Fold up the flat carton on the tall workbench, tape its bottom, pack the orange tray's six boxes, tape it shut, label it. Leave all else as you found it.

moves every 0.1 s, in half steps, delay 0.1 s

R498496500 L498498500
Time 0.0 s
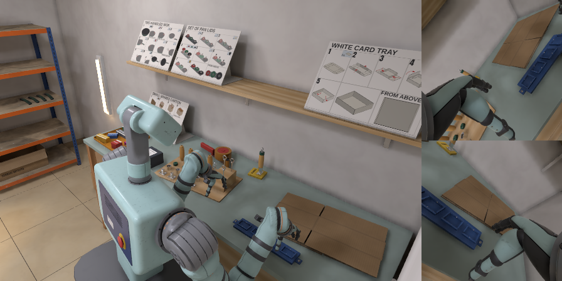C527 R573709447500600500580500560081t513490603i518589604m503590605e514711395 L509693506500600500420500440081t513510603i518411604m503411605e450709483

Le498500510
Le496500520
Le496500522
hold
hold
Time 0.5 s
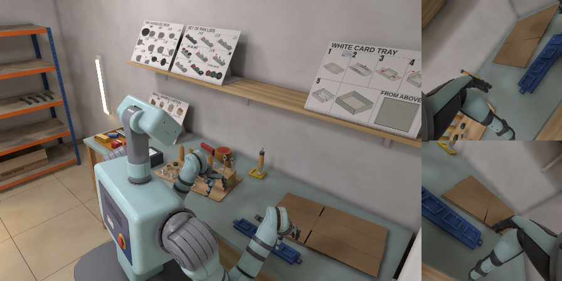C527 R573709447500600500580500560081t513490603i518589604m503590605e514711395 L509693506500600500420500440081t513510603i518411604m503411605e449709486

L498496498
R498498498
hold
B501499500
B506494501
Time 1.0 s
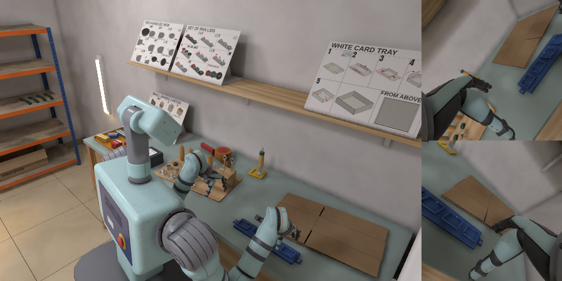C527 R573709447500600500580500560081t513490603i518589604m503590605e514711395 L509693506500600500420500440081t513510603i518411604m503411605e450709486

B515484503
B525474506
B534466507
B538461508
B539460508
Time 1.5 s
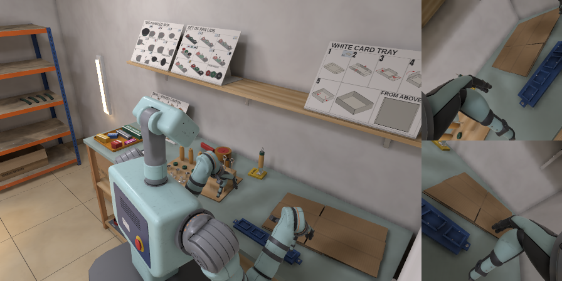C527 R594709446500600500579500562081t513490603i518589604m503590605e536711393 L528693504500600500421500438081t513510603i518411604m503411605e469709483

B535463507
B529470506
B520480505
B509491502
hold
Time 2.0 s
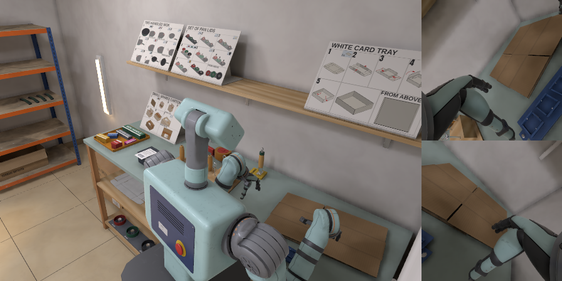C527 R613710446499600500578501563081t513490603i518589604m503590605e554711392 L546693502499600500423500437081t513510603i518411604m503411605e486709480

hold
hold
hold
hold
hold
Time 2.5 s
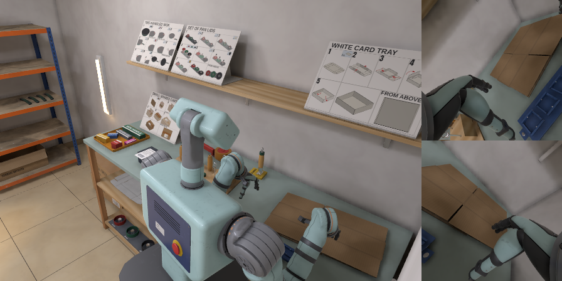C527 R612709446500600500578500563081t513490603i518589604m503590605e555711392 L545693503500600500423500437081t513510603i518411604m503411605e487709480

hold
hold
hold
hold
hold
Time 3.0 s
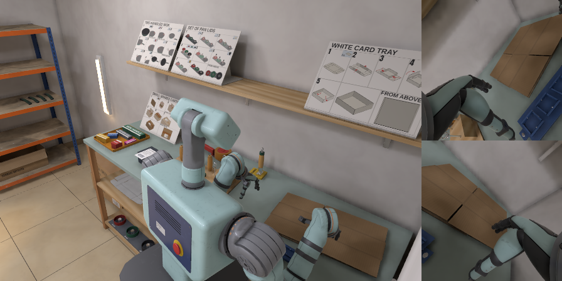C527 R612709446500600500578500563081t513490603i518589604m503590605e555711392 L545693502500600500422500437081t513510603i518411604m503411605e487709480

hold
hold
hold
hold
R498506500e520506478 L498506500e502508500
R498522500e548516448 L498522500e504524494
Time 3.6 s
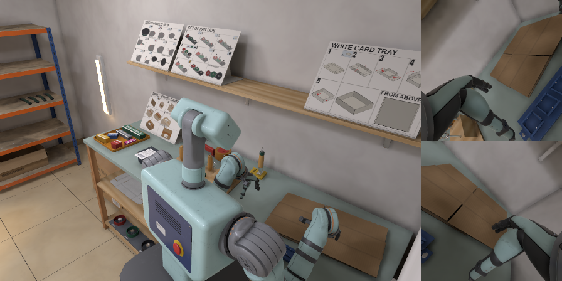C527 R612710447500600500578500563081t513490603i518589604m503590605e556712390 L545694503500600500422500437081t513510603i518411604m503411605e486710480

R500538498e552528446 L500538500e506540490
R500548498500500502500e530538468 L500550500500500502500e502548492
R500548498e510544490 L500556500498500502500e496550502
R498540500e504546500 L500554502498500502500e498548504
R496530500e504546506 L498548502498500502500e508546496
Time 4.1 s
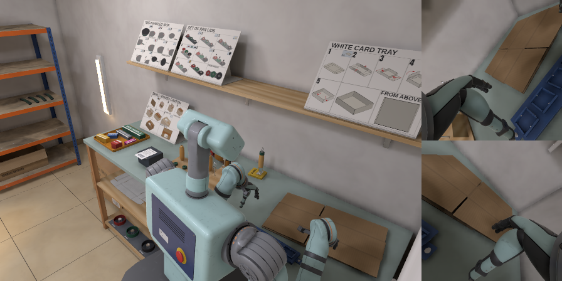C527 R612723446499600499578501563081t513490603i518589604m503590605e563722382 L546708503498600499422498437081t513510603i518411604m503411605e486722480

R496518500e506542514 L498532500498500502500e522538480
R498502500502500498500e504522510 L500512500e518518484
Le506502496
hold
hold
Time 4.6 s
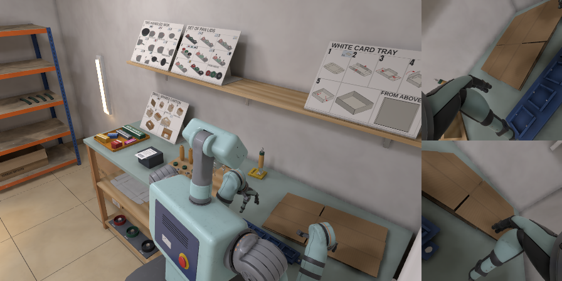C527 R612725446500600500578500563081t513490603i518589604m503590605e564728384 L546712503497600498422497437081t513510603i518411604m503411605e489727477

L496498500
hold
hold
hold
hold
hold
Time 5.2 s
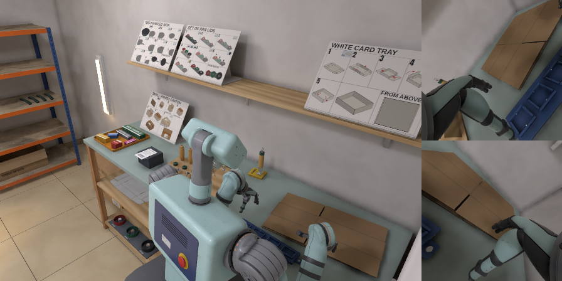C527 R612725446500600500578500563081t513490603i518589604m503590605e564727384 L546712503497600498422497437081t513510603i518411604m503411605e489727477

hold
Ri499500500m500493500
Ri497500500m500474495
Ri496500500m501456478
Ri496500500m502457461
Rm501475464
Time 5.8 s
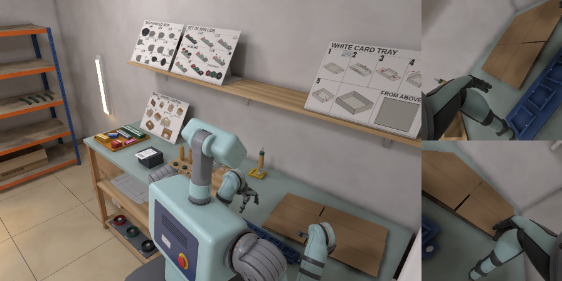C527 R612725446500600500578500563065t513490603i514589604m504545584e564727384 L546713503497600498422497437081t513510603i518411604m503411605e489727477

Rm500492483
Rm500498494
Rm500500497
Rt500503501i500497501 L506498500t500497501i500503501m500503500e498500520
R504494500506494494500t500508501i500492498 L538498500502504494500t500492501i500509501m500509500e496492576
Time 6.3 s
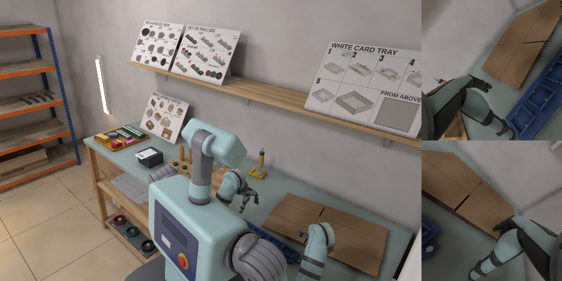C527 R612725446500600500578500563059t513490603i513587605m505537563e564727384 L546713503497600498423497437081t513510603i518412604m503411605e489727478

R510490502512490488500t500511497i500488493 L572498500506508490500t500488501i500511501m500512500e500478622
R512488504514488486500t500512492i500488488 L584498500506510488500t500494500i500505500m500510500e505458642
R512488502514488486500t500511487i500490488 L586498498506510488500t500496500i500503500m500505500e514446624
R510488502514488486500t500510489i500490493 L584498500506510488500t500499500i500501500m500501500e524448584
R510488500514488488500t500510493i500497497 L584496498506510486500t500492501i500506500m500502500e530454554
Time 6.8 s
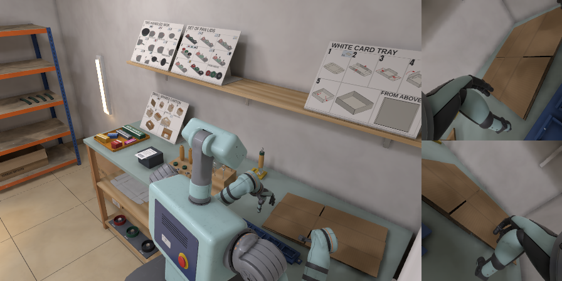C527 R616723448511599513569483570031t513508593i513567592m505537563e565727375 L569713503506600505418507443064t513499605i518422606m503423605e492717507

R512490500514488488500t500503497i501497499 L586496498506510486500t500498500i500501500m500501500
R512490502516490486500t500504499i500498500 L586496498506510486500t500496500i500501500m500502500
R512490502516490486500t500501500m500500499 L586498500506512486500t500490500i500505500m500504500
R510488502514488486500t500505499i500495499m500500498 L584498500506512486500t500501500i500500499m500499500
R510490502512488486500t501500500i500499500m501500500 L582496500506510486500i500499500m500499500
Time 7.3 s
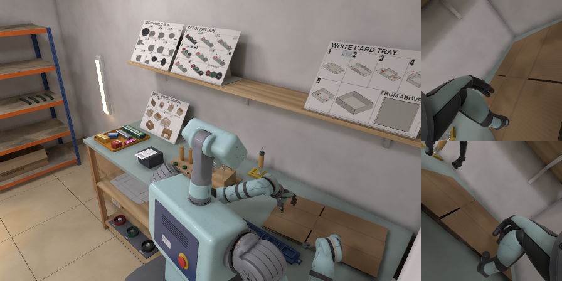C527 R620720449521594527558466574023t513515590i514563591m505537562e565726367 L593713503517598510414519452052t513491605i518427605m503426605e503706513

R510490502512490488500t500503499i500496499m500500499 L572496498506508486500i500497500m500498500
R506494500508494494500t500499501i500502501m500500501 L544496498504506490500
R500496500504498498500 L516496498
hold
Rt500499500
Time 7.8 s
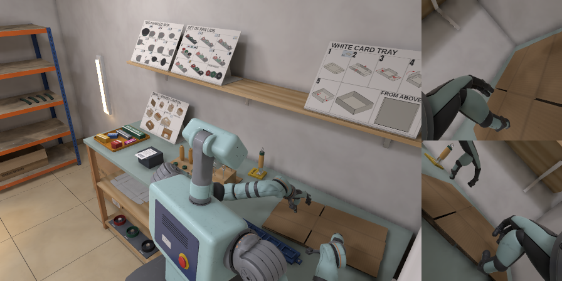C527 R622719449525591534553458574022t513515591i514563592m505537562e564726364 L604713503523597512414526456059t513496605i518424605m503425605e508701513

hold
L498498500
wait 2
R496494500 L496496500
L494494500
hold
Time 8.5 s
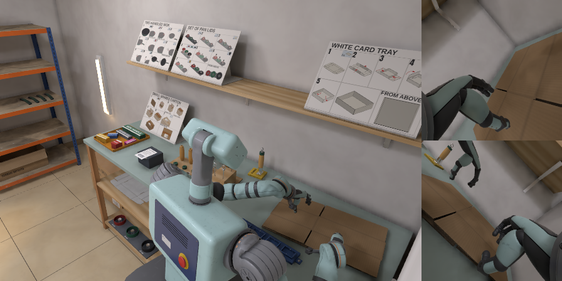C527 R621719449525591534553458574023t513515591i514563592m505537562e564726364 L604713503523597512414526456060t513496605i518424605m503425605e508701513

hold
R498500502 L504502500498500502500
R498518516 L534526498494502510500e530466500
R500540530 L564550498490502520500e558440490
R502546534 L572558502490500522500e566440468
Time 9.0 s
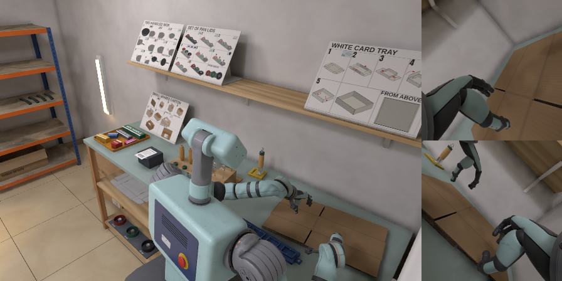C527 R621722452525591534553458574023t513515591i514563592m505537562e563727366 L609717503518598508412520456060t513496605i518424605m503425605e514695512

R504544532 L564554502490500518500
R500534522 L542544500492500512500
R498526514 L520538500
R498520510 L504532500500500500500
R498514508 L498528500
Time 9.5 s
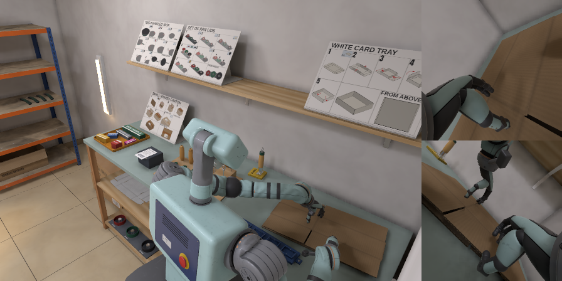C527 R623733458524591534553458574023t513515591i514563592m505537562e561728370 L622732503504600502411505455060t513496605i518424605m503424605e525687502

R498508504 L498516500
hold
L496506500
hold
hold
Lt501501499
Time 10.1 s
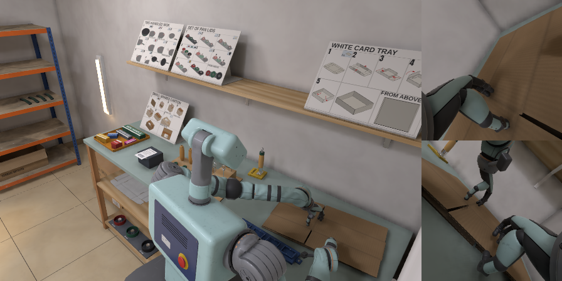C527 R623735459525591534553458574023t513515591i514563592m505537562e560728370 L622734503504600502411504455060t512496605i518424605m503424605e525687501

R500500504
R504506510
R506508512 Lt501501500
R506502510
R504498508
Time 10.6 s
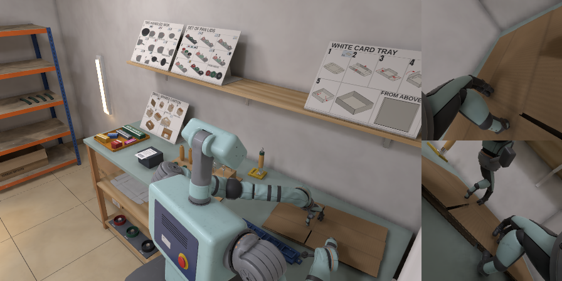C527 R624737461524591534553458574023t513515591i514563592m505537562e561728372 L622734503504600502411504455060t512497604i518424605m503424605e525687501

R504496508 Lt501501501
R504490508
R502480506
R502468506
R504456508t500502499 Lt502502500
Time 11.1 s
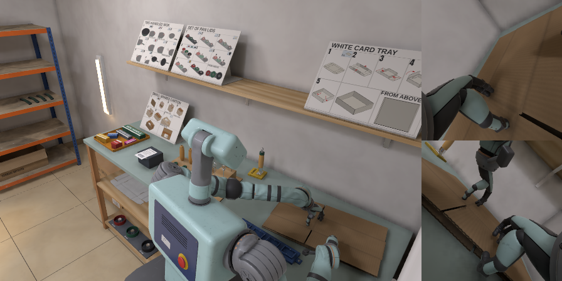C527 R625733462524591534553458574024t513513591i514563592m505537562e563728374 L622734503504600502411504456059t512496605i518424605m503424605e525687501

R508446514
R512436522
R518430532t501503498
R524432540t501504498 Lt503504500
R528438546
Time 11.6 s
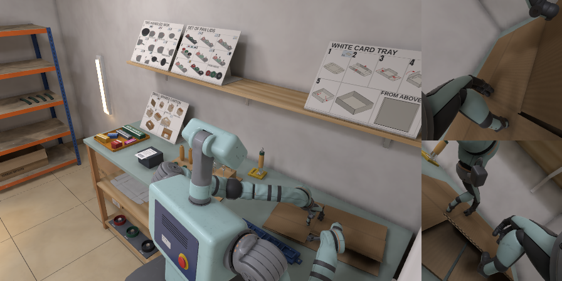C527 R630718469524591534553458574024t513513591i514563592m505537562e573723382 L622734503504600502411504456058t512495605i518424605m503424605e525687502

R532448550t501504498 Lt503505500
R532450526e532472542
R526448484t501504498e526480508 Lt503506500
R526454448t500501500
R534460430t500498501
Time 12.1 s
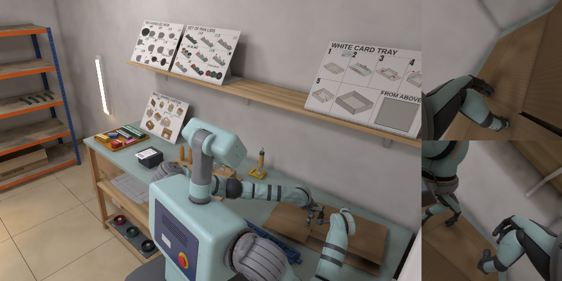C527 R638706470524591534553458574020t514517589i514564592m505537562e582717387 L622734503504600502411504456058t513495605i518424605m503424605e525687502

R540464424t499498501
R540464424 Lt503507499
R530470442
R512484474
hold
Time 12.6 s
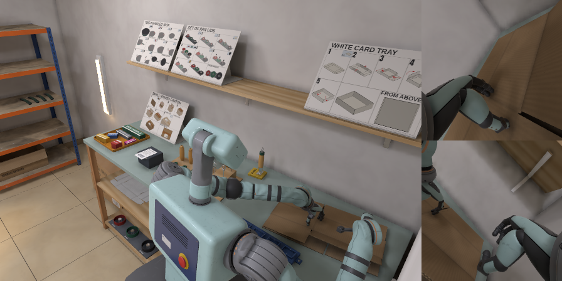C527 R647699454524591534553458574022t513515590i514564592m505537562e588712377 L622734503504600502411504456060t513497604i518424605m503424605e525687502

Lt503506500
R498498500
Rt500499501i500501501
Rt501496507i500506508m500500510
Rt501487513i501516513m499508527
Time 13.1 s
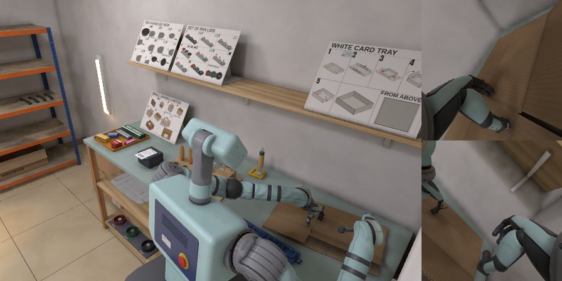C527 R647699453524591534553458574025t514514592i514566595m505536565e587712377 L622734503504600502411504456061t513498605i518424605m503424605e525687502

Rt502479512i502520510m498532539
Rt500480506i504515504m499550531 Lt502505500
Rt499488501m500544515
Rt498494499i502504500m500522502
Rm500509499
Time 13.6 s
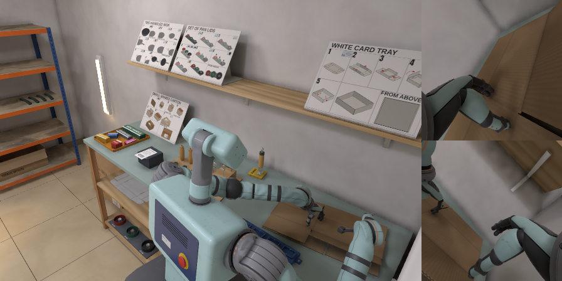C527 R647699454524591534553458574081t514491604i517588605m504586606e587712377 L622734503504600502411504456061t513498605i518424605m503424605e525687502

Lt502505499
L488484502t500499500i500505500m500505500
L474446506t500497500
L466420504502500494500i500505500m500505500
L464424496502498488500t499496500i500503500m500503500
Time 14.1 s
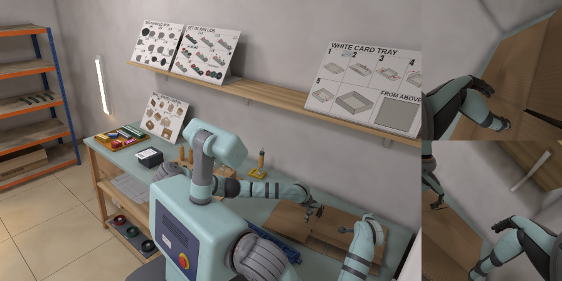C527 R648699454524591534553458574081t513489603i517587605m504590605e588712377 L618725504506600502411506456054t513496605i518429605m503429605e521689507

L466442486502496482500t499497500m500502500e472516528
L470462476504494478500t500497500
L470476466506494472500t500497500
L470488460506492466500t500497500
L472494456506492464500t500497500i500503500m500502500
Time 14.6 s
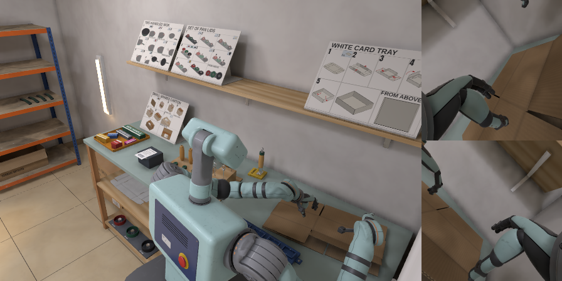C527 R647699453524591534553458574081t513489603i517587605m504590605e587712376 L611715497529595508418529451048t513492605i518431605m504431605e512699511

L472494454506492464500t500499500i500501500m500501500
L470496454508492464500t500497500i500502500m500501500
L470496454508492464500t500499500i500499500m500499500e472538482
L472498454506492464500e476534480
L472498454506492464500t500501500e478534474
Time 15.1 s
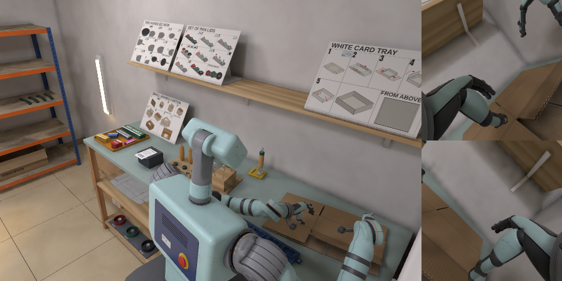C527 R647699454524591534553458574081t513489603i517587605m504590605e587712377 L605714485558580517436557449045t513489605i518432605m504431605e503710506

L472498454508492462500e480532470
L474498456508492462500e482528468
L480504460506492466500e488522468
L492518468504494472500
L510536486504496480500
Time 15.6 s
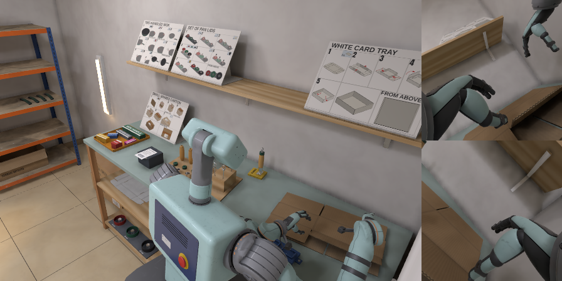C527 R647699453524591534553458574081t513489603i517587605m504590605e588712377 L600715474578557526461577449046t513490605i518432605m504431605e499717498

L530550504
L542550514
L544538518
L532522514
L514506506
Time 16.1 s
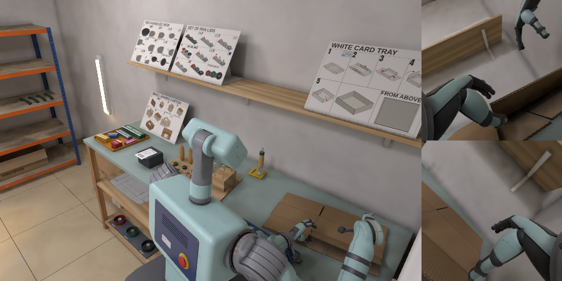C527 R648699454524591534553458574081t513489603i517587605m504590605e588712377 L611727477580553527465579450046t513490605i518432605m504431605e505715493

hold
hold
Lt500495500i500505500m500505500
hold
Li500505500m500505500
Lt500496500i500505500m500505500
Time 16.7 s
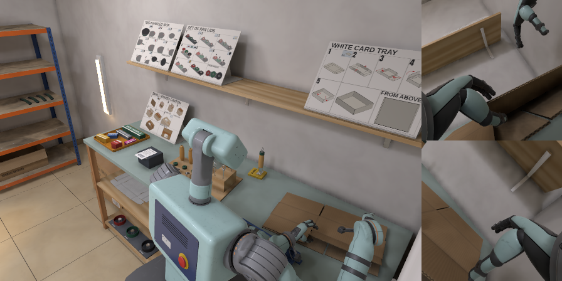C527 R647699454524591534553458574081t513489603i517587605m504590605e587712377 L611727477580553527465579449038t513486605i518436605m504435605e505715493

Lt500495500i500505500m500505500
Li500505500m500505500
Lt500495500i500506500m500505500
Lt500495500i500506500m500505500
Lt500494500i500506500m500505500
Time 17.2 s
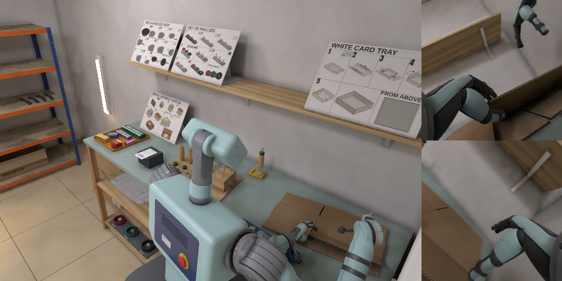C527 R647699454524591534553458574081t513489603i517587605m504590605e587712377 L611727477580553527465579449025t513480605i518444606m504443605e505715493

Lt500494500i500506500m500505500
Lt500494500i500506500m500505500
Lt500494500i500506500m500505500
Lt500494500i500506500m500506500
Lt500494500i500506500m500506500
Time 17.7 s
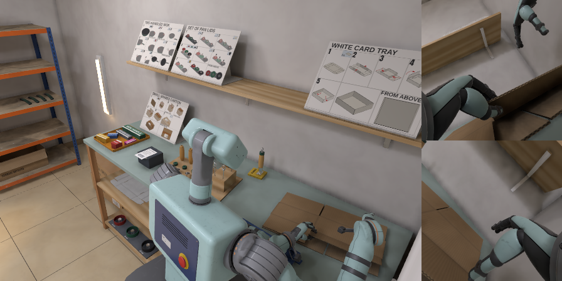C527 R647699454524591534553458574081t513489603i517587605m504590605e587712377 L611727477580553527465579449008t513472605i518453606m504451606e505715493

Lt500499499i500505499m500506499
Lt500495498m500501499
Lt501484494i499509496m500503498
Lt503474489i499514493m500505497
Lt504470485i498518490m500508495
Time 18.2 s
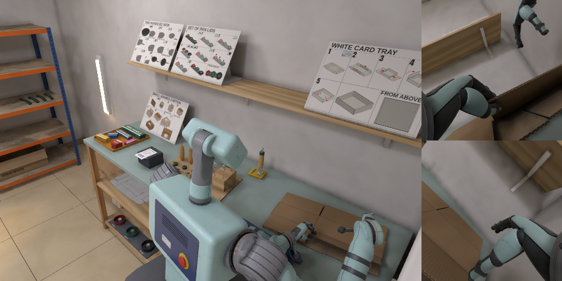C527 R647699454524591534553458574081t513489603i517587605m504590605e587712377 L611727477580553527465579449000t512468604i517457605m503455605e505715493

hold
Li500519490
R484484510504500502500t500505501i500495500m500494500 L496476514494500504500e502490522
R460460526512498506500t500511501i500489500m500489500 L496438538482502512500m502508496e498484548
R442444536516496508500t500513501i500490500m500488500 L494412554474506518500e496478558
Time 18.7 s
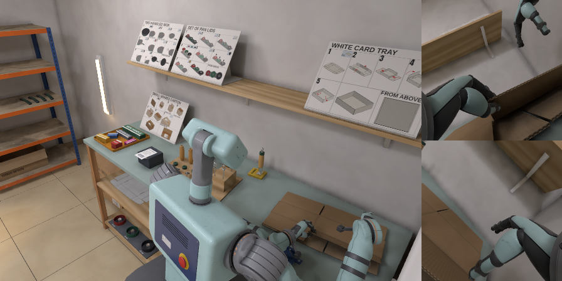C527 R644695456522590538553456572075t513495604i517581607m504584605e588712378 L611722480578558523461574445000t512467604i517458605m503456604e505713498

R436440540518494510500t500513500i500493499m500488500 L492404560472506520500e498474554
R436438540520494510500t500512500i500493499m500488500 L492404560472506522500e506468546
R438440538520494510500t500501500i501500500m500499500 L494410560472506522500e512464542
R440440536518494512500t500509500i500494500m500497500 L494414558472506522500e516460538
R438442538518494512500t500502500i500498500m500497500 L494416560472508524500e520454534
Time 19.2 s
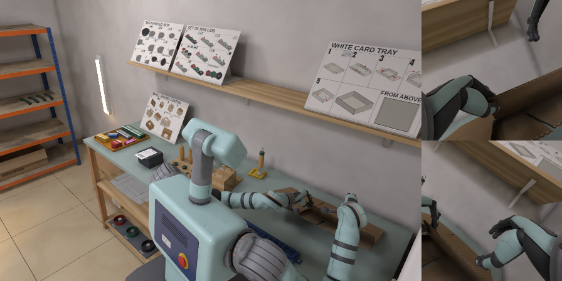C527 R627679467511583554555449567052t513508605i518572606m504572605e588711387 L609698496565576500445547431000t512467604i518458605m505455605e506705511

R438442540518494510500t500504500i500496500m500495500 L494422560472508524500e522450532
R438440540518494510500i500499500m500499500 L494430560472506524500e526446528
R438440538520494510500t500513498i500492499m500497499 L494438556474506522500e524446524
R438440538520494510500t500501500i500498500m500498500 L496448548478506520500e522448520
R452454530514494508500t500505500i500496500m500496500 L498456540482504518500e520450516
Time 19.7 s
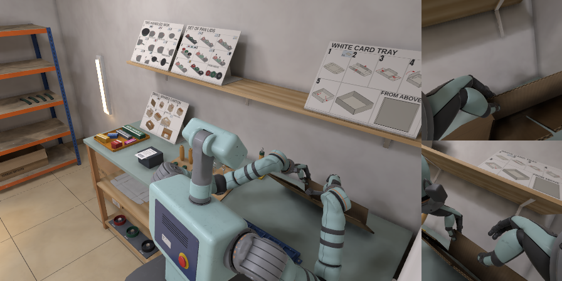C527 R610663479500573568557444560035t513518604i517565605m504567605e588709400 L608681511546585476433516428000t512467604i518458605m505455605e512691519

R476478512t500495500i500501500m500499500 L498462538484504516500
L498472528488502512500
L496484512494500506500
R498496498
Lt506473486m499510495
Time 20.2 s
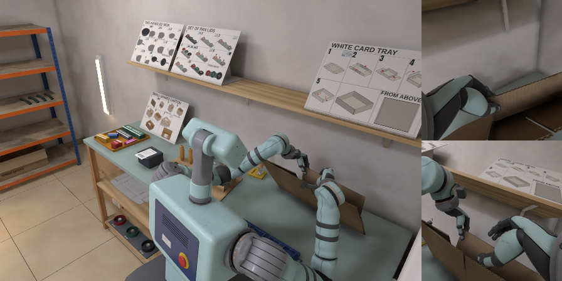C527 R607661480498571570557443559040t513513604i518566605m504566605e588708402 L608676517538587468431503428000t512467604i518458605m505455605e515683521

hold
hold
R488522534t500503500i500499500
R476548568t500507500i500496500m500498500
R472554578t500502500i500499500m500499500e462524524 L498496502498500500500
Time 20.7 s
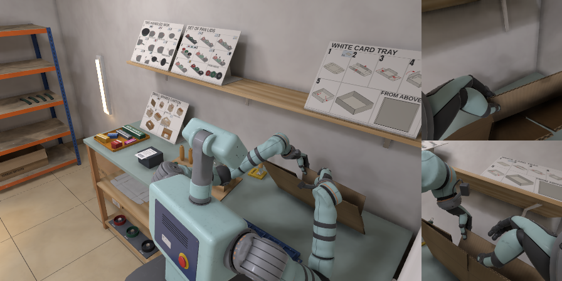C527 R605666488498572570557443560037t513515604i518564605m504565605e584710405 L608676517538587468431504428000t512467604i517458605m502455605e515683521

R476550572t500499500e478514512
R484544556e484510506
R492536542e486508506
R496530534502500500500e498502500
R496528530e508498492
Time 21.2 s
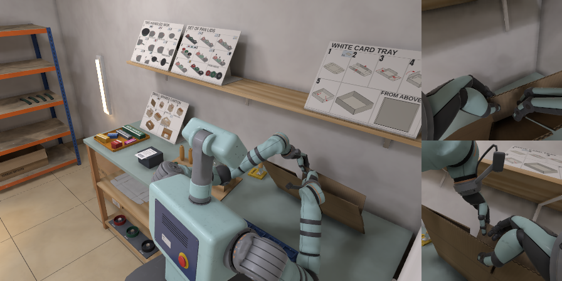C527 R602678503498571570557443559037t513515604i518564605m504565605e580713407 L608676517538586467431503428000t512467604i517458605m502455605e515683521

R496516516e508496494
R498502504e504498498
Re502498500
R498496498t500502500i500498500m500498500
Rt500504500i500495500m500496500
Rm500496500
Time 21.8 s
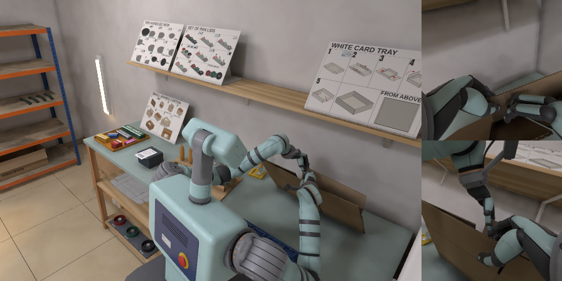C527 R602681505498571570557443559034t513516604i518562605m504563605e581713406 L608676517538586467431503428000t512467604i517458605m502455605e515683521

Rt500504500i500496500m500496500
Rt500503500i500496500m500496500
Rt500503500i500496500m500496500
Rt500503500i500496500m500496500
Rt500503500i500496500m500496500
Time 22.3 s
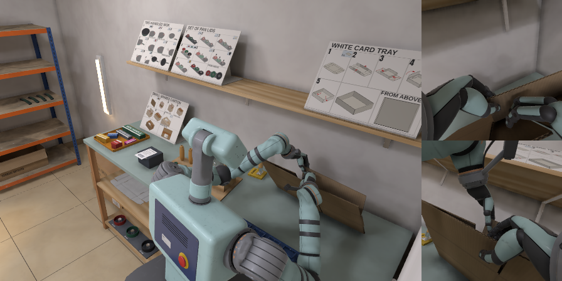C527 R602681505498571570557443559023t513521604i517556605m504557605e581713406 L608676517538586467431503428000t512467604i517458605m502455605e515683521

Rt500503500i500496500m500496500
Rt500504500i500496500m500496500
Ri500495500m500496500
Rt499504500i500495500m500496500
Rt499504500i500495500m500496500
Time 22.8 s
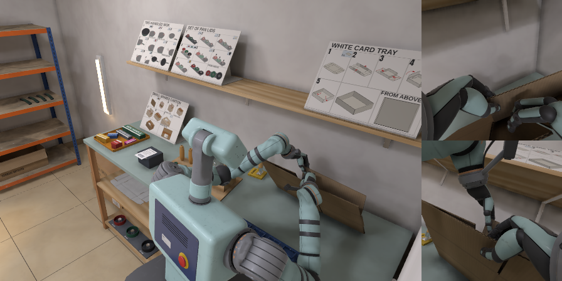C527 R602681505498571570557443559012t513526604i517549605m504550605e581713406 L608676517538586467431503428000t512467604i517458605m502455605e515683521

Rt500504500i500495500m500496500
Rt500504500i500495500m500496500
Rt500504500i500495500m500495500
Rt500504500m500495500
Rt500505498i500495498m500499499
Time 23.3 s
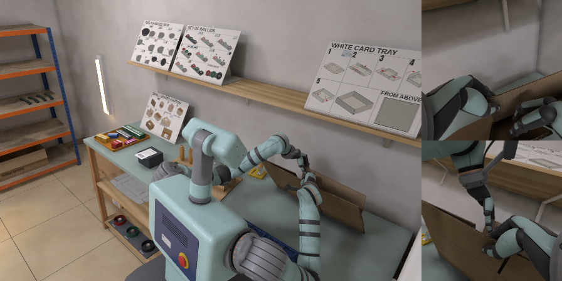C527 R602681505498571570557443559001t513530605i518544606m504544605e581713406 L608676517538586467431503428000t512467604i517458605m502455605e515683521

Rt502515494i499489495m500497498
Rt503525488i498483491m500494496
Rt503527487i498481490m500493496
Ri498480490 Lm503510494
Rt503526487
hold
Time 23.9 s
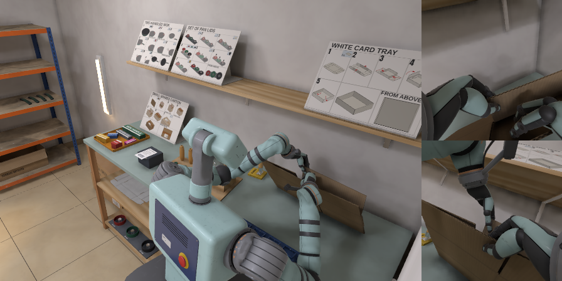C527 R602681505498571570557443559000t513532604i517543605m503543604e581713406 L608676517538586467431503428000t513467604i517458605m505455605e515683521

hold
R476476476494500506500 L486472504494500504500m497509495
R452456454488500512500 L474448514490500510500
R440448446484500514500 L472442526488500514500
R438450446480500516500 L476448536486500514500
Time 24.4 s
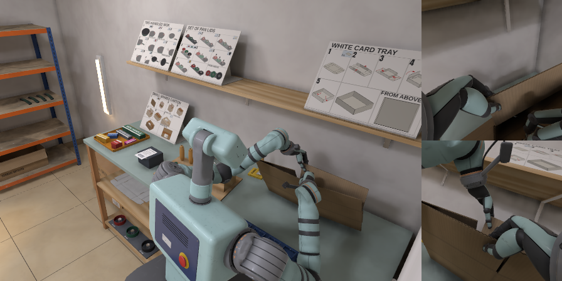C527 R595676499494575566560450562000t512533604i517542605m503544604e581711408 L605669519534586463431496428000t514467604i518457605m503457604e516677523

R442454444478500520500m501492495 L476460542486500512500
R448456442476500522500 L472470548488500512500
R458456434478500518500e546446516 L462484554492500512500
R464456428480498516500e582424474 L452490552494500508500
R478464424484498514500e596414436 L444494552
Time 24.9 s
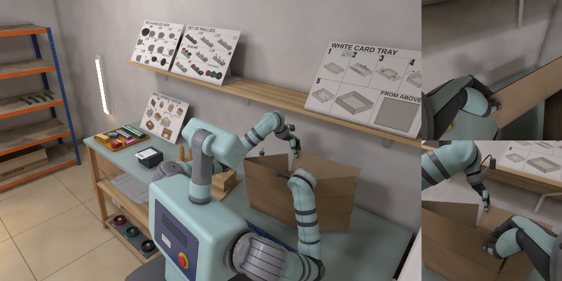C527 R581665482480583552567473569000t512533603i517543606m503544604e592698412 L597662531524585453432480430000t515467604i518457605m503457604e513669528

R494472420488500510500e578428422 L438496552502500500500t502473486i498521488m501506496
R514482422492500508500e546464426 L432500552506500496500
R534490430e520496432 L426500550506500494500
R554496442e504516444 L420500548504500496500
R570498454e494524462 L418498542
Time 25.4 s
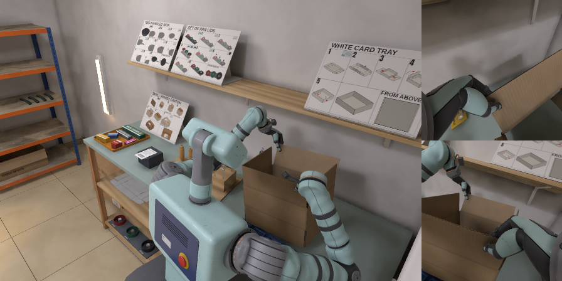C527 R585660462475585546569482571000t512533603i517543606m503544604e603691393 L579662546527585455432483429000t515466604i518456606m503457604e499675537

R580498472e488524486 L414498528
R584496486e488518506 L412496514t500474487i498522488m501506497
R574496498498500498500e488512522 L420496500
R558498508 L434496490
R546498512 L448496486
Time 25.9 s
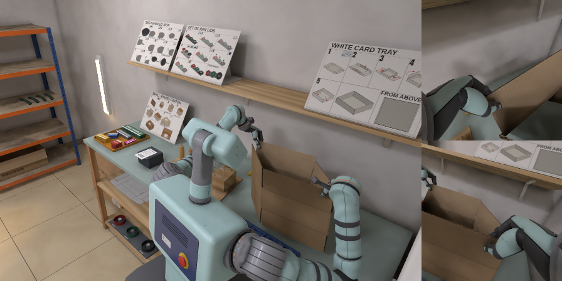C527 R606660458474585545568483572000t512533603i517542606m503545605e600695394 L558662550527585455432484429000t516466604i517456606m504458604e481678544

R536496510t504524488i498480489m502489494 L460498488
R522496504 L476496494t497474487i498523488m500503498
hold
hold
hold
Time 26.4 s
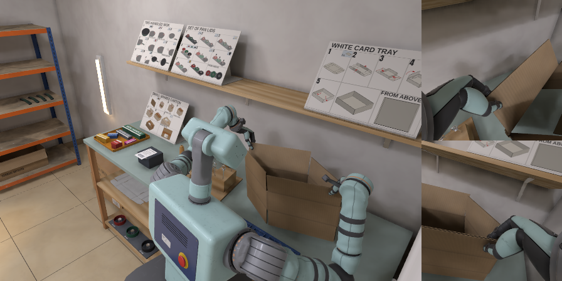C527 R612661461474585545568483571000t512533604i518541605m508545605e599695397 L551662547527585455432483429000t517466604i518455606m504459603e475678545

Rt505525488m496488494e494504518
R500494496e486508536 Lt495474487i498524487
Rt506525487i498482490m498487493e482508542
Re486504534
Lt494474486i498524487m500502499
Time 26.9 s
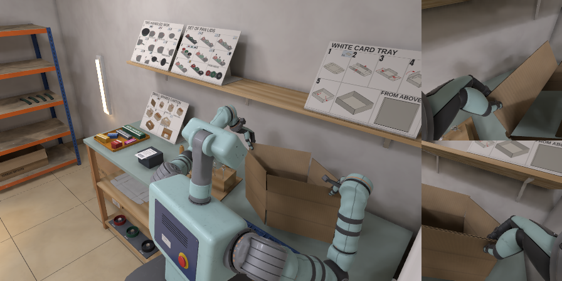C527 R612660461474585545568483571000t511532604i517540605m504546605e596697405 L551662547527585454432483429000t517466604i517455606m504459603e475678545

hold
hold
R478494488496502504500e518490466 L534496512e544502488
R454494486492502506500e534478432 L572496522t493475486m500502499e582498478
R450496490492500508500e536468432 L588496518e590492472
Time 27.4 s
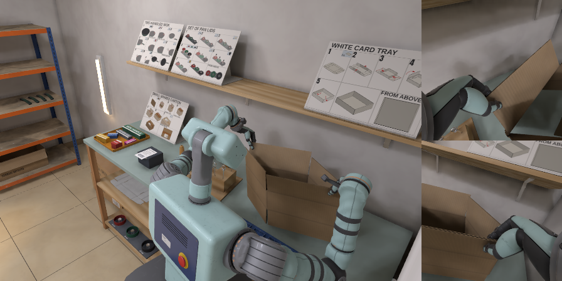C527 R608660460473586544569485571000t512532604i517541605m506544605e600695398 L556662550527585454432483429000t516466604i518455606m504458604e484677543

R452498496490498512500e532462450 L588496510e586486470
R456496508488500512500e528458468 L586494500
R460496518488500512500t506526487e522458490 L580494492
R468496524490500512500 L568496488
R476496528490500512500 L558496486
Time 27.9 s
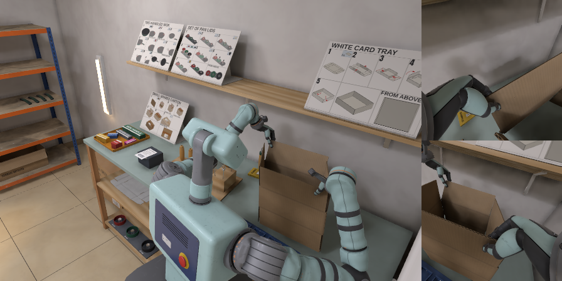C527 R597660461465587535570499572000t513532604i517541605m506543604e607684391 L579662551526585454432482429000t513466604i518456606m504456604e503672536

R482494528490500510500 L552494482t497475487m500506497
R486496526492498508500 L544496482
R492496516496500506500 L526496488
L508494494502500498500
R496496498
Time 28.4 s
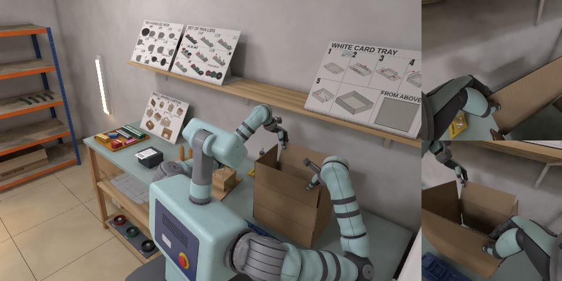C527 R594660468459586529569510572000t513532604i517541605m506543604e608679394 L591662548526585455432483429000t513466604i518456606m503456604e510668532

hold
hold
hold
R514502482 L512502482502500498500
R530506468e494522478 L526506466
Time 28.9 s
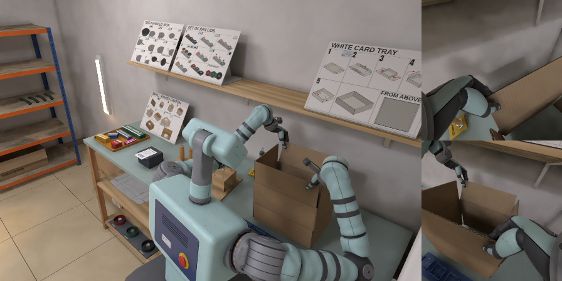C527 R594660467459586529569509572000t513532604i517541605m506543604e608680392 L591662548527585455432484429000t513466604i518456606m503456604e510669531

R532508466 L528508462502500498500
R524512472 L522508468502500496500
R512514482 L510512480
R502514494 L500514490502502498500
R498516498 L496516496
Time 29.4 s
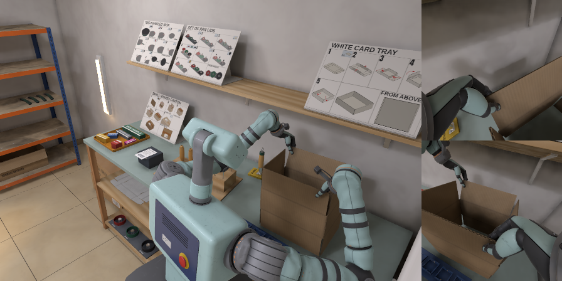C527 R601664460459586529569509572000t513532604i517541605m506543604e606685388 L598665540528586457432486428000t513466604i518456606m503456604e512672528

R498516498t507527486i499482491 L496514496500500498500
L496508496500500498500
R498500498
hold
Li498524486
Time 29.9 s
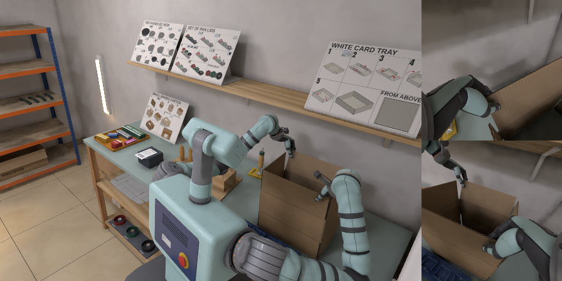C527 R601668460459586529569509572000t513531604i517541605m506543604e605688387 L598669540529586457431487429000t513467604i518456606m503457604e512674528

Rt504521491i499486493m499492495 Lt498481491i498519490m501504498
Rt502507498i500495498m499497499 Lt499493498i500507498m500501500
Rt500499500i500501500m500501500 Lt500501500i500499500m500499500
Rt500499500i500502500m500502500 Li500499500m500499500
Rt500499500i500502500m501502500 Lt499501500i500498500m500498500
Rt501499500i500502500m500502500 Lt499501500i500498500m500497500
Rt500495500i500507500m500505500 Lt499505499i500493499m500494500
Rt500490500i499516500m499512501 Lt500511500i500487499m500489501
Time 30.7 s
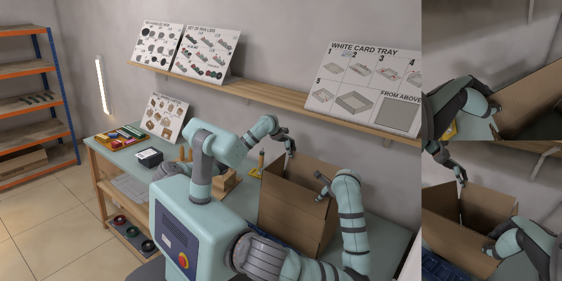C527 R601668460459586529569509571004t513529605i518545605m506546604e605687387 L597668540529586457431487429004t513469604i518452606m503453604e512674528

Rt499489500i500515500m499513501 Lt500512500i500487499m500487501
Rt500493500i500510500m498510501 Li500492500
Rt500497500
hold
hold
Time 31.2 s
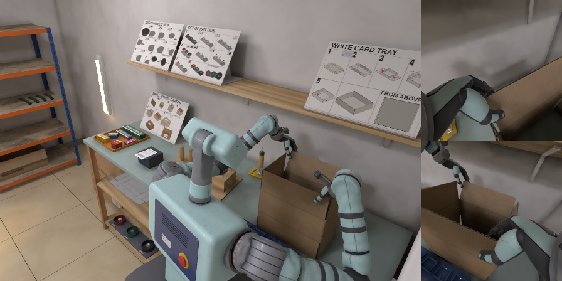C527 R601668460459586529569509571030t513518605i517561606m504560606e605687387 L597668540529586457431487429030t513482604i518439605m503439605e512674528

hold
hold
Lt500501500
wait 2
R498494500 L496494502
R500476498e506486510 L490476510
R500456496e514468508 L484458518
R500448496 L482450522
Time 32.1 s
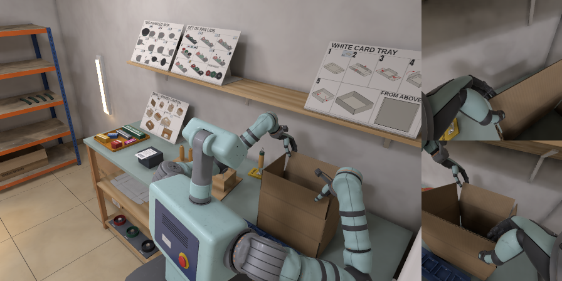C527 R602663460459586529569509572030t513518605i517561606m504561606e607683388 L596664542529586457431487429031t513482604i518439605m503439605e512671529

R500450496 L482450522
R500468496 L486468512
R498486498
hold
hold
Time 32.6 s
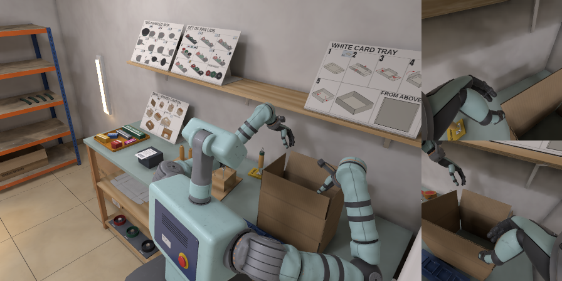C527 R602656459459586529569509572030t513518605i517561606m504561606e609677387 L594658545529586457431487429031t513482604i518439605m503439605e511666531

R514496504504486490500t500504500i500497500m499496500 L484492494508514500500t500498500i500503500m500503500
R530494510506472482500t500506500i500494500m499494500 L468488488514526502500t500495500i500506500m500505500
R536494512506470480500t500506500m500494500 L462486486516532502500m500506500
R536492512508470480500t500505500i500494500m500494500e492514534 L462486486516532502500t500496500i500506500m500506500
R536492512508470480500t500504500i500494500m500494500e490510536 L462486484516532502500t500496500i500506500m500506500
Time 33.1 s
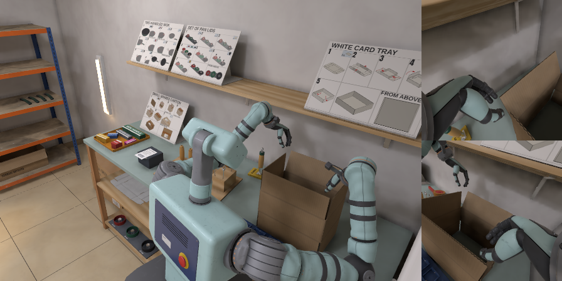C527 R610656462465590525552497585018t513524605i517555606m503554606e607680394 L587656543519591463417494444020t513478604i518445606m503446606e508667533

R536494512508470480500t500504500i500494500m500494500e490506540 L464484484514534502500t500496500i500506500m500506500
R536494512506470478500t500505500i500494500m500494500e494498532 L464484484514534502500i500506500m500506500
R536494512506470478500t500505500i500494500m500494500e496492528 L462486484516532502500t500496500i500506500m500506500
R536492510508470478500t500505500i500493500m500494500 L462486484516532502500t500496500i500506499m500506499
R534492510508470480500t500505500i500494499m500495499 L464486484516532502500t500496500i500506499m500505499e494496504
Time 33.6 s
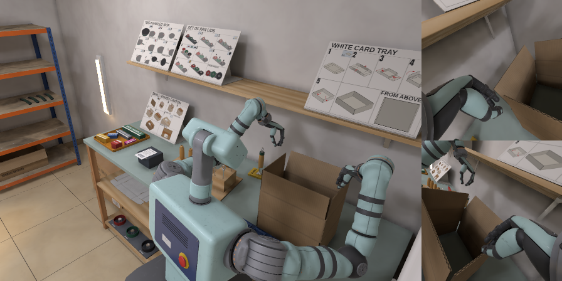C527 R622655465475594522523483596002t513531605i517546606m503545606e606679402 L577653539508596473404500471005t513472604i518455606m503455605e504666536

R532496510506470480500t500505500 L468490484514532500500t500496500e496500504
R530498510504470482500t500502499e502480518 L472494484512534500500t500496500m500502500e494502504
R526502508504470484500t500509497i500494498m500497499e504478512 L476500484512532498500t500495500e496508502
R522504506502470484500t502518492i499487495m501494497 L480504484512532496500t500495500e498514498
R516508506500470486500t502520491i498486494m501494497e500476514 L484512482510532494500i499500500
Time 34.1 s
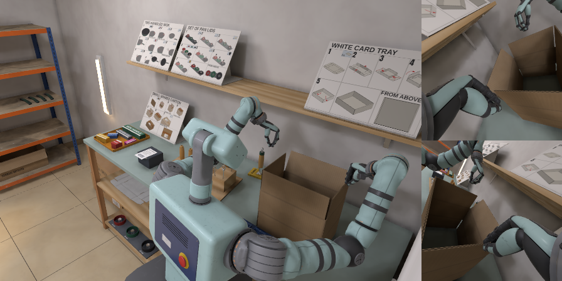C527 R630656468484597520491478597000t513536604i519542605m503540605e606674407 L570653535503599484400503502000t513467605i518458605m503458605e503668537

R514510506500470488500t501510496i498492497m500497499e504472504 L488516482508532492500t501492497i499505498m500502499e498524496
R514512506498470488500t501501500i498499499m500501500e506470502 L492518482506532492500t501490496i499508497m501503498e494522498
R512512506498472490500t500499500i498500500m499501500e504470506 L492520484506532492500t500497499i500504499m500501500
R512512506498472490500m500501500e502468514 L492520484506532490500
R512514506498470490500t500503499e500464516 L494522482506532490500
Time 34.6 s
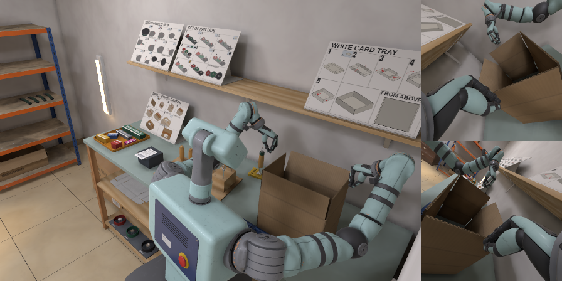C527 R635660470488598515462482591000t512535604i518542605m503541605e607666408 L568659531508599490406511532000t512465604i518458606m503459605e501675536

R512514506498470490500i500498499e500460518 L494520482508532492500t501496499
R512510504498472490500m500499500 L492518484506528492500
R506504502498484492500 L494510490504518494500t501496499
R498498500 Li499503499
hold
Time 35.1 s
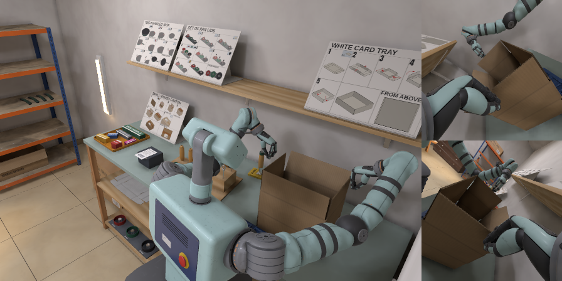C527 R638663472492599511444486582000t512535604i518542605m503541605e607659412 L568663528512599493415514551000t512465605i518458605m503459605e502680533

R496498496500500500500
L498498498
Lt500497499i500502499
hold
hold
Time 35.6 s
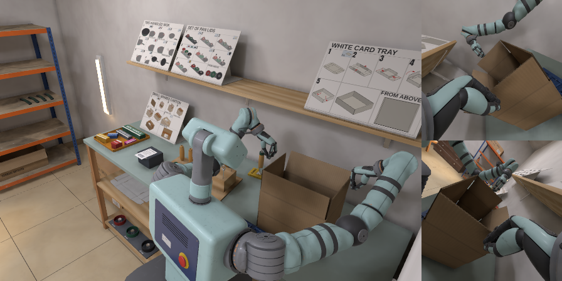C527 R638663472492599511444486582000t512535604i518542605m503541605e607659412 L568663528512599493415514551000t512466605i518459605m503459605e502680533

hold
R496496496
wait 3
Lt501497499
Re506490484 Li500499500
Re512480468 Lt501497498
Re512474468
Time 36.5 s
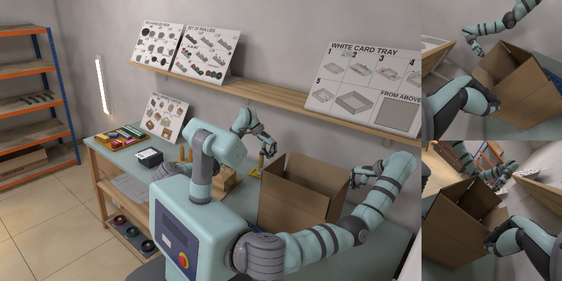C527 R638663472492599511444487582000t512535604i518542605m503541605e608657408 L568663528512599493415514551000t512467605i518460605m503459605e502680534

R496496496e510472472 Lt501496499i501500500
Re508470474 Lt500496499
Rt500502499e506468476
Re504466480
Re500464482
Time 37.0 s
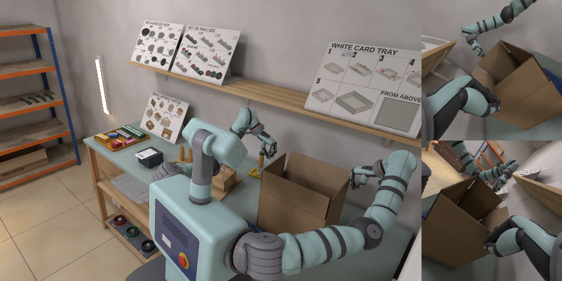C527 R637663471493599511444487582000t512535604i518542605m503541605e611649399 L568663528512599493415514551000t512467604i519460605m503459605e502680534

Re498462486
hold
hold
R498498498
hold
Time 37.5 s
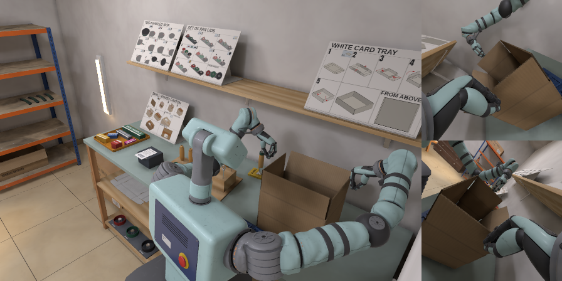C527 R638663471492599511444487582000t512535604i518542605m503541605e611644397 L568663528512599493415514551000t512467604i519460605m503459605e502680533

hold
hold
R476520516 L516520480
R456540536e502540508 L536540462
R446534548e500536518 L552534450t501496499
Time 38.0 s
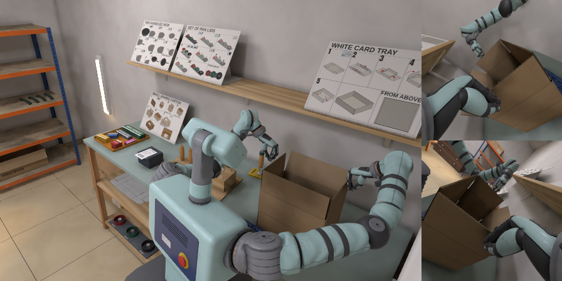C527 R633668475493599511444487582000t512535604i518542605m503540605e611648397 L572668524512599493415514551000t512467604i519460605m503460605e505684529

R438522554e496524520 L560522446
R438530552e496522520 L558530446500500500500
R442546548 L552544450e526524456
R452562536m500501500 L538562460t500496499e502530474
R466574526i501502501 L526574472i500496501e484536492
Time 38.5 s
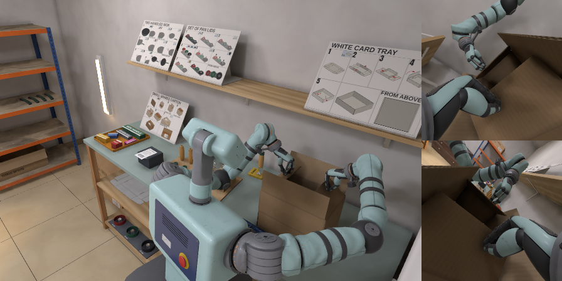C527 R619679488492599511444487582000t511533604i518539604m503540605e611656400 L586679512511599493415513551000t511468605i518462604m503460605e513690518

R484578512498500498500 L510578488502500502500e476534502
R498578500492500494500t502508497i500497499m500499499 L498578502504500508500t502492497i500500499m501501499
R508562492482500488500t503517492i498489495m501495497 L490562510510500518500t503484493i499507497m501504498
R512546488474500482500t504526486i497482490m501491495 L486546512516500526500t504474486i499514492m501508495
R514534486470500478500t503522489i496483492m501490496 L484534514520500530500t503481490i499510494m500506496
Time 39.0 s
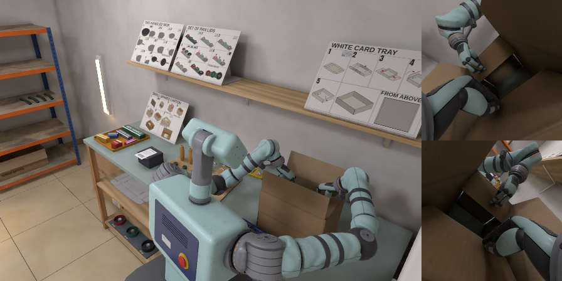C527 R619697488501600499443501582000t512540602i520538604m504540604e610662403 L586697512498600500414499551000t511462603i518461604m504459605e509694519

R516528484470500478500t503515493i497489495m500492497 L482528516520500532500t502491496i500505497m500506498
R516520484472500480500t503509497i498492497m501494498 L482522516518500528500t503497499i503502499m500505499
R516516486474500482500t503505499i500495498m502496498 L482516514516500526500t504498500i503501500m501505499
R514512488478500486500t504502500i501498499m502497499 L482512512514500522500
R510508488482500488500 L486508510510500518500
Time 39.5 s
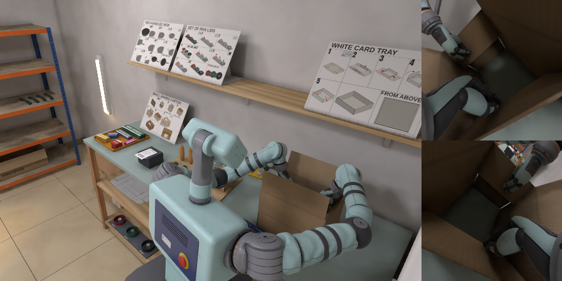C527 R624703484518595474446531578000t510539603i517538604m503540605e608658409 L581703516473595516419468549000t511462603i519460605m503459606e511687523

R504504492490500492500t502499500i501500500m500498499 L490504506506500510500i499503499
R500500496 Lt502496499m500502498
Ri501501500m500498499
Rt501499500m500499500 Lt502494499i498505498
Li498506498m500504498
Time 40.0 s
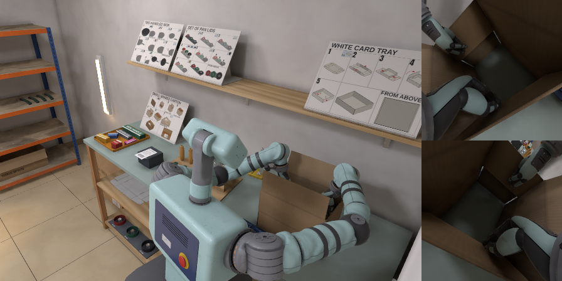C527 R625704483521593470447536577000t511538603i519538604m503541606e608657410 L580704517468593519420463548000t511461603i518459605m503458606e511686523

R498496500502500502500t500499500i501501501 L498496498498500498500t503493498
R490488506512500508500i501502501 L504486492492500486500t503492497i499508497m501505497e500516490
R482478510524502516500m499499499 L512476486484500474500t503495498i499507497m501506497
R480472512530502520500 L514472484482498468500t503498499i500504498m501505498
R478470512532500522500m500498499 L514472482482500468500t503497499
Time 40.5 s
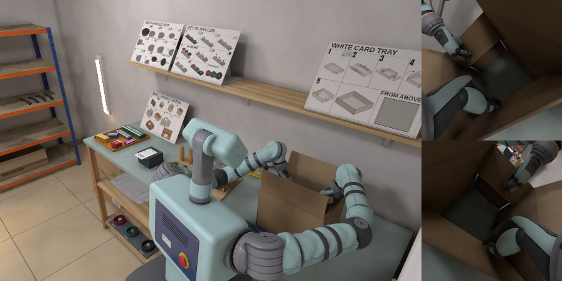C527 R622700485511598484445519581000t511538602i520540605m502542606e609659406 L583700514484598509416482550000t510462603i517462604m503458606e510690521

R482466508530500522500t500498500 L510466486482500470500t503499500i499500500m500502499
R488456506528500520500 L504456490482500472500t503498500i499500500m500502498
R498432496524500516500 L492434498484500476500e496500504
R508412488518502514500 L480414506488498482500t503494498i500503499m501503498e498482516
R510404488510508512500i501502500m500501499 L474404508492496484500t504493498
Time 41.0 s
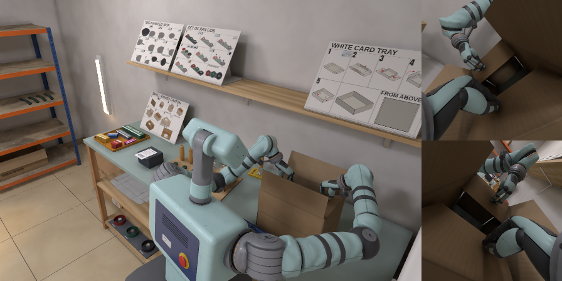C527 R621685486495600508444491583000t511537602i520539605m502541606e611659400 L584685513508600495414510550000t510463604i517461605m503458606e508692522

R508404490502514512500 L474402508492492486500t504492497i500504498m501504498
R506402494494520512500 L476404506492488488500t504492497i499505498
R506406500490524512500e492434520 L476408504494486490500t503498499i499502499m500503498e500458522
R506406502488526512500 L476408506494484490500t502500500i500501500m499502499e502456520
R504412500488526512500 L478412504494484490500t502500500e500456520
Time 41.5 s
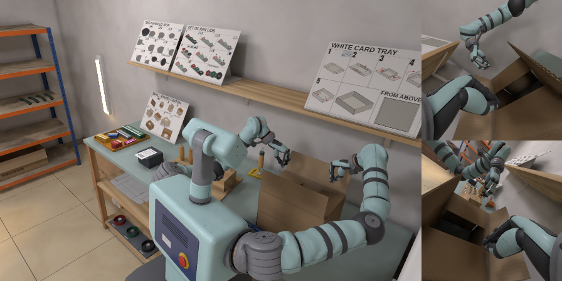C527 R623660485484599505462490592000t510537602i520539604m502542605e609643402 L579660514521597491411523539000t510462603i518459605m503457606e507680530

R500446498494516508500 L486446502498490494500
R498480498 Li500501499
L500496498
Ri501503501 Lt502500499
Li500501500
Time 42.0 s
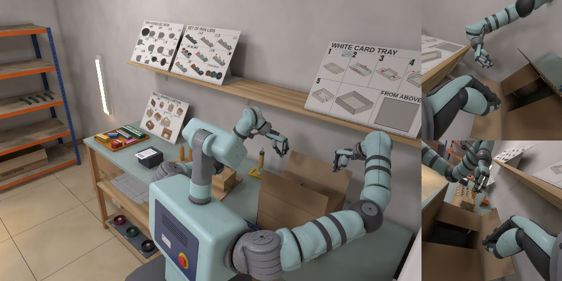C527 R624653485481598503469491595000t510537602i520539604m502542605e608638403 L577653515523597491410525535000t510462603i518459605m503457606e506676532

Lt501500499i500501500
Lt501500500
L496498498
hold
hold
hold
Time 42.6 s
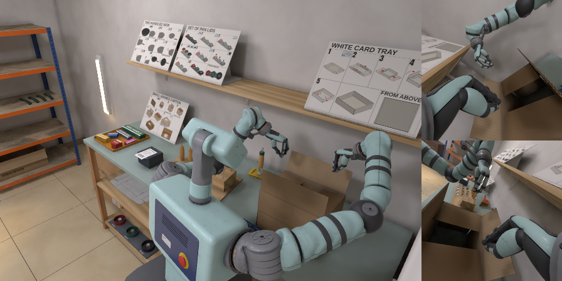C527 R624653485481598503469491595000t511537602i520539605m502542605e608638403 L577653515523597491410525535000t510463603i519459605m503458606e506676532

R504500518502514504500m501499500 L492496478500498500500
R510502536504530510500 L486496458500496502500
R512502540506534512500 L484498452500498504500
R514502540506534512500 L484498452502498506500m501502499
R514502540506536512500 L484498452e506494498
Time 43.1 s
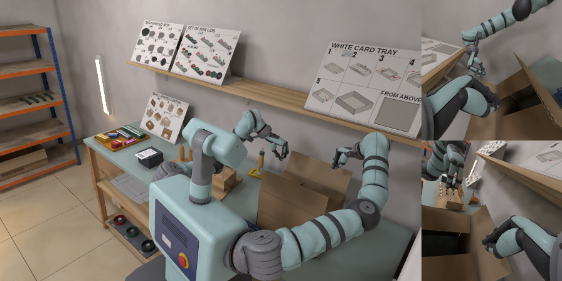C527 R627654494474596511493487599000t511537602i520540605m503542605e607639407 L574653505521597492408522533000t510463603i519459605m503458606e506675533

R512502542506536512500 L484498454500498504500i501500500e508494496
R514502542508536512500 L484498452500496504500e508490498
R514502542508536512500 L484496452502496504500e508486498
R512504540506536512500 L484498452502498504500
R512502540506536512500 L484498452500498504500
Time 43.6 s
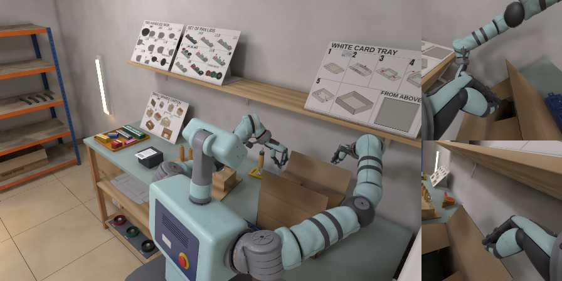C527 R631655507469591526528483595000t511537602i520540605m503542605e606640411 L571653492518598494407518531000t511463603i520459605m503458606e508671533

R512504540506536512500 L484498452500498506500i499500500
R512502540508536512500 L486498454502498506500
R510506540508534512500 L490502454500498504500
R506510540506530510500 L494510452500498502500e518500484
R498524538504518506500 L508530452500498502500e524524474
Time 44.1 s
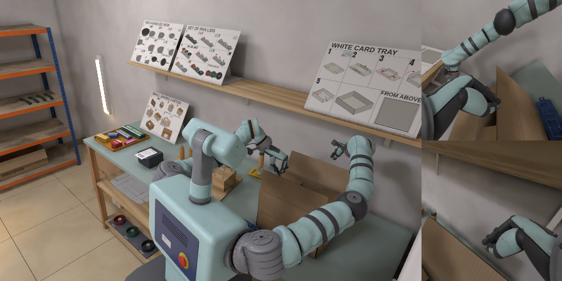C527 R634657518468586540557484580000t511537602i520540605m503542605e603640417 L568655479514599496405514528000t511463603i519459605m503458606e511666531

R492538534502508502500 L524550456e526546464
R484548532 L532562466e518562462
R478544526500502498500i500501500 L532558480e510562466
R466526506 L532540506e502550476
R452506482e522490458 L532522530e496534486
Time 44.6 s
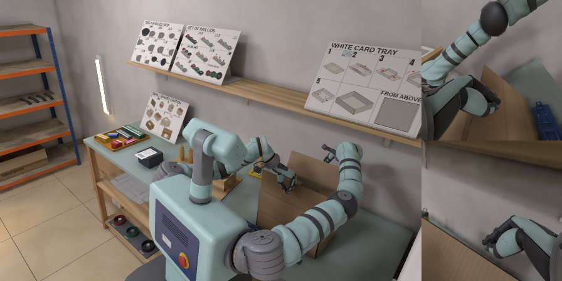C527 R630668526469586542561484578000t511537602i520539604m503542605e602645421 L577670473513599496405513528000t511463603i519459605m503458606e515679523

R444494458500498500500e526476438 L532508538e498522490
R442496444498496500500 L532502538e500514492
R446506440498490498500t499498500 L528506534e500512492
R450510446498484496500 L526510530
R460516458494478494500i501503501m499500500 L522516526
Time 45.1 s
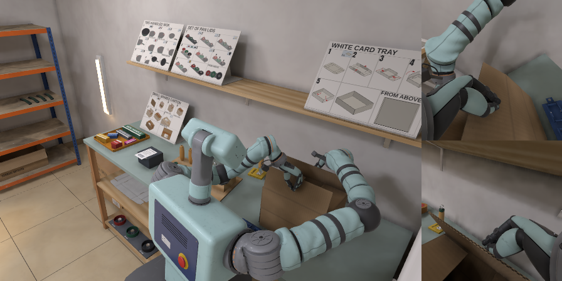C527 R616669512469587539555483582000t510538602i519539604m503542606e609639402 L585672482513599495405514529000t511464603i519459605m504459605e515683521

R468518468492472492500 L516518524t501500499
R474520476492468492500 L514520522m499499500
R478522480492466490500t501500500i500498499m501495498 L512520520
R480524484494464490500i499498499 L510522516
R482528488494466490500t502502500 L510524516i500501500
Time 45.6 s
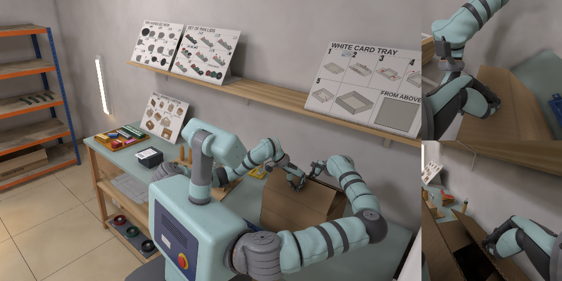C527 R609675505468592525527484595000t510537601i519537604m502545607e610645399 L589676487513599496405514528000t511465602i519459605m503460604e514686520

R486530490496468488500i499500500 L508526514
R486528492496468488500t503504500m501496497 L504528512
R486530492496468490500t503505500m501496498 L504530510e494524490
R488528492496472490500t503506499i499499499m501496498 L504528510e494524488
R492518496498482494500t503507498i499497499m501495498
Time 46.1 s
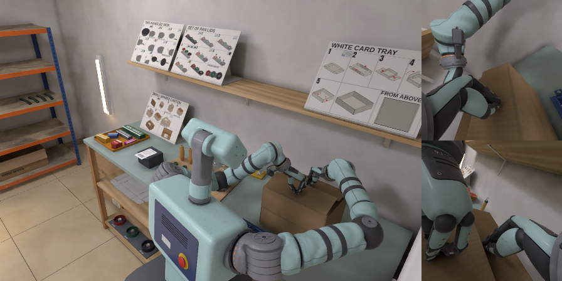C527 R606683502473595513497486599000t510538602i518538604m503543606e610651401 L591683489513599496405514528000t512465602i519459605m503460603e513691518

Rt503507497i499495498m501493497 L498508504
Rt503500500i500499500m501495499 Lt501494498i499504498m500500501
Rt502499500i500501500m500496499 L498504504t502483493i497512494m500503499
Rt502499500 Lt504474487i497518490m501507497
R500494504498508502500 L496496502i497516491
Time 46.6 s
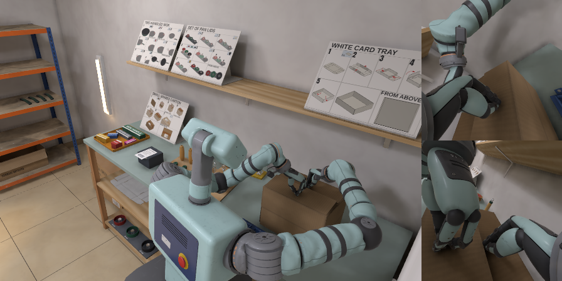C527 R606683501473596512494486599000t510537603i518538604m502542606e610652402 L591684489513599496405514528000t511460601i519462604m503461603e512691518

R506482508500522508500t502500500i501501501 L492482496i497514492
R510470510502532512500i501503501m501499499 L488470492t505480489i498514492
R510464510504536514500m501500499 L486466488
R512466510504536514500 L484468486t505479489
R514468514504536512500t501500500 L482470484
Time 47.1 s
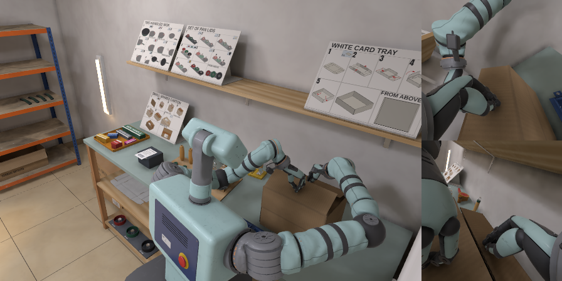C527 R609676504468592522522485596000t510537602i519540605m503542606e611646399 L589677487513599496405514528000t511458601i517462604m502460604e514687520

R514470514506536512500e496466500 L480470482t504486493i499510495m502505497
R514468512506532510500i500499500m500497499 L476470484t502494497i500505498m502503499
R516458498504524508500t502503499i500498499 L468458496t501502500i501500500m501500500e500476516
R520446478504514504500t502505499i499497499m500496498 L460444512t500504500i502499500e496464528
R522434466502508502500t502506499i499497499 L454430524t499504500i500499500e488450540
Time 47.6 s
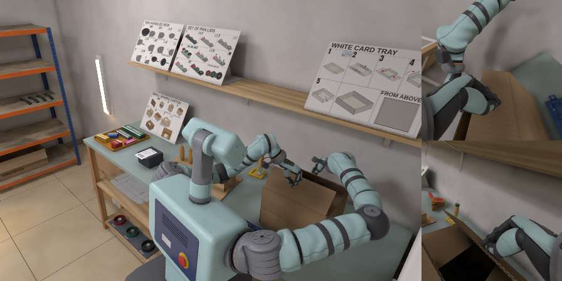C527 R614666505467588534547484587000t510538602i519539604m503543606e610638396 L582667486513599496405514528000t512459601i519460604m503459604e513679524

R524428458t503506498i499496498 L448424532m500500501e478440544
R518444464t503507498i498495498m501495498 L458438528i500499501e480452534
R506472482t503507498i498495498m501495497 L478468512i501499501m500499501
Rt502504499i499497499m501496498
Rt502497501i500501501m501498499 Lt498503500
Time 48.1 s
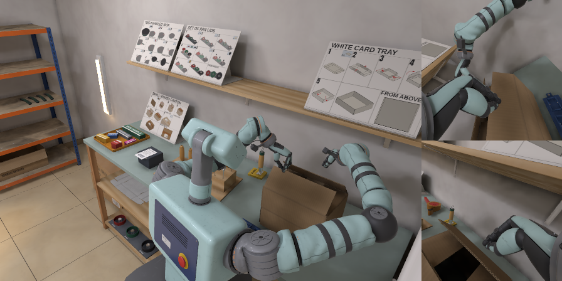C527 R618655498467588534548484586000t510539603i518539604m503543606e610634391 L574655491513599496405514528000t512461601i520459605m503460605e510670531

Rm500499499
Rt502498500i500502501
Rm500498499
Rt502500500i501501500 Li501499500
R496496500t501500500 Lt498504501i501494502m499497501
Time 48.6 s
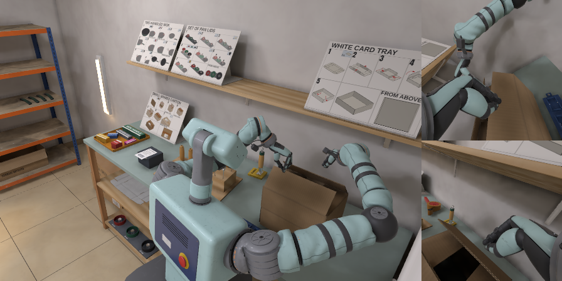C527 R618655498467588534548484586000t510538602i519540605m503543606e610634391 L574655491513599496405514528000t512462601i521459605m503460605e510669531

Lt495522505i502476504m498486504
Lt497550500i502455500m497457503
Rt501499500 Lt499559491i500441487m499440491
Lt501547485i499454484m501449485
Lt507527485i497475487m503471486
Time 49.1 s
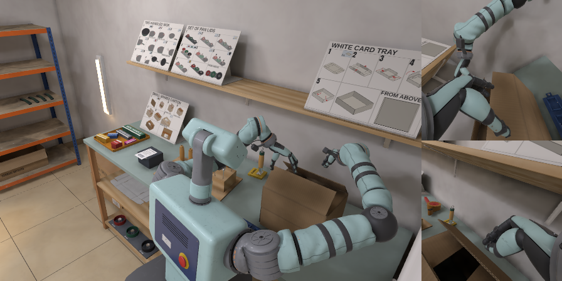C527 R618655498467588534548484586000t510538602i519540605m503543606e610634391 L574655491513599496405514528081t509520598i522399599m501403601e510670531

Lt506512491i497490492m502490493
Li497498498m501494495
Li498497497
Rt503500500i500504502 Lt501501499i499499498
Rt521508497i503521504m499510503 Lt498500499
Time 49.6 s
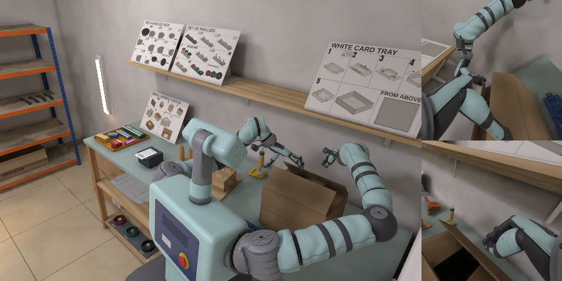C527 R618655498467588534548484586000t511538602i519541605m503543606e610634391 L574655491513599496405514528081t515532589i519390591m503389592e510670531

Rt535519488i505548499m499542505 Lt497499500i499500499m501500499
Rt536531476i505566482m500567494
Rt520537467i503557474m502567480 Lt499500500
Rt502533470i499533478m502545476
Rt495521479
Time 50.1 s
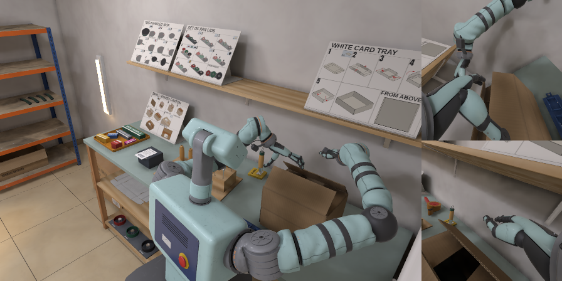C527 R618655498467588534548484586029t552577571i525616586m503620594e610634391 L574655491513599496405514528081t512531589i518390590m504389591e510670531

Rt498509489i498501499
Rt499503497i497486509m500493505
Rt503498503i497465511m501472513
Rt505495505i497457504m501455508
Rt505494505i498467495m501459499
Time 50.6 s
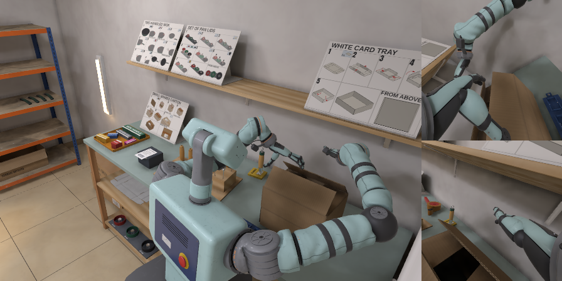C527 R618655498467588534548484586000t551584564i520585595m504598601e610634391 L574655491513599496405514528081t512532589i518390590m504389591e510670531

Rt504496502m500475495
hold
Rt501499501i500497498m500494497
hold
R498488496496498494500 L486496520502494500500
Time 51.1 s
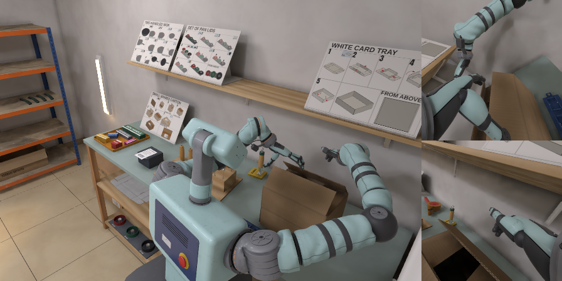C527 R618655498467588534548484586000t555580567i519568588m504571594e610634391 L574655491513599496405514528081t512532589i518390590m504389591e510670531

R498470494490494482500 L464494552504486502500
R496458494486492476500 L448492574506480504500e442486542
R494454494484492474500 L442492584506476506500e438486540
R494454492482494472500 L444492584506476506500e436484538
R498456490484494472500 L446492580506476506500e434484534
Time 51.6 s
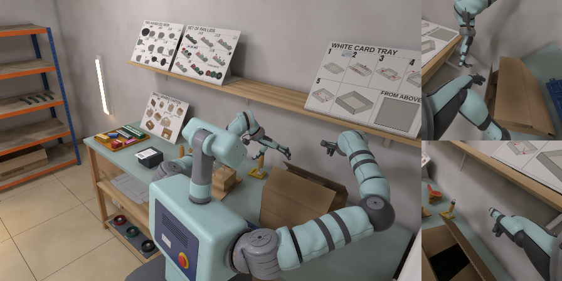C527 R619646496485597521539487591000t555580567i519567588m504570593e606625395 L562655510510599502401509511081t512532589i518390590m504389591e494666542

R500456490484492474500 L448490580506476506500e434484530
R500456490484492474500 L448492580506476506500e436486524
R498466492488494480500 L448494580506476506500e438490520
R496482494494498490500 L448492580506476506500e442490514
L448492580506478506500
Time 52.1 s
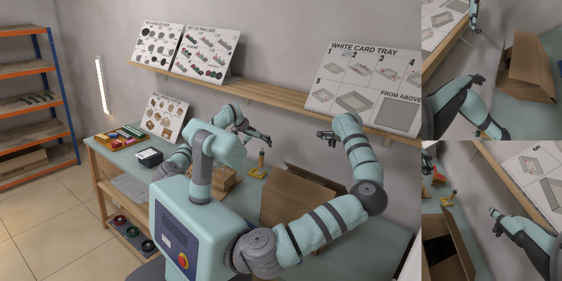C527 R619638494503600509532491594000t555580567i519567588m504570593e603619398 L547653533504600509401505488081t512532589i518390590m504389591e476662548

L448492580508478506500
L448492578508476506500e450494506
L448490578508476504500e456496504
L450492580506476504500e460498502
L450492580506476506500e468498500
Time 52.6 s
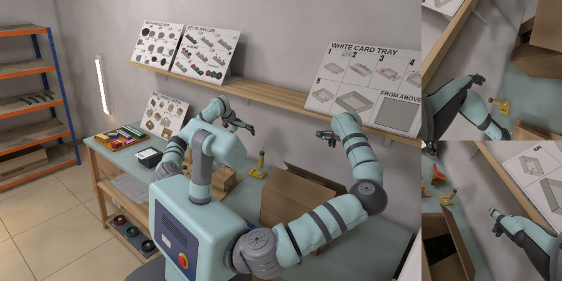C527 R619638494503600509532491594000t555580567i519567588m504570593e603619398 L533652556497599514406502467081t512532589i518390590m504389591e461660550

L448492580508476506500e472498498
L448494578508476506500e476500498
L460494558506482504500e490500500
L482494526
L496496504502498502500
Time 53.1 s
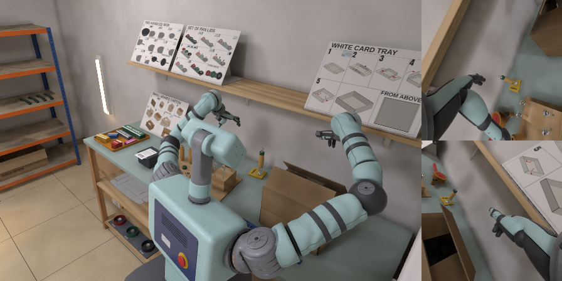C527 R619638494503600509532491594000t555580567i519567588m504570593e603619398 L522651573491598517412500452081t512532589i518390590m504389591e455660549

hold
hold
hold
hold
R502498496 L502498496
hold
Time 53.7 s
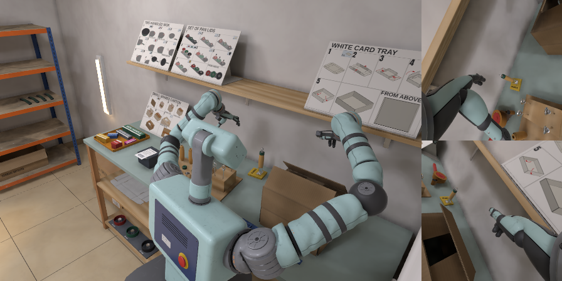C527 R619638494503600509532490594000t555580567i519567588m504570593e603619398 L522651573490598518413500451081t512532589i518390590m504389591e455660549

L502496496
hold
hold
hold
B498506497
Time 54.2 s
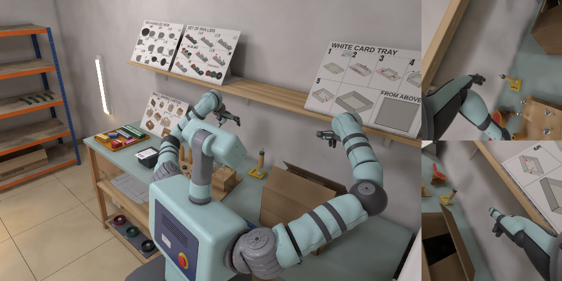C527 R620638494503600509532491594000t555580567i519567588m504570593e603619398 L522651573490598518413500452081t512532589i518390590m504389591e456660549

B495516492
B491527487
B488537482
B486546478
B484554474
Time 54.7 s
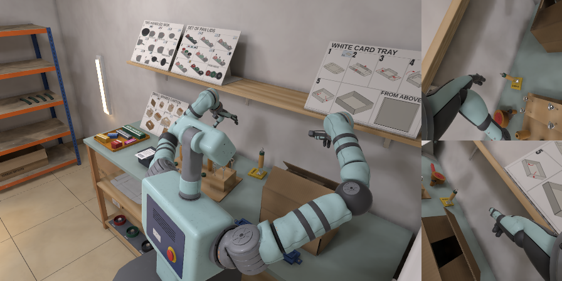C527 R610638496504600509537490592000t555580567i519567588m504570593e587618401 L517650580491598518410500456081t512532589i518390590m504389591e448660561

B482558472
B481560471
B481561471
B482560472
B483555473
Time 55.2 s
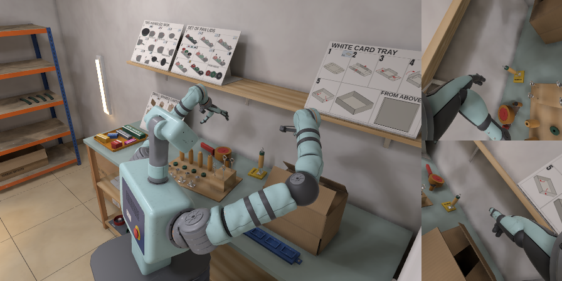C527 R589638502505600508547490588000t555580567i519567588m504570593e557619410 L506651596493598519406500466081t512532589i518390590m504389591e437660584

R500498498 B485549476
B487541481
B490530486
B494520490
B497509495
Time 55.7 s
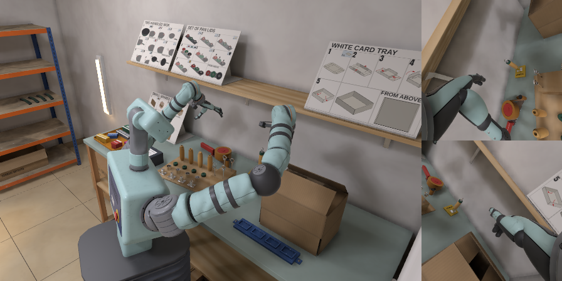C527 R577638508505600508553491584000t555580567i519567588m504570593e539619417 L500651607494598519404500473081t512532589i518390590m504389591e431659599

hold
hold
hold
hold
hold
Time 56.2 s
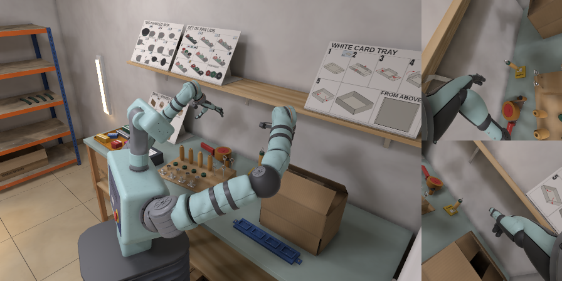C527 R577638507505600508553490584000t555580567i519567588m504570593e538619418 L501651606494598520404500473081t512532589i518390590m504389591e430660599

hold
hold
hold
hold
hold
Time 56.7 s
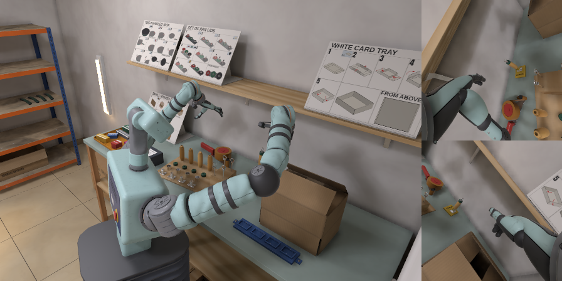C527 R577638507505600508553491584000t555580567i519567588m504570593e539619418 L501651606494598519404500473081t512532589i518390590m504389591e430660599

hold
hold
hold
hold
hold
R500508498e510526508 L500506496e468472506
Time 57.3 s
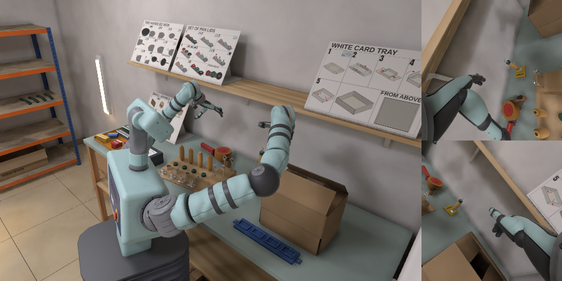C527 R577638507505600508553491584000t555580567i519567588m504570593e539619418 L501651606494598519404500473081t512532589i518390590m504389591e430660599

R500526500e522558510 L502524498e436448510
R500542498e528578512 L500540500500500500500e438458504
R502544498e526578510 L498540500e456480498
R500534496e522566510 L498532498e472494498
R496514494e514544508 L496516496e480494496
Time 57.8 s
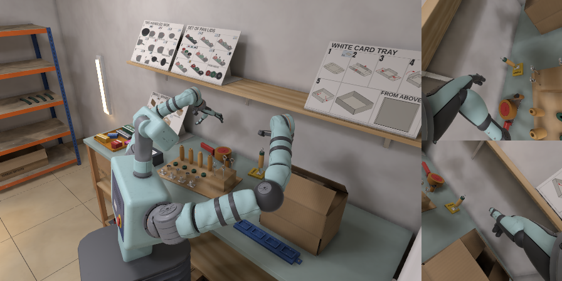C527 R578649508505600508553491584000t555580567i519567588m504570593e545637419 L501661607493598520404499473081t512532589i518390590m504389591e417652600

R492496494e506520506 L492498494e486490496
hold
hold
hold
hold
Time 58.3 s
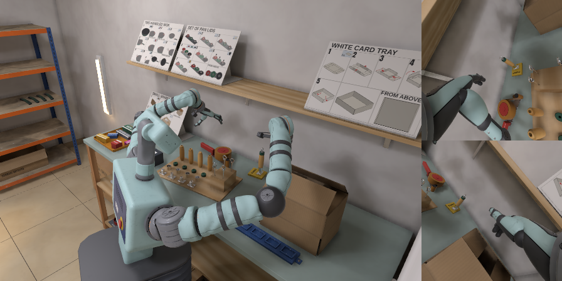C527 R577648507505600508553490584000t555580567i519567588m504570593e546639420 L500661606494598520404500473081t512532589i518390590m504389591e415650599

hold
hold
hold
hold
hold
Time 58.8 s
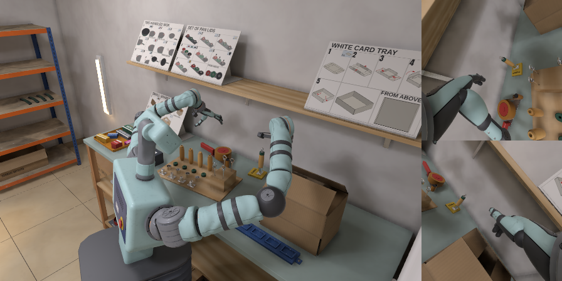C527 R577648507505600508553490584000t555580567i519567588m504570593e546639420 L501661606494598520404499473081t512532589i518390590m504389591e415650599

L512522532
L524548566
L528558580
L528560582502500498500
L526558580
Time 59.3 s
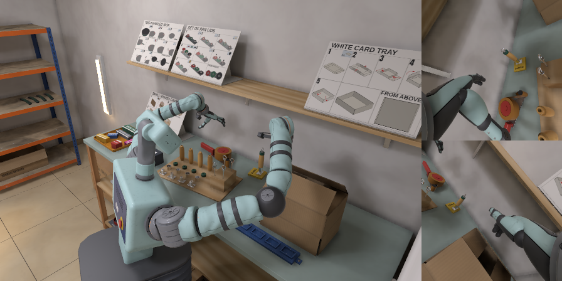C527 R577648507505600508553491584000t555580567i519567588m504570593e546639420 L507674623494598519404499473081t512532589i518390590m504389591e419657601

L526556576
L528556576
L528558576
L528560574
L528564568
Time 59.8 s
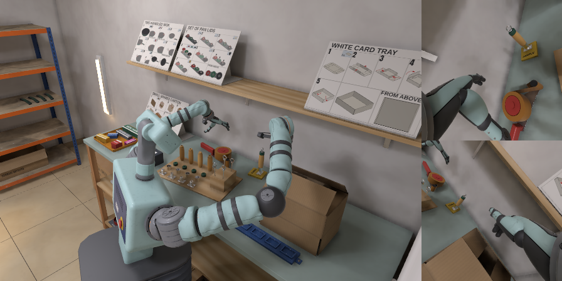C527 R577648507505600508553490584000t555580567i519567588m504570593e546639420 L514690644494598519404499473081t512532589i518390590m504389591e431668601

L528568556
L526574542
L526576532
L524572526
L514544514
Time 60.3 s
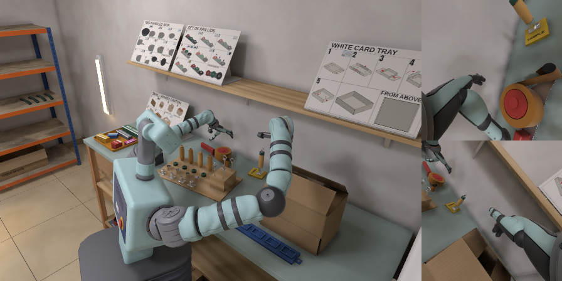C527 R577648507505600508553490584000t555580567i519567588m504570593e546639419 L522711657494598519404500473081t512532589i518390590m504389591e445676597

L504516502
L500500498
hold
hold
hold
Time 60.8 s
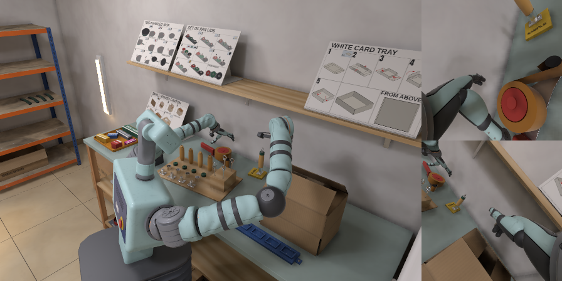C527 R577648507505600508553490584000t555580567i519567588m504570593e545639419 L522714658494598520404500473081t512532589i518390590m504389591e447677597

L500528494500502500500
L502556490
L500556492
L498542494
L500534494
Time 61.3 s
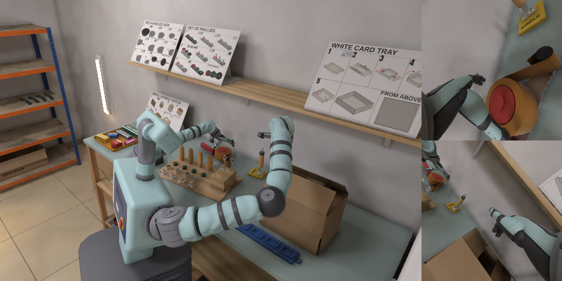C527 R577648507505600508553491584000t555580567i519567588m504570593e546639419 L523726657495598520403500474081t512532589i518390590m504389591e447683596

L498528496
L498514496
hold
hold
Lt500497502i500505503m500503502
Lt500495504i500507505m500505504
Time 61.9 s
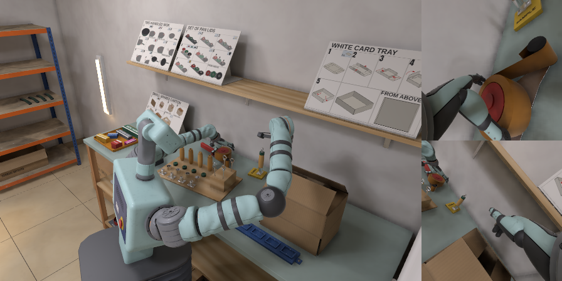C527 R577648507505600508553491584000t555580567i519567588m504570593e546639419 L523730657495598520403500474081t512531589i518391591m504390591e448685595

hold
Li500505504m500504504
Lt500498502i500505504m500504504
Li500505504m500505504
Lt500498502i501500500m500506504
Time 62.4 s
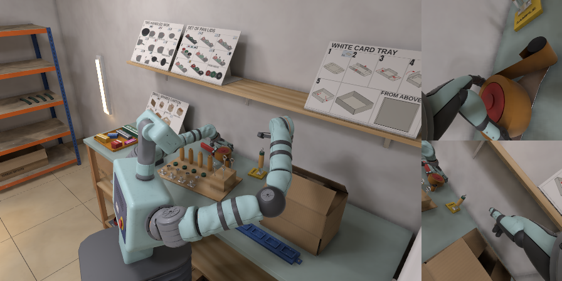C527 R577648507505600508553491584000t555580567i519567588m504570593e546639419 L523730657495598520403500474081t512526594i517398597m504397598e448685595

Lt500497502i500500499m500506503
Lt500496503m500505503
Lt500496503m499500500
L496496496t500496503i500499500
Lt500496502i500501501m500503501
Lt501489504i500508504m500508503
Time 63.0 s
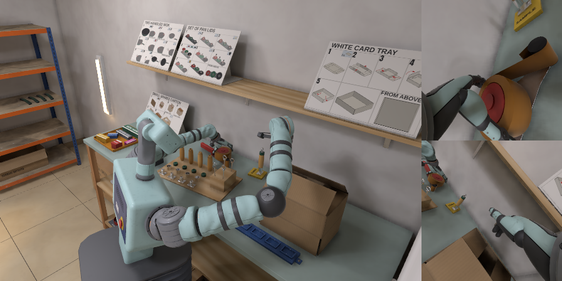C527 R577648507505600508553491584000t555580567i519567588m504570593e546639419 L523730657495598520403500474081t512520598i517397596m503400600e448685595

Lt501480506i500515506m500513503
Lt501477507i500516506m500514503
Lt501476506i500516505m500515503
hold
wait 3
L496480496
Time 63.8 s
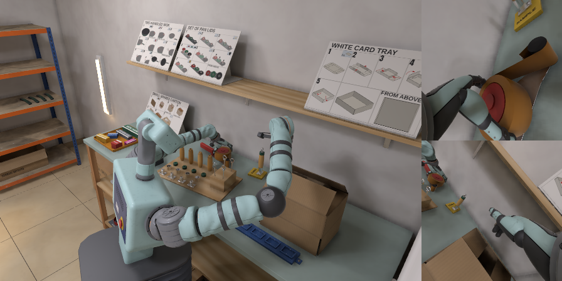C527 R577648507505600508553491584000t555580567i519567588m504570593e546639419 L523730657495598520403500474081t513516599i517403598m503403601e448685595

L496462494
L496450492
L494444492t498477506
L494446492
L496454492
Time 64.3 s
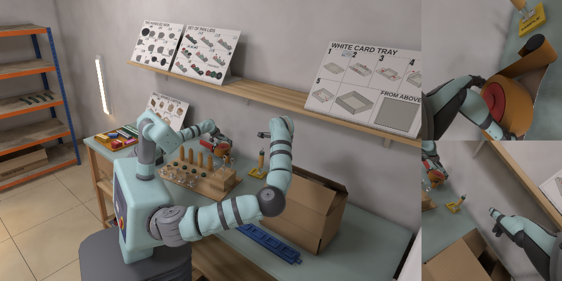C527 R577648507505600508553491584000t555580567i519567588m504570593e545639419 L522719656495598520403500474081t513517599i518403598m504403601e445681597

L498470494
L498484496
L498490496t498477506i500513505m500514503
hold
hold
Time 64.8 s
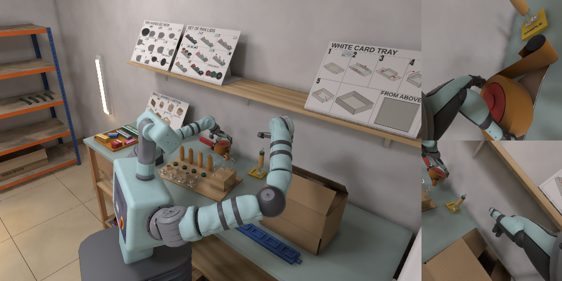C527 R577648507505600508553491584000t555580567i519567588m504570593e545639419 L522716656495598520403500474081t513518599i518403598m504404602e445679597

hold
hold
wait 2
L496492494
hold
hold
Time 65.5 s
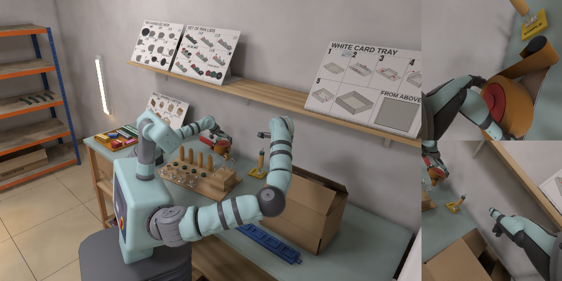C527 R577648507505600508553491584000t555580567i519567588m504570593e546639419 L522716656495598520403500474081t512518599i518403599m504404602e444679597

L498492496
hold
R496494496504502506500 L494470492
R494488496512506518500 L488428484
R494484494516508528500 L480402474e474460510
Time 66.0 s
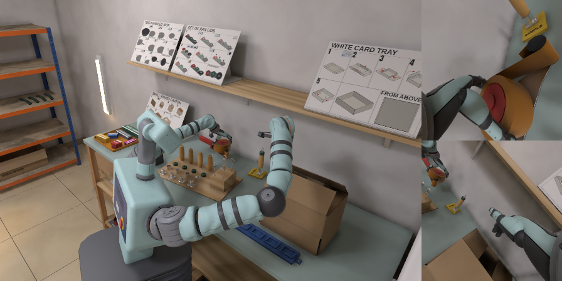C527 R577648508499599512556491583000t555580567i519567588m504570593e546639419 L521710655495598520403500474081t512518599i518403599m504404602e442677598

R494482492518508530500 L474400464e468458512
R492484494518508528500 L470410452e460466510
R492486496518508530500 L466422442e452468508
R494486498518510530500 L462430434i499512504m500514502
R494484496518510530500 L458436424
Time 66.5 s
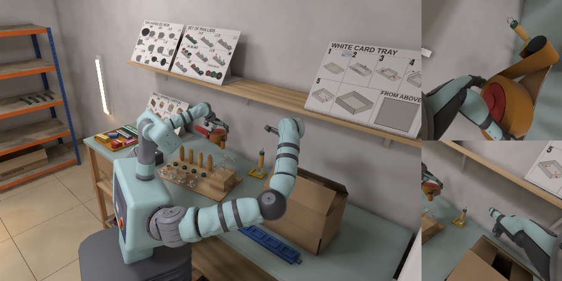C527 R574644508473592529564495577000t555580567i519567588m504570593e546641417 L513688642495598521403501474081t512518599i518403599m504404602e428667601

R492486496518508530500 L454442418
R492486496518508528500 L454442416
R494486494518508528500 L456442416
R494486496518508530500 L456442416
R492486496518510530500 L456442416
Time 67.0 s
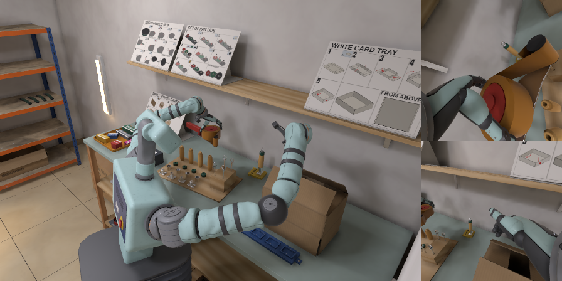C527 R572640509452575545570502571000t555580567i519567588m504570593e547644414 L502673620495598521403501474081t512518599i517403599m504404602e412654600

R492486496518510530500 L458444416500502502500
R492488496518508530500 L468448416504504502500
R490488496518508530500 L482454418506506502500
R492488498518508530500 L496462418510510502500
R492488498518508530500 L510468418516512502500t500477506i500511504
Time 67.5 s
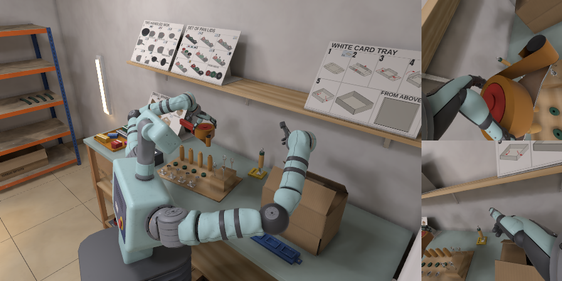C527 R570636509439550561574512566000t555580567i519567588m504570593e547649410 L495662598495596527402501479081t512518599i517403599m504404602e408647597

R492488498518508530500 L526476418522516504500
R492488496518508530500 L538482418526520504500
R490488496518510528500 L544486418528520504500
R488488498518510528500 L544486418530520504500
R488488498518508530500 L544486418530522504500
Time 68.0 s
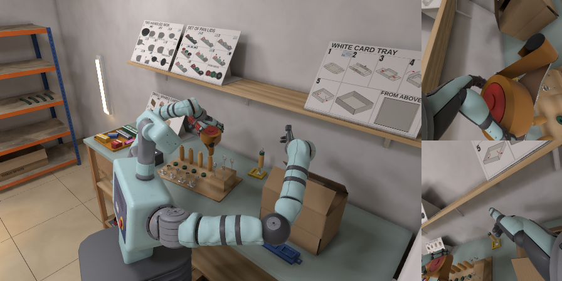C527 R568633510434521572575522562000t555580567i519567588m504570593e548654405 L506658578498586550400501496081t513518599i518403599m504404602e431647599

R488486498518508530500 L544486418528522502500
R488488498518508530500 L544488420528522502500
R488488498518508530500 L542490420530522504500e596488462
R488488500518508530500 L542488420530520504500
R488488500518508530500 L542488422530520502500
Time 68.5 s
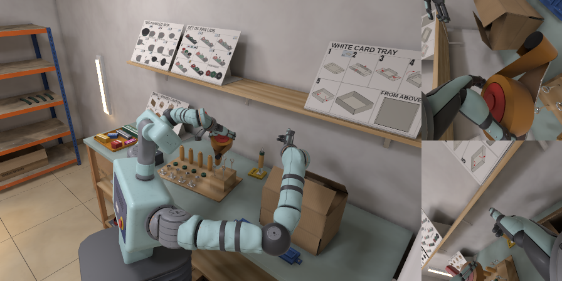C527 R565629510439490578572533561000t555580567i519567588m504570593e547658400 L519655557508569572401495515081t514518599i518403599m505404602e456642590

R488488500514506522500 L542490422530522502500
L542490422528522504500t497477505m499515502
L542488424528522504500
R496496500500500500500 L540490424530522502500e558492442
L540490424530522502500e556498438
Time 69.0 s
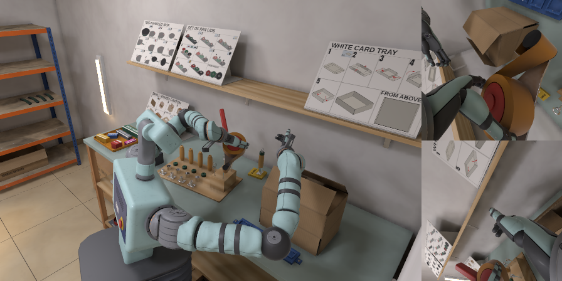C527 R564628510442479579570537561000t555580567i519567588m504570593e547659399 L532653536521547586406485531081t514517599i517403598m505404602e475637574

L540490426530522504500e552500434
Re500498500 L540490426528522504500t495479505i501512504e546498436
L540490426528522502500
L540490428530522502500
R496498500 L540490430530522504500
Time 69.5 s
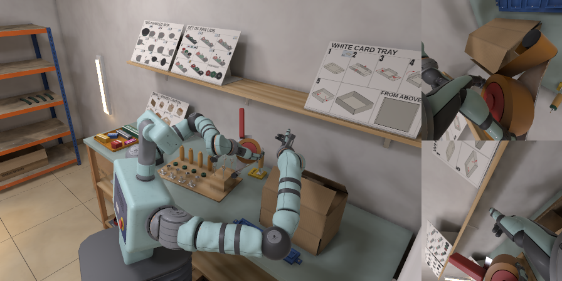C527 R564628510442479579570537561000t555580567i519567588m504570593e547658399 L545650516537523590414471543081t514517599i518403598m505404602e488637555

L542490430530522504500
L542490430530522502500
L530490446522518502500
L510492476510510500500
hold
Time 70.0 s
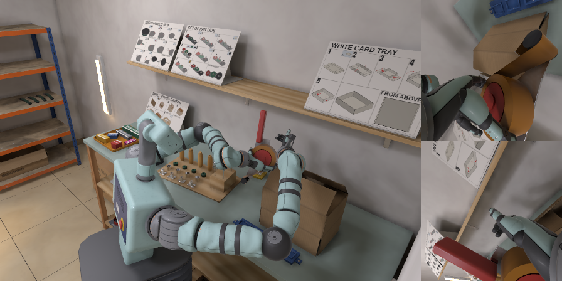C527 R565628510442479579570537561000t555580567i519567588m504570593e547658399 L556648500550505586422459548081t513517599i518403598m505404602e494640541

L496496506500502500500
hold
hold
hold
hold
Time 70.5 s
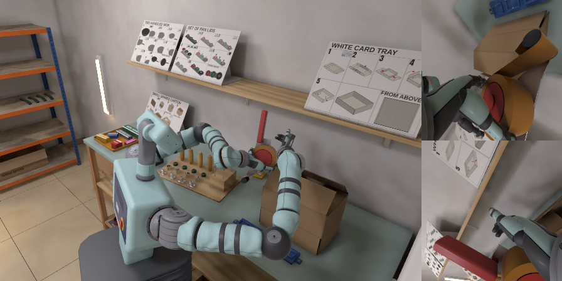C527 R564628510442479579570537561000t555580567i519567588m504570593e547658398 L556648500551505586423459548081t513517599i518403598m505404602e494641542

R494496504 L494496506
hold
L494496504i501511504m498516503
hold
hold
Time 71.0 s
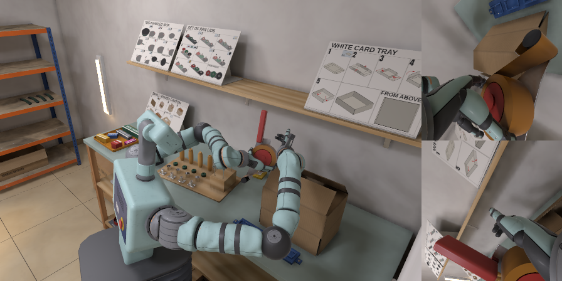C527 R564628511442479579570537561000t555580567i519567588m504570593e547658399 L555649501551505586423459549081t513516599i518403598m505403602e494641543

hold
R494488502e500500506 L494488500e498496500
R492472500e498494510 L492472500e494480498
R490456500e496484512 L490456500502500498500e488462496
R490446500e496480516 L490446500e486458496
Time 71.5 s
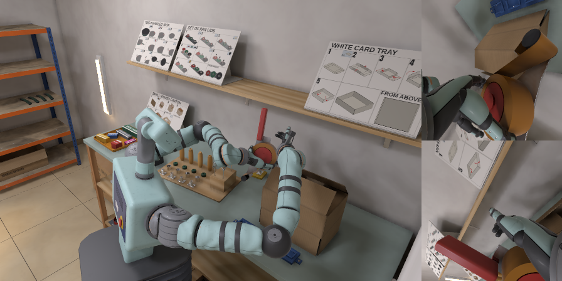C527 R564622510442479579570537561000t555580567i519567588m504570593e546655400 L555643501551504586423459548081t513516599i518403598m505403602e492636542

R492450500e496480516 L494450500e488464496
R496462502e494480512 L496460502e492470496
R498464502e494478512 L498462502e492468496
R498464502e494476510 L498462502e492466496
R496468502e494478510 L496468502e494472498
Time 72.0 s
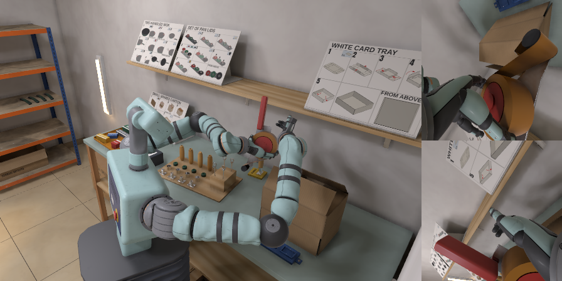C527 R563611510442479579570537561000t555580567i519567588m504570593e544648403 L555632501551504586422459548081t513516599i518403598m505403602e489625541

R496462502e494476512 L496462502e494472496
R498462502e494476512 L496460500500500500500e494470496
R498466502e494478512 L496466502e496474496
R498472502e494482512 L498472502t497480505m498517502e496480498
R498486504e494492510 L498482502e500492498
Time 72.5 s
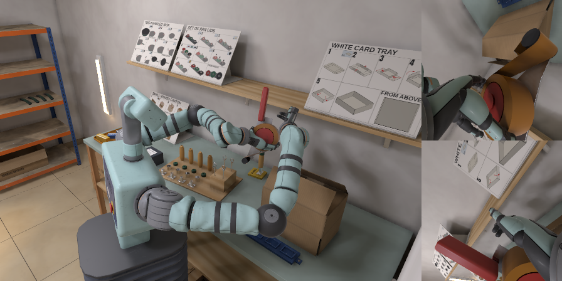C527 R564602510442479579570537561000t555580567i519567588m504570593e542641405 L555624501551504586422459548081t513517599i518403598m505403602e487618540

Re498502508 L498494502
R498498502 L498498502500500500500
hold
hold
hold
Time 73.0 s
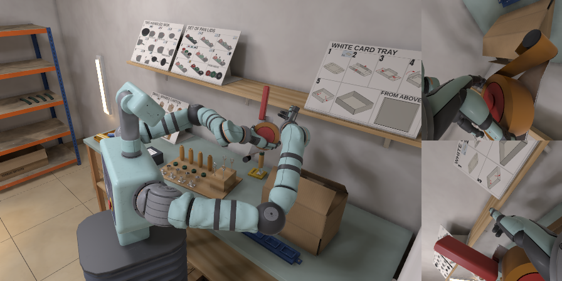C527 R565603511442479579570537561000t555580567i519567588m504570593e542642406 L556624501551505586423459548081t513517599i518403598m505404602e488618540

B502496504
B506486513
B511473525
B517462536
B521453544
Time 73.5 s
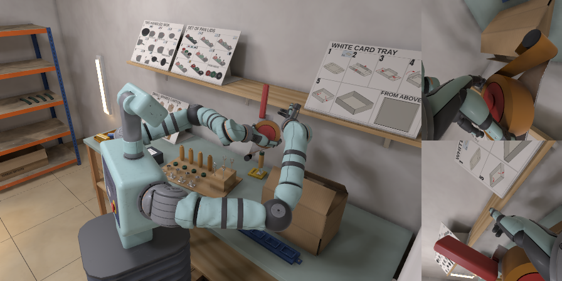C527 R568602514437480575566537566000t555580567i519567588m504570593e555642406 L560623504545505589419460543081t513517599i518403598m505404602e491618536

B524448549
L500496496 B524447550
B523450547
B519457541
B514468531
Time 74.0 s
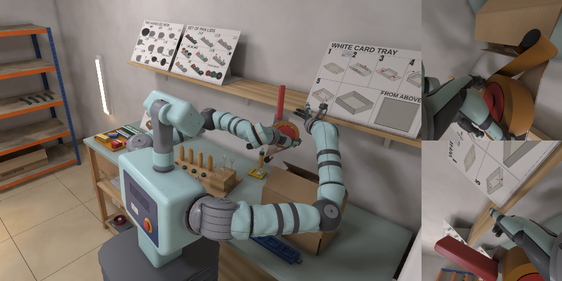C527 R584603517425479562553537576000t555580567i519567588m504570593e587641411 L578624506528505596413459528081t513517599i518403598m505404602e501618528

B509480519
hold
hold
hold
hold
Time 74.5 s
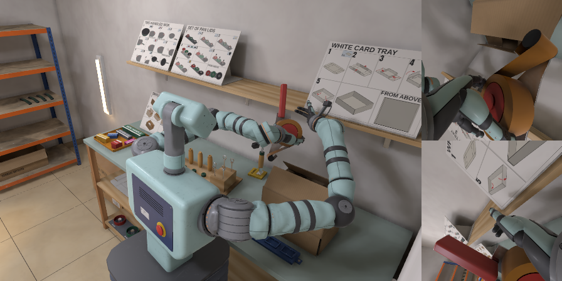C527 R584602520423480560551537578000t555580567i519567588m504570593e593641413 L578623508525505597412459525081t513517599i518403598m505404602e503618527

hold
Lt497481505m498518502
hold
hold
hold
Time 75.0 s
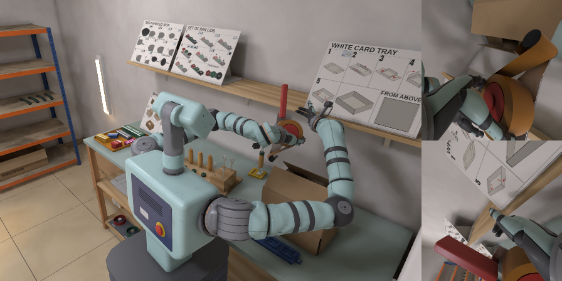C527 R586603519423479560551537578000t555580567i519567588m504570593e593642413 L580624508525505597412459525081t513517599i518403598m505404602e503618527

hold
hold
hold
hold
hold
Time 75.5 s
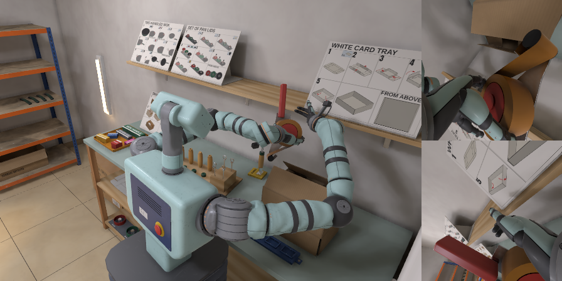C527 R585602519423479560551537578000t555580567i519567588m504570593e593642413 L579623508525505597412459525081t513517599i518403598m505404602e503618527

hold
hold
Re496522516
Re494536528
Re490542532
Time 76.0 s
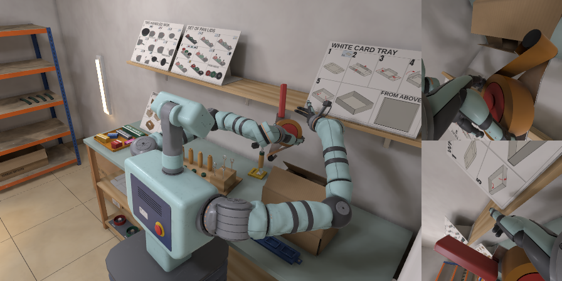C527 R585602519423479560551537578000t555580567i519567588m504570593e592645415 L579623508525505597412459525081t513517599i518403598m505404602e503618527

Re492530528
hold
hold
hold
hold
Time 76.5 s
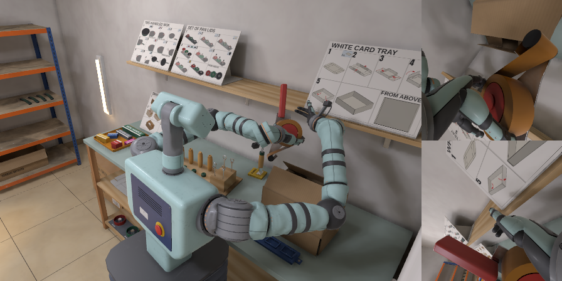C527 R585602519423479560551537578000t555580567i519567588m504570593e591649418 L579623508525505597412459525081t513517599i518403598m505404602e503618527

R490496502
R458490516498494500500 L496496500
R422484528498488502500
R416478526498490502500
R430478516498494500500
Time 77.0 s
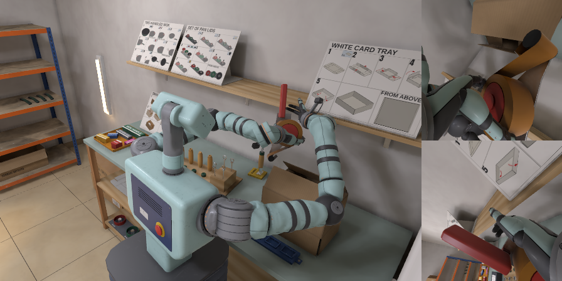C527 R573600524420479556546538580000t555580567i519567588m504570593e590646422 L579624508525505597412459525081t513517599i518403598m505404602e503618527

R446480508
R462482502
R474488500 Lt498482505
R480490500
R488494502
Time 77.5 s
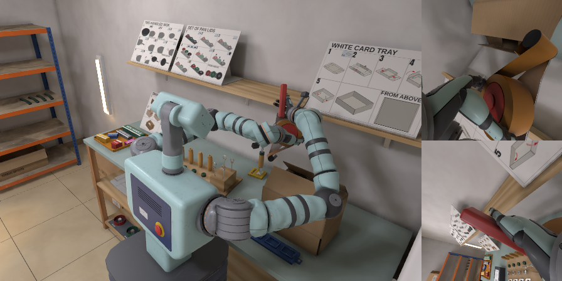C527 R564597525419479555545539581000t555580567i519567588m504570593e590643424 L579623508525505597412459525081t515517599i518403598m504404602e503618527

R492496502
Rt499500500
Ri500493497m500493497
Ri500489494m500488494 Lt494481505
Ri500490494m500492496
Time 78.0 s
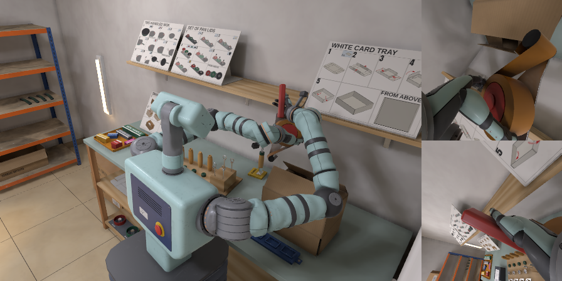C527 R563597525419479555545539581000t553580567i519561585m504564590e590643424 L579623508525505597412459525081t515517599i518403598m504404602e503618527

Ri499491493m500504502
Ri499492492
Ri500498498m500497498
Ri500498498m500495497 Lt493481505m499517503
Ri500497497m500494497
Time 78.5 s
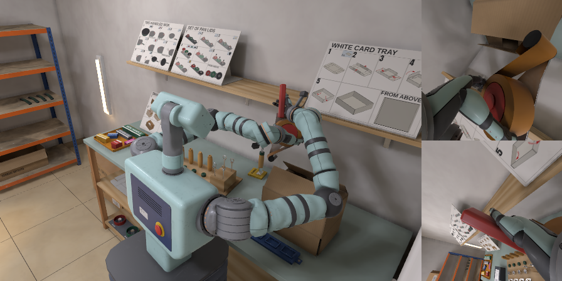C527 R563597525419479555544539581000t554580567i519553579m504562589e590643424 L579623508525504597412459525081t515518599i518403598m504404602e503618527

Rm500494496
Ri500496495m500493495
Ri500496495m500493495
Rm500495496
Ri501497496m500496496
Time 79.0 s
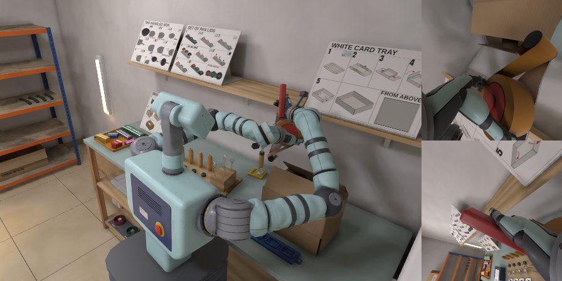C527 R563597525419480554544538581000t554580567i518548575m504553583e590643424 L579624508525504597412459524081t514518599i518403598m504404603e503618526

Ri501497496m500496496
Ri500497496m500496496 Lt493481505
Ri499497496m500496496
Rm500497496
Ri499497496m500497496
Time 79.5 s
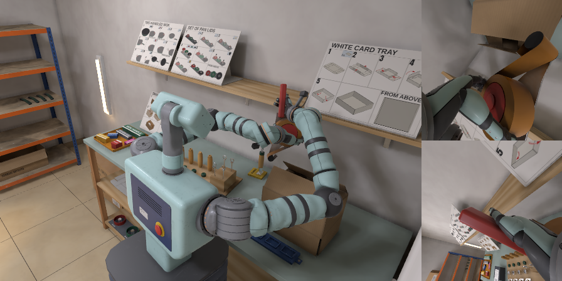C527 R563597525419480554544538581000t555580567i519545574m504547576e590643424 L579623508525504597412459524081t514518599i519403599m504405603e503618526

Rm500497496
Ri500497496m500497496 Lt494484505i501508503m499512502
Ri500497496m500498496 L496496502t498495502i500503501m500504501
Rm500498496 Lt500500499i500499500m500499500
Ri500497496m500498496 Lt499501499i500499499m500499499
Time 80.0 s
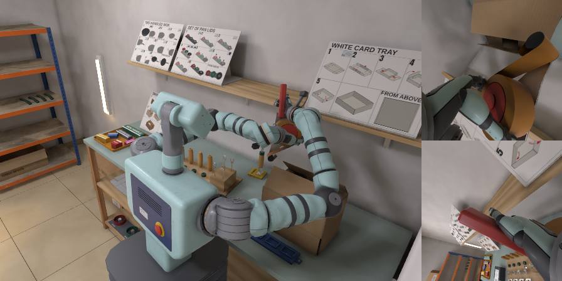C527 R563597525419480554544538581000t554580567i518543573m504544570e590643424 L579624508525504597412459524081t515519599i519402598m505403603e503618526

Ri500498496m500498496 Lt498501499i500499499m499499499
Ri500498495m500499496 Lt498502499i499498498m499498498
Ri500498496m500499496 Lt499506497i499494496m500493495
Ri500498496 Lt498510491i499490493m500489491
Ri500498495m500499496 Lt499508493m499491492
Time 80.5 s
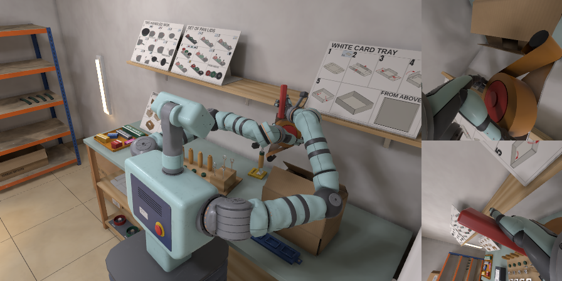C527 R563597525419479555544539581000t554580567i518541571m504542567e590643424 L579623508525504597412459525081t513527594i518395593m504396597e503618527

Lt500503496m499494494
Ri500498495m500499496 L494498496t500501499
Rm500499496 L488500478i500500501m500499499
Ri500498495m500499495 L478506458t500497502i500502502m500503502
Ri500498497m500499496 L460520450t500495504i500505505m500505504
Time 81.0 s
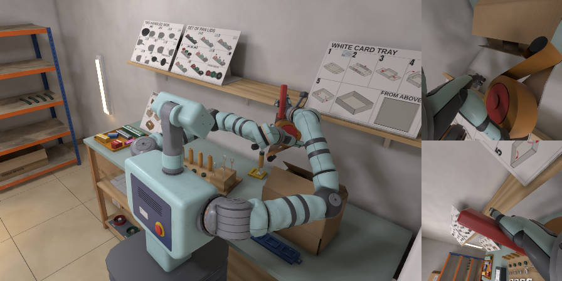C527 R563597525419478555544539581000t554580567i518539571m504540565e590643424 L577624503525504597412459525081t513530590i518391591m504391592e504618524

Ri500499496 L442532452t500493506i500508506m500507506
Rm500500497 L424530458t500490507i500512508m500510508e494476498
R500496498498502498500i500499496m500499497 L412518470i500514509m500512508e474420496
R532496480500512492500 L402500486t500494503i500512507m500513507e456392496
R568498458502522486500 L398486496t500496503i500506503m500506503e448400498
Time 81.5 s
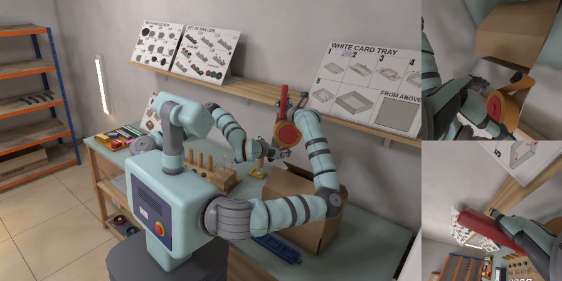C527 R567597524421480558548537579000t554580567i518539571m504540566e591643421 L557631494526503596412459526081t513519599i518407602m504406603e499604523

R584500448504524482500 L410482500494496500500t500495503i500504502m500504502
R588500448504524482500 L430486504488494498500t500495503
R588500452504526482500 L458492508480492494500t500498501m500501500
R586500454504526484500i500499495m500500496 L482498512474490492500t500492502i499509503m500505502
R586502454502526486500e502510460 L498502516470488490500t500497501i500501500m500501501
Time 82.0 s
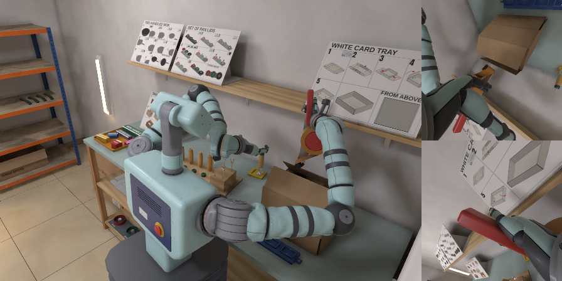C527 R592598510434487574570525567000t554580567i518539570m504540565e593645406 L542629495523515596410467527081t513512602i518412605m504411605e489591525

R582504450504524486500i500498495m500499495 L508504518468488488500t500493502i500503501m500502501
R578506444506522490500 L512504516468488488500t500502500i500496498m500498499
R576506440506520494500 L512502514468490488500t500502500e502532530
R572508436508516498500m500499495 L512504514470490488500e502536534
R570510436508514500500i500498495 L512506516468490488500
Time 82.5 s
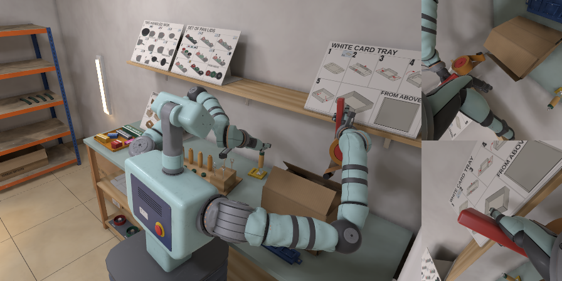C527 R616601495449485585583516553000t554580567i518538570m504539564e592651394 L546632499516541590404485524081t512510603i517415605m504410605e488598532

R570514434510514502500 L512506516468490486500
R568514434510514504500 L512506518468490486500
R564520440510512504500m500499495 L512506518468490488500
R556528446510510504500 L510506518470490488500
R542540458508508504500 L510506516470490486500
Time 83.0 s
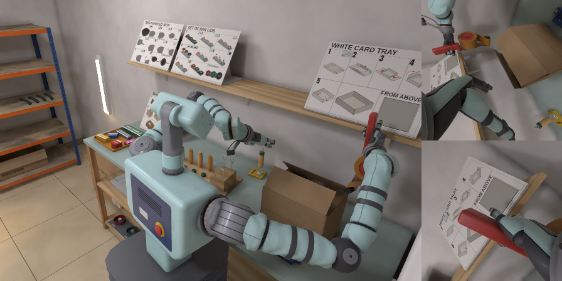C527 R636608478461474588589515544000t554580566i518538569m504538564e589659386 L551635503514565575401502516081t512511603i517415605m504410605e486605540

R528552472508506504500 L510506516468490488500e496540526
R514566486508504506500 L510506518468490488500
R504576496506502506500 L512506518468490486500
R498580500504500506500 L512506518468490486500
R496582502504498506500i500499497m500499496 L510506518468490488500
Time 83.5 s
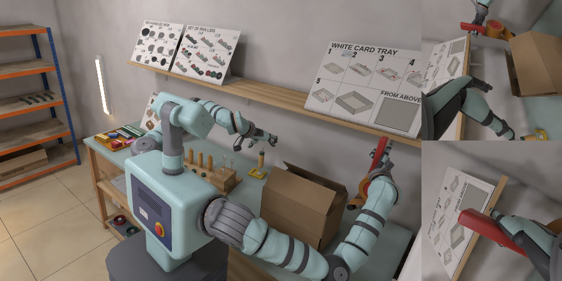C527 R641627473466466588589517542000t554580566i518538569m504538564e584675386 L555638507517583553402518503081t512511603i517415605m504410605e484614547

R496584500504498506500i500499496m500500497 L510508518470490488500
R498578502504500504500i500499497 L510508516470490488500
R496544502m500500496 L510508516468490488500
R494510502500500500500 L510508518468490486500e492554518
L510508520468490486500e494562516
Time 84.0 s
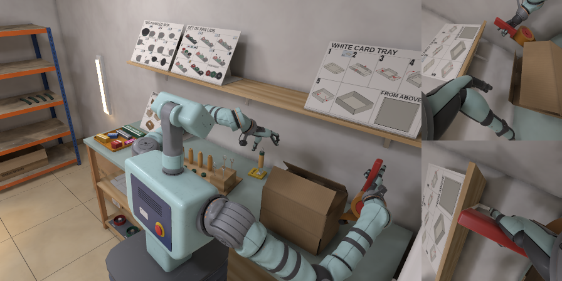C527 R642643473467461586588519543000t554580567i518538570m504538564e578686389 L560641511522593528405527487081t512511603i517415605m504410605e481625552

L510508518468488488500
R496494500 L510510518468488488500
L510508516470490486500
L510508518470490486500
L510510518468490486500
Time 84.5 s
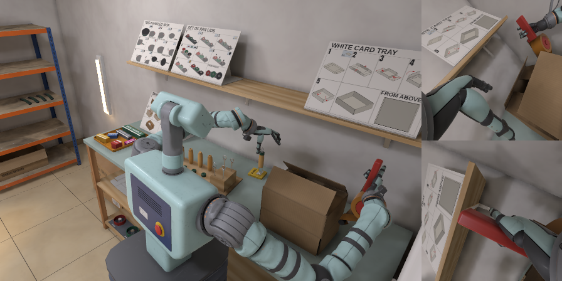C527 R642643473467461586588519543000t554580567i518538570m504538564e578685389 L564644515532595502411531468081t512511603i517415605m504410605e477636555

L510510518468490488500
L510510518468490488500
L510510516468490486500
L510510516468490486500
L510510516470490488500
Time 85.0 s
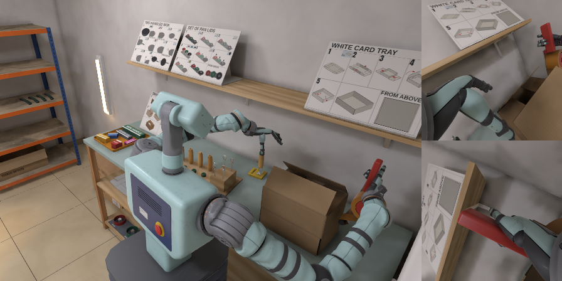C527 R642643473467461586588519543000t554580567i518538570m504538564e578685389 L568648520544587478418529450081t512511603i517415605m504410605e474648557

L510510516470488488500
L510510516468488486500
L510512518468490486500
L510512518468490486500
L510512516468490488500
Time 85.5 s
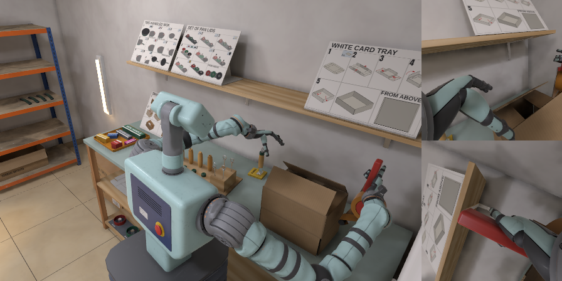C527 R642643473467461586588519543000t554580567i518538570m504538564e578685389 L573651524557571459427520435081t512511603i517415605m504410605e471659556

L510510514470490488500
L508510514472490488500
L502506508482494492500
L498500502494498496500
L496496500498498498500
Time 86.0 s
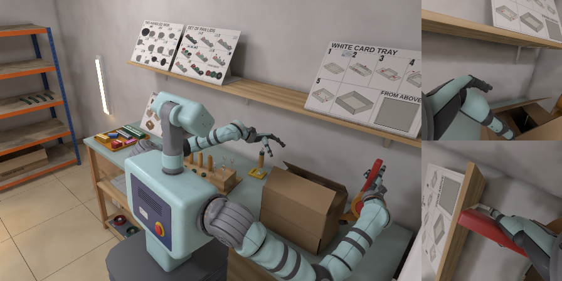C527 R642643473467461586588519543000t554580567i518538570m504538564e578685389 L575653526564557449432512427081t512511603i517415605m504410605e469667554

L496496500
hold
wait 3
R494492502
hold
hold
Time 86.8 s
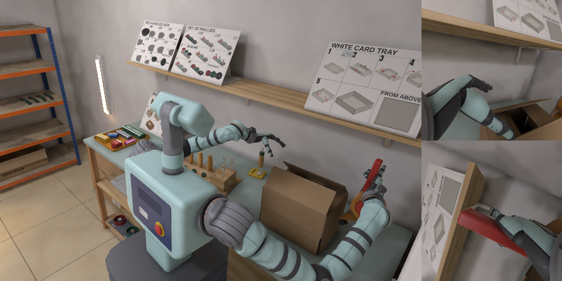C527 R642643474467461586588519543000t554580567i518538570m504538564e578685389 L576653526565557450433512427081t512511603i517415605m504410605e469667554

hold
L518528476
L536560456t500498501i500501500m500502501
L530578462t500495501i500503500m500508500
L516582478t500496501m500505500
L504570492t500495501i500499499m500505500
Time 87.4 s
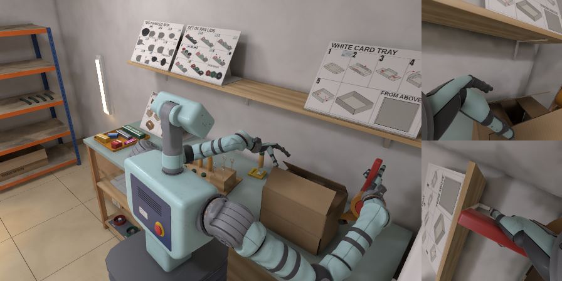C527 R642643473467461586588519543000t554580567i518538570m504538564e578685389 L582667519565557450433512427078t513507604i517420607m504415605e473677546

L496558500t500499500i501497498m500501500
L496548502t499499500
L498542502t498495501i500495499m499502501
L498534502t496493501i500497499m499503500
R498496500500500500500 L498526502t496492501m498504500
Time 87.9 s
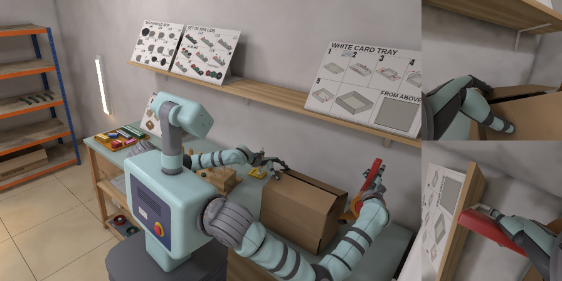C527 R641643473467461586588519543000t554580567i518538570m504538564e578685389 L582681519565557450433512427073t518503605i518419607m505416605e470684543

R492496500506500506500 L500524500t495492501i500501500
R486494502512502512500 L500522500t495491501i500503501m498504501
R484494502514502514500 L500516502t495490501i500504501m498505501
R484494500514502514500 Lt495490501i500504501
R488496500m500500497 L500506500t495490500i500503500m498506500
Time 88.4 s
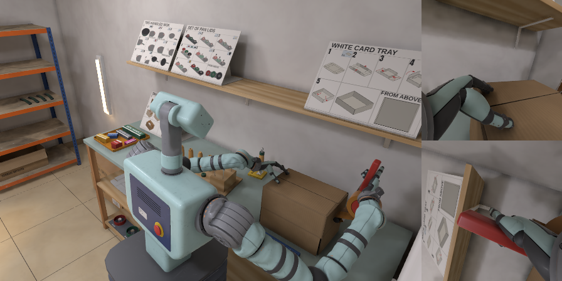C527 R639642473472451582587523544000t554580567i518537570m504538563e575689389 L582685519565557449433512427066t519498606i518421607m506417605e469685543

R492496504504500504500 Lt494490500i500503500
R496494506i501499495m501500496 Lt494491499i500503500m498507500
L498506502500502502500t495492499i500503500m498508500
Ri500499494m500500495 Lt495492499i500504500
Lt494500500i500502499m498506501
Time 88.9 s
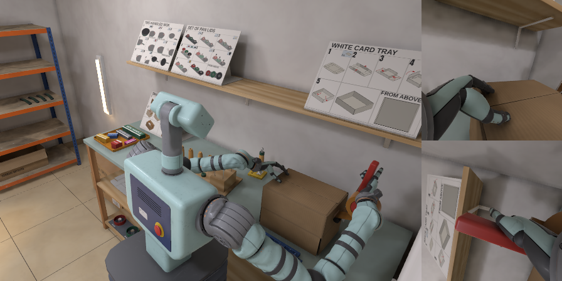C527 R639643473473450582587523543000t554580567i518536570m504538563e575689388 L583685519565557450432513427052t519487606i517427607m506419604e469685543

R494490504i500499494m500500495 Lt494507500i500498499m498504501
R492480508504500502500 Lt494509500i500495499m498503501
R490468512502500502500i501499494m501500495 Lt494510500i500495499m498501501
R488462514500500500500 Lt494510499i500496499
R486460514 Lt494510499
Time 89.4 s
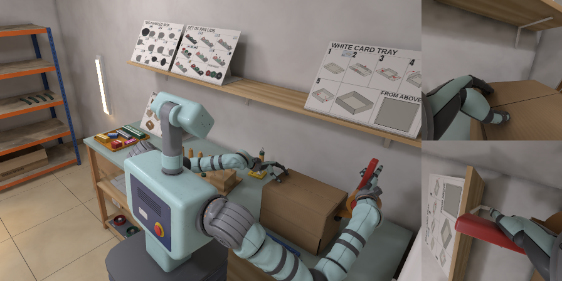C527 R638639474472451583587523543000t554580567i518535570m504537563e577686387 L583685519565557450433513427055t519490606i517424606m506421605e469685543

R488460514502500502500m500500495 Lt494510499i500498500
R488460516500498500500i500499493 Li500498500
R482464520496498496500 Lm497499500
R474470526494500494500
R462476536488500486500
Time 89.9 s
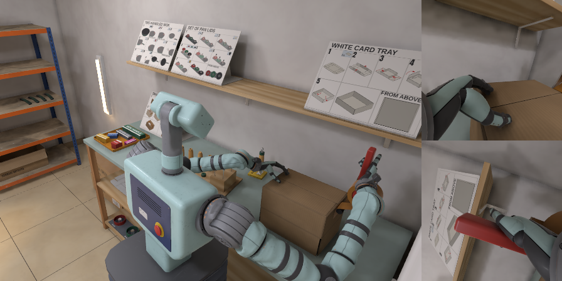C527 R635631477469457585588520542000t554580567i518535569m504537563e581679385 L583685519565557449433512427060t519493605i518421606m506421605e469685543

R452484544480500480500e516470496 Lt494508500
R448488548478500478500e518466498 Lt494508499
R448490548478500476500
R446498550476500476500
R444510552476500476500i501499494
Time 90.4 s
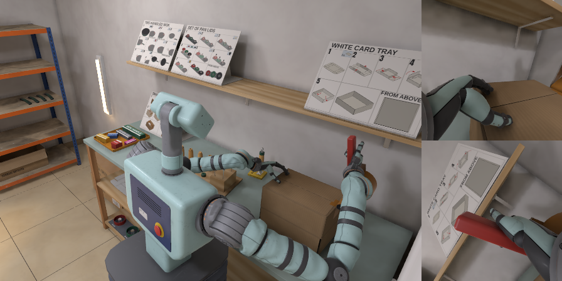C527 R623629489463483591592508539000t554580567i518535568m504537563e586669384 L583685519565557449432512427063t519496605i518421606m506421604e469685543

R442518552476500474500
R440524554476500474500
R440526554476500476500
R444524552476500478500
R454516542484498484500
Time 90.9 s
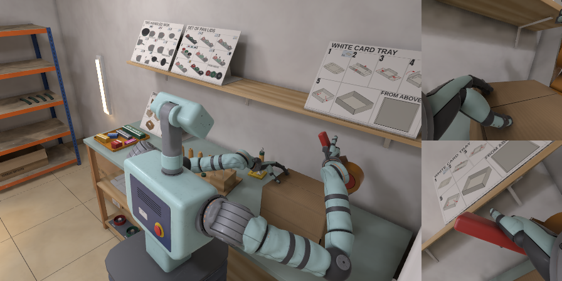C527 R608637503463515592592493539000t554580567i518534569m504537563e588668392 L583685519565557449432512427063t519496605i518421606m506421604e469685543

R466510532492498492500
R474506524496500496500m500500495
R478506520498500498500
R476506520498500498500i500499494
R474506522498500498500
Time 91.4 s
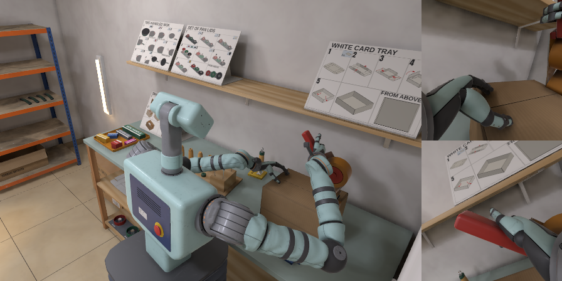C527 R600641510464525590591489540000t554580567i518534568m504536562e588669398 L583685519565557449432512427063t519496605i518421606m506421604e470685543

R472506526498500498500
R468506530498500498500
R466508532498500498500
R468506528498500498500
R480502518500500498500m501500495
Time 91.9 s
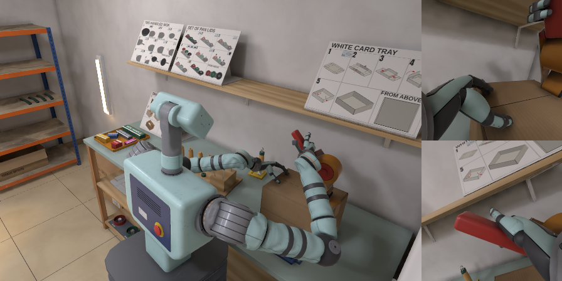C527 R592643517465530589591487540000t554580567i518534568m504536562e586672407 L583685519565557449432512427063t519496605i518421606m506421604e470685543

R492500506
hold
hold
L466490528502498504500i500499500m498499501
L436476558506498508500t494507500i500497500m498497501e446470550
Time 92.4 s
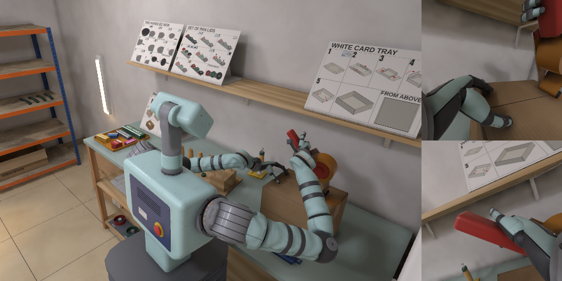C527 R590644519465531588590486541000t554580567i518534568m504536562e586672408 L582685519565557449432512427065t519497605i518420606m506420605e467685544

L424466568510498514500t495509499i500493499m499494500e440450560
R492498504m500500494 L422464568514498520500t499509499i500492499m499492500
R476498514502500502500 L424462566516498522500i500494499m499493500
R460500528502500500500 L426462566516498522500t500504499m500496500
R454502536500500500500 L428462568516498522500
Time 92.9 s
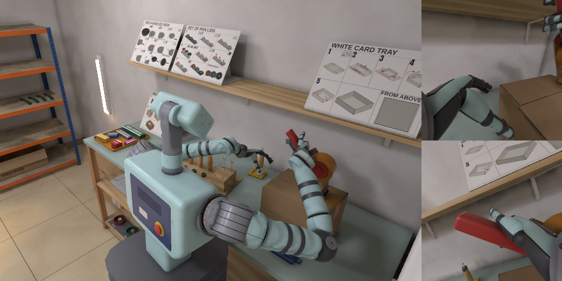C527 R587644521465532588590486541000t554580567i518534568m504536562e585673412 L562677538556572459433510427081t513510604i518411604m503411605e451670558

R452502538500500500500 L432456570514498520500
R452502536500500500500 L436448570512498518500
R452500536 L440444570510500514500
R452500534502500500500 L444442568508500512500
R452502534500500498500 L444440566508500512500
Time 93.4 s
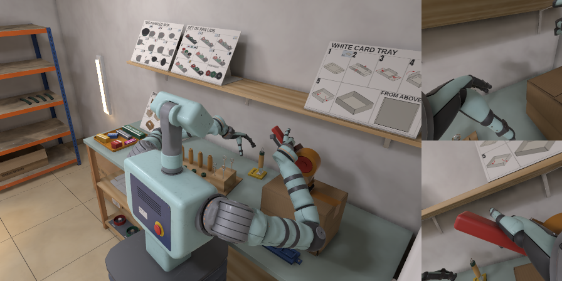C527 R574645532466534587590485541000t554580567i518534568m504536562e581676425 L544666558545584468433508427081t513511603i518411604m504410605e437653565

R454502534 L446440568508498512500
R456504534500500500500 L448442566508500510500
R456506536500500498500e478500542 L454440558508502510500
R456508536500500496500 L462438546510506512500
R458508536498502498500 L472438532512510512500
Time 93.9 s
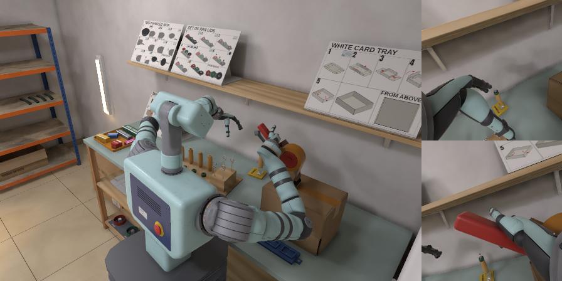C527 R562647543467538586589483542000t554580567i518534568m504536562e575676437 L530650576536590474431507428081t513511603i518411604m504410605e429640565

R458508536498500498500 L480436520512514512500
R458508536498500498500 L492432508514518512500
R458506534498500498500 L502432496516522512500
R462508530500500498500e478492532 L506432488516524512500
R466508526500500496500e490480524 L506430484516526512500
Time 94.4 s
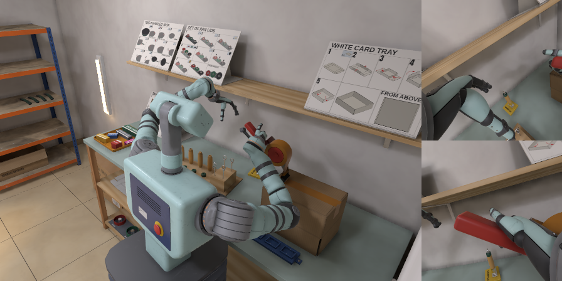C527 R550650553468543584589481543000t554580567i518534568m504536562e567674448 L526633580521596481419506441081t513511603i518411604m504410605e436630565

R470508522498500498500e496474522 L508430482516526512500
R474506520498500498500e492480522 L510430482516526510500
R476510520496500494500e486488522 L508430484516526510500
R476514522494500492500e482490524 L508430484516526512500
R478522524488500486500 L508430484516526512500
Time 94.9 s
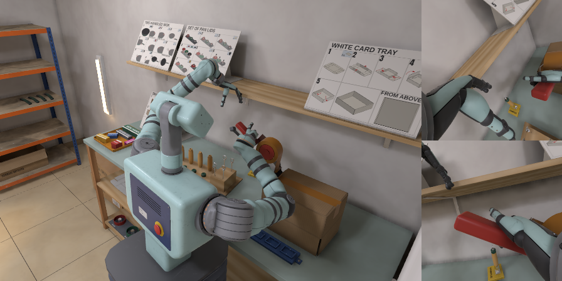C527 R543654560472550582587478544000t554580567i518534568m504536562e564669454 L528615577507599492407504465081t513511603i518411604m504410605e449617562

R482530524482500478500i500499493 L506436484516524510500
R482536522478500476500 L504458486510514506500
R484534518478500476500t501499501 L500484490504504502500
R486534514482500480500m500501494
R486532510486500484500e484488516
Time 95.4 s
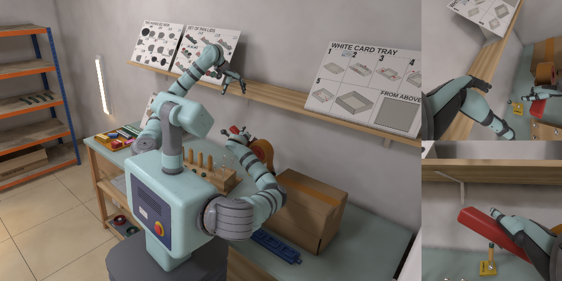C527 R538665567483567572582470548000t553581566i518534567m504534562e558665461 L529604575500600500402500478081t513511603i518411604m504410605e455611559

R490534504486502486500e486490514
R492534502486500486500
R490534504486500486500
R490534504486500486500
R490534504486500486500 L498496496
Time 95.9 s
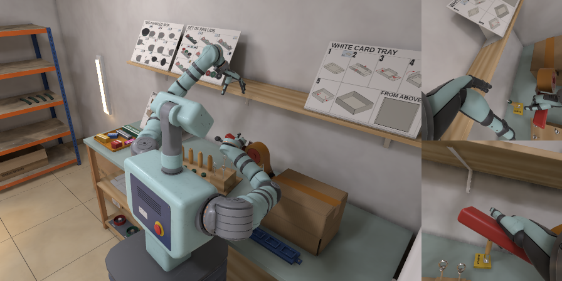C527 R536676570491576565579465551000t553581566i518534567m504534562e554665464 L529605575500600500402500478081t513511603i518411604m504410605e455611559

R490530504486500486500e484482514
R492516500e490480512
Rm500501493
hold
hold
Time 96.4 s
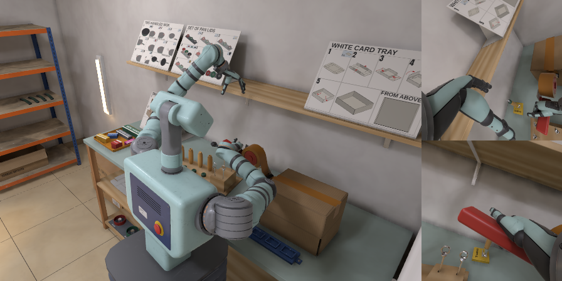C527 R534683571496580560576463553000t553581566i518534567m504534562e552663465 L529605575500600500402500478081t513511603i518411604m504410605e455611559

hold
R500494496
R502496494 L500496494
R504496492 L502496492
R502494492
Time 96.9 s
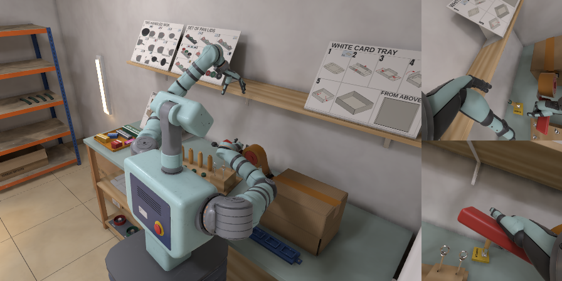C527 R535683571496580560576463553000t553581566i518534567m504534562e552663465 L529605575500600500402500478081t513511603i518411604m504410605e455611559

hold
L500496496
hold
hold
Le488484496
Le476468492
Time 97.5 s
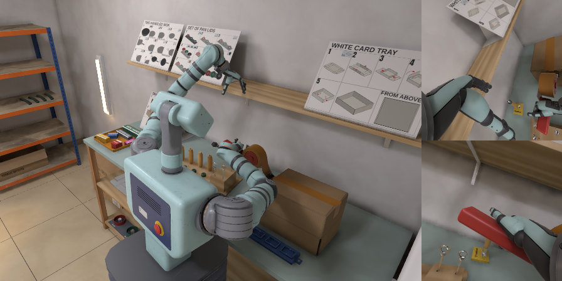C527 R535683571496580560576463553000t553581566i518534567m504534562e552664465 L530605575500600500402500478081t513511603i518411604m504410605e454609558

R500494494 Le474466490
L498494494e478466488
Le480466486
Le482466484
Le482464482
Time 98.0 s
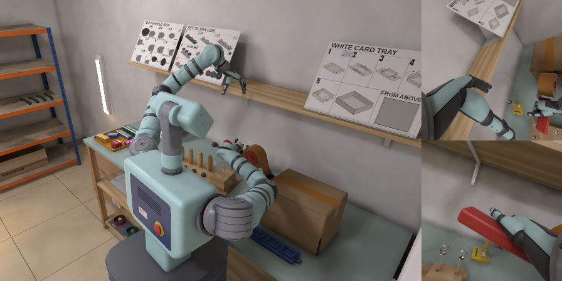C527 R535683570496580560576463553000t553581566i518534567m504534562e553664465 L530604575500600500402500478081t513511603i518411604m504410605e447599554

hold
hold
hold
hold
L532508468e520494494
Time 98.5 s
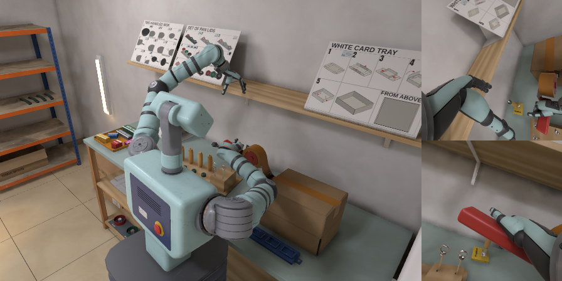C527 R535683571496580560576464553000t553581566i518534567m504534562e552664465 L530604575500600500402500478081t513511603i518411604m504410605e446596553

L564520438
L574524426
L576524424
L574524428
L572524430
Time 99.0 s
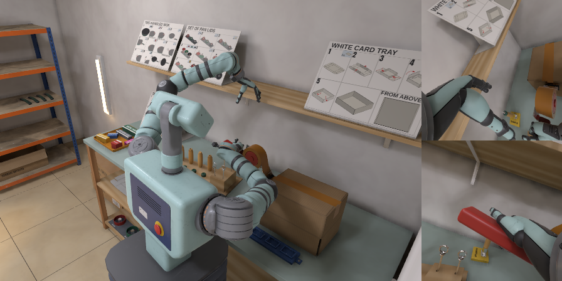C527 R535683570496580560576464553000t553581566i518534567m504534562e553664465 L549611557500600500402500478081t513511603i518411604m504410605e458595550

L570524430
L572524428
L574524428e568500464
L574524428e568502458
L570528430
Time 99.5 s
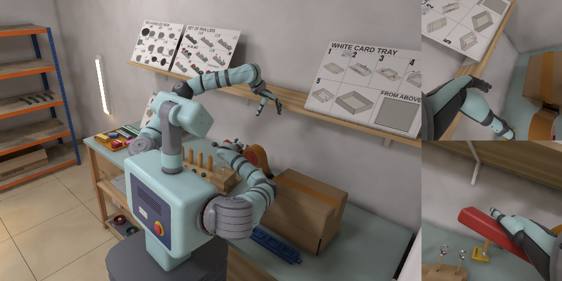C527 R535683571496580560576463553000t553581566i518534567m504534562e552664465 L570619539499600500402499478081t513511603i518411604m504410605e476595541

L566534432500498498500
L560542438500496498500
L554552442500494498500
L546564448502492498500
L540574454502490498500
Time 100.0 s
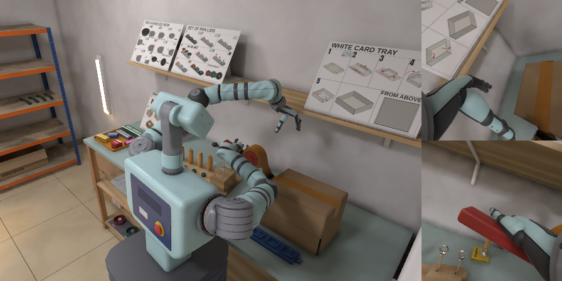C527 R535683570496580560576464553000t553581566i518534567m504534562e552664465 L586633523500600500404500474081t513511603i518411604m504410605e491600531

L534582458500488500500e538528472
L530586460500486500500
L528590462500486498500
L528590462500486498500
L530588462500486500500
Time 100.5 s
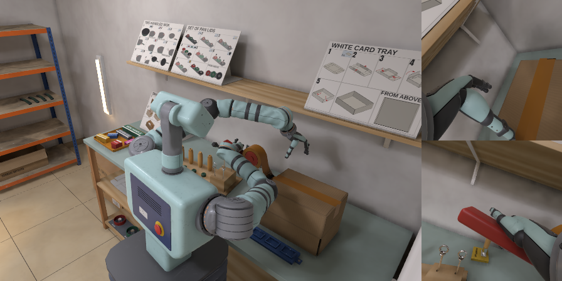C527 R535683570496580560576463553000t553581566i518534567m504534562e552664465 L596658513500600500408500462081t513511603i518411604m504410605e502609523

L530588462500486500500
L524578468502488498500
L516568476502492498500
L506554486e516532480
L500540494500498498500
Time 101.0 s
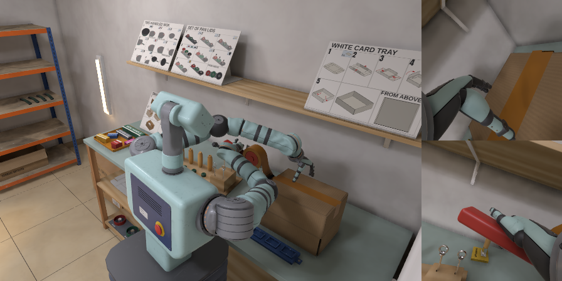C527 R535683570496580560576464553000t553581566i518534567m504534562e552664465 L602679506499600500411500453081t513511603i518411604m504410605e510621514

L496534498
L496532498
L496520498
hold
hold
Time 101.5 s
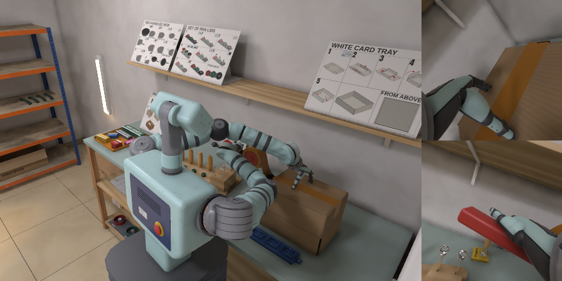C527 R535682570496580560576463553000t553581566i518534567m504534562e552664465 L602685506501600501412502453081t513511603i518411604m503408604e510624513

Lm500503502
R502496498496500498500 Lm500504502
R506498494490496496500
R512498492484492492500 Lm500504502
R516500488484494492500 Lt500499500m500505502
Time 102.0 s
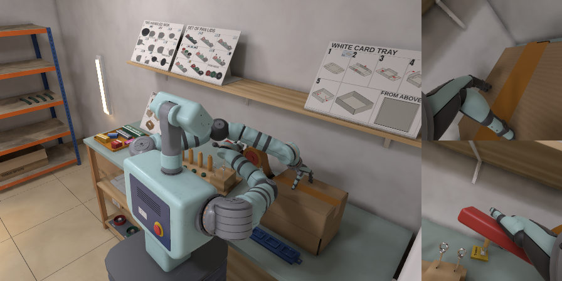C527 R536683569496583556574465558000t554581566i518534567m504534562e554663465 L602685506502600501412502453081t513511603i518411604m503408605e510624513

R516506484488498492500
R514516486
R510524492 Lm499507502
R506528494 Lt499500500
R506530494 Lm498508502
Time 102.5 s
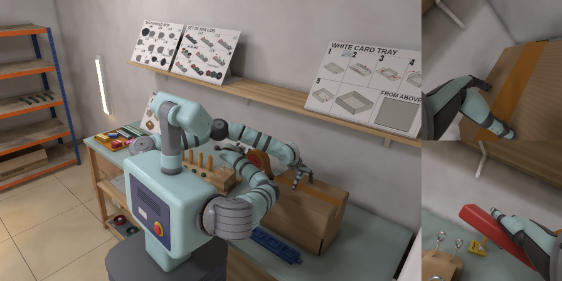C527 R538689568498585553572465560000t553582566i518533567m504533563e554665463 L602685506502600501412502453081t514510603i518411604m505407605e510624513

R506530494e500504498 Lm497509502
R504528494
R506526494 Lt498500500m497509502
R504520496 Lm497510502
R498502500500500502500
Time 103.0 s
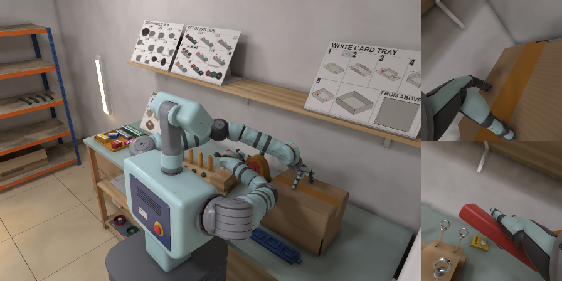C527 R538697568498585553572465559000t553582566i518533567m504533563e553668463 L602685506502600501412502453081t513511603i518411604m504408605e510624513

R490484508506498506500 Lt499499499m497511502
R480466516510498510500
R474458522510500512500e488476518 Lm498511502
R480470516506500506500e494474514 Lt500499501i500502501m500505501
Lt501494503i500505502m500504501
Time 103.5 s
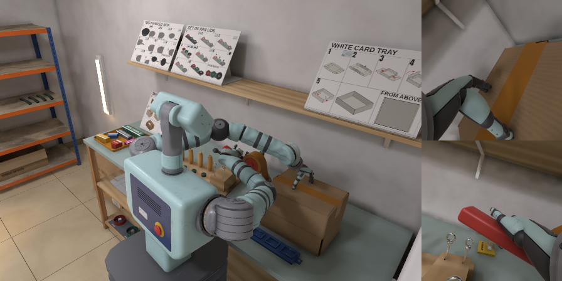C527 R533691572490579560575467557000t553581566i518533567m504534562e551665465 L602685506502600501411502454081t512510602i518411604m503409605e510624513

Lt501488503i500509502m500506501
L496506500t500486502i500509502m499507501
Lt500491502i500503501m499506502
Lt500495501i500498499m499504501
Lt500499501i500496499m500503501
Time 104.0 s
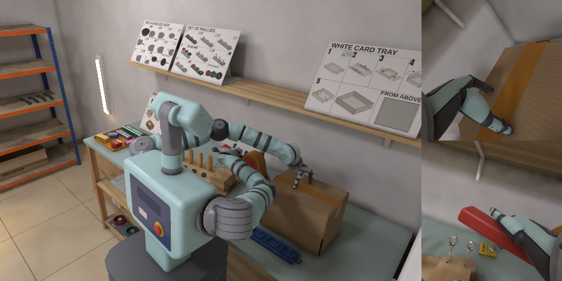C527 R533691572490579560575467557000t553581566i518533567m504534562e551665465 L602684506501600501412501453077t513504605i518419607m504410605e510624513

R500496500 Lt500501500i500496499m500502501
Lt500502500i500495499
Lt500503499m500501501
Lt500503499i500496499
Lt500504499
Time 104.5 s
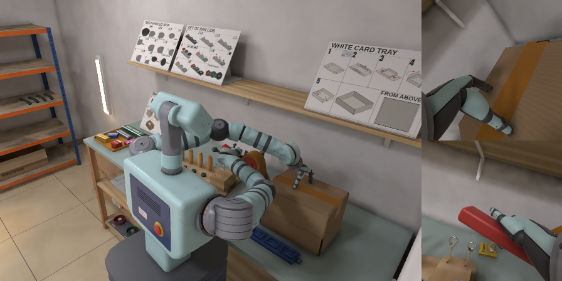C527 R533691573490579560575467557000t553581566i518533567m504534562e551665465 L602685506501600501412501453080t513505605i518415606m504410605e510624513

L496484500t500504499i500497499m499500500
L494442502t500507497i500496498m499498499
L486406508502502502500t500508496i500494496m499495497
L472398514504504502500t500509496i500493496m500494497
R496494496 L464398518506504502500t501506497e470440522
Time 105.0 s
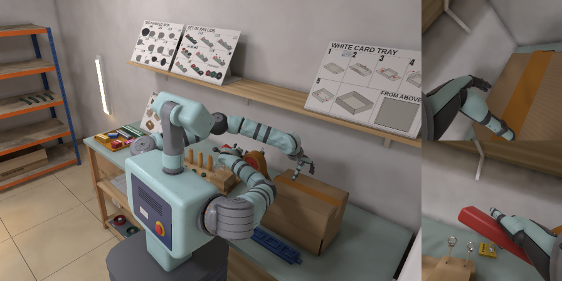C527 R534691573490579560575467557000t553581566i518533567m504534562e551665465 L600669508500600502411501454081t513515601i518408602m503406603e507614517

L462400524506504502500e466442522
L462402526506506502500e468448522
L464402528508506504500e466452516
L464402528508504504500t499499500
L462402526508504502500
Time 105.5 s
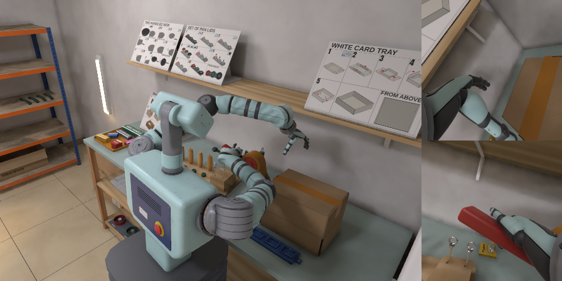C527 R533691573490579560575467557000t553581566i518533567m504534562e551665465 L590642516499600509409502459081t514517600i518405601m503404602e497599522

R500472494502500504500 L460406526508506502500
R502430490508500512500 L460408526508506502500
R504402486514500516500 L458416530510506504500t500506497i500493495m500493495
R506394486516500516500e530472492 L452428536512508504500t500512493i500487491m500488491
R506394486516500518500e528468494 L446440544514510504500t499513490i500487490m500489492
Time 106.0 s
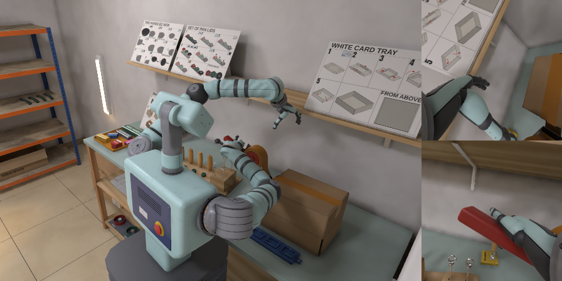C527 R534673571481570568579470553000t553581566i518533567m504534562e557662463 L579620526498598518406504465081t513522597i518398596m503398597e486589527

R506396486516500520500e522474494 L440452552518510504500t500509492m500491493
R510400484516500520500e522478490 L432464558520512504500i500496497
R514404478514498522500e526480486 L428472564522514506500
R520412468514496524500e534480480 L426478566522516506500
R528418460512494526500e542478470 L426480566522516506500
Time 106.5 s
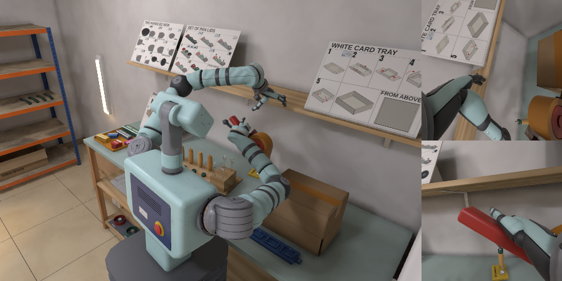C527 R538646567466552578584481550000t554581566i518533567m504534562e565657459 L560610543498593536403506478081t513531589i518390590m503389591e468586538

R534424454512494530500e544482466 L426480564522514506500
R538428450510494532500 L426480564522514506500
R540430448510492530500 L426482566524514506500
R538430448510492530500 L426482566524514506500e430516528
R536432448510492532500 L430482556522516506500e434514520
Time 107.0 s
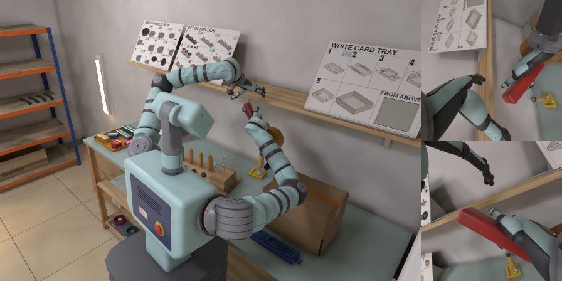C527 R548627554448529581584500554000t554581566i518533567m504534561e575655449 L540606563501583556400505494081t513531589i518390590m503389590e447589548

R536430448510492532500 L438486538524516508500
R538430448510492532500 L452492506526516508500
R538430448510492532500 L468498466526518506500
R538430448512492532500i501500496m501501497 L484506432528518506500
R538430448512492532500i501499496m501501495 L494510410530520508500
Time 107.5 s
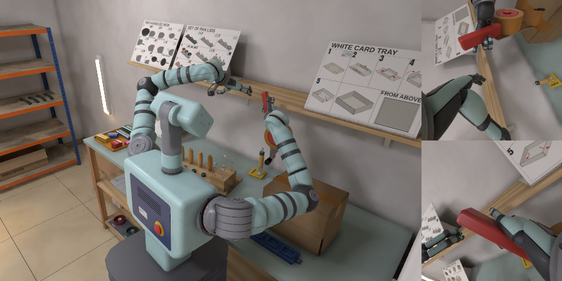C527 R558607541438500578577520561000t554581566i518533567m504534561e581654440 L529605562507567574401499511081t513531589i518390590m503389590e434591550

R538430448510492532500 L498512398530520508500
R536432448510492532500 L498512396528520506500
R526446460508494524500 L498512398528520506500
R510472482504498510500 L498514400530520508500
R500490496i500500497m500501497 L500518404528520508500
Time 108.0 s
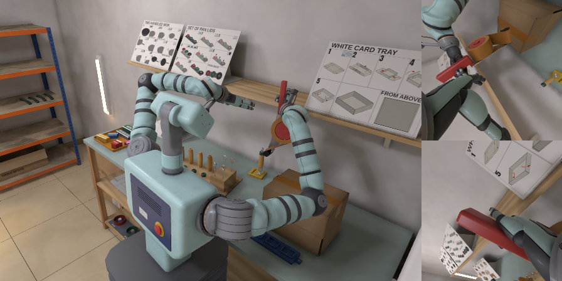C527 R566593530436478573567532568000t555580566i518533567m504534561e585652435 L529608534520543588405486528081t513531589i518390590m503389590e439585545

Ri500500496 L506522410528520508500
L518530418528520506500
L532542426526520506500
R498496498496500498500i500499494m500501493 L542550432526520506500
L548554438526520506500
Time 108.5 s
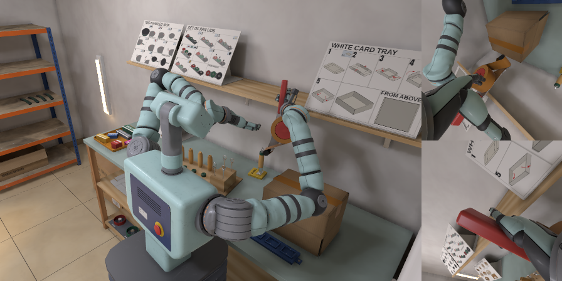C527 R566593531436478574567532567000t555580567i518533567m504534562e585652436 L537618513534521592413471539081t513531589i518390590m503389590e457579536

L548556444526520506500
L548556446526518506500
L536542458520514504500
L516520478510508502500
L502504492502504500500
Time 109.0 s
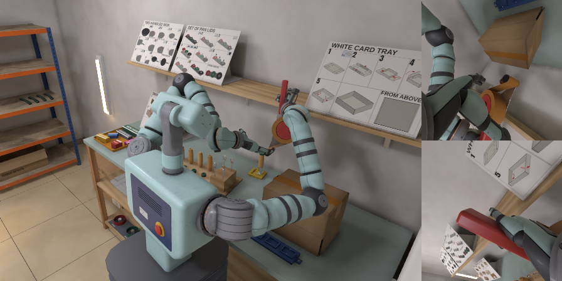C527 R566593530436478574567532567000t555580567i518533566m504534561e585651436 L549630501546505589420459544081t513531589i518390590m503389590e476582527

hold
R494496500
hold
hold
hold
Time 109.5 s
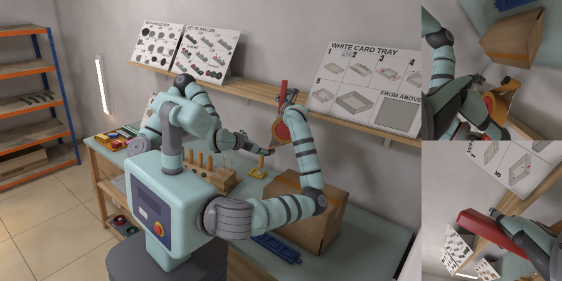C527 R566593531436478574567532567000t555580567i518533566m504534561e585651435 L549630501547505588420459544081t513531589i518390590m503389590e476582527

L496496500
R494496498 L494496502
R492496500
hold
hold
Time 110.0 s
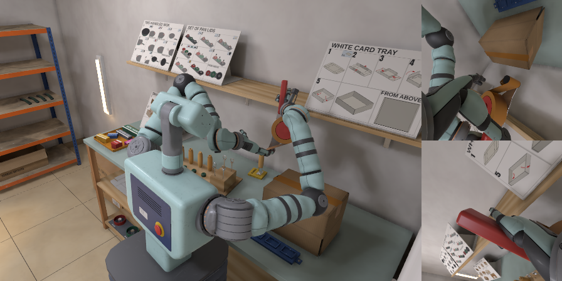C527 R566593531436478574567532567000t555580567i518533566m504534561e585651435 L548630502547505588420459545081t513531589i518390590m503389590e476582528

hold
L540492502502498498500e522510492
L584484504502496496500
L596478506502496494500
L586472508502496494500
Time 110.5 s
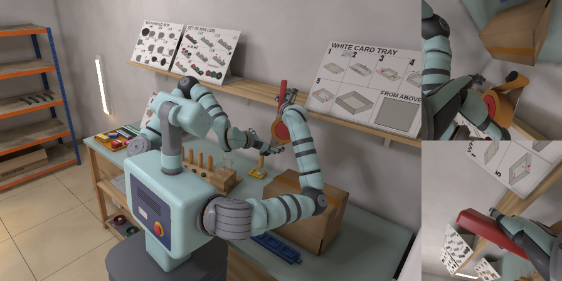C527 R565593531436478574567532567000t555580567i518533566m504534561e585651436 L563627503544503590418461542081t513531589i518390590m503389590e483586525

L566466512
L546464516
L528476524
L516490530
L506496520
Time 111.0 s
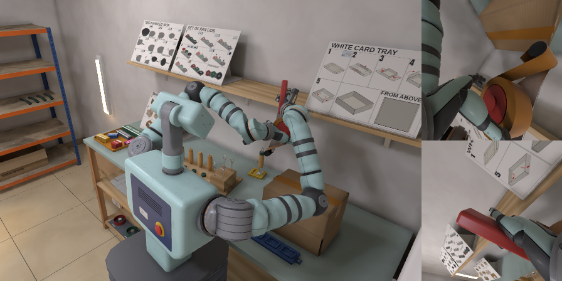C527 R565593530436478574567532567000t555580567i518533566m504534561e585651435 L576621509543502590417461540081t513531589i518390590m503389590e487589526

L500498508
hold
Li500504503m500503503
Li500506505m500505505
Lm500505504
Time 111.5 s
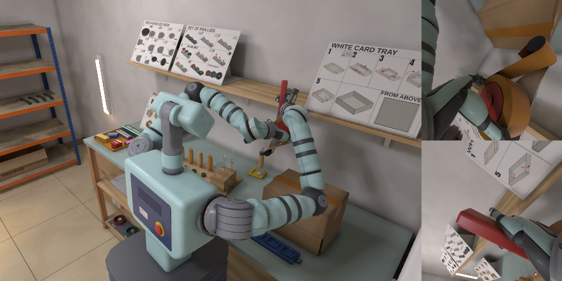C527 R566593530436478574567532567000t555580567i518533566m504534561e585651435 L576621510543502590417462541081t513531589i518393592m503391593e486590527

Li500505504m500506504
Li500506504m500506504
Li500506504m500505504
Li500501500m500505504
Li500499499m500505503
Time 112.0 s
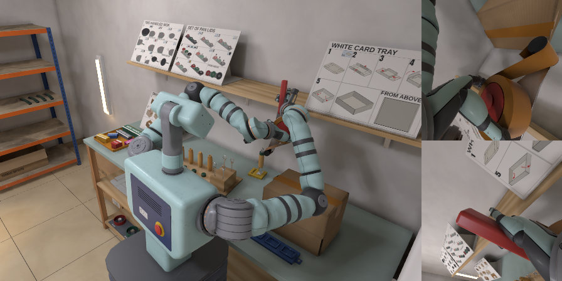C527 R566593531436478574567532568000t555580567i518533566m504534561e585651436 L576621510543502590417462541081t513531589i518398597m503400599e487590527

Lm500506503
Lt500499500i500501500m500501500
R496496498 Lt500495503i499504502m500502500
Lt500494504i499505502m500503500
hold
Lt500496503i500504502m500504501
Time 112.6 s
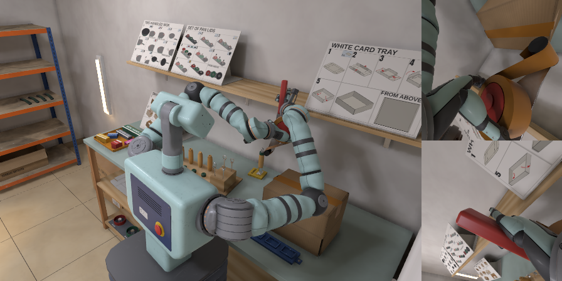C527 R566593531436478574567532567000t555580567i518533566m504534561e585651436 L576621510543502590417462541081t513527592i518401597m504402600e487590527

Lt500496503i500504502
Lt500496503m500504501
Li500504503m500504502
Lm500505502
Lt499500499i499502501m500503501
Li499502501m500502501
Lt500500501i500501500m500501500
Lt501499501i500499499m500499499
Lt501500500i500499499m500498499
Lt501501498i500498498m500498498
Li500498498m500498498
Lt501501499i500497498m500497498
Lt501501499
hold
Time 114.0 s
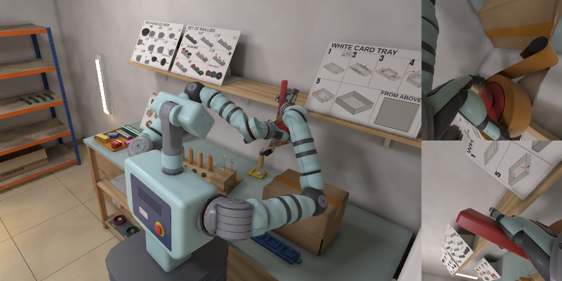C527 R566593530436478574567532567000t555580567i518533566m504534561e585652435 L576621510543502590417462541081t514529590i518396594m504398598e486590527

L494496498
L492494498t499500501i500501501m500503502
L492494498t499497504i500503503m500506504
Lt499501500
Li499501501m500502501
Lt500494504i499505502m499504501
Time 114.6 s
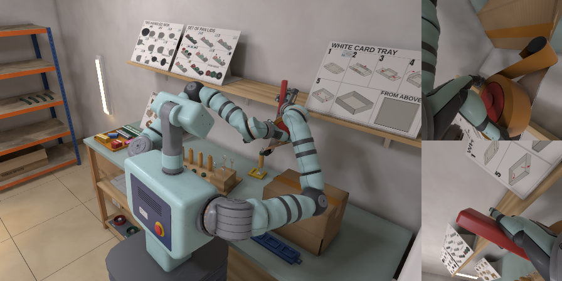C527 R565593530436478574567532567000t555580567i518533566m504534561e585651436 L576621509543502590417462541081t513528592i518397596m504400600e486589527

Lt500484509i499511504m499508501
Lt501477511i499516506m500512502
L496496500t501481508i499514505
Lt500481507i499516505m500513503
Lm500514503
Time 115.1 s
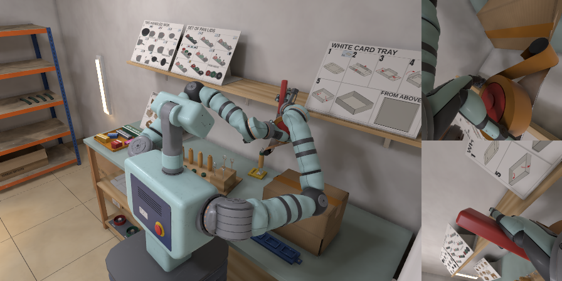C527 R566593531436478574567532567000t555580567i518533566m504534561e585651436 L576621509543502590417461541081t513519598i518402598m504402600e486590527

Lt500483506i499516506
hold
hold
hold
R498498498500500498500m500501495
Ri500504503m500503505
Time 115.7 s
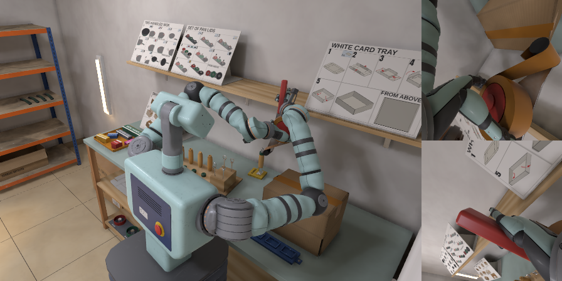C527 R565593531436478574567532567000t555580567i518533566m504534561e584652436 L576621509544502590418461541081t512518599i518403599m504403601e486590527

Ri501518514m500516520
Ri502532520m500531529
Ri502531516m500529523
Ri501523507m500519511
Ri500509502m500511504
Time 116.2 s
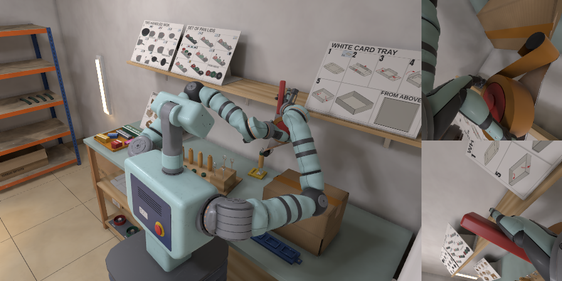C527 R566593531436478574567532567000t554580567i520564588m504563591e585651435 L576621510544502590417461541081t516519599i517404599m505405602e486590527

Ri500501500 Lt496483505i500514504m498511502
hold
hold
R496498496i500499500
R500498488 Lt494484505i501514504m500511502
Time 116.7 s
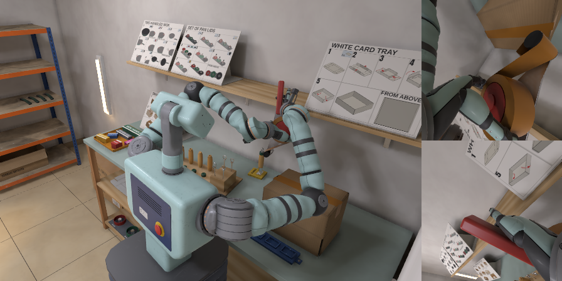C527 R566593530436479574567532567000t554580567i520568588m504570594e585651435 L576621510543502590417462541081t516519599i517404599m504405602e486590527

R508500480
R520506474
R534510472
R550516472 Lt494485505
R562522470
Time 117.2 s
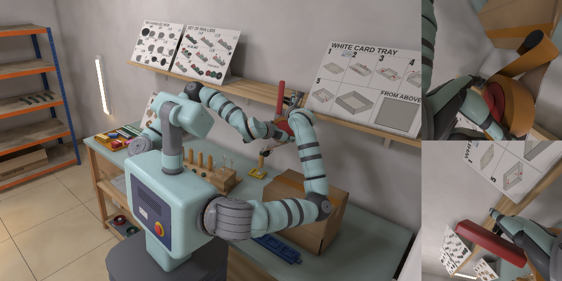C527 R572595525436479574567532567000t554580567i520568588m504570594e587654428 L576621510543502590417462541081t514519599i518404599m505405602e486590527

R568528468498498498500
R568528466496498494500 L494496502498498500500
R548526468494496484500 L480498518488490496500
R526522470490492476500 L464502534478482492500
R512522472486490472500 L456506542474478492500
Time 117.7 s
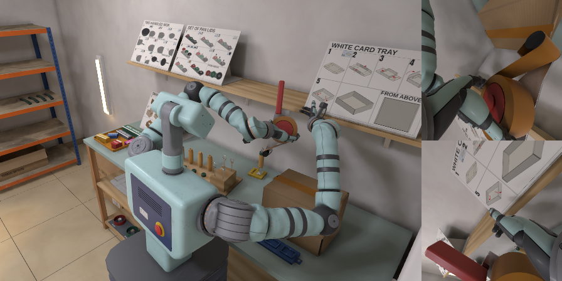C527 R589604516432487573567529568000t554580567i520568588m504570594e590657419 L573622512539507592414466539081t512520598i518405599m505405602e484589529

R506520472484490470500 L456504546472478492500
R506520470484488468500 L458504546472478492500t497485505m498512502
R508520470486488468500 L460506544472476492500
R508520470486490470500 L460506542474476492500
R508520470484490470500e504486490 L460504542474478492500
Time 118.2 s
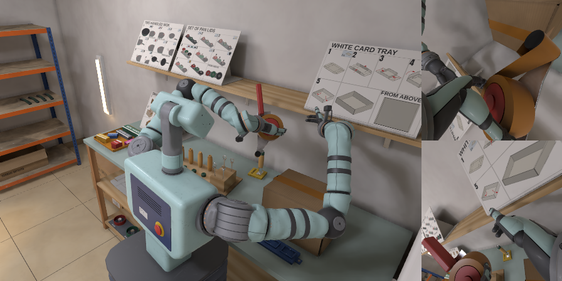C527 R593611508426516565567519572000t554580567i520568588m504570594e592653412 L562625525521530593405482527081t513520598i518405599m505405602e475589536

R506520470484488468500 L460504544472478492500e464498522
R504520472484488468500 L458504546472478492500
R504520472484490470500 L456504544472476492500
R504520472484490470500 L458504544472476492500
R504520472486488468500 L460504544474478492500t498485505i501513505m498511502
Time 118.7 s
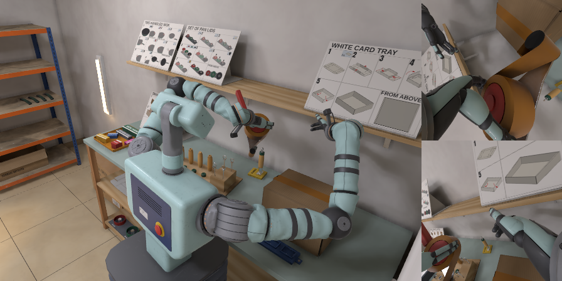C527 R595619499429546553564510576000t554580567i520568588m504570594e593649408 L551628537505553585401495509081t513520598i518405599m505405602e464589543

R506522470486488468500 L460504544474478492500
R506522470484488470500 L458506546472478494500
R506520472484490470500 L458506546472478494500
R504520472484490468500 L458504544472478492500
R502522470484488468500 L458504544474478492500
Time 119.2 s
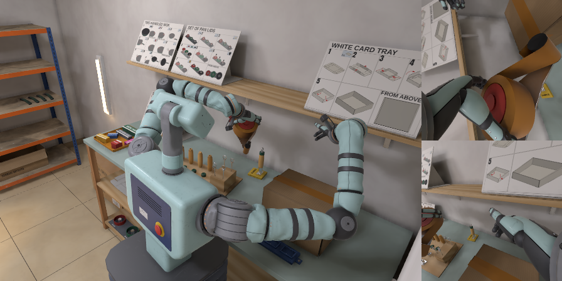C527 R598627491442572538558503582000t554580567i520568588m504570594e593645404 L540632549494573568401502489081t514520598i519405600m504405603e452593550

R502522470484488470500 L458504546474476492500
R504522472486490470500e500500492 L460504546472476492500
R506522472486490470500e500500494 L460504544472478492500
R506524470484488470500e500500490 L458506544474478492500
R504524470484488468500 L458506546474478492500t497486505i500514504
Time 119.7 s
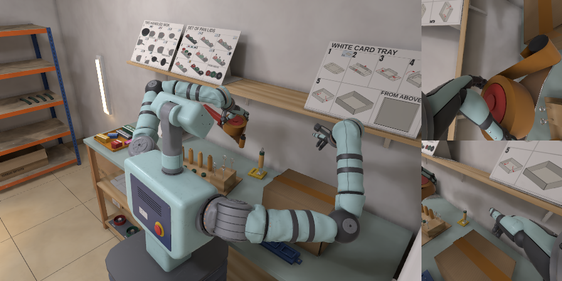C527 R601634483463590522549500587000t554580567i520568588m504570594e593645400 L529635561489589544406504467081t513520598i519405600m504405603e439597554

R502522470484490468500 L458506546472478492500
R504522470484490470500 L458504546472478494500
R504524470486488470500 L460504542476480494500
R504524470486488470500 L476502524486488496500
R504522472486490472500 L492496506496496498500
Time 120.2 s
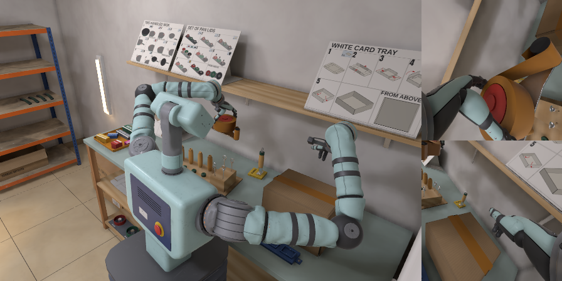C527 R603642475490599506539499592000t554580567i520568588m504570594e593646394 L519639573489598519414500448081t512521598i519405600m504405603e429602556

R502514480490494484500 L498494498500498500500
L500494496t499486505i499513504
L500494496
hold
hold
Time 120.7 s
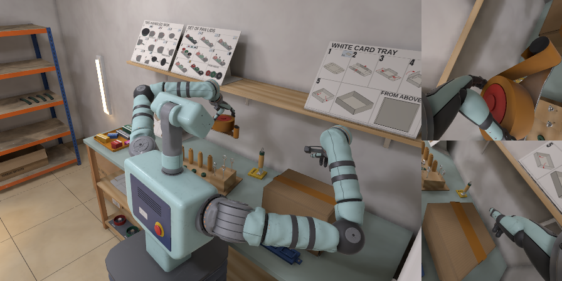C527 R604645472500600500536500593000t554580567i520568588m504570594e593646392 L519639573489598518415500447081t513521598i518405600m503405603e429602556

R498496498
L498492496
hold
hold
hold
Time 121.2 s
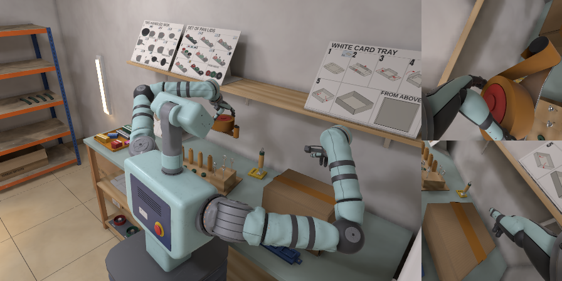C527 R604645472500600500536500593000t554580567i520568588m504570594e593646392 L519638573489598518415500447081t513521598i518405600m503405603e429602556

Lt498487504m500512501 B499503497
B495513488
B490526475
R484492504500500498500 B486538463
B482547455
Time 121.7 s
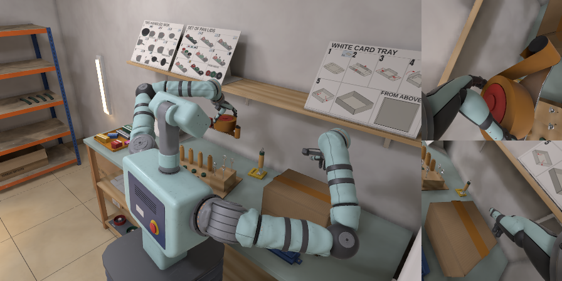C527 R598646467499600500542500591000t554580567i520568588m504570594e579646389 L520638573490598519411500454081t514519598i518405600m504405602e427602563

B480553450
B480555449
L504496498 B482552452
B484544459
B487533468
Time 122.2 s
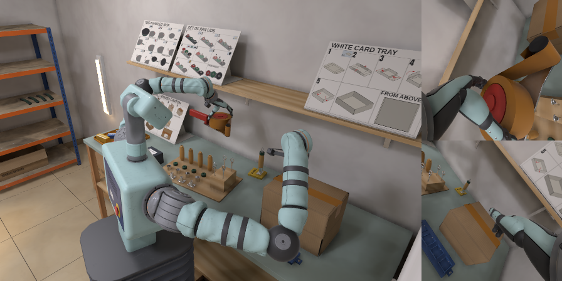C527 R573645461500600500558500582000t554580567i520568588m504570594e544646386 L515638580494598520405500470081t514519598i518405600m504405602e426602584

B492520480
hold
hold
hold
R498496498
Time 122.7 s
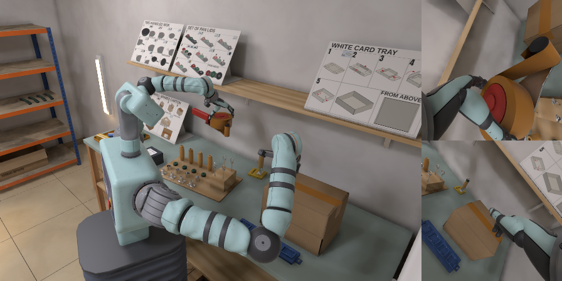C527 R571646457500600500561500579000t554580567i520568588m504570594e536646385 L517638579494598520404500474081t514519598i518405600m504405602e426602588

hold
hold
hold
hold
Lt496489504i500514504m500513502
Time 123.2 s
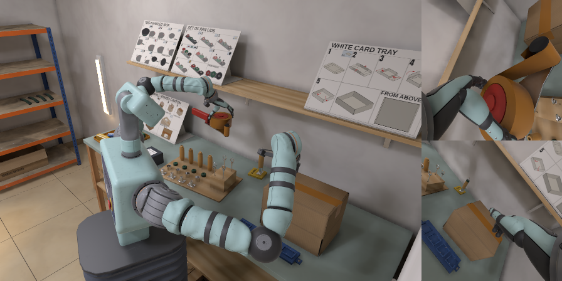C527 R570645459500600500561500580000t554580567i520568588m504570594e537646385 L516638580495598520404500474081t514519598i518405600m504405602e425602588

hold
L498496498
hold
hold
hold
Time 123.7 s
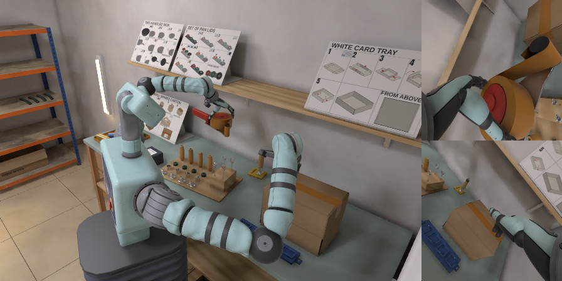C527 R570645458500600500561500580000t554580567i520568588m504570594e537646385 L516639580495598520404500474081t513520598i518405600m504406603e425602588

hold
R498498498 L498496496
R498508498e496488486 L500506496e508520504
R498524498e492482472 L500522498e512544510
R500538500e494494472 L498538500e512562514
R500548500e494508478 L498546500e512566514
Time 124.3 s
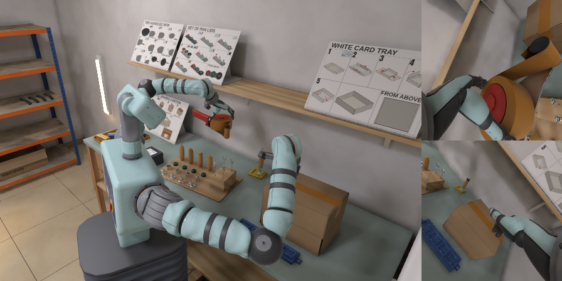C527 R570649458500600499561501580000t554580567i520568588m504570594e535644380 L517643579495598520404500473081t512520598i518405600m504406603e427610590

R500550500500500502500e496518482 L500548500e512564514
R498540498e500518488 L500538498e512554510
R496536496e500524492 L496534498500500502500e512552508
R496534496e502526494 L496532498e512554510
R498534498e502524494 L496530498e510550510
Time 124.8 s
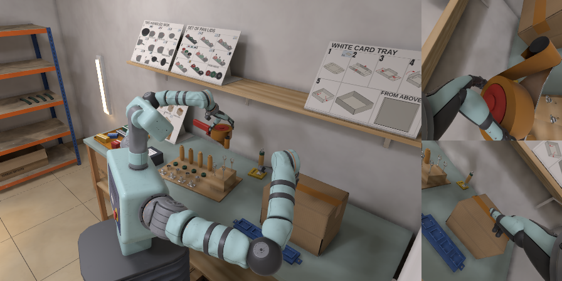C527 R571663459499600499561501580000t554580567i520568588m504570594e535650376 L517656580494598520404499473081t512520598i518405600m504406603e429626593

R496530498e502522496 L496528498t498488504e510546508
R496526498e502522496 L496526496500500500500e510548508
R496518498502500498500e504522498 L496516496e512548508
R494504496e500510498 L496500498500500498500e508532506
Re500498500 L496492498
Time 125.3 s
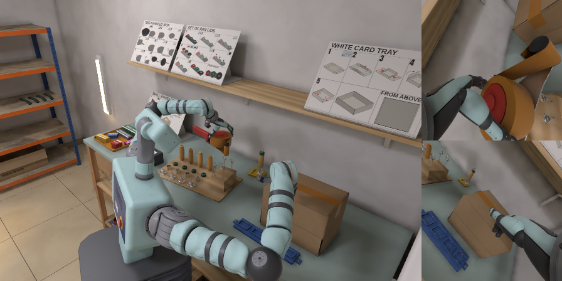C527 R571671458500600500561500579000t554580567i520568588m504570594e535654375 L517664580494598520404500474081t513520598i518405600m504406603e430638595

hold
R496498498
hold
hold
hold
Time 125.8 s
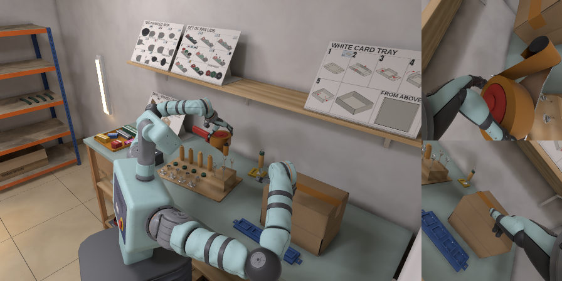C527 R570670458500600500561500579000t554580567i520568588m504570594e535654375 L516663579495598520404501473081t513520598i518405600m504406603e430638595

hold
hold
hold
L496510540t499488504m499514502
L498526582
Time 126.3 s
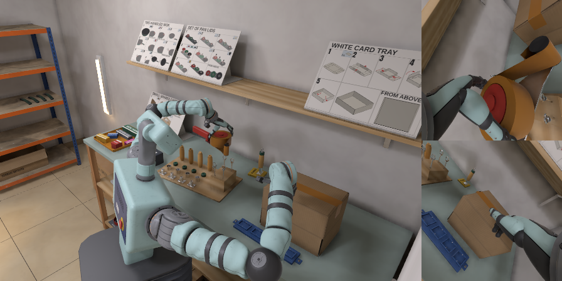C527 R570670458500600500561500579000t554580567i520568588m504570594e535654375 L516664580495598520404501474081t513520598i518405600m504406603e429639596

L498532600
L498530600
L498530600
L498530596502500500500
L498528596
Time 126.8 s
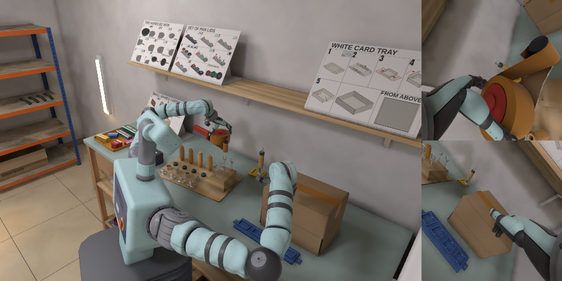C527 R570670459500600500561500579000t554580567i520568588m504570594e535654375 L517674607495598519404500474081t514520598i518405600m504406603e423645598

L498528598
L498530598
L498532596t496488504m500514502
L498534592502500500500
L500538586
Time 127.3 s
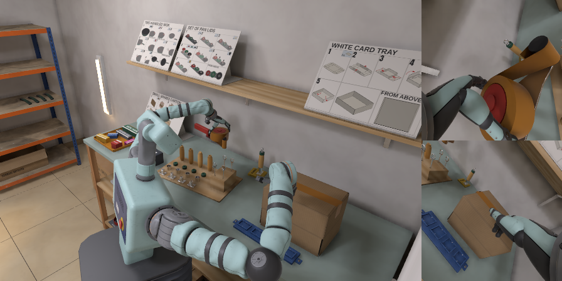C527 R570670459500600500561500579000t554580567i520568588m504570594e535654375 L516683634495598519403500474081t514520598i518405600m504406603e427651599

L502546572502500500500
L504560558
R498498496 L508574540
L510584526e534540500
L512592518e532540496
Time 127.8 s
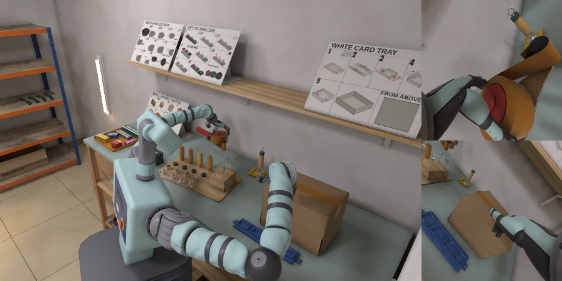C527 R570670459500600500561500579000t554580567i520568588m504570594e534654374 L518701651494598519403499474081t513520598i518405600m504406603e436661600

L512594514
L512588510
L508578506
L504552502
L500526498
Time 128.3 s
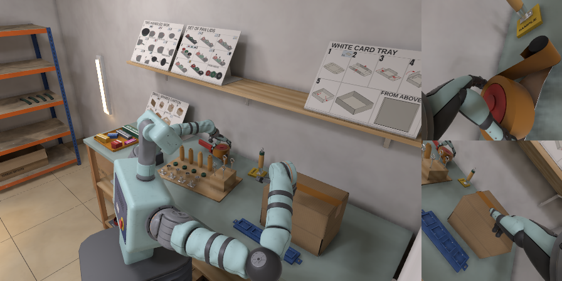C527 R570670459500600500561500579000t554580567i520568588m504570594e534654374 L521726655494598520403500474081t513520598i518405600m504406603e443673598

L498512494
L498508494
L498502496
hold
hold
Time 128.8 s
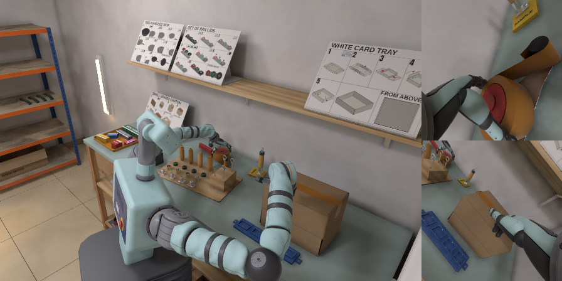C527 R570670458500600500561500579000t554580567i520568588m504570594e534654374 L522729655495598520403500474081t513520598i518405600m504406603e444674598

hold
Rt503498501i500502501m500501500
Rt514480510i500511505m500506501
Rt511449524i499527506m500516501
Rt488422529i498533502m500529500
Rt453414515i498527497m500528498
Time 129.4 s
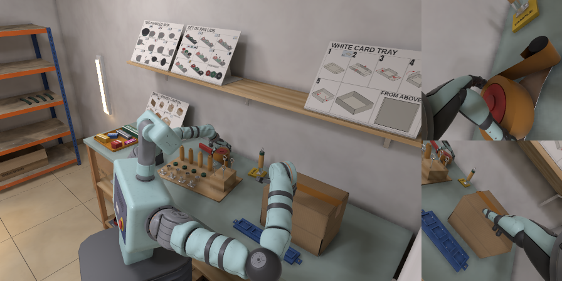C527 R570670458500600500561500579023t567549585i519587595m504581595e535654375 L522730655495598520403500474081t513520598i518405600m504406603e444674598

Rt451436500m500523495
Rt466464491i500508497m500513496
Rt483485491i500504498
hold
Li500513504m501513502
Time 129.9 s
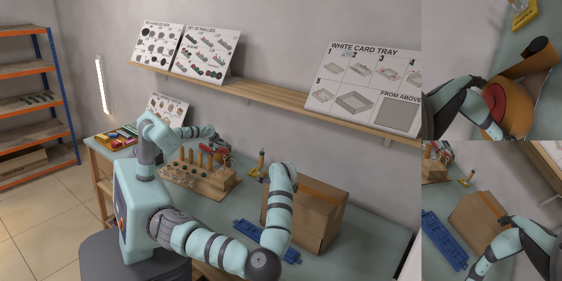C527 R570670458500600500561500579081t515470591i518610590m504610591e535654375 L522730655495598520403500474081t513520598i518405600m504406603e444674598

Rt500499498 Lt500495502i500506502m500506501
Rt499500499 Lt500501500i500499500m499500500
Rt500500499 Lt500501499i500499499m500499499
Lt498502499i500499499m500499499
Lt500502498i500499499m500499499
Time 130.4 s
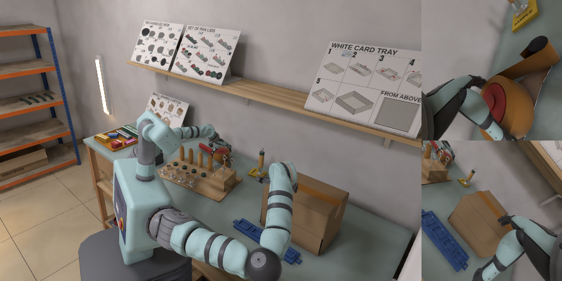C527 R570670458500600500561500579081t513469589i518610590m504611591e535654375 L522730655495598520403500474081t514522598i518402598m504403602e444674598

Lt500503498i500497498m500497498
Lt498508492i500489492m500491492
Lt499508491i500489492m500488490
Lt499505494i500492495m500491493
Li500498499
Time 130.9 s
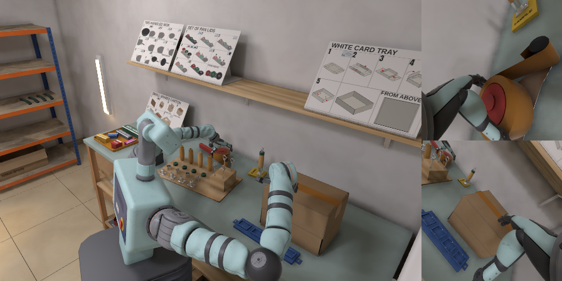C527 R570670458500600500561500579081t513469589i518610590m504611591e534654375 L522730655494598520403500474081t512531589i518392591m504393593e444674598

L496472496t500500501
L496440496t501499502i500502501m500501501
L490418488t501496505i500505504m500505504
L480408478t500495504
L472408468i500504504m500505504
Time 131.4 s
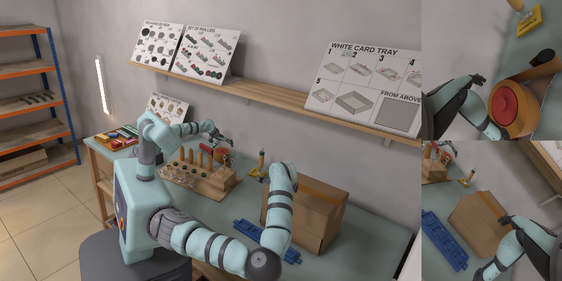C527 R570670458500600500561500579081t513469589i518610590m504611591e534654374 L520717654494598521403500474081t513529592i518394593m504393594e438666600

Rt499501501i500498501m500499501 L466406462t500496503i500505504m500505504e452446506
R504490504510502500500t499506506i500493506m500493506 L466410454t500493505i500510507m500510507e448446500
R514482514526504500500t500511509i500488509m500488509 L466416446t500491506i500513509m500512508
R518478518534504500500t500510508i500488509m500487509 L466422436t500491505i500507504m500505503
R520476518536504498500t500507505i500487508m500487508 L466428426t500493504i500506503m500505503
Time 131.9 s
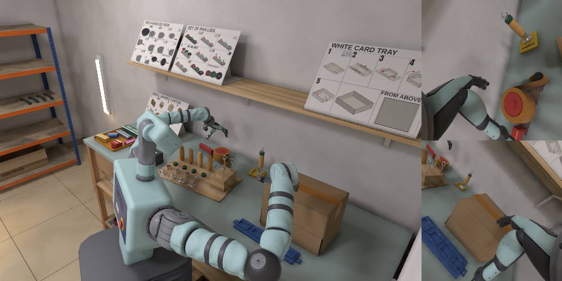C527 R572668461500599512562491578081t513476596i518601597m504602598e534656373 L512694642495598521403500474081t513519598i518406602m504406603e422652600

R520476518536504498500t500504503i500487507m500488506 L468432422t500494503
R518478518536504500500t500504502i500487505m500488504 L468434422t500498502i500503502m500503501
R518478518536504500500t500505503i500488503m500488502 L474438422494500500500t500506497i500500501
R520478520538504498500t500507503i500490500m500489500 L484442422490498496500t500498501i500501500m500502500
R520478520538504498500t500509504i500489500m500489500 L494450422486498494500t500487504i500507502m500505501
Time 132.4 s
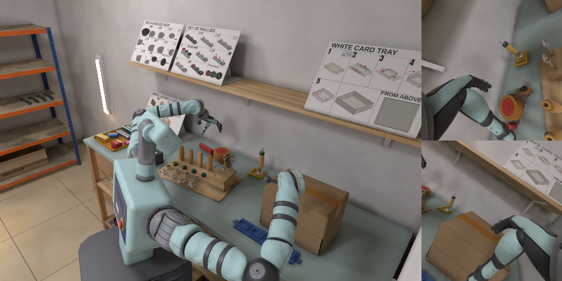C527 R578662468501590544565466568081t513485601i518582606m504583606e534662372 L504676621496598519404501473081t512517601i518410604m504409604e411645597

R518478520536506500500t500512503i500491500m500490500 L504458420484496492500t500491504i500503501m500503501
R518480522536506500500t500511502m500495500 L516466420478494490500t500490501i500505500m500507500
R518480520536504498500t500511501m500496500 L524472422474492486500t500491500i500508499m500511500
R512486514526502498500t500509500 L530478422472492484500t500489500m500512500
Rt500507499 L532478420472492484500t500492499m500511500
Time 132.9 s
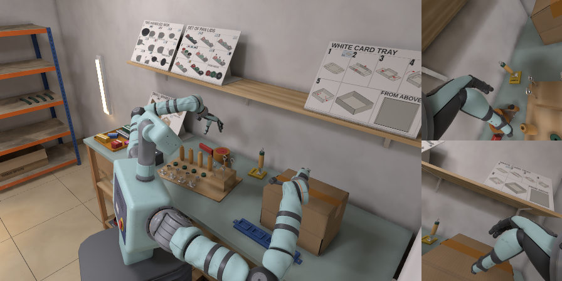C527 R584656474504570571567446550058t513501606i518571606m504572605e535671373 L509667600505600502406505467066t513500606i517424607m504420605e413643596

R498496500t500499500i500497500m500498500 L532478420470492484500t500494499m500505500
Rt500496500i500501500m499500500 L530480422470490482500t500498500i500504500m500504500
Rt500502500i500500499 L530480422472490482500t500494500i500505500e520492500
Rt500501499i500501500 L530480422472492484500t500501500i500501500m500501500e524492500
L532480422472492484500t500498500i500502500m500502500e532500502
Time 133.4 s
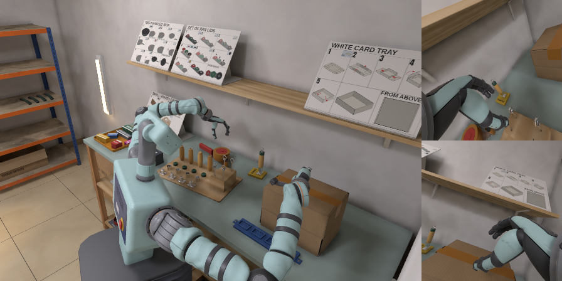C527 R584656475504569573567444549054t513504605i518571605m503571605e535671373 L519662577522595477410510457051t513492605i517429605m504429605e419642597

Rt500502499 L532482422472490482500t500501500i500501500m500501500
Rt500506500i500496500m501498500 L532482422472492482500
Rt500501500i500501500m501500500 L532480422472492482500m500499500
Rt500501500i500501500 L530482422472490482500
Ri500501500m500501500 L530482422472490482500
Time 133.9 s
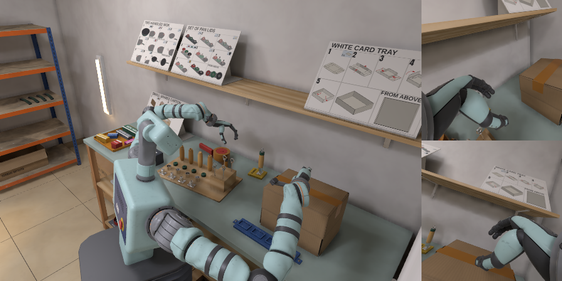C527 R584656475504569573567444549050t513507604i518570606m504570605e535671373 L529657555539581456416511446051t513492605i517430605m504430605e429642597

L520486444480494488500
L508492476
L498496496498500498500
L496498502
hold
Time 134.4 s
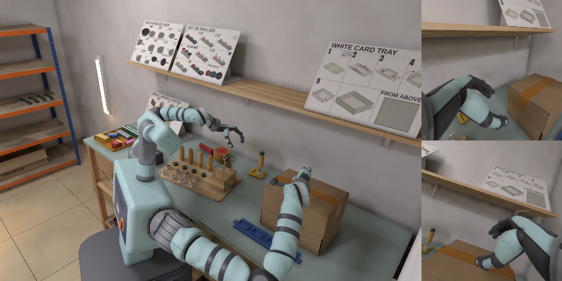C527 R584656475504569573567444549050t513508604i518570606m504571605e535671373 L533655545546572449419510442051t513492605i517430605m504429605e434643597

hold
L498498500
L498500502
L498500502
hold
hold
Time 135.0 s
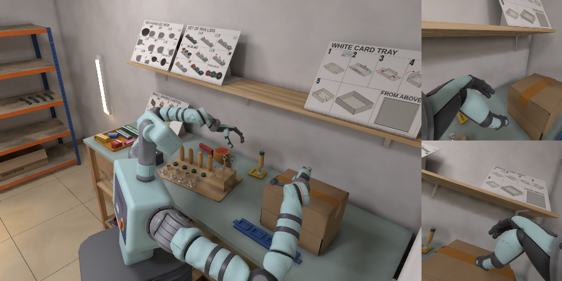C527 R584656475504569573567444549050t513508604i518570606m504571605e535671373 L533656546546572449419510442051t513492605i517430605m504429605e434643597

Re504510506
Re512544524
Re520576544
R498496500e520586560
Re520584572
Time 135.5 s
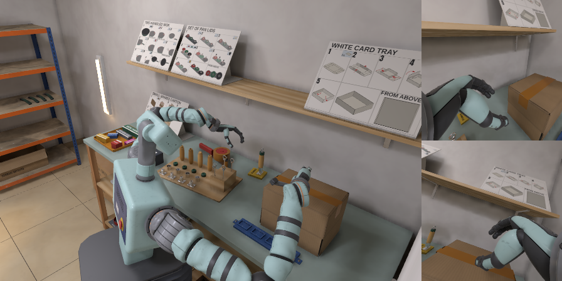C527 R584656475504568573567444549050t513508604i518570606m504571605e538684381 L533656546546572449419510442051t513492605i517430605m504429605e434643597

Re516578582
Re512570592
Re508560600
Re504550606
Re500538612
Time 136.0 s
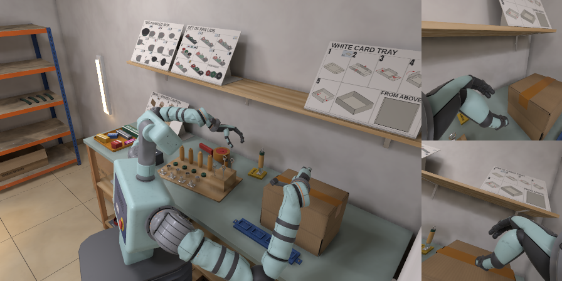C527 R584656474504568573567444549050t513508604i518570606m504571605e540702406 L533656546546572449419510442051t513492605i517430605m504429605e434643597

Re498522590
hold
hold
hold
hold
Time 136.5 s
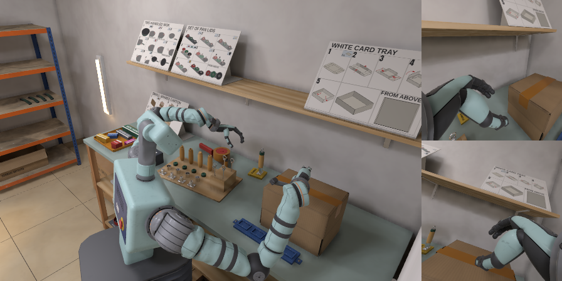C527 R584656475504569573567444549050t513508604i518570606m504571605e540705417 L533656546546572449419510442051t513492605i517430605m504429605e434643597

L498496498
R496484498e500478448 L496486498e504500500
R494466498e496438392 L494468498e504490500
R494452494502500498500e488408382 L494452496e504478498
R494450494e484398400 L494450494e506474496
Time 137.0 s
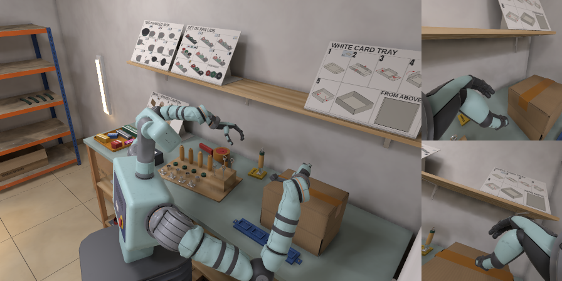C527 R583649475505569573567444549051t513508604i518570606m504571605e540693399 L533649546546572449419510442051t513492605i517430605m504429605e434640596

R498458498e482400420 L498458498e508476496
R504472500500500502500e482412438 L502470502e506482496
R506490502e486436454 L504488504e506496498
Re494468474 L504500504
hold
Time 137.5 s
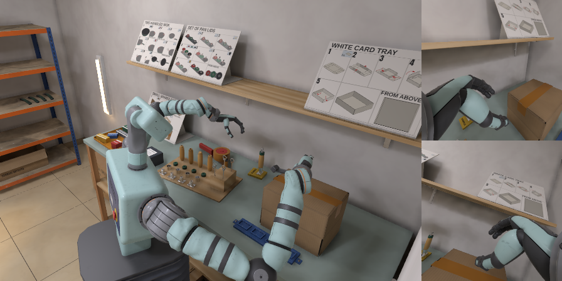C527 R584644475504569573567444549051t513508604i518570606m504571605e536673383 L533644546546572449419510442051t513492605i517430605m504429605e435636596

hold
R496494498
L494496498
Re504524522
Re510552556
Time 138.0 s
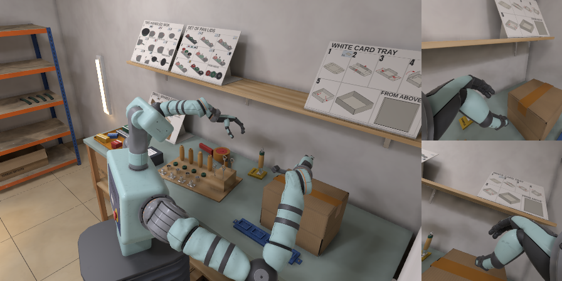C527 R584643474504568573567444549051t513508604i518570606m504571605e536674384 L533643546546572449419510442051t513492605i517430605m504429605e435636596

Re510562576
Re506558586
Re504550592
R496494500e500540596
Re498530600
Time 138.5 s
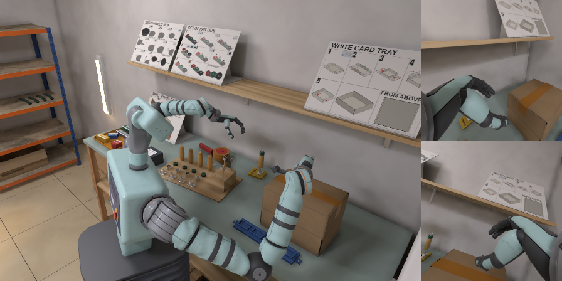C527 R584644474504568573567444549051t513508604i518570606m504571605e537689407 L533644546546572449419510442051t513492605i517430605m504429605e435636596

Re496520590
hold
R498498500
hold
hold
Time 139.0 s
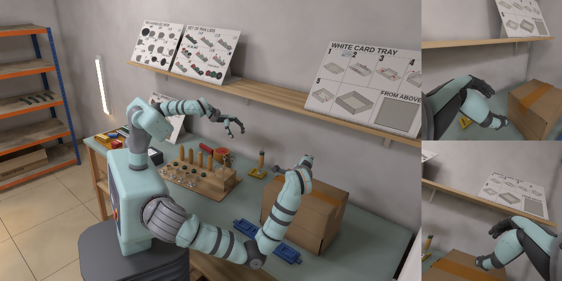C527 R584644475504568573567444549051t513508604i518570606m504571605e537692418 L533644546546572449419510442051t513492605i517430605m504429605e435637596

hold
B501497502
B505488507
B510476514
B514464520
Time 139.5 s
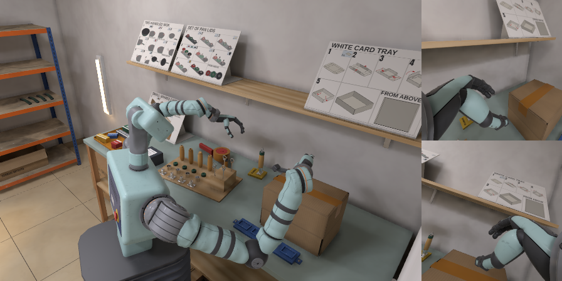C527 R586643476503569572566444551051t513508604i518570606m504571605e542692416 L534643546548572449421510440051t513492605i517430605m504429605e437637592

B517455525
B521448529
B523444532
B523442533
B523444532
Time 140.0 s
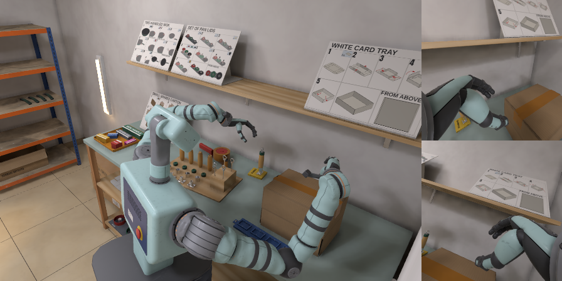C527 R609644471494569573560444557051t513508604i518570606m504571605e569692409 L549644535552572455428510432051t513492605i517430605m504429605e445637572

B521448529
B518455525
B514464521
B510475515
B505487507
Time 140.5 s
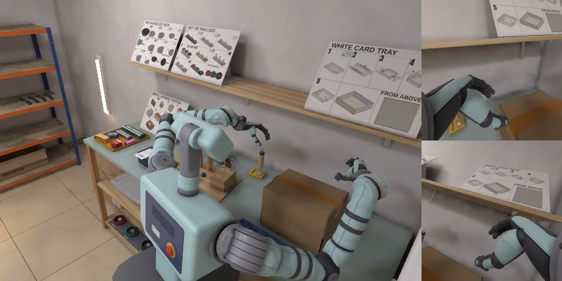C527 R627644470488568572555444562051t513508604i518570606m504571605e592692405 L561644529556573460434510426051t513492605i517430605m504429605e453636556

hold
hold
hold
hold
hold
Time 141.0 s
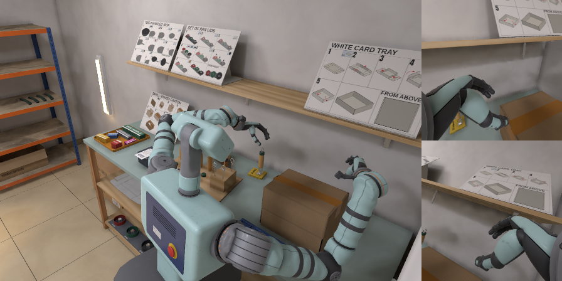C527 R626643471488569572554444563051t513508604i518570606m504571605e593692405 L560643530557572460434510425051t513492605i517430605m504429605e454636556

hold
hold
hold
hold
hold
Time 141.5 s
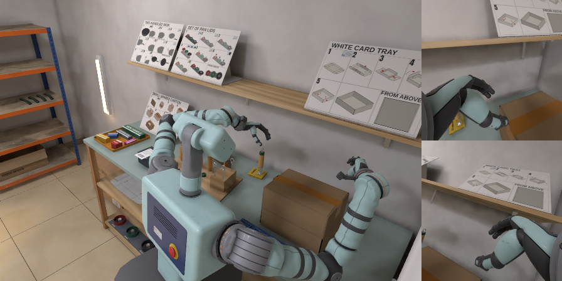C527 R626643471488569572555444563051t513508604i518570606m504571605e593692405 L560643529556572460434510425051t513492605i517430605m504429605e454636556

hold
hold
hold
hold
hold
Le512518504
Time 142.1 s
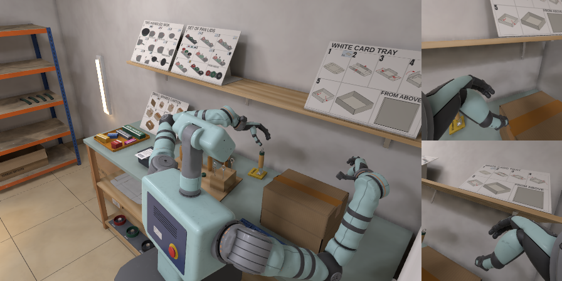C527 R626643471488569572555444563051t513508604i518570606m504571605e593692405 L561643529556572460434510425051t513492605i517430605m504429605e454637556

Le528552508
L500498498e542580510
Le554590504
Le560594496
Le568596486
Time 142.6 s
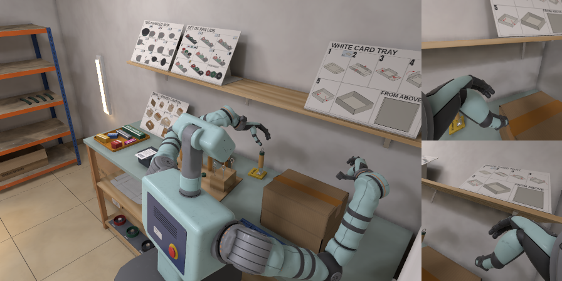C527 R626644471488569572555444563051t513508604i518570606m504571605e593692405 L561643529556572460434510425051t513492605i517430605m504429605e465656557

Le578594474
Le584588462
Le588580450
Le590570440
Le590560430
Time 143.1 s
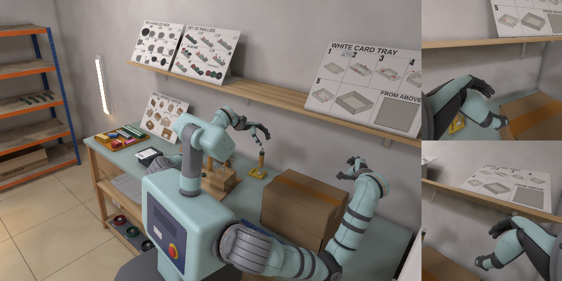C527 R626644471488569572555444563051t513508604i518570606m504571605e593692405 L561643529557572460434510425051t513492605i517430605m504429605e487679546

Le588546422
L498496496e586534418
Le566520432
hold
hold
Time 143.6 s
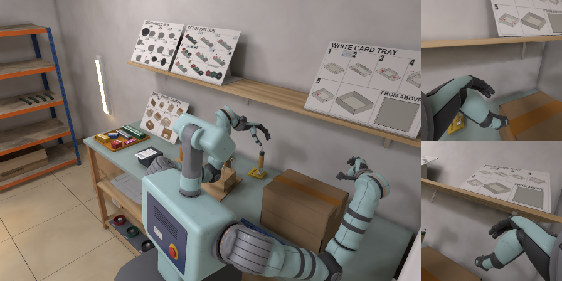C527 R626644471488568572555444562051t513508604i518570606m504571605e593691405 L561644529556572460434510425051t513492605i517430605m504429605e504686530

hold
hold
R504528500506496500500 L506528496510502488500e516550442
R514560498514492500500 L514560492520504476500e504596410
R518572496516492502500 L518572492524502472500e464606432
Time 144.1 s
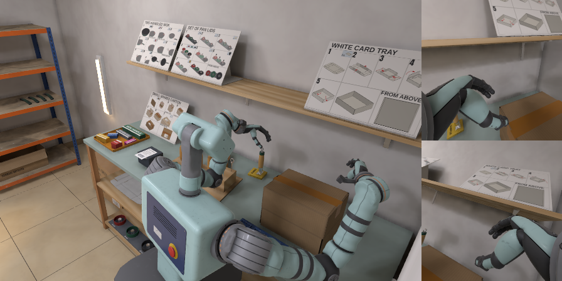C527 R628650471486565575553441561051t513508604i518570606m504571605e589697406 L563650529562570464434521428051t513493605i517430605m504429605e505697521

R516570498516492502500 L518570494526502470500e426598466
R514568502514492500500 L514570498524502470500e404588482
R512568502514492500500 L514570498524502470500e394574488
R514570500514492500500 L516572496524502470500e392560490
R516572498516492500500 L518574496524504470500t500499500e396548492
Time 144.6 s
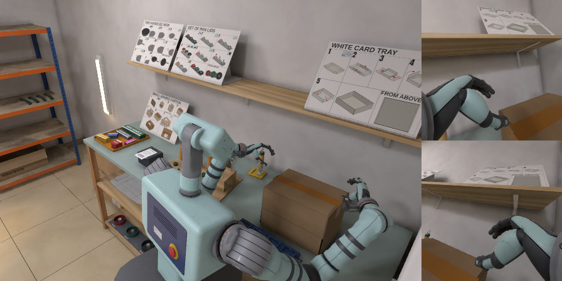C527 R632670471479553582549433556051t513508604i518570606m504571605e578709408 L569670528579558479444554437051t513493605i517430605m504429605e480718515

R516574498516490502500 L516576494520508470500e410540484
R512576502516488502500e484516496 L514580494516510470500e422530482
R506582502520484504500e492510488 L512586496508514470500e422512504
R502584502522480506500 L508588496502520472500
R496574504520480506500 L504578496496520476500
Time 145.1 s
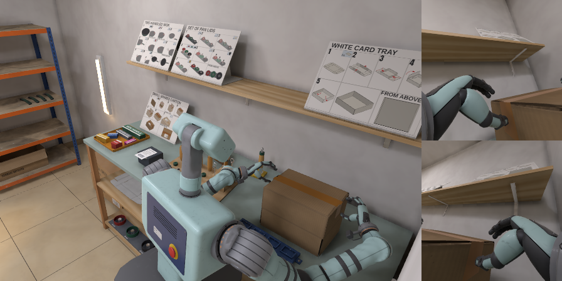C527 R635692472465536586544425549051t513508604i518570606m504571605e574713407 L573691527589538476455575452050t513492605i517430605m504429605e458723515

R492558508514484506500 L504562498494516482500
R488536512508488504500 L508540494494512488500
R486518512504492504500 L510520490496510494500
R488506506502496502500 L506508492498506498500
Lt501501500
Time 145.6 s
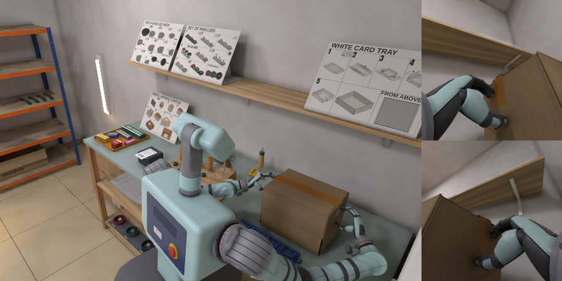C527 R633701473456526586543422546052t513508604i516574605m504571605e574712408 L575701526590527466459578453050t512490605i517426605m504429605e454716527

Ri502496500 Lt501502500i501504500
Ri502495500 Lt502503500
R494496506i502494500 L506498494i502505501
R492482508496496502500i502493501 L506484494496502502500t502504500i502506501
R490466508496494506500i503493501 L504466498492506504500i502506501
R484458512494492512500i503495501 L500456502484512504500t502502500i502504500
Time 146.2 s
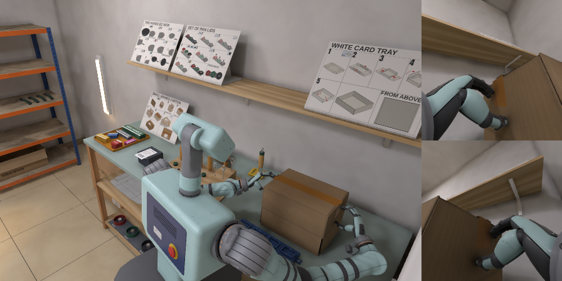C527 R633698474454525585545424547050t513508604i516569605m504571605e575712408 L575698526589527463457576451051t513493604i517431605m504429605e454716528

R476458514490488522500 L496456508476518506500
R474462516490486526500i503499501 L494462510472520506500t502499500i502499500
R474468514490488528500 L494468508470520508500i502497501
R474478510490490528500i503500500 L494476506470518510500t502497500i502496501
R474488506488492526500i503500500 L494486500472514510500i502495501
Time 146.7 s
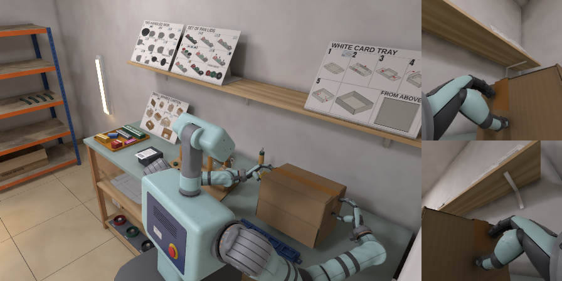C527 R628690475441518579558441557049t513508604i518568606m504571605e574712406 L572690530581519444445559441051t513494604i518433605m504429605e451700543

R474494502488494526500i502500500 L494492496474512510500t502497500i501495500
R474496500490496526500i501500500e486514496 L494494494474512512500i501495500
R474498500490496526500i501500500 L494494494472512512500t502498501i500495500
R474498502488494526500i500499500 L494496496472512512500i500495500
R474498500488494526500 L494496496472512510500t503498501i500496500
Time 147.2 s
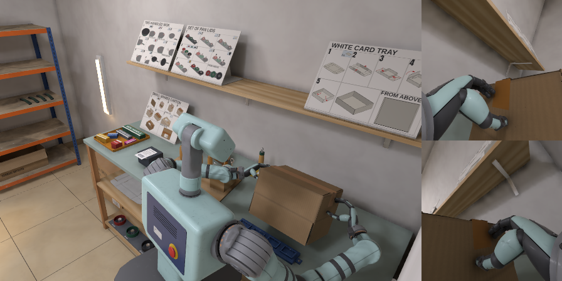C527 R623690475435510575568463563050t512508604i519571605m504571605e571716403 L569690531573511432434537435051t512493604i519430605m504429605e450687550

R476498500488496526500 L494496496472510512500
R482496500480498530500i499499501 L498494496468506522500i500497500
R488494502472498536500 L502494494464502532500t501497500i499502500m500501500
R492496502464498544500m500499500e524486470 L504494490460500538500t501493500i499506500m500503500e494554478
R494496502460498548500i499497500e532480470 L504496490456500544500t501488499i499509499m500504499e496576468
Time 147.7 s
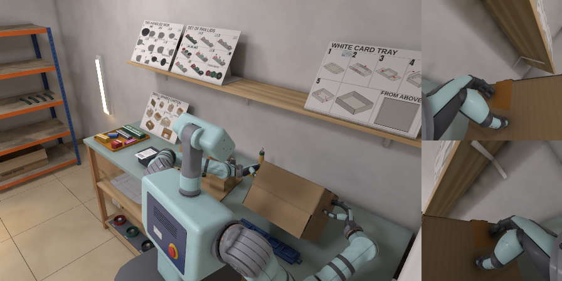C527 R621690474433504574574502567052t512508604i518572606m503572605e572716395 L568690531568504427427500432052t512493605i518429605m504430605e448684552

R490496504458498550500 L502496494452500546500
R492496504456498552500m500499500 L502496494450498548500i500504500m500501500
R494496504454500552500t502502500i500498500 L502494492450498550500t500499500i500501501m500499501
R494496504454502552500i500498500 L502496492450500550500t500502501i500499501
R492494502456502552500t502502501e546446488 L502494492450500550500t501504500i500497500m500498500
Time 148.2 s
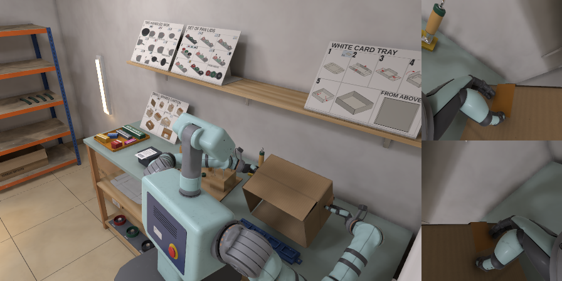C527 R621690474432500573558561554050t512508604i518570605m503571605e584706385 L568690531568500427442439446039t512484604i517435605m504432605e450682553

R492494502454502552500t501501501e544442496 L502494490452498550500t501504500i500497500
R492494504454502552500e546436500 L500494492452498550500t501504500i500496500
R494494504454502552500m501499501e542436508 L500494492452498550500t501505500
R494494502454504552500i500501500 L502494490452498550500
R494494502454504550500i500501500 L502494490454498550500
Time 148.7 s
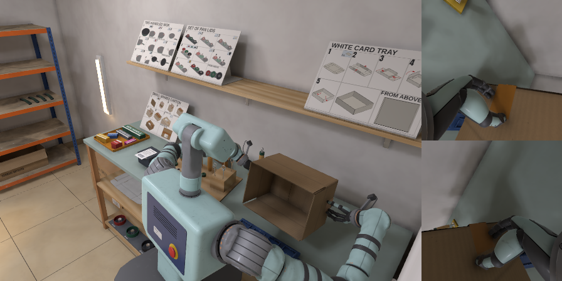C527 R621690474434499575519597518049t513508605i518569606m504571605e596690385 L568690531571499429481404482044t512488604i518432605m504431604e458671556

R494494502458502544500 L500492490458498546500
R492492502464502538500i500501500 L500492490464500540500
R492492502468504532500 L500494490468500534500
R494494502474504528500 L500494490474500528500
R494494502486502516500 L500494490486500516500t500501501
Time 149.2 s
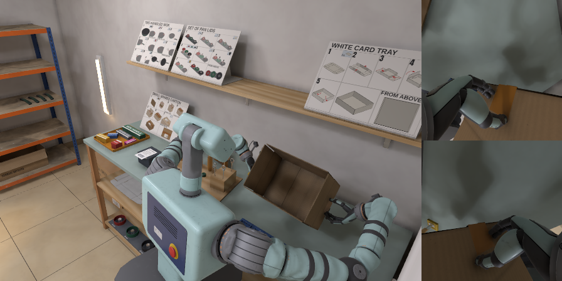C527 R621690474436501577484598486050t513509605i518570606m504571605e601677390 L568690531572502431516402514047t513490604i518431605m504431604e465666556

Rm499499502 Lm500499501
L500494492498500500500i500499500
Rt500501499i500498500m499498500 Lt500501500
R492498504498502502500t500506499i500495500m500497499 L502498490498500502500
R494516498488508508500t499499500i500501500m500500499 L502514484494494512500
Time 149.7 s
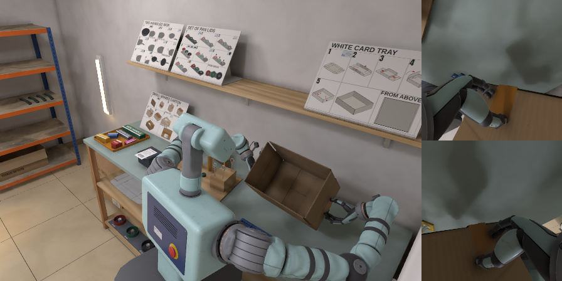C527 R621690474436502577482597483046t513510604i518568606m503570605e601676391 L568690531573502431518403517047t513490605i518430605m504431604e466666556

R494534490478516514500i500502500 L502532476488486524500
R494540486472520516500t499496500 L502540474486482528500
R494540486470520514500m500501501 L502540472488482530500
R494542488472520514500t500496500 L504540472488482530500
R492542488472520516500m500502502e502488494 L504540470486482530500e528482498
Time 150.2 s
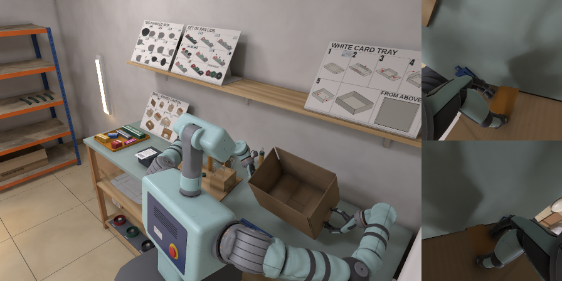C527 R622701470449514585466587465049t513509605i518570606m504570604e601677387 L569702527581514443537413532047t513490604i518430605m504431604e468666556

R492542490470520516500t500497500e508470494 L506540470486482530500e536460498
R494544490472518514500e508468500 L508542472488482528500e542458496
R498560490482514510500t500501500e502496508 L510558474492486520500e542492490
R500570494490510506500m498501502 L512568476494492512500t499501500i500499500m499498502
R500560502 L512558482m498497502
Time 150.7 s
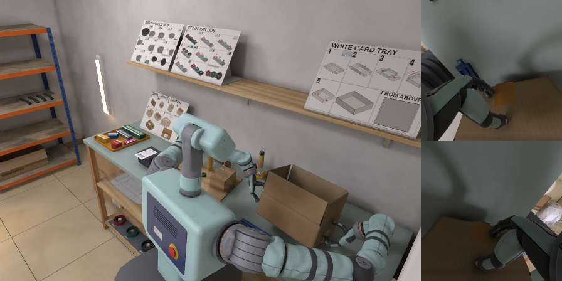C527 R623717466458526587452574454051t513507605i518570606m505570605e602674386 L570718523584527453549426545048t513491605i518430605m505432604e476662555

R498542508 L512538490
R496528512m497501502 L512524494m498496503
R496520514 L510518494m497497503
R496516514 L510514494
R496514514 L512512492m497498502
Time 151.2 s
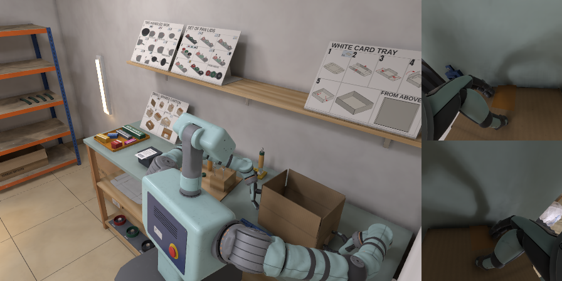C527 R625726466458527587452574453051t513508605i518570606m504571605e601678391 L572726525584528452550426545050t512492605i518429605m504429605e479668553

R494508514 L510506492
Rm499504502 L508502490
Lm499494502
Rm499506502 Lm499493503
R494498510500502500500m500507502 Lm500492503
R504488500498502494500m500508503 Lm500491503
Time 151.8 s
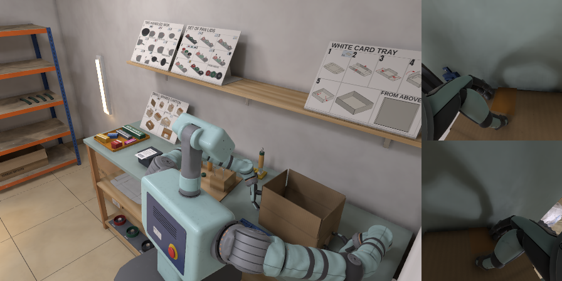C527 R626727466458527587452574453049t513508605i518570606m502567605e600678393 L572728525584527452550426545048t512492605i518429605m502433605e479669552

R512476488496502486500m500508503 Lm500490502
R512458486492500476500m500506501 Lm500491501
R506444488486498470500m500501500 L500494490m501495500
R502438490484498470500m501497498 Lm501498500
R500438492484496470500m501496498e510436486 L496496496m501501500
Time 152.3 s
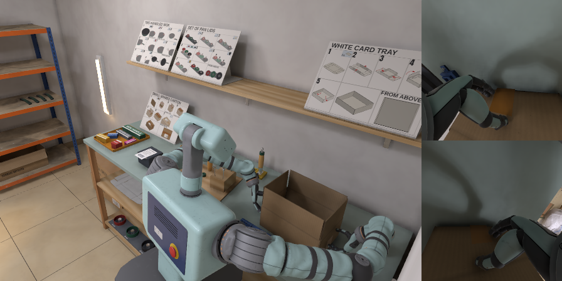C527 R629718464464542583467578447052t513508605i518570606m503575607e603668385 L573728524584527453550426546053t512492605i518429605m503423607e480669552

R502444494486488472500e508440498 L504496492m501504499
R504452492490482478500e506458508 L512496484m500505499
R506462492494476482500m500499500 L516496480m500505499
R504466492496470486500 L518494480m500504499
R502470492498466488500 L516496478m500504499
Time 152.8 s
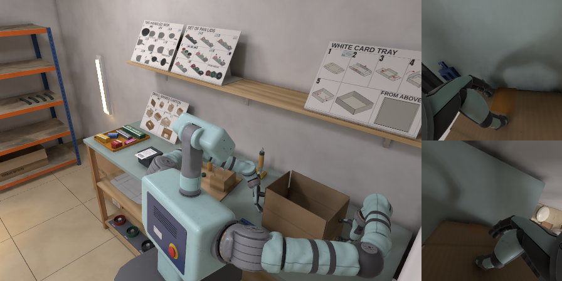C527 R631706462463557573493577437050t514508605i518570606m504571605e604657385 L576728521584527452550426546052t512492605i518429605m504427605e483669551

R502470492498466486500 L512492482502500500500
R502470494498466486500t498499500 L500478496510500502500m499504500
R500470494498466488500 L488462508522500506500e508426508
R500470494498466488500t498498500 L486448508530502510500m500500501e528376498
R502470492498466486500 L490438506532504514500m500498500e544354478
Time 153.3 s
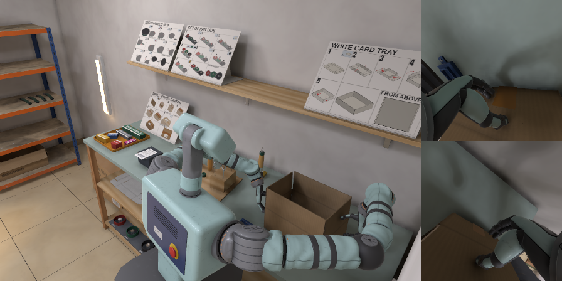C527 R632699459449564558523575438049t513509605i518570606m504571605e604653387 L577723520583535456552423537049t513492605i518429605m503431605e487654551

R504470492498466486500 L492438506532504514500m500498500e546362462
R504472492498466488500 L492442504532506512500e538382456
R504470492498466488500t501500500 L494446506530512506500e522416462
R502468494498466486500 L492452504526518500500
R500472494498468486500 L490462504522522496500
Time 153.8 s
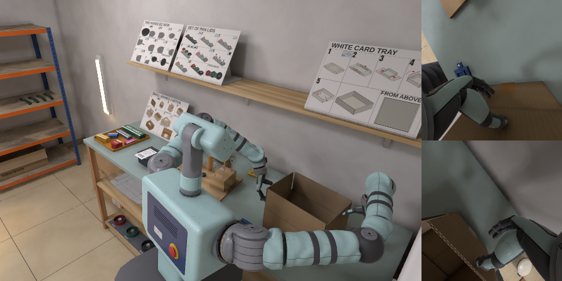C527 R634692456442571539551569449050t512508605i518570606m504571605e604650389 L575708521576552463560420510050t512492605i518429605m503430605e493626542

R500466494498468486500 L492462504520526492500
R500468492498466488500 L492466502518528490500
R502470492498466488500 L492466500518528488500
R502470492498468488500 L492466500518526488500
R502470492500466488500 L492466502518526490500
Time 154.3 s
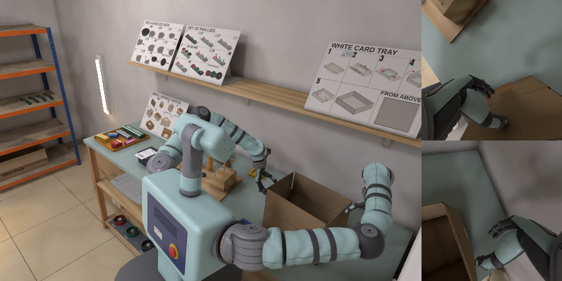C527 R635684454442579519572561468050t513508605i518570606m504571605e604646389 L573699522571554454551416481050t512492605i518429605m503429605e489619542

R500470492500466486500 L492466502518528490500
R500472494498470488500 L494466502518528490500
R498482496498482492500 L494466500518526488500
R498492498 L492466502518526488500
L492466502518528490500
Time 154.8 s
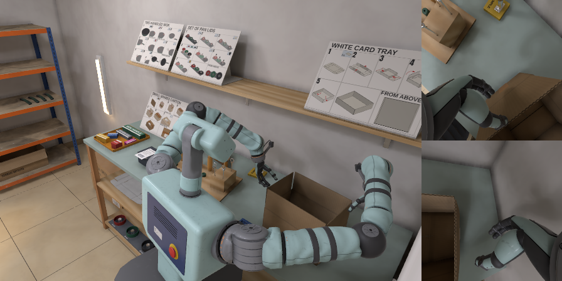C527 R636679452447585504584553486050t513508605i518570606m504571605e604645388 L572691522564555447534417455050t512492605i518429605m503429605e484614542

L492466500518528490500
L494466500518526488500
L492466500518526488500
L492466502518526490500
L492468502516526490500e488492500
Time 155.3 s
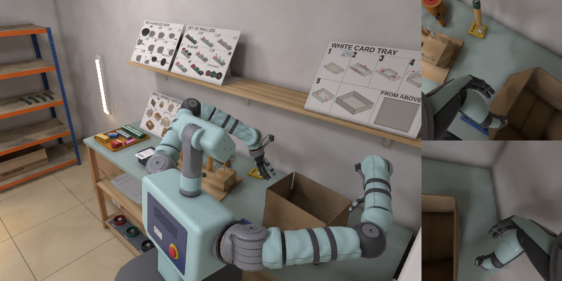C527 R636679452447584505583553486050t513508605i518570606m504571605e604645388 L570682522555560441512425435050t512492605i518429605m503429605e479611542

L496478500510516494500
hold
hold
hold
R496496500 L496496500500500498500
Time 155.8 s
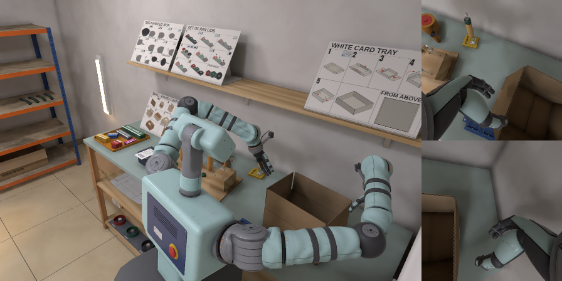C527 R636679452447584505583553486050t513508605i518570606m504571605e604645388 L570679523551561440503429430050t512492605i518429605m503429605e478610542

R494486500e498484504 L496486498e498502506
R494470498e492458502 L496472498e498496508
R496454498e488438504 L494458498e496482506
R496446498e488432506 L494448498e496476504
R496440498e488432510 L496442500e496474502
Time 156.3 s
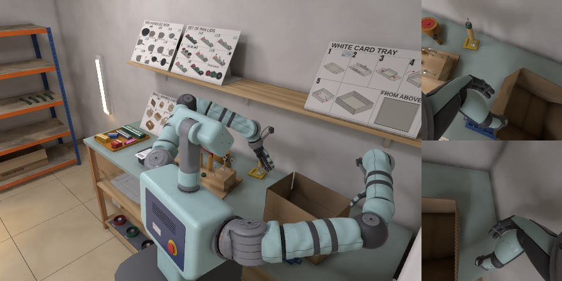C527 R635670452447584505583553486050t513508605i518570606m504571605e602632388 L569670522552561440502429430050t512492605i518429605m503429605e476606543

R498448500e490444510 L498450500e498476502
R498460500e492454508 L498460500e502476502
R500460500e492454508 L500460500e502474500
R500460500e492456508 L500460500e502474500
R496458500e494458508 L498460500e502476502
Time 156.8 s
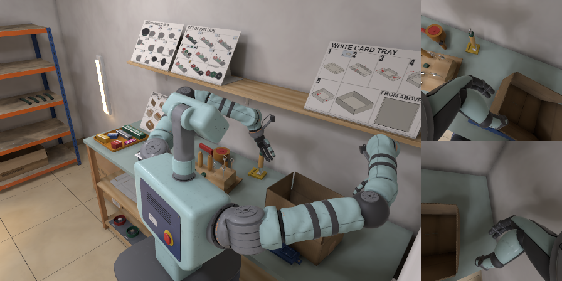C527 R636658452447584505583553486050t513508605i518570606m504571605e599618390 L569658522552561440503429430050t512492605i518429605m503429605e475598543

R496458500e494456508 L496460500e502476504
R498468500e494460508 L496468500e504480504
Re498476506 L498484500e504496506
Le504506504
hold
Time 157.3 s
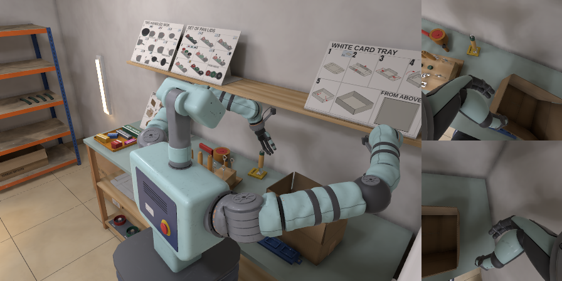C527 R636652452447584505583553486050t513508605i518570606m504571605e598609390 L569652523552561440502429430050t512492605i518429605m503429605e475594544

hold
hold
hold
hold
R496494498
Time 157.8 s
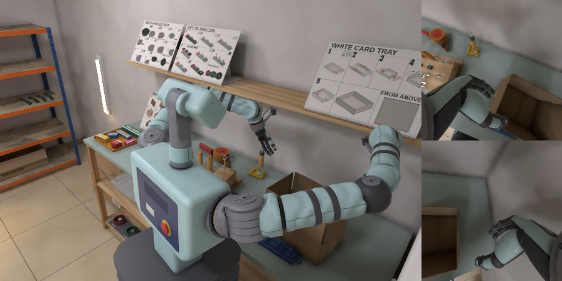C527 R636652452447584505583553486050t513508605i518570606m504571605e598610390 L569652523552561440503429430050t512492605i518429605m503429605e475594544

hold
hold
hold
R496508516510490494500t500505500i500495500m500495500 L504502490508514498500t500495500i500506500m500505500
R494518534522480486500 L508506480514528494500
R496522538526478482500m500495500 L510508476516532492500t500495500m500505500
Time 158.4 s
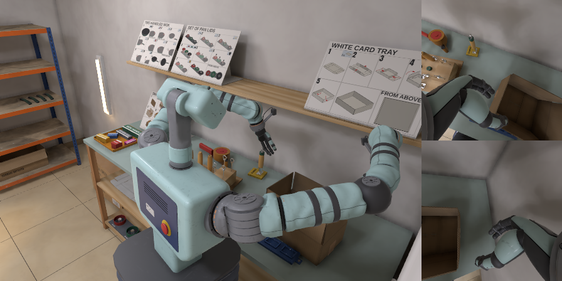C527 R636654455449586506586551493046t513510605i518568606m504568605e599612389 L570653521548563439496432427045t512490605i518432605m503432605e476596544

R496522538526478482500t500504500i500497500m500497500 L512508476516532492500t500496500i500505500m500505500
R496524540526478482500t500506499i500495499 L512506476516534492500t500496500i500505500m500505500
R496524540528478482500t500501500i500498500m500499500 L510508476516534492500t500496500m500505500
R496524540528478484500t500504500i500497500m500498500 L510508478516532492500t500496500i500504500m500505500
R496524540526478484500t500499500i500501500m500499500 L510508476516532492500t500496500i500504500m500505500
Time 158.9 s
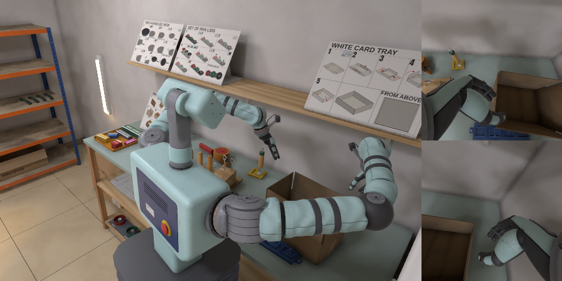C527 R636661466461590518591535522035t513515604i518563605m504564605e600621384 L574656515532570436468445423032t513484605i518439605m504440605e481599543

R494524540526478482500 L510508476516532492500t500495500i500504500m500505500
R494524540528478482500m500501500 L510508478516532492500t500495500i500504500m500505500
R496524538528478482500 L510508476516532492500t500495500i500504500m500505500
R496526538528478482500 L510508476516532492500t500495500i500504500m500505500
R496526540528478484500 L512506476514534492500t500495500i500504500m500505500
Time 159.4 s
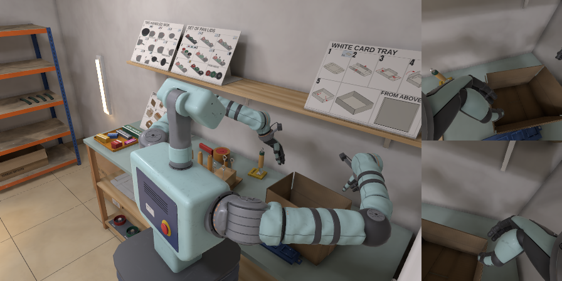C527 R636669477470590532587512547036t513515604i518563605m504564605e599632383 L577660509518578440442459430018t513477605i518446605m504447605e485603542

R498526540526480484500t500503500i500498500m500497500 L512506476514534492500t500495500i500504500m500505500
R496528538524482484500t500504500m500499500 L510510476516532492500t500495500i500504500m500505500
R494530536522484484500t501511498i500493499m500496499 L508508476516532492500t500495500i500504500m500505500
R490534534516488490500t500502500i500499500m500499500 L508508476516532492500t500495500i500505500m500505500
R486538530508494496500t500507499i500495499m500496499 L510508476516532492500t500495500i500505500m500504500
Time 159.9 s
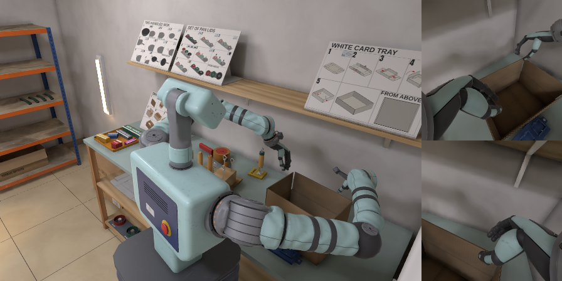C527 R635677488475585546578489562026t513521604i518559605m504561605e597645386 L580663502506586448419474447004t513470605i518452605m504455605e490608541

R482542528504498498500t499496501i500502501m500500501 L510506476516532492500t500494500i500505500
R482544528 L508506476516532492500t500497499i500502500
R484542528 L508508474516532492500t501488495i499508497m500504498
R484540524t500502500i500497500m500497500 L510510474514532492500t502478490i499515493m500508496
R488524514t500505500i500494500m500494500 L510510474514534492500t503477488i499516492m501508495
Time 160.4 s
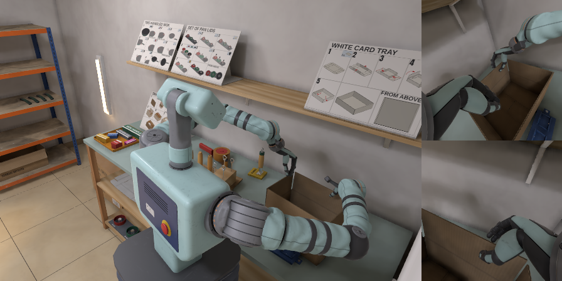C527 R632690496475584548576486563029t512519604i518560606m504561606e595652393 L583666496498592462405486472000t513463604i517456605m503459605e496612538

Ri500494500 L508508476516534492500t502486494i500511495m501504498
Rt500504500i500494500m500494500 L508508474516532492500t502496498i502505498m500501500
Rt500504500i500494500m500494500 L508508472516532492500t500500499i501502499m499499500
Ri500494499m500494499 L508508476516532492500t500500499m499499500
Rt500504500i500494499m500494499 L508508476516532492500
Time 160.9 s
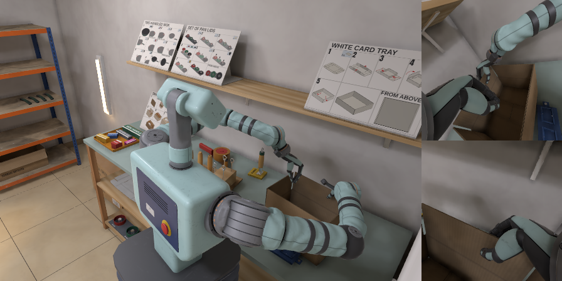C527 R631692498475584548576486563013t513525604i518551606m504551606e594652394 L587669490495597478400495502000t513463603i518456605m504460605e501617535

Rt500504500i500495500m500494500 L508508476516532492500
Rt500504500i500501500 L508508476516532492500
Rt500504500i500502500m500495500 L506510474516532492500i500502500
Rt500504500m500499500 L506510474514532492500m501501500
Rt500505500 L504516476512526492500
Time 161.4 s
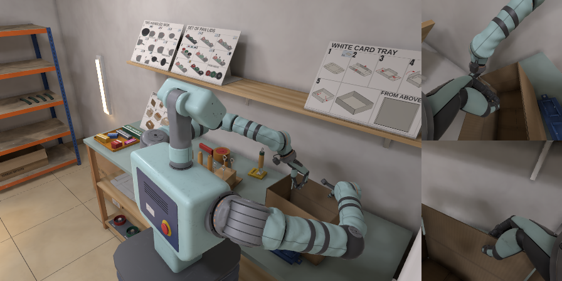C527 R631692498475584548576486563003t513531604i518549605m504545606e594652394 L590673484497600494405499532000t513464603i518456606m503459604e506621530

Rt500501500i500499500m500498499 L502526480510518494500i500502499
Rt501510496i499492497m500494497 L498538484504510498500e514520486
Rt502520490i499486494m501490495 L496546484
Rt503527486i499483492m501488494 L494548486
Rt503525487i499485493m501488494 L494550486
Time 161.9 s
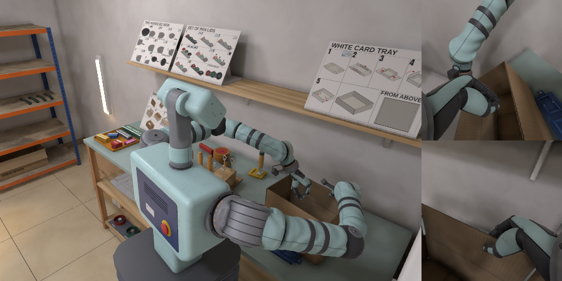C527 R631692498475584548576486563000t513534604i517545604m504544606e594653394 L591683479500600500410500543000t513464603i518456605m504460605e509627527

Rm499488493 L494550486
Ri499486493 L494546486t500497500
L496526492
hold
L496498500i499503499
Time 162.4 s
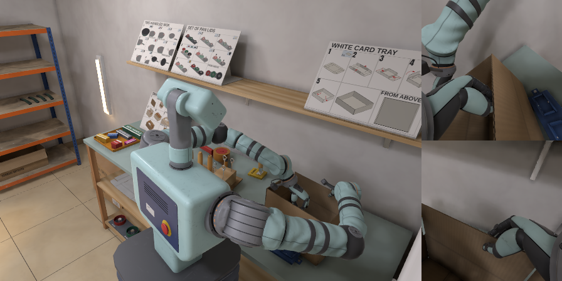C527 R631692498475584548576486563000t514534604i520544604m503543605e594652394 L590694476500600499410500543000t513464604i518456605m504460605e510633525

hold
hold
hold
L496496500
R496494502
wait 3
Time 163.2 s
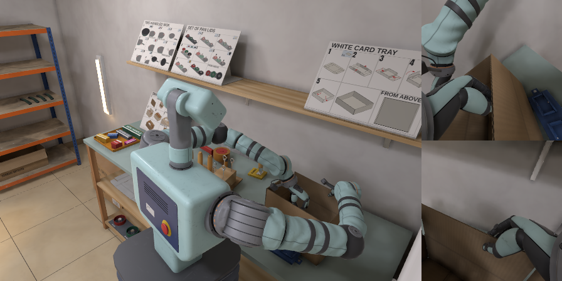C527 R631692498475584548576486563000t514534604i520544604m503543605e594652394 L590694476500600499410500543000t513464604i518456605m504460605e509633525

R504496508500494500500 L508496502502496498500
R512494516500490500500 L516496500502492498500
R510494514500492498500 L500496488500490500500t499498499i500502499
R504494510500494498500 L478498472
R500494504 L456508456500498500500
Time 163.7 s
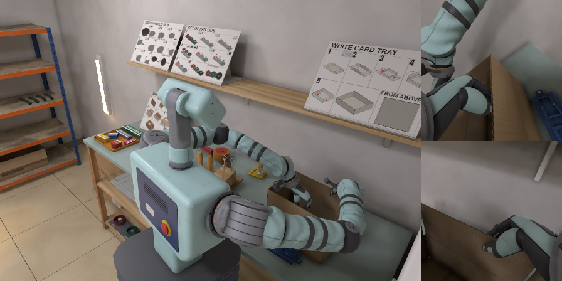C527 R633692501473584547573486567000t514534604i520544604m503543605e594652400 L591694474500600500407500538000t513464604i518456605m504460605e511632524

L442522446t500498499
L442542450t501494498i500506498m500502499
L450558458t502483493i499513495m500505497
L468562472t503474486i498520490m500509495
L482556484i498520490
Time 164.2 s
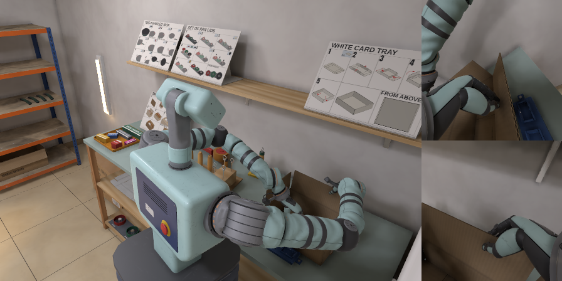C527 R633691501472584546572486568000t514533604i520544604m503542605e593652400 L580704462501600500407500537000t513460603i518456605m504460605e510640523

L488550492t504477487m500508495
L490544496500500500500
L492530498
Rt501526486i497486492m501490494 L496506502
L504462508t503485492i499513494m501503499
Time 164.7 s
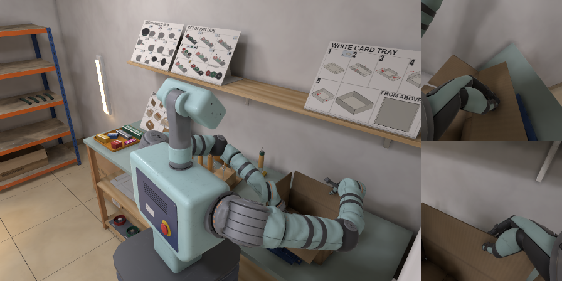C527 R633692501472584546572486568000t514534604i520544604m503542605e593652400 L578714460500600500407500537000t511458602i518457605m503462603e509646522

Rt501520491i498489495m501492496 L512422516t502490495i500509496m501502500e508438514
Rt502506498i503496499m502496498 L518410526t502499498i501502499m500497501
R496496500t503499500i505500500m501499499 L520414532t500517501i502488501m500483502
Rt502498500i503501500m501500499 L512420532t499528501i500479501m499473503
Rt501498500i502502500m500501500 L504422530i501480501m499477502
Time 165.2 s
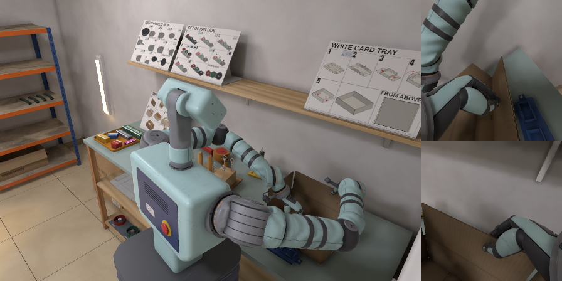C527 R634692501473584547572486568000t513532604i518546604m502544605e593652400 L582694466500600500407500537003t512466602i519450606m503452605e509630526

Rt501498500i501502500m500502500 L500424528t500517501i500487500m501488500
Rt500495500i501506500m500507500 L498432526
Rt499490500i500512501m501513499 L498456516t501503500m501499499
Ri499510501m501512500 Lt501500500i499500499
hold
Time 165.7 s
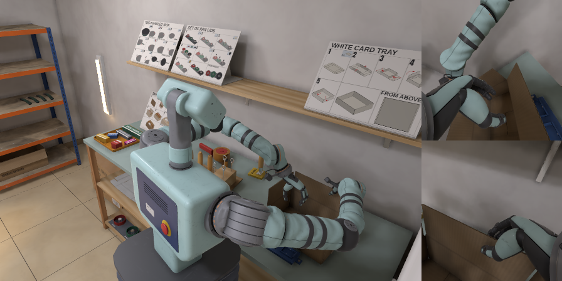C527 R634692501473584547572486568018t513524604i520555605m503554605e593652400 L583679472500600500407500537042t512488604i519433606m503435606e507621529

Ri499502500
R498492496t500497500i499502500m500502500 L494498502500498500500t501502501i500498500m500497500
R502464480i499502500m500502500e512476480 L478496520500486500500t500508501i500492500m500492500
R502436462496500498500t500497500i499502500m500503500e518462460 L460496540500472500500t500509501i500491500m500491500
R482434456492502496500t500492500i500507500m500507500e518458450 L452496548500466500500m500493500
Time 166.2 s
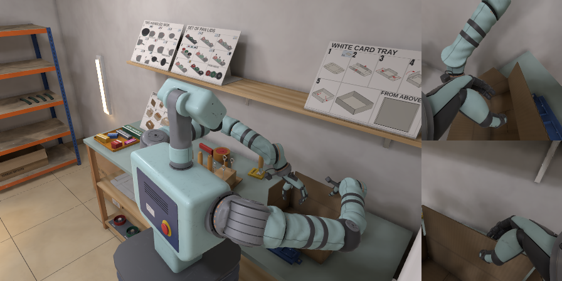C527 R635687498473584546572486568029t513519604i518560605m503560605e596648395 L580679475500600500405500530051t512492605i518429606m503429606e503619533

R458450458488504494500t500487500i500512500m500512500 L452494550500466500500t500503500
R432472462482504492500t500486500i500514500m500513500 L452496550500466500500
R412486466478504490500 L452498550500466500500
R402490468476504490500 L454496550500466502500
R400492468474504490500i500501500 L454496550500466502500
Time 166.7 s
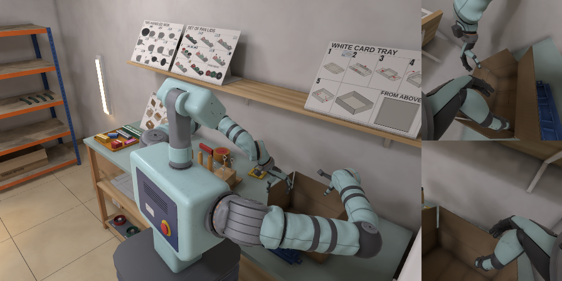C527 R619679487482592534574490567058t513504604i518575605m503575605e598639382 L568678489501600500400501498060t512497605i518425605m503424606e492616541

R400492468474504488500 L454496550502466502500
R400494468474506488500 L454496550502466502500
R400494466474506488500 L454496548500466500500
R400494468474504490500 L454496548500466500500
R400494468474504490500 L454496550502466502500
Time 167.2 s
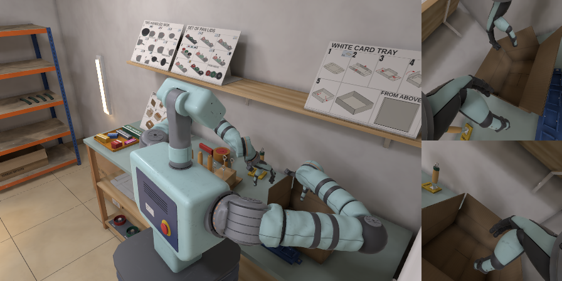C527 R593678477494599513577496564060t513503604i518575605m503575605e599633386 L556678503501600499406501466060t512497605i518425605m503424606e481613547

R408494470476506490500 L454496550502466502500
R442494482484504494500 L454496550500464502500
R478496494 L458496544500468500500
L474496526502480500500e484486502
hold
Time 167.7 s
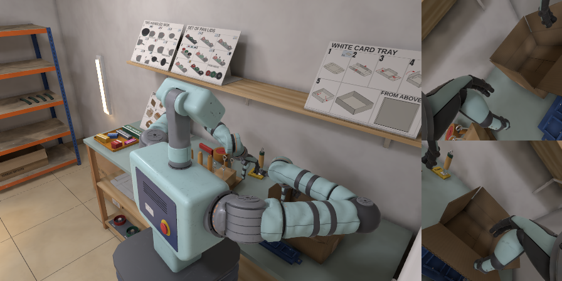C527 R578677472500600500579500562060t513503604i518575605m503575605e599629393 L544678516501600500421501439060t512497605i518425605m503424606e472609549

hold
hold
hold
hold
hold
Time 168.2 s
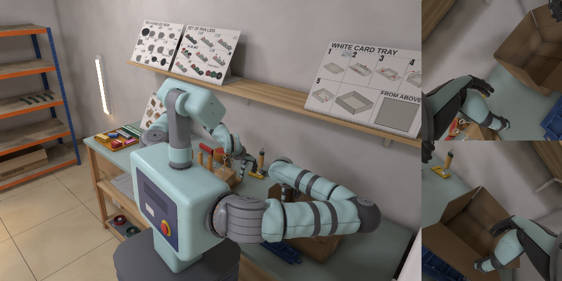C527 R578677472499600500579501562060t513503604i518575605m503575605e599629394 L544678516500600500422500438060t512497605i518425605m503424606e473609549

R498498498
hold
hold
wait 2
B500503500
B499508500
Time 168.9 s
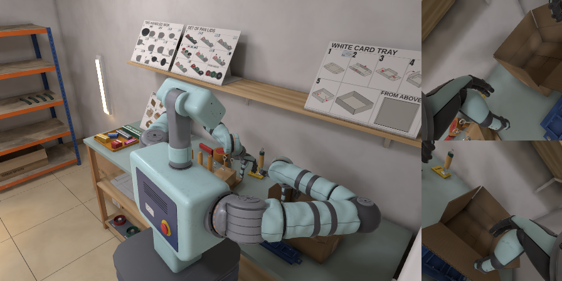C527 R578677472499600500579501562060t513503604i518575605m503575605e599629394 L544678516500600500421500438060t512497605i518425605m503424606e472609549

R496496500500500498500 B499512501
B499516501
B499520501
B498523502
B498527502
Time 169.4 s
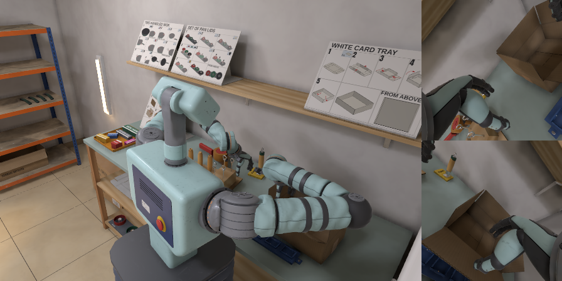C527 R573677478500600500578500562060t513503604i518575605m503575605e593629401 L538677522500600500422500438060t512497605i518425605m503424606e465609556

B498531502
B497535502
B497538503
B497542503
B496545503
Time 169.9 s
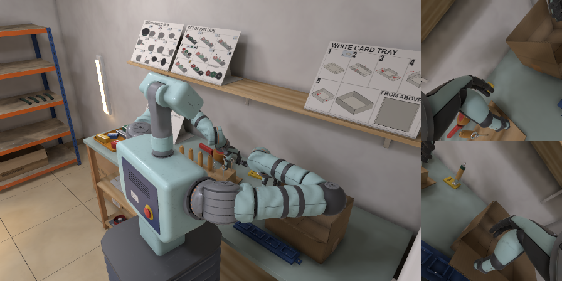C527 R560677493500600500578500563060t513503604i518575605m503575605e579629417 L524677536500600501422500437060t512497605i518425605m503424606e451609571

B496548503
B496551503
B496554504
B496557504
B495559504
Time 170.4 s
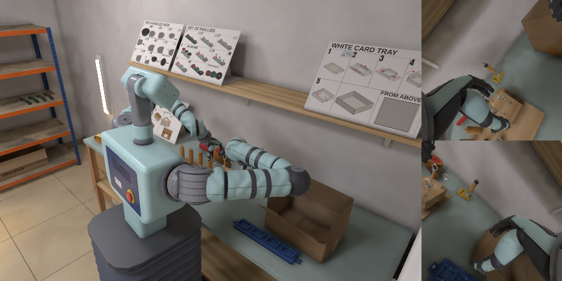C527 R540677514500600500577500564060t513503604i518575605m503575605e560629439 L504677557500600501423500436060t512497605i518425605m503424606e429609591

B495562504
B495564504
B495566504
B494567505
R498498500 B494569505
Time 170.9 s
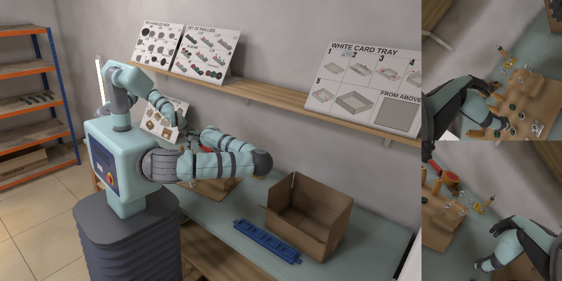C527 R514677541500600500576500565060t513503604i518575605m503575605e535629467 L478677584500600500424500435060t512497605i518425605m503424606e402609617

B495570504
B495572504
B494573505
B494574505
B494575505
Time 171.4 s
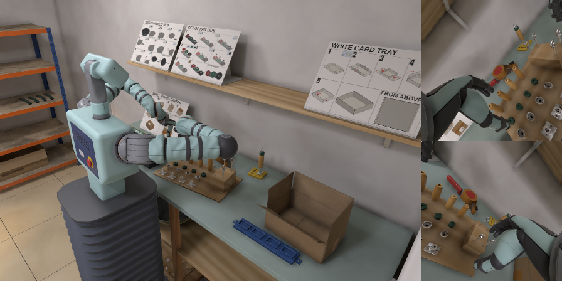C527 R485678571500600500575500566060t513503604i518575605m503575605e507629497 L448678612500600500425500434060t512497605i518425605m503424606e372609644

B494575505
B494575505
B494575505
B494575505
B494574505
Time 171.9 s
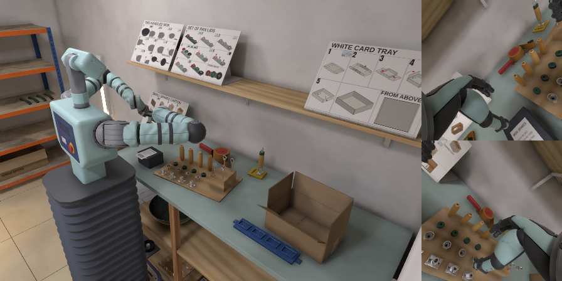C527 R454677601500600500573500568060t513503604i518575605m503575605e477629527 L416678642500600500427500432060t512497605i518425605m503424606e339609672

B494573505
B494572505
B494571505
B494570505
B495569504
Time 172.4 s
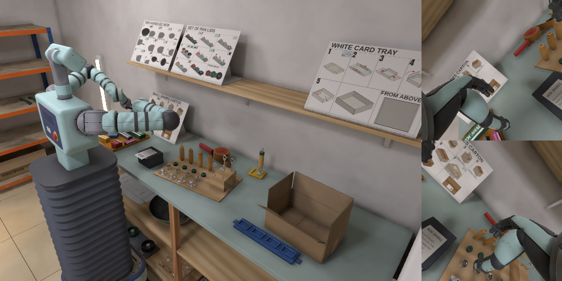C527 R423677630500600500572500569060t513503604i518575605m503575605e448629556 L384678670500600500428500431060t512497605i518425605m503424606e307609699

B495567504
B495565504
B495562504
B495560504
B495557504
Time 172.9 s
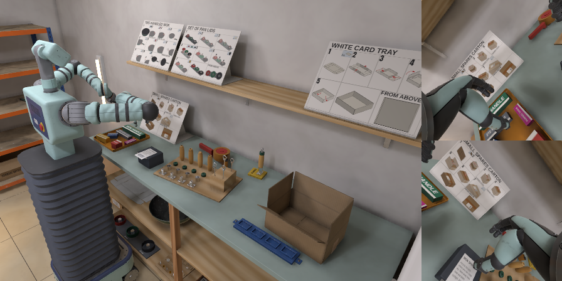C527 R395677655500600500571500570060t513503604i518575605m503575605e422629582 L355678695500600500429500430060t512497605i518425605m503424606e278609722

B496555504
B496552504
B496549503
B496546503
B497543503
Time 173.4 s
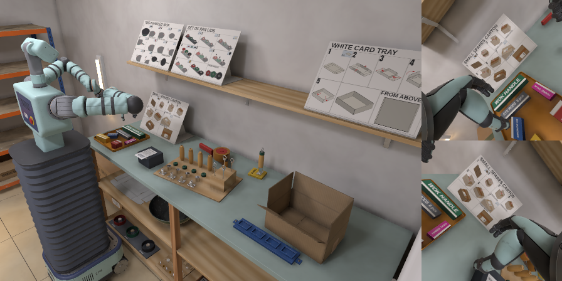C527 R372677675500600500570500571060t513503604i518575605m503575605e401629601 L332678715500600500430500429060t512497605i518425605m503424606e255609740

B497540503
B497536502
B497532502
B498529502
B498525501
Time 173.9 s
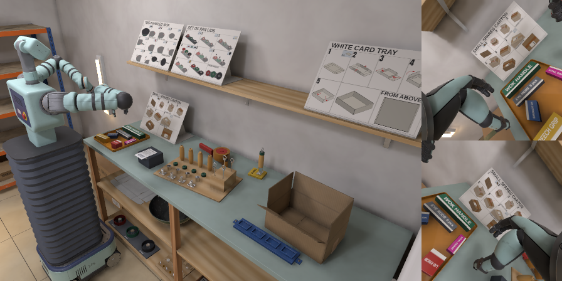C527 R355677689500600500569500572060t513503604i518575605m503575605e386629615 L315678728500600500431500428060t512497605i518425605m503424606e239609752

B498521501
B499517501
B499513501
B499509501
B500505501
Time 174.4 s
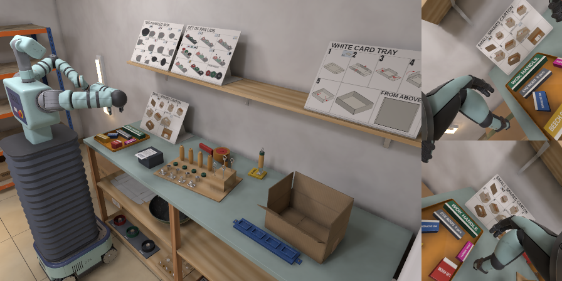C527 R348677696500600500569500572060t513503604i518575605m503575605e379629621 L307678734500600500431500428060t512497605i518425605m503424606e232609757

hold
hold
hold
hold
hold
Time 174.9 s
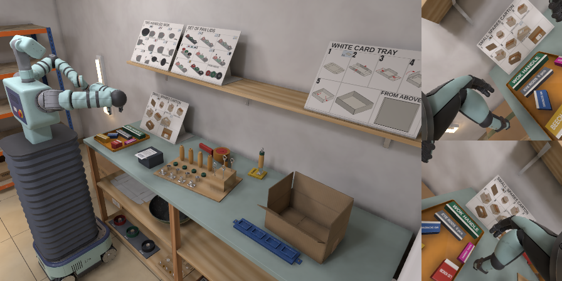C527 R347677696500600500569500572060t513503604i518575605m503575605e379629621 L307678735500600500431500428060t512497605i518425605m503424606e232609757

hold
hold
R508520526 L478498518
R518544556t500498500i500502500m500502500 L458498538
R518552568 L450498546
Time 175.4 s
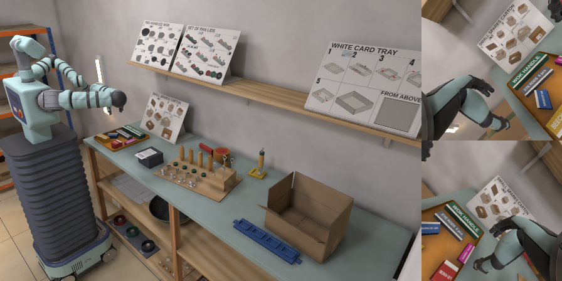C527 R349681700500600500569500572060t513503604i518576605m503575605e378633625 L304677737500600501431501428060t512497605i518425605m503424606e225609758

R518552568500500500500 L452498544
R518552566 L468496526
R520552564
R522552562 L500496498
R522552562
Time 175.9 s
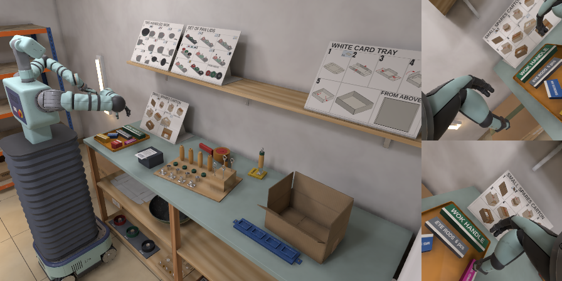C527 R354696719499600498569502572064t513501604i518577605m503577605e371644637 L296677745501600500431501428060t512497605i518425605m503424606e215609758

R522552564502498500500
R520550566
R518550564502500500500
R516546558
R510526536
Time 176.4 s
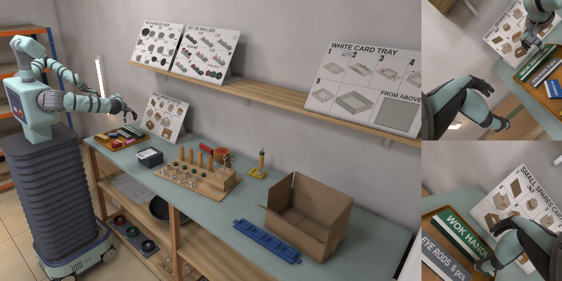C527 R360711737498600497569503572064t513501604i518577605m503577605e359651650 L296678745500600500431500428060t512497605i518425605m503424606e215609758

R504508512
R502498500
hold
hold
hold
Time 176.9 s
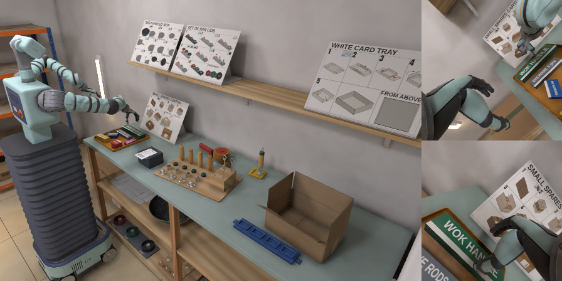C527 R361713740499600498569502572064t513501604i518577605m503577605e357652652 L296677745500600500431500428060t512497605i518425605m503424606e215609758

R500536496
R502570494500502500500
R502566494e474526510
R500548496
R500538496
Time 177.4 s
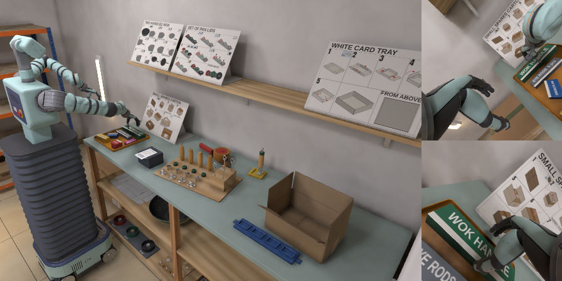C527 R361726740499600498569502572064t513501604i518577605m503577605e352657653 L296678745500600500431500428060t512497605i518425605m503424606e215609758

R500532496
R500518498
hold
hold
Rt500505500i500497500m500497500
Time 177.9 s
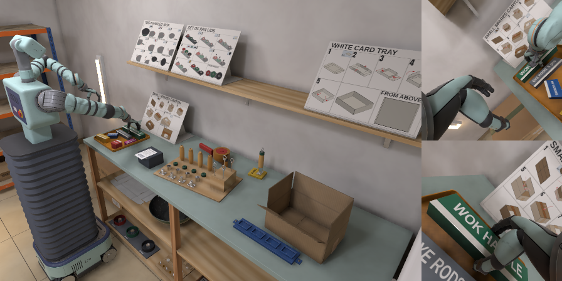C527 R361732740499600498569502572064t513501604i518577605m503577605e350660654 L296677745500600500431500428060t512497605i518425605m503424606e215609758

Rt500510500i500491500m500492500
Rt500513500i500487500m500488500
Rt500504500i500498500m500499500
Rt500512500i500495500m500498500
Rt501523497i499487499m500495499
Rt502530493i499481497m500491498
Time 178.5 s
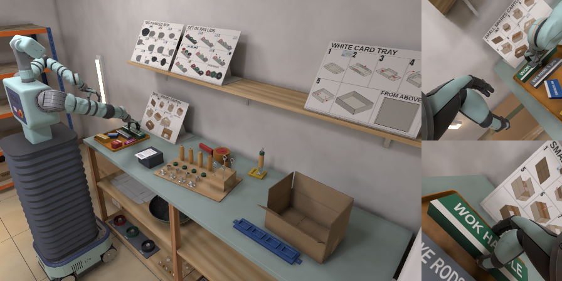C527 R361732740499600498569502572046t513511605i518569605m503570605e350660654 L296677745500600500431500428060t512497605i518425605m503424606e215609758

Rt502528493m500491498
Rt503530492i500478496m500488498
hold
Rt503529492
R498490496t502526493i499481496m500490498
R498454496t502525494i499483497
R502414498t502523495m500491498
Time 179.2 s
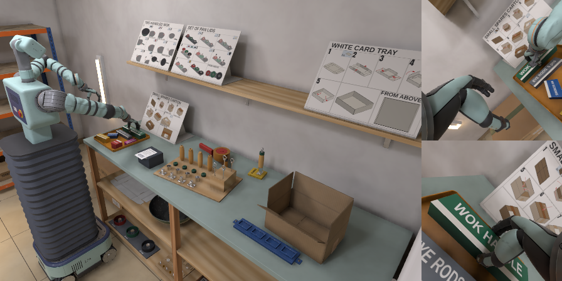C527 R361729740499600498570502572044t513512605i517568605m503569605e352658653 L296678745500600500431500428060t512497605i518425605m503424606e215609758

R504396498500498500500t502523495i500484497
R506396498500496500500t502522496i500485498m501492499e534448492
R508402500500494500500e528448496
R512406502500492500500e524452496 L506502496i500502500m500503500
R514408502500492500500e520454498 L532524488498500502500t500498500i500504500m500504500
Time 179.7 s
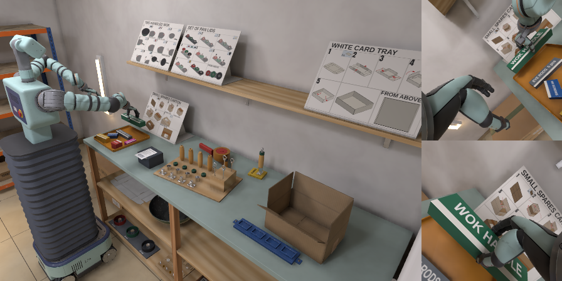C527 R363703740499600499566501575045t513511605i518568605m504569606e361646650 L296678745500600500431500428060t512497605i518425605m503425606e216609758

R514410502500492500500 L560544480496500504500
R514412502500492502500 L574554476496500504500
R516412502500492502500t501524495 L578558476496500504500t500498500
R514412502500492500500 L576556474496500502500t500497500i500503500m500502500
R510416500500494500500 L574556474496500502500t500501500i499500500m500500499
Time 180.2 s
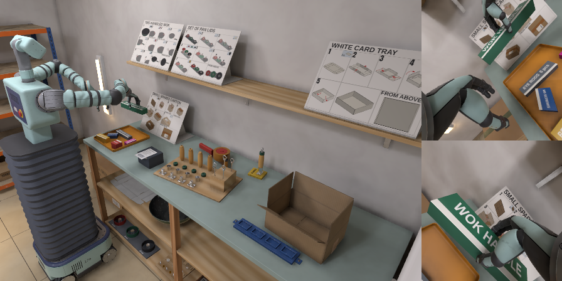C527 R367680742499600499560502580045t513511605i518568605m504569606e365634649 L316693740496600496431494428053t512494605i518429605m503429606e239620757

R504446500500496500500t502525494i499484497m500492498 L572556476496502502500t500499500i500501500m500501500
L574556476496502502500t501493500i500504500m500502500e576548468
L574556476496500502500t500501500i500499500m500499500e578544460
L574556476496500502500t500501500
L574554476496500502500
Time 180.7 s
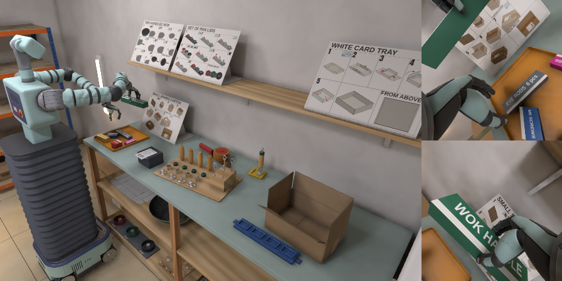C527 R368673742499600499559502581044t513512605i517569605m504569605e365631649 L336709734491599491431488428051t513493605i518430606m503429605e260633748

R498496496 L566550478498500502500
Rt502523495 L540530486
L516508494500500498500
L502500498
hold
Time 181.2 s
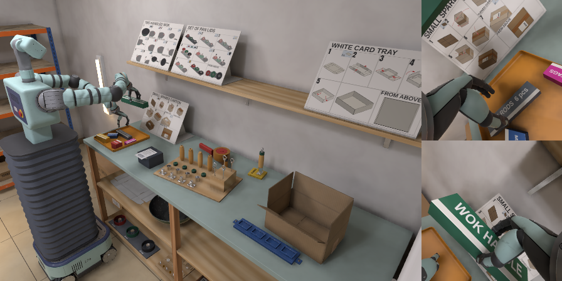C527 R368673742499600499559502581044t513512605i517568605m504569605e365631649 L346717731490599490432486428053t513493605i518429606m503428605e268640740

hold
hold
L498534498m500501500
L496568498500502500500t500499500i500502500
L496566498t500494500i500505500m500503500
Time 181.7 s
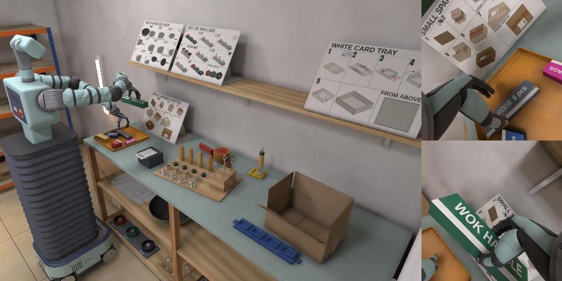C527 R368673742499600499559502581044t513512605i517568605m504569605e365631649 L346725731490599490431485429052t513493605i518429606m503429605e269645738

L496548498t500501500i500500499m500501500
L496538498t500496500i500503500m500502500
L498534498t500502499i500497500m500499500
L498520498
hold
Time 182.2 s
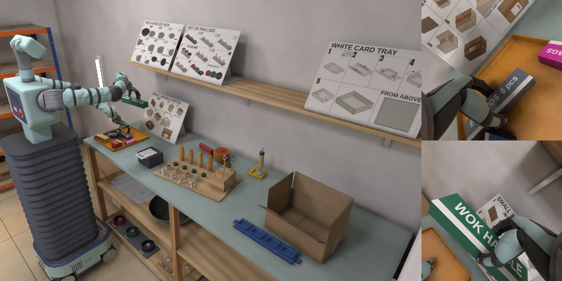C527 R368673742499600499559502581044t513512605i517568605m504569605e365631649 L346735731490599490431486429049t513491604i518430605m503430605e269653734

Lt500501500
Lt500496500i500503500m500503500
Lt500490500i500509500m500509500
Lt500487500i500512500m500512500
Lt500495500i500506500m500506500
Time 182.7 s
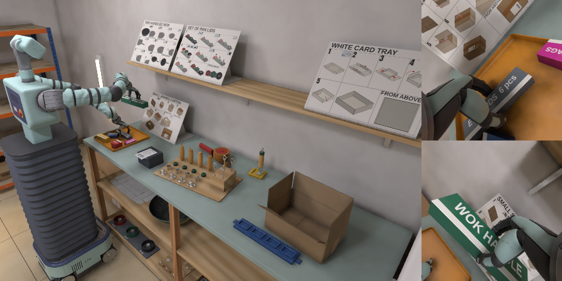C527 R368673742499600499559502581044t513512605i517568605m504569605e365631649 L346736731490599490431486429035t513485604i517437605m503437605e269653734

Rt501523495i500485498 Lt501494499i500503499m500500499
Lt501483496i500509498m500503499
Lt502472491i500516495m500507497
Li500517495m500509497
L498496500t503473491i499520495m501511497
Lt503473491
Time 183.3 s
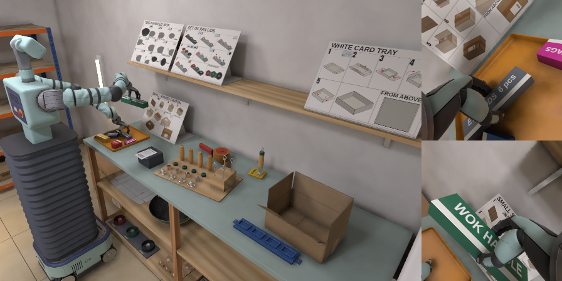C527 R368673742499600499559502581045t513512605i518568605m504569605e365631649 L346736731490599490431486429031t513482604i518439605m504438605e269653734

hold
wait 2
L496454500e500468518
L492412502e492440536
L482400508500498500500e482436540
L470406518t503473491i500518494m500509497e470440542
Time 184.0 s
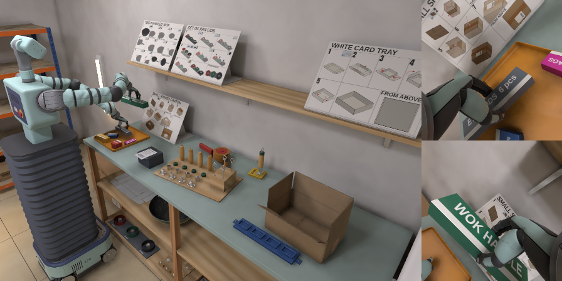C527 R368673742499600499559502581045t513512605i518568605m504569605e365631649 L344722732491599490431486429031t513482604i517439605m504438605e267643741

L456420530500496500500e460444544
L446430538
L438434542498494502500
L436436544498494502500
L436438546500494502500
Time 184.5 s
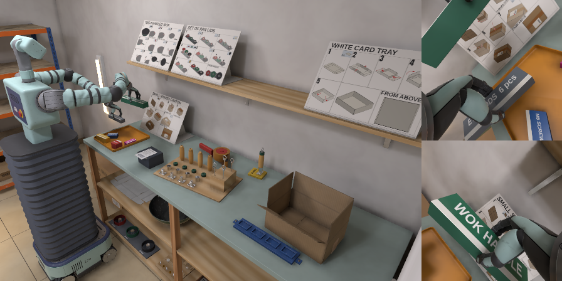C527 R368673742499600499559502581045t513512605i518568605m504569605e365631649 L330703743491599489434486426031t513482604i518439605m504438605e252628753

L434438544500494502500
L434436544500494502500
L436436544500494500500
L436436544500494500500
L436436544500494502500
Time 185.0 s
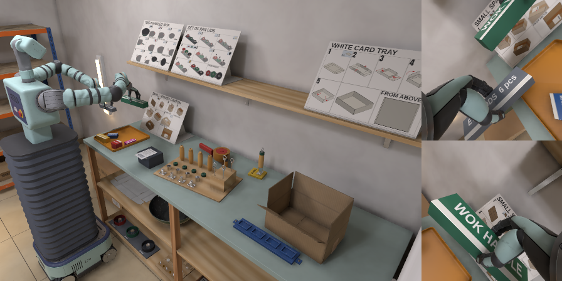C527 R368673742499600499559502581045t513512605i518568605m504569605e365631649 L312687755492599489439487422031t513482604i518439605m504438605e232617759

L436436544500494502500e434454500
L440442540e434464498
L462462524498498502500e458484498
Le494492498
L500496498
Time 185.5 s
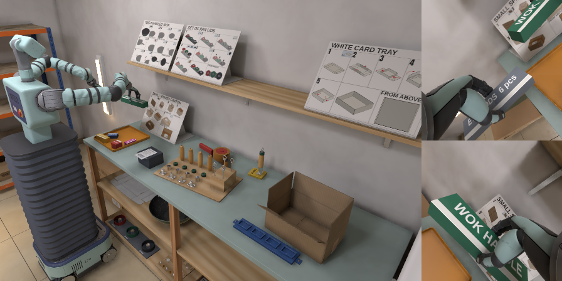C527 R368674742499600499559502581045t513512605i518568605m504569605e365631649 L300677764492599488441485420031t513482604i518439605m504438605e218609758

hold
hold
hold
L496494496
L498494494
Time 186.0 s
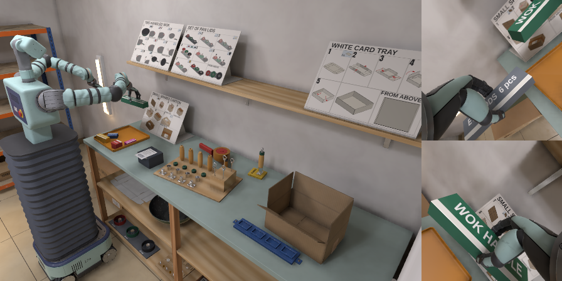C527 R368673742499600499559502581045t513512605i518568605m504569605e365631649 L301677764492599488441485420031t513482604i518439605m504438605e218609758

hold
hold
hold
Re496512504
Re490542506
R498496496e482562510
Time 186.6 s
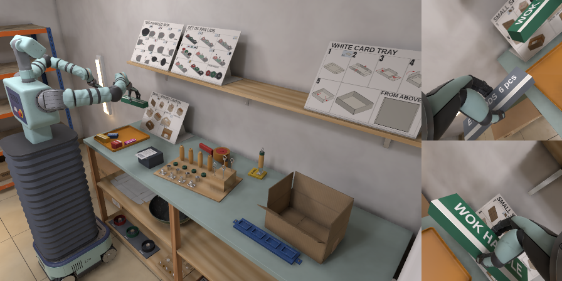C527 R368673742499600499559502581045t513512605i518568605m504569605e364635650 L301676764491599488441485420031t513482604i518439605m504438605e218609758

R498496496e472570512
Re466568514
R498498496500500498500e460564518
R498498498e454558522
Re448550524
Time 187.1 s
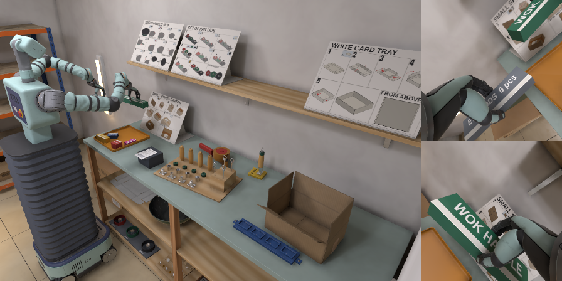C527 R368673742499600498559502581045t513512605i518568605m504569605e355653653 L301677764491599488441485420031t513482604i518439605m504438605e218609758

Re444544524
R498496496e460526518
Re482508508
R498496496
Lt504473491i499518495
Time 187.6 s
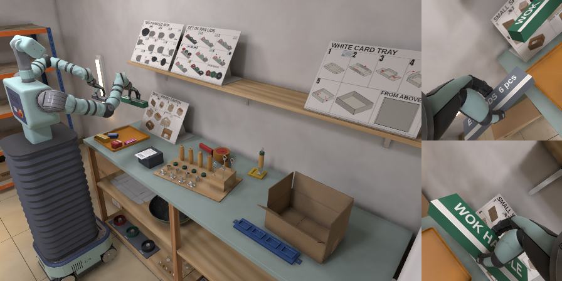C527 R368673742499600498559502581045t513512605i518568605m504569605e347659657 L301676764492599488441485420031t513482604i518439605m504438605e218609758

hold
hold
B500498500
B500495500
B500491499
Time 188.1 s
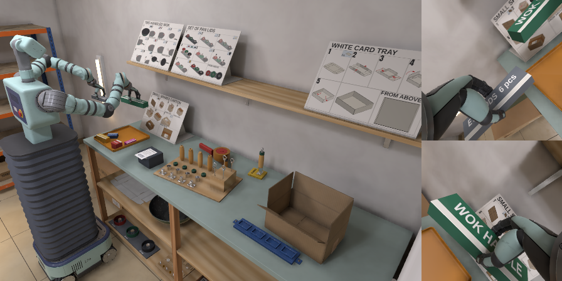C527 R368673742499600498559502581045t513512605i518568605m504569605e348659656 L301677764492599488441485420031t514482604i518439605m504438605e219609758

L502494494502500500500 B501487499
B501482499
B501479499
B501476499
B501472498
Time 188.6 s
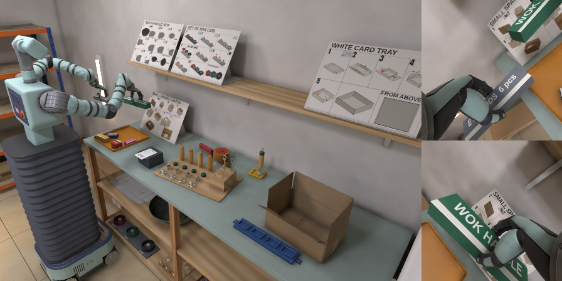C527 R376673736499600498559502580045t513512605i518568605m504569605e356659649 L308676757492599489441486421031t514482604i518439605m504438605e227609751

B501468498
B502465498
B502462498
B502458498
B502455497
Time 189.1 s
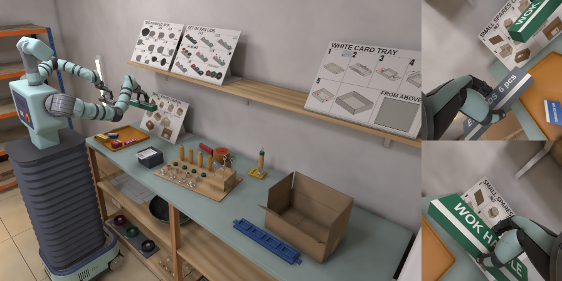C527 R391673722499600498560502580045t513512605i518568605m504569605e371659635 L323677745492599489440486421031t514482604i518439605m504438605e244609738

B502452497
B502449497
B502447497
B503444497
B503441497
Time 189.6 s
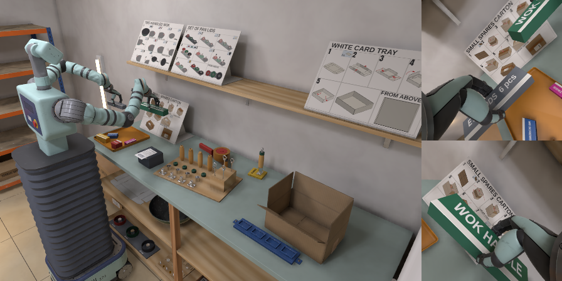C527 R412673702499600498561502579045t513512605i518568605m504569605e392659615 L345676725491599489439486422031t514482604i518439605m504438605e266609720

B503439496
B503437496
B503435496
B502433496
B502432496
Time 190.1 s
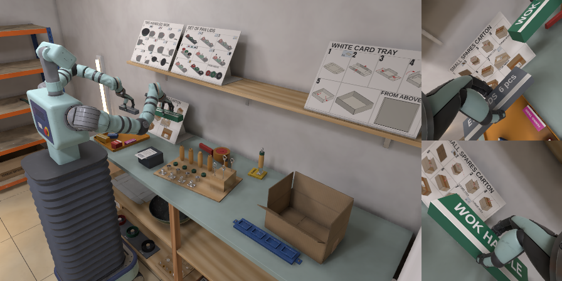C527 R440673678499600498562502578045t513512605i518568605m504569605e418659590 L373677701491599489438486423031t514482604i518439605m504438605e294609696

B503430496
Lt502473491m500509498 B503428496
B503428496
Rm499493499 B503427496
B503426496
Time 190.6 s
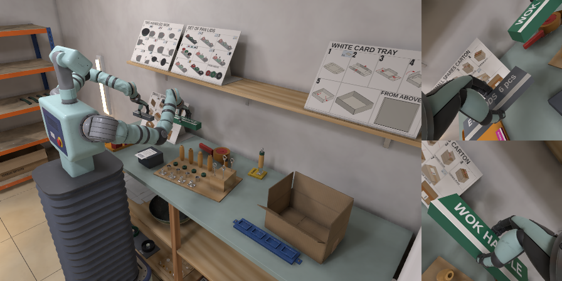C527 R470673649499600499563502578045t513512605i518568605m504569605e447659561 L403676674491599489437486424031t513482604i518439605m504438605e324609670

B504425495
B504425495
B503425496
Lt502474491i499517495 B503425496
B503425495
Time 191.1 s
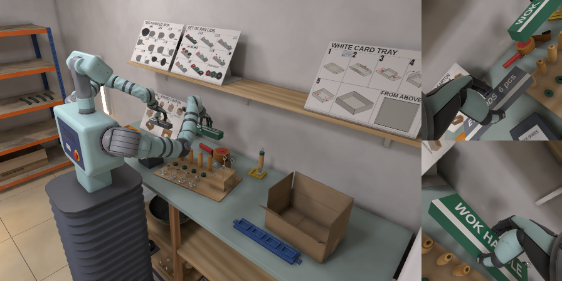C527 R501674618499600499564502576045t513512605i518569605m503569605e477659531 L435677644491599489436486425031t513482604i518439605m504438605e356609641

B503425495
B503426496
B503427496
B503428496
B503429496
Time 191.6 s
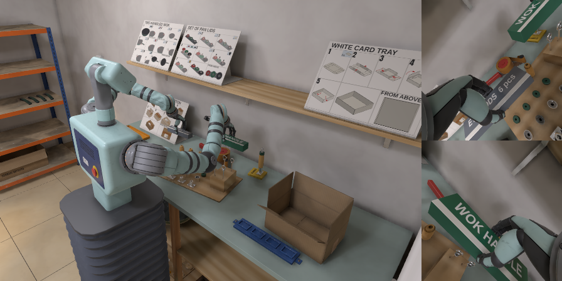C527 R532673587499600499566502575045t513512605i518569605m503569605e506659500 L466676614491599489435486426031t513482604i517439605m504438605e387609613

B503431496
B503432496
B503434496
B503435496
B503437496
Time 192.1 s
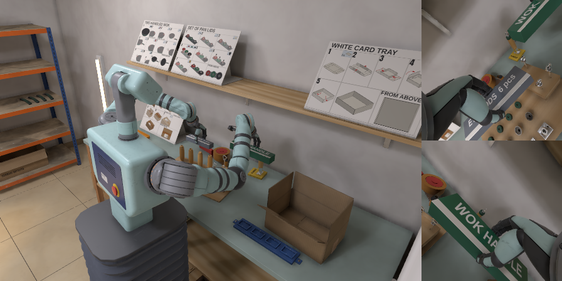C527 R559673558499600499567502574045t513512605i518569605m503569605e532659472 L494676586490599490433486427031t513482604i517439605m504438605e414609586

Lt501474492 B503440497
B502442497
B502445497
Lt502475492 B502448497
Lt502475492 B502450497
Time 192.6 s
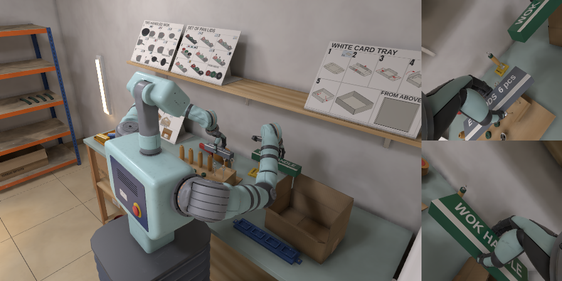C527 R582673532499600499568502573045t513512605i518569605m503569605e553659448 L518676561490599490433486428031t512482604i517439605m504438605e437609563

Li500516496m500509497 B502453497
B502456497
B502459498
B502463498
B502466498
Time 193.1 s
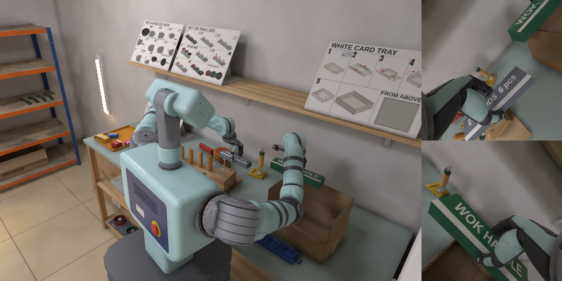C527 R600673513499600499569502573045t513512605i518569605m503569605e569659429 L535676542490599490432486428031t512482604i518439605m503438605e454609546

B501470498
B501473498
B501477499
B501481499
B501484499
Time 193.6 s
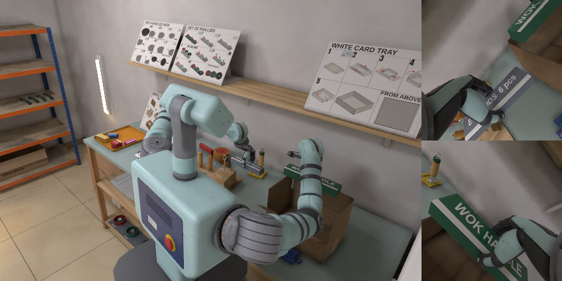C527 R610673501499600499569502572045t513512605i518569605m503569605e579659418 L546676531490599490431486429031t512482604i518439605m503438605e464609536

B501487499
B500492500
B500496500
hold
hold
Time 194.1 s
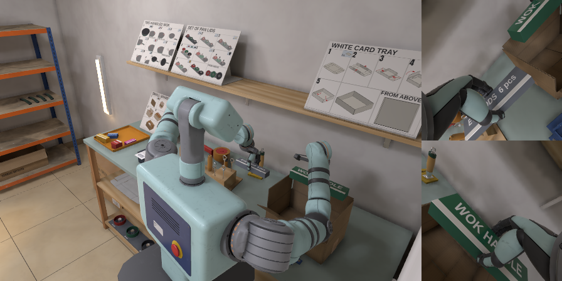C527 R614673497499600499569502572045t513512605i518569605m503569605e581659415 L550676527490599490431486429031t512482604i518439605m503438605e467609533

hold
hold
hold
hold
Rt500523495m501492499
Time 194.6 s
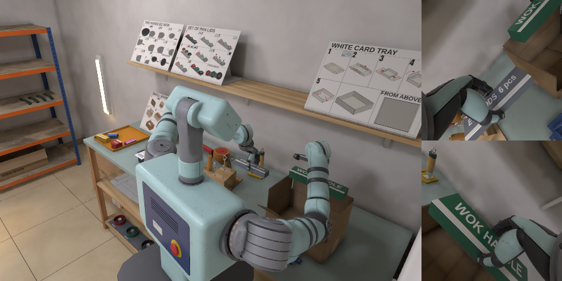C527 R614673497499600499569502572045t513512605i518569605m503569605e581659415 L549677527490599490431486429031t512482604i518439605m503438605e467609533

hold
hold
Lt503476493
hold
R502510500500502500500
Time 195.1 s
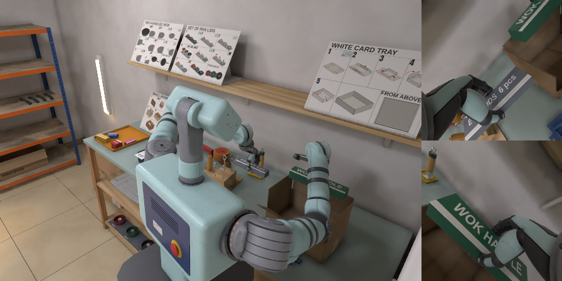C527 R614673497499600499569502572045t511512604i518569605m503570606e581659415 L549676527490599490431486429031t513482604i518439605m503438605e467609533

R510546510500508500500e514490492
R514578514502512500500e518490488
R512594504e504510488
R504600498t503522495e492526490
R498602494 Lt502475492
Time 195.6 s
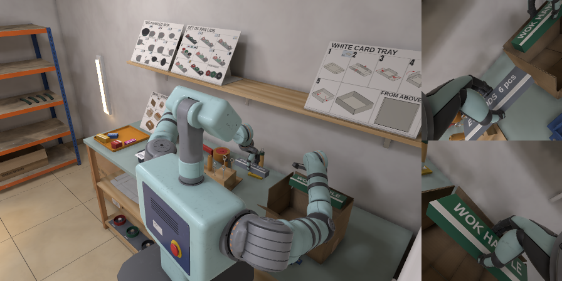C527 R616692500499600499573502568045t511512604i518569605m504570606e582661413 L550676528490599490431486429031t513482604i518439605m503438605e467609533

R498602494
R498600496
R498596496
R498588496
R500574496
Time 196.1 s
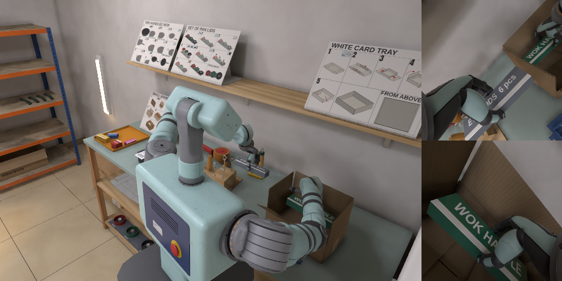C527 R616720500499600499573502568045t512512604i518569605m504569606e577666414 L549676527490599490431486429031t513482604i518439605m503438605e467609533

R498556496
R498534496
R498512496
hold
Lt502474492i499517495
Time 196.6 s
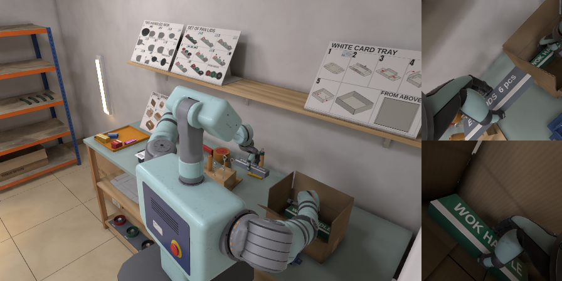C527 R616731500499600499573501568045t512512604i518569605m504569606e573665418 L549676527490599490431486429031t513482604i518439605m503438605e467609533

hold
hold
hold
R500494492
R500494490
hold
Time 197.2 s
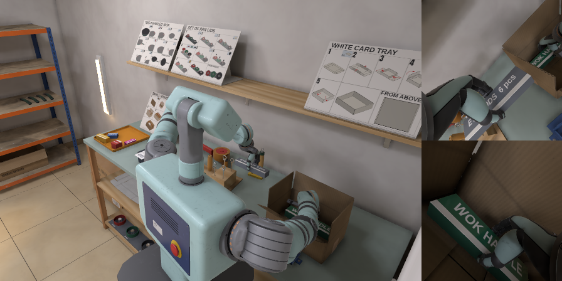C527 R616731500499600499573501568045t512512604i518569605m504569606e574666417 L549677527490599490431486429031t513482604i518439605m503438605e467609533

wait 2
R498496496t502514498i500491499m500495499
Rt500502500i500498500m500499500
Rt500499500i500501500m500501500
Rt500499500i500502500m500502500
Rt500499500i500502500m500502500
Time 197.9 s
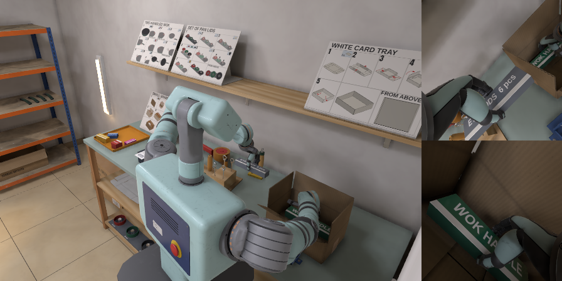C527 R616731499499600499573501568049t512509604i518571605m503571606e574666417 L549676527490599490431486429031t513482604i518439605m503438605e467609533

Rt500498500i500502500m500503500
Rt500492500i500506500m500506500
Rt500493500i500504500m500504500
Rt500496500
Rm500502499
R498482496
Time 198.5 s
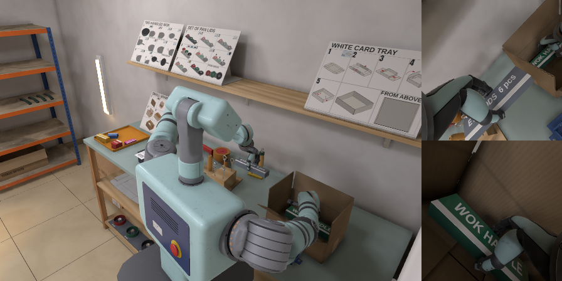C527 R616732499499600499573501568060t512503604i518575605m503575606e574666417 L549676527490599490431486429031t513482604i518439605m503438605e467609533

R498448496
R498416494t501501500
R496400492e528494476
R494394492m500499500e526486484
R492392490e522482494
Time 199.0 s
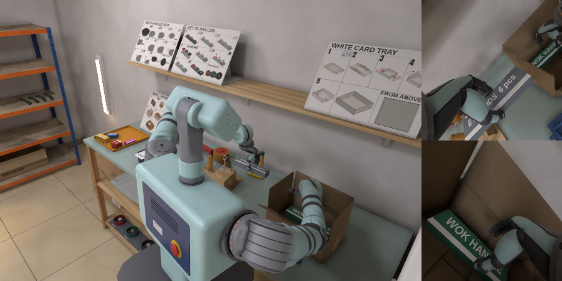C527 R615711499499600500573501568060t513503604i518575605m503577605e580666411 L549676527490599490431486429031t513482604i518439605m503438605e467609533

R492392490
R494392492m500499500
R496398488t500495500i500504500m500504500e522466506 L512496488
R496408478e524470498 L546496464500502500500
R498426464498498500500 L576494442
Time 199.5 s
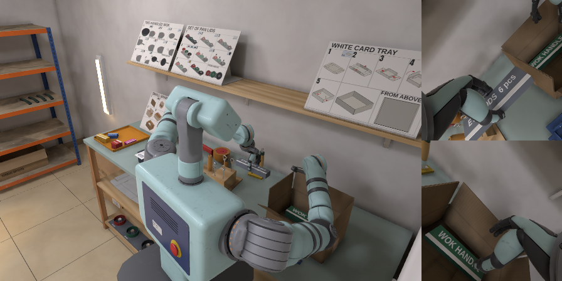C527 R614684496499600500573501568066t513500605i518578605m503579605e585661409 L554677524490599490431486429031t513482604i518439605m503438605e473609532

R504450446500496502500t500499500 L588494434502502500500
R506470430500494500500 L588496434
R504482418500494500500 L584496434500504498500
R502488414500492500500 L582494436500504498500
R504490414498492500500 L582494436
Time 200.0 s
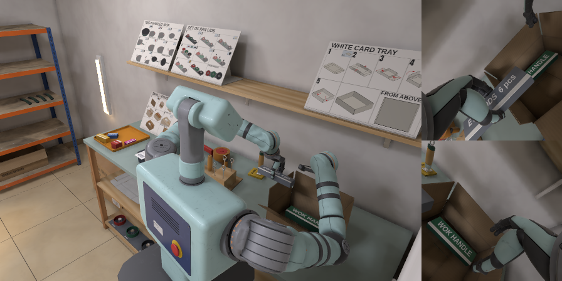C527 R615676478500600501569500572068t513499605i518579605m503580605e590667396 L578677508489599490429485431031t513482604i518439605m503438605e498611523

R504492416498494500500 L582496438502502498500
R504492416500492500500 L580500440500504498500
R504494428 L572510446
R502496460 L556528458500502496500
R498496488498498502500 L536550472
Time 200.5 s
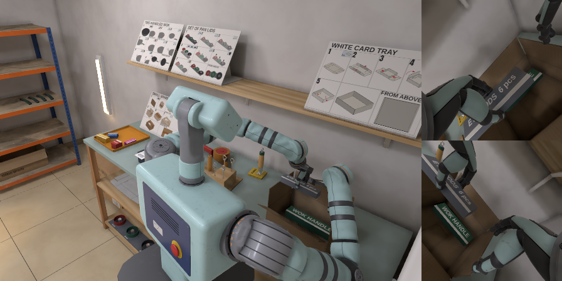C527 R617675459500600501566499575068t513499605i518579605m503580605e592672381 L598680493489599490428485432031t513482604i518439605m503438605e517617508

L516574488
R496496502498500500500 L504592498
R496496502 L498600500
L496600500e512562478
L496600500
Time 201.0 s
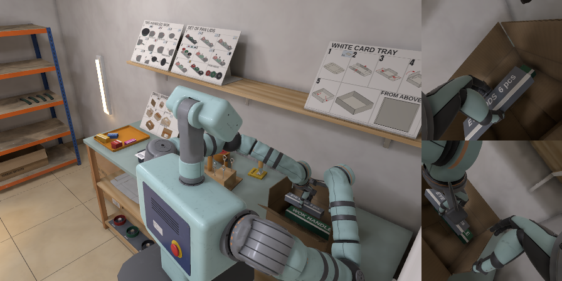C527 R617675460500600500565500576068t513499605i518579605m503580605e592671381 L601705491489599490428486433031t513482604i518439605m503438605e521633502

L496600500
L496598502
L494586502
L494560502
L496540502
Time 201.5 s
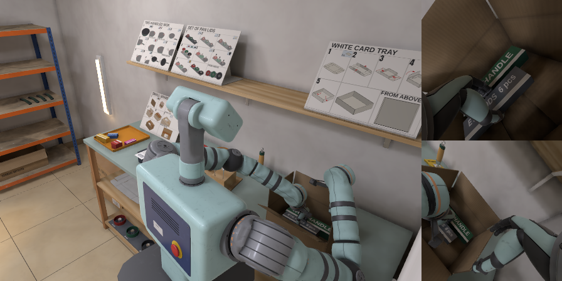C527 R617675459500600500565500576068t513499605i518579605m503580605e592671381 L601729491490599490428486433031t513482604i518439605m503438605e522650493

L496528502
L496518502502500500500
L496508500
R498498500
hold
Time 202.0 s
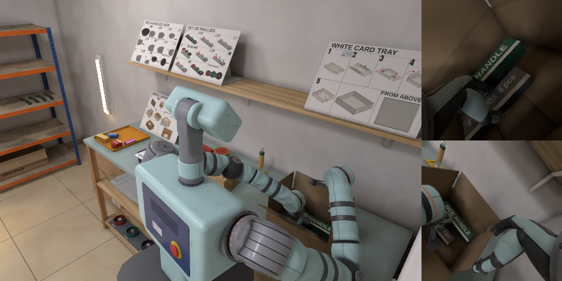C527 R617674459500600500565500576068t513499605i518579605m503580605e592671381 L601734490490599491428487432031t513482604i517439605m503438605e523653489

hold
hold
hold
R494496502 L496494502
L496494502
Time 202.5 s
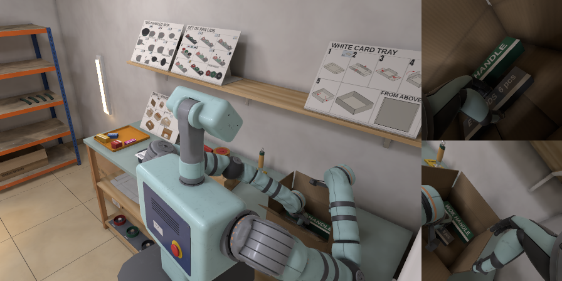C527 R617675460500600500565500576068t513499605i518579605m503580605e592671381 L601735491490599491427486433031t513482604i517439605m503438605e522653489

R496496502
hold
hold
L496496500t501477493i500515496m501509497
Lt500489498i500507499m500504499
Lt500501500i500499500m499500500
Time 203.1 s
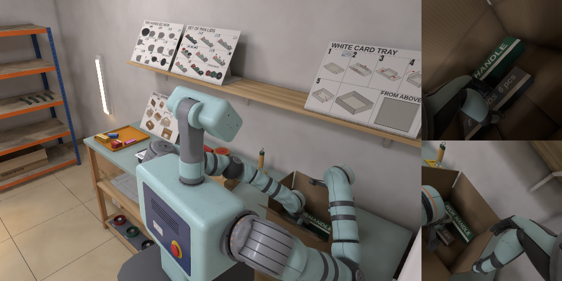C527 R617675460500600500565500576068t513499605i518579605m503580605e592671381 L601735491490599491428486432032t513482604i518439605m504438605e522653489

Lm500499500
Lt500501500i500498500m500498500
Lt500501500i500498500m500497500
Lt500503500i500496500m500496500
Lt500507500i500495500m500493500
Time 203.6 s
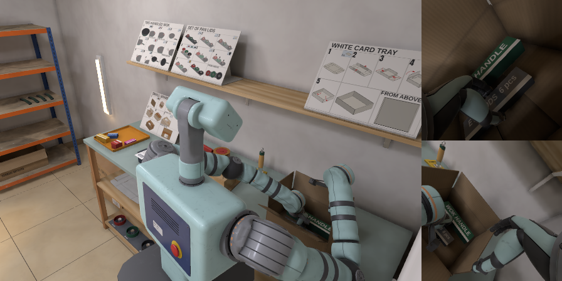C527 R617675460500600500565500576068t513499605i518579605m503580605e592671381 L601735491490599491428486432038t513486605i518435605m503435606e522653489

Lt500505500i500497500m500493500
Lt500502500
Lm501497499
L496470500
L496434500e500452536
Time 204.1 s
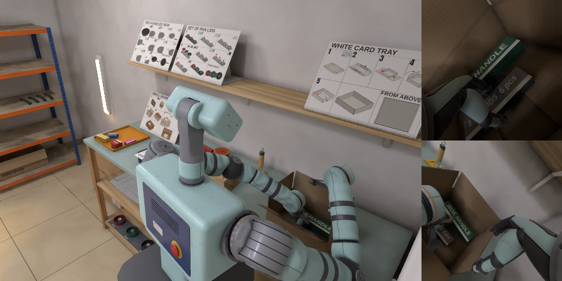C527 R617675460500600500565500576068t513499605i518579605m503580605e592671381 L601732491490599491428486432047t512490605i518432605m504428605e522652491

L498408500m500503500e500436542
L500398500e500434536
L502392500e496434530
L502390500e498434522
L502390500
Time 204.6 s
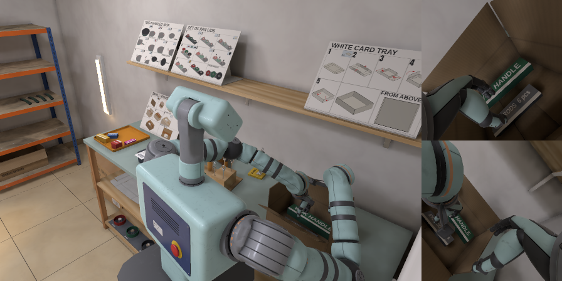C527 R617675460500600500565500576068t513499605i518579605m503580605e592671381 L602706491490599491427487432046t512489605i518432605m504431605e522633501

L500392500
L496396504
L490406508500498500500t500501500i500498500m500499500
L472426516500496500500t500507500i500493500m500494500
L450448524502492500500t500508500i500492500m500493500
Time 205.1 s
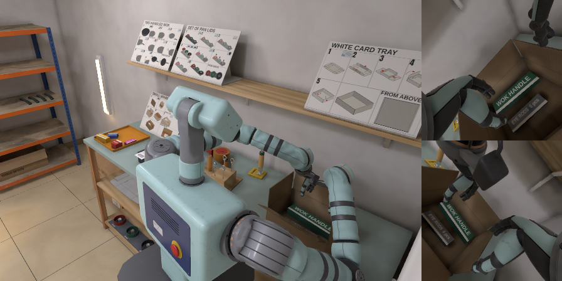C527 R617675460500600500565500576068t513499605i518579605m503580605e592671381 L600681493491599491428487431049t512491605i518430605m504429605e518618507

L432470536502488498500
L418488544502486498500
L410496548504486500500e438470548
L406498548504484500500
L408498548504484500500
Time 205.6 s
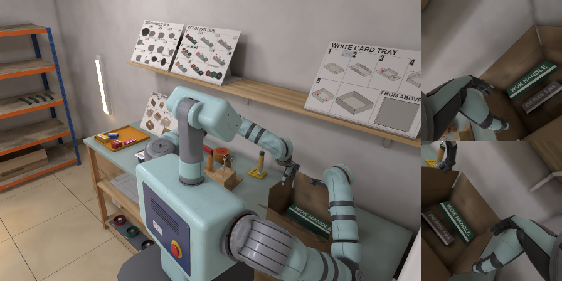C527 R617675460500600500565500576068t513499605i518579605m503580605e592671381 L579677505494600493437491422061t512497605i518424605m504424605e501609520

L410498548504484500500
L408500546502484500500
L408500546504484500500
L408500548504484498500
L408500548504486498500
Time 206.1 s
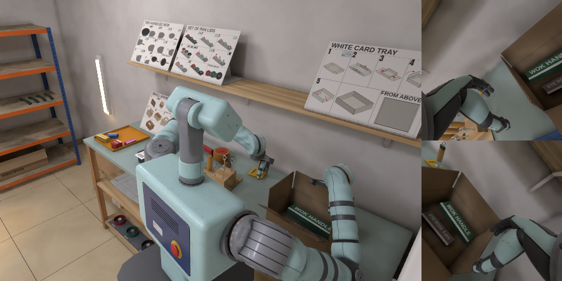C527 R617675460500600500565500576068t513499605i518579605m503580605e592671381 L554677518498600496449496414061t512497605i518424605m504424605e480605530

L410498546504486500500
L410498546504484500500
L408500546504484500500
L410500546504484500500
L436498532502488500500
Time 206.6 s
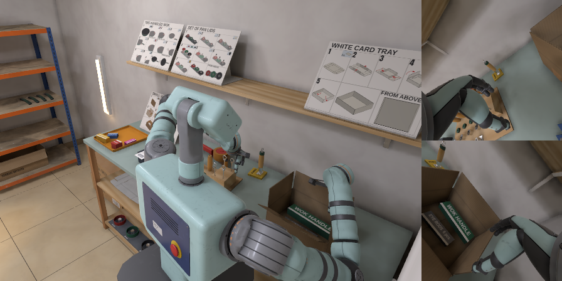C527 R616675460500600500565500576068t513499605i518579605m503580605e592671381 L530677531500600500462500408061t512497605i518424605m504424605e455605532

hold
L496498500
hold
hold
hold
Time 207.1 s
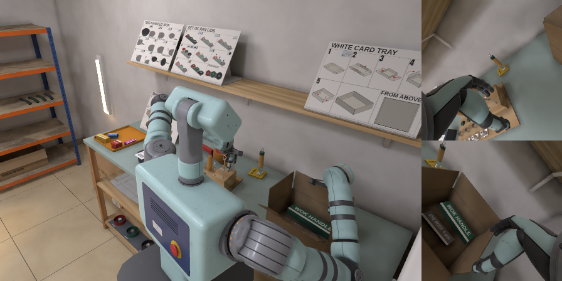C527 R617675460500600500565500576068t513499605i518579605m503580605e592671381 L527677533500600500464500407061t512497605i518424605m504424605e452605532

L498498496
L500498496
hold
hold
hold
B500501500
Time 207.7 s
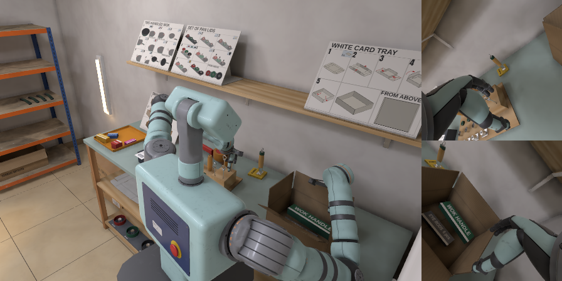C527 R616675460500600500565500576068t513499605i518579605m503580605e592671381 L527677532500600500464500407061t512497605i518424605m504424605e453605532

B500505500
B499509500
B498514500
B498518500
B498523500
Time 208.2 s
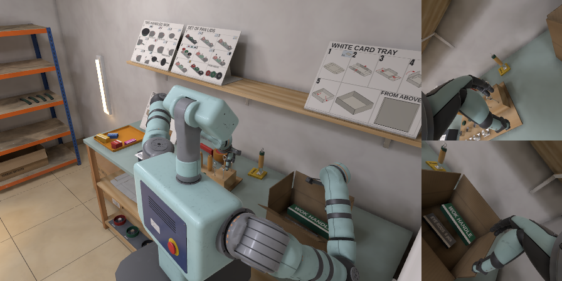C527 R613675464500600500565500576068t513499605i518579605m503580605e588671385 L523677536500600500464500407061t512497605i518424605m504424605e448605536

B497527501
B497531501
B497535500
B496539500
B496543501
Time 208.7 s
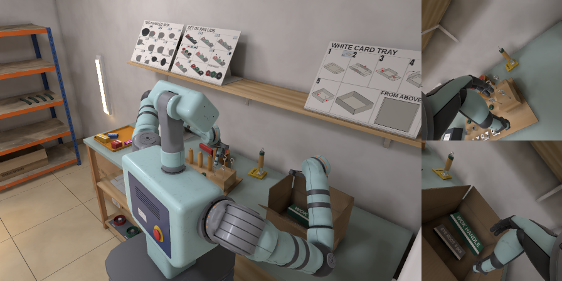C527 R600675477500600500565500576068t513499605i518579605m503580605e576671398 L511677549500600500464500407061t512497605i518424605m504424605e436605549

B496546501
B495549500
B495553500
B495556501
B494559501
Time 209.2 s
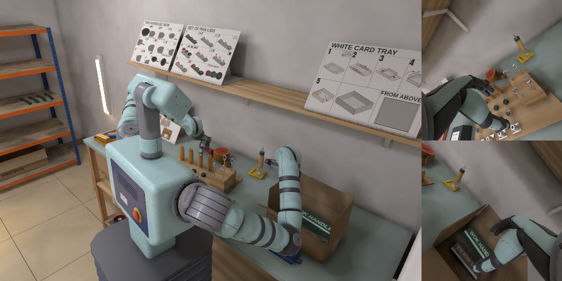C527 R580675497500600500565500576068t513499605i518579605m503580605e556671419 L490677569500600500464500407061t512497605i518424605m504424605e416605569

B494561501
B494564501
B493566501
B493568501
B493569501
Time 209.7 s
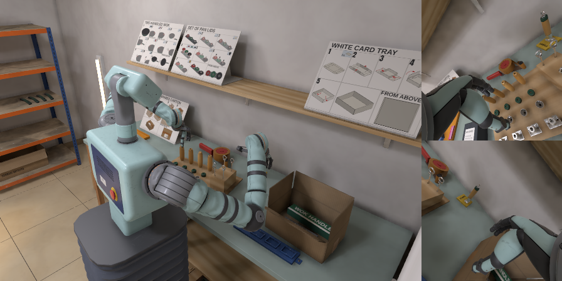C527 R555675523500600500565500576068t513499605i518579605m503580605e531671444 L465677595500600500465500406061t512497605i518424605m504424605e390605594

B493571501
B493573501
B493573500
B493573500
B493574501
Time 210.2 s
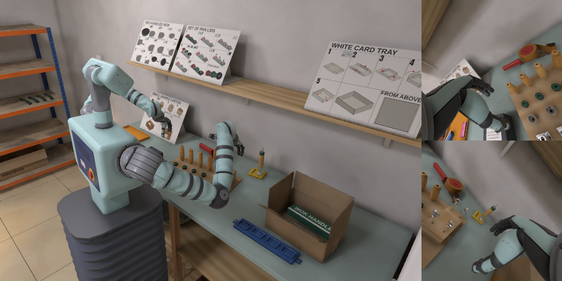C527 R526675552500600500564500576068t513499605i518579605m503580605e503671473 L436677623500600500465500406061t512497605i518424605m504424605e361605622

B493575501
B492574501
B492574501
B493573501
B493571501
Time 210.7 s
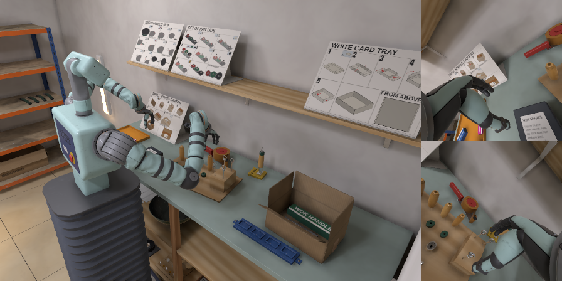C527 R496674581500600500564500577068t513499605i518579605m503580605e474671502 L406677652500600500465500406061t512497605i518424605m504424605e332605651

B493570501
B493570501
B494567501
B494565501
B494563501
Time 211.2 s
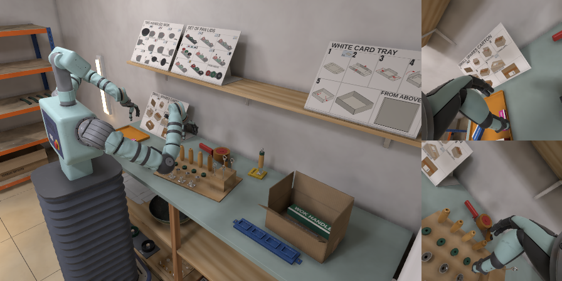C527 R469675609500600500564500577068t513499605i518579605m503580605e447671529 L379677679500600500466500406061t512497605i518424605m504424605e304605677

B494560500
B494558500
B495555501
B495552501
B495549501
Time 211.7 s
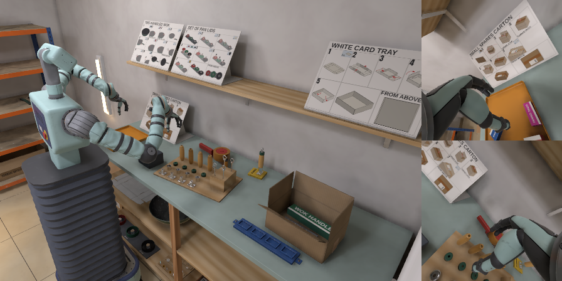C527 R447674631500600500564500577068t513499605i518579605m503580605e424671551 L356677701500600500466500406061t512497605i518424605m504424605e282605699

B495546500
B496541500
B497537501
B497534501
B497530500
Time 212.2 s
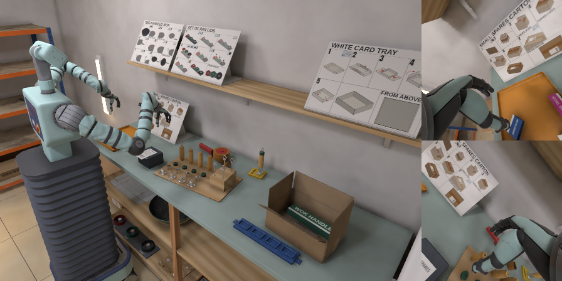C527 R431675647500600500563500577068t513499605i518579605m503580605e409671567 L340677717500600500466500406061t512497605i518424605m504424605e266605715

B497525500
B498521500
B498517500
B499512500
B499508500
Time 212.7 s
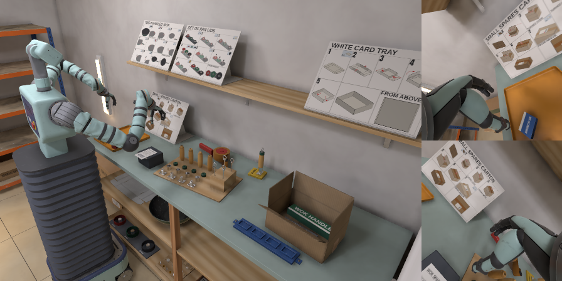C527 R423674655500600500563500577068t513499605i518579605m503580605e401671575 L332677725500600500466500406061t512497605i518424605m504424605e258605722

hold
hold
hold
hold
hold
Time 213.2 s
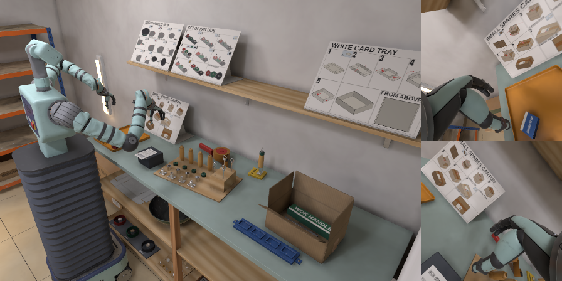C527 R422675655500600500564500577068t513499605i518579605m503580605e400671575 L332677725500600500466500406061t512497605i518424605m504424605e257605723

hold
hold
hold
R466514512 L496534498498486500500
R434530526 L490572500496474500500
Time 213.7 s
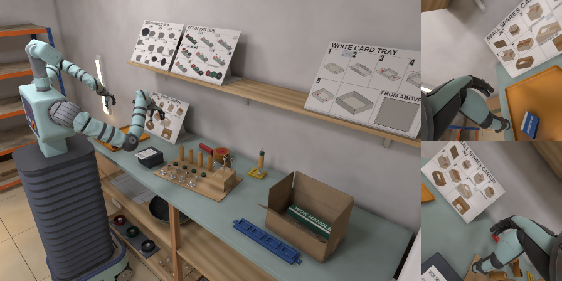C527 R419676656500600500564500577068t513499605i518579605m503580605e399672576 L331681725500600499470499405061t512497605i518424605m504424605e258606724

R422538532 L488588504494470500500
R420538532 L486588506494470500500
R418536532500498500500 L486586504496470500500
R420534532 L488584502496468500500
R422536530 L488584500494468500500
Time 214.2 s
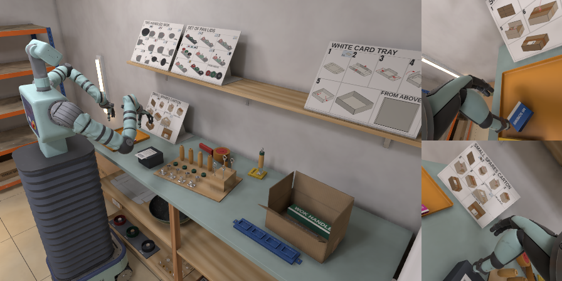C527 R398687666500600500563500578068t513499605i518579605m503580605e390680583 L328705727500600494499494400061t512497605i518424605m504424605e268619726

R422536530 L488578500496472500500e532544500
R422536530 L492546500498484500500
R422536530e486498524 L496512498500494500500
R420534530e510476526
R422536530e514468532
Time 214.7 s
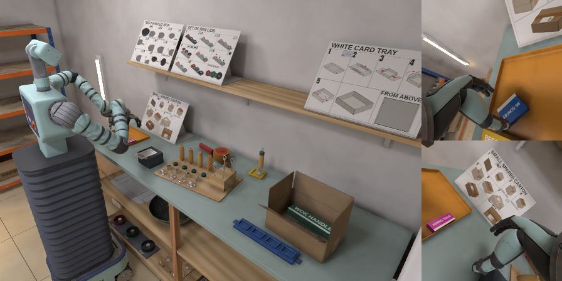C527 R376698675501600500563500578068t513499605i518579605m503580605e384681591 L326717727501600491513491401061t512497605i518424605m504424605e273626726

R424538530e492484536
R424536530502498502500
R422534530
R422534530 L500496498
R424534530
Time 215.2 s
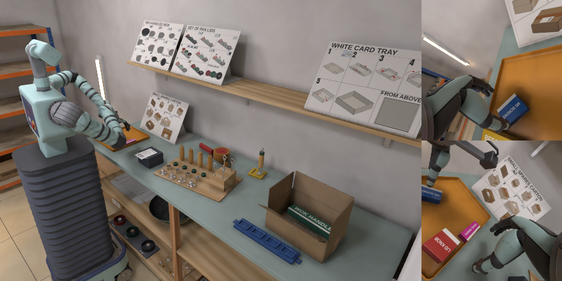C527 R355709684500600500563500578068t513499605i518579605m503580605e375681601 L326717727501600491513491401061t512497605i518424605m504424605e273626726

R430530526500498500500e466488538
R458518514e492480530
R484506504e506484514
Re506492506
hold
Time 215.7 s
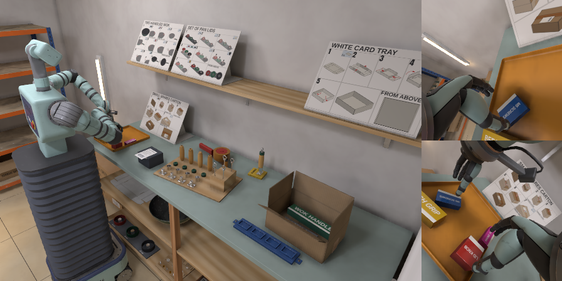C527 R345714688501600500562500578068t513499605i518579605m503580605e371678607 L326717727501600491513491401061t512497605i518424605m504424605e273626726

hold
hold
hold
hold
R502498498
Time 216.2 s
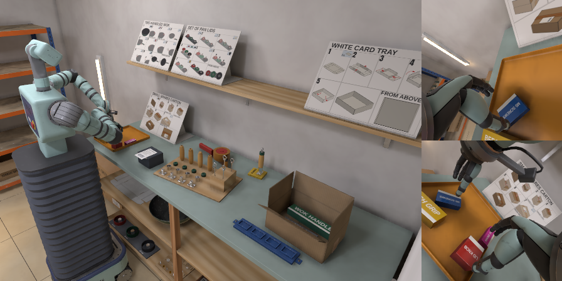C527 R345714688500600500562500579068t513499605i518579605m503580605e371678607 L326717727501600491513491401061t512497605i518424605m504424605e273626726

hold
R502498496
hold
hold
hold
R500534496500502500500m500499500 L500534496500502500500
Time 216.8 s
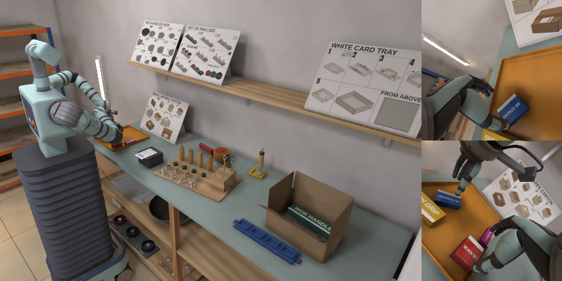C527 R345714688500600500562500579068t513499605i518579605m503580605e371678607 L326717727501600491513491401061t512497605i518424605m504424605e273626726

R502568496 L502570496
R502566498 L500568496
R502548498e498500498 L500548496
R500538496e506490506 L500538496
R500532496e508486510 L498534496
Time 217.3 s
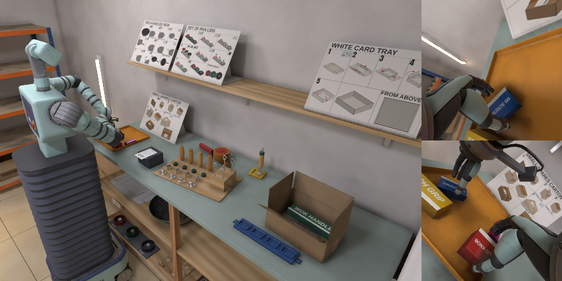C527 R345729688500600500563500578068t513499605i518579605m503579605e370679606 L327731727501600491512491401061t512497605i518424605m504424605e277637724

R500518496e506492508 L498520498
Re502496504
hold
Rt500503500i500498500m500497500 Lt500498500i500503500m500503501
Rt500508500i500492500m500491500 L500496496t500492500i500508500m500508501
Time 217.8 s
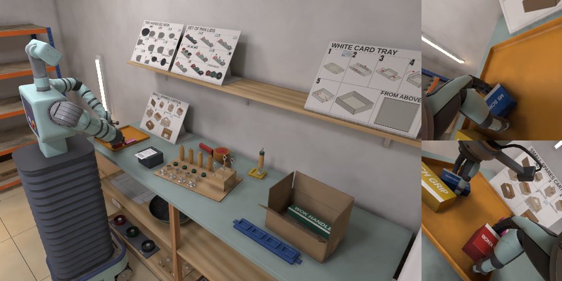C527 R345732688500600500563500578066t513500605i518579605m503578605e371678607 L326736727501600491512491401060t512497605i518425605m504425605e278639724

Rt500512500i500488500m500488500 Lt500488500i500512500m500512500
Rt500512500i500489500m500489500 Lt500489500i500512500m500511500
Rt500504500i500498500m500499500 Lt500495500i500505500m500505500
Rt501514499i499494500m500497500 Lt500496499m500501499
Rt501526495i499486498m500493498 Lt501484497i500509498m500504498
Rt502529494i499482497m500490498 Lt502473493i499516496m500508497
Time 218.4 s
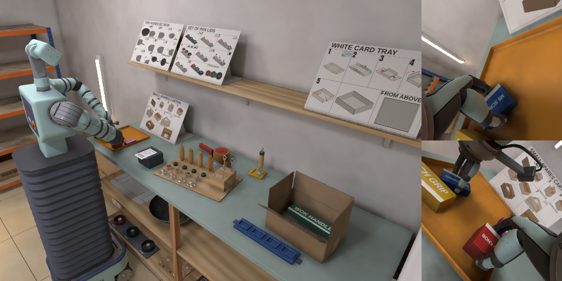C527 R345732688500600500563500578048t513509605i518569606m503570605e371678607 L327736727501600491512491401042t512489605i518435606m504434605e278639724

Rt502530493i500479496m500487497 Lt503471492i499518495m500510497
Ri500479496m501486497 Lt503470492i499521495m500512497
Rt502529493i500480496m501487497
Rt501527494i499482497m500489498
Rt501526494i499484497 Lt502472493i500519496m500511498
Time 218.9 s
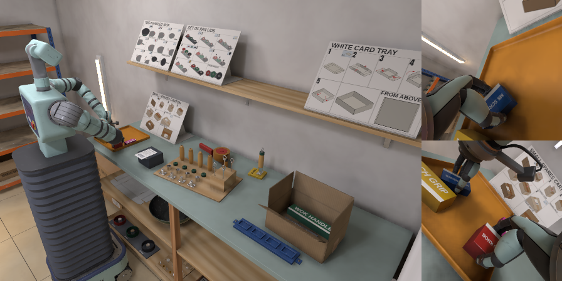C527 R345732688500600500563500578046t513510605i518568605m504568605e371678607 L327736727501600491512491401040t513487604i517436605m504435605e278639724

R500490498t501523496i500485498m500490499 L500490498t502475494i500517496m500510498
R502454498t501522496i500486498m501491498 L502454498500502500500t502476495i500516497m500509498
R506418496t501521496i500487498 L504416496500504500500t501478495i499515497
R520410490500502500500e528482498 L514406488500508500500t501479496i499514497m500508498
R538420486500504500500t501520496m500492498e536480494 L526414482500514500500
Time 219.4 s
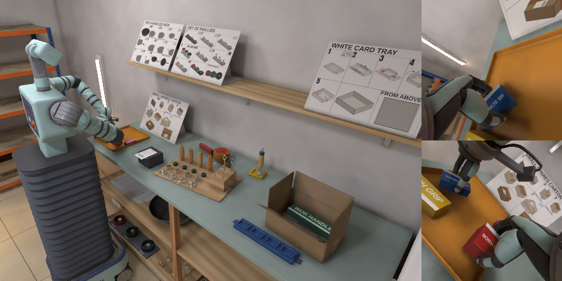C527 R347721688500600500563500578046t513510605i518568605m504568605e375676606 L327724727501600491510491401040t513488604i518436605m503435605e275630725

R560436482500504500500t501521496 L542426478500522502500t501480496i500513497
R576448480500504500500t501522496 L552438474500530502500t501479496
R586454478500504500500t501523496m500491498 L558444470500534500500e528470494
R588456476500506498500 L560444468500534500500t501476495i500515497m501509498
R588456474500506498500 L560444468500534500500
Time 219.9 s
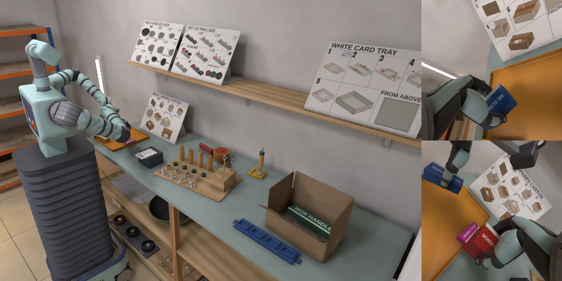C527 R366706683500600500566500575046t513509604i518568605m504568605e388671599 L340707720499600492484491402040t512488604i518436605m503435605e280620725

R588458474500506500500 L558446468500534500500t502475495
R586458476e546468468 L558446470500534500500
R586456476500504500500 L560446468500534500500
R588456476500506500500 L560446468500534498500
R588458476500506500500 L560446470500534498500
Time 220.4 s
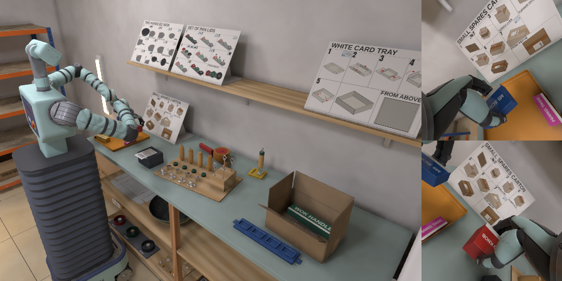C527 R390695677500600501569500572046t513509604i518568605m504568605e400664589 L357693713495600493454491412040t512488605i518436605m504435606e286614722

R588458476500506498500 L558446470500534500500
R586456476500506498500 L558446468500532500500
R586456474 L558446468498534498500
R586458474500504500500 L554450470498532498500
R586458476500506500500 L532468482500520498500
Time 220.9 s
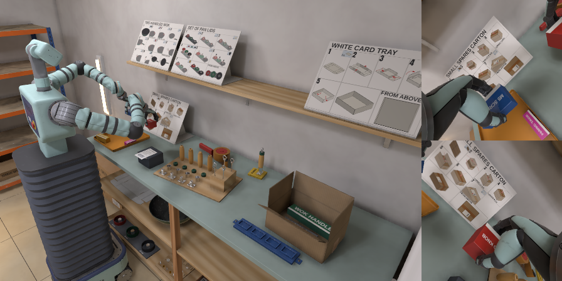C527 R415684671500600500572500569046t513509604i518568605m504568605e407656581 L374679705493600494428491431040t512488605i518436605m504435606e294610719

R586456478500506498500
R586456478500506498500 L498496500
R578460478500506498500
R546472486
hold
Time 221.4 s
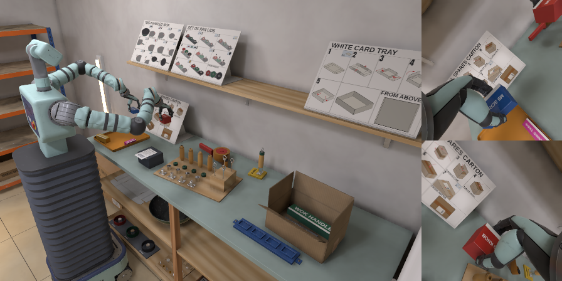C527 R437674666500600500576500565046t513509604i518568605m504568605e411648578 L377676703494600494424491435040t512488605i518436605m504435606e294610719

hold
R496496498
Lt503476495i499515497
hold
L496498500
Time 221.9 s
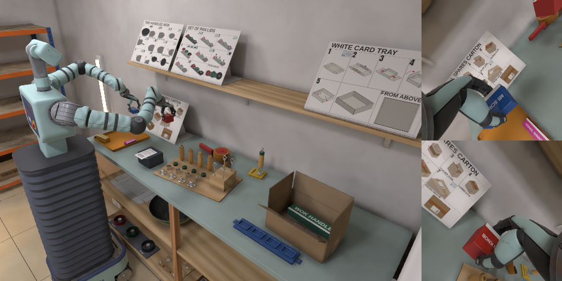C527 R438673665501600500576499565046t513509604i518568605m504568605e411648578 L376676703494600494424491435040t513488605i518436605m504435606e294610719

R496498500
hold
hold
hold
hold
B500496500
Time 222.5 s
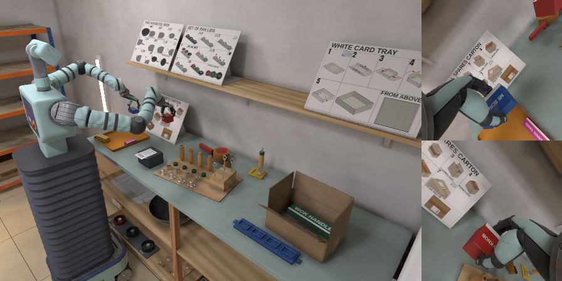C527 R438674666501600500576499565046t513509604i518568605m504568605e411648578 L376677704494600494424491435040t513488605i518436605m504435606e294610719

B501491500
R500496494500500502500 B501487501
B502482501
B502477501
B502473501
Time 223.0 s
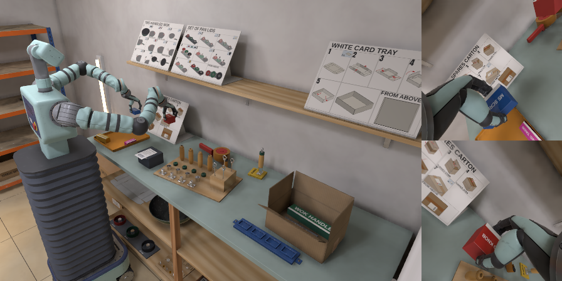C527 R443673660500600500576500565046t513509604i518568605m504568605e417648573 L382677698494600494424491435040t513488605i518436605m504435606e300610713

B503469501
B504464501
B504460501
R502498496 B504457501
B504453501
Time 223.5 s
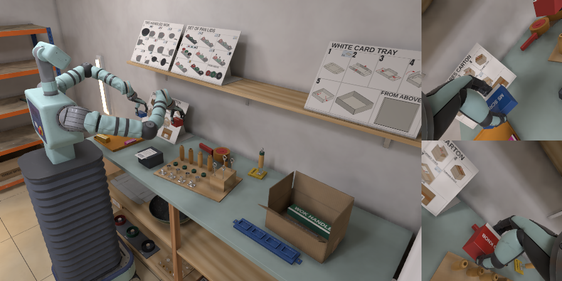C527 R458673647500600500575500566046t513509604i518568605m504568605e432648559 L396677685494600494425491435040t513488605i518436605m504435605e314610699

B504449502
B505446502
B506443502
B506440502
B506437502
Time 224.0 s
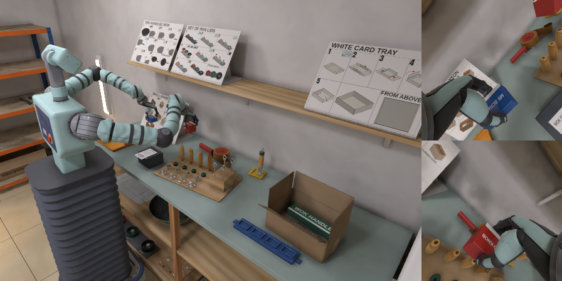C527 R479673626500600500575500566046t513509604i518568605m504568605e454648539 L417677664494600494425491434040t513488605i518436605m504435606e335610678

B506435502
B506433502
B506431503
B506430503
B507428502
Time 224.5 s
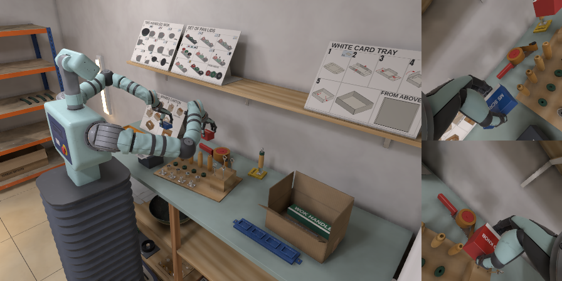C527 R505673602500600500574500567046t513509604i518568605m504568605e481648514 L443677638494600494426491434040t513488605i518436605m504435605e361610652

B507427502
B507427503
B507426503
B507425502
B507426502
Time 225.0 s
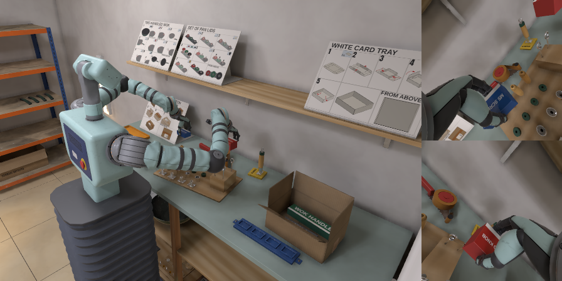C527 R535674575500600500574500568046t513509604i518568605m504568605e511648487 L472677611494600494426491433040t513488605i518436605m504435605e390610624

Rt502523496 B507427502
B507427502
B506428503
B506430503
B507432502
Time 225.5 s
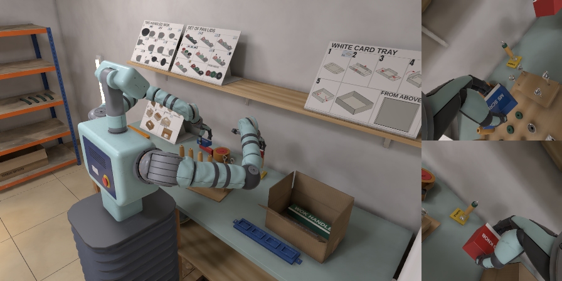C527 R564674549500600500573500568046t513509604i518568605m504568605e541648461 L501677585494600494427491432040t513488605i518436605m504435605e418610597

L496496500 B506434502
B506435502
Lt501476495 B506438502
B506440502
B505443502
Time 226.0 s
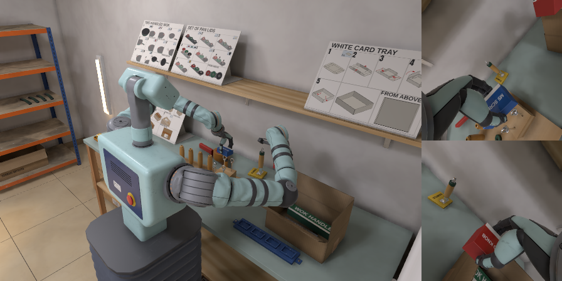C527 R590674527500600500573500569046t513509604i518568605m504568605e567648438 L526677562494600494428491432040t513488605i518436605m504435606e443610573

B505447502
B505451502
L494496502500500500500 B504453502
B504457501
B504461501
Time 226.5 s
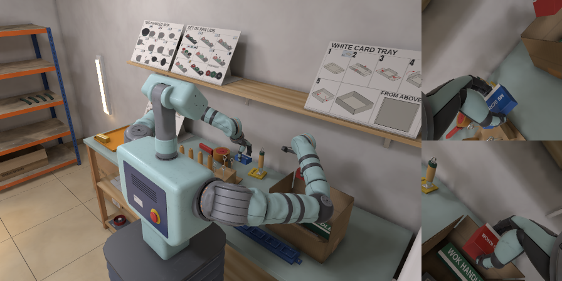C527 R609674510500600500572500569046t513509604i518568605m504568605e588648421 L546676544494600494428491431040t513488605i518436605m504435606e463610555

B503466501
B502470501
B502474501
B502478501
B502483501
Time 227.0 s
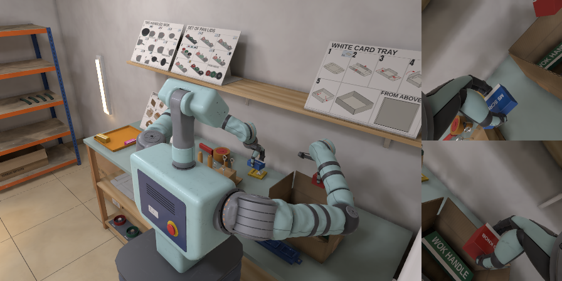C527 R621674499500600500572500570046t513509604i518568605m504568605e600648411 L557676534494600494428491431040t513488605i518436605m504435606e474610544

B501488501
B501492500
hold
hold
hold
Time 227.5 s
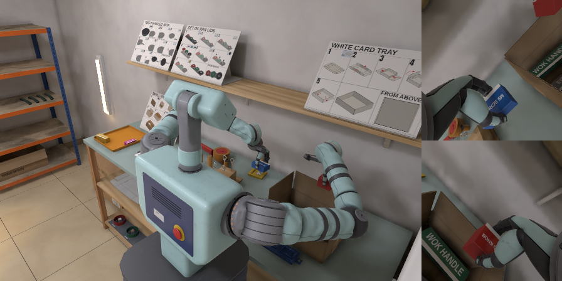C527 R624674497500600500572500570046t513509604i518568605m504568605e603648409 L560677532494600494428491431040t513488605i518436605m504435606e477610542

hold
hold
hold
hold
hold
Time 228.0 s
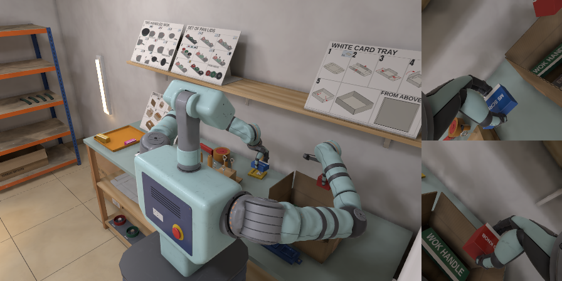C527 R624674497500600500572500570046t513509604i518568605m504568605e603648409 L560677532494600494428491431040t513488605i518436605m504435606e477610542

R496530478500502500500
R494566460500504500500
R494586470500504500500
R498596488
R498600496
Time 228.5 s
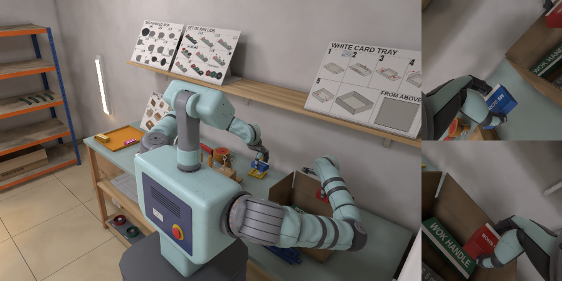C527 R623692492500600500573500568046t513509604i518568605m504568605e601658402 L560676532494600494428491431040t513488605i518436605m504435606e477610542

R498600500
R498598500
R496588498
R496564496
R498542498
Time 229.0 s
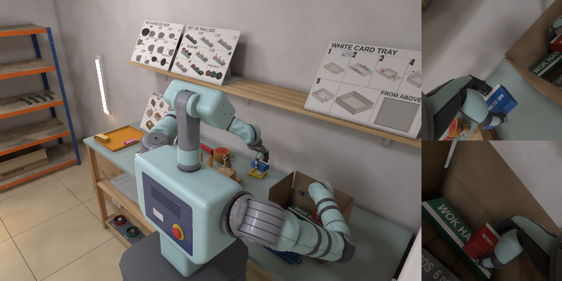C527 R623717492500600499573501568046t513509604i518568605m504568605e595668402 L560677532494600494428491431040t513488605i518436605m504435606e477610542

R498530498
R498520500
R498510500
R498500498
hold
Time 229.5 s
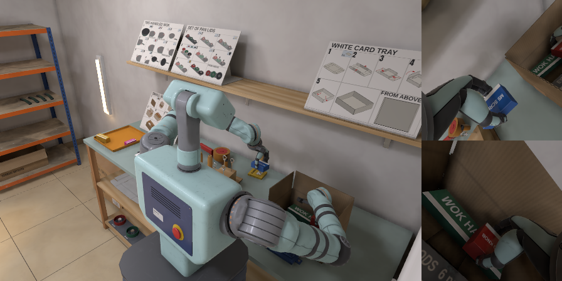C527 R623722492500600500573500568046t513509604i518568605m504568605e593670403 L560677532494600494428491431040t513488605i518436605m504435606e477610542

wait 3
R500496498
hold
R500496498
hold
hold
Rt500517498i500490499m500493499
Rt500506500i500497500m500498500
Rt500499500i500501500m500501500
Rt500499500i500501500m500501500
Rt500499500i500502500m500502500
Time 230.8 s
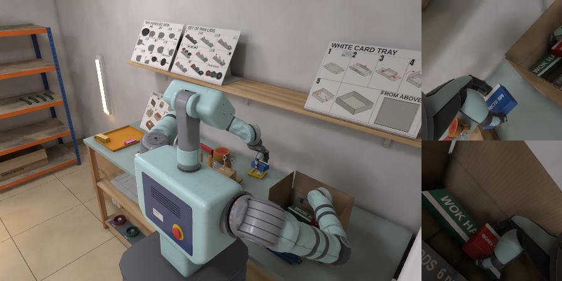C527 R624722492500600500573500568050t513507605i518569605m504569605e593670403 L560677532494600494428491431040t513488605i518436605m504435606e477610542

Rt500499500i500502500m500502500
Rt500495500i500506500m500505500
Rt500495500m500506500
Rt500497500m500504500
hold
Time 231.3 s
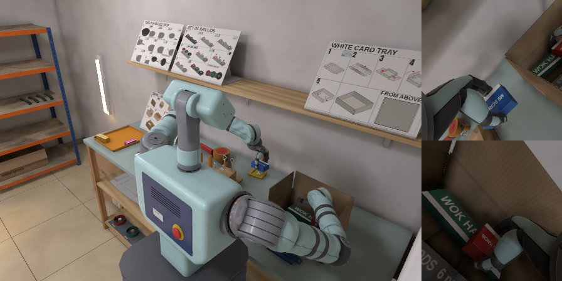C527 R624722492500600500573500568060t513502605i518575605m504575605e593670403 L560677532494600494428491431040t513488605i518436605m504435606e477610542

R498490500
R498460500m500502500
R496426498e520472496
R492404498e524464496
R488396500500500500500e522462500
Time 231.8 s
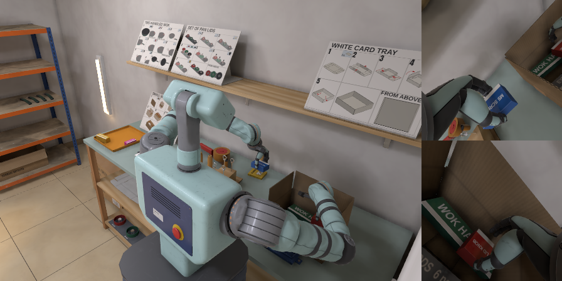C527 R623709492500600500573500568061t513502605i518576605m504577605e597665401 L560677532494600494428491431040t513488605i518436605m504435606e477610542

R486392500m500499500
R484394498
R492400496
R504410494498496500500t500497500i500503500m500503500 L504496494
R526430488498492500500t500492500i500509500m500509500 L530496466
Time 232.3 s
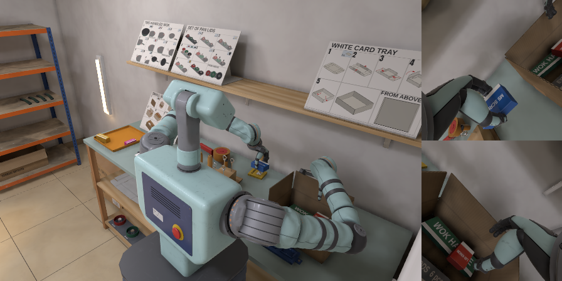C527 R621683491500600500573500569062t513502605i518576605m504577605e602655402 L560676532494600494428491431040t513488605i518436605m504435606e478610542

R550452480500490502500t500488499i500510500m500513500 L558496438
R572472470500488502500 L572496424500502500500
R584484466500486502500i500505499 L574496420
R586488466498486500500 L572496420
R578488470498488500500 L568496424
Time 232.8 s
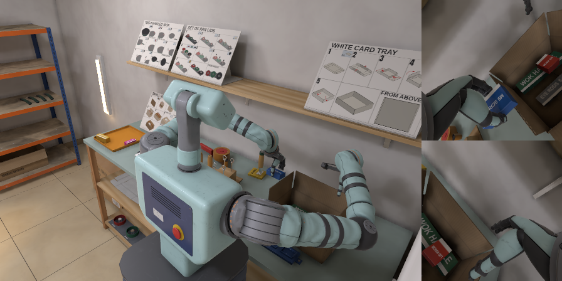C527 R641676484499600499564502577081t513490603i518588605m503589605e605648398 L579677513493600494428491431040t513488605i518436605m504435606e499611530

R546490482500492500500 L566498426500502498500
L562504430
R496496500 L550520444
L538540458
L520566476
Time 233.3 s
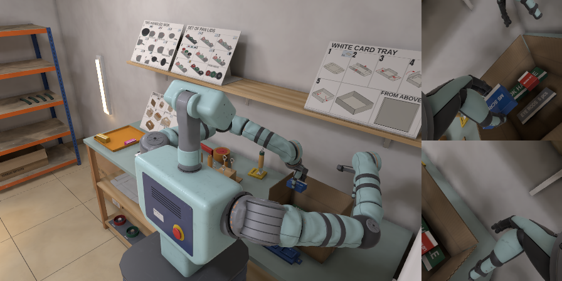C527 R648675482498600499561502579081t513490603i518588605m503589605e606647398 L595682496493600494427490432040t513488605i518436605m504435606e515618514

L506586490
L500596498
L496600502e508564480
L496602502e506566476
L496600500e504570472
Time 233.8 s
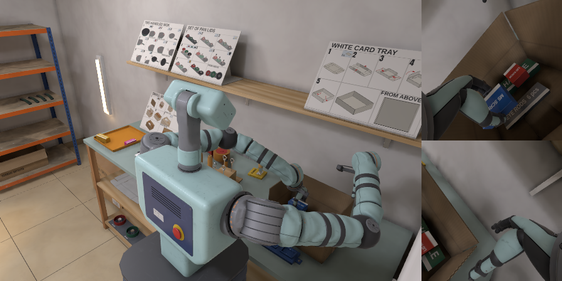C527 R647675482499600499561502579081t513490603i518588605m503589605e606647398 L597709495493600494427490432040t513488605i518436605m504435606e518635508

L494588500e502564472
L494572500502502498500
L496554500
L496536502
L494516502
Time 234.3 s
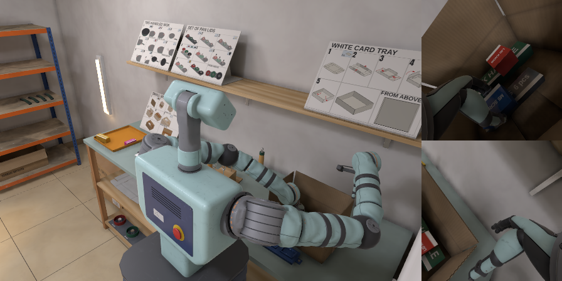C527 R648675482499600499561502579081t513490603i518588605m503589605e606647398 L597727495493600494427491432040t513488605i518436605m504435606e518648502

hold
L496498500
hold
hold
hold
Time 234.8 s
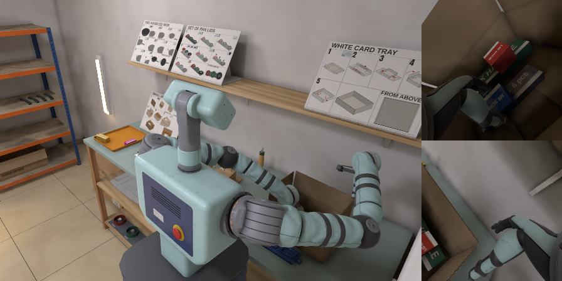C527 R647675482499600499561502579081t513490603i518588605m503589605e606647398 L597728495494600495427492432040t513488605i518436605m504435605e518648502

hold
hold
R494496500
hold
R496496500
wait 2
L486496512
L478494522
L474494526
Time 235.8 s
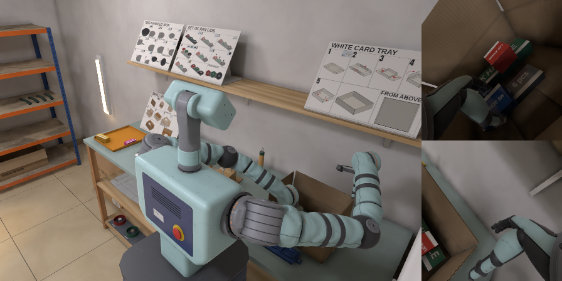C527 R647675482498600499561502579081t513490603i518588605m503589605e606647398 L595728496494600495427492432040t513488605i518436605m504435605e517648505

L476494526t502482497i500511498m499507498
L484496514t501494499i500504499m500502499
L492496504t500501500i500499500m500499500
Li500499500m501499500
Lt500501500i500498500m500498500
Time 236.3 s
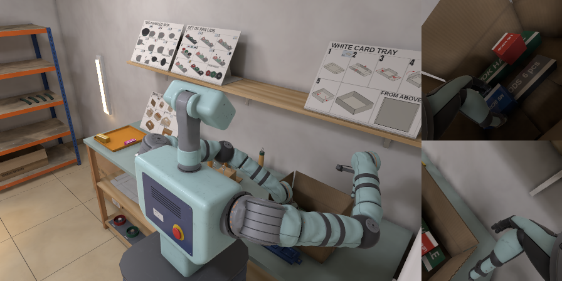C527 R647675482499600499561502579081t513490603i518588605m503589605e606647398 L592728500494600494427492432043t513490605i518434605m504434605e515647509

Lt500502500i500498500m500498500
Lt500505500i500495500m500495500
Li500494500m500495500
Lt500503500
Lt500501500
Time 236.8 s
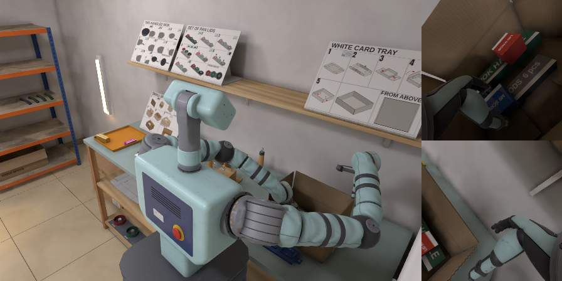C527 R647675482499600499561502579081t513490603i518588605m503589605e606647398 L592728501494600494427492432053t513494605i518428605m504429605e515646509

L496492498m499499500
L498460498t500499500
L500424500e502448520
L504404496e504436518
L506398494e502436514
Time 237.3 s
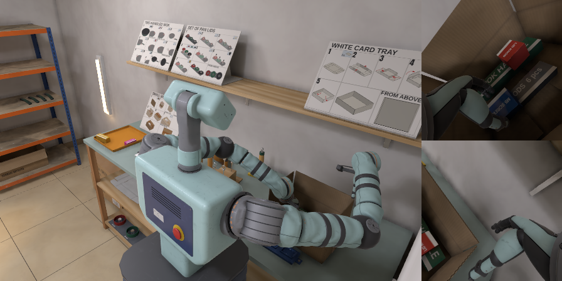C527 R647675482498600499561502579081t513490603i518588605m503589605e606647398 L592717500494600495427492432055t513494605i518427605m503427605e515637513

L508394494e504438508
L508392494
L506394494
L502400496t500498500i499502500m500502500
L486418498500498500500t500496500i499503500
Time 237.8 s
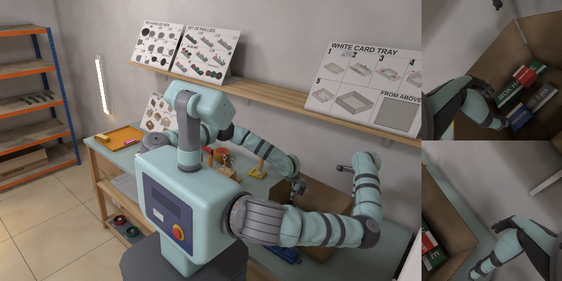C527 R647675482498600499561502579081t513490603i518588605m503589605e606647398 L595689499494600495427492432054t513494605i518427605m503427605e514620516

L464436502500494500500t500499500i500502500
L438460508502492498500t500496500i500503500m500502500
L418480514502492498500t500501500i501500500m500501500
L408492516502490498500t500501500i500499500
L404498516502490500500i500499500m500499500e452464536
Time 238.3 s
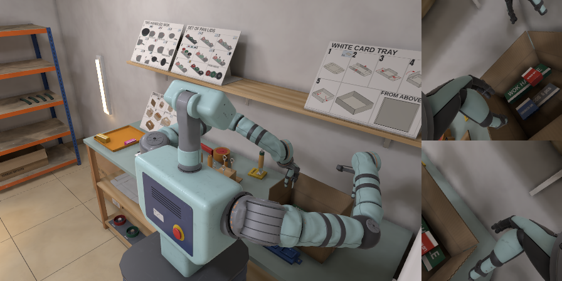C527 R647675482498600499561502579081t513490603i518588605m503589605e606647398 L581677501497600496431495428049t513491605i518430605m503430605e504609525

L402500514502490500500e452468532
L402498514504490500500
L400500514504490500500
L400500514502488500500
L402500516502488500500
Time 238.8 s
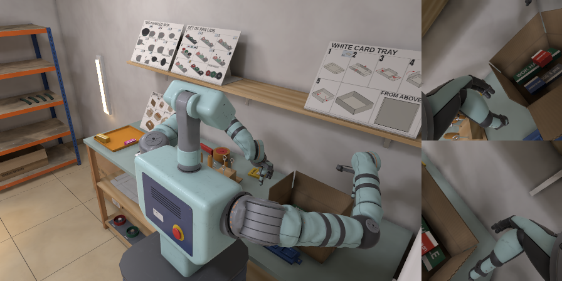C527 R647675482498600499561502579081t513490603i518588605m503589605e606647398 L555677504499600499437499422050t513492605i518429605m503429605e490600534

L408500514502490500500
L442500508502494500500
L478500502
hold
hold
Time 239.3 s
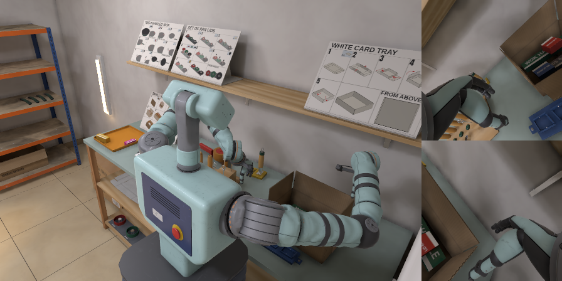C527 R647675482499600499561502579081t513490603i518588605m503589605e606647398 L540677507501600500442500419050t513492605i518429605m503429605e482598537

hold
hold
hold
B500503500
B499508500
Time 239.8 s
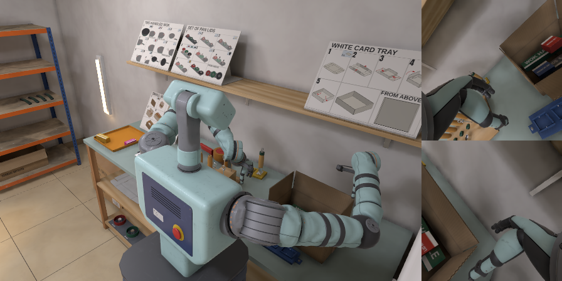C527 R647675482499600499561502579081t513490603i518588605m503589605e605647399 L540677507500600500442500419050t513492605i518429605m503429605e482598537

B499512500
B499515500
B499519500
B498524499
B498528499
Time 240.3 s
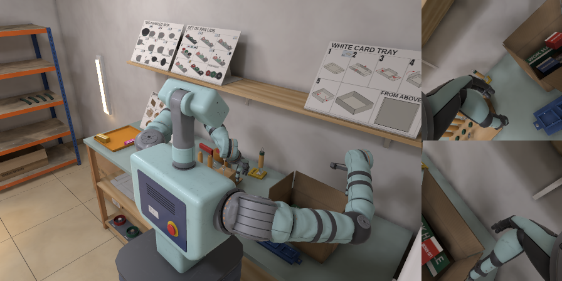C527 R641675488499600499561502579081t513490603i518588605m503589605e598647405 L534678512500600500442500419050t513492605i518429605m503429605e475598543

B498531500
B498534500
B497538499
B497541499
B497545500
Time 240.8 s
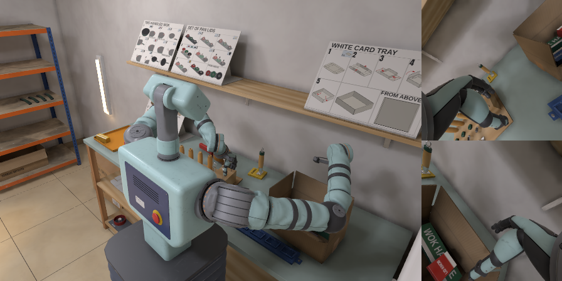C527 R628675500498600499561502579081t513490603i518588605m503589605e584647418 L521678525500600500442500419050t513492605i518429605m503429605e461598556

B496548500
B496551499
B496554499
B496556499
B496559499
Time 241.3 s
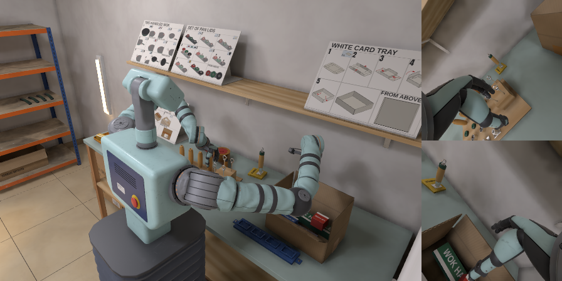C527 R607675518499600499562502579081t513490603i518588605m503589605e562647437 L500678543500600500442500419050t513492605i518429605m503429605e440598576

B496562500
B495564500
B495565499
B495567499
B495570499
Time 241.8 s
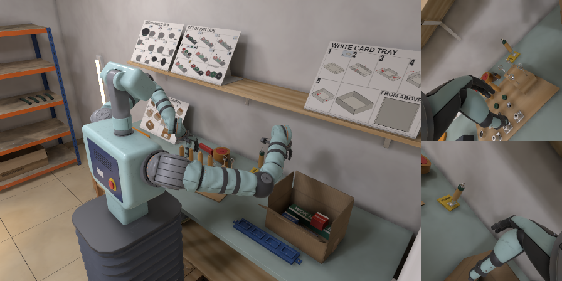C527 R581675542499600499562502579081t513490603i518588605m503589605e536647460 L475678567500600500441500419050t513492605i518429605m503429605e414598600

B495571499
B495572499
B494573499
B494573499
B495574499
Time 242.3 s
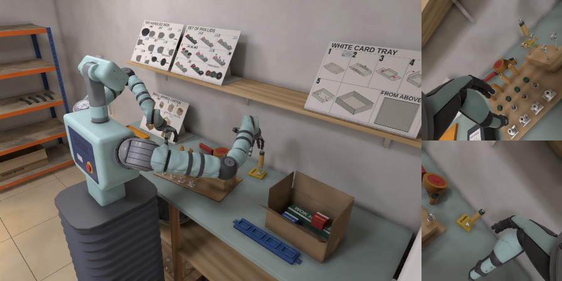C527 R552675568498600499562502578081t513490603i518588605m503589605e506647487 L446678594500600500441500419050t513492605i518429605m503429605e385598627

B495575499
B495575499
B495574499
B494574499
B494574499
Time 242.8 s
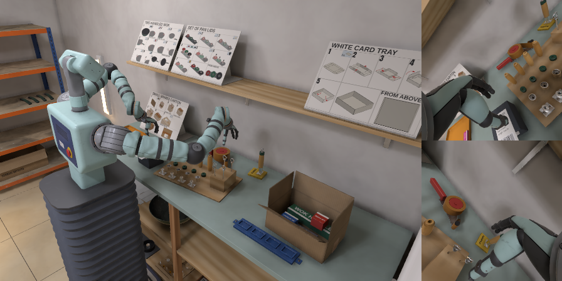C527 R522675596499600499562502578081t513490603i518588605m503589605e476647515 L416678622500600500441500419050t513492605i518429605m503429605e355598655

B495574499
B495573499
B494571499
B495569499
B495569500
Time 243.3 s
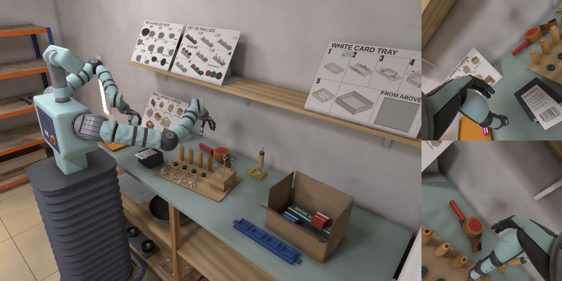C527 R493675623499600498563502578081t513490603i518588605m503589605e447647542 L386678649500600500440500420050t513492605i518429605m503429605e327598682

B495567500
B495565499
B496562499
B496560499
B496558499
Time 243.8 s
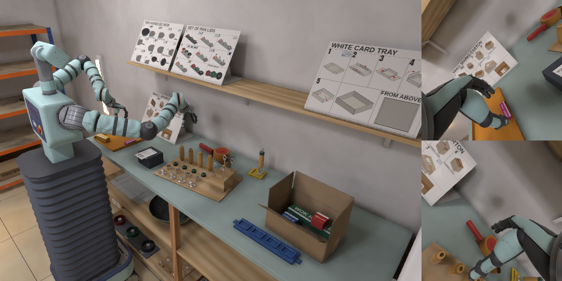C527 R467675647499600499563502578081t513490603i518588605m503589605e421647566 L360678674500600500440500420050t513492605i518429605m503429605e301598707

B496555499
B496553499
B496550500
B496546500
B497543499
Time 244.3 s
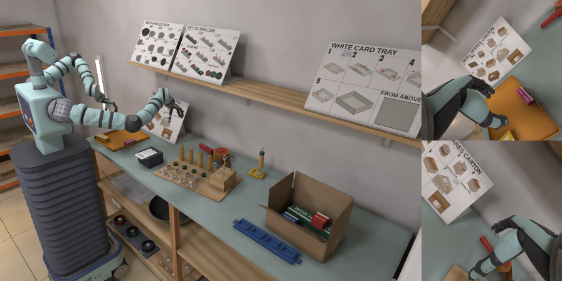C527 R445675667499600499563502578081t513490603i518588605m503589605e400647585 L339678694500600500440500420050t513492605i518429605m503429605e281598726

B497540499
B497537500
B498533500
B498529499
B498525499
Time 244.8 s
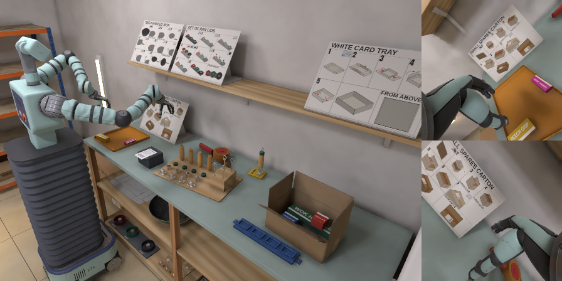C527 R431675681499600498563502577081t513490603i518588605m503589605e386647598 L324678708500600500440500420050t513492605i518429605m503429605e267598740

B498522500
B499518500
B499514500
B499510500
B500506500
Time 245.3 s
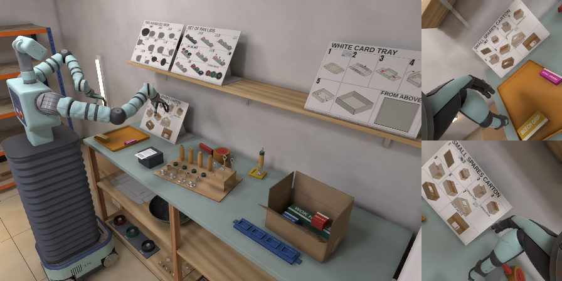C527 R423675688499600498563502577081t513490603i518588605m503589605e379647604 L317678715500600500440500420050t513492605i518429605m503429605e260598746

hold
hold
hold
hold
hold
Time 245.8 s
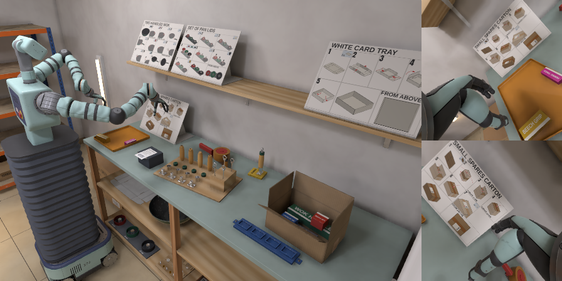C527 R423675688498600499563502577081t513490603i518588605m503589605e379647605 L317678715500600500440500420050t513492605i518429605m503429605e260598747

hold
hold
hold
hold
hold
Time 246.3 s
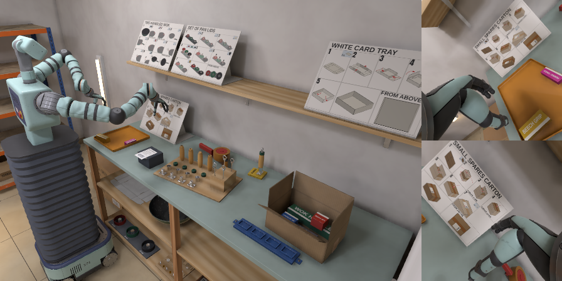C527 R423675688499600499563502577081t513490603i518588605m503589605e379647605 L317678715500600500440500420050t513492605i518429605m503429605e260598746

hold
hold
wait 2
R464520506t500497498i500504498m500503498 L496532496
R432542514498502500500 L496568494
R422552518498502502500 L496580494500498500500
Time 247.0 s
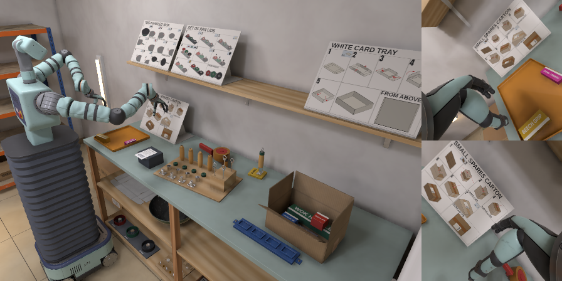C527 R418678689499600498564502577081t513489603i518589604m503591604e378650604 L317683715500600500440500420050t513492605i518429605m503429605e263604747

R424552518 L496578494
R422552518498500502500t500499500m500501500 L496578494
R422550518498502502500 L496578494
R422550516 L494578492500498498500
R422550516 L496572492
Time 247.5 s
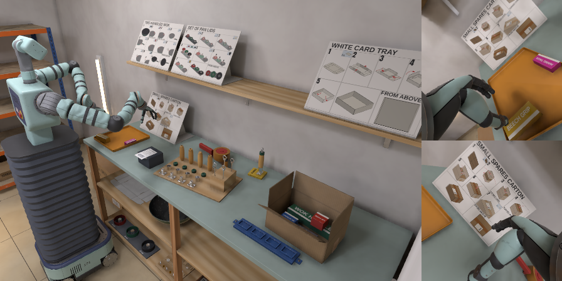C527 R397693694497600497565504576081t513487602i518589604m503593604e374661604 L316705713500600500441500419050t513492605i518429605m503429605e270622746

R422550518498500502500 L496542496
R424552516498502502500 L496512498
R422550516498502502500
R422550516
R426550516498500500500
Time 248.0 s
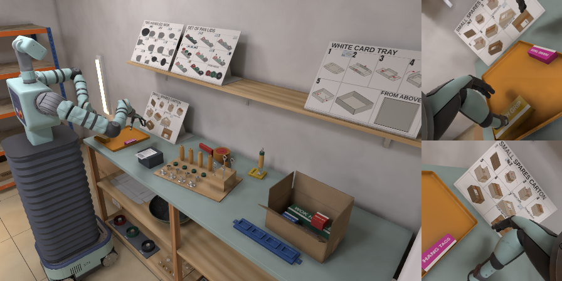C527 R376708698496600495566506575081t513487602i518589604m503593604e367671609 L316713712500600500441500419050t513492605i518429605m503429605e271627745

R432546516498502502500
R456526510
R482508502500500500500
hold
R498498498
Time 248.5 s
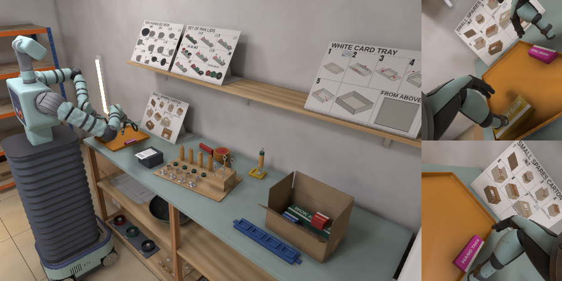C527 R364717701495600494566507574081t513487602i518589604m503593604e362676612 L316713713500600500441500419050t513492605i518429605m503429605e270627745

hold
hold
R500534498m500499500 L500536498i500501500m500501500
R502568498i500502499 L500570498t500499500e494576496
R502566498 L500566498e486576498
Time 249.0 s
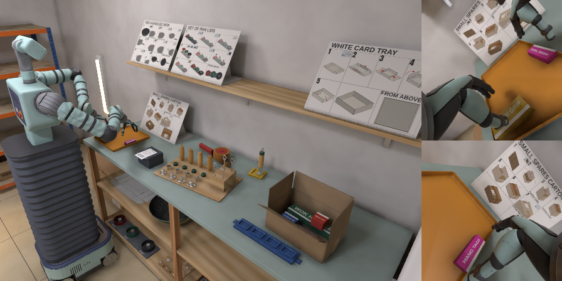C527 R365722701495600494566507574081t513487602i518589604m503592604e360678612 L316719712500600500441500419050t513492605i518430605m503429605e270635745

R498548498 L498548498e484560498
R498538498 L498540498e480554498
R498534498 L498534498e486544496
R498518498i500504498 L498520498
hold
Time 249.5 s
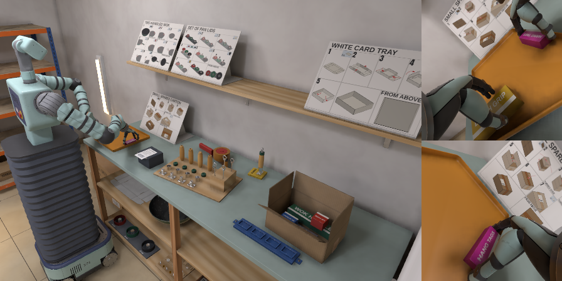C527 R365735701495600494566507575081t513487602i518588605m503592604e358681612 L316732712500600500441500419049t513491605i518430605m503430605e267647744

R498498498500498500500i500505497
Rt500503501i500497500m500498501 Lt500498500i500503500m500503500
Rt500508503i500491501m500493502 Lt500492500i500509500m500509500
Rt500511503i500490501m500489502 Lt500489500i500512500m500512500
Rt500498500i500503499m500490501 Lt500489500i500507500m500506500
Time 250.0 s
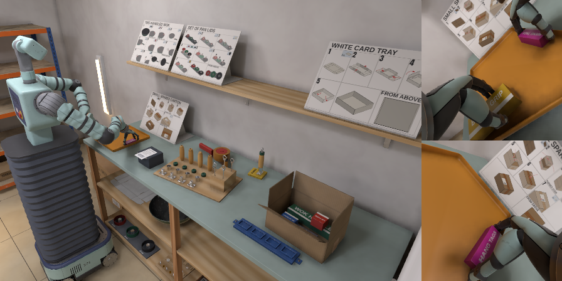C527 R365735701495600494566507575081t513490603i518582606m503588605e358680612 L316732712500600500441500419039t513487605i518436605m503436606e267648744

Rm500495500 Lt500499500i500502500m500506500
Rt500504501i500501500m500501500 Lt500491498i500506499m500504499
Rt500520504i500488502m500499500 Lt501479494i499514496m500507497
Rt500530504i499481502m500493500 Lt503470490i499519494m501509496
Rt501536501i499477501m500487500
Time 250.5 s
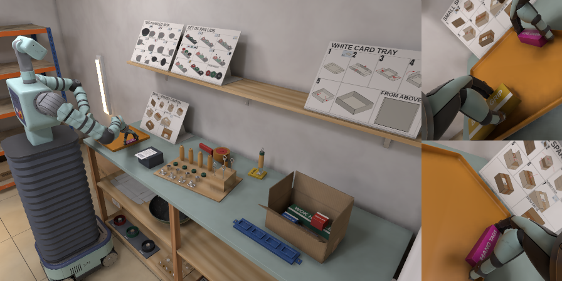C527 R365735701495600494566507575077t513493604i518583606m503583605e358680612 L316732712500600500441500419031t513483605i518440605m503440605e267648744

Lt503471490i500520494m500511496
hold
Rt501533501 Lt502473492i499518495m500511497
Lt502475492i498517495m501510497
Lt502477493i499516495m501509497
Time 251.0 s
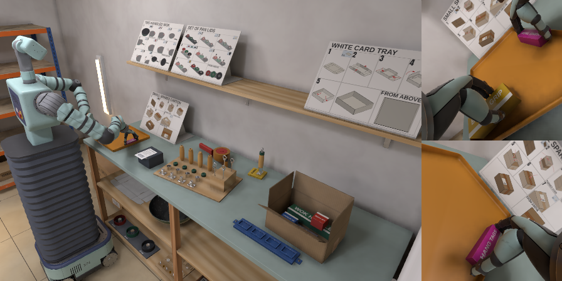C527 R365735701495600494566507575075t513495605i517582606m503582606e358680612 L316732712500600500441500419030t513483605i518441605m503440605e267648744

Lt501480494i499514496
Lt501481495i499513497m500508498
R500500498 L500496498i499512497m500507498
Lt502480495i500513497
hold
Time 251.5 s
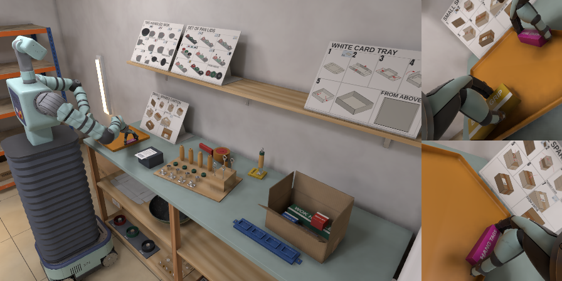C527 R365735701495600494566507575075t513495604i517582606m503582606e358680612 L317732712500600500441500419031t513483604i517440605m504440606e267647744

hold
R500456500 L498454500
R500412502 L500410504
R498396508500502500500e524470512 L500400516500502500500e490422524
R494398516e520466526 L502406530500504500500t501479494i499514496m500508497
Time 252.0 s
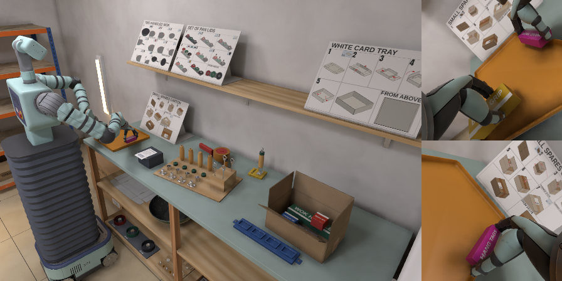C527 R365724702495600495566507575075t513495605i517582606m503582606e361677612 L317720713501600500441500419031t513483604i518441605m504440606e265637748

R492404528500502500500e514466538 L502416546500506502500
R492408536 L504422560500506502500
R492412540500502500500 L504426568500506500500t502478494
R492410540500504500500 L504428570500506500500t502477494i500515496
R492412540 L506428570502506500500m500508498
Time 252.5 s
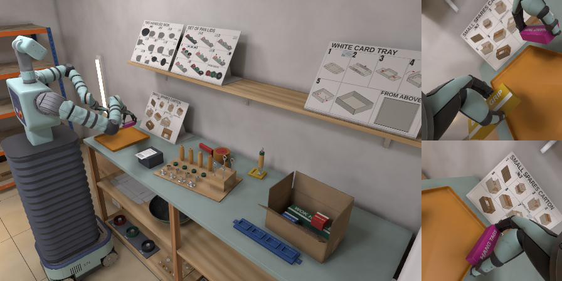C527 R363699710495600495567507574075t513495605i517582606m503582606e363667625 L318699728500600499437500423030t513483604i518441605m503441605e252619755

R492412538500502498500 L506428570502506500500i499515496
R492412538500502498500t501532501 L504428568500506500500
R492418536500502500500 L506428568500506500500
R494448520 L506428570502506500500
R498480504 L506432562500506500500t502478494i500514496
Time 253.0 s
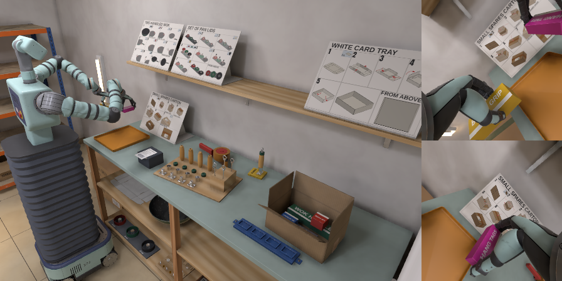C527 R361677721495600494569507572075t513495605i517582606m503582606e362656637 L320680748500600500432500426030t513483604i517441605m503441606e237608756

L504456536
L500484510502502500500
L500494498
hold
hold
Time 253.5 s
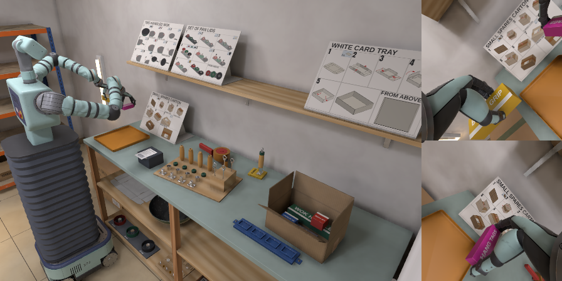C527 R362677721495600495569507572074t513495605i517582606m503582606e362656638 L320673756500600500430500428030t513483604i518441605m503441606e234606756

Lt502479494
L500498496
L500498494
R500496494
hold
hold
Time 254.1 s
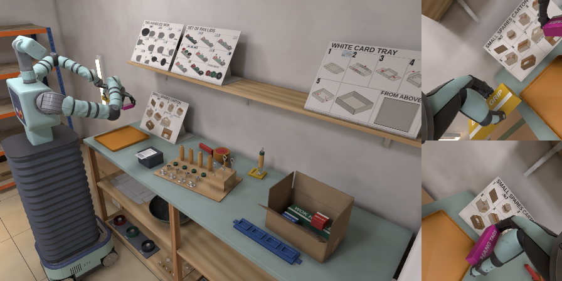C527 R362677721495600495569507572074t513495605i517582606m503582606e362656637 L320673755500600500430500428030t513483604i518441605m503441606e235606756

hold
R498496498e488514506
Re462542516
Re440560522
Re430558526
Re426550528
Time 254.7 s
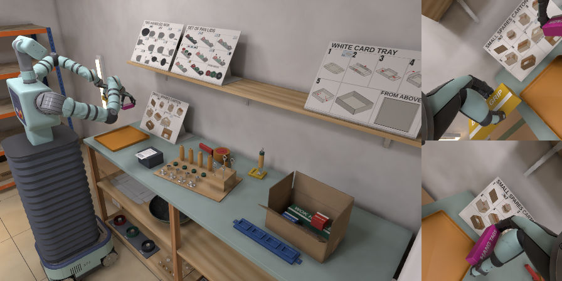C527 R362676721495600495569508572074t513495605i517582606m503582606e351666641 L320673755500600500430500428030t513483604i518441605m503441606e235606756

Re424538530
Re438524524
R500498496t501531501m500487500
hold
hold
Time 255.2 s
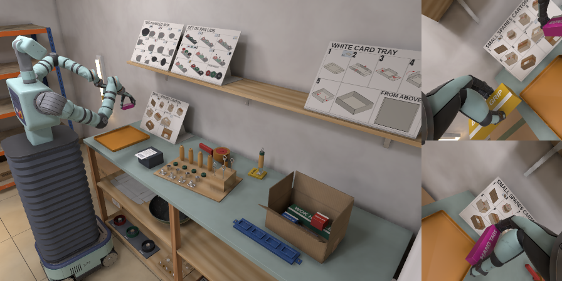C527 R362677721495600495569508572074t513495605i517582606m503582606e339672646 L320673755500600500430500428030t513483604i518441605m503441606e235606756

hold
hold
B500499500
B500496500
B501492500
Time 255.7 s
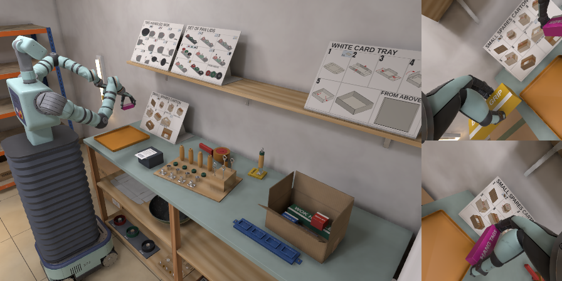C527 R362677721495600494569507572074t513495605i517582606m503582606e340672645 L320673755500600500430500428030t513483604i518441605m503441606e235606755

L504496494500500500500 B501488500
B502484500
L502496492 B502480500
B502477500
B502474499
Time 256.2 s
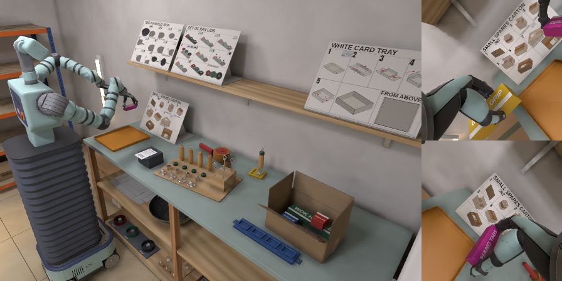C527 R368677715495600494569507572074t513495605i517582606m503582606e347672639 L327674749500600500430500428030t513483604i518441605m503441606e242606749

B503470499
B504466500
B504463500
B504460499
B504457499
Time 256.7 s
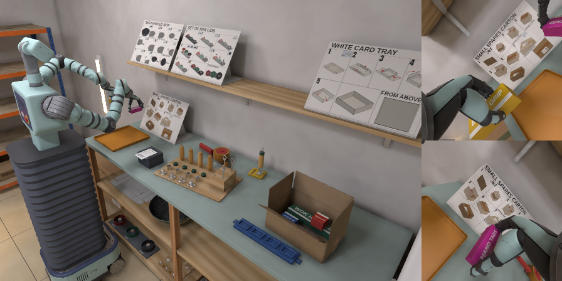C527 R382677703495600494569507572074t513495605i517582606m503582606e361672626 L340674737500600500430500428030t513483604i518441605m503441606e257606736

B504454499
B504451499
B505449500
B506446500
Rt501530501i500478501 L502496498 B506443499
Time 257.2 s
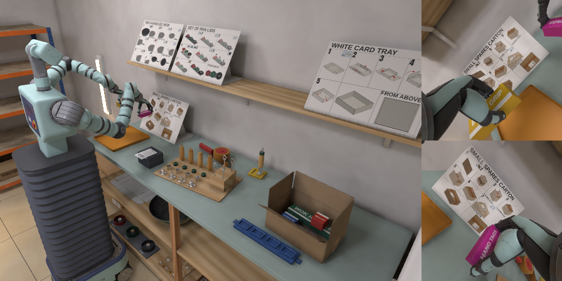C527 R401676685495600495569507572074t513495605i517582606m503582606e381672607 L360673719500600500430500429030t513483604i518441605m503441606e277606718

B505441499
B506439499
B506436499
B506434499
B506433499
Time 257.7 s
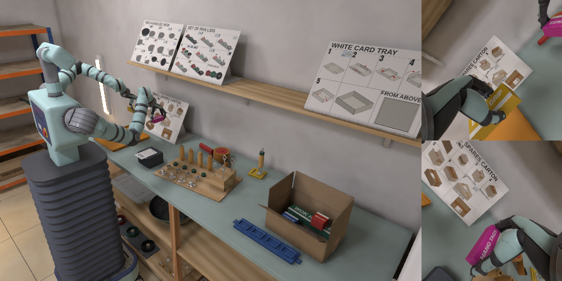C527 R427677661495600494570507571074t513495604i518581606m503582606e407672583 L386673696500600500430500429030t513483604i518441605m503441606e303606694

B507431499
B507430499
B507429499
B507427499
B507426499
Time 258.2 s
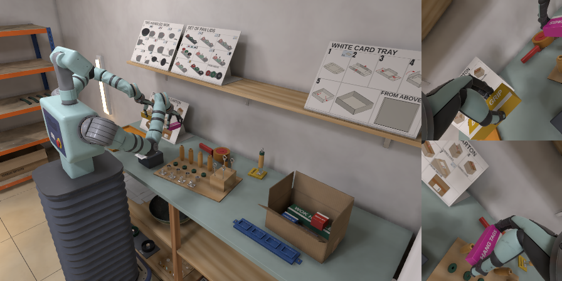C527 R456677635495600494570507571074t513495604i518581606m503582606e435672556 L415673669500600500430500429030t513483604i518441605m503441606e332606668

B507426499
B507425499
B507425499
B508425499
B508425499
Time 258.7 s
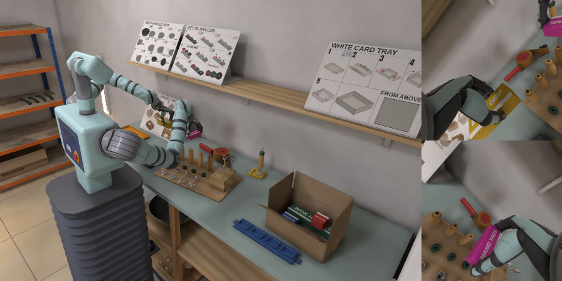C527 R486677606495600495570507571074t513495604i518581606m503582606e466672528 L445673640500600500429500429030t513483604i518441605m503441606e363606639

B507426499
B507426499
B507426499
B507427499
B507428499
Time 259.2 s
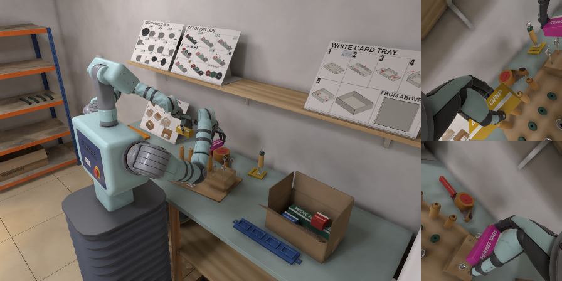C527 R516677577495600495570507571074t513495604i518581606m503582606e495672499 L476673612500600500429500430030t513483604i518441605m503441606e393606611

B507430499
B507431500
B506432500
B506434499
Lt501479495m501509497 B506436499
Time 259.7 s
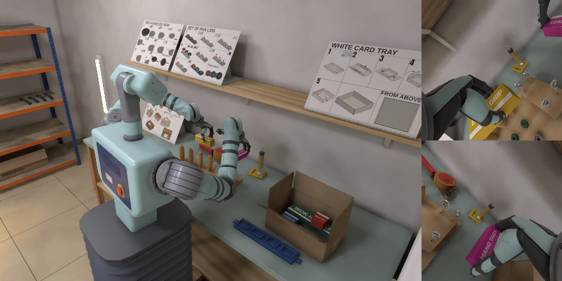C527 R545677550495600495571507570074t513495604i518581606m503582606e523672473 L504673585500600500429500430030t513483604i518441605m503441606e421606585

Rt501529502 B506437499
B506440499
B506442499
B505445499
B505448499
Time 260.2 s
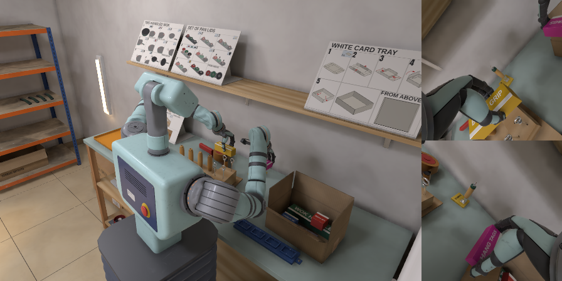C527 R570677527495600495571507570075t513494604i518581606m503581606e547672450 L529673562500600500429500430031t513484604i518441605m504441606e445606562

B505450500
B504453500
B504456499
B504459499
B504462500
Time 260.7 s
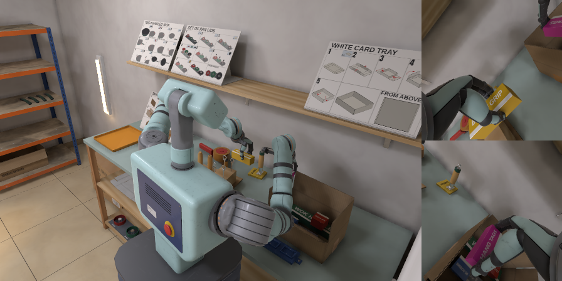C527 R589677508495600495571507570075t513494604i518581606m503581606e565672432 L548673543500600500428500430031t513484604i518441605m504441606e464606545

B504465500
B503469500
B502472499
B502476499
B502479500
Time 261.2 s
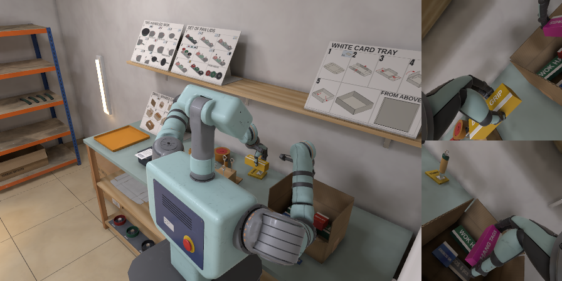C527 R602677496495600495571507570075t513494604i518581606m503581606e577672420 L561673531500600500428500430031t513484604i518441605m504441606e476606533

B502483500
B502487500
B501490500
B500494500
Rt502529502
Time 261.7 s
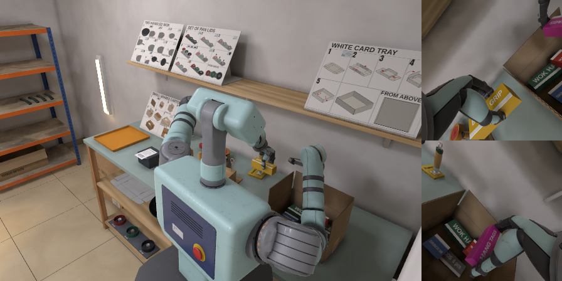C527 R607677490495600495571507570075t513494604i518581606m503581606e582672415 L567673525500600500428500430031t513484604i518441605m504441606e481606528

Lt503478495
hold
hold
hold
Lt501479495m500508497
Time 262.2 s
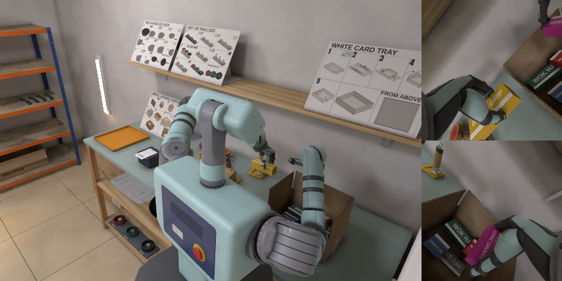C527 R607677490495600495571507570075t513494604i518581606m503581606e582672415 L566673526500600500428500430030t514484605i518441605m504441606e481606528

hold
hold
hold
hold
hold
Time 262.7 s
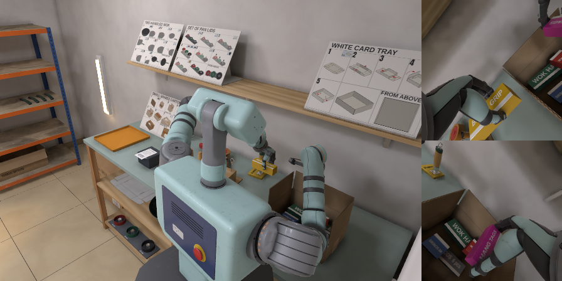C527 R607677490495600495571507570075t513494604i518581606m503581606e582672415 L566673525500600500428500430030t514484605i518441605m504441605e481606528

hold
hold
hold
R482532496502502500500t500529502e514512478
R468570496502504500500e528522458
R476592494e542514450
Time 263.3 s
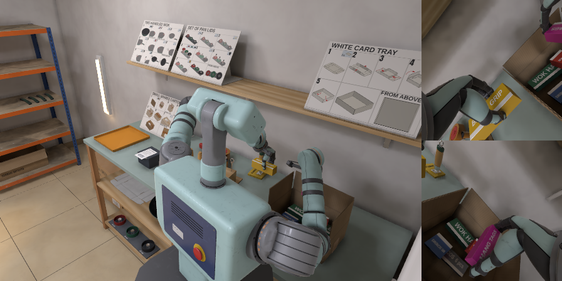C527 R603684490496600495572506569075t513494604i518581606m503581606e585675411 L566673526500600500428500430030t514484605i518441605m504441605e481606529

R492600494e550502452
R500602496e548492460
R502602496e538488470
R502600496e516498480
R500594496e496512490
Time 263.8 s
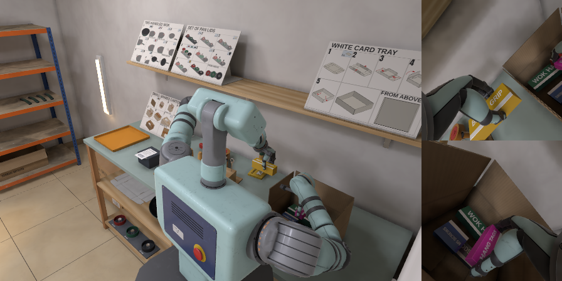C527 R603713490495600495572507569075t513494604i518581606m503581606e594674402 L567673526500600500428500430030t514484605i518441605m504441605e481606528

R498574496e490514496
R498552496
R500536496
R502524496
R500512496
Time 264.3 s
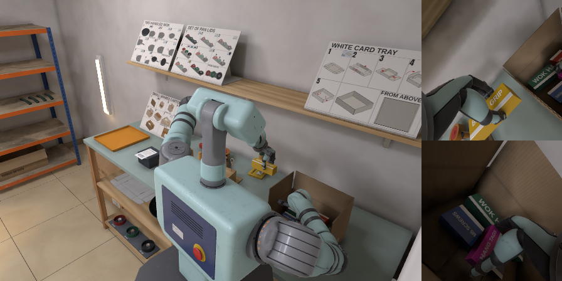C527 R603727490495600495572507569075t513494604i518581606m503581606e592677401 L567673525500600500428500430030t514484605i518441605m504441605e481606529

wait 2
Rt500521502i499484501m500491500
R500498498t500507501i500495501m500497500
Rt500499500i500501500m500501500
Rt500499500i500502500m500502500
Rt500499500i500502500m500502500
Ri500502500m500502500
R500492498t500499500i500503500m500504500
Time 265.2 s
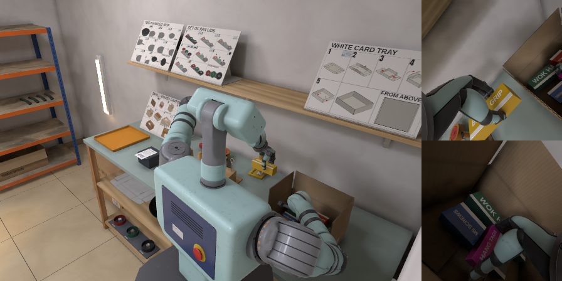C527 R602728490495600495572507569081t513489603i518585605m503584606e592678401 L567673525500600500428500430030t514484605i518441605m504441605e481606528

R500462498
R500428498500502500500t501499500 Lt500479495i499513497
R502410498t500501500i500501500m500502500
R504404500i500503499e520472512
R506404502m500502499
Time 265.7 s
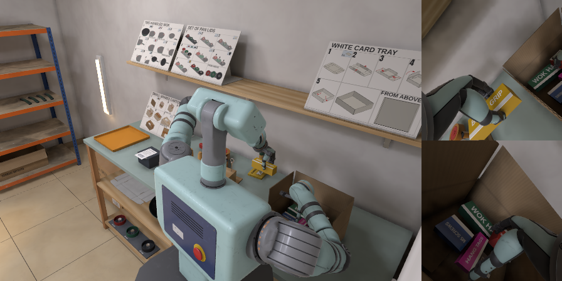C527 R603710490495600496573507568081t513490603i518587605m503588606e595674402 L567673525500600500428500430030t513484605i518441605m504441605e481606529

R506404502
R506402502
R504402500 Lt501481495i500512496m500507497
R504404500
R504410502
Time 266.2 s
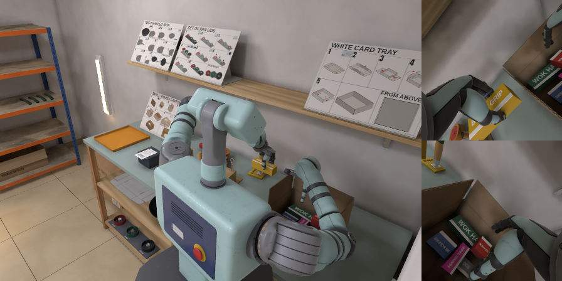C527 R605684491495600496573507568081t513490603i518588605m503589605e598665407 L567673526500600500428500430031t513484605i518442605m504441605e481606528

R502442500 Lt501477494i499513496
Lt502474493i499514496m500508497
Lt502473492i499515496m500509497
hold
hold
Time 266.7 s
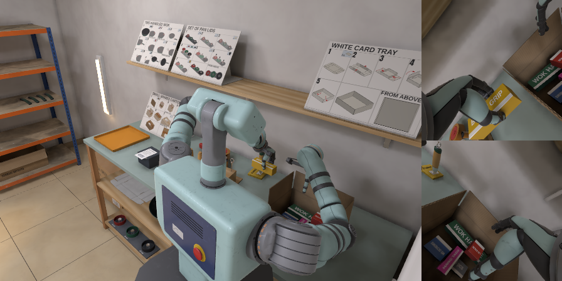C527 R605678492495600495573507568081t513490603i518588604m503589605e598662410 L567673526500600500428500430030t512484604i518441605m503441605e481606528

Lt502475493
Re490508504 Lt502476494m500509497
R498496498e462530514 Lt502477494i499514496
R498496498e438544524 Lt502478494m500508497
Re430542528 Li500513496
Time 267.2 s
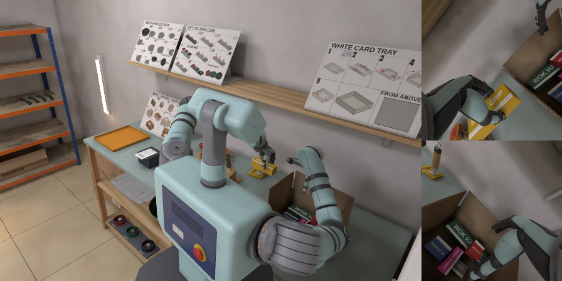C527 R605677492494600496573507568081t513490603i518588604m503589605e591668412 L567673525500600500428500430030t512484605i517441605m503441605e481606528

R498498496500500498500e428534528 Lt502479495
Re430524526
R500498496
Re486502506 Lm501507498
Lt502477494
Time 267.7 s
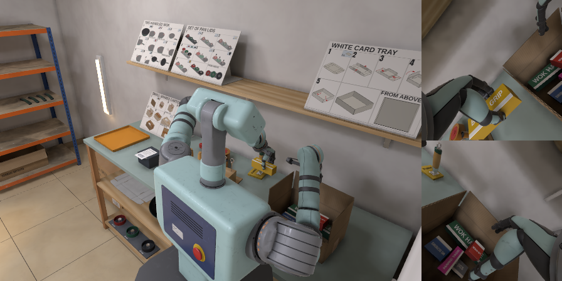C527 R605677492495600495573507568081t513490603i518588604m503589605e578673417 L566673526500600500428500430030t513484605i518442605m503441605e481606528

hold
hold
R524492484504486498500t500510502i500497501m500495501e540498476 L540496480
R550490470506470496500i500491501m500489501e580496448 L582496464t503476494i499514496m500508497
R566490462506466496500t500509501i500488501m500488500e592488436 L602496458
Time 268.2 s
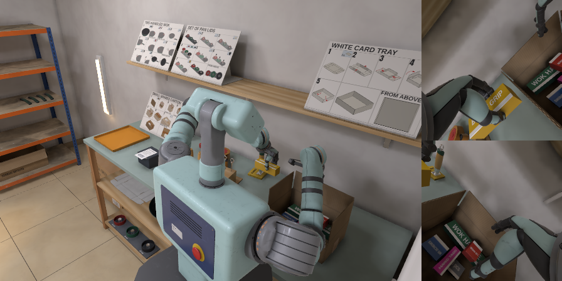C527 R610677489497600497565504576075t513496604i518584606m503584606e586673412 L575673522500600500428500430030t513484605i519442605m504441605e490606527

R568490460508466498500t500505500i500496500m500496500e586482434 L604496456502502500500
R564488464508464498500t500504500i500498500m500496500e566482442 L598496456t503477494
R560486466508464496500m500498500 L592496460
R556486466508466496500t500510500i500493500m500495499 L584504464
R552488468506468496500t500501500i500498500m500499500 L574516468500502498500
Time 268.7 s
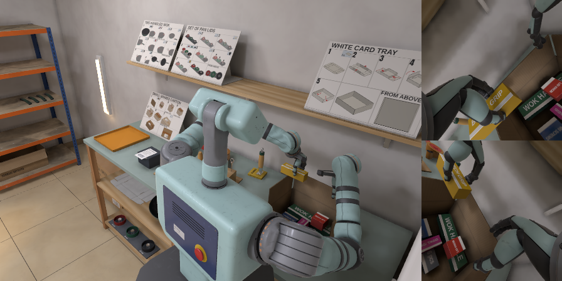C527 R628674480501600503537497593059t513504605i518576606m503576605e602670397 L602674512499600500428499431030t514484605i519442605m504441605e515610517

R534492480504480498500t500506500i500498500m500498500 L556538476
Rt500496499i500502499m500501500 L536562484
Rt500497500 L516584492t502476493
Rt500496500 L502596498
L496600500e514564486
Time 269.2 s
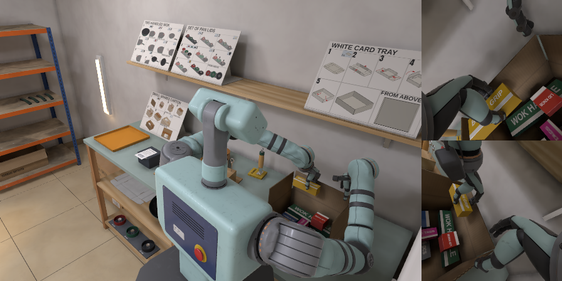C527 R633674478501600505529495596060t513504605i518576605m503575605e604668395 L611693508499600500427499431030t514484605i519442605m504441605e525624510

L494602500e514564482
L496598498e512566478
L496588498e508564478
L496564498e508548480
L496540500t501477494
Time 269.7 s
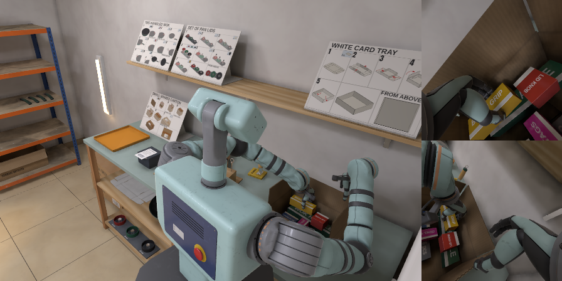C527 R633674478501600505529495596060t513503605i518576605m503576605e604669395 L611717508499600500427500432030t514484604i519441605m504441605e528639505

L496526500
L496522498
hold
hold
L498496500
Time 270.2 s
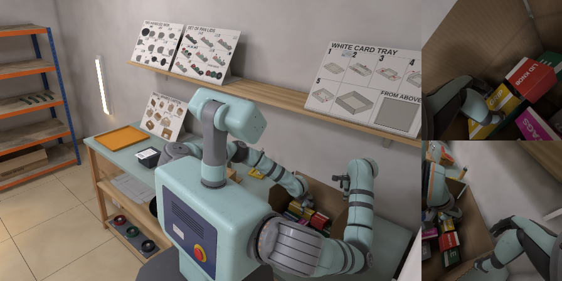C527 R633674478501600505529495596060t513503605i518576605m503576605e604668395 L611722508500600500427500432030t513484605i519442605m504441605e528643503

hold
hold
hold
L496496500t502478494i499513496m500507498
R496496500
L496496500
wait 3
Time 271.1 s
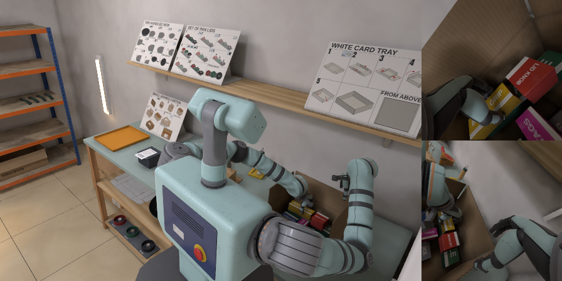C527 R633674478501600505529495596060t513503605i518576605m503576605e604668395 L611722509500600500427500432030t513484605i518441605m504441605e528643503

Re482510518
Re464520534
Re456520542
Re462514536
hold
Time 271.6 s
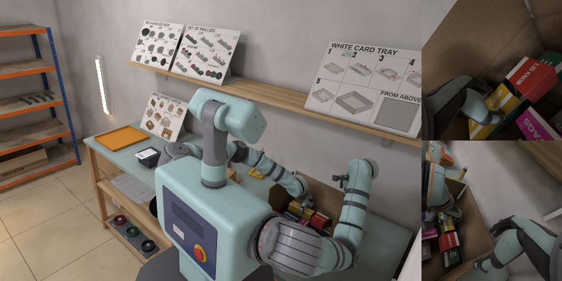C527 R633674478501600505529495596060t513503605i518576605m503576605e596673402 L611722509500600500427500432030t513484605i518441605m504441605e528643503

hold
hold
Lt501482496i499511497m500506498
Lt500493499i500504499m500502499
Lt500501500i500499500m500499500
Lt500501500i500499500m500499500
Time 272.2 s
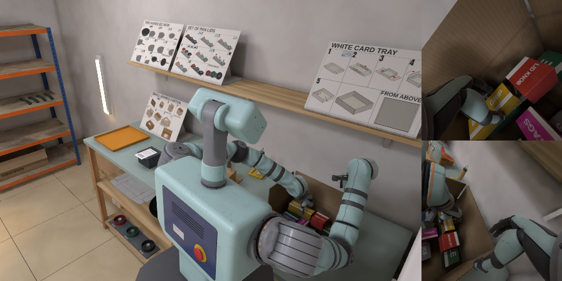C527 R633674478501600505529495596060t513503605i518576605m503576605e595673403 L611722509500600500427500432032t513485605i518441605m504440605e528643503

Lt500501500i500499500m500498500
Lt500502500i500498500m500498500
Lt500504500i500495500m500494500
L498496500t500505500i500493500m500491500
Lt500503500m500491500
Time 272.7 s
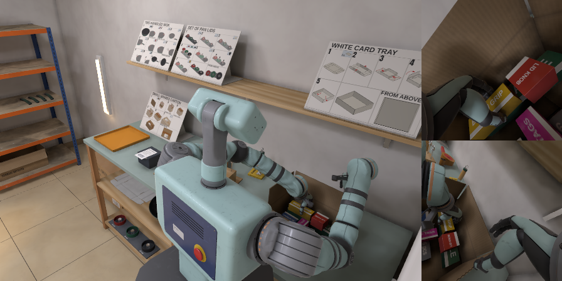C527 R633674478501600505529495596060t513503605i518576605m503576605e595673403 L611722508500600500427500432040t513489605i518436605m504437605e528643503

Lt500500499m500492499
L498492500t500499500i499499500
L498462498
L496428498
L494406494m500499500
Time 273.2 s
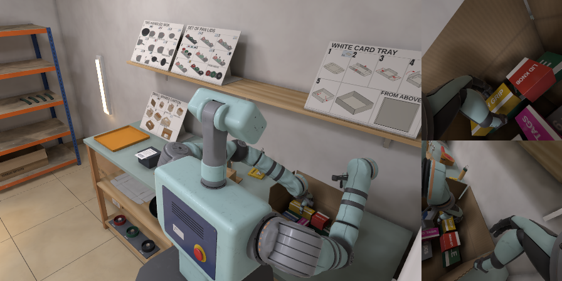C527 R633674478501600505529495596060t513503605i518576605m503576605e595673403 L611717509500600500427500431047t513490605i518432605m504429605e527638506

L492396490m500501501e490430522
L490394490m500503501e488426518
L488394490m500503500e488430514
L488400492500502502500
R496498498500498500500t500498500i500502500m500502500 L486410496500506500500t500498500i500502500m500502500
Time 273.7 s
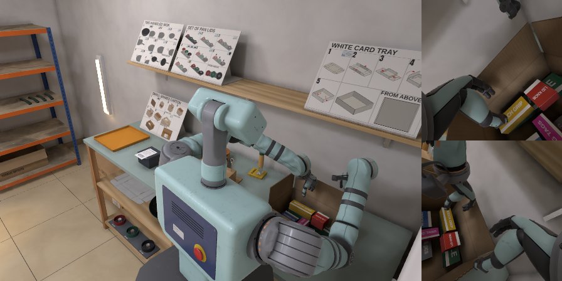C527 R633674478501600505529495596060t513503605i518576605m503576605e595673403 L609690507500600501427501432046t513490605i517432605m504431605e523619512

R496498496504486500500t500492500i500507500m500508500e514498484 L480430506500514500500t500495500i500505500m500505500
R494500492506472500500t500487499i500509501m500513500 L472452518500524500500
R492500488508464502500t500484496i500515497m500516498e518498480 L468472528500530498500t499495500i500505500m500505500
R490500490508464502500t500484494i500517493m500517494 L466486534500534498500t499495500i500505500m500505500
R492500490508464502500t501484491i500517490m500516491 L464492536500536498500i500505500m500505500
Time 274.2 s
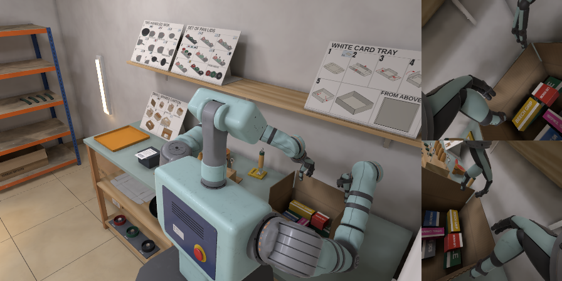C527 R632675477499600510508490599081t513487602i518590604m503591604e599673398 L603676511502600501415502447035t513484605i517438605m504437605e511614520

R492500490508464504500t497484489i500514490m500513490 L462494538500538496500t500495500i500505500m500505500
R492500488508464504500t499489490i500512490m500510492 L464492538500538496500t500495500i500505500m500505500
R494500488508464502500m500508494 L464492538500538496500t500495500i500505500m500505500
R494500490508464502500t501497497 L464492536500536496500t500495500i500505500m500505500
R492500490508464502500i500501499 L464494536500536498500t500495500i500505500m500505500
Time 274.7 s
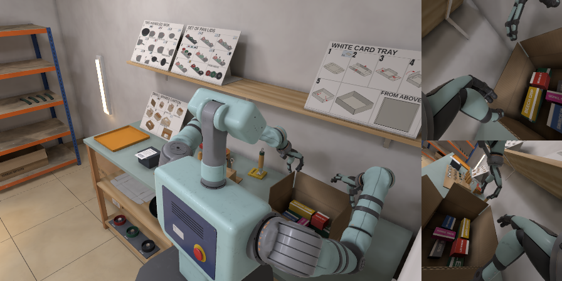C527 R630675475492598516474483595081t512470590i518609590m503609592e601671397 L593675522506600500402506481020t513478605i517445605m504445605e495617528

R492500488508464502500t501499499 L466494536500538498500t500494500i500505500m500505500
R494502488508464502500 L466494536502538496500t500494500i500505500m500505500
R492504488510466504500 L470498530502536496500t500494500i500505500m500505500
R490510486510468504500 L476504522500536498500t500494500i500505500m500505500
R486526480512474506500 L484512514500534498500t500494500i500506500m500505500
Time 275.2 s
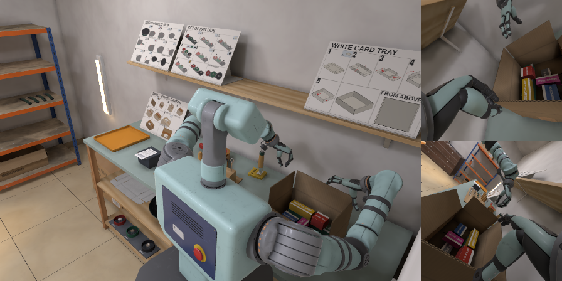C527 R627677472484597521445474579081t513469589i518610589m503611591e604667398 L585675532509600499401509515004t513469605i517453606m504452605e486624530

R482542474512482508500e482526494 L492518508500532498500t500495500m500505500
R476560468514488512500 L496524500500532496500t501492497i500505498m500502499
R472570466516494514500 L500528494498532496500t501484494i499511496m500505498
R478546476512498510500 L502532492498530498500t502482493i499512495m500505498
R492514488 L504530492500530498500t502488495i499510496m500504498
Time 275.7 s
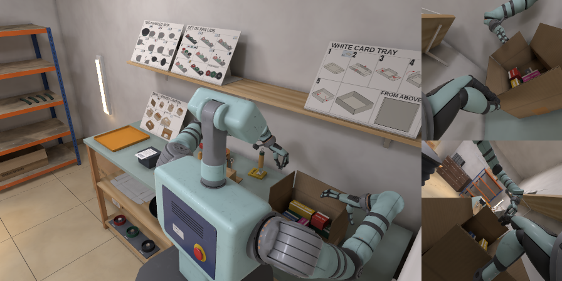C527 R621691466472591530438459567081t513469589i518610589m503611591e597678393 L584682533510599494411512544000t512462604i518457606m503458605e490634529

L504530492500530496500t501498500i500503499m501500500
L502530494498528496500t501499499m501500500
L502518496500518498500
L500504496i500503499m500501500
Lt500496499i500504499
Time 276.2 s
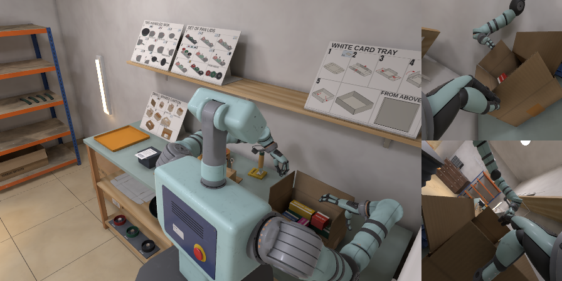C527 R621692465471591531439458567081t513469589i518610589m503611591e597679392 L585689532511599491424514563000t512464604i518457606m504457605e497640526

Lt500496499
R498498498
Lt500498499i499501500
hold
L500498498t500497499
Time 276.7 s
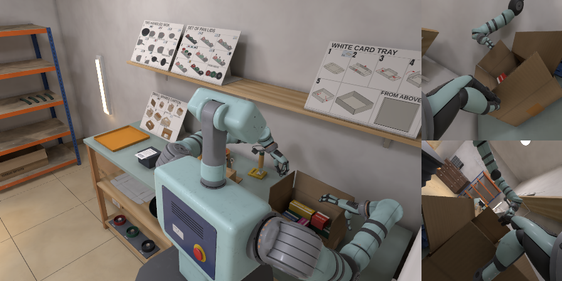C527 R621692465471591531439458567081t513469589i518610589m503611591e597678392 L585689532511599491423514563000t512464604i519457606m504458605e497640526

Lt501495499i499503499
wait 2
Lt500497499i500503499
Lt500498499
hold
Lt500497498
Lt501496498
Li500503499
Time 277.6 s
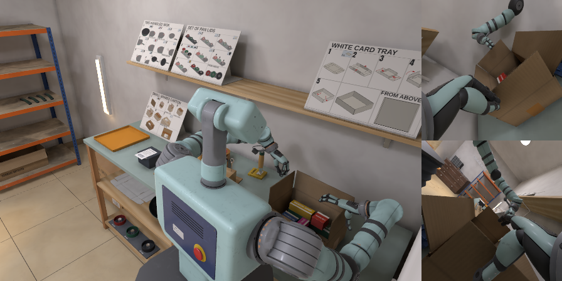C527 R621692465471591531439458567081t513469589i518610589m503611591e597678392 L585689532511599491423514563000t512464604i518457606m504458605e497640526

R492494504 L506502492
R474486522500504500500e498500504 L526520476500504500500t500496499
R458482540e494502508 L546532460i499503499
R452488550500504500500e494500514 L554528446500502500500
R450500556498502498500e496496516 L554524436
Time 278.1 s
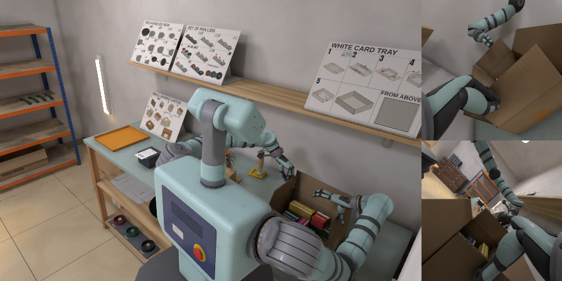C527 R613690473472591531440458568081t513468589i518610589m503611591e595679394 L594695525511599490425514564000t512464604i519457606m504459605e506644521

R450520554494500494500e498492516 L550534438
R452538550490500490500e500490516 L542546448
R458554544484500484500e504486518 L530552460
R466564536478500480500t498501501e506480520 L518552472
R476568524476500478500e502482522 L508544484t501495498
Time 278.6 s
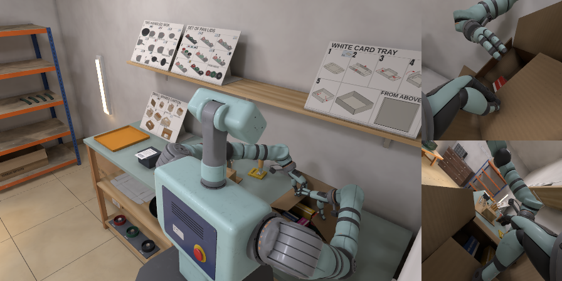C527 R603702486483597518436476573081t514468588i518610589m503611591e596676398 L604707513511599491425514564000t511465604i518459605m504458605e516650512

R484564514478500480500 L504530492t501494498m500501499
R492554506482500482500 Lt502484493i499509496m500505497
R498542502486500486500 L498498500t503475486i498516491m500508495
R498528500t498501501 L496488504t504474485i498517491m500509495
R498518498498500498500 L498480506t503484492i498510495m500506497
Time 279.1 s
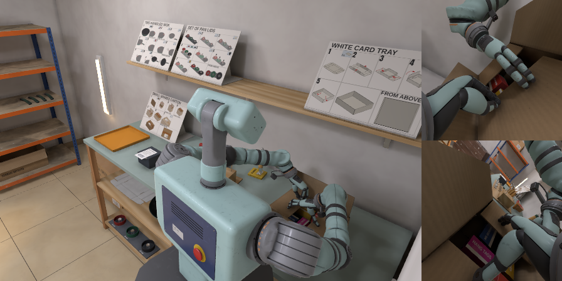C527 R601716487498600502434497575081t514469589i518610589m503611590e594674403 L605710513511599491425514564000t510459602i517462604m502459604e518652510

R500516496 L498476506t502494497i501503499m501503499
R498516498t497501500 L498474506t501502500i503497501m502500500
R498516498t497501501m501497502 L498474508t501503500i503497501m501500500
R498514498 L496478508i501498501
Rm501497502 L498488504
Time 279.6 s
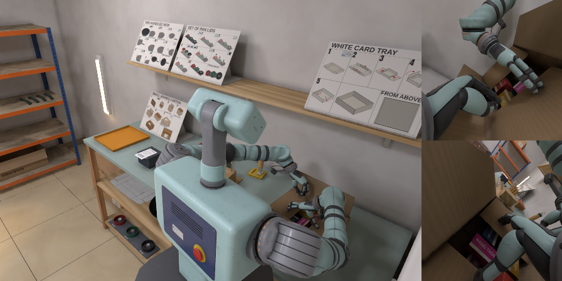C527 R601719487499600501434498575081t513468588i518610589m503613589e593674404 L604704515511599491425514564000t511461602i520458605m502458605e517649512

Rm501496503 L500494500
hold
hold
Rm501495503
hold
Rt498502502m501495503 L504488500498490500500
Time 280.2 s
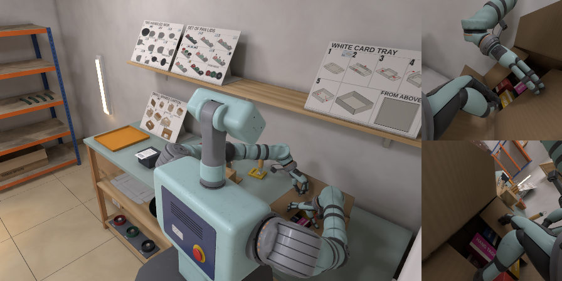C527 R601719487500600501434499575081t513468588i518610589m503612590e593674404 L604704515511599491425514564000t511461602i520458605m502458605e517649512

Rm501495503 L510472502496474500500e482480522
Rt498502503m500495503 L512462504494466500500
Rm500495503 L514458504494464500500
R500510496t497502503m500495503 L514460504494462500500
L514458502494462500500
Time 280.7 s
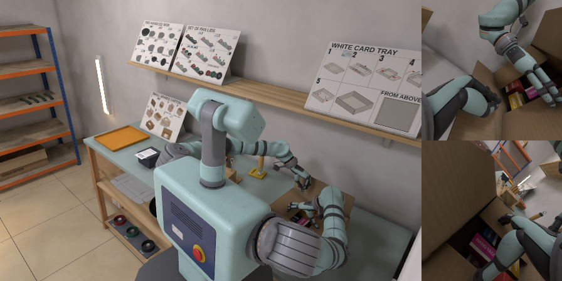C527 R601719487500600501434499575081t513468588i518610589m504611590e593674404 L607696516513599490410516541000t511461602i520458605m502458605e512641518

Rt497503503m500495503 L514460502494464500500
Rm500495503 L516460502494464500500i500501500
L516460504494464500500e504440504
L516460504494464500500i499501500
L516460504494464500500m501500500
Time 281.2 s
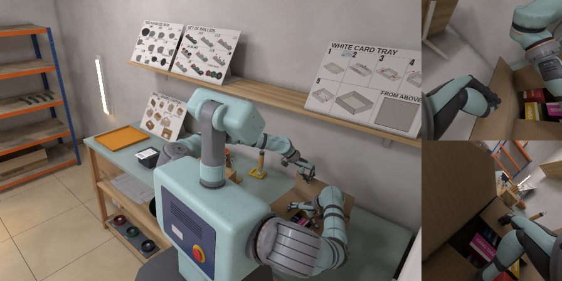C527 R601719487500600501434499575081t513468588i518610589m504611591e593674404 L612685517517598490402517507000t511461602i520459605m502458605e512627520

L520464504494466500500
L536474512494472500500
L556490520496482500500
L566516524500490500500
L562540524
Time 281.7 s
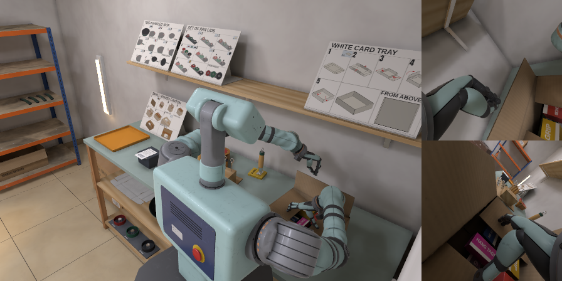C527 R601719487500600501434499575081t513468588i518610589m503611591e593674404 L622679520519598489403517482000t511462602i519459605m503457605e522625513

L534560512
L504572498
Rt497504504 L482548484502502498500
L466516472502506498500e466474538
L460502468502516500500e466478540
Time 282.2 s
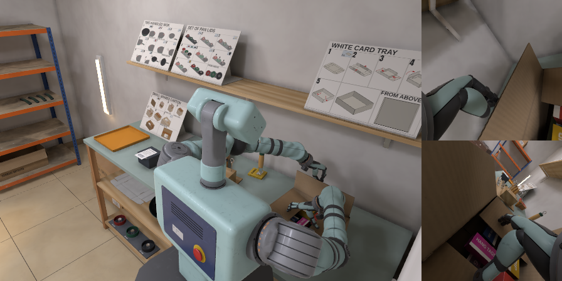C527 R601719487500600501434499575081t513468588i518610589m504610591e593674404 L626693520520598490403518482000t511462602i519459605m503457605e524633510

Rm500496502 L466504472502526502500e470506526
L472504476504534500500m500501500
L474504478506538500500
L474508480506538500500
Rm499497502 L476510480504538500500t501500500
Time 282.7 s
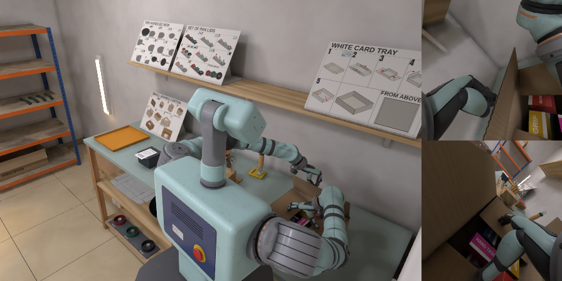C527 R601719487500600501434499575081t513468588i518610589m504610591e593674404 L618694513517598490402518510000t511461601i519458606m503457606e517637515

L476516480504538498500t502488495i498511495m500505497
L478520478504538498500t502485494i498514494m500506497
L478524480504538498500t501491498i498510496m501504498
Rt497505505m499498502 L478526482504538498500t501495499i496503499
L480532486504536498500
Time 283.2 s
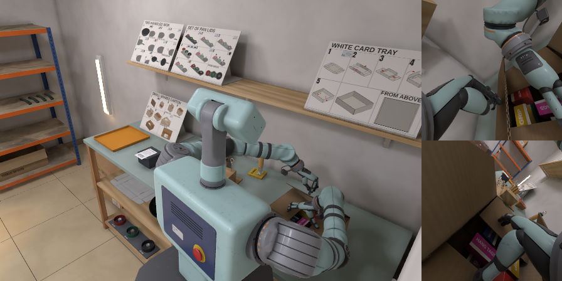C527 R601719487500600501434499575081t513468588i518610589m503610591e593674404 L612699509515598489412518544000t512455601i521462604m503459605e516646514

L482538490504530500500t501498500m500502499
Rm500498501 L484544498502524500500t501497499
L486552506502518500500t501501500i499503499m500501499
L490540506502512500500t500507502i500499500m500499500
L494518504t500506502
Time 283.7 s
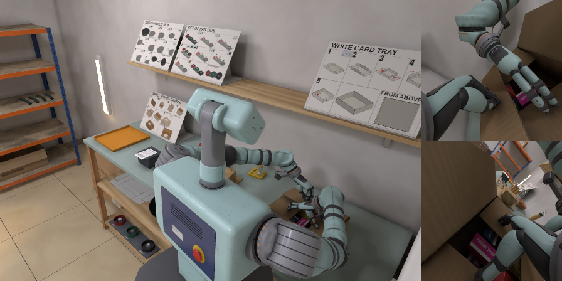C527 R601719487500600501434500575081t512469589i518610589m503610591e593674404 L608709507513598489425517563000t512456601i519459605m503458605e520652508

Rm500498501 Lt500504501i501500500m500501500
hold
Rt499505504i500499501m501498502 Lt499504500
R504484494t500508507i500494506m501493506
R512448486t500512509i500488509m500488509
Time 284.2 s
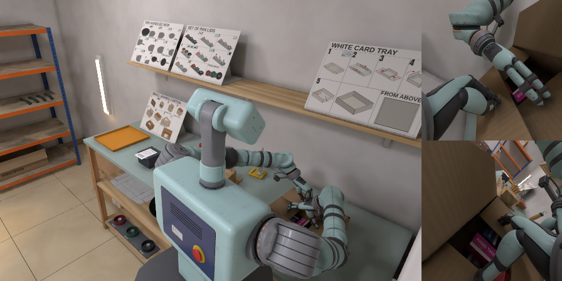C527 R601717487500600501434499575081t512470591i518608591m503609592e594674403 L608709507513598489426517564000t512457600i520460605m503458604e520653508

R522428484504504504500t501511508i500488509m500488509 Lt498504501i501499500
R530430488502508502500i500487509m500488508
R546450496500518502500i500488507m500488507
R564472504500528502500t500503502i500486505m500488504
R572486508502532502500t500504503i500486503m500487502 Li501497501
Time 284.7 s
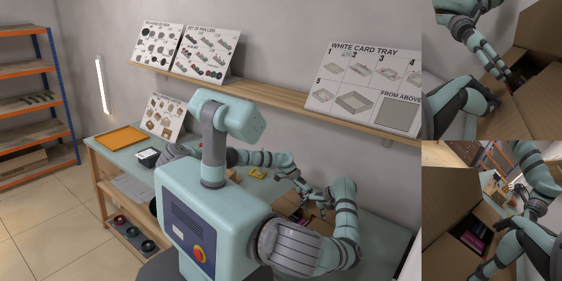C527 R613703485498600502445497583081t513482599i518588604m503590605e601669400 L608709508513599489425517564000t512458600i520461604m503459604e520652508

R572494508500534500500t500506503m500489500 Lt497504500
R558504508500528498500t500507503i500490500m500488500 Li502497501
R540518506500520498500t500510503i500491500m500489500
R520528504500512498500t500511502i500496500m500495500 L480482506t497506501i502495502m500497502
R506536502t500509501i500497500m500496500 L460448508t497508501i502491502m500496501e446472556
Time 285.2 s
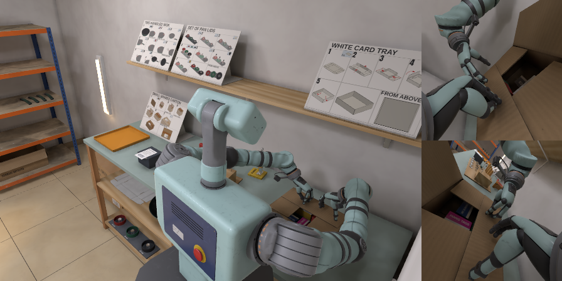C527 R627707487498600502465498593066t513494604i518573606m503573605e602665402 L607708508513599489425517564000t512459599i521459605m503459604e517652510

R498526500t500510500 L444436490502502502500t496516502i502489502m500490501
Rt499507501i500499500m500499500 L436442464502502504500t496522502i500484502m500488501
Rt500517502i500491500m500495500 L436452442502504506500t499522502i499483502m501483501
Rt501528500i500484498m500491499 L436462428504504506500t501520501i499483500m501481500
Rt502535498i500480497m500489499 L436466424504504508500t502518502i500484499m500480500e460450526
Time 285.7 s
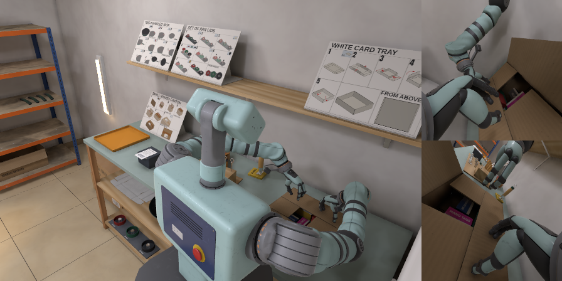C527 R627709487499600502465498594054t512500605i518565605m503567605e601666403 L591694497510599494426512566035t509485602i522437608m503439606e500640525

R498510498t502534496m500493499 L436466424504506508500t502517501i499482498m500483500
Rt500501499i500513501m500507501 L436466426504506508500t502517501i498482498m500481500
Rt500493499 L436466428504504508500t502515499i497482496m500481499
Rt500488500 L452478448t501517495i497483494m500481495
Rt500489500 L480490478500502504500t501517492i498485492m500482491
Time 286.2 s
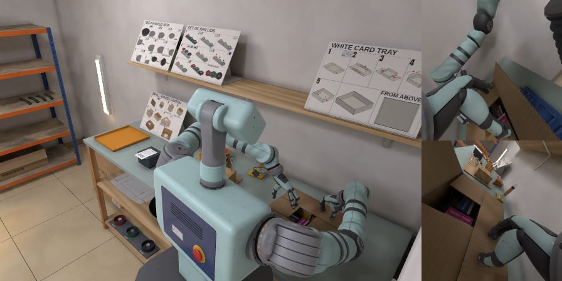C527 R626709488499600501465499594043t513513604i518569605m503569605e601665403 L574687479504600498427505568081t512511602i519410604m503409604e493628528

Rt500490500m500502500 Lt499517490i499480488m500486491
Rt501490500 Lt500515489i500484488m500487491
R502498496500500500500t501489501m500503501 L502498496500500500500t501509493i500489490m500490493
Li500495494
Rt500492500m500501500 Lt501501499
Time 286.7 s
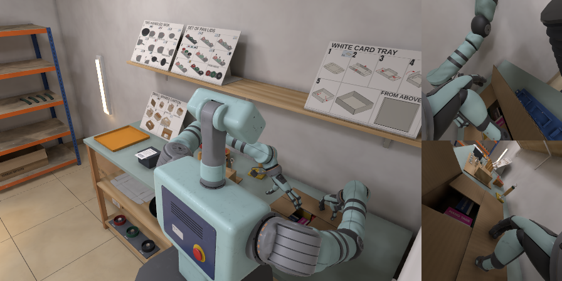C527 R627709488500600501465499594054t513504604i518570605m503571605e601665404 L574686478504600498427504569081t512531590i518391591m503390592e493627528

Rt500496500
Rt499498500
Rt499497500i500503500m500502500 L496498494
R498506492502500502500 L472504470502502502500
R498514490504500502500t500498500 L448514446502502504500
Rt500499500 L446536446
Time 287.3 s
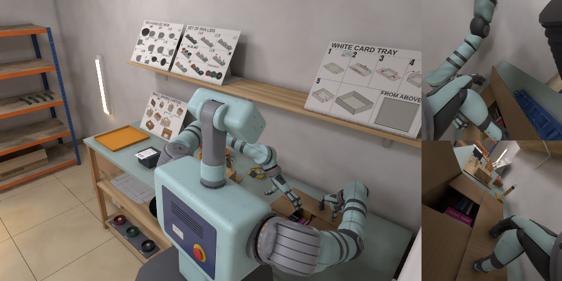C527 R626709488499600502465498594059t512502605i518573605m503573605e601666403 L570688474503600498428503569081t513531589i518390590m503389591e492627529

Rt501500500 L458558460
L486566484
R502514494t503500500 L514562506
L536524526
Rt503501500 L550480540
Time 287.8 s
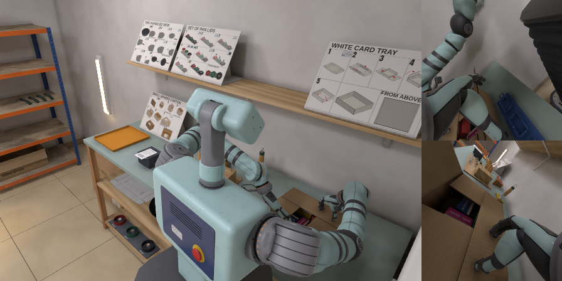C527 R626709488500600502465498594058t511503604i518573605m504573605e601666403 L565702469502600498428503570081t513531589i518390590m505389591e493636528

L558464548
L562468552
Rt504501500 L564480554m497501501
Rt504501501 L566492554m497502501
Rt504502501 L562510552m497501500
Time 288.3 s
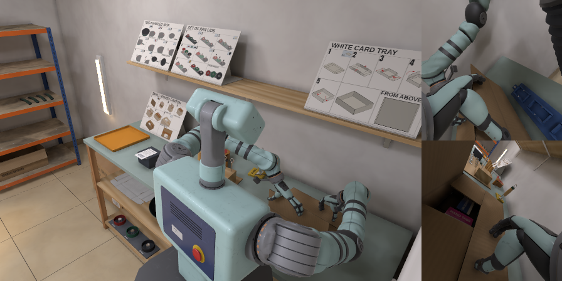C527 R626709487500600502465498594058t511504604i518573605m504574605e601666403 L580696483502600498429503570081t513531589i518390590m505389591e500635526

L558526550m496501500
Rt505502501 L550542542
L538554532m495501500
Rt505502501 L526560522
L518560516
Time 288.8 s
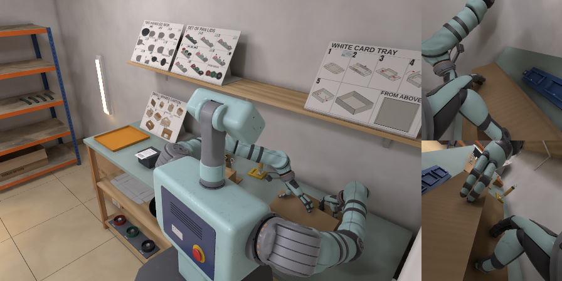C527 R626709487500600502465498594057t512504604i518573605m504574605e601666403 L593706494502600497429503570081t513531589i518390590m505389590e509646519

Rt505503501 L510540508
L504516500t498500500
R498514492504498502500 L500504494t497499500m502500500
R500514486t505503500 L500500488500498498500t496499500m502499500e502494502
R502514484502496502500 L502500482500496498500t497499500m503499500
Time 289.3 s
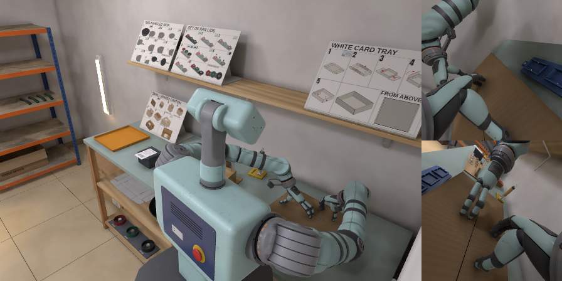C527 R627709487500600502464498593055t512506605i518573605m504574605e602666402 L595713496501600499428502569081t513532588i518390590m501390590e510648517

R502514482 L502500480500496500500t499499501
Rt506498500 L502500484
Lt502500501m501500501
Rt506494501 Lt503500501
Rt506492501
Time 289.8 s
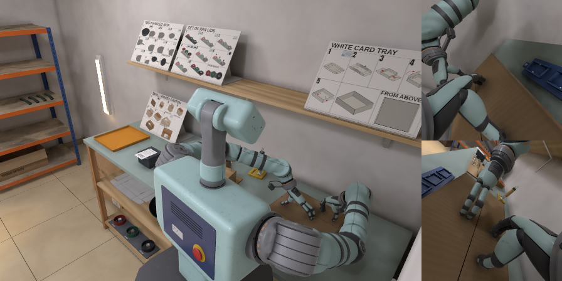C527 R627709485500600502462498593050t512511604i518573605m503574605e602666401 L595713493502600499426502568081t510531589i518390590m503389591e511648517

R498510492t506491501 L498496494t504499501m501501501
R498490498t506490500 L492476494
R500464506t506489500 L486452496
R500440510t503487499i500506500m500505500 L478434502t502500500
R498426510t501487498i500508500m500507500 L472426506t500501500m500503501
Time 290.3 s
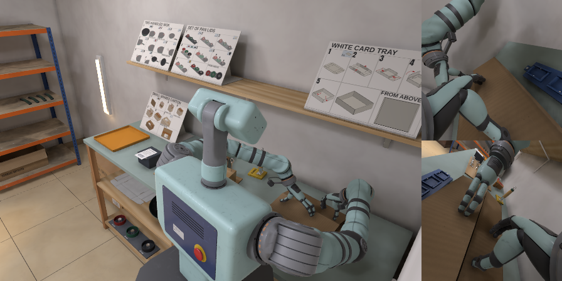C527 R628702487499600502463498593062t518500605i518575605m503575605e603664402 L593705494502600499426502568081t514531589i518390590m505388590e507642521

R492414504t499489498 L462418516t499501500m499503501
R490404496502502500500t498494499 L456412524
R488404496502508500500t496498500i500506500m500507500 L454414530500496500500m499501500e452442526
R488412500502514502500t496499500i500508499m500510500 L454422536500490502500m499499500
R486422504502522502500m500508500 L456436544502482502500
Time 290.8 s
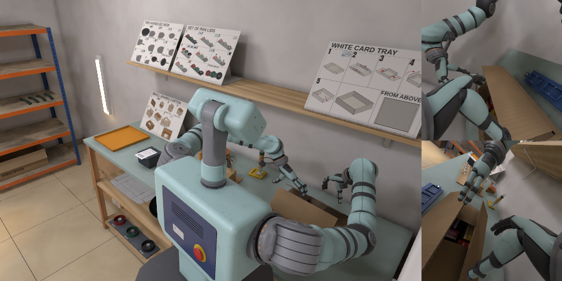C527 R625678488499600504468496595081t514490603i518586605m503586605e608657401 L582684501502600499424502565081t513531589i518390590m504391591e494628528

R484428508504528500500 L456448552504476502500
R482432510504530500500 L456458558506470502500t499500500
R484434510504530500500i500501500 L456466562506466500500
R484434510504530500500 L458470564506466500500
R484432510504532500500 L460470564506464500500
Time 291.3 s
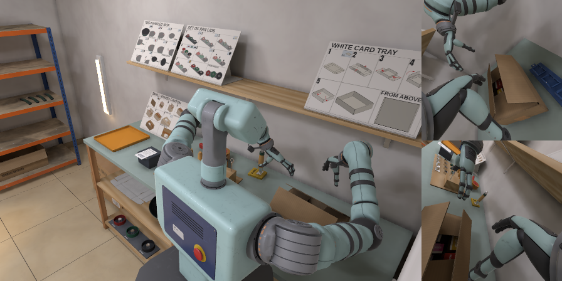C527 R621660491501600507496493600081t513489603i518589604m503590605e611651401 L571673518502600505409499541081t512531590i518390590m503389591e478618531

R484432510504532502500 L460468564506464500500
R484432510504532502500 L460468564506464502500e460470496
R484432510504532500500 L460470562508464502500e462470494
R484436510504530500500 L460470562508466500500e466476494
R490458504504518500500 L460470562506466500500e466478492
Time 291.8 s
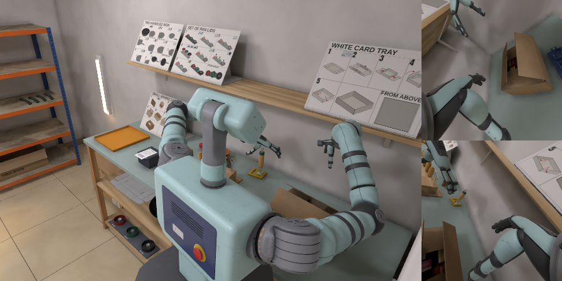C527 R617642495502600510526490596081t513489603i518589604m503590605e611640406 L560665537499599511400498508081t512531590i518390590m503389591e465610530

R496482500502506500500 L460468564508464500500
R500498496 L462470564508464502500
L462468562508464502500
L462470562508464500500
L460470564508464500500
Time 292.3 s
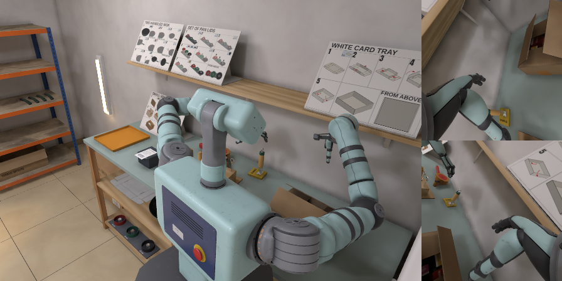C527 R617640495503599510529489595081t513489603i518589604m503590605e611639406 L549658555494599516404498473081t512531590i518390590m503389591e457606527

L458468564508464500500
L462470560506466500500
L476480536504478502500
L492490510
hold
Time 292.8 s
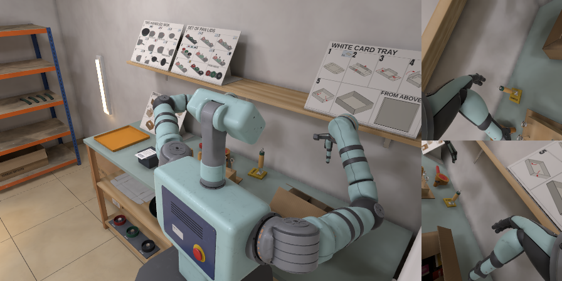C527 R617640495503599510529489595081t513489603i518589604m503590605e611639406 L541653568489598517413499451081t512531590i518390590m503389591e455604526

hold
L500496496
hold
hold
R500496494
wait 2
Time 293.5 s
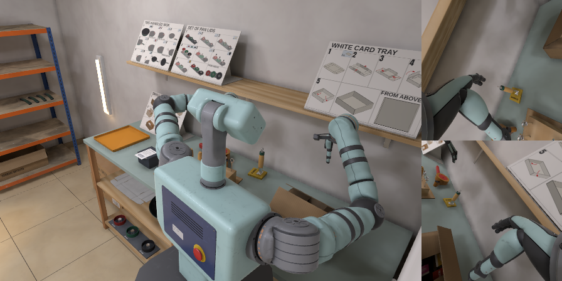C527 R617640495503599510529489595081t513489603i518589604m503590605e611639406 L541652568489598518413499452081t512531590i518390590m503389591e455604526

hold
B500502500
B498508497
B495517493
R492496502 L492498502500500498500 B492527490
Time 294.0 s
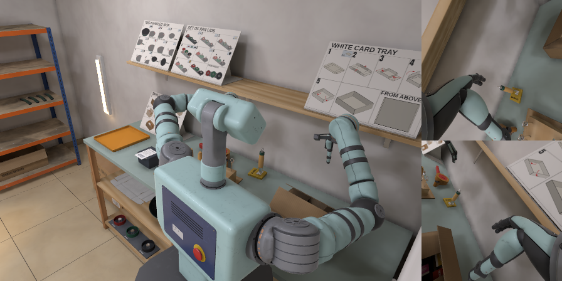C527 R617641495502599511529489595081t513489603i518589604m503590605e608639407 L541652569489598518412499452081t512531590i518390590m503389591e453604529

B489536487
B487544484
B486550481
B485556479
B483561477
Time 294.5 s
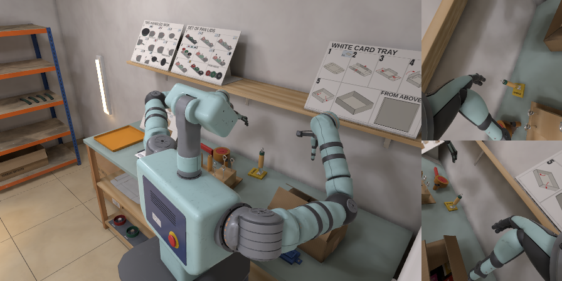C527 R601640502504599510535489593081t513489603i518589604m503590605e587639415 L530652580491598519410500457081t512531590i518390590m503389591e440604547

B482563476
B482564476
B483565476
B483563477
B483560478
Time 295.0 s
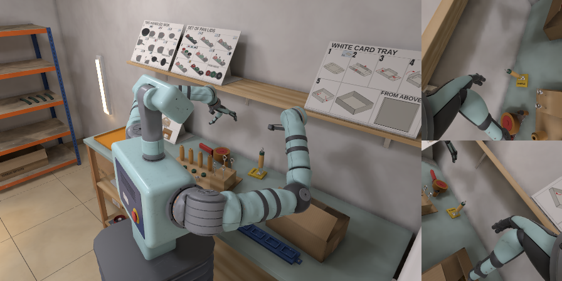C527 R580640514504599510543489590081t513489603i518589604m503590605e558639429 L516652599493598519406500466081t512531590i518390590m503389591e423604573

B485555479
R502498492500500500500 B487549482
B488541485
R504498492 B490533487
L502494490 B493524491
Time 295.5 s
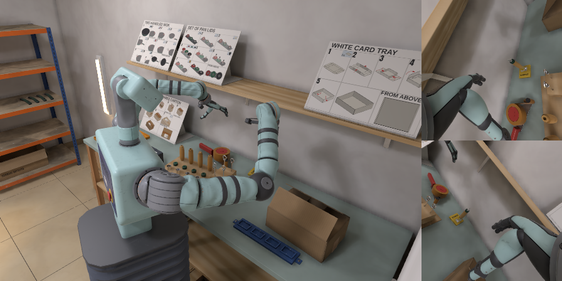C527 R564640525505599509549490586081t513489603i518589604m503590605e538639440 L507653614494598520404500473081t512531590i518390590m503389591e414604593

B496515495
hold
hold
hold
hold
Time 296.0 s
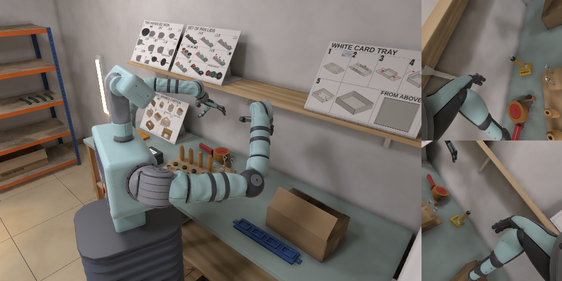C527 R562640527505599509551490586081t513489603i518589604m503590605e535639442 L506652616494598520403500474081t512531590i518390590m503389591e412604596

hold
hold
hold
hold
hold
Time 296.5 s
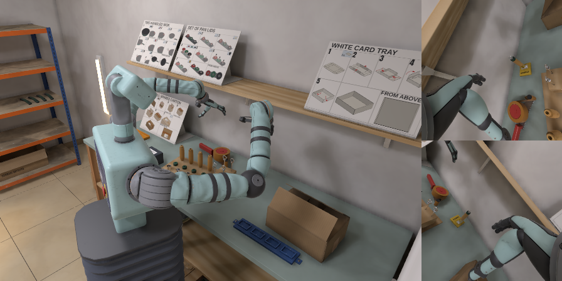C527 R561640527505599509550490586081t513489603i518589604m503590605e535639442 L505653616494598520403500474081t512531590i518390590m503389591e412604596

hold
hold
hold
hold
hold
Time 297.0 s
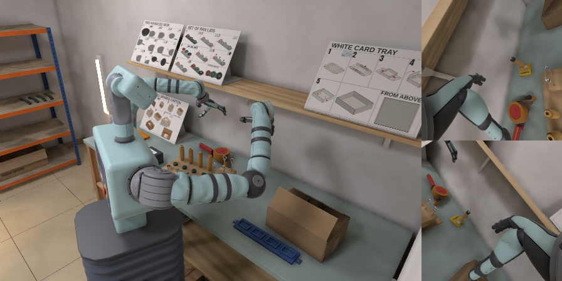C527 R562640527505599509551490586081t513489603i518589604m503590605e535639442 L505652616494598520403500474081t512531590i518390590m503389591e412604596

hold
hold
R500504496e502502498 L500504496e504514502
R500518496e506510496 L500516496e504534506
R498530498e508524494 L498530498e504550506
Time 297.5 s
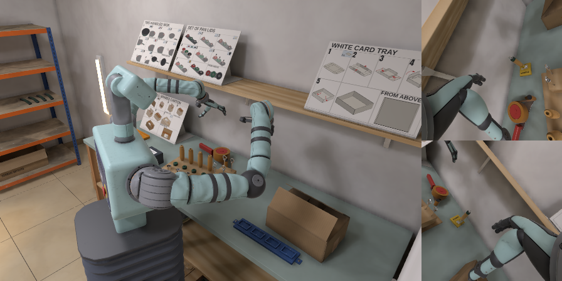C527 R562642527505599509551490586081t513489603i518589604m503590605e536640441 L505654616494598520403500474081t512531590i518390590m503389591e412607596

R498540498e510532494 L500540498e504558506
R500548498e510538494 L500548498e504560508
R502540498e510534496 L500540498500500500500e504550506
R500536496e510532498 L498534496e504546504
R498532494e510532498 L498532496e504546504
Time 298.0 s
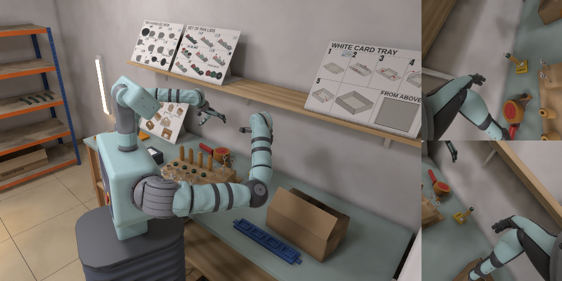C527 R562654527505599509551490586081t513489603i518589604m503590605e538650439 L506666616494598520403499474081t512531590i518390590m503389591e412622598

R498532496500500502500e510532500 L498534496e506546506
R498532496e512532500 L498532496e506546506
R500536498e512536498 L500534498e506548506
R500538498e512536498 L500536498e506546506
R498536496e512534498 L500536496e506546506
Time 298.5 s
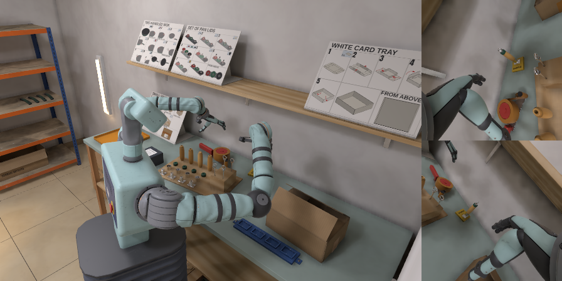C527 R562665527505600509551490586081t513489603i518589604m503590605e542659438 L506677616494598520403499474081t512531590i518390590m503389591e412634599

R498530496e514532498 L498530496e506544506
R498534496e516534498 L498532498500500500500e504546506
R498538496e516536496 L498538498e506552506
R498536496e516532496 L498536496e504550506
R498528496e516524496 L498528496e504546506
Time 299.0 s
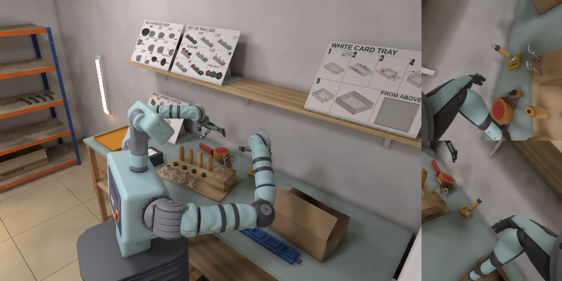C527 R562676527504600509551490586081t513489603i518589604m503590605e546668437 L506688616494598520403499474081t512531590i518390590m503389591e412647601

R496516496500500498500e516516498 L496516496e504542506
Re510500496 Le502528504
R496496496
hold
hold
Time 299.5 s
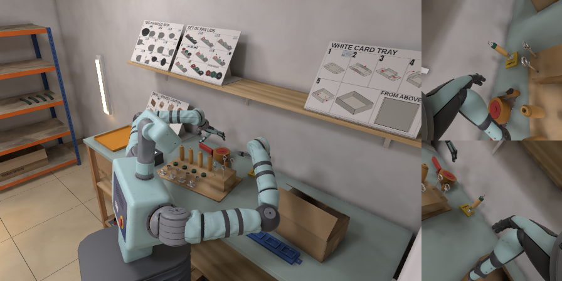C527 R562679527506599509551490586081t513489603i518589604m503590605e548669436 L505691616494598520403499474081t512531590i518390590m503389591e411652601

hold
hold
hold
hold
L498496496
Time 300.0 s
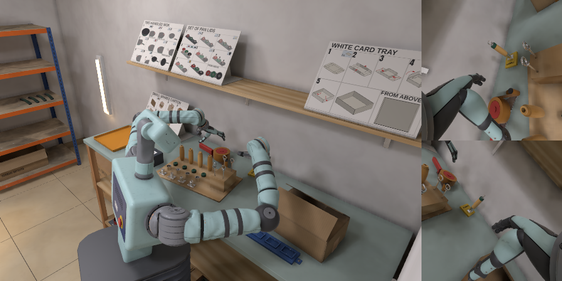C527 R562679527505599509551490586081t513489603i518589604m503590605e548669436 L505691616494598520403499474081t512531590i518390590m503389591e411652601

hold
hold
Rt505504501i500502499m500501500
Rt529521501i501507497m500508499
Rt548546490i503520488m500521494
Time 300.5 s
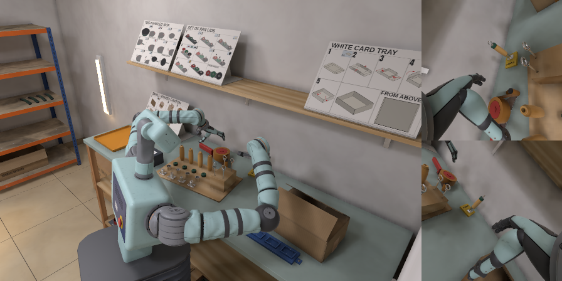C527 R561679527505599509551490586081t522495605i518592603m503592605e548669436 L505691616494598520403499474081t512531590i518390590m503389591e411652601

Rt543568473i504525483m500532485
Rt511574461i504522482m500528483
Rt488555469
Ri501503496
Rt489511494i500497503m500501499
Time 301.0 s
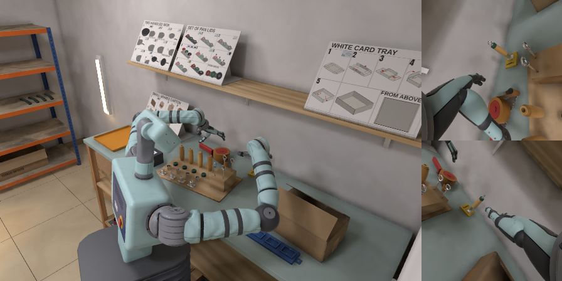C527 R561679527505599509551490586028t554582565i522619583m503627588e548669436 L505691616494598520403499474081t512531590i518390590m503389591e411652601

Rt495503499i498483511m500491507
Rt501499501i498464510m501470513
Rt501498502i498457501m501454508
Rt501497503i499468493m501457498
Rt501498502
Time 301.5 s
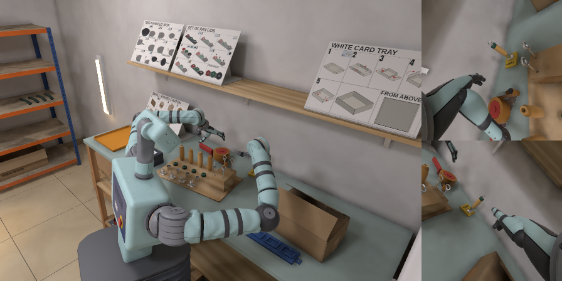C527 R561679527505599509551490586000t551583566i520572591m504581598e548669436 L505691616494598520403499474081t512531590i518390590m503389591e411652601

Rt503497501m500490496
Rm500497498
hold
L508500522
L520504564500500498500
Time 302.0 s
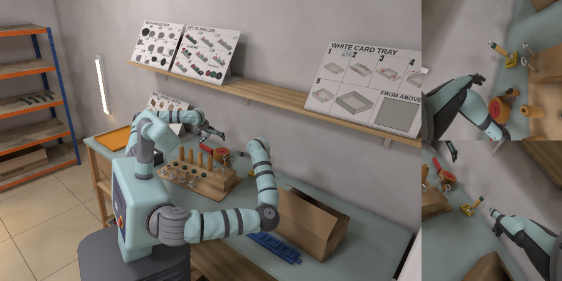C527 R561679527505599509551490586000t554580567i520568588m504571593e548669436 L506691618494598520403499474081t512531590i518390590m503389591e412653602

L528508590
R500498498 L530510598
L530514592
L530520584504500498500
L530534568
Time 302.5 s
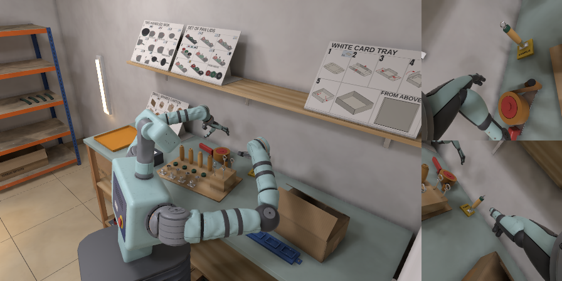C527 R562679527505599509551490586000t554580567i520568588m504571593e548669436 L514696644495598519403500474081t512531590i518390590m503389591e426661603

L528552554
L526566540
L526572530
L520556518
L508526506
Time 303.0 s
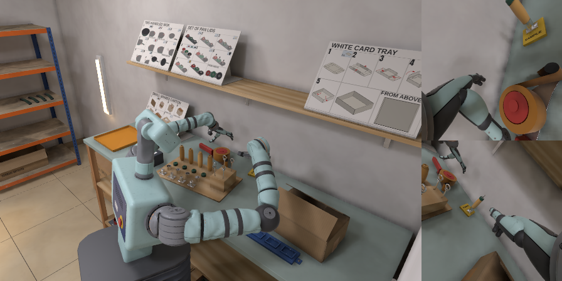C527 R562679527505599509551490586000t554580567i520568588m504571593e548669436 L521713655495598519403500474081t512531590i518390590m503389591e440671601

L500506498
L498498496
hold
hold
hold
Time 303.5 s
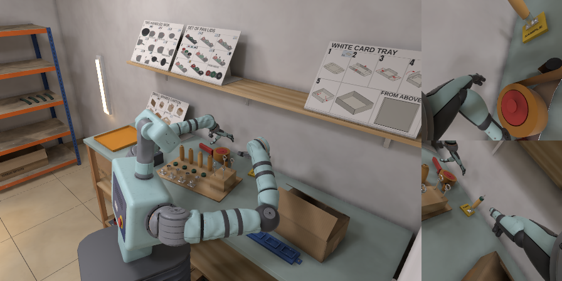C527 R561679527505599509551490586000t554580567i520568588m504571593e548669436 L522714655495598520403501474081t512531590i518390590m503389591e440672601

hold
hold
L496494494
hold
hold
L500500496
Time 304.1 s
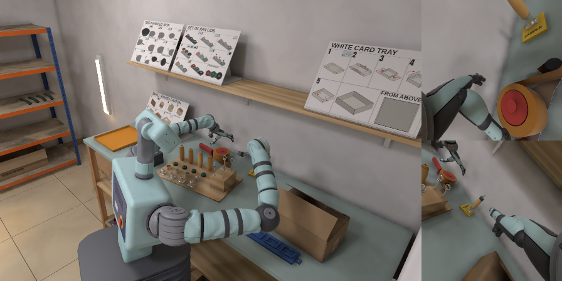C527 R561679527505599509551490586000t554580567i520568588m504571593e548669436 L521714655495598520403501474081t512531590i518390590m503389591e440671601

L496526492
L492552490
L494554492
L496544494
L498534496
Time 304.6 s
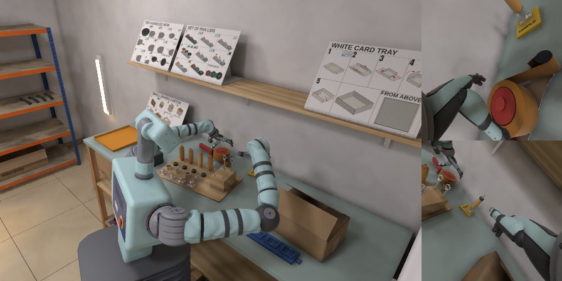C527 R561679527505599509551490586000t554580567i520568588m504571593e548669436 L521724654495598520403501474081t512531590i518390590m503389591e438677601

L498526496
L498514494
L498502496
hold
Lt501497502i500504503m500503503
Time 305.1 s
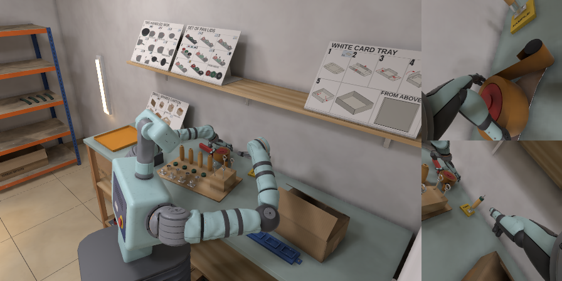C527 R562679527505599509551490586000t554580567i520568588m504571593e548669436 L521730654495598520403501474081t512531590i518390590m503389591e439679600

Lt501495504i500506505m500506504
Lm500506504
Li500506504m500506504
Li500506504m500505503
Lt500498502i500504503m500504504
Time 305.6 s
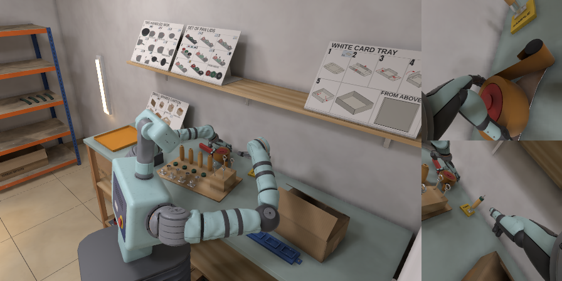C527 R562679527505599509551490586000t554580567i520568588m504571593e548669436 L521730654495598520403501474081t513526594i518397596m503398597e439679600

Lt500498502i500499500m500504503
Lt500496502i500499499m500505503
Lt500496502m500501500
Lt500496503
Lt500496503
hold
Lt500494502i500506503m500504501
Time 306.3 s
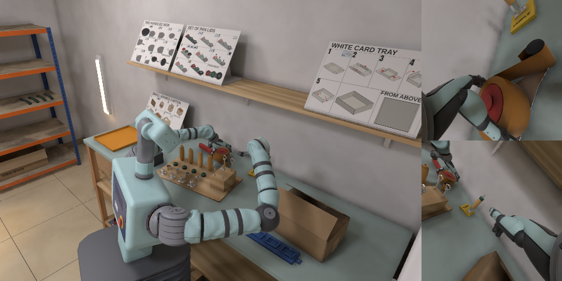C527 R561679527505599509551490586000t554580567i520568588m504571593e548669436 L521730654495598520403501474081t513520598i518397595m503399599e439679600

Lt500484505i499512505m500508502
Lt501475506i499517506m500512503
hold
Lt501477506m500512503
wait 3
L496480496
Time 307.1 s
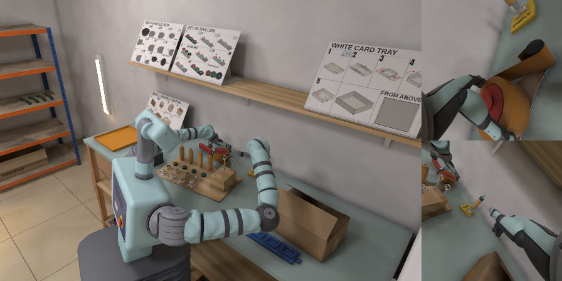C527 R561679527505599509551490586000t554580567i520568588m504571593e548669436 L521730654496598520403501474081t513515600i518401597m503402600e439679600

L496462494
L496450492
L496444492e500472504
L496446492t498479505i501514505
L496454492
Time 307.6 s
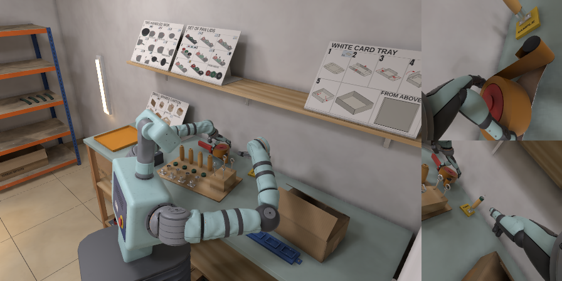C527 R562679527505599509551490586000t554580567i520568588m504571593e548669435 L520719653495598520403501474081t514515600i517401597m503402600e436673602

L498470494
L498484496
hold
L498492496
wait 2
R500482492508504512500 L488450484
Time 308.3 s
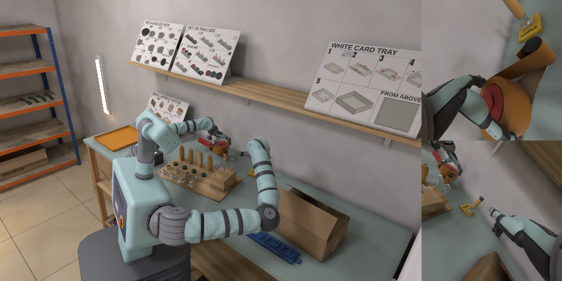C527 R562679527505599509551490586000t554580567i520568588m504571593e548669435 L520716653495598520403501474081t514515600i518402597m504402600e436672602

R504466490516508526500 L476410472
R504460488518508530500 L470398462t498480505m499512502
R502460488518508530500 L472402456
R504462488518510530500 L476410446
R506464490518510530500 L478420436
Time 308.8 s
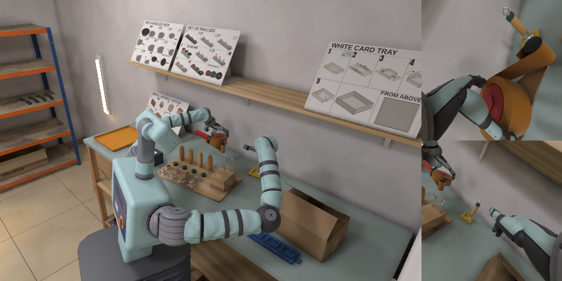C527 R562670526483596523559491580000t554580567i520568588m504571593e549668432 L514695645496598521403501474081t513516600i518402598m504402600e425660603

R506464490518510528500 L478428426
R504464490518510528500 L478434416
R502464488518508530500 L478436410
R502464488518508530500 L480438408
R504464488518510530500 L482440410500502502500
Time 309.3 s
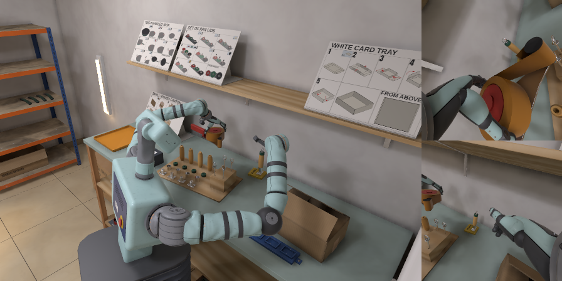C527 R563661524460582540567497574000t554580567i520568588m504571593e549668429 L509678624496598521403501474081t513516600i518402598m504402600e416651602

R504464490518510530500 L486444412502502502500
R502466490518508528500 L496450412508506502500
R502466490518508528500 L504456414512510504500
R504464490518510530500 L514462418516512504500
R502464490518510530500 L522468418520514502500e550484496
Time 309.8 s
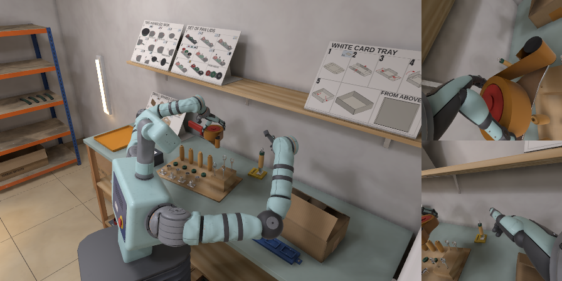C527 R564651523444561556573505568000t554580567i520568588m504571593e549669427 L508666601495596528402501479081t513516600i518402598m504402600e420646601

R502466490518510530500 L528474420526518502500
R500466490518510530500 L532478422530522504500
R500466490518508530500 L536480422530522504500t499480505i500512505m500513503
R500464490518508530500 L536482424528520504500
R500466492518510530500 L534482424528520504500
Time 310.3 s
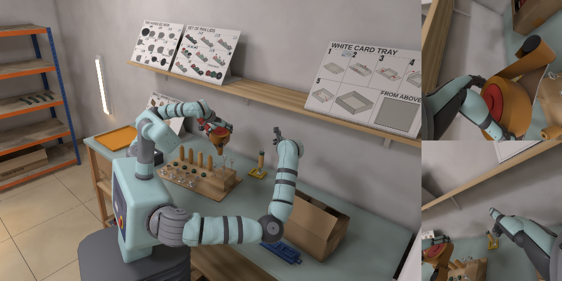C527 R564641522436533569576516563000t554580567i520568588m504571593e549671424 L517660581500585552400501497081t513516600i518402598m504403601e437642598

R500466492518510530500 L534482424530522504500
R498466492518508530500 L534482424530522502500
R498466492518508528500 L532482426530522502500
R498464492518510528500 L532482426530522502500
R498464492518510530500 L532482426530520502500
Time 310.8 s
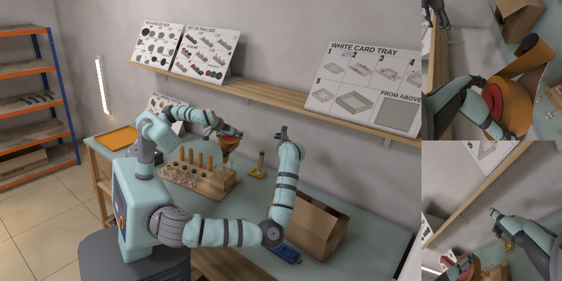C527 R565632520437502578575528560000t554580567i520568588m504571593e549674421 L527656562510568573402496517081t514517600i518402598m504403601e456638589

R496466492518508530500 L532484426530520504500
R498468494518508528500e498514502 L532484428530522504500
R498478496510506518500e498510506 L532484428528522502500
Re500504506 L532482430528522502500
R494496500 L530484430530522504500
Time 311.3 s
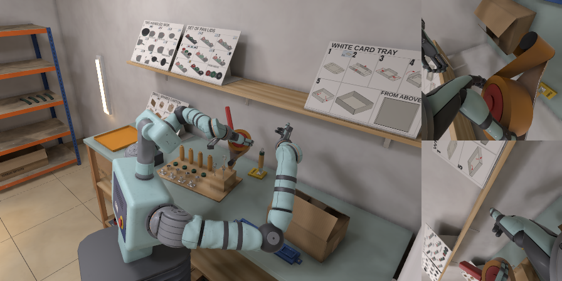C527 R566624519445479581572537559000t554580567i520568588m504571593e549676421 L538652543524546586407486534081t515516600i518402598m505403601e472634575

L530484430530522502500
L532484430530522502500
L530484430530522502500e542512446
L530484432530522502500e538516448
L530484432530522502500t496480505i501512504m498512502
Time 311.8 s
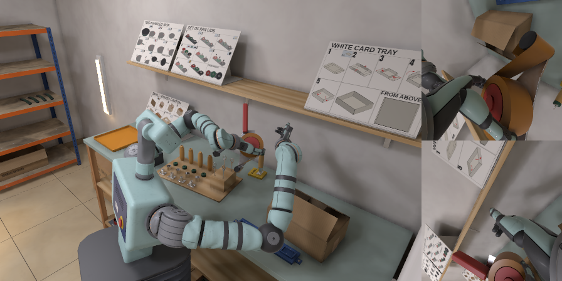C527 R565624519445479581572537559000t554580567i520568588m504571593e549676421 L548648524540522589416471545081t515516600i518402598m505403601e483635560

L532484434530522502500
L528482438528520502500
L514490462518512500500
hold
L496494504500502500500
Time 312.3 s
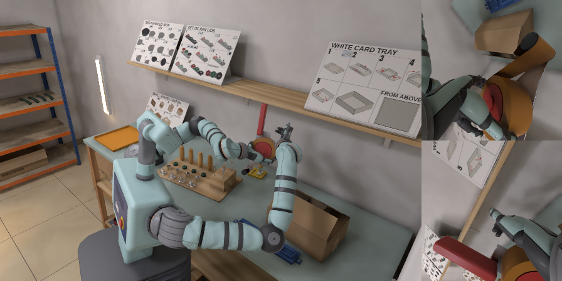C527 R566624519445479581572537559000t554580567i520568588m504571593e549676421 L556645509553504585423459549081t514516600i519402598m504403601e488636550

hold
hold
L496496500
hold
L494496502
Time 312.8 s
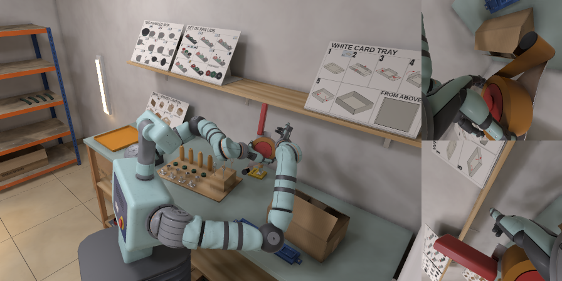C527 R565624519445479581572537559000t554580567i520568588m504571593e549676421 L556645509553504584424459550081t514516600i519402598m504403601e488636550

R494496504 L492496504
hold
hold
hold
hold
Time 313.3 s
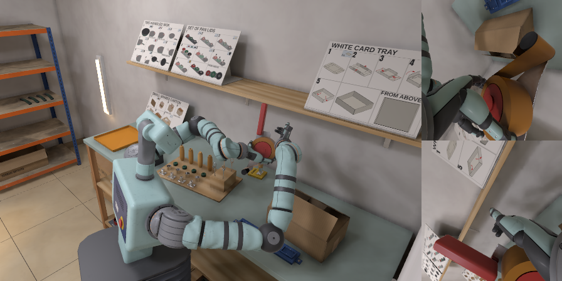C527 R565624519445479581572537559000t554580567i520568588m504571593e549676421 L556645510553504584424459550081t514516600i519402598m504403601e488636550

Lt495480505i501512504 B501497503
B504487513
B509474526
R506500492502500500500 B514462538
B518453546
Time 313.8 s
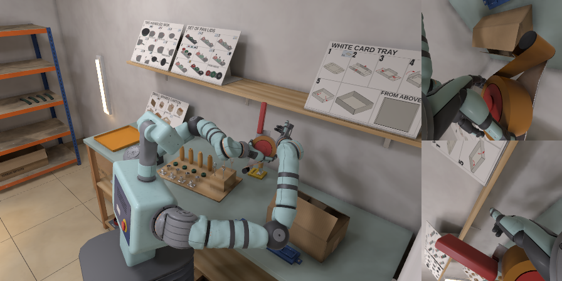C527 R567624523439479577568536564000t554580567i520568588m504571593e560676422 L559645512547504588420459545081t513516600i519403598m505403601e489636547

R508500490 B520447552
B520445554
Lt498481505m497514502 B519448552
B517455545
B513465535
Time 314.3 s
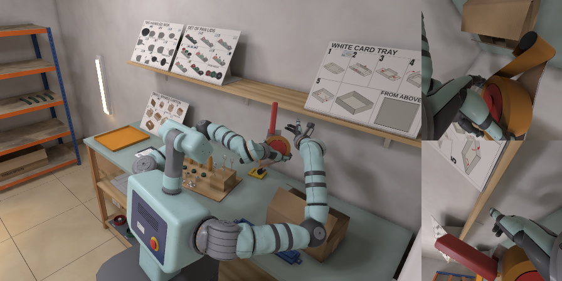C527 R580624527426478564554536576000t554580567i520568588m504571593e589676429 L573645516529504595414459528081t513516600i519403598m504403601e496636538

B508477523
B503490510
hold
hold
hold
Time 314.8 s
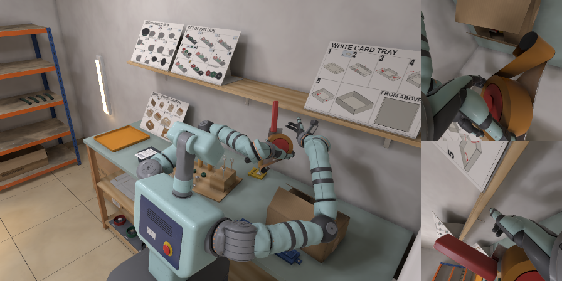C527 R579624530423479560551536578000t554580567i520568588m504571593e595676431 L574645518525504597412459525081t513516600i519403598m504403601e497636536

hold
hold
hold
hold
hold
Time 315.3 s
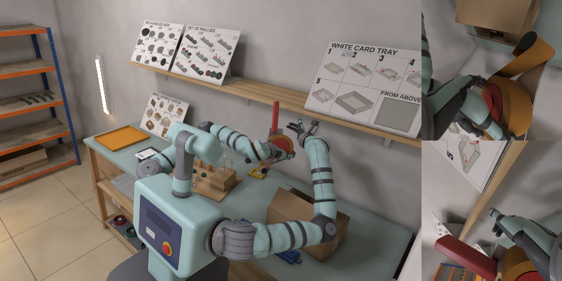C527 R581624529423478560551536578000t554580567i520568588m504571593e595676431 L575645518525504597412459525081t513516600i519403598m504403601e497636536

hold
hold
hold
hold
hold
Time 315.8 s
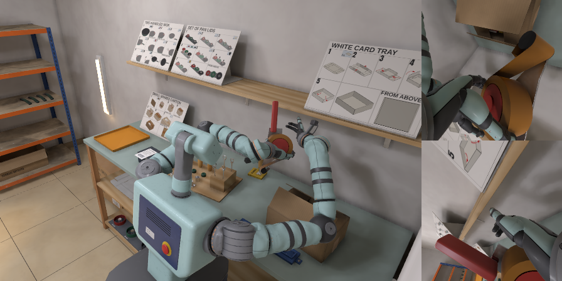C527 R581624530423478560551536578000t554580567i520568588m504571593e595676431 L575645518525504597412459525081t513517600i519402598m504403601e497636536

hold
R456488518496490500500
R422482532492484502500
R420478530492488502500
R434478518496494500500
R450480508
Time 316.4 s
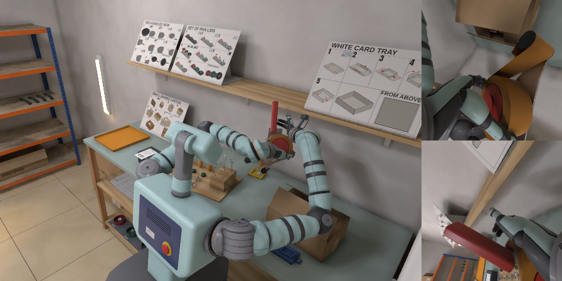C527 R567621535419480555544541580000t554580567i520568588m504571593e593670438 L575645518525504597412459525081t514517600i519402598m504403601e497636536

R464484502
R474488500
R482490500
R488492500
hold
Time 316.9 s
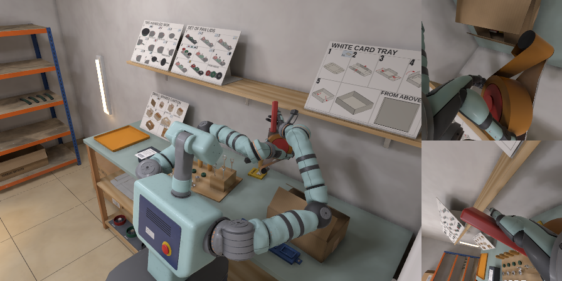C527 R560618536418480554544540580000t554580567i520568588m504571593e592668440 L575645518525504597412459525081t514517600i519402598m503403601e497636536

hold
Ri499493497m500492497
Ri499489494m500488494
Ri499489494m500488493
Ri500491493m500501501 Lt497481505i500512505m500513503
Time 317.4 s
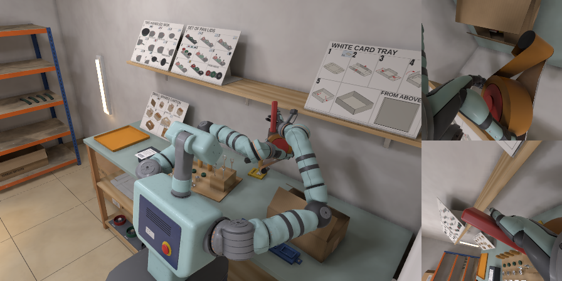C527 R560618536418480554544540580000t554580567i519558582m504560587e592668440 L575645518525504597412459525081t514517600i519402598m503403601e497636536

Ri500498499m500498498
Ri500498498m500497498
Ri500497497
Rm500495496
Ri500496496m500494495
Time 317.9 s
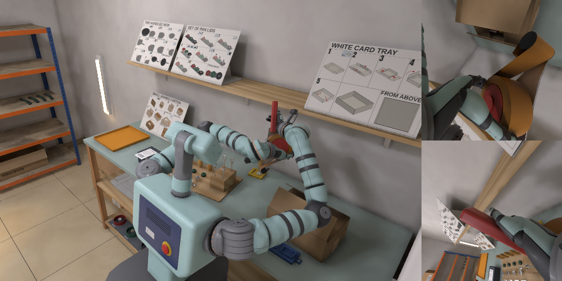C527 R560618536418480554543540581000t554580567i519553579m504556585e592668440 L575645518525504597412459525081t514517599i519402598m504403602e497636536

Ri500496496m500495495
Rm500496496
Rm500497497
Ri500498497m500497497
Ri500498497m500498497
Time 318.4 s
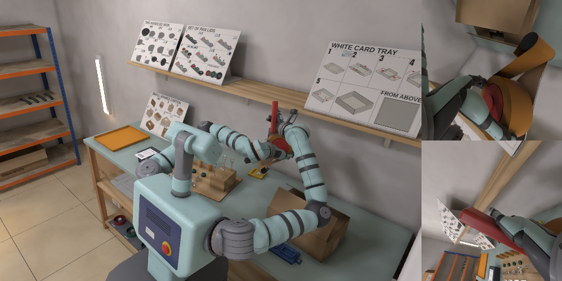C527 R560618536418480554543540581000t554580567i519550577m504550578e592668440 L575645518525504597412459525081t514517599i519402598m504403602e497636536

Ri500498497m500498497
Ri500498497m500498497
Ri500498497m500498497
Ri500498497m500498497
Ri500498497m500498497
Rm500498497 L496496500t498484505i499509504m499510502
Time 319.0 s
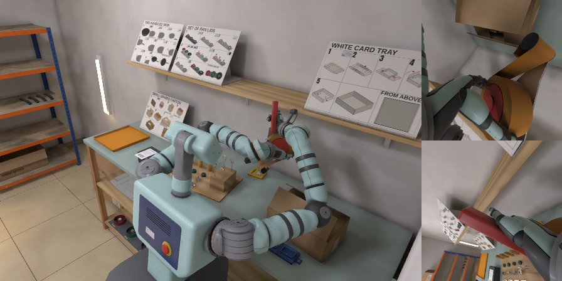C527 R560618536418480554543540581000t554580567i519548576m504547573e592668440 L575645518525504597412459525081t514517599i519402598m504403602e497636536

Ri499497496m500498496 Lt499495502i500503501m500503501
Rm500498496 Lt500501500i500500499m500499500
Ri500497495m500498496 Lt497501499i500499499m500499499
Ri500498496 Lt499501499i500499499m500499499
Ri500498497m500499497 Lt501502498i499498499m500498498
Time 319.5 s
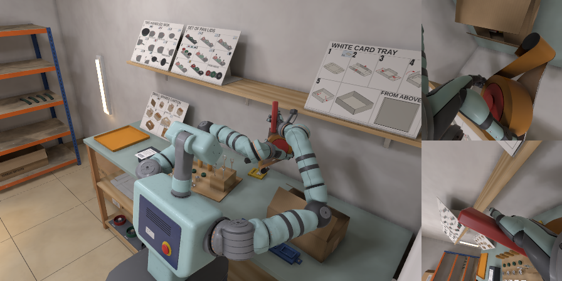C527 R560618536418480554543540581000t554580567i518546574m504544568e592668440 L575645518525504597412459525081t514519599i520400596m505401601e497636536

Rm500499497 Lt500506497i499494496m499493495
Ri500498497 Lt499510492i498491494m499489491
Rm500499497 Lt498508494i499493495
Ri500498496 Lm500496496
Rm500499497 Lt499502498m500499499
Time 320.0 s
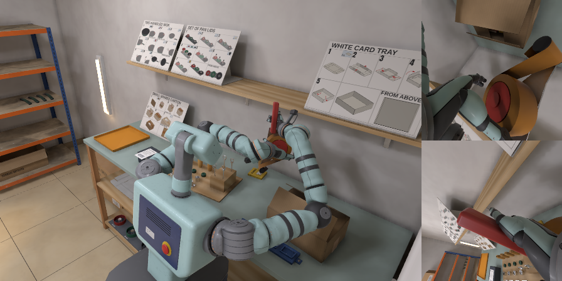C527 R560618536418479554543540581000t554580566i518544573m504543567e592669440 L575645518525504597412459525081t514529592i518391591m504390592e497636536

Ri500498496m500499496
Ri500498495
Ri500498496m500499496
hold
hold
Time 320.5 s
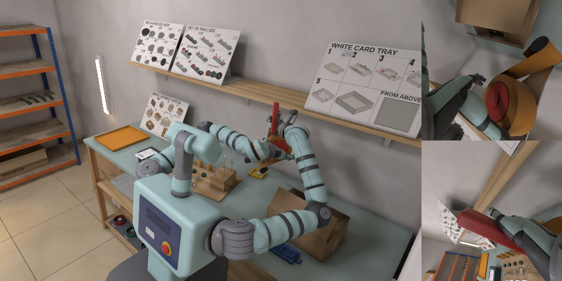C527 R560618536418479554543540581000t555580566i518542571m504541566e592669440 L575645518525504597412459525081t513530590i518391590m504390592e497636536

Ri500498497m500499497
L494498496
L490500478
L480504458t500498502i499502502m500503502
L462518448t500496504i499505504m500505504
L442530448t500493506i500507506m500508506
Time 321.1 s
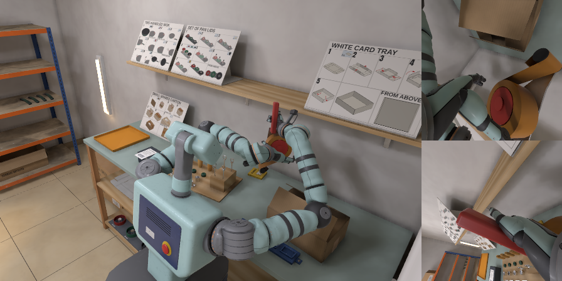C527 R560618536418479554543540581000t555580566i518541572m504541566e592669440 L571648510526504597412459525081t513529592i518393592m504393594e499634533

L424528458t500490507i500511508m500511508
R500496496 L412518470t500491505i500512508m500512508
R528500472500508494500 L402500484t500494504i500513508m500512507
R560502446502518488500 L400484494t500495503i500506504m500505503
R576502432502522486500m500499496 L412482496494496500500t500495502i500505502m500504502
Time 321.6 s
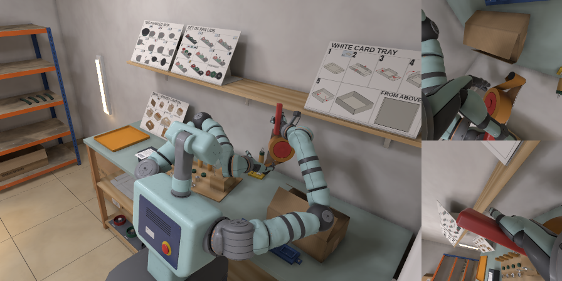C527 R567619530422481559550538578000t555580566i518541572m504541566e595670432 L548651503527503596412459526081t513517600i518408603m504408604e490620531

R578502430502522486500i500499496m500500497 L432486498488494498500t500495502i500503501
R576504434502522486500m500499496e512512432 L462492504480492494500t500494502i500503501m500501500
R576504436502522486500i500498495e508514436 L488498508474490492500t500490504i500505502m500502500
R576504438502522486500e504512436 L506504510468488492500t500499501i500500501m500501500
R576504436502522486500m500499495e500510436 L516504512466488490500t500496501i500503501m500503501
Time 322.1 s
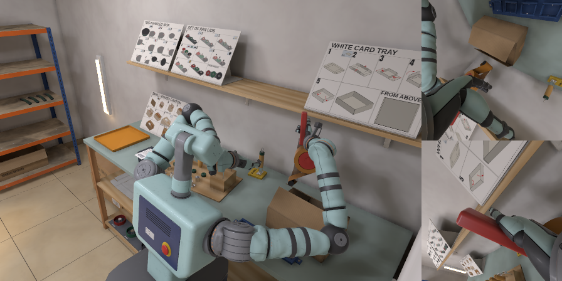C527 R590621512434487574569528566000t555580566i518541571m504540565e598673412 L540651504520521596409469526081t513508604i518413605m504411605e483615534

R574504434502522486500i500498495e496512436 L518506510466490488500t500503499i500498499m500500501
R574504432502522486500e494512442 L518506508466490488500m500499500
R572504432504522488500m500499495e492516446 L518506510466490488500
R570506432506520492500i500498495e490520450 L518508510466490488500
R570510432506520494500e488524454 L520508512466490488500
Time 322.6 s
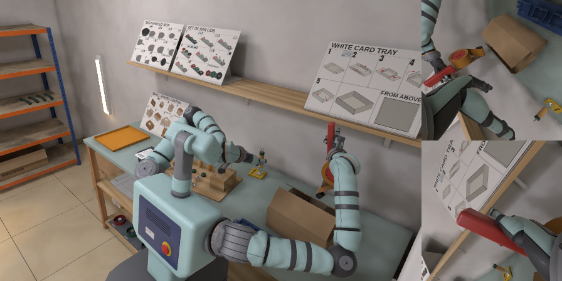C527 R612624494450488586584518552000t555580566i518540570m504539564e596678395 L546654507515549586404488524081t513511603i518415605m504410605e483622540

R568512430508518498500 L520508512468490488500
R566512426510516500500i500498495 L518508512468490488500
R564512424510516502500m500499495 L518508510466490488500e504540526
R562516426510516502500 L518506510466490490500e504540524
R560520432512514502500 L518508512466490488500e500538524
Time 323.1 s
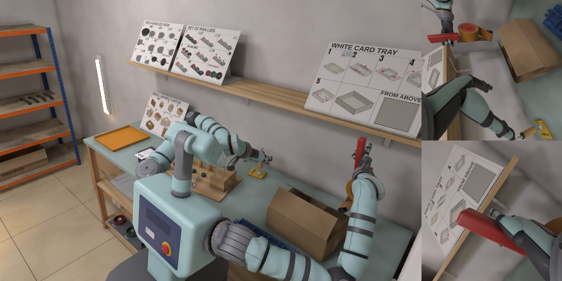C527 R632629474464479591591515539000t555580566i518539570m504539564e592686384 L552658509514573567401504515081t513511603i518415605m504410605e484630546

R552532442512512504500 L518510514466490488500e498538524
R540546454510510504500i500498495 L518508514466490488500e500540522
R526562470508508504500 L516508514468490488500
R516576482508504504500 L516508512468490488500
R508588492508502506500 L516510512466490488500
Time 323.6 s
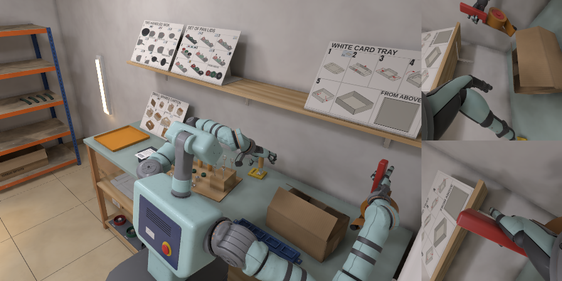C527 R643644463473468591593516533000t555580566i518539570m504538564e586701382 L558662512517589543402518501081t513511603i518414605m504410605e483640552

R502596500506500506500i500499496m500500496 L518510512466490488500
R500598504506500506500m500500497e462574526 L518510512466490488500
R498590502506500506500m500500496e464566528 L518510514466490488500
R496552502 L518510514466490488500
R496514502 L516510512466490488500
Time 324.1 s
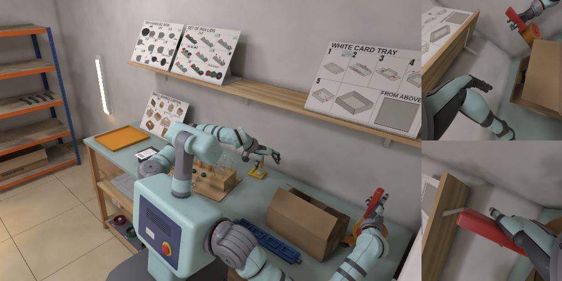C527 R644668463476461589592519534000t555580566i518539570m504538564e576719387 L565666515524596514405526484081t513511603i517414605m504410605e481650556

L516510510466488488500
L516512512468488488500
L516512512468490488500
R496494500 L516512512466490488500
L518512512466490488500
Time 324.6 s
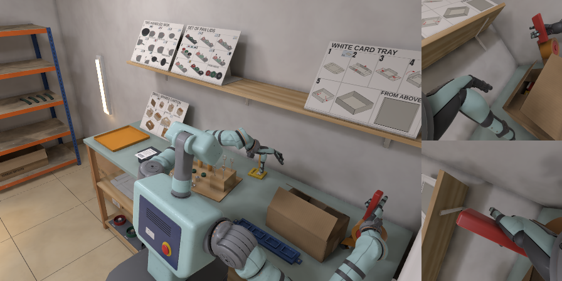C527 R644668463475461589592519534000t555580566i518539570m504538564e576719387 L571670517534593486410528466081t513511603i517414605m504410605e480661559

L518512512466490488500
L516512512466490488500
L516512512466490488500
L516514512466490488500
L516514512466488488500
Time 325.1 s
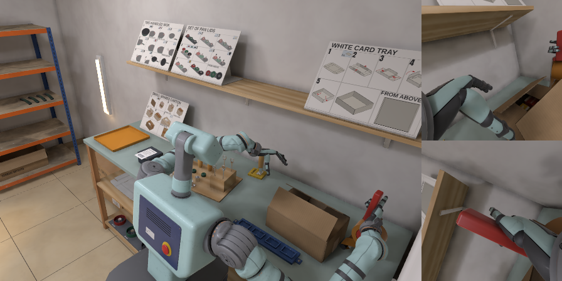C527 R644668463475461589592519534000t555580566i518539570m504538564e576719387 L577674520546580461417523449081t513511603i517414605m504410605e478673560

L518514510466488488500
L518512510468490488500
L516512510468490488500
L514512510470490488500
L506508506482494492500
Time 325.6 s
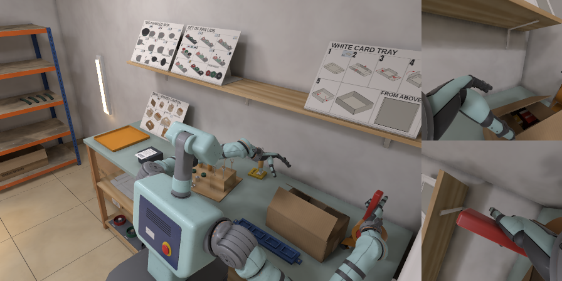C527 R644668463475461589592519534000t555580566i518539570m504538564e576719387 L583677522558560445425513435081t513511603i517414605m504410605e477686558

L500500502492498496500
hold
hold
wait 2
R496492502
hold
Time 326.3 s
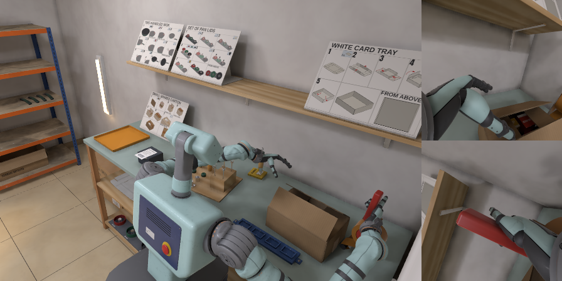C527 R644668463475461589592519534000t555580566i518539570m504538564e576719387 L584678522559557443426512434081t513511603i517414605m504410605e477687558

R496492502
L496496500
hold
hold
L510528472500498500500
L522560448t500493501i500501500m500502500
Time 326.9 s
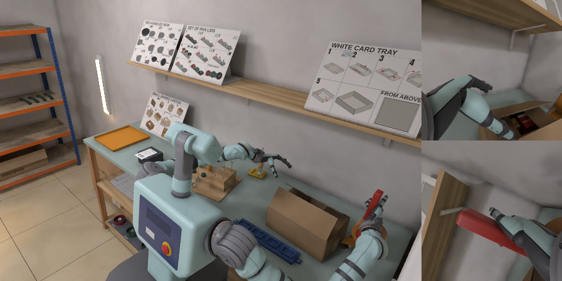C527 R644667463475461589592519534000t555580566i518539570m504538564e576719387 L585680520559557443426512434081t513511603i517414605m504410605e479689556

L520576456t500487501i500506500m500508500
L510582476t500486501i500509500m500512500
L504572494t500494500m500513500
L504556504t499498501i500496500m500500501
L504548506t498495501i500497501
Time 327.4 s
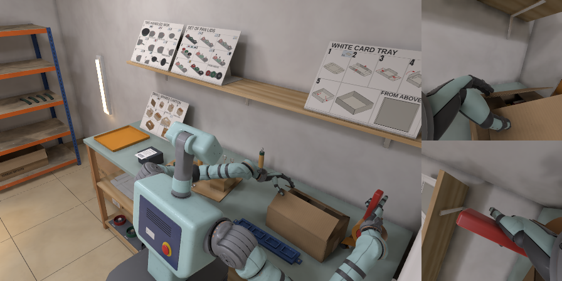C527 R644667463475461589592519534000t555580566i518539570m504538564e576719387 L589700514560557444426512434063t515498605i517422606m504422605e480702550

L502542506m499496500
L500534504t498495500i500502500m499501500
R496496500500500500500 L500528502t497495500i500502500
R490496504504500506500 L500526500t497495500i500503500m499503500
R486496506510500514500 L500524500t497493500i500504500m498503500
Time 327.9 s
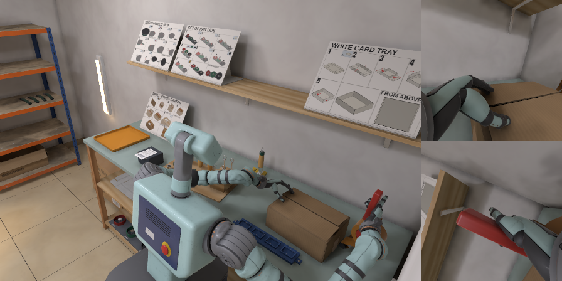C527 R643667463476459588592520534000t555580566i518539570m504539564e576719387 L590709515560557444426512434060t516493605i517422607m505420605e478706548

R484496506512500518500 L500516500t497492499i500504500m498503500
R484496504512500518500 Lt496491499i500504500m498505500
R490496504m500500497 Lt495490498i500505499m498507500
Ri500499496 Lt495490498i500507499m497509500
R496496506504500504500i500499495m501500496 Lt495492499i500508499m497511500
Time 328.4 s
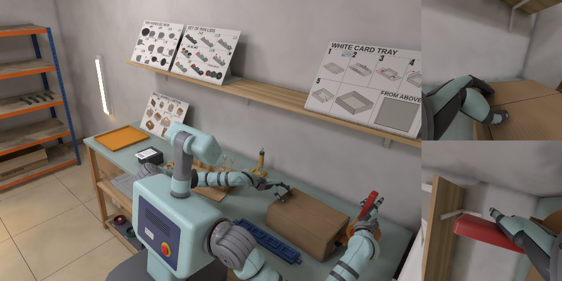C527 R641667463481451585590527536000t554580567i518537571m504538563e574721386 L590710515561557444426513434045t518483604i517431606m507420604e478707547

L498508500t496496500i500506499m497512500
R496492504i501499493m501500495 Lt496504501i500500499m497509501
R492480506502500502500 Lt495507501i500496500m497508501
R488468510500500502500m500500495 Lt495509501i500494501
R486462512500500502500i500499493 Lt495510501m497507501
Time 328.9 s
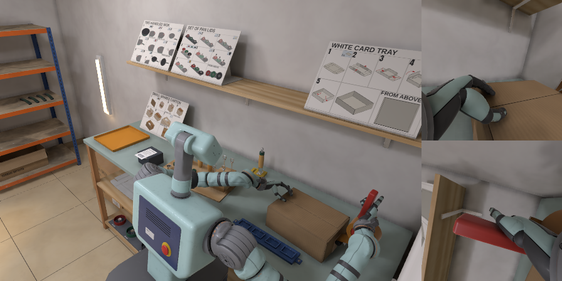C527 R640665464480453586590527535000t554580567i518536570m504537563e575719384 L590710515561557444426513434042t518481604i517432605m507421605e478708547

R486460510502500500500m500500495 Lt495511501i500497500m496506501
R486460508502500500500
R484460510500500502500 Lt495511500i500498499
R480464516498500498500i501499493m501500495
R476470524494500494500e514482502 Lm497505500
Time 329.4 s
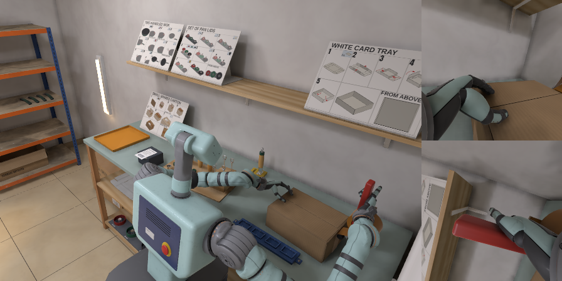C527 R637656467478458588591524535000t554580567i518535569m504537563e579712382 L590710515561557444427513433049t519486604i517428605m507421605e478708547

R466478536486500488500e516478502 Lt494508500
R458484546480500482500e518472500
R452486550476502480500e518470504
R452490552476502480500m500500494e520470508
R450498554476500478500e520474512
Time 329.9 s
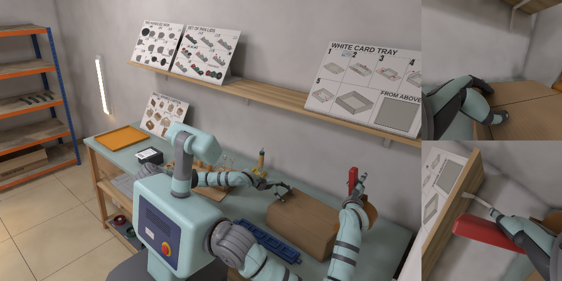C527 R627654478472482594595513530000t554580567i518535569m504536562e584704381 L590710515561557444426513434050t519486604i517428605m507421605e478707547

R450510554474500478500e518480518
R448516556474500478500 Lt494508500
R446522558474500478500
R446526558474500478500
R448524556476500480500
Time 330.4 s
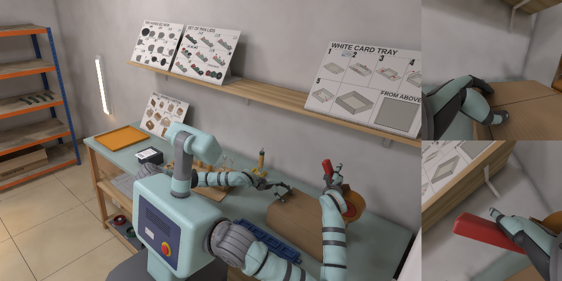C527 R613661493472514595596498529000t554580567i518535569m504536562e588700387 L590710515561557444426513434050t519487604i517428605m507421605e478707547

R458518544484500486500
R470510532492500492500
R478506524496500496500 Li500499500
R480506520498500500500
R478504522498500500500
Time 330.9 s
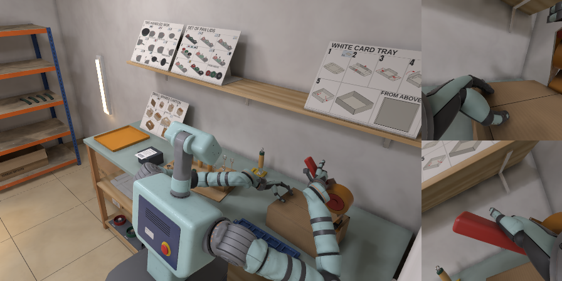C527 R605665502474526593595492529000t554580567i518535568m504536562e590699395 L590710515561557444426513434051t519487604i517427605m507421605e478707547

R476506526498500498500
R474506530498500498500
R470506532498500498500
R470506532498500498500
R472506530498500498500
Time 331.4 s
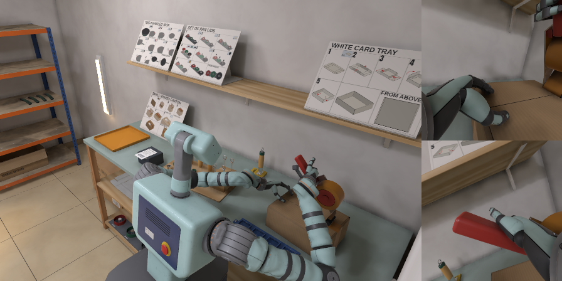C527 R598668510475532592595490529000t554580567i518535568m504536562e591700403 L590710515561557444426513434051t519487604i517427605m507421605e478707547

R482504518
R492500506
hold
hold
L472490530502500506500
L446472560506500510500t494511501i500496501m497502501
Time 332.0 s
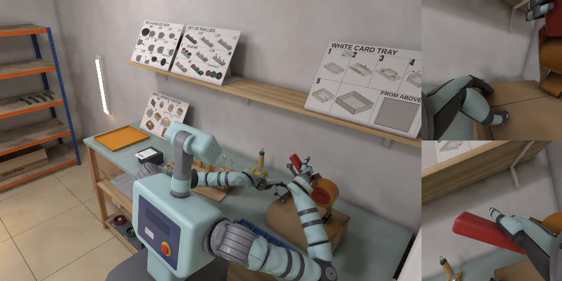C527 R596668512475533591595489530000t554580567i518535568m504536562e591701406 L589710516560557444426513434052t519488604i517427605m507421605e476706549

L434462576510500512500t495514501i500489501m498492501e446444562
R494498504 L432462576514500516500t498516499i500488500m499486500
R478498516502500502500 L432464574518498520500t500512498i500491499
R464500532502500500500 L432464572520498522500i500495498
R456502542502500500500 L432460572518498522500t500503499
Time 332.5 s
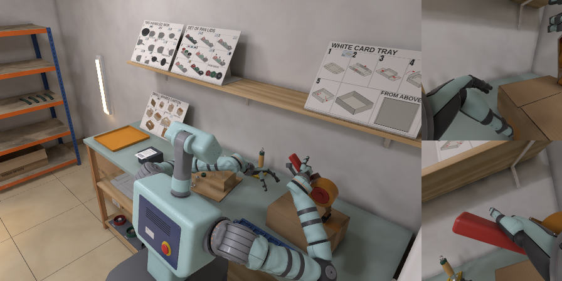C527 R593669515476534591595489530000t554580567i518535568m504536562e591701411 L572702536552571453426511434081t513509604i517414605m504412605e461691564

R456502544500500500500 L432456572516498520500m500499500
R456502542 L432448568512498516500
R456502540500500500500 L434442564510500512500
R456502540 L436440562510500510500
R458502540502502500500 L436440560510500510500
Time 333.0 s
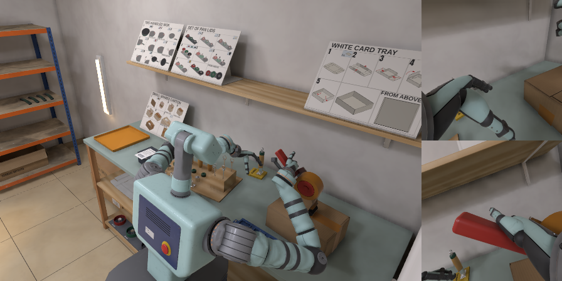C527 R582670527476536590595488530000t554580567i518535568m504536562e588703426 L554690555542583464426508434081t513511603i517414605m504410605e445674570

R458502540500502500500 L436440560508500512500
R458504540500500500500e482502550 L438440558508500512500
R460506540500500500500e482500546 L446440552510502510500
R462508540498500498500e480500546 L454440542512506510500
R464508540498500498500e476500544 L466438528512510510500
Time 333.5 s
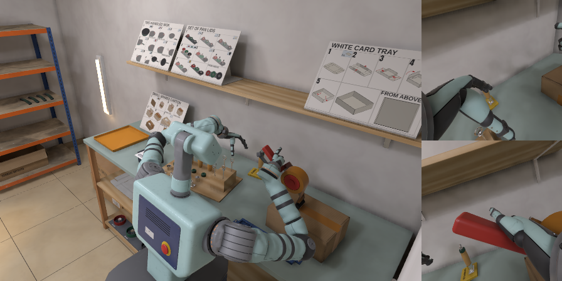C527 R570672539478540589594486530000t554580567i518535568m504536562e583703440 L537675571533590471424507435081t513511603i517414605m504410605e434662570

R462508540498500498500e474498544 L476438516512514510500
R462508540500500498500e474496542 L488436504514518510500
R462508538500500498500e476498540 L498436494516522510500
R466508534498500498500e476496536 L504434488518526512500
R470508530498500498500e478496530 L508434486518526512500
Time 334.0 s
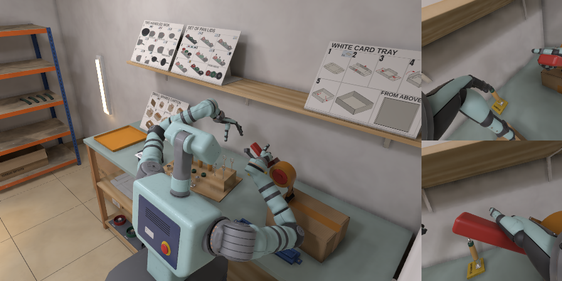C527 R560675551480545587594483531000t554580567i518535568m504536562e576701452 L532659575520596479414507450081t513511603i517414605m504410605e440653569

R474506526500500498500e480494526 L508434484518526510500
R476508524498500498500e482496524 L506436482518526510500
R478510524496500496500e484492524 L506434482516526510500
R480516524492500494500e484490522 L508434482516526510500
R482524526486500488500e484486524 L508434482518526510500
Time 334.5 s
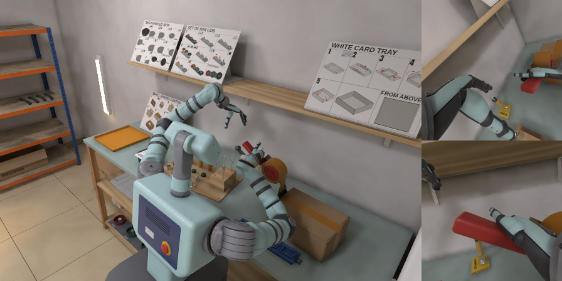C527 R553679559482551584593480532000t554580567i518535568m504536562e571699459 L534641572506599491403503474081t513511603i517414605m504410605e452642565

R484532526480500480500i500499494e484482526 L506440482516524508500
R486532522476500478500e482480528 L502462486510514504500
R486532520476500478500i500499494e482480526 L498486492504504502500
R486534516480500482500m500501494e484486520 L498496496
R490534510482500486500e486492514
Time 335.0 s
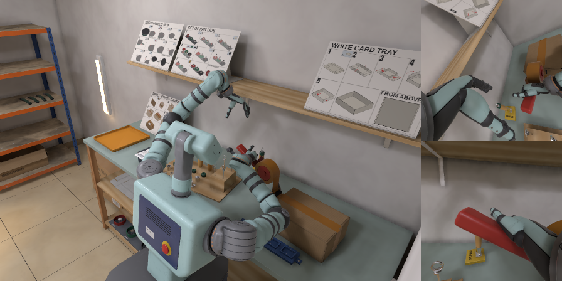C527 R549690566493568573589471536000t553581566i518535567m504535562e566695466 L535632569500600500401500488081t513511603i517414605m504410605e458636562

R492534506484500488500e486496512
R492534504486500488500e488498510
R490534504486500488500e486496512
R490532504484500488500
R492534504484500486500
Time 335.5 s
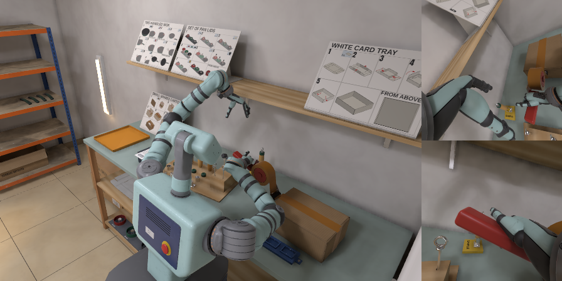C527 R547701569500577564585467540000t553581566i518535567m504535562e562695468 L535632569500600500401500488081t513511603i517414605m504410605e458636562

R492532504486500488500
R494516502490500492500
R498500498
hold
hold
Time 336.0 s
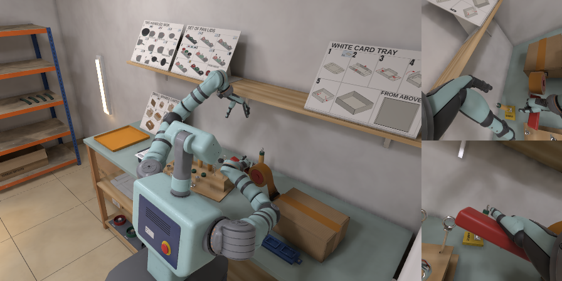C527 R546707570505581559583464542000t553581566i518535567m504535562e560696470 L535632570500600500401500488081t513511603i517414605m504410605e458636562

hold
hold
R502496492 L500498494
L502498494
L502496494
R500494494
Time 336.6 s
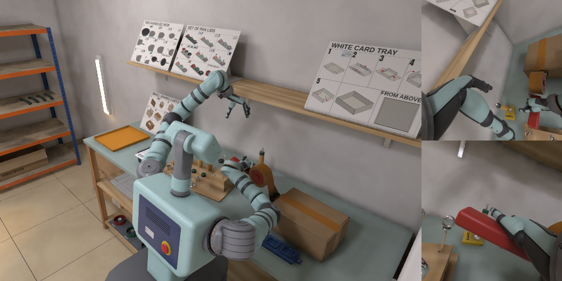C527 R546707570505581559583464542000t553581566i518535567m504535562e560696469 L535632569500600500401500488081t513511603i517414605m504410605e458636562

hold
hold
L532506468
L566516440
L580520428
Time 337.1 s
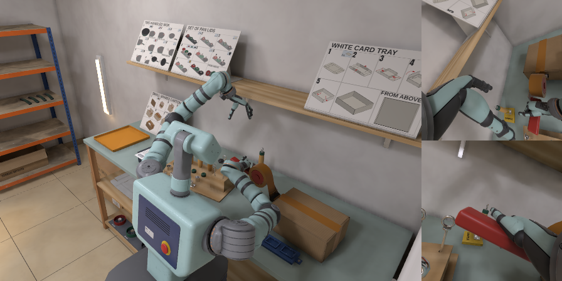C527 R546707569505581559583464542000t553581566i518535567m504535562e560696469 L542634564499600500401499488081t513511603i517414605m504410605e463636560

L580520428
L576520430
L574520432
L576520432
L576520432
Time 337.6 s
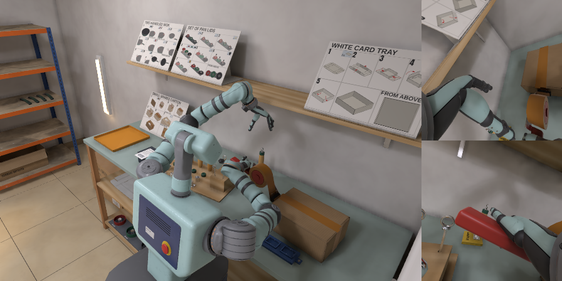C527 R546707569505581559583464542000t553581566i518535567m504535562e560696469 L564640546499600500401499488081t513511603i517414605m504410605e481636552

L576522430
L576522430
L574524432
L570528436
L562538440502496498500
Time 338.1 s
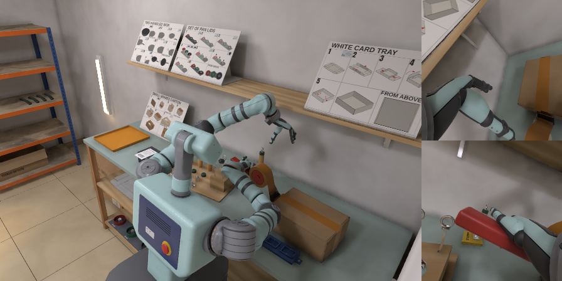C527 R547707569505581559583464542000t553581566i518535567m504535562e560696469 L585648528499600500401499488081t513511603i517414605m504410605e498637536

L556550444502494498500
L546560448500492498500
L538572452500492498500
L532580458500490498500
L526586460500488498500
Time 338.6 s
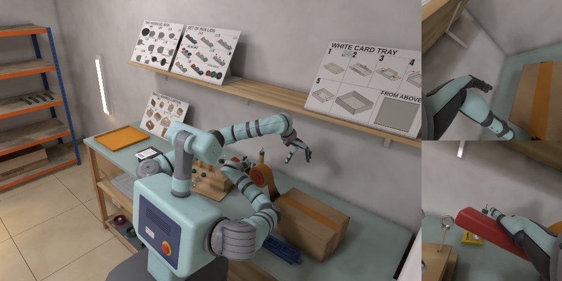C527 R547707569505581559583464542000t553581566i518535567m504535562e560696469 L598666515499600500402499481081t513511603i517414605m504410605e507645526

L524590460500488498500
L524590458500488498500
L524588458500488498500
L524586460500488500500
L520580466500490500500
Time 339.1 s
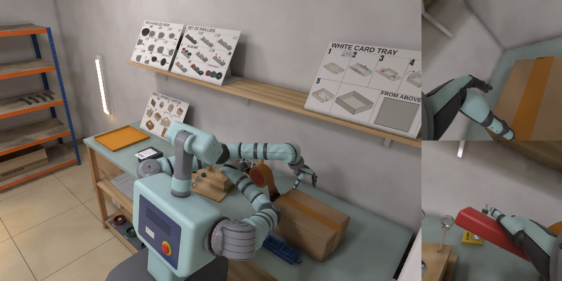C527 R547707569505581559583464542000t553581566i518535567m504535562e560696469 L606692504499600500405499469081t513511603i517414605m504410605e513657517

L514570474502492498500e514528462
L506556484e508516476
L500542494e504510490
L496536498e502510498
L496532500e502510498
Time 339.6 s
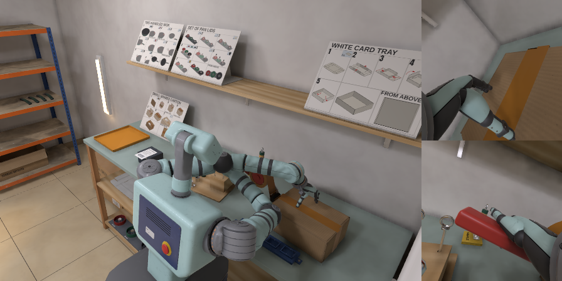C527 R547707569505581559583464542000t553581566i518535567m504535562e560696469 L609708500500600501406500466081t513511603i517414605m504410605e515662512

L496518500e500506496
hold
hold
Li501496499
R502496500 Li501495498
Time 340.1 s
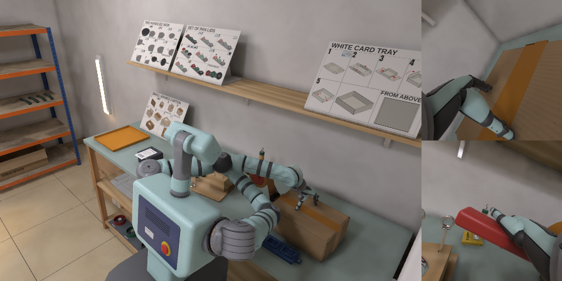C527 R546707569505581559583464542000t553581566i518535567m504535562e560696469 L609709500501600501406502466081t513511603i517414605m504410604e514661512

R510498504490500500500
R518500506484500500500 Li500498499m500501501
R518500498486500498500
R516502488490500494500
R512510486 L496504498498500504500m499501502
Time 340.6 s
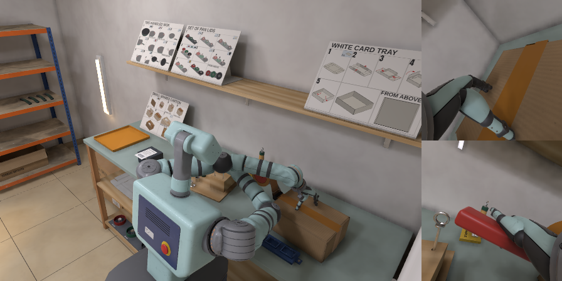C527 R550709569505585553583467545000t553581566i518534567m504534563e561695469 L609709500502600501406502466081t513511603i518414605m504410605e514661512

R508518488494500496500 Lt500499500i500497499
R506526490m500502492e504504496
R506530494e504504496 L498506500
R506530494e500508496 Lt500501500
R506528494e498508496
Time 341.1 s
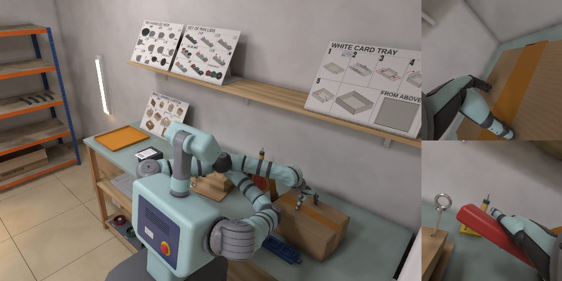C527 R550717568506585552583467545000t552582565i518534568m504534564e561697468 L609709500502600501406502466081t513510603i518412605m504410605e514662512

R506526494e500508496
R506524494e500506498 Lm498502501
R502516496498500500500
R500504500500500500500
R496486506504500504500
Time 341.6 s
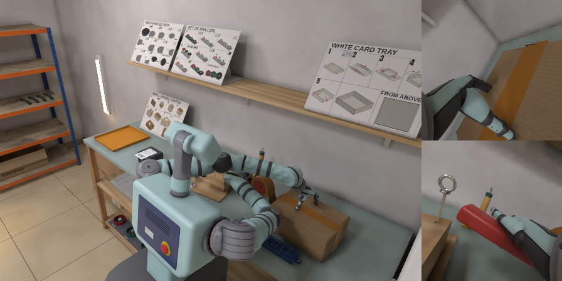C527 R550723569505585552583467544000t552582565i518534568m504534563e560699468 L609709500502600501406502466081t513511603i518412605m503410605e515661512

R490470512508500506500
R484462514508498508500
R484466514508498508500i500499494
R490478510504500504500 Lm500501500
hold
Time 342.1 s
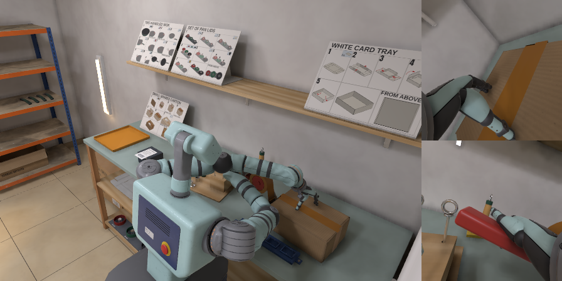C527 R547716573499580560586470542000t553581566i518534567m504534562e559698469 L609709500502600501406502466081t513511603i518412605m503410605e515661512

hold
R500494498498500498500
hold
Lt500499500
hold
R500496500 Lm499501502
hold
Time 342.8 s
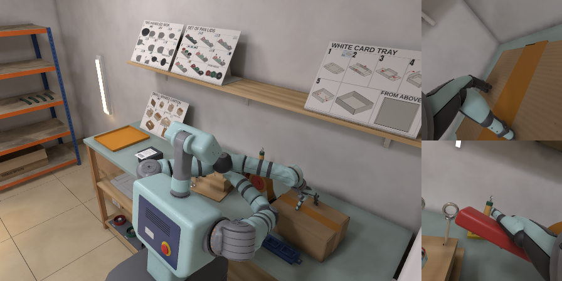C527 R547716573499580560586470542000t553581566i518534567m504534562e558698469 L609709500501600501406502466081t513510603i518412605m503410605e515662512

hold
Lm500501501
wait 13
Lm499501500
hold
hold
hold
hold
hold
Lm499501501
hold
Lm500501502
hold
hold
hold
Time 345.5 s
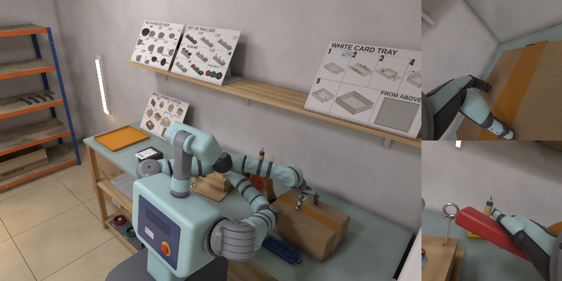C527 R547716573499580560586470542000t553581566i518534567m504534562e558698469 L609709500502600501406502466081t513510603i518412605m504410606e515661512

hold
hold
Lm499501501
hold
hold
hold
hold
hold
Lm500501500
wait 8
Lm499500502
hold
hold
hold
hold
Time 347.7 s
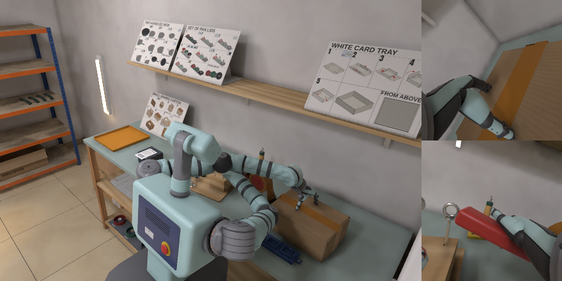C527 R547716573499580560586470542000t553581566i518534567m504534562e558698469 L609709500502600501406502466081t513510603i518412605m503410606e515661512

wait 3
Lm500501500
hold
L496494500t500501500m499500500
L492454502t500507497i500493496m499494497
L488412506500500502500i500493496m500493496e494452506
L476396514504502502500i500494497m501495497e488440516
L466398522506504502500
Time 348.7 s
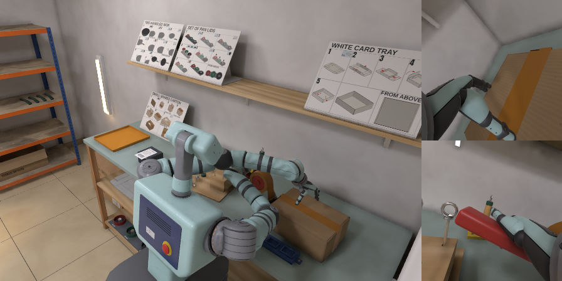C527 R547716573498580560586470542000t553581566i518534567m504534562e558698469 L608697502500600501406501466081t513517601i518408603m503405602e513652515

L462402528506504502500
L462404532506504504500
L464406534508504504500i500497498
L464404532508504502500i500497498
L462404530508504502500i500497498
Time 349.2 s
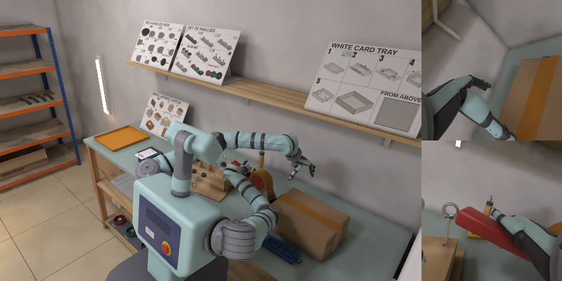C527 R547716573499580560586470542000t553581566i518534567m504534562e558698469 L599672511499600508405501470081t513517600i518408603m504404602e506638523

L462406530508504502500i500497498
L460410532508504502500i500496498e476456506
R498482496500500500500 L458416538510504504500t500501499i500495497m500498499
R500444494508500508500e514484500 L454428544512504504500t501507496i500493495m500493495
R504408490514500514500e522474498 L450440550512506504500t500511492i500485489m500490492
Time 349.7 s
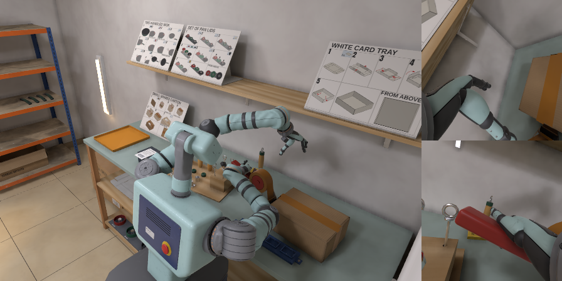C527 R547713573497579562586471541000t553581566i518534567m504534562e560697469 L588648521497599516403502474081t513518600i517407603m504403601e498627527

R502394490518500516500e520474498 L444454558514508504500t498512490i500483487m500488490
R502394490518500516500e516476500 L438466564516508504500t499508492
R500396490518500516500e514474502 L434476570518508504500
R502398488516498518500 L432482574518510504500m500498499
R504406482516496520500e520472496 L432486574518510506500
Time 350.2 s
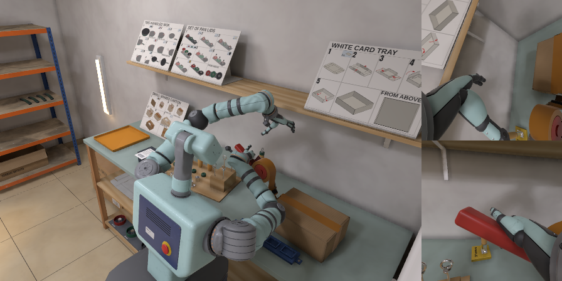C527 R548685571485564575591479536000t553581566i518534567m504534562e565691468 L572638539496595531402502482081t512531589i517390590m504390591e483624542

R508416476516494520500e528472490 L432486574520508506500t501500500
R512424470514490522500e530480484 L432484574520508506500
R512432466512488524500e526488482 L432484572518510506500
R512438464510486526500 L432484572518510506500
R512442464510484526500 L432484574518508504500
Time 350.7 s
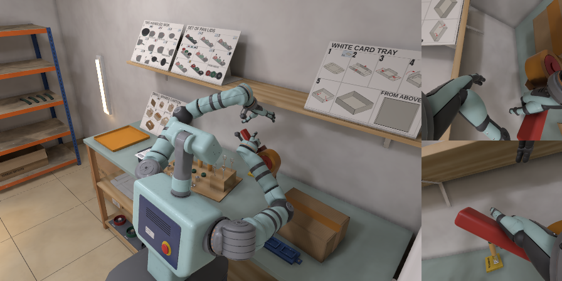C527 R550664565465546582591494542000t553581566i518534567m504534562e572688463 L554634561496588548400500492081t513531589i517390589m504389591e465626554

R514442462510484526500i500500497m500500497 L432484574518508504500
R514442462510486528500 L434484572518508506500
R514442462510486528500 L434486570520508506500
R514442462512484526500m501501497 L440488554520510504500
R512442460512484526500i500499495m501501494 L452494524520510504500
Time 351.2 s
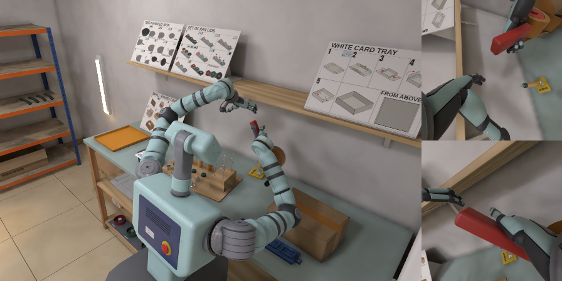C527 R553649555444523579583513555000t553581566i518534567m504534562e577688458 L535631582498578563400497500081t513531589i517390589m504389591e448631561

R512444460510484526500 L466502486522510506500
R514442462510486526500m500501494 L482510444524512506500
R514442462512486526500 L496516412526512506500
R512444462512484528500 L502520398526512508500
R512444462512484528500 L502522394526514508500
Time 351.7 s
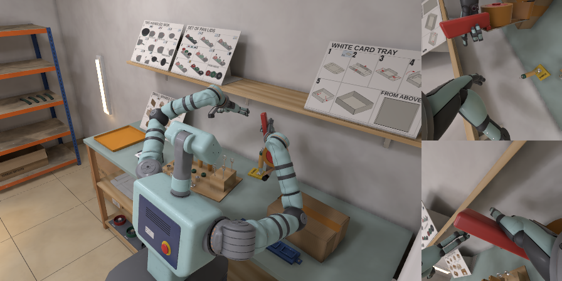C527 R556633545430497572569526568000t554581566i518534567m504534562e580688454 L530633571503561579401491510081t513531589i517390589m504389591e443630561

R512442462512486526500 L502522392524514506500
R510450468510488522500 L502522392524512506500
R504470480506492512500 L502522394526512506500
R500488492 L502522394524514506500
L504524398524514508500
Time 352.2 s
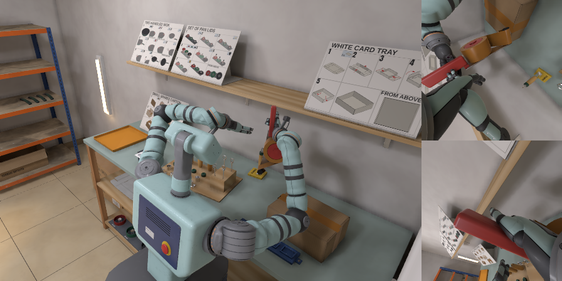C527 R559622538426477563555531577000t554581566i518534567m504534562e581688453 L531639543511539591404482519081t513531589i517390589m504389591e452622556

L506526404524514508500
L512530416524514506500
L518534432524512506500
L526540446524512506500
L532544458524514504500
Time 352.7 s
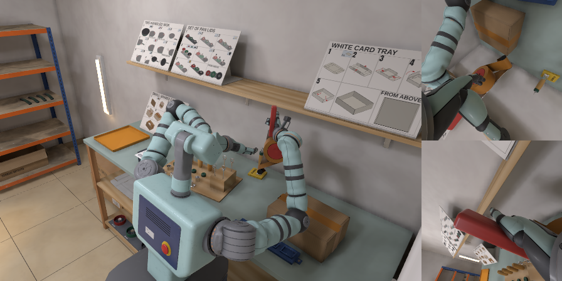C527 R559622538426476563555531577000t554581566i518534567m504534562e581688453 L535648521520518596408470525081t513531589i517390589m504389591e470615544

L536544464524514504500
L536544466522512506500
L534544466522512506500
L526538470520512504500
L514520480512508502500
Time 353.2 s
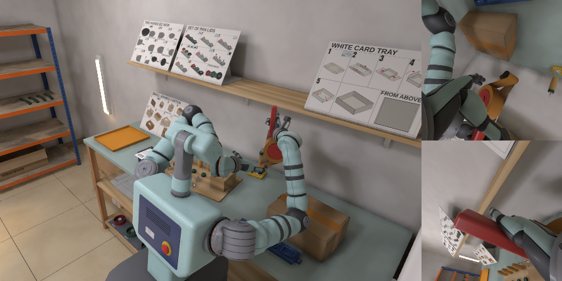C527 R559622538426476563555531577000t554581566i518534567m504534562e581688453 L546660512531498595413460528081t513531589i517390589m504389591e486620535

L502504492
hold
L496498500
hold
hold
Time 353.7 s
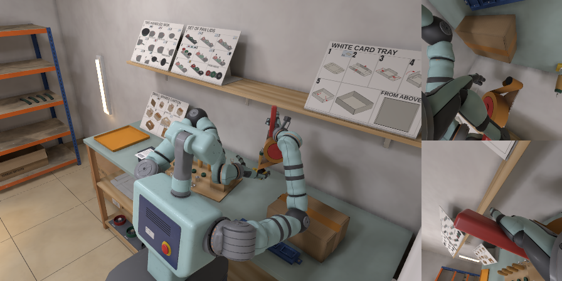C527 R559622538426476563555531577000t554581566i518534567m504534562e581688453 L548662510533495594413459528081t513531589i517390589m504389591e488621535

hold
hold
R494496498 L494496498
R492496500 L494496500
hold
hold
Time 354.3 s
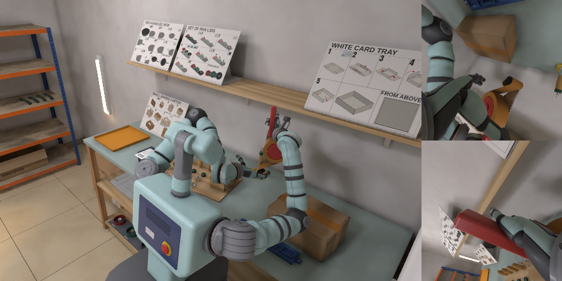C527 R559622538426476563555531577000t554581566i518534567m504534562e581688454 L547662510533495594414459528081t513531589i517390589m504389591e487621535

L496498498
L498498498
L528492506502498500500
L568482516506496498500
L586474522506496496500
L582468522506496496500
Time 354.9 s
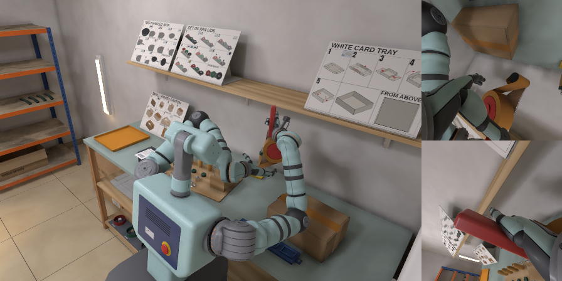C527 R559622538426476563555531577000t554581566i518534567m504534562e581688454 L560659514530492595412459525081t513531589i517390589m504389591e491626536

L564462520
L546460520
L526470526
L512484532
L504494524
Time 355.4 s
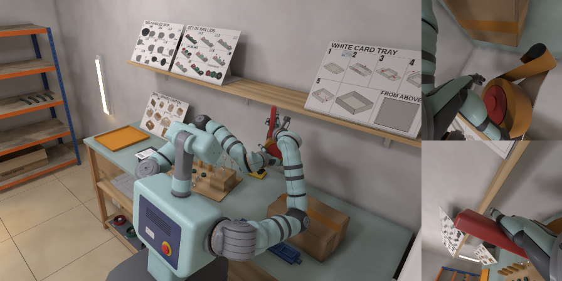C527 R559622538426476563555531577000t554581566i518534567m504534562e581688454 L572652521529491595412459523081t513531589i517390589m504389591e492629537

L500496510
hold
Lt500499501i500501501m500501501
Lt500495504i500505504m500505504
Lt500495504m500505504
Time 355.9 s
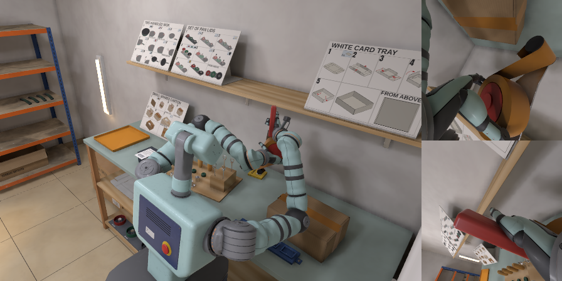C527 R559622538426476563555531577000t554581566i518534567m504534561e581688454 L572652522530490595412459523081t513530590i517391591m504391592e492629538

Ri501500497m500501498 Lt500498503i500505504m500505504
Ri501500496m500501497 Lt500502499i500505504m500505504
Lt500503498i500505504m500505504
Li500505504m500505504
Li501500500m500505504
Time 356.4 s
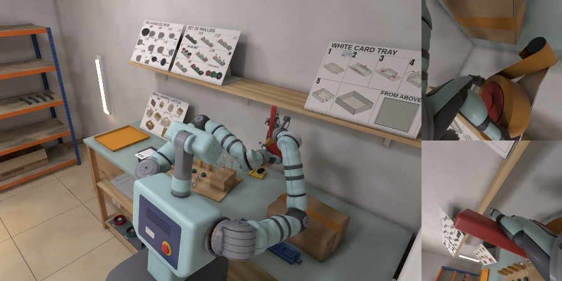C527 R559622538426476563555531577000t554581566i518534567m504535562e581688454 L572652522530490595412459523081t513530590i518398597m504399599e492630538

Ri500499493m500501493 Li500499499m500505503
Lm500506503
Lt500496503i500506504m500503501
Ri500500495m501501495 Lt500488507i500513506m500507501
Ri500500497m501500497 Lt500480511i499519507m500511502
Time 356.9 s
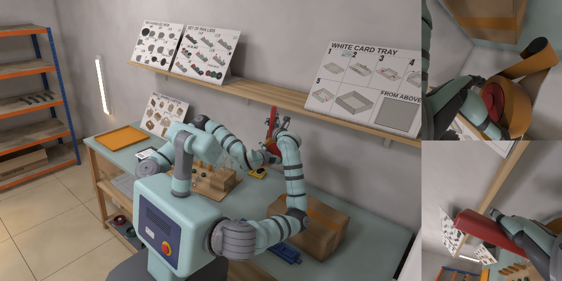C527 R559622538426476563555531577000t554581566i518533567m504534561e581688454 L572652522530490595412459524081t513527593i518401598m504403601e492630538

Ri500500496 Lt500480510i499518506
Lt501481509i499517505m500512502
Lt500482508i499517505
Ri500499493m500501493 Lm499513503
Lt500483506
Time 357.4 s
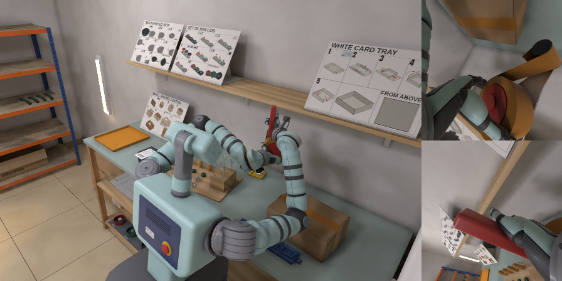C527 R558622538426476563555531577000t555580566i518533567m504534562e581688454 L572652522530490595412459523081t512521598i518405600m504405602e492630538

Lt501483506m499512502
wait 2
Ri501500495m500501495
Ri500506506m500505508
Ri501522518m500519524 Lt501485505i499517505
Ri501530519m500532529
Ri502528511
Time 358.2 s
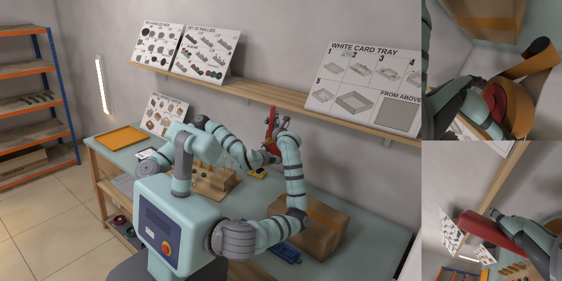C527 R559622538426477563555531577000t554580567i519551583m504550585e581687454 L572652522530491595412459524081t515520598i518405600m504406602e492630538

Ri501520505 Lt497486505i500518505m499512502
Ri500508502m500509502
Ri500501501m500505501 Lt494486505
hold
Lt494486505
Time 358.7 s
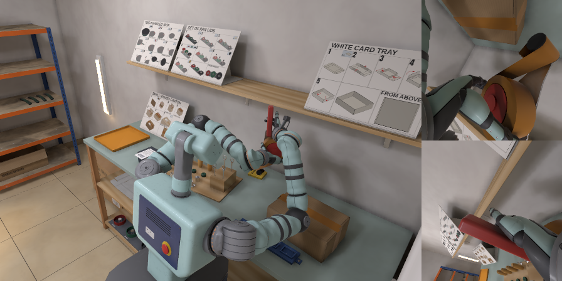C527 R559622538426477563555531577000t554580567i519568588m504570593e581687453 L572652522530490595412459523081t516521598i518406600m504406603e492630538

R498496494
R504498486 Lt493486504
R512502480
R526506478
R540512478
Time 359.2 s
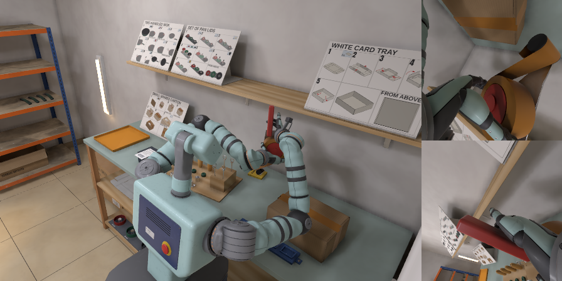C527 R562623535426477563556532577000t554580567i520568588m504570593e583688450 L572652522530490595412459524081t514520598i518406600m504406603e492630538

R554518480 Lt494488504i501518505m500513502
R566524480
R572526478498498498500
R568524476496498492500e510508478 L492496502496498498500t495489504
R548516470494496484500 L478498516486490494500
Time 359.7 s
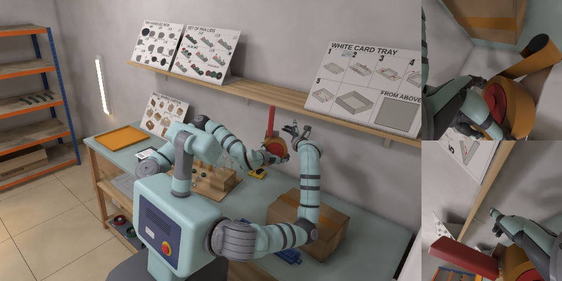C527 R581630529424480562555531577000t554580567i520568588m504570593e587692442 L572652522529492595411460524081t513521598i519406600m505406603e491630538

R526508468492494476500 L466500530476482490500
R512502468490492470500 L460500534472480488500
R506502466488490468500 L460502534472480488500
R506502464488490466500 L462502534472480488500t496489503m498512501
R508502464488490466500 L462502534472480488500
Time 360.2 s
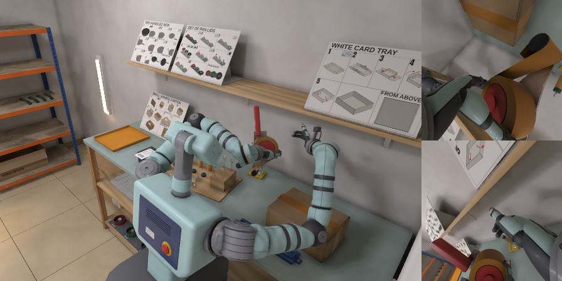C527 R586633520418507557557523579000t554580567i520568588m504570593e592685435 L562654531512514598404475516081t513521598i519406601m506406603e485629544

R506502466488490468500 L462502534472480488500
R506500466488490468500 L462502534472480490500t496491503i499518505m498514502
R506500466488490468500 L462500534470480490500
R504502466488490468500 L460500534470480488500
R504502466488490468500 L460502536472478488500
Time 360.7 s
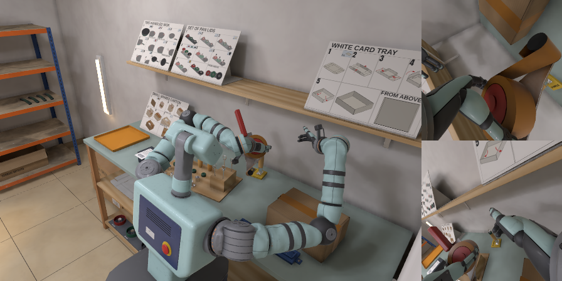C527 R589636510420538547555515582000t554580567i520568588m504570593e596676429 L552657541498541591401489502081t514521598i518406601m505406603e475628551

R504500466488492466500e504472490 L462502536472478488500
R504502466488492466500 L462502534472480488500
R504502466488490468500 L460502534472480488500
R504502464488490468500 L460502536472480490500
R504502464486490468500 L462500536472480490500
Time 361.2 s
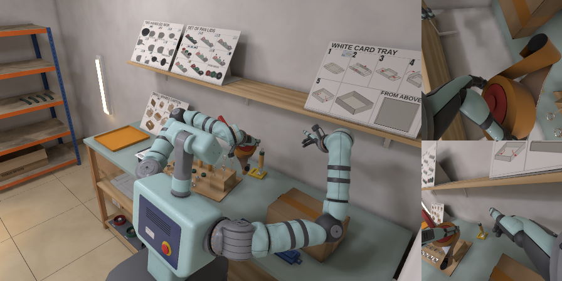C527 R592638500433565535551507586000t554580567i520568588m504570593e597668424 L542660551487564575401498485081t514521598i518406601m505407603e463629557

R504504466486490468500 L462500536472480488500
R504502466488490468500 L460502536472480488500i500519504
R502502466488490468500 L460502536472480488500
R502502466488490468500 L460500536472480488500
R504504464488490466500e500490488 L460502538470480488500
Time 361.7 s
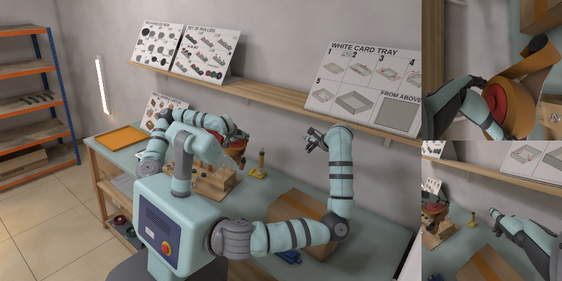C527 R594641491453586521545503589000t554580567i520568588m504570593e598662418 L531662560484584552406503466081t514521598i518407601m504407603e449632561

R504504464488490466500 L460502538472480490500
R504504466488490468500 L462502536472480490500
R504504464488490468500 L462504536472480488500
R502504464488490468500 L460502536472480488500
R502504464488492468500 L464500532476482490500
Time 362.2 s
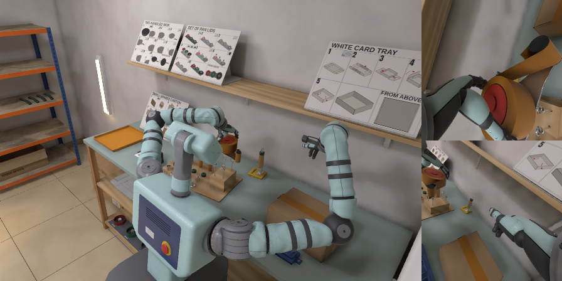C527 R597643481482598507536500593000t554580567i520568588m504570593e598659412 L521665570487596524414501448081t514521598i518407601m504407603e435636563

R504506464488492468500 L478498516486490494500
R504506470490492474500e498488474
R502502482494494486500e498490484
Re500498500
hold
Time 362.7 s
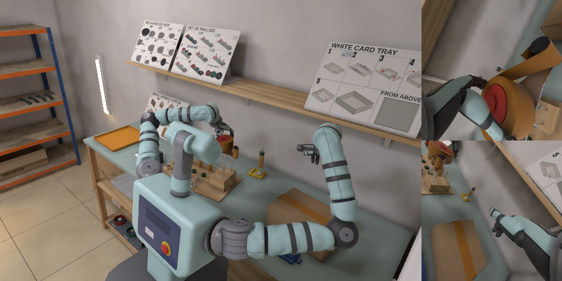C527 R598645475500600500531500595000t554580567i520568588m504570593e597656406 L519665572489598517417501444081t513521598i518407601m504407603e431637563

R498498498 L498496500
Li500519505m499515502
hold
L498492496
R498498496
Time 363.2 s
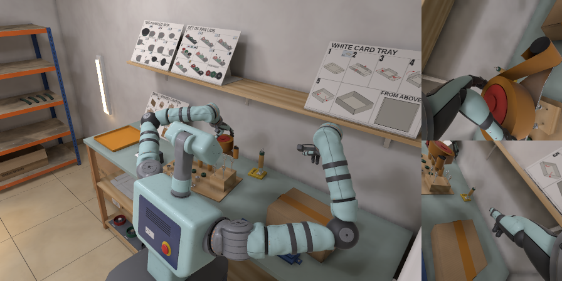C527 R598645475500600500531500595000t554580567i520568588m504570593e597656406 L519665573489598517417500444081t513521598i518406601m504407604e431637563

hold
hold
hold
Li500520505 B499504496
R498496496 B496515485
B492529473
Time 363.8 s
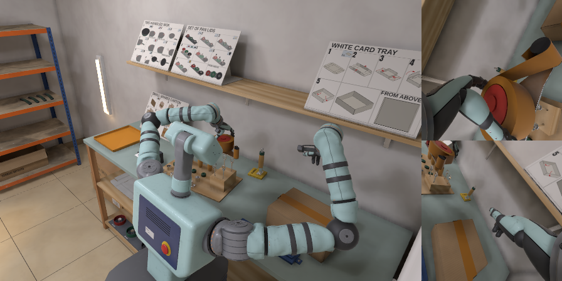C527 R598646473499600500533500594000t554580567i520568588m504570593e594657405 L520665572489598518416500446081t513521598i519407601m504407604e432637566

B489541462
B487550453
B486556448
B485557446
B486555448
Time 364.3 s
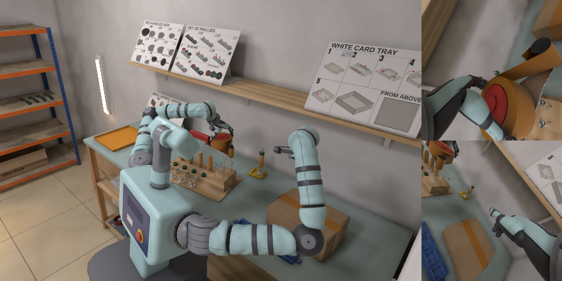C527 R576644466500600500549500587000t554580567i520568588m504570593e563657398 L517665578493598519408501462081t513521598i519407601m504407604e431637586

B487550453
B489541461
B492530472
B496516484
hold
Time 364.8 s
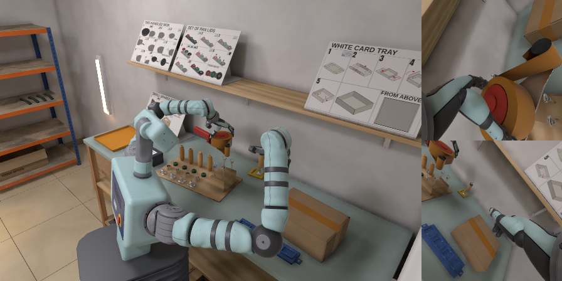C527 R562644464500600500560500580000t554580567i520568588m504570593e540657397 L518665582495598520403501474081t513521598i519407601m504407604e434637600

hold
hold
hold
L490494504500500500500
hold
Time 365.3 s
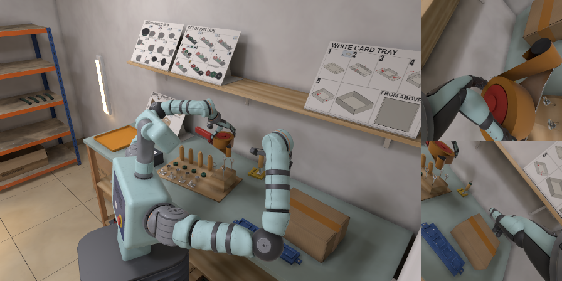C527 R563645462500600500560500580000t554580567i520568588m504570593e540657397 L519665580495598520403500474081t513521598i519407601m504407604e434637600

hold
hold
L500494496
hold
L496496498t497490503i500521504
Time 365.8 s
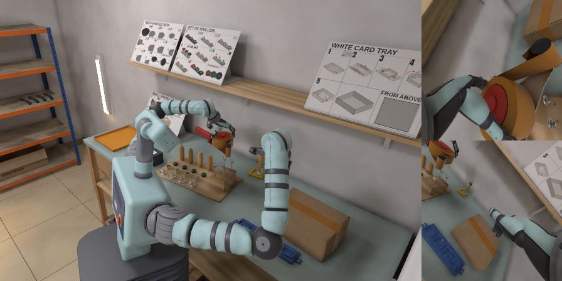C527 R563645462500600500560500580000t554580567i520568588m504570593e540657397 L519665580495598520403500474081t513521598i519407601m504407604e434637600

hold
hold
hold
hold
L496508540
L494524584
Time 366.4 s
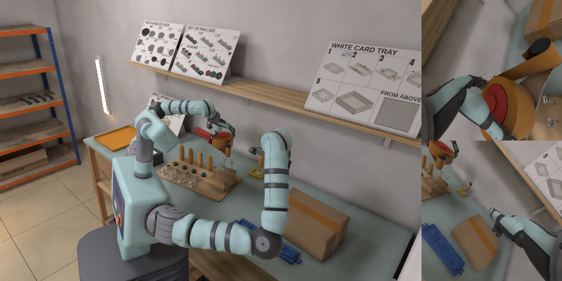C527 R563645462500600500560500580000t554580567i520568588m504570593e540657397 L519665581495598520403500474081t514521598i519407601m504407604e432638600

L490530600
L490528600
L492528598
L492528596502500498500
L492528596
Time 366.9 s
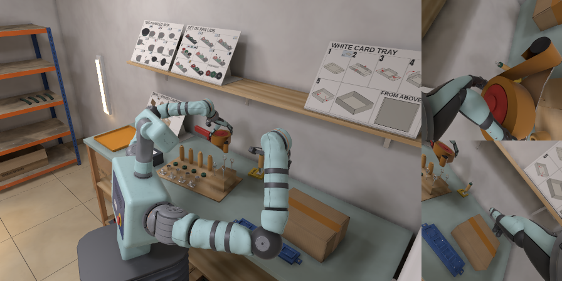C527 R563645463500600500560500580000t554580567i520568588m504570593e540657397 L518675609495598520403500474081t514521598i519407601m504407604e424645604

L492526598
L494528596
L494530596
L496532590
L498538582
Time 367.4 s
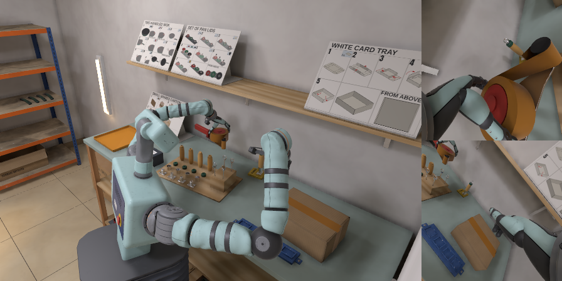C527 R563645463500600500560500580000t554580567i520568588m504570593e540657397 L516684636495598520403501474081t514521598i519407601m504407604e425652605

L504550568
L508562554504498500500e532526500
L514576540
L520584528
L522590522
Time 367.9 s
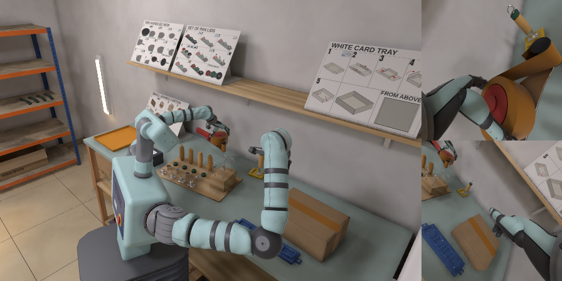C527 R563645463500600500560500580000t554580567i520568588m504570593e540657397 L519703652495598521404501474081t514521598i519407601m504407604e433661606

L520590518
L514582512
L508566506
L504540500
L502520496
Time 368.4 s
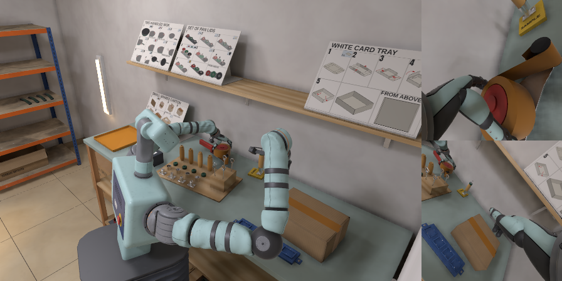C527 R563645463500600500560500580000t554580567i520568588m504570593e540656397 L523726657495598521404501474081t514521598i519407601m504407604e441672604

L498510494
L498508494
hold
hold
Li499522505m500514502
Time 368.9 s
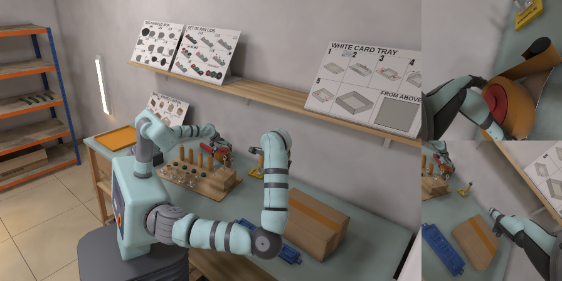C527 R563645463500600500560500580000t554580567i520568588m504570593e540657397 L523729657495598521404501474081t514521598i518407601m504407604e441674604

hold
hold
hold
L500498496
hold
L500498496
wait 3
Rt506493505i500502505m500501501
Rt510469521i499509514m500503504
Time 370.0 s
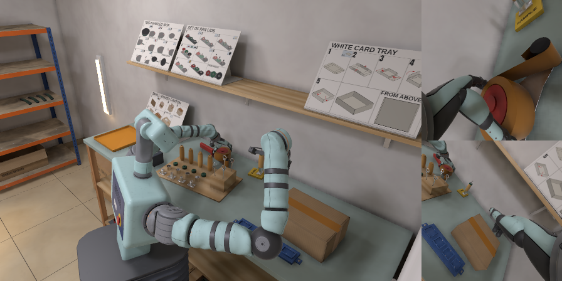C527 R563645463500600500560500580000t555579568i520568589m504571593e540657397 L523729657495598521404501474081t513521598i518407601m504407604e442674604

Rt496442534i498516516m500512510
Rt464425532i498517509m500514509
Rt455438518i499508503m500513507
Rt465464504i500504500
Rt484482497m500504501
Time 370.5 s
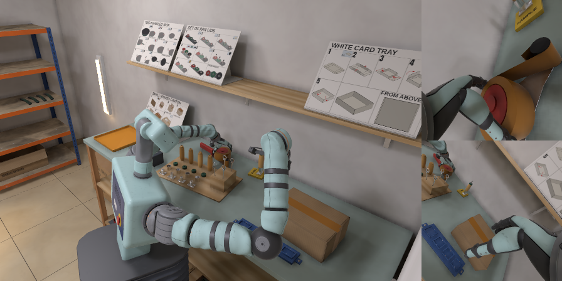C527 R563645463500600500560500580079t523497605i518588605m504588605e540657397 L523729657495598521404501474081t513521598i518407601m504407604e442674604

Rt490493498
hold
R502510496504504496500t496508501i500492501m500495500 Lt500493503i500512503m500508501
R512538494510512488500t498511501i500486501m500489500 Lt500499500i500501500m500501500
R520558492516516482500t499511500i500486500m500488500e500588488 L498484496t500501500i500499500m500499500
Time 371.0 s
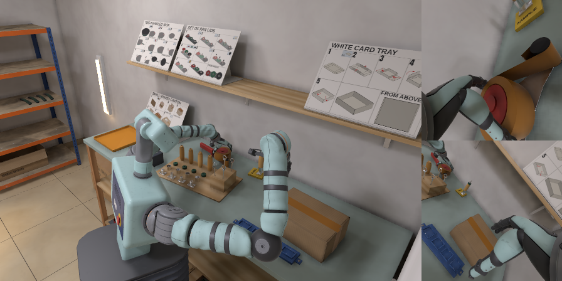C527 R564649462504600503563495577073t513497605i518581605m504584605e540662395 L523729657495598521404501474081t514521598i518405600m504405603e442674604

R522564490518518480500t499511500i500488500m500488500e498608496 L498452496t498502499i500499500m500499500
R522564488518518480500t500511500i500487500m500488500 L492420492t499501499m500500499
R520562488518518478500t500513500i500494500m500488500 L480408482t500502498i500497498m500496497
R518562490518520478500i500495500m500490500 L472406472t500500499m500494496e460444506
R518564492518520480500t500503500i500497500m500495500 L468406466m499495497
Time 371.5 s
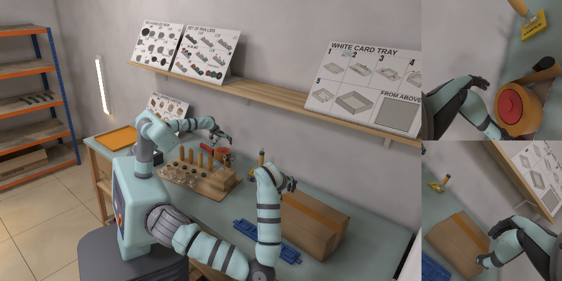C527 R572667460526595519572468562039t513514605i518566605m504566605e536692395 L520710653495597522404501474081t513523596i518402599m504401601e434663606

R520566494518518480500t500499500i500499500m499500500e458624540 L464412458t500494503i500503502m499506503
R522568494518518480500t500504500i500496500m500499500e446624546 L464420448t500489506i500508505m499506503
R518554494514516484500t500501500i500499500e448594538 L462424438t500490506i500505504m500506503
R508524496506510492500t500503500i500498500m500498500 L460430430t500498501i500504502m500505502
Rt500501500i500501500 L460436424t500501499i500503501m500504502
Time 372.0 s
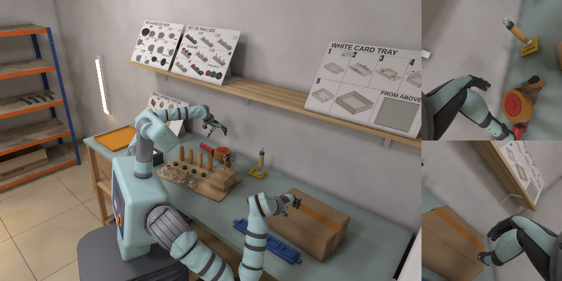C527 R577681459542587527574450545034t513516605i518562605m504563605e525718403 L511689639496597522404502474081t513513602i518408603m503407603e419651605

Rt500501500 L464440420498502500500t500498501i500501501m500499500
R498498500t500499500 L470442418496502498500t500490504i500504502m500500499
Rt500499500 L478450418494502498500t500499501i500501501m500501501
L490458418494504496500t500496502i500506502m500508502
L500462414494506492500t500493501i500510501m500511502
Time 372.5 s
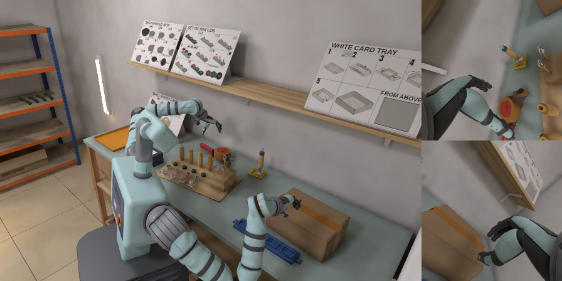C527 R577681459542587526574450545034t513516605i518563605m503562605e525718403 L504676617499598520403504475081t513510603i518411604m503410605e409645603

L510468412492508490500t500489501i500510501m500511500
L520476412490510488500t500489500i500511500m500512500
L526480412490510486500t500489500i500511500m500512500
L528480412490510486500t500488500i500511500m500512500
L528480412490510486500t500487500i500511500m500512500
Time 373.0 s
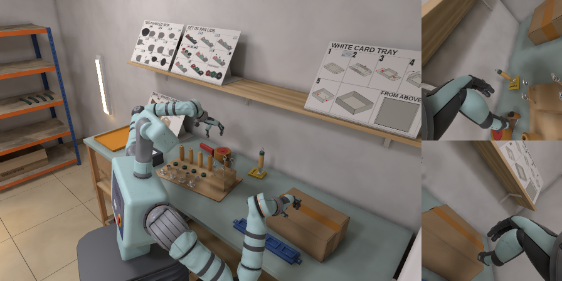C527 R577681459542587526574450545035t513516605i518563605m503562605e525718404 L510669593512598513402514483051t513493605i518430606m503430605e412644603

L526480410490512486500t500488500i500512500m500512500
L526482412490512486500t500490500i500505500m500505500
L526482412490510484500t500497500i500505500m500505500e538492498
R498498498 L522484428492508488500t500499500i500502500m500501500e534492498
L510490464t501491498i500509498m500505499
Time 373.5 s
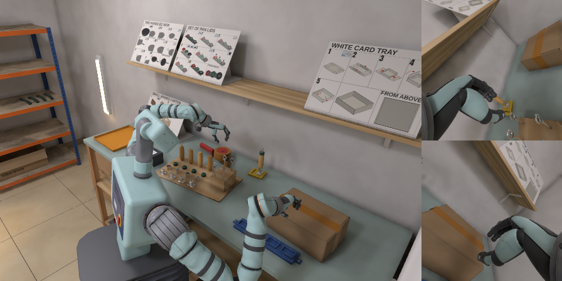C527 R577681459542587526574450545035t513516605i518563605m503562605e525718403 L518665570525597503404525490028t513481605i518441606m503441605e422642603

L500496490498502498500t500499500i500501500m500501500
Lt499500500
Lt500503501
Lt500501500
hold
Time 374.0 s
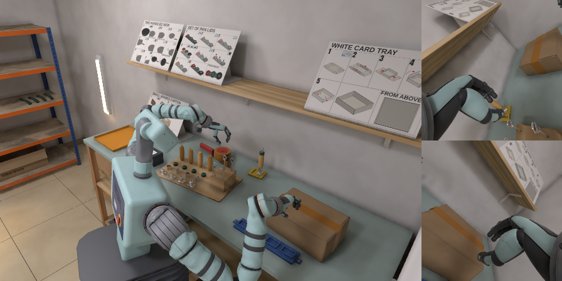C527 R577681459542587526574450545035t513516605i518563605m503562605e525718403 L519665569526597502404526491025t513479605i518442606m503442605e422642603

R500498500 L498498502
hold
R498496500
hold
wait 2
B499502500
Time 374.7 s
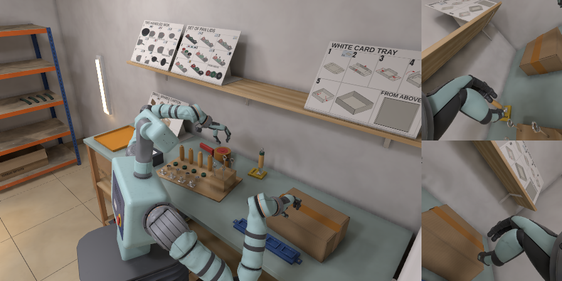C527 R577681459542587526574450545035t513516605i518563605m503562605e525718404 L519665569526597502404526491025t513479604i518442606m503442605e422643603

B497506500
L496496500 B495510500
B493514501
B491518501
B489523501
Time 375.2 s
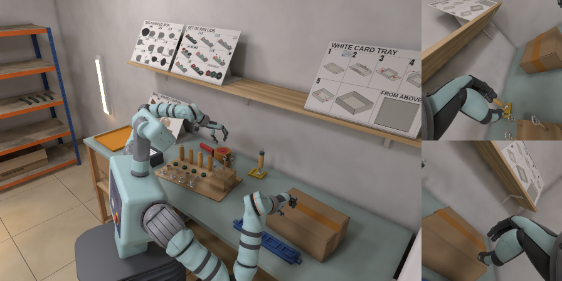C527 R572682464542587527574450545035t513516605i518563605m503562605e520718408 L513665573525597503404526491025t513479604i518442606m503442605e416642607

B487527501
B485530501
B483534501
B481538501
B480542501
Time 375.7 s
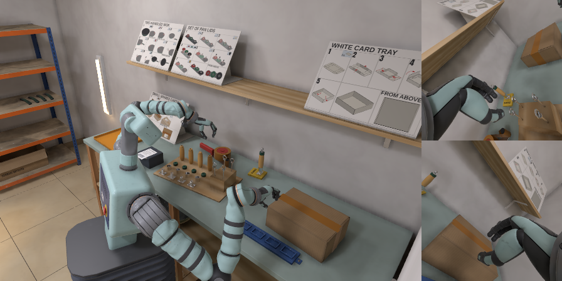C527 R557682476542587527574450546035t513516605i518563605m503562605e504718420 L498665586525597503404525490025t513479604i518442606m503442605e400642619

B478545501
B476548501
B475550502
B474553502
B472556502
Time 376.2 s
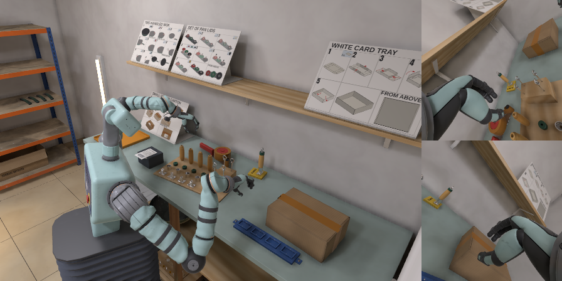C527 R533682495542587527573450546035t513516605i518563605m503562605e481718439 L473665605525597503404526490025t513479604i518442606m503442605e376642638

B471558502
B471560502
B470562502
B468564502
B468565502
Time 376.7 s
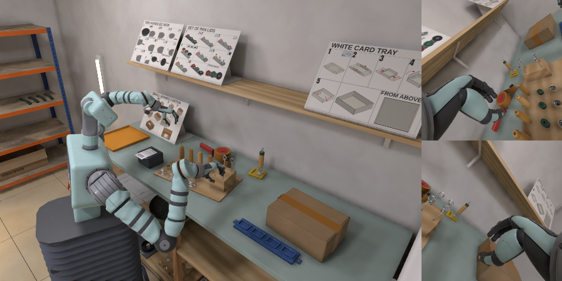C527 R504682520542587527573450547035t513516605i518563605m503562605e452718463 L443665628525597503404525489025t513479604i518442606m503442605e345643660

R494494500500500498500 B468565502
B467566502
R500498498 B467567502
B467567502
B467566502
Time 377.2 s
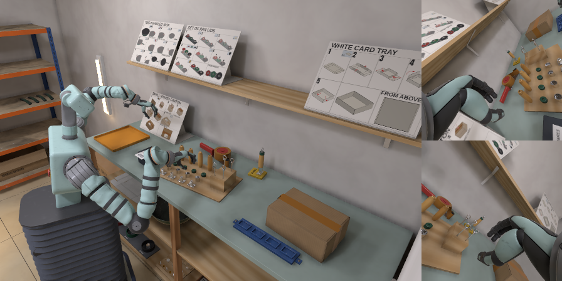C527 R471681545542586527572450547035t513516605i518563605m503562605e420718488 L409665654525597503404526488025t513479604i518442606m503442605e312643685

B468566502
B468565502
B468564502
B469562502
B470561502
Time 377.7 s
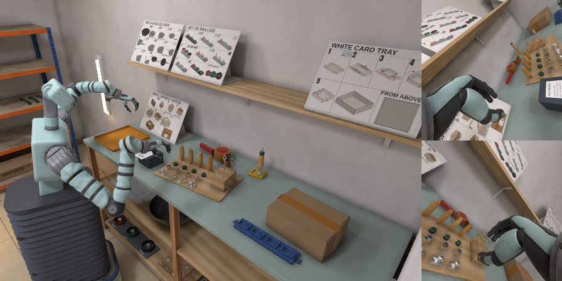C527 R439681570542586528572450548035t513516605i518563605m503562605e388718513 L377665678525597503404526488025t513479604i518442606m503442605e279643708

B471559502
B472557502
B473555501
B474553501
B476549502
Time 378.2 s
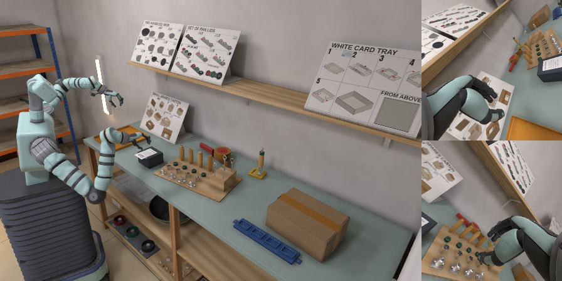C527 R411681592542586528572450548035t513516605i518563605m503562605e361718534 L348665699525597503404526487025t513479604i518442606m503442605e250643729

B477547502
B478544501
B480540501
B482536501
B484532501
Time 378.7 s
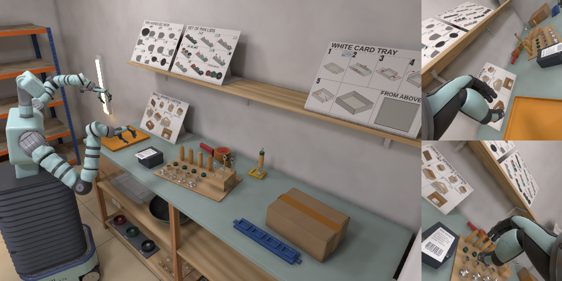C527 R390681608542586528571450549035t513516605i518563605m503562605e340718550 L326665715526597503404526486025t513479604i518442606m503442605e228643744

B486529501
B488525501
B490521501
B492517500
B494512500
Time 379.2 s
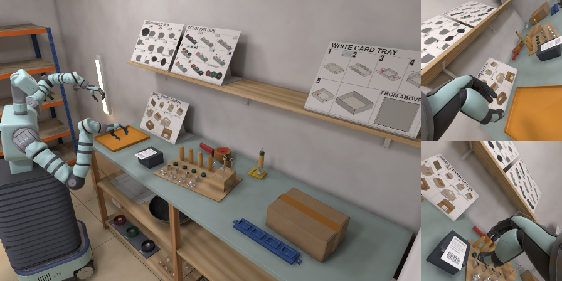C527 R378681617542586528571450549035t513516605i518563605m503562605e329718558 L314665724526597503404526486025t513479604i518442606m503442605e216643752

B496508500
hold
hold
hold
hold
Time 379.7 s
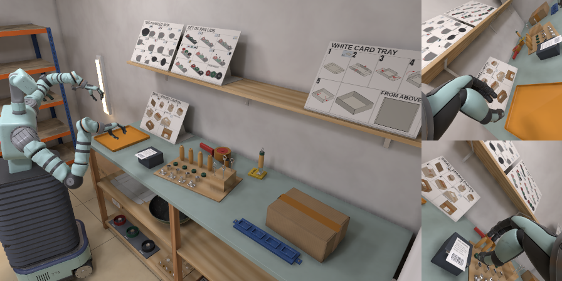C527 R377682618541587528571450549035t513516605i518563605m503562605e327718560 L313665725525597504404526486025t513479604i518442606m503442605e214643754

hold
hold
hold
hold
R504542500510500488500
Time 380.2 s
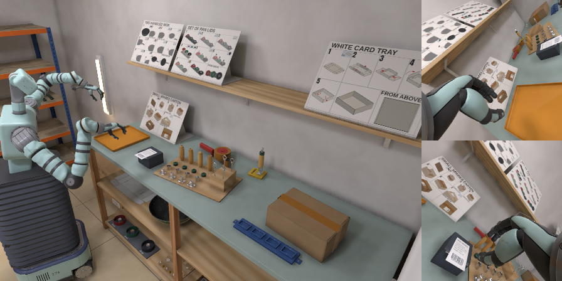C527 R377681618541586528571450549035t513516605i518563605m503562605e327718560 L313665725525597504404526486025t513479604i518442606m503442605e214643754

R510586500518500474500
R510602498520502468500
R510600498520504466500
R514598500520504468500
R518594504518502472500t500501500
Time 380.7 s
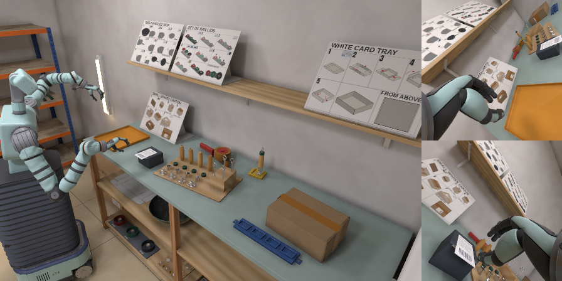C527 R381706619562567542555425537035t513516605i518563605m503562605e294741561 L313665725525597504404526486025t513479604i518442606m503442605e214643754

R526580510512502480500t500505499i500497500m500499500
R534560516506502490500t500503500i500498500m500498500
R534538520504500496500t500504500i500498500m500499500
R532520522502500498500t501509498i500494499m500496499
R530506520t500502500i500498500m500499500
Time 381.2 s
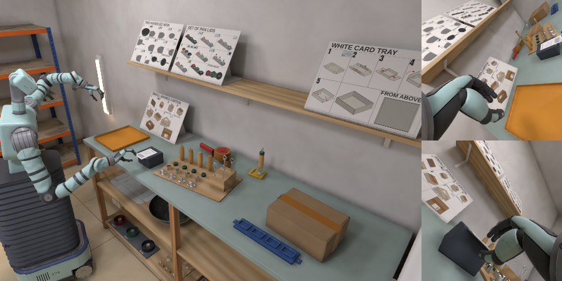C527 R390721624569557545548418531026t513521604i518559605m504560605e291742562 L313665725525597504404526486025t513479604i518442606m503442605e214643754

R526500516t500498500
R524496516i500502501
R524496516
R514496508
hold
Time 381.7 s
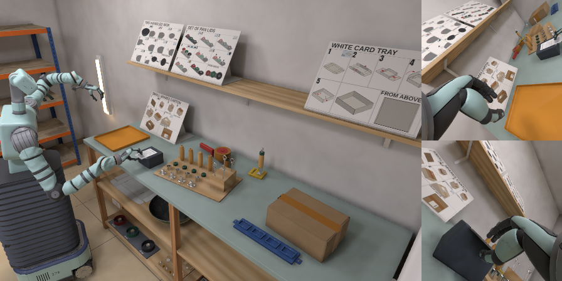C527 R397721628569557545548418531028t513520604i518560606m504560605e297741566 L313665725525597504404526486025t513479604i518442606m503442605e214643754

hold
Rt500502500i500496499m500498500
Rt500504500i500493499m500495500
R500498500i500494500
Rt500504500i500496500m500495500
Rt500503500i500496500m500495500
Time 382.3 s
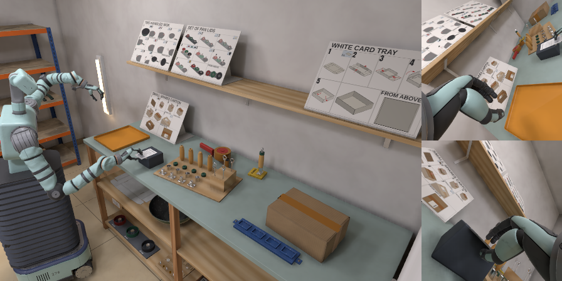C527 R397721628569557545548418531019t513523604i518554605m504555605e297741566 L313665725525597504404526486025t513479604i518442606m503442605e214643754

Rt500503500i500495500m500495500
Rt500503500i500495500m500495500
Rt500503500i500495500m500495500
Rt500503500i500495500m500495500
Rt500504500i500498500m500495500
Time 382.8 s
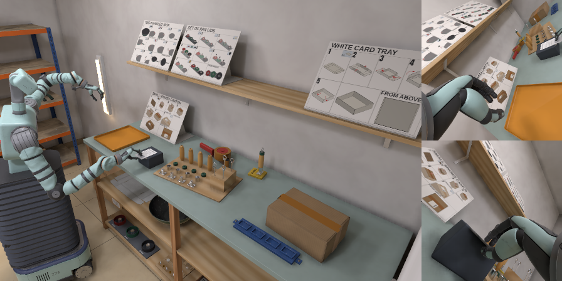C527 R397721628569557545548418531008t513527604i518547606m504548605e297741566 L313665725525597504404526486025t513479604i518442606m503442605e214643754

R498498498i500500499m500499500
Rt500504500m500500499
Rt500504499i499494498m500496498
Rt501514495i499487496m500491497
Rt503523489i498481492m501488494
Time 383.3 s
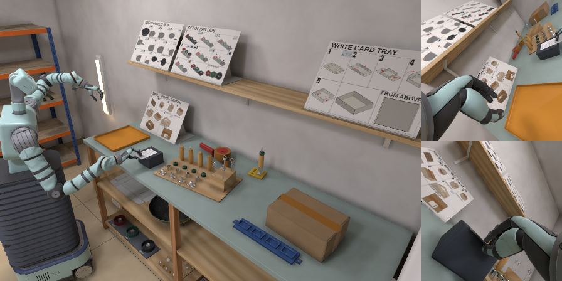C527 R396721628569557545548418531002t513532604i518545605m503547606e297741566 L313665725525597504404526486025t513479604i518442606m503442605e214643754

Rt503525487i498481490m501487493
Rt503521489m501486492
Rt502520490i497481490
hold
Ri498482491
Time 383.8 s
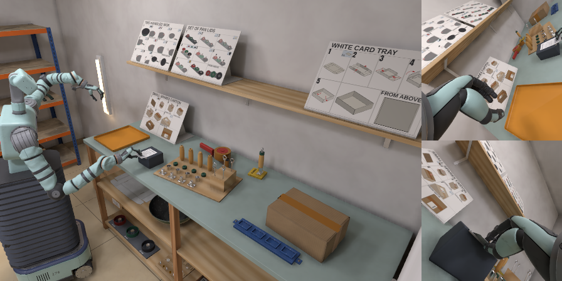C527 R396720628569556545547417531000t513535603i518544605m501546606e297741566 L313665725525597504404526486025t513479604i518442606m503442605e214643754

hold
R500502498 L502496494500502500500t500497500i500504500m500503500
R500492498 L516498486492510502500t500495500i500506500m500505500
R500478496 L530500478484520504500i500506500m500505500
R498464496 L536500474482526504500t500496500i500506500m500505500
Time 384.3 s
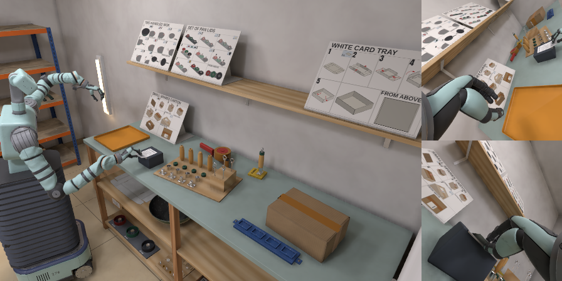C527 R397719629569557545548418532000t513535603i517542605m501544605e298740567 L316666722524597496403523492017t513476604i518447606m503446605e218644754

R496448494 L536500472482526504500t500496500i500506500m500505500
R494436494m503492496e520492518 L534500472482526504500t500496500i500507500m500505500
R492426494e526490518 L536500474480526504500t500496500i500507500m500505500
R490420490e530486512 L536502476480524504500t500496500i500506499m500506500
R486418486m499493496e534484506 L536504474480524504500t500496500m500506500
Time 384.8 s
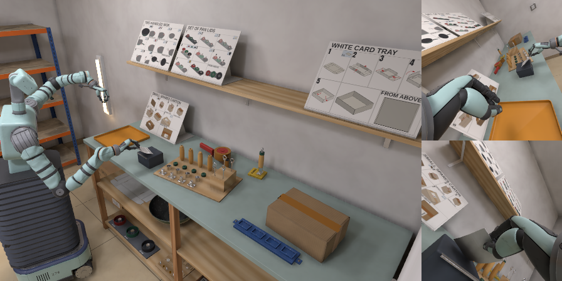C527 R395702627569557545548418531000t514535603i517542605m506542604e303738570 L326666715515595473403519513003t513470604i518457606m503454606e230648754

R478416478e534482498 L536502472482526502500t500496500
R470414470e534480492 L536502474482526502500t500496500
R464412462e534476484 L536502474482524504500t500495500
R460416460500498500500e536472478 L536502472482524504500t500493498i499505499m500503499
R458424466500494500500 L538504472482526504500t502484493i498512495m500506497
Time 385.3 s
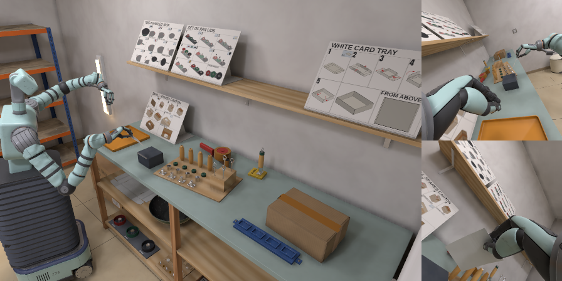C527 R387679619568557545548418532000t513535603i517543605m504542604e313732566 L337667707503589454408519533000t513466605i518457606m503458605e247656751

R462436478500490500500 L536504476482524504500t501491496i499507497m500503498
R466448492500486500500 L520500484488514502500t501497499i501503499m500500499
R468462504500480500500 L504498494
R470474520500474500500 Lt501498499
R474482532500468500500
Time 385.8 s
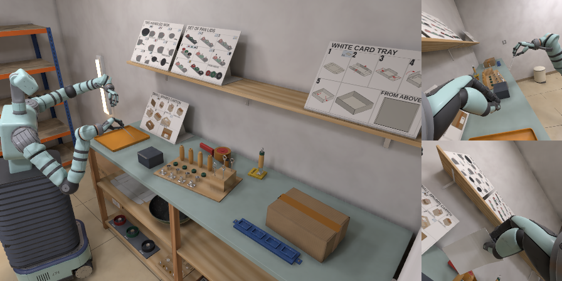C527 R378667618560558555542418539000t513535603i517543605m504542604e320725558 L342668703495585447412521542000t512465604i518458605m503459604e255659747

R476490538498466500500e514486496
R478496540500466500500e512490504
R480496540500466500500e514488504
R478494540500464500500e516486506
R478494540500464500500
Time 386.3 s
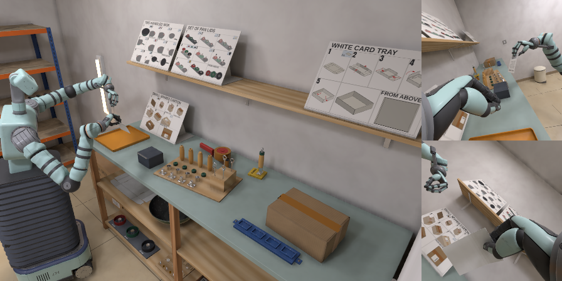C527 R372666630539558571528419551000t513535603i517543605m504542604e324721558 L342668704495585447411521541000t512466604i518458605m503459604e255659747

R478494540500466500500
R478494542498466500500
R478494542498464500500
R478494542500464500500
R478494542500466500500e520488536
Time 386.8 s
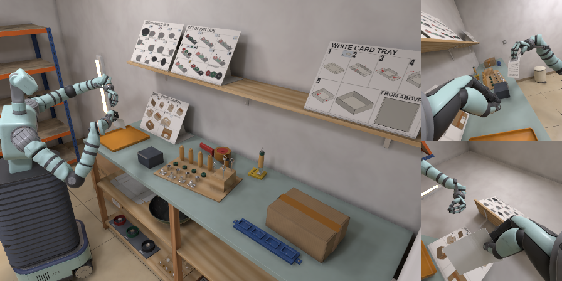C527 R366665642514559579509419558000t513535603i517543605m504542604e329716562 L342668704495585447411521541000t512466604i518458605m503459604e255659747

R478494540500466500500e520486540
R478492540500466500500e520482540
R478492542500466500500t501520490i499483490
R478494544500466500500
R478494544498466500500
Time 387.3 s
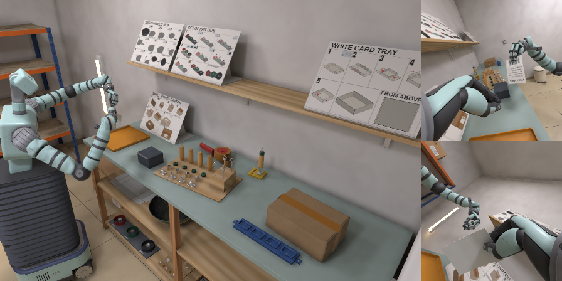C527 R359664654488559580490419558000t513535603i517542604m504542604e334711573 L342668704495585447411521541000t512466604i518458605m503459604e255659747

R478494542498466500500
R478494542500466500500
R478494544500466500500
R478494542498468500500
R480494538498472500500 Lt501496499m500501500
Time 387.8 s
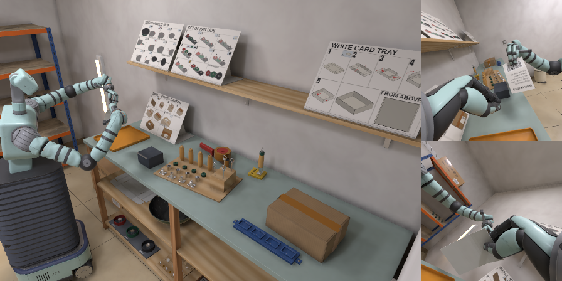C527 R353663665463560571471420553000t513535603i518542604m504543604e339703586 L342668704495585447411521541000t512466604i518458605m503459604e255659747

R486496524500482500500
R494496508
Lt501497499
R498498498500500500500
R498498498
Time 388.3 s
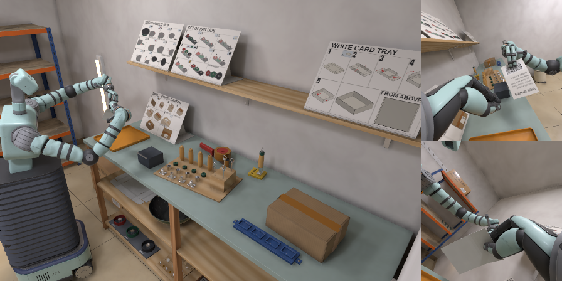C527 R351663669457560567467420550000t513535603i518542604m504543604e339700590 L342668704495585447411521541000t512465604i518458605m503459605e255659747

hold
hold
B501499500
B502495500
B504491500
B506487500
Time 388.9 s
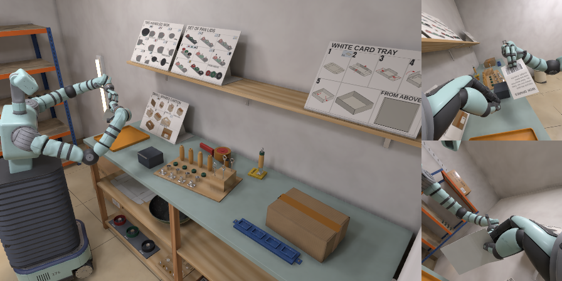C527 R352663668457560567467420551000t513535603i518542604m504543604e341700588 L342668703495584447411521541000t512466604i518458605m503459605e257659745

B507484499
B509480499
B511477499
B512473499
B513470499
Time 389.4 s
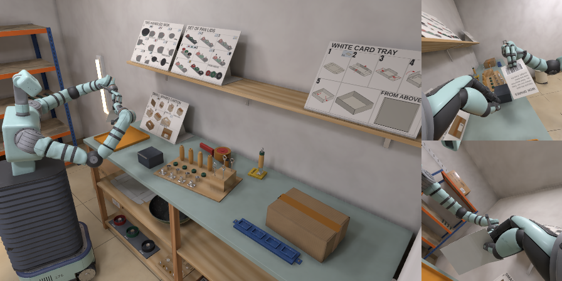C527 R362663661457560567467420551000t513535603i518542604m504543604e351700580 L352668696495585447412521542000t512466604i518458605m503459605e267659738

B515467499
B517463499
B518460499
B519457499
B521454499
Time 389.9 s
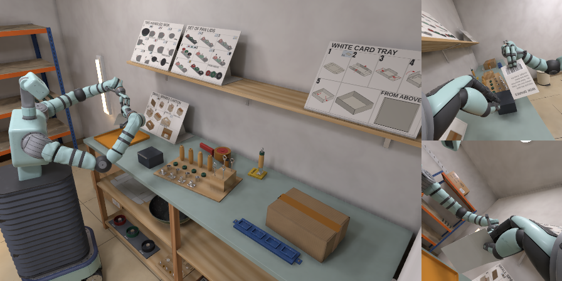C527 R379663647457560567468420551000t513535603i518542604m504543604e369700566 L370668682495585447412521542000t512466604i518458605m503459605e286659724

B522452498
B523449498
B524447499
B525445499
B526442498
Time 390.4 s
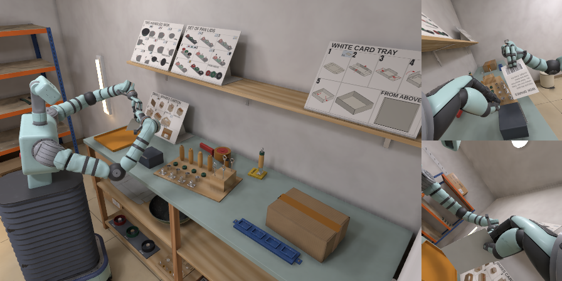C527 R403663628458560568468420551000t513535603i518542604m504543604e394700546 L394668663495585447412521542000t512466604i518458605m503459605e311659704

B527440498
B528439498
B528438498
B529435498
B530434498
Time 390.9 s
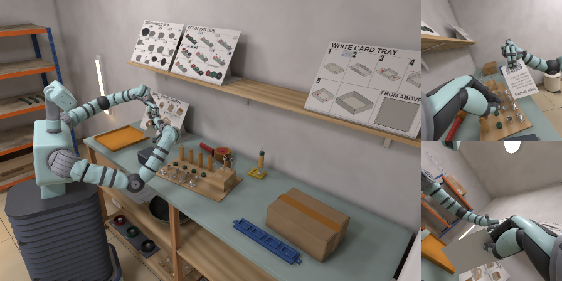C527 R433663604458560568468420551000t513535603i518542604m504543604e423700522 L424668639494585447412521543000t512466604i518458605m503459605e341659681

B530434498
Li500502499 B530433498
B531432498
B531432498
Lt500497499 B531432498
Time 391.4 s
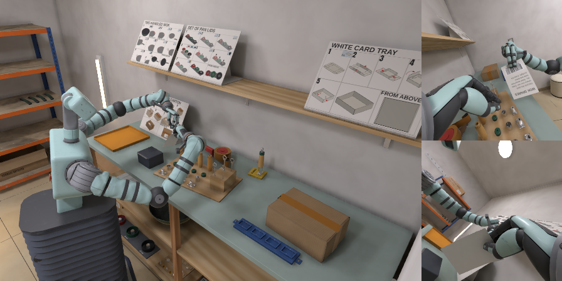C527 R465663577459560568469420551000t513535603i518542604m504543604e454700496 L456668612494585447413521544000t512465604i518458605m503459605e374659655

B531432498
B530432498
B530432498
Li499503499 B530433498
B530434498
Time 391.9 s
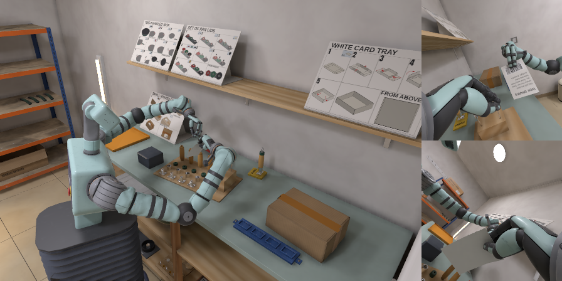C527 R497663550459560569469420552000t513535603i518542604m504543604e486700469 L489668585493585447413521544000t512465604i518458605m503459605e407659629

B530435498
B529436498
Lt501497499 B528437498
B528439498
B527441498
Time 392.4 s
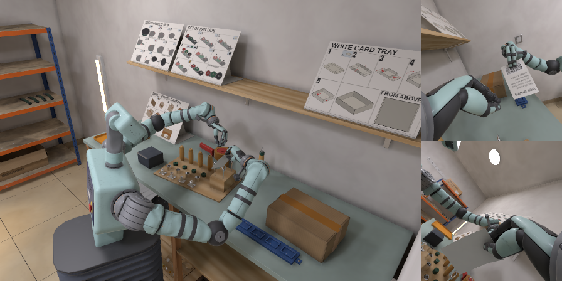C527 R528663524460560569469420552000t513535603i518542604m504543604e515700443 L520668560493585447413521545000t512465604i518458605m503459605e438659604

B526443498
B525445498
B524447499
B522450499
B521452498
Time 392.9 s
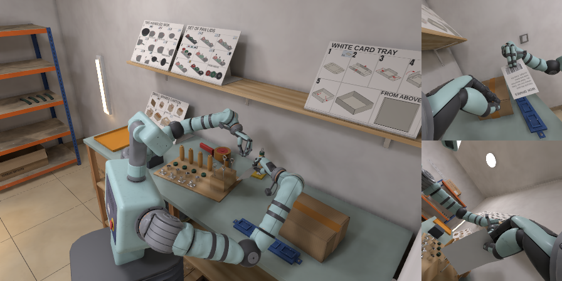C527 R554663502460560569470420552000t513535603i518542604m504543604e540700422 L546668537493585447414521546000t512465604i518458605m503459605e464659583

B521455498
B520458499
B518461499
B516464499
B515466499
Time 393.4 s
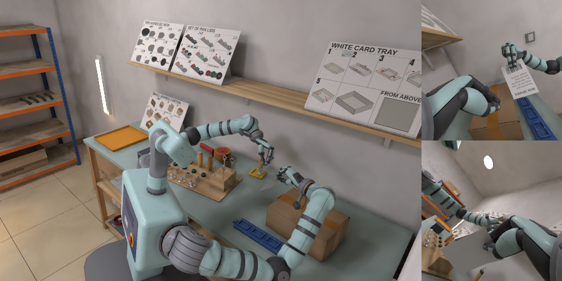C527 R574663485460560569470420552000t513535603i518542604m504543604e559700405 L567668520492585447414521546000t512465604i518458605m503459605e483659567

B514470499
B512474499
B510477499
B509481500
B507484500
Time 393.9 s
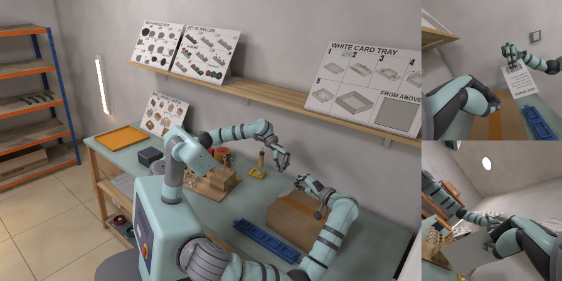C527 R587663473461560570470420552000t513535603i518542604m504543604e571700395 L579668509492585447414521546000t512465604i518458605m503459605e495659557

Rt502519490i498483491 B505488500
B504492500
B502495500
hold
hold
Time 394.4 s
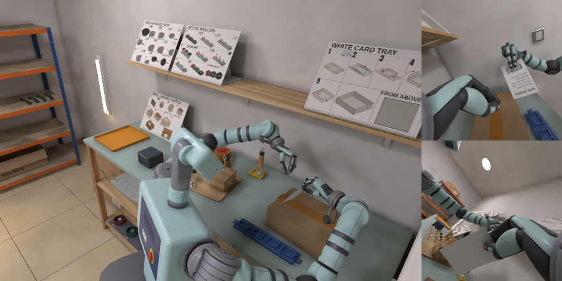C527 R591663470461560570470420552000t513536602i518542605m504543605e574700392 L583668505492585447414521546000t512465604i518458605m503459605e499659553

hold
hold
hold
hold
hold
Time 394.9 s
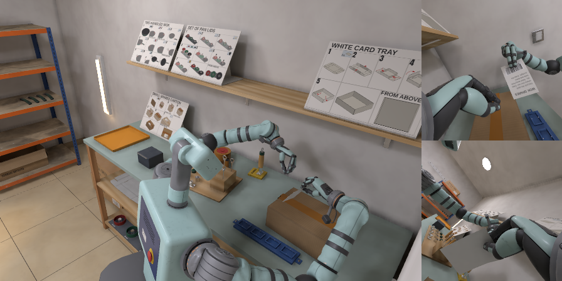C527 R590663470461560569470420552000t513536602i518542605m504543605e574700392 L583668505492585447414521546000t512465604i518458605m503459605e499659553

R512532522
R526566548
R532578558
R532576554
R528568542
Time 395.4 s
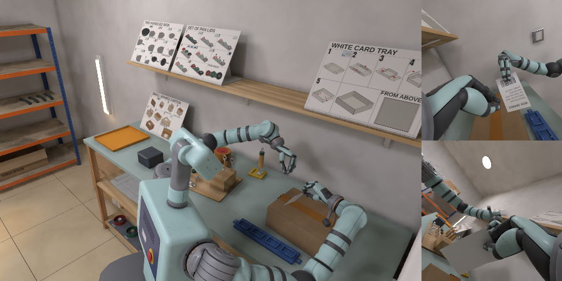C527 R596677480460560569470420552000t513536602i518542605m504543605e572702401 L583668506492585447414521546000t512465604i518458605m503459605e499659553

R522558528
R514544506 Li500502499
R510534488 L498504496
R510530478 L508538486
R510530476i498484491 L520574474
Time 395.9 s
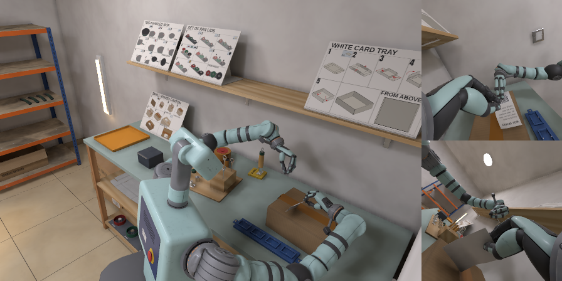C527 R602691484460560570470420552000t513535602i518542605m504543605e570703403 L583670505492585447414521546000t512465604i518458605m503459605e499661553

R512532476t503519491m500492495 L526592470
R510530478 L526590470
R506530480i498483491 L524578468
R504530484 L522564466
R502530486 L522554464
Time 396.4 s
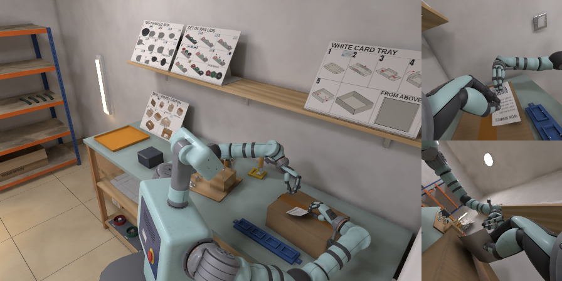C527 R605701478461560570470420552000t513535602i518542604m504543604e570706401 L591693497492584447414521547000t512465604i518458605m503459605e505674549

R502526488i498484491 L522548466e528522472
R500514494 L516540476i499503499
R498502498 L508534488
L500530494
L496524498
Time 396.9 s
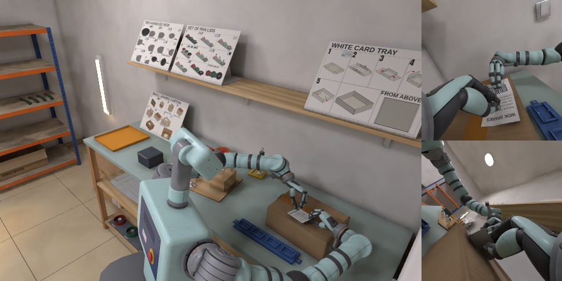C527 R606706476461560570470420552000t513535602i517542604m504543604e569706400 L595706491492584447414521547000t512465604i518458605m503459605e509680544

L496514500
hold
hold
hold
Rt502515494i499488494m500494497
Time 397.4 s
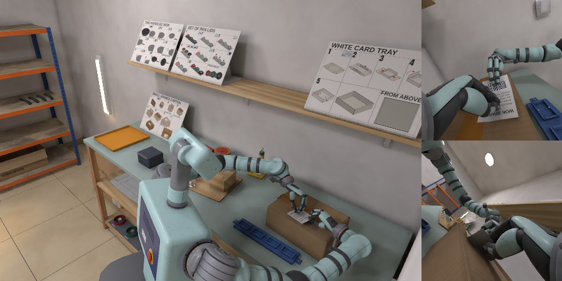C527 R606706476461560569470420552000t513535603i517542604m504543604e569706400 L595708491493585447414522546000t512465604i518458605m503460604e509681544

Rt501505498i500496498m500498499
Rt500499500i500501500m500501500
Rt500499500i500501500m500501500
Rt500498500i500502500m500502500
Rt499498500i500502500m500502500
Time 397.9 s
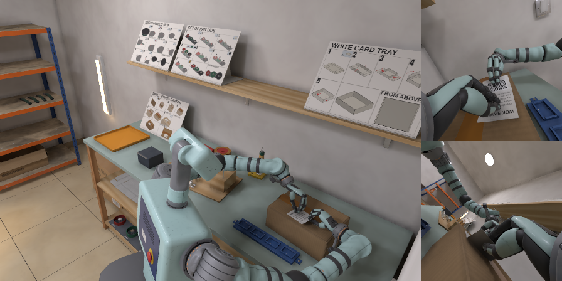C527 R606706476461560570470420552000t514533603i518543605m505544605e569706400 L595708491493585447414521546000t512465604i518458605m503460604e509681544

Rt499494500i500508500m500507500
Rt498490501i500510501m500509501
Rt498488501i500509501m499508501
Rt498489501m499505500 Lt500498499
Rt498491501
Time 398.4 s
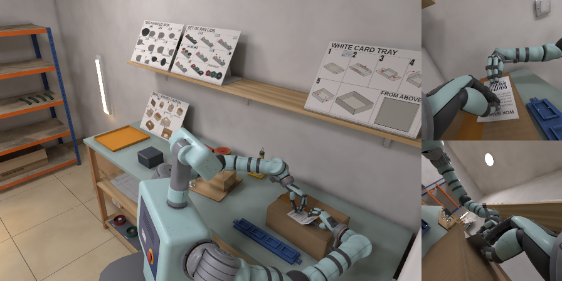C527 R606706476461560570470420552019t514522604i518554605m504554606e570706400 L595708491493585447414521546000t512465604i518458605m503460604e509681544

Ri500501500
Rt498495501
R498498500
Rt497496501
R498498500t497497501
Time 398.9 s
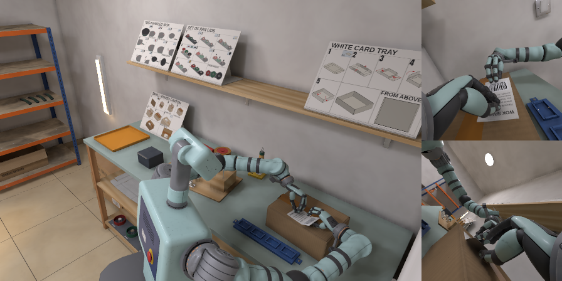C527 R606706476461560569470420552023t513519604i518555605m504555605e570706400 L595708491493585447414521546000t512466604i518458605m503460604e509681544

R500498498
R506496488t497498500 Lt501497499
R512496476
R518494468t498498500
R518494462
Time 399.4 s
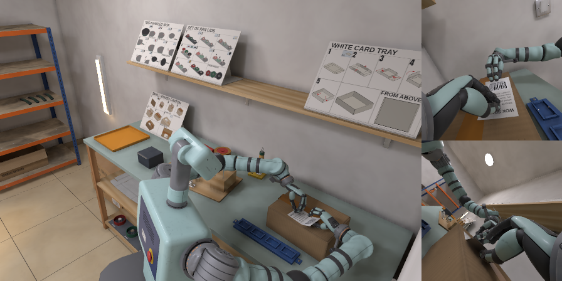C527 R607706474460560569470420552022t512520605i518555605m504555605e571705399 L595708491493584447414522546000t512466604i518458605m503459604e509681544

R518494462
R516494466
R506496482t501502500
Rt502504499
hold
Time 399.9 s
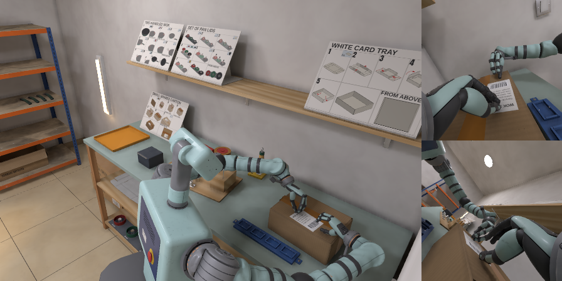C527 R611705466461560570470420552023t511519605i518555605m504555605e572703396 L596708491493585447414521546000t512466604i518458605m503460604e509681544

Rt501503500
R498494498498502500500t500503500i500497500m500498500
R506486494494508498500t500504500i500495500m500496500
R514482490488516496500t500505500i500495500m500496500
R514488490482522494500t500504500i500494500m500496500e496512480
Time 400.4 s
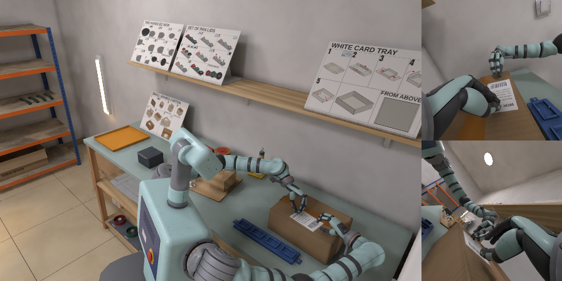C527 R613704466464563569472422556015t513525604i518552606m504553605e572704393 L596708491493585447414521546000t512466604i518458605m503460604e509681544

R512496494478528492500t500504500i500494500m500496500
R510502498478528492500t500504500i500494500m500496500
R510504498478528492500t500504500i500494499m500495500
R508506498480524492500t500504500m500495500
R506510498484520494500t500505500m500495500
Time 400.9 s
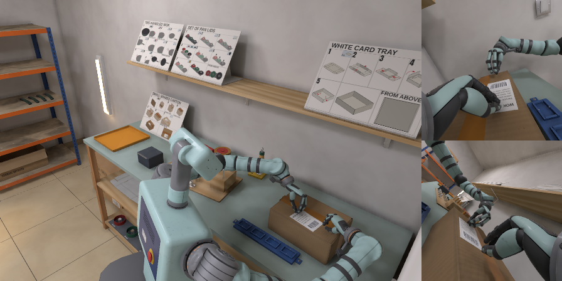C527 R617705464486578561484438577001t513531604i518543605m504546605e570709386 L596708491493585447414521546000t512466604i518458605m503460604e509681544

R504518500492512498500t500505500i500499500m500496500
R500524500t500503499m500499500
R498516500t501512495i499491497m500496498 L492502506
R496506500498500500500t503520490i498484493m500493496 L486502512
Rt504525486i497479489m501490494 L484502514
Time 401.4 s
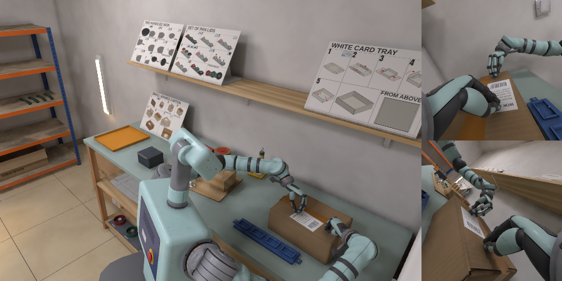C527 R619709464491582557488442581000t512538603i518543606m503542605e569711385 L595708491493585447414521546000t512466604i518458605m503459604e508681545

Rt504521489i497482491m501492496 L486502516
Rt503512494i499489495m501496498 L486500516
Rt503505498i499494498m502498500 L486500514
Rt502501500i499497499m501500500 L490500508
Ri498497499
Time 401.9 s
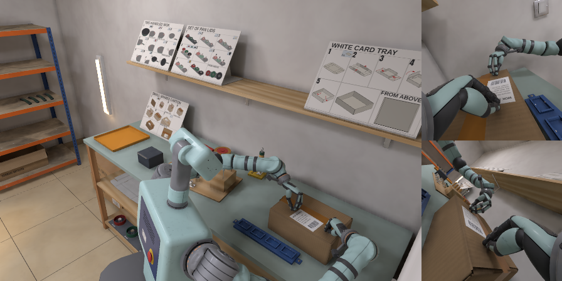C527 R618710464491582557488443581000t512540602i519541605m503541605e569711385 L592708495493585447414521546000t512466604i518458605m503459605e505681548

Rm500498499
Rt502504499i499494498 L496500502
Rt502506498i499493497
Rt503507498i499492497m500497499
Rt503507497m501497498 L500500500
Rt503508497i499491496m501496498 L520500494500498500500
Rt502504499i499494498m500498499 L542500488500494500500
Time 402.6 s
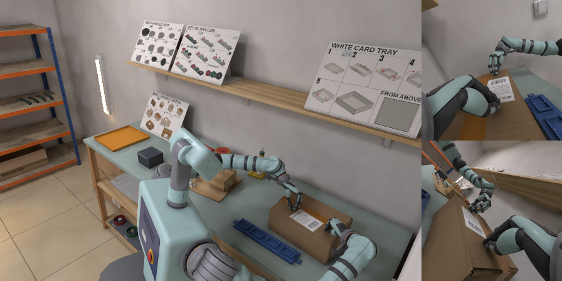C527 R618709464491582557488443581000t511540603i518541605m504541605e569711385 L594708495493585447414521546000t512466604i518458605m503461604e507681546

Rt501499500i500498499m500499500 L548500476
Ri500499500m500499500 L542498464
Rt500497500i500499500m499500500 L538500456502498500500t500497499
Rt500498500 L536500452
Rt500499500 L534498450
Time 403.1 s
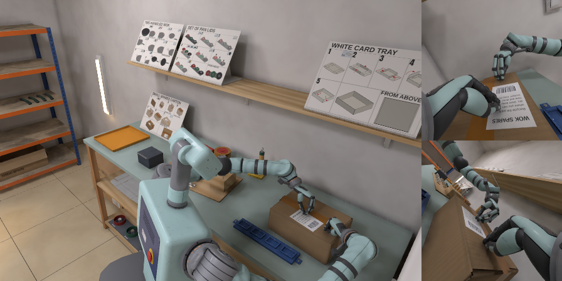C527 R618709464491582557488443581000t511539602i519543606m502542605e569711385 L606708486493585447413520544000t512466604i518458605m503462603e518680534

Ri500498499 L534500450
L526500452
Rm501499499 L514498456
Rm501499500 L490498466e502496498
Rt501503499i499495499m501498499 L466500480e484498530
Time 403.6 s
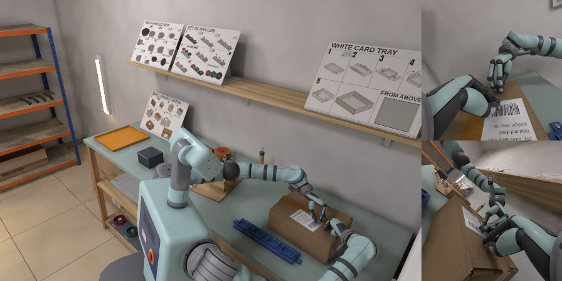C527 R619710464491582557488443581000t512539602i520542605m503542605e569711385 L611708474493585448412520544000t512466604i518458605m503461603e523679526

Rt502512494i498489495m501494497 L456500508
Rt501507498i498491497m501496498 L456500532
Rt501502500i497497499m500498499 L458500546
R498498502 L458500548
Ri498497499 L458500548
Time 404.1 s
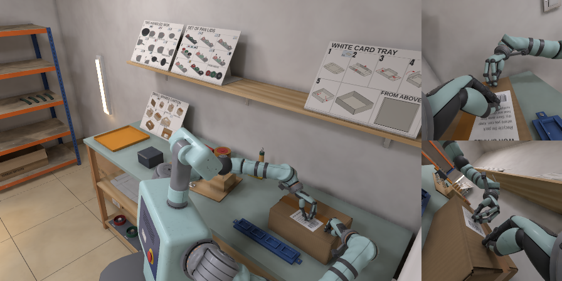C527 R618710464491582557488443581000t511540602i519540605m503542605e569710385 L601708481494585448412521543000t512466604i518458605m503459604e514679539

Rt502502500i498496498 L458500546
Rm501497499 L456500526
L458502502
L474502480
L494500464
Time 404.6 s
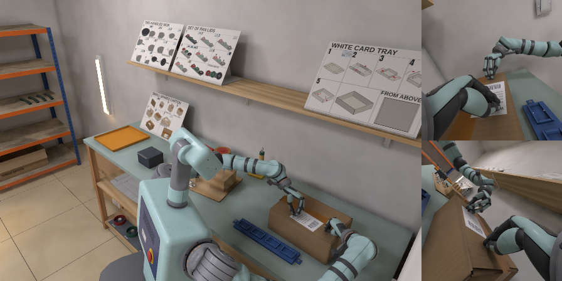C527 R618710464491582557488443581000t510540603i518540605m503542606e569710385 L591708485494585448412521543000t512466604i518458605m503461603e506680547

Rt503503499 L514500454e530496474
Rt503502499 L528500452e538496462
L534500452e540500456
L534500452e540500452
L534500454
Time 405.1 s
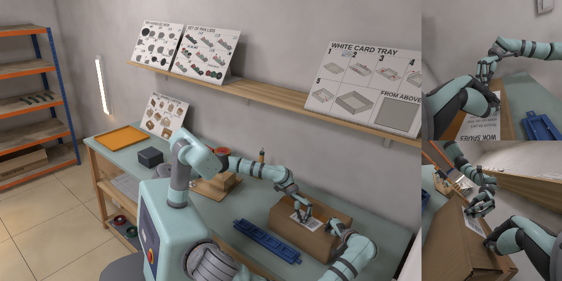C527 R618710464491582557488443581000t510540602i517540605m503542606e569711385 L599708473493585447413520544000t512466604i518458605m504462603e515678537

L532498456
L518500472
hold
L498498498
Lt500496499m500497502
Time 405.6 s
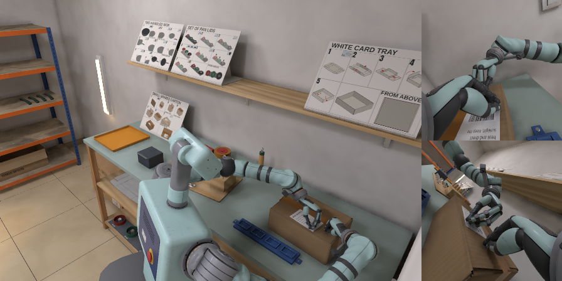C527 R618710464491582557488443581000t510540602i517540604m503542606e569710385 L604708467494585448412520544000t512466604i518458605m503462603e520678531

R498492500 L494494500
R496468498 L480462510
R494440496502502498500t503502500i500498499m500498498 L462428522t500497499
R488430500502504498500t502495501i500505501m500504499 L448420534t500504500i500496501m500493501
R482436504504506500500t502481503i501516502m499519502 L442428544t500516501i501485502m500484502
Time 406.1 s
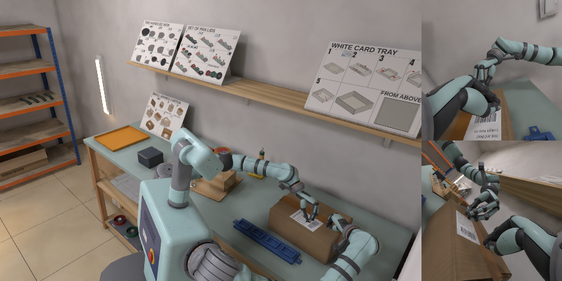C527 R618700464493582557489442581000t511540602i518541605m503543605e571707384 L597697471494585448412521543000t512466604i518457605m503458605e515672539

R478448506504508500500t503477502i500524501m499526501 L438442552t500523501i501474501m500475501
R478458508506508500500t502475501i500518500m501518499 L438454558i500482500m500482500e446476554
R476460510506510500500i499514499m501510498 L436458562i499488498m500487499e440478552
R474458510506510500500 L434460564e440484546
R474458510506510500500 L434458562t501502500e436486542
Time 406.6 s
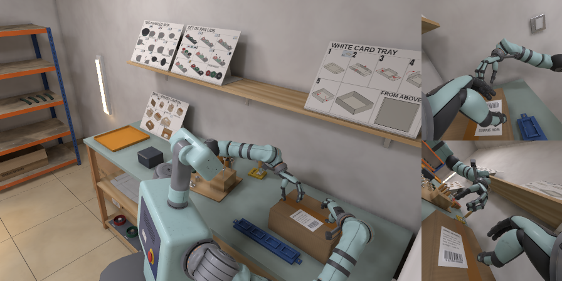C527 R612688466498579561496439579042t513512604i517566605m503567605e571708382 L581685487495585448412521543043t512489605i518434605m503433605e499665554

R474460510506510500500 L434458562e434486538
R474458510506510500500 L434460562e436486532
R476458510508510500500 L436460562e434482528
R476460510508510500500 L436460562
R476464508506510502500 L440462558
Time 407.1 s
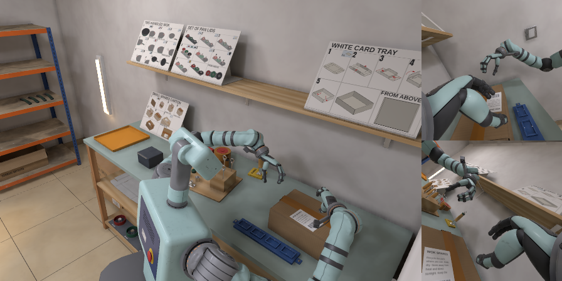C527 R606677469504575566504434575045t513511604i517568605m503568605e571708382 L564674504495585447412521543045t513490605i517432605m503432605e480660563

R484476504 L460476536
R494490500502502500500
hold
hold
hold
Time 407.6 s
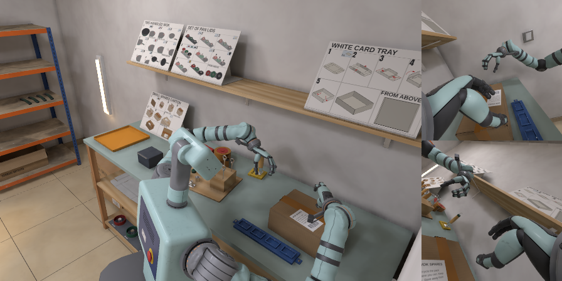C527 R604674470506574567507433574045t513511604i517568605m503568605e571707382 L559672509494585447412521544045t513490605i517432605m503432605e475659564

hold
L496496498
L496496498
hold
hold
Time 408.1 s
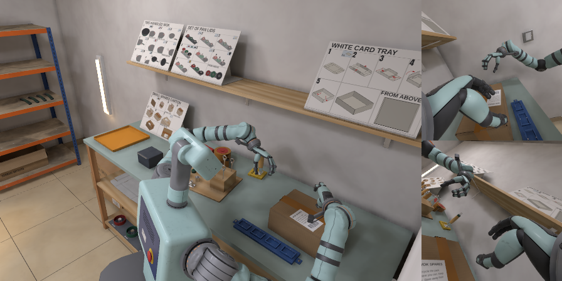C527 R604674470506574567507433574045t513511604i517568605m503568605e571707382 L559672509494585447413521544045t513490605i517432605m503432605e474658564

hold
L498496498
hold
hold
hold
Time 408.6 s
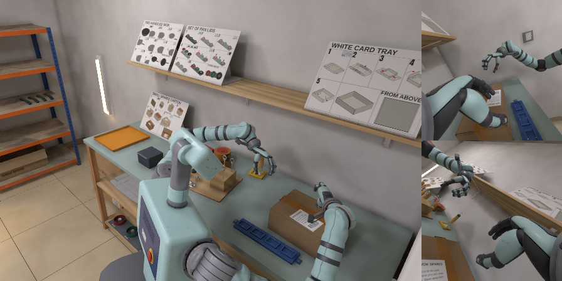C527 R604674470506574567507433574045t513511604i517568605m503568605e571707382 L559671509494585447412521544045t513490605i517432605m503432605e474658564

done
